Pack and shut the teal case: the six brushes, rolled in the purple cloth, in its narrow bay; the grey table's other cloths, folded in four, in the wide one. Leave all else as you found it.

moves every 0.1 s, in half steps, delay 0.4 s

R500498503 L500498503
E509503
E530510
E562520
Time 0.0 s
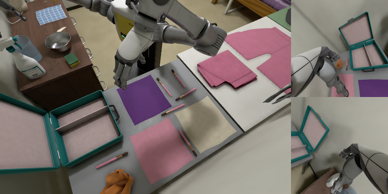C562 R363603389500600500440500420103t509490633i525612635m507613635r489613631e361603477 L492603329500600500560500580104t509510633i525388635m506387635r489387631e571610373

E596531
E625540
E643546
E649548
E643546
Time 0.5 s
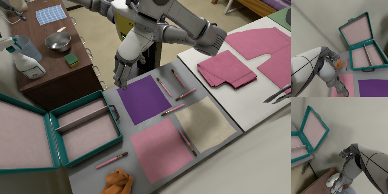C562 R363603389500600500440500420103t509490633i525612635m507613635r489613631e361603477 L492604329500600500560500580104t509510633i525388635m506387635r489387631e571610373

E625540
E596530
E559519
hold
hold
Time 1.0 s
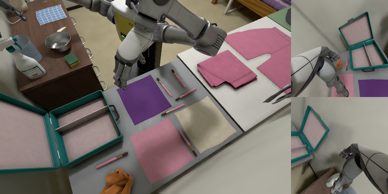C562 R363603389500600500440500420103t509490633i525612635m507613635r489613631e361603477 L492604329500600500560500580104t509510633i525388635m506387635r489387631e571610373

hold
hold
hold
hold
hold
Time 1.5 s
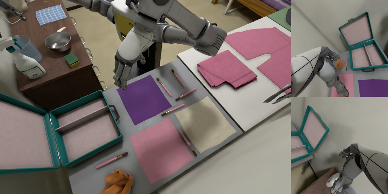C562 R363603389500600500440500420103t509490633i525612635m507613635r489613631e361603477 L492604329500600500560500580104t509510633i525388635m506387635r489387631e571610373

R500494504 L500492504
R500482504e499486497 L500480504e496484498
R500468504e499470497 L500466504e498468499
R500456504e499460497 L500456504e496458498
R500448504e505456496 L500448504e493456496
R501448503e506454494 L499446502e491454495
R501450503e503454495 L499448502e493454496
R498454504e500458496 L501452503e496454498
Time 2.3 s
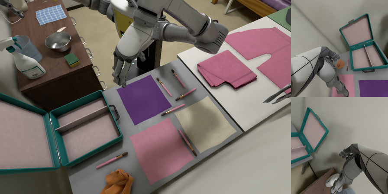C562 R363597389500600500440500420103t509490633i525612635m507613635r489613631e361598477 L492598329500600500560500580104t509510633i525388635m506387635r489387631e571604373

R498454504e499458497 L500454504e498456499
R500456504e499458497 L500454504e498456499
R500452504e502456496 L498452504e495456497
R500454504e502458496 L500452504e495456497
R501456503e502460496 L500456504e496458498
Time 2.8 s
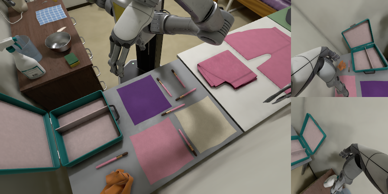C562 R363586389500600500440500420103t509490633i525612635m507613635r489613631e361588477 L492586329500600500560500580104t509510633i525388635m506387635r489387631e570594373

R499460502e499462497 L501458503e498460499
R498458504e499462497 L499458502e496460498
R500458504e499462497 L498458504e496458498
R500458504e499460497 L500456504e496458498
R500462504e496462498 L500460504e499460497
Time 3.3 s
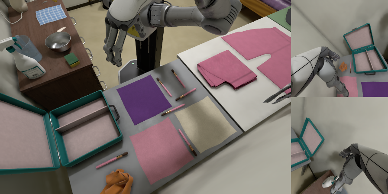C562 R363573389500600500440500420103t509490633i525612635m507613635r489613631e362574477 L492573329500600500560500580104t509510633i525388635m506387635r489387631e570581373

R500472504e494470499 L500472504e504466497
R501486503 L500486504
hold
hold
hold
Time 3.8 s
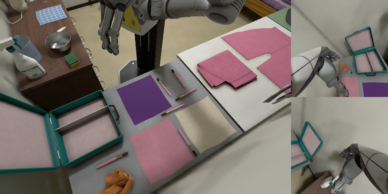C562 R363564389500600500440500420103t509490633i525612635m507613635r489613631e361565477 L492564329500600500560500580104t509510633i525388635m506387635r489387631e570572373

hold
hold
B501500503
B502499511
B504498520
B505498529
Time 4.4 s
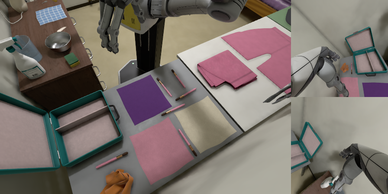C562 R363563388500600500440500420103t509490633i525612635m507613635r489613631e361563477 L492564329500600500560500580104t509510633i525388635m506387635r489387631e571570374

B507498538
R501498503 B509497547
B510496554
B511496561
B513496568
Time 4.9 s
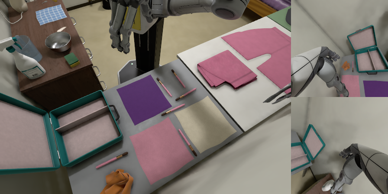C562 R369563379500600500446500416103t509490633i525612635m507613635r489613631e361563465 L501564328500600500555500584104t509510633i525388635m506387635r489387631e579570379

B514496573
B515495578
B516495581
B516495584
B516495585
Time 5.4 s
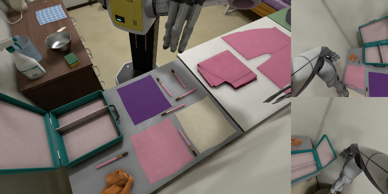C562 R392563352500600500465500406103t509490633i525612635m507613635r489613631e367563432 L533563331500600500535500594104t509510633i525388635m506387635r489387631e599570398

B516495586
B516495585
B516495583
B515495580
B514495576
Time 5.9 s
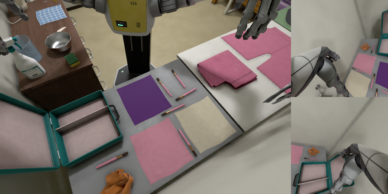C562 R429563325500600500491500400103t509490633i525612635m507613635r489613631e381563399 L570564342500600500509500600104t509510633i525388635m506387635r489387631e614570422

B514496572
L497496503 B513496566
B511496560
B509496552
B508497545
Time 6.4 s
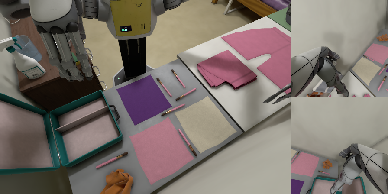C562 R476563308500600500521500402103t509490633i525612635m507613635r489613631e408563365 L606564366500600500479500598104t509510633i525388635m506387635r489387631e625570455

B507498536
B505498527
B504499518
hold
hold
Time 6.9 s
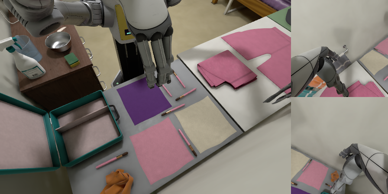C562 R513563306500600500542500409103t509490633i525612635m507613635r489613631e436563345 L627563391500600500458500591104t509510633i525388635m506387635r489387631e626570483

hold
hold
hold
hold
E496500
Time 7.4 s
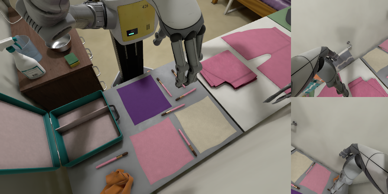C562 R520563306500600500546500411103t509490633i525612635m507613635r489613631e440563343 L631564396500600500454500589104t509510633i525388635m506387635r489387631e625570487

E479503
E452506
E418511
E387515
E363518
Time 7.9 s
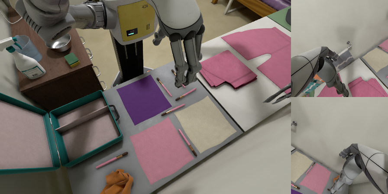C562 R520563306500600500546500411103t509490633i525612635m507613635r489613631e440563343 L631564396500600500454500589104t509510633i525388635m506387635r489387631e625570486

E347520
E342520
E348519
E364517
E390514
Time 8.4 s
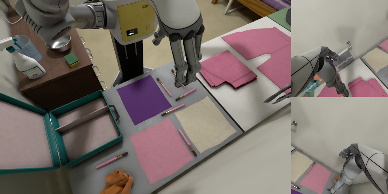C562 R520563306500600500546500411103t509490633i525612635m507613635r489613631e440563343 L631563396500600500454500589104t509510633i525388635m506387635r489387631e625570486

E423510
hold
hold
hold
hold
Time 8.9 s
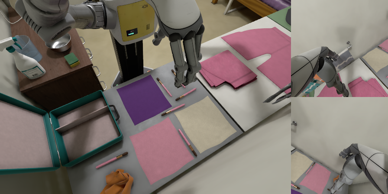C562 R520563306500600500546500411103t509490633i525612635m507613635r489613631e440563343 L631563396500600500454500589104t509510633i525388635m506387635r489387631e625570486

hold
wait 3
Li498500500m499514500r500505501
Li495500500m498542489r499529498
Li493500500m500559463r499563474
Li494500500m501546449r501561447
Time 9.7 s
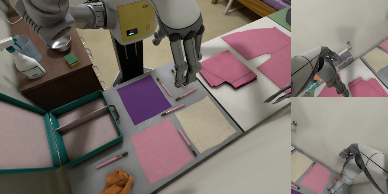C562 R520563306500600500546500411103t509490633i525612635m507613635r489613631e440563343 L631563396500600500454500589104t509510633i525388635m506387635r489387631e625570486

Lm502521460r505532448
Lr502506470
Lm500501494r499500490
Lr500501495
hold
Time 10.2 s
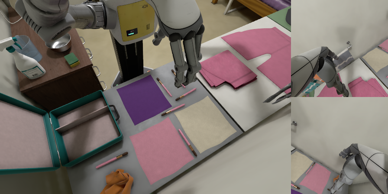C562 R520563306500600500546500411103t509490633i525612635m507613635r489613631e440563343 L631563396500600500454500589074t509510633i517388635m506451591r490455592e625570486

Ri499500500m500498500
Ri497500500m499479498r499489501
Ri494500500m498453484r499455493
Ri493500500m500442458r500437468
Rm501460454r501448444
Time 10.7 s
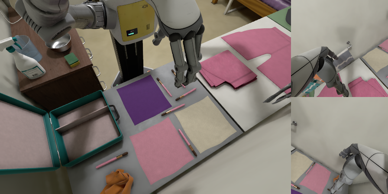C562 R520563306500600500546500411103t509490633i525612635m507613635r489613631e440563343 L631563396500600500454500589073t509510633i517388634m506453580r489457572e625570486

Rm502484468r502477451
Rm501496488
Rm500499493r500500492
Rm500500495
hold
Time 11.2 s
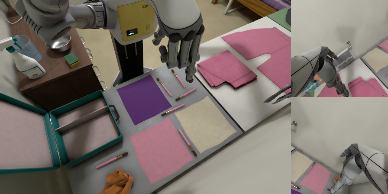C562 R520563306500600500546500411073t509490633i517611635m506549591r489544587e440563343 L631563396500600500454500589073t509510633i517388634m506453580r489457571e625570486

R496500501t501504501i500498501 L496498501t501496501i500507501
R494502500t501508501i499494501 L492502500t501492501i499510501
R490508497t502510500i500491500 L488510497t502490501i500512501
R485516494t502510500i500490500 L484520491t502490500i500510500
R480526489t502510499i500491499 L479530486t502491500i500510497
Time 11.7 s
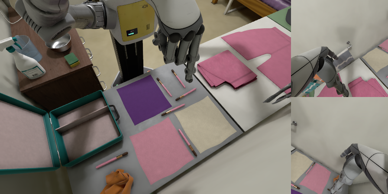C562 R520563306500600500546500411071t509491633i517610635m507547580r489543572e440563343 L631563396500600500454500589071t509509633i517390635m506453580r489457571e625570486

R475534485t502510496i500490496 L470540482t502491497i500510493
R470542482t502510493i499490493 L463550478t502490493i500510490
R464550478500502500500t503510490i500490490 L457560474t502490490i500510491
R459558475t502509492i500491492 L455566474t502491491i500510495
R458560472t502510495i501491495 L454570471500498500500t502491495i501510499
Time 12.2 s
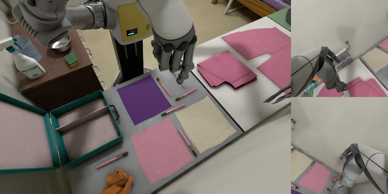C562 R517568304500600500545500411049t511506633i516596635m507547580r489543572e437566341 L627569394500600500454500589048t511495634i516408634m506453580r489457571e626571487

R458562472t501508499i501490499 L454570471t502491498i501505500
R460564473i501495500 L454570469i501505500
R457564474501502498500t501503500i501495500 L454570471t501495500i501504500e505508481
R457562474t500503500i500496500 L454570471t500496500i500504500
R457562474t501504500 L454568471t501496500
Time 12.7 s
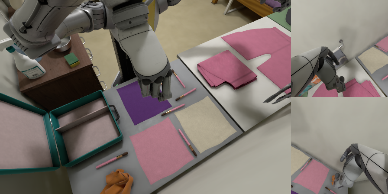C562 R509582297500600500545500411024t515522622i517579623m507547580r489543572e426575338 L617586386501600500454500589024t515479623i517424624m506453580r489457571e628574486

R460564473t500502500i500499500 L454570471t500498499i500503499
R460564473500502500500t500505499i501494498m500500499r500500498 L454570471t500499500i500501500
R460564473t500502500i500499500m500500501r500500499 L456572472t500499500
R460562473t500501500m500500501 L456572472498498501500
R460562473m500500501r500500501 L454570471t500499500e502516447
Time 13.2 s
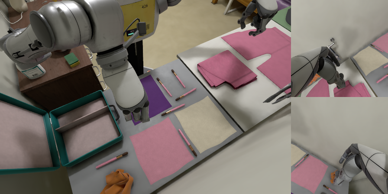C562 R498600290500600500544500410015t516528623i518572624m507547580r489543572e413585336 L605605378500600501454500589014t516471622i518429624m506453580r489457571e629577481

R459562475500502500500 L454570471
R459564475 L454570471500500500500
R460564473 L456572472
R460564473 L459574477
R460564473500502500500 L459576483500498500500
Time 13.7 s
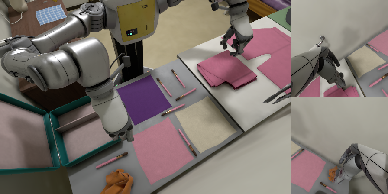C562 R488617282500600500543500410012t516530622i518571624m507547581r489543571e402594337 L594624370500600500453500588012t516470622i518429624m506453580r489457571e631581469

R461564477 L463578490
R464566480 L466580495498498499500e498544454
R467568483 L469584500498498499500e497544458
R470570488 L470584502500496500500e497550458
R471574492 L472584505499496502500
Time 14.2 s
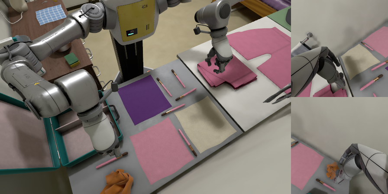C562 R477634274500600500542500409012t516530622i518571624m507547581r489543571e394601340 L582643363500600501452499588012t516470622i518429624m506453580r489457571e631589454

R474574495 L470584504
R476572496500502500500 L470584504500498500500
R478568496 L472580505500496500500
R480560497 L474574503e490554468
R484550500 L478562505498498499500
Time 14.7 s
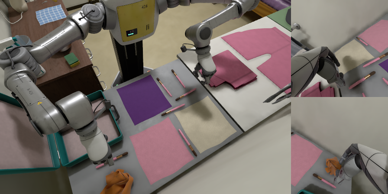C562 R469653270500600500542500409012t516530622i518571624m507547581r489543571e388609342 L574666362500600500449500586012t516470622i518429624m506453580r489457571e630602443

R487540501 L482550504498498499500
R492528500 L487536503
R494518500 L491524502
R496510501 L495514503
hold
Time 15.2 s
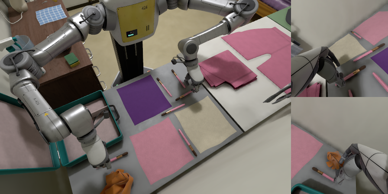C562 R464670269500600501541501409012t516530622i518571624m507547581r489543571e384616344 L567685363500600500447500585012t516470622i518429624m506453580r489457571e628617434

hold
hold
hold
L501500502
R503496505 L501498504
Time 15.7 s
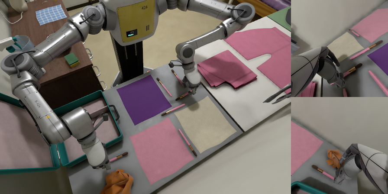C562 R462674268500600500541500409012t516530622i518571624m507547581r489543571e383617344 L566690363500600500447500585012t516470622i518429624m506453580r489457571e626622432

R503494505
hold
L501498502
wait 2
L501500504
L501504504
L501510502
L501516502500498500500
L501522502
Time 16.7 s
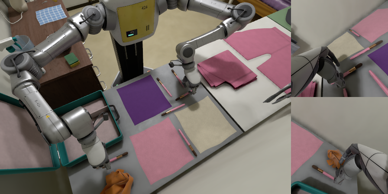C562 R463673268500600500541500409012t516530622i518571624m507547581r489543571e383617344 L566690363500600500447500585012t516470622i518429624m506453580r489457571e627622432

L501528502
L502530501
L501532502
L501528502
L501522502500500500500
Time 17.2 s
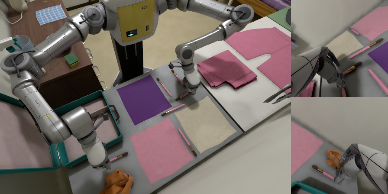C562 R463673268500600500541500409012t516530622i518571624m507547581r489543571e383617344 L566693363500600500446500584012t516470622i518429624m506453580r489457571e626625432

L501516502
L501510502
hold
hold
hold
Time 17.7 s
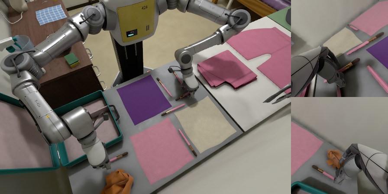C562 R463673268500600500541500409012t516530622i518571624m507547581r489543571e383617344 L566701363500600500446500584012t516470622i518429624m506453580r489457571e626630432

L499500502
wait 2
L501500502
L501502502
L501502502
L501502502
L501502502
L499502502
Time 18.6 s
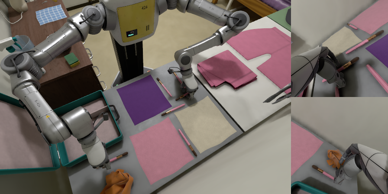C562 R463673268500600500541500409012t516530622i518571624m507547581r489543571e383617344 L566702363500600500446500584012t516470622i518429624m506453580r489457571e626632432

hold
hold
hold
hold
L501500502
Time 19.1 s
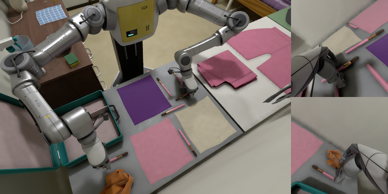C562 R463673268500600500541500409012t516530622i518571624m507547581r489543571e383617344 L566703363500600500446500584012t516470622i518429624m506453580r489457571e625633432

hold
hold
L501500502
hold
L501502502
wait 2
Lt500499500
Lt500496500i500504500
Lt501495500i500505500
Lt501495500
Lt501495500i501505500
Lt501495500i501505500
Lt501495500
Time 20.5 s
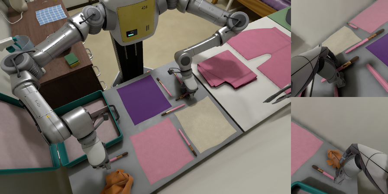C562 R463673268500600500541500409012t516530622i518571624m507547581r489543571e383617344 L566704363500600500446500584008t517467622i518432623m506453580r489457571e625633432

Lt500499500i499500500
L499502504t500497499i500503499r500500499
Lt500496498i500505498m500500497r500500497
Li501505498r500500497
Lt500495499m500500496r500500497
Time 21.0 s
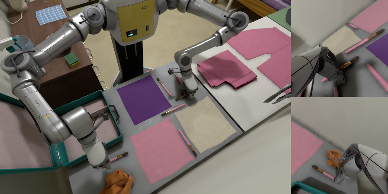C562 R463673268500600500541500409012t516530622i518571624m507547581r489543571e383617344 L566704363500600500446500584001t518461623i519435624m506453580r489457571e626633432

Lt500496499m500500497r500500497
Lm500500497r500500497
Lm500500497r500500497
hold
Lm500500497r500499498
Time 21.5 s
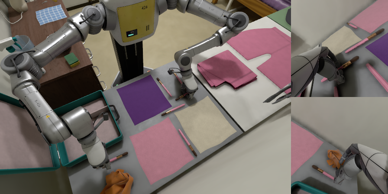C562 R463673268500600500541500409012t516530622i518571624m507547581r489543571e383617344 L566704363500600500446500584000t518461622i519436623m507453575r489457567e625633432

hold
hold
Lm500499499r500499499
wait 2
R501500502 L499496502
R501502502 L499490502
R501504502 L501480502
R501506502 L501474502
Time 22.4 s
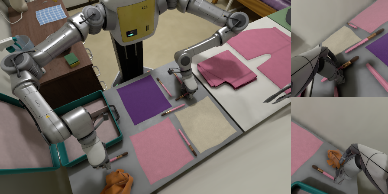C562 R463673268500600500541500409012t516530622i518571624m507547581r489543571e383617344 L566704363500600500446500584000t518461622i519436623m507452570r489455563e625633432

R501512504 L499470502
R499516504 L498468501
R499520502498500499500 L492464500
R502522501 L484460498
R501526502 L467464491499502502500e484478469
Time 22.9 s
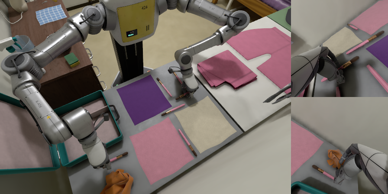C562 R463675268500600500541500409012t516530622i518571624m507547581r489543571e383618344 L566700363500600500446500584000t518461622i519436623m507452570r489455562e626630432

R499530502 L450474487e473486453
R499530502 L432486482500502500500e459502437
R502528501 L421494479500502500500e447510428
R501528502 L413498477500504500500e441512426
R501526502 L412498474500504500500t500496498r500499499e433512426
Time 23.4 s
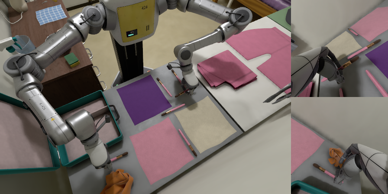C562 R463682268500600500541500409012t516530622i518571624m507547581r489543571e383621344 L561691361500600500447500585000t518461622i519436623m507452570r489455562e623625426

R501524504 L411496476e433514432
R501522502 L411496476500504500500e428508435
R501524502 L411498476e429510442
R501522502 L413498477e424508444
R501522504 L415498477498504501500e424508451
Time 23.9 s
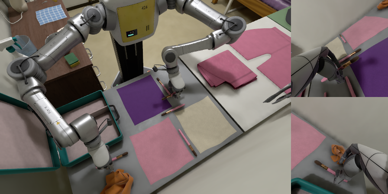C562 R463690268500600500541500409012t516530622i518571624m507547581r489543571e384624344 L540690355500600500449500586000t518461622i519436623m507452570r489454562e607628408

R501520504 L421502479e426508458
R501520504 L434514482
R501518502 L450528487t500496499
R501518502 L471538494499502502500
R501516502 L486538498
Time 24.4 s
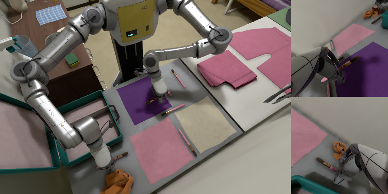C562 R463696268500600500541500409012t516530622i518571624m507547581r489543571e385627343 L519690348500600501451499587000t518461622i519436623m507452570r489454561e592630396

R501512504 L498536501
R501508504 L499530504
R499506502 L501520504
L501512502498500499500t499496499
R501500502 Lt499496499
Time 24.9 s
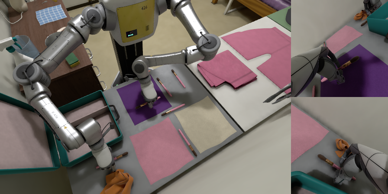C562 R463702268500600500541500409012t516530622i518571624m507547581r489543571e386630343 L507699345500600501452499588000t518461622i519436623m507452570r489454561e580637391

Lt499496499
Lt499496499
Lt499496499
Lt499497499i500503499
Lt500499500i500501500
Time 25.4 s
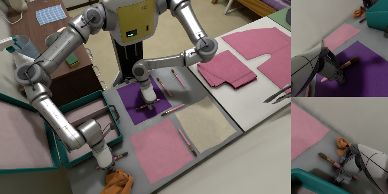C562 R463703268500600500541500409012t516530622i518571624m507547581r489543571e386631343 L507703345500600500452500588000t518461622i519436623m507452570r489454561e580639391

Lt500501500i500499500
hold
Lt500501500
Lt500501500i500499500
Lt500503500i500497500
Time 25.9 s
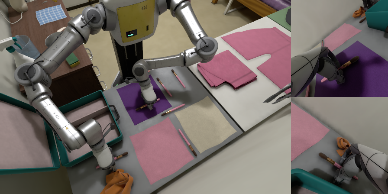C562 R463703268500600500541500409012t516530622i518571624m507547581r489543571e386631343 L507703345500600500452500588001t518461622i519436623m507452570r489454561e580639391

Lt499506500i499495500m500501503r500501503
Lm500501506r500501505
Lm500500507r500501506
Lm500500506r500501506
Lm500500502
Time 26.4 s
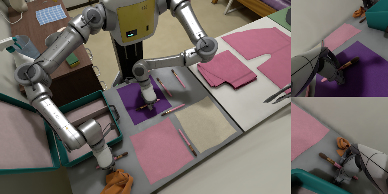C562 R463703268500600500541500409012t516530622i518571624m507547581r489543571e386631343 L507703345500600500452500588005t517464622i519433623m507452570r489454562e580639391

Lm500500502r500501503
Lm500500502
hold
hold
hold
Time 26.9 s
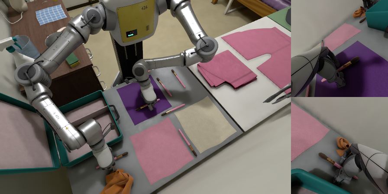C562 R463703268500600500541500409012t516530622i518571624m507547581r489543571e386631343 L507703345500600500452500588011t517468623i518429623m507453578r489456570e580639391

R499500502
R499500502500502500500
R501500502
hold
hold
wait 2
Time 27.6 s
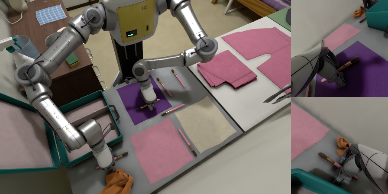C562 R463704268500600500540500408012t516530622i518571624m507547581r489543571e386631343 L507703345500600500452500588011t517468623i518429623m507454580r489457571e580639391

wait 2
Rt501504500i501497500
Rt501505500i501495500
Rt501505500
Rt501505500i500495500
Rt501505500i500495500
Rt501505500i500495500
Rt500501500i500499500
Rt500503498i500497498m500500499r500500499
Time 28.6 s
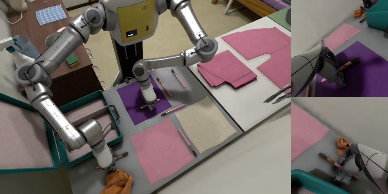C562 R463704268500600500540500408006t517535622i519567624m507547581r489543571e386631343 L507703345500600500452500588011t517468623i518429623m507454580r489457571e580639391

Rt500505498i501495497m500500496r500500497
Rt500505498
Rt500505499m500500496r500500497
Rt500505499m500500497r500500497
Rt500505499m500500497r500500497
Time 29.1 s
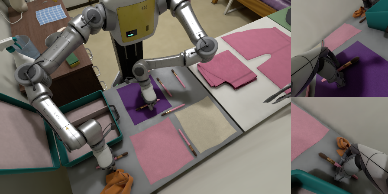C562 R463704268500600500540500408001t518538622i519564624m507547580r489543571e386631343 L507703345500600500452500588011t517468623i518429623m507454580r489457571e580639391

R499498502t500504499m500500497r500501497
hold
Rm500500497r500501497
R501498502
hold
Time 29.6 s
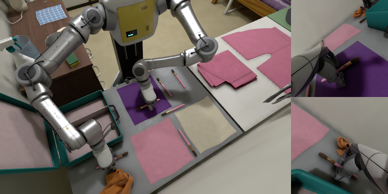C562 R463704268500600500540500408000t518539622i519563623m507547574r489543566e386631343 L507703345500600500452500588011t517468623i518429623m507454580r489457571e580639391

Rt500505498m500501499r500501499
R501496502 L501496502
R501492502 L501492502
R501484502 L501482502
R501474502 L499470502e501478496
R501468502 L501458504e502466494
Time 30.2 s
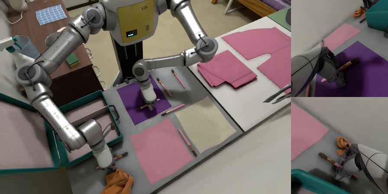C562 R463704268500600500540500408000t518539622i519563623m507547570r489545562e386631343 L507703345500600500452500588011t517468623i518429623m507454580r489457571e580639391

R501466502 L503450505501502498500e505464495
R501466502 L509448513502510499500
R502464501 L520450520500518500500
R502462501 L532464529500524500500
R501464502 L536480535500530500500
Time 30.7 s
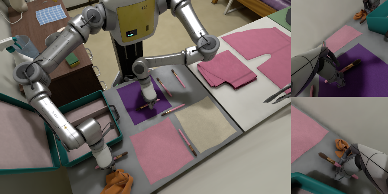C562 R463699268500600500540500408000t518539622i519563623m507548570r489546562e385628343 L507696345500600500452500588011t517468623i518429623m507454580r489457571e581633391

R503462505 L540492538502534501500
R508460508 L540496538502534501500
R517458515 L539496539500534500500e568488549
R526460526 L539496539500534500500e563484550
R539466539502498501500 L539496539499534502500e566482557
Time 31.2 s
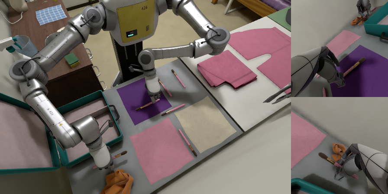C562 R463691268500600500540500408000t518539622i519563623m507548570r489546562e385625343 L513688350500600500468500595011t517468623i518429623m507454580r489457571e591627395

R551480551 L539496539501534502500e563484560
R557486557500498500500 L539494539502534501500
R558494561 L541496540500534500500
R560494562 L539496539500534500500
R562494562499498502500 L540494538502534501500
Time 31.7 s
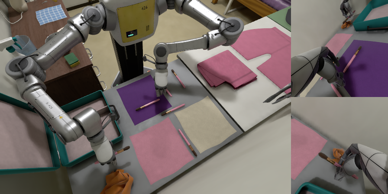C562 R468682273500600500541500409000t518539622i519563623m507548570r489546562e385621343 L523687360500600500499500600011t517468623i518429623m507454580r489457571e608624408

R560494562 L540496538501534502500
R560494562502498501500 L540496538501532502500
R555494564502498501500 L540496538500534500500e529442562
R550498569 L540496538500534500500e517408552
R540504575500498500500 L539494539502534501500e511404551
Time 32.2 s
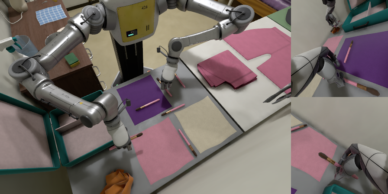C562 R484680288500600500542500409000t518539622i519563623m507548570r489546562e391621340 L533686370501600500530500595011t517468623i518429623m507454580r489457571e623619425

R529506578500496500500 L539494539502534501500e507418550
R521510582 L540496538502534501500e503430544
R518510581 L538500537502532501500e497436536
R517512583502498501500 L534508534502530501500
R515512583502496501500 L531518531502530501500
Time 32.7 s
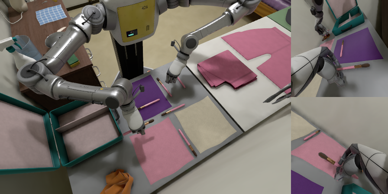C562 R498680307500600500543500410000t518539622i519563623m507548570r489546562e400623335 L544685380500600500560500580011t517468623i518429623m507454580r489457571e630600444

R515510583500496500500t500504499 L528528526502528501500
R515512583500496500500 L524536525502524499500
R514514578 L519538522501522498500
R514520572502498501500t500505499 L514534518501518498500
R511526559t500505499 L509526513502512501500
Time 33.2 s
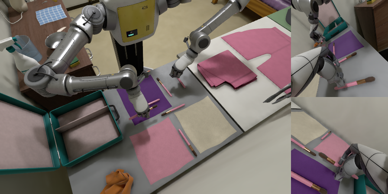C562 R502683326500600500545500411000t518539622i519563623m507548570r489546562e404625334 L552686388500600500579501561011t517468623i518429623m507454580r489457571e630589451

R506536541t500505498 L506516510502508501500
R502538523499498502500t500505498 L503508505
R501534513t500504498 L499502504501502498500
R500526506t500504499
R499516502t500504499
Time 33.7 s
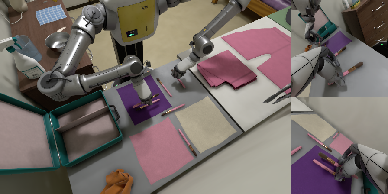C562 R506689346500600500547500412000t518539623i519563623m507548570r489546562e415633331 L557696393499600500589501546011t517468623i518429623m507454580r489457571e627585447

R498508501t500505499i501496499
Rt500505498
Rt500505498
Rt499504498
Rt499504499i500495498
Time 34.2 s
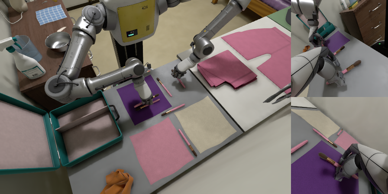C562 R506696348499600500548500412000t518539622i519563623m507548570r489546562e416637332 L557696394500600500590500544011t517468623i518429623m507454580r489457571e626585446

Rt499504499
Rt500504499
R498498499t500504498i501495498 L498500501
Rt500504498
Rt500504498 L498500499
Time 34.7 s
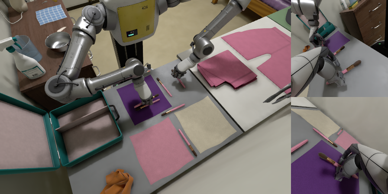C562 R506697348499600500548500412000t518539622i519564624m507548570r489546562e416637332 L557696394500600500590500544011t517468623i518429623m507454580r489457571e626585446

Rt500504499
Rt500504499
R498500501t500504499
Rt500505499 L497500503
R499502502t500505499 L497504503
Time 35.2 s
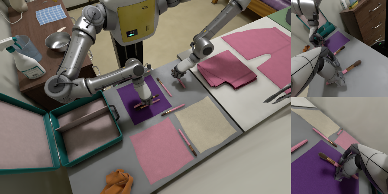C562 R506697348499600500548500412000t518539622i519563624m507548570r489546562e415637332 L557697393500600500590500544011t517468623i518429623m507454580r489457571e626585446

R499508502501502498500t500505498 L499508502
R499512502501504498500t500504498 L499514502
R497514503t500504498 L499518502
R497512503500502500500t500504499 L499520502
R499508502500502500500t500504499 L499518502
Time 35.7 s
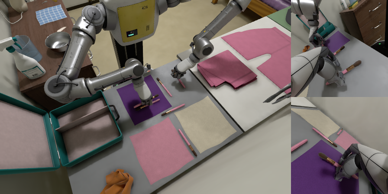C562 R506697348500600500548500412000t518539622i519563624m507548570r489546562e415638332 L557697394500600500590500544011t517468623i518429623m507454580r489457571e627587446

R499504502t500504499 L498516501
R499502502t500505499 L498510501
Rt500505499 L499506502498500499500
Rt500505498
Rt500505498
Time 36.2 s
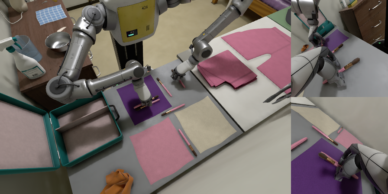C562 R506700348500600500546500411000t518539622i519563624m507548570r489546562e415640332 L557702394500600501590500544011t517468623i518429623m507454580r489457571e629593445

Rt500505498
Rt500504498
Rt499503499i500497499
Rt500501500i500499500
Rt500500501i500501500
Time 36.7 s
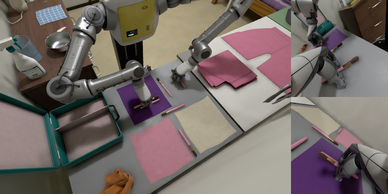C562 R506701348500600500546500411000t518539622i519563623m507548570r489546562e416640332 L557704394500600500590500544011t517468623i518429623m507454580r489457571e629595446

Rt500499500
Ri500501500
Rt500499499i500501500
Rt500497499i500504500
Rt499496500i499505500
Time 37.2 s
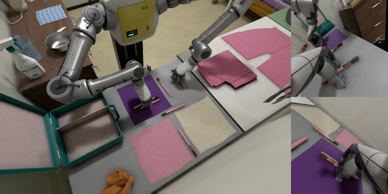C562 R506701348500600500546500411002t518538623i519564624m507548570r489546562e416640332 L557703394500600500590500544011t517468623i518429623m507454580r489457571e629595446

Ri499505500
Rt500499500i499504500
hold
Ri500502501
Ri500501501
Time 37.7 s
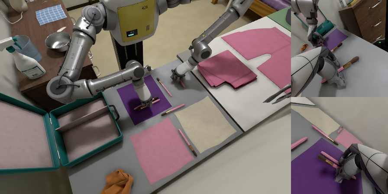C562 R506701348500600500546500411006t517535622i519567623m507548570r489546562e416640332 L557703394500600500590500544011t517468623i518429623m507454580r489457571e629595446

Ri500500501
hold
Ri500499500
hold
hold
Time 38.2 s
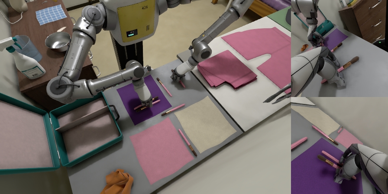C562 R506701348500600500546500411009t517534622i518571623m507548570r489546562e416640332 L557703394500600500590500544011t517468623i518429623m507454580r489457571e629595446

L498500501
hold
Ri500499500 L498502499499500502500
hold
L499502502
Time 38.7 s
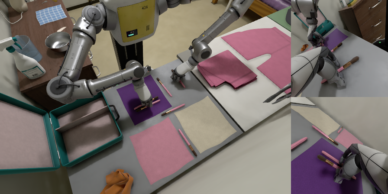C562 R506701348500600500546500411008t517534622i518569623m507548570r489546562e416640332 L557703394500600500590500544011t517468623i518429623m507454580r489457571e629595446

Ri500500501
Lt500501500
Li500500501
hold
hold
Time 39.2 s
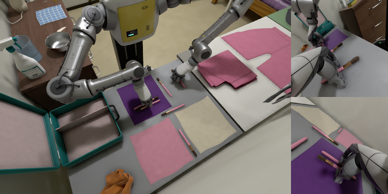C562 R506701348500600500546500411008t517534622i518568623m507548570r489546562e416640332 L557704393499600500590501544011t517468622i518429623m507454580r489457571e630595446

Ri500501500 Lt500498500i500502500
Lt501495500i501505500
L499500502
Lt501495500i500504500
Ri500502500 Lt501495500i500504500
Lt501495500i500504500
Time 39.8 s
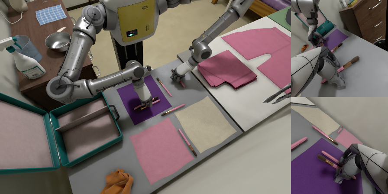C562 R506701348500600500546500411008t517534622i518568624m507548570r489546562e416640332 L557704393499600500590501544011t516469622i518430623m507454580r489457571e630595446

Lt501495500i501504500
Lt500498499i500501499
Lt500496498i500504498m500499498r500500498
Ri500500501 Lt500496498m500500496r500500497
Ri500499500 Li501505498r500500497
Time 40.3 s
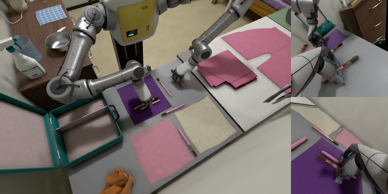C562 R506701348500600500546500411008t517534622i518569623m507548570r489546562e416640332 L557704393499600500590501544001t518461623i519435624m507454580r489457571e630595446

Lt500496499m500500497r500500497
L498500501t500496499m500500497r500500497
Lm500500497r500500497
Lm500500497r500499497
hold
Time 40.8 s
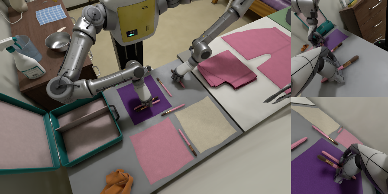C562 R506701348500600500546500411008t517534622i518569624m507548570r489546562e416640332 L557704393499600500590501544000t518460622i519436623m507453576r489457568e630595446

Lm500499497r500499498
hold
L499500502r500499498
R498496501i500500501
R498492501 L499496502
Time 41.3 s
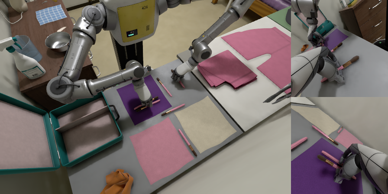C562 R506701348500600500546500411008t517534622i518569623m507548570r489546562e416640332 L557704393499600500590501544000t518461622i519436623m507453572r489456564e630595446

R499484502 L499490502
R499472502t500499500m500499504r500499504 L498480501
R498460499i500500499m500500506r500499506 L498472501
R495450497500498500500m500499508r500499506 L498468501501498498500
R492442492m500500506r500499505 L496464499501496498500
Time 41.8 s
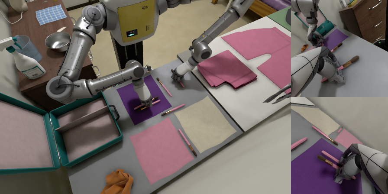C562 R505700348500600500546500411008t517534622i518569624m507548570r489546562e415640332 L557704394499600500590501544000t518461622i519436623m507452570r489455561e630595446

R486438484500498500500 L491458494501494498500
R479438470m500500502r500499502 L487458488501490498500
R468444456500498500500 L480466480500482500500
R461450444 L476478473500476500500
R455456436 L474488466500472500500
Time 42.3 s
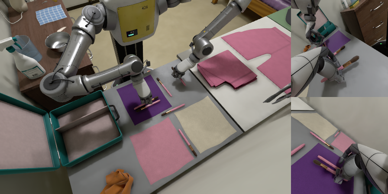C562 R504686346500600500547500412008t517533622i518569623m507547579r489544570e413630331 L557695393500600500588500547000t518461622i519436623m507452570r489454561e627586447

R454460434 L472492464500468500500
R452462433 L471494461498466499500
R450464433 L469494461498466499500
R448468432 L469494461498466501500
R445474434 L469494461496466501500
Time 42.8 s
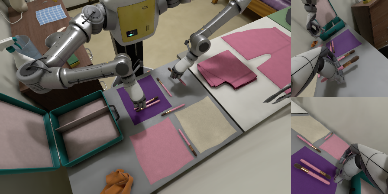C562 R494674331500600500547500412008t517533622i518569623m507547580r489543571e396618337 L551689385501600501576499565000t518461622i519436623m507452570r489454561e630594447

R441478435 L469492461496466501500
R438484436 L469494463498466499500
R438488438 L469494463498466499500
R439492442 L469494463498468499500
R446492448 L468496465498468499500e465516439
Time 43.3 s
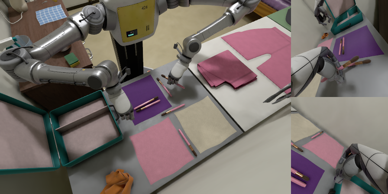C562 R480667313500600500548500412008t517533622i518569623m507547580r489543571e381611346 L543688374500600500553500585000t518461622i519436623m507452570r489454561e629607438

R454494457 L465498468498466499500
R464494465 L460500471498466499500
R472496474 L458502472500466500500
R482496483 L458504472500466500500
R490496491 L455502474499468498500
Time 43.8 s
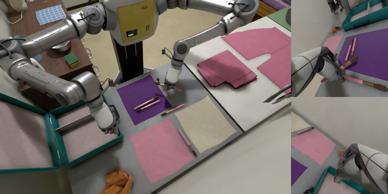C562 R466665298500600500548500412008t517533622i518569623m507547580r489543571e373608353 L535687364500600500525500597000t518461622i519436623m507452570r489454561e621612423

L457502474499468498500e436512437
L457502474498468499500e435510439
L457502474498466499500
L455502474498466499500
L457504474500468500500
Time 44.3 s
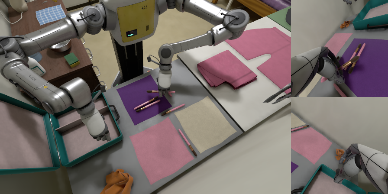C562 R461664293500600500547500412008t517533622i518569623m507547580r489543571e371607355 L525688357500600501498499600000t518461622i519436623m507452570r489454561e610617409

L459504475500470500500
L463508478499472498500e435510464
L467516483499474498500
L474528487498482499500
L484536491498488499500
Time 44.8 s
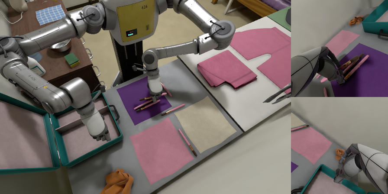C562 R461664293500600500547500412008t517533622i518569623m507547580r489543571e371607355 L512689349500600501466499594000t518461622i519436623m507452570r489454561e589621394

L494538498
L499530502500498500500
L499520502
L499510502
hold
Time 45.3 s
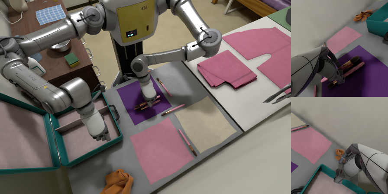C562 R461664293500600500547500412008t517533622i518569623m507547580r489543571e371607355 L506697345501600500452500588000t518461622i519436623m507452570r489454561e579627389

L501500502
hold
hold
Lt500495498i500504499
hold
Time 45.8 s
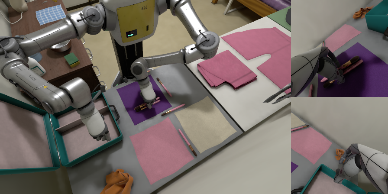C562 R461664293500600500547500412008t517533622i518569623m507547580r489543571e371607355 L506700345501600500452500588000t518461622i519436623m507452570r489454561e578630389

L501498502
R503496505 L503498503
hold
hold
R501498502
Lt500496499
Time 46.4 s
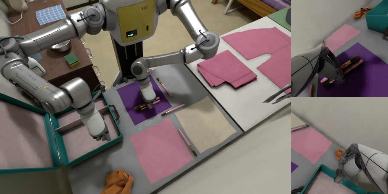C562 R461664293500600500547500412008t517533622i518569623m507547580r489543571e371607355 L507700345500600500452500588000t518460622i519436623m507452570r489454561e579630389

Lt500498499i500502499
Lt500501500i500499500
hold
Lt500501500i500499500
Lt500501500i500499500
Lt500502500i500498500
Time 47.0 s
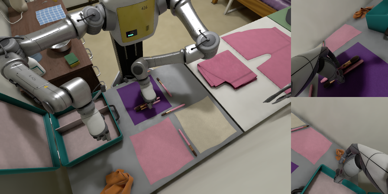C562 R461664293500600500547500412008t517533622i518569623m507547580r489543571e371607355 L507700345500600500452500588001t518461622i519435624m507452570r489454561e579630389

Lt499504500i499496500
Lt499505500i499497500m500501504r500501504
Lm500500506r500501506
Lm500500507r500502507
Lm500500506r500501505
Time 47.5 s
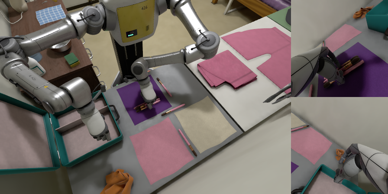C562 R461664293500600500547500412008t517533622i518569623m507547580r489543571e371607355 L507700345500600500452500588005t517464622i518432624m507452570r489454561e579630389

Lm500500502r500501504
Lm500500502r500500502
Lm500500502
hold
hold
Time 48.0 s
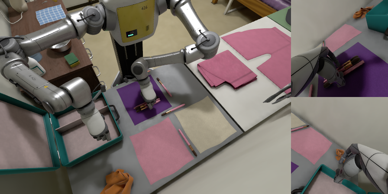C562 R461664293500600500547500412008t517533622i518569623m507547580r489543571e371607355 L507700345500600500452500588010t517467622i518430624m507453578r489457571e579630389

Re503490497 L499492502
L499486502
L501474502
L503464503
L504450499498502499500
L507444496498508499500e515460504
Re501506496 L519448484499516498500e527456507
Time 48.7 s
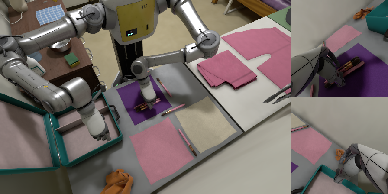C562 R461664293500600500547500412008t517533622i518569623m507547580r489543571e372606355 L506699345500600500452500588010t517468622i518430624m507453580r489457571e578628389

L528460474499524498500e534462513
L535480468499530496500e539476517
L538490465499534496500e544482520
L539496463497534495500e542486522
L539498463497534495500
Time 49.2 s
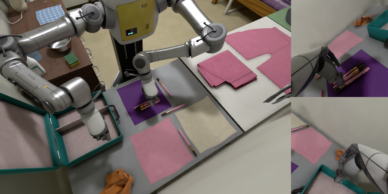C562 R461664294500600500547500412008t517533622i518569623m507547580r489543571e371607355 L510686342502600499461501592010t517468622i518430624m507453580r489457571e584619391

L539496463497534495500
L538498465499534498500
L540498465499534498500
L540498465497534497500
L539498463497532495500e523484516
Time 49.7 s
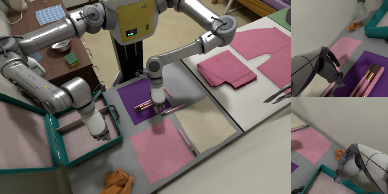C562 R461664293500600500547500412008t517533622i518569623m507547580r489543571e371607355 L519685333506600497488503599010t517468622i518430624m507453580r489457571e592615395

L539498463499532496500
L538498465499534496500
L540498465497534497500
L541498463497534497500
L538496465499534496500
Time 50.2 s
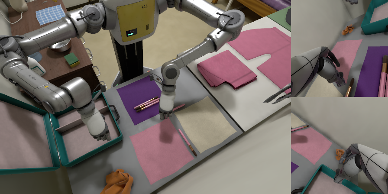C562 R461664293500600500547500412008t517533622i518569623m507547580r489543571e371606355 L529684322509599494518504598010t517468622i518430624m507453580r489457571e600612401

L538496465499532496500
L538496465497532495500e482464491
L540498465497532495500
L541496463497534495500
L541494463497532495500
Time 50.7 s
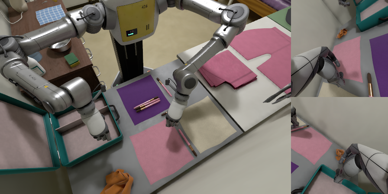C562 R461664293500600500547500412008t517533622i518569623m507547580r489543571e371606355 L540684311511599490551503586010t517468622i518430624m507453580r489457571e601605403

L539494463498532493500
L536506466500532494500
L535520468499532496500
L532534471499526498500
L525544476499520498500
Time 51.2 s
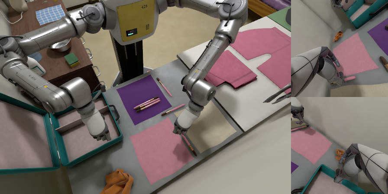C562 R461664293500600500547500412008t517533622i518569623m507547580r489543571e371606355 L551684300512598484574502568010t517468622i518430624m507453580r489457571e595599399

L517544484499514498500
L511536490500510500500e467542483
L508524494500506500500e472528488
L505512497
hold
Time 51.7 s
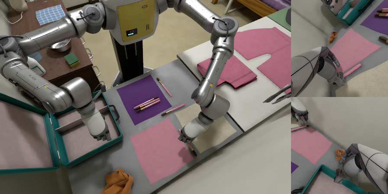C562 R461664293500600500547500412008t517533622i518569623m507547580r489543571e371606355 L558692293510598482586501551010t517468622i518430624m507453580r489457571e594617396

L501500502
hold
hold
L499500504
L499502504
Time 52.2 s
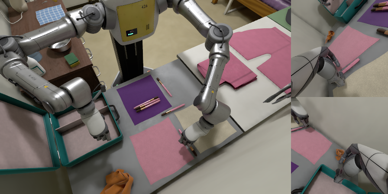C562 R461664293500600500547500412008t517533622i518569623m507547580r489543571e371606355 L559697291509598482588501548010t517468622i518430624m507453580r489457571e589623394

L501506504
L501510502
L499514502
L499518502499502498500
L499516502
L501512504
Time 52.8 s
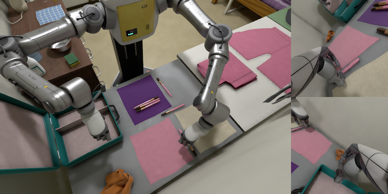C562 R461664293500600500547500412008t517533622i518569623m507547580r489543571e371606355 L559698291510598482588500548010t517468622i518430624m507453580r489457571e589624394

L501508504
L501504504
L499500504
hold
L499498504
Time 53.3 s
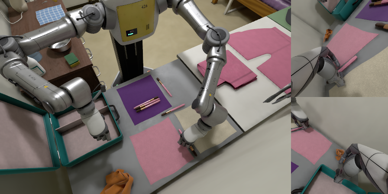C562 R461664293500600500547500412008t517533622i518569623m507547580r489543571e371606355 L559702291510598481588500547010t517468622i518430624m507453580r489457571e587627393

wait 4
L500496506
hold
hold
hold
L499500502
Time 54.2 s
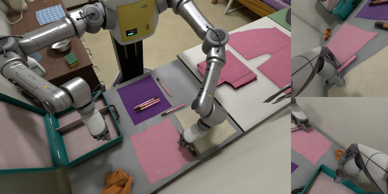C562 R461664293500600500547500412008t517533622i518569623m507547580r489543571e371606355 L559703291510598481588500547009t517468622i518430624m507453580r489457571e587628393

L499500502502498501500
hold
hold
hold
L501500504
hold
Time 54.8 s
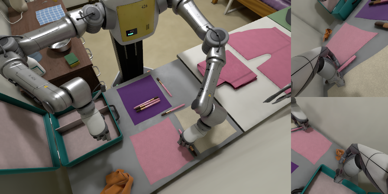C562 R461664293500600500547500412008t517533622i518569623m507547580r489543571e371606355 L559703291510598482588499548009t517468622i518431624m507453580r489457571e587628393

hold
Lt500499500i500501500
Lt501495500i501505500
hold
L501498504t501495500
Lt501495500i500504500
Lt501495500
Lt500499500i500501500
Lt501495498i501504498m500500498r500500499
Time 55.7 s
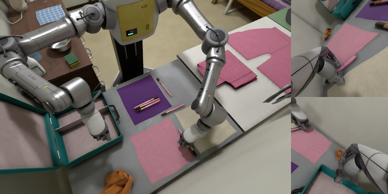C562 R461664293500600500547500412008t517533622i518569623m507547580r489543571e371606355 L559703291510598482588500548003t517463622i519435623m507453580r489457571e587628393

Lt501494498i501506498m500500496r500500497
hold
Lm500500497r500500497
Lm500500497r500500497
Lm500500497r500500497
Lm500500497r500500497
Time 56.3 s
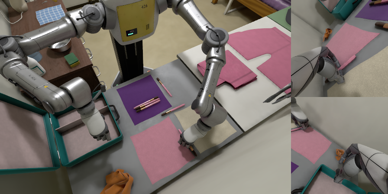C562 R461664293500600500547500412008t517533622i518569623m507547580r489543571e371606355 L559703291510598482588499548000t518460622i519436623m507453578r489457570e587628393

Lm500500497r500499497
hold
Lm500499498
L501498504r500498499
L501494504
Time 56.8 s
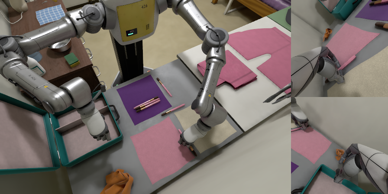C562 R461664293500600500547500412008t517533622i518569623m507547580r489543571e371606355 L559703291510598482588499548000t518460622i519437624m507453573r489457565e587628393

L501490502
L499482502499500502500
L499476504
L501474504
L501472504
L498470506
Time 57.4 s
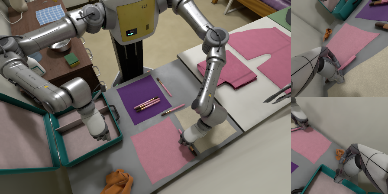C562 R461664293500600500547500412008t517533622i518569623m507547580r489543571e371606355 L559703291510598482588499548000t518460622i519437624m507452570r489454562e587627393

L498466508500498500500
L495460511500494500500
L487458517500490500500e516458509
L479464525498484499500e520446511
L472474534498480499500e517436513
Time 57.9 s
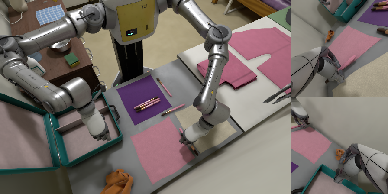C562 R461664293500600500547500412008t517533622i518569623m507547580r489543571e371606355 L559696291510598482588500548000t518460622i519437624m507452570r489454562e590623394

L466486541500476500500e506430510
L463490544499472502500e487412503
L462496548499470502500e479420501
L462494550501472502500e498458508
L459498553501472502500
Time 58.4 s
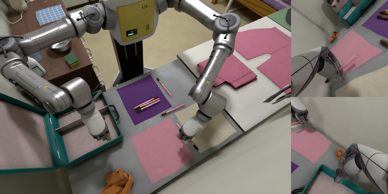C562 R461664293500600500547500412008t517533622i518569623m507547580r489543571e371606355 L554688297513598483580500559000t518460622i519437624m507452570r489454562e595606397

L462498550501470502500
L463496546499468502500
L461494545500468500500
L459492545500470500500
L458492547500470500500
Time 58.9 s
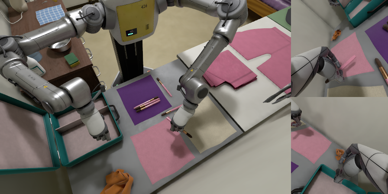C562 R461664293500600500547500412008t517533622i518569623m507547580r489543571e371606355 L544687309516598487563500578000t518460622i519437624m507452570r489454562e597598401

L461496545500470500500e487512488
L463498544500470500500e479506484
L464498542500470500500e472504480
L462500542500470500500e467508477
L465502538501470498500e467506477
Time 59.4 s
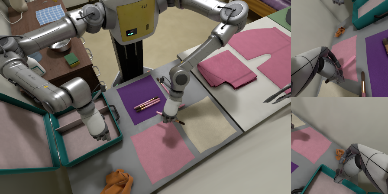C562 R461664293500600500547500412008t517533622i518569623m507547580r489543571e371606355 L533686320519598492538500592000t518460622i519437624m507452570r489454562e599604400

L465504538502470499500e463504476
L465502538502470501500
L465502538500470500500
L465504538501470498500
L465504538501470498500
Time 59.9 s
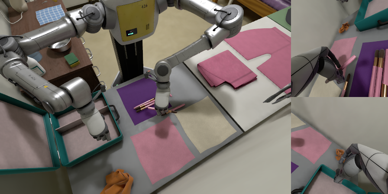C562 R461664293500600500547500412008t517533622i518569623m507547580r489543571e371606355 L525686330520598496514501599000t518460622i519437624m507452570r489454562e593605397

L465504538502470499500
L465506536502470499500
L465504536501470498500e446508477
L465504536500470500500e447508480
L468510535502472501500
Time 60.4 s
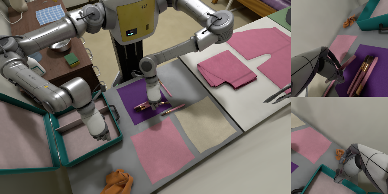C562 R461664293500600500547500412008t517533622i518569623m507547580r489543571e371606355 L516687339520598502487501599000t518460622i519437624m507452570r489454562e583607391

L471518530502476499500
L480528522501482498500
L486536515500490500500
L494536509500496500500
L497530503500498500500
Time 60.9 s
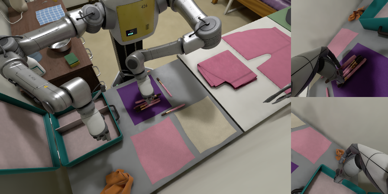C562 R461664293500600500547500412008t517533622i518569623m507547580r489543571e371606355 L507689348518598508461500592000t518460622i519437624m507452570r489454562e571610386

L499520502
L499512504
hold
hold
hold
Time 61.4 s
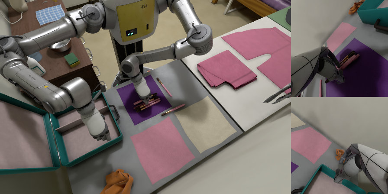C562 R461664293500600500547500412008t517533622i518569623m507547580r489543571e372606355 L503698351518598510452500588000t518460622i519437624m507452570r489454562e565618384

hold
hold
L500498500
hold
L502498501
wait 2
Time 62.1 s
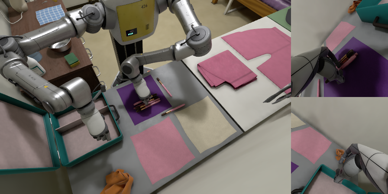C562 R461664293500600500547500412008t517533622i518569623m507547580r489543571e371606355 L503699351518598510452500588000t518460622i519437624m507452570r489454562e565619384

L499502504
L497506505501500498500
hold
hold
hold
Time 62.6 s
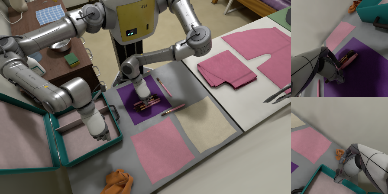C562 R461664293500600500547500412008t517533622i518569623m507547580r489543571e371606355 L503699351518598510453500588000t518460622i519437624m507452570r489454562e565619384

Lt500496499i500504499
Lt500499500i500501500
Lt500501500i500499500
hold
Li500499499
Lt500501500
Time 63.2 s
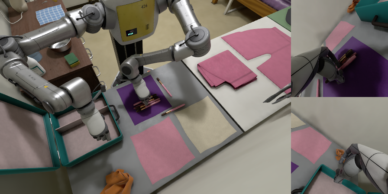C562 R461664293500600500547500412008t517533622i518569623m507547580r489543571e371606355 L503700351518598510453500588000t518461623i519437624m507452570r489454562e564620383

Lt500504500i500497500m500500501r500500501
Lt499506499i499495500m500501505r500502505
Li499496500m500501507r500502507
Lm500500506r500502506
Lt500501500m500500505r500501504
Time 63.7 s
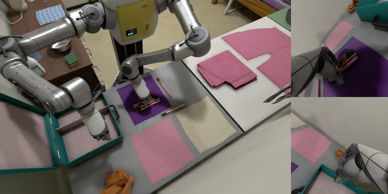C562 R461664293500600500547500412008t517533622i518569623m507547580r489543571e371606355 L503700351518598510453500588002t518462623i519435623m507452570r489454562e564620383

hold
hold
Li500499501r500500501
hold
hold
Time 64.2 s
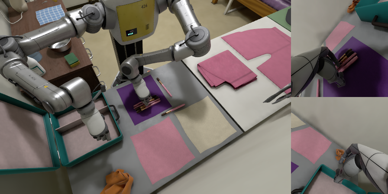C562 R461664293500600500547500412008t517533622i518569623m507547580r489543571e371606355 L503700351518598510453500588010t517468622i518431623m507453578r489457570e564620383

hold
L501494502m499500501
L501488502
L499476502
L501464502i500501499e502474499
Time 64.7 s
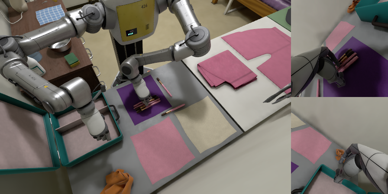C562 R461664293500600500547500412008t517533622i518569623m507547580r489543571e371606355 L503700351518598510453500588010t517468622i518430624m507453579r489457571e564619383

L503450505498504501500e510462503
L508444510499508502500
L515452514501518502500
L520470518501526504500
L525486521501532504500
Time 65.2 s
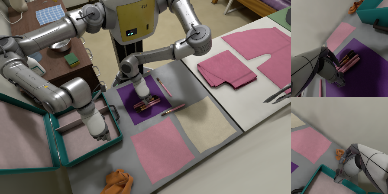C562 R461664293500600500547500412008t517533622i518569623m507547580r489543571e371606355 L503694351518598510453500588010t517468622i518430624m506453580r489457571e565614384

L527496522501532504500
L527498524500534506500
L525498523502534507500
L527498524502532507500e558494532
L525498523500532506500
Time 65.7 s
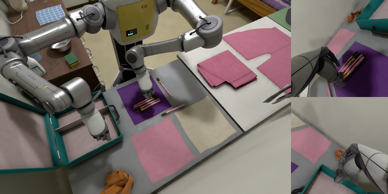C562 R461664293500600500547500412008t517533622i518569623m507547580r489543571e371606355 L506686355517598507469499595010t517468622i518431623m506453580r489457571e575609387

L525496523500534506500
L527498524502534507500
L527498522502532507500
L527498522500532506500
L527498522501532504500e554494545
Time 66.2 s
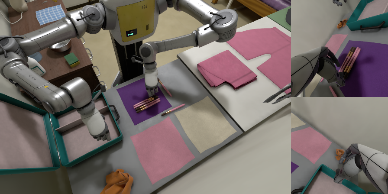C562 R461664293500600500547500412008t517533622i518569623m507547580r489543571e371607355 L513686360514599503499497600010t517468622i518431623m506453580r489457571e590607395

L527500522503534505500e552490547
L525498521502534507500e547488548
L527498522502532507500
L527498522500532506500
L527498522500532506500
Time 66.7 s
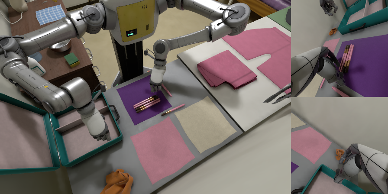C562 R461664293500600500547500412008t517533622i518569623m507547580r489543571e371606355 L520686365510600500532497595010t517468622i518431623m506453580r489457571e608606408

L525498521502534507500
L525500521502534507500
L525508521503532505500
L522518518501530504500
L518528517501526502500
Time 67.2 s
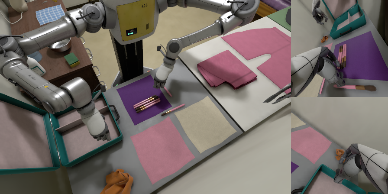C562 R461664293500600500547500412008t517533622i518569623m507547580r489543571e371606355 L526686370505600499557498582010t517468622i518431623m506453580r489457571e617604419

L515536514501522502500
L511538511502518501500
L508534510502516501500
L504524507500510500500
L503514505500506500500
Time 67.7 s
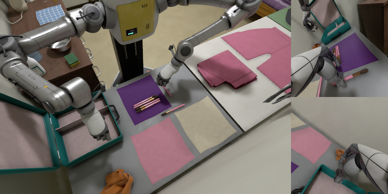C562 R461664293500600500547500412008t517533622i518569623m507547580r489543571e371606355 L531689375501600499578500563010t517468622i518431623m506453580r489457571e622600427

hold
L501502502
hold
hold
hold
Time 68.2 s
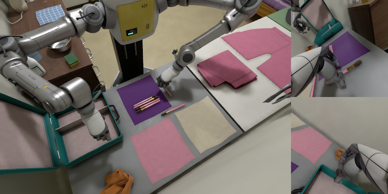C562 R461664293500600500547500412008t517533622i518569623m507547580r489543571e371606355 L533697377500600500585500553010t517468622i518431623m506453580r489457571e621602425

L499502502
L499508502
L499512502
L499516502
L501518502
L501516502
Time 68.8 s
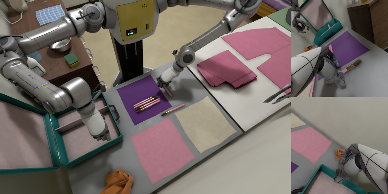C562 R461664293500600500547500412008t517533622i518569623m507547580r489543571e371606355 L533698377500600500585500553010t517468622i518431623m506453580r489457571e622603425

L501512502
L499510502499500502500
hold
L501502502
hold
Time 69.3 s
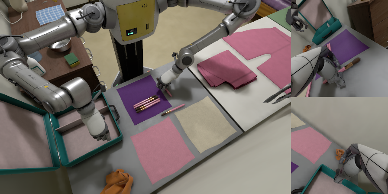C562 R461664293500600500547500412008t517533622i518569623m507547580r489543571e371606355 L533702376500600500585500553010t517468622i518431623m506453580r489457571e622607425

hold
hold
hold
L501502502501502498500
hold
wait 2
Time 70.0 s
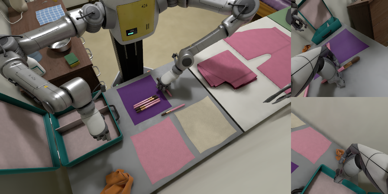C562 R461664293500600500547500412008t517533622i518569623m507547580r489543571e371606355 L533703376500600500585500553010t517468622i518431623m506453580r489457571e622609425

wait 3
Lt500497500i500503500
Lt501496500i500504500
Li500504500
Lt501496500i501504500
Lt501496500i501505500
Lt500496500
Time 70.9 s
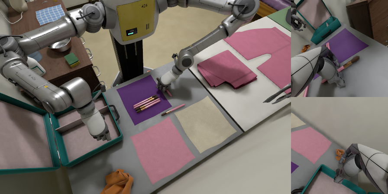C562 R461664293500600500547500412008t517533622i518569623m507547580r489543571e371606355 L533704376500600500585500552009t517467622i518431623m506453580r489457571e622609424

Lt499500500i499500500
Lt500498499i500503498m500500499r500500499
L501502502t500496499i500504498m500500496r500500497
Lt500496498
Lt500496499m500500497r500500497
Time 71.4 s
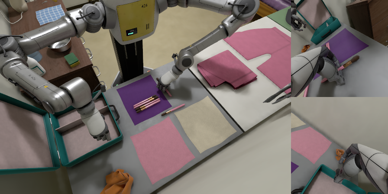C562 R461664293500600500547500412008t517533622i518569623m507547580r489543571e371606355 L533704376500600500585500552001t518462622i519436624m506453580r489457571e622608424

Lt500496499m500500497r500500497
Lt500496499m500500497r500500497
Lt500496499m500500497r500500497
L499502502t500496499i501504499m500500497r500499497
hold
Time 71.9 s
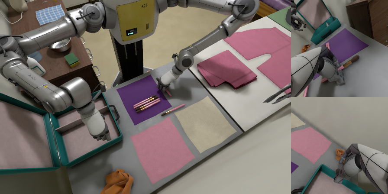C562 R461664293500600500547500412008t517533622i518569623m507547580r489543571e371606355 L533704376500600500585500552000t518461622i519437623m507453576r489457568e622609424

L501500504t500496499m500499498r500499498
L501500504
Lt500496499m500499498r500499499
hold
hold
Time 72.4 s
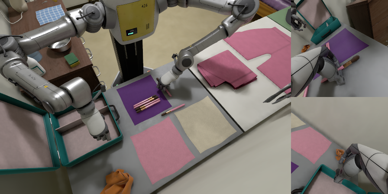C562 R461664293500600500547500412008t517533622i518569623m507547580r489543571e371606355 L533704376500600500585500552001t518461622i519437623m507453571r489455563e622609424

hold
L501496502
L501492502
L499484502
L499474502t500495498
L499470502
L499468502500498500500
L499462502500496500500
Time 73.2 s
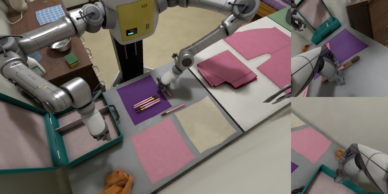C562 R461664293500600500547500412008t517533622i518569623m507547580r489543571e371606355 L533703376500600500585500552001t518461622i519437624m507452569r489455562e622608424

L496458499500494500500
L491460494500488500500
L487468488500480500500
L484480483500474500500
L482492481498470501500
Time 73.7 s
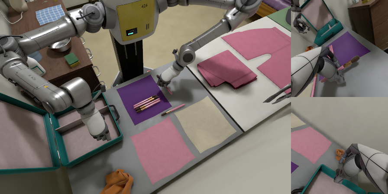C562 R461664293500600500547500412008t517533622i518569623m507547580r489543571e371606355 L533694376500600500584500554001t518461622i519437624m507452569r489455562e621599426

L478498480498468501500
L479498478498468499500
L477498477498466499500
L477498477500466500500e476534467
L477500479500466500500e474528464
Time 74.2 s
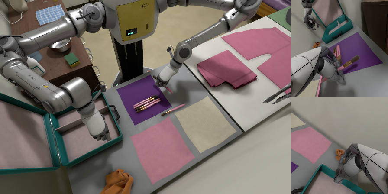C562 R461664293500600500547500412008t517533622i518569623m507547580r489543571e371606355 L528689371500600500569500572001t518461622i519437624m507452569r489455562e621606424

L479498478498466499500t500496499e469522463
L479498478498466499500
L479498478498468499500
L477500479498468499500
L477498479498466499500
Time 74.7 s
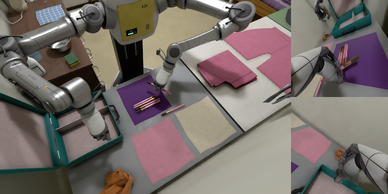C562 R461664293500600500547500412008t517533622i518569623m507547580r489543571e371606355 L522689365500600501544499590001t518461622i519437624m507452569r489455562e615613415

L477500479498466499500
L477500479500466500500
L478498480500468500500e454506463
L479498478499468498500e448504461
L477498477499466498500e450506464
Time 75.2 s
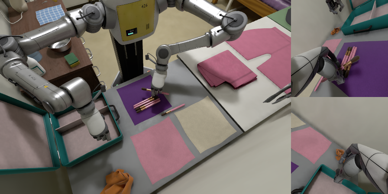C562 R461664293500600500547500412008t517533622i518569623m507547580r489543571e371606355 L517689358500600500515500599001t518461622i519437624m507452569r489455562e605619405

L477498477498466499500e447508465
L479498478500468500500e450512470
L480498480500468500500e450512472
L481508485498470499500
L485518488498474499500
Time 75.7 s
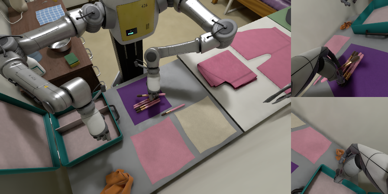C562 R461664293500600500547500412008t517533622i518569623m507547580r489543571e371606355 L511689352500600500487500599001t518461622i519437624m507452569r489455562e595620397

L488530491500478500500
L491534494500482500500
L496536499499486498500
L498530501498490499500
L499522502500494500500
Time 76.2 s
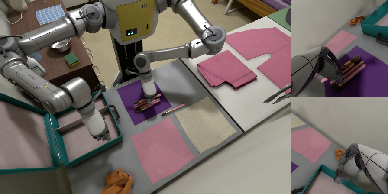C562 R461664293500600500547500412008t517533622i518569623m507547580r489543571e371606355 L506693347499600500460500592001t518461622i519437624m507452569r489455562e582626390

L499512502500496500500
hold
L499500502
hold
hold
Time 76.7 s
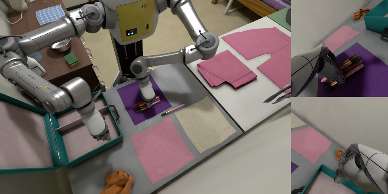C562 R461664293500600500547500412008t517533622i518569623m507547580r489543571e371606355 L505700346500600500452500588001t518461622i519437624m507452569r489455562e578632390

Lt499497499
L501496502t500499500i500501500e499490498
Lt500501500i500499500e501490498
L501494502
Lt500501500i500499500
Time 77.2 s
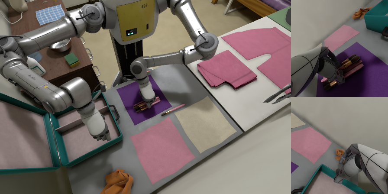C562 R461664293500600500547500412008t517533622i518569623m507547580r489543571e371606355 L505700346500600500452500588001t518461622i519437624m507452569r489455562e578632389

Lt500501500i500499500
Lt500503500i500497500
Lt500503500i500497500
Lt499503500i499497500m500501505r500501504
Lm500500506r500501506
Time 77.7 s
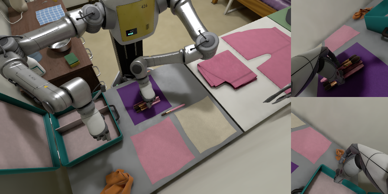C562 R461664293500600500547500412008t517533622i518569623m507547580r489543571e371606355 L505700346500600500452500588003t517463622i519435624m507452569r489455562e578631389

L499492502m500500507r500501506
L501484502t500501500m500500506r500501505
L501470502m500501504
L508460502m500500502r500500502
L521452499500502500500m500500502
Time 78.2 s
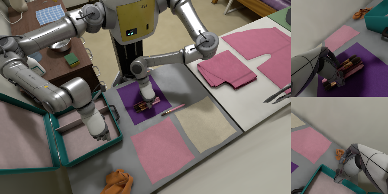C562 R461664293500600500547500412008t517533622i518569623m507547580r489543571e371606355 L505700346500600500452500588008t517466622i518431624m507452574r490456567e578631389

L539452494r500500501
L561464487500502500500
L581478482e564472532
L592490481499502502500
L594496482
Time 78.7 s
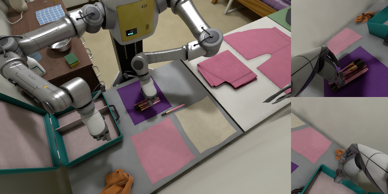C562 R461664293500600500547500412008t517533622i518569623m507547580r489543571e371606355 L509690345500600500453500588009t517467622i518431624m507453580r490456571e583625391

L594500482500502500500
L587506484
L570522488e539506533
L550536491e525518523
L530542496e513526514
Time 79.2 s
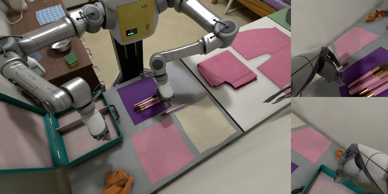C562 R461664293500600500547500412008t517533622i518569623m507547580r489543571e371606355 L532687340500600500454500589009t517467622i518431624m507453580r490457571e601620401

L517538498e506526508
L508524500e501514502
L504514501
hold
hold
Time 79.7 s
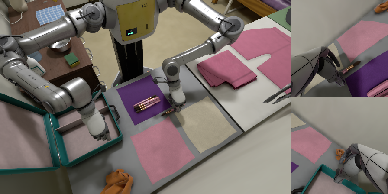C562 R461664293500600500547500412008t517533622i518569623m507547580r489543571e371606355 L544695338500600500454500589009t517467622i518431624m507453580r490457571e607623407

L501500504
L501504504
L501512502500502500500
L501516502
L501518502
L501518502
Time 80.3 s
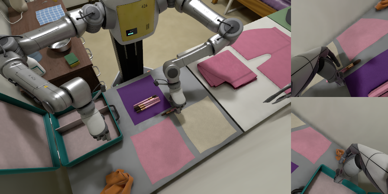C562 R461664293500600500547500412008t517533622i518569623m507547580r489543571e371606355 L545698337500600500454500589009t517467622i518431624m507453580r490457571e607626407

L501514502
L501506502
L499502502
hold
hold
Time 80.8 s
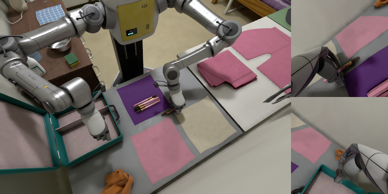C562 R461664293500600500547500412008t517533622i518569623m507547580r489543571e371606355 L545703338500600500455500589009t517467622i518431624m507453580r490457571e607629407

hold
hold
hold
L501500502
hold
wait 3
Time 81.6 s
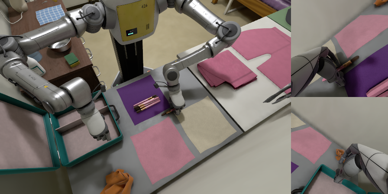C562 R461664293500600500547500412008t517533622i518569623m507547580r489543571e371606355 L545703337500600500455500589009t517467622i518431624m507453580r490457571e607630407

hold
Lt500497500i500504500
Lt501495500i501505500
Li501506500
Lt501495500i501506500
Lt501495500i500506499
Lt500499500i500502499
Lt500496498i500505497m500500497r500500498
Lt500496498i501505497r500500497
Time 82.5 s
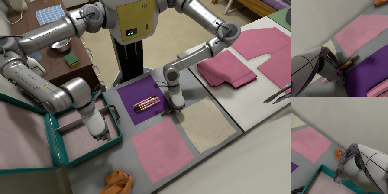C562 R461664293500600500547500412008t517533622i518569623m507547580r489543571e371606355 L545704337500600500455500589002t517463622i519436624m507453580r490457571e607630408

L501500502t500494498i501506498m500500496r500500497
Lt500494498m500500497r500500497
Lt500495498i501505498m500500497r500500497
L499500504m500500497r500500497
hold
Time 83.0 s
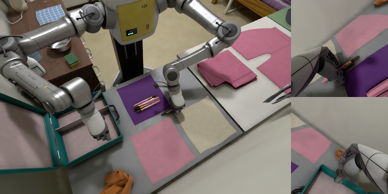C562 R461664293500600500547500412008t517533622i518569623m507547580r489543571e371606355 L545704337500600500455500589000t518462622i519438624m507453578r490456570e607630408

Lt500495499m500500497r500499497
L501500502
hold
Lt500495499m500499498r499499499
hold
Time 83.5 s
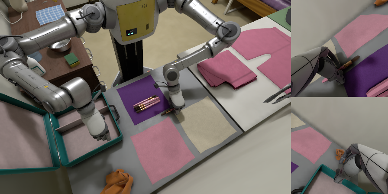C562 R461664293500600500547500412008t517533622i518569623m507547580r489543571e371606355 L545704338500600500455500589000t518462622i519438624m507453573r490456565e607630408

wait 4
L501496502
L501490502
L499482502
L499474502t500494498
L501470502
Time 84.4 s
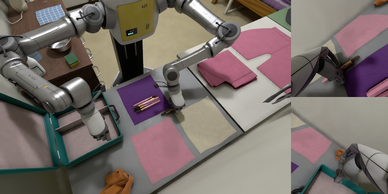C562 R461664293500600500547500412008t517533622i518569623m507547580r489543571e371606355 L545704338500600500455500589001t518462622i519438624m507452570r489455562e607630408

L501468502
L499466504
L493464504
L483460508501498498500e489470487
L470458511
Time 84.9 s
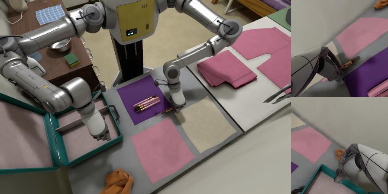C562 R461664293500600500547500412008t517533622i518569623m507547580r489543571e371606355 L545698338500600500455500589001t518462623i519438624m507452570r489455562e607626408

L452468516
L437480520500498500500
L422490527
L416494529
L413496531500498500500e437508458
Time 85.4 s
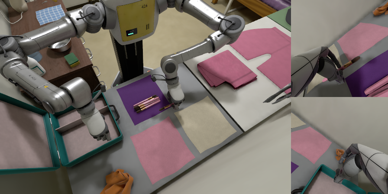C562 R461664293500600500547500412008t517533622i518569623m507547580r489543571e371606355 L540689339501600500454500589001t518462623i519438624m507452570r489455562e606621406

L414498529e434506460
L422504527e433512464
L434514524e443522472
L452524518e453526481
L467534514e468528489
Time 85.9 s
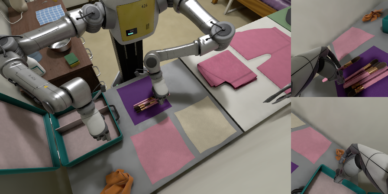C562 R461664293500600500547500412008t517533622i518569623m507547580r489543571e371606355 L517687346500600499453501588001t518462623i519438624m507452570r489455562e589622394

L481536509e481528495
L490532506e486520496
L497520503
L499512502
hold
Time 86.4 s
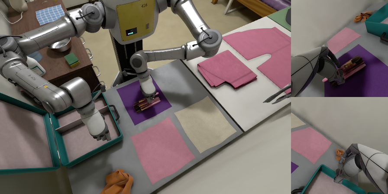C562 R461664293500600500547500412008t517533622i518569623m507547580r489543571e372606355 L505693350501600500453500588001t518462623i519438624m507452570r489455562e580627390

hold
hold
L501496504500498500500t500497499i500502500
L501494504t500501500i500501500
L499494504499498502500i500499500
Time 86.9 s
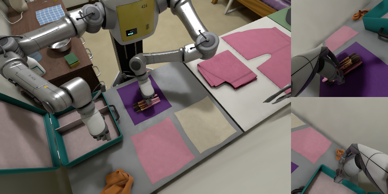C562 R461664293500600500547500412008t517533622i518569623m507547580r489543571e371606355 L504698350500600500453500588001t518462623i519438624m507452570r489455562e578631389

L499496504t500501500
Li500499500
Lt500501500i500499500
L501498502t499504500i499496500m500500502r500500501
Lt499503500m500501506r500501505
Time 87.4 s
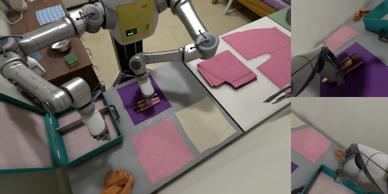C562 R461664293500600500547500412008t517533622i518569623m507547580r489543571e371606355 L504697350500600500452500588003t517463623i519437624m507452570r489455562e578631389

Lm500501508r500501506
L501496502i500499499r501501506
L501492502r501501504
L501484502m500500502
L501472502m500500502r500500502
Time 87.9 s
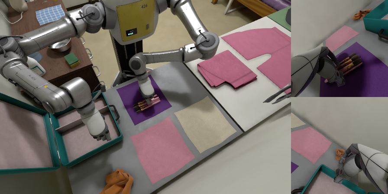C562 R461664293500600500547500412008t517533622i518569623m507547580r489543571e371606355 L504697350500600500452500588007t517466623i518432624m507453575r489456567e578631389

L506462502500502500500
L520452501m500500501
L540452498
L564462494e552464522
L583476493501500498500
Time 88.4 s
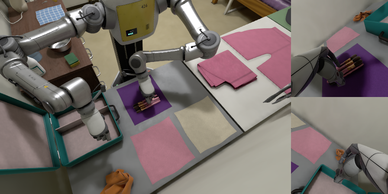C562 R461664293500600500547500412008t517533622i518569623m507547580r489543571e371606355 L504692350500600500452500588007t517466623i518432623m507453579r489456571e579628389

L593484492
L591488491
L583488493
L570490494
L557492497e539486531
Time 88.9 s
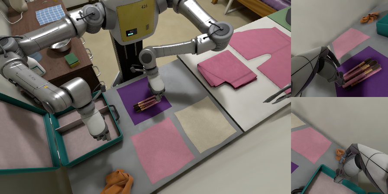C562 R461664293500600500547500412008t517533622i518569623m507547580r489543571e371606355 L519684349500600500452500588007t517466623i518432623m507453580r489456572e590621394

L544494497
L530494498
L518496501
hold
hold
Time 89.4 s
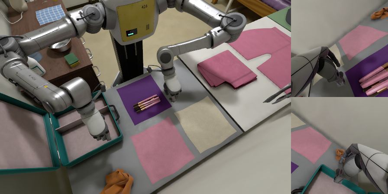C562 R461664293500600500547500412008t517533622i518569623m507547580r489543571e371607355 L539682347500600500452500588007t517466623i518432623m507453580r489456572e607617406

hold
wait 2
Lt500501501i500498503m500500502
Lt498509507i499487509m499501512r500502506
Lt495525512i502472513m498486537r499497530
Lt493535510i506463508m497458550r498474553
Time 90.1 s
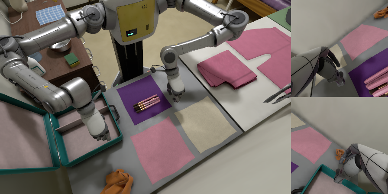C562 R461664293500600500547500412008t517533622i518569623m507547580r489543571e371607355 L541681346500600500452500588007t517466623i518432623m507453580r489456572e608617408

Lt494533502i506472501m499442538r496435550
Li505486498m501454517r499441527
Lt499509498m502472503r502465505
Lm502487500r502484498
hold
Rt500498502i499502503m500500502r500500501
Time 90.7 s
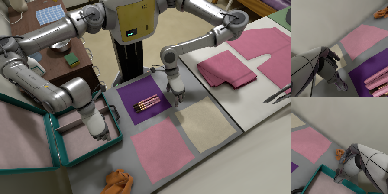C562 R461664293500600500547500412008t517533622i518569623m507547580r489543571e371607355 L541681346500600500452500588081t510501635i523392636m504416633r487429627e608617408

Rt498491508i499513509m499499512r500499507
Rt495476512i501527512m498514536r499504531
Rt494466510i505535508m497542550r499528553
Rt494468503m499558539r500565550
Ri506514499m501546517r501564526
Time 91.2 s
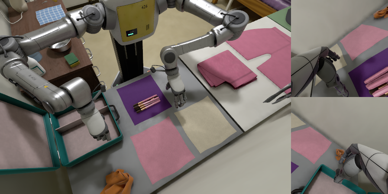C562 R461664293500600500547500412009t517533622i518569624m507547580r489543571e371607355 L541681346501600500452500588104t509510633i525389635m507387635r488387631e608617408

Rt499491498i503506499m502528502r501534506
Ri502503499r500514498
Rt500501500m501501500r500503499 Lt500498501m500501500r501501500
R501498504t501505501i500498500m500493500r500499499 Lt501494501i500502500m500504500r501504500
R503498505t501508501i500496500m500489500r500493500 L499500502t501491501i500506500m500507500r500508500
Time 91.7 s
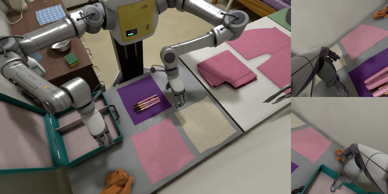C562 R461664293500600500547500412095t509493634i523609636m505600636r488599633e371607355 L541681346501600500452500588104t509510633i525389635m507387635r488387631e608617408

R508500508t502510500i500494499m500489500r500490500 Lt502490500i500508500m500510500r500510500
R513500514t502510500i501496498m500489500r500490500 L498500501t501493500i500507499m500511500r500511500
R516502519t502509500m500489500r500489500 L497500503i500507499m500511500r500510500
R521502522t501509500i500496499m500489500r500490500 L497500503t501498499i500508500m500510500r500510500
R526504526t502510500i500493500m500489500r500489500 L495500503t501494500i500510500m500510500r500510500
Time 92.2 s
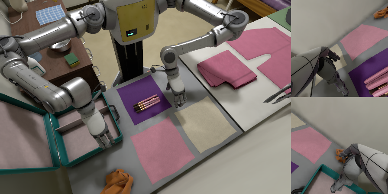C562 R461664294500600500547500412092t510495634i524605637m506604635r489607632e371607355 L541681346500600500452500588097t509506634i525393636m507391635r489391631e608617408

R531506531t502510500i500490500m500490500r500489500 L495500503t501491500i500510500m500511500r500511500
R536508536t502510500i500490500m500490500r500489500 L495502503t502490500i500511500m500511500r500511500
R539508539t502510500i500490500m500495500r500489500 L495502503t502490500i500510500m500511500r500511500
R541508542t501509500i500489500m500495500r500495500 L495502503t502490500i500511500m500510500r500506500
R542510542t500502500i500489500r500496500 L495504503t502490500i500505500m500505500r500505500
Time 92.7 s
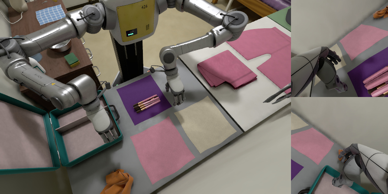C562 R467666299500600500547500412061t512513634i525595635m506584635r489588632e374608352 L539682346500600500452500588069t511494634i525409636m507410635r489410631e607618407

R542510542t500503500i500495500 L493504504499500502500t502490500i500505500m500504500r500504500
R542512542t500503500i500496500 L493506504t500495499i500505499m500503499
R539516539m500498500 L493506504t501482496i499514497m500507498
R534520536t501512498i499493499m500496499 L493508502t500500501i500501500m499500500
R527526530t500501500i500498500m501500500 L493510502t500499500i500500501m500500501
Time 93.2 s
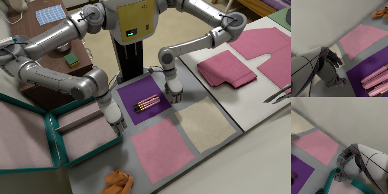C562 R476668307500600500547500412037t514524634i525579635m506575635r489576632e378611348 L538683346501600500452500588040t514480634i525423636m507424635r489422631e606618406

R524530525m500501500 L495512503t499506501i501494501m500497501
R519530522 L495514503t500502500
R514530518 L497516503
R511530513 L499518504
R508530510 L499516502
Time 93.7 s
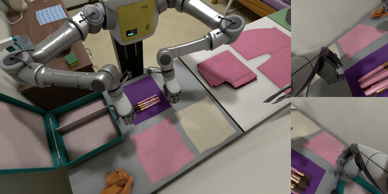C562 R485674316500600500547500412024t516532633i524572635m506572635r489575632e385616343 L536685347500600500452500588026t515471634i524429635m506427635r489426631e605621405

R506528508 L499516502
R504528509 L501516502e498504499
R504528507 L501514502e498502499
R502526507 L501510502e501508502
R502528507 L501510504e501512502
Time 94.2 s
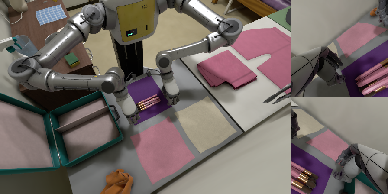C562 R489683320500600500547500412030t515528634i525574635m506574635r489575632e389622340 L535690347500600500452500588030t515473634i525426635m506426635r489426631e604625404

R504528507 L501508502
R504524507 L499506502
R503520505 L499504502
R503514505
R501508502 L501500502
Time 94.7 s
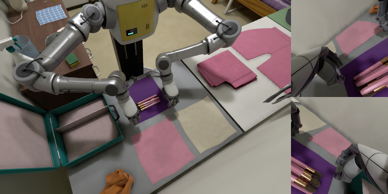C562 R489690321500600500547500412030t515528634i525574635m506574635r489575632e390625340 L535694347500600500452500588030t515473634i525426635m506426635r489426631e604626405

R501502502 L501500502
hold
hold
hold
R501500502 L499502502
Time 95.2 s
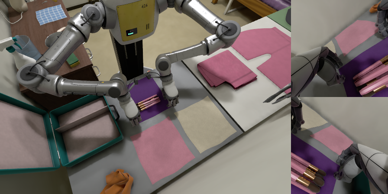C562 R490695322500600500547500412030t515528634i525574635m506574635r489575632e391629340 L535695347500600500452500588030t515473634i525426635m506426635r489426631e604627405

R501504502 L499504504
R499510502498498501500 L501510504498500499500
R499514502 L501514504
R501516504498500499500 L501518502498500499500
R501516504 L499516502498500499500
R499512504498500499500 L499512502
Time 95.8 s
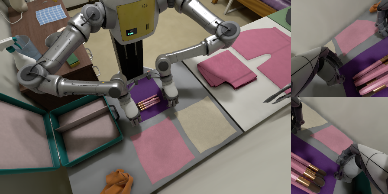C562 R490696322500600500548500412030t515528634i525574635m506574635r489575632e391629340 L535696347500600500452500588030t515473634i525426635m506426635r489426631e604628405

R499506502 L501506504498500499500
L501502504
hold
hold
R502500501 L501500502
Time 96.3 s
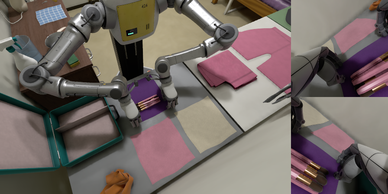C562 R490700322500600498548499412030t515528634i525574635m506574635r489575632e391632340 L535700347500600499452501588030t515473634i525426635m506426635r489426631e603631405

R502502501 L502502501501500498500
R501504502501500498500
hold
L501502502
hold
Lt500500501
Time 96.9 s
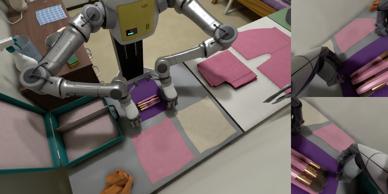C562 R490701322500600498548498412030t515527634i525574635m506574635r489575632e392632340 L535701347501600498452502588030t515473634i525426635m506426635r489426631e603631405

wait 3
Rt500499500
Rm500501500
hold
Rt500503500i500497500m500497500r500496500 Lt501496500i500502500m500503500r500503500
Rt501504500i500495500m500496500r500494500 Lt501494500i500503500m500505500r500505500
Rm500495500r500494500 Li500503500
Rt501504500i500495500m500495500r500494500 Lt501494499i500503500m500505500r500505500
Rt501504500i500495500m500496500r500494500 Lt501494499i500503500m500505500r500505500
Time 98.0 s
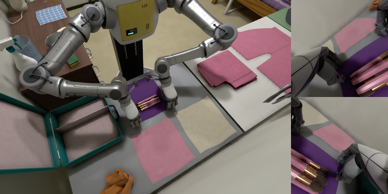C562 R490701322501600499548498412030t515527634i525574635m506574635r489575632e391632340 L535700347501600499452502588030t515473634i525426635m506426635r489426631e603631404

Ri500495500m500495500r500494500 Lt501495500i500503500m500505500r500505500
Rt501504500i500495500m500495500r500494500 Li500504500m500505500r500505500
Rt501505500i500495500m500495500r500494500 Lt501496500m500505500r500505500
Rt501505500i500495500m500495500r500494500 L502504501t501495500i500504500m500505500r500505500
Rt501506500i500494500m500495500r500494499 Lt501494500i500504500m500505500r500505500
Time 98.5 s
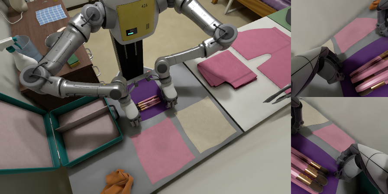C562 R490701322501600499548498412019t515531634i525566635m506567635r489565632e391632340 L535701347501600499452502588017t516466634i525431635m506434635r489434631e603631405

Rt501506500i500494500m500495500r500494499 Li500504500m500505500r500505500
Rt501506500i500493500m500495500r500495500 L502502501t501494500i500504500m500505500r500505500
Rt501506500i500493499m500495500 Lt501494500i500504501m500505500r500505500
Rt501507500m500495500 Lt501493499i500504500m500505499r500505500
Rt501504499i499498499m500497499 L501504502t501497499i500506500m500505499
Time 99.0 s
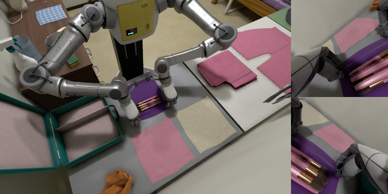C562 R490701322501600499548498412007t516535635i525559636m506559636r489555631e391632340 L535700347501600499452502588006t517461635i525437635m506442635r489441631e603631404

Rt502520493i497490496m500495497 Li500507499m500502499
Rt505536483i494480491m499490494
Rt507547473i492474486m499486492 Lt502486496i498505498m499505498
Rt506545474 L501502504t504469487i496513493m499510495
Rt505538476m500492495 Lt506455476i494522488m499514492
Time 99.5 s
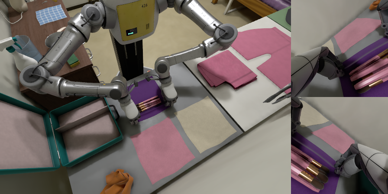C562 R490700322501600499548498412000t517540635i525553635m506554635r489551632e391632340 L535700347501600498452502588000t517460636i526444636m507446636r489449631e603631404

Rt505536477 Lt507452472i494523487m499516491
Rt505536477 L501504502t507455473i495520489
R499504502t505536477 Lt506459475
Rt505536477 Lt505462476m500506496
R499502502t505536477 Lt505463476m500501499
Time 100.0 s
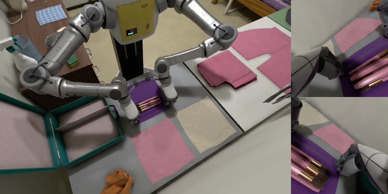C562 R490701322501600499548498412000t519550632i526554636m505543630r489551632e391632341 L535700347501600498452502588000t518453634i525447635m504447636r489449631e603631405

Rt505536477 L502502501t505463476
Rt505536477 Lt505463476i492526486
Rt505536477 Lt505463476
Rt505536477 Lt505463476
Rt505536477 Lt505463476
Rt505536477 Lt505463476
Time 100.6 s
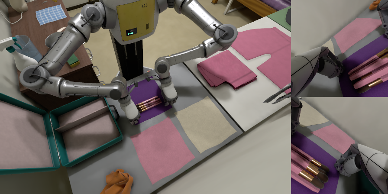C562 R490701322502600499548498412000t519550632i527554636m505543630r489551632e391632341 L535701347501600498452502588000t519448632i527444636m505459629r489449631e603632405

Rt505536477 Lt505463476
Rt505536477 Lt505463476
Rt505536477 Lt505463476
Rt505536477 Lt505463476
Rt505536477 Lt505463476
Rt505536477 Lt505463476
Rt505536477 Lt505463476
Rt505536477 Lt505463476
Rt505536477 Lt505463476
Rt505536477 Lt505463476
Rt505536477 Lt505463476
Rt505536477 Lt505463476
Rt505536477 Lt505463476
Rt505536477 Lt505463476
Rt505536477 Lt505463476
Rt505536477 Lt505463476
Rt505536477 Lt505464476
Rt505536477 Lt505464476
Rt505536477 Lt505463476
Rt505536477 Lt505463476
Rt505536477 Lt505463476
Rt505536477 Lt505463476
Rt505536477 Lt505463476
Rt505536477 Lt505464476
Rt505536477 Lt505464476
Rt505536477 Lt505463476
Rt505536477 Lt505463476
Rt505536477 Lt505464476
Rt505536477 Lt505464476
Rt505536477 Lt505464476
Rt505536477 Lt505463476
Rt505536477 Lt505464476
Rt505536477 Lt505464476
Rt505536477 Lt505464476
Rt505536477 Lt505464476
Rt505536477 Lt505464476
Rt505536477 Lt505464476
Rt505536477 Lt505464476
Rt505536477 Lt505464476
Rt505536477 Lt505464476
Rt505536477 Lt505464476
Rt505536477 Lt505464476
Rt505536477 Lt505464476
Rt505536477 Lt505464476
Rt505536477 Lt505464476
Rt505536477 Lt505464476
Rt505536477 Lt505464476
Rt505536477 Lt505464476
R499500502t505536477 L501500502t505464476
R499498502t505536477 L499498504t505464476
R499494504499502502500t505536477 L499494504t505464477
R498490506t505536477 L499488504t505464477
R500486506t505535477 L501484504t505464476i492526486
R501484504t505535477 L500486506t505464476
R499484504t505535478m500497499 L499486504t505464476
R499488504t505535478 L499488504t502489494i496512495m501491504r500496500
R499492504t501505498i497492497m501508504r500504500 L499490504t502493496i497509496
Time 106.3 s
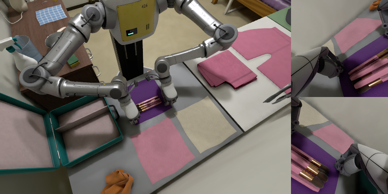C562 R490700322501600498547498412000t519551632i527554636m505543630r489551632e391632340 L535699347501600499452502588000t519448632i527444636m505459629r489449631e603631404

R501494504t500500499i498496498m501510504 Lt501493496i498509497m501492504
Rt500499499i498497499m501509504 Lt502490494i498510496m500495503
Rt503513493i496489495m500503501 Lt501497498i498506498m500493504
Rt501507496i498492497m500504502 Lt499503500i499502499m500492504
Rt500498500i499498499m500506503 Lt499503500i499501500
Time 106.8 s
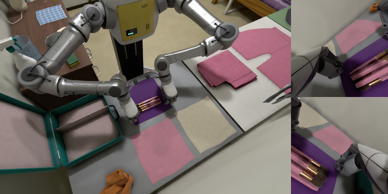C562 R489697323501600498547498412000t519550632i527555636m506545631r489553631e391630340 L535697348501600498452502588000t519450632i526443636m506455630r489446631e603630405

Rt499495501i499499500m500507504 Lm500494503
hold
R499500502 L501498502499500502500
Lm500495503
hold
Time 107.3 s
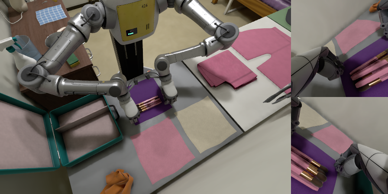C562 R490697323501600498547498412000t519549631i527556636m506548631r489555632e391630340 L535697348501600499452502588000t518451631i527442636m506452632r489445631e603629404

hold
R499496504 L499498504m500496502
R499494504m501500500 L499496504t500501500
R500492506 L498492506i499502499
R500492506 L498488508
R498490508i499499499 L497488510
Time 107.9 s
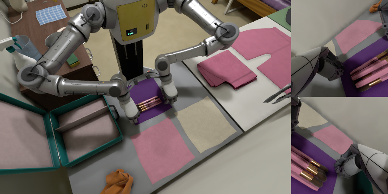C562 R489697323501600498547498412000t518545632i527556636m506554635r489555632e391630340 L535697348501600498452502588000t518452631i527443636m506449633r489445631e604630405

R498488508t500501500i499498499 L497488510
R497486510 L495488509i499502500m501500500
R498488508 L495488509t500499500
R498488508 L498490508
R498490506
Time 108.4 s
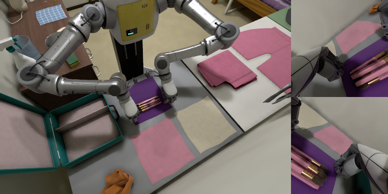C562 R489696324501600498547498412000t518545632i526555636m507554635r489555632e390629341 L534695349501600498452502588000t518454632i526444636m506447635r489445631e604629405

R498492506 L501496502
R499494504 Li500502499
hold
Rt500501500
hold
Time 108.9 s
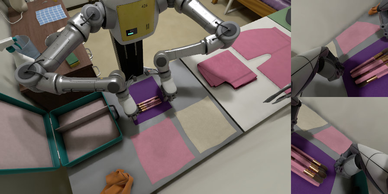C562 R488693325501600498547498412000t518546632i526556636m507554635r489555632e390627341 L534693350501600498452502588000t518454632i526444636m506447635r489445631e604628405

R501498504 Lt500498500i499502499
Lt500499500
R501498502t499495501i501504501m500506501r500506500 Lt499505501i500496501m500494501r500494501
R502500499t497483502i501515502m500517501r500512500 L502500501502500501500t497517501i502486501m500483501r500484501
R505502497t496477501i500521501m500522501r500523500 L503502497t496525501i502479501m500478501r500478501
R505504495501500502500t497481500i500520500m500515499 L504504493i500482499m500485499r500486499
R506506493i498511498m500510499 L506504493i498488499m500489500r500490499
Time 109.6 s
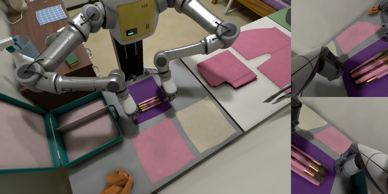C562 R488693326501600498547498412000t518546632i526556636m507554635r489555632e389627341 L534693350501600498452502588000t518454632i526444636m506446635r489445631e604628405

R508508494502500501500t499497500r500504500 L506506493502500501500i498495499e502496501
R507508496 L505506495
R505508497 L503506495m500499500
R505510497500498500500 L503508495t500499501i499501500
R504512499 L505510495
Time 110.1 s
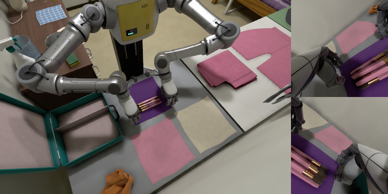C562 R489694324500600499547500412040t514522633i526579636m507577635r489579632e391628340 L535694348500600500452500588041t514479633i526421636m507422635r489422631e604628405

R502512499 L505510497502500501500
R500510500 L502510499
R500510500 L502510501
R501510502 L502510501
R501508502 L502510501
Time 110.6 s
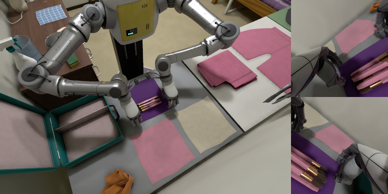C562 R490697323500600500548500412041t514522634i525580636m507579635r489580632e392630340 L535696347500600500452500588042t514479634i525420636m507420636r489420631e604628405

R501504502 L501510502
L501506502
L501504502
hold
hold
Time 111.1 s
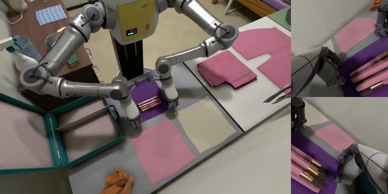C562 R490700322500600500548500412041t514522634i525580636m507579635r489580632e392632340 L536699346500600502452499588042t514478634i525421636m507420636r489420631e603631405

hold
R501502502 L499500502
L499502502
R499504502 L501504502
R499504502 L501504502i501499500
R499504504501500502500
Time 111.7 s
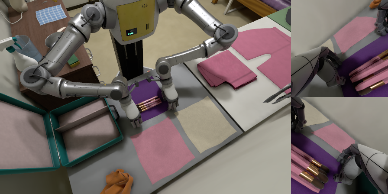C562 R490700322500600500548500412041t514522634i525580636m507579635r489580632e392632340 L536700346500600501452499588042t514478634i525421636m507420635r489420631e603631405

hold
R501506502m500501501 L499506502i501499500
hold
hold
R499506502502500501500t500501500i500499500m500499500r500498500 Lt500498500i500501500m500501500r500502500
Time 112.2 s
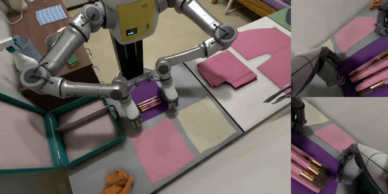C562 R490701322500600500548500412042t514522634i525580635m507579635r489580632e392632340 L536701346500600501452499588041t514478634i525421635m507421635r489420631e603632405

R499504504t501504500i500495500m500495500r500494500 L498504506t501495500i500504500m500505500r500505500
R498504508 L498504508t501495500r500505500
R495504509t501504500m500496500r500496500 L498506508t501495500i500504500m500505500r500504500
R495506509t500503500i500495500m500497500 L497504510i500504500
R496504507t500503500 L497506510t500493499r500504500
R498504508i500498500m500499500r500497500 L498506508t501485496i499508498m500504499r500504500
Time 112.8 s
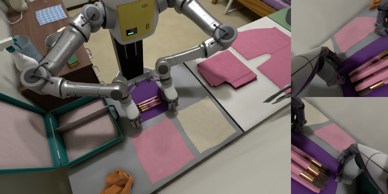C562 R490701323500600500548500412035t514524634i525577635m507575635r489575632e392632340 L536701346500600501452500588035t514475634i525423635m507424635r489424631e603632405

R498504506t501511498i499494499m500497500r500495500 Lt502481494i499511497m500506498r500504500
Rt501518495i499489497m500494498r500495500 Lt501488496i499508498m500505499r500503500
Rt501517495 L501502504t499498500i500502500m500502500r500503500
Rt498492502i501504501m500503501r500504500 Lt498505502i500498501
Ri501509503m500507502 Lt498507503i501497502m500499502r500502500
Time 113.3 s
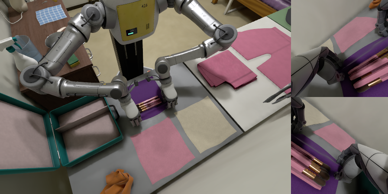C562 R490701324500600500548500412029t515528634i525574635m507572635r489572632e392632340 L535701347500600501452500588017t517463632i524430634m507429634r489429631e603632405

Ri501511503m500508503 Lt498506503r500502500
Rt499494501i501509502m500506502 Lt499504502
Ri501508502m500504502 Lm500500501r500502500
Lm500501500r500503500
Lt499501500i500498501
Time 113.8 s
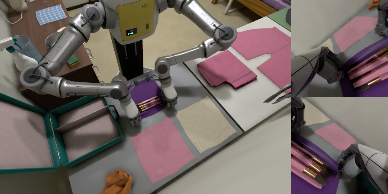C562 R490701324500600501548501412024t515531634i524570635m507572635r489573632e392632340 L535701348500600501452499588013t517462633i524434634m507432634r489434631e603632405

Rt500501500m500502501 Lt499502500
Rt500500501i501502501r500499500 Lm500500501
R499504502t501504500i500496500m500496500r500495500 Lt500497499i500500501m500501500
Rt501505500i500493500m500494500r500494500 L501504504t501490497i500503499m500503499
R499504504t501506500i500492500r500494500 Lt501486496i499506498m500504499
R497504505i500492499m500494499r500494500 L498504506t500489496
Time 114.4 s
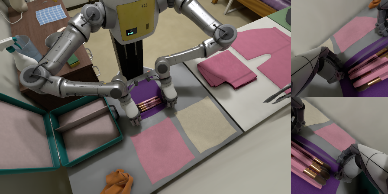C562 R490701324500600500548500412029t515528634i525574636m506574636r489573632e392632340 L535701347500600501452499588014t516464633i524434634m507433634r489437631e603632405

R496502507t501504500i500492499m500494500r500494500 L498502506t500493498
R496502507t501505500i500493499m500495500r500494500 L498502506t499496499i500502500m500501500r500501500
R498502506i500495500m500495500r500494500 Lt499497500
Rt501505500i500495500m500495500r500494499 Lt499497499i500503499m500502500r500502500
Rt501505500i500495500m500495500r500494499 Lt499496499i500504499
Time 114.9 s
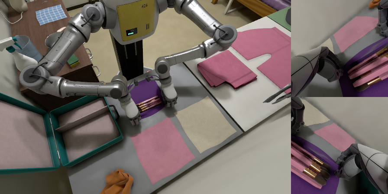C562 R489701324500600500548500412013t516535634i525564635m507565635r489563632e391632340 L535701348500600501452499588000t519452630i524439633m507438633r489437631e603633405

Rt501506500i500494500m500495500r500494500 Lt499496499r500502500
Rt501506500i500494500m500495500 Lt499496499m500501500
Rt501507500i499494499m500494500 Lt499495498i499504499m500502500
Rt501503499i499497499m500496499 Lt499495498r500501500
Rt502511497i498494498m500496498 Lt499495498i499505499
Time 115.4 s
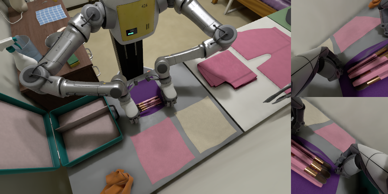C562 R489701325500600501548501412001t517540635i525557636m507558636r489555631e391632340 L535701348500600501452499588000t519451630i524440633m507439633r489439631e603633405

Rt502519494i497490497m499494497 Lt499495498r500501500
Rt503525491i496487495m499492496 Lt499495498
Rt503524491 Lt500494498m500501500r500501500
Rt503524491 Lt500494498
Rt503524491 Lt500494498
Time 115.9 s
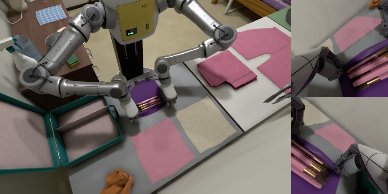C562 R489700325499600501548501412000t517540636i526555636m507557636r489552632e391632340 L535701348500600501452499588000t519451631i524440634m507441633r489441631e603633405

Rt503524491 Lt500494498i500506499m500501500
Rt503524491 Lt500494498r500501500
Rt503524491 Lt500493497m500502499
Rt503524491 Lt500492497i499506498r500502500
Rt503524491 Lt500492497
Rt503524491 L499502504t500492497
R499500504t503524491 Lt500492497m499502500
R499498504t503524491 L498498506t500492497
R499494504t503524491 L498494508t500492497
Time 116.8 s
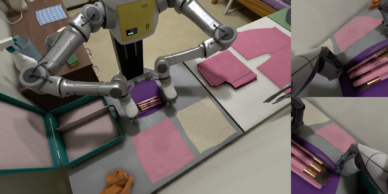C562 R489700325499600501548501412000t517540636i524554636m507556636r489552632e391632340 L535701348500600501452499588000t519451631i524441634m507442633r489444631e603633405

R498490506t503524491 L498488508t500492497i499507498
R498486506498502499500t503525491 L498484506498500501500t500492497
R498484506t503525491 L500484506t500492497r500501500
R498486506t503524491 L500486506t500491497i499508497m500502500
R498488506t503524491 L498488506t500491497
R499488504t503524491 L498488506t500491496m500502499
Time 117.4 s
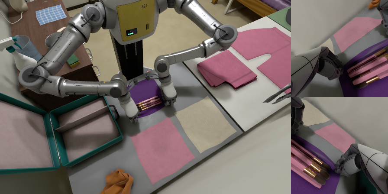C562 R489699325500600500548501412000t517540636i524554636m507556636r489552632e391631341 L534699349500600501452499588000t519450632i525441635m506443634r489444631e603632405

R501490504t503525491 L498490506t500491496i498509497m500503499r500501500
R501494504t503525491 Lt500491496
Rt503524491 Lt500491496r499500500
Rt503524491 L499498502t500490496
Rt503524491 L501498502t500490496r500499500
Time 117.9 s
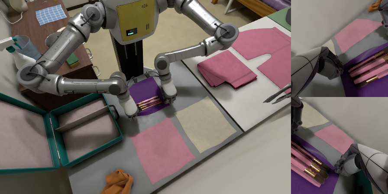C562 R488696326500600500547500412000t517540636i524554636m507556636r489552632e390629341 L534696350500600500452499588000t519450632i525441635m506444634r489445631e604630405

Rt503525491 Lt501494497i499505497m500500499r500497500
Rt503525491 L501498502498500499500t499506500i500497499m501492500r500491500
Rt503524491 Lt497518502i501488501m501486501r500489500
Rt503524491 L500500500496500499500t496521502i501486501m500485501r500486500
Rt503524491 Lm500490501r500490500
Rt503525491 L500500500497500497500i500496500
Rt503525491 L500498500497500497500t500502500
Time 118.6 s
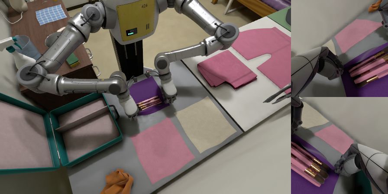C562 R488696326500600500547500412000t517540636i524554636m507556636r489552632e390629341 L534696350500600500452500588000t518453632i525439634m506440634r488439631e604630405

Rt503524491 L500498500497500497500t500500501i499501500
Rt503524491 L502502501496500499500
Rt503524491 L502506501496500499500
Rt503525491 L501510502
Rt503525491 L501510502
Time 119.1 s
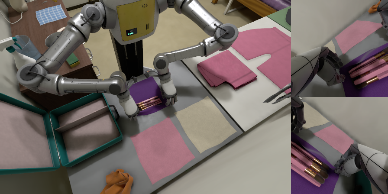C562 R488696326500600500547500412000t517540636i524554636m507556636r489552632e390629341 L534696349502600497452503588029t515472634i525427636m506428635r488427631e603631404

Rt503524491 L501510502
Rt503524491 L501510502
Rt503524491 L499508502
Rt503525491 L499504502
Rt503525491 L499502502
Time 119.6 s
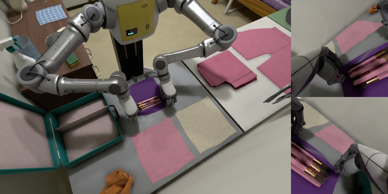C562 R488696326500600500547500412000t517540636i524554636m507556636r489552632e390629341 L534698349502600495452505588028t515472635i525428636m506428635r488427631e603633405

Rt503524491
Rt503524491
Rt503524491
Rt503525491
Rt503525491 L501500504
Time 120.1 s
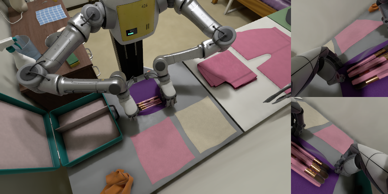C562 R488696326500600500547500412000t517540636i524554636m507556636r489552632e390629341 L534700349502600495452505588028t515472635i525428636m506428635r488427631e603634405

Rt503524491 L501502502
Rt503524491 L501504502
Rt503524491 L501506502
Rt503525491
Rt503525491
Rt503524491
Rt503524491 L501504502
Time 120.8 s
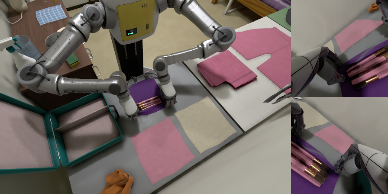C562 R488696326500600500547500412000t517540636i524554636m507556636r489552632e390629341 L534700349502600495452505588028t515472634i525428636m506428635r488427631e603634405

Rt503524491 Lt500500499
Rt503525491
Rt503525491
Rt503524491 Lt500499500
Rt503524491 Lt500501500i500501500
Rt503524491 L499502504t500498501i500504500m500503500r500504500
Rt503525491 L498502506t500497501i500505500m500504500r500505500
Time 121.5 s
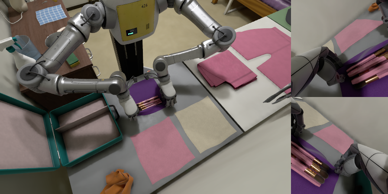C562 R488696326500600500547500412000t517540636i524554636m507556636r489552632e390629341 L534701349502600495452505588028t515472633i525428636m506428635r488427631e603635405

Rt503525491 L497502510i500505500m500505500r500505500
Rt503524491 L497502510t501496500m500504500r500503500
Rt503524491 L497504510t501496500
Rt503524491 L498502506t500496499i500503499m500501500r500504500
Rt503525491 Lt501490497i499507498m500502499r500506500
Rt503525491 Lt501485495i499510497m500504498
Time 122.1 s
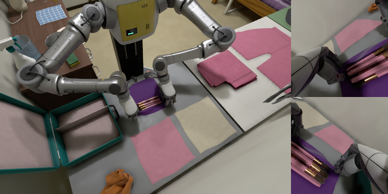C562 R488696326500600500547500412000t517540636i524554636m507556636r489552632e390629341 L534700350502600495452505588018t516467634i525433636m506433635r488433631e603635405

Rt503524491 Lt501488497r500503500
Rt503524491 Lt500491497
Rt503524491 Lt499497499i500503499m500501500r500502500
Rt503525491 Lt499498500m500501501
Rt503525491 Lt499501501i500501500m500500501
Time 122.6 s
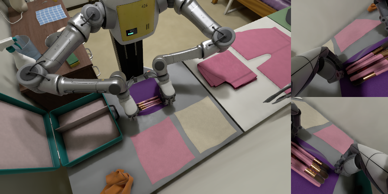C562 R488696326500600500547500412000t517540636i524554636m507556636r489552632e390629341 L533701350502600495452505588001t518456631i524441634m506437633r488439631e602635405

Rt503524491 Lt499503501r500501500
Rt503524491 Lt499503501i500501501r500502500
Rt503524491 Lt499504501i500500501m500500501
Rt503525491 Lm500499501
Rt503525491 Lt499503501r500501500
Rt503524491
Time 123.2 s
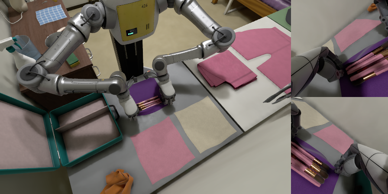C562 R488696326500600500547500412000t517540636i524554636m507556636r489552632e390629341 L533701350502600495452505588002t517458632i524441634m506438634r488442631e602635405

Rt503524491 Lt500499500i500501500m500501500
Rt503524491 L499502504t500493498i500504498m500503499
Rt503525491 Lt501488496i499507497m500505498
Rt503525491 L499502504t501488496i499507497r500501500
Rt503524491 Lt500489496
Rt503524491 L501502504t500489496
Rt503524491 Lt500489496
Rt503525491 Lt500490496m500502499
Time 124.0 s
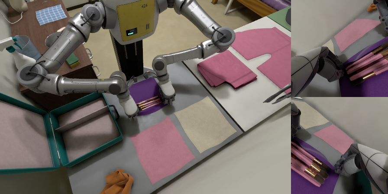C562 R488696326500600500547500412000t517540636i524554636m507556636r489552632e390629341 L533701350502600495452505588000t518456632i525442634m507440634r489443631e602636405

Rt503525491 Lt500490496
Rt503524491 L501504502t500490496
Rt503524491 Lt500490496
Rt503524491 Lt500490496
Rt503525491 Lt500490496
Rt503525491 Lt500490496
Rt503524491 Lt500489496
Rt503524491 L499502502t500489496
Rt503524491 L499500504t500489496
R501496504498500499500t503525491 L501498504t500490496
Rt503525491 L501494504t500490496
R499496504498500499500t503524491 L499490504t500490496
R499494504498500499500t503524491 L499486504t500489496
R498494506497500497500t503524491 L498486506t500490496
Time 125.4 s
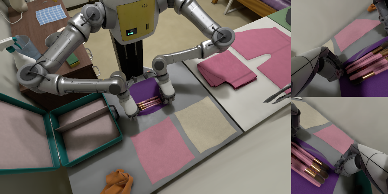C562 R488696326500600500547500412000t517540636i524554636m507556636r489552632e390629341 L533701351502600495452505588000t518456632i525442634m507441634r489444631e602636405

R498494506t503525491 L500486506t500490496
R498494506496500499500t503525491 L500484506t500490496
Rt503524491 L499484504t500490496
R501496504498500499500t503524491 L499486504t500490496
R501496504499500498500t503524491 L499488504t500490496
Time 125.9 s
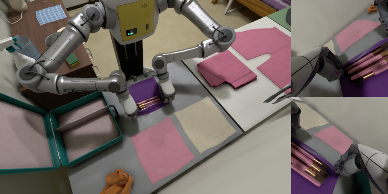C562 R488695327501600498547498412000t517540636i524554636m507556636r489552632e389629341 L533698352502600495452505588000t518456632i525442634m507441634r489444631e603634405

R499496504t503525491 L501488504t500490496
R499496504498500499500t503525491 L501490504t500490496
Rt503524491 L501494504t500490496
Rt503524491 Lt500490496
Rt503524491 Lt500490496
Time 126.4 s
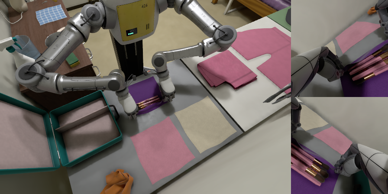C562 R488694327502600496547495412000t517540636i524554636m507556636r489552632e389629341 L532695352502600495452505588000t518455632i525442634m507441634r489444631e603633405

Rt503525491 Lt500490496
Rt503525491 Lt500490496
Rt503524491 L501496502t500490496
R499496504t503524491 L501494504t500490496
R499494504498500499500t503524491 L501494504t500490496
R497492503t503525491 L501494504501500498500t500490496
R497492505t503525491 L501494504t500490496
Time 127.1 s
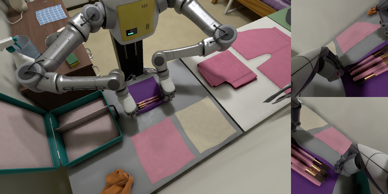C562 R488694327502600496547495412000t517540636i524554636m507556636r489552632e389629341 L532695352502600495452505588000t518455632i525442634m507442633r489444631e603633405

R497492505498498499500t503524491 L500492506498500499500t500490496
R496490507t503524491 L500492508t500490496
R496490507498500499500t503524491 L499492510498500499500t500490496
R496492507t503525491 L499492510t500490496
R495494509498500499500t503525491 L499492510499500498500t500490496e501492498
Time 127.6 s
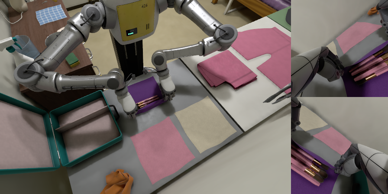C562 R487693328503600495547494412000t517540636i524554636m507556636r489552632e388627342 L532693353503600495452506588000t518455632i525442634m507442633r489444631e603632405

R494494509t503524491 L499492510t500490496e499494498
R495496509498500499500t503524491 L497494510498500499500t500490496e499494498
R495496511496500499500t503524491 L497496512498500499500t500490496e498502499
R497496512t503525491 L497498512t500490496e500504500
R495496511498500499500t503525491 L497498512498500499500t500490496e495500497
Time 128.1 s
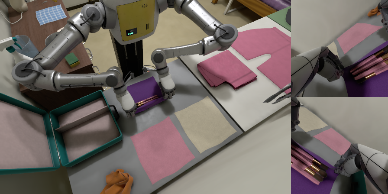C562 R486691329504600493548492412000t517540636i524554636m507556636r489552632e386626343 L532692355504600494453507588000t518455632i525442634m507442633r489444631e603631404

R495498509t503524491 L497498510t500490496e495500497
R495498509498500499500t503524491 L498496508498500499500t500490496
Rt503524491 L498498508498500499500t500490496
R498498506t503525491 Lt500490496
Rt503525491 L499498504t500490496
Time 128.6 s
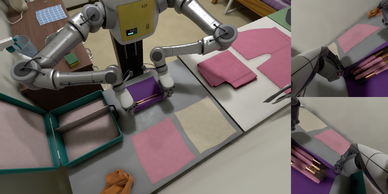C562 R485691331504600491548490413000t517540636i524554636m507556636r489552632e385626343 L531691357505600492453509588000t518455632i525442634m507442633r489444631e602631404

Rt503524491 Lt500490496
Rt503524491 Lt500490496
Rt503524491 Lt500490496
Rt503525491 L501498504t500490496
R499498504t503525491 Lt500490496
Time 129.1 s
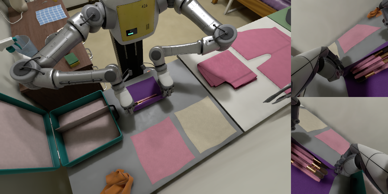C562 R484691332505599491548490413000t517540636i524554636m507556636r489552632e385626344 L531691358505600491452510587000t518455632i525442634m507442633r489444631e602631404

R498498506t503524491 L500498506t500490496
R498498508502500501500t503524491 L498498508502500501500t500490496
R497496510504500501500t503524491 L497498510t500490496
R495496509t503525491 L497498512504500501500t500490496
R495496511504500501500t503525491 L497498512t500490496
R495498511503500503500t503524491 L497496512503500503500t500490496
R495496511503500503500t503524491 L496498514503500503500t500490496
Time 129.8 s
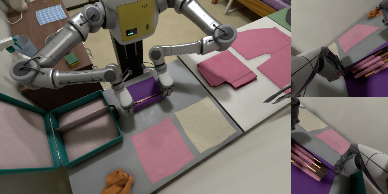C562 R484691333504600492548491413000t517540636i524554636m507556636r489552632e384626344 L530691358505600492453509588000t518455632i525442634m507442633r489444631e602631403

R495496511503500503500t503524491 L496498514504500501500t500490496
R495496511504500501500t503525491 L496498514504500501500t500490496
R495498511504500501500t503525491 L497496512t500490496
R495498511503500503500t503524491 L497496512503500503500t500490496
R495496511503500503500t503524491 L497498512t500490496
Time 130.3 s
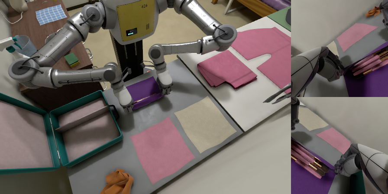C562 R482691335503600495548494412000t517540636i524554636m507556636r489552632e384625344 L529691361503600495452506588000t518455632i525442634m507442633r489444631e602632404

R495496511t503524491 L497498512504500501500t500490496
R494496509502500501500t503525491 L497498512504500501500t500490496
R494498509503500503500t503525491 L497498510t500490496
Rt503524491 L500498508t500490496
R498498506t503524491 L500498506502500501500t500490497
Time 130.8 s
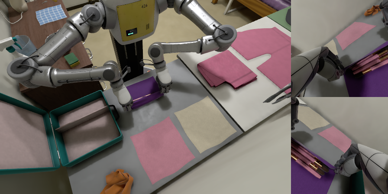C562 R481690338501600498548498412000t517540636i524554636m507556636r489552632e383624345 L528690364501600498452503588000t518455632i525442634m507442633r489444631e602632404

Rt503524491 Lt500490497
Rt503525491 Lt500490496i498508497
Rt503525491 Lt500490496i498509497m500502500r500501500
Rt503524491 Lt500490496
Rt503524491 Lt500490496
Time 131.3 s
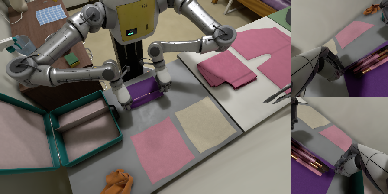C562 R480690339500600500548500412000t517540636i524554636m507556636r489552632e383624345 L527690365501600500452500588000t518455632i525441634m507442633r489444631e602632403

Rt503524491 L501500504t500489496i498509497r500501500
R498500506t503525491 L498500506t500489496m500502499
R498502508t503525491 L498502508499500502500t501489496
R495504509502500501500t503524491 L497502510t501488496i498509497
R495504511t503524491 L497504510t501488496
R495504511t503524491 L495506509t501488495i498510496m499503499r500501500
R495506511501500502500t503525491 L495508509502500501500t501488495
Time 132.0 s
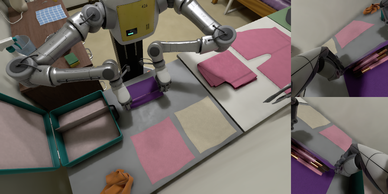C562 R479691340500600500548500412000t517540636i524554636m507556636r489552632e383624345 L526691366500600500452500588000t518455633i525442635m507442634r489446631e601633404

R495508509t503525491 L497508510t501488495
R495508509t503524491 L497508510501500502500t501488495
R497508510502498501500t503524491 L497510510501500502500t501488495e501504502
R498508508t503524491 L498510508t501488495e500500500
R498508508502500501500t503525491 L498510506502500501500t501488495
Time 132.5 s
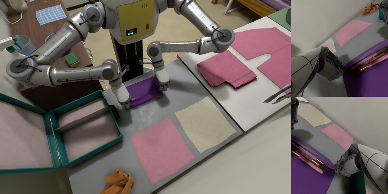C562 R478692342499600501548502412000t517540636i524554636m507556636r489552632e382625345 L525692368500600501452499588000t518455633i524442635m506443634r489447631e601635403

R497510505t503525491 L499510504t501488495
R498510506501500502500t503524491 L499510504501500502500t501487495
R498510506501500502500t503524491 L498508506501500502500t501487495
R499508504t503524491 L498506506502500501500t501487495
R499506504502500501500t503524491 L499506504502500501500t501488495
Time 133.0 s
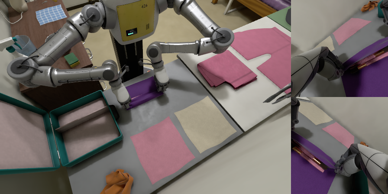C562 R477695344499600503548503412000t517540636i524554636m507556636r489552632e382625346 L524695369498600503452497588000t518455633i524442635m506443634r489447631e600636403

Rt503524491 Lt501488495
Rt503524491 Lt501487495
Rt503524491 Lt501487495
Rt503524491 Lt501487495
Rt503525491 Lt501487495
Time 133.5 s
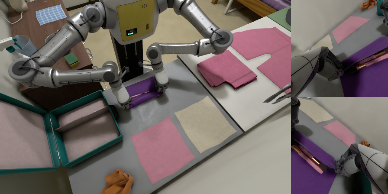C562 R477697344498600505548505412000t517540636i524554636m507556636r489552632e382627346 L524697369497600504452495588000t518455633i524442635m506443634r489447631e600638404

R499500502t503525491 Lt501487495
R499500502501500502500t503524491 L501500502502500501500t501487495
R499500502503500503500t503524491 L501502502504500501500t501487495
R499502502505500503500t503524491 L503502503507500504500t501487495
R499504504509500505500t503524491 L503504503509500505500t501487495
R499504504511500507500t503524491 L503504503511500505500t501487495
R499506502512500507500t503525491 L503506503513500506500t501487495
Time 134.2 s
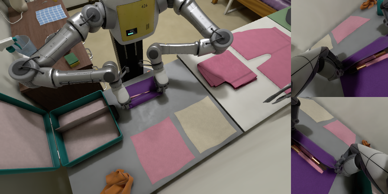C562 R477697344497600506548507412000t517540636i524554636m507556636r489552632e382627345 L524698369497600505452494588000t518455633i524442635m506443634r489447631e601638404

R499506502512500507500t503525491 L503504503513500506500t501487495
R498504501509500506500t503525491 L503504505509500505500t501487495
R497504503505500503500t503524491 L503504505505500503500t501487495
R497504503503500503500t503524491 L503502503503500503500t501487495
Rt503525491 L501502502t501487495
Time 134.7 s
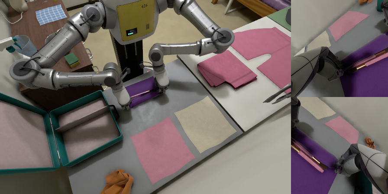C562 R476698345493599514547516413000t517540636i524554636m507556636r489552632e383627345 L524698370492599514453484587000t518455633i524442635m506443634r489447631e602637405

Rt503525491 Lt501487495
Rt503525491 L503502503t501487495
Rt503525491 Lt501487495
Rt503523492i499490496m500494497r500501500 Lt501489496i499508497m500501500r500499500
R497502505t501511495i500500499m500502498r499508501 L500502506t499498499i500500499m501495501r500492501
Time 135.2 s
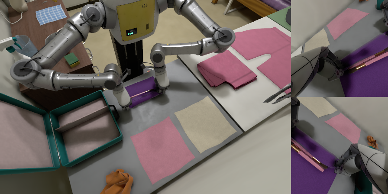C562 R476699345490598518547520414000t517540636i524554636m507556636r489552632e384627344 L524699370490598518454480586000t518455633i524442635m506443634r489447631e603638406

R494502509t499496498i501513500m500512499r499520502 L499500510t498511501i500489500m501487501r500485501
R493500511t498488498i500519501m499514499r500520500 L499500510t497517501i500485500m501484501r500481501
R495500511t498485499i500520499m500514500r500514499 L497498510t497516502i500484501m500488501r500488499
R497498510t498490500i499516498 L497498510t499508501i500491501r500493499
R498498508t499497500i499511498m500503500 L497498510i500495501r500498499
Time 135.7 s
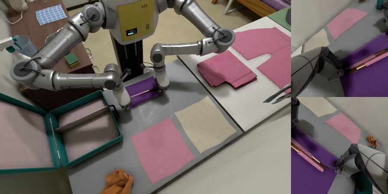C562 R476699345490598518547520414001t517540635i525556636m507560635r488561633e384627344 L524699371490598518453479586002t517457633i525440635m507438635r489439632e603638406

R496498507i500508499 L498498508
R495498509i500504500 L498498508i500498500
R497498510i500501501 L497498510
R498498508i500499501 L497500510
Ri501497501
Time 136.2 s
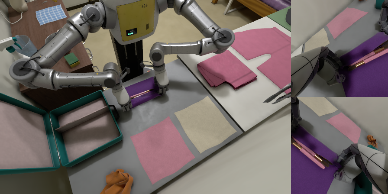C562 R474699347490598518547521414033t515527634i524579634m506574635r488575632e383626345 L523699373490598518454479586030t515472635i525425636m507426636r488426631e603638406

Ri501496501 Li500501500
Ri500496501 L499498502
Ri500496500
Ri500497500 Li500501500
hold
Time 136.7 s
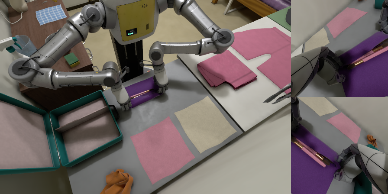C562 R474699348490598518547520414032t515527634i525578635m506574635r488575632e383626345 L522699374490598518453480586031t515472635i525424635m507426636r488426631e602639406

Li501501500
R501498504i500499500
R498498508 L498498508i500501500
R497498512 L497498512
R494498513 L496500514
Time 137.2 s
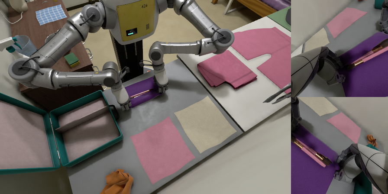C562 R474699348490598518547521414030t515527634i525574635m506574635r488575632e383626345 L522699374490598518453479586030t515472635i525426635m507426636r488426631e602639406

R494498513 L496500514e497496497
R494498513 L494498513
R494500513 L494498513
R494500513 L496500514
R496498514i499500500 L496500514
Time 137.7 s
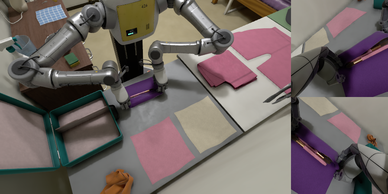C562 R473699350490598518547521414030t515527634i525573635m506574635r488575632e382626345 L521699376490598518454479586030t515472635i525427635m507426636r488426631e602639406

R496498514i499500501 L494498513
R495498511 L495498511
R496498507 L498498508
Ri501500499
hold
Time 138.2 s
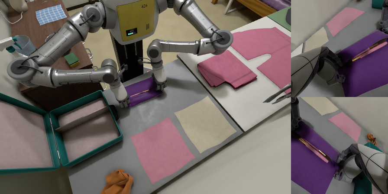C562 R472699353490598518547520414030t515527634i525573635m506574635r488575632e381626346 L520699378490598518453479586030t515472635i525427635m507426636r488426631e601639405

hold
hold
hold
R500498508 L498500506
R497498512 L497500512
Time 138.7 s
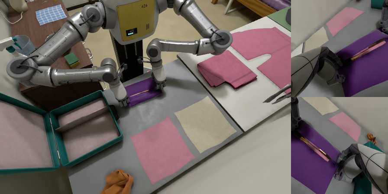C562 R471699354490598518547521414030t515527634i525573635m506574635r488575632e381626346 L520699379490598518453479586030t515472635i525427635m507426636r488426631e601640405

R496500514 L494498513
R495498511 L494498513
R495498511 L495498511e495492495
R497498512 L497500512e496482493
R496500514 L497498512e496476491
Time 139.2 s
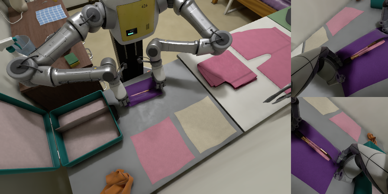C562 R470699355490598518547521414030t515527634i525574635m506574635r488575632e381626346 L519699381490598518453479586030t515472635i525427635m507426636r488426631e600640405

R496498514 L496498514e496476491
R495498511 L496498514
R497498512 L496500514
R496500514 L497500512
R497498512 L495498511
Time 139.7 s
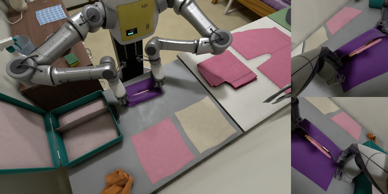C562 R469699358490598518547521414030t515527634i525574635m506574635r488575632e380626347 L518699383490598518453480586030t515472635i525427635m507426636r488426631e599636402

R498498508
hold
hold
hold
L501496502
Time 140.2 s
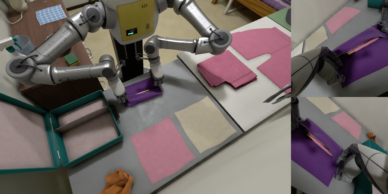C562 R468699360490598518547521414030t515527634i525574635m506574635r488575632e379626347 L516699386490598518453479586030t515472635i525427635m507426636r488426631e598637402

L501492502
L502484501e503500503
L502478499e504514507
L503472497e502542515
L506470491e502546517
L511476480e508510510
L517486469501500498500e515464500
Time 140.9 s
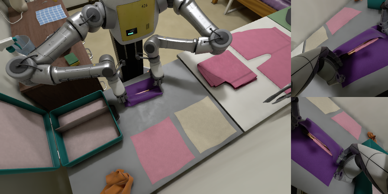C562 R468699360490598518547521414030t515527634i525574635m506574635r488575632e379626347 L517697385490598518453479586030t515472635i525427635m507426636r488426631e598637402

L519494461e518436494
L520498462500500500500e519440499
L520500464e515462504
L518504470e514486508
L511510480
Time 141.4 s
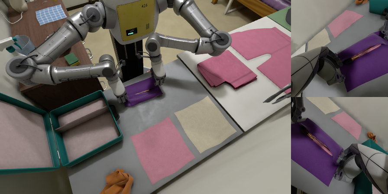C562 R468699360490598518547521414030t515527634i525574635m506574635r488575632e379626347 L519691380491598519453479586030t515472635i525427635m507426636r488426631e601636404

L507518489
L502518499
L501518502
L501518502
L499516502
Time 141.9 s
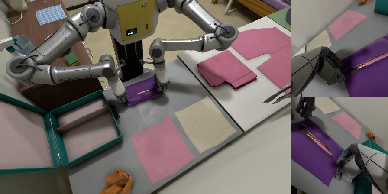C562 R468699360490598518547521414030t515527634i525574635m506574635r488575632e379626347 L523693372490598519453479586030t515472635i525427635m507426636r488426631e603632405

L499512502
L499508502i500499500
L501504504
L501502504
hold
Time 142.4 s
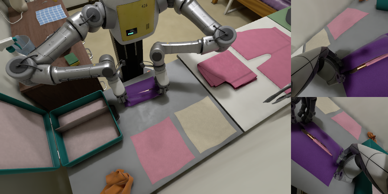C562 R468699360490598518547521414030t515527634i525574635m506574635r488575632e379626347 L523698371490598519453479586029t515472635i525427635m507426636r488426631e603635405

hold
hold
Li500498501
hold
L499500502
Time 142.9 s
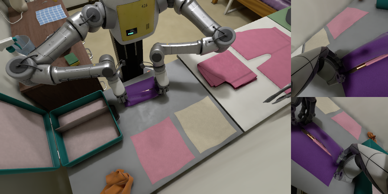C562 R468699360490598518547521414030t515527634i525574635m506574635r488575632e379626347 L523699371490598518453479586029t515472635i525427635m507426636r488426631e603636405

L498502501
L497502503
L497502505
L495502509
L494502513
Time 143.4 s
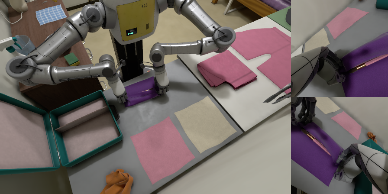C562 R468699360490598518547521414030t515527634i525574635m506574635r488575632e379626347 L523699371490598518453479586030t515472635i525427636m507426636r488426631e603636405

L494502515i501499500
L494502515
L493502517
L493502517
L493502517
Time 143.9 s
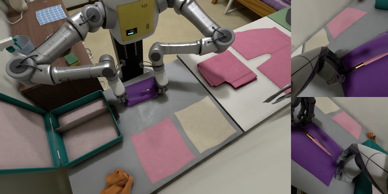C562 R468699360490598518547521414030t515527634i525574635m506574635r488575632e379626347 L522699373490598518453480586030t515472635i525425636m507426636r488426631e602637405

L491502516i499501500
L492502514
L494502513e497498497
L497502512
L497502510
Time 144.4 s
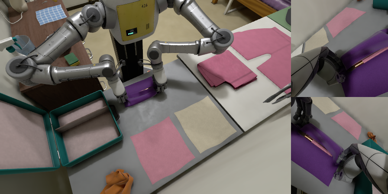C562 R468699360490598518547521414030t515527634i525574635m506574635r488575632e379626347 L520699376490598518453480586030t515472635i525425636m507426636r488426631e601638404

hold
Li500501500
hold
hold
R499494502t499496500i500505500m500504500r500504500 L499498504
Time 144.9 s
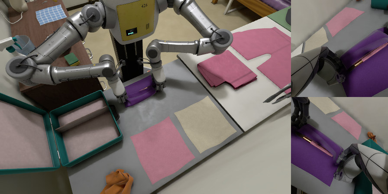C562 R468699360490598518547521414030t515527634i525574635m506574635r488575632e379626347 L519699378490598518453480586030t515472635i525426636m507426636r488426631e600638404

R499488502t499493500i500508500m500508500r500508500 L499492504i501500500
R501478502t498490500i500511500m500511500r500510500 L501482502
R502468501t498489500i500511500m500511500r500511500 L501472502
R503458497t498489500i500511500m500511500r500511499 L502464501
R506452493498500499500t498489500i500510500m500511500r500511499 L506460502i499500500
R511450482496500499500t498489500i500510500m500511500r500511500 L517456498498502499500
R517452469495500497500t498489500i500511500m500511500r500510500 L528456497496504499500
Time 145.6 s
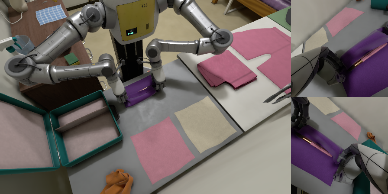C562 R468696360490598518547521414048t513519634i525583635m506583635r488584632e379623347 L519697378490598518453479586030t515472635i525427635m507426636r488426631e600636403

R519458460493500496500t498489500i500511500m500510500r500510500 L539464494494506498500
R520466456491500495500m500507500 L543474493492508498500e542508538
R523470454489500495500 L548480492490510497500e530614560
R524470450489500493500 L556482492491508495500e508692579
R525468447489500493500 L569484491491506495500e496676584
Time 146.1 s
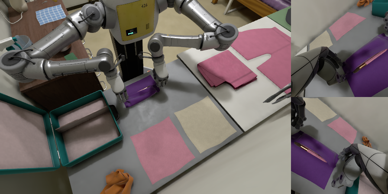C562 R470685356491598516547518414080t511503634i525599635m507599635r488600631e379617347 L522687378491598517454481587030t515472635i525427635m507426636r488426631e603630405

R522470450489500495500 L569484491489508493500e501612573
R520474458489500495500 L563486490488508493500e504572561
R518478465491500495500 L556486492489508495500e504556555
R514482473493500496500 L547486496491508495500e498548545
R509488484 L538488498493506496500e499532533
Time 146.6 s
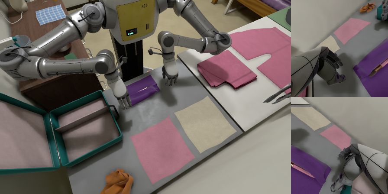C562 R476677342496600507548508412094t510496634i525606635m507606635r488606631e380614347 L536681374494599510461488591030t515472635i524427635m507426636r488426631e609656420

R505492491496502499500 L530490498495504497500e506514524
L521494499497502497500
L513496499
L506498502498500499500
hold
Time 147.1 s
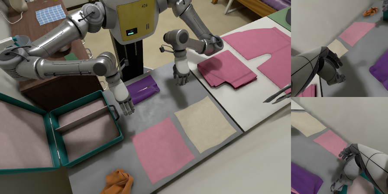C562 R480672332499600501548501412094t510496634i525606635m507606635r488606631e381613346 L551678372499600502468497595030t515472635i524427635m507426636r488426631e610670434

hold
hold
hold
hold
L499500502
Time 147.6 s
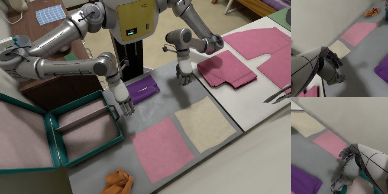C562 R480672332500600500547500412094t510496634i525606635m507606635r488606631e382613346 L553677371500600501468499595030t515472635i524427635m507426636r488426631e611670436

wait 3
R501492502 L499492502
R501476502e500478500 L499478502e499482498
R499460502e500460500 L499462502e500464500
R499454502e500454500 L501454504e501454502
R501460504e502462499 L501458504e501458504
R501470502e502472499 L501472502e501470504
hold
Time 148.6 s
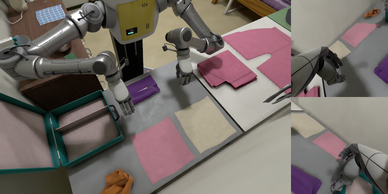C562 R480669332500600500547500412094t510496634i525606635m507606635r488606631e382611346 L553674371499600501468499595030t515472635i524427635m507426636r488426631e611669435

hold
L499498502
hold
hold
B497500500
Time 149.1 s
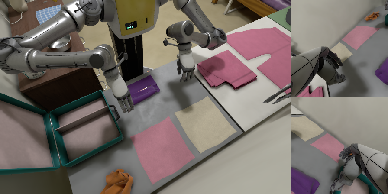C562 R480662332500600500547500412094t510496634i525606635m507606635r488606631e381602346 L553668371500600501468499595030t515472635i524427635m507426636r488426631e611660436

B487500502
B472500504
B457499505
B448499506
B446499507
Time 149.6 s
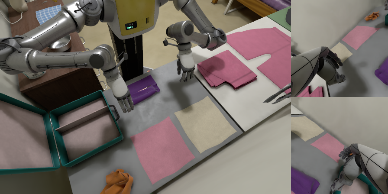C562 R480662333499600500547501412094t510496634i525606635m507606635r488606631e381602347 L552668372499600501468499595030t515472635i524427635m507426636r488426631e610660437

B452499506
B464499504
B480500502
hold
hold
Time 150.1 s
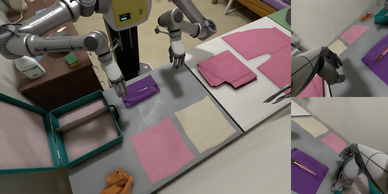C562 R470661356500600499549500413094t510496634i525606635m507606635r488606631e372602367 L542667397500600500466500594030t515472635i524427635m507426636r488426631e599660462

hold
hold
hold
hold
hold
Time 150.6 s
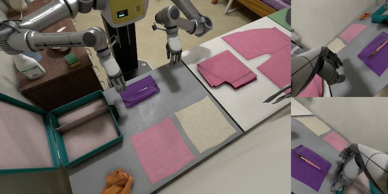C562 R469662359499600500550500413094t510496634i525606635m507606635r488606631e370602371 L541668400499600501466499594030t515472635i524427635m507426636r488426631e597660467

Rt500499499i500499500m500499500r500499500
R503500503t500502500i500496500m500496500r500496500
R507502504t501504500i500495500m500495500r500495500
R513508504t501505500m500496500
R522514502t501504500
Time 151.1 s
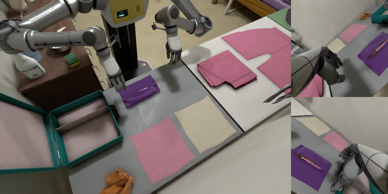C562 R469662360500600500550500413094t510496634i525606635m507606635r488606631e370602371 L540667401500600501466499594030t515472635i524427635m507426636r488426631e596660467

R530520505t500504500i499497500m500498500
R538524505t500501500i500499500m500499500
R544532505498500499500
R553536505i500501500
R558540507498498499500
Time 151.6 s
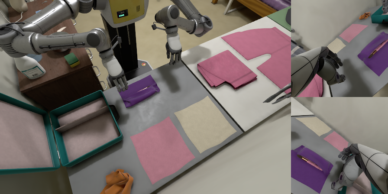C562 R473665360500600500550500413083t511501634i525600635m507601635r488601631e375606368 L540667401500600501466499594030t515472635i524427635m507426636r488426631e596660467

R563542506
R561546506
R557546504499500498500
R548546506
R536544506
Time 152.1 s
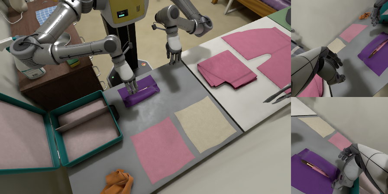C562 R487675361500600499550500414082t511502634i525600635m507600635r488601631e390617361 L540667401500600501466499594030t515472635i524427635m507426636r488426631e596660467

R524542505
R516540503
R510536503
R505532504
R501528502
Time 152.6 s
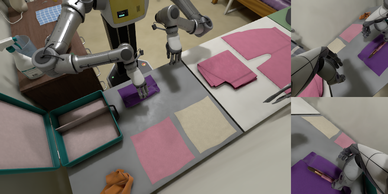C562 R498687362500600499550499414082t511502634i525600635m507600635r488601631e402627359 L540667401500600501466499594030t515472635i524427635m507426636r488426631e596660467

R501526502
R501524502
R501522502
R499516502
R499512502
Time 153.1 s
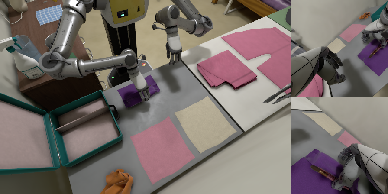C562 R500696362501600499550499414082t511502634i525600635m507600635r488601631e403633360 L540667401499600501466499594030t515472635i524427635m507426636r488426631e596660467

hold
hold
hold
Rt500503500i500496500m500496500r500496500
R500498500t501506500i500493500m500493500r500493500
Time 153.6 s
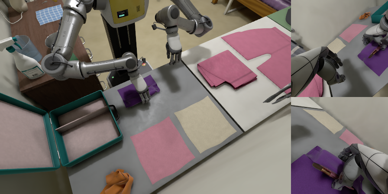C562 R500700362501600499550499414082t511502634i525600635m507600635r488601631e404635361 L540667401499600501466499594030t515472635i524427635m507426636r488426631e596660467

R501498498t502509500i500495500m500495500r500495500
R502496499t501504500i500495500m500495500r500495500
R502496499t501504500i500495500m500495500r500495500
Ri500498500m500499500r500493500
R501498498t500508500i500496500m500498500r500494500
R502498499t501513500i500494500m500497500r500495500
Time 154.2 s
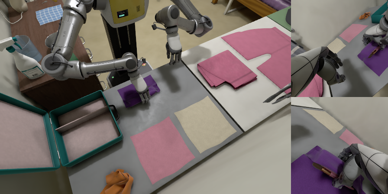C562 R500700361501600499550499414069t512508634i525594635m506594635r488595631e404635361 L540667401499600501466499594030t515472635i524427635m507426636r488426631e596660467

Rt501514499i500492500m500496500
Rt500499500i500501500m500499500r500502500
Ri500501500r500504500
hold
Rr500501500
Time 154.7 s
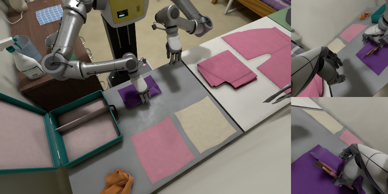C562 R501700361501600499550499414059t513514634i525589635m506590635r488587631e404635360 L540667401499600501466499594030t515472635i524427635m507426636r488426631e596660467

hold
hold
R500498500i500498500m500498500r500498500
Ri500495500m500495500r500495500
R501498498
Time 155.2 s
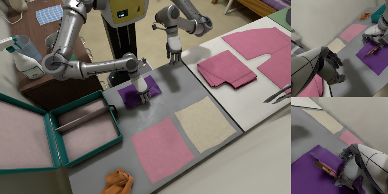C562 R501700361501600499550499414062t512511634i525590635m506590635r488591631e404635360 L540667401499600501466499594030t515472635i524427635m507426636r488426631e596660467

R501498498i500499500m500499500r500495500
R502498499t500506500i500498500m500499500r500496500
R502498499t501512499i500496499m500498499
R502500499t501516499i499494499m500497499
R501500498t501515499i499493499m500496499r500498500
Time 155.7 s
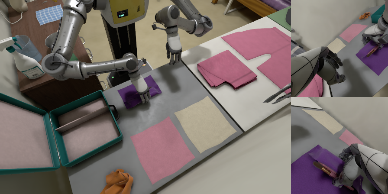C562 R501700360501600499550499414061t512509634i525587636m506587635r488586631e404635360 L540667401499600501466499594030t515472635i524427635m507426636r488426631e596660467

R501500498t500508500i500496500m500498500r500497500
Rt500508500m500497500
Rt501509500r500499500
Rt501509500r500499500
Rt501510500
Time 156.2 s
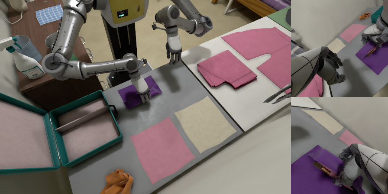C562 R502700359501600499550499414056t512513634i525585635m506586635r488583631e405634360 L540667401499600501466499594030t515472635i524427635m507426636r488426631e596660467

Rt501509499
Rt501509499
Rt501509499
Rt501509500
Rt501509500i500496500
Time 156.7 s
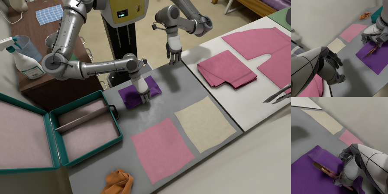C562 R502699359501600499550499414056t512512634i525585635m506585635r488583632e405634360 L540667401499600501466499594030t515472635i524427635m507426636r488426631e596660467

Rt501509500
Rt501509500
Rt501509500
Rt501509500
Rt501509500
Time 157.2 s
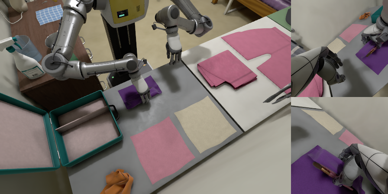C562 R502699359501600499550499414056t512513634i525585635m506585635r488583632e405634360 L540667401499600501466499594030t515472635i524427635m507426636r488426631e596660467

Rt501509499
Rt501509499
Rt501509499
Rt501509500m500497500
Rt501509500
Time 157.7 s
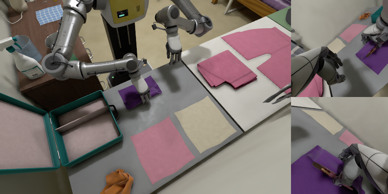C562 R502699359501600499550499414056t512513634i525585635m506585635r488583632e405634360 L540667401499600501466499594030t515472635i524427635m507426636r488426631e596660467

R500504500t501509500
R501504498t501510499
R501506498t501510499
R501506498t501510499
R501506498t501510500
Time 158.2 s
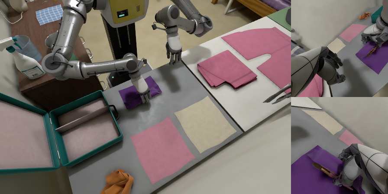C562 R502699359501600499550499414056t512513634i525585635m506585635r488583632e405634360 L540667401499600501466499594030t515472635i524427635m507426636r488426631e596660467

R501506498t501510500
R501506498498500499500t501510500
Rt501510499
Rt501511499
Rt501511499
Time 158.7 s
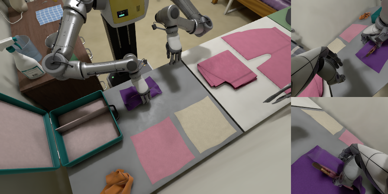C562 R502700359501600499550499414056t512512634i525584635m506585635r488583632e405634360 L540667401499600501466499594030t515472635i524427635m507426636r488426631e596660467

Rt501511500
Rt501511500
Rt501511500
Rt501511500
Rt501511499
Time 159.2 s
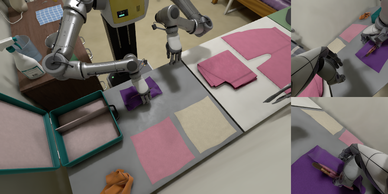C562 R502700358501600499550499414056t512512634i525584635m506585636r488583632e405634360 L540667401499600501466499594030t515472635i524427635m507426636r488426631e596660467

Rt501511499
Rt501511499
Rt501511500
Rt501511500
Rt501511500
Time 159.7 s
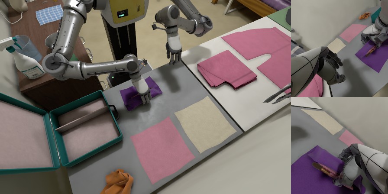C562 R502700358501600499550499414056t512512634i525584635m506585636r488583632e405634360 L540667401499600501466499594030t515472635i524427635m507426636r488426631e596660467

Rt501511499
Rt501511499
Rt501511499
Rt501511500
Rt501511500
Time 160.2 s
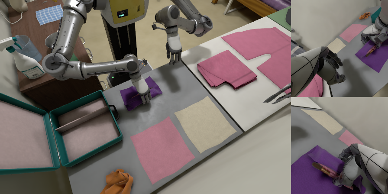C562 R502700358501600499550499414056t512512634i525584635m506585636r488583632e405634360 L540667401499600501466499594030t515472635i524427635m507426636r488426631e596660467

Rt501511500
Rt501511499
Rt501511499
R498504501494500498500t501511499
R497502503491500495500t501510500
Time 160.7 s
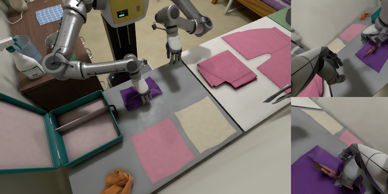C562 R502700358501600499550499414056t512512634i525584635m506585636r488583632e405634360 L540667401499600501466499594030t515472635i524427635m507426636r488426631e596660467

R496500505488500492500t501510500
R496500505488500492500t501510500
R497500503487500494500t501510499
R499500504487500494500t501510499i499496499r500499500
R498500506487500494500t501509499m500497499
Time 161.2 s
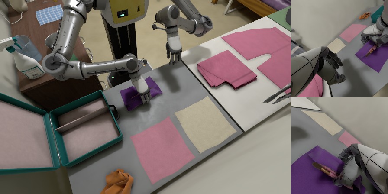C562 R502699358503600494550493414056t512512634i525584635m507585636r488583632e404635360 L540667401499600501466499594030t515472635i524427635m507426636r488426631e596660467

R496498505487500494500t500508500r500499500
R496498505488500492500t500508500i500497500m500497499
R500498506488500492500t500507500m500497500r500498500
R507498512490500493500t500507500i500497500e533452479
R505498512490500493500t500506500i500497500m500496500e576374456
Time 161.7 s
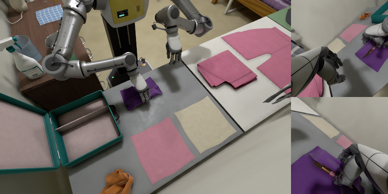C562 R502698359508598484550482415051t513516633i524583635m506584635r488582632e403637361 L540667401499600501466499594030t515472635i524427635m507426636r488426631e596660467

R512504522492498493500t500506499i500497500r500498500e631330453
R504504516493498496500t500506499i500497500m500494499e676312477
R491498502490502497500t500505500i500497500m500496500e705310511
R485492494488504499500t500503500i500496500m500496500r500498500e726338553
R484486489485504500500t500503500e704384573
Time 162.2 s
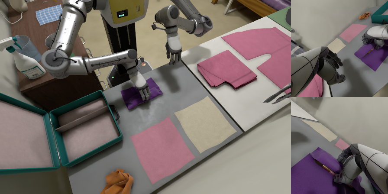C562 R504699362516595475549470418041t514523634i524579635m506581635r488580632e416618355 L540667401500600501466499594030t515472635i524427635m507426636r488426631e597660467

R488484490486504498500t500503500i500496500m500496500e647440567
R493490496488502497500t499495501i500503500m500502500r500501500e586480542
Ri500505500r500502500
hold
hold
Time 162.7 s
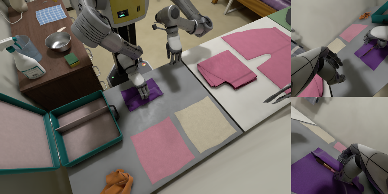C562 R502697360520592466547460421029t515529633i524574635m506575635r488577632e463584366 L541667401499600501466499594030t515472635i524427635m507426636r488426631e596660467

hold
R497496503501502502500t500499500i500501500m500501500r500501500
R496496505504504501500t499495500i500504500m500505500r500505500
R496494505509504505500t499492500i500508500m500508500r500508500
R496494505514502508500t498490499i500510500m500510500r500510500
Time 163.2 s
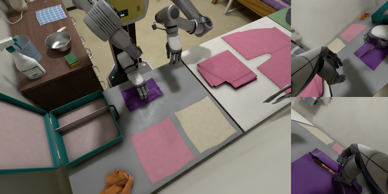C562 R501697360521591463546458422039t514523634i524579635m507578635r488579632e468583368 L540667401499600501466499594030t515472635i524427635m507426636r488426631e596660467

R496492505518500510500t499491499i500509500m500509500r500509500e468466495
R494490505522500511500t499494500e448468487
R496488501523500513500e439466486
R498488501525500514500e441466489
R499488502527500514500e446470492
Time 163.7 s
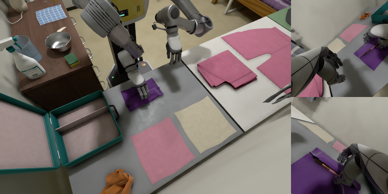C562 R501696361516594470546466418057t513514634i524588635m507588635r488589632e467580368 L540667401499600501466499594030t515472635i524427635m507426636r488426631e596660467

R500486500527500514500e452472494
R501488498525500514500e459478496
R501490496524500511500e468484497
R501494496522500511500e481488501
R501494496516500509500e487492500
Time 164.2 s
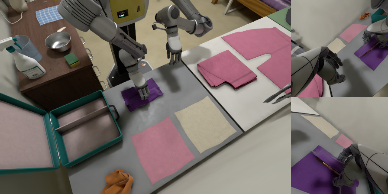C562 R500694362504600491549490413066t512510634i525592635m507592635r488593632e454571366 L540667401499600501466499594030t515472635i524427635m507426636r488426631e597660467

R502496499511500505500e488502497
R502498499508500502500
R498502501e493510494
R497504503
R497506503
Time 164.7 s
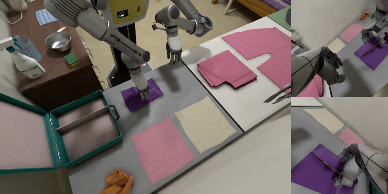C562 R500692362494599509548511413066t512510634i525592635m507592635r488593632e446567365 L540667401499600501466499594030t515472635i524427635m507426636r488426631e596660467

hold
R497502503
hold
hold
hold
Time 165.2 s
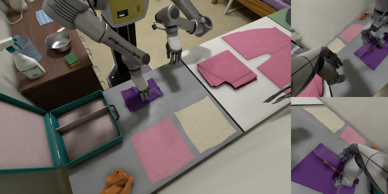C562 R500693362493599511548513413066t512510634i525592635m507592635r488593632e445568364 L540667401499600501466499594030t515472635i524427635m507426636r488426631e596660467

hold
hold
hold
R498498501
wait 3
R497500503502500501500
R496500507
R495498509
R495498509
R495496509
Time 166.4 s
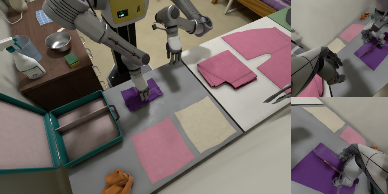C562 R500694362493599511548513413066t512510634i525592635m507592635r488593632e444569364 L540667401499600501466499594030t515472635i524427635m507426636r488426631e596660467

R493496510
R493496510
R495496511m500499500
R495496509
R495498509
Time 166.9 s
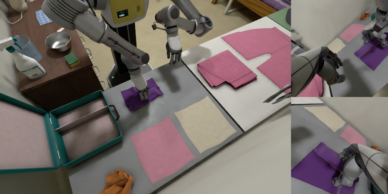C562 R499693364493599512548514414066t512510634i525592635m507592635r488593632e444568364 L540667401499600501466499594030t515472635i524427635m507426636r488426631e596660467

R495498511
R495498511
R495498509
R493498508
R493500510
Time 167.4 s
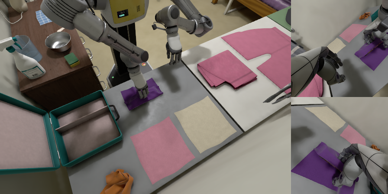C562 R498693366493599512548514414066t512510634i525592635m507592635r488593632e443568364 L540667401499600501466499594030t515472635i524427635m507426636r488426631e596660467

R495500511
hold
hold
hold
hold
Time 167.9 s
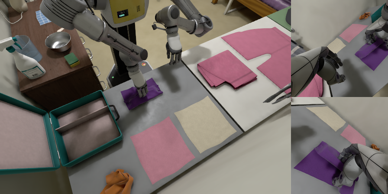C562 R496693369493599512548514414066t512510634i525592635m507592635r488593632e443568364 L540667401499600501466499594030t515472635i524427635m507426636r488426631e596660467

R496500505500498500500
R495500509501498498500
R495500511
R493500508
R493502508
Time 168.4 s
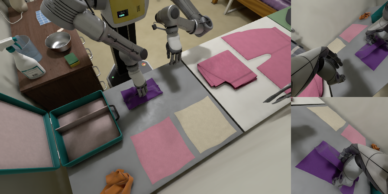C562 R496693369493599512548514414066t512510634i525592635m507592635r488593632e443568364 L540667401499600501466499594030t515472635i524427635m507426636r488426631e596660467

R495502509
R496504507
R496504507
R496504507
R495504509
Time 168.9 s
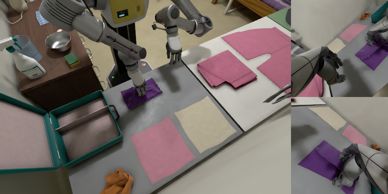C562 R495694371493599513549514414066t512510634i525592635m507592635r488593632e442569363 L540667401499600501466499594030t515472635i524427635m507426636r488426631e596660467

R496504507
R496506507
R496506507
R496506507
R498504506
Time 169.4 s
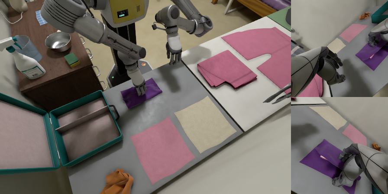C562 R494695373493599512549514414066t512510634i525592635m507592635r488593632e442571362 L540667401499600501466499594030t515472635i524427635m507426636r488426631e596660467

R498506506
R496506505
R496506505
R497506503m500501501
Ri501500501
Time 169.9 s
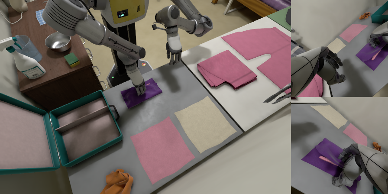C562 R494696374493599512549514414065t512510634i525592635m507591635r488593632e442573362 L540667401499600501466499594030t515472635i524427635m507426636r488426631e596660467

hold
Rm500502500
hold
hold
R497498503
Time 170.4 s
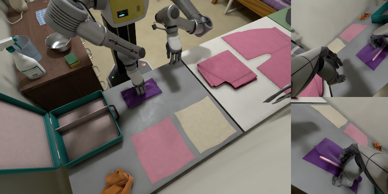C562 R493698374494599512549514414065t512510634i525592635m507591635r488593632e442574361 L540667401499600501466499594030t515472635i524427635m507426636r488426631e596660467

R496496507499500502500m500503501
R493492508i499501499
R495490509
R495490509m500499500
R496492507m500498499
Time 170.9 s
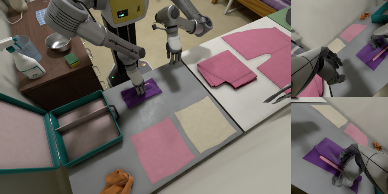C562 R493697375493599512549514414066t512510634i525591636m507592635r488593632e443574362 L540667401499600501466499594030t515472635i524427635m507426636r488426631e596660467

R496492507i500499500
R496490507
R495490509
R495492509
R495492509e505492504
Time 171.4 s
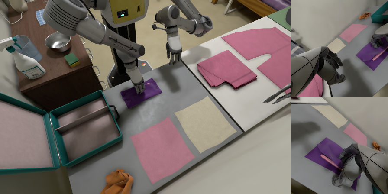C562 R492696376493599512549514414066t512510634i524592635m507592635r488593632e442572362 L540667401499600501466499594030t515472635i524427635m507426636r488426631e596660467

R495492509
R495494509
R495494509
R493494510
R495494511
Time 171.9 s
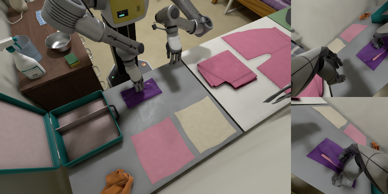C562 R491694378493599512549514414065t512510634i524591635m507592635r488593632e442570363 L540667401499600501466499594030t515472635i524427635m507426636r488426631e596660467

hold
hold
R498498501
hold
hold
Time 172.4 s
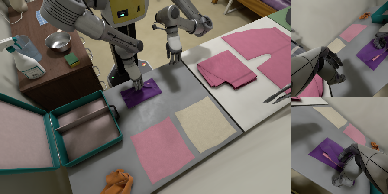C562 R490692380493599512549514414065t512510634i524591635m507592635r488593632e442570363 L540667401499600501466499594030t515472635i524427635m507426636r488426631e596660467

hold
R498502506500502500500
R497504510
R495506511
R495506511
R494504513
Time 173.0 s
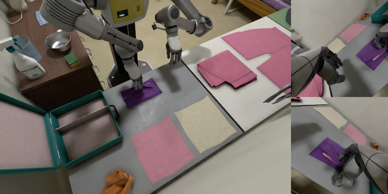C562 R490692380493599512549514414065t512510634i524591635m507592635r488593632e442570363 L540667401499600501466499594030t515472635i524427635m507426636r488426631e596660467

R494502513
R493502510
R493502510
R494502513
R494504513
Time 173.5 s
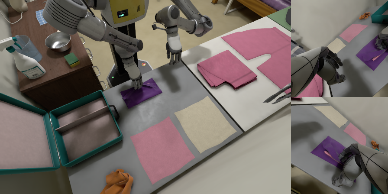C562 R489694383493599512548514414065t512510634i524591635m507592635r488593632e443572362 L540667401499600501466499594030t515472635i524427635m507426636r488426631e596660467

R495504511
R493504510
hold
hold
R499498502
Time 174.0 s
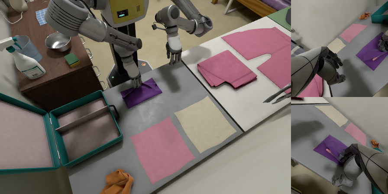C562 R488695385493599512548514414065t512510634i524591635m507592635r488593632e443573362 L540667401499600501466499594030t515472635i524427635m507426636r488426631e596660467

hold
hold
hold
hold
R505498504 L504498499e512490503
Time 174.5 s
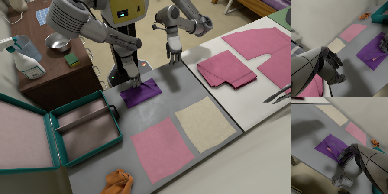C562 R487695386493599512548514414065t512510634i524591635m507592635r488593632e443574361 L540667401499600501466499594030t515472635i524427635m507426636r488426631e596660467

R513496506501498498500 L513498498e522480511
R517496507 L526498495e532468518
R519496508 L538498492e534470527
R519498508 L543498490
R519498508 L543498488
R516500509 L543498488
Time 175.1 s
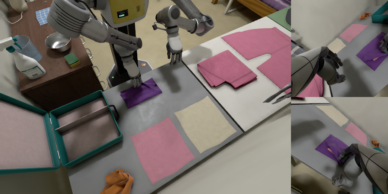C562 R488695387493599512549514414065t512510634i524591635m507592635r488593632e444574362 L542667401500600501466499594030t515472635i524427635m507426636r488426631e598658468

R516500511 L541498489
R516498511 L529498492
R518498510e523498507 L518498495
R518498510
R516498509 L502498501
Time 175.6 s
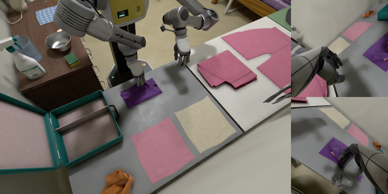C562 R493695388493599512549514414065t512510634i524591635m507592635r488593632e449575363 L552667398499600501466499594030t515472635i524427635m507426636r488426631e605653475

R516498511
R516500511
R515500513
R514500515
R514500515
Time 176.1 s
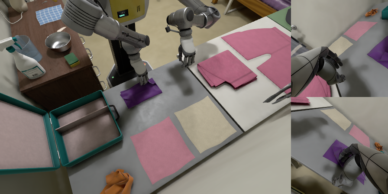C562 R498695391493599512549514414065t512510634i524591635m507592635r488593632e455575365 L557667396499600501466499594030t515472635i524427635m507426636r488426631e607652478

R513500512
R513500512
R513502512
R512502516
R509500517
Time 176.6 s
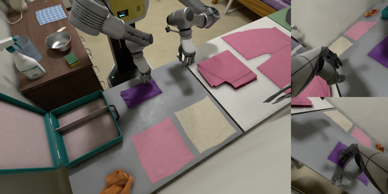C562 R503695394493599512549514414065t512510634i524591635m507592635r488593632e459576366 L557667396499600501466499594030t515472635i524427635m507426636r488426631e607652478

R509500519
R508500517
R503500511
L498498501
hold
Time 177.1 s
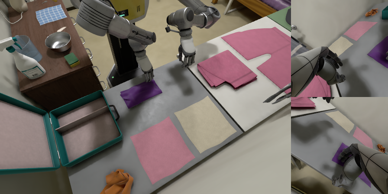C562 R506696397493599512549514414065t512510634i524591635m507592635r488593632e463578367 L557667396499600501466499594030t515472635i524427635m507426636r488426631e607652478

hold
hold
hold
L496498501
hold
hold
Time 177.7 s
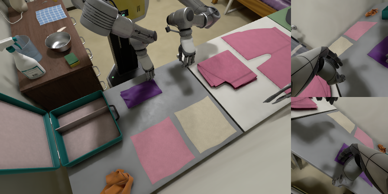C562 R507696400493599512549514414065t512510634i524591635m507592635r488593632e465579368 L557667396499600501466499594030t515472635i524427635m507426636r488426631e607652478

hold
R494496500502500501500
R488492497503500503500
R477484493505502504500
R468480488507502504500
R457482483507500504500e453472490
R448486478505500504500e447474489
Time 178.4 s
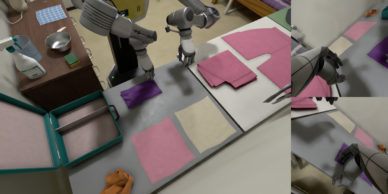C562 R506695399493599513549515414065t512510634i524591635m507592635r488593632e464578368 L557667396499600501466499594030t515472635i524427635m507426636r488426631e607652477

R442492477e440482484
R441498474e438490484
R445504475e446496486
R455508476
R472516481
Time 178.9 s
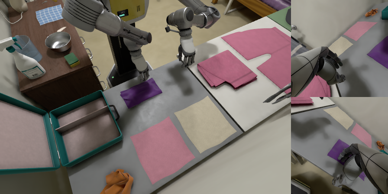C562 R497692395490598518548521415065t512510634i524591635m507592635r488593632e455572366 L557667396499600501466499594030t515472635i524427635m507426636r488426631e607652477

R491522489
R503520490
R506514487
R506506485
R508500486
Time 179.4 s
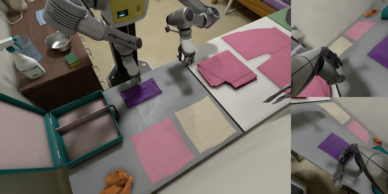C562 R486695389490598518548521415065t512510634i524591635m507592635r488593632e442573362 L557667396499600501466499594030t515472635i524427635m507426636r488426631e607652477

R508498486
R506498485
R506498485
R506498485
R508498486
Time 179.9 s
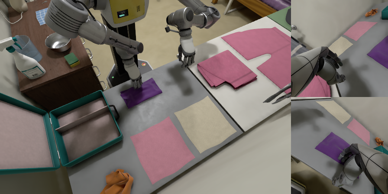C562 R488697386490598518548521415065t512510634i524591635m507592635r488593632e443574361 L557667396499600501466499594030t515472635i524427635m507426636r488426631e607652477

R508500486
R506500487
R506498485e505494504
R506498485m500502501
R506500485
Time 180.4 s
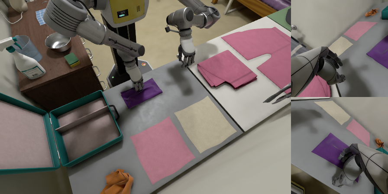C562 R491697381490598518548521415065t512510634i524591635m507591635r488593632e442573362 L557667396499600501466499594030t515472635i524427635m507426636r488426631e607652477

R506500487
R505498489m500502500
Rm500503500
R501500498
hold
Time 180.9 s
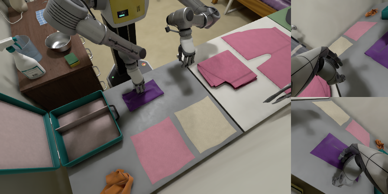C562 R493697377490598518548521415065t512510634i524591635m507591635r488593632e443572362 L557667396499600501466499594030t515472635i524427635m507426636r488426631e607652477

hold
hold
hold
R498494501499500498500
R498488499497500497500
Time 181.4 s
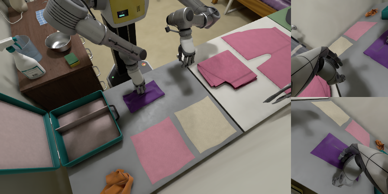C562 R493697376490598518548521415065t512510634i524591635m507592635r488593632e443572362 L557667396499600501466499594030t515472635i524427635m507426636r488426631e607652477

R498482499495500496500
R500478500493498496500m500499500
R501482496491498495500
R503488490489500495500
R506496485490500493500m500499500
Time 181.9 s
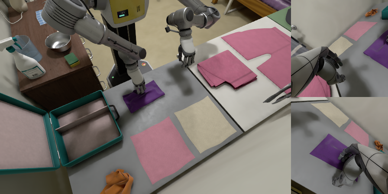C562 R493695376491598516548518414066t512510634i524591635m507593635r488593632e441571362 L557667396499600501466499594030t515472635i524427635m507426636r488426631e607652477

R510500482490500493500
R510502480489500495500
R510502480489500495500
R508506481489500495500
R506512487491500495500
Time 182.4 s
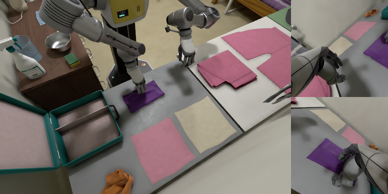C562 R495692373496600508549509414066t512510634i524591635m507592636r488593632e440571362 L557667396499600501466499594030t515472635i524427635m507426636r488426631e607652477

R502516492493500496500
R501516496495500496500e512520495
R501514498
R501512498496500499500
R501506496
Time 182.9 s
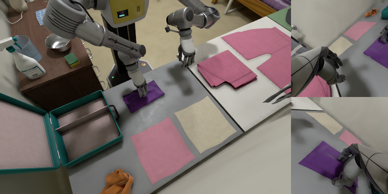C562 R498695367501600499550499413065t512510634i524591635m507592636r488593632e441576361 L557667396499600501466499594030t515472635i524427635m507426636r488426631e607652477

R502500494
R503498490
R505500489
R506500487499500498500
R505500489
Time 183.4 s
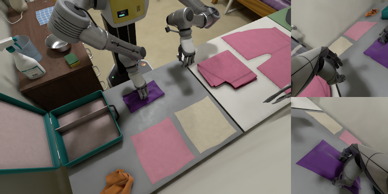C562 R498698366502600497549497413065t512510634i524591635m507592635r488593632e443579360 L557667396499600501466499594030t515472635i524427635m507426636r488426631e607652477

R506500487
R506500487
R505500489m500501500
R505500489
R506498487
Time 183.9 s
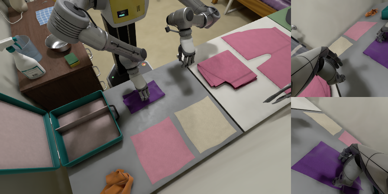C562 R500698363503600496550496413065t512510634i524591635m507591635r488593632e442579360 L557667396499600501466499594030t515472635i524427635m507426636r488426631e607652477

R506498487
R505500489498500499500i501501501
R505500489
R505500489
R503500490
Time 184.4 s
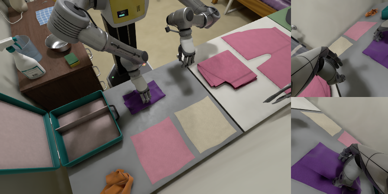C562 R502698359503600496550496413065t512510634i524591635m507592635r488593632e443578360 L557667396499600501466499594030t515472635i524427635m507426636r488426631e607652477

Rt500501500i500500499
Rt500503500m500499500r500497500
Rt500508500i499497500m500497500r500494500
Rt500509500
Rt500506500m500497500r500496500
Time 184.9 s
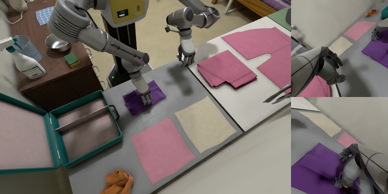C562 R503698356503600496550495413066t512509634i525591636m507592635r488593632e443578360 L557667396499600501466499594030t515472635i524427635m507426636r488426631e607652477

Ri500498500m500497500r500496500
Ri500498500m500497500r500496500
Rr500496500
R499498502i500498500m500498500
Rr500498500
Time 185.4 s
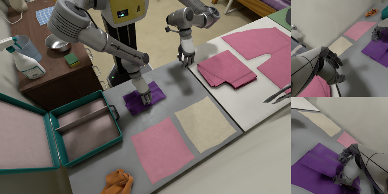C562 R503698356503600496550495413055t513516634i524588636m507588635r488586632e443578360 L557667396499600501466499594030t515472635i524427635m507426636r488426631e607652477

Rm500498500r500498500
Rt500501500
Rr500498500
Ri500499500m500499500
R498496501t500504500i500497500m500498500
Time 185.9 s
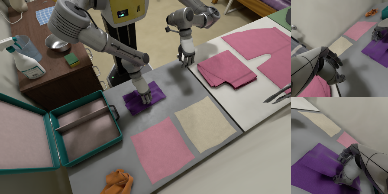C562 R504698356503600496550495413052t513517634i524585636m506586635r488581632e443579360 L557667396499600501466499594030t515472635i524427635m507426636r488426631e607652477

R496492505498502499500t501509499i500495500m500497500
R494488507t501514498i500492499m500495499r500499500
R493484508t501512498i500492499m500494499r500497500
R495486509499500498500t500509498i500493499m500494499r500496500
R495488509t499494502i501501501m500501501r500499500
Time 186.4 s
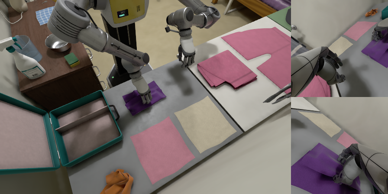C562 R503697357503600495549494413045t514521634i524582636m506583635r488579632e443578360 L557667396499600501466499594030t515472635i524427635m507426636r488426631e607652477

R496494507498500499500t499495502i501500501m500499501r500497500
R497496503t500499502i500496501m500496501r500494500
Rt501504500i500494500m500491500
Rt501505500i500493500m500490500r500494500
Rt501505500i500494500m500495500r500495500
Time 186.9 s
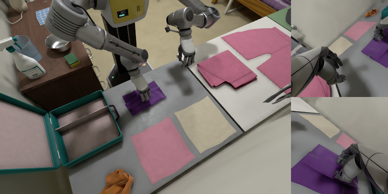C562 R502695358504600494549493413032t515529634i525576635m506578635r489576632e441577360 L557667396499600501466499594030t515472635i524427635m507426636r488426631e607652477

Rm500496500
Rt500501500m500499500
R496498505t500506498i499495498m500496499
R496498507498500499500t500501500i500500499m500499500
R493498508i500501500
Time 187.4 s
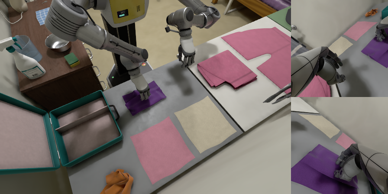C562 R502694358504600494549493413018t516533634i525567636m506568635r489567632e442577360 L557667396499600501466499594030t515472635i524427635m507426636r488426631e607652477

R493500510496500499500
R492500512
R494502513499498498500
R494502513499500498500
R492504514496500499500
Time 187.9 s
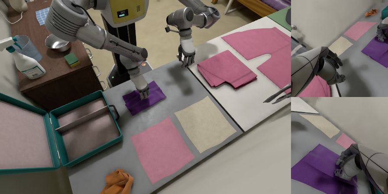C562 R501694360504600492549491413014t516535634i525566635m506565635r489566632e441577360 L557667396499600501466499594030t515472635i524427635m507426636r488426631e607652477

R491506516496500499500
R491506516
R492508512
R495510509
R496508507
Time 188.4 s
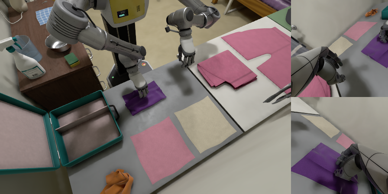C562 R500695362505599490549489414014t516535634i525566635m506565635r489566632e441579360 L557667396499600501466499594030t515472635i524427635m507426636r488426631e607652477

R493504508
R492502512
R492504514
R492504512
R493506508
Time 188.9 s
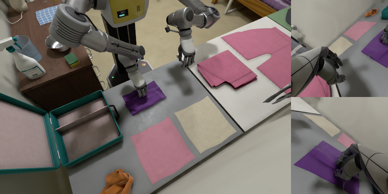C562 R499698365506599490549488414014t516535634i525566635m506566635r489566632e442582359 L557667396499600501466499594030t515472635i524427635m507426636r488426631e607652477

R496504507
R496502507
hold
R499500504
R499500502
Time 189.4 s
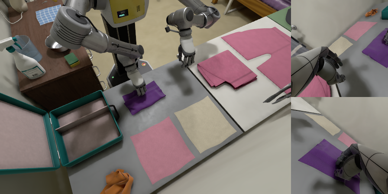C562 R497699367506599490549488413014t516535634i525566635m506566635r489566632e442584359 L557667396499600501466499594030t515472635i524427635m507426636r488426631e607652477

hold
hold
hold
hold
R498500501
hold
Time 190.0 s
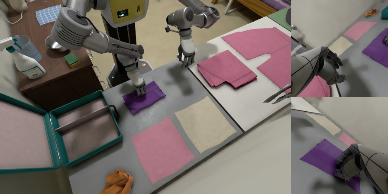C562 R497699368506599490549488414014t516535634i525566635m506566635r489566632e443585358 L557667396499600501466499594030t515472635i524427635m507426636r488426631e607652477

hold
R499500502
R499502502
hold
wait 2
Rt500497500i500503500m500504500r500503500
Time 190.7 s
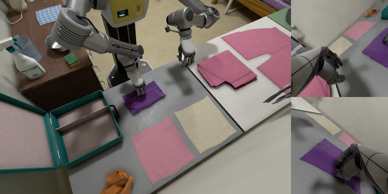C562 R497700368506599490549488414014t516535634i525566635m506565635r489566632e443585358 L557667396499600501466499594030t515472635i524427635m507426636r488426631e607652477

R501500498498500499500t499494500i500506500m500508500r500507500
R501500496t499491500i500509500m500513500r500510500
R501500496500500500500t498490500i500510500m500513500r500510500
R501500496502500501500t498490500m500510500
R502500494504500501500t499491500m500507500
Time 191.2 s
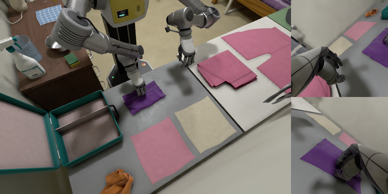C562 R497700368506599489549488414020t516533634i525568635m506569635r489569632e443585358 L557667396499600501466499594030t515472635i524427635m507426636r488426631e607652477

R502502494t499493500
R501502496502500501500t499494500m500502501
R501500496504500501500t499497500m500504501
R502502494t500505500i500498500m500500501r500497500
Rt501512499i500495499m500498500
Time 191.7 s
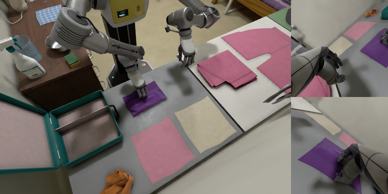C562 R498700366505599491549489413042t514522634i525578635m506582634r489579632e442584358 L557667396499600501466499594030t515472635i524427635m507426636r488426631e607652477

R501500498t501515498i500493499m500496500
Rt501511498m500497499r500498500
Rt500504500m500497500r500497500
Rt498489502i500507501m500499501r500503500
hold
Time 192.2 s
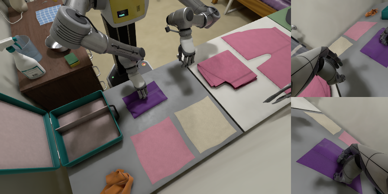C562 R499700365505600493549491413030t515531633i525574635m506581635r489576632e442584359 L557667396499600501466499594030t515472635i524427635m507426636r488426631e607652477

hold
Rt499493500
hold
Rt499494500m500501499
Rt499495501
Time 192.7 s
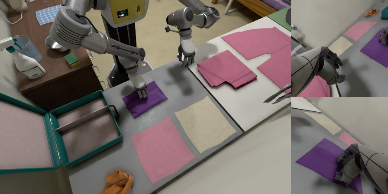C562 R499700365505600492549491413035t515527634i525578635m506578636r489578632e442584359 L557667396499600501466499594030t515472635i524427635m507426636r488426631e607652477

Rt499492501i500504500m500505500r500504500
Rt498488500i500507500m500508500r500508500
Rt497484500i500510500m500511500r500510500
Rt497480499i500513500m500514500r500511500
Rt497478498i500516499m500516500r500511500
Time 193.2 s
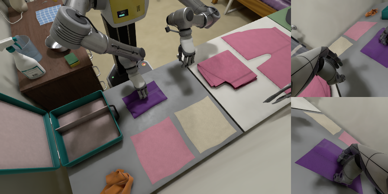C562 R499700365505600492549491413041t514522634i525579635m506579635r488580632e442584359 L557667396499600501466499594030t515472635i524427635m507426636r488426631e607652477

Rt497480498i500517499m500516500r500509500
Rt499493499m500509500
Rt500501501i501505500m500499501
Rt501505501m500495500
Rt501507501i501499500m500495500
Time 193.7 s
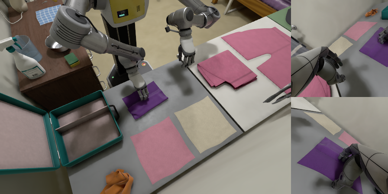C562 R499700365505600492549491413081t510500633i524596635m506598635r488595632e442584359 L557667396499600501466499594030t515472635i524427635m507426636r488426631e607652477

Rt501507501i500498501
Rt501507500i500496500
Rt501507500i499496500
Ri500497500
Rt501504500
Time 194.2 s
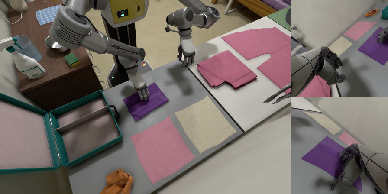C562 R499700365505600493549491413084t510499633i525602635m506598635r488598632e442584359 L557667396499600501466499594030t515472635i524427635m507426636r488426631e607652477

Rt500503501i500499500
Ri500499500
hold
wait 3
Rt500501500
hold
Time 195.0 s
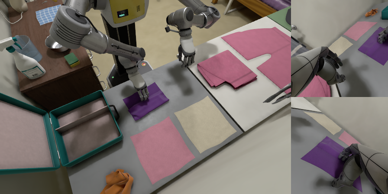C562 R499700365504600493549492413076t511505634i525598635m506598635r488598632e442583359 L557667396499600501466499594030t515472635i524427635m507426636r488426631e607652477

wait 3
Rt500501500
Rt500500501
hold
hold
Rt500497499i500498500r500501500 Lm500501500
R497496503t500500499i500495500m500496500r500497500 L496498501500502500500t500503500i500497500m500497500r500497500
R496488505t501503499i500492500m500493500r500494500 L494500500500504500500t499505500i500495500m500495500r500495500
R495472509500498500500t501507500i500490500m500490500r500491500 L490500499498508499500
R491462510500494500500t502509500i500490500m500489500r500490500 L486502498498510499500
R484466504500486500500t502511500i500489500m500489500r500489500 L482504499498516499500
R480478496499478502500t502511500i500495500m500495500r500490499 L476504497498520499500
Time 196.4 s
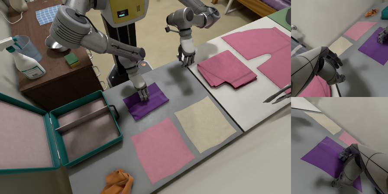C562 R499699365504600493549492413074t511505634i525594635m506596635r488597632e442583359 L557667396499600501467499594032t515474635i524425635m507425636r488424631e607652477

R478488491499472502500t501508500i500496500m500495500r500495499e446484499 L473506494498524499500
R478492489500468500500t500501500m500499500r500497500e430496496 L469508493498526501500
R476496489502466501500t500504500i499495500m500496500e422504496 L467508492498528501500
R476496489502466501500t500501500i500499500m500499500e421504500 L467506492498528501500
R476494489500468500500t500502500i500499500e430504502 L469506493498528501500
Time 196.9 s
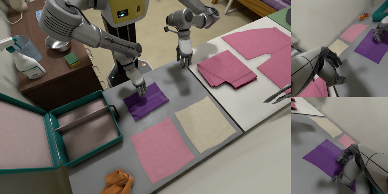C562 R496693366505600493557492418046t513518634i525580635m506582635r488582632e436576360 L553668395500600500477500597039t514477635i525422635m507421636r488421631e607652478

R476496489500468500500i500502500e438502505 L469508493498528501500
R478494489502468501500e444498506 L469508493496528501500
R478496489502468501500e452498509 L468510495496528501500
R479494487502468501500e462492510 L468508495498528501500
R478494489502466501500e476488510 L467510492498528499500
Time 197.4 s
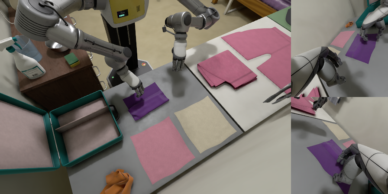C562 R490692363505600495579493439039t514523634i525577635m506579635r488579632e417575359 L545671393499600498502502600039t514477635i525422635m507421636r488421631e606653477

R478494489500466500500e491486508 L465516490498528499500
R478496489500468500500e502480507 L464524487498526501500
R480496490502468501500e513476506 L461532484498526501500
R480496490502468501500 L457540483499526502500
R481494488501468502500 L456544481499524502500
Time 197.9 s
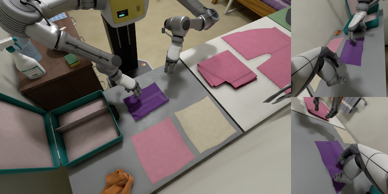C562 R485691360505600497593494465040t514523634i525578635m506579635r488579632e405574362 L537673390499600496528504596039t514477635i525422635m507421636r488421631e605653475

R479496487499468502500e537474503 L456546481498522501500
R480500490499468502500e538486499 L458546481498522499500
R484508491502470501500 L461546482500520500500
R488520492501472502500 L469544487500516500500
R492530493499476502500 L479542492499512502500
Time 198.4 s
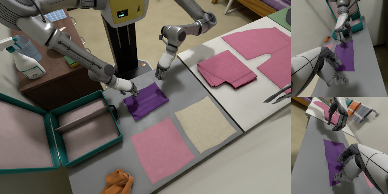C562 R479690357506600499600494494040t514523634i525579635m506579635r488579632e407568364 L526683385498600496549505587039t514477635i525422635m507421636r488421631e601656470

R495536496500482500500 L490534497
R498534499500490500500 L498528501
R499526502500496500500 L499520502498500499500
R499516502 L499512502
R499508502 L499504502
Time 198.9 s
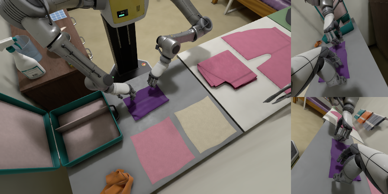C562 R475695354505600501597495522040t514523634i525579635m506579635r488579632e414570361 L517696381497600497563505577039t514477635i525422635m507421636r488421631e594661465

hold
hold
hold
hold
hold
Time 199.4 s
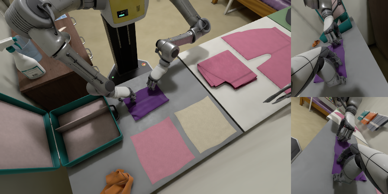C562 R475700353505600501597495525040t514523634i525579635m506579635r488579632e415574360 L517700381497600496564505577039t514477635i525422635m507421636r488421631e594663466

R501498502 L503498503
hold
hold
R501496502
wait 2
R499500502 L499502502
R499504502 L499506502
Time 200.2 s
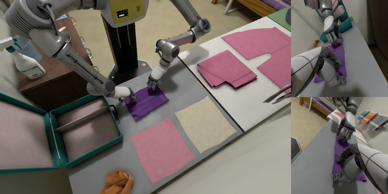C562 R475700354505600501597495525040t514523634i525579635m506579635r488579632e415574360 L517700381497600496564505577039t514477635i525422635m507421636r488421631e594663466

L501508502
R501502502 L501510502
hold
L499506502
hold
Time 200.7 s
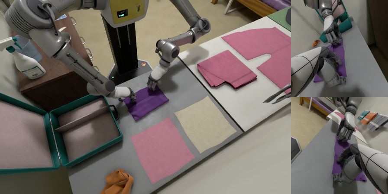C562 R475700354505600501597495525040t514523634i525579635m506579635r488579632e415575360 L517700381497600496564505577040t514477634i525422635m507421636r488421631e594663466

R499502502 L501504502
hold
hold
Lt500501500
hold
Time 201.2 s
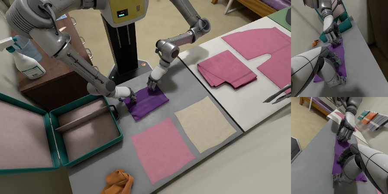C562 R475700354505600501597495525040t514522634i525579635m506579635r488579632e416574360 L517700381497600496564505577039t514477634i525422635m507421636r488421631e594663466

Rt500501501
R501502502t500503500i500497500m500497500r500496500 L500504500t501496500i500504500m500504500r500503500
R503502503t501506500i500494500m500493500r500495500 L498504499t501495500i500505500m500506500r500505500
R505502504i500491500m500495500r500494500 L497502497i500505500r500505500
R505502504i500496500m500495500r500494500 L497504497i500505500m500506500r500505500
R505500504t501505500i500496500m500495500r500495500 L497502497t501495500i500505500m500505500r500505500
R505500504t501505500m500496500 L496502499t501495500r500504500
R506500502t501505500 L495502496t501494500
R505500504t500503499r500498500 Lt501496500r500501500
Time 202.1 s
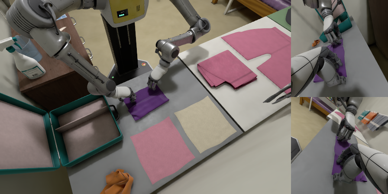C562 R476700354505600501597495525031t514525634i525571635m506573635r489573632e416574360 L517700380497600496564505577032t514475634i524427636m507427636r488426631e593663465

R505500504t501508498i500496499m500498499r500494500 L496504499t501493498i500504499m500503499r500504500
Rt501513497i499493498m500496499r500494500 Lt501488497i500507498m500505498r500507500
Rt501515496i499491498m500495499 Lt501495500i500499500m500499500r500499500
Rt500511497m500496499r500498500
R499498502t498492503i501507502m500504501r500506500
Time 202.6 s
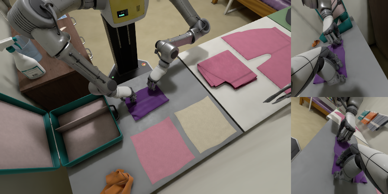C562 R477700354505600501597495525022t515530634i525569635m506569635r489568632e417575360 L516700379497600496564505577024t515472635i524432635m506432636r489431631e592663464

Ri501509502 Lt499503501
Rt498490503i501507502m500504501r500505500 L501500502t499504501i500499500m500499500r500499500
R499496502t498491501i500505500m500504500r500505500 L501498502t498509501i500496500m500496500r500496500
R499492502t498487500i500507500m500507500r500507500 L501494502t498514501i500492500m500492500r500492500
R501490502499500504500t498485500i500508500m500508500r500508500e524486503 L495490496502500499500t498515500
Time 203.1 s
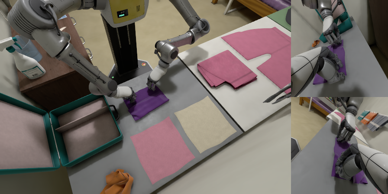C562 R477701354505600501597495525004t518543631i524561634m506564634r489564632e417575360 L516701379497600496564505577017t516464634i525432635m507432635r489431631e592663464

R501490502498500508500t499493500e538478505 L488490492505500497500t499509499
R503494503497500510500t500499500e543482504 L484494489506500495500t500500499
R503498505497500510500t500502500e539488503 L482498490506500493500t501496500
R501502502t500502500e531498501 L488500492
R499504502e517504499 L494504498
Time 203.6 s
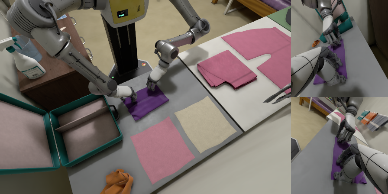C562 R477699354503600501597496525037t514522634i525576635m506576635r488577632e420572360 L515699378498600497564504577039t514479635i525424635m507424635r488423631e592662462

R499506502e507510496 L499506502500500500500
R501504502e507510496 L499504502
R501504502e503510497 L501504502
L501504502
R499500504 Li500499500
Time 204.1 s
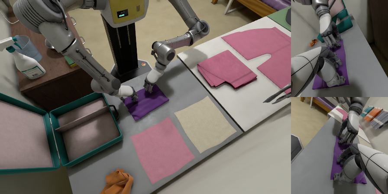C562 R477700354499600499597502525037t514524634i525577635m506577635r488578632e425570361 L512700376501600501564499577036t514476634i525423635m507423635r488423631e589661457

hold
R499500502 Lm500499500
hold
hold
R499502502i501501500 Li501499501
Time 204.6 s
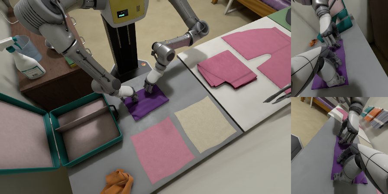C562 R478701354499600499597502525036t514524634i525577635m506577635r488578632e424571361 L512701376501600501564499577036t514476634i525423635m507423635r488423631e589662458

R499504502 L501504502
R503504503 L499506502
R509504505 L496506499
R513504506 L496506499
R515504506i500503501m500501501 L496508499
R515504505i500504501 L495508496i500496501
R515504505t500501500i500505501 L495506496i500495501
R512506503m500502501 Li500494501
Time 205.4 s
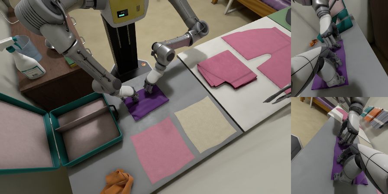C562 R479701355499600499597501525035t514524634i525575635m506576635r488578632e425572360 L512701376500600500564499577036t514476634i525425635m507423635r488423631e589662458

Ri500505501 Li500493501
Ri501506501m500503501
Li501493501
Rt500502500i501504501m500501501r500498500 Lt500498500i501497501m500501501r500501500
R498504501499500502500t501505500i500498501m500496501r500495500 L501508502502500499500t501495500i500503500m500504500r500505500
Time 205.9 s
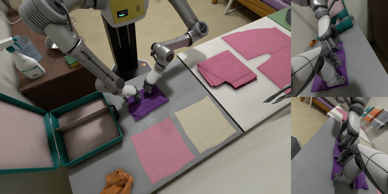C562 R482701356499600499597501525035t514524634i524575635m506576635r488578632e428572360 L511701375500600500564499577036t514476634i524425635m507423635r488423631e588662456

R496506501499498504500t501505500i500497500r500494500 L501508504505500497500t501494500i500504500m500505500
R494506500498498506500t501505500i500496500m500495500r500494500 L502508507506500495500t501495500i500505500m500505500r500505500
R492506500498500508500t501504500i500495500m500496500 L504506507506500495500t501496500m500505500r500504500
R492506500498500508500 L506508508506500495500t500499500i500501500m500501500
R492506500498500508500t500501500i500500501m500499500r500498500 L506508508506500495500t501493498i500503499m500502499r500504500
Rt500507498i500497499m500498499r500496500 Lt501486496i499507498m500504499r500504500
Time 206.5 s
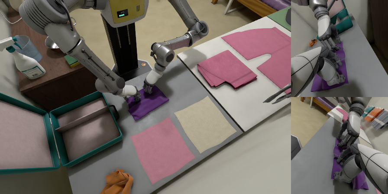C562 R482701355498600499597502525029t515528634i525575635m506573635r489573632e428572361 L511701375501600502564498577029t515471634i525426635m507427635r489427631e588661456

Rt500501500i500498500m500499500r500500499 L503508505503500497500t500501500i500499500m500500501r500499500
Rt500503499i500497499m500499499r500498500 L501506502t499505502i500500502m500500501
Rt500507498i499495499m500498499r500498500 Lt499503501i500498501r500501500
R496506501499500502500t499496501i500501501m500503501r500504500 Lt499505501i501496502m500497501r500497500
R498506501t498490501i500506501m500507501r500509500 L503508503t499507500i501491501m500492500r500493500
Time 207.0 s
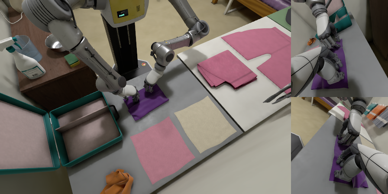C562 R481701355494600498597506525019t516534633i525570635m506569635r489567632e431570361 L512701376503600504564495577012t517460632i524433634m507432634r489433631e588660455

R501506502500500500500t498486502i501511501m500510501r500512500 L507508506t498511500i501486501m500487500r500489500
R505506506t498491500i501513500m500510500 L508508507500500500500i500485501m500487501
R507506506501500498500i501514501m500509501 L508508507i500485501m500490501
R507506506i501512501m500508501 L508508507i500487501
R507506504501500498500 L509508505
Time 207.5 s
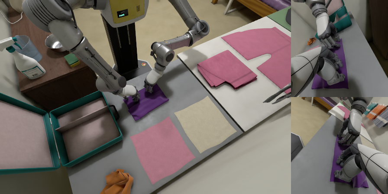C562 R481701355494600498597506525028t515528634i524571634m506572634r489575631e431570361 L513701377504600505564494577029t515473634i525429634m507425634r488424631e588660455

R507506506m501505501 L509508505m500498501
R507506506501500498500i501505501m501503501 L509508505501498498500m500500501
R507506506i500505501 L510510507i500497501m500501501
R507506506i500504502m500502502 L510510507501500498500i500499501m499503501
R505506506500500500500i500503502m500501502 L508510507i500501501m499504501
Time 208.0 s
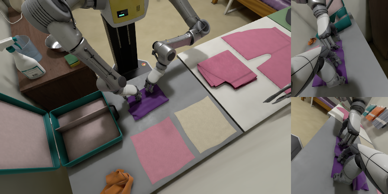C562 R482701356497600499597503525041t514523634i525581635m506580635r488579631e430571361 L514700378503600504564495577044t514477634i525417635m507416635r488421631e590660457

L507510504i500503500m499504500
Ri501503501 Li500505500m500504500
Ri501503501 Li500506500m500504500
Rm500501500 Li500506500m500504500
Ri501502500 Li499506500
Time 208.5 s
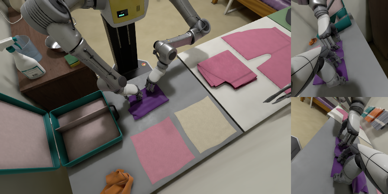C562 R484701357499600499597501525041t514523634i524580636m507580636r488579631e429572361 L515700378502600502564497577045t514477634i525414636m506418636r488421631e591660459

Li499506500
hold
Lm500501499
Lm500500499
Ri501502500
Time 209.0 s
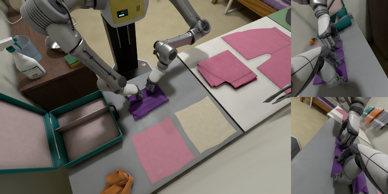C562 R484701357499600499597501525040t514523634i525580636m507579635r488579631e429572360 L516700378502600502564497577040t514477634i525420636m506422636r488421631e591660459

Rm500500501 Lm500498500
Rt500501500i501499500m500499500r500498500 Li500503499
R497508503500500500500t501504500i500495500m500495500r500495500
R493508502i500491500r500495500
R491508502500500500500t501504500i500496500m500495500r500495500 Li501501500
R492508500t500503500i500495500m500495500r500495500
R492508500t500503500i500495500m500495500 Li501500501m500500501
R492508500t500503500m500497500
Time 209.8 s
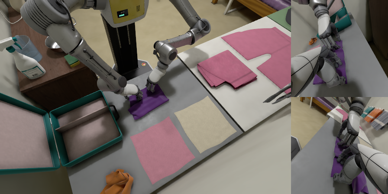C562 R484701357500600499597500525036t514525634i525578635m507576635r489576631e428572360 L516701378502600503564496577039t514477634i524423635m506421635r488421631e591660459

R492508500t500503500 Li500499501
R492508500t500504499m500499499r500497500
Rt501510498i499494499m500496499r500495500 Li500498500
Rt501515496i499491498m500495499 Lm501499500
Rt501513496m500495499r500497500 Li500497500
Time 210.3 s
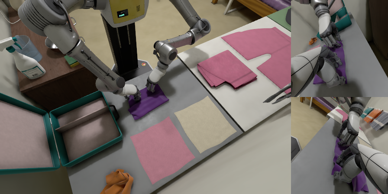C562 R483701357500600500597500525024t515530634i525571635m507570635r489570631e426572360 L516700378503600503564496577038t514477634i525424635m506422635r488421631e591660459

Rt500506499r500497500 Li500497501
Rt498498501i500496499m500499500 Lm500499501
Rt498494502i500498500m500500501r500498500
Rt498495502r500498500
Rt498495502 Li500497501
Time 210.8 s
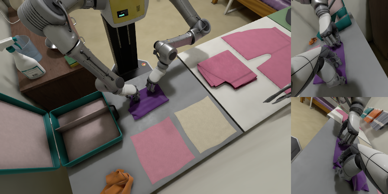C562 R482701357500600500597500525005t518544630i524566634m507565634r489565631e426573360 L516700378503600503564496577039t514477634i525423635m507421635r488421631e591660459

Ri500499500
Rr500499500
Rt499498500r500499500
Li500496500m499500500
Rt500502500i500497500m500499500 L501510502502498501500
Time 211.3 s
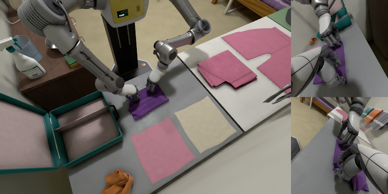C562 R482701357500600500597500525011t516537633i525566635m507564635r489561631e426573360 L516700378503600503564496577039t514477634i525422636m507421636r488421631e591660459

Rt500508498i499494499m500497500 L501510502499498502500
Rt501514496i499491498m500496499 L503510503498500501500
Rt501512496i499491498m500496499r500499500
Rt500508497i499491498m500497499r500498500 Lm500499501
Rt500507498m499496499
Rt500507497i499491497r500498500 Lt500498500i500500501m500501500r500503500
Rt500508497m500496499 Lt500493499i500503500m500502500r500505500
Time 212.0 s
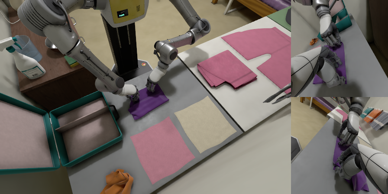C562 R482701357500600500597500525001t518545631i525564635m507562634r489560631e426573360 L516701379500600501564499577040t514477634i525420635m506421635r488421631e592661461

Rt500508497i499491497 Lt501491498i500505499m500503499
Rt500508497r500499500 Lt500494499r500503500
Rt500509497m500496498 Lt499499500i500503500m500502500r500502500
Rt500509497 Lt499506502i500498501m500499501r500501500
R498506501t500509497 L503508505t500502502m500502501r500504500
R501506502t500509497i499490497 L504508507t500499501m500504500r500503500
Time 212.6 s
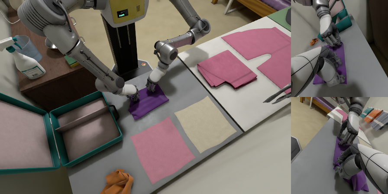C562 R482701357500600500597500525001t518545632i525563635m507561635r489558631e426572360 L516701378500600500564499577032t515470633i525421635m506423635r489425631e592661461

R505506506t500509497 L504508507t501495500m500505500
R505504506t500509496 L504510507m500505500
R506504508t500510496m499495498r500499500 L506510508m500506500
R508502507t500510496 L506510508t500496499i500504499m500502499r500499500
R508502507t500511497 L506510508t501490497i499508498m500503498
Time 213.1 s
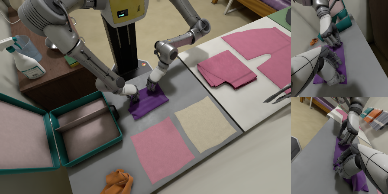C562 R483701357500600500597500525001t518544632i525561635m507561635r489557631e426572360 L516701379500600500564499577033t515471634i525419636m506424636r489429631e592661461

R508502507t500511497m500496499 L508508509t501484495i499511498m500505498
R507500506t500511496 L506508508t501487496
Rt501511496m500495499r500499500 Lt500493498
Rt501512496i498491497m500495498 Lt499497499i500507499m500502500r500501500
R500502500t501512496 Lt499498500i500507499r500502500
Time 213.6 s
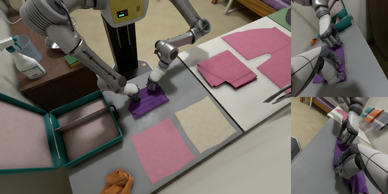C562 R484701358500600500597500525000t518543632i525560635m506560634r489556631e428572360 L517701380500600500564499577021t517462632i525422634m506427634r489429631e593661462

Rt501512496 Lt499498500
Rt501512496m500495498r500499500 Lt499498500i499507499m500502500r500502500
Rt501513495i498490497 Lt499499500r500502500
R501502502t501515494i498489496m500494497 Lt499496499i499509499m500503500r500502500
R507502504t501515494 L505506506t499495498i499509498r500502500
R511500505t501515494 Lt499495498i499509498m500503499r500502500
R510500507t501515494 L507506506t499496499i500509498r500502500
R510500507t501515494 Lt499498500r500502500
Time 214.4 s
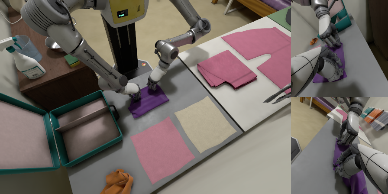C562 R485701359500600500597500525000t518544633i525561635m506559635r489555631e429572360 L517701380500600501564499577004t519451630i524427634m506434634r489431631e593661462

R510498507t501515494 Lt499498500m500502500
R508498507t501515494 L503504505t499498499i499505499r500502500
Rt501515494 Lt499497499m500503500
Rt501515494 L503504505t499497499r500502500
Rt501515494 L505504506t499497499i500505499
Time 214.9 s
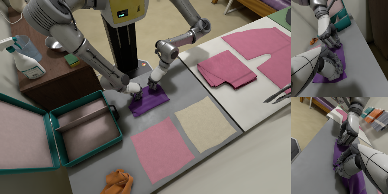C562 R488701360500600500597501525000t518544633i525560635m507559635r489554631e430572360 L518701380501600501564499577000t520446629i524434633m506437633r489434631e593661463

Rt501515494 L503504505t499496498
Rt501515494 Lt499496499m500502500r500501500
Rt501515494 L501504504t499496499i499505499
Rt501515494 Lt499495498m500502499r500501500
Rt501515494 Lt499494498i499506499m500502499r500502500
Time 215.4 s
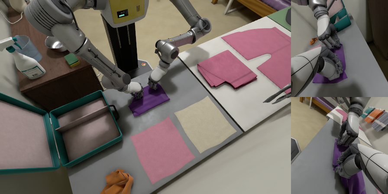C562 R489701361499600499597501525000t518544633i525560635m507559635r489554631e431572361 L518701381501600501564499577000t520446629i524435633m506439634r489437631e593661463

Rt501515494 Lt499494497
Rt501515494 Lt499494498
Rt501515494 Lt499494498i499507498m500502500
R498494499t501515494 L499500502t499494498r500501500
R497488497t501515494 L500494500t500493497
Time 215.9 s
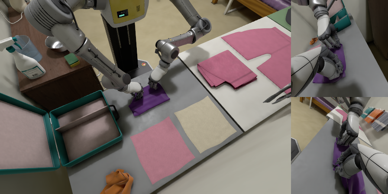C562 R489701361500600499597501525000t518544633i525560635m507559635r489554631e431572361 L518701381501600501564499577000t520446630i524436634m507441633r489439632e594661463

R497484497t501515494 L499488496t500493496i499508497m500503499r500502500
R495484496t501515494 L497482495t500493497
R495484496t501515494 L497480495t500493497
R497484497t501515494 L497482495t500493497
R497484497t501515494 L499484496t500493497
R497484497t501515494 L499484496t500493497
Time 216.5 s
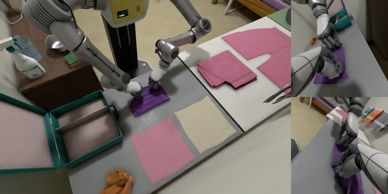C562 R488698360500600499597501525000t518544633i525560635m507559635r489554631e431570361 L518699380501600502564498577000t520446630i524436634m507442633r489440632e593660462

R497486497t501515494 L499484498t498510504i501499501m500499502r500503500
Rt501515494 Lt498507504i501501501m500502502r500506500
Rt501515494 Li500502501m500503501
R499498502t501515494 L499498502t499503501i500504500r500501500
Rt501515494 Lt499505501i500505500m500497500r500495500
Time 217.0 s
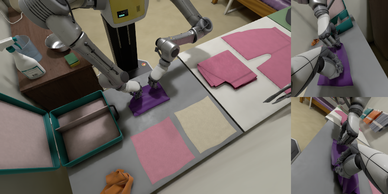C562 R487694358500600499597501525000t518544633i525560635m507559635r489554631e430566363 L518695378501600502564498577000t519447631i524436635m507443634r489442632e594657459

Rt501515494 L501496502500498500500t499508500i500499500m500493500r500491500
R499496502t501515494 L501492504498496499500t498511500i500495500m500490500r500489500
R500492500t501515494 L503484505498490501500t498511500i500491500m500489500r500491499
R501490498t501515494 L502476507497486503500t498511500i500490500m500489500r500490500
R501488498t501515494 L504468507495480503500t498511500i500489500m500489500r500488500
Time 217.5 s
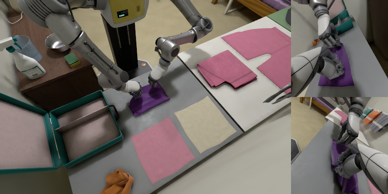C562 R487694358499600499597501525000t518544633i525560635m507559635r489554631e430566363 L517694378501600502564498577000t518455634i525440635m507443635r489443632e594657459

R501486498t501515494 L505462510495476503500t498511500i500489500m500489500r500488500
R499486498t501515494 L505466512495472503500t498511500i500489500m500489500r500488500
R499486498t501515494 L502474513498472501500t498510500i500490500m500490500r500490500
R499486498t501515494 L499484512498472501500
R501486498t501515494 L497490512498470499500
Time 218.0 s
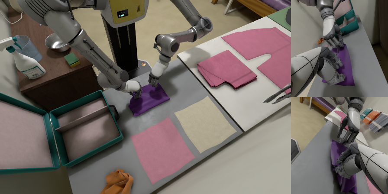C562 R487692357500600500597501525000t518544633i525560635m507559635r489554631e430564364 L518688379499600498551502586034t515474634i525424635m507424635r489424631e594659461

R501486498t501515494 L496496513498470499500
R501486498t501515494 L496496513500470500500
R499486498t501515494 L496496513500472500500
R499486498t501515494 L496496513501472498500
R499486498t501515494 L496496513499472498500
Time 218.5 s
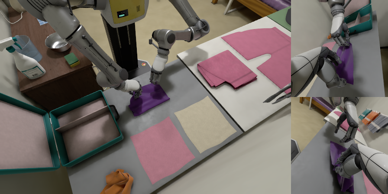C562 R487689356500600499597501525000t518544633i525560635m507559635r489554631e431562365 L518684382498600496529504596053t513484634i525414635m507414635r489414631e591663462

R501486498t501515494 L497496512498472499500
R501486498t501515494 L497496512500474500500
R501488498t501515494 L497496510501480498500
R500490500t501515494 L498498508501486498500
R500492500t501515494 L499498504500492500500
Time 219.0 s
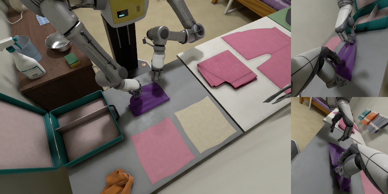C562 R487685355500600500597500525000t518544633i525560635m507559635r489554631e431558366 L518683385499600495501505600054t513484634i525414635m507414635r489414631e584670461

Rt501515494 L499498504500496500500
R499498502501500498500t501515494
Rt501515494
Rt501515494
Rt501515494
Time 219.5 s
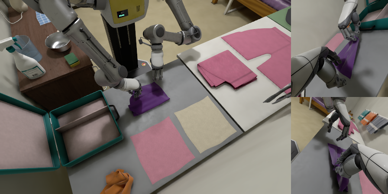C562 R487683354500600499597501525000t518544633i525560635m507559635r489554631e431557367 L517683386500600495489505599054t513484634i525414635m507414635r489414631e580672459

Rt501515494
Rt501515494 L499500502t501496500i500502500m500502500r500502500
Rt501515494 L494502498498498499500t501493500i500506500m500506500r500506500
Rt501515494 L487506494494496498500i500509500m500509500r500509500
Rt501515494 L477512487490494497500t501495500i500505500m500505500r500505500
Rt501515494 L468518480488492499500t501496500i500505500m500505500r500505500e472512488
Rt501515494 L458524473484488497500t500499500i500501500m500501500r500503500e461516482
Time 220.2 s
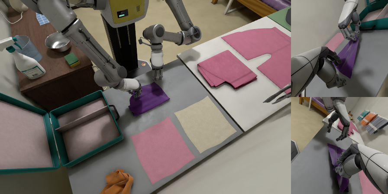C562 R487684354500600500597500525000t518544633i525560635m507559635r489554631e430557367 L517683386500600495489505599053t513483634i525415635m507414635r489414631e580672459

Rt501515494 L455530470482486497500t500494499i500504500m500503500e455520484
Rt501515494 L464536475486490498500t500499500i500502500e462520495
Rt501515494 L478540483490494499500t500495499i500503499e478516504
Rt501515494 L492540491t500501500i500499500
Rt501515494 L499534496i500499500
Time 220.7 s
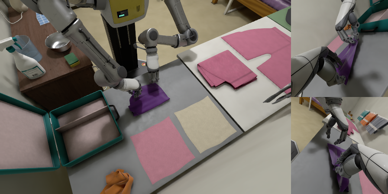C562 R487684354500600500597500525000t518544633i525560635m507559635r489554631e430558367 L509688380503599485481515597035t514475634i525424635m507423635r489424631e571676455

Rt501515494 L504524493
Rt501515494 L505514489
Rt501515494 L506504487
Rt501515494 L508500486
Rt501515494 L508498488
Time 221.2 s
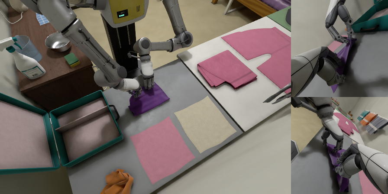C562 R487684354500600500597500525000t518544633i525560635m507559635r489554631e430558367 L506697376505598480477521595031t515473634i525425635m507425635r489424631e568679457

Rt501515494 L507498492
Rt501515494 L504498495
Rt501515494
Rt501515494
Rt501515494
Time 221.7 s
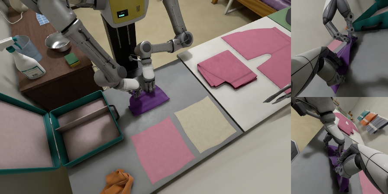C562 R487684354500600500597500525000t518544633i525560635m507559635r489554631e430558367 L507699372505598480478521595032t515473634i525425635m507425635r489424631e568678456

Rt501515494
Rt501515494
Rt501515494 L499498504
Rt501515494 L498496506498500499500
Rt501515494 L498496508494500498500
Rt501515494 L497496510490500497500
Rt501515494 L496496513487500496500
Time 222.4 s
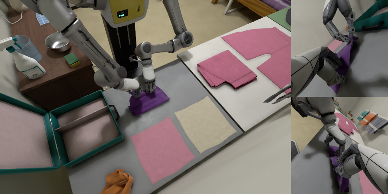C562 R487684354500600500597500525000t518544633i525560635m507559635r489554631e430558367 L508699371505598480477521595032t515473634i525425635m507425635r489424631e568678456

Rt501515494 L493496517484500497500e505506512
Rt501515494 L493494517482500497500
Rt501515494 L494496513482500497500
Rt501515494 L497496510482500497500
Rt501515494 L498498508483500495500
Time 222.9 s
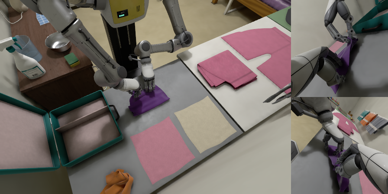C562 R487684354500600500597500525000t518544633i525560635m507559635r489554631e430558367 L506698373507595471478530593032t515473634i525425635m507425635r489424631e569680459

Rt501515494 L498498508483500495500
Rt501515494 L498498506484500497500
Rt501515494 L499498504488500499500
Rt501515494 L497498503492500498500
Rt501515494 L499498504494500498500
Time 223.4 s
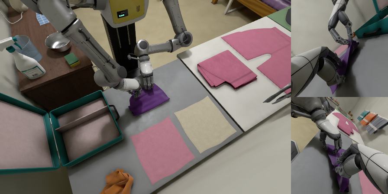C562 R487684354500600500597500525000t518544633i525560635m507559635r489554631e430558367 L505697375511590457479544587032t515473634i525425635m507425635r489424631e569682462

Rt501515494
Rt501515494
Rt501515494
Rt501515494
Rt501515494 L499498502
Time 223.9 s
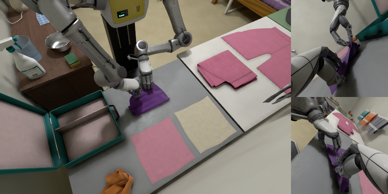C562 R487684354500600500597500525000t518544633i525560635m507559635r489554631e430558367 L505697375512586450480552583032t515473634i525425635m507425635r489424631e569683464

Rt501515494 L498498501500498500500
Rt501515494 L496498501500494500500e488500490
Rt501515494 L494498498500488500500e479502487
Rt501515494 L493498496500486500500
Rt501515494 L490500497500484500500
Rt501515494 L490500497500482500500
Rt501515494 L488498497500482500500
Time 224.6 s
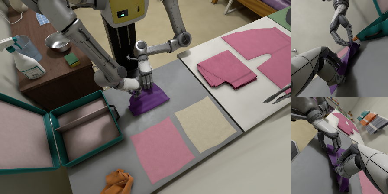C562 R487684354500600500597500525000t518544633i525560635m507559635r489554631e430557367 L504697375514586450477552582032t515473634i525425635m507425635r489424631e567684463

Rt501515494 L489498495500482500500
Rt501515494 L489498495500482500500
Rt501515494 L490500497500482500500
Rt501515494 L490500497500484500500
Rt501515494 L491498495500484500500
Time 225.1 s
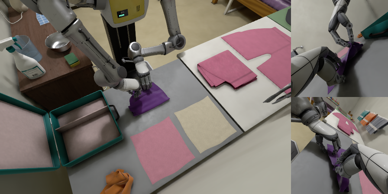C562 R487684354500600500597500525000t518544633i525560635m507559635r489554631e430557367 L502697373521586453464551578032t515473634i525425635m507425635r489424631e556687460

Rt501515494 L498498491500486500500e476496482
Rt501515494 L503498488500490500500
Rt501515494 L506498487500494500500
Rt501515494 L508498488500496500500
Rt501515494 L508500486498496499500
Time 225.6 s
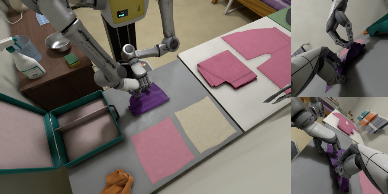C562 R487684354500600500597500525000t518544633i525560635m507559635r489554631e430558367 L500697371528586457453551572032t515473634i525425635m507425635r489424631e546688457

Rt501515494 L510498488
Rt501515494 L514498496
Rt501515494 L516498503500502500500
Rt501515494 L516498509500504500500
Rt501515494 L516498511500506500500
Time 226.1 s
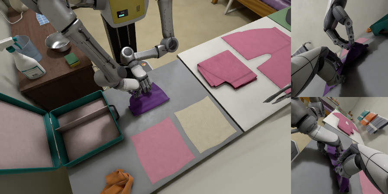C562 R487684354500600500597500525000t518544633i525560635m507559635r489554631e430557367 L502697368530586458450551570032t515473634i525425635m507425635r489424631e545687455

Rt501515494 L514498510
Rt501515494 L510498509500504500500
Rt501515494 L505498506
Rt501515494
Rt501515494
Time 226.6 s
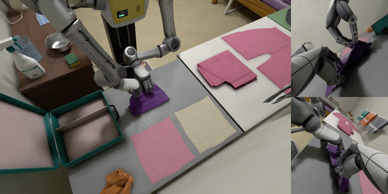C562 R487684354500600500597500525000t518544633i525560635m507559635r489554631e430558367 L506697368529586457452551571032t515473634i525425635m507425635r489424631e550687457

Rt501515494 L501498502
Rt501515494 L503498503
Rt501515494 L507496504
Rt501515494 L510496507500502500500
Rt501515494 L514496508500506500500
Rt501515494 L516494509500506500500e529494507
Rt501515494 L516494509498506499500e530492505
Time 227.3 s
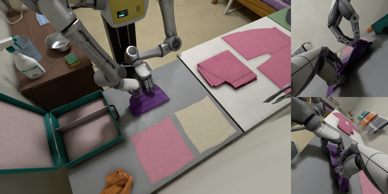C562 R487684354500600500597500525000t518544633i525560635m507559635r489554631e430558367 L507697369528586457453551572032t515473634i525425635m507425635r489424631e551687457

Rt501515494 L516494509498506499500
Rt501515494 L514494508500506500500
Rt501515494 L514494508500506500500
Rt501515494 L514494508500508500500
Rt501515494 L514496508500506500500
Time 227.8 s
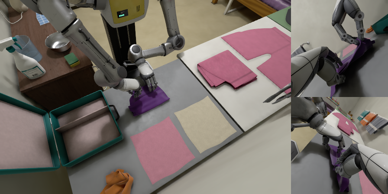C562 R487684354500600500597500525000t518544633i525560635m507559635r489554631e430558367 L511696371526586455457552574032t515473634i525425635m507425635r489424631e558686460

Rt501515494 L510496507500504500500
Rt501515494 L507498506500504500500
Rt501515494
Rt501515494 L501498502
Rt501515494
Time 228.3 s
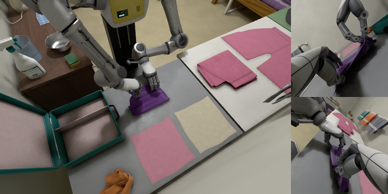C562 R487684354500600500597500525000t518544633i525560635m507559635r489554631e430558367 L514695372524586454461551576032t515473634i525425635m507425635r489424631e563685462

Rt501515494
Rt501515494
Rt501515494 L501500504t500498500i500503500m500504500r500503500
Rt501515494 Lt501496500i500504500m500505500r500505500
Rt501515494 L498502506i500504500m500505500r500505500
Rt501515494 L498502506t501497500i500504500m500505500r500505500
Rt501515494 L498502506t500497500i500504500m500505500r500505500
Rt501515494 L498502506i500504500m500505500r500505500
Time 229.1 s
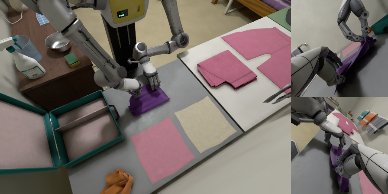C562 R487684354500600500597500525000t518544633i525560635m507559635r489554631e430558367 L514695373523586454462551577029t515472634i525427635m507427635r489426631e564685463

Rt501515494 L498502506t500497500i500504500m500505500r500505500
Rt501515494 L498502506t500497500i500504500m500505500r500505500
Rt501515494 L498502506t501497500i500504500m500505500r500505500
Rt501515494 L498502506t501496500i500505500m500505500r500505500
Rt501515494 L500502506i500505500m500505500r500505500
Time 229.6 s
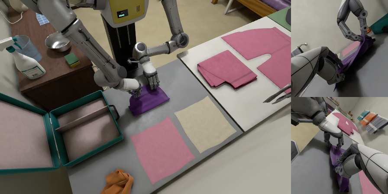C562 R487684354500600500597500525000t518544633i525560635m507559635r489554631e430558367 L514696373523586454462551577017t516468634i525433635m507435635r489434631e564686464

Rt501515494 L500502506t501496501i500505500m500506500r500505500
Rt501515494 Lt501496501i500505500m500506500r500505500
Rt501515494 Lt501496500i500505500m500505500r500505500
Rt501515494 L499498502t501494500i500505500r500504500
Rt501515494 Lt501493500i500505499
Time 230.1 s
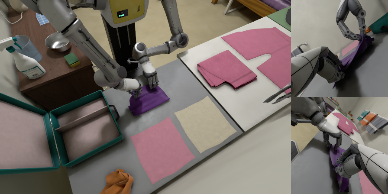C562 R487684354500600500597500525000t518544633i525560635m507559635r489554631e430558367 L513697374523586454462551577006t516463634i525440635m507442636r489441631e564686464

Rt501515494
Rt501515494 Lt501493498i499503499m499503498
Rt501515494 Lt502486495i497507497m499506497
Rt501515494 Lt502480493i497511496m499508496
Rt501515494 Lt503478492i497512495
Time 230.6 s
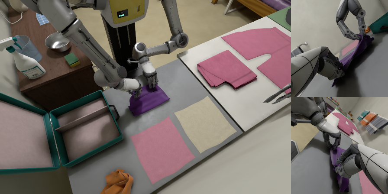C562 R487684354500600500597500525000t518544633i525560635m507559635r489554631e430558367 L513697375523586454462551577000t517459636i526445636m507446637r489448632e564686465

Rt501515494 Lt503478492
Rt501515494 Lt503478492m500507496
Rt501515494 Lt503478492
Rt501515494 Lt502479492
Rt501515494 Lt502479492
Rt501515494 Lt502479492
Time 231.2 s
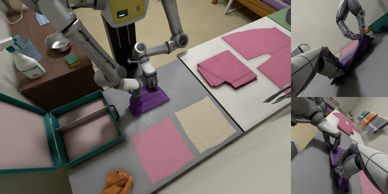C562 R487684354500600500597500525000t518544633i525560635m507559635r489554631e430558367 L513697375523586454462551577000t517457635i526447635m507447636r489449632e564686465

R502496501t501515494 L504494501502500501500t502479492
R503496497t501515494 L504488501503502503500t502479492
R504498495t501515494 L506482500507504504500t502479492
R504498493499500502500t501515494 L509480498509504505500t502479492e514486487
R504496493t501515494 L509478498510504503500t502479492
R506496493t501515494 L509478498510504503500t502479492
R506496493500502500500t501515494 L509478498511504505500t502479492
R505496491t501515494 L508478500511504505500t502479492
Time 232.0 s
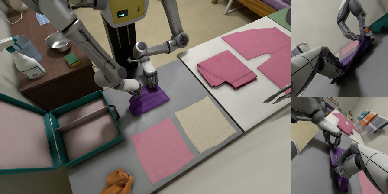C562 R487684353500600500597500525000t518544633i525560635m507559635r489554631e431558367 L514695374521588457462548579000t517457635i526447635m507447636r489449632e565685463

R505496491500502500500t501515494 L509478498509504505500t502479492
R506496493500502500500t501515494 L507478496509504505500t502479492
R506496493t501515494i498489496 L508482494511504505500t502479492
R505496491498502499500t501515494 L509482492511502505500t502479492
R505496491498504499500t501515494 L510484488510502503500t502479492
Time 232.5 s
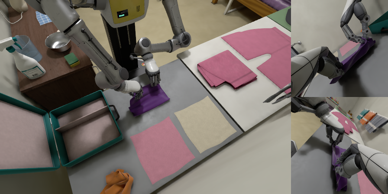C562 R489683350500600500597500524000t518544633i525560635m507559635r489554631e433558367 L516690374515592465463538585000t517457635i526447635m507447636r489449631e567682461

R504496493t501515494 L510486486510502503500t502479492
R506498493500502500500t501515494 L512488487512502503500t502479492
R506498493t501515494 L512486489511502505500t502479492
R507498492500502500500t501515494 L510486486509502505500t502479492e508480481
R505498491t501515494 L510488486510502503500t502479492
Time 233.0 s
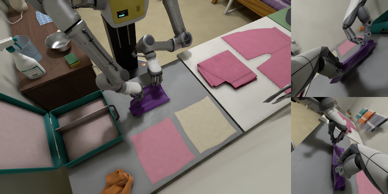C562 R490683348500600500598500522000t518544633i524560635m507559635r489554631e434558367 L518687372511595472464530589000t517457635i526447635m507447636r489449632e568680458

R504500493t501515494 L510488486512502503500t502479492
R504500493500502500500t501515494 L511490484511502505500t502479492
R505500491t501515494 L511492483509502505500t502479492
R505500491t501515494 L514494481510502503500t502479492
R506500493t501515494 L514498481510502503500t502479492
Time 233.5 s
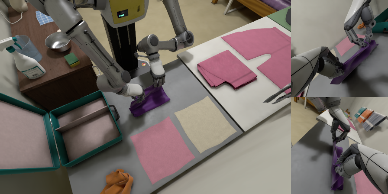C562 R492683345500600500598500521000t518544633i524560635m507559635r489554631e435559367 L520684368507598482465520592000t517457635i526446635m507447636r489449632e569676453

R506498493498502499500t501515494 L514498481510504503500t502479492
R506498493t501515494 L513500479511504505500t502479492
R504498493500502500500t501515494 L512500481509502505500t502479492
R504500495t501515494 L510500486508502502500t502480492
R503498497t501515494 L507498490504502501500t502480492
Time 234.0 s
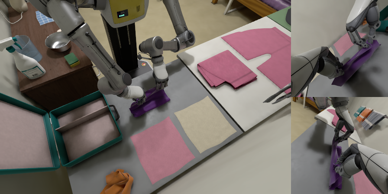C562 R493683343500600501598500520000t518544633i524560635m507559635r489554631e437560366 L523683362503600493466508594000t517457635i526446636m507447636r489449632e569671449

Rt501515494 Lt502480492
Rt501515494 Lt502480492
Rt501515494 L501498504500500500500t502480492
Rt501515494 Lt502480492
Rt501515494 L501498502t502479492
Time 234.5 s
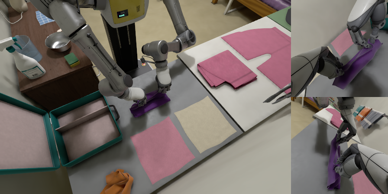C562 R494683341500600501598500518000t518544633i524560635m507559635r489554631e438561366 L526684358500600500468500595000t517457635i526446635m507447636r489449632e569669446

Rt501515494 Lt502479492
R499498502499502502500t501515494 Lt502479492
R500498500500504500500t501515494 L502498501502502501500t502479492
R502498501498506499500t501515494 L503500497502504501500t502480492
R503500497499512498500t501515494 L504500493504506501500t502480492
R504500495499516498500t501515494 L506500493504506501500t502479492
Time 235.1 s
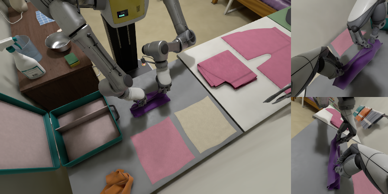C562 R494683341500600500598500518000t518544633i524561635m507559635r489554631e438561366 L526684358500600500468500595000t517457635i526446635m507447636r489449632e569669446

R502500494499520496500t501515494 L506500493504506501500t502479492
R502500492499522496500t501515494 L506502493504506501500t502479492
R502500492499524496500t501515494 L506500493504508501500t502480492
R505500491499524496500t501515494 L504500493504508501500t502480492
R505500491497524495500t501515494 L507500492504506501500t502480492
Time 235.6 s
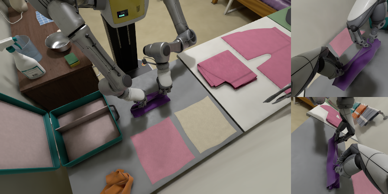C562 R495684339502600500600498506000t518544633i524560635m507559635r489554631e436561366 L527684356499600503473497596000t517457635i526446635m507447636r489449632e570667445

R505500491497524497500t501515494 L506502493504506501500t502480492
R502500492499524498500t501515494 L506500493504508501500t502480492
R504500493499524496500t501515494 L506500493504508501500t502480492
R503500490497524495500t501515494 L507500492504506501500t502480492
R503502490497524495500t501515494 L506502493504506501500t502480492
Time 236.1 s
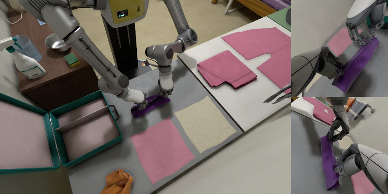C562 R496684336505600498599495485000t518544633i524560635m507559635r489554631e431563364 L528685354499600507479492597000t517457635i526446635m507447636r489449632e570665443

R505502491499524496500t501515494 L506502493504508501500t502480492
R505504491499524498500t501515494 L507504492504508501500t502480492
R505506489500524500500t501515494m499493497 L509504490504506501500t502480492
R508508488500524500500t501515494 L509506490506506502500t502480492
R508510486500524500500t501516494 L509506490504506499500t502480492
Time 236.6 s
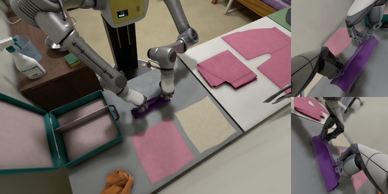C562 R497685334508600496594491466000t518544633i525560635m507560635r489554631e425566363 L529686352498599511485489598000t517457635i526446636m507447636r489449632e571663442

R508512486499524502500t501516494 L507508490504508499500t502480492
R508512488499524502500t501516494r500499500 L508510488504508501500t502480492
R508510488499524502500t501516494i498488496m500495498e521518494 L510510488504508501500t502480493
R508510486501524502500t501516494m500495498e525516495 L510510488504506499500t502480493
R508510486501524502500t501516494e525516495 L510512486504506499500t502480492
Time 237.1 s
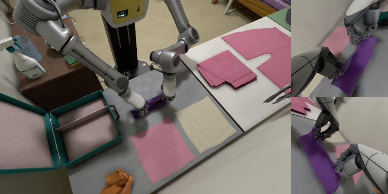C562 R499688330507600495584491446000t518544633i525560635m506558635r489554631e422572361 L531688349499599516491484598000t517457635i526446636m507447636r489449632e571661440

R506512485499524502500t501516493m500494497r500499500e525518495 L510512486504506501500t502480492
R508510488499522502500t501517493i498488495e525518495 L508512488504508501500t502480492
R507508490499520502500t501517493e522516496 L508512488504508499500t502480493
R504506493499516502500t501517493e520512497 L510510488504506499500t502480493
R503504497500510500500t501517494m500494498 L509508492502504501500t502480493
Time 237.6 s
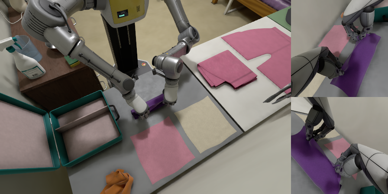C562 R501691326504600496570494429000t518544633i524560636m506557635r489553631e425576359 L533691345500598521497479598000t517456635i527446636m507446637r489449632e570658437

R502500499500506500500t501517494 L506504495502504501500t502480492
R500498500t501517493 Lt502480492
Rt502518493r500499500 Lt502480492
Rt502518493 Lt502480493
Rt502518493 Lt502480493
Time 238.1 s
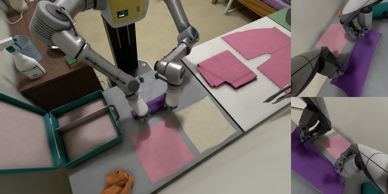C562 R502693323503600496560495420000t517544634i525559635m506557635r489553631e429579358 L535694341500597524502476597000t517456635i527446636m507446637r489449632e568655435

Rt502517493 Lt502480492
Rt502517493 Lt502480492
Rt502518493 Lt502481492
Rt502518493 Lt502481492
Rt502518493 Lt502480493
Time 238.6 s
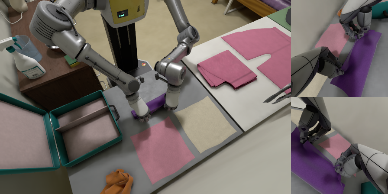C562 R502693323503600496559495419000t518544634i525559635m507557636r489552631e429579358 L535694341500597525503475597000t517455635i527445636m507446637r489449632e568655434

Rt502517493 Lt502480493
Rt502517493 Lt502480493
Rt502518493 Lt502480492
Rt502518493 Lt502481492
R502502501t502518493 L502502501t502481492
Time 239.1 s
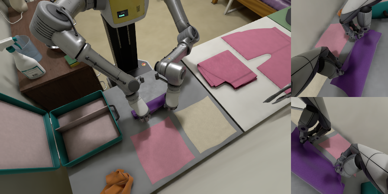C562 R502693323503600496559495419000t518544634i525559635m507557636r489552631e429579358 L535694341500597525503475597000t517456635i527446636m507446637r489449631e568655434

R502508499t502517493 L503506497t502480493
R503512497t502517493 L504510495t502480493
R503514497t502518493 L504510495t502480493
Rt502518493 L502506499t502480492
R501502502t502518493 Lt502481492
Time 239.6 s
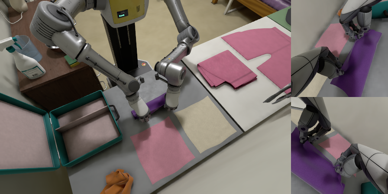C562 R503694323503600496559495419000t518544634i525559635m507557636r489552631e430579358 L535695341500597525503475597000t517456635i527446636m507446637r489449632e568655434

Rt502517493 Lt502481492
Rt502517493 Lt502480493
Rt502518493 Lt502480493
Rt501517493i498488496 Lt502481493i496511496
R501498502t500508496i499496498m500501498r500508501 L501498502t500491496i497503499m499500498r500493501
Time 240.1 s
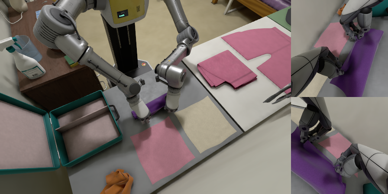C562 R503696322503600496559495419000t518544634i525559635m507557636r489552631e431582358 L536697339501597525503475597000t517456635i527446636m507446637r489449632e567655434

Rt498490500i500511500m500514500r500519501 L502498501t498510499i500485502m499487499r500480502
Rt496478501i500520500m500520500r500523501 Lt496522499i500477501m499476499r500470501
R499498502t496475501i500521500m500518500r500522500 Lt496525499i500477499r500478500
Rt497485500i500513500m500512500r500513499 Lt497516500i499485498m500485500r500489498
Ri500504500
Rt500498500 Lt500501500
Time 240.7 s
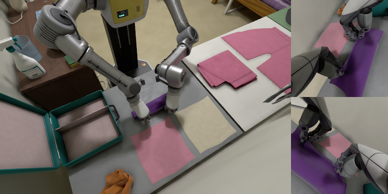C562 R503696322503600496559495419008t517540633i524564635m507565635r489565632e431582358 L536697339501597525503475597004t517459634i526438637m507439635r489435633e567655434

hold
hold
hold
R501498502
hold
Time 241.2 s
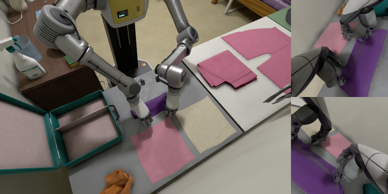C562 R503696321503600496559495419044t514521634i525581635m507581635r489582632e431582358 L536697339501597525503475597045t514480634i525419635m507419636r489419631e567655434

R502498501 L502498501
R502498499 L502498499
R503498497 L504498495
R502498494 L507498492
R501498490 L507496490
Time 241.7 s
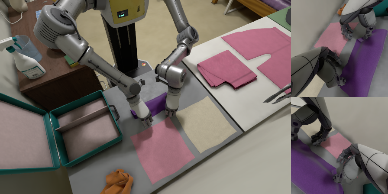C562 R504696321503600496559495419045t514520634i525581635m507581635r489582632e431582358 L536697339501597525503475597045t514480634i525418635m507419636r489419631e567655434

R501496488 L510496488
R502496486 L510490486
R503494484e507510498 L512482487
R501484488e494506498 L513468491498500499500
R501470490e484502499 L516458503498498499500e516478496
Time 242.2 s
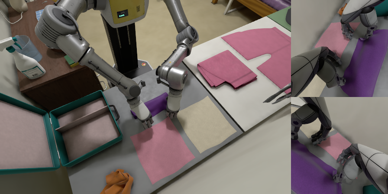C562 R504696319503600496559495419045t514520634i525581635m507581635r489582632e432582358 L537697336501597525503475597045t514480634i525418635m507419636r489419631e566653432

R501460496e477496500 L519450527494498500500
R503456505 L523448549490496499500
R505460518502504501500 L527448564487494500500
R507464527502506501500 L528448573485494500500
R507470533501506502500 L529450577485496500500
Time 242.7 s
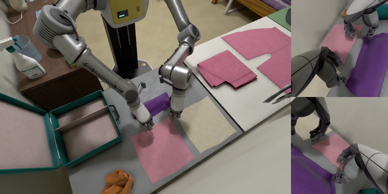C562 R504692315503600496559495419045t514520634i525581635m507581635r489582632e431582358 L541690334501597524502476597045t514480634i525418635m507419636r489418631e567649430

R504474535501506502500 L527452577487496500500
R504476537503506503500 L525454572487494500500
R504474537504506501500 L522458565489496501500
R506476537504506501500 L520464554491496502500
R505478533504506501500 L514472544494498500500
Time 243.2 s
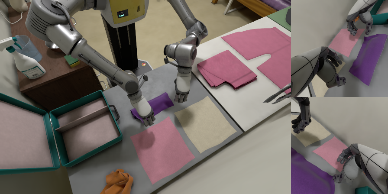C562 R506683321502600497555496417045t514520634i525581635m507581635r489582632e428575359 L548675353501600509497491600045t514480634i525418635m507419636r489418631e584655447

R503482524 L510482530496498499500
R501488517501502502500 L505488518498498499500
L502492509
hold
R499498502
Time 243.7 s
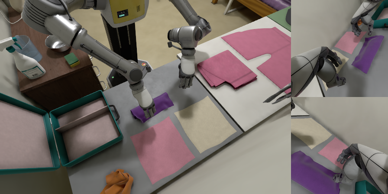C562 R507677329501600499551499414045t514520634i525581635m507581635r489582632e428570361 L553667365500600500494500600045t514480634i525418635m507419636r489418631e592658457

hold
Rt500499500i500502500m500502500r500502500
R502502507t499495500i500506500m500506500r500505500
R504506514t499492500i500509500m500509500r500508500
R510516524500502500500t498490500i500510500m500510500r500510500
R515522534502502501500t498489500i500510500m500510500r500511500
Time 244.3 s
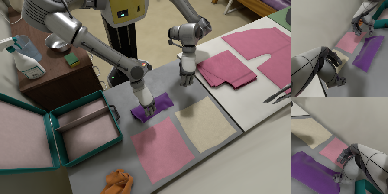C562 R507677330500600500551500414045t514520634i525581635m507581635r489582632e428569361 L553666366500600500494500600045t514480634i525418635m507419636r489418631e592658458

R518526539t498489500i500510500m500511500r500511500
R518528539502502501500i500507500
R518530539
R515534534
R510540524
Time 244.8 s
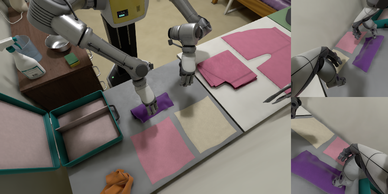C562 R510681336500600501550501413075t511505634i525597636m507597635r489597632e433572361 L553666366500600500494500600045t514480634i525418635m507419636r489418631e592658458

R504544514e525530495
R502542507
R499540504
R499532502500502500500
R499524502
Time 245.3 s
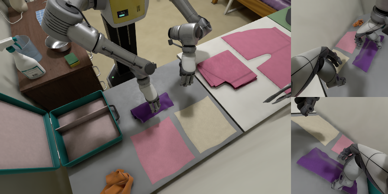C562 R513691342499600501549501413083t511501634i525600636m507601635r489601632e440578360 L553666366500600500494500600045t514480634i525418635m507419636r489418631e592658458

R499518502
R499514502
hold
hold
hold
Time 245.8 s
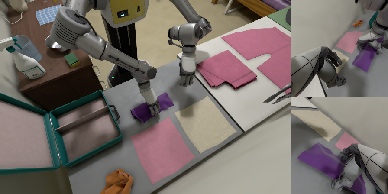C562 R514699343499600502549502413083t511501634i525600636m507601635r489601632e442584359 L553666366500600500494500600045t514480634i525418635m507419636r489418631e592658458

R497500503498500499500t500501500i500499500m500498500r500499500
R496500505t501505500i500496500m500495500r500496500
R496500505499500498500t501508500i500492500m500491500r500492500
R498500506t502510500i500490500m500489500r500490500
Rt502510500i500489500m500489500r500489500
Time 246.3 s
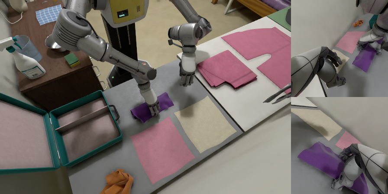C562 R514700343499600501549501413083t511501634i525600636m507601635r489601632e442585358 L553666366500600500494500600045t514480634i525418635m507419636r489418631e592658458

R496500505t502511500i500489500m500489500r500489500
Rt502511500i500488500m500488500r500489500
Rt502510500i500489500m500488500r500490500
R499500502t501505500i500494500m500495500r500495500
R499500502t500504499i500496499m500498499r500495499
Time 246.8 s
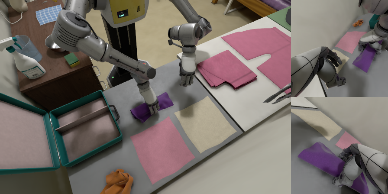C562 R513701343501600500549500413057t513514634i525587636m507587635r489586632e442586358 L553666366500600500494500600045t514480634i525418635m507419636r489418631e592658458

Rt501512498i499492498m500496499r500495500
Rt502521495i499487497m500493498r500495500
Rt502522495i499487497
Rt501520496i499487498m499494499r500496499
Rt501520496m499494499
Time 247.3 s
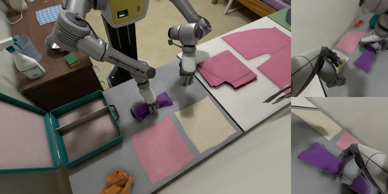C562 R513701344501600500549500413040t514521634i525577635m507578635r489576631e442586358 L553666366500600500494500600045t514480634i525418635m507419636r489418631e592658458

Rt501520495i499487497m500493499r500496500
Rt502522494i499486496m500492498r500495500
Rt502522494
Rt502522494r500495498
Rt502522494r500494498
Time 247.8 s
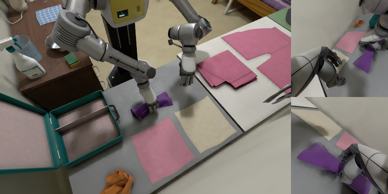C562 R513700344501600500549500413034t514525634i524575635m506575635r489573632e442586358 L553666366500600500494500600045t514480634i525418635m507419636r489418631e592658458

Rt502522495r500495498
Rt502522495i499487497r500496499
Rt502522495
Rt502521495
Rt502521495
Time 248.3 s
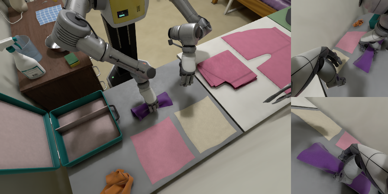C562 R513700343500600500549500413033t514524634i524574635m506574635r489572632e442586358 L553666366500600500494500600045t514480634i525418635m507419636r489418631e592658458

Rt502520495i499488497r500497499
Rt502519496i499489497m500494499
Rt501518496
Rt501518497i499490498
Rt501517497
Rt501517497
Rt501516497r500498499
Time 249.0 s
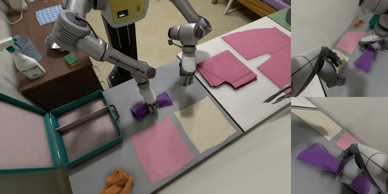C562 R513700343500600500549500413034t514524634i524573635m507574635r488572631e442586358 L553666366500600500494500600045t514480634i525418635m507419636r489418631e592658458

Rt501514497i500491498
Rt501514497i500492498m500495499
Rt501512497i500493498r500499500
Rt501512498
Rt501512498
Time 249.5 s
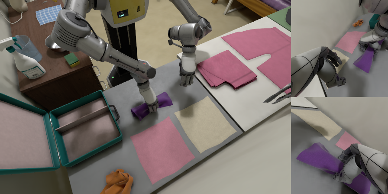C562 R513700343500600500549500413034t514523634i524573636m507574635r488572631e442586358 L553666366500600500494500600045t514480634i525418635m507419636r489418631e592658458

R499496502t502519496i499490497m500494498r500498500
R499492502t502525494i498487497m499492498r500497499
R498486501t502526494i498486497
R498482501t502525494r500497499
R497478503t501517495i499490497m500494498
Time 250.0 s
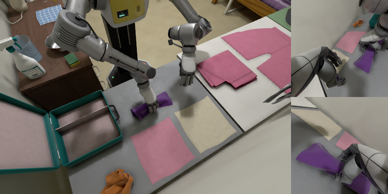C562 R513700344500600500549500413034t514522634i525572635m507573635r488572631e442586358 L553666366500600500494500600045t514480634i525418635m507419636r489418631e592658458

R497476503t500509498i500493498m500496499r500499500
R494468505t499506499i500492498m500496499
R491458508t500507498m500496499
R489452509t500510497i499490497m500495499r500499500
R488452507t500510497i499491497
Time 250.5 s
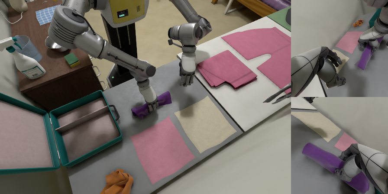C562 R513696344500600500549500413012t517539631i524566635m506567634r488569631e440582359 L553667366500600500494500600045t514480634i525418635m507419636r489418631e592658458

R488456507t500506499i499493498m500496499e489466509
R489458507t499504499i499494498m500497499
R491464508t499502500i500495499m500498500
R493474504t499500500i500496499
R495484503t499499501i500497500r500501500
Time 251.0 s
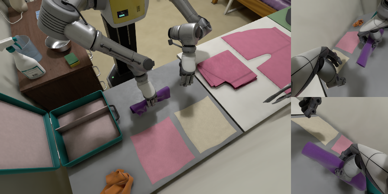C562 R510685345501600500549500413011t517538632i525565635m506566635r489569631e435573360 L553666366500600500494500600045t514480634i525418635m507419636r489418631e592658458

Rt499499501
Ri500498500
Rr500501501
Rt500501500
R499498502
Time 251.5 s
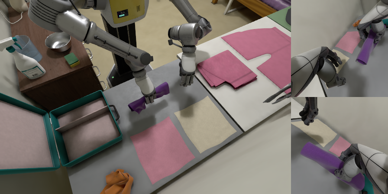C562 R509679346501600500549500413014t516534634i525564635m506565635r488569631e433569362 L553666366500600500494500600045t514480634i525418635m507419636r489418631e592658458

Rr500499500
hold
hold
Rt500501500
Rr500499500
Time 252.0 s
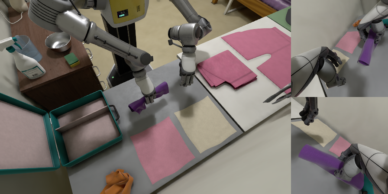C562 R509679346500600500549500413015t516533634i525564636m506565635r488570632e433569362 L553666366500600500494500600045t514480634i525418635m507419636r489418631e592658458

hold
Rm500499500
hold
Rr500499500
Rm500499500
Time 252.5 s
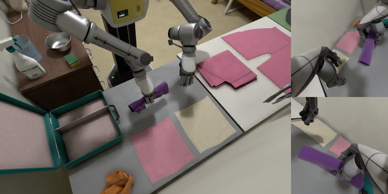C562 R509679346500600500549500413015t516533635i525564636m506565635r489569632e433569362 L553666366500600500494500600045t514480634i525418635m507419636r489418631e592658458

hold
hold
Ri500498500m500499500r500499500
hold
hold
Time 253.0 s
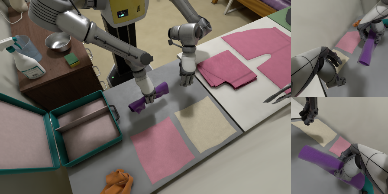C562 R509679346500600500549500413015t516532635i525564636m506564635r489568632e433569362 L553666366500600500494500600045t514480634i525418635m507419636r489418631e592658458

Rt500502499m500498499
Rr500499500
Rm500498500
Rt500503500m500499500
Rr500499500
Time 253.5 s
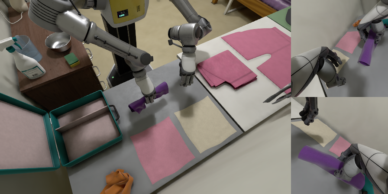C562 R509679346500600500549500413015t515532635i525563636m506564635r489567632e433569362 L553666366500600500494500600045t514480634i525418635m507419636r489418631e592658458

hold
Ri500498499
hold
Rm500498499r500499499
hold
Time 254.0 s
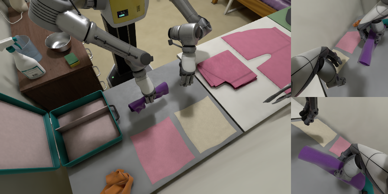C562 R509679346500600500549500413015t515532635i525563636m506563636r489566632e433569362 L553666366500600500494500600045t514480634i525418635m507419636r489418631e592658458

hold
Rm500499500
Rr500501500
hold
hold
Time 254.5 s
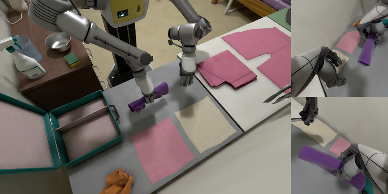C562 R509679346500600500549500413014t515532635i525563636m506563635r489566631e433569362 L553666366500600500494500600045t514480634i525418635m507419636r489418631e592658458

hold
hold
hold
hold
hold
hold
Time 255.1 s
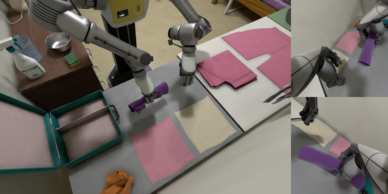C562 R509679346500600500549500413014t515532635i525563636m506563636r489567631e433569362 L553666366500600500494500600045t514480634i525418635m507419636r489418631e592658458

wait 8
Rt501505499i499497500
Rt501511497i499494498m500496498
Rt502518495i498490497m500494498r500498500
Rt502523492i498487495m500493497r500498499
Rt502522492
Rt502521493r500498499
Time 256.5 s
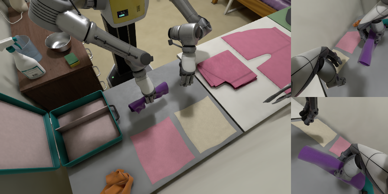C562 R509679346500600500549500413014t516533635i525563636m506563636r489567631e433569362 L553666366500600500494500600045t514480634i525418635m507419636r489418631e592658458

Rt502521493r500499500
Rt502521493
Rt501507499i499496499m499497499
Rt501514496i498492497m499495498r500495500
Rt502522493i498488496m499493497r500491500
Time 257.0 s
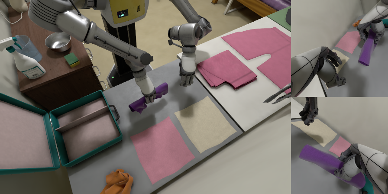C562 R509679346500600500549500413012t516534634i525562636m507563636r489566631e433569362 L553666366500600500494500600045t514480634i525418635m507419636r489418631e592658458

Rt502522492i498487495r500491500
Rt502522492
Rt502522492m500493497r500495498
Rt502522493r500494498
Rt502522493
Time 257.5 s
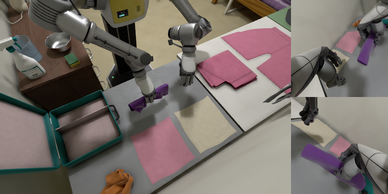C562 R509679346500600500549500413012t516534635i525562636m506562636r488562632e433569362 L553666366500600500494500600045t514480634i525418635m507419636r489418631e592658458

Rt502522492
Rt502523492
Rt502523492
Rt502523492
Rt502523492
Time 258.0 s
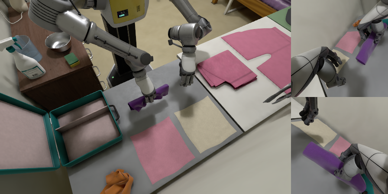C562 R509679346500600500549500413012t516534634i525562636m506562635r488560632e433569362 L553666366500600500494500600045t514480634i525418635m507419636r489418631e592658458

Rt502523492
Rt502523492r501495498
Rt502523492
Rt502523492
Rt502523492
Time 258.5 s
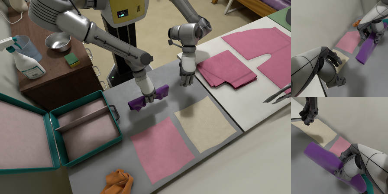C562 R509679346500600500549500413012t516534634i525562636m506562635r488560632e433569362 L553666366500600500494500600045t514480634i525418635m507419636r489418631e592658458

Rt502523492
Rt502523492
Rt502523492
Rt502523492
Rt502523492
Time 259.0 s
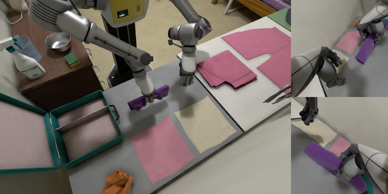C562 R509679346500600500549500413012t516534634i525562636m506562635r489560632e433569362 L553666366500600500494500600045t514480634i525418635m507419636r489418631e592658458

Rt502523492
Rt502523492
Rt502523492
Rt502523492
Rt502523492
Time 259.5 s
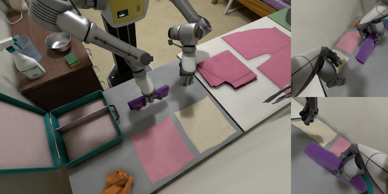C562 R509679346500600500549500413012t516534634i525562636m506562635r489560632e433569362 L553666366500600500494500600045t514480634i525418635m507419636r489418631e592658458

Rt502523492
Rt502523492
Rt502523492
Rt502523492
Rt502523492
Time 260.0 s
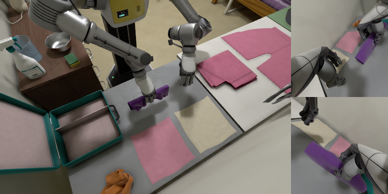C562 R509679346500600500549500413012t516534634i525562636m506562635r489560632e433569362 L553666366500600500494500600045t514480634i525418635m507419636r489418631e592658458

Rt502523492
Rt502523492
Rt502523492
Rt502523492
Rt502523492
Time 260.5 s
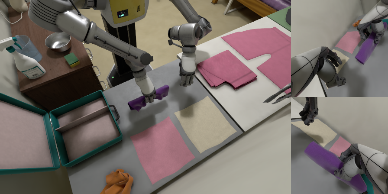C562 R509679346500600500549500413012t516534634i525562636m506562635r489560632e433569362 L553666366500600500494500600045t514480634i525418635m507419636r489418631e592658458

Rt502523492
Rt502523492
Rt502523492
Rt502523492
Rt502523492
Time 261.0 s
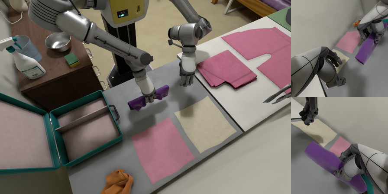C562 R509679346500600500549500413012t516534634i525562636m506562635r489560632e433569362 L553666366500600500494500600045t514480634i525418635m507419636r489418631e592658458

Rt502523492
Rt502523492
Rt502523492
Rt502523492
Rt502523492
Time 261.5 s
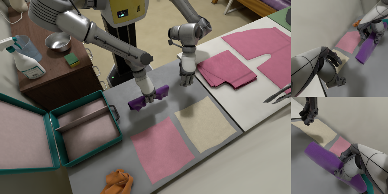C562 R509679346500600500549500413012t516534634i525562636m506562635r489560632e433569362 L553666366500600500494500600045t514480634i525418635m507419636r489418631e592658458

Rt502523492
Rt502523492
Rt502523492
Rt502523492
Rt502523492
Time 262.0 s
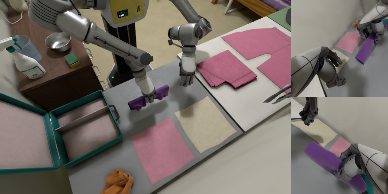C562 R509679346500600500549500413012t516534634i525562636m506562635r489560632e433569362 L553666366500600500494500600045t514480634i525418635m507419636r489418631e592658458

Rt502523492
Rt502523492
Rt502523492
Rt502523492
Rt502523492
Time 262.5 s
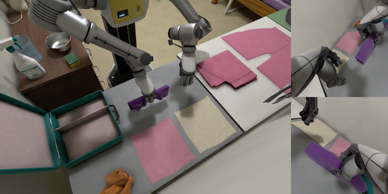C562 R509679346500600500549500413012t516534634i525562636m506562635r489560632e433569362 L553666366500600500494500600045t514480634i525418635m507419636r489418631e592658458

Rt502523492
Rt502523492
Rt502523492
Rt502523492
Rt502523492
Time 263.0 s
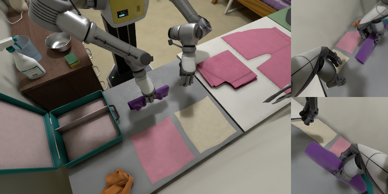C562 R509679346500600500549500413012t516534634i525562636m506562635r489560632e433569362 L553666366500600500494500600045t514480634i525418635m507419636r489418631e592658458

Rt502523492
Rt502523492
Rt502523492
Rt502523492
Rt502523492
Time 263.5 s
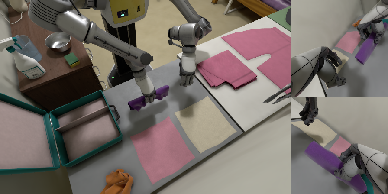C562 R509679346500600500549500413012t516534634i525562636m506562635r489560632e433569362 L553666366500600500494500600045t514480634i525418635m507419636r489418631e592658458

Rt502523492
Rt502523492
Rt502523492
Rt502523492
Rt502523492
Rt502523492
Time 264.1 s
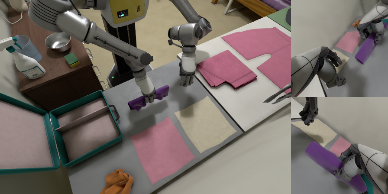C562 R509679346500600500549500413012t516534634i525562636m506562635r489560632e433569362 L553666366500600500494500600045t514480634i525418635m507419636r489418631e592658458

Rt502523492
Rt502523492
Rt502523492
Rt502523492
Rt502523492
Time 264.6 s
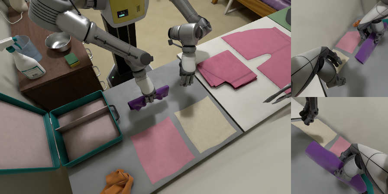C562 R509679346500600500549500413012t516534634i525562636m506562635r489560632e433569362 L553666366500600500494500600045t514480634i525418635m507419636r489418631e592658458

Rt502523492
Rt502523492
Rt502523492
Rt502523492
Rt502523492
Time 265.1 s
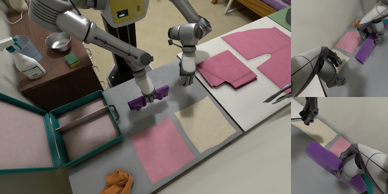C562 R509679346500600500549500413012t516534634i525562636m506562635r489560632e433569362 L553666366500600500494500600045t514480634i525418635m507419636r489418631e592658458

Rt502523492
Rt502523492
Rt502523492
R495496503t502523492
R486494504t502523492
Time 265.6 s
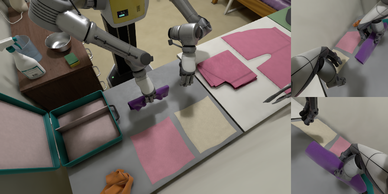C562 R509679346500600500549500413012t516534634i525562636m506562635r489560632e433569362 L553666366500600500494500600045t514480634i525418635m507419636r489418631e592658458

R474490505t502523492
R463486506t502523492
R450482506t502523492
R441480510499500502500t502523492
R435478510t502523492
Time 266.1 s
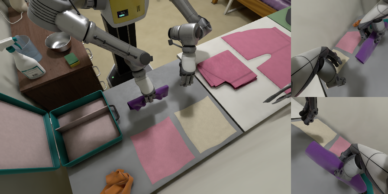C562 R507679346500600500549500413012t516534634i525562636m506562635r489560632e430568362 L553667366500600500494500600045t514480634i525418635m507419636r489418631e592658458

R435478510499502502500t502523492
R433480507t502523492e442482514
R434480505t502523492e440482518
R432482503t502523492e434488520
R429486500t502523492e422502518
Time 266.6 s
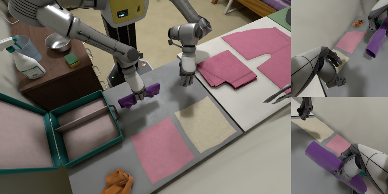C562 R493674347500600500549500413012t516534634i525562636m506562635r489560632e415564364 L553666366500600500494500600045t514480634i525418635m507419636r489418631e592658458

R425490492t502523492e411516519
R424494488t502523492e406526522
R423496486t502523492e406532529
R424498484t502523492
R424498482t502523492e416526538
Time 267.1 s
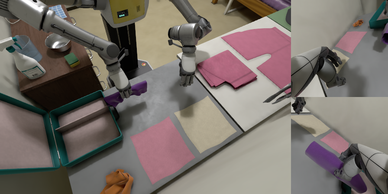C562 R475670347500600500548500412012t516534634i525562636m506562635r489560632e395563369 L553666366500600500494500600045t514480634i525418635m507419636r489418631e592658458

R426496482t502523492e421526541
R424496484t502523492e429526544
R425496484t502523492e430526546
R424498484t502523492
R424498484t502523492
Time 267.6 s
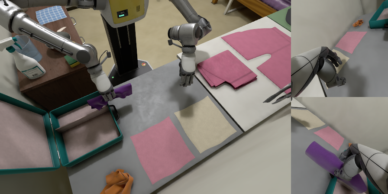C562 R455670342500600500548500412012t516534634i525562636m506562635r489560632e371570379 L553666366500600500494500600045t514480634i525418635m507419636r489418631e592658458

R424498484t502523492
R425496484t502523492
R426496482t502523492
R426498482t502523492
R431504486t502523492
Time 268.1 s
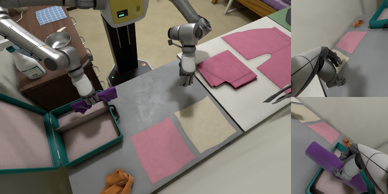C562 R435670337500600500548500412012t516534634i525562636m506562635r489560632e353576393 L553666366500600500494500600045t514480634i525418635m507419636r489418631e592658458

R441512489t502523492
R461522492t502523492
R482530497t502523492
R496526501t502523492 L501500502
R501516502t502523492
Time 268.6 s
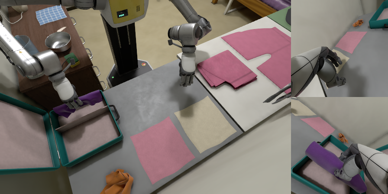C562 R416671332500600500548500412012t516534634i525562636m506561635r489560632e344580403 L553666366500600500494500600045t514480634i525418635m507419636r489418631e592658458

R501506504t502523492
Rt502523492
Rt502523492
Rt502523492
Rt502523492
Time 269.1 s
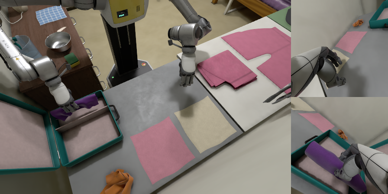C562 R412677331500600500548500412012t516534634i525562636m506561635r489560632e345580402 L553667366500600500494500600045t514480634i525418635m507419636r489418631e592658458

Rt502523492
R501496502t502523492
Rt502523492
Rt502523492
Rt502523492
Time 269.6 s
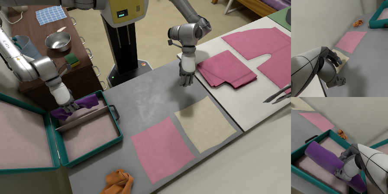C562 R412678331500600500548500412012t516534634i525562636m506561635r489560632e345580402 L553667366500600500494500600045t514480634i525418635m507419636r489418631e592658458

Rt502523492
Rt502523492
Rt502523492
Rt502523492
Rt502523492
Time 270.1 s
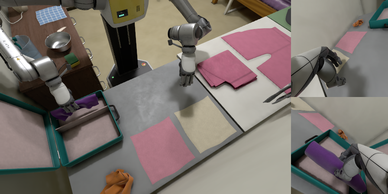C562 R412678331500600500548500412012t516534634i525562636m506561635r489560632e345580402 L553667366500600500494500600045t514480634i525418635m507419636r489418631e592658458

Rt502523492
Rt502523492
Rt502523492
Rt502523492
Rt502523493
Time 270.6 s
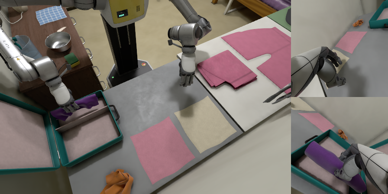C562 R412678331500600500548500412012t516534634i525562636m506561635r489560632e345580402 L553667366500600500494500600045t514480634i525418635m507419636r489418631e592658458

Rt502523493
Rt502523492
Rt503523492
Rt503523492
Rt502523492
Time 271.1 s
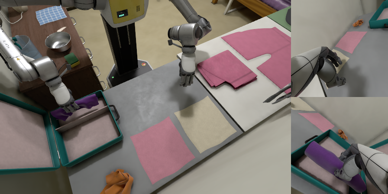C562 R412678331500600500548500412012t516534635i525562636m506561635r489560632e345580402 L553667366500600500494500600045t514480634i525418635m507419636r489418631e592658458

Rt502523492
Rt502523492
Rt502523492
Rt502523492
Rt502523492
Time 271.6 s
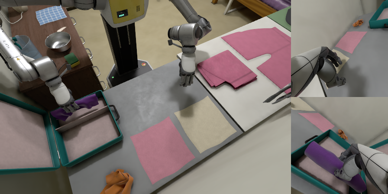C562 R412678331500600500548500412012t516534635i525562636m506561635r489559632e345580402 L553667366500600500494500600045t514480634i525418635m507419636r489418631e592658458

Rt502523492
Rt502523492
Rt502523492
Rt502523492
Rt502523492
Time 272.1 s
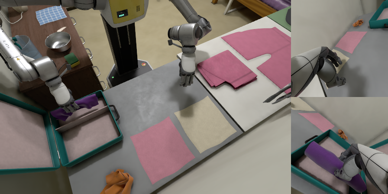C562 R412678331500600500548500412012t516534635i525562636m506561635r489559632e345580402 L553667366500600500494500600045t514480634i525418635m507419636r489418631e592658458

Rt502523492
Rt502523492
Rt502523492
Rt502523492
Rt502523492
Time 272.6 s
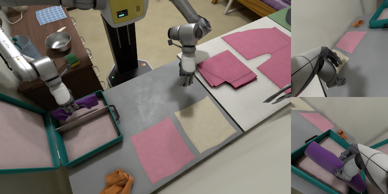C562 R412678331500600500548500412012t516534635i525562636m506561635r489559632e345580402 L553667366500600500494500600045t514480634i525418635m507419636r489418631e592658458

Rt502523492
Rt502523492
Rt502523492
Rt502523492
Rt502523492
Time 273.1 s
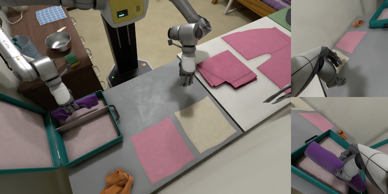C562 R412678331500600500548500412012t516534635i525562636m506561635r489559632e345580402 L553667366500600500494500600045t514480634i525418635m507419636r489418631e592658458

Rt502523492
Rt502523492
Rt502523492
Rt502523492
Rt502523492
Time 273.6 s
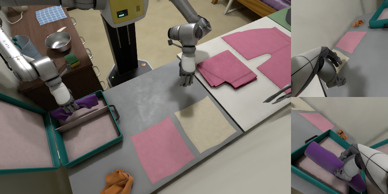C562 R412678331500600500548500412012t516534634i525562636m506561635r489559632e345580402 L553667366500600500494500600045t514480634i525418635m507419636r489418631e592658458

Rt502523492
Rt502523492
Rt502523492
Rt502523492
Rt502523492
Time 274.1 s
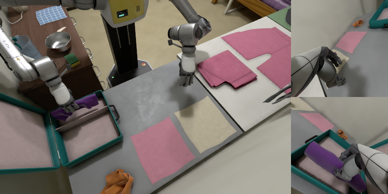C562 R412678331500600500548500412012t516534634i525562636m506561635r489559632e345580402 L553667366500600500494500600045t514480634i525418635m507419636r489418631e592658458

Rt502523492
Rt502523492
Rt502523492
Rt502523492
Rt502523492
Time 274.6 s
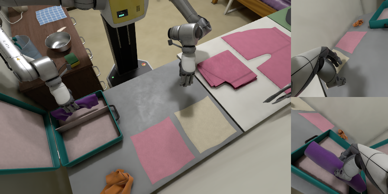C562 R412678331500600500548500412012t516534634i525562636m506561635r489559632e345580402 L553667366500600500494500600045t514480634i525418635m507419636r489418631e592658458

Rt502523492
Rt502523492
Rt502523492
Rt502523492
Rt502523492
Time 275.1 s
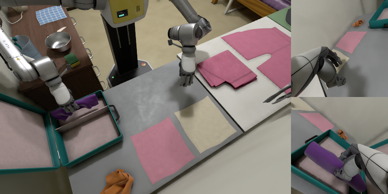C562 R412678331500600500548500412011t516534634i525562636m506561635r489559632e345580402 L553667366500600500494500600045t514480634i525418635m507419636r489418631e592658458

Rt502523492
Rt502523492
Rt502523492
Rt502523492
Rt502523492
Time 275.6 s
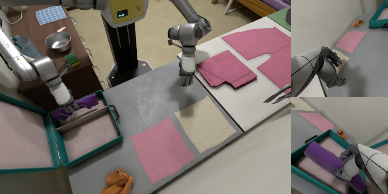C562 R412678331500600500548500412011t516534634i525562636m506561635r489559632e345580402 L553667366500600500494500600045t514480634i525418635m507419636r489418631e592658458

Rt502523492
Rt502523492
Rt502523492
Rt502523492
Rt502523492
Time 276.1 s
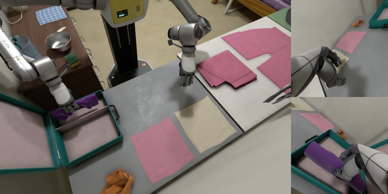C562 R412678331500600500548500412011t516534634i525562636m506561635r489559632e345580402 L553667366500600500494500600045t514480634i525418635m507419636r489418631e592658458

Rt502523492
Rt502523492
Rt502523492
R501502502t502523492
R501508502t502523492
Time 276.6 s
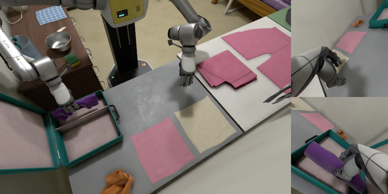C562 R412678331500600500548500412011t516534634i525562636m506561635r489559632e345580402 L553667366500600500494500600045t514480634i525418635m507419636r489418631e592658458

R501516502t502523492
R501522502t502523492
R501526502t502523492
R501526502t502523492
R501526502t502523492e513508479
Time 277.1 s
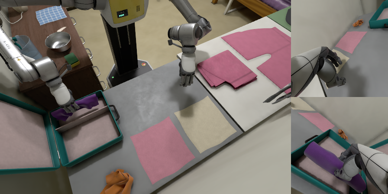C562 R412679331500600500548500412011t516534634i525562636m506561635r489559632e346580400 L553667366500600500494500600045t514480634i525418635m507419636r489418631e592658458

R501526502t502523492
R501526502500502500500t502523492
R503526503t502523492
R501526502t502523492
R501526502t502523492
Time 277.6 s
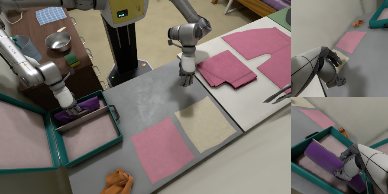C562 R412686331500600500548500412011t516534634i525562636m506561635r489559632e349581396 L553667366500600500494500600045t514480634i525418635m507419636r489418631e592658458

R501520502t502523492
R501514502t502523492
Rt502522493
Rt502522493
Rt502522493
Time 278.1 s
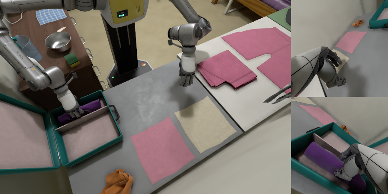C562 R413694331500600500547500412011t516534634i525562636m506561635r489559632e352583391 L553667366500600500494500600045t514480634i525418635m507419636r489418631e592658458

Rt502521493i498488496
Rt502522493
Rt502522493
Rt502521493
Rt502520494
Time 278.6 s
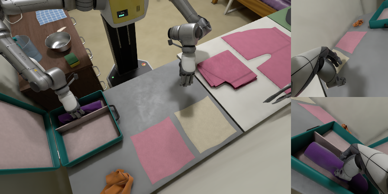C562 R413695331500600500547500412011t516534634i525561635m506562635r489559632e353583390 L553667366500600500494500600045t514480634i525418635m507419636r489418631e592658458

Rt502520494
Rt502520494i498489496
Rt502520494
Rt502520494
Rt502522493i498488495
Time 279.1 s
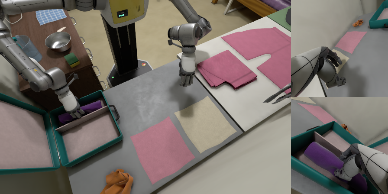C562 R413695331500600500547500412011t516534634i525562636m506562635r489558632e353583390 L553667366500600500494500600045t514480634i525418635m507419636r489418631e592658458

Rt502522492
Rt502522492
Rt502522493i498488496
Rt502522493
R499502504t502522493
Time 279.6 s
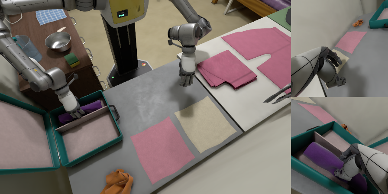C562 R413695331500600500547500412011t516534634i525561636m506562635r489558632e353583390 L553667366500600500494500600045t514480634i525418635m507419636r489418631e592658458

R499502504t502522493
Rt502522493
Rt502519494i498490496m500495498r500498499
R499500504t501508497i499499498m500502499r500505499
R499498504t499497500i499508500m500509500r500512500
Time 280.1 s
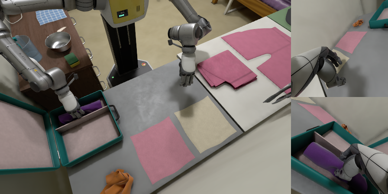C562 R413695331500600500547500412011t516535634i525561636m506562635r489558632e353583390 L553667366500600500494500600045t514480634i525418635m507419636r489418631e592658458

R499496504t499494500i500510500m500510500r500512499
R499492502t499492501i500510500m500510501r500510500
R502492501t499495500i500505500m500509501
R502494501t500499500i500501500m500508501r500502500
R502494501500498500500
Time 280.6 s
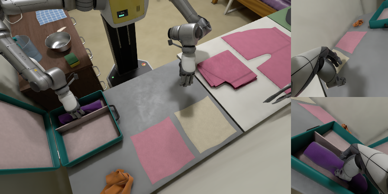C562 R413695331500600500547500412013t516535634i525565635m506565635r489564631e352583390 L553667366500600500494500600045t514480634i525418635m507419636r489418631e592658458

Rm500507501
hold
hold
hold
R504494501500500500500t500497500i500503500m501510501r500503500
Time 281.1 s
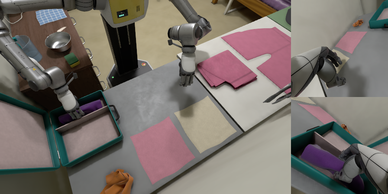C562 R412694331500600500548500412028t515528634i525573635m506572635r489574631e352583392 L553667366500600500494500600045t514480634i525418635m507419636r489418631e592658458

R504492499t499494500i500506500m501514501r500506500
R506488500t499493500i500507500m500516501r500507500
R507484498m500516501
R507484498m500513500
R505484497
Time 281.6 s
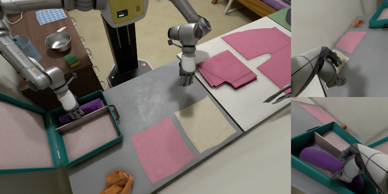C562 R412694331500600500548500412029t515528634i525574635m506573635r489574631e351583392 L553667366500600500494500600045t514480634i525418635m507419636r489418631e592658458

R504486499
R504488499
Rm500507501
hold
Rm500505502
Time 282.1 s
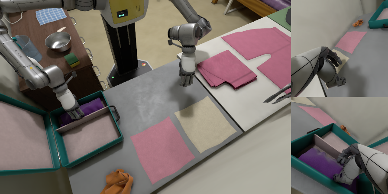C562 R412691331500600500547500412044t514521634i525581635m507583634r489581631e350582394 L553667366500600500494500600045t514480634i525418635m507419636r489418631e592658458

Rm500504502
R504498501m500503502
R504494501m500502501
R504486501m500501500
R503474503
R500462506m500497499
R503448505m500496499
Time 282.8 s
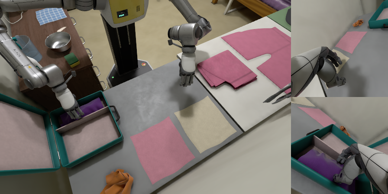C562 R413690331500600500547500412045t514521634i525581635m506585636r489581631e350582394 L553667366500600500494500600045t514480634i525418635m507419636r489418631e592658458

R507440504m500496499
R517442499
R531444495
R540450491
R545454490
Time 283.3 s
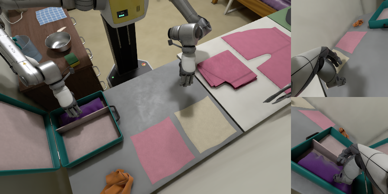C562 R413682331500600500548500412045t514521634i525581635m506583636r489581631e347581398 L553667366500600500494500600045t514480634i525418635m507419636r489418631e592658458

R540462493
R531468495
R522478496
R513486498
R506492502
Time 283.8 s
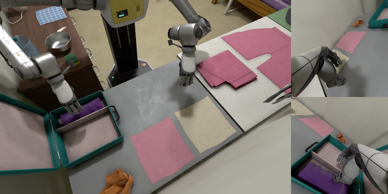C562 R421669329500600500548500412044t514521634i525581635m506581635r489581631e347579399 L553667366500600500494500600045t514480634i525418635m507419636r489418631e592658458

hold
hold
hold
B503500500
B513500500
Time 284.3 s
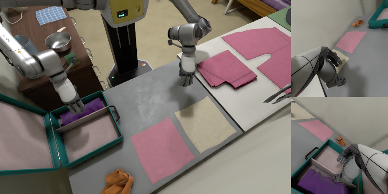C562 R426664328500600500548500412044t514521634i525581635m506581635r489581631e349578397 L553667366500600500494500600045t514480634i525418635m507419636r489418631e592658458

R502498501 B526499499
R506502495502500501500 B538499498
B544499498
B544499499
B537498499
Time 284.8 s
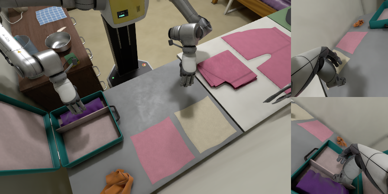C562 R427663324500600499548499412044t514521634i525581635m506581635r489581631e352578392 L555666362501600499494501600045t514480634i525418635m507419636r489418631e594658453

B526499499
B513500499
hold
hold
hold
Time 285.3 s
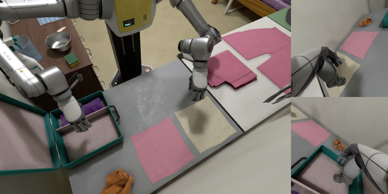C562 R436665306500600501547501412044t514521634i525581635m506581635r489581631e359578377 L563667343500600500494500600045t514480634i525418635m507419636r489418631e602658437

hold
R502500499
R505496504501502498500 L501498502
R514492510502504492500
R530488513507508483500
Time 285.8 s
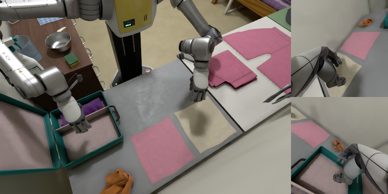C562 R436664305500600500547500412044t514521634i525581635m506581635r489581631e360578374 L564667342500600500494500600045t514480634i525418635m507419636r489418631e604658434

R547484516514514475500
R563478518518520466500
R577470522525524457500
R589458524531530449500
R598446522538538442500
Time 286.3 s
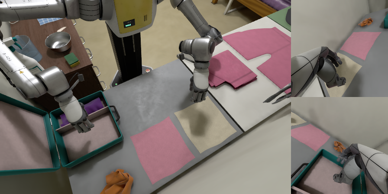C562 R441663306508600504543500410044t514521634i525581635m506581635r489581631e360578374 L564666342500600500494500600045t514480634i525418635m507419636r489418631e604658434

R603436519545544436500
R604426513553548430500
R601416504561554426500
R592410491570558422500
R581408478581564421500
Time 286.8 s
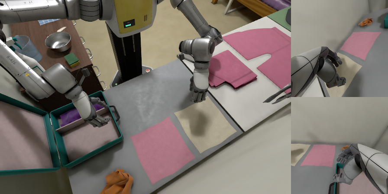C562 R465652312552583521519513403044t514521634i525581635m506581635r489581631e363578370 L564666342500600500494500600045t514480634i525418635m507419636r489418631e604658434

R567414463589568422500
R554424449596570421500
R540440433602574419500
R534456425607578418500
R532472424607576418500
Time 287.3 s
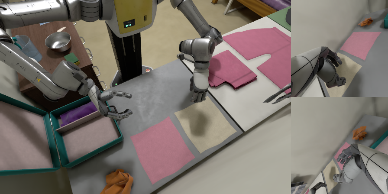C562 R490628309598517512498567426044t514521634i525581635m506581635r489581631e368580364 L564666342500600500494500600045t514480634i525418635m507419636r489418631e604658434

R536484433600570419500
R535494443597568418500
R532506455595566417500
R528522467595564417500
R523536478596562419500e549576460
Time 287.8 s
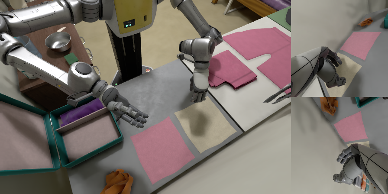C562 R500614287574472439536593501044t514521634i525581635m506581635r489581631e377583355 L564666342500600500494500600045t514480634i525418635m507419636r489418631e604658434

R519548491596560421500
R516556501592560425500
R516560511589558430500e542576479
R515562519585558435500e535576485
R510562524581556442500e534572489
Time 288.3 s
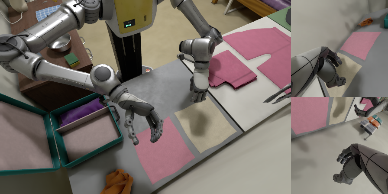C562 R505623275512523403596520517044t514521634i525581635m506581635r489581631e391601342 L564666342500600500494500600045t514480634i525418635m507419636r489418631e604658434

R505558526577556449500e529564494
R496558528570554460500e528562498
R488560528565554471500e525554499
R476560526557552481500e518542501
R468556524548546491500e512530501
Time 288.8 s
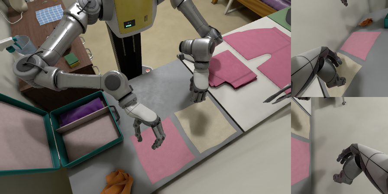C562 R507640280501579439590473467044t514521634i525581635m506581635r489581631e398616339 L564666342500600500494500600045t514480634i525418635m507419636r489418631e604658434

R469546520538538498500e510524501
R472536517529528502500e510520501
R479522515520520504500
R487512511512512503500
hold
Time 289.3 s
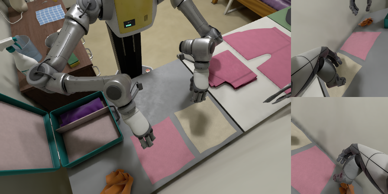C562 R501658288502600490556491418044t514521634i525581635m506581635r489581631e402629340 L564667342500600500494500600045t514480634i525418635m507419636r489418631e604658434

hold
R501498502
hold
Rt500499500i500501500r500501500 Lr500499500
R499500502t499496500i500504500m500504500r500504500 L498500499t499503500i500497500m500497500r500496500
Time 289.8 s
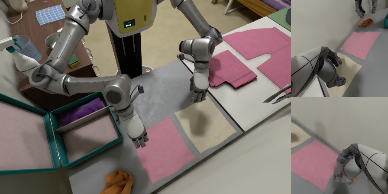C562 R498661290500600500548500412044t514521634i525581635m506581635r489581631e402630340 L564667342500600500494500600045t514480634i525418635m507419636r489418631e604658434

R500502500 L496502493500496500500
R501506496m500503500 L491506481500492500500
R502510492 L487510467500490500500
R503516488 L480516453500486500500
R506522485 L475520441498482499500
R508528479 L471522435498480499500
R507534477 L472522432498478499500
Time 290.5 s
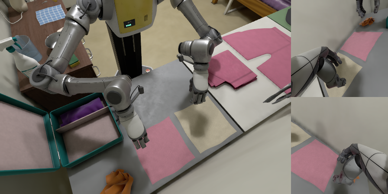C562 R498663290500600500548500412051t513517634i525584635m506585635r489585631e403631340 L562668339500600500491500600050t513482634i525416635m507416636r489415631e601658430

R508538473 L470524431498478499500
R509542469498502501500 L471524429498478499500
R511546468 L471524429498478499500
R510550472 L472524432496478499500
R509552476 L475528436496480499500
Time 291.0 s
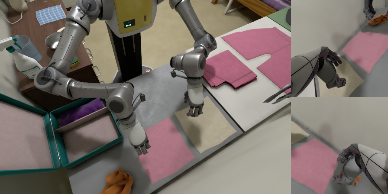C562 R500671284500600501548501412051t513517634i525584635m506585635r489585631e406635340 L556674322500600501474499597051t513483634i525416635m507416636r489415631e587657417

R507554481 L477532443496484499500
R508552488 L481538457498488499500
R507548492 L488542469
R506542495 L492542479
R503534497e514514502 L494542486
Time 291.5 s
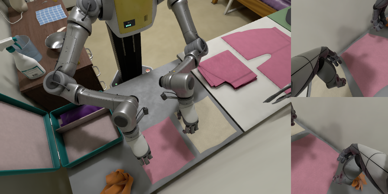C562 R502682276499600500547501412051t513517634i525584635m506585635r489585631e411640340 L549680305500600501458499591051t513483634i525416635m507416636r489415631e574653407

R503528497500500500500e512508501 L495542488
R502520499 L495540490
R502514501 L496530491
R502508501 L497520495
L498508499
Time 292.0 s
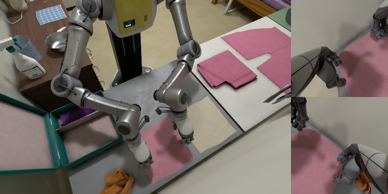C562 R503696273499600500547500412051t513517634i525584635m506585635r489585631e415646342 L546693296500600501453499588051t513483634i525416635m507416636r489415631e562653402

hold
hold
R499498502
R499500502 L501500502
R501504502 L501504502
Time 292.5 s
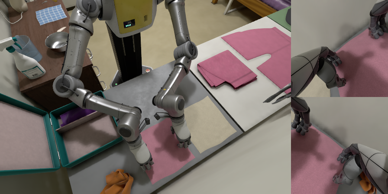C562 R504699272499600500547501412051t513517634i525584635m506585635r489585631e416647342 L545699294500600501453499588051t513483634i525416635m507416636r489415631e560654402

R501504504 L501506504
R501504504 L501506504
R501504502 L501504504
R501506502
R501506502
R499508504 L501502502
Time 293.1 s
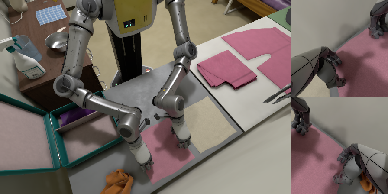C562 R503700273499600500547501412051t513517634i525584635m506585635r489585631e416648342 L545700294500600500453500588051t513483634i525416635m507416636r489415631e559654402

L499504502
R499506502 L499504502
Rm500500501 Lm500499500
hold
Ri499501500
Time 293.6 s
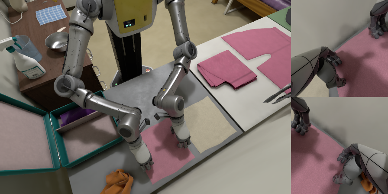C562 R504701272500600500547500412051t513517634i525584635m506584635r489585631e416648343 L545701294500600500453500588051t513483634i525416635m507416635r489415631e559654402

Ri499502500
Rt500501500i499500500m500500501r500499500 Lt500499500r500501500
R498506506t501505500i500496500m500496500r500496500 L499504504t501496500i500504500m500504500r500504500
R498506508t501508500i501492500m500493500r500493500 L498504508t501493500i500507500m500507500r500508500
R497506512t502511500i501489500m500489500r500490500 L497504510t502490500i500511500m500510500r500510500
R497506512t500502500i500499500m501500500r500495500 L497504512t500499500i500501500m500499500r500505500
R497506510t501510498i499496499m500498499r500495500 L497504510t501491498i499504499m500501499r500504500
R495506509t501517496i499491498m500496499r500495500 L497504510t501484496i499509498m500504499r500503500
R495506509t502520495i499488498m499493499r500496500 L499504510t501481496i499512498m500507499
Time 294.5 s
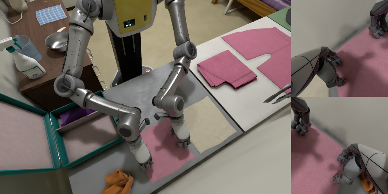C562 R503701273499600500547500412043t514520634i525579635m506579635r489580631e415648343 L544701295500600500453501588042t514478634i525420635m507420635r489421631e559655403

R495504511t501514496 L499502512t500487497
Rt500508498i500494499m500495500r500497500 L497502510t500492498i500506499m500505500r500503500
Rt497486505i501506502m500503502r500499500 Lt499495499i500505499m500504500r500504500
R499502504t497487505i501506502m500503502r500501500 Lt497514505i501494503m500497502r500499500
Rt498488503i501507502r500503500 Lt497516505i501493503m500497502r500498500
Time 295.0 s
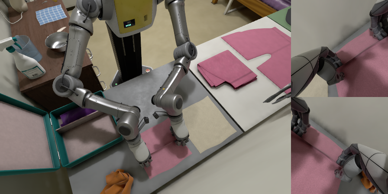C562 R503701275500600500547500412012t517541630i524567633m506571634r489571631e414649343 L543701296500600500453500588014t517459630i524431633m507427634r489427631e560657404

Rt499493501i501505501 Li501492502m500497502
Rt499494501i501504501 Lt499507501i501494501
R502500501500500500500t499495501i500504501 L501500502500500500500t499505501i501495501m500499501
Rm501502501 Lt499505501
R499500502i500503501 L501500502i500497501
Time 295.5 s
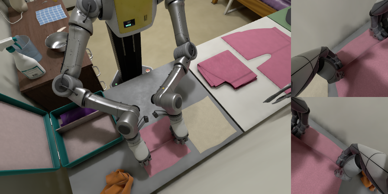C562 R502701275500600500547500412022t516533634i525570635m506571635r489572631e414649344 L543701297500600500453500588020t516466634i525431635m507428635r489428631e560657404

hold
Lt500501500
Ri500500501
R501498502t500500501 L501498502i500499500
R501494502t500501500m499500500 L501492502t500499499
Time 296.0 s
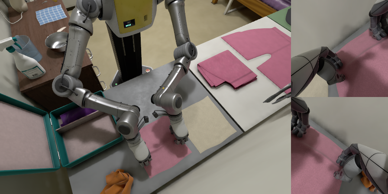C562 R502701275500600500547500412029t515528634i525573636m507572636r489573631e413649344 L543701297500600500453500588028t515472635i525427636m507428636r489428631e560657404

R499490502t500502500i500500499m499499500 L501488502t500498500
R499486504i500499499 L501486502i500502500
Lm500501499
R501494504
Ri500499500
hold
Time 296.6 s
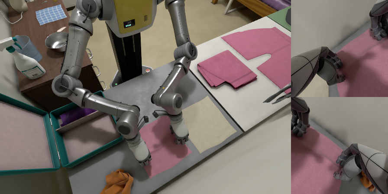C562 R502700275500600500547500412028t515528635i525573636m506573636r489573631e413648343 L543700297500600500453500588028t515471634i525426636m507428636r489428631e561656404

Lt500501500m500499501
Rt500497500i500504500m500504500r500504500 L499496504t499504500i500496500m500496501r500496500
Rt499493500i500508500m500507500r500507500 Lt499508499i500493499m500492500r500492500
R501498504t499490500i500510500m500510500r500510500 L500498506t498510500i500490500m500490500r500490500
Rt498489499i500511499m500511499r500511500 L500498506t498511500i500489500m500489500r500489500
R498498506t498489499i500511499m500511499r500511500 Lt498511500i500489500m500489500r500490500
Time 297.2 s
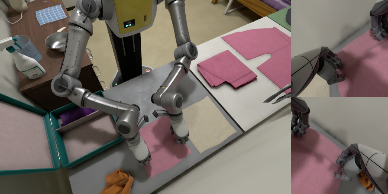C562 R502699275500600500547500412028t515528635i525572636m506573636r489574631e413648343 L543699297500600500453500588028t515471635i525427636m507427636r489427631e561656404

Rt498489499i500511500m500511500r500511500 L499498504t498511500i500489500m500489500r500489500
R499498504498500499500t498489499i500511500m500511500r500510500 L498498506t498511500i500489500m500489500r500489500
R500496506t498489500i500510500m500511500r500510500 L498498508498500499500t498511500i500490500m500489500r500489500
Rt499492500i500508500m500508500r500508500 L500498508t499508500i500492500m500492500r500492500
R498496506t499495500m500505500 L500498508
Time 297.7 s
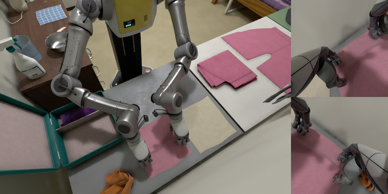C562 R502699276500600500547500412057t513514634i525588635m506588635r489589631e413648343 L543699297500600500453500588058t513486634i525412636m507412636r489412631e561656404

R498498506 L498498508
R498498506r500501500 L498498508
R500498506498500499500 L498496506498500499500
L501496504
R498498506 L501498504
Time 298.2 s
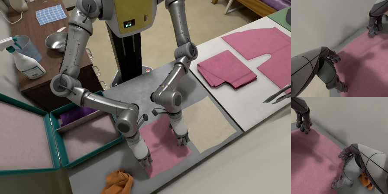C562 R502699276500600499547499412084t510501634i525601635m506601635r489601631e412648344 L542699298501600499453501588084t510499634i525399636m507399636r489398632e561658405

L500498506
hold
R501496504
hold
hold
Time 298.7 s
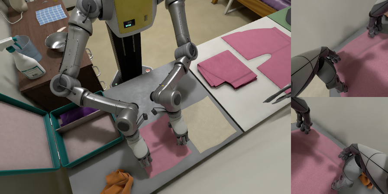C562 R501699277500600498547499412085t510500634i525601635m506602635r489602631e411649344 L542699299501600498453502588084t510499634i525399636m507399636r489398632e562658406

R499498502
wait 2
R501500502 L499500504
R501504502 L499504504
R501506502 L501506502
R499504502 L501506502
R499504504 L501506502
R501504504 L501506504
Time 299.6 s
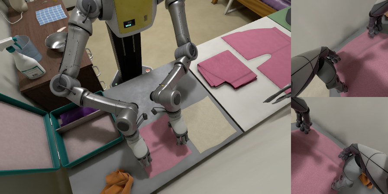C562 R501699277500600498547499412085t510500634i525601635m506602635r489602631e411649344 L542699299501600498453502588084t510499634i525399636m507399636r489398632e562659406

R501506502 L501506504
R501504502 L499504504t500502500i500499500
R501506502 L499506502t500495500i500503500m500502499r500504500
Lt500489501i499507501m500504500r500505500
L501506502t500482501i499510501m500506500
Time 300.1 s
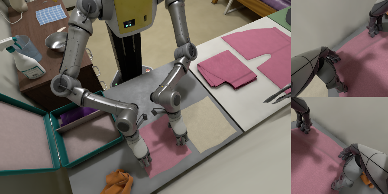C562 R501701277500600498547498412085t510500634i525601635m506601635r489602631e411650345 L542701299501600498453502588084t510499634i525399636m507398636r489398632e562659406

Lt500485500i500506500r500503500
Lt500492500i500501500m500502500
Rt500501501 L502508501498498499500t499497499i500499499m500501500r500504500
Rm501501501 Lt499499499i500500499m500502500r500505500
Lt499499500
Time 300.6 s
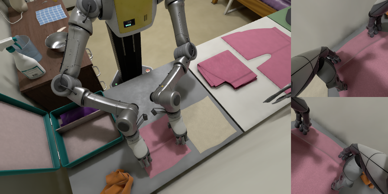C562 R501701277500600498547498412085t510500633i525601635m506601635r489602631e412650345 L542701300500600499453501588070t512492635i524407637m507404635r489403632e561659406

L501506502t500498500i500501500m500503500r500504500
Ri500498500m500498500r500499500 Lt500496500i500502500m500504500r500504500
R498506506t501503500i500494500m500495500r500495500 L500506506t500489500i500506500m500505500
R498508508501498498500t501507500m500491500r500492500 L498506508t501481499i500510500m500506500
R497508510t502509500i500495500m500495500r500495500 L498506508t501478498i500511499m500507499r500502500
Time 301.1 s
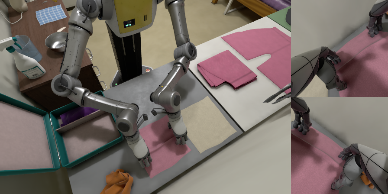C562 R501701277500600498547498412085t510500634i525601635m507601635r489602631e412650345 L542701299501600499453501588070t512492634i524407635m507405635r489409632e561659406

R497508510t502510500i500495500m500495500r500495500 L498506508t501484498i500508499m500507499r500505500
R498508508t500502500i500498500m500499500r500495500 L498506508t500492499i500506500m500508500r500508500
R498508508t500510500i500493500m500495500r500493500 L500506506t499499500i500503500m500506500r500510500
R497508510t501518500i499489500m500492500r500494500 L498506506t499501500m500505500r500508500
R497508510t501521499i499488499m500491499 L498506508i500502500r500506500
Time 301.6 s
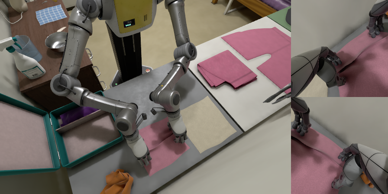C562 R501701279501600499548499412073t511505634i525594635m507595635r489595631e410650345 L541701301501600499452501588040t515474633i524420635m507415634r489414632e561660406

Rt501520498i500490499m500492499r500495500 Lt499503501
Rt501513498i500493499m500493499r500493500 Lt499504501i500501500r500502500
Rt498491500i501510501m500504501r500504500 Lm500501500
Rt497484501i501514501m500508501r500508500 Lt499504501r500501500
Rt497481501i501515500m500510501
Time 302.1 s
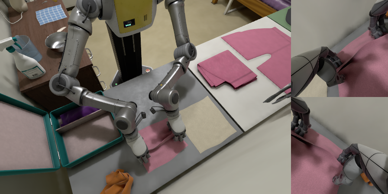C562 R500701280500600499548499412045t514521634i524580635m507585634r489586631e409650345 L540701302501600498452502588033t515472633i524422635m507422634r489426632e562661407

Rt497485501i500510500m500507501 Lt499505501
R499498502t498488500i500502500 L501498502m500501501r500501500
Ri500498501
Rt500498500i500496500 Lt499503501
Rt501506500m499500500
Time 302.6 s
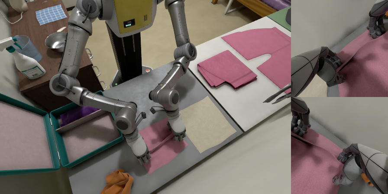C562 R500701280501600499548498412066t512510634i525593635m507592635r489591632e409650345 L540701302501600498452502588033t515472633i524423635m507423634r489427632e562661407

Rt501508500
Rt501507500 Lt500501500m500501500r500501500
Rt501505500m500499500
Rt501504500m500498500
hold
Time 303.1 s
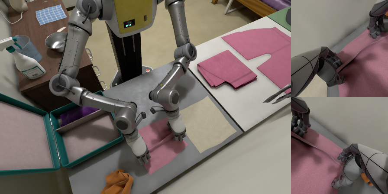C562 R500701280501600498548498412068t512507634i525591635m506593635r489591632e409650345 L540701301501600498452502588036t514475634i524423635m507424635r489428632e562661407

hold
Rm501498500
R502500501502500501500t501503500i500497500m501497500r500498500
R505498497505500504500t500502500i500499500m500499500r500496500
R506498495507500504500t501510500i500494500m500498500r500494500
R506498493t501517498i499491499m500495499r500495500
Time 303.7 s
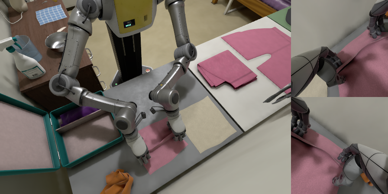C562 R500701280501600499548498412063t512512634i525591635m506592635r489591632e409650345 L540701302501600498452502588035t514475634i524423635m507424635r489429632e562661407

R506498495t500499500i500499500m500499500r499500500 L499500502
R502498499m500500501r500502500
R502498501i500505501
Ri500503500m500501501
Ri500501500m500502501
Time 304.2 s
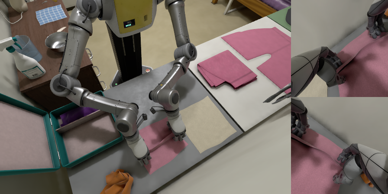C562 R501701278499600502548502412043t514525633i524583635m507586634r489585632e412649344 L540701302501600498452502588035t514475634i524423635m507424635r489429632e562661407

R501498502 L501498502
hold
Rm500502500
Rm500502500
R499500504498500499500m500502500
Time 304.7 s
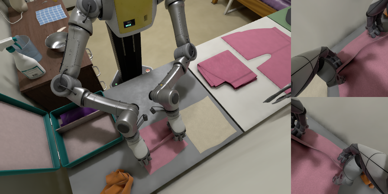C562 R501700278499600502548502412056t513515634i525588635m506586635r489587632e412649344 L540701302501600498452502588035t514475634i524423635m507425635r489429632e562661407

R499502504494500498500
R499502504495500496500 L499500502
R499502502497500497500
hold
R501500502498500499500
L501500502
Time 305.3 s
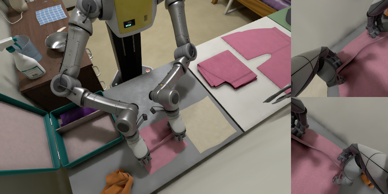C562 R501701278500600500548500412057t513515634i525588635m506588635r489587632e411650344 L541701301501600498452502588035t514476634i524423635m507425635r489429632e562661407

hold
hold
R499502504t500503500i500497500m500497500r500497500 L498500506t500499500i501501500
R498502506t501505500i500495500m500495500r500495500 L498500508t500492499i500505500m500502499
R496502507i500495500m500495500r500495500 L498500508t501486497i500508499m500504499
R498502508t501504500i500495500m500495500r500495500 L498500508t501482496i499510498m500506499r500501500
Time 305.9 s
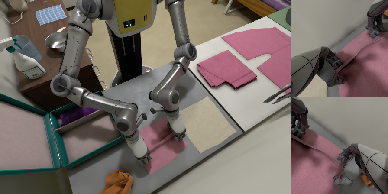C562 R501701278501600498548498412057t513515634i525588635m506588635r489587632e410650345 L540701301501600498452502588036t514476634i524423635m507425635r489429632e562661407

R498502508t501504500i500495500m500495500r500495500 L498500508t501485496i499509498m500506499r500502500
R498502508i500495500m500495500r500494500 L498500508t500491498i499507499m500505499r500503500
R495500509t500503501i500495500m500495500r500494500 L498498508t499494499i500505499m500504499r500504500
R495500509t500503501i500495500m500495500r500494500 L498498508t499496499i500504499m500504499r500504500
R496502507t500503500i500495500m500495500r500494500 L498498508t499495499i500505499m500504500r500504500
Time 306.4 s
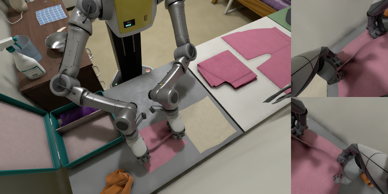C562 R501701279501600498548498412046t513519634i525581635m506582635r489581632e410651345 L540701303501600498452502588013t517460631i524433633m507430634r489430632e562662408

R498502508t501504500i500495500m500495500r500494500 L498498508t499495499m500504500r500503500
R497502510t501504500i500495500m500495500r500494500 L500498508t499495499i500505499m500504500r500503500
R497502510i500495500m500495500r500494500 L500498508t499494498i499507498m500504499r500503500
R498502508t501503500i500495500m500495500r500494500 L498500508t499493498m499504499r500503500
R498502508t500503501i500495500m500495500r500494500 L498500508t500493498i499507498m499504499
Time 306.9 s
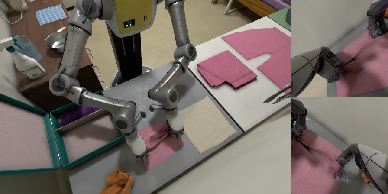C562 R500701280501600498548498412031t514526634i525572635m506573635r489570632e408651346 L539701304501600498452502588002t518454630i524437633m507435634r489436632e562663409

R498500508t500503501i500494500m500495500r500494500 Lt500492497m500504499
R498500508t501504501i500494500m500495500r500494500 Lt500492497i499508498m500505499r500502500
R498502508t501505500i500494500m500495500r500494500 Lt500492497
R497502510t501506500i500494500m500495500r500494500 Lt500491497i499509497
R497502510t501506500i500494500m500494500r500494499 Lt500490497m500505498r500502500
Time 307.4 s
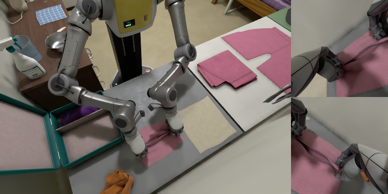C562 R499701282501600498548498412016t516532634i525564636m506566635r489561632e407651347 L538701305501600498452502588000t518454631i524438634m506437634r489439632e563664410

R498502508t501506500i500493499m500494500 Lt500490496
Rt501507499i500493498m500494499 Lt500490496i499509497
Rt501503499m500493499 Lt500490496m500506498
Rt501508498i499496499m500497499 Lt500490496
Rt502515495i497493497m500496497 Lt500490496
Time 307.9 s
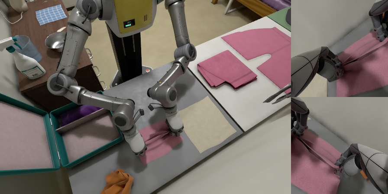C562 R498700283501600498548498412005t516538635i525558637m506559636r489552631e406651347 L538701305501600498452502588000t518454631i524438634m506438635r489441632e562664410

Rt503523492i496489496m499495497 Lt500489496i499510497r500501499
Rt503524491i497488495m499494496 Lt500489496
Rt503523492 Lt500489496
Rt503523491m500494497 Lt500488496m499506498r500501500
Rt503523491 L499500502t500488496
R499498502t503523491m500493497 L499498502t500488495i498510496
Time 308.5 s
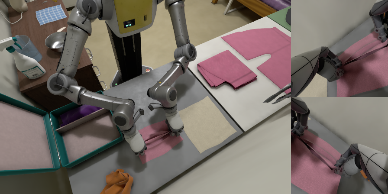C562 R498700284501600498548498412000t517540635i525554636m507556635r489551631e405651347 L538701305501600498452502588000t518454631i525438635m507438635r489442632e563664410

R499492502t503523491 L501492502t501488495m500507497r500502500
R499484502t503523491 L501484502t501488495i498511496
R501476502t503523491 L501474502t501488495
R501466504t503523492 L501466504t501488495
R501462502t503523492 L501462504t501487495
R501460502501500502500t503523492 L501460502t501487495
R501462502t503523492m499492497 L499462502502500501500t501487495
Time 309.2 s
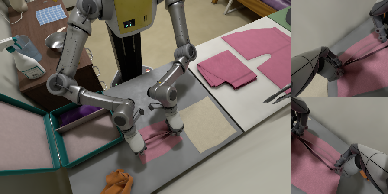C562 R498699283501600498548498412000t517540635i526553635m507557635r489551631e405650347 L538699305501600498452502588000t518455632i525439635m506439635r489444632e563663409

R499468502t503523491 L499468502t501487495
R499476502500502500500t503523491i495487494 L499476502t501487495
R499482502t502522491m500493496 L501482502t501487495
R501488502t502522491 L501490502t501487495
Rt502521491 L501494502t501487495
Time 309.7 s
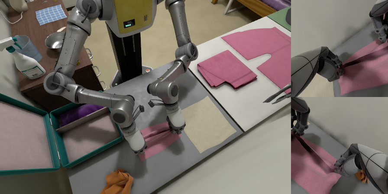C562 R498691284500600499548499412000t517541635i527554636m506557636r489551631e405646345 L538691305501600499452502588000t518455632i525439635m506439635r489444632e564661408

Rt502521492 Lt501487495
Rt502521492 Lt501487495
Rt502521492 Lt501487495
Rt502521492 Lt501487495
Rt502521492 Lt501487495
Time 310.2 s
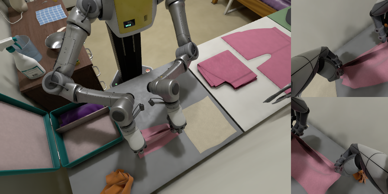C562 R498687284500600499547499412000t517543635i525555636m506556636r489551631e405645344 L538687305501600499452501588000t518455632i525439635m506439635r489444632e564659406

Rt502521492 Lt501487495
Rt502521492 Lt501487495
Rt502521492 Lt501487495
Rt502521492 Lt501487495
Rt502521492 Lt501487495
Rt502521492 Lt501487495
Rt502521492 Lt501487495
Rt502521492 Lt501487495
Rt502521492 Lt501487495
Rt502521492 Lt501487495
Rt502521492 Lt501487495
Rt502521492i496485494 Lt501487495
Rt502521492 Lt501487495
R499500504t502521492 L500500506t501487495
R498504508t502522491 L498504508t501487495
R496510513t502522491m500493497 L496510513t501487495
R493516517t502522491 L493516517t501487495e504508507
R490522522t502522491 L491524523t501487495
R486528525t502522491 L490528526t501487495
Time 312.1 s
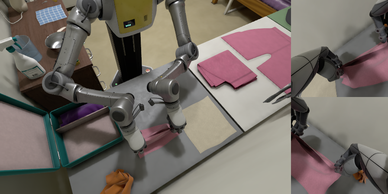C562 R498687284500600499547499412000t517542635i525555636m506555635r489551631e405645344 L538687306501600499452501588000t518455632i525439635m506439635r489444632e564659407

R485532529502498501500t502522491e484512512 L489532530t501487495
R486530527t502522491e485510510 L490530528502500501500t501487495
R489524524t502522491e489510509 L491528524t501487495
R490520520t502522491 L492522521t501487495
R494514513t502522491 L494514515t501487495
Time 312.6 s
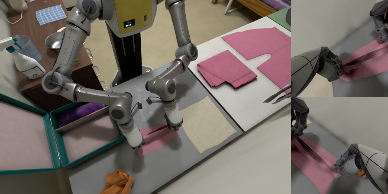C562 R495694289500600499548499412000t517542635i525555636m507555636r489551631e400648348 L536694311501600499452501588000t518455632i525439635m506439635r489444632e565665411

R497508510t502522491 L497506510t501487495
Rt502522491 L500502506t501487495
Rt502522491 Lt501487495
R499500502t502522491 Lt501487495
Rt502522491 Lt501487495
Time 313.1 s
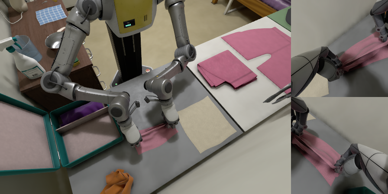C562 R493699293500600500548499412000t517542635i525554636m507555636r489551631e398650350 L534699315501600500452501588000t518455632i525439635m506439635r489444632e564668414

Rt502522492 Lt501488495
R499498502t501512495i498495498m500501499r499507501 L501496502t499496498i499504498m500501499r500494500
R499496502t498495499i500512501m500514500r500516501 L502494501t497511501i500492500m500490500r500484501
R500492500502502501500t497482499i500517499m500520500r500527502 L502490501499500502500t496521502i500483500m500484500r500480500
R502488501t497479500i500522500m499517500r500519500 L502488501501500502500t496522502i500482501m500484500r500488499
R504482499501500502500i500516499m500512500r500512499 L502484499t498513501i500489500m500491500r500491499
R506480495503500503500t499495500i500508500m500505500 L504480495504500501500i500497500m500497500
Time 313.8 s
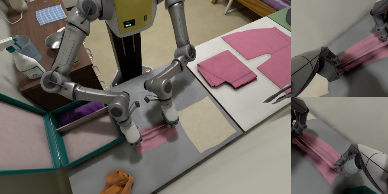C562 R492699293500600500548500412000t517542634i525557636m507559635r488558632e397650350 L534699316500600500452500588003t518457632i525438635m506436635r489438632e564669414

R506476493 L506476493505500504500
R506476493506500502500 L506476493505500504500
R504476493505500504500 L504478495
R504478493503500503500 L504478495504500501500
R503482497 L504482495
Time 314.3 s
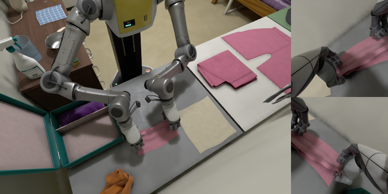C562 R493696292499600502547503412040t514523634i525579636m507578635r489579631e399648348 L534695314498600503452497588040t514477634i525421635m506421635r489421631e564666412

R502486499502500501500 L503486497502500501500
R502490499 L502490499
R502492501 L502492501
L501494502501500502500
R501496502
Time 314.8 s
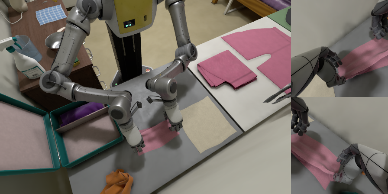C562 R494691290497600506547506412039t514523634i525579636m507578635r489579631e401645346 L535691312497600506452494588040t514478634i525421635m506421635r489421631e564663409

L501498502500500500500
hold
hold
R502498501501500502500 L502498501502500501500
R502500499503500503500 L503500497503500503500
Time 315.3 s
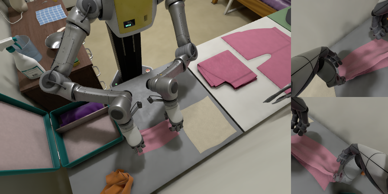C562 R494690290497600506547507412039t514523634i525579636m507578635r489579631e402644345 L535690312496600507452492588040t514478634i525421635m506421635r489421631e564662409

R506500495507500504500 L507502492507500504500
R507500492509500505500 L510504486511500505500
R510502488512500508500 L509504482514500508500
R511506484516500509500 L509506482516500509500
R513510483516500509500 L509514484512500508500
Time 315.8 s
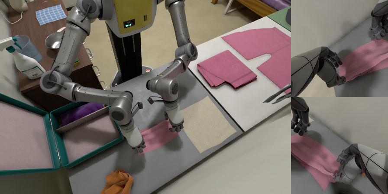C562 R495691289495599509547510412039t514523634i525579636m507578635r489579631e404644344 L536691311495599509453489587040t514478634i525421635m506421635r489421631e563661407

R510518486514500508500 L510520488509500505500
R506526493 L506524495
R502526499 L502522501502500501500
R499520502 L499520504
R499512502 L499512504
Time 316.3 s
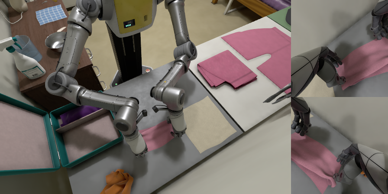C562 R497694286488597522546525415039t514523634i525579636m507578635r489579631e413642340 L538694306488597522454475585040t514478634i525421635m506421635r489421631e559654402

R501506502 L501506504
hold
L501500502
R499500504 L501500502
hold
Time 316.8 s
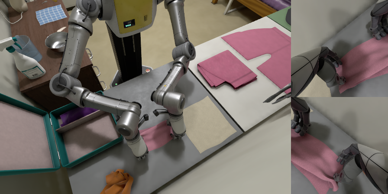C562 R497699285488597523546526415039t514523634i525578635m507578635r489579631e415644341 L538699306488597523454474585040t514478634i525421635m506421635r489421631e558655402

L501500502
R502500501 L502500501
R503500497 L505500497
R506500493 L508500494
R508500488i500502500 L510498488
R511500482 L511498482i500497501
R513500477i500503500 L515500477e491466481
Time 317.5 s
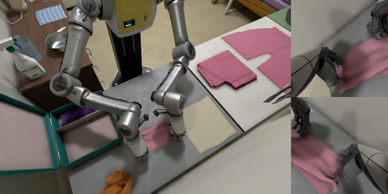C562 R497699284488597523546526415038t514523634i525577635m507578635r489579631e415644341 L539699306488597523454475585039t514478634i525423635m506421635r489421631e557654402

R514500473m500501500 L516500473e492456479
R517500470i500504500 L518500472i500496501e488452478
R517500471i500504501m500502500 L518500474499500502500i500495501e478456477
R513500477500500500500 L517500478i500494501e473460480
R511500482 L511500482e470464483
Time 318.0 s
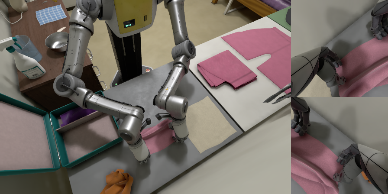C562 R500699279488597523546526415038t514523634i525577635m507578635r489579631e421643340 L542699300488597523454474585038t514478634i525424635m506422635r489421631e556647398

R508500486i501505501m500501501 L510500488i500493501e473468486
R505500491 L508500494
R503500497 L506500500
Li501494500
hold
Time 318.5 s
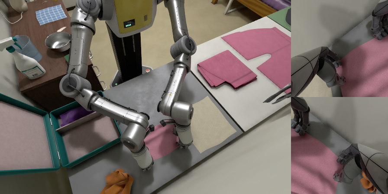C562 R503699273488596523546526415039t514523634i525578635m507579635r489579631e428642338 L545699294487597523454474585039t514478634i524423635m506422635r489421631e551638393

Ri500504501
R499502502 L498500506
hold
hold
Li501497501
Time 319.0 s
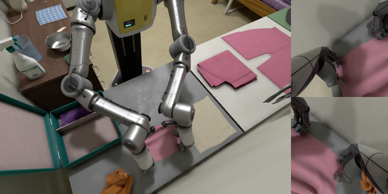C562 R504699272488597523546526415039t514523634i525578635m507579636r489579631e429641338 L546699293487597522454474585040t514478634i525420635m506421635r489421631e550636393

Ri500505500
R501502502 L501502504498502499500i500498501
R502502499498500499500 L503502503e502494499
R506502495496500499500 L506502500496504499500e505492497
R509502492494500498500m499501499 L511502497495506496500e502492499
R512504489492500498500 L514502496493508496500e502496499
R515504485491500495500 L517502492490510497500e505500497
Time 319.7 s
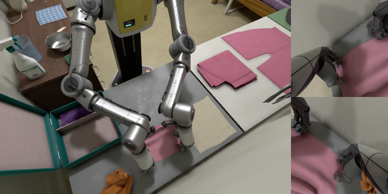C562 R504699272488597523546526415039t514523634i525579635m507579636r489579631e429641338 L546699293488597522454475585040t514478634i525421636m506421635r489421631e550636393

R516504482489500495500m501499500 L520504489488512497500e507500498
R518504482489500495500m501499501 L522504488489512495500e504498499
R518504482489500495500i501503501 L522504490489512495500
R515504484489500495500 L517504490491510495500i500497500
R512504489491500495500 L514504494492508498500
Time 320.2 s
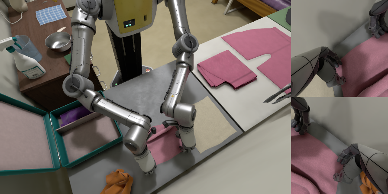C562 R507699268491598517547519414040t514523634i525579635m506580635r489579631e431642338 L550699289492598516460482590040t514478634i525421636m506421635r489421631e555635393

R509504492495500496500 L511504497494506498500
R506504495496500499500 L508504500496504499500
R505504497m500501500
R502504501498502499500 L503502505498500499500
hold
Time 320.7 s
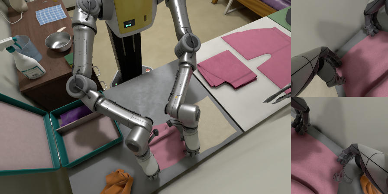C562 R511700263495600508548509413039t514523634i525579636m507578635r489579631e433644339 L554700285497600508468491594040t514478634i525421635m506421635r489421631e557636394

R499502504500500500500i500503501 Li500498500
hold
hold
hold
R499502502 L500494508
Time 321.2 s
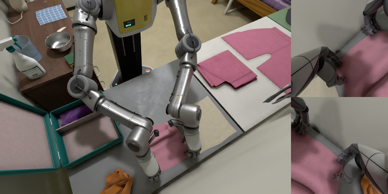C562 R512700262497600506547507412039t514523634i525579636m507578635r489579631e434645339 L555700284498600506469494595040t514478634i525421635m506421635r489421631e557636394

R499498502i500502500 L500486508
R499492504 L498472508i500501500
R499484504 L494460513i500502500
R498474506i500500499 L483460530502500501500
R498468508i500498499e500484494 L469470551504500501500
R493470517e487486496 L457482569506500502500
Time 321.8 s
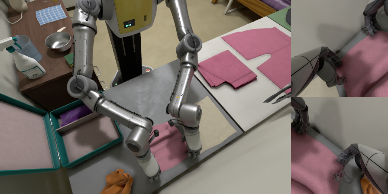C562 R512700262497600506548507412040t514523634i525579636m507579635r489579631e434644339 L555699284498600506469493595041t514478634i525419635m506421635r489421631e559636394

R486474525498500499500i500499500 L451492577506500502500
R479484538496500499500 L448498581506500502500e536526525
R475492545497500497500 L446498580506500502500e529522523
R474496549499500498500 L448498581508502502500
R474496547498500499500 L450500579508502502500
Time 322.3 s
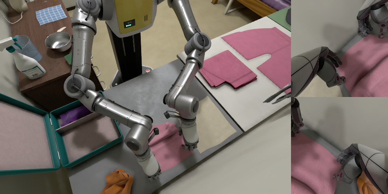C562 R511694264496600506548507412040t514523634i525579635m507579635r489579631e428642338 L548691295498600508468492594040t514477634i525421635m506421635r489421631e574640400

R475498543498500499500 L455502570508500502500
R478496540499500498500 L462506558
R482496534499500498500 L474518538
R483498529498500499500 L488528521504500501500
R489498524 L495532509
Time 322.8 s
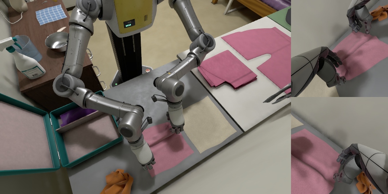C562 R505692273498600503548503412039t514523634i525579635m507579635r489579631e417644341 L536691313497599511469489594040t514477634i525421635m506421635r489421631e580645406

R491498518500500500500 L499528504
R494498513 L501522502e498504501
R497498510500500500500 L501516502
hold
hold
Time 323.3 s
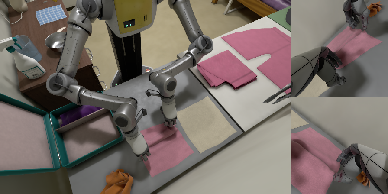C562 R500692281499600501548501412039t514523634i525579635m507579635r489579631e408646344 L530696322496599514468486594040t514477634i525421635m506421635r489421631e580651409

R499498502
hold
Rt500498500i500502500m500502500r500502500
Rt499494500i500506500m500505500r500506500 L498502506
Rt499491500i500509500m500508500r500509500 L498502508
Rt498490500i500510500m500510500r500510500 L497502512500498500500
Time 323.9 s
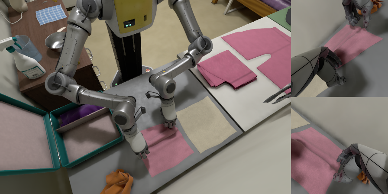C562 R499692283500600501548501412039t514523634i525579635m507579635r489579631e407646344 L530700321496599514468486594040t514477634i525422635m506421635r489421631e580651409

Rt498489500i500510500m500511500r500510500 L497502516
Rt498489500i500511500m500511500r500510500 L496502520502496501500i500500501
Rt498489500i500511500m500511500r500511500 L495502524501494502500
L492502529499494502500
L493502531500494500500
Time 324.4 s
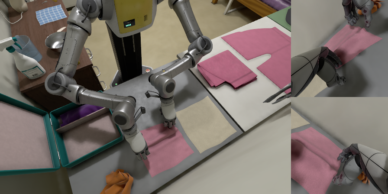C562 R499692283500600501548501412060t512513634i525589635m507589635r489590631e407646344 L530700322496599513468486594040t514477634i525421635m506421635r489421631e580652409

L494502529502494501500
L495502526502494501500
L494502521502494501500i500501499
L494504519
L498502514502498501500
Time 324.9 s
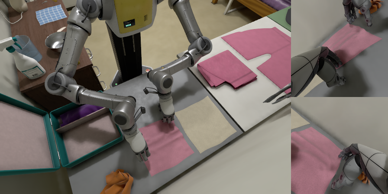C562 R499692283500600501548501412085t510500634i525602635m507602635r489602632e407646344 L528699329494599512463487592040t514477634i525421636m506421635r489421631e581655412

L499502510
hold
hold
hold
R501498504 L501496504
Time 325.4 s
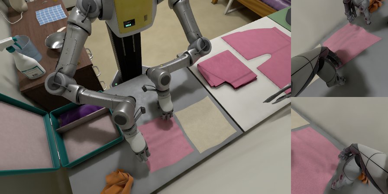C562 R499692283500600501548501412085t510500634i525602635m507602635r489602632e407646344 L527700332494599512460486591040t514477634i525422635m506421635r489421631e581657413

R500500506 L501488504
R502500507498502499500 L501478502
R502498507 L502474501
R502498507 L502482501
hold
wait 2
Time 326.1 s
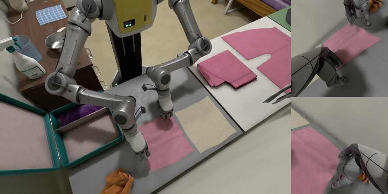C562 R499692283500600500547500412085t510500634i525602635m507602635r489602632e407647345 L526697332494599513460486591040t514477634i525422635m506421635r489421631e582656413

R501498504 L505496497499498498500t499504500i500496500m500496500r500496500
R500498506 L509496492497498497500t499507500i500492500m500492500r500492500e502490494
R500498508 L515496484494500498500t498510500i500489500m500490500r500490500
R502500509500502500500 L521496477494500498500t498511500i500489500m500489500r500489500
R502500513 L525494472494500498500t498511500i500489500m500489500r500489500
R504502516500504500500 L525494472493500496500t498511500i500489500m500489500r500489500
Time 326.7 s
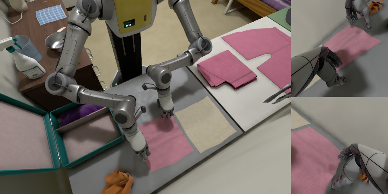C562 R499693284500600500547500412085t510500634i525602635m507602635r489602632e406647345 L527696332495599512459487590044t514479634i525420635m506419635r489419631e582655412

R503502520e502504501 L523494471493500496500t499509500i500492500m500492500r500492500
R502504521498504499500e499504502 L523494471493500496500i500495500r500495500
R502504523498504499500 L523494471492500498500m500498500
R503506526498504499500 L525494472492498498500
R505508524 L527494472492498498500
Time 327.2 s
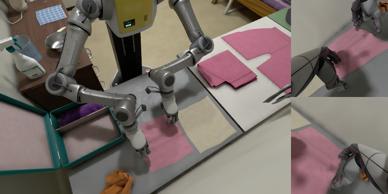C562 R500693287500600500545500411085t510500634i525602635m507602635r489602632e406648345 L533695324497600507459492591078t511496634i525401635m506401635r489401631e583652411

R503512518500504500500 L524494474492500498500
R501514511 L522500475493500496500
R502512507 L519508478493500496500
R501508504 L512514489e497500497
R501506504 L505518497e498502499
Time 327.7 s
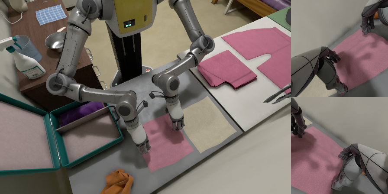C562 R500695292501600498542498409085t510500634i525602635m507602635r489602632e405651347 L539694316499600502458498591085t510500634i525398635m506398635r489398631e583650410

R501504502 L502516501
R501502502 L501514502
hold
hold
hold
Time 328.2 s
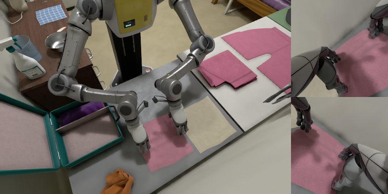C562 R500698293501600499541499409085t510500634i525602635m507602635r489602632e405653348 L543697312502600499458502591085t510500634i525398635m506398635r489398631e582650410

R499500502 L499500502
L499504502
R501502502 L501506502
R501502502 L501504504
L501504504
R499500502 L499504502
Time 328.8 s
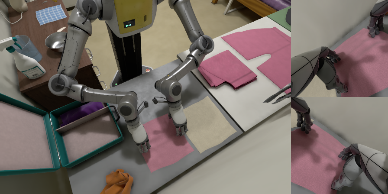C562 R500699293501600499541499409085t510500634i525602635m507602635r489602632e406653348 L543699311502600498458502591085t510500634i525398635m506398635r489398631e582651410

R501502502 L499506502
R501504502 L501504502
L501504502t500499500
R499500502
hold
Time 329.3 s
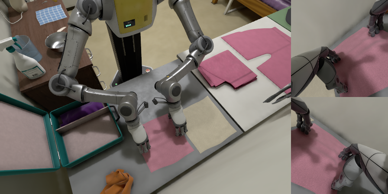C562 R500700293501600499541499409085t510500634i525602635m507602635r489602632e406653348 L543701311502600498458502591085t510500634i525398635m506398635r489398631e582652410

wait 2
R501500502
L501506502
R501502502 Lt500498500
L501506502501500502500
R499502502502500501500
Rm499499500
Rt500501499
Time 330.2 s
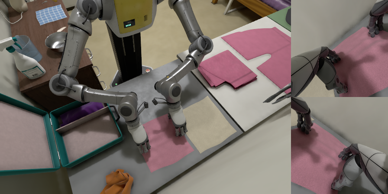C562 R500701293501600499541499409085t510500634i525602635m507602635r489602632e406654348 L542701311501600499458502591086t510501634i525398635m506399635r489398631e581652410

hold
Ri500498500m500498500r500499500 L501506504t501497500i500502500m501502500r500502500
R499502504t500503500i500494500m500494500r500495500 L500506506t501494500i500506500m500506500r500505500
R498502508t501507500i500491500m500491500r500492500 L500506508t501491500i500509500m500509500r500508500
R497502510t501509501i500490500m500488501r500490500 L499506510t502488500i500510500m500512500r500510500
R497502510t502511501i500489500m500488501r500490500 L499506510t502487501i500511500m500512501r500511500
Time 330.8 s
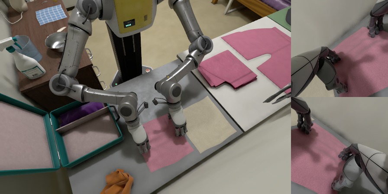C562 R500701293501600499541499409084t511501633i525601635m506602635r489602632e406654348 L542701311501600499458501591085t510500634i525399635m506398635r489398631e581652410

R497502510t502512500i500495500m500490500r500490500 L499506510t502488501i500506500m500510501r500506500
R498502508i500495500m500495500r500495500 L497508510t501495500i500505500m500504500r500505500
R498504508t501503500i500497500m500497500r500496500 L498508508t501496500i500503500m500503500r500504500
R498502508t500499500i500499500m501500500 L498508508t501496500i500503500r500503500
R497502510t500507500i499496500m500497500r500495500 L497508510t501495500
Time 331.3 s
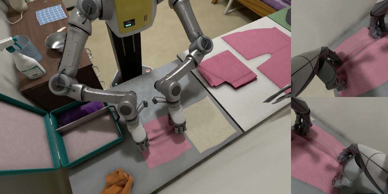C562 R500701295501600499541499409058t512512634i525587635m506587635r489588632e405654349 L542701313500600499459501591060t512489634i525413635m506413635r489412631e582653411

R497502510t501514498i499492499m500494499r500495500 L497508512i500502500r500503500
R497502510t501520497i499488498m500492499r500495500 L497508512t501488499i499507499m500504499r500505500
R498502508t501513498i500491499m500494499r500495500 L497508510t501482497i499512498m500506499r500506500
Rt499504500i500496500m500496500r500494500 Lt501484498i499510499m500506499
Rt498497501m500497501r500494500 Lt500492499i500505500m500504500r500505500
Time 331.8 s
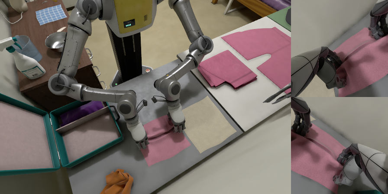C562 R499701296501600499541499409048t513519634i525583635m506584635r489582632e404654349 L541701314500600499459501591052t513484634i525415635m506415635r489416631e582653411

R499500502t498496502m500497501r500495500 Lt499500501m500504501r500506500
Rt499496501r500496500 Lt498504501
Rt499497501i500500501r500497500 Li500501501r500504500
Rm500499501 Lt499504501r500503500
Rt499497501r500498500 Lt499504501m500501500
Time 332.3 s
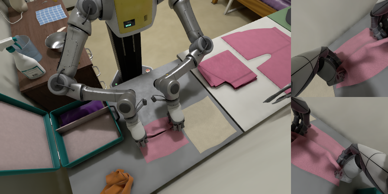C562 R499701297501600499541499409026t516532633i524573634m506575634r489573632e403655350 L541701315500600499458501591027t516468632i524426634m506423634r489425631e583654412

Rm500499500 Lr500502500
Ri501499500m500498500r500498500
Rt500503500i500497500m500497500 Lt499499500i500503500m500502500
R499502504t500509498i500493499m500496499 L500506506t500492499i500506499m500504500
Rt501517495i499490497m500494498r500499500 Lt501485497i500510498m500506499
R499502504t501517495i499490497m500494498r500498500 L498506506t501485496i499510498m500506499r500502500
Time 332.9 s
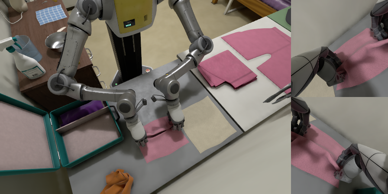C562 R499701297501600499541499409027t515530634i524573635m506573635r489568632e403655350 L541701315500600499458502591029t515471633i524426635m506425635r489430631e583654412

R500500506t500511497m500495499 L498506506t500488497i499508498m500505499r500504500
Rt499506499i500495499r500498500 L498504508t499493498i499506499m500505500r500504500
R498498506t499504499i500496499m500497500r500497500 Lt499495499i500505499m500504500r500504500
Rt499505499i500495499m500497500 L500504506t499495499i500505499m500504500r500503500
R499498504t499506498i499494499m500496500r500497500 L500504506t499494499i500506499m500503500r500503500
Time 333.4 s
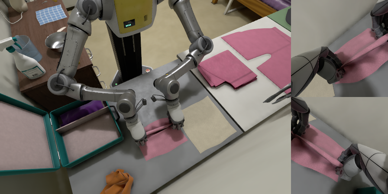C562 R498701297500600500541499409003t518545630i524563633m506566633r489566632e403655350 L540701316500600499458501591007t518457630i524436633m506432634r489432631e583654412

R499500504t499506498i499493499r500497500 L500504508t499493498m500504500r500503500
R499500504t500507498i499493498m500496499 Lt500493497i499507498m500504499r500503500
Rt500508498i499492498m500496499r500498500 Lt500492497i499508498m500505499r500503500
Rt500509497m500495499r500498500 Lt500491497
Rt500509497r500498500 Lt500491497
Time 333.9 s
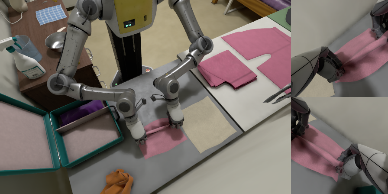C562 R498701298501600499541499409001t518546631i524562634m507563634r489562632e402655350 L540701316501600499458501591001t518455631i524438634m506436634r489438631e583655413

Rt500510496i499491497m499494498r500498500 Lt500490496i499509497m500505498r500502500
Rt500510496 Lt500490496
Rt500511496r500499500 Lt500489496
Rt500511496i499491497 Lt500489496
Rt500511496r500499500 Lt500489496
Rt500511496m500494498 Lt500489496
Rt500511496i499490496 Lt500489496
R501500502t500511496 L499502504t500489496
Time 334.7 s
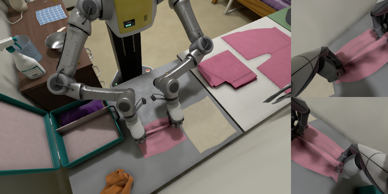C562 R498701298501600499541499409000t518545632i524561635m506562635r489557632e402655350 L540701317500600499458501591001t518455631i524439634m507438634r489442631e583655413

R501496502t500512496r500499500 L499496504t500489496
R499490502t500512496 L501486502t500489496i499510497
R499482502t501512496 L502470501t500489496
R502470501t501512495m500493497 L502456499t500489496m500506499r500501500
R502462501t501512495 L501450498502500501500t500488495e503468484
R502454499t501512495 L502450499t501488495i498510496m499506498
R502446499t501512495 L502450499t501487495r500501500
R502440501t501512495 L499450502t501487495
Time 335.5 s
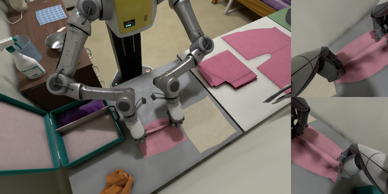C562 R498698298500600500541499409000t518546632i525561635m506562635r489556632e402653349 L540696316500600499458501591001t518456632i525440635m507438635r489443631e584653412

R499432504t501512495 L497448503t501487495
R495430509501500502500t501512495e497460482 L495450509t501487495
R491430516t501512495e494458484 L495450511t501487495
R490434520t501512495 L494452515t501487495
R490440522t501512495 L491452516t501487495
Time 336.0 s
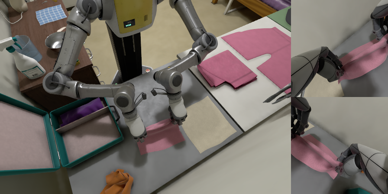C562 R498684298501600499541499409000t518545632i525561635m506562635r489556632e402647346 L540683316500600500458500591000t518456632i524440635m506439635r489444631e585646409

R490448520t501512495 L491452516t501487495
R491454518t501512495 L491454518502500499500t501487495e503474490
R494462515t501512495 L491456518t501487495
R495468511t501512495 L491458516t501487495
R497476510t501512495 L494466515t501487495
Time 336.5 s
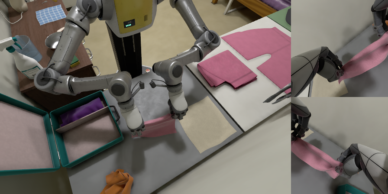C562 R496669301500600500541500409000t518545632i525560635m506561635r489556632e400639344 L538672319500600500458500591000t518456632i524440635m506439635r489444631e586642408

R498484508t501512495 L497476512t501487495
Rt501512495 L498484506t501487495
Rt501512495 Lt501487495
Rt501512495 Lt501487495
Rt501512495 Lt501487495
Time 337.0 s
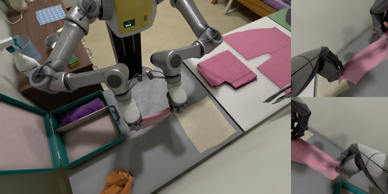C562 R494661304500600500541500409000t518545632i525560635m506561635r489556632e398635343 L536662322501600501458500591000t518456632i524440635m506439635r489444631e586637406

R501496504t501512495 Lt501487495
Rt501512495 Lt501487495
Rt501512495 Lt501487495
Rt501512495 Lt501487495
Rt501512495 Lt501487495
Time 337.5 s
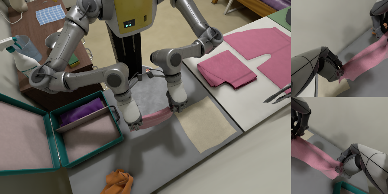C562 R494661304500600500541500409000t518545632i525560635m506561635r489556632e398634343 L536661322501600501458499591000t518456632i524440635m506439635r489444631e586636405

Rt501512495 Lt501487495
Rt501512495 Lt501487495
Rt501512495 Lt501487495
Rt501512495 L501498504t501487495
Rt501512495 L498498508t501487495
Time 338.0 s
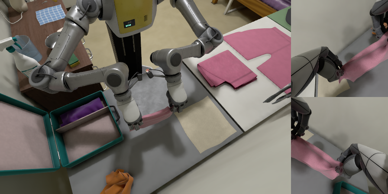C562 R494661304500600500541500409000t518545632i525560635m506561635r489556632e398634343 L536661322501600501458499591000t518456632i524440635m506439635r489444631e586636405

R498498506t501512495 L496496515t501487495
R497496512t501512495 L488494526498500501500t501487495
R494496515t501512495 L486494533t501487495
R493494519t501512495 L482492541t501487495
R490494522t501512495 L480492542t501487495
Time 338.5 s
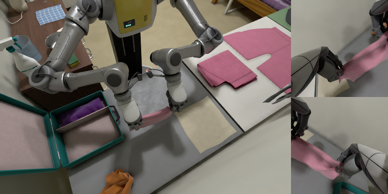C562 R494661305500600500541500409000t518545632i525560635m506561635r489556632e398634343 L535661324501600501458499591000t518456632i524440635m506439635r489444631e586636406

R486496527t501513495 L480492542t501487495e503502503
R485496531t501513495 L480494542t501487495e512490503
R484494535t501512495 L484498535499500502500t501487495e512484501
R483492539500498500500t501512495 L489506524t501487495e512488503
R480496540t501512495 L501514504t501487495e506494502
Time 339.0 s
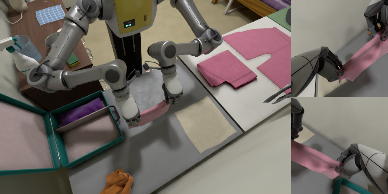C562 R491660309500600500541500409000t518545632i525560635m506561635r489556632e395634344 L530660333500600500458500591000t518456632i524440635m506439635r489444631e587639407

R481502536500500500500t501513495 L510522486t501487495
R494514513t501513495 L515524475t501487495
R511526484t501512495 L515524475t501487495
R520532468t501512495 L515526475t501487495
R520534466t501512495 L515528475500500500500t501487495
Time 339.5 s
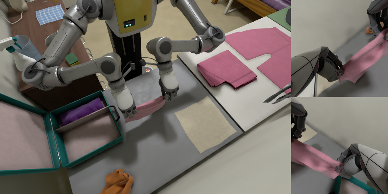C562 R486660318500600499542499409000t518545632i525560635m506561635r489556632e389633347 L529662336499600499458500591000t518456632i524440635m506439635r489444631e590637408

R520534466500500500500t501512495 L515528475502500501500t501487495
R520534468502500501500t501512495 L515528475t501487495
R519536470504500501500t501512495 L515528475501500502500t501487495
R519538470504500501500t501512495 L515530475503500503500t501487495
R519538470504500501500t501512495e527512493 L515532477505500504500t501487495
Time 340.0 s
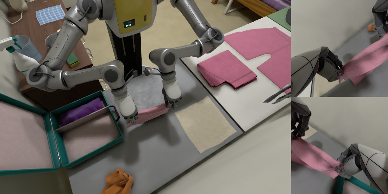C562 R489667312500600500542500409000t518545632i525560635m506561635r489556632e392637347 L532669329499600501458499591000t518456632i524440635m506439635r489444631e589638408

R517538470505500504500t501512495 L515532477t501487495
R517538470506500502500t501512495 L515532477503500503500t501487495
R519538470506500502500t501512495 L515532475505500504500t501487495
R519536470506500502500t501513495 L515532475505500504500t501487495
R520534468505500504500t501513495 L515530475504500501500t501487495m500505498
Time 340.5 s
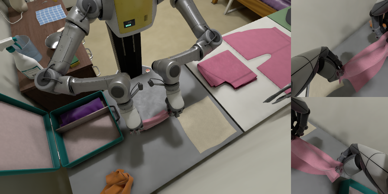C562 R494677303498600505542505409000t518545632i525560635m506561635r489556632e398641345 L536678322497600505459494591000t518456632i524440635m506439635r489444631e588640408

R520534466505500504500t501512495 L515528475504500501500t501487495
R520532466505500504500t501513495 L515526475503500503500t501487495e485494487
R520528468508500502500t501513495 L516524473505500504500t501487495
R517524470506500502500t501513495 L516522473505500504500t501487495
R516520473504500501500t501513495 L516520473505500504500t501487495m500505498
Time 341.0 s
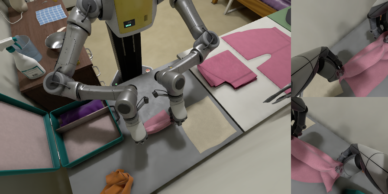C562 R499689294494599512541513410000t518545632i525560635m506561635r489556632e408645343 L540687315495599511459488590000t518456632i524440635m506440635r489444631e584642406

R513520477503500503500t501513495 L515522475503500503500t501487495
R512516481t501513495 L515522475504500501500t501487495
R511512482t501513495 L515520475504500501500t501487495
R510508486500500500500t501513495 L515514477t501487495
R507504490t501513495 L511510482t501487495
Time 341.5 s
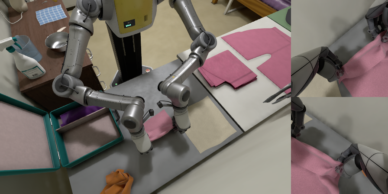C562 R504695286493598518541519411000t518545632i525560635m506561635r489556632e416646341 L544693308492598516459482590000t518456632i524440635m506440635r489444631e580641403

R506500495t501513495 L510508488500500500500t501487495
R502500499t501513495 L507506491t501487495
R502498501t501513495 L504502495t501487495
Rt501513495 Lt501487495
Rt501513495 Lt501487495
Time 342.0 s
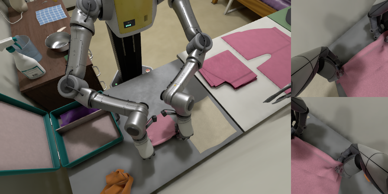C562 R506699282491598519541521411000t518545632i525560635m506561635r489556632e422646341 L547699301491598519460479589000t518456632i524440635m506440635r489444631e572640400

Rt501513495 Lt501487495
Rt501513495 L501498504t501487495
Rt501513495 Lt501487495
Rt501513495 Lt501487495
Rt501513495 Lt501487495
R502498501t500508497i498494498m500497498r500503500 L501496502t500491497i499506498m500502499r499497500
R502498499498500499500t498494500i499505500m500507500r500510500 L502496501498500499500t498505501i500495500m500492500r499490500
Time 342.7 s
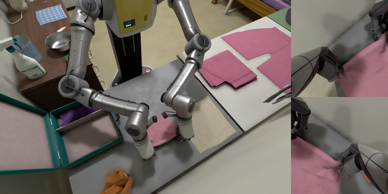C562 R506699281492598519541521411000t518545632i525560635m506561635r489556632e423646341 L548699300491598519460479589000t518456632i524440635m506440635r489444631e571639399

R503496497t496481502i500515501m500515500r500515500 L502496499t497518502i501484500m500484500r500485500
R504496495498502499500t496477502i501518501m500516500r500518500 L502496499498500499500t496521502i501482500m500483500r500482500
R505494491496502499500r500514500 L503496497t497516501r500486500
R506494487t499493500i500505500m500504500 L506496495498500499500r500492500
R508488488496500499500 L506494495
R507480492494500498500 L505494497496498499500
R503470497494500498500 L503494497
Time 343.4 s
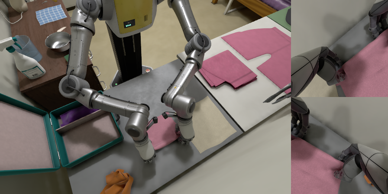C562 R507698280492598517540519411037t514524634i525578636m506578635r489576632e424646340 L548699299492598518460480589037t514475634i525422635m506422635r488424631e571639399

R499464502495500496500 L506496495
R497466510e488486497 L504486495496500499500
R491472518498500499500 L504478499
R490478526 L504468501495500496500
R488486528 L501466502
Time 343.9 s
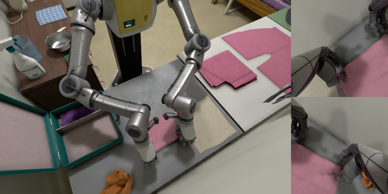C562 R508693277494599513541515410039t514523634i525579636m506578635r489579632e424644340 L549698297492598516459482589040t514478634i525421635m506421635r489421631e569638398

R488492526 L494468513496500499500
R489494524500500500500 L490474526
R493492519 L486480535e526500512
R494494515 L483484539
R497496512 L484490533
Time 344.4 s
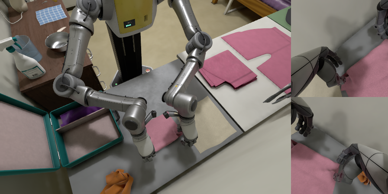C562 R506689282495599512541513410039t514523634i525579636m506578635r489579632e419643340 L550692296494599513459486590040t514478634i525421635m506421635r489421631e571637398

R498498508 L490494522
R498496506 L494496513
hold
hold
hold
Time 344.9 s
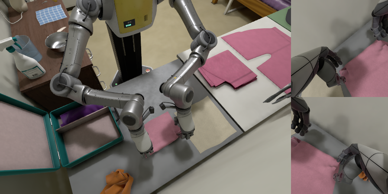C562 R504688285495599512541513410039t514523634i525579636m506578635r489579632e415643341 L546688304494599512458487590040t514478634i525421635m506421635r489421631e579638402

R500500506 L498500508
R497504512 L494506513
R492510521500498500500 L491514523
R487514530500496500500 L487522530501498498500
R483522539500496500500 L484528535501496498500
R480528540502496501500 L484530533
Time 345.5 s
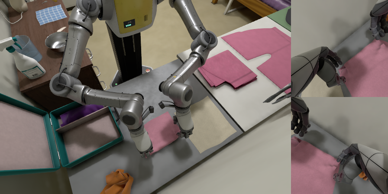C562 R503689286495599512541514410039t514523634i525579636m506578635r489579632e414644341 L545689306494599512459486590040t514478634i525421635m506421635r489421631e579638403

R485534531 L492528521
R493532517500498500500 L499526510
R498526508 L501520504
R501516504 L501514502
L499506502
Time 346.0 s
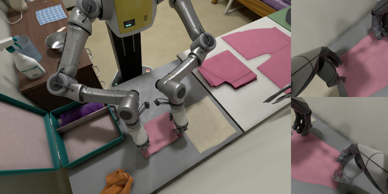C562 R499695294494599513544514411039t514523634i525579636m506578635r489579632e408648345 L541696312495599512457487589040t514478634i525421635m506421635r489421631e581645406

hold
R499498502
L501498504
hold
hold
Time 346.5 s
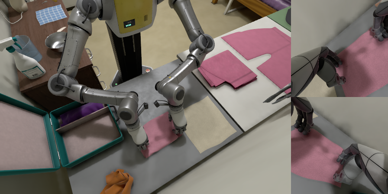C562 R499699295494599512544514411039t514523634i525579636m506578635r489579632e408650346 L541699312495599512457486589040t514478634i525421635m506421635r489421631e580646406

L499498504500498500500
R498498506 L498498508
R495498509 L494498515e504498501
R492498512499498502500 L490498520499498502500
R489498516 L486498525
R489498518500496500500 L483498530500496500500
R486498519 L480498532
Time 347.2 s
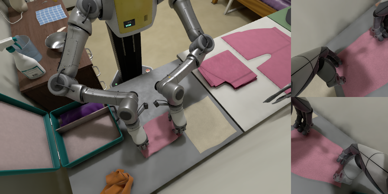C562 R498699295494599513544514411039t514523634i525579636m506578635r489579632e407650346 L541699313494599512456486589040t514478634i525421635m506421635r489421631e580647407

R486498519e485492502 L478498531502496501500
R489498516502498501500e487492501 L483498529
R492496512 L487498523
R495498509 L493498517
R496498507 L495498509499498502500
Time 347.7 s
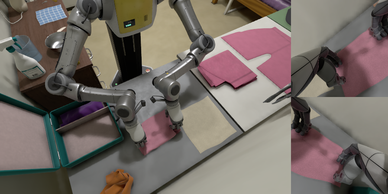C562 R496699299494599512546514412039t514523634i525579636m506578635r489579632e403650347 L537699319494599512454487588040t514478634i525421635m506421635r489421631e582649409

L498498506
L499498504500500500500
hold
hold
R501496502t500501500i500499500r500497500 L501494502t500498500i500502500m500502500r500502500
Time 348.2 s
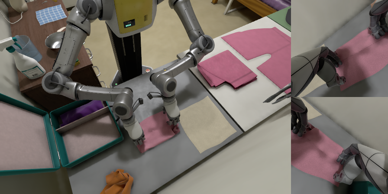C562 R493699301493599513547514413039t514523634i525579636m506578635r489579632e400649348 L534699324493599512452486587040t514478634i525421635m506421635r489421631e582651410

R501494502t500506499i500496499m500499500r500494500 L499490502t500496499i500501500m500501500
R501490502t500501500i500498500r500498500 L499488504498500499500t501490499i499504500m500502500
R499488504498498499500t500503500i500498500r500499500 L498490506496500499500t500499500i500501500
R498490506496498499500t500509498i499495499m500497499r500497500 L498494508495500496500t500497500i500502500m500502500
R498494508494500498500t499500500i500499500m501500500r500501500 L498498508495500496500t499504500i500499500m500501500
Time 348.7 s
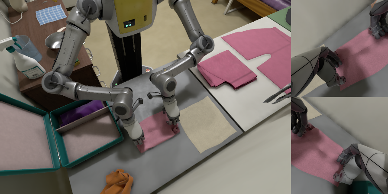C562 R493699301493599513547515413037t514524634i525577635m506578635r489576632e400649348 L534699324493599512452486587037t514476634i525422635m506422635r489423631e582651410

R498496508492500498500i500502501m500500501 L496498507495500496500t499503500
R495498511491500495500i501504501 L498500508495500496500m500499500
R495500511491500495500i500502500 L498500508493502496500
R495502511491500495500 L498500508492502498500
R497502512491500495500 L498500506494500498500
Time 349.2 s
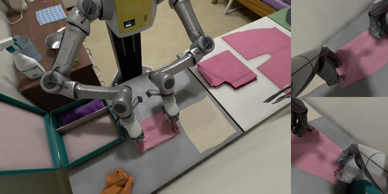C562 R493697302494599510547511413030t515529633i524574635m507577635r489575632e399648348 L533698325495600509452490587033t515473634i525424635m506424635r489423631e583651410

R497500512491500495500 L498500506495500496500
R497500510491500495500 L496500507495500496500
R497502510493500496500 L496500507495500496500
R498504506 L498500508495500496500e502500501
R499508504498500499500 L498502508494500498500e502500501
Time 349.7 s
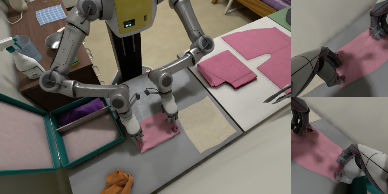C562 R492698304499600502548502412035t514525634i525577635m506577636r489577632e395651351 L533698326498600503453496588036t514475634i525423635m506423635r489423631e583652412

R501506502 L501506504496500499500
R501504502 L501510502498500499500
hold
hold
hold
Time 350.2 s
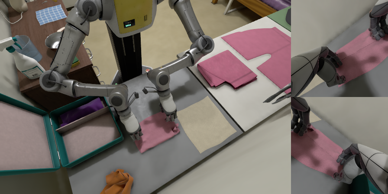C562 R491700305501600497548497412035t514525634i525577635m506577636r489577632e393653354 L532699327501600498453502588036t514475634i525423635m506423635r489423631e584653412

L501500502
R501502502 L501502502
R501506502
R501506502 L499502502
R499508504t500499501 L499504502
L501506502
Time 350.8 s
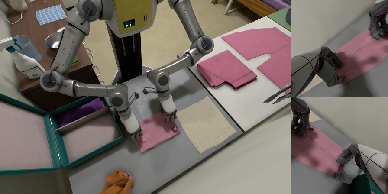C562 R491700305501600497548497412035t514525634i525577635m506577636r489577632e393654354 L532700327501600498453502588036t514475634i525423635m506423635r489423631e584654413

R501506502 L501508502t500498500r500503500
L501506502t500493500i500503500m500502500r500504500
Lt501489498i500505499m500503499
Rt500498500 Lt501488498i500506499m500504499r500502500
Lt500493499i500503500r500503500
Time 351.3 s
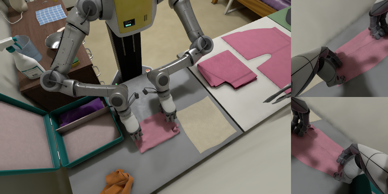C562 R491700305501600497548497412034t515526634i525577635m506577636r489577632e393654354 L532701327501600498453502588035t514475633i525423635m506423635r489424631e583654413

Lt499500500
Lt499503501i500500501m500501501r500503500
R499506504 Lt499504501r500502500
Ri500499500m500498500r500499500 Lr500502500
Rt500502501i500496500m500495500r500495500 Lt500497500i500503500m500503500r500502500
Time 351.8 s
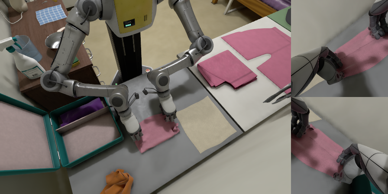C562 R491701304501600498548498412035t514525634i525577635m506577636r489577632e393654354 L532701327501600498453502588020t516464632i525429635m506427634r489429631e583655413

R499506504t500503501i500495500m500494500r500494500 L499504504t500490497i499507498m500505499
R498506506t501504500i500495500m500494499r500494500 L498504506t501485495i499509497m500506498
R498508506t501505500i500495500m500494500r500494500 Lt501487496i499508498m500505499r500502500
R498508506t501505500i500495500m500495500r500494500 Lt499493498
Ri500495500m500495500r500494500 L501500504t499497500m500502500r500502500
R500508506t501505500i500495500m500494500r500494500 Lt499497500i500503499m500502500r500503500
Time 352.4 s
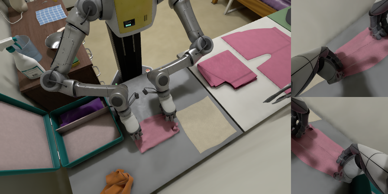C562 R491700305501600498548498412028t515527634i525572635m506571636r489571632e393654354 L532701327501600498453503588007t518457630i524435633m506432634r489432631e583655413

Rt501506500i500495500m500495500r500494500 L499502504t499496499i500504499m500503500r500503500
R498508506t501506500i500495500m500495500r500494500 Lt499496499r500503500
R498508506t501506500i500494500m500494500r500494500 L499500504t499496499i500504499m500502500r500502500
Rt501506500i500494500m500494500r500494499 Lt499495499i500505499m500502500r500502500
R499508504t501507500i500494500m500494500r500494499 Lt499495498m500502500r500502500
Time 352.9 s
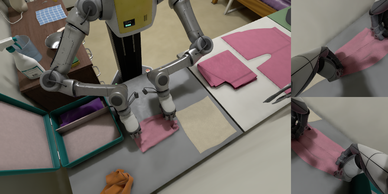C562 R491700306501600498548498412015t515532635i525564636m506562636r489561632e393654354 L531701327501600498453502588000t519450629i524439633m506437633r489436631e583655413

Rt501507499i500494499m500494499 Lt499495498i499506499m500503500r500502500
R499508504i500494499 Lt499494498r500502500
Rt501509497i499495498 Lt499493497
Rt502516495i498493497m500496497 Lt500492497i499507497m500503499r500502500
Rt502522492i497490495m500494496 Lt500492497i499507498
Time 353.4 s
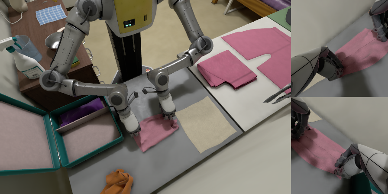C562 R490700306501600497548497412000t517539635i525555636m506554636r489552631e392654355 L531701328501600498453502588000t519450630i524440634m506439633r489439631e583655413

Rt502518493i498491496 Lt500492497
Rt501516493 Lt500492497
Rt501516494 Lt500492497r500501500
Rt501516494 Lt500491496i499508497
Rt501516494 Lt500491496
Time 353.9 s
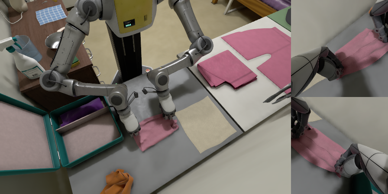C562 R490701306501600497548497412000t518546633i525553635m507550634r489552631e392654355 L531701328501600498453502588000t519450630i524440634m506441633r489442631e583655413

R501500504t501516494 L501498502t500491496
R501494502t501516493 L501492502t500491496
R501488502t501516493 L502486501t500492497
R501484504t501516493i496489495 L501484502t500492497
R499488504t501515493m499496498 L501488504t500492497m500502500
R499494502t501515493 Lt500492497
Rt501515493i498487495 Lt500491497m500502500r500501500
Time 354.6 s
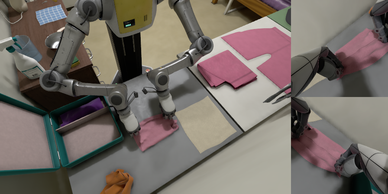C562 R491700306501600497548497412000t518547633i526554635m507550634r489552631e392654355 L531700328501600498453502588000t519450630i524440634m506442633r489443631e584655413

Rt501516494i498489495m500499499r500504500 L500498500t500491496i499509497
Rt501515494 Lt498508504i501500501m500499502r500503500
Rt501515494 Lt499505504i500503501m500502502r500503500
Rt501506498i499494498m499501500 Lt499504503i500504500r500501500
Rt500501499i500497499m499502501 Lt499506500i500499500m500496500r500493500
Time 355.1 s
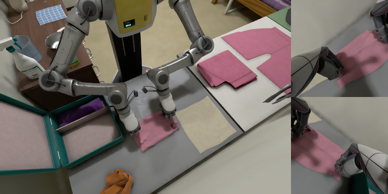C562 R490699306501600497548497412000t518547633i525555636m506550634r489552631e392653354 L531699328501600498453502588000t519449631i524440634m506443634r489443631e584654413

Rt499494500i500504500m500509502r500507501 Lt499508500i500494500m500491500r500491500
R502498501t497482501i501516502m501518502r500517501 L502498501t498511500i500490500m500488500r500491499
R502496501t496477501i501522501m500523502r500521500 Lt498511500i500489500m500489500r500490500
R502496501t497481501i500519500m500516500 L502496501t498511500i500489500m500489500r500489500
R502496501t498491500m500510499r500508500 L502496499t498511500i500489500m500489500r500488500
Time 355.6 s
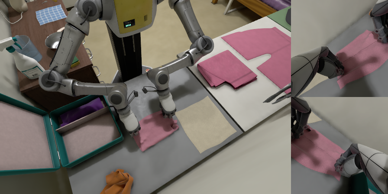C562 R490699306501600497548497412000t518546633i526556636m506552634r489556631e392653354 L531699328501600498453502588000t517457634i525441635m506442635r489442631e584654413

R502496499r500503500 L502496499t498511500i500489500m500489500r500487500
R503496497i499501499 L502496499t498510499i500490500m500490500r500488500
R503496497 L503496497
R505494497t500501500i499499499 L506496495
R505494497i500499500 L506496495
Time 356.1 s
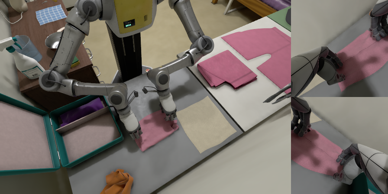C562 R491698306501600497548497412039t514523634i526579636m506577636r489578631e392653354 L532698327501600498453502588031t515473635i525426635m506425635r489427631e584654413

R503494497 L505496497
R503496497 L503496497
R502496499 L503496497
R502498501 L502496499
R502498501 L502496501
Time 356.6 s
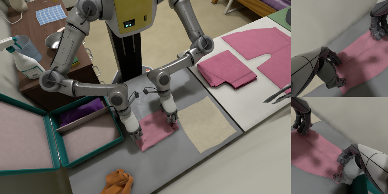C562 R491698304501600497548497412040t514523634i525579635m506579635r489579631e393653353 L532698325501600498453502588051t513482634i525416635m506415635r489415631e584653412

R502496501 L502496501
R502496501
L502498501
hold
hold
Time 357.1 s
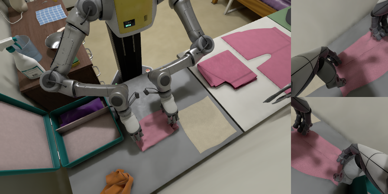C562 R492697303501600497548497412039t514523634i525578635m506579635r489579631e394653353 L533697324501600498453502588051t513483634i525416635m506415635r489415631e583653412

Rt500499500i500501500r500501500 L499498502498500499500
R502500501t500498500i500502500m500502500r500502500 L499500502t499504500i500496500m500497500r500497500
R502502501501500498500 L501502504t499507500i500493500m500493500r500493500
L501502504
R501502502 L499504504
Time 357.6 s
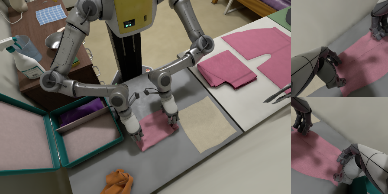C562 R492697303501600497548497412039t514523634i525579635m506579635r489579631e394653353 L533697324501600498453503588051t513483634i525416635m506415635r489415631e583653412

R504504501 L499504504
R504506501 L501506504
R503504503498502499500 L501506504
R501504502 L501504504
R499502502 L499502504
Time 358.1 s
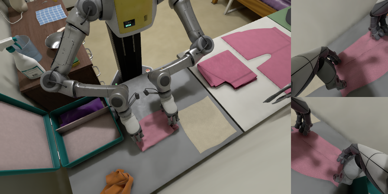C562 R493699303502600498548497412043t514521634i525580635m506581635r489581631e394654353 L533698324501600497453503588064t512489634i525409635m506408635r489408631e583653412

R499500502 L499502502
R501500502
hold
hold
hold
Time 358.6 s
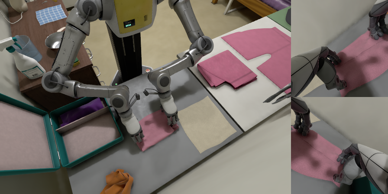C562 R493700303502600497547496412043t514521634i525580635m506581635r489581631e395655354 L533700324501600497453503588064t512489634i525409635m506408635r489408631e583654412

R499498502 L501500502
R499500502 L501502502
R499502502
L499500502
hold
L501500502
Lt500501500
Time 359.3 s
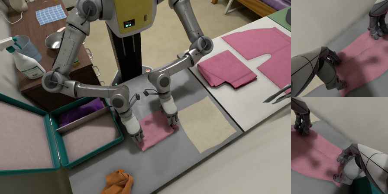C562 R493700303502600497547496412043t514521634i525580635m506581635r489581631e395655354 L533700324501600497453503588064t512489634i525409635m506408635r489408631e583654412

hold
Rt499497501i500502500m500502500r500502500 Li500499500r500499500
R502502501t499493500i500505500m500505500r500506500 L502500501t499505501i500496500m500496500r500496500
R503502497500500500500t498488500i500509500m500508500r500509500 L503502497t498509500i500492500m500491499r500492500
R503502497t497484500i500510500m500510500r500510500 L504502495t498514500i500490500m500486500r500490500
R503502497t497481499i500511500m500511500r500510500 L504502495t497516499i500489500m500488500r500490500
R505502497t497480498i500511500m500511500r500511500 L503502497t498515498r500492500
R505502497500500500500t497481497i500511500m500511500r500511500 L503502497t498511498m500496500r500496500
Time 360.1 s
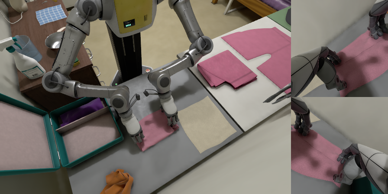C562 R493700302502600497547497412052t513517634i525586635m506586635r489587631e395655353 L533701324501600498453503588072t511493634i525405636m506405635r489404631e583654412

R503500497t497482497i500510500m500512500r500511500 L505502497
R503500497t498489498i500508500m500513500r500509500 L505502497500500500500t500496501i500502500m500501500r500503500
R504500495t500503502i500505500m500511500 L506500495t501486503i500505501m500504500r500506500
R504500495502500501500t501509503 L504500495t501479504i499509502m500506501
R504500495 L503502497t500481502i499508501
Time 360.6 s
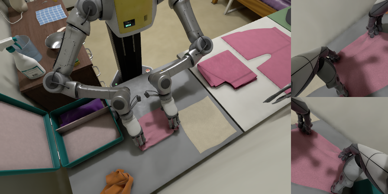C562 R494701301502600498547497412094t509491632i525602636m507600635r489602632e396655353 L534701322501600498453503588102t509512632i525394636m506393635r489393631e582654412

R505500497t501504501 Lt500489501i500504500m500502500r500502500
R505500497t500502500m500501500 Lt499496500i500500499
R504500495m500499500 Lt499500499r500503500
R504500495 Lt499501499i500498499r500503500
R504500495501500502500m499498500 Lt499501499r500503500
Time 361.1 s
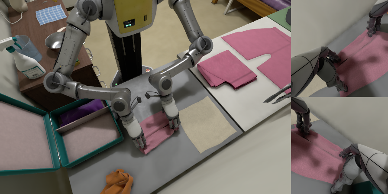C562 R495701299502600498547498412102t509493634i525609636m507613635r489609632e398655352 L534700321501600498453502588079t511496636i524403637m506399636r489399631e582653411

R504500495 Lm500501500r500503500
R504502495m500498500 Li500501500m500502500
R503502497 Lr500502500
R503502497i499500499
Rm500500501 Lr500501500
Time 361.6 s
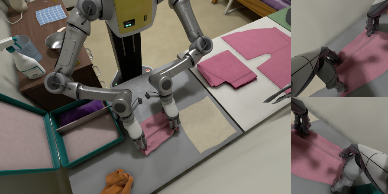C562 R496701298501600499547498412099t509494634i525609636m506610635r489609632e399655351 L535701321501600498453502588082t511498634i524401636m507399635r489403631e582653411

Lt500501500r500501500
hold
R501502502i501500501
R501500502 L501502502
R501494502 L501496502
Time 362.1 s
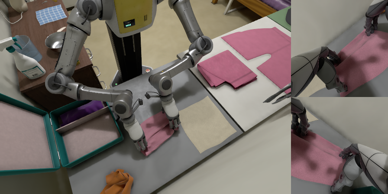C562 R496701297501600498547498412098t509494634i524608635m507608635r489609632e400655351 L535701321501600498453502588081t511498634i524402636m507400635r489405631e582653411

R501488502 L501490502
R501484502m500501500 L501484502e504488495
R499480502 L501480504
L499486504t499503500i500494500m500495500r500489500
Lt499506500i500492500m500492500r500487500
R501498502
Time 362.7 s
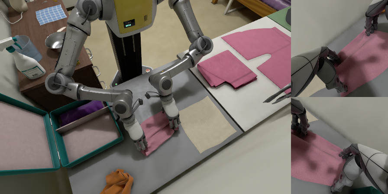C562 R496700297501600499547499412098t509494634i525608636m506609636r489609632e400654351 L535700321501600498453502588081t510499634i524402636m506401635r489406631e583653411

L501498502m500497500
hold
Rt500502500i500499500m500498500r500499500 Li500501500m500502500r500503500
Rt501506500i500495500m500495500r500495500 Lt501496500i500505500m500506500r500506500
R499496502500498500500t501509500i500492500m500492500r500492500 L501498504t501493500i500508500m500509500r500509500
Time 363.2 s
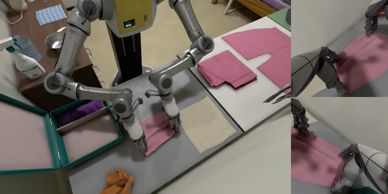C562 R496698297501600499547499412099t509494634i525608636m506609636r489609632e400653350 L535698321501600498453502588094t510504634i525394636m507394635r489394631e583652411

Rt502510500i500491500m500490500r500490500 Lt502491500i500510500m500510500r500510500
R499496504t502510500i500490500m500489500r500490500 L499498504t502491500i500504500m500505500r500505500
Rt501505500i500490500m500489500r500489500 L498496506t501497500i500504500m500505500r500504500
Rt501505500i500497500m500495500r500496500 Lt500498500i500503500
Rt501504500i500497499m500496499r500496500 L500498506502500501500t500501500i500499500m500501500
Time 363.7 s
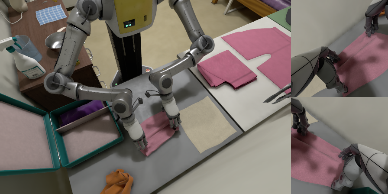C562 R496698297501600499548499412081t511503634i525600636m506601636r489601632e399653350 L535698321501600498453502588079t511498634i524402636m507402635r489403631e583652411

R499496504t500502500i500500499m500499499 L500498506t500495500i500501500m500501500
Rt500509500i500495500m500497500 L498496506t500501500
Rt500501500i500499500m500500501 Lt500498500i500503500
L499498504t500495500i500503500m500502500
Ri500501500 L501498504t500500499i501500500m501500500
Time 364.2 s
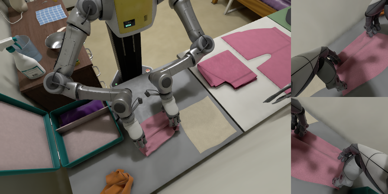C562 R496698297501600499548499412063t512511634i525591635m506591635r489592632e399653350 L534698322501600499453502588072t511494634i524405636m506407635r489406631e583652411

R501496504 Lt500499500i500501500m500501500
Lt500502500i500499500m500499500
hold
hold
R499500502
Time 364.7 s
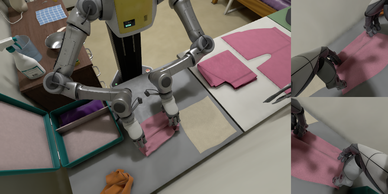C562 R496697297501600499548499412061t512513634i525590635m506590636r489591632e399653350 L534697323501600499453501588066t512490634i525408636m507408635r489406631e583652411

R499504502 L499504504499500502500
R499510502 L498510506
R499516504 L498516506
R499518504 L498516506
R499516504 L498514506
R499512502 L498512506
R499510502
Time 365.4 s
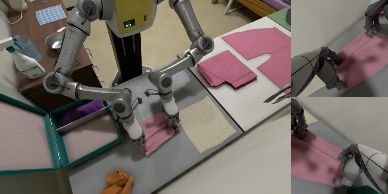C562 R495699297501600499548499412061t512512634i525590635m506590636r489591632e399654351 L534699323500600499453501588067t512491634i525407636m507407635r489406631e583653412

R499508502
Rm500499500 L499508502500498500500
R499506502 Lt500502500
Rt500500501 L499506502
Lt500502500
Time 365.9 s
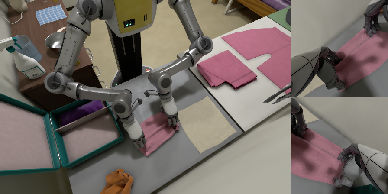C562 R495701297501600499548498412061t512512634i525590635m506590635r489591632e399655351 L533701324500600499453501588066t512489634i525407636m507407635r489406631e583654412

hold
R499506504 Lt500502500
Rm501500500
hold
Rt500501500i500498500m500498500r500498500 Lt500499500i500501500m500502501r500502500
R499506504t501504500i500495500m500495500r500495500 L498506506t501495500i500504500m500505500r500505500
R498506506 L498506508r500505500
Ri500495500m500495500r500495500 Lt501495500i500504500m500505500r500505500
R498506506t501504500i500495500m500495500r500495500 L498506506t501495500i500505500m500505500r500505500
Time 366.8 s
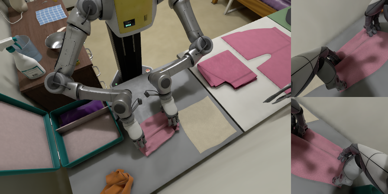C562 R495701297501600499548499412060t512513634i525590635m507589635r489590632e399654351 L533701324500600499452501588067t512491634i525407636m507408635r489407631e582654412

R498506506t501504500i500495500m500495500r500495500 L498506506m500505500r500505500
R498506508t501504500i500495500m500495500r500494500 L498506506t501495500i500505500m500505500r500505500
R498506508t501505500i500495500m500495500r500494500 L498506506i500505500m500505500r500505500
Rt501505500i500495500m500495500r500494500 L498506506t501495500i500505500m500505500r500505500
R498506506t501505500i500495500m500495500r500494500 L498506508i500506500m500505500r500505500
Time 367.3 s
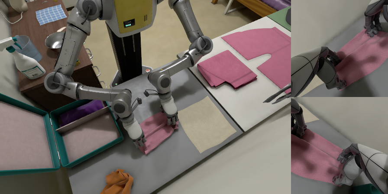C562 R495701298501600499548499412050t513516634i525583635m507582635r489582632e398654352 L533701325500600499452501588056t513486634i525414636m507415635r489415631e583655412

R498506506499500502500t501505500i500495500m500495500r500494500 Lt501496500i500506500m500505500r500505500
R498506508t501505500i500495500m500495500r500494500 L498506506t501496500i500506499m500505500r500505500
Rt501506500i500495500m500494500r500494500 L498506506t501496501i500506500m500505500r500505500
R496506505t501506500i500495500m500495500r500494500 L498506508t501496500i500505500m500505500r500505500
R496506505t501506500i500495500m500494500r500494500 Lt501496500i500504500m500505500r500505500
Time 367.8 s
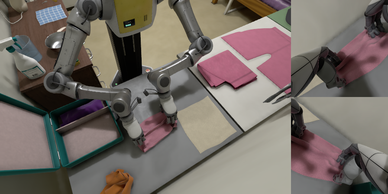C562 R494701299501600499548499412038t514520634i525576635m507574636r489572632e398655352 L532701325500600499452501588044t513482634i525421636m507422635r489423631e583655413

R496506505t501506500i500494500m500494500r500494500 L498506506t501495500i500506500m500505500r500505500
R498506506t501506500i500494500m500494500r500494500 L498506506m500505500r500505500
R498506506t501506500i500494500m500494500r500494500 L498506506t501495500i500505500m500505500r500505500
R498508508t501506500i500494500m500494500r500494500 L498506506t501495500i500506500m500505500r500505500
Rt501506500i500494500m500494500r500494499 L498506506t501495500i500506500m500505500r500505500
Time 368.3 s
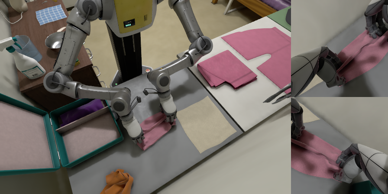C562 R494700300500600499548499412024t515527634i525569636m507565636r489563632e397655352 L532701326500600499452501588032t514477634i525428635m507430635r489431631e583655413

R498508506t501506500i499494500m500494500r500494499 L498506506t501495500i500506500m500505500r500505500
R498508506t501507500i499493500m500494500 L498506506t501495500i500506500m500505500r500505500
R498508508t501507500i500493500m500495500 L500506506t501495500i500506500m500505500r500505500
R496508507t501507500i500493499 L500506506t501494500i500507499m500506499r500505500
R496508507t501507499i500494498 L498508506t501494500i500507499m500506500r500505500
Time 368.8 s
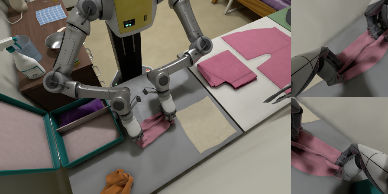C562 R494700300501600499548498412009t516534635i525562636m507557636r489554631e397655353 L531701327500600499452501588019t515472634i525436636m507437635r489438631e583656413

Rt501505499m499497499 L498506506t501494500i500506499m500505500r500505500
Rt502513496i498493497m499494497 Lt501494500i500505499m500505500
Rt502520493i497489496m499492496 L501508504t501494500
Rt503524491i496487495m499491495 Lt501493498i499502499
Rt503523491 Lt502485495i498507497m499506497
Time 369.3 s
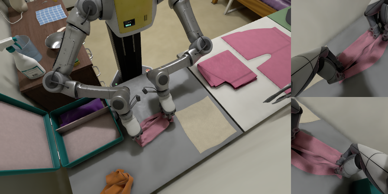C562 R493700301500600498548498412000t517539636i526554636m507554637r489551631e396655353 L531700328500600499452501588004t516466634i525446635m507446636r489447632e583656413

Rt503524491 Lt502478493i497511496m499508496
Rt503523491 L501508502t503476492i497511495m499508496
Rt503523491 Lt503477492
Rt503523491 Lt503477492
Rt503523491 Lt503477492i496510496
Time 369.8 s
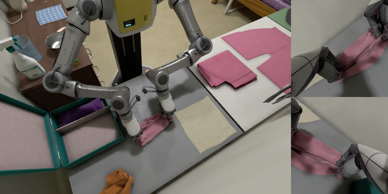C562 R493700301500600499548499412000t517540635i525553635m506553636r489551631e396655353 L531700328500600499452501588000t516464634i526448635m507447636r489449631e583656414

Rt503523491 Lt503477492
R499504502t503523491 L502504501t503477492
R501502502t503523491 L502498499t503477492
R502494501500498500500t503523491 L506484495500498500500t503476492
R502484499t503523491 L509470492500496500500t503476492
R502472499500496500500t503523491 L509458490500496500500t503477492
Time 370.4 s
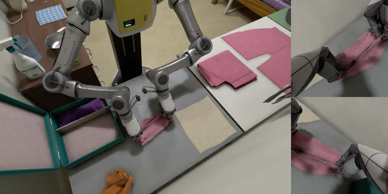C562 R493700301500600499548499412000t517540635i524553635m506553636r489551631e396655353 L531700328500600499452501588000t516464635i525449635m507447636r489449631e583656414

R502464499502496501500t503523491 L507452490500496500500t503477492e499470481
R504454495502496501500t503523491 L507450492501494498500t503476492
R504448493502494501500t503523491 L506450493t503476492
R504442499t503523491 L502452499502498501500t503476492i497511496
R500436506t503523491 L501450504t503476491
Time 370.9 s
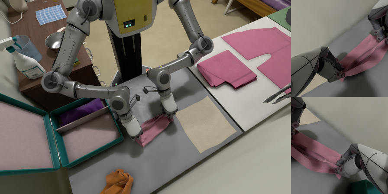C562 R493697301500600499550499413000t517540635i524552635m506553636r489551631e396653352 L532694326500600499450500587000t516463635i525449635m507447636r489449631e583654412

R496434513t503523491 L499450510t503477492
R492434521t503523491e491462489 L496452513t503477492
R490436526500502500500t503523491 L493452517500502500500t503477492
R488436528t503523491 L494454519t503477492e505476491
R487440530502504501500t503523491 L494454519500502500500t503477492
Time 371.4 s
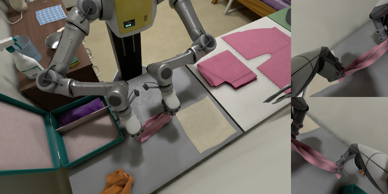C562 R494683300500600500552500415000t517540635i524552635m506553636r489551631e396646348 L533682325500600500448500585000t516463635i525448635m507446637r489449631e583647408

R489440532t503523491 L494454519500504500500t503477492
R489444530500502500500t503523491 L492454521t503477492
R488450528500502500500t503523491 L492454521t503477492
R488456526501504502500t503523491 L491454523500502500500t503477492e507468492
R491462523t503523491 L491456523501504498500t503477492e515448490
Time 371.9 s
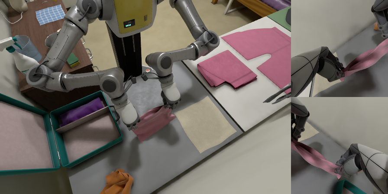C562 R490665307500600500550500413000t517540635i524552635m506553636r489551631e392635346 L531669329500600500449500586000t516462635i525448635m507446637r489449631e585641407

R494470519500502500500t503523491 L491458523t503477492e519440491
R496476515t503523491 L492460521502504501500t503477492e517442492
R495482511t503523491 L496468515t503477492e514452496
R498488508t503523491 L497478512t503477492e513464499
Rt503523491 Lt503477492e506480500
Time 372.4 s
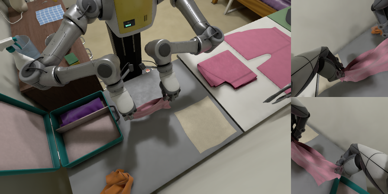C562 R488655313500600500548500412000t517540635i524552635m506553636r489551631e390630346 L529657334501600500452501587000t516462635i525448635m507446637r489449631e588631405

Rt503523491 L501496504t503477492
Rt503523491 Lt503477492
Rt503523491 Lt503477492
Rt503523491 Lt503477492
Rt503523491 Lt503477492
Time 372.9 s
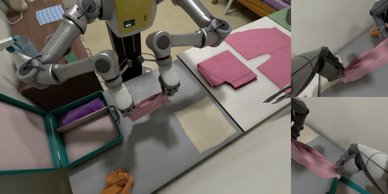C562 R487653314500600500548500412000t517540635i524552635m506553636r489551631e389628346 L528653336500600501453500588000t516462635i525448635m507446637r489449631e590623404

Rt503523491 Lt503477492
Rt503523491 Lt503477492
Rt503523491 Lt503477492
Rt503523491 Lt502477492
Rt503523491 Lt502477492
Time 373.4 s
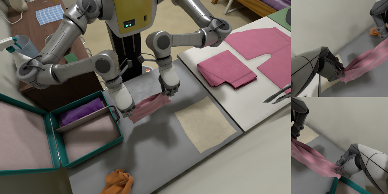C562 R487653314500600501548500412000t517540635i524552635m506553636r489551631e389628346 L528653336500600501453500588000t516462635i525448635m507446637r489449631e590623404

R501498502t503523491 L502500499t502477492e504494501
R502500499t503523491 L503506490t503477492e504482499
R504504493t503523491 L506512481498500501500t503477492e504480499
R505508489t503523491 L510518474t502477492e501488498
R506512485t503523491 L512522472t502477492
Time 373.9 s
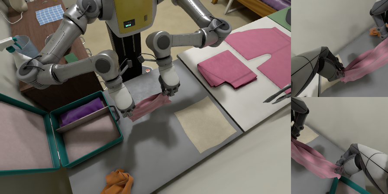C562 R487653314500600501548500412000t517540635i524552635m506553636r489551631e389628346 L528653336500600501453500588000t516462635i525448635m507446637r489449631e590623404

R507516481t503523491 L514526475t502477492
R509522477498502501500t503523491 L511530476t502477492
R512528474t503523491 L511530476t502477492
R514534473t503523491 L513530477t502477492
R515536469t503523491 L513530477t502477491
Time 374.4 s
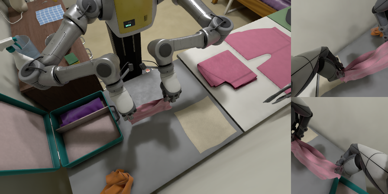C562 R488655311500600501548500412000t517540635i524552635m506553636r489551631e390629345 L530658330500600500453500588000t516462635i525448635m507446637r489449631e591620404

R516540467t503523491 L512530479t502477491
R516542465t503523491 L513528477t502477492
R516544465t503523491 L513528477t502477492e488524499
R516544465t503523491 L513528477t502477492e488524499
R518542466t503523491 L513528477t502477492
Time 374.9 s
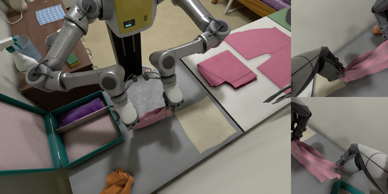C562 R492665302499600500547500412000t517540635i524552635m506553636r489551631e395635345 L533667322500600500453500588000t516462635i525448635m507446637r489449631e589625404

R519540464t503523491 L513528477t502477492
R520538466t503523491 L513528477t502477492
R520538466t503523491 L515528477t502477492
R519532470t503523491 L515526475t502477492
R516528473t503523491 L515526475t502477491
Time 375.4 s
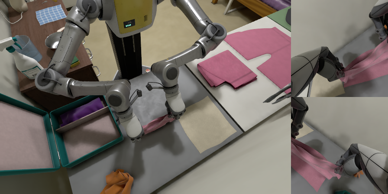C562 R496676293499600500547501412000t517540635i524552635m506553636r489551631e400640344 L536674316500600500453500588000t516462635i525448635m507446637r489449631e587629403

R513524477t503523491 L515526475t502477491
R512520481t503523491 L515526477t502477492
R510514486t503523491 L515526477t502477492
R507510490t503523491 L515524477t502477492
R506506495t503523491 L511518482t502477492
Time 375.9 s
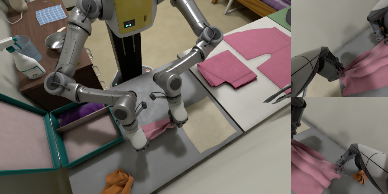C562 R500685284499600500547501412000t517540635i524552635m506553636r489551631e407645343 L540682309500600500453500588000t516462635i525448635m507446637r489449631e584632403

R505502497t503523491 L507510490t502477492
Rt503523491 L505504497t502477492
Rt503523491 Lt502477491
Rt503523491 Lt502477491
Rt503523491 Lt502477492
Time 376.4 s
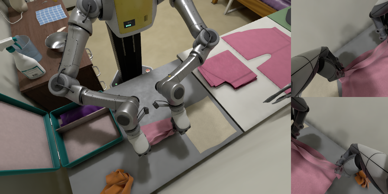C562 R503689280500600500547500412000t517540635i524552635m506553636r489551631e411647343 L543689302500600500453500588000t516462635i525448635m507446637r489449631e580635401

Rt503523491 Lt502477492
Rt503523491 Lt502477492
Rt503523491 Lt502477492
R498498506t503523491e501494496 L500496508500502500500t502477492
R499498510t503523491 L499496516500504500500t502477492
R497496516500502500500t503523491 L500496527500508500500t502477491
R498496522500504500500t503523491 L503498534500510500500t502477491e529498517
R496496530500506500500t503523491 L502500538500510500500t502477492
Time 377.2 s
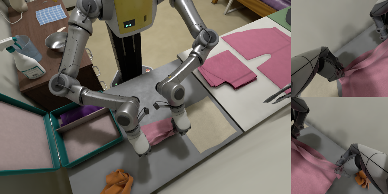C562 R503689280500600500547500412000t517540635i524552635m506553636r489551631e411647343 L543689302500600500453500588000t516462635i525448635m507446637r489449631e580635401

R494496536500508500500t503523491 L500504537500510500500t502477492
R492498543502510501500t503523491 L500508535500510500500t502477492
R490500549502510501500t503523491 L499510533500510500500t502477492
R488506555500512500500t503523491 L497514532500510500500t502477492
R487514559500512500500t503523491 L496516530500508500500t502477492
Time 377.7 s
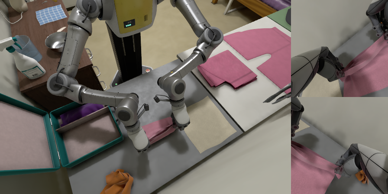C562 R501689286500600500543500410000t517540635i524552635m506553636r489551631e408647344 L543689310500600499460501592000t516462635i525448635m507446637r489449631e588636406

R488520557500510500500t503523491 L497518526500508500500t502477492
R488522549500508500500t503523491 L497520524500506500500t502477492
R491524537500508500500t503523491 L498518514500504500500t502478491
R497524524t503523491 L501516504t502478491
R502524509499502502500t503523491 L502514499t502478492
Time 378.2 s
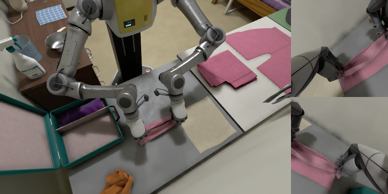C562 R499691299501600500535500406000t517540635i524552635m506553636r489551631e405652347 L542692317500600499467501594000t516462635i525448635m507446637r489449631e592639410

R502520499t503523491 L503514497t502477492
R503514497t503523491 L503512497t502477492
R501508498t503523491 L502508499t503477492
Rt503523491 L500504500t503477492
Rt503523491 Lt503477492
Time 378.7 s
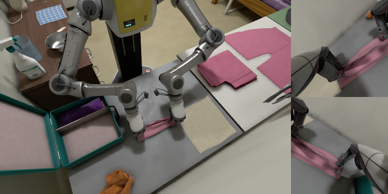C562 R497698304500600499530499405000t517540635i524552635m506553636r489551631e403658351 L542698318500600499470501595000t516462635i525448635m507446637r489449631e592642412

R501498502t503523491 Lt503477492
Rt503523491 Lt503477492
Rt503523491 Lt503477492
R501498504t503523491 L501498504t503477492e502494499
R500496506t503523491e499496496 L502496507t503477492
R498496508t503523491 L501496511t503477492
R497494510t503523491 L502494515t502477492
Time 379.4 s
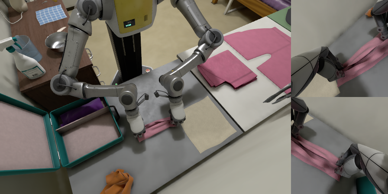C562 R498699304500600499530499405000t517540635i524552635m506553636r489551631e404658352 L542699318500600499470501595000t516462635i525448635m507446637r489449631e592643412

R499496512t503523491 L501494519t502477491
R499496510t503523491 L502494521t502477491
R501500504t503523491 L502500513t502477492
R502502499t503523491 L504506501t502477492
R503504497t503523491 L504506495t502477492
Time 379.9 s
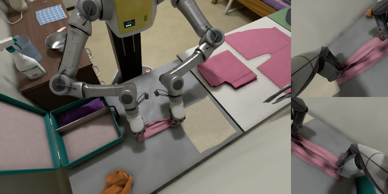C562 R497699305500600499531499405000t517540635i524552635m506553636r489551631e403658351 L542699319500600499470501595000t516462635i525448635m507446637r489449631e593642413

R501502496t503523491 L503504497t502477492
R500500500t503523491 Lt502477492
Rt503523491 L501500502t502477492
Rt503523491 Lt502477492
Rt503523491 Lt502477492
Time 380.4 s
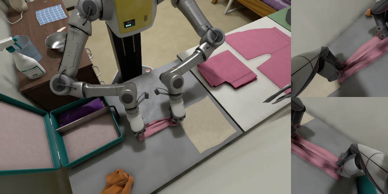C562 R498700305500600499531499405000t517540635i524552635m506553636r489551631e403658352 L543700321500600499470501595000t516462635i525448635m507446637r489449631e594643414

Rt503523491 Lt502477492
R499500502t503523491 L501502502t502477492
Rt503523491 Lt502477492
R499502502t503523491 L501502502t502477492
Rt503523491 L501504502t502477492
Rt503523491 Lt502477492
Rt503523491 Lt502477492
R502502501t503523491 Lt502477492
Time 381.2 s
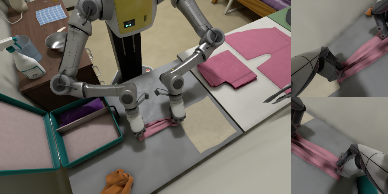C562 R497700305500600499530499405000t517540635i524552635m506553636r489551631e403658352 L543700321500600499469501595000t516462635i525448635m507446637r489449631e594643413

Rt503523491 Lt502477492
Rt503524491 Lt502477492
R499500502t503524491 Lt502477492
Rt503523491 Lt502477492
Rt502522491i498489495m500493496r500501501 Lt502479492i497511496m499508496r500499500
R501502498t501511495i500500499m500503499r499510502 L502504499t500492496i500498500m500495499r499489502
R501500496t498491499i501521503m500517500r500522502 L503504497t497514500i502474503m500475501r499470502
R504500495t496478500i501530502m500530502r500524500 L503502497t495529499i501460501m500462500r500461500
R504500495t496475500i499527499m500526500r500522499 L503500497t495533500i499463499m499470499r501472498
R503500497t497484500i498522497m500521498 L504502495t497521499i496472496m499476497r501486498
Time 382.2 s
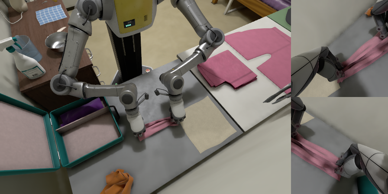C562 R497700305500600499530499405000t517540635i526552635m507553636r489552632e403658352 L543700321500600499469501595000t516462635i526448635m507446637r489448631e594643413

R503500497t499495500i497513497m499514498r500507499 L502500494t499506500i496484496m499485497r500495499
R503498497i499506499 L501498496i497491497
R503498497i501497501 L501496498i500501500m500497499
R503498497t501506499i501498501m500504500 L503496497t500499500i502507502m501506501
R503498497t501512499i500495501m501499501 L503498497i502508503m501507502
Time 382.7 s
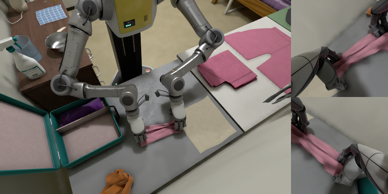C562 R498701303500600499531499405052t513518634i524586635m507585634r488583632e404658351 L544701319500600499470501595073t511493634i524403635m506405634r489408632e593643413

R504498495t502518497i500493500m501495501 L501498496m501506502
R504498495t501519496i500490499m500493500 L501498496m500503501
R501498496t500512497m500494500r500498500 L503498497i500501500
R501498496t497483503i500502501m500496501r500499500 L503498497
R503498497i500506501r500501500 L501498496
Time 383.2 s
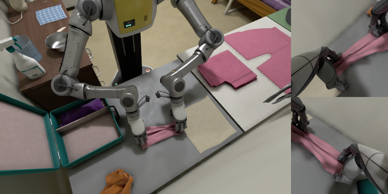C562 R499701301500600499530499405042t515529633i524584635m507590635r489584631e405658351 L544700317500600499470501595071t512492634i525405636m507405635r489406631e592643412

R503498497t497482502r500501500 L501498496
R503498497 L504498495
R503498497 L504498495
L503498497
L503498497
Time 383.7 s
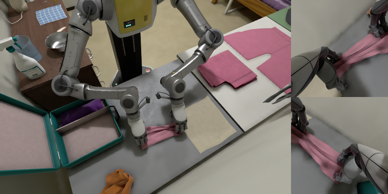C562 R499700300500600499530499405045t514522634i525583635m507583635r489584631e406658351 L544700316500600499470501595069t512492634i525407636m506407635r489406631e592643412

L503498497
Rm500501500 L503498497
L503498497
Rm500502500 L503498497
Rm500502501 L503498497
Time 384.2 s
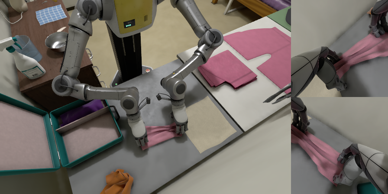C562 R499700299500600499531499405049t513518634i525584635m507583635r489584631e406658350 L545700314500600499470501595069t512492634i525407636m506407635r489406631e591642411

L501498496
hold
hold
R500498500 L501498502
R498488499 L501490502
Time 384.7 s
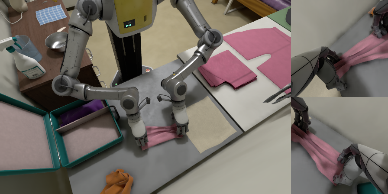C562 R499700299500600499530499405049t513518634i525584635m507584635r489584631e406658350 L546700313500600499470501595069t512492634i525407636m506406635r489406631e590642410

R496476499 L501480502
R490464497m500500499 L501472502
R485460496 L501470504e504480495
R488470497 L501480504
hold
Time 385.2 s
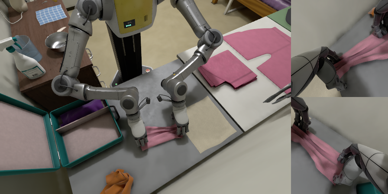C562 R499698299500600499530499405050t513518634i525584635m507584636r489584631e406657350 L546699312500600499470501595069t512492634i525407636m506406635r489406631e590641410

hold
hold
R499496502 L500496500i500501500m500502500r500502500
L498496499498502499500t501496500i500505500m500505500r500505500
R498494501500496500500 L499496498t501493500i500508500m500508500r500508500
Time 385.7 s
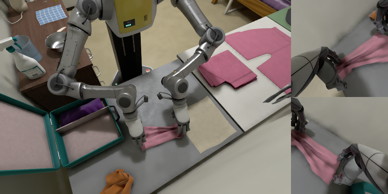C562 R497693298500600499530499405050t513518634i525584635m507584635r489584631e404654349 L546695312500600499470501595069t512492634i525407636m506406635r489406631e591639410

R498492499500494500500 L499498496t502490500i500510500m500510500r500510500
R496490499500492500500 L498498493498502499500t502490500i500510500m500511500r500511500
R494490498500490500500 L496498491496502499500t502490500i500511500m500511500r500511500
R492488498500488500500 L493496488496504499500t502490500i500511500m500511500r500511500
R492486498500488500500 L492494483496504499500t502491500i500506500m500505500r500505500
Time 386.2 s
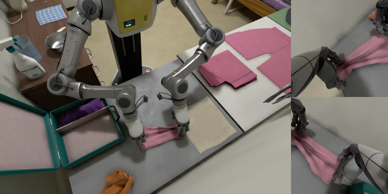C562 R496692297500600499533499405050t513518634i525584635m507584635r489584631e403653349 L545695311501600498470502596054t513485634i525414636m506415635r489414631e591638409

R491482495500486500500 L493494481496504499500t501497500i500504500m500504500r500504500
R491482495500484500500 L493496479494506498500t501497500i500502500
R491482495500482500500 L493498479494506500500t500497499i500504499m500503499
R488482497500482500500 L493500481494504500500t500499500i500501500m500501500
R488484497501484498500e482476497 L495506488t500499500
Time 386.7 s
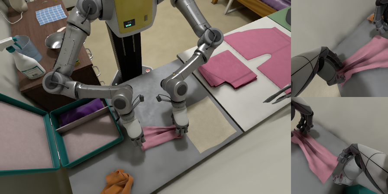C562 R494690296500600500543500410050t513518634i525584635m507584635r489584631e399649348 L544694307502600496474505596028t515472634i525428636m506428636r489427631e588638407

R490484497501486498500 L497514497498502499500m500499500
R494486498500488500500 L499516502
R496488499500490500500 L501514502
R496490499500492500500 L501510502
R496492499500494500500 L499508502
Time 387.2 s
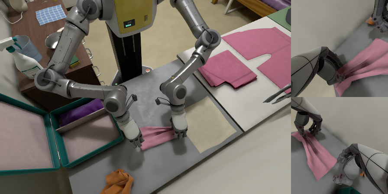C562 R492686294500600500556500417050t513518634i525584635m507584635r489584631e394643348 L542696302502600492477508597024t515470634i525430636m506430635r489429631e585640406

R496494499500496500500 L499506504
hold
R499496502500498500500 L501500502
hold
hold
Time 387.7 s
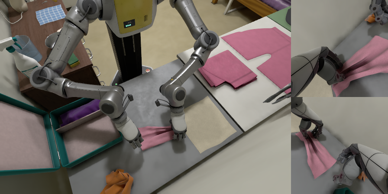C562 R491684294500600500561500421050t513518634i525584635m507584635r489584631e393641348 L542699302502600492477508597024t515470634i525430636m506429635r489429631e584641406

hold
R503498505500502500500t500503500i500497500m500497500r500497500 L501492504t499503500i500496500m500496500r500496500
R504500507500504500500t501505500i500495500m500495500r500495500 L501484504t499507500i500493500m500493500r500493500
R505502512501506502500 L501478502t499507500i500493500m500493500r500493500
R506502516503510503500t500503500i500499500m500499500 L501474502e502482494
R510504524506514502500t500509499i500496500m500498500 L500470508502498501500e504478493
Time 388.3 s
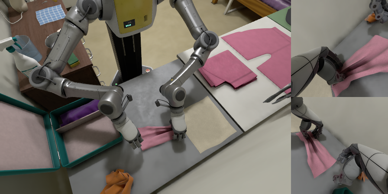C562 R490684294500600500562500421049t513518634i525583635m507584635r489583631e392641348 L542699302502600492477508597025t515470634i525429636m506428635r489428631e584642406

R513506529506518502500t500501500i500499500m500499500 L500470515504498501500
R513508533505522504500t500504500i500496500m500498500 L502480523508496502500
R515508535507524504500t499496501i500501500m500500501 L502490530512494503500
R518510539509526505500 L500496535513494504500
R518512539509526505500m500501500 L500498535515494504500
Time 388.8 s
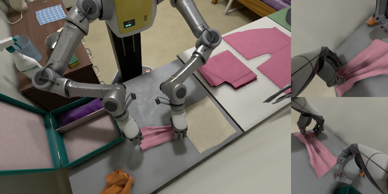C562 R492686298499600504553504415035t515527633i525577635m507579635r489579631e395643347 L542693303502600493476507597039t514477634i525422636m506421635r489421632e586637406

R518512539508526507500 L500498535515492504500
R516510538509524507500 L500498535515492504500
R515510535507522504500 L500498537515494504500
R513512529507518504500 L500500535513494504500
R507520519505512504500 L500506529512494503500
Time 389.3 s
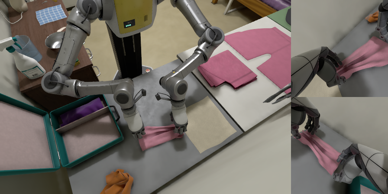C562 R496688306498599511534511407039t514523634i525578635m507579636r489579631e401648347 L542692311498600503471496596039t514477634i525422636m506421635r489421632e588636407

R503524511 L502514521510496503500
R500522506500502500500 L501514511
R501514502 L501512504e497498497
Le497498497
hold
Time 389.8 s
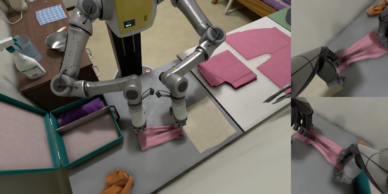C562 R498693313497598517518517403039t514523634i525578635m507579635r489579631e408653347 L542693320494599514466484593039t514477634i525422636m506421635r489421632e590636408

hold
R501502502 L501502502
R501506502 L501506502
R501512502 L502514501
R500514500e502500501 L502516501
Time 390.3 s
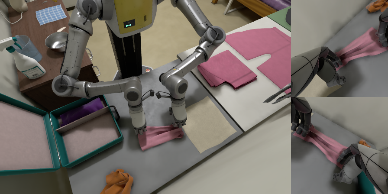C562 R499696313497599517518517403039t514523634i525578635m507579635r489579631e409655348 L542695320494599516466483592039t514477634i525422636m506421635r489421632e590637408

R500514500 L500514500
R500508500 L499508502
L499504502501498498500
hold
L501500502500500500500i500499500
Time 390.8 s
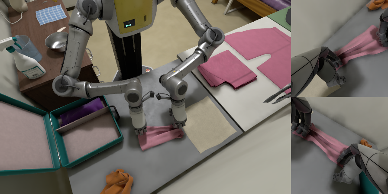C562 R499699313497599517518517403039t514523634i525578635m507579635r489579631e408655348 L542699320494599516466483592039t514477634i525422636m506421635r489421632e589638408

Ri500501500
hold
Ri501501500 L501500504
L498500508
R499498504 L496500513500498500500
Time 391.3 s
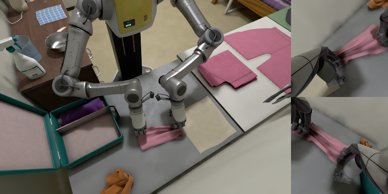C562 R499699313497599517518517403039t514523634i525578635m507579635r489579631e408655348 L542699320494599516465483592039t514477634i525422635m506421635r489421632e589639408

R496498507500498500500 L492500521
R495498509500494500500i500501501 L488500528500496500500
R493498510500492500500 L485500531502496501500
R490500514502492501500 L485500531502496501500
R485500515502492501500 L487500532
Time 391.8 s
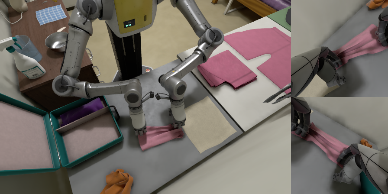C562 R498699313497599517518517403040t514523634i525579635m507579635r489579631e408655349 L541699322494599516465483592040t514477634i525421635m506421635r489421632e590639409

R485500516500490500500i499499500 L487502532500498500500
R482500518500488500500 L487502532502496501500e505502504
R482500520501486502500 L487500532502496501500
R482500520502486501500i500500499 L487502530502496501500i501500500
R484500518500488500500 L487502530502496501500
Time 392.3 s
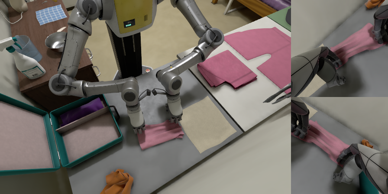C562 R496699316496598517525517405040t514523634i525579636m507579635r489579631e405655349 L538699328494599515462483591040t514477634i525421635m506421635r489421632e591641411

R485500515500490500500 L485500531
R488498513500492500500 L485500531502498501500
R490498512502494501500 L487502532502496501500
R493498508502494501500i500499500 L487502532i499500500
R496498507 L488502526502498501500
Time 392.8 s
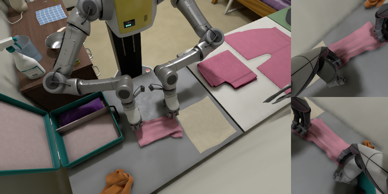C562 R491699320494599516536517408040t514523634i525579635m507579635r489579631e397653351 L534699336493599515459483590039t514477634i526421635m506421635r489421632e593643413

R498498506500498500500i500499501 L493502519500498500500
Rm500499500
hold
hold
hold
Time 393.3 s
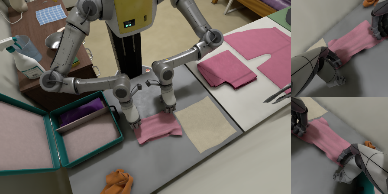C562 R489699322493598516540518410039t514523634i525578635m507579635r489579631e394652352 L531699342492599515457483588039t514477634i525421635m506421635r489421632e593645414

Ri500501500m500501500
R499500502
L498500508502500501500
R498500506 L496500513
R495500509i500501499 L492500521504498501500
R494500515501498502500 L488500526
R491500518 L485500529504500501500
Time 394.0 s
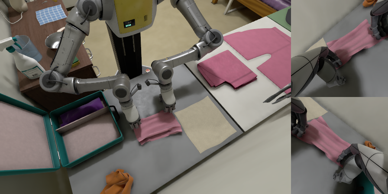C562 R489699322493598516540518410039t514523634i525578636m507579635r489579631e394652352 L530699342492599515456483588039t514477634i525421635m506421635r489421632e593645414

R490498522502498501500 L487500532504500501500e500500500
R486498527504498501500 L487500532506498502500
R483498530503498503500i500500501 L487500532
R479498536503498503500 L485500531504500501500
R478498540505496504500e479488507 L485500531504500501500
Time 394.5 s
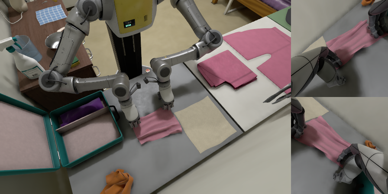C562 R487699325492598517541518411040t514523634i525579635m507579635r489579631e392652353 L528699348491598517456481588039t514477634i525421635m506421635r489421632e593647415

R475500543505496504500 L485500531506498502500i501499501
R477500543505496504500 L485500531
R478500540506496502500 L487500532506500502500
R479500536506498502500 L487500532
R482500532505498504500 L485500531505498504500
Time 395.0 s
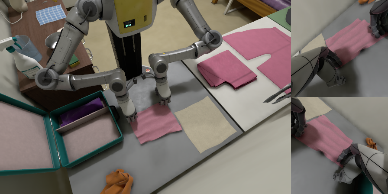C562 R482699333490598520543522413040t514523634i525579636m507579635r489579631e386650356 L524699355490598519455478587039t514477634i525421635m506421635r489421632e593648416

R486500527 L485500531i499500500
R488500521503498503500i500499500 L485500531504500501500
R489500518 L487500530504500501500i499500499
R492500514 L488500526504498501500
R495500509 L492500521504498501500e499500498
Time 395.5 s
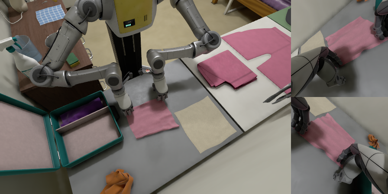C562 R477699342488597522545525414040t514523634i525579636m507579635r489579631e382649358 L520699362488597522454475585040t514477634i526421636m506421635r489421632e592650417

R498500506502498501500 L496500513
Ri500501500
hold
hold
R499500504501500502500 L499498504i500500501
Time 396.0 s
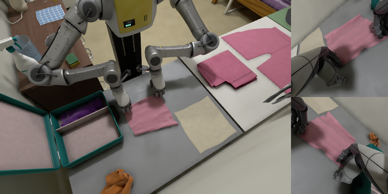C562 R474699346487596524545527415039t514523634i525578635m507579635r489579631e380649359 L517699368487596524454472584040t514477634i525421635m506421635r489421632e592652417

R498500508503502503500 L498498508502500501500
R496498513505502504500i500501500 L497498512504500501500e504494499
R493498519509500505500 L496500513505500504500e506484495
R489498524512500508500 L493500517507500504500e506480493
R488496528516500509500i499501500 L491498523509500505500e506482493
R485496529518500509500 L491498524511502505500
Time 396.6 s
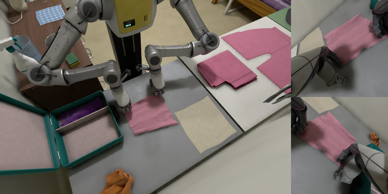C562 R474699346486596525546529416039t514523634i525578635m507579635r489579631e380648359 L516699369487596525454471584040t514477634i525421636m506421635r489421632e592652417

R485496529516500509500 L491498524509502505500
R488496526514500508500 L492498521507500504500
R492498521510500507500 L493498517507500504500i500499500
R494498513507500506500i500501501 L497500512e502494499
R497498510505500504500 L498500508e504484495
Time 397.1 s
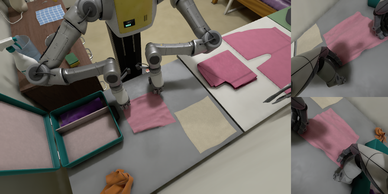C562 R470698353480591537543542420040t514523634i524579635m507579635r489579631e380646358 L514698374483593532456464582039t514477634i525422636m506421635r489421632e593648416

L498500506502500501500e504486495
L501500504
Ri501501500
hold
R499498504 L501498502
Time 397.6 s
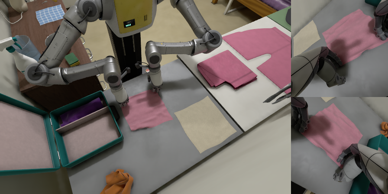C562 R469697357476587543541550423040t514523634i524579636m507579635r489579631e380645357 L513698377481592536457460581039t514477634i525422636m506421635r489421632e593647416

R499488504 L501488502
R501478502 L501478502i500498499
R502482501 L499482502
R501492502i499499500 L499492502i500501500
Li500501501
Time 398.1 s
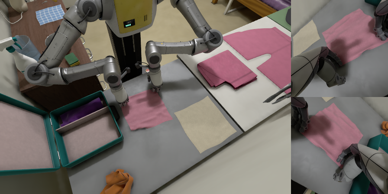C562 R468697357476587544541550424040t514523634i525579636m507579635r489579631e380644357 L513697377481591536457459580039t514477634i525421636m506421635r489421632e594646415

hold
Rt500499500i500501500m500501500r500501500 L502498501t500502500i500498500m500498500r500497500
R502498501t499495499i500505499m500504500r500505500 L503498497498500499500t499506500i500494500m500494500r500494500
R503498497496500499500t499492499i500508499m500508500r500508500 L505496491494500498500t499509500i500491500m500491500r500491500
R505498491494502498500t498490500i500510500m500510500r500510500 L507496481491502495500t498510500i500490500m500490500r500490500
R506498487493502496500t498490500i500511500m500511500r500510500 L512496472487504494500t498511500i500490500m500489500r500489500
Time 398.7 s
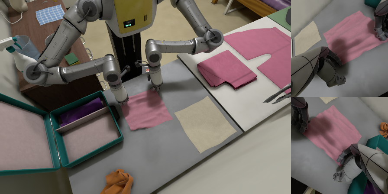C562 R468695357476587544541550424040t514523634i524579636m507579635r489579631e380643356 L512695377481591536457459580039t514477634i525421636m506421635r489421632e593645414

R509496482489502495500t498490500i500510500m500510500r500510500 L514498467485504494500t499509500i500491500m500491500r500491500
R511496476485502494500 L514498467485502494500
R515496471481504493500 L514498467485504494500
R516498467478504490500 L514496465483504493500
R519498464476504489500 L514496465483504493500
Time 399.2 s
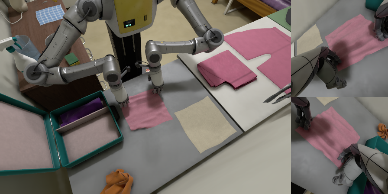C562 R469695355478588541541547422062t512512634i525590635m507590635r489591631e381643356 L514695373484594531457465583064t512489634i525409636m507409635r489408632e593644414

R520498460476504489500 L512496464483504493500
R519496457476506489500 L514498465483502493500
R518498459474506488500 L514498467485502494500e501490496
R519498462476504489500 L514498467485504494500e503490497
R519498464478504490500 L514496465483504493500e502494499
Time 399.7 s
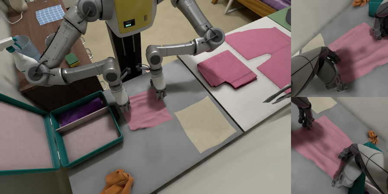C562 R473694346486595527541530414075t511505634i525596635m507597635r488597631e381646357 L518695363491598519458479588074t511494634i525404636m507404635r489403632e594642413

R515502469480504490500 L514500467483504495500e500498500
R511508476484504491500 L513504470485502496500
R506516487489502495500 L507512481490502497500
R504522495 L504520493
R502518501 L502520501498500499500
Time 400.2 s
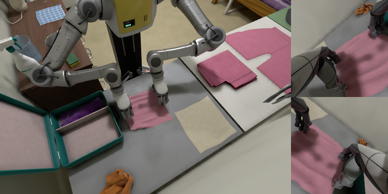C562 R479694334496600507540508409075t511505634i525596635m507597635r488597631e382651359 L522694352498600506460494592074t511494634i525404636m507404635r489403632e594640412

R501512502 L501514502
hold
L499502502
hold
hold
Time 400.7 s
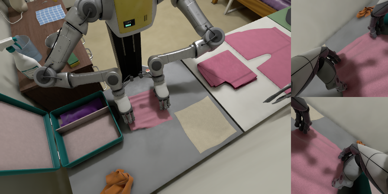C562 R481698330500600499538499408075t511505634i525596635m507597635r488597631e382655361 L524698347500600499462501592074t511494634i525404636m507404635r489403632e593641412

hold
R501500502 L501502502
R502504501 L502506501
L502508501
R501502502 L502508501
R501502502 L501506502
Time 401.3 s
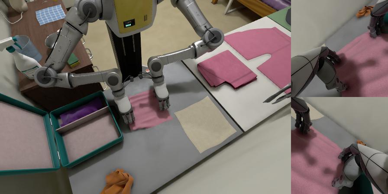C562 R481699330500600499538499408075t511505634i525596635m507597635r488597631e382655362 L524699347500600499461501592074t511494634i525404636m507404635r489403632e593642413

R499502502 L501506502
R499502502
R501502502
R501504502 Lm500499501
hold
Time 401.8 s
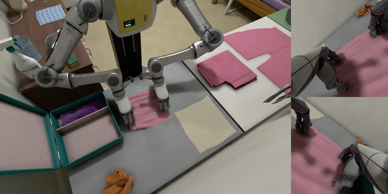C562 R481700330500600499538499408075t511505634i525596635m507597635r488597631e382656362 L524701347500600499461501592075t511495634i525404636m507404635r489403632e593643413

hold
Rt501505500i500495500m500496500r500496500 Lt501496500i500502500m500503500r500503500
Rt501506500i500494500m500495500r500495500 L501506504t501495500i500504500m500505500r500504500
R499502504i500494500r500495500 L498506506r500504500
R498502506t501506500i500494500m500495500r500495500 Lt501495500i500504500m500505500r500505500
Rt501505500i500495500m500495500r500495500 L498506506t501495500i500504500m500505500r500505500
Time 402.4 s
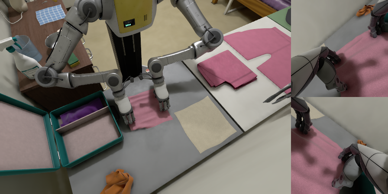C562 R481701330500600499538499408075t511505634i525596635m506597635r488597631e382656362 L524701347500600499461501592075t511495634i525404636m507404635r489403632e593643413

Rt501505500i500495500r500495500 Lt501494500i500504500m500505500r500505500
R501502504t501506500i500495500m500495500r500495500 L500506506i500505500m500505501r500505500
R498504506i500495500r500495500 Lt501494501i500505500m500505501r500505500
Rt501505500i500495500m500496500r500495500 L500506506i500505500m500505500r500505500
R498504506t501505500i500496500m500496500r500495500 Lt501494500i500505500m500505500r500505500
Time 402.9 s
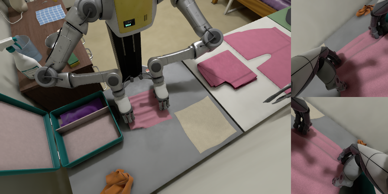C562 R480701330500600499538499408061t512510634i525587635m506590635r489588631e382656362 L524701347500600499461501592067t512492634i525408636m507410635r489411632e593643413

Ri500496500m500496500r500495500 Li500505500m500505500r500505500
Rt501505500i500496500m500496500r500495500 L499506504t501495500i500505500m500505500r500506500
R499504504i500496501m500496501r500495500 L498506506t501495500i500505500m500505500r500506500
R498504506t501505501i500496501m500496501r500495500 Lt501495500i500505500m500505500r500506500
R498504506i500495500m500496500r500495500 L500506506t501495500i500506500m500505500r500506500
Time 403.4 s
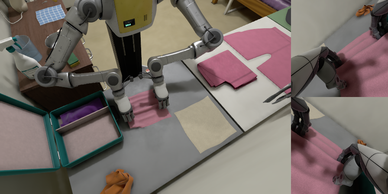C562 R480701331500600499538499408049t513516634i525580635m506583635r489580631e382656363 L523701348500600499462501592055t512487634i525416636m507418635r489419632e593644413

R498504506t501504501i500493500m500495500r500495500 Lt501494500i500506500m500505500r500506500
Rt501505500i500493499m500495500r500495500 L500506506t501494500i500506500m500505500r500506500
R501504504t501506500i500493500m500495500r500495500 Lt501494500i500506500m500505500r500506500
R498506506t501506500i500494500m500495500r500495500 L499508504t501494500i500506500m500505500r500506500
Rt501506500i500495500m500495500r500495500 L499508504t501494500i500506500m500505500r500506500
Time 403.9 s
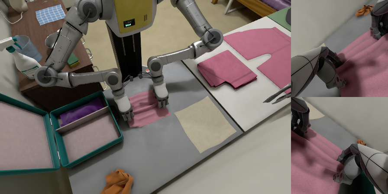C562 R480701331500600499538499408039t514521634i525575636m506577635r489573631e381656363 L523701349500600499462501592044t513484634i525422636m507425635r489428632e593644413

R499506504t501507500i500494500m500495500r500495500 L498508506t501493500i500506500m500505500r500506500
R499506504t501507500i500494500m500495500r500495500 Lt501493500i500506500m500505500r500506500
Rt501508500i500494500m500495500r500495500 L501508504t501493500i500506500m500505500r500506499
R499506504t501508500i500493500m500495500r500495500 L501508504t501492500i500506500m500505500r500506499
R501506504t501508500i500493500m500495500r500495500 L501508504t501492500i500507500m500505500r500506500
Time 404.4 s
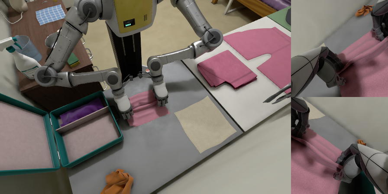C562 R480701332500600499538499408025t514526635i525565636m506569635r489565631e381656363 L523701349500600499462501592032t514479634i525430636m507432635r489438632e593644413

R501506504t501509499i500493499m500495500r500494500 L499508504t501491500i500507500m500505500
R501506504t501509499i500494498m500495500r500494500 L499508504t502491500i499507500m500505500
R499506504t501508499m500495500 L500508506t502491500i499508499m500505500
Rt500502499m500494499 Lt502491499i499507498m500506499
Rm500494499 Lt502491499m500506499
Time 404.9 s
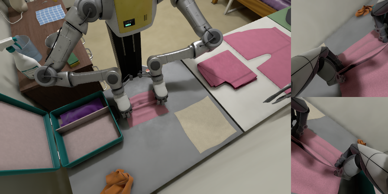C562 R479700333500600499538499408008t516534635i525556636m506561636r489557632e381656363 L523701350500600499462501592017t515473635i525439636m507440636r489447632e593644414

Rt500501499m500494499 Lt502490499m500504500
Rt501511498i498496499m500499499 L502508501
Rt502519495i497493497m500498498 Lt501492498m500501499
Rt503524492i497489496m499496497 Lt502484495i499506498m499504498
Rt503523491 Lt503477492i498510496m499506497
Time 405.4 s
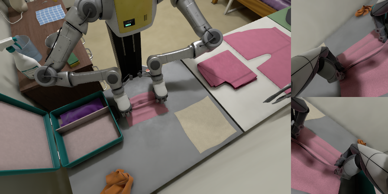C562 R479701333500600499538499408001t516537635i526553635m507554636r489552632e381657364 L522700350500600499462501592001t516465635i525448635m507448635r489448632e593644414

Rt502523492 Lt503475491i497511495m499507496
Rt502522492m500494497 Lt503476492m500507497
Rt502522492 Lt503476492
Rt502523492i497488495 Lt503476492
R499502502t502523492 L501504502t503477492
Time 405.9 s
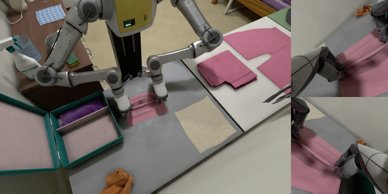C562 R479701333500600499538499408000t517540635i525553636m506555635r489552632e381657364 L522701350500600499462501592000t516463635i526449635m506448635r489448632e593644414

R499498502t503523491i496488495m500493497 L501498502t503477491
R502490501t503523491 L502488501t503477491
R502480501t503523492 L501478502t503477491
R502470501t502522492 L501472502t503477491
R500462500t502522492 L501470502t503477491
R500462500t502522492 L499470502t503477491e504480493
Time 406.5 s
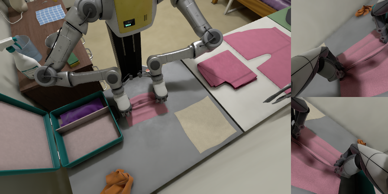C562 R479700333500600499538499408000t517541635i526553636m507556636r489552632e381656363 L522700350500600499461501592000t516462635i525448635m507448636r489448632e593644413

R502468501t502522492 L499472502t503477491e503476490
R502478501t502522491 L502478501t503477492e502484494
R501484502t502522491 L502482501t503477492
Rt502522491 L501488502t503477491
Rt502522491 L501494502500502500500t503477491
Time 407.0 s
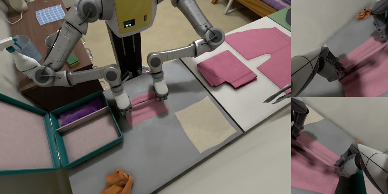C562 R479692332500600499538499408000t517541635i525554636m507555636r489552632e381653361 L522693350500600499462501592000t516462635i525448635m507448636r489448632e594640412

Rt502522491 Lt503477491
Rt502522491 Lt503477492
Rt502522492 Lt503477492
R502496501t502522492 L499494502t503477491
R502492499t502522492 L500488500t503477491
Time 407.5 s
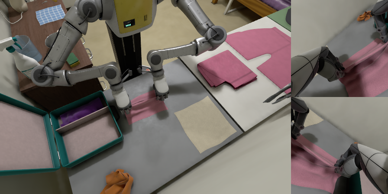C562 R479690332500600499538499408000t517541635i525554636m507555636r489552632e381652360 L523690350500600499462501592000t516462635i525448635m507448636r489448632e594638412

R503486497t502522491 L503480497500498500500t503477491
R503482497t502522491 L506472493t503477491
R504474493t502522491 L507464492t503477492
R505468491t502522491 L505462489t503477492
R506460487500498500500t502522491 L505462489502498501500t503477491
R509456484502498501500t502522492e509466476 L507464490t503477491
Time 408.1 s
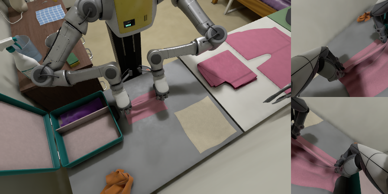C562 R480689332500600499538499408000t517541635i525554636m507555636r489552632e382651359 L523688349500600499462501592000t516462635i525447635m508448636r489448632e594637411

R510450480502498501500t502522492 L507462490t503477491
R511446476504498501500t502522492 L507462490502498501500t503477491e502472492
R511446476504498501500t502522491 L508464488t503477492e497468489
R510450478504498501500t502522491 L506464485502498501500t503477492
R510458480t502522491 L508464486504500501500t503477491
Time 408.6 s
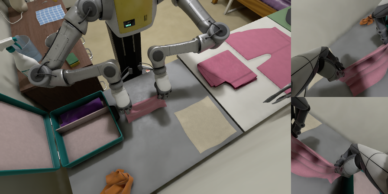C562 R482679328500600500539500408000t517541635i525554636m507555636r489552632e384644354 L524678346500600500461500592000t516461635i525447635m508448636r489448632e595631409

R509464482504498501500t502522491 L508464486504500501500t503477491
R508470486t502522491 L508466486t503477491
R507476492501500502500t502522492 L508466486502498501500t503477491
R504482495t502522492 L507472490502498501500t503477491
R503488497t502522492 L504482495t503477492
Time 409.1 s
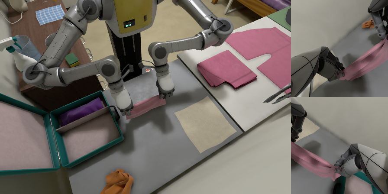C562 R484668322499600503540503409000t517541635i525554636m507555636r489552632e387637350 L526670342499600502460498591000t516461635i525447635m508448636r489448632e595625407

Rt502522491 L502490499t503477492
R501496502t502522491 Lt503477491
Rt502522491 Lt503477491
Rt502522491 Lt503477491
Rt502522491 Lt503477491
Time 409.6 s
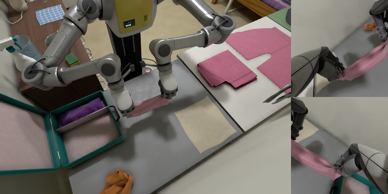C562 R485663319498600505541505409000t517541635i525554636m507555636r489552632e389634347 L527663338499600505459495591000t517461635i525447635m508448636r489448632e594620406

Rt502522491 Lt503477491
Rt502522492 Lt503477492
Rt502522492 Lt503477492
Rt502522492 Lt503477491
Rt502522491 Lt503477491
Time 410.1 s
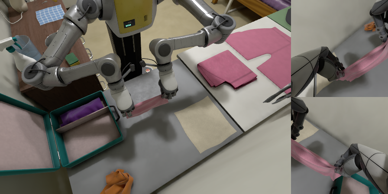C562 R485663319498600504541505409000t517541635i525554636m507555636r489552632e389634347 L528663338499600504459495591000t517461635i525447635m508448636r489448632e594620406

Rt502522491 Lt503477491
Rt502522491 Lt503477491
Rt502522491 Lt503477491
Rt502522491 Lt503477492
Rt502522491 Lt503477492
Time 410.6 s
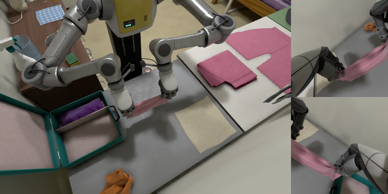C562 R485663319498600504541505409000t517541635i525554636m507555636r489552632e389634347 L528663338499600504459495591000t517461635i525447635m508448636r489448632e594620406

Rt502522492 Lt503477491
Rt502522492 Lt503477491
Rt502522492 Lt503477491
Rt502522491 Lt503477491
Rt502522491 Lt503477491
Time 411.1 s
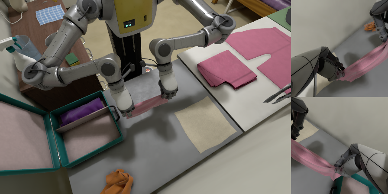C562 R485663319498600504541505409000t517541635i525554636m507555636r489552632e389634347 L528663338499600504459495591000t517461635i525447635m508448636r489448632e594620406

Rt502522491 Lt503477492
Rt502522491 Lt503477492
Rt502522491 Lt503477491
R501498502t502522491 L502500501501500502500t503477491
R502500501t502522492 L503506497t503477491i496512495
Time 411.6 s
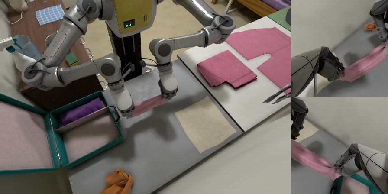C562 R485663319498600504541505409000t517541635i525554636m507555636r489552632e389634347 L528663338499600504459495591000t517461635i525447635m508448636r489448632e594620406

R502502499t502522492 L507512492t503477491
R503506497502498501500t502522492 L510520486t503477492
R504510493t502522491 L511524482501500502500t503477492
R505514491t502522491 L512528481t503477491i499514494
R505516489t502522491 L512528481502500501500t503477491
R508520486502500501500t502522491 L512528481502500501500t503477492
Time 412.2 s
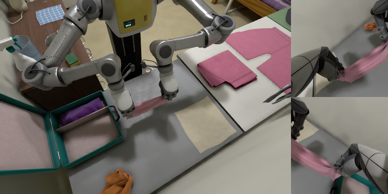C562 R485663318498600504541505409000t517541635i525554636m507555636r489552632e390634347 L528664337498600505459494591000t517461635i523446636m508448636r489448632e594621406

R509524482t502522491 L512528479501500502500t503477492i495510496
R510526480502500501500t502522491 L515528477501502502500t503477492
R511530476501500502500t502522491 L513528477503502503500t503477492e493504496
R514534475503500503500t502522491 L512528479t503477491i495511495e491506495
R514536473504502501500t502522492 L514528479502500501500t503477491
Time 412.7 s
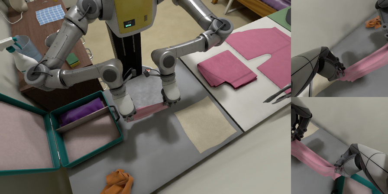C562 R487668315497600507542507409000t517541635i525554636m507555636r489552632e392637347 L531672331496600508459491591000t517461635i528450635m508448636r489448632e593625406

R515536471504502501500t502522492 L514530479504500501500t503477491
R515538471504502501500t502522491 L513528477t503477492
R515538469503502503500t502522491 L513528477502502501500t503477492
R515538469503502503500t502522491 L513526477501502502500t503477492
R515534469504502501500t502522491 L515524477503502503500t503477491
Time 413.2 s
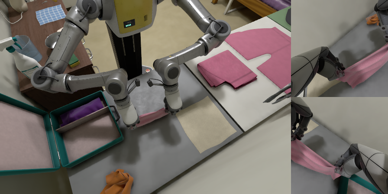C562 R490676309496599510541511409000t517541635i525554636m507555636r489552632e396640346 L534680325495599511460488591000t517460635i526448635m508447636r489448632e591627406

R515534469504502501500t502522491 L513522477t503477491
R516532467503500503500t502522492 L513522477502500501500t503477491
R516530467503500503500t502522492 L513522477504500501500t503478491
R515528471504502501500t502522491 L512522479503502503500t503478491
R514526475t502522491 L513520477t503478491
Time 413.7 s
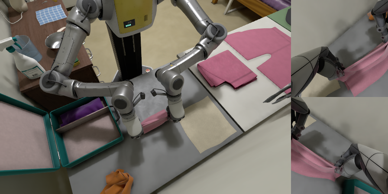C562 R494687300494599515539516409000t517541635i525554636m507555636r489552632e404645345 L537688318493599515461484591000t517460635i526447635m508447637r489448632e587630404

R513520477502502501500t502522491 L513520477502500501500t503477491
R510516478t502522491 L512518479502500501500t503477491
R509512482t502522491 L512516481t503477492
R508508488t502522492 L511514484500502500500t503477491
R505504489t502522492 L508510486t503477491
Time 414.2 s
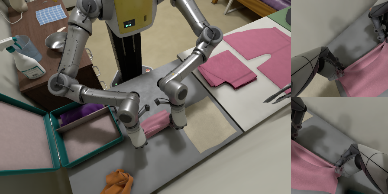C562 R498696292493598519538521410000t517541635i525554636m507555636r489552632e412647343 L540694311492598518462480590000t517460635i526448635m508447637r489448632e582632401

R505504491t502522492 L508506488t503477491
R504502495t502522491 L507506490t503477491
Rt502522491 L506504493t503477491
Rt502522491 Lt503477491
Rt502522491 Lt503477491
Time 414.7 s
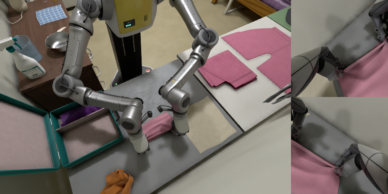C562 R500699287492598520538521410000t517541635i525554636m507555636r489552632e416648343 L543698306492598520463479590000t517460635i526447635m508447637r489448632e577633399

Rt502522491 Lt503477491
Rt502522491 Lt503477491
R500498500t502519493i497490496m499495497r500502500 L501498502t502481492i496509496m498505496r500498500
Rt500504497i499503499m500506499r500513501 L502496501t500495497i499496500m499493499r500488501
R502498499t498487499i501518501m500514499r500523500 L502496499t498512499i500482502m499483500r500477500
R504496495498500501500t497481500i501522500m500518500r500524500 L503496497498500499500t497519500i501478500m500480500r500476500
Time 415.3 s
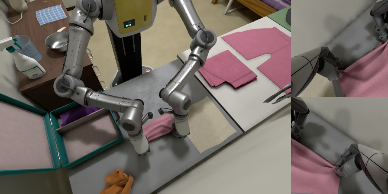C562 R501699286493598520538521410000t517541635i525554636m507555636r489552632e416648343 L544699304492598519463479590000t517460635i526447635m508447637r489448632e576634399

R505494491496500501500t497481501i500521500m500518501r500515499 L503494497t497519501i500477500m500484500
R505492489496500499500t498491500i499510499 L503494497498500499500t498509500i499489498m500489499
R505490489496500499500i499503499m500505500 L503494497i499497499
R506486487496500499500 L504494495498500499500
R505480491494500498500 L504494495496500499500e492494493
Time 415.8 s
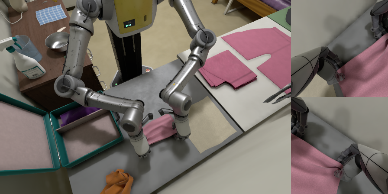C562 R501699285492598519537520410028t515528634i526573636m507571635r489576632e417648342 L544699303492598519463480591027t515472634i526428636m506429636r489424632e576633399

R503470497494500498500e502486492 L504496495
R501464504494500498500e496482493 L503492497
R498464514 L503488497496498499500
R493470523498500499500 L503480497
R490480528 L504474499496500499500
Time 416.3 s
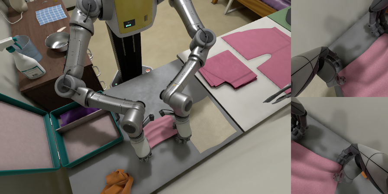C562 R502695281493599515538516409040t514523634i525579635m507579635r489579631e418646341 L545698301493598517463482591040t514477634i525422635m506421635r489421632e575632398

R489486530 L501466504496500499500
R490488528 L499464512496500499500
R491490524 L494468521496500499500
R492492521 L489476532
R494492519 L486484540
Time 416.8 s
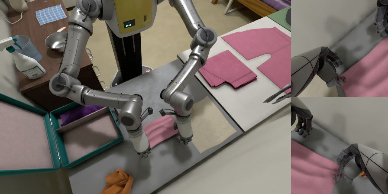C562 R501689286494599513538514408040t514523634i525579635m507579635r489579631e413644341 L546693299494599514462484591040t514477634i525422635m506421635r489421632e576630398

R496492515 L485486539
R497494512 L488488534e515494506
R498496508 L491492524
L496494515
hold
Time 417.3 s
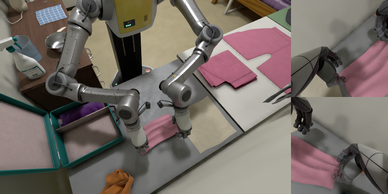C562 R499687291494599513538514408040t514523634i525579635m507579635r489579631e409644342 L543687307495599512462487591040t514477634i525422635m506421635r489421632e583629401

hold
hold
R501496504500498500500t499496500i500504500m500503500r500504500 L501498504t499504500i500496500m500497500r500496500
R503496505498494499500t499493500i500507500m500507500r500508500 L503498505t499507500i500492500m500493500r500493500
R505496506499490498500t498490500i500510500m500510500r500510500 L507498506t498510500i500490500m500490500r500490499
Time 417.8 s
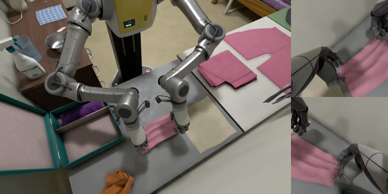C562 R498687292494599513538514408040t514523634i525579635m507579635r489579631e409644342 L541687310494599513462486591040t514477634i525422635m506421635r489421632e585628402

R505496506499486498500t498489500i500510500m500511500r500511500 L508496507500502500500t498510500i500489500m500489500r500489499
R507494506499480498500i500508500r500508500 L510496509t498511500i500489500m500489500r500489500
R508494509497474497500 L510496509498502499500
R510494509497470497500 L513496512
R510494509497470495500 L517496513498502499500
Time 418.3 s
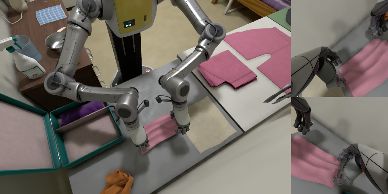C562 R499686292494599512544513411060t512513634i525589635m507590635r489590631e408643343 L542686310494599513462486591060t512487634i525411635m506411635r489410631e586628403

R510492509497468495500 L520496516498502499500
R510492509497468495500 L522496517498502499500
R512492508497468495500 L524494517498502499500
R510492509497468495500 L525494520498504499500
R510492509497468497500 L529494521498504499500
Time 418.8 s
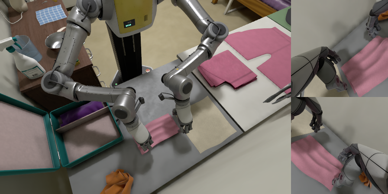C562 R501685294495600508566509426068t512509634i525594635m507593635r489594631e405642343 L546686313495599511464488592075t511495634i525403635m506403635r489403632e590628406

R510492509497468497500 L531494523498504499500
R512494510497468495500 L533494524496504499500e531494523
R510492509497468495500 L535494525496504499500
R510492509497468495500 L535494525496504499500
R510492509497468495500 L535494525498504499500
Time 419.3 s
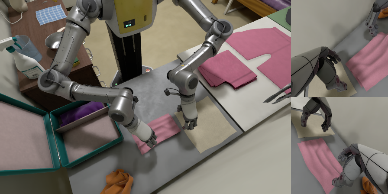C562 R504684295496600504584506445068t512509634i525594635m507593635r489594631e404640343 L552685317496599510466490593075t511495634i525403635m506403635r489403632e596629410

R512496510497468495500 L535494525498504499500
R512500510499468498500 L535494525498504499500
R514506510499468498500 L535494525496504499500
R516508511498468499500 L536494525496504499500
R517510513500468500500 L535494525498504499500
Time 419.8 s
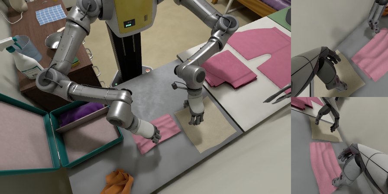C562 R507683297499600501596501472068t512509634i525594635m507593635r489594631e404637342 L561684322498600507469493595075t511495634i525403635m506403635r489403632e605628417

R517512513500468500500 L531494523498504499500
R518514511500468500500 L529496523498504499500e522490525
R518512511500466500500 L527496520498504499500
R517512513500466500500 L526496518498502499500
R517512513501468498500 L522496517498502499500
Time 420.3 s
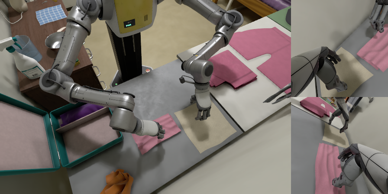C562 R511686299501600500600499505068t512509634i525594635m507593635r489594631e409637340 L571683329499600504473496596075t511495634i525403635m506403635r489403632e614627427

R516512511500470500500 L518496516498502499500
R516512511500470500500e544498492 L515496513
R514516510500474500500 L515496513498502499500
R510518509500480500500 L514496510
R505524506 L510496509
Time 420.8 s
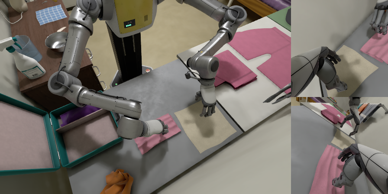C562 R515690302502600500595498531068t512509634i525594635m507593635r489594631e417638338 L577682333500600502475498597075t511495634i525403635m506403635r489403632e618626432

R501526502500496500500 L507496506
R498522501 L505498506
R499516502
hold
hold
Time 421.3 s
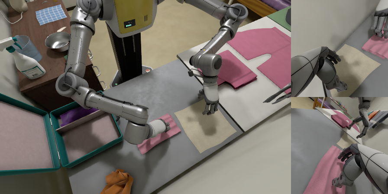C562 R518695303502600500588498547069t512509634i525594635m507593635r489594631e424639338 L580682335500600501477499597075t511495634i525403635m506403635r489403632e620625436

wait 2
R499500502
R499504502
R499508504
R499510504
R499510502
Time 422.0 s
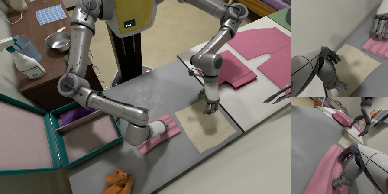C562 R518698303502600500588498548069t512509634i525594635m507593635r489594631e425641338 L580682335500600501477499597075t511495634i525403635m506403635r489403632e620625437

R499508502
R498506501
R498508501
hold
Rm499501500
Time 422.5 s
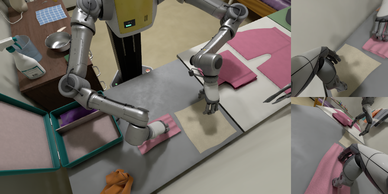C562 R518701303502600500588498548069t512508634i525594635m507593635r489594631e426642339 L580682335500600501477499597075t511495634i525403635m506403635r489403632e620625437

hold
R498506501
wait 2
Rt501504500i500496500m500497500r500496500
Rt501505500i500494500m500495500r500495500
Rr500495500
R498506501t501506500i500495500m500495500r500495500
Ri500495500m500495500r500495500
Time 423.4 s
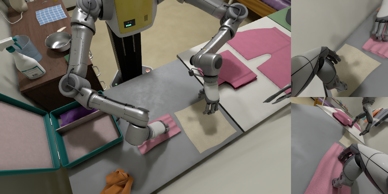C562 R518701303501600500588499548069t512508634i525594635m506594635r489594631e426642339 L580682335500600501477499597075t511495634i525403635m506403635r489403632e620625437

Ri500495500r500495500
Rt501506500i500495500m500496500r500495500
Ri500495500m500496500r500495500
Rt501506500i500495500m500496500r500495500
Ri500495500m500496500r500495500
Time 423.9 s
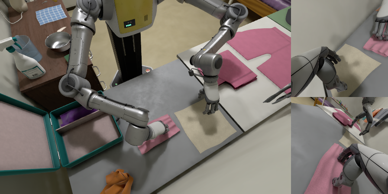C562 R518701303501600500588499548060t512511634i525587635m506587635r489586631e426642339 L580682335500600501477499597075t511495634i525403635m506403635r489403632e620625437

Rt501506500i500495500m500496500r500495500
Ri500495500m500496500r500495500
Ri500495500m500496500r500495500 L499498502
Rt501505500i500495500m500496500r500495500
Rt501506500i500495500m500496500r500495500
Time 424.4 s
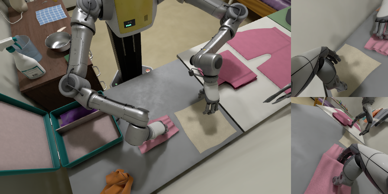C562 R518701303502600500588499548050t513514634i525581635m506581635r489578631e426642339 L580682335500600501477499597075t511495634i525403635m506403635r489403632e620625437

Ri500495500m500496500r500495500
Rt501505500i500495500m500496500r500495500
Rt501505500i500495500m500496500r500495500
Rt501505500i500495500m500496500r500495500
Rt501506500i500495500m500496500r500495500
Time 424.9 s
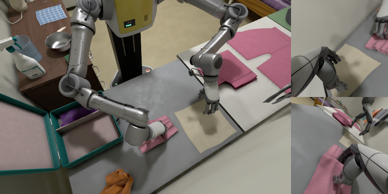C562 R518701303502600500588499548041t513518634i525575635m506575635r489570631e426642339 L580681335500600501477499597075t511495634i525403635m506403635r489403632e620625437

Ri500495500m500496500r500495500
Rt501505501i500494500m500496501r500495500
Rt501506501i500494500m500496501r500495500
Rt501506500i500494500m500495500r500494500
Rt501509500i500494500m500494500r500494500
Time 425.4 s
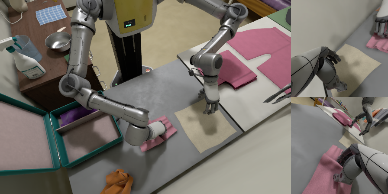C562 R518701303502600500588498548029t514523634i525568636m506568635r489562631e426642339 L580681335500600501477499597075t511495634i525403635m506403635r489403632e620625437

Rt502509500i500494500m500494500r500495500
Rt501509500i499493500m500495500
Rt501504499i499493499m500494500
Ri499493499m500494500
Rm500494500
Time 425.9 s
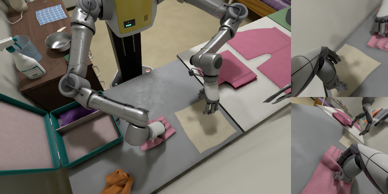C562 R518700303501600500588499548018t515527635i525561636m506562636r489554632e426642339 L580681335500600501477499597075t511495634i525403635m506403635r489403632e620625437

Rt501511498m500499499
Rt502519496i499495498m500499498
Rt503525493i498491496m500497497
Rt503523493m500495497
Rt502523492i497491496
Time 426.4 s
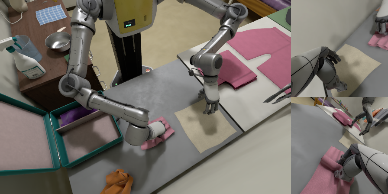C562 R518700303501600500588499548006t515530635i524551635m506553636r489551632e426642339 L580681335500600501477499597075t511495634i525403635m506403635r489403632e620625437

R497508503t503523492
Rt503523492i497491496m499494497
R496508501t503523492
Rt503523492
Rt503523492
R496508501t503523492
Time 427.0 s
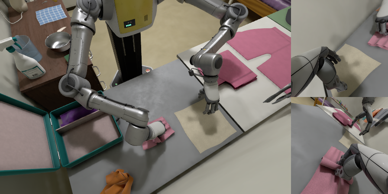C562 R517701303502600500588499548001t516535634i524550634m506554635r489551632e426642339 L580681335500600501477499597075t511495634i525403635m506403635r489403632e620625437

R494508500t503523492
Rt502523492
R494508500t502523492
Rt502523492
R494508500t502523492
R494508500t502523492
R492508500t502523492
Rt502523492
Rt502523492
R494508500t502523492
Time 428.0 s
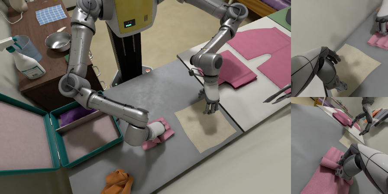C562 R517701303502600500588498548001t516535634i524550634m506554635r489551632e425642339 L581681335500600501477499597075t511495634i525403635m506403635r489403632e620625437

Rt502523492
R494508500t502523492
R494508500t502523492
R492508500t502523492
Rt502523492
Rt502523492
R494508500t502523492
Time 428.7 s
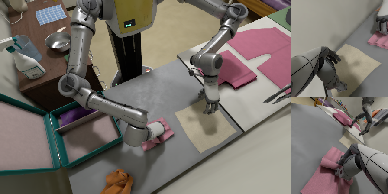C562 R516701302502600500588498548001t516535634i524550634m506554635r489551632e425642339 L580681335500600501477499597075t511495634i525403635m506403635r489403632e620625437

Rt502523492
Rt502523493
Rt502523492
Rt502523492m500493497
Rt502523492
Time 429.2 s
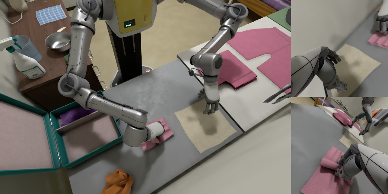C562 R516701302502600500588498548001t516535634i524550634m506554635r489551632e425642339 L581681335500600501477499597075t511495634i525403635m506403635r489403632e620625437

Rt502523493
Rt503523493
Rt503523493
Rt503523492
Rt503523492m499492497
Rt503523492
R495506503t503523492i497489495m499492496
R495500503t503524492
R497490503t503524492
R498474501t503524491
R499460502499500502500t503523492i496489495
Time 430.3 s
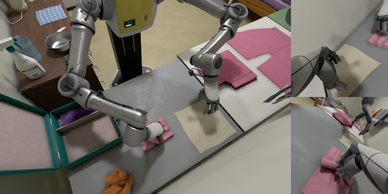C562 R516700302502600500588498548000t516536635i525551634m507555636r489551632e425642339 L580681335500600501477499597075t511495634i525403635m506403635r489403632e620625437

R499452502t503523492
R501452502t502523492
R499452502502500501500t502523492
R499454502t502523492
R499454502t502523492
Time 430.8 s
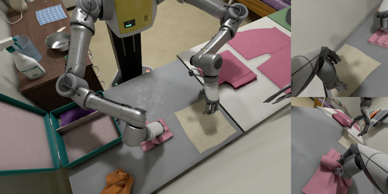C562 R515696302501600500588499548000t516537635i526551635m506555636r489551632e424640338 L580682335500600501477499597075t511495634i525403635m506403635r489403632e620625437

R499452504499502502500t502523492
R496450505499504502500t502523492
R492448506500508500500t502523492e489472495
R485450508500514500500t502523492
R480456511500520500500t502523492
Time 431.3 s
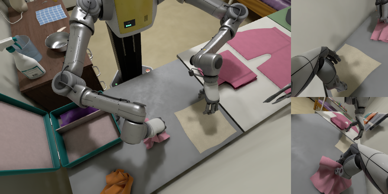C562 R515683302500600500588499548000t516537635i527551635m506555636r489551632e423634336 L580682335500600501477499597075t511495634i525403635m506403635r489403632e621625437

R477464514502522501500t502523492
R475466514502522501500t502523492
R475468514500524500500t502523492
R475468514500524500500t502523492
R475468514500524500500t502523492m500491496
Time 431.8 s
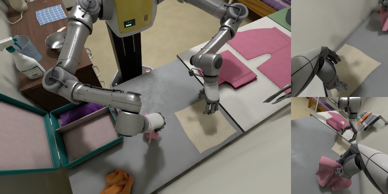C562 R513672303500600500592500539000t516537635i527551635m506555636r489551632e416628336 L580682335500600501477499597075t511495634i525403635m506403635r489403632e620625437

R475468514500524500500t502523492
R475470514500524500500t502523492m499491496
R478472512500522500500t503523492
R482474511500518500500t503523492
R485480510500514500500t503523492
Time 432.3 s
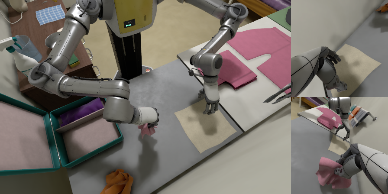C562 R506664306499600500598500518000t516537635i527551635m507555636r489551632e405624338 L580682335500600501477499597075t511495634i525403635m506403635r489403632e620625437

R490486507500510500500t503523492
R494492505t503523492
Rt503523491
Rt503523491
Rt503523491
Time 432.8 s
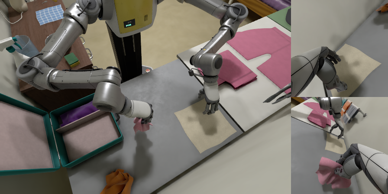C562 R501657309500600500600500499000t516538635i527551635m506555637r489551632e396620341 L580682335500600501477499597075t511495634i525403635m506403635r489403632e620625437

Rt502523492
Rt502523492
Rt502523492
Rt503523492
R499498502t503523491 L501498502
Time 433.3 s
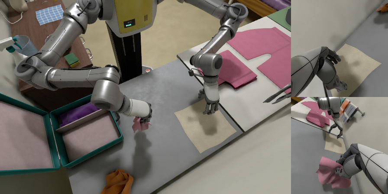C562 R500656309500600500600500498000t516538635i527551635m506555637r489551632e395620341 L580682335500600501477499597075t511495634i525403635m506403635r489403632e620625437

R493496502t503523491
R485496502499498502500t503523491
R470496502498494506500t502523492
R456494500500490508500t502523492
R442492500499488510500t503523492
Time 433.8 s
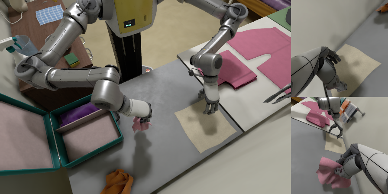C562 R500656309500600500600500498000t516538635i527551635m506555637r489551632e395620341 L580682335500600501477499597075t511495634i525403635m506403635r489403632e620625437

R430492498499484512500t503523491
R423492501498482514500t503523491
R421492500498482514500t503523491e468468516
R419492500500482515500t503523492e473470515
R419490500500484515500t503523492
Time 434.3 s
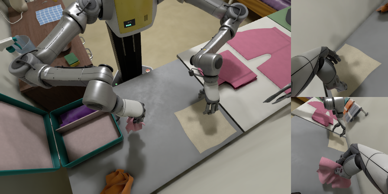C562 R489655308494600499600506505000t516538635i527551635m506555637r489551632e389615344 L581682335500600501477499597075t511495634i525403635m506403635r489403632e620625437

R420490498498484514500t503523492
R420494498498482514500t503523492
R423496494498484514500t503523491
R426498489499486512500t503523491
R430502484499488510500t503523491
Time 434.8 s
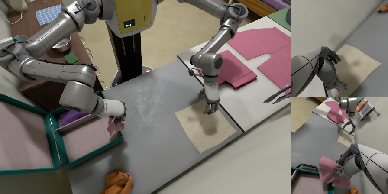C562 R470654307484599496597517519000t516538635i527551635m506555637r489551632e381609348 L581681335500600501477499597075t511495634i525403635m506403635r489403632e621625437

R431504478497490510500t503523492
R434506475497492510500t503523492
R436506475497492510500t503523492
R438508476497492510500t503523492
R438506476495494509500t503523491
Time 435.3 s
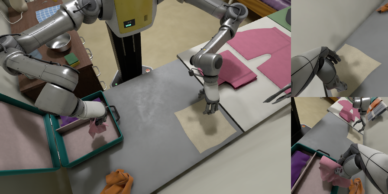C562 R449654304475596491591527532000t516538635i527551635m506555637r489551632e374605354 L580681335500600501477499597075t511495634i525403635m506403635r489403632e620625437

R438508476495494509500t503523491
R438508476496492507500t503523491
R438508476498492508500t503523492
R439508474498492508500t502523492
R444514478496494507500t503523492e500500500
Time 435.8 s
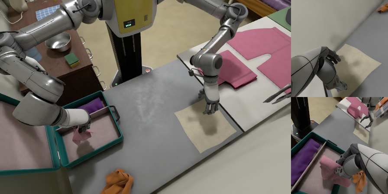C562 R430656296468594486586535537000t516538635i527551635m506555637r489551632e370603357 L580682335500600501477499597075t511495634i525403635m506403635r489403632e620625437

R451520482496494507500t503523492
R468526489t503523491
R485532496t503523491
R494534500t503523491
R496530501t502523492
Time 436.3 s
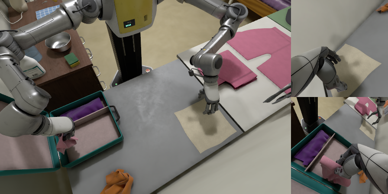C562 R415660289464591482581540542000t516538635i527551635m506555637r489551632e368603358 L580682335500600501477499597075t511495634i525403635m506403635r489403632e621625437

R498524501t502523492
R499516502t502523492
R501508502t503523492
Rt503523491
Rt503523491
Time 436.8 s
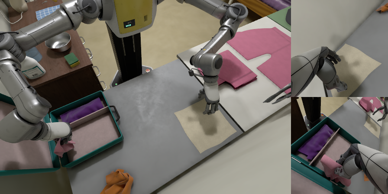C562 R411668287463591481580542543000t516538635i527551635m506555637r489551632e368606358 L580681335500600501477499597075t511495634i525403635m506403635r489403632e621625437

Rt503523491
Rt502523492
Rt502523492
Rt503523492
Rt503523491
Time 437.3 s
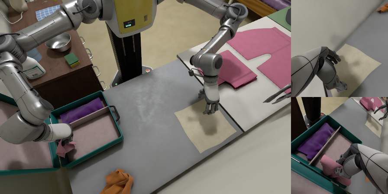C562 R411670287463591481580542543000t516538635i527551635m506555637r489551632e368607358 L580681335500600501477499597075t511495634i525403635m506403635r489403632e621625437

R503500505t503523491
R507504506t503523491
R512512508t502523492
R516518511t502523492
R518522511499498502500t502523492
R518520511t503523491
R519520512t503523491
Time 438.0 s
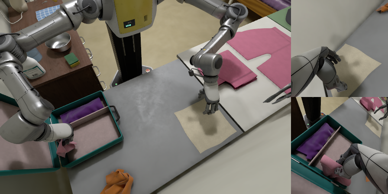C562 R411671287463591480580542543000t516538635i527551635m506555637r489551632e369607358 L580681335500600501477499597075t511495634i525403635m506403635r489403632e621625437

R519520514498500499500t503523491
R519520514t502523492
R519520514t502523492
R519520512t502523492
R521520512t503523491
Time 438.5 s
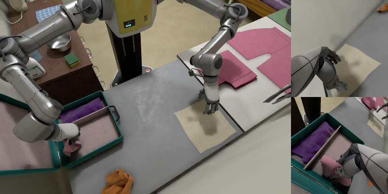C562 R415677289462590480579543543000t516538635i527551635m506555637r489551632e369610357 L580681335500600501477499597075t511495634i525403635m506403635r489403632e621625437

R521518512t503523491
R519518514t503523491
R519520514t502523492
R521520514t502523492
R521520514t502523492
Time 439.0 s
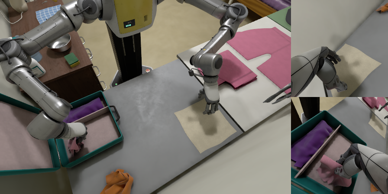C562 R421683292462590480579543543000t516538635i527551635m506555637r489551632e370613357 L580682335500600501477499597075t511495634i525403635m506403635r489403632e621625437

R519518512t503523491
R521518514501500498500t503523491
R523516515t503523491
R523514515501500498500t502523492
R523512513501500498500t502523492
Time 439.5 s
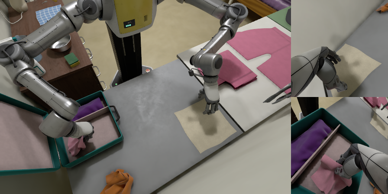C562 R426689295462590480579543543000t516538635i527551635m506555637r489551632e371617356 L580681335500600501477499597075t511495634i525403635m506403635r489403632e621625437

R525510515501500496500t502523492
R527510516501500496500t503523491e510508493
R527510516501500496500t503523491
R525510515501500496500t503523491
R524508517504500495500t502523492
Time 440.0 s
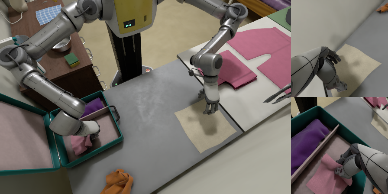C562 R432694298464591480580541543000t516538635i527551635m506555637r489551632e372620355 L580681335500600501477499597075t511495634i525403635m506403635r489403632e621625437

R527504516504500495500t502523492
R523500515502500494500t502523492
R518500511501500496500t503523492
R509498507t503523491
Rt503523491
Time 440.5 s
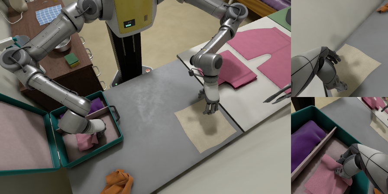C562 R439697302467593483582537544000t516538635i527551635m506555637r489551632e374622354 L580682335500600501477499597075t511495634i525403635m506403635r489403632e620625437

R501498502t503523491
Rt502523492
Rt502523492
R499498502504500495500t502518493i496494497m500495496r500503500
R501498502505500489500t500505497i499506500m500507498r500509500
R501498502508500486500t499492499i500518501m500517499r500520500
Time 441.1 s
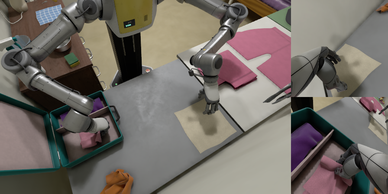C562 R442697303469594483583535544000t516538635i527551635m506555637r489551632e374623354 L580681335500600501477499597075t511495634i525403635m506403635r489403632e620625437

R501498502508500486500t498487500i500521501m500515499r500520500
R501500502508500486500t498486501i499518500m500514500
R503498503506500485500t499494500i499507499m500506500
R503496503506500485500t500498500
R503498505506500485500i500499500
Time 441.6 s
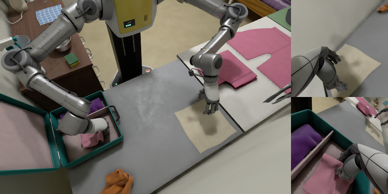C562 R442697304478597488585525546019t516533634i526568636m506569635r489569632e374623355 L580681335500600501477499597075t511495634i525403635m506403635r489403632e620625437

R503498505508500486500
R501498502508500488500i500501500
R501498502508500488500t500504500i500499500r500497500
R501498502506500485500t501508499i499496499m500499500r500496500
R505496506506500487500t501512498i499494499m500497500
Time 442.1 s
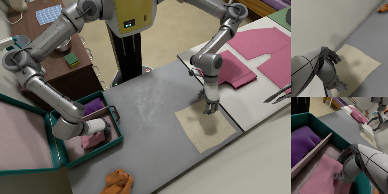C562 R444698304491599495587510547032t515526634i525575635m506575635r489575632e373625356 L580681335500600501477499597075t511495634i525403635m506403635r489403632e621625437

R510494507506500487500t500508498r500497500
R514496510507500490500t500502500r500497500
R516496511507500490500t498491502i501504501m500501500r500500499
R516496511505500489500t498490502i501505501m500503500r500506500
R514496510505500489500
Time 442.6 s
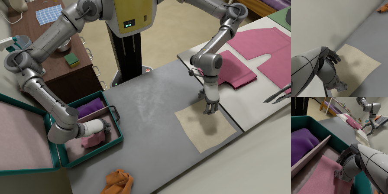C562 R445697305503600501588497548018t516537632i524570634m506572635r489571632e372627357 L580681335500600501477499597075t511495634i525403635m506403635r489403632e621625437

R510492507504500493500
R505486504r500501500
R501472502e502484494
R499460504499500504500
R499448502496500505500
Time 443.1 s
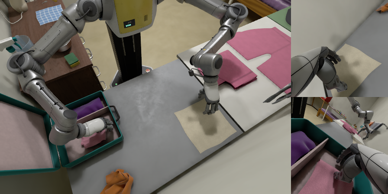C562 R449697307511599506587487547030t515527634i525574635m506575635r489575632e373630357 L580681335500600501477499597075t511495634i525403635m506403635r489403632e621625437

R499444502496500505500
R502440501496504505500
R508442502498508506500
R512442501498512508500
R518442503498514508500
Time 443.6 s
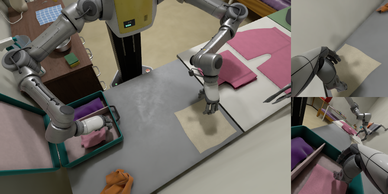C562 R449686307509599505587490547031t515527634i525574635m506575635r489575631e371623357 L580681335500600501477499597075t511495634i525403635m506403635r489403632e621625437

R520446502496516507500
R518452501496516507500
R514462502498512506500
R510474503499508502500
R505486504500504500500
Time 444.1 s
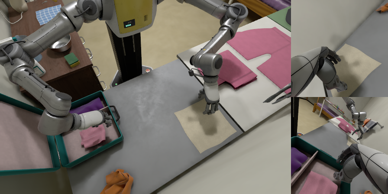C562 R451673307504600502592496539031t515527634i525574635m506575635r489575631e370617357 L580682335500600501477499597075t511495634i525403635m506403635r489403632e620625437

R501494502
hold
hold
R508498502500502500500t500499500i500501500m500501500r500501500 Li500501500m500501500
R516498503500506500500t499496500i500505500m500504500r500504500e509498492 L506500502t500499500r500501500
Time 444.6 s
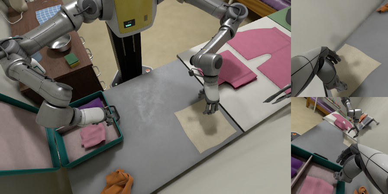C562 R454667307500600501595500532031t515527634i525574635m506575635r489575631e370612357 L580682335500600501477499597075t511495634i525403635m506403635r489403632e620625437

R527500501498510501500t499492500i500508500m500508500r500508500 L510502501498498499500
R539498501498514501500t498490500i500510500m500510500r500510500 L515502500
R556500502500520500500t498489500i500511500m500511500r500511500 L517502499500496500500
R566500500500526500500t498489499i500511500m500510500r500511500 L521504498499494502500
R575502499498530499500t498490499i500510500m500510500r500510500 L526506497498492501500
R584500499498532499500 L532508497498490499500
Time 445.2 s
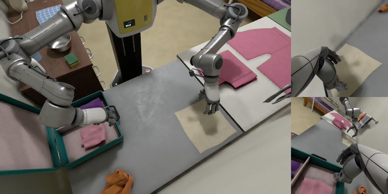C562 R457667306500600500596500527043t514521634i525580635m506581635r489581632e371612356 L582682335500600500476500597074t511494634i525404635m506404635r489404632e621625438

R587500500499532498500t499497500 L537508494498490499500
R586500498498534499500 L540510493498490499500
R585502500498534499500 L544512492498488499500
R588502498496534499500 L548512493500486500500
R585502500496532499500 L548512493500486500500
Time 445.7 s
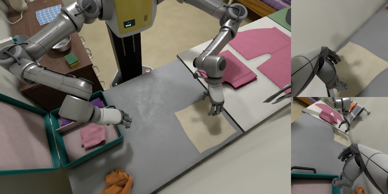C562 R474668306499600501600501505071t512507633i525595635m506595635r489595632e377616351 L587684334500600500470500595074t511494634i525404635m506404635r489404632e621626438

R585504500498532499500 L548514493498486499500e497504497
R587506500498534499500 L541518493498488499500
R589512501498534499500 L535522495499490498500
R591516503496532499500 L520528497499494498500
R590522505496532499500 L511530499498496499500
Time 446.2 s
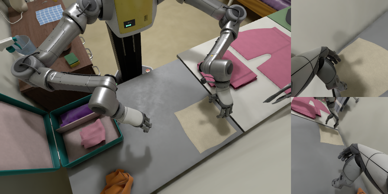C562 R499669305499600500596501473073t511506634i525595635m506596635r489596632e394624342 L600687331500600499459500591074t511494634i525404635m506404635r489404632e621628439

R590526507496530499500 L504528501
R588528507498530499500 L499524502
R585530508498530499500 L499518502
R585532508498528499500 L499514502
R585532508496528499500 L499508502
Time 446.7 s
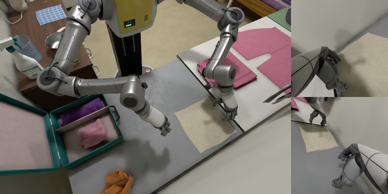C562 R522673305500600500584500446073t511506634i525595635m506596635r489596632e417635337 L607695329500600499453501588074t511494634i525404635m506404635r489404632e619633439

R585532508496528499500e602526513 L499504502
R585532510498528499500e603520517
R583532509498528499500e605518524
R575534507498526499500e596518530
R561536505496522499500e583518530
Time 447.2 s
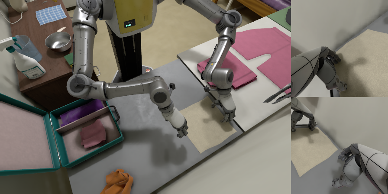C562 R545681306500600500567500426073t511506634i525595635m506596635r489596632e442643339 L607699329500600498453501588074t511494634i525404635m506404635r489404632e619635439

R538540505496514499500e555518524
R518540503498508499500
R504536499
R500530500
R498522501 L498498501
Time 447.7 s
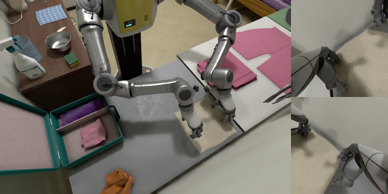C562 R564690308500600499550499413073t511506634i525595635m506596635r489596632e463647345 L607699329500600498453502588074t511494634i525404635m506404635r489404632e619635439

R496516501
hold
R498500501
hold
hold
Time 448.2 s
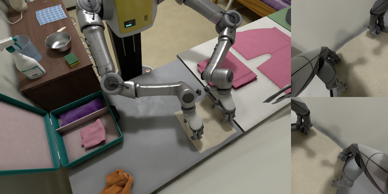C562 R566698308500600499548499412073t511506634i525595635m506596635r489596632e465650347 L607699329500600498453502588074t511494634i525404635m506404635r489404632e619635439

hold
hold
R496498501 L496496501
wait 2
L496498501
hold
L498498501
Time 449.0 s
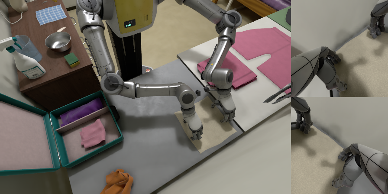C562 R566699308500600499548499412073t511506634i525595635m506596635r489596632e465651348 L607699329500600498453502588074t511494634i525404635m506404635r489404632e619635439

R498500501 L499500502
R498504501 L499502502
R498506501 L498504501
R498508501 L498504501
R498508501 L498504501
R498506501 L498502501
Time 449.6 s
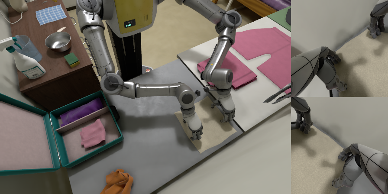C562 R566700308500600499548499412073t511506634i525595635m506596635r489596632e465651348 L607699329500600498453502588074t511494634i525404635m506404635r489404632e619635438

R498508501 L498504499
R498506501m500500501 L498506499
L498508499
R498504501t500500501
hold
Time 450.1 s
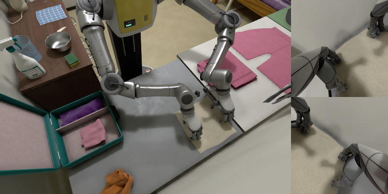C562 R566701308500600499548499412073t511506634i525595635m506596635r489596632e465652348 L607701329500600498453502588074t511494634i525404635m506404635r489404632e618636438

Lt500498500
Rt500499500m500499500 Lm500499501
hold
Lt500497500
Rt500501500i500496500m500496500r500497500 Lt501496500i500505500m500503500r500503500
Rt501503500i500495500m500495500r500495500 L497506503t501494500i500506500m500505500r500504500
Ri500495500m500495500 Li500506500r500504500
Rt501504500i500495500m500495500r500495500 Lt501494500i500506500m500505500r500505500
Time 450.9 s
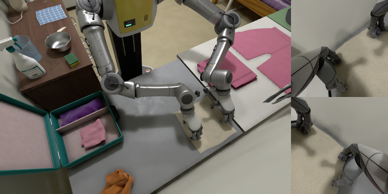C562 R566701308500600499548499412073t511507634i525596635m506596635r489596632e465652348 L607701329500600498453502588074t511495634i525404635m506405635r489404632e618636438

Ri500495500m500495500r500495500 Lt501494500i500505500m500505500r500505500
Rt501504500i500495500m500495500r500495500 Lt501493500i500505500m500505500r500505500
Rt501505500i500495500m500495500r500495500 Li500505500m500504500r500505500
Ri500495500m500495500r500495500 Lt501493500i500505500m500504500r500505500
Rt501505500i500495500m500495500r500495500 Li500505500m500504500r500505500
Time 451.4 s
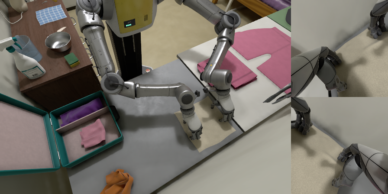C562 R566701308500600499548499412065t512508634i525589635m506590635r489590632e465652348 L607701329500600498453501588065t512493633i525412635m506410635r489410632e618636438

Rt501505500i500495500m500495500r500495500 Lt501494500i500505500m500504500r500505500
Rt501506500i500495500m500495500r500495500 Lt501494501m500504501r500506500
Rt501506500i500495500m500495500r500494500 Li500504501m500504501r500506500
Rt501506500i500495500m500495500r500494500 Lt501494500i500504500m500504500r500506500
Rt501506500i500495500m500495500r500494500 Lt501494500i500505500m500505500r500506500
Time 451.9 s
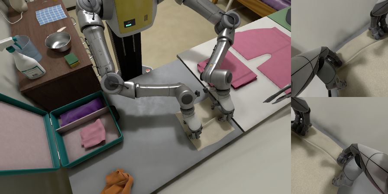C562 R566701308500600499548499412054t512511634i525581635m506582635r489581632e465652348 L606701329500600498453502588053t512487633i525419635m506417635r489419632e618636438

Rt501506500i500495500m500495500r500494500 Lt501494500i500507500m500505500r500506500
Rt501506500i500495500m500495500r500494500 Lt501494500m500505500r500506500
Rt501506500i500495500m500495500r500494500 Lt501494500i500506500m500505500r500506500
Rt501506500i500495500m500495500r500494500 Lt501494500i500507500m500505500r500506500
Rt501506500i500495500m500495500r500494500 Lt501494500i500507499m500505500r500506500
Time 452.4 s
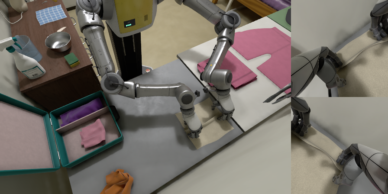C562 R565701308500600499548499412042t513516634i525574635m506575635r489573632e465652348 L606701329500600498453501588044t513484634i525425636m506423635r489427632e618636438

Rt501506500i500495500m500495500r500494500 Lt501494500i500507499m500505500r500506500
R498506501t501506500i500494500m500495500r500494500 Lt501494500i500506500m500505500r500506500
Rt501506500i500494500m500495500r500494500 Lt501493500i500505500m500505500r500506499
Rt501506500i500494500m500495500r500494500 Lt501493500i499505500m500505500r500506499
Rt501506500i500494500m500495500r500494499 Lt501492500i499506500m500505500r500506500
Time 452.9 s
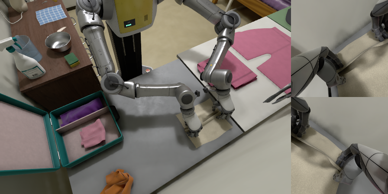C562 R566701308500600499548499412027t514523634i525566636m506566635r489562632e465652348 L606701329500600498453501588028t514478634i525435635m506432635r489438632e618636438

Rt501507500i500494500m500495500r500495499 Lt501491500i500506500m500505500
Rt501507500i500494499m500495500 Lt502491500i500506500m500505500r500503500
Rt501507500i499494499m500495500 Lt502491500i500506499m500505500
Rt501507500m500495500 Lm500505500
Rt501508500m500495500 Lt501495499m500506500
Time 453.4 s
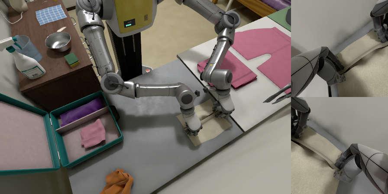C562 R565701308500600499548499412013t515529634i525558636m506559635r489554631e465652348 L606701329500600499453501588016t515473635i525442636m506439635r489446632e618636438

Rt501508498i499498499m500498499 Lt501492498m500501499
Rt502516495i498493497m500495497 Lt502484496i498505498m500502498
Rt503524492i497489495m499493496 Lt503477494i497509497m500503498
Rt503524492i497488495m499492497 Lt503475492i497511496m500505498
Rt503523492 Lt503477492
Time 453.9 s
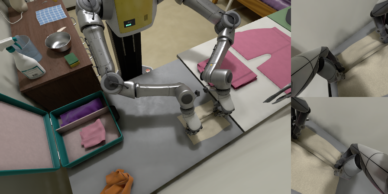C562 R565700308500600499548499412002t516534636i525553635m507554636r489552631e465652348 L606700329500600499453501588005t515468635i525448635m506447636r489448631e618636438

Rt503523492 L499510502t503477492m499506497
Rt503523492i498488495 Lt503477492i497511495
R495508503t503524492m500493496 L499510504t503477492
Rt503524492 Lt502477492
Rt503524491m499492496 L499510504t502478492
R495508503t503524491 Lt502478492
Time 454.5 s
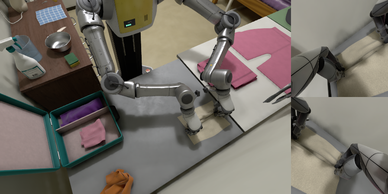C562 R566700308500600499548499412000t516536635i524552635m506553636r489552631e465652348 L606701329500600498453502588000t516463635i525448635m507446635r489448631e618636438

Rt503524491 L499510504t502478492
R495508503t503524491 L498510506t502478492
Rt503524491 Lt502478492
R494508505t503524491 L498510506t502478492
Rt503524491 Lt502478492
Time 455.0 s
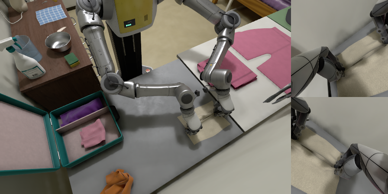C562 R565700308500600499548498412000t516536635i526550634m506554636r489552631e465652348 L606701329500600498453502588000t516462635i526448635m506445635r489448631e618636438

Rt503524491 L496510507t502478492
R495508503t503524491 Lt502479492
Rt503524491 Lt502479492
R495508503t503524491 L498510506t502479492
R495508503t503524491 Lt502479492
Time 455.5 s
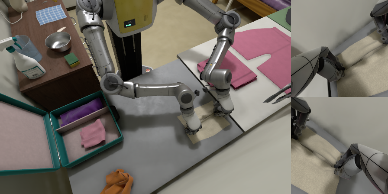C562 R565700309501600499548498412000t516537635i526550634m506554636r489552631e464652348 L606701330500600498453502588000t517461634i526447635m506445635r489448631e618637439

R494508505t503524491 L498510508t502479492
Rt503524491 Lt502479492
Rt503524491 Lt502479492
R495508503t503524491 L498510506t502479492
Rt503524491 Lt502479492
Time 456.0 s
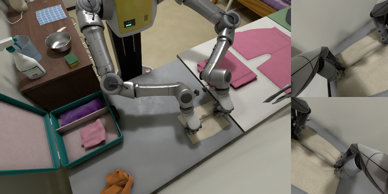C562 R565701309501600499548498412000t516537635i526550634m506554636r489552631e464653348 L606701330500600498453502588000t517461634i526447635m506445635r489448631e618637439

R495508503t503524491 L498510508t502479492
R495508503t503524491 Lt502479492
R494508505t503524491 Lt502479492
Rt503524491 L498510506t502479492
R495508503t503524491 Lt502479492
Rt503524491 L498510506t502479492
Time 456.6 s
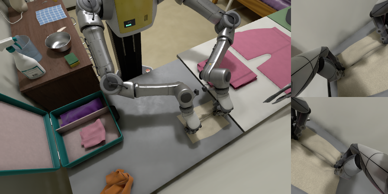C562 R565701310500600499548499412000t516537635i526550634m506554636r489552631e464653348 L605701331500600498453502588000t517461634i526447635m506445635r489448631e619637440

Rt503524491 Lt502479492
Rt503524491 Lt502479492
Rt503524491 Lt502479492
Rt503524491 Lt502479492
Rt503524491 Lt502479492
Rt503524491 Lt502479492
R495506503t503524491 L498506506t502479492
R495502503t503524491 L498500506t502479492
R496494501500502500500t503524491 L499490504t502479492
R496484501t503524491 L499480502t502480493
R496470499t503524492 L499472502501502498500t502480493
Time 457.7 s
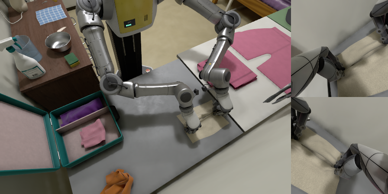C562 R565700310500600499548499412000t516537635i526550634m506554636r489552631e463653348 L605701331500600498453502588000t517461634i526447635m506445635r489448631e619637440

R496460501500502500500t503524492 L499470504502502499500t502480493
R498460501t503524492 L498468501t502480492
R498466501t503524492 L498470501t502480492
R498474499t503524492 L498474501t502480492
R498482501500502500500t503524492 L499478502t502480493
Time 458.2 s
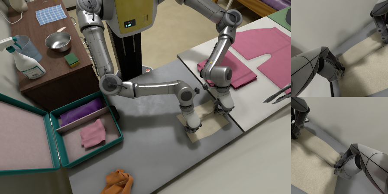C562 R564697310500600499547499412000t516536635i526550634m506554636r489552631e463652347 L605697332501600499453502589000t517460634i526447635m506446635r489448631e620635440

R499490502t503524491 L500484500t502480493
R499494502t503524491 Lt502480492
Rt503524491 L498496501t502480492
Rt503524491 Lt502480492
Rt503524491 Lt502480492
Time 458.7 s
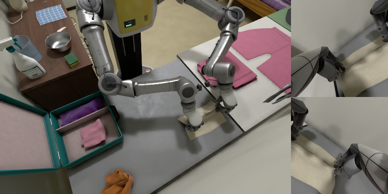C562 R564690310500600499546499411000t516537635i526550635m506554636r489552631e463649346 L605690332501600499454501589000t517460634i526447635m506446635r489448631e621631440

Rt503524491 Lt502480493
R498496501t503524491 L496494501t502480493
R496492501t503524491 L496486501t502480493
R496484501t503524491 L494474500t502480492e500482492
R493476502t503524491 L493464502t502480492
R493466504502500501500t503524491e501478490 L493458502502502501500t502480492
R493458504t503524491 L493454504t502480492
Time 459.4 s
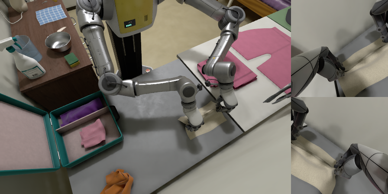C562 R564689310500600499546499411000t516537635i526550634m506554636r489552631e464648346 L605689332500600499454501589000t517460634i526447635m506446635r489448631e621630440

R491448502t503524491 L491452504t502480492
R489444503t503524492 L491452502t502480493
R480438505502498501500t503524492 L487452502t502480493
R469438506t503524491 L480454503t502480492
R450454506502500501500t503524491 L468460503t502480492
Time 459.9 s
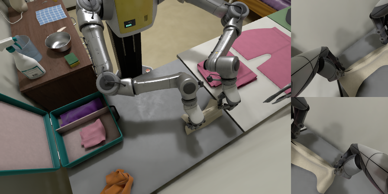C562 R563682310500600499546500411000t516537635i526550634m506554636r489552631e463645344 L604680332500600500454500589000t517460634i526447635m506446635r489448631e622625440

R436476506502502501500t503524491 L453470505502500501500t502480492
R425490508t503524491e439504489 L440482506t502480492e488490476
R423496507503502503500t503524491e436502490 L434490506502502501500t502480493
R421498506503502503500t503524491 L433496508t502480493
R424498505t503524491 L435498508502502501500t502480493
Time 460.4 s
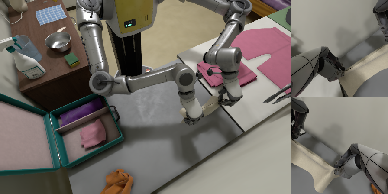C562 R555668312500600500546500411000t516537635i526551635m506554636r489552631e458640340 L599669332500600500455500589000t517460634i526447635m506446635r489448631e622619439

R423500507501502502500t503524491 L433500508t502480492
R421500506t503524491 L435498508502502499500t502480492
R421500506503502503500t503524491 L433498508t502480492
R422498504t503524491 L435498508502500501500t502480493
R422498504503502503500t503524491 L435500508504500501500t502480493e476502468
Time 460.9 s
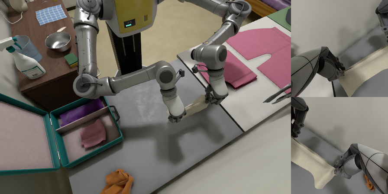C562 R537667314500600502545501411000t516537635i526551635m506554636r489552631e441642338 L581667334499600501456499590000t517459634i527447635m506445635r489448631e619619433

R421500506t503524491e429494507 L437500509t502480493e475498466
R421500506501502502500t503524491e426492510 L437500509502502499500t502480492m500507497
R421498506501502502500t503524491 L438498507502502499500t502480492
R424498505501502502500t503524491 L438498507t502480492
R428500504501502502500t503524491 L439500509502502501500t502480492
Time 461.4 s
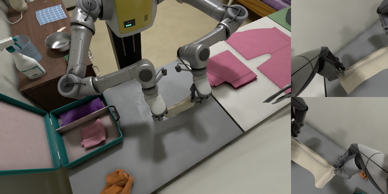C562 R518667316499600503544503410000t516537635i526551635m506554636r489552631e424643339 L563667335498600503457497590000t517459634i527447635m506445636r489448631e614620425

R438500505501502502500t503524491 L439500509t502480492
R446500505t503524491 L441498510t502480492
R458498502501502502500t503524491 L446498507502500501500t502480492
R466498503t503524491 L452498507502502501500t502480492
R478498504501500502500t503524491 L465500505t502480492
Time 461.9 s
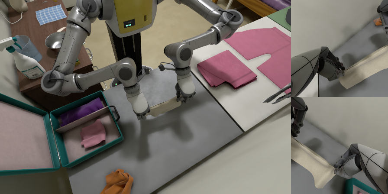C562 R499667318499600504542504409000t516537635i526551635m506554636r489552631e403642344 L544667336498600504458496591000t517459634i527447635m507445636r489448631e604621415

R486500504t503524491 L478500504t502480492
Rt503524491 L491498504t502480492
Rt503524491 Lt502480492
Rt503524491 L499498504t502480492
Rt503524491 Lt502480492
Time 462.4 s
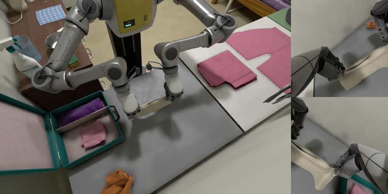C562 R490667318498600505542505409000t516537635i526551635m506554636r489552631e395640346 L533667337498600505459495591000t517459634i527447635m507445636r489448631e597622409

Rt503524491 Lt502480492
Rt503524491 Lt502480492
Rt503524491 Lt502480492
R503498505t503524491 L503498503t502480492
Rt503524491 Lt502480492
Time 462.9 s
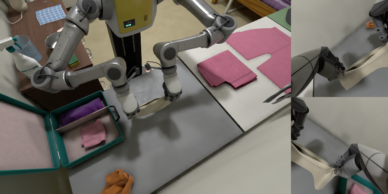C562 R490667318498600505542506409000t516537635i526551635m506554636r489552631e395640346 L532667337498600505459495591000t517459634i527447635m507445636r489448631e597622409

Rt503524491 Lt502480492
R501496502t503524491 Lt502480492
Rt503524491 Lt502480492
R501498502t503524491 Lt502480492
Rt503524491 Lt502480492
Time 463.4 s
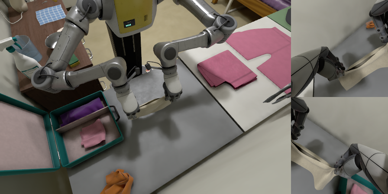C562 R491667318498600505542506409000t516537635i526551635m506554636r489552631e395640346 L533667337498600505459495591000t517459634i527447635m507445636r489448631e597622409

Rt503524491 Lt502480492
Rt503524491 Lt502480492
Rt503524491 Lt502480492
Rt503524491 Lt502480492
Rt503524491 Lt502480492
Rt503524491 Lt502480492
Rt503524491 L501500502t502480492
Rt503524491 L501504502502500501500t502480492
R501500502502500501500t503524491 L504508501506500502500t502480492
R501502502t503524491 L502514501507500504500t502480492e497500497
R502502501502500501500t503524491 L502518499509500505500t502480492
R502504501504500501500t503524491 L504518499509498505500t502480492
R502506501503500503500t503524491 L502516499509498505500t502480492
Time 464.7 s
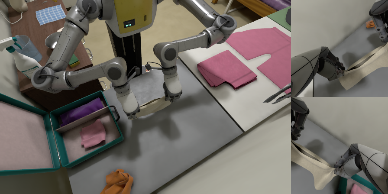C562 R491667318498600505542506409000t516537635i526551635m506554636r489552631e395640346 L533667337498600506459494591000t517459634i527447635m507445636r489448631e597622409

R502510501505500504500t503524491 L502516499509500505500t502480492
R502510501505500504500t503524491 L502518499507500504500t502480492
R502512501506500502500t503524491 L503520503507500504500t502480492
R502514501508500502500t503524491 L500520508507500504500t502480492
R502518499509502505500t503524491 L497516512t502480492
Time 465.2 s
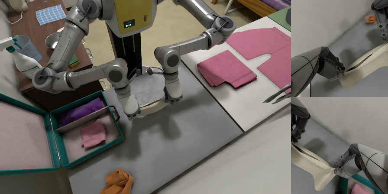C562 R491669318496600508542509410000t516537635i526551635m506554636r489552631e396640346 L533672337494599514459484590000t517459634i527447635m507445636r489448631e597623409

R502518501509502505500t503524491 L494516513502500501500t502480492
R500522506509500505500t503524491 L493516517t502480492
R497526512507500504500t503524491 L493516517502500501500t502480492
R493526517t503524491 L495516517t502480492
R491528523504500501500t503524491 L496516515502500501500t502480492
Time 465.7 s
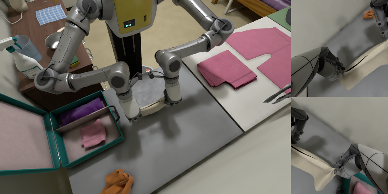C562 R491674317493598516540518410000t516537635i526551635m506554636r489552631e399642345 L533678338491598520460478589000t517459634i527447635m507445636r489448631e596627409

R490528526t503524491 L496516515t502480492
R491528523t503524491 L497516512t502480492
R495522511496500499500t503524491 L498512506496500499500t502480492
R499516502492500498500t503524491 L500508500494500498500t502480492
R503512497491500495500t503524491 L502506501494500498500t502480492
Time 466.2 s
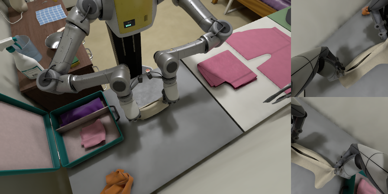C562 R489681322491597521540523411000t516537635i526551635m506554636r489552631e397645347 L531683342491597522460477588000t517459634i527447635m507445636r489448631e596630410

R505510497491500495500t503524491e492506506 L502506499494500498500t502480492
R503510497490500497500t503524491 L502506499492500498500t502480492
R503508497490500497500t503524491 L502506499493500496500t502480492
R502508499493500496500t503524491 L502506499493500496500t502480492
R502506499493500496500t503524491 L502506499494500498500t502480492
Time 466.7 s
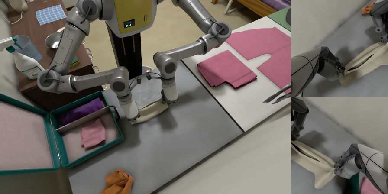C562 R489686322493598516541518410000t516537635i526551635m506554636r489552631e395648350 L531685342492598518459480589000t517459634i527447635m507445636r489448631e596632411

R502506501494500498500t503524491 L502506499494500498500t502480492
R502504501494500498500t503524491 L504506499492500498500t502480492
R502502501t503524491 L502506499493500496500t502480492
R502500501496500499500t503524491 L502506501495500496500t502480492
R500500500t503524491 L502506501494500498500t502480492e500500500
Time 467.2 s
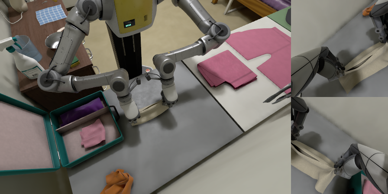C562 R490689320496600509541510409000t516537635i526551635m506554636r489552631e394650351 L531688340495599512459487590000t517459634i527447635m507445636r489448631e596634411

Rt503524491 L502504501494500498500t502480492
R501498502t503524491 L502500501t502480492
Rt503524491 Lt502480492
Rt503524491 Lt502480492
Rt503524491 Lt502480492
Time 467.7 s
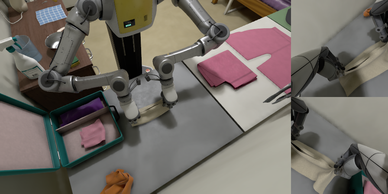C562 R490689320497600507541507409000t516537635i526551635m506554636r489552631e393651352 L532689339497600507459492591000t517459634i527447635m507445636r489448631e596635412

Rt503524491 L501500502t502480492
R501500502t503524491 L501504502t502480492
R499504504499500498500t503524491 L499508504498500499500t502480492
R498510506497500497500t503524491 L498512506496500499500t502480492
R498514506496500499500t503524491 L498514508494500498500t502480492
R498520508494500498500t503524491 L498516506t502480492
R498524508494500498500t503524491 L498518506496500499500t502480492
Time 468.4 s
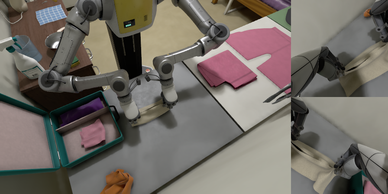C562 R490689320497600507541507409000t516537635i526551635m506554636r489552631e394651352 L532690339497600506459493591000t517459634i527447635m507445636r489448631e596635412

R498526508495500496500t503524491 L500518506496500499500t502480492
R500524508495500496500t503524491 L498518506494500498500t502480492
R500520508494500498500t503524491 L498516506494500498500t502480492
R498516508494500498500t503524491 L498516506496500499500t502480492
R499510504t503524491 L500514506496500499500t502480492
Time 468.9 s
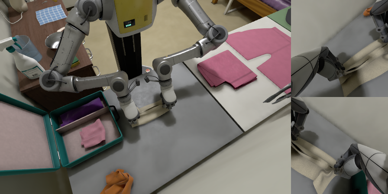C562 R489695321499600503541503409000t516537635i526551635m506554636r489552631e391656356 L531695340499600503459497591000t517459634i527447635m507445636r489448631e595640413

R499506504t503524491 L498510506t502480492
Rt503524491 L499504504t502480492
Rt503524491 Lt502480492
Rt503524491 Lt502480492
Rt503524491 Lt502480492
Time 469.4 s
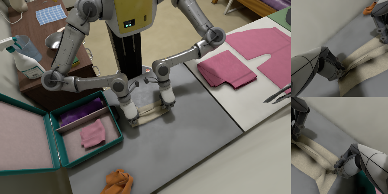C562 R489699322501600499541498409000t516537635i526551635m506554636r489552631e390659359 L531699341500600499459501591000t517459634i527447635m507445636r489448631e595643415

Rt503524491 Lt502480492
Rt503524491 Lt502480492
Rt503524491 Lt502480492
Rt503524491 Lt502480492
Rt503524491 Lt502480492
R501502502t503524491 L501502502t502480492
Rt503524491 Lt502480492
Rt503524491 L501504502t502480492
Rt503524491 Lt502480492
R499502502t503524491 Lt502480492
Rt503524491 Lt502480492
Rt503524491 Lt502480492
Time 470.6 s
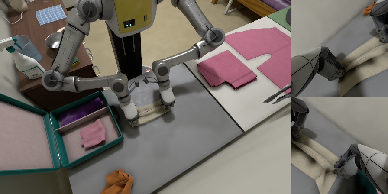C562 R489700322501600499541498409000t516537635i526551635m506554636r489552631e390659359 L531700341500600499459501591000t517459634i527447635m507445636r489448631e595643415

Rt503524491 Lt502480492
Rt503524491 Lt502480492
Rt503524491 Lt502480492
R502502501t502522492i496492496m500493496r500502501 Lt502482494i496511496m499506497r500498501
R502502499t499503499i501511503m502511502r499518505 L502502499t498501500i500492502m500488502r499482504
R503502497t495473502i503537505m501533503r499540504 L503502497t494531502i502465504m500466503r499462504
R503500497t493457499i501551502m500552499r500550499 L504502495t492547500i501449501m500454501r500453500
R503500497t493457497i500542499m499547497r501535497 L504502495t493545498i501452497m499459499
R503502497t496469494i497523497m499533494 L504504495t497522496i494465491m499470495
R504500495t498482495i498519495m500514497r500507498 L503502497t499506498i496488496m499476493r500490497
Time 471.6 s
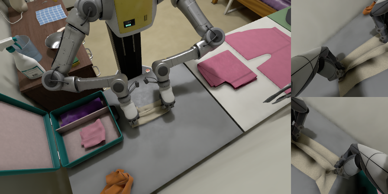C562 R489700321501600499541499409002t516538635i525554636m507559637r488563635e390659359 L531700341500600499459501591002t517459634i527443636m507440637r489437634e595643415

R503498497t500498499i499517494m500501500 L505500497i498500500m500483494r500494498
R503498497t501506502i500516494m500495502 L505498497i501506503m500498500
R503498497t501507502i501504497 L503500497m501509503
R503500497t501504501i501498501m500497501 L503502497m501510504
R503502497i500495502 L503504497i500501500m500506502
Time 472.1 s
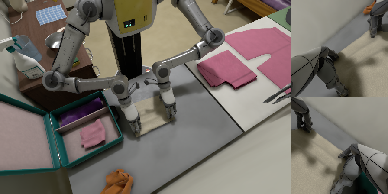C562 R490701320501600499541499409103t508485631i524603637m506615634r489607632e391659358 L532701339500600499459501591104t509507633i524385633m506384632r489393632e595643414

R505502497t500501500 L503504497m500503501
R505502497i500498501m501500500 L503504497t500498501
R503502497 L504504495m500502501
R504502495 L504504495
R504502495 L505504497t501496501
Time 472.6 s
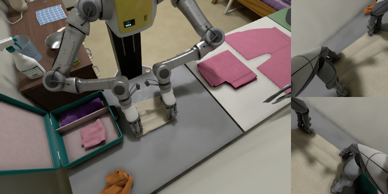C562 R491701318501600498541498409099t509493633i525609635m506608635r489609631e392659358 L533701337500600499459501591101t509508633i525392636m506390635r489391631e594643414

R504504495m500501500 L505504497
R503502497 L506504495t501496500
R503502497m500502500 L506504495m500498500
R504502495 L506504495m500497500
R504502495 L505502497
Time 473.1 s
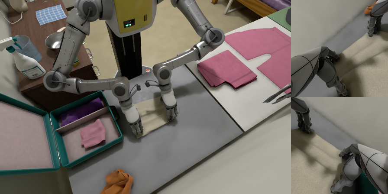C562 R491701317501600498541498409098t509493633i525608636m507608635r489609631e393659357 L533701336500600499459501591099t509507634i525391635m506393635r489391631e594643414

R504502495 L503502497m500497501
R503502497t500501501 L504502495
R503502497m499502501 L504502495t500499501
R503502497 L505504497
R502502494 L505504497t500500501m500499500
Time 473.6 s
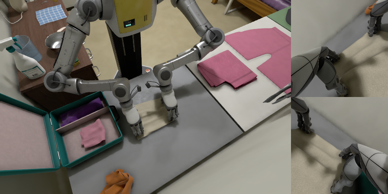C562 R492701315501600498541498409099t509493633i525608636m507608635r489609631e393659357 L534701335500600499459501591097t510505633i525391635m507392635r489391631e594643414

R502504494 L506504495
R503504497t500503501i500498501m500499500r500497500 L506504495t500499500
R503504497t500508502i500495501m500497500r500495500 L506504495i500501500r500501500
R503504497t500512502i500493501m501496500 L506502495t500494501i500504501m500501500r500505500
R504502495t500515502i500492501m501496500 L506502495t500488502i500507501m500503500
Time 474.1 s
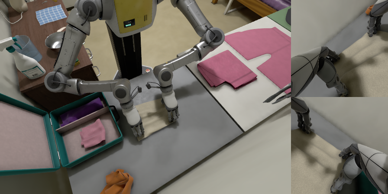C562 R493701314501600498541498409099t509493634i525608636m506609636r489609631e395659356 L534701333500600499459501591099t509507634i525391635m507391636r489391631e594643413

R504504495t500514502r500498500 L506502495t500491502i500505501r500504500
R503504497t499506500i500497500r500497500 L505504497t500496501i500501500m500501500r500502500
R503504497t499501499i500501499 L503504497t499499500r500502500
R502502499t499497499i500502499m500501500 Lt499500499i500498499m500499500
Rt499497499r500498500 Lt499501499
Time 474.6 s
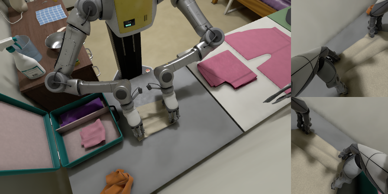C562 R493701312501600499541499409084t510502636i525601637m507604635r489604631e395659356 L535700332500600499459501591091t510502635i525397636m507393635r489396631e593642413

Rt499498499m499500500r500497500
R499500502t499498499r500498500 Lt500499500r500502500
hold
Rr500499500
Rt500499500
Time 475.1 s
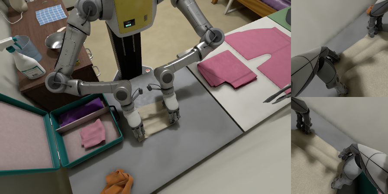C562 R494701312501600499541499409085t510501635i525602636m507603635r489600631e396659355 L536701331500600499459501591092t510504634i525396636m507394635r489398631e593642413

R501500502502500501500 L504502501502500501500
R502498501505500504500 L504500501506500502500
R502496501509500505500t500499500 L502498501509500505500
R502496501511500505500t500497499i500504499m501502500r500508500 L502498501511500505500
R500496500511500505500t499495499i500508499m501506500r500510500 L502498501511500505500
R502496499511500505500i500508499m501507500r500509500 L502498501511500505500
R503496497510500503500m500507501 L503500497509500505500
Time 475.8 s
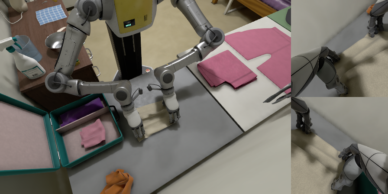C562 R494700312500600501541501409087t510499634i525602636m506603635r489598631e397658354 L536700331500600501459499591092t510503634i525395636m507394635r489400631e593641412

R504498493506500502500i500500501m500505501 L505502491t499504500i500496500m500498501r500491500
R503500490i500498501 L506502487504500501500m500496501
R503502488 L507504483m500495500
R504502485 L507504481m500495500
R505502483 L508504479m500494500
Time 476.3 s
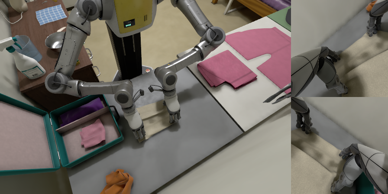C562 R494699311497600509541509409100t509494633i525611635m507609635r489609632e399655352 L536699330496600509459490591091t510503634i525395636m507395635r489399631e592639411

R506502481m500501500 L509504476
R506502481 L510504474
R506502479 L508504473m500495500
R506502479m500501500 L508504473e485492487
R506502481 L510504474
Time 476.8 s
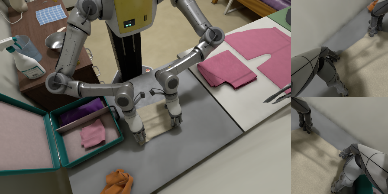C562 R495699307496600509541510409099t509494633i525609636m507610635r489609632e401655351 L537699325496599509459490591099t509507634i525391635m507392635r489391631e590638409

R506502481m499501500 L510504474
R506502481 L509504477
R505502483 L506504479
R504502485 L507504481
R503502488 L507504483m500498501
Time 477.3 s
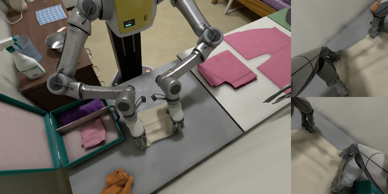C562 R496699302496600509541510409098t509494633i525609636m507609635r489609632e403654349 L539699318496599509459490591100t509507634i525391635m507390635r489391631e587637406

R502502492 L506504487
R503502497
hold
Rm501502501 Lm500497500
hold
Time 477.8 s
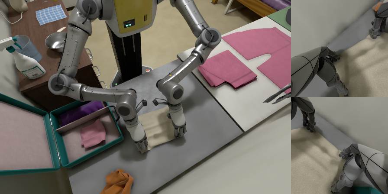C562 R497699297496600509541510409098t509494633i525609636m506609635r489609632e405653348 L541699312496599509459490591099t509507634i525391635m507391635r489391631e584636404

R499500502t501504500i500498499m501497500r500497500 L501502504t500498500i500503500m500501500r500503500
R499498504t501508501i500495500m500493500r500494500 L501498504t501495500i500506500m500506500r500507500
R498490508t502510501i500492500m500490500r500491500 L497490510t501492500i500509500m500509500r500509500
R496480513t502511500i500490500m500488500r500490500 L494476519t502491500i500510500m500512500r500510500
R494474521t502510500i500489500m500489500r500490500 L491470533502500501500t502491500i500510500m500511500r500510500
R491474533501500502500t502509500i500490500m500489500r500490500 L488476549503500503500t502491500i500510500m500511500r500511500e524490511
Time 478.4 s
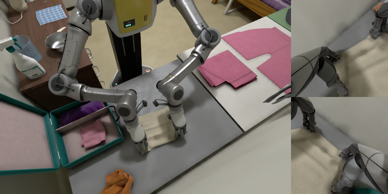C562 R497699297496600509541510409092t510498634i525606635m507606635r489606631e405653348 L541699311496599509459490591094t510504634i525395636m506392635r489394631e584636404

R487480544503502503500t501504500i500490500m500495500r500495500 L487488559505502504500t502491500i500509500m500510500r500505500e529494517
R485488558506502502500t500503500i500496500m500495500r500495500e482494505 L487494565506502502500t501492500i500504500m500505500r500505500
R483494568508502502500t500503500i500497500r500496500 L487498567508502502500t500498500i500503500m500503500r500504500
R481496572507502504500t500504500 L487496567508502502500t500497500r500503500
R481496574507502504500t500499500r500499500 L487498567508504502500t500497500i500503500m500502500
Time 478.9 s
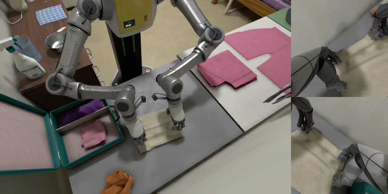C562 R495694303495599510541511409061t512512634i525589636m507589636r489591631e402652348 L538694320494599511459488591063t512490634i525411636m506410635r489410631e589634407

R481496572507502504500t500501500m500499500r500499500 L487498565507502504500t500501500i500501500m500501500
R484500564505502504500 L487502559505502504500t500499500
R486512554505502504500t500501500 L489512547504502501500i500499500
R489522538 L490522535504502501500t500499500
R491526524 L493524523e499512504
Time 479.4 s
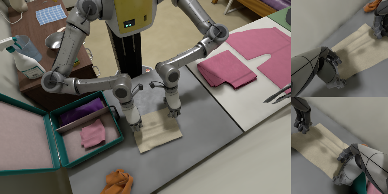C562 R490693319494599515539516409056t513515634i525587636m507587636r489587632e397652351 L535694335493599516462483591054t513484634i525415636m506414635r489413631e595635411

R494522515 L496522513e498508501
R497516510 L497516510
R500508506 L498510508
L498506506
hold
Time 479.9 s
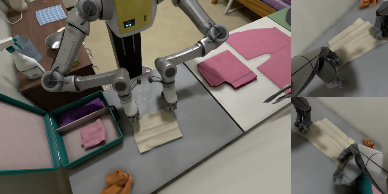C562 R487698330492598518537520409055t513515634i525587636m506586636r489587632e393656355 L532698345492598518463480591054t513484634i525414636m506414635r489413631e597639415

hold
R499502504i501499500 L498506508
R498502506502500501500 L497506512504500501500
R497502510 L494504519
R496502513504500501500 L493504525506500502500i501501500
R495502517 L490504528
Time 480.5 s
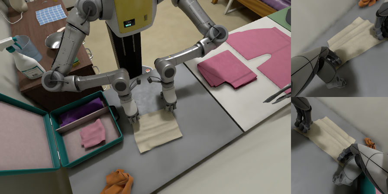C562 R487699330493598517537519409054t513515634i524586636m506586636r489587632e393656356 L532699345492598517463481591054t513484634i524414635m506414635r489413631e597640415

R494502519505500504500m500501500 L489504530506500502500
R491502523505500504500 L489504532508500500500
R490502526505500504500 L491504533508500500500
R487502530505500504500i499500500e492494500 L488504534508500502500
R487502532507500504500e492494500 L488504534m500499500
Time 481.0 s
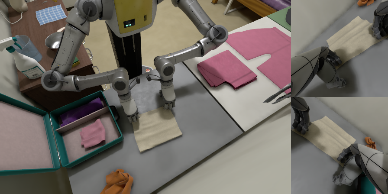C562 R486699333493598519537520409054t513515634i525586635m507586636r489587632e392657356 L530699350491598519463479590054t513484634i525414635m506414635r489413631e598641416

R488502534509498505500 L489504532508502502500
R488502534510500503500 L491504533
R489502532508500502500i500501500 L491504533508500502500i499500501e501502502
R487502530505500504500 L491504533e502498501
R490502526505500504500i501501500 L489504532508500502500i499500500e500500500
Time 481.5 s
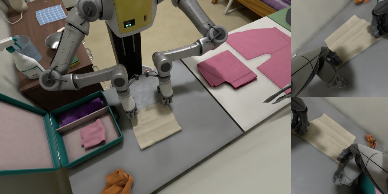C562 R483699339491597523537525410054t513515634i524586635m507587635r489587632e390656357 L527699357490597522463476590054t513484634i525414635m506414635r489413631e598642417

R492502521505500504500m500500499 L488504534i500499500e499506502
R493502517 L489504532508500502500e497510503
R496502515506500502500 L492504527
R497502512m500500501 L494504521m500501500
R498502508 L497506516504502499500
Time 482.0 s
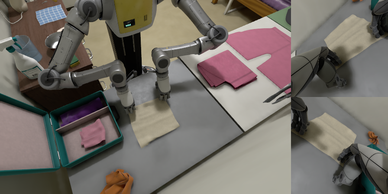C562 R480698346489596527536529411055t513515634i525586635m507586635r489587632e388656358 L524698365489596526463472589054t513484634i524415635m506413635r489413631e599643418

L499506510
hold
L500506506504500501500
hold
Rt500502500i500499501m500498500r500499500 L501504504t500499500i501500500m500501500r500502500
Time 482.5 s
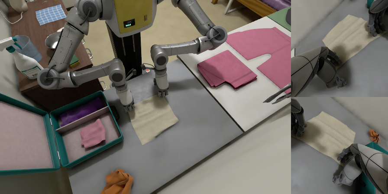C562 R479698348489595529536531412054t513515634i525586635m507586635r489587632e387656359 L522698369489595528464470588054t513484634i525414635m506414635r489413631e599644418

R501500504t500504500i499498501r500495500 L501500504t500495500i500502500r500505500
R501494502t500501500i500499500m500499500r500499500 L502494501t500499500i500501500r500501500
R502484499 L504482493500500500500
R504476493498498501500t500499500 L509472484497498497500
R509478482494498498500 L515478469491498495500
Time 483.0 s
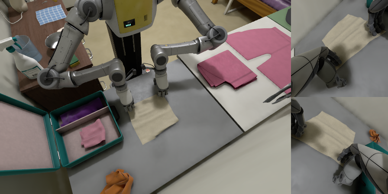C562 R479698348489595529536531412051t513517634i525585636m507585635r489585632e387656358 L522698370488595529464469588052t513483634i525415635m506415635r489415631e599644418

R515484469491498495500 L519490456485498494500
R521492456485498494500 L521498448483498493500
R526496447481496493500 L520500445481496493500e494494492
R527500443477496491500 L520500445479496492500e494494492
R526500439477496491500 L522500446479496492500e494494492
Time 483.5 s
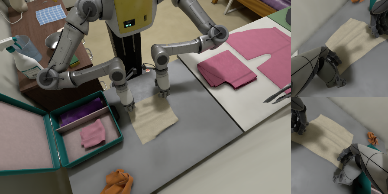C562 R481694344489596526538528412051t513517634i525585635m507585635r489585632e388654356 L525694363491597524462475589051t513483634i525416635m506415635r489414631e599641417

R525500441478496490500 L522502446481498493500
R525502443478496490500 L519502447481498493500
R522510452483498493500 L517508457485498494500
R519516464489500495500 L515514469488498497500
R514520475493500496500 L512520479
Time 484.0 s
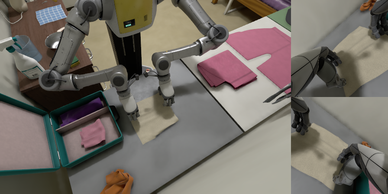C562 R488694328496600508542509410051t513517634i525585635m507585635r489585632e391655355 L530695347497600508458492590051t513483634i525416635m506415635r489414631e597639414

R509520484 L508520488
R506516493 L506516493
R503510497 L504512495
hold
hold
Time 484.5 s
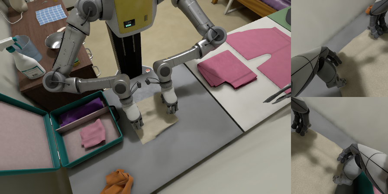C562 R492698318500600500543500410051t513517634i525585635m507585635r489585632e394658356 L534699338500600501457500590051t513483634i525416635m506415635r489414631e595641414

R501498502
hold
R501500502 L501500502
R499504502 L501504502
R499506502 L501506502
hold
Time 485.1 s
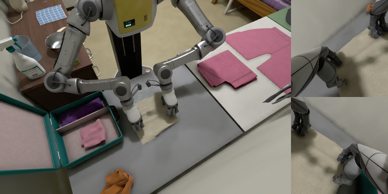C562 R493700317500600499543499410051t513517634i525585635m507585635r489585632e394659356 L534700337500600500457500590051t513483634i525416635m506415635r489414631e595642414

R501500502
Li500499500
R501502502
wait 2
R501502504t501504500i500497500m500496500r500496500 L501504504t501497499i500503500m500503500r500503500
R500502506t501505500i500495500m500495500r500495500 L498504506t501495500i500504500m500505500r500505500
R498502506t501505500m500495500r500495500 L498504508r500505500
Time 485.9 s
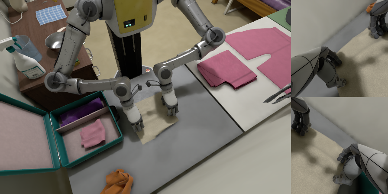C562 R493701317500600499543499410051t513517634i525585635m507585635r489585632e394659357 L535701337500600500457500590051t513483634i525416635m506416635r489414631e595643414

R498502506t501505500i500495500m500495500r500495500 L498504508t501496500i500505500m500504500r500505500
R498502506i500495500m500495500r500495500 L498504508t501496500m500504500r500505500
R498502506t501504500i500495500m500495500r500495500 Li500504500m500504500r500505500
R498502506t501504500i500495500m500495500r500494500 L498504506t501497500i500504500m500504500r500505500
R498502506t501504500i500495500m500495500r500494500 L500504508t501496500i500504500m500504500r500505500
R498502506t501505500i500495500m500495500r500494500 L500504508i500504500m500504500r500505500
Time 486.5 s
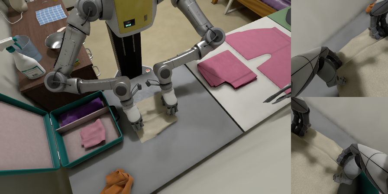C562 R492701318500600499543500410041t514521634i525578635m506578635r489578632e394659357 L534701338500600500457500590041t514478634i525420635m506421635r489421631e595643415

Rt501505500i500495500m500495500r500494500 L500504506t501496500i500504500m500504500r500505500
R500502506t501505500i500495500m500495500r500494500 L498504506t501496500i500504500m500504500r500505500
R500502506t501505500i500495500m500495500r500494500 L498504508t501496500i500504500m500504500r500505500
R498502506t501505500i500495500m500495500r500494500 Lt501496500i500504500m500504500r500505500
R498502506t501505500i500495500m500495500r500494500 L500504506t501496500i500504500m500504500r500505500
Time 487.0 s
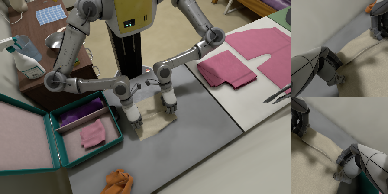C562 R492701319500600500543500410027t515526634i525570635m506569635r489568632e393659357 L534701339500600500457500590030t515473634i525425635m506428635r489430631e595643415

R498502506t501506500i500495500m500495500r500494500 L500504508t501496500i500504500m500504500r500505500
R498502506t501506500i500494500m500495500r500494500 L498504508t501495500i500504500m500504500r500505500
R498502506t501506500i500494500m500495500r500494500 L498504508t501495500i500504500m500505500r500505500
Rt501506500i499494500m500495500r500494499 Lt501495500i500505500m500505500r500505500
R498504506t501506500i499493499m500494500 L500504506t501495500i500505500m500505500r500505500
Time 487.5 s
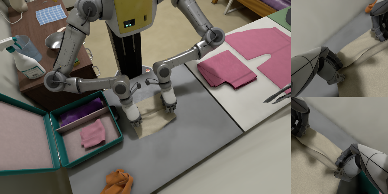C562 R491701320500600500543500410013t516532634i525563636m506562635r489559632e393660358 L533701340500600500457500590020t515468634i525431635m506434635r489438631e595644415

R498504506t501507500i500493499m500494500 L500504506t501495500i500505500m500505500r500506500
Rt501508499m500495499 Lt501494500i500505500m500505500
Rt501509499i499494498 Lt501494500i500505500m500505500
Rt502512497i498494498m500496498 Lt501493500i500506500m500505500
Rt502519493i497490496m499493497 L501506502t501492499i500506500m500505500
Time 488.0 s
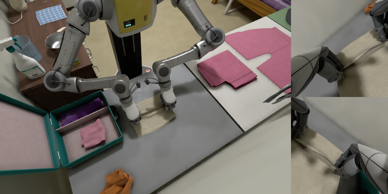C562 R491700321500600499543499410002t516538635i525557636m507555636r489551631e392660358 L533701341500600500457500590009t516463635i525437635m506440635r489445632e595644415

Rt503526490i496486494m499491496 Lt502491499i500507499m500505499
Rt503526490 Li499504499m500502499
Rt503526491 Lt502485495i498507497m500505497
Rt503526491i494488495 Lt503477492i497511496m499508497
Rt503526491 Lt503472490i497513495m499509496
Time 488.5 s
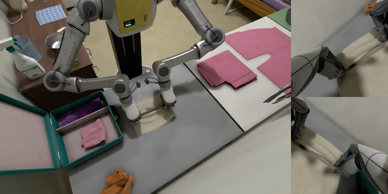C562 R491700321500600499543499410000t517540635i527554636m507553636r489551631e392660358 L533700341500600500457500590000t517460636i526444636m507446636r489449632e595644415

Rt503526491 Lt504472490
Rt503526490 Lt503472490
Rt503526490 Lt504472490i496513495m499509496
Rt503526490 Lt504472490
Rt503526490 Lt504472489
Rt503526490 Lt504472489m499509495
Rt503526490 Lt504472489
R499504502t503526490 L501506502t503472489
R499502502t503526490 L501504502t503472490
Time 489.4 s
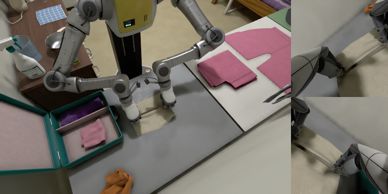C562 R491700321500600499543499410000t517540636i527553635m507554637r489551631e392660358 L533700341500600500457500590000t517459636i525445636m506446636r489449632e595644415

R499500502t503526490 L501500502t503472490
R499496502t503526490 L503496503t503472490
R499490502t503526490 L501490502t503472490
R501484502t503526490 L501484502t503473490
R501480502t503526490 L501480504t503473490
R501476502t503526490 L501478504t503473490
R501474502t503526490 L501478502t503473490
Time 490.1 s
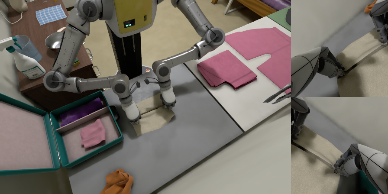C562 R491700321500600500543500410000t517540636i527553635m507554637r489551631e392659358 L533700341500600500457500590000t517459636i525445636m506446636r489449632e595643415

R501474502t503526490 L502478501t503473490e502480492
R501476502t503525490 L501478502t503473490e502480492
R499478502t503525490 L499480502t503473490e501488496
R499482502t503525490 L499482502t503473490
R499484502t503525490 L499484502t503473490
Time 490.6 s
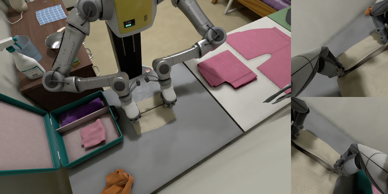C562 R491695321500600499543499410000t517540636i527553635m507554637r489551631e392658357 L533696341500600500457500590000t517458636i525445636m506446636r489449632e596642415

R501488502t503526490 L501488502t503473490
R501492502t503526490 L501490502t503473490
Rt503526490 Lt503473490
R501496502t503526490 Lt503473490
Rt503526490 Lt503473490
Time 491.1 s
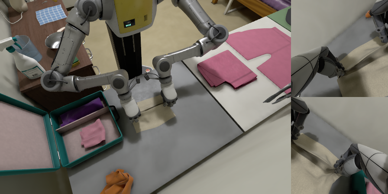C562 R491690321500600499543499410000t517540636i527553635m507554637r489551631e392655355 L533691341500600500457500590000t517458636i525445636m506446636r489449632e597638414

Rt503525490 Lt503473490
Rt503525490 Lt503473490
Rt503526490 Lt503473490
Rt503526490 Lt503473490
Rt503526490 Lt503473490
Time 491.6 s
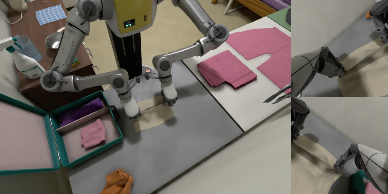C562 R491690321500600499543499410000t517540636i527553635m507554637r489551631e393655355 L533690341500600500457500590000t517458636i525445636m506446636r489449632e597638414

Rt503526490 Lt503473490
Rt503526490 Lt503473490
Rt503526490 Lt503473490
Rt503526490 Lt503473490
Rt503526490 Lt503473490
R499496502t503526490 L499494502t503473490
R499494502t503526490 L499488502t503473490
R499488502t503526490 L499480502t503473490
R498480501t503526490 L499470502502500501500t503473490
R498472501t503526490 L498464501t503473490
R496466501501500502500t503526490 L496462499t503473490
R496458499503500503500t503526490 L496462499t503473490
R494450498t503526490e499464481 L498462499502500501500t503473490
R494446498504500501500t503526490 L498462499t503473490
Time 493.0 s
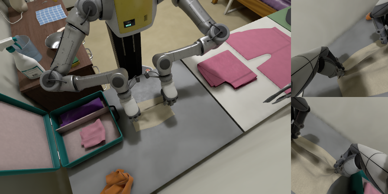C562 R491688321500600499543499410000t517540636i527553635m507554637r489551631e392654354 L532686341500600501457499590000t517458636i525445636m506446636r489449632e597636413

R492444498t503526490 L496460499502502501500t503473490e499472489
R490448497504502501500t503526490 L494462498502502501500t503473490e497472489
R492454498t503526490 L495462496t503473490e498474491
R494460498503502503500t503526490 L495462496502500501500t503473490
R496468499t503525490 L496464499504502501500t503473490
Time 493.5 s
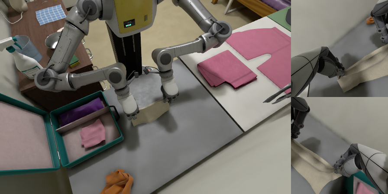C562 R489675320499600502543502410000t517540636i527553635m507554637r489551631e392645350 L531676340499600502457498590000t517458636i525445636m506446636r489449632e596629410

R496476501t503525490 L496466499t503473490
R498484501t503526490 L498474499t503473490
R499490502t503526490 L498484499501500502500t503473490
Rt503526490 Lt503473490
Rt503525490 L501498502500500500500t503473490
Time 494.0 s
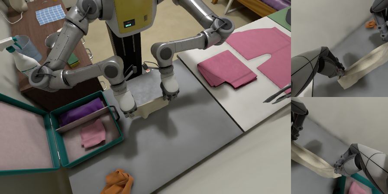C562 R487666319498600504542505409000t517540636i527553635m507554637r489551631e392640347 L530667339499600504458496591000t517458636i525445636m506446636r489449632e596624408

Rt503525490 Lt503473490
Rt503526490 Lt503473490
Rt503526490 Lt503473490
Rt503526490 Lt503473490
Rt503526490 Lt503473490
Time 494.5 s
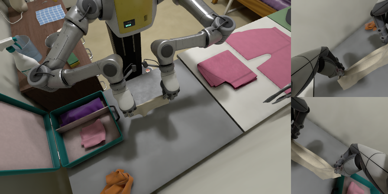C562 R487664319497600504542505409000t517540636i527553635m507554637r489551631e392638347 L529664338498600505459495591000t517458636i525445636m506446636r489449632e595622407

Rt503525490 Lt503473490
Rt503525490 Lt503473490
Rt503526490 Lt503473490
Rt503526490 Lt503473490
Rt503526490 Lt503473490
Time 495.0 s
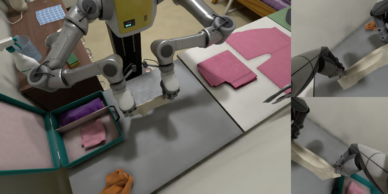C562 R487664319497600504542505409000t517540636i527553635m507554637r489551631e392638347 L529664338498600505459495591000t517458636i525445636m506446636r489449632e595622407

Rt503526490 Lt503473490
Rt503525490 Lt503473490
Rt503525490 Lt503473490
Rt503526490 Lt503473490
Rt503526490 Lt503473490
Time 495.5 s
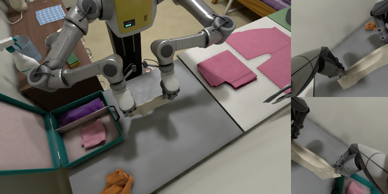C562 R487664319497600504542505409000t517540636i527553635m507554637r489551631e392638347 L529664338498600505459495591000t517458636i525445636m506446636r489449632e595622407

Rt503526490 Lt503473490
Rt503526490 Lt503473490
Rt503526490 Lt503473490
Rt503526490 Lt503473490
Rt503526490 Lt503473490
Rt503526490 Lt503473490
Rt503526490 Lt503473490
Rt503526490 Lt503473490
Rt503526490 Lt503473490
Rt503526490 Lt503473490
Rt503526490 Lt503473490
Rt503526490 Lt503473490
Rt503526490 Lt503473490
Rt503526490 Lt503473490
Rt503526490 Lt503473490
Rt503526490 Lt503473490
Rt503526490 Lt503473490
Rt503526490 Lt503473490
Rt503526490 Lt503473490
Rt503526490 Lt503473490
Rt503526490 Lt503473490
Rt503526490 Lt503473490
Rt503526490 Lt503473490
Rt503526490 Lt503473490
Rt503526490 Lt503473490
Rt503526490 Lt503473490
Rt503526490 Lt503473490
Rt503526490 Lt503473490
Rt503526490 Lt503473490
Rt503526490 Lt503473490
Rt503526490 Lt503473490
Rt503526490 Lt503473490
Rt503526490 Lt503473490
Rt503526490 Lt503473490
Rt503526490 Lt503473490
Rt503526490 Lt503473490
Rt503526490 Lt503473490
Rt503526490 Lt503473490
Rt503526490 Lt503473490
Rt503526490 Lt503473490
Rt503526490 Lt503473490
Rt503526490 Lt503473490
Rt503526490 Lt503473490
Rt503526490 Lt503473490
Rt503526490 Lt503473490
Rt503526490 Lt503473490
Rt503526490 Lt503473490
Rt503526490 Lt503473490
Rt503526490 Lt503473490
Rt503526490 Lt503473490
Rt503526490 Lt503473490
Rt503526490 Lt503473490
Rt503526490 Lt503473490
Rt503526490 Lt503473490
Rt503526490 Lt503473490
Rt503526490 Lt503473490
Rt503526490 Lt503473490
Rt503526490 Lt503473490
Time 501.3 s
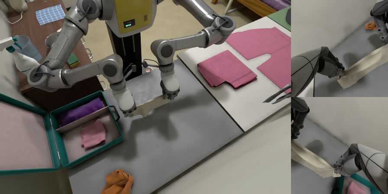C562 R487664319497600504542505409000t517540636i527553635m507554637r489551631e392638347 L529664338498600505459495591000t517458636i525445636m506446636r489449632e595622407

Rt503526490 Lt503473490
Rt503526490 Lt503473490
Rt503526490 Lt503473490
Rt503526490 Lt503473490
Rt503526490 Lt503473490
Rt503526490 Lt503473490
Rt503526490 Lt503473490
Rt503526490 Lt503473490
Rt503526490 Lt503473490
Rt503526490 Lt503473490
Rt503526490 Lt503473490
Rt503526490 Lt503473490
Rt503526490 Lt503473490
Rt503526490 Lt503473490
Rt503526490 Lt503473490
Rt503526490 Lt503473490
Rt503526490 Lt503473490
Rt503526490 Lt503473490
Rt503526490 Lt503473490
Rt503526490 Lt503473490
Rt503526490 Lt503473490
Rt503526490 Lt503473490
Rt503526490 Lt503473490
Rt503526490 Lt503473490
Rt503526490 Lt503473490
Rt503526490 Lt503473490
Rt503526490 Lt503473490
Rt503526490 Lt503473490
Rt503526490 Lt503473490
Rt503526490 Lt503473490
Rt503526490 Lt503473490
Rt503526490 Lt503473490
Rt503526490 Lt503473490
Rt503526490 Lt503473490
Rt503526490 Lt503473490
Rt503526490 Lt503473490
Rt503526490 Lt503473490
Rt503526490 Lt503473490
Rt503526490 Lt503473490
Rt503526490 Lt503473490
Rt503526490 Lt503473490
Rt503526490 Lt503473490
Rt503526490 Lt503473490
Rt503526490 Lt503473490
Rt503526490 Lt503473490
Rt503526490 Lt503473490
Rt503526490 Lt503473490
Rt503526490 Lt503473490
Rt503526490 Lt503473490
Rt503526490 Lt503473490
Rt503526490 Lt503473490
Rt503526490 Lt503473490
Rt503526490 Lt503473490
Rt503526490 Lt503473490
Rt503526490 Lt503473490
Rt503526490 Lt503473490
Rt503526490 Lt503473490
Rt503526490 Lt503473490
Rt503526490 Lt503473490
Rt503526490 Lt503473490
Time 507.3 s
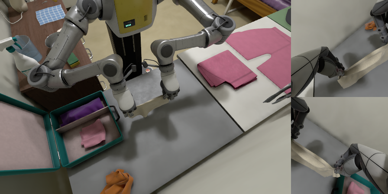C562 R487664319497600504542505409000t517540636i527553635m507553637r489551631e392638347 L529664338498600505459495591000t517458636i525445636m506446636r489449632e595622407

Rt503526490 Lt503473490
Rt503526490 Lt503473490
Rt503526490 Lt503473490
Rt503526490 Lt503473490
Rt503526490 Lt503473490
Rt503526490 Lt503473490
Rt503526490 Lt503473490
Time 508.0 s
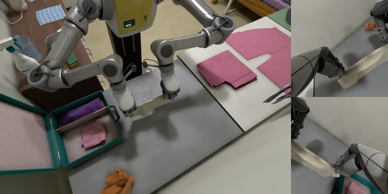C562 R487664319497600504542505409000t517540636i527553635m507553637r489551631e392638347 L529664338498600505459495591000t517458636i525445636m506446636r489449632e595622407

Rt503526490 Lt503473490
Rt503526490 Lt503473490
Rt503526490 Lt503473490
Rt503526490 Lt503473490
Rt503526490 Lt503473490
Rt503526490 Lt503473490
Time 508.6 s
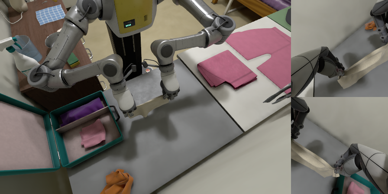C562 R487664319497600504542505409000t517540636i527553635m507553637r489551631e392638347 L529664338498600505459495591000t517458636i525445636m506446636r489449632e595622407

Rt503526490 Lt503473490
Rt503526490 Lt503473490
Rt503526490 Lt503473490
Rt503526490 Lt503473490
Rt503526490 Lt503473490
Rt503526490 Lt503473490
Rt503526490 Lt503473490
Rt503526490 Lt503473490
Rt503526490 Lt503473490
Rt503526490 Lt503473490
Rt503526490 Lt503473490
Rt503526490 Lt503473490
Rt503526490 L502498501t503473490
R502498501t503526490 L504498495t503473490
R503498497t503526490 L506498485t503473490
R504498493502500501500t503526490 L510498478502500501500t503473490
R505498489t503526490 L512500474t503473490
R508498486t503526490 L515504471t503473490
R509498482500502500500t503526490 L515508471499500502500t503473490
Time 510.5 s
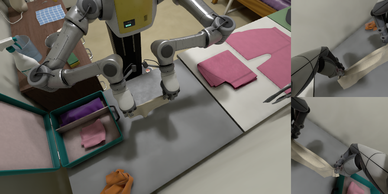C562 R487664319497600504542505409000t517540636i527553635m507553637r489551631e392638347 L530664337498600505459495591000t517458636i525445636m506446636r489449632e595622407

R510500478t503526490 L514512473t503473490
R512504474502500501500t503526490 L514514475t503473490
R513508470t503526490 L514518475t503473490
R513514468t503526490 L512520474500500500500t503473490
R513520468t503526490 L512522474t503473490e491506495
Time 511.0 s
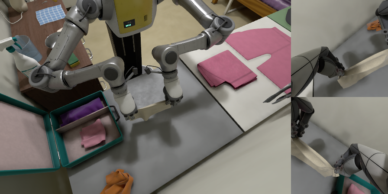C562 R489664315497600506541506409000t517540636i527553635m507553637r489551631e395638346 L533666329497600507459493591000t517458636i525445636m506446636r489449632e593622406

R514524467t503526490 L514524475500500500500t503473490e491504495
R516528467500502500500t503526490 L515526477502500501500t503473490
R515532469502502501500t503526490 L513528477503502503500t503473490
R515536471502502501500t503526490 L513530477t503473490
R515536471504502501500t503526490 L513530477501500502500t503473490
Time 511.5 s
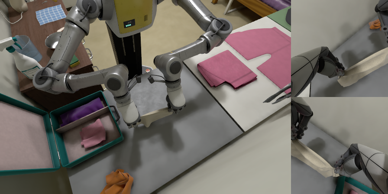C562 R492669306497600507541508409000t517540636i527553635m507553637r489551631e399640344 L536671322497600507459492591000t517458636i525445636m506446636r489449632e591624405

R514538473t503526490 L513530477502500501500t503473490
R514538473504500501500t503526490 L513528477502502501500t503473490
R514538473504502501500t503526490 L513528477501502502500t503473490
R515534471503502503500t503526490 L513526477503500503500t503473490
R517534470503502503500t503526490 L513524477504500501500t503473490
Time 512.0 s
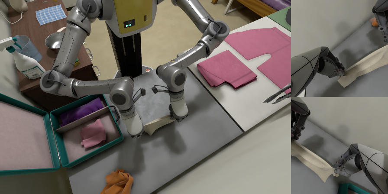C562 R496677298496599510540511409000t517540636i527553635m507553637r489551631e404643344 L539679316496599510460489591000t517458636i525445636m506446636r489449632e589626404

R518532468504500501500t503526490 L513522477502502501500t503473490
R515530469504502501500t503526490 L513522477502502501500t503473490
R515528471504502501500t503526490 L513522477501500502500t503473490
R514526473t503526490 L513522477501500502500t503473490
R513524477502500501500t503526490 L513522477504500501500t503473490
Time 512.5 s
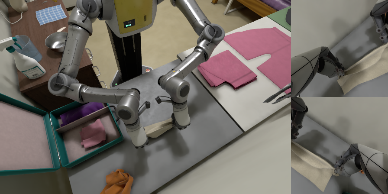C562 R500688289494599515539517409000t517540636i527553635m507553637r489551631e414647342 L542687308494599514461485591000t517458636i525445636m506446636r489449632e583629401

R510518478501500502500t503526490 L513520477t503473490
R510514480t503526490 L511520476502502501500t503473490
R511510484t503526490 L512518479t503473490
R508508488t503526490 L511514482500500500500t503473490
R507506490t503526490 L510510486t503473490
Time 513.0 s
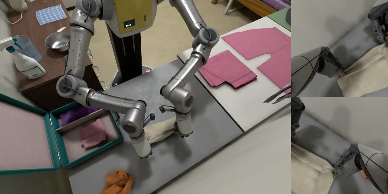C562 R503695282493598519538520410000t517540636i527553635m507553637r489551631e420648342 L545693302493598518462481591000t517458636i525445636m506446636r489449632e577631399

R504504493500502500500t503526490 L508506488t503473490
R503500497t503526490 L507504490t503473490
R502498499t503526490 L506502495t503473490
Rt503526490 L502500501t503473490
Rt503526490 Lt503473490
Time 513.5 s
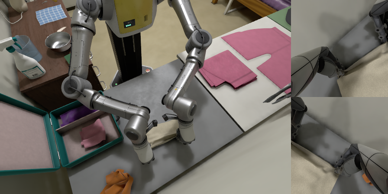C562 R505699277492598520537521410000t517540636i527553635m507553637r489551631e426648341 L548698296492598519463479590000t517458636i525445636m506446636r489449632e568632396

Rt503526490 Lt503473490
Rt503526490 Lt503473490
Rt503523492i496490496m499494496r500502501 L501498502t503476491i498511496m500506497r500498500
R502498501t500508496i498503500m500505499r499511501 Lt501491496i500499500m501495499r499490501
R502496499498500499500t498490498i500518501m500519499r500521501 L502496501t498511498i500484501m501483500r500480501
R503494497t497483499i499524501m500524500r500523500 L503494497t497519498i500478500m501478500r500478500
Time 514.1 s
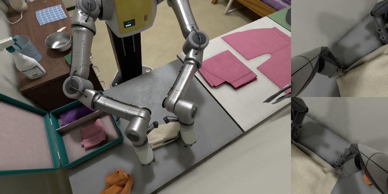C562 R506699276492598520537521409000t517540636i527553635m507553637r489551631e427648341 L549699294493598519463480590000t517458636i525445636m506446636r489449632e565632395

R504494493496498499500t497480500i499522499m499519499r500515499 L503494497498500499500t497521499i500479499m500484499
R505494489496498499500t498489500r500509499 L502496499t498512499i500488498m500490499r500491499
R506490487494500498500m500503500 L504496499498500499500t499504500i500496499
R507484490 L503494497498500501500
R504478493496500499500 L503494497496500501500r500499500
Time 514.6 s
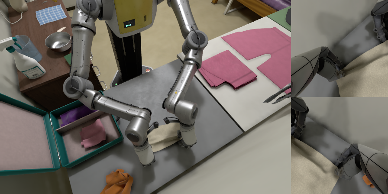C562 R506699275492598519537520409027t515529634i526572637m507574636r489573632e428647341 L550699292493598519463480590026t515471634i525429637m507428636r489427632e563631394

R503472497496500499500t500501500i500499500e502486494 L505494497t500499500
R502470501496500499500e497486495 L505490497
R501474502496500499500 L502480499496500499500
R499478502 L502470501495500496500
R501482502498500499500 L503464503e508482500
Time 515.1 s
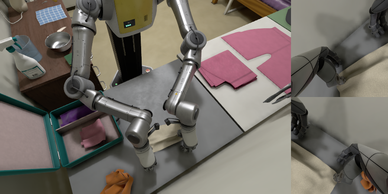C562 R508696272493599515538517409041t514522634i525579636m507579635r489579631e428645340 L550698290493598517463482591040t514478634i525421635m507421635r489421631e562631393

R501486502 L501466502496500499500e507480498
R499492502 L501474502
R501494502 L501484504
R501496502 L501490504
hold
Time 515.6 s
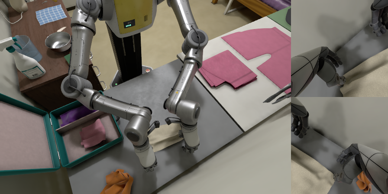C562 R508691271494599513538514409039t514523634i525578636m507579635r489579631e427644339 L551693289494599514462484591040t514477634i525421635m507421635r489421631e564629393

hold
hold
hold
hold
L500498506
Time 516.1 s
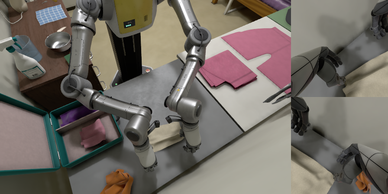C562 R508690271494599513538514409039t514523634i525578636m507579635r489579631e427643339 L551690289494599513462486591040t514477634i525421635m507421635r489421631e566626393

hold
L500496506
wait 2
R501496504499498498500t500498500i500502500m500501500r500501500 L503496511498500499500
R502494509499496498500t499495500i500505500m500504500r500505500 L505494518
R502492513499490498500t499492500i500508500m500508500r500508500 L513490529498498499500
R504490516496486499500t499491500i500509500m500509500r500509500 L516484540498496499500
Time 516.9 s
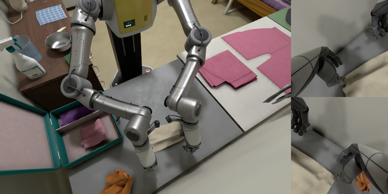C562 R508690271494599513538514409039t514523634i525578636m507579635r489579631e427643339 L551689289494599513462486591040t514477634i525421635m507421635r489421631e566626393

R503488520496482499500 L521482550498496499500
R501486519496480499500 L522480554498496499500
R501486519497480497500 L526482555498496499500
R502486521499480498500 L526482553498496499500
R502488521499480498500 L529486552498496499500e551496531
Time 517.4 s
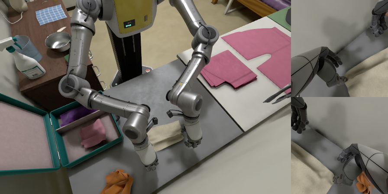C562 R509689273495599510545512412057t513514634i525588636m507588636r489588631e425644339 L554687295495599511460488591040t514477634i525421635m507421635r489421631e576627397

R503486520497480497500 L531490553498496499500
R502488521497480497500 L533492551499498498500
R502488521497480497500 L533494551499498498500
R503488520499480498500 L536496550496498499500
R503490518499480498500 L536496550496498499500
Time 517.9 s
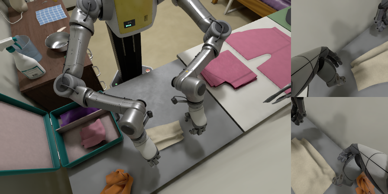C562 R509685278495600506563508422060t512512634i525589636m507589635r489590631e419643340 L561683309496600507457492590040t514477634i525421635m507421635r489421631e595627409

R505492518499480498500 L538496550498498499500
R505494518499480498500 L536496550498496499500
R504494516499480498500 L536498550497496497500e536498542
R506496514499480498500 L534498547497498497500
R506496514498480499500 L531498544496498499500
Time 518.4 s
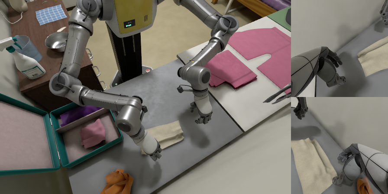C562 R510683282497600504575505434060t512512634i525589636m507589635r489590631e415642340 L569682321498600504455496589040t514477634i525421635m507421635r489421631e605628418

R506498514500480500500 L528498539498498499500
R506498514501480498500 L521496529
R506498514499480498500 L513498520500500500500
R506498514499480498500
R506496514501480498500
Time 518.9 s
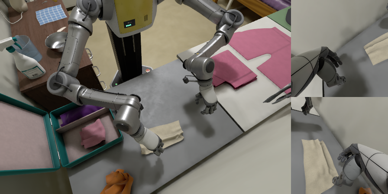C562 R511683286497600501587503450060t512512634i525589636m507589635r489590631e413641340 L579682333500600500453500588040t514477634i525421635m507421635r489421631e616629431

R506496514501480498500 L499498502
R506498514499480498500
R506498514499480498500
R506498514500480500500
R507498512500480500500
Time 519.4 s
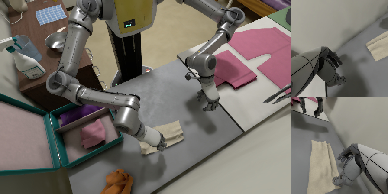C562 R513683289499600501594501467060t512512634i525589636m507589635r489590631e413640340 L580682335500600500453500588040t514477634i525421635m507421635r489421631e618629434

R509500513501480498500
R508500515499480498500
R508500515499480498500
R511502513500478500500
R511504513500480500500
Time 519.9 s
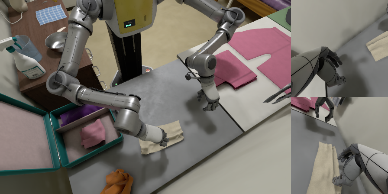C562 R515683292500600500599500483060t512512634i525589636m507589635r489590631e414639339 L580682336500600500453500588040t514477634i525421635m507421635r489421631e618629434

R511504513500480500500
R511502513500480500500
R511502512500480500500
R513504514500480500500e524494495
R511504513500480500500
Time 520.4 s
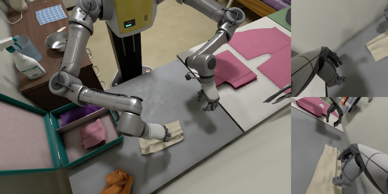C562 R518684295501600499600499504060t512512634i525589636m507589635r489590631e418639339 L580682335500600500453500588040t514477634i525421635m507421635r489421631e618629434

R511502512501480498500
R511502512501480498500
R509502513500482500500
R506502508500488500500
R503500505500494500500
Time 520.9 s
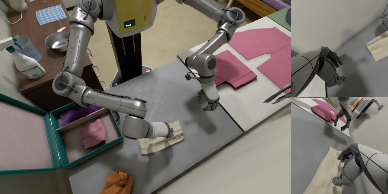C562 R521686298502600500598498522060t512512634i525589636m507589635r489590631e423638337 L580682336500600500453500588040t514477634i525421635m507421635r489421631e618629434

R501498504
hold
hold
hold
hold
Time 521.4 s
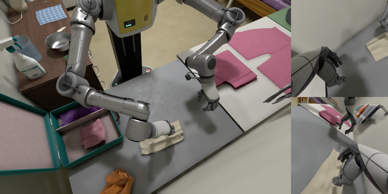C562 R522686299502600500595498531060t512512634i525589636m507589635r489590631e426638337 L580682336500600500453500588040t514477634i525421635m507421635r489421631e618629434

hold
L500498500
hold
L498498499
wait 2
R501502502
R502504501
R502510501
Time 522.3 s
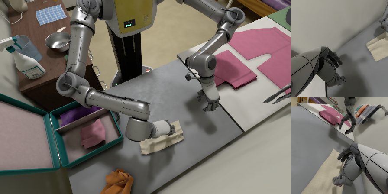C562 R522686300502600500595498531060t512512634i525589636m507589635r489590631e426638337 L580682335500600500453500588040t514477634i525421635m507421635r489421631e618629434

R502516499
R502522499500502500500
R502526499499504502500
R505528497
R505526497500502500500
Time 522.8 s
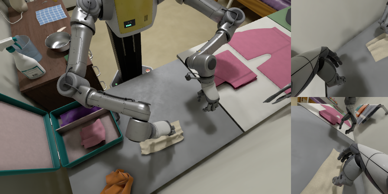C562 R523688299502600500595498531060t512512634i525589636m507589635r489590631e426639337 L580682335500600500453500588040t514477634i525421635m507421635r489421631e618629434

R504522499500502500500
R502520499500504500500
R502512501
R502506501
hold
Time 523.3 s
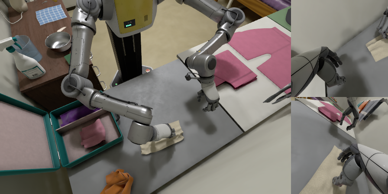C562 R524695298501600501596499529060t512512634i525589636m507589635r489590631e429643338 L580682335500600500453500588040t514477634i525421635m507421635r489421631e618629434

hold
R499498502
hold
hold
hold
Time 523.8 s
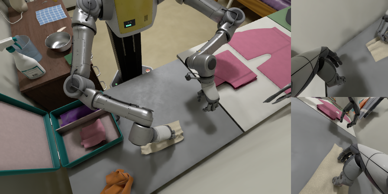C562 R525698298501600501596499528060t512512634i525589636m507589635r489590631e430644339 L580682335500600500453500588040t514477634i525421635m507421635r489421631e618629434

R499500504
R499506504
R499506502
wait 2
R499500502
hold
R499502504
hold
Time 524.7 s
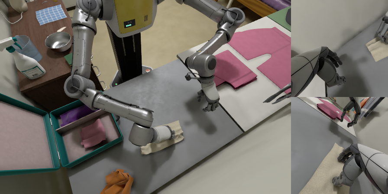C562 R525700298501600501596499528060t512512634i525589636m507589635r489590631e430644339 L580682335500600500453500588040t514477634i525421635m507421635r489421631e618629434

R499500502
hold
hold
hold
hold
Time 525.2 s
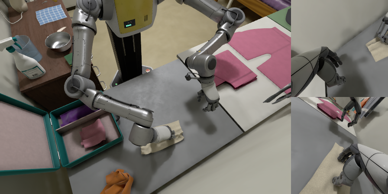C562 R525700298501600500596499528060t512512634i525589636m507589635r489590631e430645339 L580682335500600500453500588040t514477634i525421635m507421635r489421631e618629434

R499500502
R499502502
R499502504
hold
hold
R499502502
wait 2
Rt501505500i500497500m500497500r500496500
R498502501t501507500i500495500m500495500r500495500
Rm500495500r500495500
Ri500495500m500495500r500495500
Rt501504500i500495500m500495500r500495500
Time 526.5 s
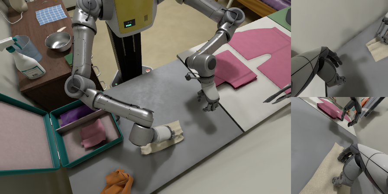C562 R525701298501600500596499528060t512512634i525589636m507589635r489589631e431645339 L580682335500600500453500588040t514477634i525421635m507421635r489421631e618629434

Ri500494500m500495500r500495500
Rt501504500i500494500m500495500r500495500
Rt501504500i500494500m500495500r500495500
Rt501504500i500494500m500495500r500495500
Rt501505500i500494500m500495500r500495500
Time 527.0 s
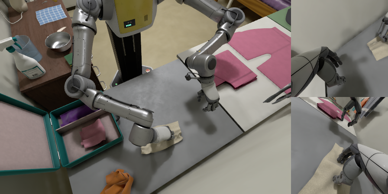C562 R525701297501600500596499528048t513517634i525582636m507582635r489581631e431645339 L580682335500600500453500588040t514477634i525421635m507421635r489421631e618629434

Ri500493500m500495500r500496500
Rt501505500i500493500m500495500r500496500
Rt501505500i500493499m500495500r500496500
R497504503t501505500i500493499m500495500r500496500
Rt501505500i500494500m500495500r500496500
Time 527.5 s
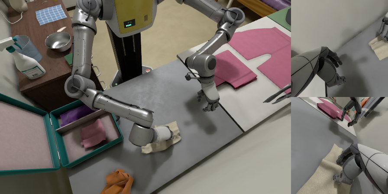C562 R525700297501600500596499528036t514521634i525573636m507574635r489573631e431645339 L580682335500600500453500588040t514477634i525421635m507421635r489421631e618629434

Rt501505500i500496500m500495500r500496500
Rt501506500i500495500m500495500r500496500
Rt501506500i500494500m500495500r500496500
Rt501506500i500495500m500495500r500495500
Rt501507500i500494500m500494500r500495500
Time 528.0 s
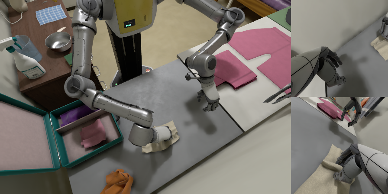C562 R524700297501600500596499528023t514525634i525563636m507566635r489567631e430645339 L580682335500600500453500588040t514477634i525421635m507421635r489421631e618629434

Rt501507500i500494499m500494500r500495500
Rt501507500i500494499m500494500r500495500
Rt501507500m500494500r500495500
Rt501507498i499498499m500498498r500494500
Rt502516495i498493497m499495497
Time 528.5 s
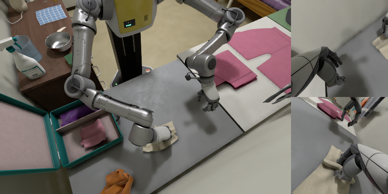C562 R524700298501600500596499528007t516532635i525555636m507557636r489559631e430645339 L580682335500600500453500588040t514477634i525421635m507421635r489421631e618629434

Rt503524492i497490495m499493496
Rt503526491i497490495m499492497
Rt503526492
R497504503t503525492
Rt503524492i497488495
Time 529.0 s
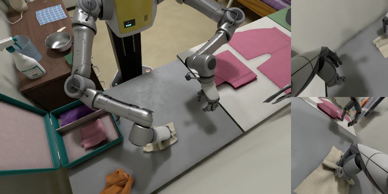C562 R524700297501600500596499528001t516534635i525550634m506553635r489552631e430645339 L580682335500600500453500588040t514477634i525421635m507421635r489421631e618629434

R498506501t503523492
Rt502523492
R495504503t503523492
Rt503523492
R496506501t503523492
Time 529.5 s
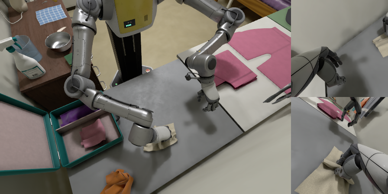C562 R524700297501600500596499528000t516537635i525553635m506553636r489552631e430645339 L580682335500600500453500588040t514477634i525421635m507421635r489421631e618629434

R496506501t503523492
R494506500t503523492
Rt503523492 L499500502
R493506502t503523492
Rt503523492
R494506500t503523492
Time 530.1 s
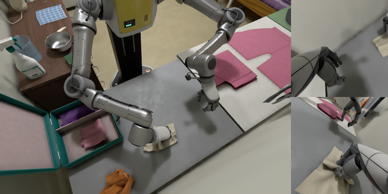C562 R524700297501600500596499528000t516537635i525552635m506553636r489552631e430645339 L580682335500600500453500588040t514477634i525421635m507421635r489421631e618629434

Rt503523492
Rt503523492
R495506503t503523492
R493506502t503523492
Rt503523492
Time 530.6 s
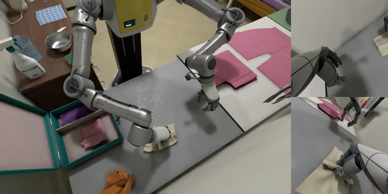C562 R523700297501600500596499528000t516537635i525552635m506553636r489552631e429645339 L580682335500600500453500588040t514477634i525421635m507421635r489421631e618629434

Rt503523492
R496506501t503523492
Rt503523492
R495506503t503523492
Rt503523492
Rt503523492
Rt503523492
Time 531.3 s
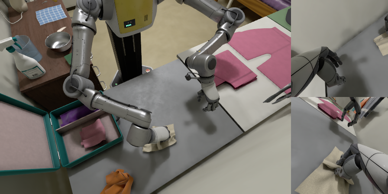C562 R523700297501600500596499528000t516537635i525552635m506553636r489552631e429645339 L580682335500600500453500588040t514477634i525421635m507421635r489421631e618629434

Rt503523492
Rt503523492
R496504501t503523492
R496502501t503523492
R498496501t503523492
R497490503t503523492
R499482504t503523492
R499474504t503523492
R499468502t503523492
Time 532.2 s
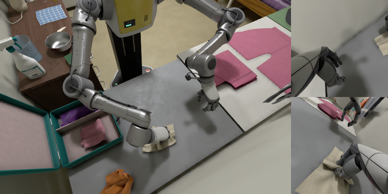C562 R522700297501600500596499528000t516537635i525552635m506553636r489552631e428645339 L580682335500600500453500588040t514477634i525421635m507421635r489421631e618629434

R498466501499500502500t503523492
R499464502t503523492
R499464502t503523492
R499464502t503523492 L499498502
R499466502t503523492
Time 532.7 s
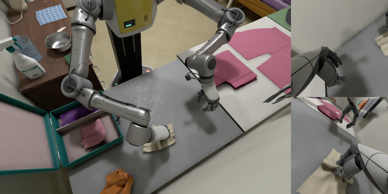C562 R522695297501600500596499528000t516537635i525552635m506553636r489552631e427642338 L580682335500600500453500588040t514477634i525421635m507421635r489421631e618629434

R499466502t503523492
R499464504t503523492
R499464504t503523492
R497464503499500502500t503523492
R493464504t503523492
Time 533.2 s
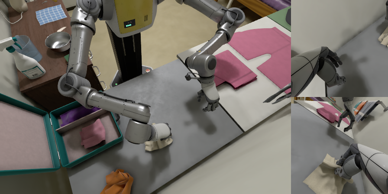C562 R522686297500600500596500528000t516537635i525552635m506553636r489552631e427638337 L580682335500600500453500588040t514477634i525421635m507421635r489421631e618629434

R488462507t503523492
R481462507499502502500t503523492
R476464510t503523492
R472466511501502504500t503523492e477480500
R467470513t503523492e475478499
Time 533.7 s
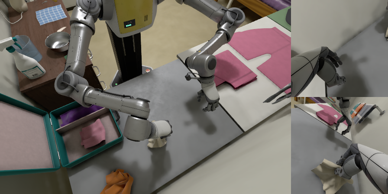C562 R521677297500600500596500528000t516537635i525552635m506553636r489552631e425634336 L580682335500600500453500588040t514477634i525421635m507421635r489421631e618629434

R465470513499500504500t503523492
R463470514499500504500t503523492
R463470512t503523492
R465470513501502502500t503523492
R465470513501502504500t503523492
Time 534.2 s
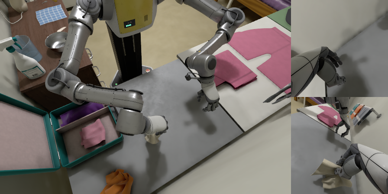C562 R514669300497600500597503526000t516537635i525552635m506553636r489552631e417629336 L580682335500600500453500588040t514477634i525421635m507421635r489421631e618629434

R465470515499502504500t503523492
R465472513499502504500t503523492
R467474513t503523492
R469474512501502502500t503523492
R474478511t503523492
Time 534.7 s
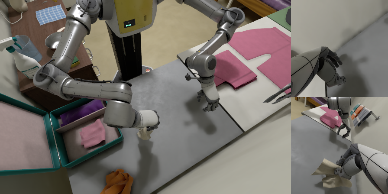C562 R504661302494600499597506525000t516537635i525552635m506553636r489552631e408624337 L580682335500600500453500588040t514477634i525421635m507421635r489421631e618629434

R479482508499500504500t503523492
R483486508t503523492
R490488505t503523492
R493492504502502501500t503523492
Rt503523492
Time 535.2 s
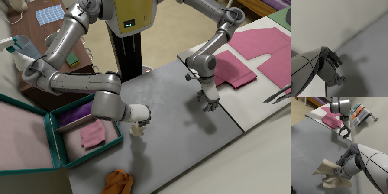C562 R497656305493600498597508523000t516537635i525552635m506553636r489552631e402621338 L580682335500600500453500588040t514477634i525421635m507421635r489421631e618629434

Rt503523492
Rt503523492
Rt503523492
Rt503523492
Rt503523492
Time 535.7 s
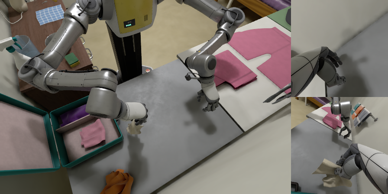C562 R494654305491600499597509523000t516537635i525552635m506553636r489552631e400619339 L580682335500600500453500588040t514477634i525421635m507421635r489421631e618629434

Rt503523492
Rt503523492
Rt503523492
R499496504t503523492
R497496503t503523492
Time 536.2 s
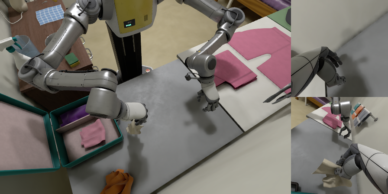C562 R494654305491600499597509523000t516537635i525552635m506553636r489552631e400619339 L580682335500600500453500588040t514477634i525421635m507421635r489421631e618629434

R493498502498498501500t503523492
R487498502t503523492
R480496503499498502500t503523492
R474494503499498504500t503523492
R470494504499498504500t503523492
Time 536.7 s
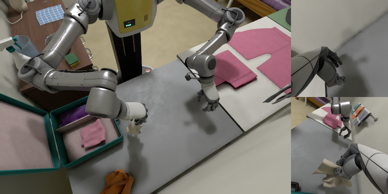C562 R493653305491600498597509523000t516537635i525552635m506553636r489552631e400619339 L580682335500600500453500588040t514477634i525421635m507421635r489421631e618629434

R463494504498496506500t503523492
R455492504498496506500t503523492
R453492503498496506500t503523492
R451492505498496506500t503523492
R451492505498494508500t503523492
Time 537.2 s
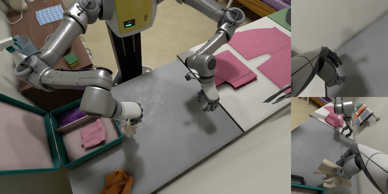C562 R488653305489599497596511525000t516537635i525552635m506553636r489552631e396618340 L580682335500600500453500588040t514477634i525421635m507421635r489421631e618629434

R451492503498494508500t503523492
R451494503498496508500t503523492
R451494503498496506500t503523492
R449492502498496506500t503523492
R449492502498496508500t503523492
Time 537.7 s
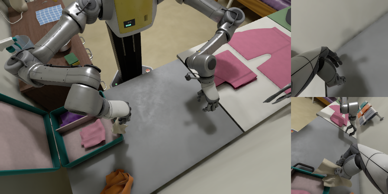C562 R475652305484599494594517528000t516537635i525552635m506553636r489552631e388614344 L580682335500600500453500588040t514477634i525421635m507421635r489421631e618629434

R451494503498496508500t503523492
R452496499498496506500t503523492e482482511
R452498494498494506500t503523492
R450498492498496508500t503523492
R451498488498496508500t503523492
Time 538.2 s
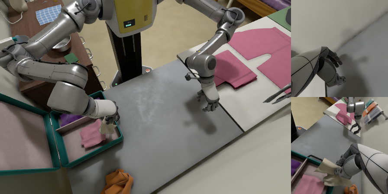C562 R461650305478597491592523532000t516537635i525552635m506553636r489552631e380610349 L580682335500600500453500588040t514477634i525421635m507421635r489421631e618629434

R454500487498496506500t503523492
R456502485498496506500t503523492
R454504485498496506500t503523492
R455504483498496506500t503523492
R455504483496496505500t503523492
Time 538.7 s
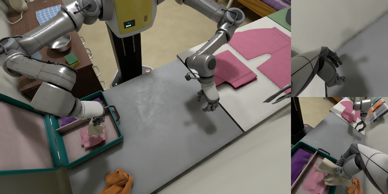C562 R448650302474596489589529535000t516537635i525552635m506553636r489552631e375606353 L580682335500600500453500588040t514477634i525421635m507421635r489421631e618629434

R454504485496496505500t503523492
R454504485496496505500t503523492
R454504485498496506500t503523492
R457502483498494506500t503523492
R455502483496496507500t503523492
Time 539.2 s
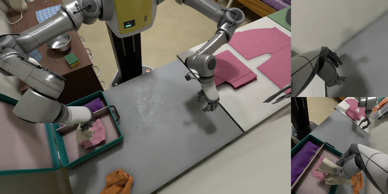C562 R437652298471595487587532538000t516537635i525552635m506553636r489552631e372605355 L580682335500600500453500588040t514477634i525421635m507421635r489421631e618629434

R454504485496496507500t503523492
R454504485496496505500t503523492
R457504483498496506500t503523492
R459506484498496506500t503523492
R462512487496496505500t503523492
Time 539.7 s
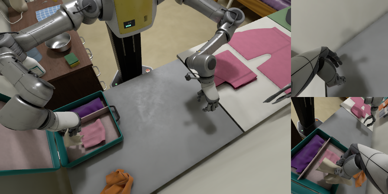C562 R423653292466593483583538540000t516537635i525552635m506553636r489552631e370604357 L580682335500600500453500588040t514477634i525421635m507421635r489421631e618629434

R471518492t503523492
R481524494t503523492
R490526497499498502500t503523492
R496526501t503523492e506506493
R498524501t503523492e503506497 Le499494498
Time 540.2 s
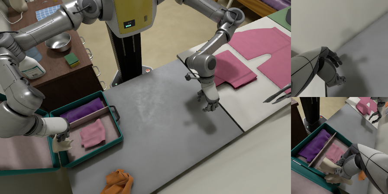C562 R413656287464591480580541543000t516537635i525552635m506553636r489552631e369605358 L580682335500600500453500588040t514477634i525421635m507421635r489421631e618629434

R498522501t503523492
R498522501t503523492
R497520503t503523492
R499510502t503523492
R499504502t503523492
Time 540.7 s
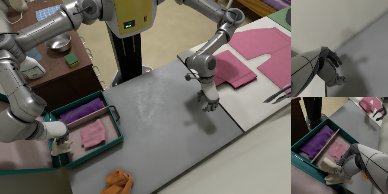C562 R410663286463591479579543543000t516537635i525552635m506553636r489552631e368606358 L580682335500600500453500588040t514477634i525421635m507421635r489421631e618628434

Rt503523492
Rt503523492
R501498502t503523492
Rt503523492
Rt503523492
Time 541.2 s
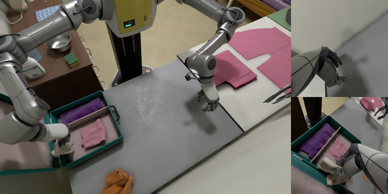C562 R409667286463591479579542543000t516537635i525552635m506553636r489552631e368608358 L580682335500600500453500588040t514477634i525421635m507421635r489421631e618628434

Rt503523492
Rt503523492
R501500504t503523492
R501504504t503523492
R501510504t503523492
R503516505t503523492
R505522506500502500500t503523492
R508522507t503523492
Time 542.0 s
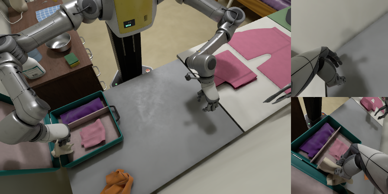C562 R409668286463591479579543543000t516537635i525552635m506553636r489552631e368608358 L580682335500600500453500588040t514477634i525421635m507421635r489421631e618628434

R516520511t503523492
R521514514t503523492
R525510515t503523492
R525506515t503523492
R527506516t503523492
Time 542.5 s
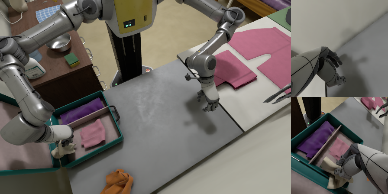C562 R411674287463591480580542543000t516537635i525552635m506553636r489552631e368611358 L580682335500600500453500588040t514477634i525421635m507421635r489421631e618628434

R525508515t503523492
R525510515t503523492
R523512515t503523492
R523514515t503523492
R523516515t503523492
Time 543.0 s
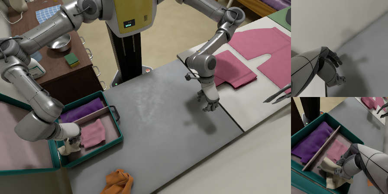C562 R417677290463590480580543543000t516537635i525552635m506553636r489552631e369613358 L580682335500600500453500588040t514477634i525421635m507421635r489421631e618628434

R521516514t503523492
R521518514t503523492
R519518512t503523492
R519518512t503523492
R521516514501500498500t503523492
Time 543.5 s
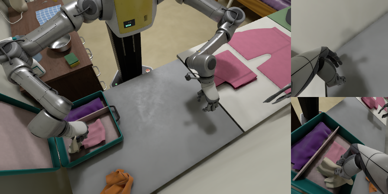C562 R423681293463590480580543543000t516537635i525552635m506553636r489552631e370615357 L580682335500600500453500588040t514477634i525421635m507421635r489421631e618628434

R521516514t503523492
R521516512t503523492
R521516512501500498500t503523492
R521516514501500496500t503523492
R521516514t503523492
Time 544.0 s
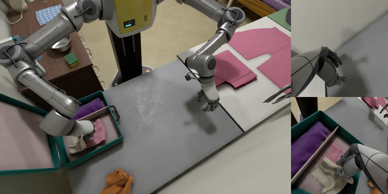C562 R428687296463591480580542543000t516537635i525552635m506553636r489552631e371619357 L580682335500600500453500588040t514477634i525421635m507421635r489421631e618628434

R521514514501500496500t503523492
R523514515501500496500t503523492
R523512515504500495500t503523492
R523510515504500495500t503523492
R519506512502500494500t503523492
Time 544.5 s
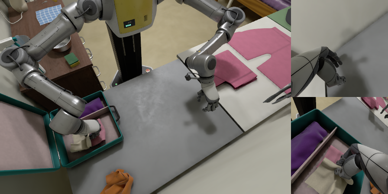C562 R434691299465592481581540543000t516537635i525552635m506553636r489552631e372622356 L580682335500600500453500588040t514477634i525421635m507421635r489421631e618628434

R518502511501500496500t503523492
R512500510501500496500t503523492
R508498507t503523492
Rt503523492
Rt503523492
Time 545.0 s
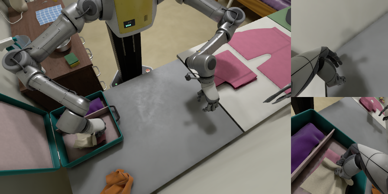C562 R439694302469594483583535544000t516537635i525552635m506553636r489552631e373625356 L580682335500600500453500588040t514477634i525421635m507421635r489421631e618628433

Rt503523492
Rt503523492
Rt503523492
Rt503523492
Rt502523492i497489495m500493496
R499498502504498495500t501514495i499497498m500501498r500506501
R499498502507498490500t499500498i501514502m500514500r500512501
R501498504508500486500t498490500i501520501m500520501r500525502
R501498504508500486500t498486501i500521501m500517500r500517499
R501498502508500486500t498490501i499512499
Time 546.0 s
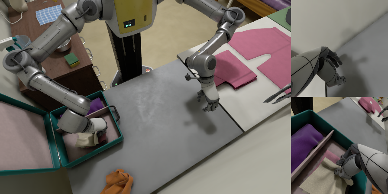C562 R440694302470594484583534544000t516537635i525552635m506553636r489552631e373625356 L580682335500600500453500588040t514477634i525421635m507421635r489421631e618628433

R503498503508500486500i499504499r500502499e502502499
R503498503506500485500r500501500
R501496502506500485500
R503498505508500486500
R503498503508500488500
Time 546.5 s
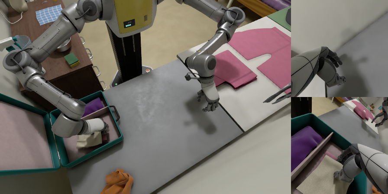C562 R441695303483598491586520547032t515527634i525575636m506574635r489574631e372626356 L580682335500600500453500588040t514477634i525421635m507421635r489421631e618628434

R501498502508500488500
R501496504506500485500
R506496508506500487500
R512496510507500490500
R516496509507500490500
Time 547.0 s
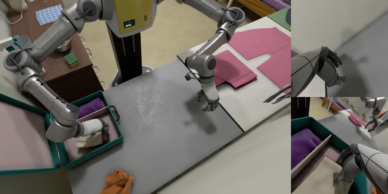C562 R442695303495600498588506548032t515526634i525575635m506575635r489575631e372627357 L580682335500600500453500588040t514477634i525421635m507421635r489421631e618628434

R516496509505500489500
R514496510505500489500
R514494510505500489500
R508488507
R503480503
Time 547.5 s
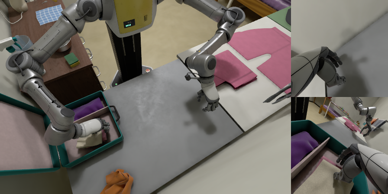C562 R444694305505600503588494548032t515526634i525575635m506575635r489575631e372629357 L580682335500600500453500588040t514477634i525421635m507421635r489421631e618628434

R499468502499500502500
R499456502499500504500
R500450500496500505500
R501446498496502505500
R506448493498504506500
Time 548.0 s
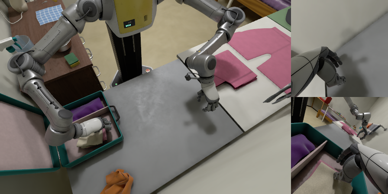C562 R447692306512599507587486547032t515526634i525575635m506575635r489575631e372629358 L580682335500600500453500588040t514477634i525421635m507421635r489421631e618628434

R511452484498506506500
R518460474499510504500
R523468469499514504500e525492478
R526472466496514505500e528492477
R527474464496514505500e529496477
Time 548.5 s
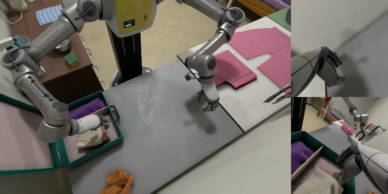C562 R447680305508600505588491546032t515526634i525575635m506575635r489575631e371624357 L580682335500600500453500588040t514477634i525421635m507421635r489421631e618628434

R527474464496516505500e532500476
R527474464496516505500e531498478
R524476467497516503500e532496476
R523478471497514503500
R517482478497510503500
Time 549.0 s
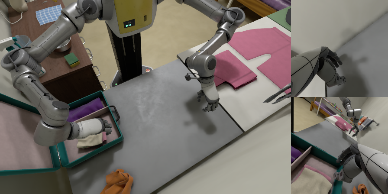C562 R453672296504600502593495537032t515526634i525575635m506575635r489575631e377621352 L580682335500600500453500588040t514477634i525421635m507421635r489421631e618628433

R512488489
R505494497499502502500
R502496501
hold
hold
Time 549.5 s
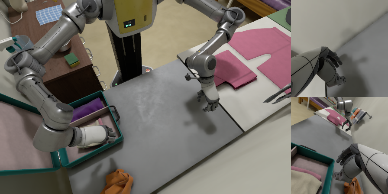C562 R458667287500600501597500524032t515526634i525575635m506575635r489575631e383620348 L580682335500600500453500588040t514477634i525421635m507421635r489421631e618628434

R502498501498502499500t500498500i500502500m500502500r500502500
R502498499498506499500t499495500i500505500m500505500r500506500
R506500493500510500500t499492500i500508500m500508500r500509500
R508502488500514500500m500507500
R511502484498518499500
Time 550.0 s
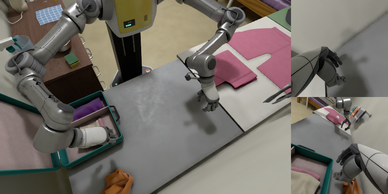C562 R459667286499600500597500523033t514526634i525575635m506575635r489575631e384620347 L580682335500600500453500588040t514477634i525421635m507421635r489421631e618628434

R511502482498520499500
R511504482498520499500
R511504482501520498500
R509502482500520500500
R509502482498520499500
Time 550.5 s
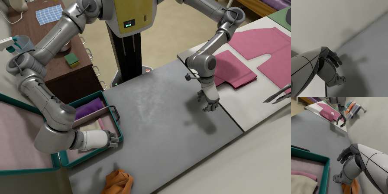C562 R461668282500600500600500510049t513518634i525583635m506584635r489584631e385621347 L580682335500600500453500588040t514477634i525421635m507421635r489421631e618628434

R511504482498520499500
R511504482498520499500
R511504482498520499500
R511506482498520499500
R509510484498520499500
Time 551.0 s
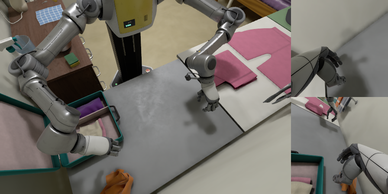C562 R464669277500600500600500492049t513518634i525583635m506584635r489584631e386622346 L580682335500600500453500588040t514477634i525421635m507421635r489421631e618628434

R509510484498520499500
R509512484498520499500
R509512484500520500500
R508514486500520500500
R508514486498520499500
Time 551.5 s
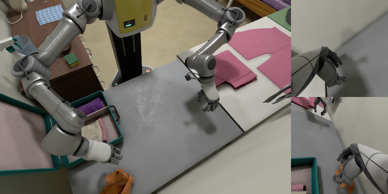C562 R466672271501600500596499474049t513518634i525583635m506584635r489584631e388624345 L580682335500600500453500588040t514477634i525421635m507421635r489421631e618628434

R508514486498520501500
R509512484498520501500e514504494
R509512484500520500500
R509514484500520500500
R508514486498520499500
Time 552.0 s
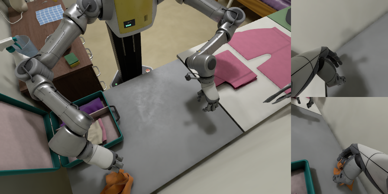C562 R468676267501600500591499458049t513518634i525583635m506584635r489584631e390626345 L580682335500600500453500588040t514477634i525421635m507421635r489421631e618628434

R508514486498520499500
R508512488498518499500
R508510488498516499500
R505506491498512499500
R503504497499508502500
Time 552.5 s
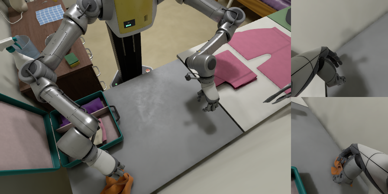C562 R470680262501600500581499441049t513518634i525583635m506584635r489584631e393628344 L580682335500600500453500588040t514477634i525421635m507421635r489421631e618628434

hold
R501498502
hold
hold
Rt501505500i500496500m500497500r500496500
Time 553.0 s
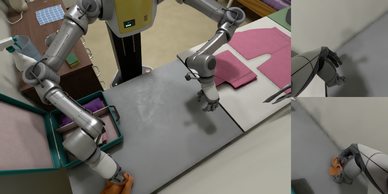C562 R472683259500600500575500433049t513518634i525583635m506584635r489584631e395630343 L580682335500600500453500588040t514477634i525421635m507421635r489421631e618628434

R502498501500502500500i500495500m500495500r500495500
R502498499500504500500t500502500i500499500m500499500
R503498497500506500500t500506499i500497500m500499500
R504498495500508500500t500501500i500499500m500499500
R504498495498508499500t500504500i500497500
R504498495498508499500t500498500i500501500m500498500
R504498495500508500500i500501500
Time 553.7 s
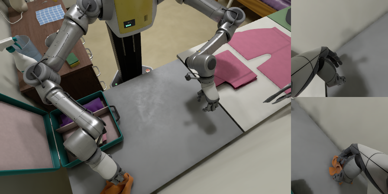C562 R472683258500600500573500432042t514522634i525580635m506581635r489580631e396630343 L580682335500600500453500588040t514477634i525421635m507421635r489421631e618628434

R504498495500508500500i500501500
R504500495500508500500
R502500494500508500500
R504498495500508500500
R503502497499508502500
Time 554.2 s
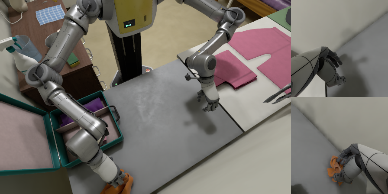C562 R473683256501600500568500427039t514523634i525579635m506579635r489580631e397631342 L580682335500600500453500588040t514477634i525421635m507421635r489421631e618628434

R502508499499506502500
R500514500498506499500
R500516500
R501516502500504500500
R501514502
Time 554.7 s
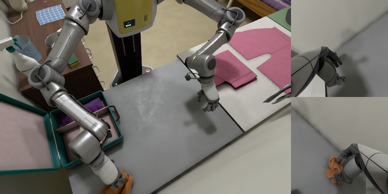C562 R473684254500600500563500422039t514523634i525579635m506579635r489580631e400632342 L580682335500600500453500588040t514477634i525421635m507421635r489421631e618628434

R501512504500502500500
R501506502
hold
hold
R499498504
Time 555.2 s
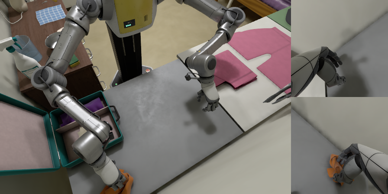C562 R473689254500600500560500420039t514523634i525579635m506579635r489580631e401634342 L580682335500600500453500588040t514477634i525421635m507421635r489421631e618628434

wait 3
Rt500503500i500496500m500497500r500496500
Rt501504500i500495500m500495500r500495500
Rt501504500i500495500m500495500r500495500
Rt501504500i500495500m500495500r500495500
Ri500495500m500495500r500495500
Rt500503500i500495500m500495500r500495500
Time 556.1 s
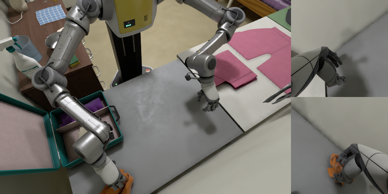C562 R473690254501600500560500420036t514524634i525577635m506577635r489577631e401635342 L580682335500600500453500588040t514477634i525421635m507421635r489421631e618628434

Rt500503500i500495500m500495500r500495500
Rt501503500i500495500m500495500r500495500
Rt501504500i500494500m500495500r500495500
Rt501504500i500494500m500495500r500495500
Rt501504500i500494500m500495500r500495500
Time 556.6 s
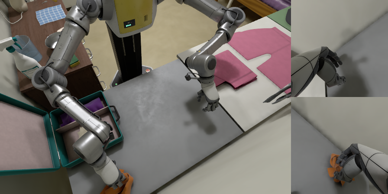C562 R473690254501600500560500420023t515530634i525569636m506569635r489569631e401635342 L580682335500600500453500588040t514477634i525421635m507421635r489421631e618628434

Rt501504501i500494500m500495500r500495500
Ri500494500m500495500r500494500
Rt501504500i500494499m500495500r500494500
Rt501506500i500494499m500495500r500494500
Rt501506500m500495500r500495500
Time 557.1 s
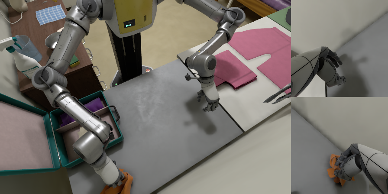C562 R473690254501600500560500420010t516535634i525561636m506562635r489562632e401635342 L580682335500600500453500588040t514477634i525421635m507421635r489421631e618628434

Rt501506500m500495500
Rt501506500
Rt501507499
Ri499498499m500498499
Rt501512496i498493498m500496498
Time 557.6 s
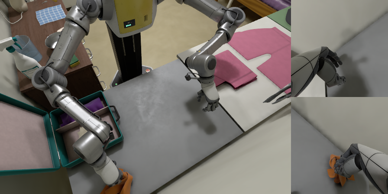C562 R473690254501600500560500420000t517542635i526553635m506553636r489553632e401635342 L580682335500600500453500588040t514477634i525421635m507421635r489421631e618628434

Rt502519493i497489496m499494497
Rt503523490i496487494m499493495
Rt502522491m499493496
Rt502521491i495488495
Rt502520492
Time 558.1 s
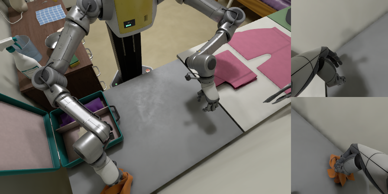C562 R473690254501600500560500420000t517545635i526553635m507552636r489552632e401635342 L580682335500600500453500588040t514477634i525421635m507421635r489421631e618628434

Rt502520492
Rt502520492i496486494
Rt502520491
Rt502521491
Rt502520491
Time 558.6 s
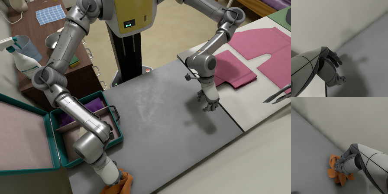C562 R473690254501600500560500420000t518547634i525554636m506551635r489552632e401635342 L580682335500600500453500588040t514477634i525421635m507421635r489421631e618628434

Rt502520492
Rt502520492
Rt502520492
Rt502520491
Rt502520491
Rt502520491
Rt502520492
Rt502520492
Rt502520492
Rt502520492
Rt502520492
Rt502520492
Rt502520491
Rt502520491
Rt502520492
Rt501516494i497489496m500498498r500502500
Rt499501498i499503500m501509500r500512501
Rt497483500i500516501m501518501r500517500
Rt496477500i500519500m501527503r500519500
Rt497481500i500520500m500518500r500511499
Ri499512499m500509499r500510499
Rr500506500
Rt500499500r500504500
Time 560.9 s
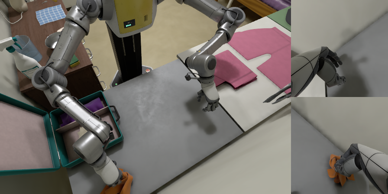C562 R473690254501600500560500420008t517538634i525561637m507563636r489565632e401635342 L580682335500600500453500588040t514477634i525421635m507421635r489421631e618628434

hold
hold
hold
hold
hold
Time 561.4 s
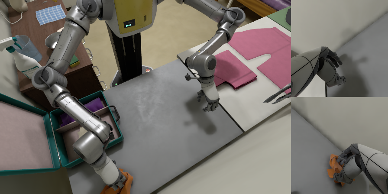C562 R473690254501600500560500420037t514524634i524577636m507577636r489578631e401635342 L580682335500600500453500588040t514477634i525421635m507421635r489421631e618628434

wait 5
R501498502
R501500502
R501502504
R501506504499502502500
R501510504
R501510504
R499508504
R499504504
hold
R501498502
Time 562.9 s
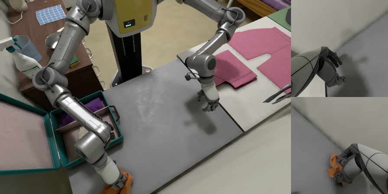C562 R473692254500600500559500419037t514524634i524577636m507577636r489578631e401636342 L580682335500600500453500588040t514477634i525421635m507421635r489421631e618628434

R501498502
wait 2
R501498502t501503500i500496500m500496500r500497500
R501500502t501505500i500495500m500494500r500495500
R501502502i500495500r500495500
R499502502t501504500i500495500m500494500r500495500
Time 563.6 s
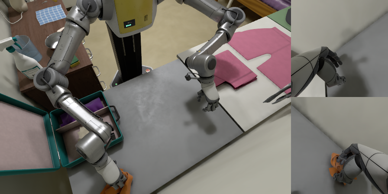C562 R473693254500600500559500419037t514524634i524577636m507577636r489578631e401637343 L580682335500600500453500588040t514477634i525421635m507421635r489421631e618628434

R499502502t500503501i500495500m500494500r500495500
Rt500503501i500495500m500494500r500495500
R501500502t501504500i500494500m500494500r500495500
Rt501506500i500494500m500494500r500495500
Rt501506500i500494500m500494500r500495500
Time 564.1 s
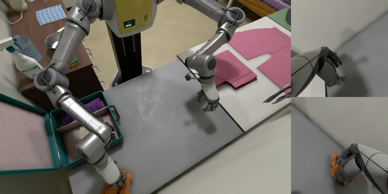C562 R473694254500600500559500419024t515529634i524570636m507570636r489571631e401637343 L580682335500600500453500588040t514477634i525421635m507421635r489421631e618628434

Rt501505500i500494500m500494500r500495500
Rt501506500i500494500m500494500r500495500
Rt501506500i500494500m500494500r500495500
Rt501506500i500493499m500493499r500495500
Rt501507499i500493498r500495500
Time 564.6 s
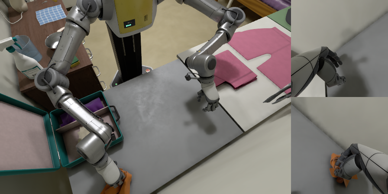C562 R473695254500600500559500419007t516537635i525561636m507559636r489563631e402638343 L580682335500600500453500588040t514477634i525421635m507421635r489421631e618628434

Rt501505498i500496498m499496498r500494500
Rt502514496i498493498m499494497r500495500
Rt503521493i497489496m499492496
Rt503526491i496487495m499491495
Rt503525490
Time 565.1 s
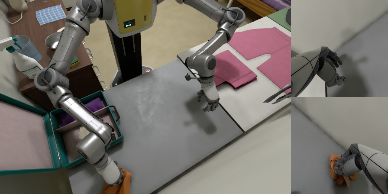C562 R473695254500600500559500419000t516539636i526555636m507555637r489555631e402638343 L580682335500600500453500588040t514477634i525421635m507421635r489421631e618628434

Rt503525491
Rt503525491i498487495
Rt503524491
Rt503524491
Rt503525491m500491496
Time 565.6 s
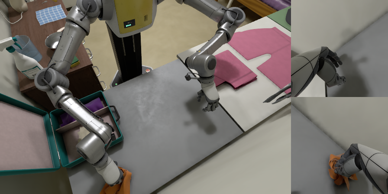C562 R473695254500600500559500419000t517540635i524554636m506554636r489551631e402638343 L580682335500600500453500588040t514477634i525421635m507421635r489421631e618628434

Rt503525491
Rt503525491m499491496
R501494504t503525490
R501490504498500499500t503525490 L499498502
R501484502t503525490 L498496501498500501500
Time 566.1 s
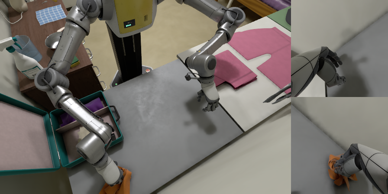C562 R473695254500600500559500419000t517541635i527553635m508554637r489551631e402638343 L580682335500600500453500588040t514477634i525421635m507421635r489421631e618628434

R501480502t503525491 L497496503497500503500
R501472504t503525491 L495496503496500505500
R501466504t503525491 L493496502496500507500
R501462504498500499500t503525490 L491494502495500509500
R501462504t503525490 L491494502495500509500
R503462505t503525490 L489492501495500511500
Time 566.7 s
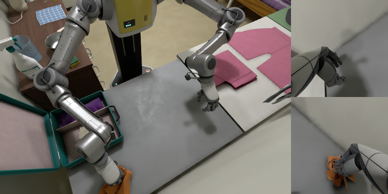C562 R473692254500600499559499419000t517541635i527553635m506554637r489551631e401637343 L580682335499600499453501588040t514477634i525421635m507421635r489421631e618628434

R503460505501500498500t503525491 L489492501492500512500
R501460504t503525491 L487492501492500514500
R501460504498500499500t503525491e500478494 L488492499492500514500
R503460505t503525490 L485492500491500516500
R503460505498500499500t503525490 L484492499491500516500
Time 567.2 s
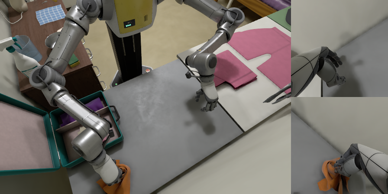C562 R474684255501600498559498419000t517541635i527553635m506554637r489551631e399633342 L577680334491599495453500588040t514477634i525421635m507421635r489421631e618630436

R503458505t503525490 L484490499491500516500
R505456506499500498500t503525491 L484492499491500516500
R506454508t503525491 L484492499491500516500
R507452512499500498500t503525491 L484492499491500516500
R510448515t503525490 L484492499491500518500
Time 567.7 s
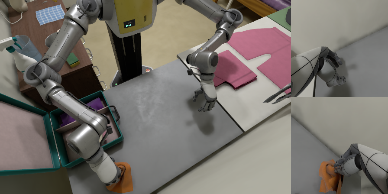C562 R474674255501600497559497419000t517541635i527553635m506554637r489551631e397628342 L573678333478597488453501588040t514477634i525421635m507421635r489421631e619633439

R514444517496500499500t503525490 L484492499491500518500
R517444520496498499500t503525490 L483494501491500516500
R517444521497500497500t503525490 L484492499489500516500e497516510
R517442521497500497500t503525490 L482492499489500516500
R517442521497500497500t503525491 L482492499491500516500
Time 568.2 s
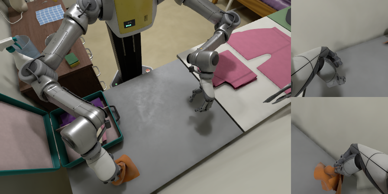C562 R476661257503600496559495419000t517541636i527553635m506554637r489551631e396623341 L567676332463590480453500588040t514477634i525421635m507421635r489421631e619639443

R519444520497500497500t503525491 L484492499491500518500
R519444520497500497500t503525491 L484492499491500518500
R519444522t503525490 L484492499491500516500
R518444526496500499500t503525490 L482492499491500516500
R520448531497500497500t503525490 L482492499491500516500
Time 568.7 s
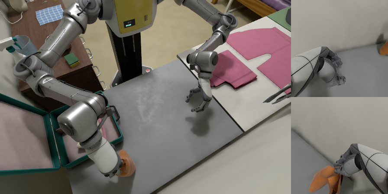C562 R480647262506600492559490420000t517541636i527553635m506554637r489551631e395617341 L562674331450582473453500588040t514477634i525421635m507421635r489421631e619644446

R521454535497500497500t503525490 L484494499491498516500
R523460542t503525490 L484492499491498518500
R526466547496500499500t503525491 L482494499491500518500
R527474551497498497500t503525491 L482494499489500516500
R526482553t503525491e502496499 L484494499489500516500
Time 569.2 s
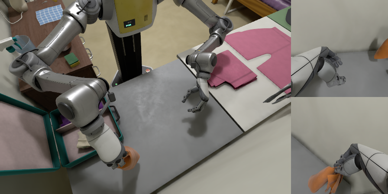C562 R486633268508599489558486420000t517541635i527553635m506554637r489551631e395613340 L557672330439572467453500588040t514477634i525421635m507421635r489421631e616651448

R526486555499500498500t503525490e505496497 L482494499491500516500
R528486556t503525490e507494496 L482492499491500516500
R528488556498500499500t503525490e509498496 L484494499491500516500e482526503
R526488555498500499500t503525490 L484494499491500516500e482526505
R526486555t503525490 L484492497491500516500e480524505
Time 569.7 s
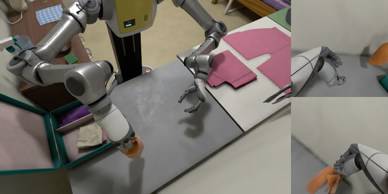C562 R491627278510599487559484421000t517541636i527553635m506554637r489551631e395612340 L552671329430560461452501588040t514477634i525421635m507421635r489421631e613658450

R524490555499500498500t503525490 L485496500492500514500
R523488550t503525491 L487494501492500512500
R522490546t503525491 L489496501495500511500
R520490539500498500500t503525491 L490496499495500509500
R517492534498498499500t503525490 L490496499496500507500
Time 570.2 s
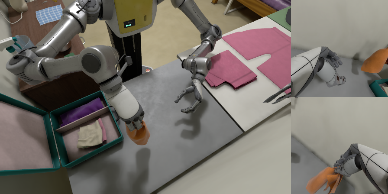C562 R498624292511598485558481421000t517541635i527553635m506554637r489551631e396611340 L547669327422547458452500588040t514477634i525421635m507421635r489421631e609665451

R513494529t503525490 L494496500496498505500
R510494524t503525490 L495496503496498505500
R506496516t503525490 L495498503
R503496511t503525490
R502496507t503525490
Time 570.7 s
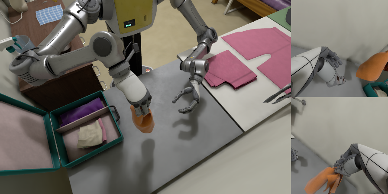C562 R503622303512598483558479421000t517541636i527553635m506554637r489551631e399611339 L544668327418537456453500588040t514477634i525421635m507421635r489421631e605670452

Rt503525491 L499498502
Rt503525491
Rt503525491
R499498502t503525490
Rt503525490
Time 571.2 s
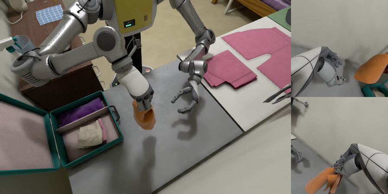C562 R505621306512598483558479421000t517541635i527553635m506554637r489551631e401611338 L543667326418535455452501588040t514477634i525421635m507421635r489421631e603672452

Rt503525490
Rt503525490
Rt503525490
Rt503525490
Rt503525491
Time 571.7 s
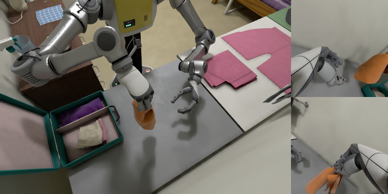C562 R505621306512598483558479421000t517541636i527553635m506554637r489551631e401611338 L543667326418535455452501588040t514477634i525421635m507421635r489421631e603672452

Rt503525491
Rt503525491
Rt503525490
Rt503525490
Rt503525490
Rt503525490
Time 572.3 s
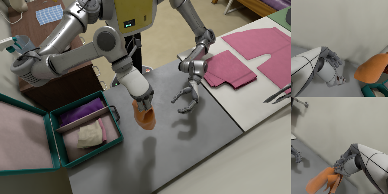C562 R505621306512598483558479421000t517541636i527553635m506554637r489551631e401611338 L543667326418535455452501588040t514477634i525421635m507421635r489421631e603672452

Rt503525490
Rt503525490
Rt503525491
Rt503525491
Rt503525491
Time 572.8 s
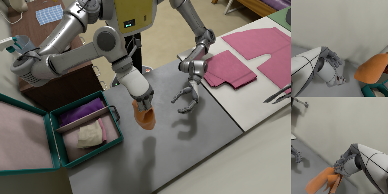C562 R505621306512598483558479421000t517541635i527553635m506554637r489551631e401611338 L543667326418535455452501588040t514477634i525421635m507421635r489421631e603672452

Rt503525490 L499496502499502502500
R501496502498496499500t503525490
R503494503498492499500t503525490
R503492503500488500500t503525490 L498496501
R503490503500486500500t503525490 L498496501499500502500
R504488501500482500500t503525490 L495494503
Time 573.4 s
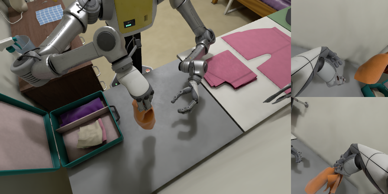C562 R505621306512598483558479422000t517541636i527553635m506554637r489551631e400611338 L543667326417534455453500588040t514477634i525421635m507421635r489421631e603672452

R506486502500478500500t503525491 L495494503498502501500
R506484502501476498500t503525491 L496494501498502501500
R506484502501474498500t503525491 L496494501499502504500
R506484500500472500500t503525490 L496492501499502504500
R508484500500472500500t503525490 L494492500497502503500
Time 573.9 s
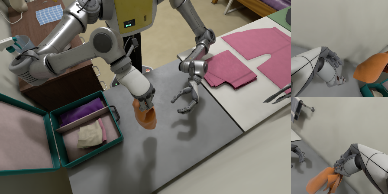C562 R506620306514598485568479430000t517541635i527553635m506554637r489551631e399610339 L542666326417533455453500588040t514477634i525421635m507421635r489421631e603672452

R508484502500472500500t503525490 L494492500497502503500
R508484502500472500500t503525490 L491490502498502506500
R508484502500474500500t503525490 L491488502498502506500
R508484502501474498500t503525491 L492488500498502506500
R508484500501472498500t503525491 L492490500496504505500
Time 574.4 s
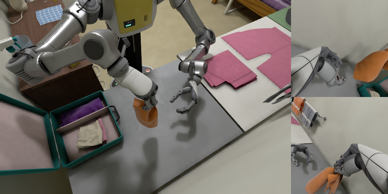C562 R508616306518598489583479449000t517541635i527553635m506554637r489551631e398608339 L541665326415530456454501589040t514477634i525421635m507421635r489421631e602672451

R508484500498472499500t503525491 L490490499496504505500
R508484502498472499500t503525490 L489490501498502506500
R508484502500472500500t503525490 L491488502498502506500
R508484502500472500500t503525490 L493490502497502503500
R508484500500474500500t503525490 L494492500497502503500
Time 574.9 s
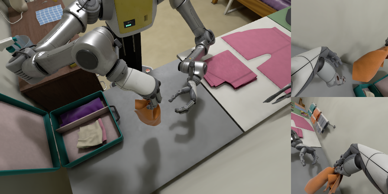C562 R510612306520598494593479471000t517541636i527553635m506554637r489551631e401607338 L539662325413525458457500590040t514477634i525421635m507421635r489421631e602672450

R510484501500474500500t503525490 L494492500499502504500
R508484502500472500500t503525490 L494492500499502504500
R508484502500472500500t503525490 L496492501499502504500
R508484500499474502500t503525490 L496494501
R508486502499478502500t503525490 L496494501498502501500
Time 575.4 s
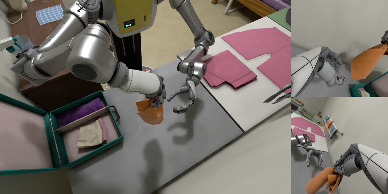C562 R512609306522598498597478495000t517541635i527553635m506554637r489551631e407606336 L536660325411521459458500591040t514477634i525421635m507421635r489421631e601673449

R506486502500480500500t503525490 L495494503498502501500
R506488502500484500500t503525490
R503490503500486500500t503525490 L499496502499500502500
R503492503500490500500t503525490 L499496502
R503494503500494500500t503525490
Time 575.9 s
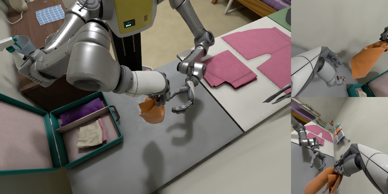C562 R514606306521598503596479518000t517541635i527553635m506554637r489551631e415605334 L535659324410518461460500592040t514477634i525421635m507421635r489421631e601672448

R501498502499496502500t503525491
Rt503525491
Rt503525490
Rt503525490
Rt503525490
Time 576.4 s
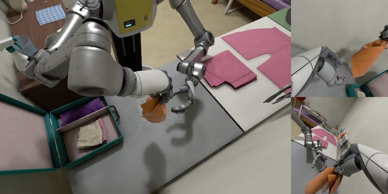C562 R515604305521598505594478527000t517541635i527553635m506554637r489551631e418604333 L535658324410517461460500592040t514477634i525421635m507421635r489421631e600672448

Rt503525490 L499498502
Rt503525490
Rt503525490
Rt503525490
Rt503525490
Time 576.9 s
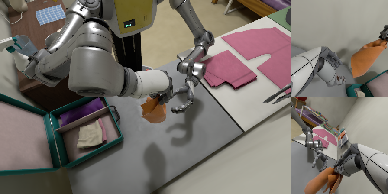C562 R515604305520598505594479528000t517541635i527553635m506554637r489551631e419604333 L535658324410517461460500592040t514477634i525421635m507421635r489421631e600673448

Rt503525490 Lt500502500i500498500m500498500r500498500
Rt503525490 L498498501499502502500t499504500i500496500m500496500r500496500
Rt503525490 L496500501
Rt503525490 L494500498499504502500
Rt503525490 L492500498499506502500
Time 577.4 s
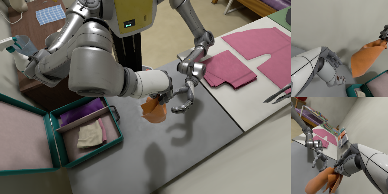C562 R515604305520598505594479528000t517541635i527553635m506554637r489551631e419604333 L534658324410517461460500592040t514477634i525421635m507421635r489421631e600673448

Rt503525490 L491500495499508504500
Rt503525490 L488502492499510504500
Rt503525491 L486504492499510504500
Rt503525491 L486502492497510503500
Rt503525490 L486504492497510503500
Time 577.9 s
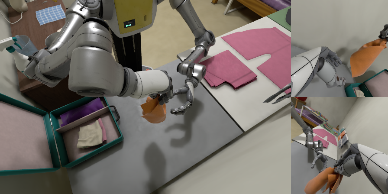C562 R515604305520598505594479527000t517541635i527553635m506554637r489551631e419604333 L533659324408515464464500593047t513481634i525417635m507417635r489417631e602670446

Rt503525490 L486502492499510504500
Rt503525490 L486502492499510504500
Rt503525490 L486502492499510502500
Rt503525490 L483502493499510502500
Rt503525490 L479500492499510502500
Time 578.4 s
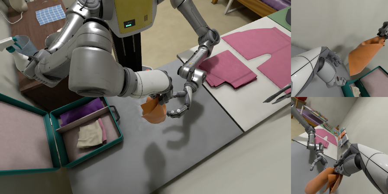C562 R515604305520598505594479527000t517541636i527553635m506554637r489551631e419604333 L529660321405512472472500596047t513481634i525417635m507417635r489417631e604664441

Rt503525490 L475498493499510502500
Rt503525490 L474496495500508500500
Rt503525490 L474496497500508500500
Rt503525490 L474496497501508498500
Rt503525490 L476494497501506498500
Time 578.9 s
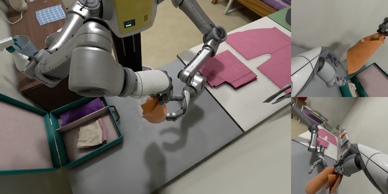C562 R515604305520598505594479527000t517541635i527553635m506554637r489551631e419604333 L525661319402508481481500598047t513481634i525417635m507417635r489417631e607653433

Rt503525490 L478490498500504500500
Rt503525490 L484486499
Rt503525490 L487484501500502500500
Rt503525490 L491484504
Rt503525490 L493484502
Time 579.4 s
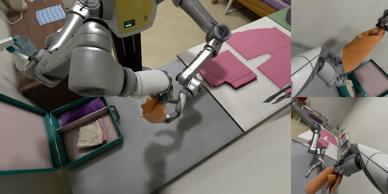C562 R515604305520598505594479528000t517541635i527553635m506554637r489551631e419604333 L518660317401509488488500599047t513481634i525417635m507417635r489417631e605644425

Rt503525491 L495486503
Rt503525491 L497490503
Rt503525490
Rt503525490 L499496504
Rt503525490
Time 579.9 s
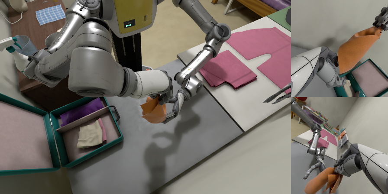C562 R515604305520598505594479528000t517541635i527553635m506554637r489551631e419604333 L515657316401508489489500599047t513481634i525417635m507417635r489417631e604643424

Rt503525490
Rt503525490
Rt503525490
Rt503525490
Rt503525490 L501498504
Rt503525490
Rt503525490
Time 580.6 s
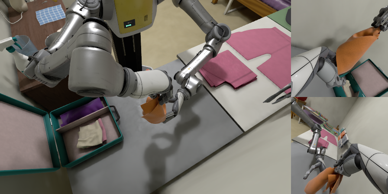C562 R515604305520598505594479527000t517541635i527553635m506554637r489551631e419604333 L515656316401508489489500599047t513481634i525417635m507417635r489417631e604643424

Rt503525490 L499498504
Rt503525490
Rt503525490 Lt500498500r500501500
Rt503525490 Lt501495500i500504500m500504500r500504500
Rt503525490 Lt501494500i500505500m500505500r500505500
Rt503525490 L499496504r500505500
Rt503525491 Lt501496500i500504500m500505500r500505500
Rt503525491 Li500504500m500505500r500505500
Rt503525490 Lt501497500i500504500m500505500r500505500
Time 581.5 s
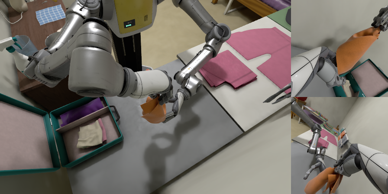C562 R515604305520598505594479527000t517541635i527553635m506554637r489551631e419604333 L515656316401508489489500599040t514477634i525421635m507421635r489421631e604644424

Rt503525490 Lt501497500i500504500m500505500r500505500
Rt503525490 Lt501496500i500504500m500505500r500505500
Rt503525490 Li500504500m500505500r500505500
Rt503525490 Lt501496500i500504500m500505500r500505500
Rt503525490 Li500504500m500505500r500505500
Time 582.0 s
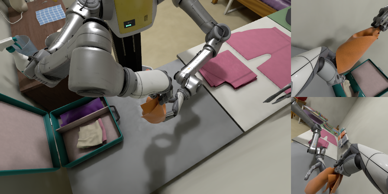C562 R515604305520598505594479527000t517541635i527553635m506554637r489551631e419604333 L514656317401508489489500599028t515472634i525427635m507428635r489428631e604644424

Rt503525490 Lt501496500i500504500m500505500r500505500
Rt503525490 Lt501496500i500505500m500505500r500505500
Rt503525490 Lt501496500i500505500m500505500r500505500
Rt503525490 Lt501496500i500505500m500505500r500505500
Rt503525490 Lt501496500i500505500m500505500r500505500
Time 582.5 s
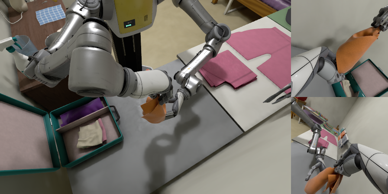C562 R515604305520598505594479527000t517541635i527553635m506554637r489551631e419604333 L514656317401508489489500599016t516467634i525433635m507436635r489436631e604644424

Rt503525490 Lt501496500i500505500m500505500r500506500
Rt503525490 Lt501496500i500505500m500505500r500506500
Rt503525490 Li500505500m500505500
Rt503525490 Lt501496501i500505500
Rt503525490 Lt501495500i500506499
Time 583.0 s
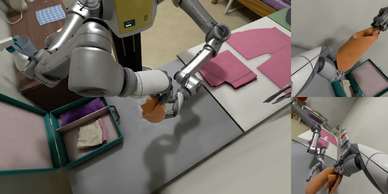C562 R515604305520598505594479527000t517541635i527553635m506554637r489551631e419604333 L514656317401508489489500599003t517461634i525440635m507443635r489444632e604644424

Rt503525491 Lt501493500
Rt503525491 Lt501494498m500504498
Rt503525490 Lt502486495i497508497m499506497
Rt503525490 Lt503478492i495512495m499508496
Rt503525490 Lt503474490i495514494m499508495
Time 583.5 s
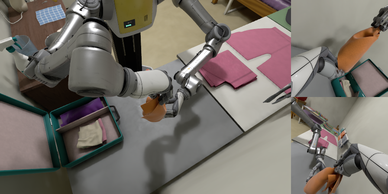C562 R515604305520598505594479527000t517541635i527553635m506554637r489551631e419604333 L514656317401508489489500599000t517459636i526445636m507446637r489449632e604644424

Rt503525490 Lt503475490
Rt503525490 Lt503475490
Rt503525490 L499496504t503475490
Rt503525490 Lt503475491
Rt503525490 Lt503475491
Rt503525490 Lt503475491
Rt503525490 Lt503476491
Rt503525490 Lt503476491
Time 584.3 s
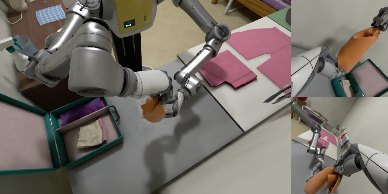C562 R515604305520598505594479527000t517541635i527553635m506554637r489551631e419604333 L514655317401508489489500599000t517458635i525445636m506448636r489449632e604644424

Rt503525490 Lt503476491
Rt503525490 Lt503476491
Rt503525490 Lt503476491
Rt503525490 Lt503476491
Rt503525490 Lt503476491
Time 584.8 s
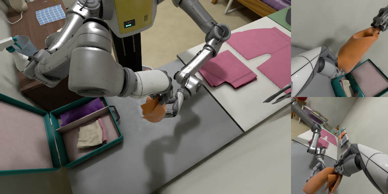C562 R515604305520598505594479527000t517541635i527553635m506554637r489551631e419604333 L514655317401508489489500599000t517457636i526445636m506448636r489449632e604644424

Rt503525491 Lt503476491
Rt503525491 Lt503476491
Rt503525490 Lt503476491
Rt503525490 Lt503476491
Rt503525490 Lt503476491
Rt503525490 Lt503476491
Rt503525490 Lt503476491
Rt503525490 Lt503476491
Rt503525490 Lt503476491
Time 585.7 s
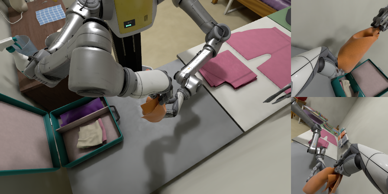C562 R515604305520598505594479527000t517541635i527553635m506554637r489551631e419604333 L514655317401508489489500599000t517457636i526445636m506448636r489449632e604644424

Rt503525490 Lt503476491
Rt503525490 Lt503476491
R499498504502502501500t503525490 L501494504499500498500t503476491
R495500503504504501500t503525490e498498501 L505492506499500496500t503476491
R491502502504506501500t503525490e494494500 L507490506500498494500t503476491
R490502499505508504500t503525490 L510488509502498492500t503476491
R488502499507508504500t503525490 L511484512501498488500t503476491
R482506497509510505500t503525490 L515482513502498486500t503476491
R478508496511514505500t503525490 L515480513503498484500t503476491
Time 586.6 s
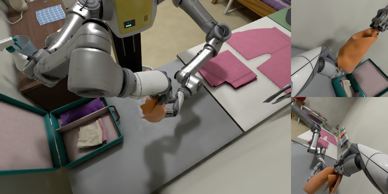C562 R514605305520598507595479525000t517541635i527553635m506554637r489551631e417603333 L515655317401511489489500599000t517457636i526445636m506448636r489449632e605644424

R476510495513516506500t503525491 L519478514504496480500t503476491
R476512495513516506500t503525491 L521474514502496478500t503476491
R478512496515518506500t503525490 L522470517502496478500t503476491
R480514498515518506500t503525490 L522472517502496478500t503476490
R485516500515518504500t503525490 L520472516503496476500t503476490
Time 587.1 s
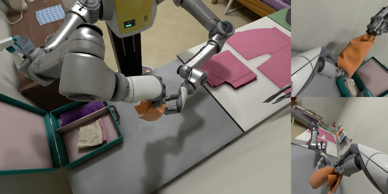C562 R509607304517598514598482512000t517541635i527553635m506554637r489551631e413603334 L519651319404525487486499599000t517457636i526445636m506448636r489449632e610639427

R487518501516518503500t503525490 L519470514505496476500t503476490m499507497e519428499
R491518502515520500500t503525490 L519468514505496476500t503476491
R493522502515520500500t503525490 L517468513505496476500t503476491
R495522503515518500500t503525490 L513468514505496476500t503475491
R495522503516518501500t503525490 L513466512505496476500t503475491
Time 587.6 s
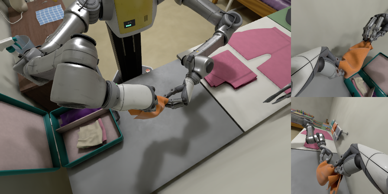C562 R505611303515596524599485496000t517541635i527553635m506554637r489551631e409604335 L525646322411542484482500598000t517458635i525445636m506448635r489449632e614631429

R494522505517520499500t503525490 L514466510507496477500t503476490
R496522505515520498500t503525490 L511466512507496477500t503476490
R496522505515518498500t503525491 L511464512505494476500t503476490
R496522505515518500500t503525491 L511466512505494476500t503476491
R498520506515520498500t503525490 L512466510507496477500t503476491
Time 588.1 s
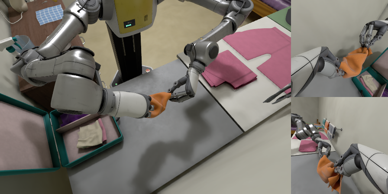C562 R503617303520592535597488477000t517541635i527553635m506554637r489551631e403607337 L529638324422561482478500597000t517457636i526445636m505449636r489449632e617613429

R500520506515520498500t503525490 L512466510507496477500t503476491
R502520509514520496500t503525490 L509466511507494477500t503475490
R504520509512520495500t503525490 L509466511505494476500t503475490e481438493
R507518510512520493500t503525490 L508466509505494476500t503475490e479438492
R509518513513520491500t503525490 L506468508505496476500t503476491
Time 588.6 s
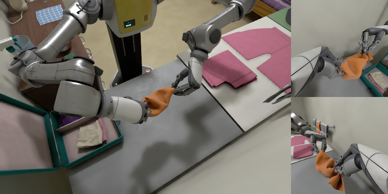C562 R502623304528586543591491459000t517541636i527553635m506554637r489551631e397611339 L533631326437576483473499596000t517458635i525445636m505449635r489449632e617597428

R511518513513520491500t503525490 L503468505507496477500t503476491
R511518513510520493500t503525490 L501470504505494476500t503475490
R511518513510520493500t503525490 L499470504505494476500t503475490
R513518514511520491500t503525491 L497470503505496476500t503476490
R513518514511520491500t503525491 L497468503505496476500t503476490
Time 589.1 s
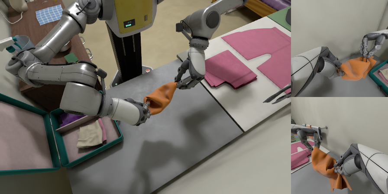C562 R504628306541578547581492442000t517541635i527553635m506554637r489551631e391614342 L536623328455588484468501595000t517458635i525445636m505449635r489449632e612581427

R511518513512520493500t503525490e487508509 L497470503505496476500t503476491
R511516513510522493500t503525490e487508509 L495470503505494476500t503475491
R510518515511522491500t503525490e487510509 L497470503505494476500t503475491
R510518515511520491500t503525490e491520508 L497474503504496478500t503476490
R511514513510518493500t503525490e496520505 L498474501504496480500t503476490
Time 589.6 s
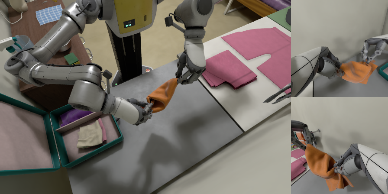C562 R508633309555570546569494428000t517541636i527553635m506554637r489551631e386617345 L536616328475596487464504593000t517458635i525445636m505450635r489449632e605569424

R511512512508514494500t503525490 L498478501503496482500t503476490
R509512511508512494500t503525490 L499482504502496486500t503476490
R507510510506510495500t503525490 L499484504501498488500t503476490
R505506510505508497500t503525490 L499486504501498490500t503475490
R504504507503506497500t503525490 L499490502502498492500t503475491
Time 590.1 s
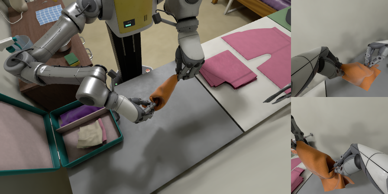C562 R511637311567561541554498416000t517541635i527553635m506554637r489551631e382621348 L536609328495599490461507592000t517458635i525445636m505450635r489449632e594558420

R503502505t503525490 L499494502501500496500t503475491
R501500502501502498500t503525490 Lt503475490
R501498502500502500500t503525490 Lt503476490
Rt503525490 Lt503476490
Rt503525490 Lt503476490
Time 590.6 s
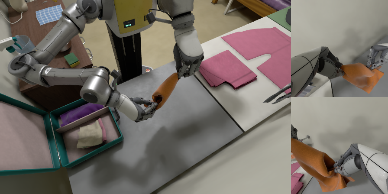C562 R512639313572557539548500412000t517541635i527553635m506554637r489551631e382625349 L536607328503600492460509591000t517458636i525445636m505450635r489449632e590555419

Rt503525490 Lt503475490
Rt503525490 Lt503475490
Rt503525490 Lt503475490
Rt503525490 Lt503475490
Rt503525490 Lt503475490
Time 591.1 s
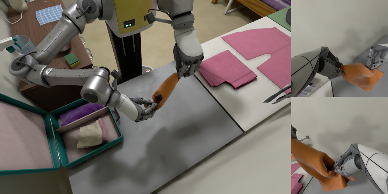C562 R512639313572557539547500412000t517541635i527553635m506554637r489551631e382625349 L536607328503600492461509591000t517458635i525445636m505450635r489449632e590555419

Rt502521492i496491496m500494496r500503500 Lt503475490
Rt500504497i499507501m501508499r500509500 Lt503475490
Rt497485499i499523502m500520500r500527501 Lt503475490
Rt497479499i499524501m500522500r500529500 Lt503475490
Rt496478500i499523499m499516499 Lt503475490
Rt498489500i499513498m500512499r500508499 Lt503475490
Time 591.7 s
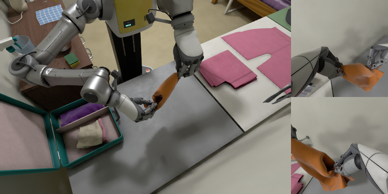C562 R512639313572557539547500412000t517541635i527553635m507554636r489553631e382625349 L536607328503600492461509591000t517458635i525445636m505450635r489449632e590555419

Lt503475490
Rm500504500 Lt503475490
Lt503475490
Lt503475490
Lt503475490
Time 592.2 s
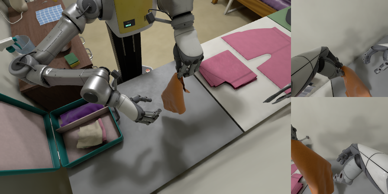C562 R512639313572557539547500412046t513519634i525582636m506580635r489583631e382625349 L536607328503600492461509591000t517458635i525445636m505450635r489449632e590555419

Lt503475490
Lt503475490
Lt503475490
R498498501 Lt503475490
R492500500501502498500 Lt503475490
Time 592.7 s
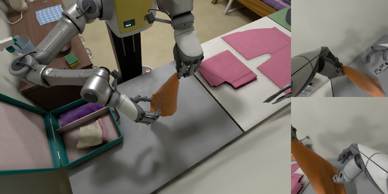C562 R512639313572557539547500412048t513518634i525583635m506583635r489583631e382625349 L536607328503600492461509591000t517458635i525445636m505450635r489449632e590555419

R485502496503502497500 Lt503475490
R479504492504502495500 Lt503475490
R474506488504504495500 Lt503475490
R472508488504504495500 Lt503475490
R472510490502506492500 Lt503475490
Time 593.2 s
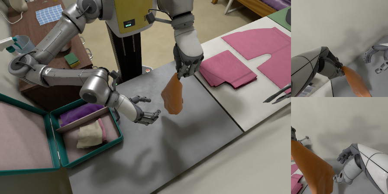C562 R511640312573556538547500412048t513518634i525583635m506583635r489583631e381625350 L536607328503600492461509592000t517458635i525445636m505450635r489449632e590555419

R475512493502506492500 Lt503475490
R480514496504506493500 Lt503475490
R487516501505506491500 Lt503475490
R493518502503508490500 Lt503475490
R496516505503508490500 Lt503475490
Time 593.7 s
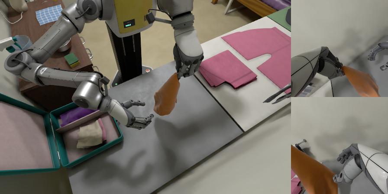C562 R504642308578550537543500410048t513518634i525583635m506583635r489583631e375626355 L536607328503600492461509592000t517458635i525445636m505450635r489449632e590555419

R498518508502508492500 Lt503475490
R498518508502506492500 Lt503475490
R498518506503506490500 Lt503475490
R496518505503508490500 Lt503475490
R498518506503508490500 Lt503475490
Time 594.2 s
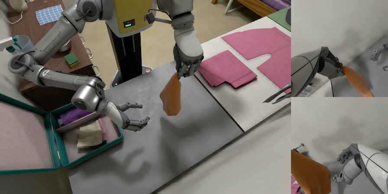C562 R502646308583544534538500407048t513518634i525583635m506583635r489583631e373631358 L536607328503600492461509592000t517458635i525445636m505450635r489449632e590555419

R498518506503508490500 Lt503475490
R498518506503508490500 Lt503475490
R498518506505508491500 Lt503475490
R498518508504506493500 Lt503475490
R498518508502506492500 Lt503475490
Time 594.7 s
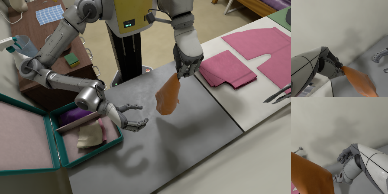C562 R501651308589536529532499405048t513518634i525583635m506583635r489583631e372644363 L536607328503600492461509592000t517458635i525445636m505450635r489449632e590555419

R496514505500506492500 Lt503475490
R499512504502506492500 Lt503475490
R499508504 Lt503475490
Lt503475490
Lt503475490
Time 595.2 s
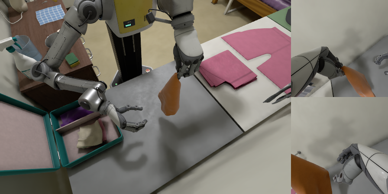C562 R500656309593528524525500403048t513518634i525583635m506583635r489583631e374658371 L536607328503600492461509592000t517458635i525445636m505450635r489449632e590555419

Lt503475490
Lt503475490
Lt503475490
Lt503475490
Lt503475490
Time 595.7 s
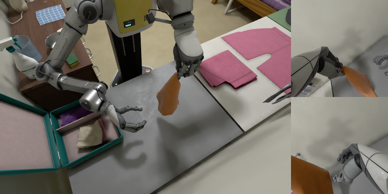C562 R500657309594526523523500403048t513518634i525583635m506583635r489583631e375661372 L536607328503600492461509591000t517458635i525445636m505450635r489449632e590555419

Lt503475490
Lt503475490
Lt503475490
Lt503475490
Lt503475490
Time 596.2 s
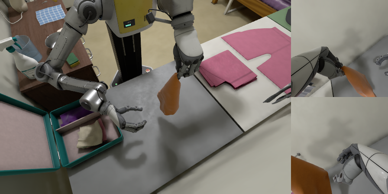C562 R500657309594526523523500403048t513518634i525583635m506583635r489583631e375661372 L536607328503600492461509591000t517458635i525445636m505450635r489449632e590555419

Lt503475490
Lt503475490
Lt503475490
Lt503475490
Lt503475490
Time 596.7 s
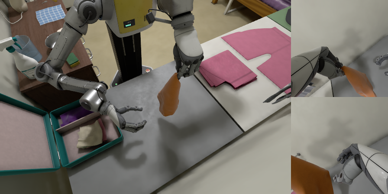C562 R500657309594526523524500403048t513518634i525583635m506583635r489583631e375661372 L536607328503600492461509591000t517458635i525445636m505450635r489449632e590555419

Lt503475490
Lt503475490
Lt503475490
Lt503475490
Lt503475490
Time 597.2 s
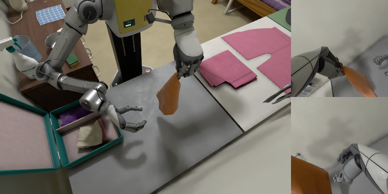C562 R500657309594526523524500403048t513518634i525583635m506583635r489583631e375661372 L536607328503600492461509591000t517458635i525445636m505450635r489449632e590555419

Lt503475490
Lt503475490
Lt503475490
Lt503475490
Lt503475490
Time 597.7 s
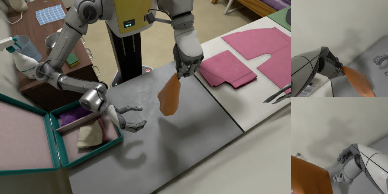C562 R500657309594526523524500403048t513518634i525583635m506583635r489583631e375661372 L536607328503600492461509591000t517458635i525445636m505450635r489449632e590555419

Lt503475490
Lt503475490
Lt503475490
Lt503475490
Lt503475490
Lt503475490
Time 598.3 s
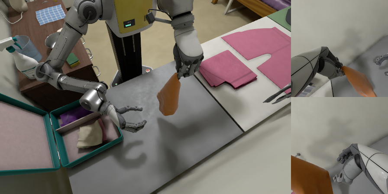C562 R500657309594526523524500403048t513518634i525583635m506583635r489583631e375661372 L536607328503600492461509591000t517458635i525445636m505450635r489449632e590555419

Lt503475490
L501498504500498500500t503475490
L501498502500496500500t503475490
L501498502500492500500t503475490
L502498501500490500500t503475490
L500498500500486500500t503475490
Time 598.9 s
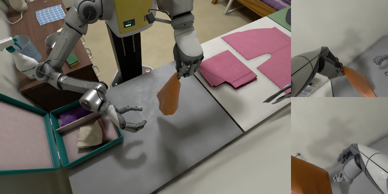C562 R500657309594526523524500403048t513518634i525583635m506583635r489583631e375661372 L536607328503600492461509591000t517458635i525445636m505450635r489449632e590555419

L500498500500482500500t503475490e476492489
L500500500500480500500t503475490
L501500498498478499500t503475490
L501498496499474498500t503475490
L501500496501472498500t503476490
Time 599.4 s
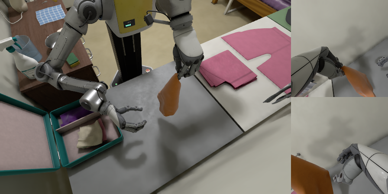C562 R500657309594526523523500403048t513518634i525583635m506583635r489583631e375661372 L536607328504600492454509588000t517458635i525445636m505450635r489449632e587554417

L499500498500472500500t503476490
L499500498500474500500t503476490
L501500498500474500500t503476491
L501500498500472500500t503476491
L499500496500472500500t503476491
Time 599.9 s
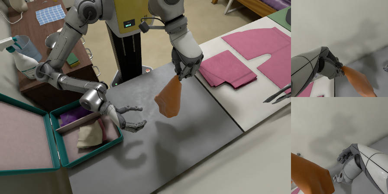C562 R500657309594526523523500403048t513518634i525583635m506583635r489583631e375661372 L536607326506600493434509575000t517458635i525445636m505450635r489449632e579552413

L499498496499472498500t503476490e459500482
L501500498499474498500t503476490
L501500498500474500500t503476490
L501500496500472500500t503476491
L499498496499472498500t503476491
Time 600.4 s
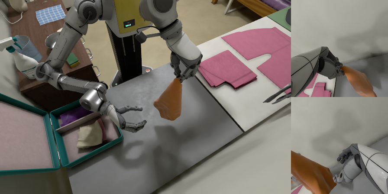C562 R500657309594526523523500403048t513518634i525583635m506583635r489583631e375661372 L535607325507600495419508558000t517458635i525445636m505450635r489449632e572553409

L499498498499472496500t503476491e453504482
L499500498501474498500t503476490e450500486
L501500498501474498500t503476490
L501498498499472498500t503476490
L501500496499472498500t503476491
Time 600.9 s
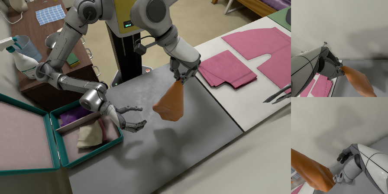C562 R500657309594526523523500403048t513518634i525583635m506583635r489583631e375661372 L535608323509600497406510534000t517457635i525445636m505450635r489449632e561553405

L499502496499474498500t503476491
L499502498499474496500t503476491
L501500498499474496500t503476490
L501498498501474498500t503476490
L501500498501476498500t503476490
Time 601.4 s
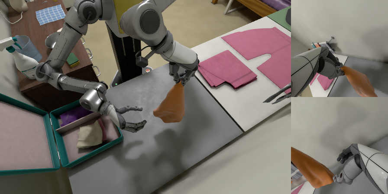C562 R500657309594526523523500403048t513518634i525583635m506583635r489583631e375661372 L535608321511599499401511510000t517457635i526445636m505450635r489449632e550556401

L501500498499480498500t503476491
L500500500499484498500t503476491
Lt503476491
L501500504500496500500t503476491
Lt503476491
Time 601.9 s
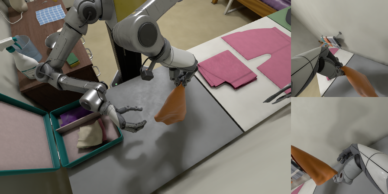C562 R500657309594526523523500403048t513518634i525583635m506583635r489583631e375661372 L535609320513599502401513489000t517457635i526445636m505450635r489449632e542560397

Lt503476490
Lt503477490
Lt503477490
Lt503476491
Lt503476491
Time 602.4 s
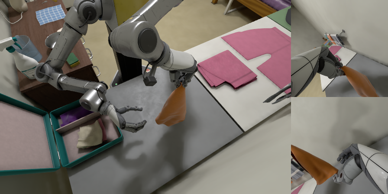C562 R500657309594526523524500403048t513518634i525583635m506583635r489583631e375661372 L535609319514599503403514481000t517457635i526445636m505450635r489449632e539563396

Lt503476491
Lt503476491
L503498505t503476491
Lt503476491
Lt503477491
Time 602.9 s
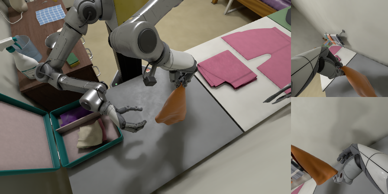C562 R500657309594526523523500403048t513518634i525583635m506583635r489583631e375661372 L535609319514599503403514481000t517457635i526445636m505450635r489449632e539563396

Lt503477491
Lt503477491
Lt503477491
Lt503477491
Lt503477491
Rt500502500 Lt503477491
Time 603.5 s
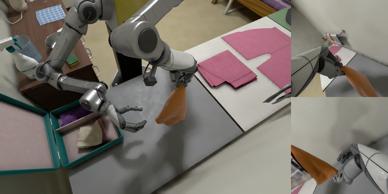C562 R500657309594526523524500403048t513518634i525583635m506583635r489583631e375661372 L535609319514599503403514481000t517457635i526444636m505450635r489449632e539563396

R503496505t501505500i500496500m500496500r500496500 Lt503477491
R504496507500502500500t501506500i500495500m500495500r500495500 Lt503477491
R505496510501504498500t501506500i500495500m500495500r500495500 Lt503477491
R507496512499506498500t501505500i500495500m500495500r500495500 Lt503477491
R511494518499506498500t500501499i500499500m501500500r500496500 Lt503477491
R514492523499508496500t500506499i500497500m500498500e525542520 Lt503477491
R517492528501510496500t500501500 Lt503477491
R518492530501512496500t500503500 Lt503477491
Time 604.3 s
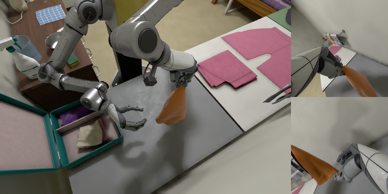C562 R501657310595525520521500402034t514526635i525577635m506577635r489577631e377666374 L535609319514599503403514481000t517457635i526444636m505450635r489449632e539563396

R520490531500514494500t501510498i499494499m500496499 Lt503477491
R520490531500514494500t500499500i500499500m500499500 Lt503477491
R520492531500512494500i500501500 Lt503477491
R520490531500512494500 Lt503477491
R520490533500512494500 Lt503477491
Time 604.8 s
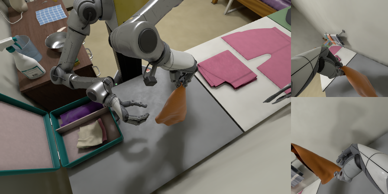C562 R505655316597522511511500401026t515531634i525573635m506574635r489575631e386680382 L535609319514599503403514481000t517457635i526444636m505450635r489449632e539563396

R522490533500514494500 Lt503477491
R522492531500514494500 Lt503477491
R522490531499512496500 Lt503477491
R521492529499512496500 Lt503477491
R522492525500510494500 Lt503477491
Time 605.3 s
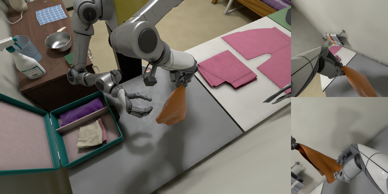C562 R509653322599517501501500400029t515528634i525574635m506574635r489575631e397691391 L535609319514599503403514481000t517457635i526444636m505450635r489449632e539563396

R499496504500500500500 Lt503477490
Lt503477490
Lt503477491
R501498504 Lt503476491
Lt503476491
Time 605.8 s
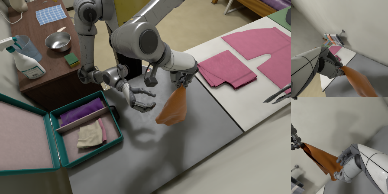C562 R513652326599514493493500400029t515528634i525574635m506574635r489575631e409698399 L535609319514599503403514481000t517457635i526444636m505450635r489449632e539563396

Lt503476491
Lt503476490
Lt503476490
Lt503476491
Lt503476491
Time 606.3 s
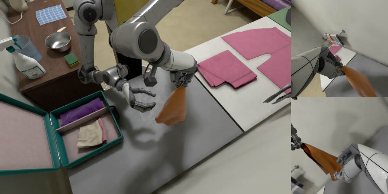C562 R512651326599514493493500400029t515528634i525574635m506574635r489575631e409698399 L535609319514599503403514481000t517457635i526445636m505450635r489449632e539563396

Lt503476491
Lt503477490
Re488492490 Lt503477490
Re456472464 Lt503477491
Re426450439 Lt503476491
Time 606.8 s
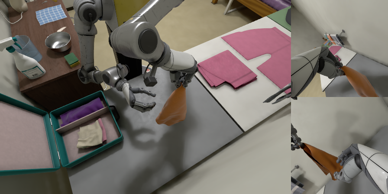C562 R512651326599514493493500400029t515528634i525574635m506574635r489575631e409698399 L535609319514599503403514481000t517457635i526444636m505450635r489449632e539563396

R499498502498500499500e420436429 Lt503476491
Re427428429 Lt503476491
Re435422429 Lt503476490
R501498502e441416429 Lt503476490
Re449410431 Lt503476491
Re457406431 Lt503476491
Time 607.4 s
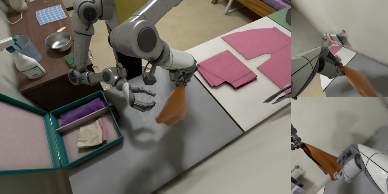C562 R512651327599514492492499400029t515528634i525574635m506574635r489575631e394686386 L535609320514599503403514482000t517457635i526445636m505450635r489449632e538563396

Re467402434 Lt503476491
Re476404439 Lt503477490
Re486434461 Lt503477490
Lt503477491
Lt503476491
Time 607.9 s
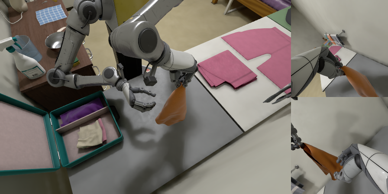C562 R512651327599514492492499400029t515528634i525574635m506574635r489575631e383669372 L535609319514599503403514481000t517457635i526444636m505450635r489449632e539563396

Lt503476491
Lt503476491
Lt503476490
Lt503476490
Lt503476491
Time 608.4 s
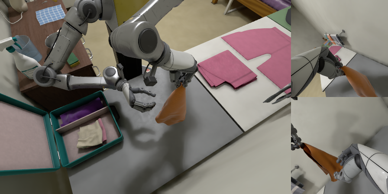C562 R512651327599514493493499400029t515528634i525574635m506574635r489575631e380655363 L535609319514599503403514481000t517457635i526445636m505450635r489449632e539563396

Lt503476491
R501498502499500502500 Lt503476491
Re502504501 Lt503477490
R503496503501500504500e504508501 Lt503477490
R503494505500502506500e506506500 Lt503477491
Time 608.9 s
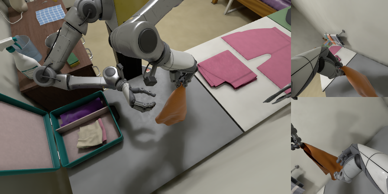C562 R512651327599514493493499400029t515528634i525574635m506574635r489575631e380655363 L535609319514599503403514481000t517457635i526445636m505450635r489449632e539563396

R503494503500502506500e507502496 Lt503476491
R503496503500502506500e507502496 Lt503476491
R503494503500500506500e507502496 Lt503476490
R503492503500500506500e507500496 Lt503476490
R505494504500502506500e508502494 Lt503476491
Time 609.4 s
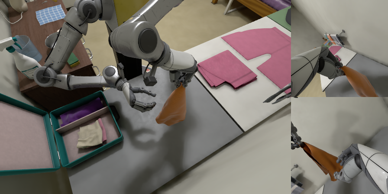C562 R513651327598517493493500400029t515528634i525574635m506574635r489575631e381656363 L535609319514599503403514481000t517457635i526445636m505450635r489449632e539563396

R505494504500502506500e510502495 Lt503476491
R505494504502502507500e510502495 Lt503476491
R503494503500502506500e509502496 Lt503477490
R503494503500502506500e509504496 Lt503477490
R503496503500500506500e509504496 Lt503477491
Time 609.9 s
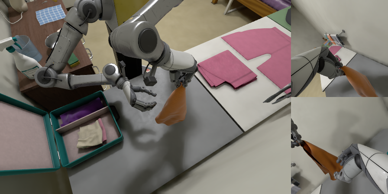C562 R513651327597523492492500400029t515528634i525574635m506574635r489575631e383657362 L535609319514599503403514481000t517457635i526445636m505450635r489449632e539563396

R505494504500500506500e510504495 Lt503476491
R503494503500502508500e510504495 Lt503476491
R503494503500502508500 Lt503476491
R503494503500502506500 Lt503476490
R505494504502502507500 Lt503476490
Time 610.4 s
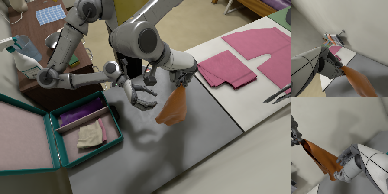C562 R514650327595529491491500400029t515528634i525574635m506574635r489575631e385657361 L535609319514599503403514481000t517457635i526445636m505450635r489449632e539563396

R505494504502500507500 Lt503476491
R506496502500500506500 Lt503476491
R510496503500500506500 Lt503476491
R514496502500502506500 Lt503477490
R519494499 Lt503477490
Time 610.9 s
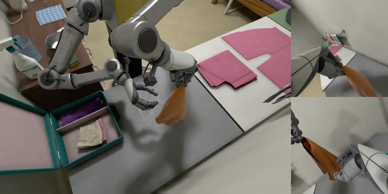C562 R515649327593535490489500401029t515528634i525574635m506574635r489575631e387655358 L535609319514599503403514481000t517457635i526445636m505450635r489449632e539563396

R519498499501500504500 Lt503477491
R519498499 Lt503476491
R519498499499500504500 Lt503476491
R519498499499500504500 Lt503476490
R519498499501500504500 Lt503476490
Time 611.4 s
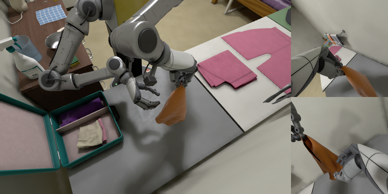C562 R518649326592539489489500401029t515528634i525574635m506574635r489575631e392654355 L535609319514599503403514481000t517457635i526445636m505450635r489449632e539563396

R516498501 Lt503476490
R512496501499500502500 Lt503476491
R510498501 Lt503476491
Lt503476491
Lt503476490
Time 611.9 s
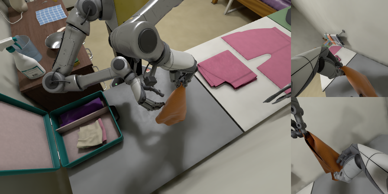C562 R523649325590542490489501401029t515528634i525574635m506574635r489575631e398654352 L535609319514599503403514481000t517457635i526445636m505450635r489449632e539563396

Lt503477490
Lt503477490
Lt503476491
Lt503476491
Lt503476491
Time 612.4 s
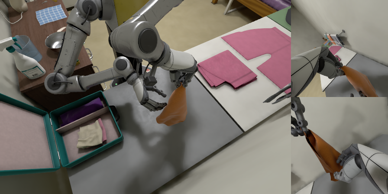C562 R524649325590542490489500401029t515528634i525574635m506574635r489575631e399655351 L535609319514599503403514481000t517457635i526445636m505450635r489449632e539563396

Lt503476490
Lt503476490
Lt503476491
Lt503476491
Lt503476491
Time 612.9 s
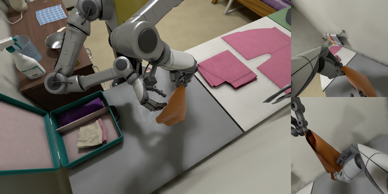C562 R524649325590542490489500401029t515528634i525574635m506574635r489575631e399655351 L535609319514599503403514481000t517457635i526445636m505450635r489449632e539563396

R503498503e502492494 Lt503476490
R505498504e504494495 Lt503477490
R510498501 Lt503477490
R515498500 Lt503476491
R516498501 Lt503476491
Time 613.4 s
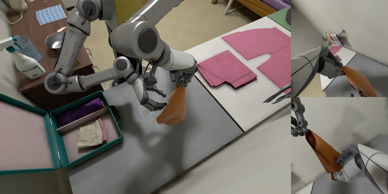C562 R524649325590542490489500401029t515528634i525574635m506574635r489575631e399655351 L535609319514599503403514481000t517457635i526444636m505450635r489449632e539563396

R516498503 Lt503476491
R516500503 Lt503476490
R516500501 Lt503476490
R516500501 Lt503476490
R518500501 Lt503476491
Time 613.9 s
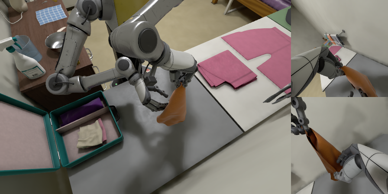C562 R527649324590542490489500401029t515528634i525574635m506574635r489575631e402655350 L535609319514599503403514481000t517457635i526445636m505450635r489449632e539563396

R516500503 Lt503476491
R514498502499502502500 Lt503476491
R510498501 Lt503476490
R508498502 Lt503477490
Lt503477490
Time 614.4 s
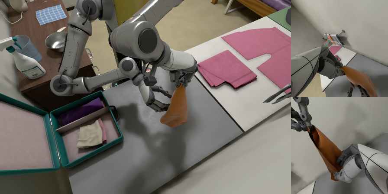C562 R532650324590542490489500401029t515528634i525574635m506574635r489575631e407656349 L535609319514599503403514481000t517457635i526445636m505450635r489449632e539563396

R501498502 Lt503476491
Lt503476491
Lt503476491
Lt503476490
Lt503476490
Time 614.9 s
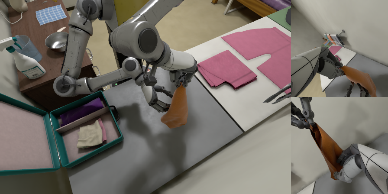C562 R533650324590543489488500401029t515528634i525574635m506574635r489575631e409656349 L535609319514599503403514481000t517457635i526445636m505450635r489449632e539563396

Lt503476491
Lt503476491
Lt503476491
Lt503476490
Lt503477490
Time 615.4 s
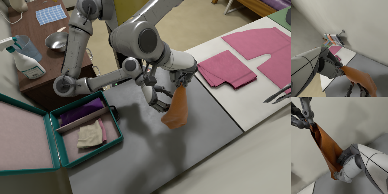C562 R533650324590543489488500401029t515528634i525574635m506574635r489575631e409656349 L535609319514599503403514481000t517457635i526445636m505450635r489449632e539563396

R501498502 Lt503477490
R502498501500498500500 Lt503476491
R501498498 Lt503476491
R500496494501496498500 Lt503476491
R500496494e488488497 Lt503476490
R500498494498496499500 Lt503476490
R498498491498496499500 Lt503476490
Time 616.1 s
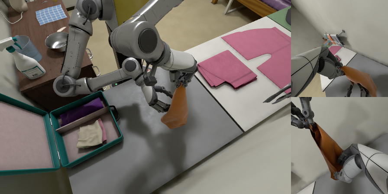C562 R533650324590543490489500401029t515528634i525574635m506574635r489575631e409656349 L535609319514599503403514481000t517457635i526445636m505450635r489449632e539563396

R498498491500494500500 Lt503476491
R498496491 Lt503476491
R500496492500496500500 Lt503476491
R500496492500496500500 Lt503476490
R500496494498496499500 Lt503477490
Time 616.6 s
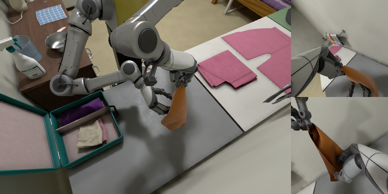C562 R533650321590542493492500400029t515528634i525574635m506574635r489575631e406654348 L535609319514599503403514481000t517457635i526445636m505450635r489449632e539563396

R500498494498496499500 Lt503477490
Lt503476491
R500498500 Lt503476491
Lt503476491
Lt503476490
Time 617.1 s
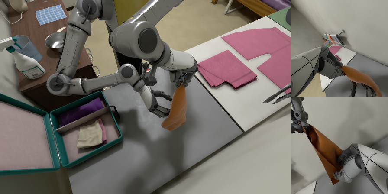C562 R533649318591542497496500400029t515528634i525574635m506574635r489575631e404652348 L535609319514599503403514481000t517457635i526445636m505450635r489449632e539563396

Lt503476490
R501498502 Lt503476490
Lt503476491
Lt503476491
Lt503476491
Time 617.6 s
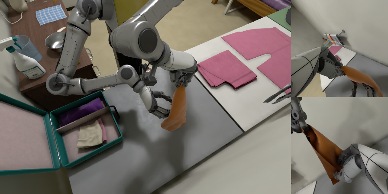C562 R533649318591542497497500400029t515528634i525574635m506574635r489575631e404652348 L535609319514599503403514481000t517457635i526445636m505450635r489449632e539563396

Lt503476490
Lt503477490
Lt503477490
R499496504 Lt503476491
R496496505 Lt503476491
R493496508 Lt503476491
R488496511500502500500 Lt503476490
R485494515500504500500 Lt503476490
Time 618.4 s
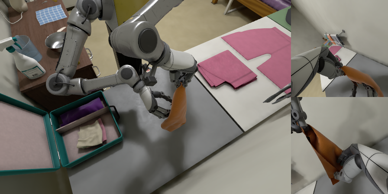C562 R533650318591542497497500400029t515528634i525574635m506574635r489575631e404652348 L535609319514599503403514481000t517457635i526445636m505450635r489449632e539563396

R480492517500506500500 Lt503476490
R478492519500506500500 Lt503476491
R478492519500504500500e484494504 Lt503476491
R478492519500504500500 Lt503476491
R480490519500506500500 Lt503476490
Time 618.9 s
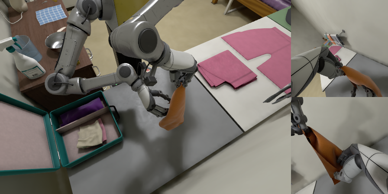C562 R530649319591542496496500400029t515528634i525574635m506574635r489575631e402652349 L535609319514599503403514481000t517457635i526445636m505450635r489449632e539563396

R482486518500508500500 Lt503477490
R485480516499508502500 Lt503477490
R489476516499508502500 Lt503476491
R492472512500508500500 Lt503476491
R497472512500508500500e512488489 Lt503476491
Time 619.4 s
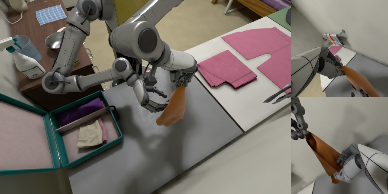C562 R524647323591542491490500400029t515528634i525574635m506574635r489575631e398652350 L535609319514599503403514481000t517457635i526445636m505450635r489449632e539563396

R497470512500508500500 Lt503476490
R497470512500508500500 Lt503476490
R497472512500508500500 Lt503476490
R497470512500508500500 Lt503476491
R497470510500508500500 Lt503476491
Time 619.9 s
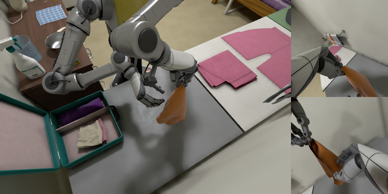C562 R521640326589542484482500402029t515528634i525574635m506574635r489575631e400650348 L535609319514599503403514481000t517457635i526445636m505450635r489449632e539563396

R497474510500508500500 Lt503476491
R498478508499506502500e516486488 Lt503476490
R498484508499504502500e512494493 Lt503477490
R500488506500504500500e511506499 Lt503477490
R501492504e510512503 Lt503476491
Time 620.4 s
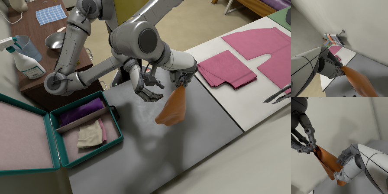C562 R520633328588542478475500403029t515528634i525574635m506574635r489575631e406648345 L535609319514599503403514481000t517457635i526445636m505450635r489449632e539563396

Lt503476491
Lt503476491
Lt503476490
Lt503476490
Lt503476490
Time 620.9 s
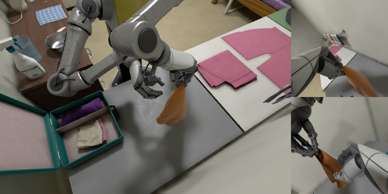C562 R519631328587542475472501404029t515528634i525574635m506574635r489575631e408649345 L535609319514599503403514481000t517457635i526445636m505450635r489449632e539563396

Lt503476491
Lt503476491
Lt503476491
Lt503476490
Lt503477490
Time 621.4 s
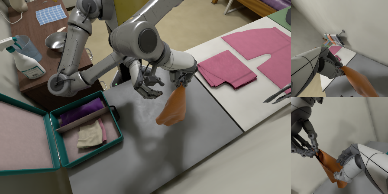C562 R519631328587542475472501404029t515528634i525574635m506574635r489575631e408649345 L535609319514599503403514481000t517457635i526445636m505450635r489449632e539563396

Lt503477490
R503498503 Lt503476491
R505496504499498502500 Lt503476491
R512494503 Lt503476491
R516492501499498502500 Lt503476490
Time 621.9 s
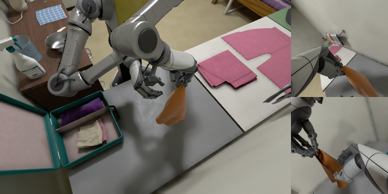C562 R519631328587542475472501404029t515528634i525574635m506574635r489575631e408649345 L535609319514599503403514481000t517457635i526445636m505450635r489449632e539563396

R521492500501496504500 Lt503476490
R523490500501496504500 Lt503476490
R525488501501496504500 Lt503476491
R527490501501496504500 Lt503476491
R525492501 Lt503476491
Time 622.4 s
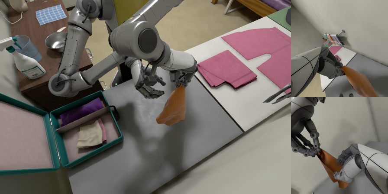C562 R521630328587543476473500404029t515528634i525574635m506574635r489575631e410648344 L535609319514599503403514481000t517457635i526445636m505450635r489449632e539563396

R521498500499498502500 Lt503476490
R515502498 Lt503477490
R513504499e504500499 Lt503477490
R511506499e504498499 Lt503476491
R513506499 Lt503476491
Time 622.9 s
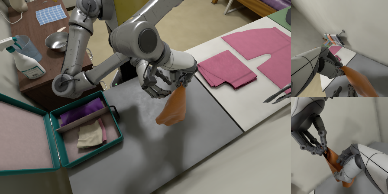C562 R528628328586546479476500403029t515528634i525574635m506574635r489575631e417646341 L535609319514599503403514481000t517457635i526444636m505450635r489449632e539563396

R513506499 Lt503476491
R513506499 Lt503476490
R510508501 Lt503476490
R508508500 Lt503476490
R508508500 Lt503476491
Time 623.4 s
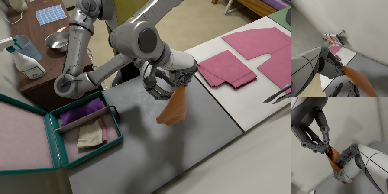C562 R531630327586547479477500403029t515528634i525574635m506574635r489575631e419646341 L535609319514599503403514481000t517457635i526445636m505450635r489449632e539563396

R508510500500498500500 Lt503476491
R508510502 Lt503476491
R506510502500498500500 Lt503476490
R506510502500498500500 Lt503476490
R506510502500498500500 Lt503476490
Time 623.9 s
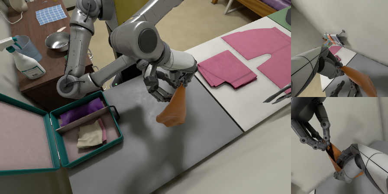C562 R533632326586547479477500403029t515528634i525574635m506574635r489575631e421647341 L535609319514599503403514481000t517457635i526445636m505450635r489449632e539563396

R508510502500498500500 Lt503476491
R506510502500498500500 Lt503476491
R504508501 Lt503476491
R503504503 Lt503477490
Lt503477490
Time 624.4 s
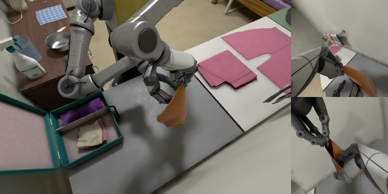C562 R535636325586547481479500402029t515528634i525574635m506574635r489575631e420650342 L535609319514599503403514481000t517457635i526445636m505450635r489449632e539563396

R501500502 Lt503477490
Lt503476491
Lt503476491
Lt503476491
Lt503476490
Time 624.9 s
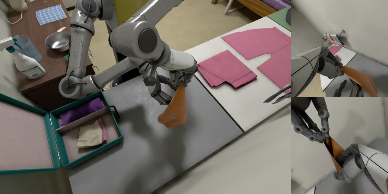C562 R536637325586547482479500402029t515528634i525574635m506574635r489575631e420651343 L535609319514599503403514481000t517457635i526445636m505450635r489449632e539563396

Lt503476490
Lt503476490
Lt503476491
Lt503476491
Lt503476491
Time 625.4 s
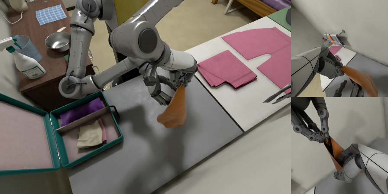C562 R536638325586547482479500402029t515528634i525574635m506574635r489575631e420651343 L535609319514599503403514481000t517457635i526445636m505450635r489449632e539563396

Lt503476490
R501500504499498502500 Lt503476490
R503504503 Lt503476490
R503508503499498502500e494496498 Lt503476491
R503510503499496502500 Lt503476491
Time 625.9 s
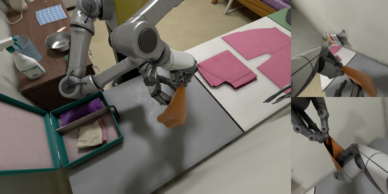C562 R536638325586547482479500402029t515528634i525574635m506574635r489575631e420651343 L535609319514599503403514481000t517457635i526445636m505450635r489449632e539563396

R503510503 Lt503476491
R505512504501498502500 Lt503476490
R505512504501498504500 Lt503477490
R503510503499496504500 Lt503477490
R501510502499496502500 Lt503476491
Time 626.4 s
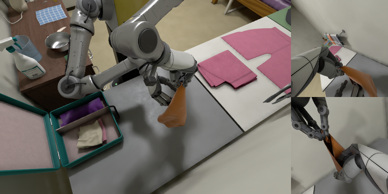C562 R536639325586548483481500402029t515528634i525574635m506574635r489575631e419650343 L535609319514599503403514481000t517457635i526445636m505450635r489449632e539563396

R501512504501498502500 Lt503476491
R501512504501498502500 Lt503476491
R501512504499498502500 Lt503476490
R499512502499498502500 Lt503476490
R499512504499498502500 Lt503476490
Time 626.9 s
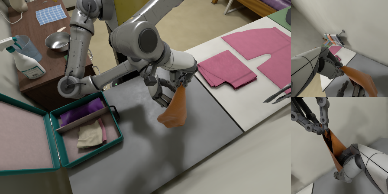C562 R537643326585550486484499401029t515528634i525574635m506574635r489575631e419651343 L535609319514599503403514481000t517457635i526445636m505450635r489449632e539563396

R499512504499496502500 Lt503476491
R501510504 Lt503476491
R501506502501498502500e496492499 Lt503476491
R501504502 Lt503476490
Lt503477490
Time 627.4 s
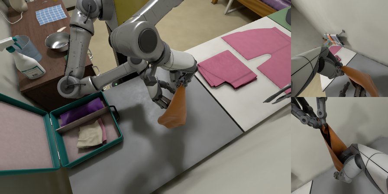C562 R537647326585552488486500401029t515528634i525574635m506574635r489575631e417653344 L535609319514599503403514481000t517457635i526445636m505450635r489449632e539563396

Lt503477490
Lt503476491
Lt503476491
Lt503476491
Lt503476490
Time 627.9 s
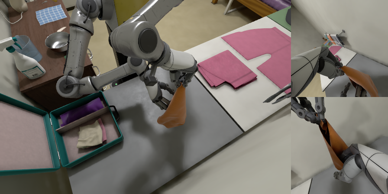C562 R537649326584553490488500401029t515528634i525574635m506574635r489575631e416652344 L535609319514599503403514481000t517457635i526445636m505450635r489449632e539563396

Lt503476490
Lt503476490
Lt503476491
Lt503476491
Lt503476491
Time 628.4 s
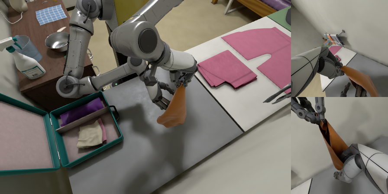C562 R537649326584553489488500401029t515528634i525574635m506574635r489575631e416652344 L535609319514599503403514481000t517457635i526445636m505450635r489449632e539563396

Rt501503500i500497500m500497500r500496500 Lt503476490
R500498500t501504500i500496500m500495500r500495500 Lt503476490
Rt501504500i500496500r500495500 Lt503476490
R499500498t501504500i500496500m500495500r500495500 Lt503476491
R501500498i500496500m500495500r500495500 Lt503476491
R501500498t500503500i500496500m500495500r500495500 Lt503476491
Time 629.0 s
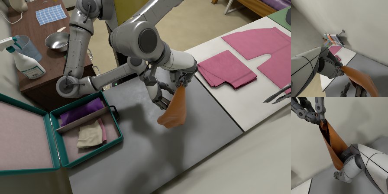C562 R537649326584553489488500401028t515529634i525573635m506573635r489574631e416652344 L535609319514599503403514481000t517457635i526445636m505450635r489449632e539563396

R501500498t500503500i500496500m500495500r500495500 Lt503476490
R499500498t501503500i500496500m500495500r500495500 Lt503477490
R499500498t501503500i500495500m500495500r500495500 Lt503477490
R501500498t501503500i500495500m500495500r500495500 Lt503476491
R501500498t501503500i500495500m500495500r500495500 Lt503476491
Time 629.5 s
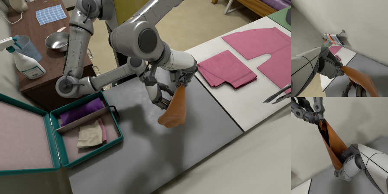C562 R537649325584553490488500401015t516534634i525566635m506565635r489565631e416652344 L535609319514599503403514481000t517457635i526444636m505450635r489449632e539563396

R501500498t501503500i500495500m500495500r500495500 Lt503476491
Rt501503501i500495500m500495500r500495500 Lt503476490
Rt501504501i500495500m500495500r500496500 Lt503476490
Rt501506500i500494499 Lt503476490
Rt501508499 Lt503476491
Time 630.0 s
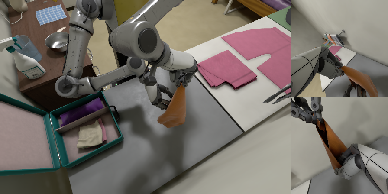C562 R536650323584553489488500401003t517539634i525559635m506557635r489557631e415652345 L535609319514599503403514481000t517457635i526445636m505450635r489449632e539563396

Rt501510497i499494498m500496498 Lt503476491
Rt502518494i497490496m499493496 Lt503476491
Rt503526490i496487494m499491495 Lt503476490
Rt503527490i496487495 Lt503477490
Rt503527490 Lt503477490
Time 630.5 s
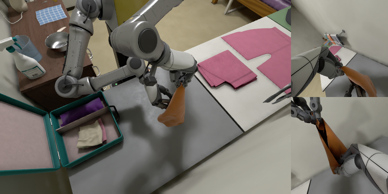C562 R536650323584553489488500401000t517540636i526555636m507554637r489552632e415652345 L535609319514599503403514481000t517457635i526445636m505450635r489449632e539563396

Rt503527490 Lt503476491
Rt503526490 Lt503476491
Rt503526490 Lt503476491
Rt503526490 Lt503476490
Rt503526490 Lt503476490
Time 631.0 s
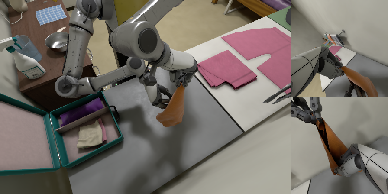C562 R536650323584553489488500401000t517540636i525554636m507553637r489552632e415652345 L535609319514599503403514481000t517457635i526445636m505450635r489449632e539563396

Rt503526490 Lt503476490
Rt503526490 Lt503476491
Rt503526490 Lt503476491
Rt503526490 Lt503476491
R497498503499500502500t503526490 L503498505t503476490
R494498505t503526490 L503500505499500502500t503476490e491498502
R494496505499498502500t503526490 L504500507t503476490e491494504
R493496504499496502500t503526490 L504498507499500504500t503476491e493494504
R489496503499496504500t503526490 L504498507499500504500t503476491e497494503
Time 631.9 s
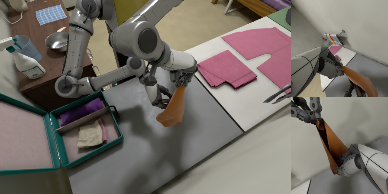C562 R536650323584553489488500401000t517540636i525554636m507553637r489552632e415652345 L535609319514599503403514481000t517457635i526445636m505450635r489449632e539563396

R484496504501496504500t503526490 L507500506499500504500t503476491e501496502
R482496505500496506500t503526490 L506502508498500506500t503477490e503494503
R479496507500496506500t503526490 L506504508498500506500t503477490e505494506
R477494506500494506500t503526490 L508502509498500506500t503477491e507492504
R475496507500492506500t503526490 L508504509498500508500t503476491e513494504
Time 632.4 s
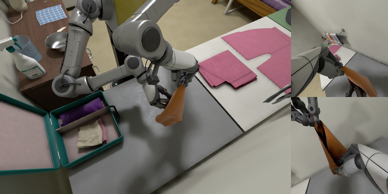C562 R533650323583555492490500400000t517540636i525554636m507553637r489552632e411649344 L536609320511599502402511481000t517457635i526444636m505450635r489449632e539559398

R473494507500492508500t503526490 L509504511497500510500t503476491
R472494504500492508500t503526490 L509506511499500510500t503476491
R472490504501492511500t503526490 L511506512499500510500t503476491
R470490502501492511500t503526490 L511510512499502510500t503477491
R471486500499492512500t503526490e465452498 L514508510497502512500t503477491
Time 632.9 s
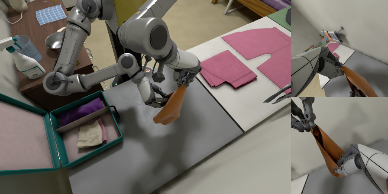C562 R527649324580560496495499400000t517540636i525554636m507553637r489552632e405645344 L537611321505600501402506481000t517457635i526445636m505450635r489449632e541556399

R473484499499492512500t503526490 L513510512497500512500t503477491
R476482495499492512500t503526490 L513510512499500512500t503477491
R479484494501490513500t503526490 L513512512498500514500t503477491
R479482494501490513500t503526490 L511514512498502514500t503477491
R481480494499492512500t503526490 L513514514499502512500t503477491
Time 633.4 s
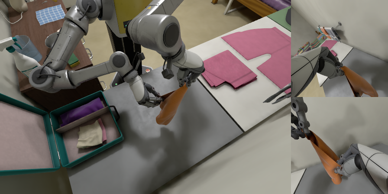C562 R519647324574568501503499400000t517540636i525554636m507553637r489552632e395634344 L540614323495600499402495482000t517457635i526444636m505450635r489449632e551553402

R481480494499492512500t503526490 L513512514499500512500t503477491
R481480493499492512500t503526490 L511512512496500513500t503477491
R481480493498492514500t503526490 L511512512496500513500t503477491
R483480495498492514500t503526490 L511514512498502514500t503477491
R485480496499492512500t503526490 L512514510499502512500t503477491
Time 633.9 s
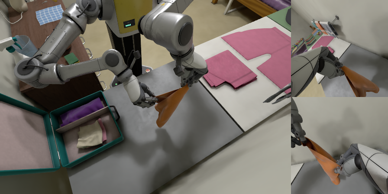C562 R513644322567574506510499401000t517540636i525554636m507553637r489552632e390625344 L542617325485599498403485483000t517457635i526444636m505450635r489449632e559553404

R487480494499492512500t503526490 L512514508499500512500t503477491
R490478493499492512500t503526490 L510512509499500512500t503477491
R493478494497494512500t503526490 L510512509499500512500t503477491
R497478495497494512500t503526490 L510512507499502512500t503477491
R499480498497492512500t503526490 L509512507497502512500t503477491
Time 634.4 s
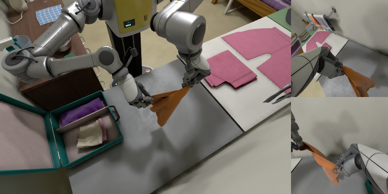C562 R508639320557581510517499402000t517540636i525554636m507553637r489552632e387614345 L544621327474596496405474485000t517457635i526445636m505450635r489449632e568554407

R499480498497492512500t503526490 L508512507497500510500t503477491
R499480498497494510500t503526490 L507510506499500510500t503477491e513508504
R499482498497496510500t503526490 L507508506499500510500t503477491
R499484498497496510500t503526490 L507506506498500508500t503477491
R502484499498494508500t503526490 L507508506498500506500t503477491
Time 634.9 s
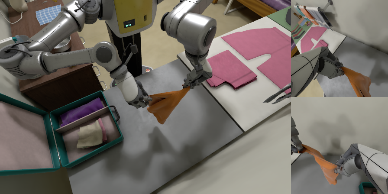C562 R507635318548587511524499403000t517540636i525554636m507553637r489552632e388607344 L546625328464593494408464486000t517457635i526445636m505450635r489449632e575556409

R502486501498496506500t503526490e509484496 L507506506498500506500t503477491
R500488500498496506500t503526490 L505506506498502506500t503477491
R498490499498496506500t503526490 L503504505t503477491
R500490500499498504500t503526490 L503502503499500504500t503477491
R499492502499498504500t503526490 L503502503t503477491
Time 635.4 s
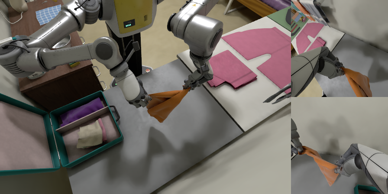C562 R506631317540591512529499404000t517540636i525554636m507553637r489552632e390603343 L547628328458590493411457486000t517457635i526445636m505450635r489449632e580557410

R501494502t503526490 L503502503499500504500t503477491
R501494502t503526490 L503500505t503477491
R501496502499500502500t503526490 Lt503477491
Rt503526490 Lt503477491
Rt503526490 Lt503477491
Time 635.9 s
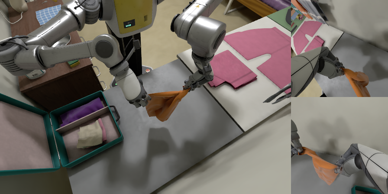C562 R506629316536593511531500405000t517540636i525554636m507553637r489552632e391600343 L548629329455589493412454487000t517457635i526445636m505450635r489449632e582558411

Rt503526490 Lt503477491
Rt503526490 Lt503477491
Rt503526490 Lt503477491
Rt503526490 Lt503477491
Rt503526490 Lt503477491
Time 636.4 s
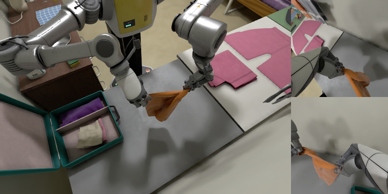C562 R506629316535593511531500405000t517540636i525554636m507553637r489552632e392599342 L548629329454588493413453487000t517457635i526445636m505450635r489449632e583558412

Rt503526490 Lt503477491
Rt503526490 Lt503477491
Rt503526490 Lt503477491
Rt503526490 L501498502t503477491
R501498504t503526490 Lt503477491
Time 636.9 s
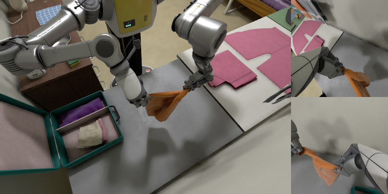C562 R506629316535593511531500405000t517540636i525554636m507553637r489552632e392599342 L548629329454588493413453487000t517457635i526445636m505450635r489449632e583558412

R502498507t503526490 L502500501500498500500t503477491
R502498507t503526490 Lt503477491
R502498507500502500500t503526490 L502500499500496500500t503477491
R504500509t503526490 L503500497500496500500t503477491
R505500512502502501500t503526490 L503500497500496500500t503477491
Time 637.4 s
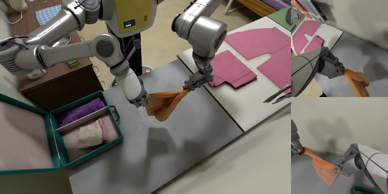C562 R506629317535593511531500405000t517540636i525554636m507553637r489552632e392599342 L548629329454588493413453487000t517457635i526445636m505450635r489449632e583559411

R507500512502502501500t503526490 L503500497500494500500t503477491
R506500514502504501500t503526490 L504500495500494500500t503477491
R508502517t503526490 L504502493500494500500t503477491
R508502517501504502500t503526490 L505502491500492500500t503477491
R509502519t503526490 L505502489499490502500t503477491
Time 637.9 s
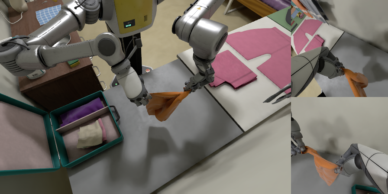C562 R507630318535593512530501404000t517540636i525554636m507553637r489552632e393599342 L548630327454588491413453483000t517457635i526445636m505450635r489449632e582559410

R508504521502504501500t503526490 L505504489499490502500t503477491
R510504522502506501500t503526490 L506504487500490500500t503477491
R510504522502506501500t503526490 L504502487499490498500t503477491
R512504524501504502500t503526490 L506502485498488499500t503477491
R514504525501506502500t503526490 L507504483500486500500t503477491
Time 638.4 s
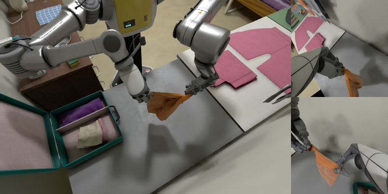C562 R509631322535593512526502404000t517540636i525554636m507553637r489552632e396600340 L549631323454588488415453477000t517457635i526445636m505450635r489449632e580561408

R518504526502506501500t503526490 L507504483500486500500t503477491
R519504526504506501500t503526490 L507504483498486499500t503477491
R520504525503506503500t503526490 L505504483498486499500t503477491
R524504526501506502500t503526490 L503504484500488500500t503477491
R524504524500506500500t503526490 L503504484500488500500t503477491
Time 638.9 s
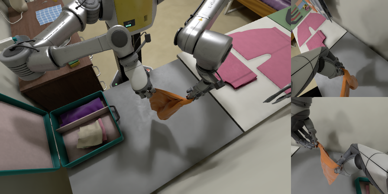C562 R512632328535593511521504402000t517540636i525554636m507553637r489552632e401601338 L551632318456588484418453468000t517457635i526445636m505450635r489449632e576564404

R525504522502506501500t503526490 L501506484498486499500t503477491
R523504521502506501500t503526490 L498504485498486499500t503477491
R521502521t503526490 L496504486500486500500t503477491
R521502521499504502500t503526490 L498504487500486500500t503477491
R520502518501504502500t503525490 L498504487498488499500t503477491
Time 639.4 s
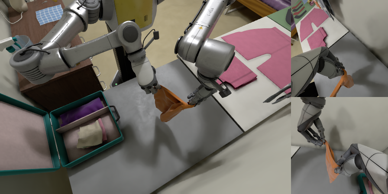C562 R518634333535593511515506401000t517541636i525554636m507553637r489552632e410602335 L552634313459588478422453458000t517457635i526444636m505450635r489449632e571568400

R518502516502504501500t503525490 L498502487498488499500t503477491
R518502518500504500500t503525490 L499502489498490499500t503477491
R516500517500504500500t503525490e524494496 L499504489500490500500t503477491
R514500517t503525490e521498498 L498504491500490500500t503477491
R513500514502502501500t503525491e518502497 L498502491498492499500t503477491
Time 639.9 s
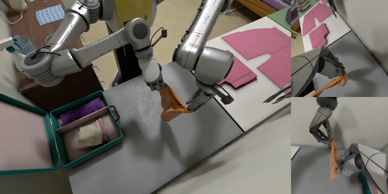C562 R523635337534593511511508401000t517541635i525555636m507553637r489552632e418603333 L551635308461588474427453450000t517457635i526444636m505450635r489449632e565572397

R511500513t503524491 L500500492498492499500t503477491
R511500513t503524491 L502500494498492499500t503477491
R509500513500500500500t503524490 L502500494498494499500t503477491
R507500510500502500500t503523490 L502500494498494499500t503477491
R505500510t503523490 L501500496t503477491
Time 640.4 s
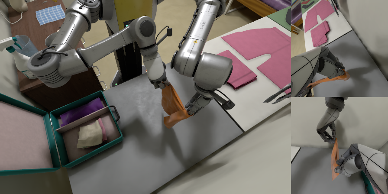C562 R526636339534593511507508401000t517542635i526558637m507554637r489552632e424603332 L550636305463588471431453444000t517457635i526445636m505450635r489449632e560575394

R505498510t503523491 L501500498t503477491
Rt503523491 L500500500498498499500t503477491
R504498509t503523491 L502498501t503477491
Rt503523491 Lt503477491
Rt503523491 L504498501498498499500t503477491
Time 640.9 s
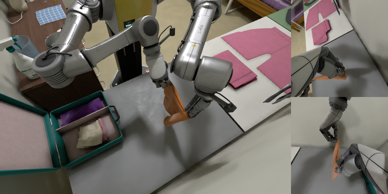C562 R528636340534593510506509401000t517543635i526558637m507554637r489552632e427603332 L550637303464589470433454442000t517457635i526444636m505449635r489449632e557577393

Rt503523491 Lt503477491
Rt503523491 Lt503477491
Rt503523491 L501498502t503477491
Rt503523491 Lt503477491
Rt503523491 Lt503477491
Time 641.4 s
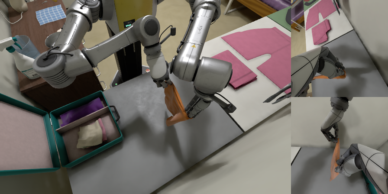C562 R529636341534593510506509401000t517543635i526559637m507554637r489552632e427603332 L550637303465589470434454441000t517457635i526444636m505449635r489449632e557577393

Rt503523491 Lt503477491
Rt503523491 Lt503477491
Rt503522491 Lt503477491
Rt503522491 Lt503477491
R501498504t503522491 Lt503477491
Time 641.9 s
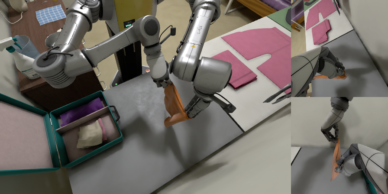C562 R529636341534593510506509401000t517544635i526559637m507554637r489552632e427603332 L550637303465589470433454441000t517457635i526444636m505449635r489449632e557577393

R504498501t503523491 Lt503477491
R504498499t503523491 Lt503477491
R504498499t503523491 Lt503477491
Rt503522491 Lt503477491
Rt503523491 Lt503477491
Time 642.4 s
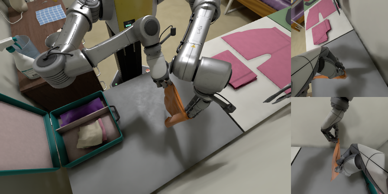C562 R529636340534593510506509401000t517544635i526559637m507554637r489552632e427603332 L550637303465589470434454441000t517457635i526444636m505449635r489449632e557577393

Rt503523491 Lt503477491
Rt503523491 Lt503477491
Rt503523491 Lt503477491
Rt503523491 Lt503477491
Rt503523491 Lt503477491
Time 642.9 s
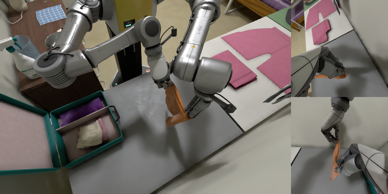C562 R529636340534593510506509401000t517544635i526558637m507555637r489552632e428603332 L550637303465589469434454441000t517457635i526444636m505449635r489449632e557577393

Rt503523491 Lt503477491
Rt503523491 Lt503477491
Rt503523491 Lt503477491
Rt503523491 Lt503477491
Rt503523491 Lt503477491
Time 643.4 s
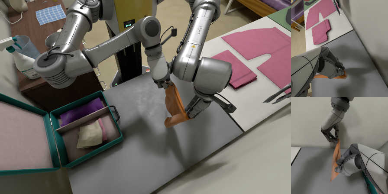C562 R529636340534593510506509401000t517544635i526558637m507555637r489552632e428603332 L550637303465589469434454441000t517457635i526444636m505449635r489449632e557577393

Rt503523491 Lt503477491
Rt503523491 Lt503477491
Rt503523491 Lt503477491
Rt503523491 Lt503477491
Rt503523491 Lt503477491
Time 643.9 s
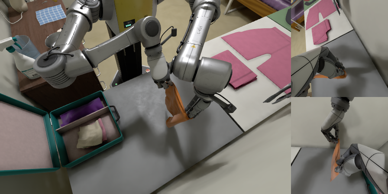C562 R529636340534593510506509401000t517544635i526558637m507555637r489552632e428603332 L550637303465589469434454441000t517457635i526444636m505449635r489449632e557577393

Rt503523491 Lt503477491
Rt503523491 Lt503477491
Rt503523491 L503498505t503477491
R502498507t503523491 L505498506t503477491
R506498508t503523491 L508498509t503477491
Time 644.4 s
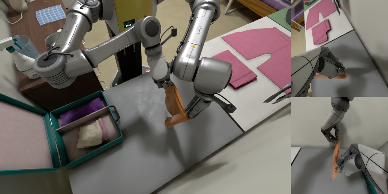C562 R529636340534593510506509401000t517544635i526558637m507555637r489552632e428603332 L550637303465589469434454441000t517457635i526444636m505449635r489449632e557577393

R509498511t503523491 L512498510t503477491
R515498513t503523491 L515496513t503477491
R518498516501498502500t503523491 L518496516t503477491e515496504
R522498519t503523491 L524496517498502499500t503477491e521492506
R527498522t503523491 L529498521t503477491e526490510
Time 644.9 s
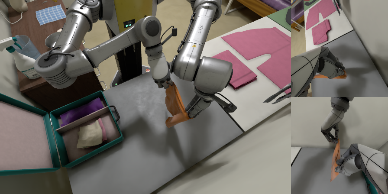C562 R530636340534593510506509401000t517544635i526558637m507555637r489552632e429603332 L551637304465589469434454441000t517457635i526444636m505449635r489449632e559577393

R532498526500496500500t503523491 L535496525499502502500t503477491
R536496527t503523491 L538496528499502502500t503477491
R541496531502496499500t503523491 L542496529t503477491
R544496534t503523491 L545496532500502500500t503477491
R546496534502496501500t503523491 L546496534500504500500t503477491
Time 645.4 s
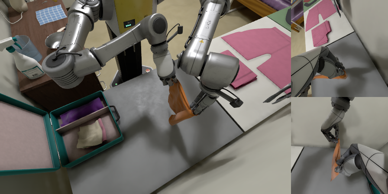C562 R536636344533594511506509401000t517544635i526558637m507555637r489552632e435603332 L556637307465588469433453442000t517457635i526444636m505449635r489449632e565573396

R546498534502496501500t503523491e552496507 L548498535t503477491
R548498535502496501500t503523491e554492509 L549498533t503477491
R548496535502496501500t503523491 L549496533500502500500t503477491e535492523
R546496534502496499500t503523491 L547496532500504500500t503477491e533490524
R546496534502496499500t503523491 L547496532t503477491
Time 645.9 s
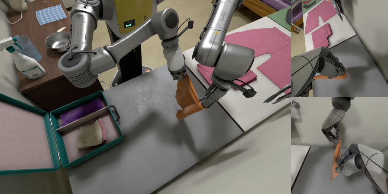C562 R548636351533594513509511401000t517543635i526558637m507555637r489552632e450603333 L568636315463588470432453444000t517457635i526444636m505449635r489449632e579568404

R545498532t503523491 L545498532498502499500t503477491
R541498531500496500500t503523491 L544496529498502499500t503477491
R537498529t503523491 L540496528500502500500t503477491
R534496526502496499500t503523491 L533496524500502500500t503477491
R529496523t503523491 L527498520t503477491
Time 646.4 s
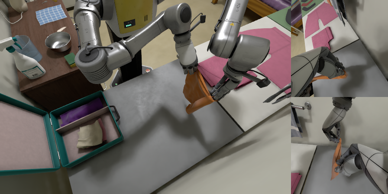C562 R560636359532593516511513401000t517543635i526558637m507555637r489552632e464601336 L580636323463588471431453446000t517457635i526444636m505449635r489449632e590565412

R524498519t503523491 L524498517501502498500t503477491
R518498516t503523491 L520498516t503477491
R515498513500498500500t503523491 L515496513500502500500t503477491
R511498512t503523491 L510496509t503477491
R506498508t503523491 L507498506t503477491
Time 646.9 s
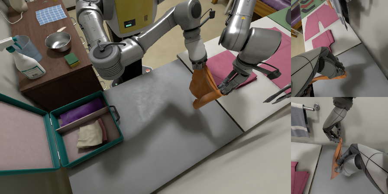C562 R569636365531593517513514402000t517543635i526557637m507555637r489552632e473601339 L589636329462588472430453447000t517457635i526444636m505449635r489449632e596564418

R501498504501498498500t503523491 Lt503477491
Rt503523491 L499498502t503477491
Rt503523491 Lt503477491
Rt503523491 Lt503477491
Rt503523491 Lt503477491
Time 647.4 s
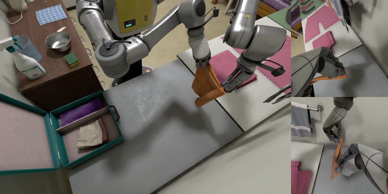C562 R572636367531593517514514402000t517543635i526557637m507555637r489552632e476601341 L592636331462588472429453447000t517457635i526444636m505449635r489449632e598564420

Rt503523491 Lt503477491
Rt503523491 Lt503477491
Rt503523491 Lt503477491
Rt503523491 Lt503477491
Rt503523491 Lt503477491
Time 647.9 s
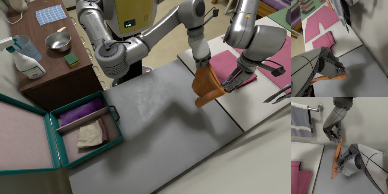C562 R572636367531593518514514402000t517543635i526557637m507555637r489552632e476601341 L592636331462588472429453447000t517457635i526444636m505449635r489449632e598564420

Rt503523491 Lt503477491
Rt503523491 Lt503477491
Rt503523491 Lt503477491
R498500501t503523491 L496500501t503477491
R498502501t503523491 L496502499t503477491
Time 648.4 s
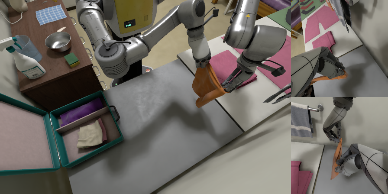C562 R572636367531593518514514402000t517543635i526557637m507555637r489552632e476601341 L592636331462588472429453447000t517457635i526444636m505449635r489449632e598564420

R496506501t503523491 L494504498t503477491
R494508500t503523491 L494506498t503477491
R494510498t503523491 L492510498498500499500t503477491
R494514498t503523491 L492514498t503477491
R492518498t503523491 L490518497t503477491
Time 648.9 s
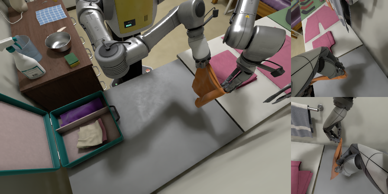C562 R571636367531593518514514402000t517543635i526557637m507555637r489552632e475602340 L592636331462588472429453447000t517457635i526444636m505449635r489449632e598565420

R491520495t503523491 L488520497t503477491
R487522494t503523491 L487522494t503477491e489512482
R483524493t503523491 L483522493500502500500t503477491
R477524491t503523491 L478522490t503477491
R474522488t503523491 L474522488499504498500t503477491
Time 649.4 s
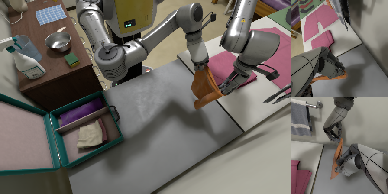C562 R570641366532593518514514402000t517543635i526557637m507555637r489552632e474605340 L590641330462588472429453448000t517457635i526444636m505449635r489449632e598567419

R470522487t503523491e466516488 L471522485498504499500t503477491
R468524487t503523491e464512488 L467522484498504499500t503477491
R467524486t503523491 L467524484500504500500t503477491
R467526486t503523491 L467526484500506500500t503477491e479524471
R469526485t503523491 L469524485500506500500t503477491e479516471
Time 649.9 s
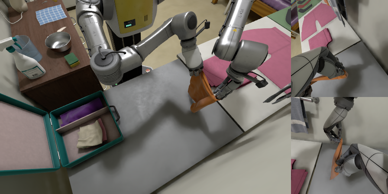C562 R566646363532593518514514402000t517543635i526557637m507555637r489552632e470608338 L586646327462588473428453449000t517457635i526444636m505449635r489449632e596568415

R468530487t503523491 L470528487498506499500t503477491
R470532487t503523491 L472530488498506499500t503477491
R472530490498498501500t503523491 L472530488500506500500t503477491
R472530490t503523491 L473530486500506500500t503477491
R470532487498500501500t503523491 L473530486498506499500t503477491
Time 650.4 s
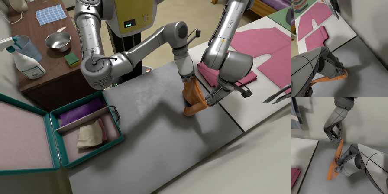C562 R558653359532593518514514402000t517543635i526557636m507555637r489552632e461611335 L578653323460588475425453453000t517457635i526444636m505449635r489449632e591572410

R470532487498500501500t503523491 L473528486498506499500t503477491
R472532490t503523491 L472530488498506499500t503477491
R472532488498500501500t503523491 L474530488500506500500t503477491
R472532488498500501500t503523491 L474530488500506500500t503477491
R472530488t503523491 L475530486498506499500t503477491
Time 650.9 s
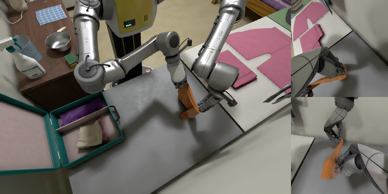C562 R550663355531594516515512402000t517543635i526557636m507555637r489552632e451618334 L570662319459588477422453458000t517457635i526444636m505449635r489449632e586579404

R472532490498498501500t503523491 L472530488498506499500t503477491
R472530490t503523491 L472530488498506499500t503477491
R472530488498500501500t503523491 L472528488498508501500t503477491
R472530488498500501500t503523491 L472530488499508502500t503477491e470532481
R472530488t503523491e471510500 L475528486499508502500t503477491e469532478
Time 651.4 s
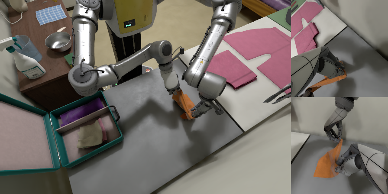C562 R543671351530594514515510402000t517543635i526557636m507555637r489552632e443623333 L563671315458588480420453462000t517457635i526444636m505449635r489449632e581586399

R470528487498500501500t503523491 L473528486498508501500t503477491e470534481
R472528490497500503500t503523491 L473528486497508503500t503477491e473536484
R472528490t503523491 L472528488497508503500t503477491
R472528488t503523491 L472528488497508503500t503477491
R472528488498498501500t503523491 L474528488497508503500t503477491
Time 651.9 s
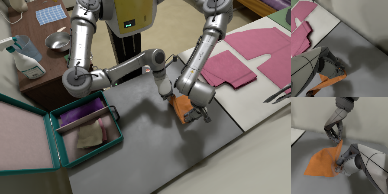C562 R536679347529595512515508401000t517543635i526556636m507555637r489552632e435627334 L556679311455588483418452469000t517457635i526444636m505449635r489449632e575593395

R472528488497500503500t503523491 L474528488499508504500t503477491
R474526488497500503500t503523491 L475528486499508504500t503477491
R474526490t503523491 L474526488497508503500t503477491
R476524491498500501500t503523491 L474524488498506501500t503477491
R476520491t503523491e478502504 L478516490498506501500t503477491
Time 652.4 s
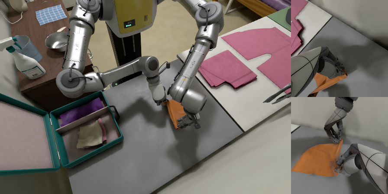C562 R529687343527596511515507401000t517543635i526556636m507555637r489552632e428630335 L548687307451586485417449475000t517457635i526444636m505449635r489449632e569601392

R478516490499500502500t503523491 L477514491498506501500t503477491
R480512490t503523491 L479512492498504501500t503477491
R481510493t503523491 L481510493500504500500t503477491
R483506495t503523491 L483506495500504500500t503477491
R485504496t503523491 L484504497t503477491
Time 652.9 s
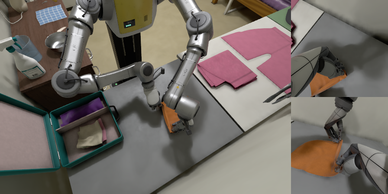C562 R523693340525596509515506401000t517543635i526556636m507555637r489552632e422632336 L542692304449585488417447481000t517457635i526444636m505449635r489449632e563607390

R488504497t503523491 L490504499498502499500t503477491
R492502498t503523491 L492502500t503477491
R494502500t503523491 L496502501498502499500t503477491
R496500501t503523491 L498500501t503477491
R498500501t503523491 Lt503477491
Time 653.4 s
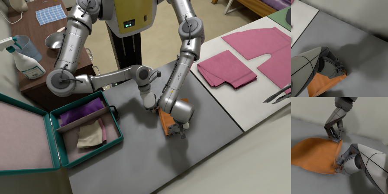C562 R518695337525596510515506401000t517543635i526556636m507555637r489552632e417632337 L538695301448585489417447484000t517457635i526444636m505449635r489449632e555612389

Rt503523491 L499496504500500500500t503477491
Rt503523491 Lt503477491
Rt503523491 Lt503477491
Rt503523491 Lt503477491
R501496504t503523491 Lt503477491
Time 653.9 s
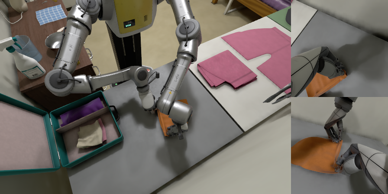C562 R517696336525596509515506401000t517543635i526556636m507555637r489552632e415632337 L536696300448585490416447485000t517457635i526444636m505449635r489449632e552614388

R501494504t503523491 L501494504t503477491
R501490502t503523491 L500490506501500498500t503477491
R501486502t503523491 L502484507t503477491
R503480503t503523491 L502478507499500496500t503477491
R503474503t503523491 L504474507500500494500t503477491
R505468504498500499500t503523491e506478493 L504470509502500492500t503477491
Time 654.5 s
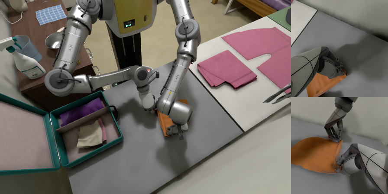C562 R517695337525596509515506401000t517543635i526556636m507555637r489552632e415632337 L536695300449585490416448485000t517457635i526444636m505449635r489449632e551614388

R505466504t503523491 L504464509502500492500t503477491
R505466504t503523491 L502464509500500492500t503477491e486478498
R505468504t503523491 L504466507500500494500t503477491
R503472505t503523491 L502470507502500494500t503477491
R503480505t503523491 L504480509t503477491
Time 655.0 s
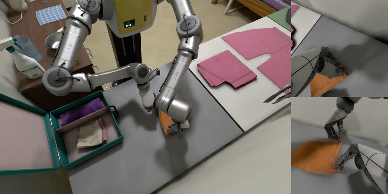C562 R518689337525596509514505401000t517543635i526556636m507555637r489552632e416627336 L537689301453588491413453484000t517457635i526444636m505449635r489449632e553609388

R502482501t503523491 L500482506501500496500t503477491
R501488502t503523491 L503488505t503477491
R501492502t503523491 L500492506t503477491
Rt503523491 Lt503477491
Rt503523491 L501496504t503477491
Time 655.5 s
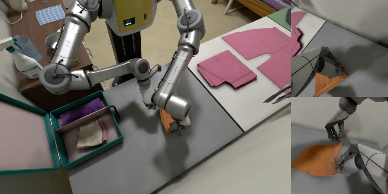C562 R518683337525596509515505401000t517543635i525556636m507555637r489552632e416623335 L538683301457590492411457484000t517457635i526444636m505449635r489449632e552604388

Rt503523491 Lt503477491
Rt503523491 Lt503477491
Rt503523491 Lt502480492i497513495m501503498r500498500
Rt503523491 L505498506t500494496i499500499m501493500r500491500
Rt503523491 L507498506t498510499i500487500m501487499r500478502
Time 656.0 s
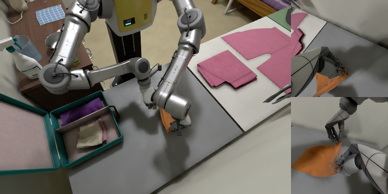C562 R518682337525596509515505401000t517543635i525556636m507555637r489552632e417623335 L538682302458591492411458484000t517457635i526444636m505449635r489449632e553603388

Rt503523491 L507498506t497516499i499483500m500482500r500483500
Rt503523491 L507496506t497517500i499483499m500482500r500491499
Rt503523491 L507496506t499509500i499492499m500489501r500495499
Rt503523491 L507496506
Rt503523491 L507498506r500497500
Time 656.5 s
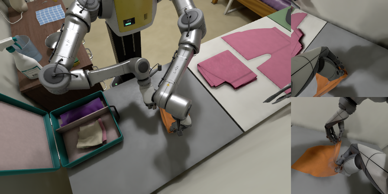C562 R518682337525596509515505401000t517543635i525556636m507555637r489552632e417623335 L539682302458591492411458484012t516464634i526434636m507437634r489431633e553603388

Rt503523491 L507498506t500499500
Rt503523491 L507498506
Rt503523491 L507496506
Rt503523491 L504492507
Rt503523491 L505486506
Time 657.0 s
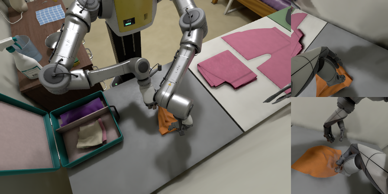C562 R518682337525596509515505401000t517543635i525556636m507555637r489552632e417623335 L540682302458591492411458484031t515473634i525426635m507426635r489426631e555602388

Rt503523491 L507478506
Rt503523491 L508472507
Rt503523491 L508470507
Rt503523491 L510470507500502500500
Rt503523491 L512468508501504498500
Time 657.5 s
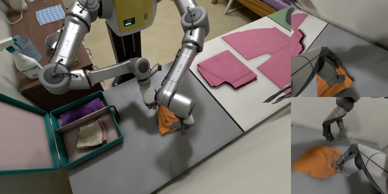C562 R518682337525596509515505401000t517543635i525556636m507555637r489552632e416623335 L542680302458591492411458484030t515472634i525426635m507426635r489426631e556601389

Rt503523491 L513470512501508498500
Rt503523491 L516478517499514496500
Rt503523491 L515486519499518496500
Rt503523491 L517490520500518494500
Rt503523491 L515490519500520494500e515484504
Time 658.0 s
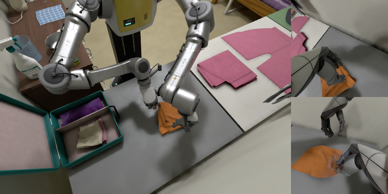C562 R518682337525596509515505401000t517543635i525556636m507555637r489552632e416623335 L544672303459591493410459486030t515472634i525426635m507426635r489426631e560595390

Rt503523491 L515490519500520494500
Rt503523491 L515490519500520494500
Rt503523491 L515492521500520494500
Rt503523491 L515490521500520494500
Rt503523491 L515490519499520496500
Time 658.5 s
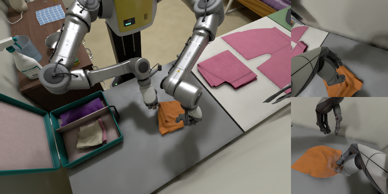C562 R518682337525596509515505401000t517543635i525556636m507555637r489552632e416623335 L548670307463593499407463501030t515472634i525426635m507426635r489426631e566590392

Rt503523491 L515490519499520496500
Rt503523491 L515492519500520494500
Rt503523491 L515492519500520494500
Rt503523491 L513492518499518496500
Rt503523491 L510492515499514496500
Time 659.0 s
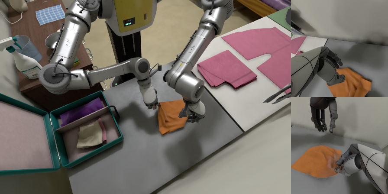C562 R518682337525596509515505401000t517543635i525556636m507555637r489552632e416623335 L552668312469595505407468518030t515472634i525426635m507426635r489426631e573585395

Rt503523491 L509494513499512496500
Rt503523491 L507494510e502496501
Rt503523491 L506496508501506498500e499496502
Rt503523491
Rt503523491
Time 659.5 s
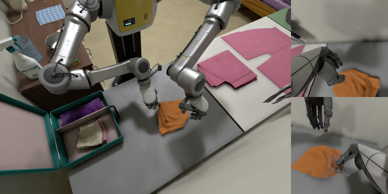C562 R518682337525596509515505401000t517543635i525556636m507555637r489552632e416623335 L556667316475596509409473532030t515472634i525426635m507426635r489426631e579581398

Rt503523491
Rt503523491
Rt503523491
Rt503523491 L501498504t499504500i500496500m500496500r500496500
Rt503523491 L500500508498504499500t499507500i500494500m500494500r500494500
Rt503523491 L501504513498508499500t499506500
Rt503523491 L503508518497512497500r500497500
R499498504t503523491 L502512521497516497500
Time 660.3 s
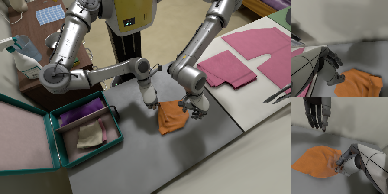C562 R518682337525596509515505401000t517543635i525556636m507555637r489552632e416623335 L557667317476597510410474536030t515472634i525426635m507426635r489426631e579580399

Rt503523491 L501514525497518497500
R499498502499500498500t503523491 L500514527495518494500
R499498502t503523491 L500514527495520494500
R498498501t503523491 L500516527495520496500
R498498501501500498500t503523491 L501516525497520497500
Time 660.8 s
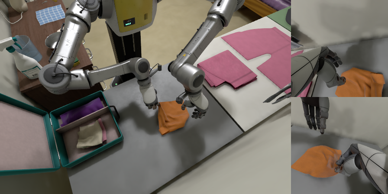C562 R518682337525596509515505401000t517543635i525556636m507555637r489552632e416623335 L557669320479597510414477545042t514479634i525420635m507420635r489419631e584579402

Rt503523491 L501516525497520497500
R499498504501500498500t503523491 L503514526495518496500e516498511
R497498503501500498500t503523491 L502516528495518494500e516500511
R497500503501500496500t503523491 L500514527495520494500
R498500501t503523491 L500516527497520497500
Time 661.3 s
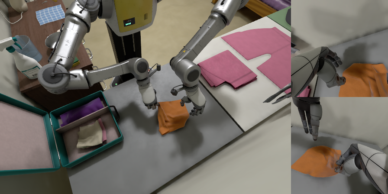C562 R518682337527596509515505401000t517543635i525556636m507555637r489552632e415623336 L557673326486598510423483561042t514479634i525420635m507420635r489419631e589579405

R496500501499500498500t503523491 L501516525497520497500
R496498501499500496500t503523491 L503516526495520496500
R495498503t503523491 L500516527495520496500
R495498503501500496500t503523491 L500516527497518497500
Rt503523491 L501518525497518497500
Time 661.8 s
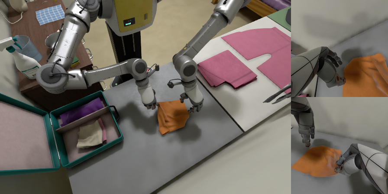C562 R517682337529595509515505401000t517543635i525556636m507555637r489552632e412624336 L557678332491599508434488574042t514479634i525420635m507420635r489419631e594579409

R498500501501500496500t503523491 L500520523497518497500
R498500501t503523491 L498520520496518499500e514514508
R495498503499500498500t503523491 L498518520496518499500
R495498503499500498500t503523491 L498518522496518499500
R498498501501500496500t503523491 L496520522496518499500
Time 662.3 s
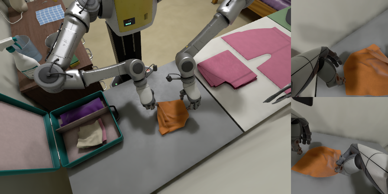C562 R516682336532594510515505401000t517543635i525556636m507555637r489552632e410624337 L558682338496600506446493584042t514479634i525420635m507420635r489419631e599582412

R498498501t503523491 L498520522496516499500
Rt503523491 L498520520496516499500
Rt503523491 L498520522496518499500
R499500502499500498500t503523491 L496522522496518501500
Rt503523491 L496524520496516501500
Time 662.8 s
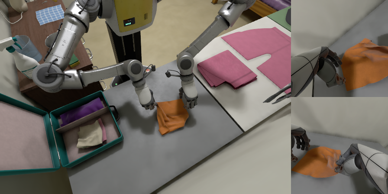C562 R515682336534593510515505401000t517543635i525556636m507555637r489552632e408625338 L557687342499600503461497592042t514479634i525420635m507420635r489419631e603586414

Rt503523491 L498524514496512499500e507526504
R499498502t503523491 L500524508498508499500e501518498
Rt503523491 L501524504e497520495
R498498501t503523491 L501518502e501520498
R499498504501500498500t503523491 L499510502
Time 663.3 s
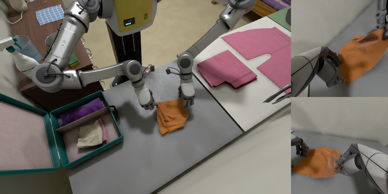C562 R515683336536593510515505401000t517543635i525555636m507555637r489552632e406625338 L556693347500600499475501597042t514479634i525420635m507420635r489419631e608592418

Rt503523491
Rt503523491
Rt503523491
Rt503523491
Rt503523491
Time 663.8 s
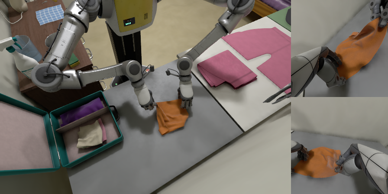C562 R515683336536593510515505401000t517543635i525555636m507555637r489552632e406625338 L556699348500600499479501598042t514479634i525420635m507420635r489419631e608597418

Rt503523491
Rt503523491
Rt503523491 L500498500
Rt503523491
Rt503523491
Rt503523491
Rt503523491
Rt503523491
Rt503523491 L499500502t500502500i500497500m500497500r500497500
Rt503523491 L498500499
Rt503523491 L499498498t500502500i500498500r500498500
Rt503523491 L499498498
Rt503523491 L499500498
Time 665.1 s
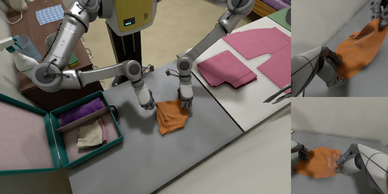C562 R515682336537593510515505401000t517543635i525555636m507555637r489552632e406625338 L556699348500600498479502598043t514479634i525419635m507419635r489419631e608597418

Rt503523491 L498502499
Rt503523491
Rt503523491
Rt503523491
Rt503523491
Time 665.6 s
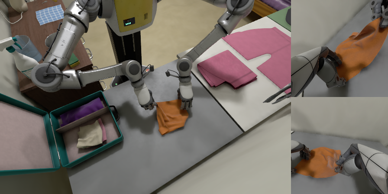C562 R515682336537593510515505401000t517543635i525555636m507555637r489552632e406625338 L556699347500600498479502598047t513481634i525417635m507417635r489417631e608597417

Rt503523491
Rt503523491
Rt503523491 L499502502
Rt503523491 L499506502
Rt503523491 L499510502
Rt503523491 L501508502
Rt503523491 L501506502
Rt503523491
Rt503523491 L501504502
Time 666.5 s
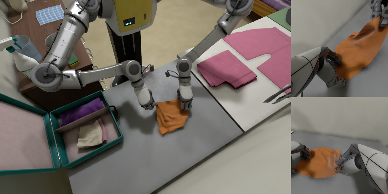C562 R515682336537593510515505401000t517543635i525555636m507555637r489552632e406625338 L556700347500600498479501598047t513481634i525417635m507417635r489417631e608598417

Rt503523491
Rt503523491
Rt503523491
Rt503523491
Rt503523491
Rt503523491
Rt503523491
Rt503523491 L501504502500500500500t500501501
Rt503523491 L501504502502500501500
Rt503523491 L501506502504500501500
Rt503523491 L501506502504500501500
Rt503523491 Lm499500501
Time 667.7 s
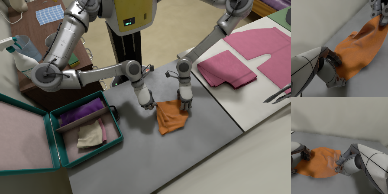C562 R515682336537593510515505401000t517543635i525555636m507555637r489552632e406625338 L556701346500600499479501598047t513481634i525417635m507417635r489417631e608599417

Rt503523491 L501506502502500501500
Rt503523491
Rt503523491
Rt503523491 Lm500499501
Rt503523491 Lt500500499
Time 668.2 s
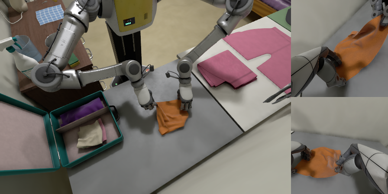C562 R515682336537593510515505401000t517543635i525555636m507555637r489552632e406625338 L556701346499600501479499598048t513481635i525418635m506418635r489417631e607598416

Rt503523491 Li500499501
Rt503523491 L501506504t501497500i500500501m500500501r500502500
Rt503523491 L500506506t501495500i500504500m500504500r500505500
Rt503523491 Li500506500m500505500r500505500
Rt503523491 L500506508t501495500r500505500
Rt503523491 L501506511t501496500i500505500m500504500r500505500
Rt503523491 L501506511t501496500i500506500m500504500r500505500
Rt503523491 L499506510t501496500i500506500m500504500r500505500
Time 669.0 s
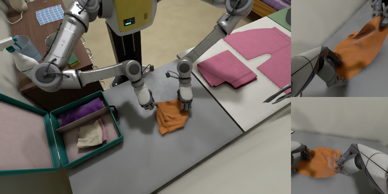C562 R515682336537593510515505401000t517543635i525555636m507555637r489552632e406625338 L555701346499600501479499598041t514478634i525420636m506421635r489421631e607598416

Rt503523491 L500506508t501496500i500506500m500504500r500505500
Rt503523491 L500506508t501496500i500506500m500504500r500505500
Rt503523491 L499506510t501496500i500506500m500504500r500505500
Rt503523491 L499506510t501496500i500506500m500504500r500505500
Rt503523491 L499506510t501496500i500506499m500504500r500505500
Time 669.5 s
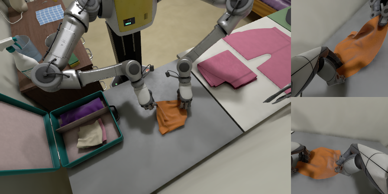C562 R515682336537593510515505401000t517543635i525555636m507555637r489552632e406625338 L555701347499600501479499598030t515472634i525426636m506426635r489428631e608598417

Rt503523491 Lt501496500i500506499m500504500r500505500
Rt503523491 L502506509t501496500i500505500m500504500r500506500
Rt503523491 L500506508t501496500i500504500m500504500r500506500
Rt503523491 L500506508t501496500i500504500m500504500r500506500
Rt503523491 L500506508t501496500i500505500m500504500r500506500
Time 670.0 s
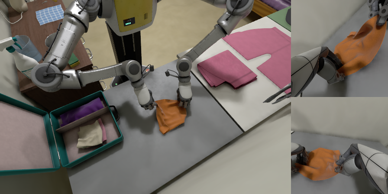C562 R515682336537593510515505401000t517543635i525555636m507555637r489552632e406625338 L555701349499600501479499598016t516466634i525435635m506433635r489436632e608598417

Rt503523491 L500504508t501496500m500504500r500506500
Rt503523491 L500506508t501496500i500504500m500504500
Rt503523491 L500506508t501496500i500505500m500504500
Rt503523491 L500504508t501496500m500504500
Rt503523491 L499506510t501495500i500502499m500504500
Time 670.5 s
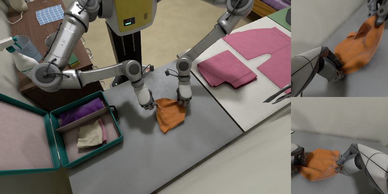C562 R515682336537593510515505401000t517543635i525555636m507555637r489552632e406625338 L555701350499600501479499598004t517461634i525442635m506439635r489445632e608598418

Rt503523491 Li499501499m500505500
Rt503523491 L500506508t501496499i499503499m500501500
Rt503523491 Lt501488496i498508497m500503498
Rt503523491 Lt502480493i498512495m500505497
Rt503523491 Lt503475491i497514494m500507497
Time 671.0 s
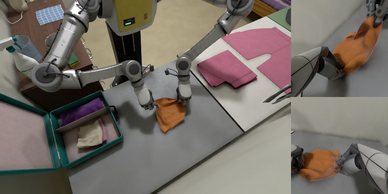C562 R515682336537593510515505401000t517543635i525555636m507555637r489552632e406625338 L554700351499600501479499598000t517459636i525445636m506443636r489448632e609598418

Rt503523491 Lt503475491
Rt503523491 Lt503476491
Rt503523491 Lt503476491
R500498500t503523491 Lt503476491
Rt503523491 Lt503476491
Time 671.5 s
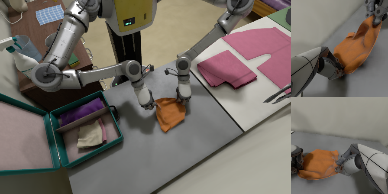C562 R515682336537593510515505401000t517543635i525555636m507555637r489552632e406625338 L554701351499600502479498598000t517459635i527447635m507444636r489448632e609598418

R500496500t503523491 L501504502t503477491
R500494500t503523491 L501500502t503477491
R497490497500502500500t503523491 L502492501t503477491
R495486496t503523491 L500482500t503477491
R493482494500502500500t503523491 L500470500t503477491e496472499
R492478493499504502500t503523491 L498462499498498499500t503477491
R490472491t503523491 L499454498t503477491
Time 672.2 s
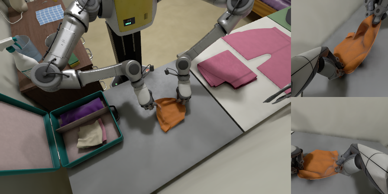C562 R515682336537593510515505401000t517543635i525555636m507555637r489552632e405625338 L554700351499600502479498598000t517458635i528446636m507443636r489448632e609597418

R491468489500506500500t503523491 L497450497t503477491
R492462485500508500500t503523491e495472496 L495442494t503477491
R490458485500508500500t503523491e495466496 L496436493498500499500t503477491
R490454485498510499500t503523491e497466497 L495434488t503477491e490442505
R490448483499512498500t503523491 L494434486t503477491e485446502
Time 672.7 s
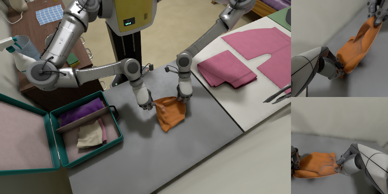C562 R513676333536593509512505401000t517543635i525555636m507555637r489552632e404620338 L554692350499600501478499598000t517457635i528446636m507443636r489448632e608589419

R490446483499514498500t503523491 L492434483499500502500t503477491e486448504
R490448483496514499500t503523491 L492436483499500504500t503477491e488452507
R490448485496514499500t503523491 L495436482499500504500t503477491e485452508
R490446483498514499500t503523491 L495434482499500504500t503477491
R490448483498514499500t503523491 L493434481t503477491
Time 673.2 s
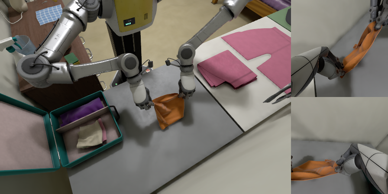C562 R510665328539592505503504400000t517543635i525555636m507555637r489552632e402611338 L553676347499600500478500598000t517457635i528446636m507443636r489448632e606575421

R490448483496514499500t503523491 L492434483499500504500t503477491
R490452485496512499500t503523491 L492436483t503477491
R492454485498512499500t503523491 L492438483499500502500t503477491e477456506
R493458488498510499500t503523491 L492442483499500504500t503477491e477458506
R495462490498510499500t503523491 L494446486t503477491
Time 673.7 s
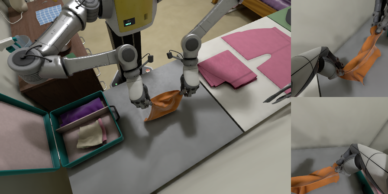C562 R508653324540592499491503400000t517543635i525555636m507554637r489552632e402605338 L551661342496600499478500598000t517457635i528446636m507443636r489448632e603565423

R496470493498508499500t503523491 L497454489499500502500t503477491
R498474493498506499500t503523491 L496460491t503477491
R497478495498506499500t503523491 L498470493499500502500t503477491
R497482497t503523491 L497476495t503477491
R498488499500502500500t503523491 L500484500t503477491
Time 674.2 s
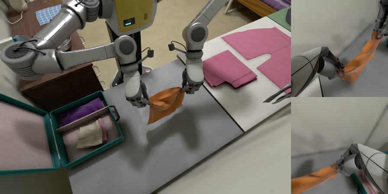C562 R505641319541591493480501402000t517543635i525555636m507554637r489552632e402599338 L549644337493600499478500598000t517457635i528446636m507443636r489448632e597553426

R500492500500502500500t503523491 L500488500t503477491
Rt503523491 Lt503477491
R501496502t503523491 Lt503477491
Rt503523491 Lt503477491
Rt503523491 Lt503477491
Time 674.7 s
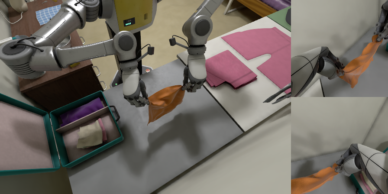C562 R505637317541591491477500403000t517543635i525555636m507554637r489552632e402597338 L548638335492600499478500598000t517457635i528446636m507443636r489448632e596550427

Rt503523491 Lt503477491
Rt503523491 Lt503477491
Rt503523491 Lt503477491
Rt503523491 Lt503477491
Rt503523491 Lt503477491
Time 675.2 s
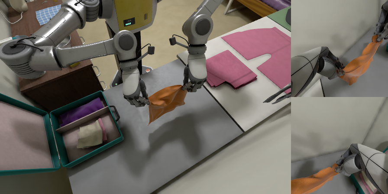C562 R505637317541591490476500403000t517543635i525555636m507554637r489552632e402597338 L548638335492600499478500598000t517457635i528446636m507443636r489448632e596550427

Rt503523491 Lt503477491
Rt503523491 Lt503477491
Rt503523491 Lt503477491
Rt503523491 Lt503477491
Rt503523491 Lt503477491
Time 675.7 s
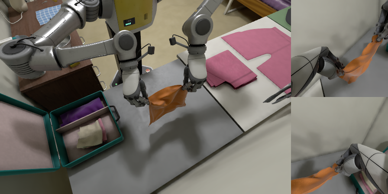C562 R505637317541591490476500403000t517543635i525555636m507554637r489552632e402597338 L548638335492600499478500598000t517457635i528446636m507443636r489448632e596550427

Rt503523491 Lt503477491
Rt503523491 Lt503477491
Rt503523491 Lt503477491
Rt503523491 Lt503477491
Rt503523491 Lt503477491
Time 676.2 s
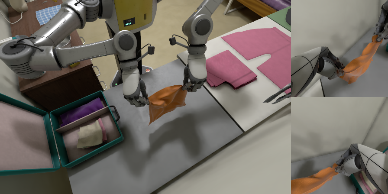C562 R505637317541591490476500403000t517543635i525555636m507554637r489552632e402597338 L548638335492600499478500598000t517457635i528446636m507443636r489448632e596550427

Rt503523491 Lt503477491
Rt503523491 Lt503477491e497510503
R499498502t503523491 L497504503500498500500t503477491
R499500502500502500500t503523491 L495510503t503477491
R499500502502502501500t503523491 L493516504499496498500t503477491
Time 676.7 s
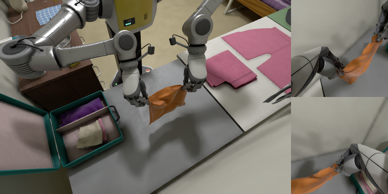C562 R505637317541591490476500403000t517543635i525555636m507554637r489552632e402597338 L548638335492600499478500598000t517457635i528446636m507443636r489448632e596550427

R499506502504502501500t503523491 L493526504499494498500t503477491
R500510500506504502500t503523491 L491528504501494498500t503477491
R499512498505506504500t503523491 L491528502501494498500t503477491
R499514498507508504500t503523491 L493528496501494498500t503477491
R499516498507508504500t503523491 L496526493499494498500t503477491e487518473
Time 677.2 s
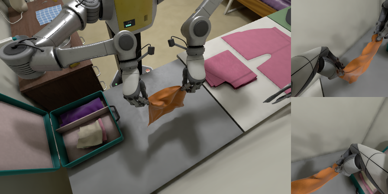C562 R504637317540591491475501403000t517543635i525555636m507554637r489552632e402598338 L547641335493600498476500597000t517457635i528446636m507443636r489448632e595553425

R497518497509508505500t503523491 L501524488498494499500t503477491
R495522494511510505500t503523491 L504522487500494500500t503477491
R498524493513512506500t503523491 L506522485500494500500t503477491
R499528489512512508500t503523491 L507520483t503477491
R501530482512512508500t503523491 L507520483500496500500t503477491
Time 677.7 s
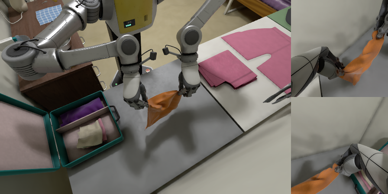C562 R504641315537593494470506405000t517543635i525555636m507554637r489552632e404599337 L545648333495600498471500596000t517457635i528446636m507443636r489448632e593557420

R506534473513512506500t503523491 L507520483500496500500t503477491
R510534465513512504500t503523491 L507520481498496499500t503477491
R511534463513510504500t503523491 L507522481t503477491
R513534462510508503500t503523491 L509524482t503477491
R512536464508506502500t503523491e529516494 L509524482t503477491e490520483
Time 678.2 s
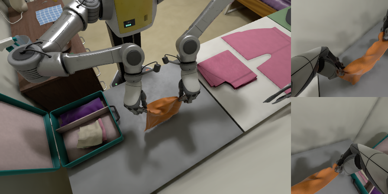C562 R503648312532595501460514409000t517543635i525555636m507554637r489552632e408601336 L547654329495600498467500594000t517457635i528446636m507443636r489448632e592561416

R514536465504504501500t503523491 L510524480t503477491e491524481
R514536467502502501500t503523491 L508522479t503477491e493528481
R514536467500502500500t503523491 L510524480t503477491
R514538467500502500500t503523491 L510524480t503477491
R516538467500502500500t503523491 L512524481t503477491
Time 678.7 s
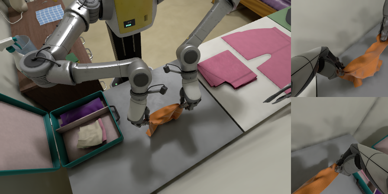C562 R506659302529595510452523415000t517543635i525555636m507554637r489552632e416606334 L549661322495600498465500594000t517457635i528446636m507443636r489448632e590568411

R516538467500502500500t503523491 L510524480t503477491
R515534469500502500500t503523491 L510524480t503477491
R512532472t503523491 L510524480t503477491
R511528476500500500500t503523491 L510524480t503477491
R510524478t503523491 L510524480t503477491
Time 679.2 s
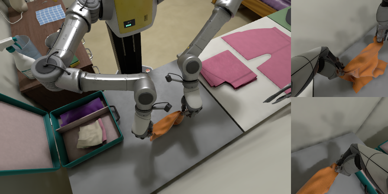C562 R509669293529595511451525416000t517543635i525555636m507554637r489552632e421611333 L551667317495600498465500594000t517457635i528446636m507443636r489448632e589573408

R509520482500502500500t503523491 L510522480t503477491
R506518485t503523491 L510524480t503477491e486528483
R507514490t503523491 L510524480t503477491e484528483
R505510491500500500500t503523491 L509522482t503477491
R504504495t503523491 L508518486t503477491
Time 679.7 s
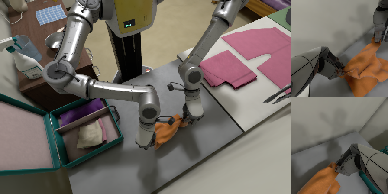C562 R513678285528595512450526417000t517543635i525555636m507554637r489552632e427616332 L553674311495600498465500594000t517457635i528446636m507443636r489448632e588580404

R502502499t503523491 L505512491t503477491
Rt503523491 L503504497t503477491
R501498502t503523491 Lt503477491
Rt503523491 Lt503477491
Rt503523491 Lt503477491
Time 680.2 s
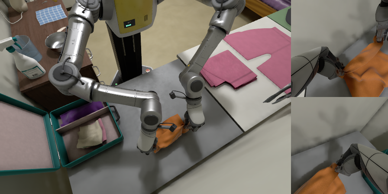C562 R514682281528595513449526418000t517543635i525555636m507554637r489552632e430618332 L556680305495600498465500594000t517457635i528446636m507443636r489448632e585587401

Rt503523491 L501498502500498500500t503477491
Rt503523491 L499500504502498501500t503477491
R498498506t503523491 L498502508503500503500t503477491
Rt503523491 L497502510505500504500t503477491
R498498508t503523491 L497504512510498503500t503477491
R498500508t503523491 L494504513510498503500t503477491
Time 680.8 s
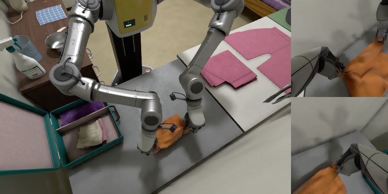C562 R514682281528595513450526418000t517543635i525555636m507554637r489552632e430619332 L556681304495600498465500594000t517457635i528446636m507443636r489448632e585587401

R495502509t503523491 L494506513510498503500t503477491
R495502511t503523491e500500500 L494504513509500505500t503477491
R494502513t503523491e498496499 L494504513509500505500t503477491
R494502515t503523491 L497504512510498503500t503477491
R493502517t503523491 L497506512510498503500t503477491
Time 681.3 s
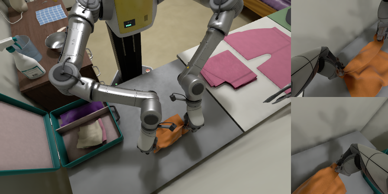C562 R514682282529595513450526418000t517543635i525555636m507554637r489552632e430619333 L555682306492600504464494593000t517457635i528446636m507443636r489448632e583587400

R493504519t503523491 L497504512510498503500t503477491e486504492
R492506521t503523491 L496506513510498503500t503477491e486504492
R490506522t503523491 L494506513508498502500t503477491
R489506524t503523491 L494506513508500502500t503477491
R489508524t503523491 L497506512509500505500t503477491
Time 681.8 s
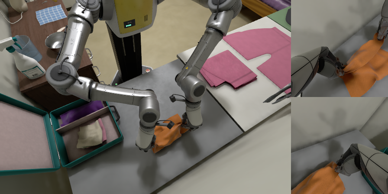C562 R512683285529595512449526418000t517543635i525555636m507554637r489552632e427618333 L554684309489599512463485592000t517457635i528446636m507443636r489448632e582587399

R488510526t503523491 L497506512509498505500t503477491
R488512526502502501500t503523491 L496508513510498503500t503477491
R486514525t503523491 L494506513508500502500t503477491
R486514525502504499500t503523491 L496508513508500502500t503477491
R488512526t503523491 L496508513507498504500t503477491
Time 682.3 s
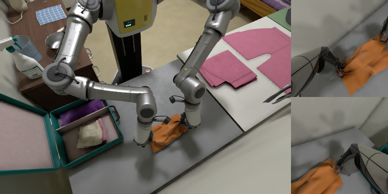C562 R510686290529595512450526418000t517543635i525555636m507554637r489552632e423619333 L552686311486597520463476590000t517457635i528446636m507443636r489448632e580587398

R489512524502502499500t503523491 L494508513507498504500t503477491
R491512523502502499500t503523491 L494508513507500504500t503477491
R493514517t503523491 L494510513508500502500t503477491
R495516511502502501500t503523491 L496508513508498502500t503477491
R496516505t503523491 L497510512508498502500t503477491
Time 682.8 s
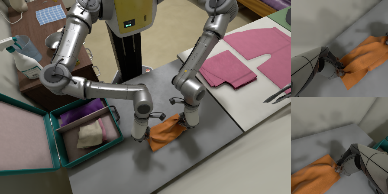C562 R506690297530595513448527419000t517543635i525555636m507554637r489552632e418622334 L551689315482594528463468587000t517457635i528446636m507443636r489448632e579590398

R499514502t503523491 L497512510505500504500t503477491
R502514501t503523491 L498514508t503477491
R502512501t503523491 L501512504500500500500t503477491
R501510502t503523491 L502512501t503477491
R499508502t503523491 L502514499498500499500t503477491
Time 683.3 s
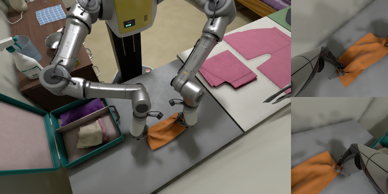C562 R504694299530594514447529421000t517543635i525555636m507554637r489552632e417624335 L549691317480592533463461584000t517457635i528446636m507443636r489448632e579592397

R499506502t503523491 L502514499496500499500t503477491e490514493
R501504502t503523491 L502514501t503477491
R501502502t503523491 L501512502t503477491
Rt503523491 L501510502498500499500t503477491
Rt503523491 L501506502t503477491
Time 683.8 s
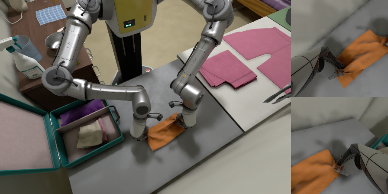C562 R504698299530594514447529420000t517543635i525555636m507554637r489552632e418627335 L549696317479592534463461584000t517457635i528446636m507443636r489448632e578596396

Rt503523491 L501500502498500499500t503477491
Rt503523491 L501498502t503477491
Rt503523491 Lt503477491
R499498502t503522491 Lt503477491
R500498500t501515494i498492497m500496497r500504500 L498498506t501485494i496507497m499502498r500495500
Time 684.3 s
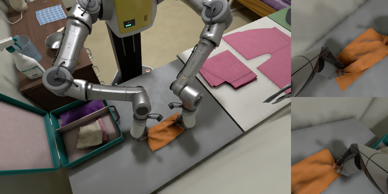C562 R504698299530594514447529420000t517543635i525555636m507554637r489552632e418627335 L549699317480592533463462585000t517457635i528446636m507443636r489448632e578597396

R498498499t499499498i500508501m500509499r500512501 L498498508t499501498i497493500m499491499r500485501
R498496499t498487499i500514500m500513498r500515500 L500498508t498514499i498480501m499486499r500481500
R497496497t497484500i500518500m499514499r500517500 L500498508t497518500i499480500m500483500
Ri499512499m500512500r500510499 L498498508i499485499m500490500r500490499
R499496498t499495500m500507500r500506500 L497498510t499506500i499494499
R499498498i500500499m500503500r500502500e502494499 L499498510t500501500i499497500m500498501
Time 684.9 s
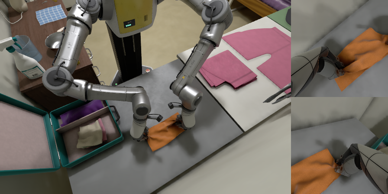C562 R504698299530594514447529420000t517544634i525559637m507559636r489559632e417627335 L549699317480592532463462585001t517457634i526442636m506438635r489439632e578597396

R497498497 L499500510m500498501
R496496499 L498500508
R496496499 L498500508
R499498498 L497500510
R499498498 L499500510
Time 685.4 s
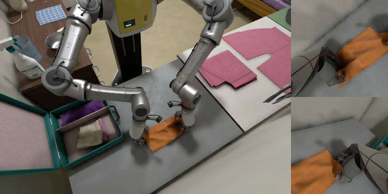C562 R503698297530594514447529420028t515529634i525573635m507573635r489573631e417626335 L549699318480593532463462585032t515474634i525425635m506426635r489425631e579595396

R497492497500498500500 L500498508
R495486494498496501500 L501494504498500499500m501499501
R493478488495494503500 L501488502496500499500i501500500
R492470483493490502500 L501480502494500498500
R496466486493482504500 L503472503493500496500i500501500m500501499
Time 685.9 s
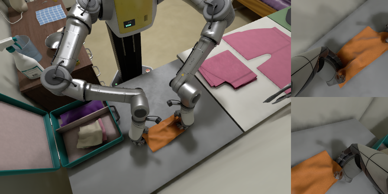C562 R503698296530594514447529420028t515529634i525572635m506573635r489573631e417625335 L548699320480593532463463585032t515474634i524425635m506425635r489425631e579595397

R500468492492476506500 L504466501489500495500m499501499
R504472493491472508500 L509462505487500494500e504466507
R506470493491468508500 L518460509487500494500
R506468493491468508500 L523458513487500494500
R506470495491468508500 L527464516487500496500
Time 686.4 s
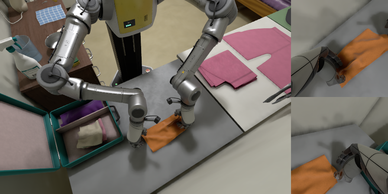C562 R501693293527595513453525415028t515529634i525572635m506573635r489573631e415622335 L549695320482594529462466586033t515474634i525425635m507425636r489425631e580591398

R506472495491470508500 L527468516488500497500
R506472495492472506500 L524474517492500498500
R503476497493476504500e503482497 L519478514493500496500
R502482499494482505500 L516482511
R502488499497488503500 L510488507496500499500
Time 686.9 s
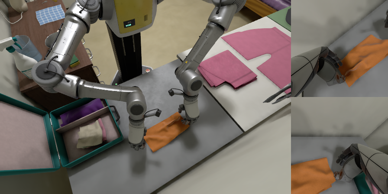C562 R502686290516598512477515404028t515529634i525572635m506573635r489573631e414617335 L553685321487598517461479590032t515474634i525425635m506425635r489425631e585581403

R502492501498492501500 L507492506
hold
hold
L501498502
hold
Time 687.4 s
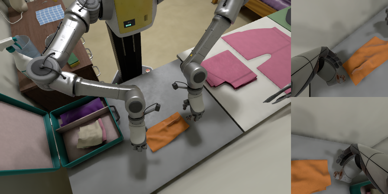C562 R502681289509599509496509400028t515529634i525572635m506573635r489573631e413613334 L558680323490599511460486591032t515474634i525425635m506425635r489425631e591577407

R501496502t500498500i500502500m500502500r500502500
R501496502500498500500t499495500i500505500m500505500r500505500 L503498505
R503496503500494500500t499492500i500508500m500508500r500508500 L504496507498500499500
R503498503498490501500t498490500i500510500m500510500r500510500 L509494513499500498500
R506498502498486501500t498489500i500511500m500511500r500511500 L512494516499500498500e505494506
R508498502498482501500 L519492522497500497500e511492512
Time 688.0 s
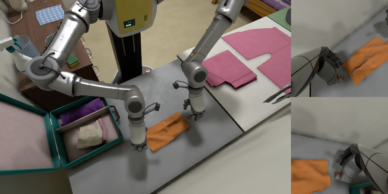C562 R503680289509599508498509400032t515527634i525575635m506575635r489575631e412613335 L559680323489599511460486591032t515474634i525425635m506425635r489425631e591577408

R508498502498480501500 L524490526497500497500
R510498503496480501500 L528488531497502495500
R508498502496480501500 L534486535495502494500
R508498502496480501500 L536484542494500492500
R508498500498478501500 L539484547496500493500
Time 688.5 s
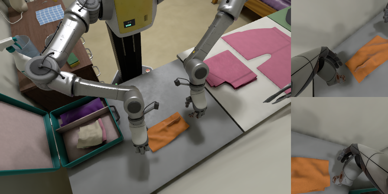C562 R504680288507599508509507401058t513514634i525588635m506588635r489589632e412612335 L562679326492599509460489591032t515474634i525425635m506425635r489425631e593575410

R510498501498478501500 L538484550495500494500e535488539
R510498503496480501500 L534486554495500496500e535490543
R508498502496480501500 L529486552
R508498502498480501500 L525488549498500499500
R508496500498480501500 L521490542498500499500
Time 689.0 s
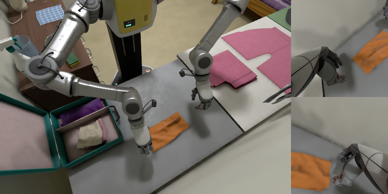C562 R506681288504600506528505404059t512513634i525588635m506589635r489589631e411612335 L571675336498600505460495592032t515474634i525425635m506425635r489425631e602573419

R508498502498480501500 L519494537498500499500
R508498502496480501500e504496499 L513494529498500499500
R508498502496480501500e507492498 L510494524
R508500502498480501500 L506496516
R506500502498480501500 L505498510
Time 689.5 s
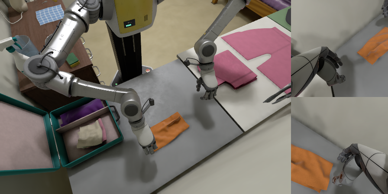C562 R508681288502600504545503411059t512513634i525588635m506589635r489589631e411612335 L578672348500600501460499592032t515474634i525425635m506425635r489425631e611571430

R506496500498478499500 L503496505
R508498502498478499500
R509498505498480499500
R508500507498480501500
R508500509498480499500
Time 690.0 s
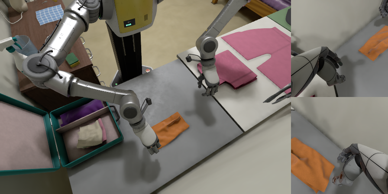C562 R510681288500600501563501422059t512513634i525588635m506589635r489589631e411610335 L580672352500600500460500592032t515474634i525425635m506425635r489425631e614570435

R510500509498480499500 L499498502498500499500
R510500509500480500500
R510500509500478500500
R509500511500478500500
R509500511500480500500
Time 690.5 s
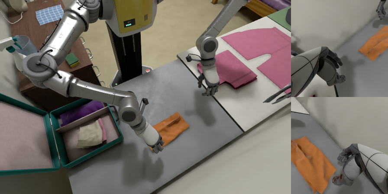C562 R512681289500600500576500435059t512513634i525588635m506589635r489589631e411609335 L580672352500600500460500592032t515474634i525425635m506425635r489425631e614570435

R509500511500480500500
R509500511500480500500
R509500511500480500500
R512500510500478500500
R510500509500478500500
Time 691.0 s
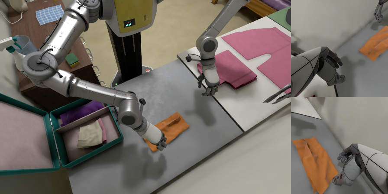C562 R515682291500600500586500449059t512513634i525588635m506589635r489589631e413607334 L580672352500600499460500592032t515474634i525425635m506425635r489425631e614571435

R509502511500480500500e521492498
R509502511500480500500e522494496
R509500511500480500500e522496496
R509500511500480500500
R511500512500478500500
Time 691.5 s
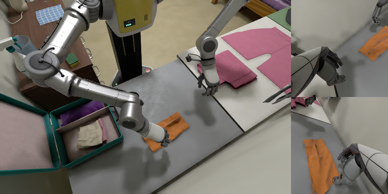C562 R517683293500600500594500467059t512513634i525588635m506589635r489589631e415605334 L580672352500600499460500592032t515474634i525425635m506425635r489425631e614571435

R511500512500478500500
R509500511502480501500
R510502509502480501500
R511502512500480500500
R511504512500480500500
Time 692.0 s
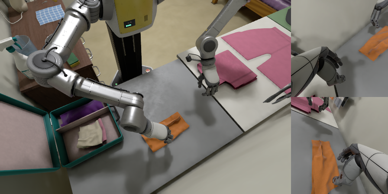C562 R520684295500600499599500486059t512513634i525588635m506589635r489589631e419604333 L580671352500600499460500592032t515474634i525425635m506425635r489425631e614571436

R511506512500478500500
R513506512501478498500
R513508512501480498500
R513508512500480500500
R513506512500480500500
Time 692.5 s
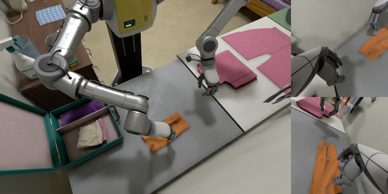C562 R523685297500600500600500504059t512513634i525588635m506589635r489589631e423608332 L580671352500600499460500592032t515474634i525425635m506425635r489425631e614571436

R513506512500480500500
R513508512500480500500
R513508512500478500500
R513508512500478500500e535514502
R513512512500480500500
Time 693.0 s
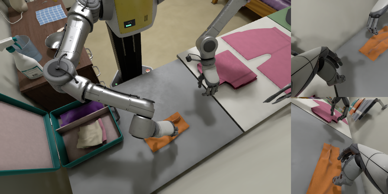C562 R527687300501600500597499525059t512513634i525588635m506589635r489589631e429614332 L580672352500600499460500592032t515474634i525425635m506425635r489425631e614571436

R514516510500480500500
R511526512500480500500
R510530509500482500500
R507528506500488500500
R505518506500492500500
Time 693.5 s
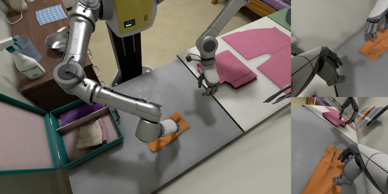C562 R530690303501600501591499541059t512513634i525588635m506589635r489589631e435617332 L580671352500600499460500592032t515474634i525425635m506425635r489425631e614571436

R501508504
L499498504
R499498502
hold
hold
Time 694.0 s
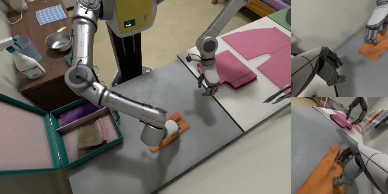C562 R533697304501600501585499552059t512513634i525588635m506589635r489589631e442623333 L580672352500600499460500592032t515474634i525425635m506425635r489425631e614571436

hold
R499500502
R498506501
R497510503
R497510503
R497510503
R498508501
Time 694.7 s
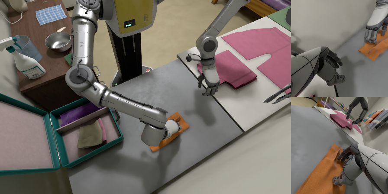C562 R533698304501600501585499552059t512513634i525588635m506589635r489589631e442624333 L580672352500600499460500592032t515474634i525425635m506425635r489425631e614571436

hold
hold
hold
R499500504
R499502502
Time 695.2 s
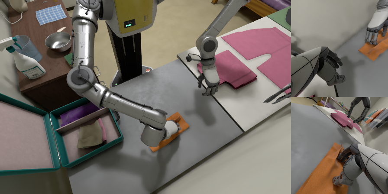C562 R532700304501600501585499552059t512513634i525588635m506589635r489589631e442625334 L580672352500600499460500592032t515474634i525425635m506425635r489425631e614571436

hold
hold
hold
hold
R497502503
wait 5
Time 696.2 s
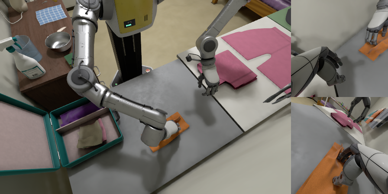C562 R532701304501600501585499552059t512513634i525588635m506589635r489589631e443625334 L580672352500600499460500592032t515474634i525425635m506425635r489425631e614571436

R499504502
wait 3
Rt501504500i500497500m500497500r500497500
R498502501t501506500i500495500m500495500r500495500
R496502501i500495500r500495500
Ri500495500m500495500r500495500
Rt501504500i500495500m500495500r500495500
Rt501504500i500495500m500495500r500495500
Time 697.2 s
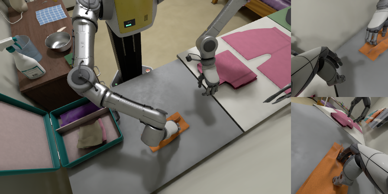C562 R532701304501600501585499552055t513514634i525586635m506587635r489586632e443625334 L580672352500600499460500592032t515474634i525425635m506425635r489425631e614571436

Rt501505500i500495500m500496500r500495500
R499504504i500496500m500496500r500495500
Rt501505500i500495500m500496500r500495500
Rt501505500i500495500m500496500r500494500
Rt501505500i500495500m500496500r500494500
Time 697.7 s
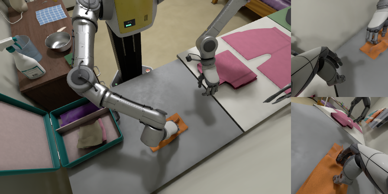C562 R532701304501600501585499552046t513517634i525579635m506580635r489579632e443625334 L580672352500600499460500592032t515474634i525425635m506425635r489425631e614571436

Rt501506500i500495500m500496500r500494500
Rt501506500i500495500m500496500r500494500
Rt501506500i500495500m500496500r500494500
R499504504t501506500i500495500m500496500r500494500
Rt501507500i499495500m500496500r500494500
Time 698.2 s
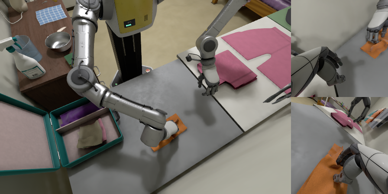C562 R532701304501600501585499552036t514521634i525572635m506573635r489570632e443625334 L580671352500600499460500592032t515474634i525425635m506425635r489425631e614571436

Rt501507500i499494500m500496501r500494500
Rt501507500i500494500m500496501r500494500
Rt501507500i500494500m500495500r500494500
Rt501507500i500494500m500494500r500494499
Rt501508500i500493500m500494500r500495499
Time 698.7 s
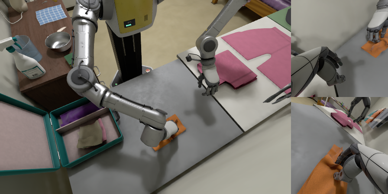C562 R532700304501600501585499552022t515527635i525564636m506566635r489560632e443625334 L580672352500600499460500592032t515474634i525425635m506425635r489425631e614571436

Rt501508500i500493499m500494500
Rt501508499i500493498m500494499
Rt501504499m500494500
Rt501508498i499498499m500498499
Rt502516496i498494498m500497498
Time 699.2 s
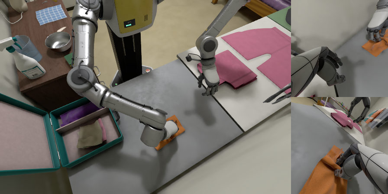C562 R532700304501600501585499552007t516534635i525557636m506559636r489552631e443625334 L580671352500600499460500592032t515474634i525425635m506425635r489425631e614571436

Rt503523493i497491497m500496497
Rt503525491i497488495m499494496
Rt503525491
Rt503524491m499493497
R496504501t503524491
Rt503524491
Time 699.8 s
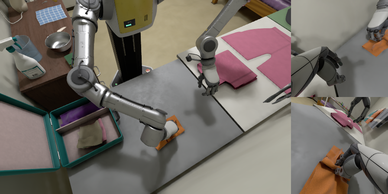C562 R532700304501600501585499552001t516538635i525554636m507556636r489551631e443625334 L580672352500600499460500592032t515474634i525425635m506425635r489425631e614571436

Rt503523491
R496504501t503523491
R494504500t503523491
Rt503523492
R494504500t503523492
Rt503523491
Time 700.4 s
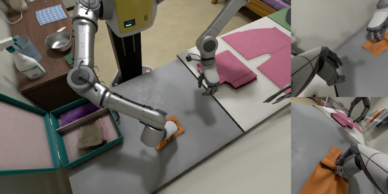C562 R532700304501600501585499552000t517539635i527554636m506556636r489551631e443626334 L580672352500600499460500592032t515474634i525425635m506425635r489425631e614571436

Rt503523491
R494504500t503523491
Rt503523491
Rt503523492
R496504501t503523492
R494504500t503523491
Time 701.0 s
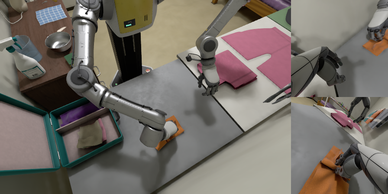C562 R532700303501600501585499552000t517539635i527554636m506556636r489551631e442626334 L580671352500600499460500592032t515474634i525425635m506425635r489425631e614571436

Rt503523491
Rt503523491
R496504501t503523491
R494504500t503523492
Rt503523492
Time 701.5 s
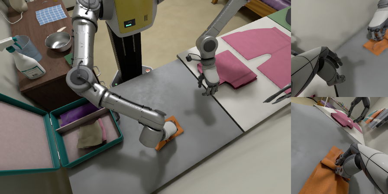C562 R531700303501600501585499552000t517539635i527554636m506556636r489551631e442626334 L580671352500600499460500592032t515474634i525425635m506425635r489425631e614571436

Rt503523492
R496506501t503523491
Rt503523491i495488495
Rt503523491
Rt503523492
Rt502523492
Rt502522492
Rt503523491i497486494
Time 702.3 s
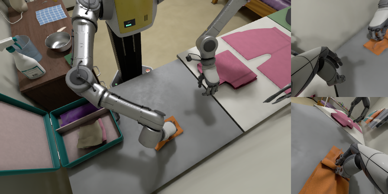C562 R530700303501600501585499552000t517540635i526554636m506556636r489551631e441626334 L580671352500600499460501592032t515474634i525425635m506425635r489425631e614571436

R498502501t503523491
R498496501t503523491
R498484501t503523491
R497470503498502499500t503523491
R497458503t503523491i495488495m500492496
R497456503t502522491
R497456503500502500500t502522491
R499456502t502522492e499472498
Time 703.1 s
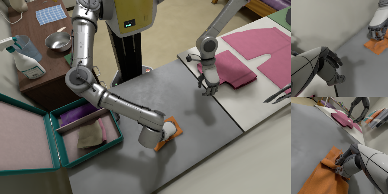C562 R530700303501600501585499552000t517540635i527554636m506557636r489551631e441625334 L580672352500600500460500592032t515474634i525425635m506425635r489425631e614571436

R498454501t502522492
R498454501499502502500t502522492
R495456503t502522492
R493456504500502500500t502522492
R489454503500504500500t502522492
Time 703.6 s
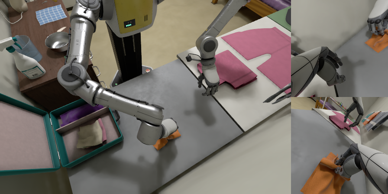C562 R530688303501600500586499551000t517540635i526554636m507556636r489551631e437617332 L580672352500600500460500592032t515474634i525425635m506425635r489425631e614571436

R480454505499504502500t502522492
R470458504499506502500t502522492
R461462505499506502500t502522492e465470500
R455466506499506504500t502522492
R450466506499508504500t502522492
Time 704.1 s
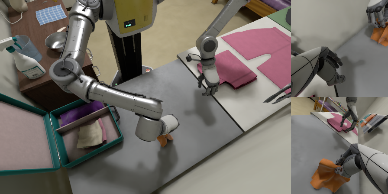C562 R528676303500600499588500548000t517540635i526554636m507556636r489551631e432611332 L580672352500600500460500592032t515474634i525425635m506425635r489425631e614571436

R448470508501508504500t502522492
R450468506499508504500t502522492
R450468506499508504500t502522492
R450468506499508504500t502522492
R450468506499506504500t502522491
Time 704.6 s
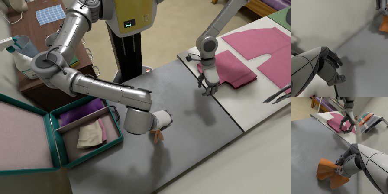C562 R518668303498600498590503544000t517540635i526554636m507556636r489551631e422604333 L580672352500600499460500592032t515474634i525425635m506425635r489425631e614571436

R450468506499506504500t502522491
R452470507501508504500t502522492
R457472506499508502500t502522492e469474514
R465476507499506502500t502522492e476478512
R476482505t502522492
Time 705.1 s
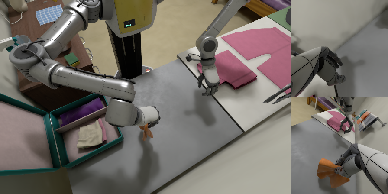C562 R505660305495600497593506537000t517540635i526554636m507556636r489551631e409598336 L580672352500600499460500592032t515474634i525425635m506425635r489425631e614571436

R486488504501502502500t502522492
Rt502522492
R499498502t502522492
Rt502522492
Rt502522492
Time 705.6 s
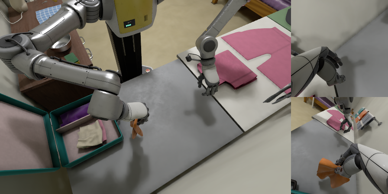C562 R494654306492600497594508532000t517540635i526554636m507556636r489551631e400592340 L580671352500600499460500592032t515474634i525425635m506425635r489425631e614571436

Rt502522492
Rt502522492
Rt502522492
Rt502522492
R499498502498500499500t502522492
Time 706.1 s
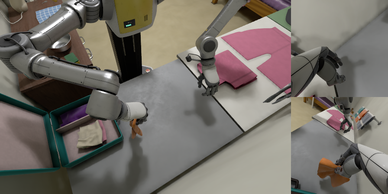C562 R494654306492600497595509531000t517540635i526554636m507556636r489551631e400592340 L580672352500600500460500592032t515474634i525425635m506425635r489425631e614571436

Rt502522492
Rt502522492
Rt502522492
Rt502522492
Rt502522492
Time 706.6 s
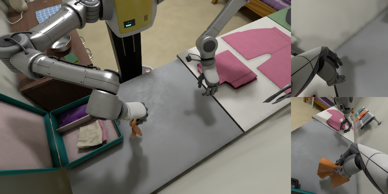C562 R494654305492600497595509531000t517540635i526554636m507556636r489551631e399592340 L580672352500600500460500592032t515474634i525425635m506425635r489425631e614571436

Rt502522492
Rt502522492
R499496504t502522492
R493494504t502522492
R482492505499498502500t502522492
R469490506498496506500t502522491
R460486507498496506500t502522491
R456484508498496506500t502522492
R452484507498496508500t502522492
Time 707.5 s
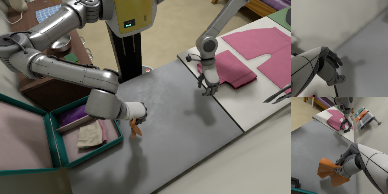C562 R493653306492600497595509531000t517540635i526554636m507556636r489551631e399592340 L580672352500600500460500592032t515474634i525425635m506425635r489425631e614571436

R452484507498496508500t502522492
R453484505498496508500t502523492
R449488504498496508500t502523492
R448492502498494508500t502522492
R446496501497494510500t503523491i495486494
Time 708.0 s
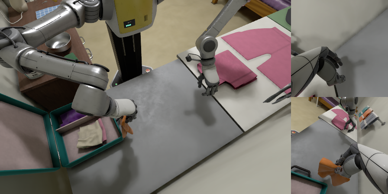C562 R481650307487599494593515535000t517540635i526554636m507556636r489551631e393589343 L580671352500600499460500592032t515474634i525425635m506425635r489425631e614571436

R446498499495494509500t503523491e482490513
R444498498495496509500t503523491
R444498498498496508500t503523491
R444500498498494508500t503523491
R445500495497494510500t503523491
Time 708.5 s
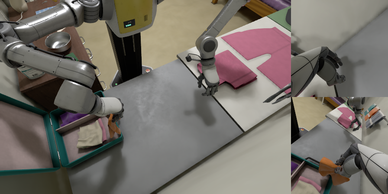C562 R466648306480597490589523539000t517540635i524555636m507556636r489551631e384587349 L580672352500600500460500592032t515474634i525425635m506425635r489425631e614571436

R448500493497496510500t503523491
R449500489496498507500t503523491
R451500488496498505500t503523491
R454502485498498506500t503523491
R455502483498498506500t503523491
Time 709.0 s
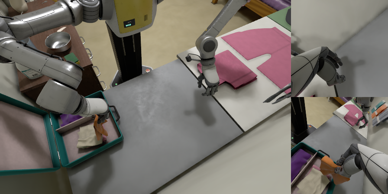C562 R451649304474596487586530542000t517540635i524555636m507556636r489551631e378585353 L580672352500600500460500592032t515474634i525425635m506425635r489425631e614571436

R455504483496498505500t503523491
R457504483496498505500t503523491
R457502483t503523491
R456502481498500506500t503523491e499496502
R456504481496500505500t503523491
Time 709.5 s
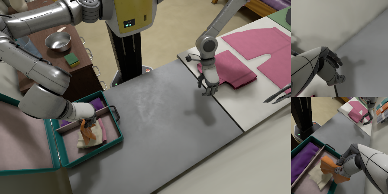C562 R439650300470594484584534543000t517540635i524555636m507556636r489551631e375585356 L580672352500600500460500592032t515474634i525425635m506425635r489425631e614571436

R457502481496498505500t503523491
R457502483t503523491
R457502481497498503500t503523491
R457506481496500505500t503523491
R459508484498500506500t503523491
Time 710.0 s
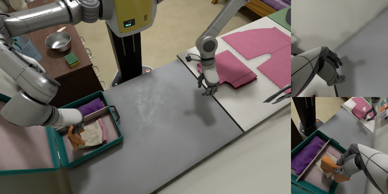C562 R426651294467592482582538543000t517540635i524555636m507556636r489551631e373585358 L580672352500600500460500592032t515474634i525425635m506425635r489425631e614571436

R465512486499498504500t503523491
R472518490497498503500t503523491
R481522494t503523491
R488524497t503523491
R494524498t503523491
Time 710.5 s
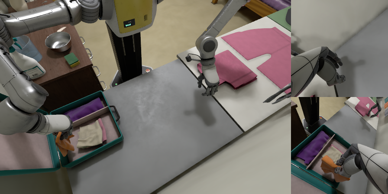C562 R415654288464591480580541543000t517540635i524555636m507556636r489551631e372586358 L580672352500600499460500592032t515474634i525425635m506425635r489425631e614571436

R496524499t503523491
R496522501t503523491
R498516501t503523491
R499510502t503523491
Rt503523491
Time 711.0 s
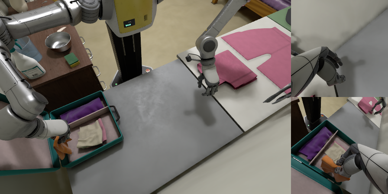C562 R412661287463591479580542543000t517540635i524555636m507556636r489551631e371588358 L580672352500600500460500592032t515474634i525425635m506425635r489425631e614571436

Rt503523491
Rt503523491
Rt503523491
Rt503523491
R503500505t503523491
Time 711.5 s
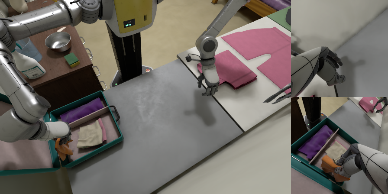C562 R412664286463591479580542543000t517540635i524555636m507556636r489551631e371589358 L580672352500600500460500592032t515474634i525425635m506425635r489425631e614571436

R508504507t503523491
R514510510t503523491
R519512514t503523491
R521514514t503523491
R521516514502500501500t503523491
R521518514t503523491
R523518515t503523491e511502491
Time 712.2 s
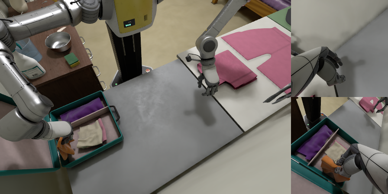C562 R413665287463591479580542543000t517540635i524555636m507556636r489551631e372590358 L580672352500600500460500592032t515474634i525425635m506425635r489425631e614571436

R521516514t503523491
R521516514t503523491
R521518514t503523491
R521518514t503523491
R521518514t503523491
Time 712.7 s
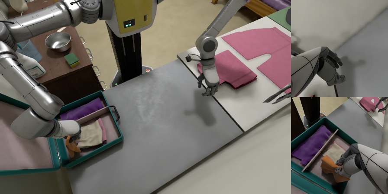C562 R419671291463591480580542543000t517540635i524555636m507556636r489551631e373591356 L580672352500600500460500592032t515474634i525425635m506425635r489425631e614571436

R521518514t503523491
R519518514t503523491
R519518514t503523491
R519520514t503523491
R521520514t503523491
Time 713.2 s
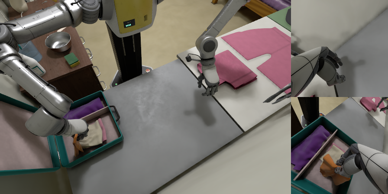C562 R425676294463591480580542543000t517540635i524555636m507556636r489551631e374593355 L580672352500600500460500592032t515474634i525425635m506425635r489425631e614571436

R521518514t503523491
R521516512499500498500t503523491
R519516514t503523491
R521516514501500496500t503523491
R521516514503500497500t503523491
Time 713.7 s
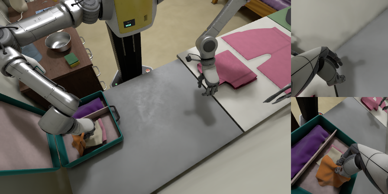C562 R430682297463591480580542544000t517540635i524555636m507556636r489551631e375595353 L580672352500600500460500592032t515474634i525425635m506425635r489425631e614571436

R521516514503500497500t503523491
R521516514501500496500t503523491
R521516514501500496500t503523491
R521514514501500496500t503523491
R523512515502500494500t503523491
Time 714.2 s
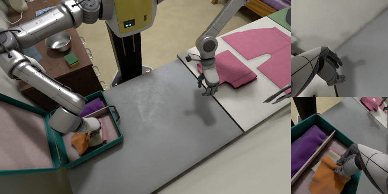C562 R434686299465592481581540544000t517540635i524555636m507556636r489551631e376597352 L580671352500600500460500592032t515474634i525425635m506425635r489425631e614571436

R523510513502500494500t503523491
R518506511503500497500t503523491
R510502509501500496500t503523491
R505498506501500498500t503523491
Rt503523491
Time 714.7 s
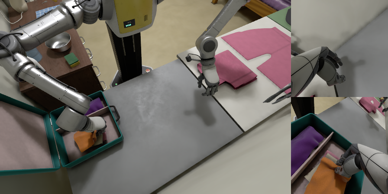C562 R441691303469593483582536544000t517540635i524555636m507556636r489551631e378600351 L580672352500600500460500592032t515474634i525425635m506425635r489425631e614571436

Rt503523491
Rt503523491
R501500504501500496500t502519493i499489496m499495498r500503501
R500502506505500491500t500505497i501502499m500506499r500510501
R500502506506500487500t498491499i500515500m500514500r500523502
R503500505506502487500t498486500i500519500m500517500r500517500
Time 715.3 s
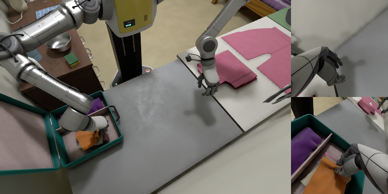C562 R442692304470594484583534545000t517540635i524555636m507556636r489551631e378600350 L580672352500600500460500592032t515474634i525425635m506425635r489425631e614571436

R503498503508502486500t497485500i499518499m500513500r500509499e502500499
R503498503508500486500t499492500i500508499r500505499
R503498503506500485500t500498500i500502500m500502500
R503498503506500485500i500499500
R501498502508500486500i500499500
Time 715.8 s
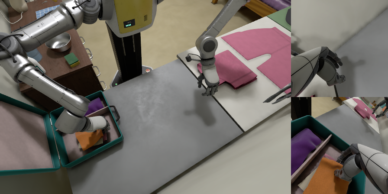C562 R443693305480597489586523546028t515529634i525573636m507573635r489572632e377601351 L580671352500600500460500592032t515474634i525425635m506425635r489425631e614571436

R503498505508500488500
R503498503508500488500
R501496502508500486500
R503496505506500485500
R508496507506500487500
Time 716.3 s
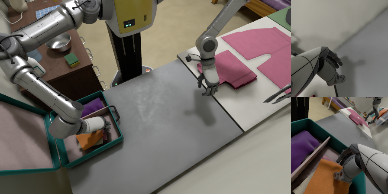C562 R444693305491600495588510547032t515526634i525575635m507575635r489575632e376602352 L580672352500600500460500592032t515474634i525425635m506425635r489425631e614571436

R512496508505500489500
R514494508505500489500
R514494510505500489500
R514496510507500490500
R510494507505500491500
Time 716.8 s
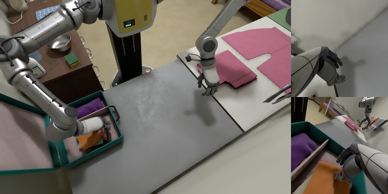C562 R446692306504600502588495547032t515526634i525575635m507575635r489575632e376605352 L580671352500600500460500592032t515474634i525425635m506425635r489425631e614571436

R505488504501500496500
R501476502
R501464502499500504500
R500454500
R500450500499500504500
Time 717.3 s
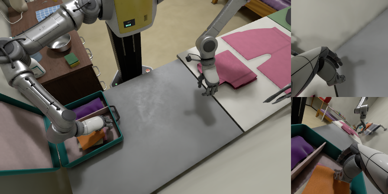C562 R449691308512599506587486547032t515526634i525575635m507575635r489575632e376607352 L580672352500600500460500592032t515474634i525425635m506425635r489425631e614571436

R501448498496500505500e502472501
R501448498496500505500
R499448502498504506500
R498448506498506508500
R498450506495508509500
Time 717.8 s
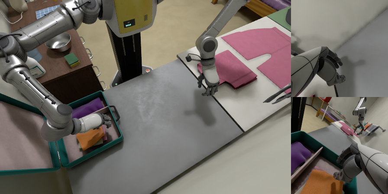C562 R449680307509600504588490547032t515526634i525575635m507575635r489575632e374601353 L580672352500600500460500592032t515474634i525425635m506425635r489425631e614571436

R498452506495510509500
R498462506496508507500
R498472506498506506500
R499486504
hold
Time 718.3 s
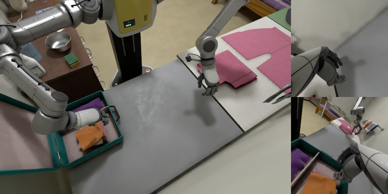C562 R448668307502600501591498542032t515526634i525575635m507575635r489575632e372594357 L580671352500600500460500592032t515474634i525425635m506425635r489425631e614571436

R501498502
hold
hold
Rt500499500i500502501m500498499
Rt498490502i498512503m499488492r500494497
Rt496477502i496525502m499474473r499478483
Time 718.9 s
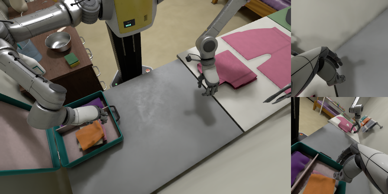C562 R448664307500600500592500539032t515526634i525575635m507575635r489575632e371592358 L580672352500600500460500592032t515474634i525425635m506425635r489425631e614571436

Rt495469499i495530499m500476458r500468461
Rt496474497i494524496m501487462r500478452
Ri495512497m501496477r501491463
Rm500498490
Rm500500494r501499493
Rm500501496r500501496
Rr500501497
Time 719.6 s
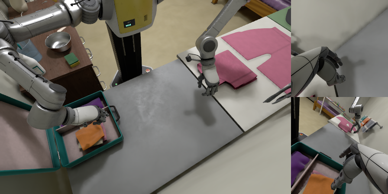C562 R448664307500600500592500539065t510496635i519608636m506547593r488543592e371592358 L580672352500600500460500592032t515474634i525425635m506425635r489425631e614571436

hold
hold
hold
hold
hold
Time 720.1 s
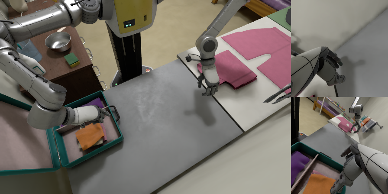C562 R448664307500600500592500539073t509490633i516612634m506547581r489543572e371592358 L580672352500600500460500592032t515474634i525425635m506425635r489425631e614571436

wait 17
R499492504498502499500t501504501i500495501
R495484503t501508501i500492501
R489472501499506502500t502510501i500489501
R485462502499508504500t502511500i500490500
R479448500499512504500t502510500i500490500
R473436500499514504500t502510500i500490500
R471430500499516504500t502510500i500490500
R470428502499516504500t502511500i500489500
R469428499498516506500t502511500i500489500
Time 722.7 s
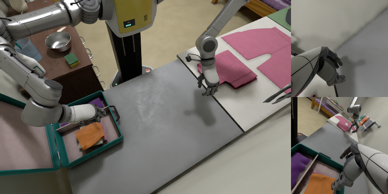C562 R445658307498600499594502535053t511503634i516598635m506547581r489543572e368588361 L580672352500600500460500592032t515474634i525425635m506425635r489425631e614571436

R469428499498518506500t502509500i500489500
R467430499497518503500t501508500i500489500
R463430500493518502500t501507500i500495500
R457436498487518501500t501507501i500496500
R453442497482518499500t500502500i500494499m500500499r500500499
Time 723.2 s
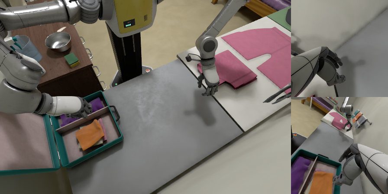C562 R437640306494600498598506521028t513519634i516581636m506547580r489543572e363582369 L580671352500600500460500592032t515474634i525425635m506425635r489425631e614571436

R451450496480516496500t500499500i500498500m500501500r501500500
R453456497478514496500t500501500r501500500
R454460495476514495500t500506499i500497499r500501500
R454460495476516495500t501512497i501489497m500500497r499500497
R454460495478516496500t500501500i500499500m500499500r499500500
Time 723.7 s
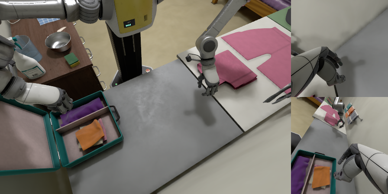C562 R427626305493599491600507505015t515528634i517572635m507547580r489543571e358577378 L580672352500600500460500592032t515474634i525425635m506425635r489425631e614571436

R454460495478516496500i499505501m500500501e482496547
R454460495476516497500m500500502r500500502
R454458495476516497500
R454460495476516495500
R456460495476514495500
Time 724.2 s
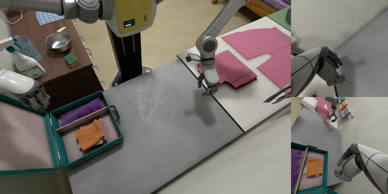C562 R413614302495595471599502489007t516533633i517567634m507547579r489543570e351572395 L580671352500600500460500592032t515474634i525425635m506425635r489425631e614571436

R456462495476514495500
R457464496478514496500
R465470498482512497500
R473474499486510498500
R482482499490506499500
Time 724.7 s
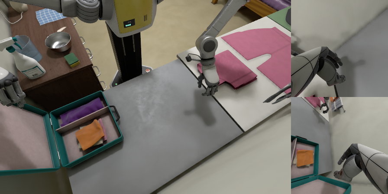C562 R402605299493588454597495477013t515530634i516572635m507547580r489544571e349571406 L580671352500600500460500592032t515474634i525425635m506425635r489425631e614571436

R489488501494504500500
R495494503496502499500
hold
hold
R496498499
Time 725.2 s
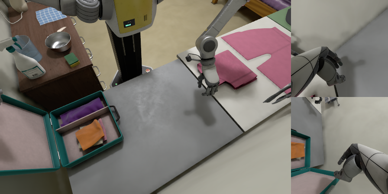C562 R393597297491581442594488468013t515530634i516572635m507547580r489544571e347570414 L580672352500600500460500592032t515474634i525425635m506425635r489425631e614571436

R490500493
R483504487
R476506483
R472506482502500501500
R473504480
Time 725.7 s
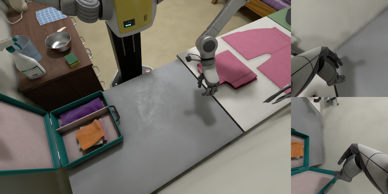C562 R392597297491580441594487468013t515530634i516572635m507547580r489544571e347570415 L580672352500600500460500592032t515474634i525425635m506425635r489425631e614571436

R475504480501500498500
R475506480
R474508482
R472512482
R473514484
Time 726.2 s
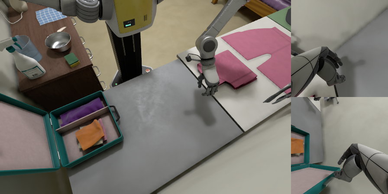C562 R386599291491581442594488468013t515530634i516572635m507547580r489544571e347571411 L580671352500600499460500592032t515474634i525425635m506425635r489425631e614571436

R477518487502502501500
R484516491
R489510495
hold
hold
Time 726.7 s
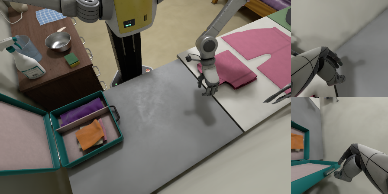C562 R379602286492581442594487468013t515530634i516572635m507547580r489544571e348573406 L580672352500600499460500592032t515474634i525425635m506425635r489425631e614571436

hold
hold
R501498504
R500500506498500501500
R501502511
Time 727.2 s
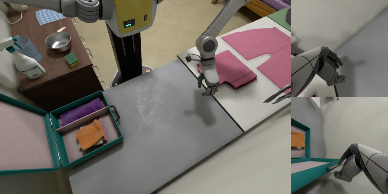C562 R376605284491582443594487467013t515530634i516572635m507547580r489544571e348573405 L580672352500600500460500592032t515474634i525425635m506425635r489425631e614571436

R503502511
R506504508
R505506504
R503508503
R503508505
R503506505
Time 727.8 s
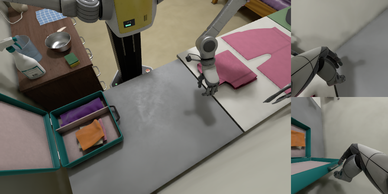C562 R376606285491581442594487467013t515530634i516572635m507547580r489544571e348573406 L580671352500600500460500592032t515474634i525425635m506425635r489425631e614571436

R503504505
R503504503
R501502502
hold
hold
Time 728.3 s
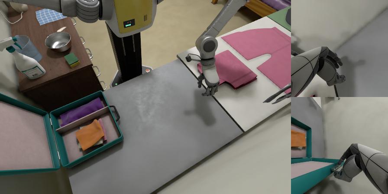C562 R377608285491581442594487467013t515530634i516572635m507547580r489544571e348573407 L580672352500600500460500592032t515474634i525425635m506425635r489425631e614571436

hold
hold
hold
R503496503
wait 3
R501498504498498501500t500502500i500498500
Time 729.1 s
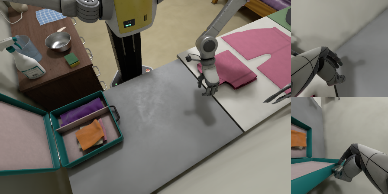C562 R377609285491581442594487467013t515530634i516572635m507547580r489544571e348573407 L580672352500600500460500592032t515474634i525425635m506425635r489425631e614571436

R500500506t500506499i500496499m500500499r500500499
R504498507499500502500t500502500i500499500m500500499r501500500
R510496507499500504500t500502500i500499500
R514494508496500505500t500508498i501493498m500500498r500500498
R518494511496500505500t501515496i502486496m500500496r500500497
R519494514496500505500t500498500i500501501m500500501r500500501
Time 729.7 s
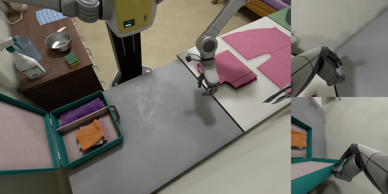C562 R377609285491580441594488468010t515532634i517570635m507547580r489544571e347573407 L580672352500600500460500592032t515474634i525425635m506425635r489425631e614571436

R521494514496500507500t499495501i499505502r500500502
R525496515495500509500t499495501
R528496518495500509500t499497501
R533494522495498509500i499500500
R535496523497498512500
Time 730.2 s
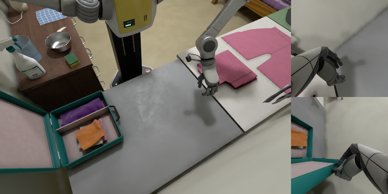C562 R381609287487579439595491468005t516535634i517566635m507547578r490543570e348571410 L580672352500600500460500592032t515474634i525425635m506425635r489425631e614571436

R540496522497496512500i500499500
R541498524499496512500t500501500
R543498525499496512500t500502499
R543502525498496514500
R543502525498496514500t501502499e501496496
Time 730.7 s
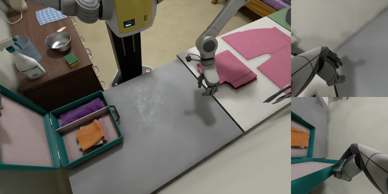C562 R388608291481575437595498469012t515530635i516570636m507547580r489544571e348569412 L580672352500600500460500592032t515474634i525425635m506425635r489425631e614571436

R543502525497496512500
R541504524497498512500t500502500
R539506524499498512500
R538508521499496512500
R536506521499496512500
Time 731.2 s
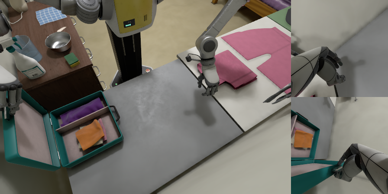C562 R398608296474572435596509473011t515531634i516569636m507547580r489544571e349566413 L580672352500600500460500592032t515474634i525425635m506425635r489425631e614571436

R529506517499498510500t500501500
R521504514500500506500
R516502511499500504500
R510500507t500499500
hold
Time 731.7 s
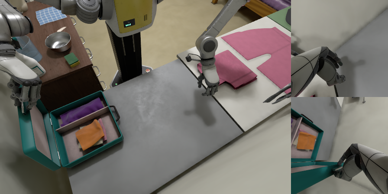C562 R408610302468567433595519475009t516532634i516569636m507547580r489544571e350565412 L580672352500600500460500592032t515474634i525425635m506425635r489425631e614571436

hold
hold
R498496499510494501500t500498500i500503500
R495494496521488500500t499495500i500506500
R495492496525484499500t499491500i500509500
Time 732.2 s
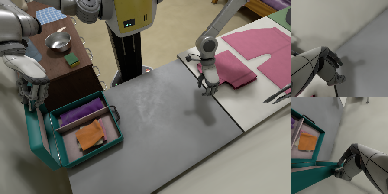C562 R411611303466566433594523475010t515532634i516569636m507547580r489544571e350565411 L580672352500600500460500592032t515474634i525425635m506425635r489425631e614571435

R494492498525484501500t499492500i500508500
R494492500526484503500
R494490500526482503500
R494492498526482503500
R494492498524484503500
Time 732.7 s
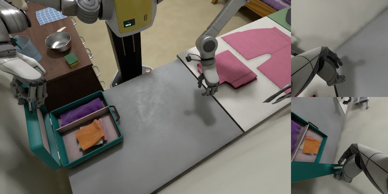C562 R410611302472576441596526488022t514524634i517578636m507547580r489544571e351567405 L580672352500600500460500592032t515474634i525425635m506425635r489425631e614571435

R494494498524484503500
R494494498522486502500
R497496497523486500500
R499500498524486496500
R501502498526488491500
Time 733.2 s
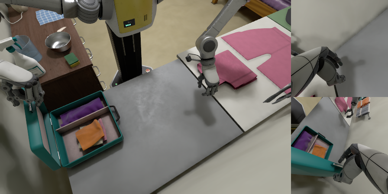C562 R409610302479587455595528510025t514522634i517580636m507547580r489544571e353571393 L580672352500600500460500592032t515474634i525425635m506425635r489425631e614571436

R501502498526490489500
R502504501524490488500
R505506504522488488500
R512508508519490491500
R519510507516492496500
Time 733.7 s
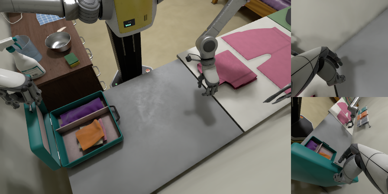C562 R408611302488595471595520526025t514522634i517580636m507547580r489544571e356574384 L580672352500600499460500592032t515474634i525425635m506425635r489425631e614571436

R526512512513492499500
R533514516510490503500
R537514517508492507500
R539516517505492510500
R540518520502492513500
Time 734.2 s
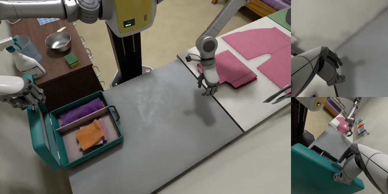C562 R412614303497599488592507538025t514522634i517580636m507547580r489544571e360578375 L580672352500600500460500592032t515474634i525425635m506425635r489425631e614571436

R543520523500490515500
R545524525497492516500
R547528526497496516500
R546530528496498515500
R544530527494498515500
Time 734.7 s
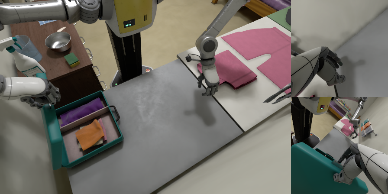C562 R422619308488599492588514545025t514522634i517580636m507547580r489544571e363580370 L580672352500600500460500592032t515474634i525425635m506425635r489425631e614571436

R542532527492500514500
R543534525492500512500
R541538524492500512500e516504482
R539540524492500514500e516508480
R537538523490500514500e519512476
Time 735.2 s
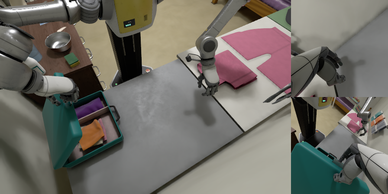C562 R433627314474596487584529546025t514522634i517580636m507547580r489544571e366582366 L580672352500600500460500592032t515474634i525425635m506425635r489425631e614571436

R535540523492500514500
R533542522492500514500i499499499
R532544520492500514500
R530544519492498512500
R526542518493498510500
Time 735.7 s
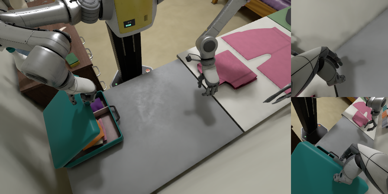C562 R442638319462590480579543543026t514522634i517580636m507547580r489544571e370584361 L580672352500600500460500592032t515474634i525425635m506425635r489425631e614571436

R523538515493500510500
R519534514495500509500
R514526510496500505500
R508518509497500503500
R505508506
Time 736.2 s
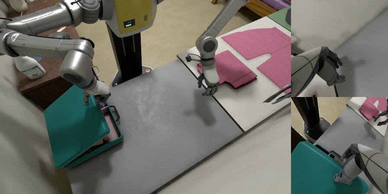C562 R449649322452584474573555540025t514522634i516580635m507547580r489544571e376590354 L580672352500600500460500592032t515474634i525425635m506425635r489425631e614571436

hold
Ri501500501
hold
hold
hold
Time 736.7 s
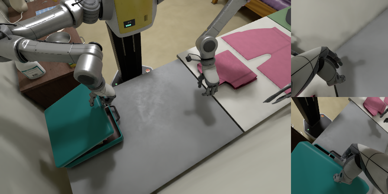C562 R451654323449582473571558539026t514522634i516580636m507547580r489544571e378592352 L580672352500600500460500592032t515474634i525425635m506425635r489425631e614571436

Ri500498500
R498498501
Ri500498499
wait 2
Ri499498500
R503500503499500502500i499497500
R507504504497500503500
R511512505496500505500
R512520508496500507500
R514528510495500509500
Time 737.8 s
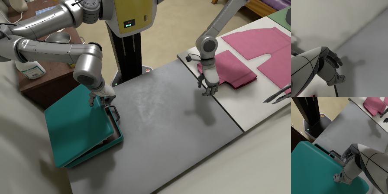C562 R451654323449581473571558539026t514522634i516580635m507547580r489544571e378592352 L580671352500600500460500592032t515474634i525425635m506425635r489425631e614571436

R514534510493500508500
R514534510493500510500i501499500
R512536510495500511500i501500500
R512536510495500509500
R510534509493500508500
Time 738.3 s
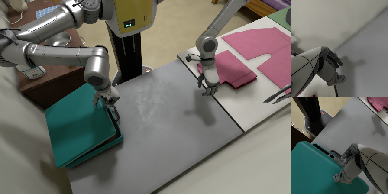C562 R453659324444577470568563537025t514522634i516579635m507547580r489544571e382595349 L580672352500600500460500592032t515474634i525425635m506425635r489425631e614571436

R508530509493500508500
R508528509495498509500i500500499
R507526506496498507500
R505524506496500507500i499500500
R503522505496500505500
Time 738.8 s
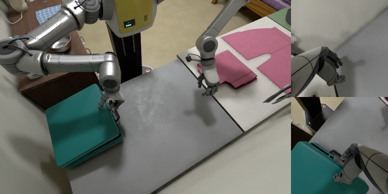C562 R456669326437570466561572533025t514522634i517579636m507547580r489544571e389603343 L580672352500600500460500592032t515474634i525425635m506425635r489425631e614571436

R503518505497500503500e514508494
R503514503497500503500
R503510503497500503500
R501510502i500498500
R501508502499500502500
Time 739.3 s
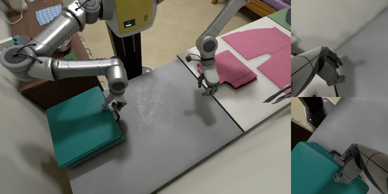C562 R457676327433565464557576531026t514522634i516581635m507547580r489544571e393607341 L580672352500600500460500592032t515474634i525425635m506425635r489425631e614571436

R501506502499500504500
R501504502
R501504502498500501500
R499506502
R499504504499500502500i501498500
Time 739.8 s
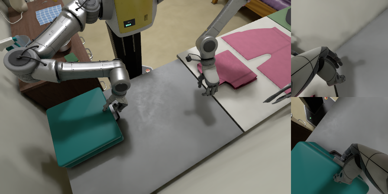C562 R458679327431562463555578530025t514522634i516580635m507547580r489544571e395609340 L580672352500600500460500592032t515474634i525425635m506425635r489425631e614571436

R499502504
hold
hold
hold
R501498502
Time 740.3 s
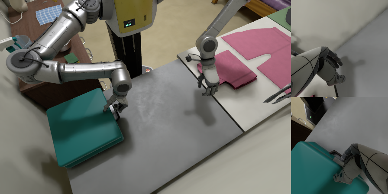C562 R458680327430561463554579529025t514522634i517579636m507547580r489544571e396610340 L580672352500600500460500592032t515474634i525425635m506425635r489425631e614571436

R501500502i499500500
R503502503
R503504503
R503504503
R501502504i500501500
R501502504
R501502502
R501504502
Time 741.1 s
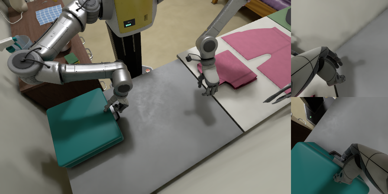C562 R458681327430561463554579529025t514522634i516579636m507547580r489544571e397611340 L580672352500600499460500592032t515474634i525425635m506425635r489425631e614571436

hold
R499504502
R499504502
R499504502t500502500
R499504502
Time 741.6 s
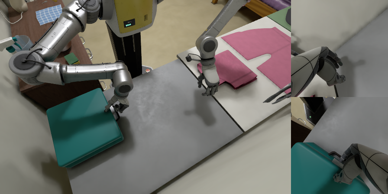C562 R459682327430561463554579529026t514521634i516580636m507547580r489544571e397612339 L580672352500600499460500592032t515474634i525425635m506425635r489425631e614571436

R499504502t501504500
R498504501t501505499
Rt501506499
R500498500t501507499
Rt501508499
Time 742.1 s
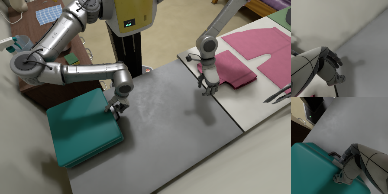C562 R459683327430561462553579529029t513518635i516580636m507547580r489544571e398612339 L580672352500600499460500592032t515474634i525425635m506425635r489425631e614571436

Rt501508499
R499500502t501508499
hold
Rt501508500
R499498502t501504500i500504500 Lt499503500i500497500m500497500r500496500
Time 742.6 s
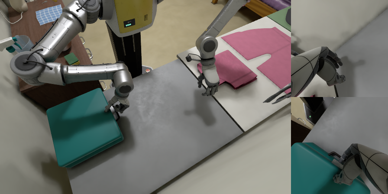C562 R459683327430561462553580529028t513519634i516580636m507547580r489544571e398612339 L580672352500600499460500592032t515474634i525425635m506425635r489425631e614571436

R501494502t500500499i500507500 L499498502t499507500i500493500m500493500r500493500
R505490506t499495500i500510500 L499496504t498509500i500490500m500490500r500490500
R512488510t498489500i500511500 Lt498511500i500489500m500489500r500489500
R518486511t498485500i500511500 L498496506t498511500i500489500m500489500r500489500
R519486512t498486500i500511500 L498494506t498511500i500489500m500489500r500489500
R518484511t498487500i500510500 L498492506t498511499i500490500m500489500r500490500
R512484510t498488500i500510500 L498492506t498511499i500490500m500489500r500490500
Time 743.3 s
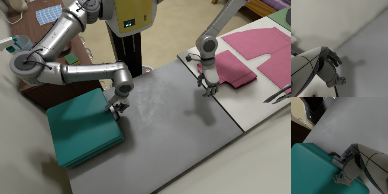C562 R460681328430561463554579529037t513515634i516591636m507547580r489544571e398612339 L580671352500600500460500592052t513483634i525415635m506415635r489414631e614571436

R508478507t498489499i500510499 L498490508t498511500i500490500m500490500r500489500
R512468508i500507499 L497490510t498511500i500489500m500490500r500489500
R516458511 L497488510t499509499m500490500r500491500
R518454511501502498500 L497488510i500494499r500494500
R518456509502504494500 L497486512
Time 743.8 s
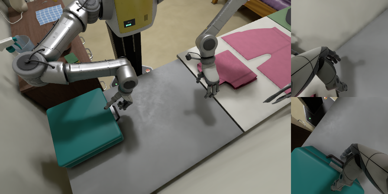C562 R464677330430561462554579529068t509493634i516609635m507547580r489544571e401610338 L579670353500600499460500592087t510501634i525398636m506397635r489397631e615569437

R519460507501508488500 L497486512
R517468507502510486500 L497484512
R513472504504510487500 L494484513
R512476501504510487500 L494482515
R512478501504510485500 L496480515
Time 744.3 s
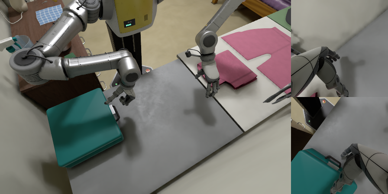C562 R468667332432564465558576528073t509490633i516612634m507547580r489544571e403605337 L579667355500600499460501592104t509510633i525388635m506387635r488387632e615567439

R512478503504510485500 L496480515
R510478503503510484500 L493480517e494480507
R510478503503510484500 L493478517e493480508
R512480503504510485500 L493478517
R512480503504510487500 L496480515
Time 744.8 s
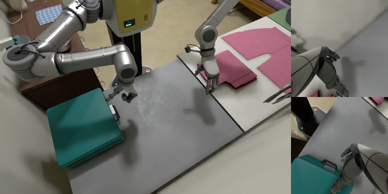C562 R472661333438574473570567525073t509490633i516612634m507547580r489544571e400602338 L578662359500600499460501592104t509510633i525388635m506387635r488387632e615564442

R512478503502510486500 L496480515
R512478503503510484500 L496480515
R512480503504510485500 L496480515
R510480503504512485500 L494482513
R512480503504510485500 L494484513
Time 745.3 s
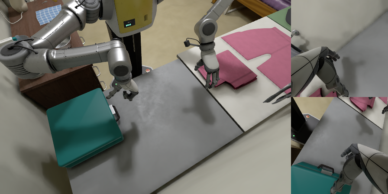C562 R476657333447582481580556520073t509490633i516612634m507547580r489544571e396600340 L576657362500600499460501592104t509510633i525388635m506387635r488387632e614560446

R512478503504510487500 L497486512
R512478503504510487500 L497486512
R509480505503510484500 L497486512
R509480505503510484500 L497488510
R510480503504510485500 L497490510
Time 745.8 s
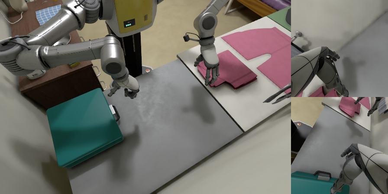C562 R479652334457590488589544514073t509490633i516612634m507547580r489544571e392599342 L575653365500600499460501592104t509510633i525388635m506387635r488387632e614557449

R512478503504510485500 L498490508
R512480503504510485500 L498492508
R512480503502510486500 L498492508
R512480503502510486500 L498494506
R509480505504510487500 L499494504
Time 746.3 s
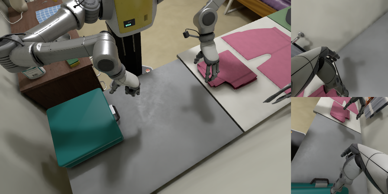C562 R482647335469595495595531507073t509490633i516612634m507547580r489544571e388597345 L574650367500600499460501592104t509510633i525388635m506387635r488387632e614555451

R507484504504508487500 L499496504
R505488504501506490500 L499496504
R503494503
R503496503501502498500
R501498502
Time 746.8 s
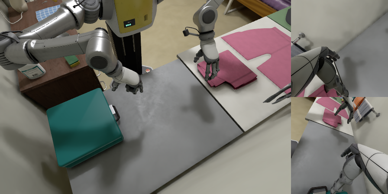C562 R485643335480598500598520500073t509490633i516612634m507547580r489544571e385597346 L574649368500600499460500592104t509510633i525388635m506387635r488387632e614555452

hold
hold
L499498504
Le493492494
L499498504
L499498504
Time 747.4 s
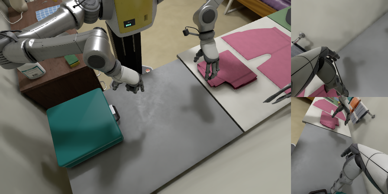C562 R486642336483599501599517498073t509490633i516612634m507547580r489544571e384596347 L574649368500600500460500592104t509510633i525388635m506387635r488387632e614554452

R499500504 L499498504502500501500
hold
hold
hold
hold
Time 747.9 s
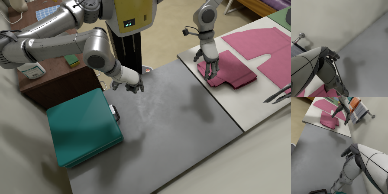C562 R486642336483599501599517498073t509490633i516612634m507547580r489544571e384596347 L573649369500600500460500592104t509510633i525388635m506387635r488387632e613553452

hold
hold
hold
hold
hold
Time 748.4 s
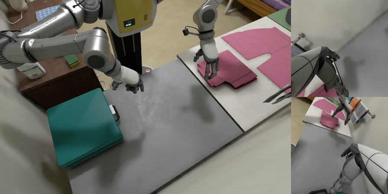C562 R486642336483599501599517498073t509490633i516612634m507547580r489544571e383596347 L573649369500600500460500592104t509510633i525388635m506387635r488387632e613553452

hold
hold
hold
hold
hold
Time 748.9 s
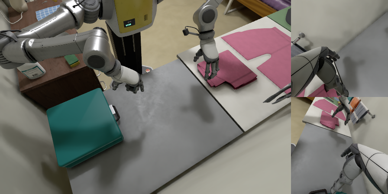C562 R486642336483599501599517498073t509490633i516612634m507547580r489544571e383596347 L573649369500600500460500592104t509510633i525388635m506387635r488387632e613553452

done
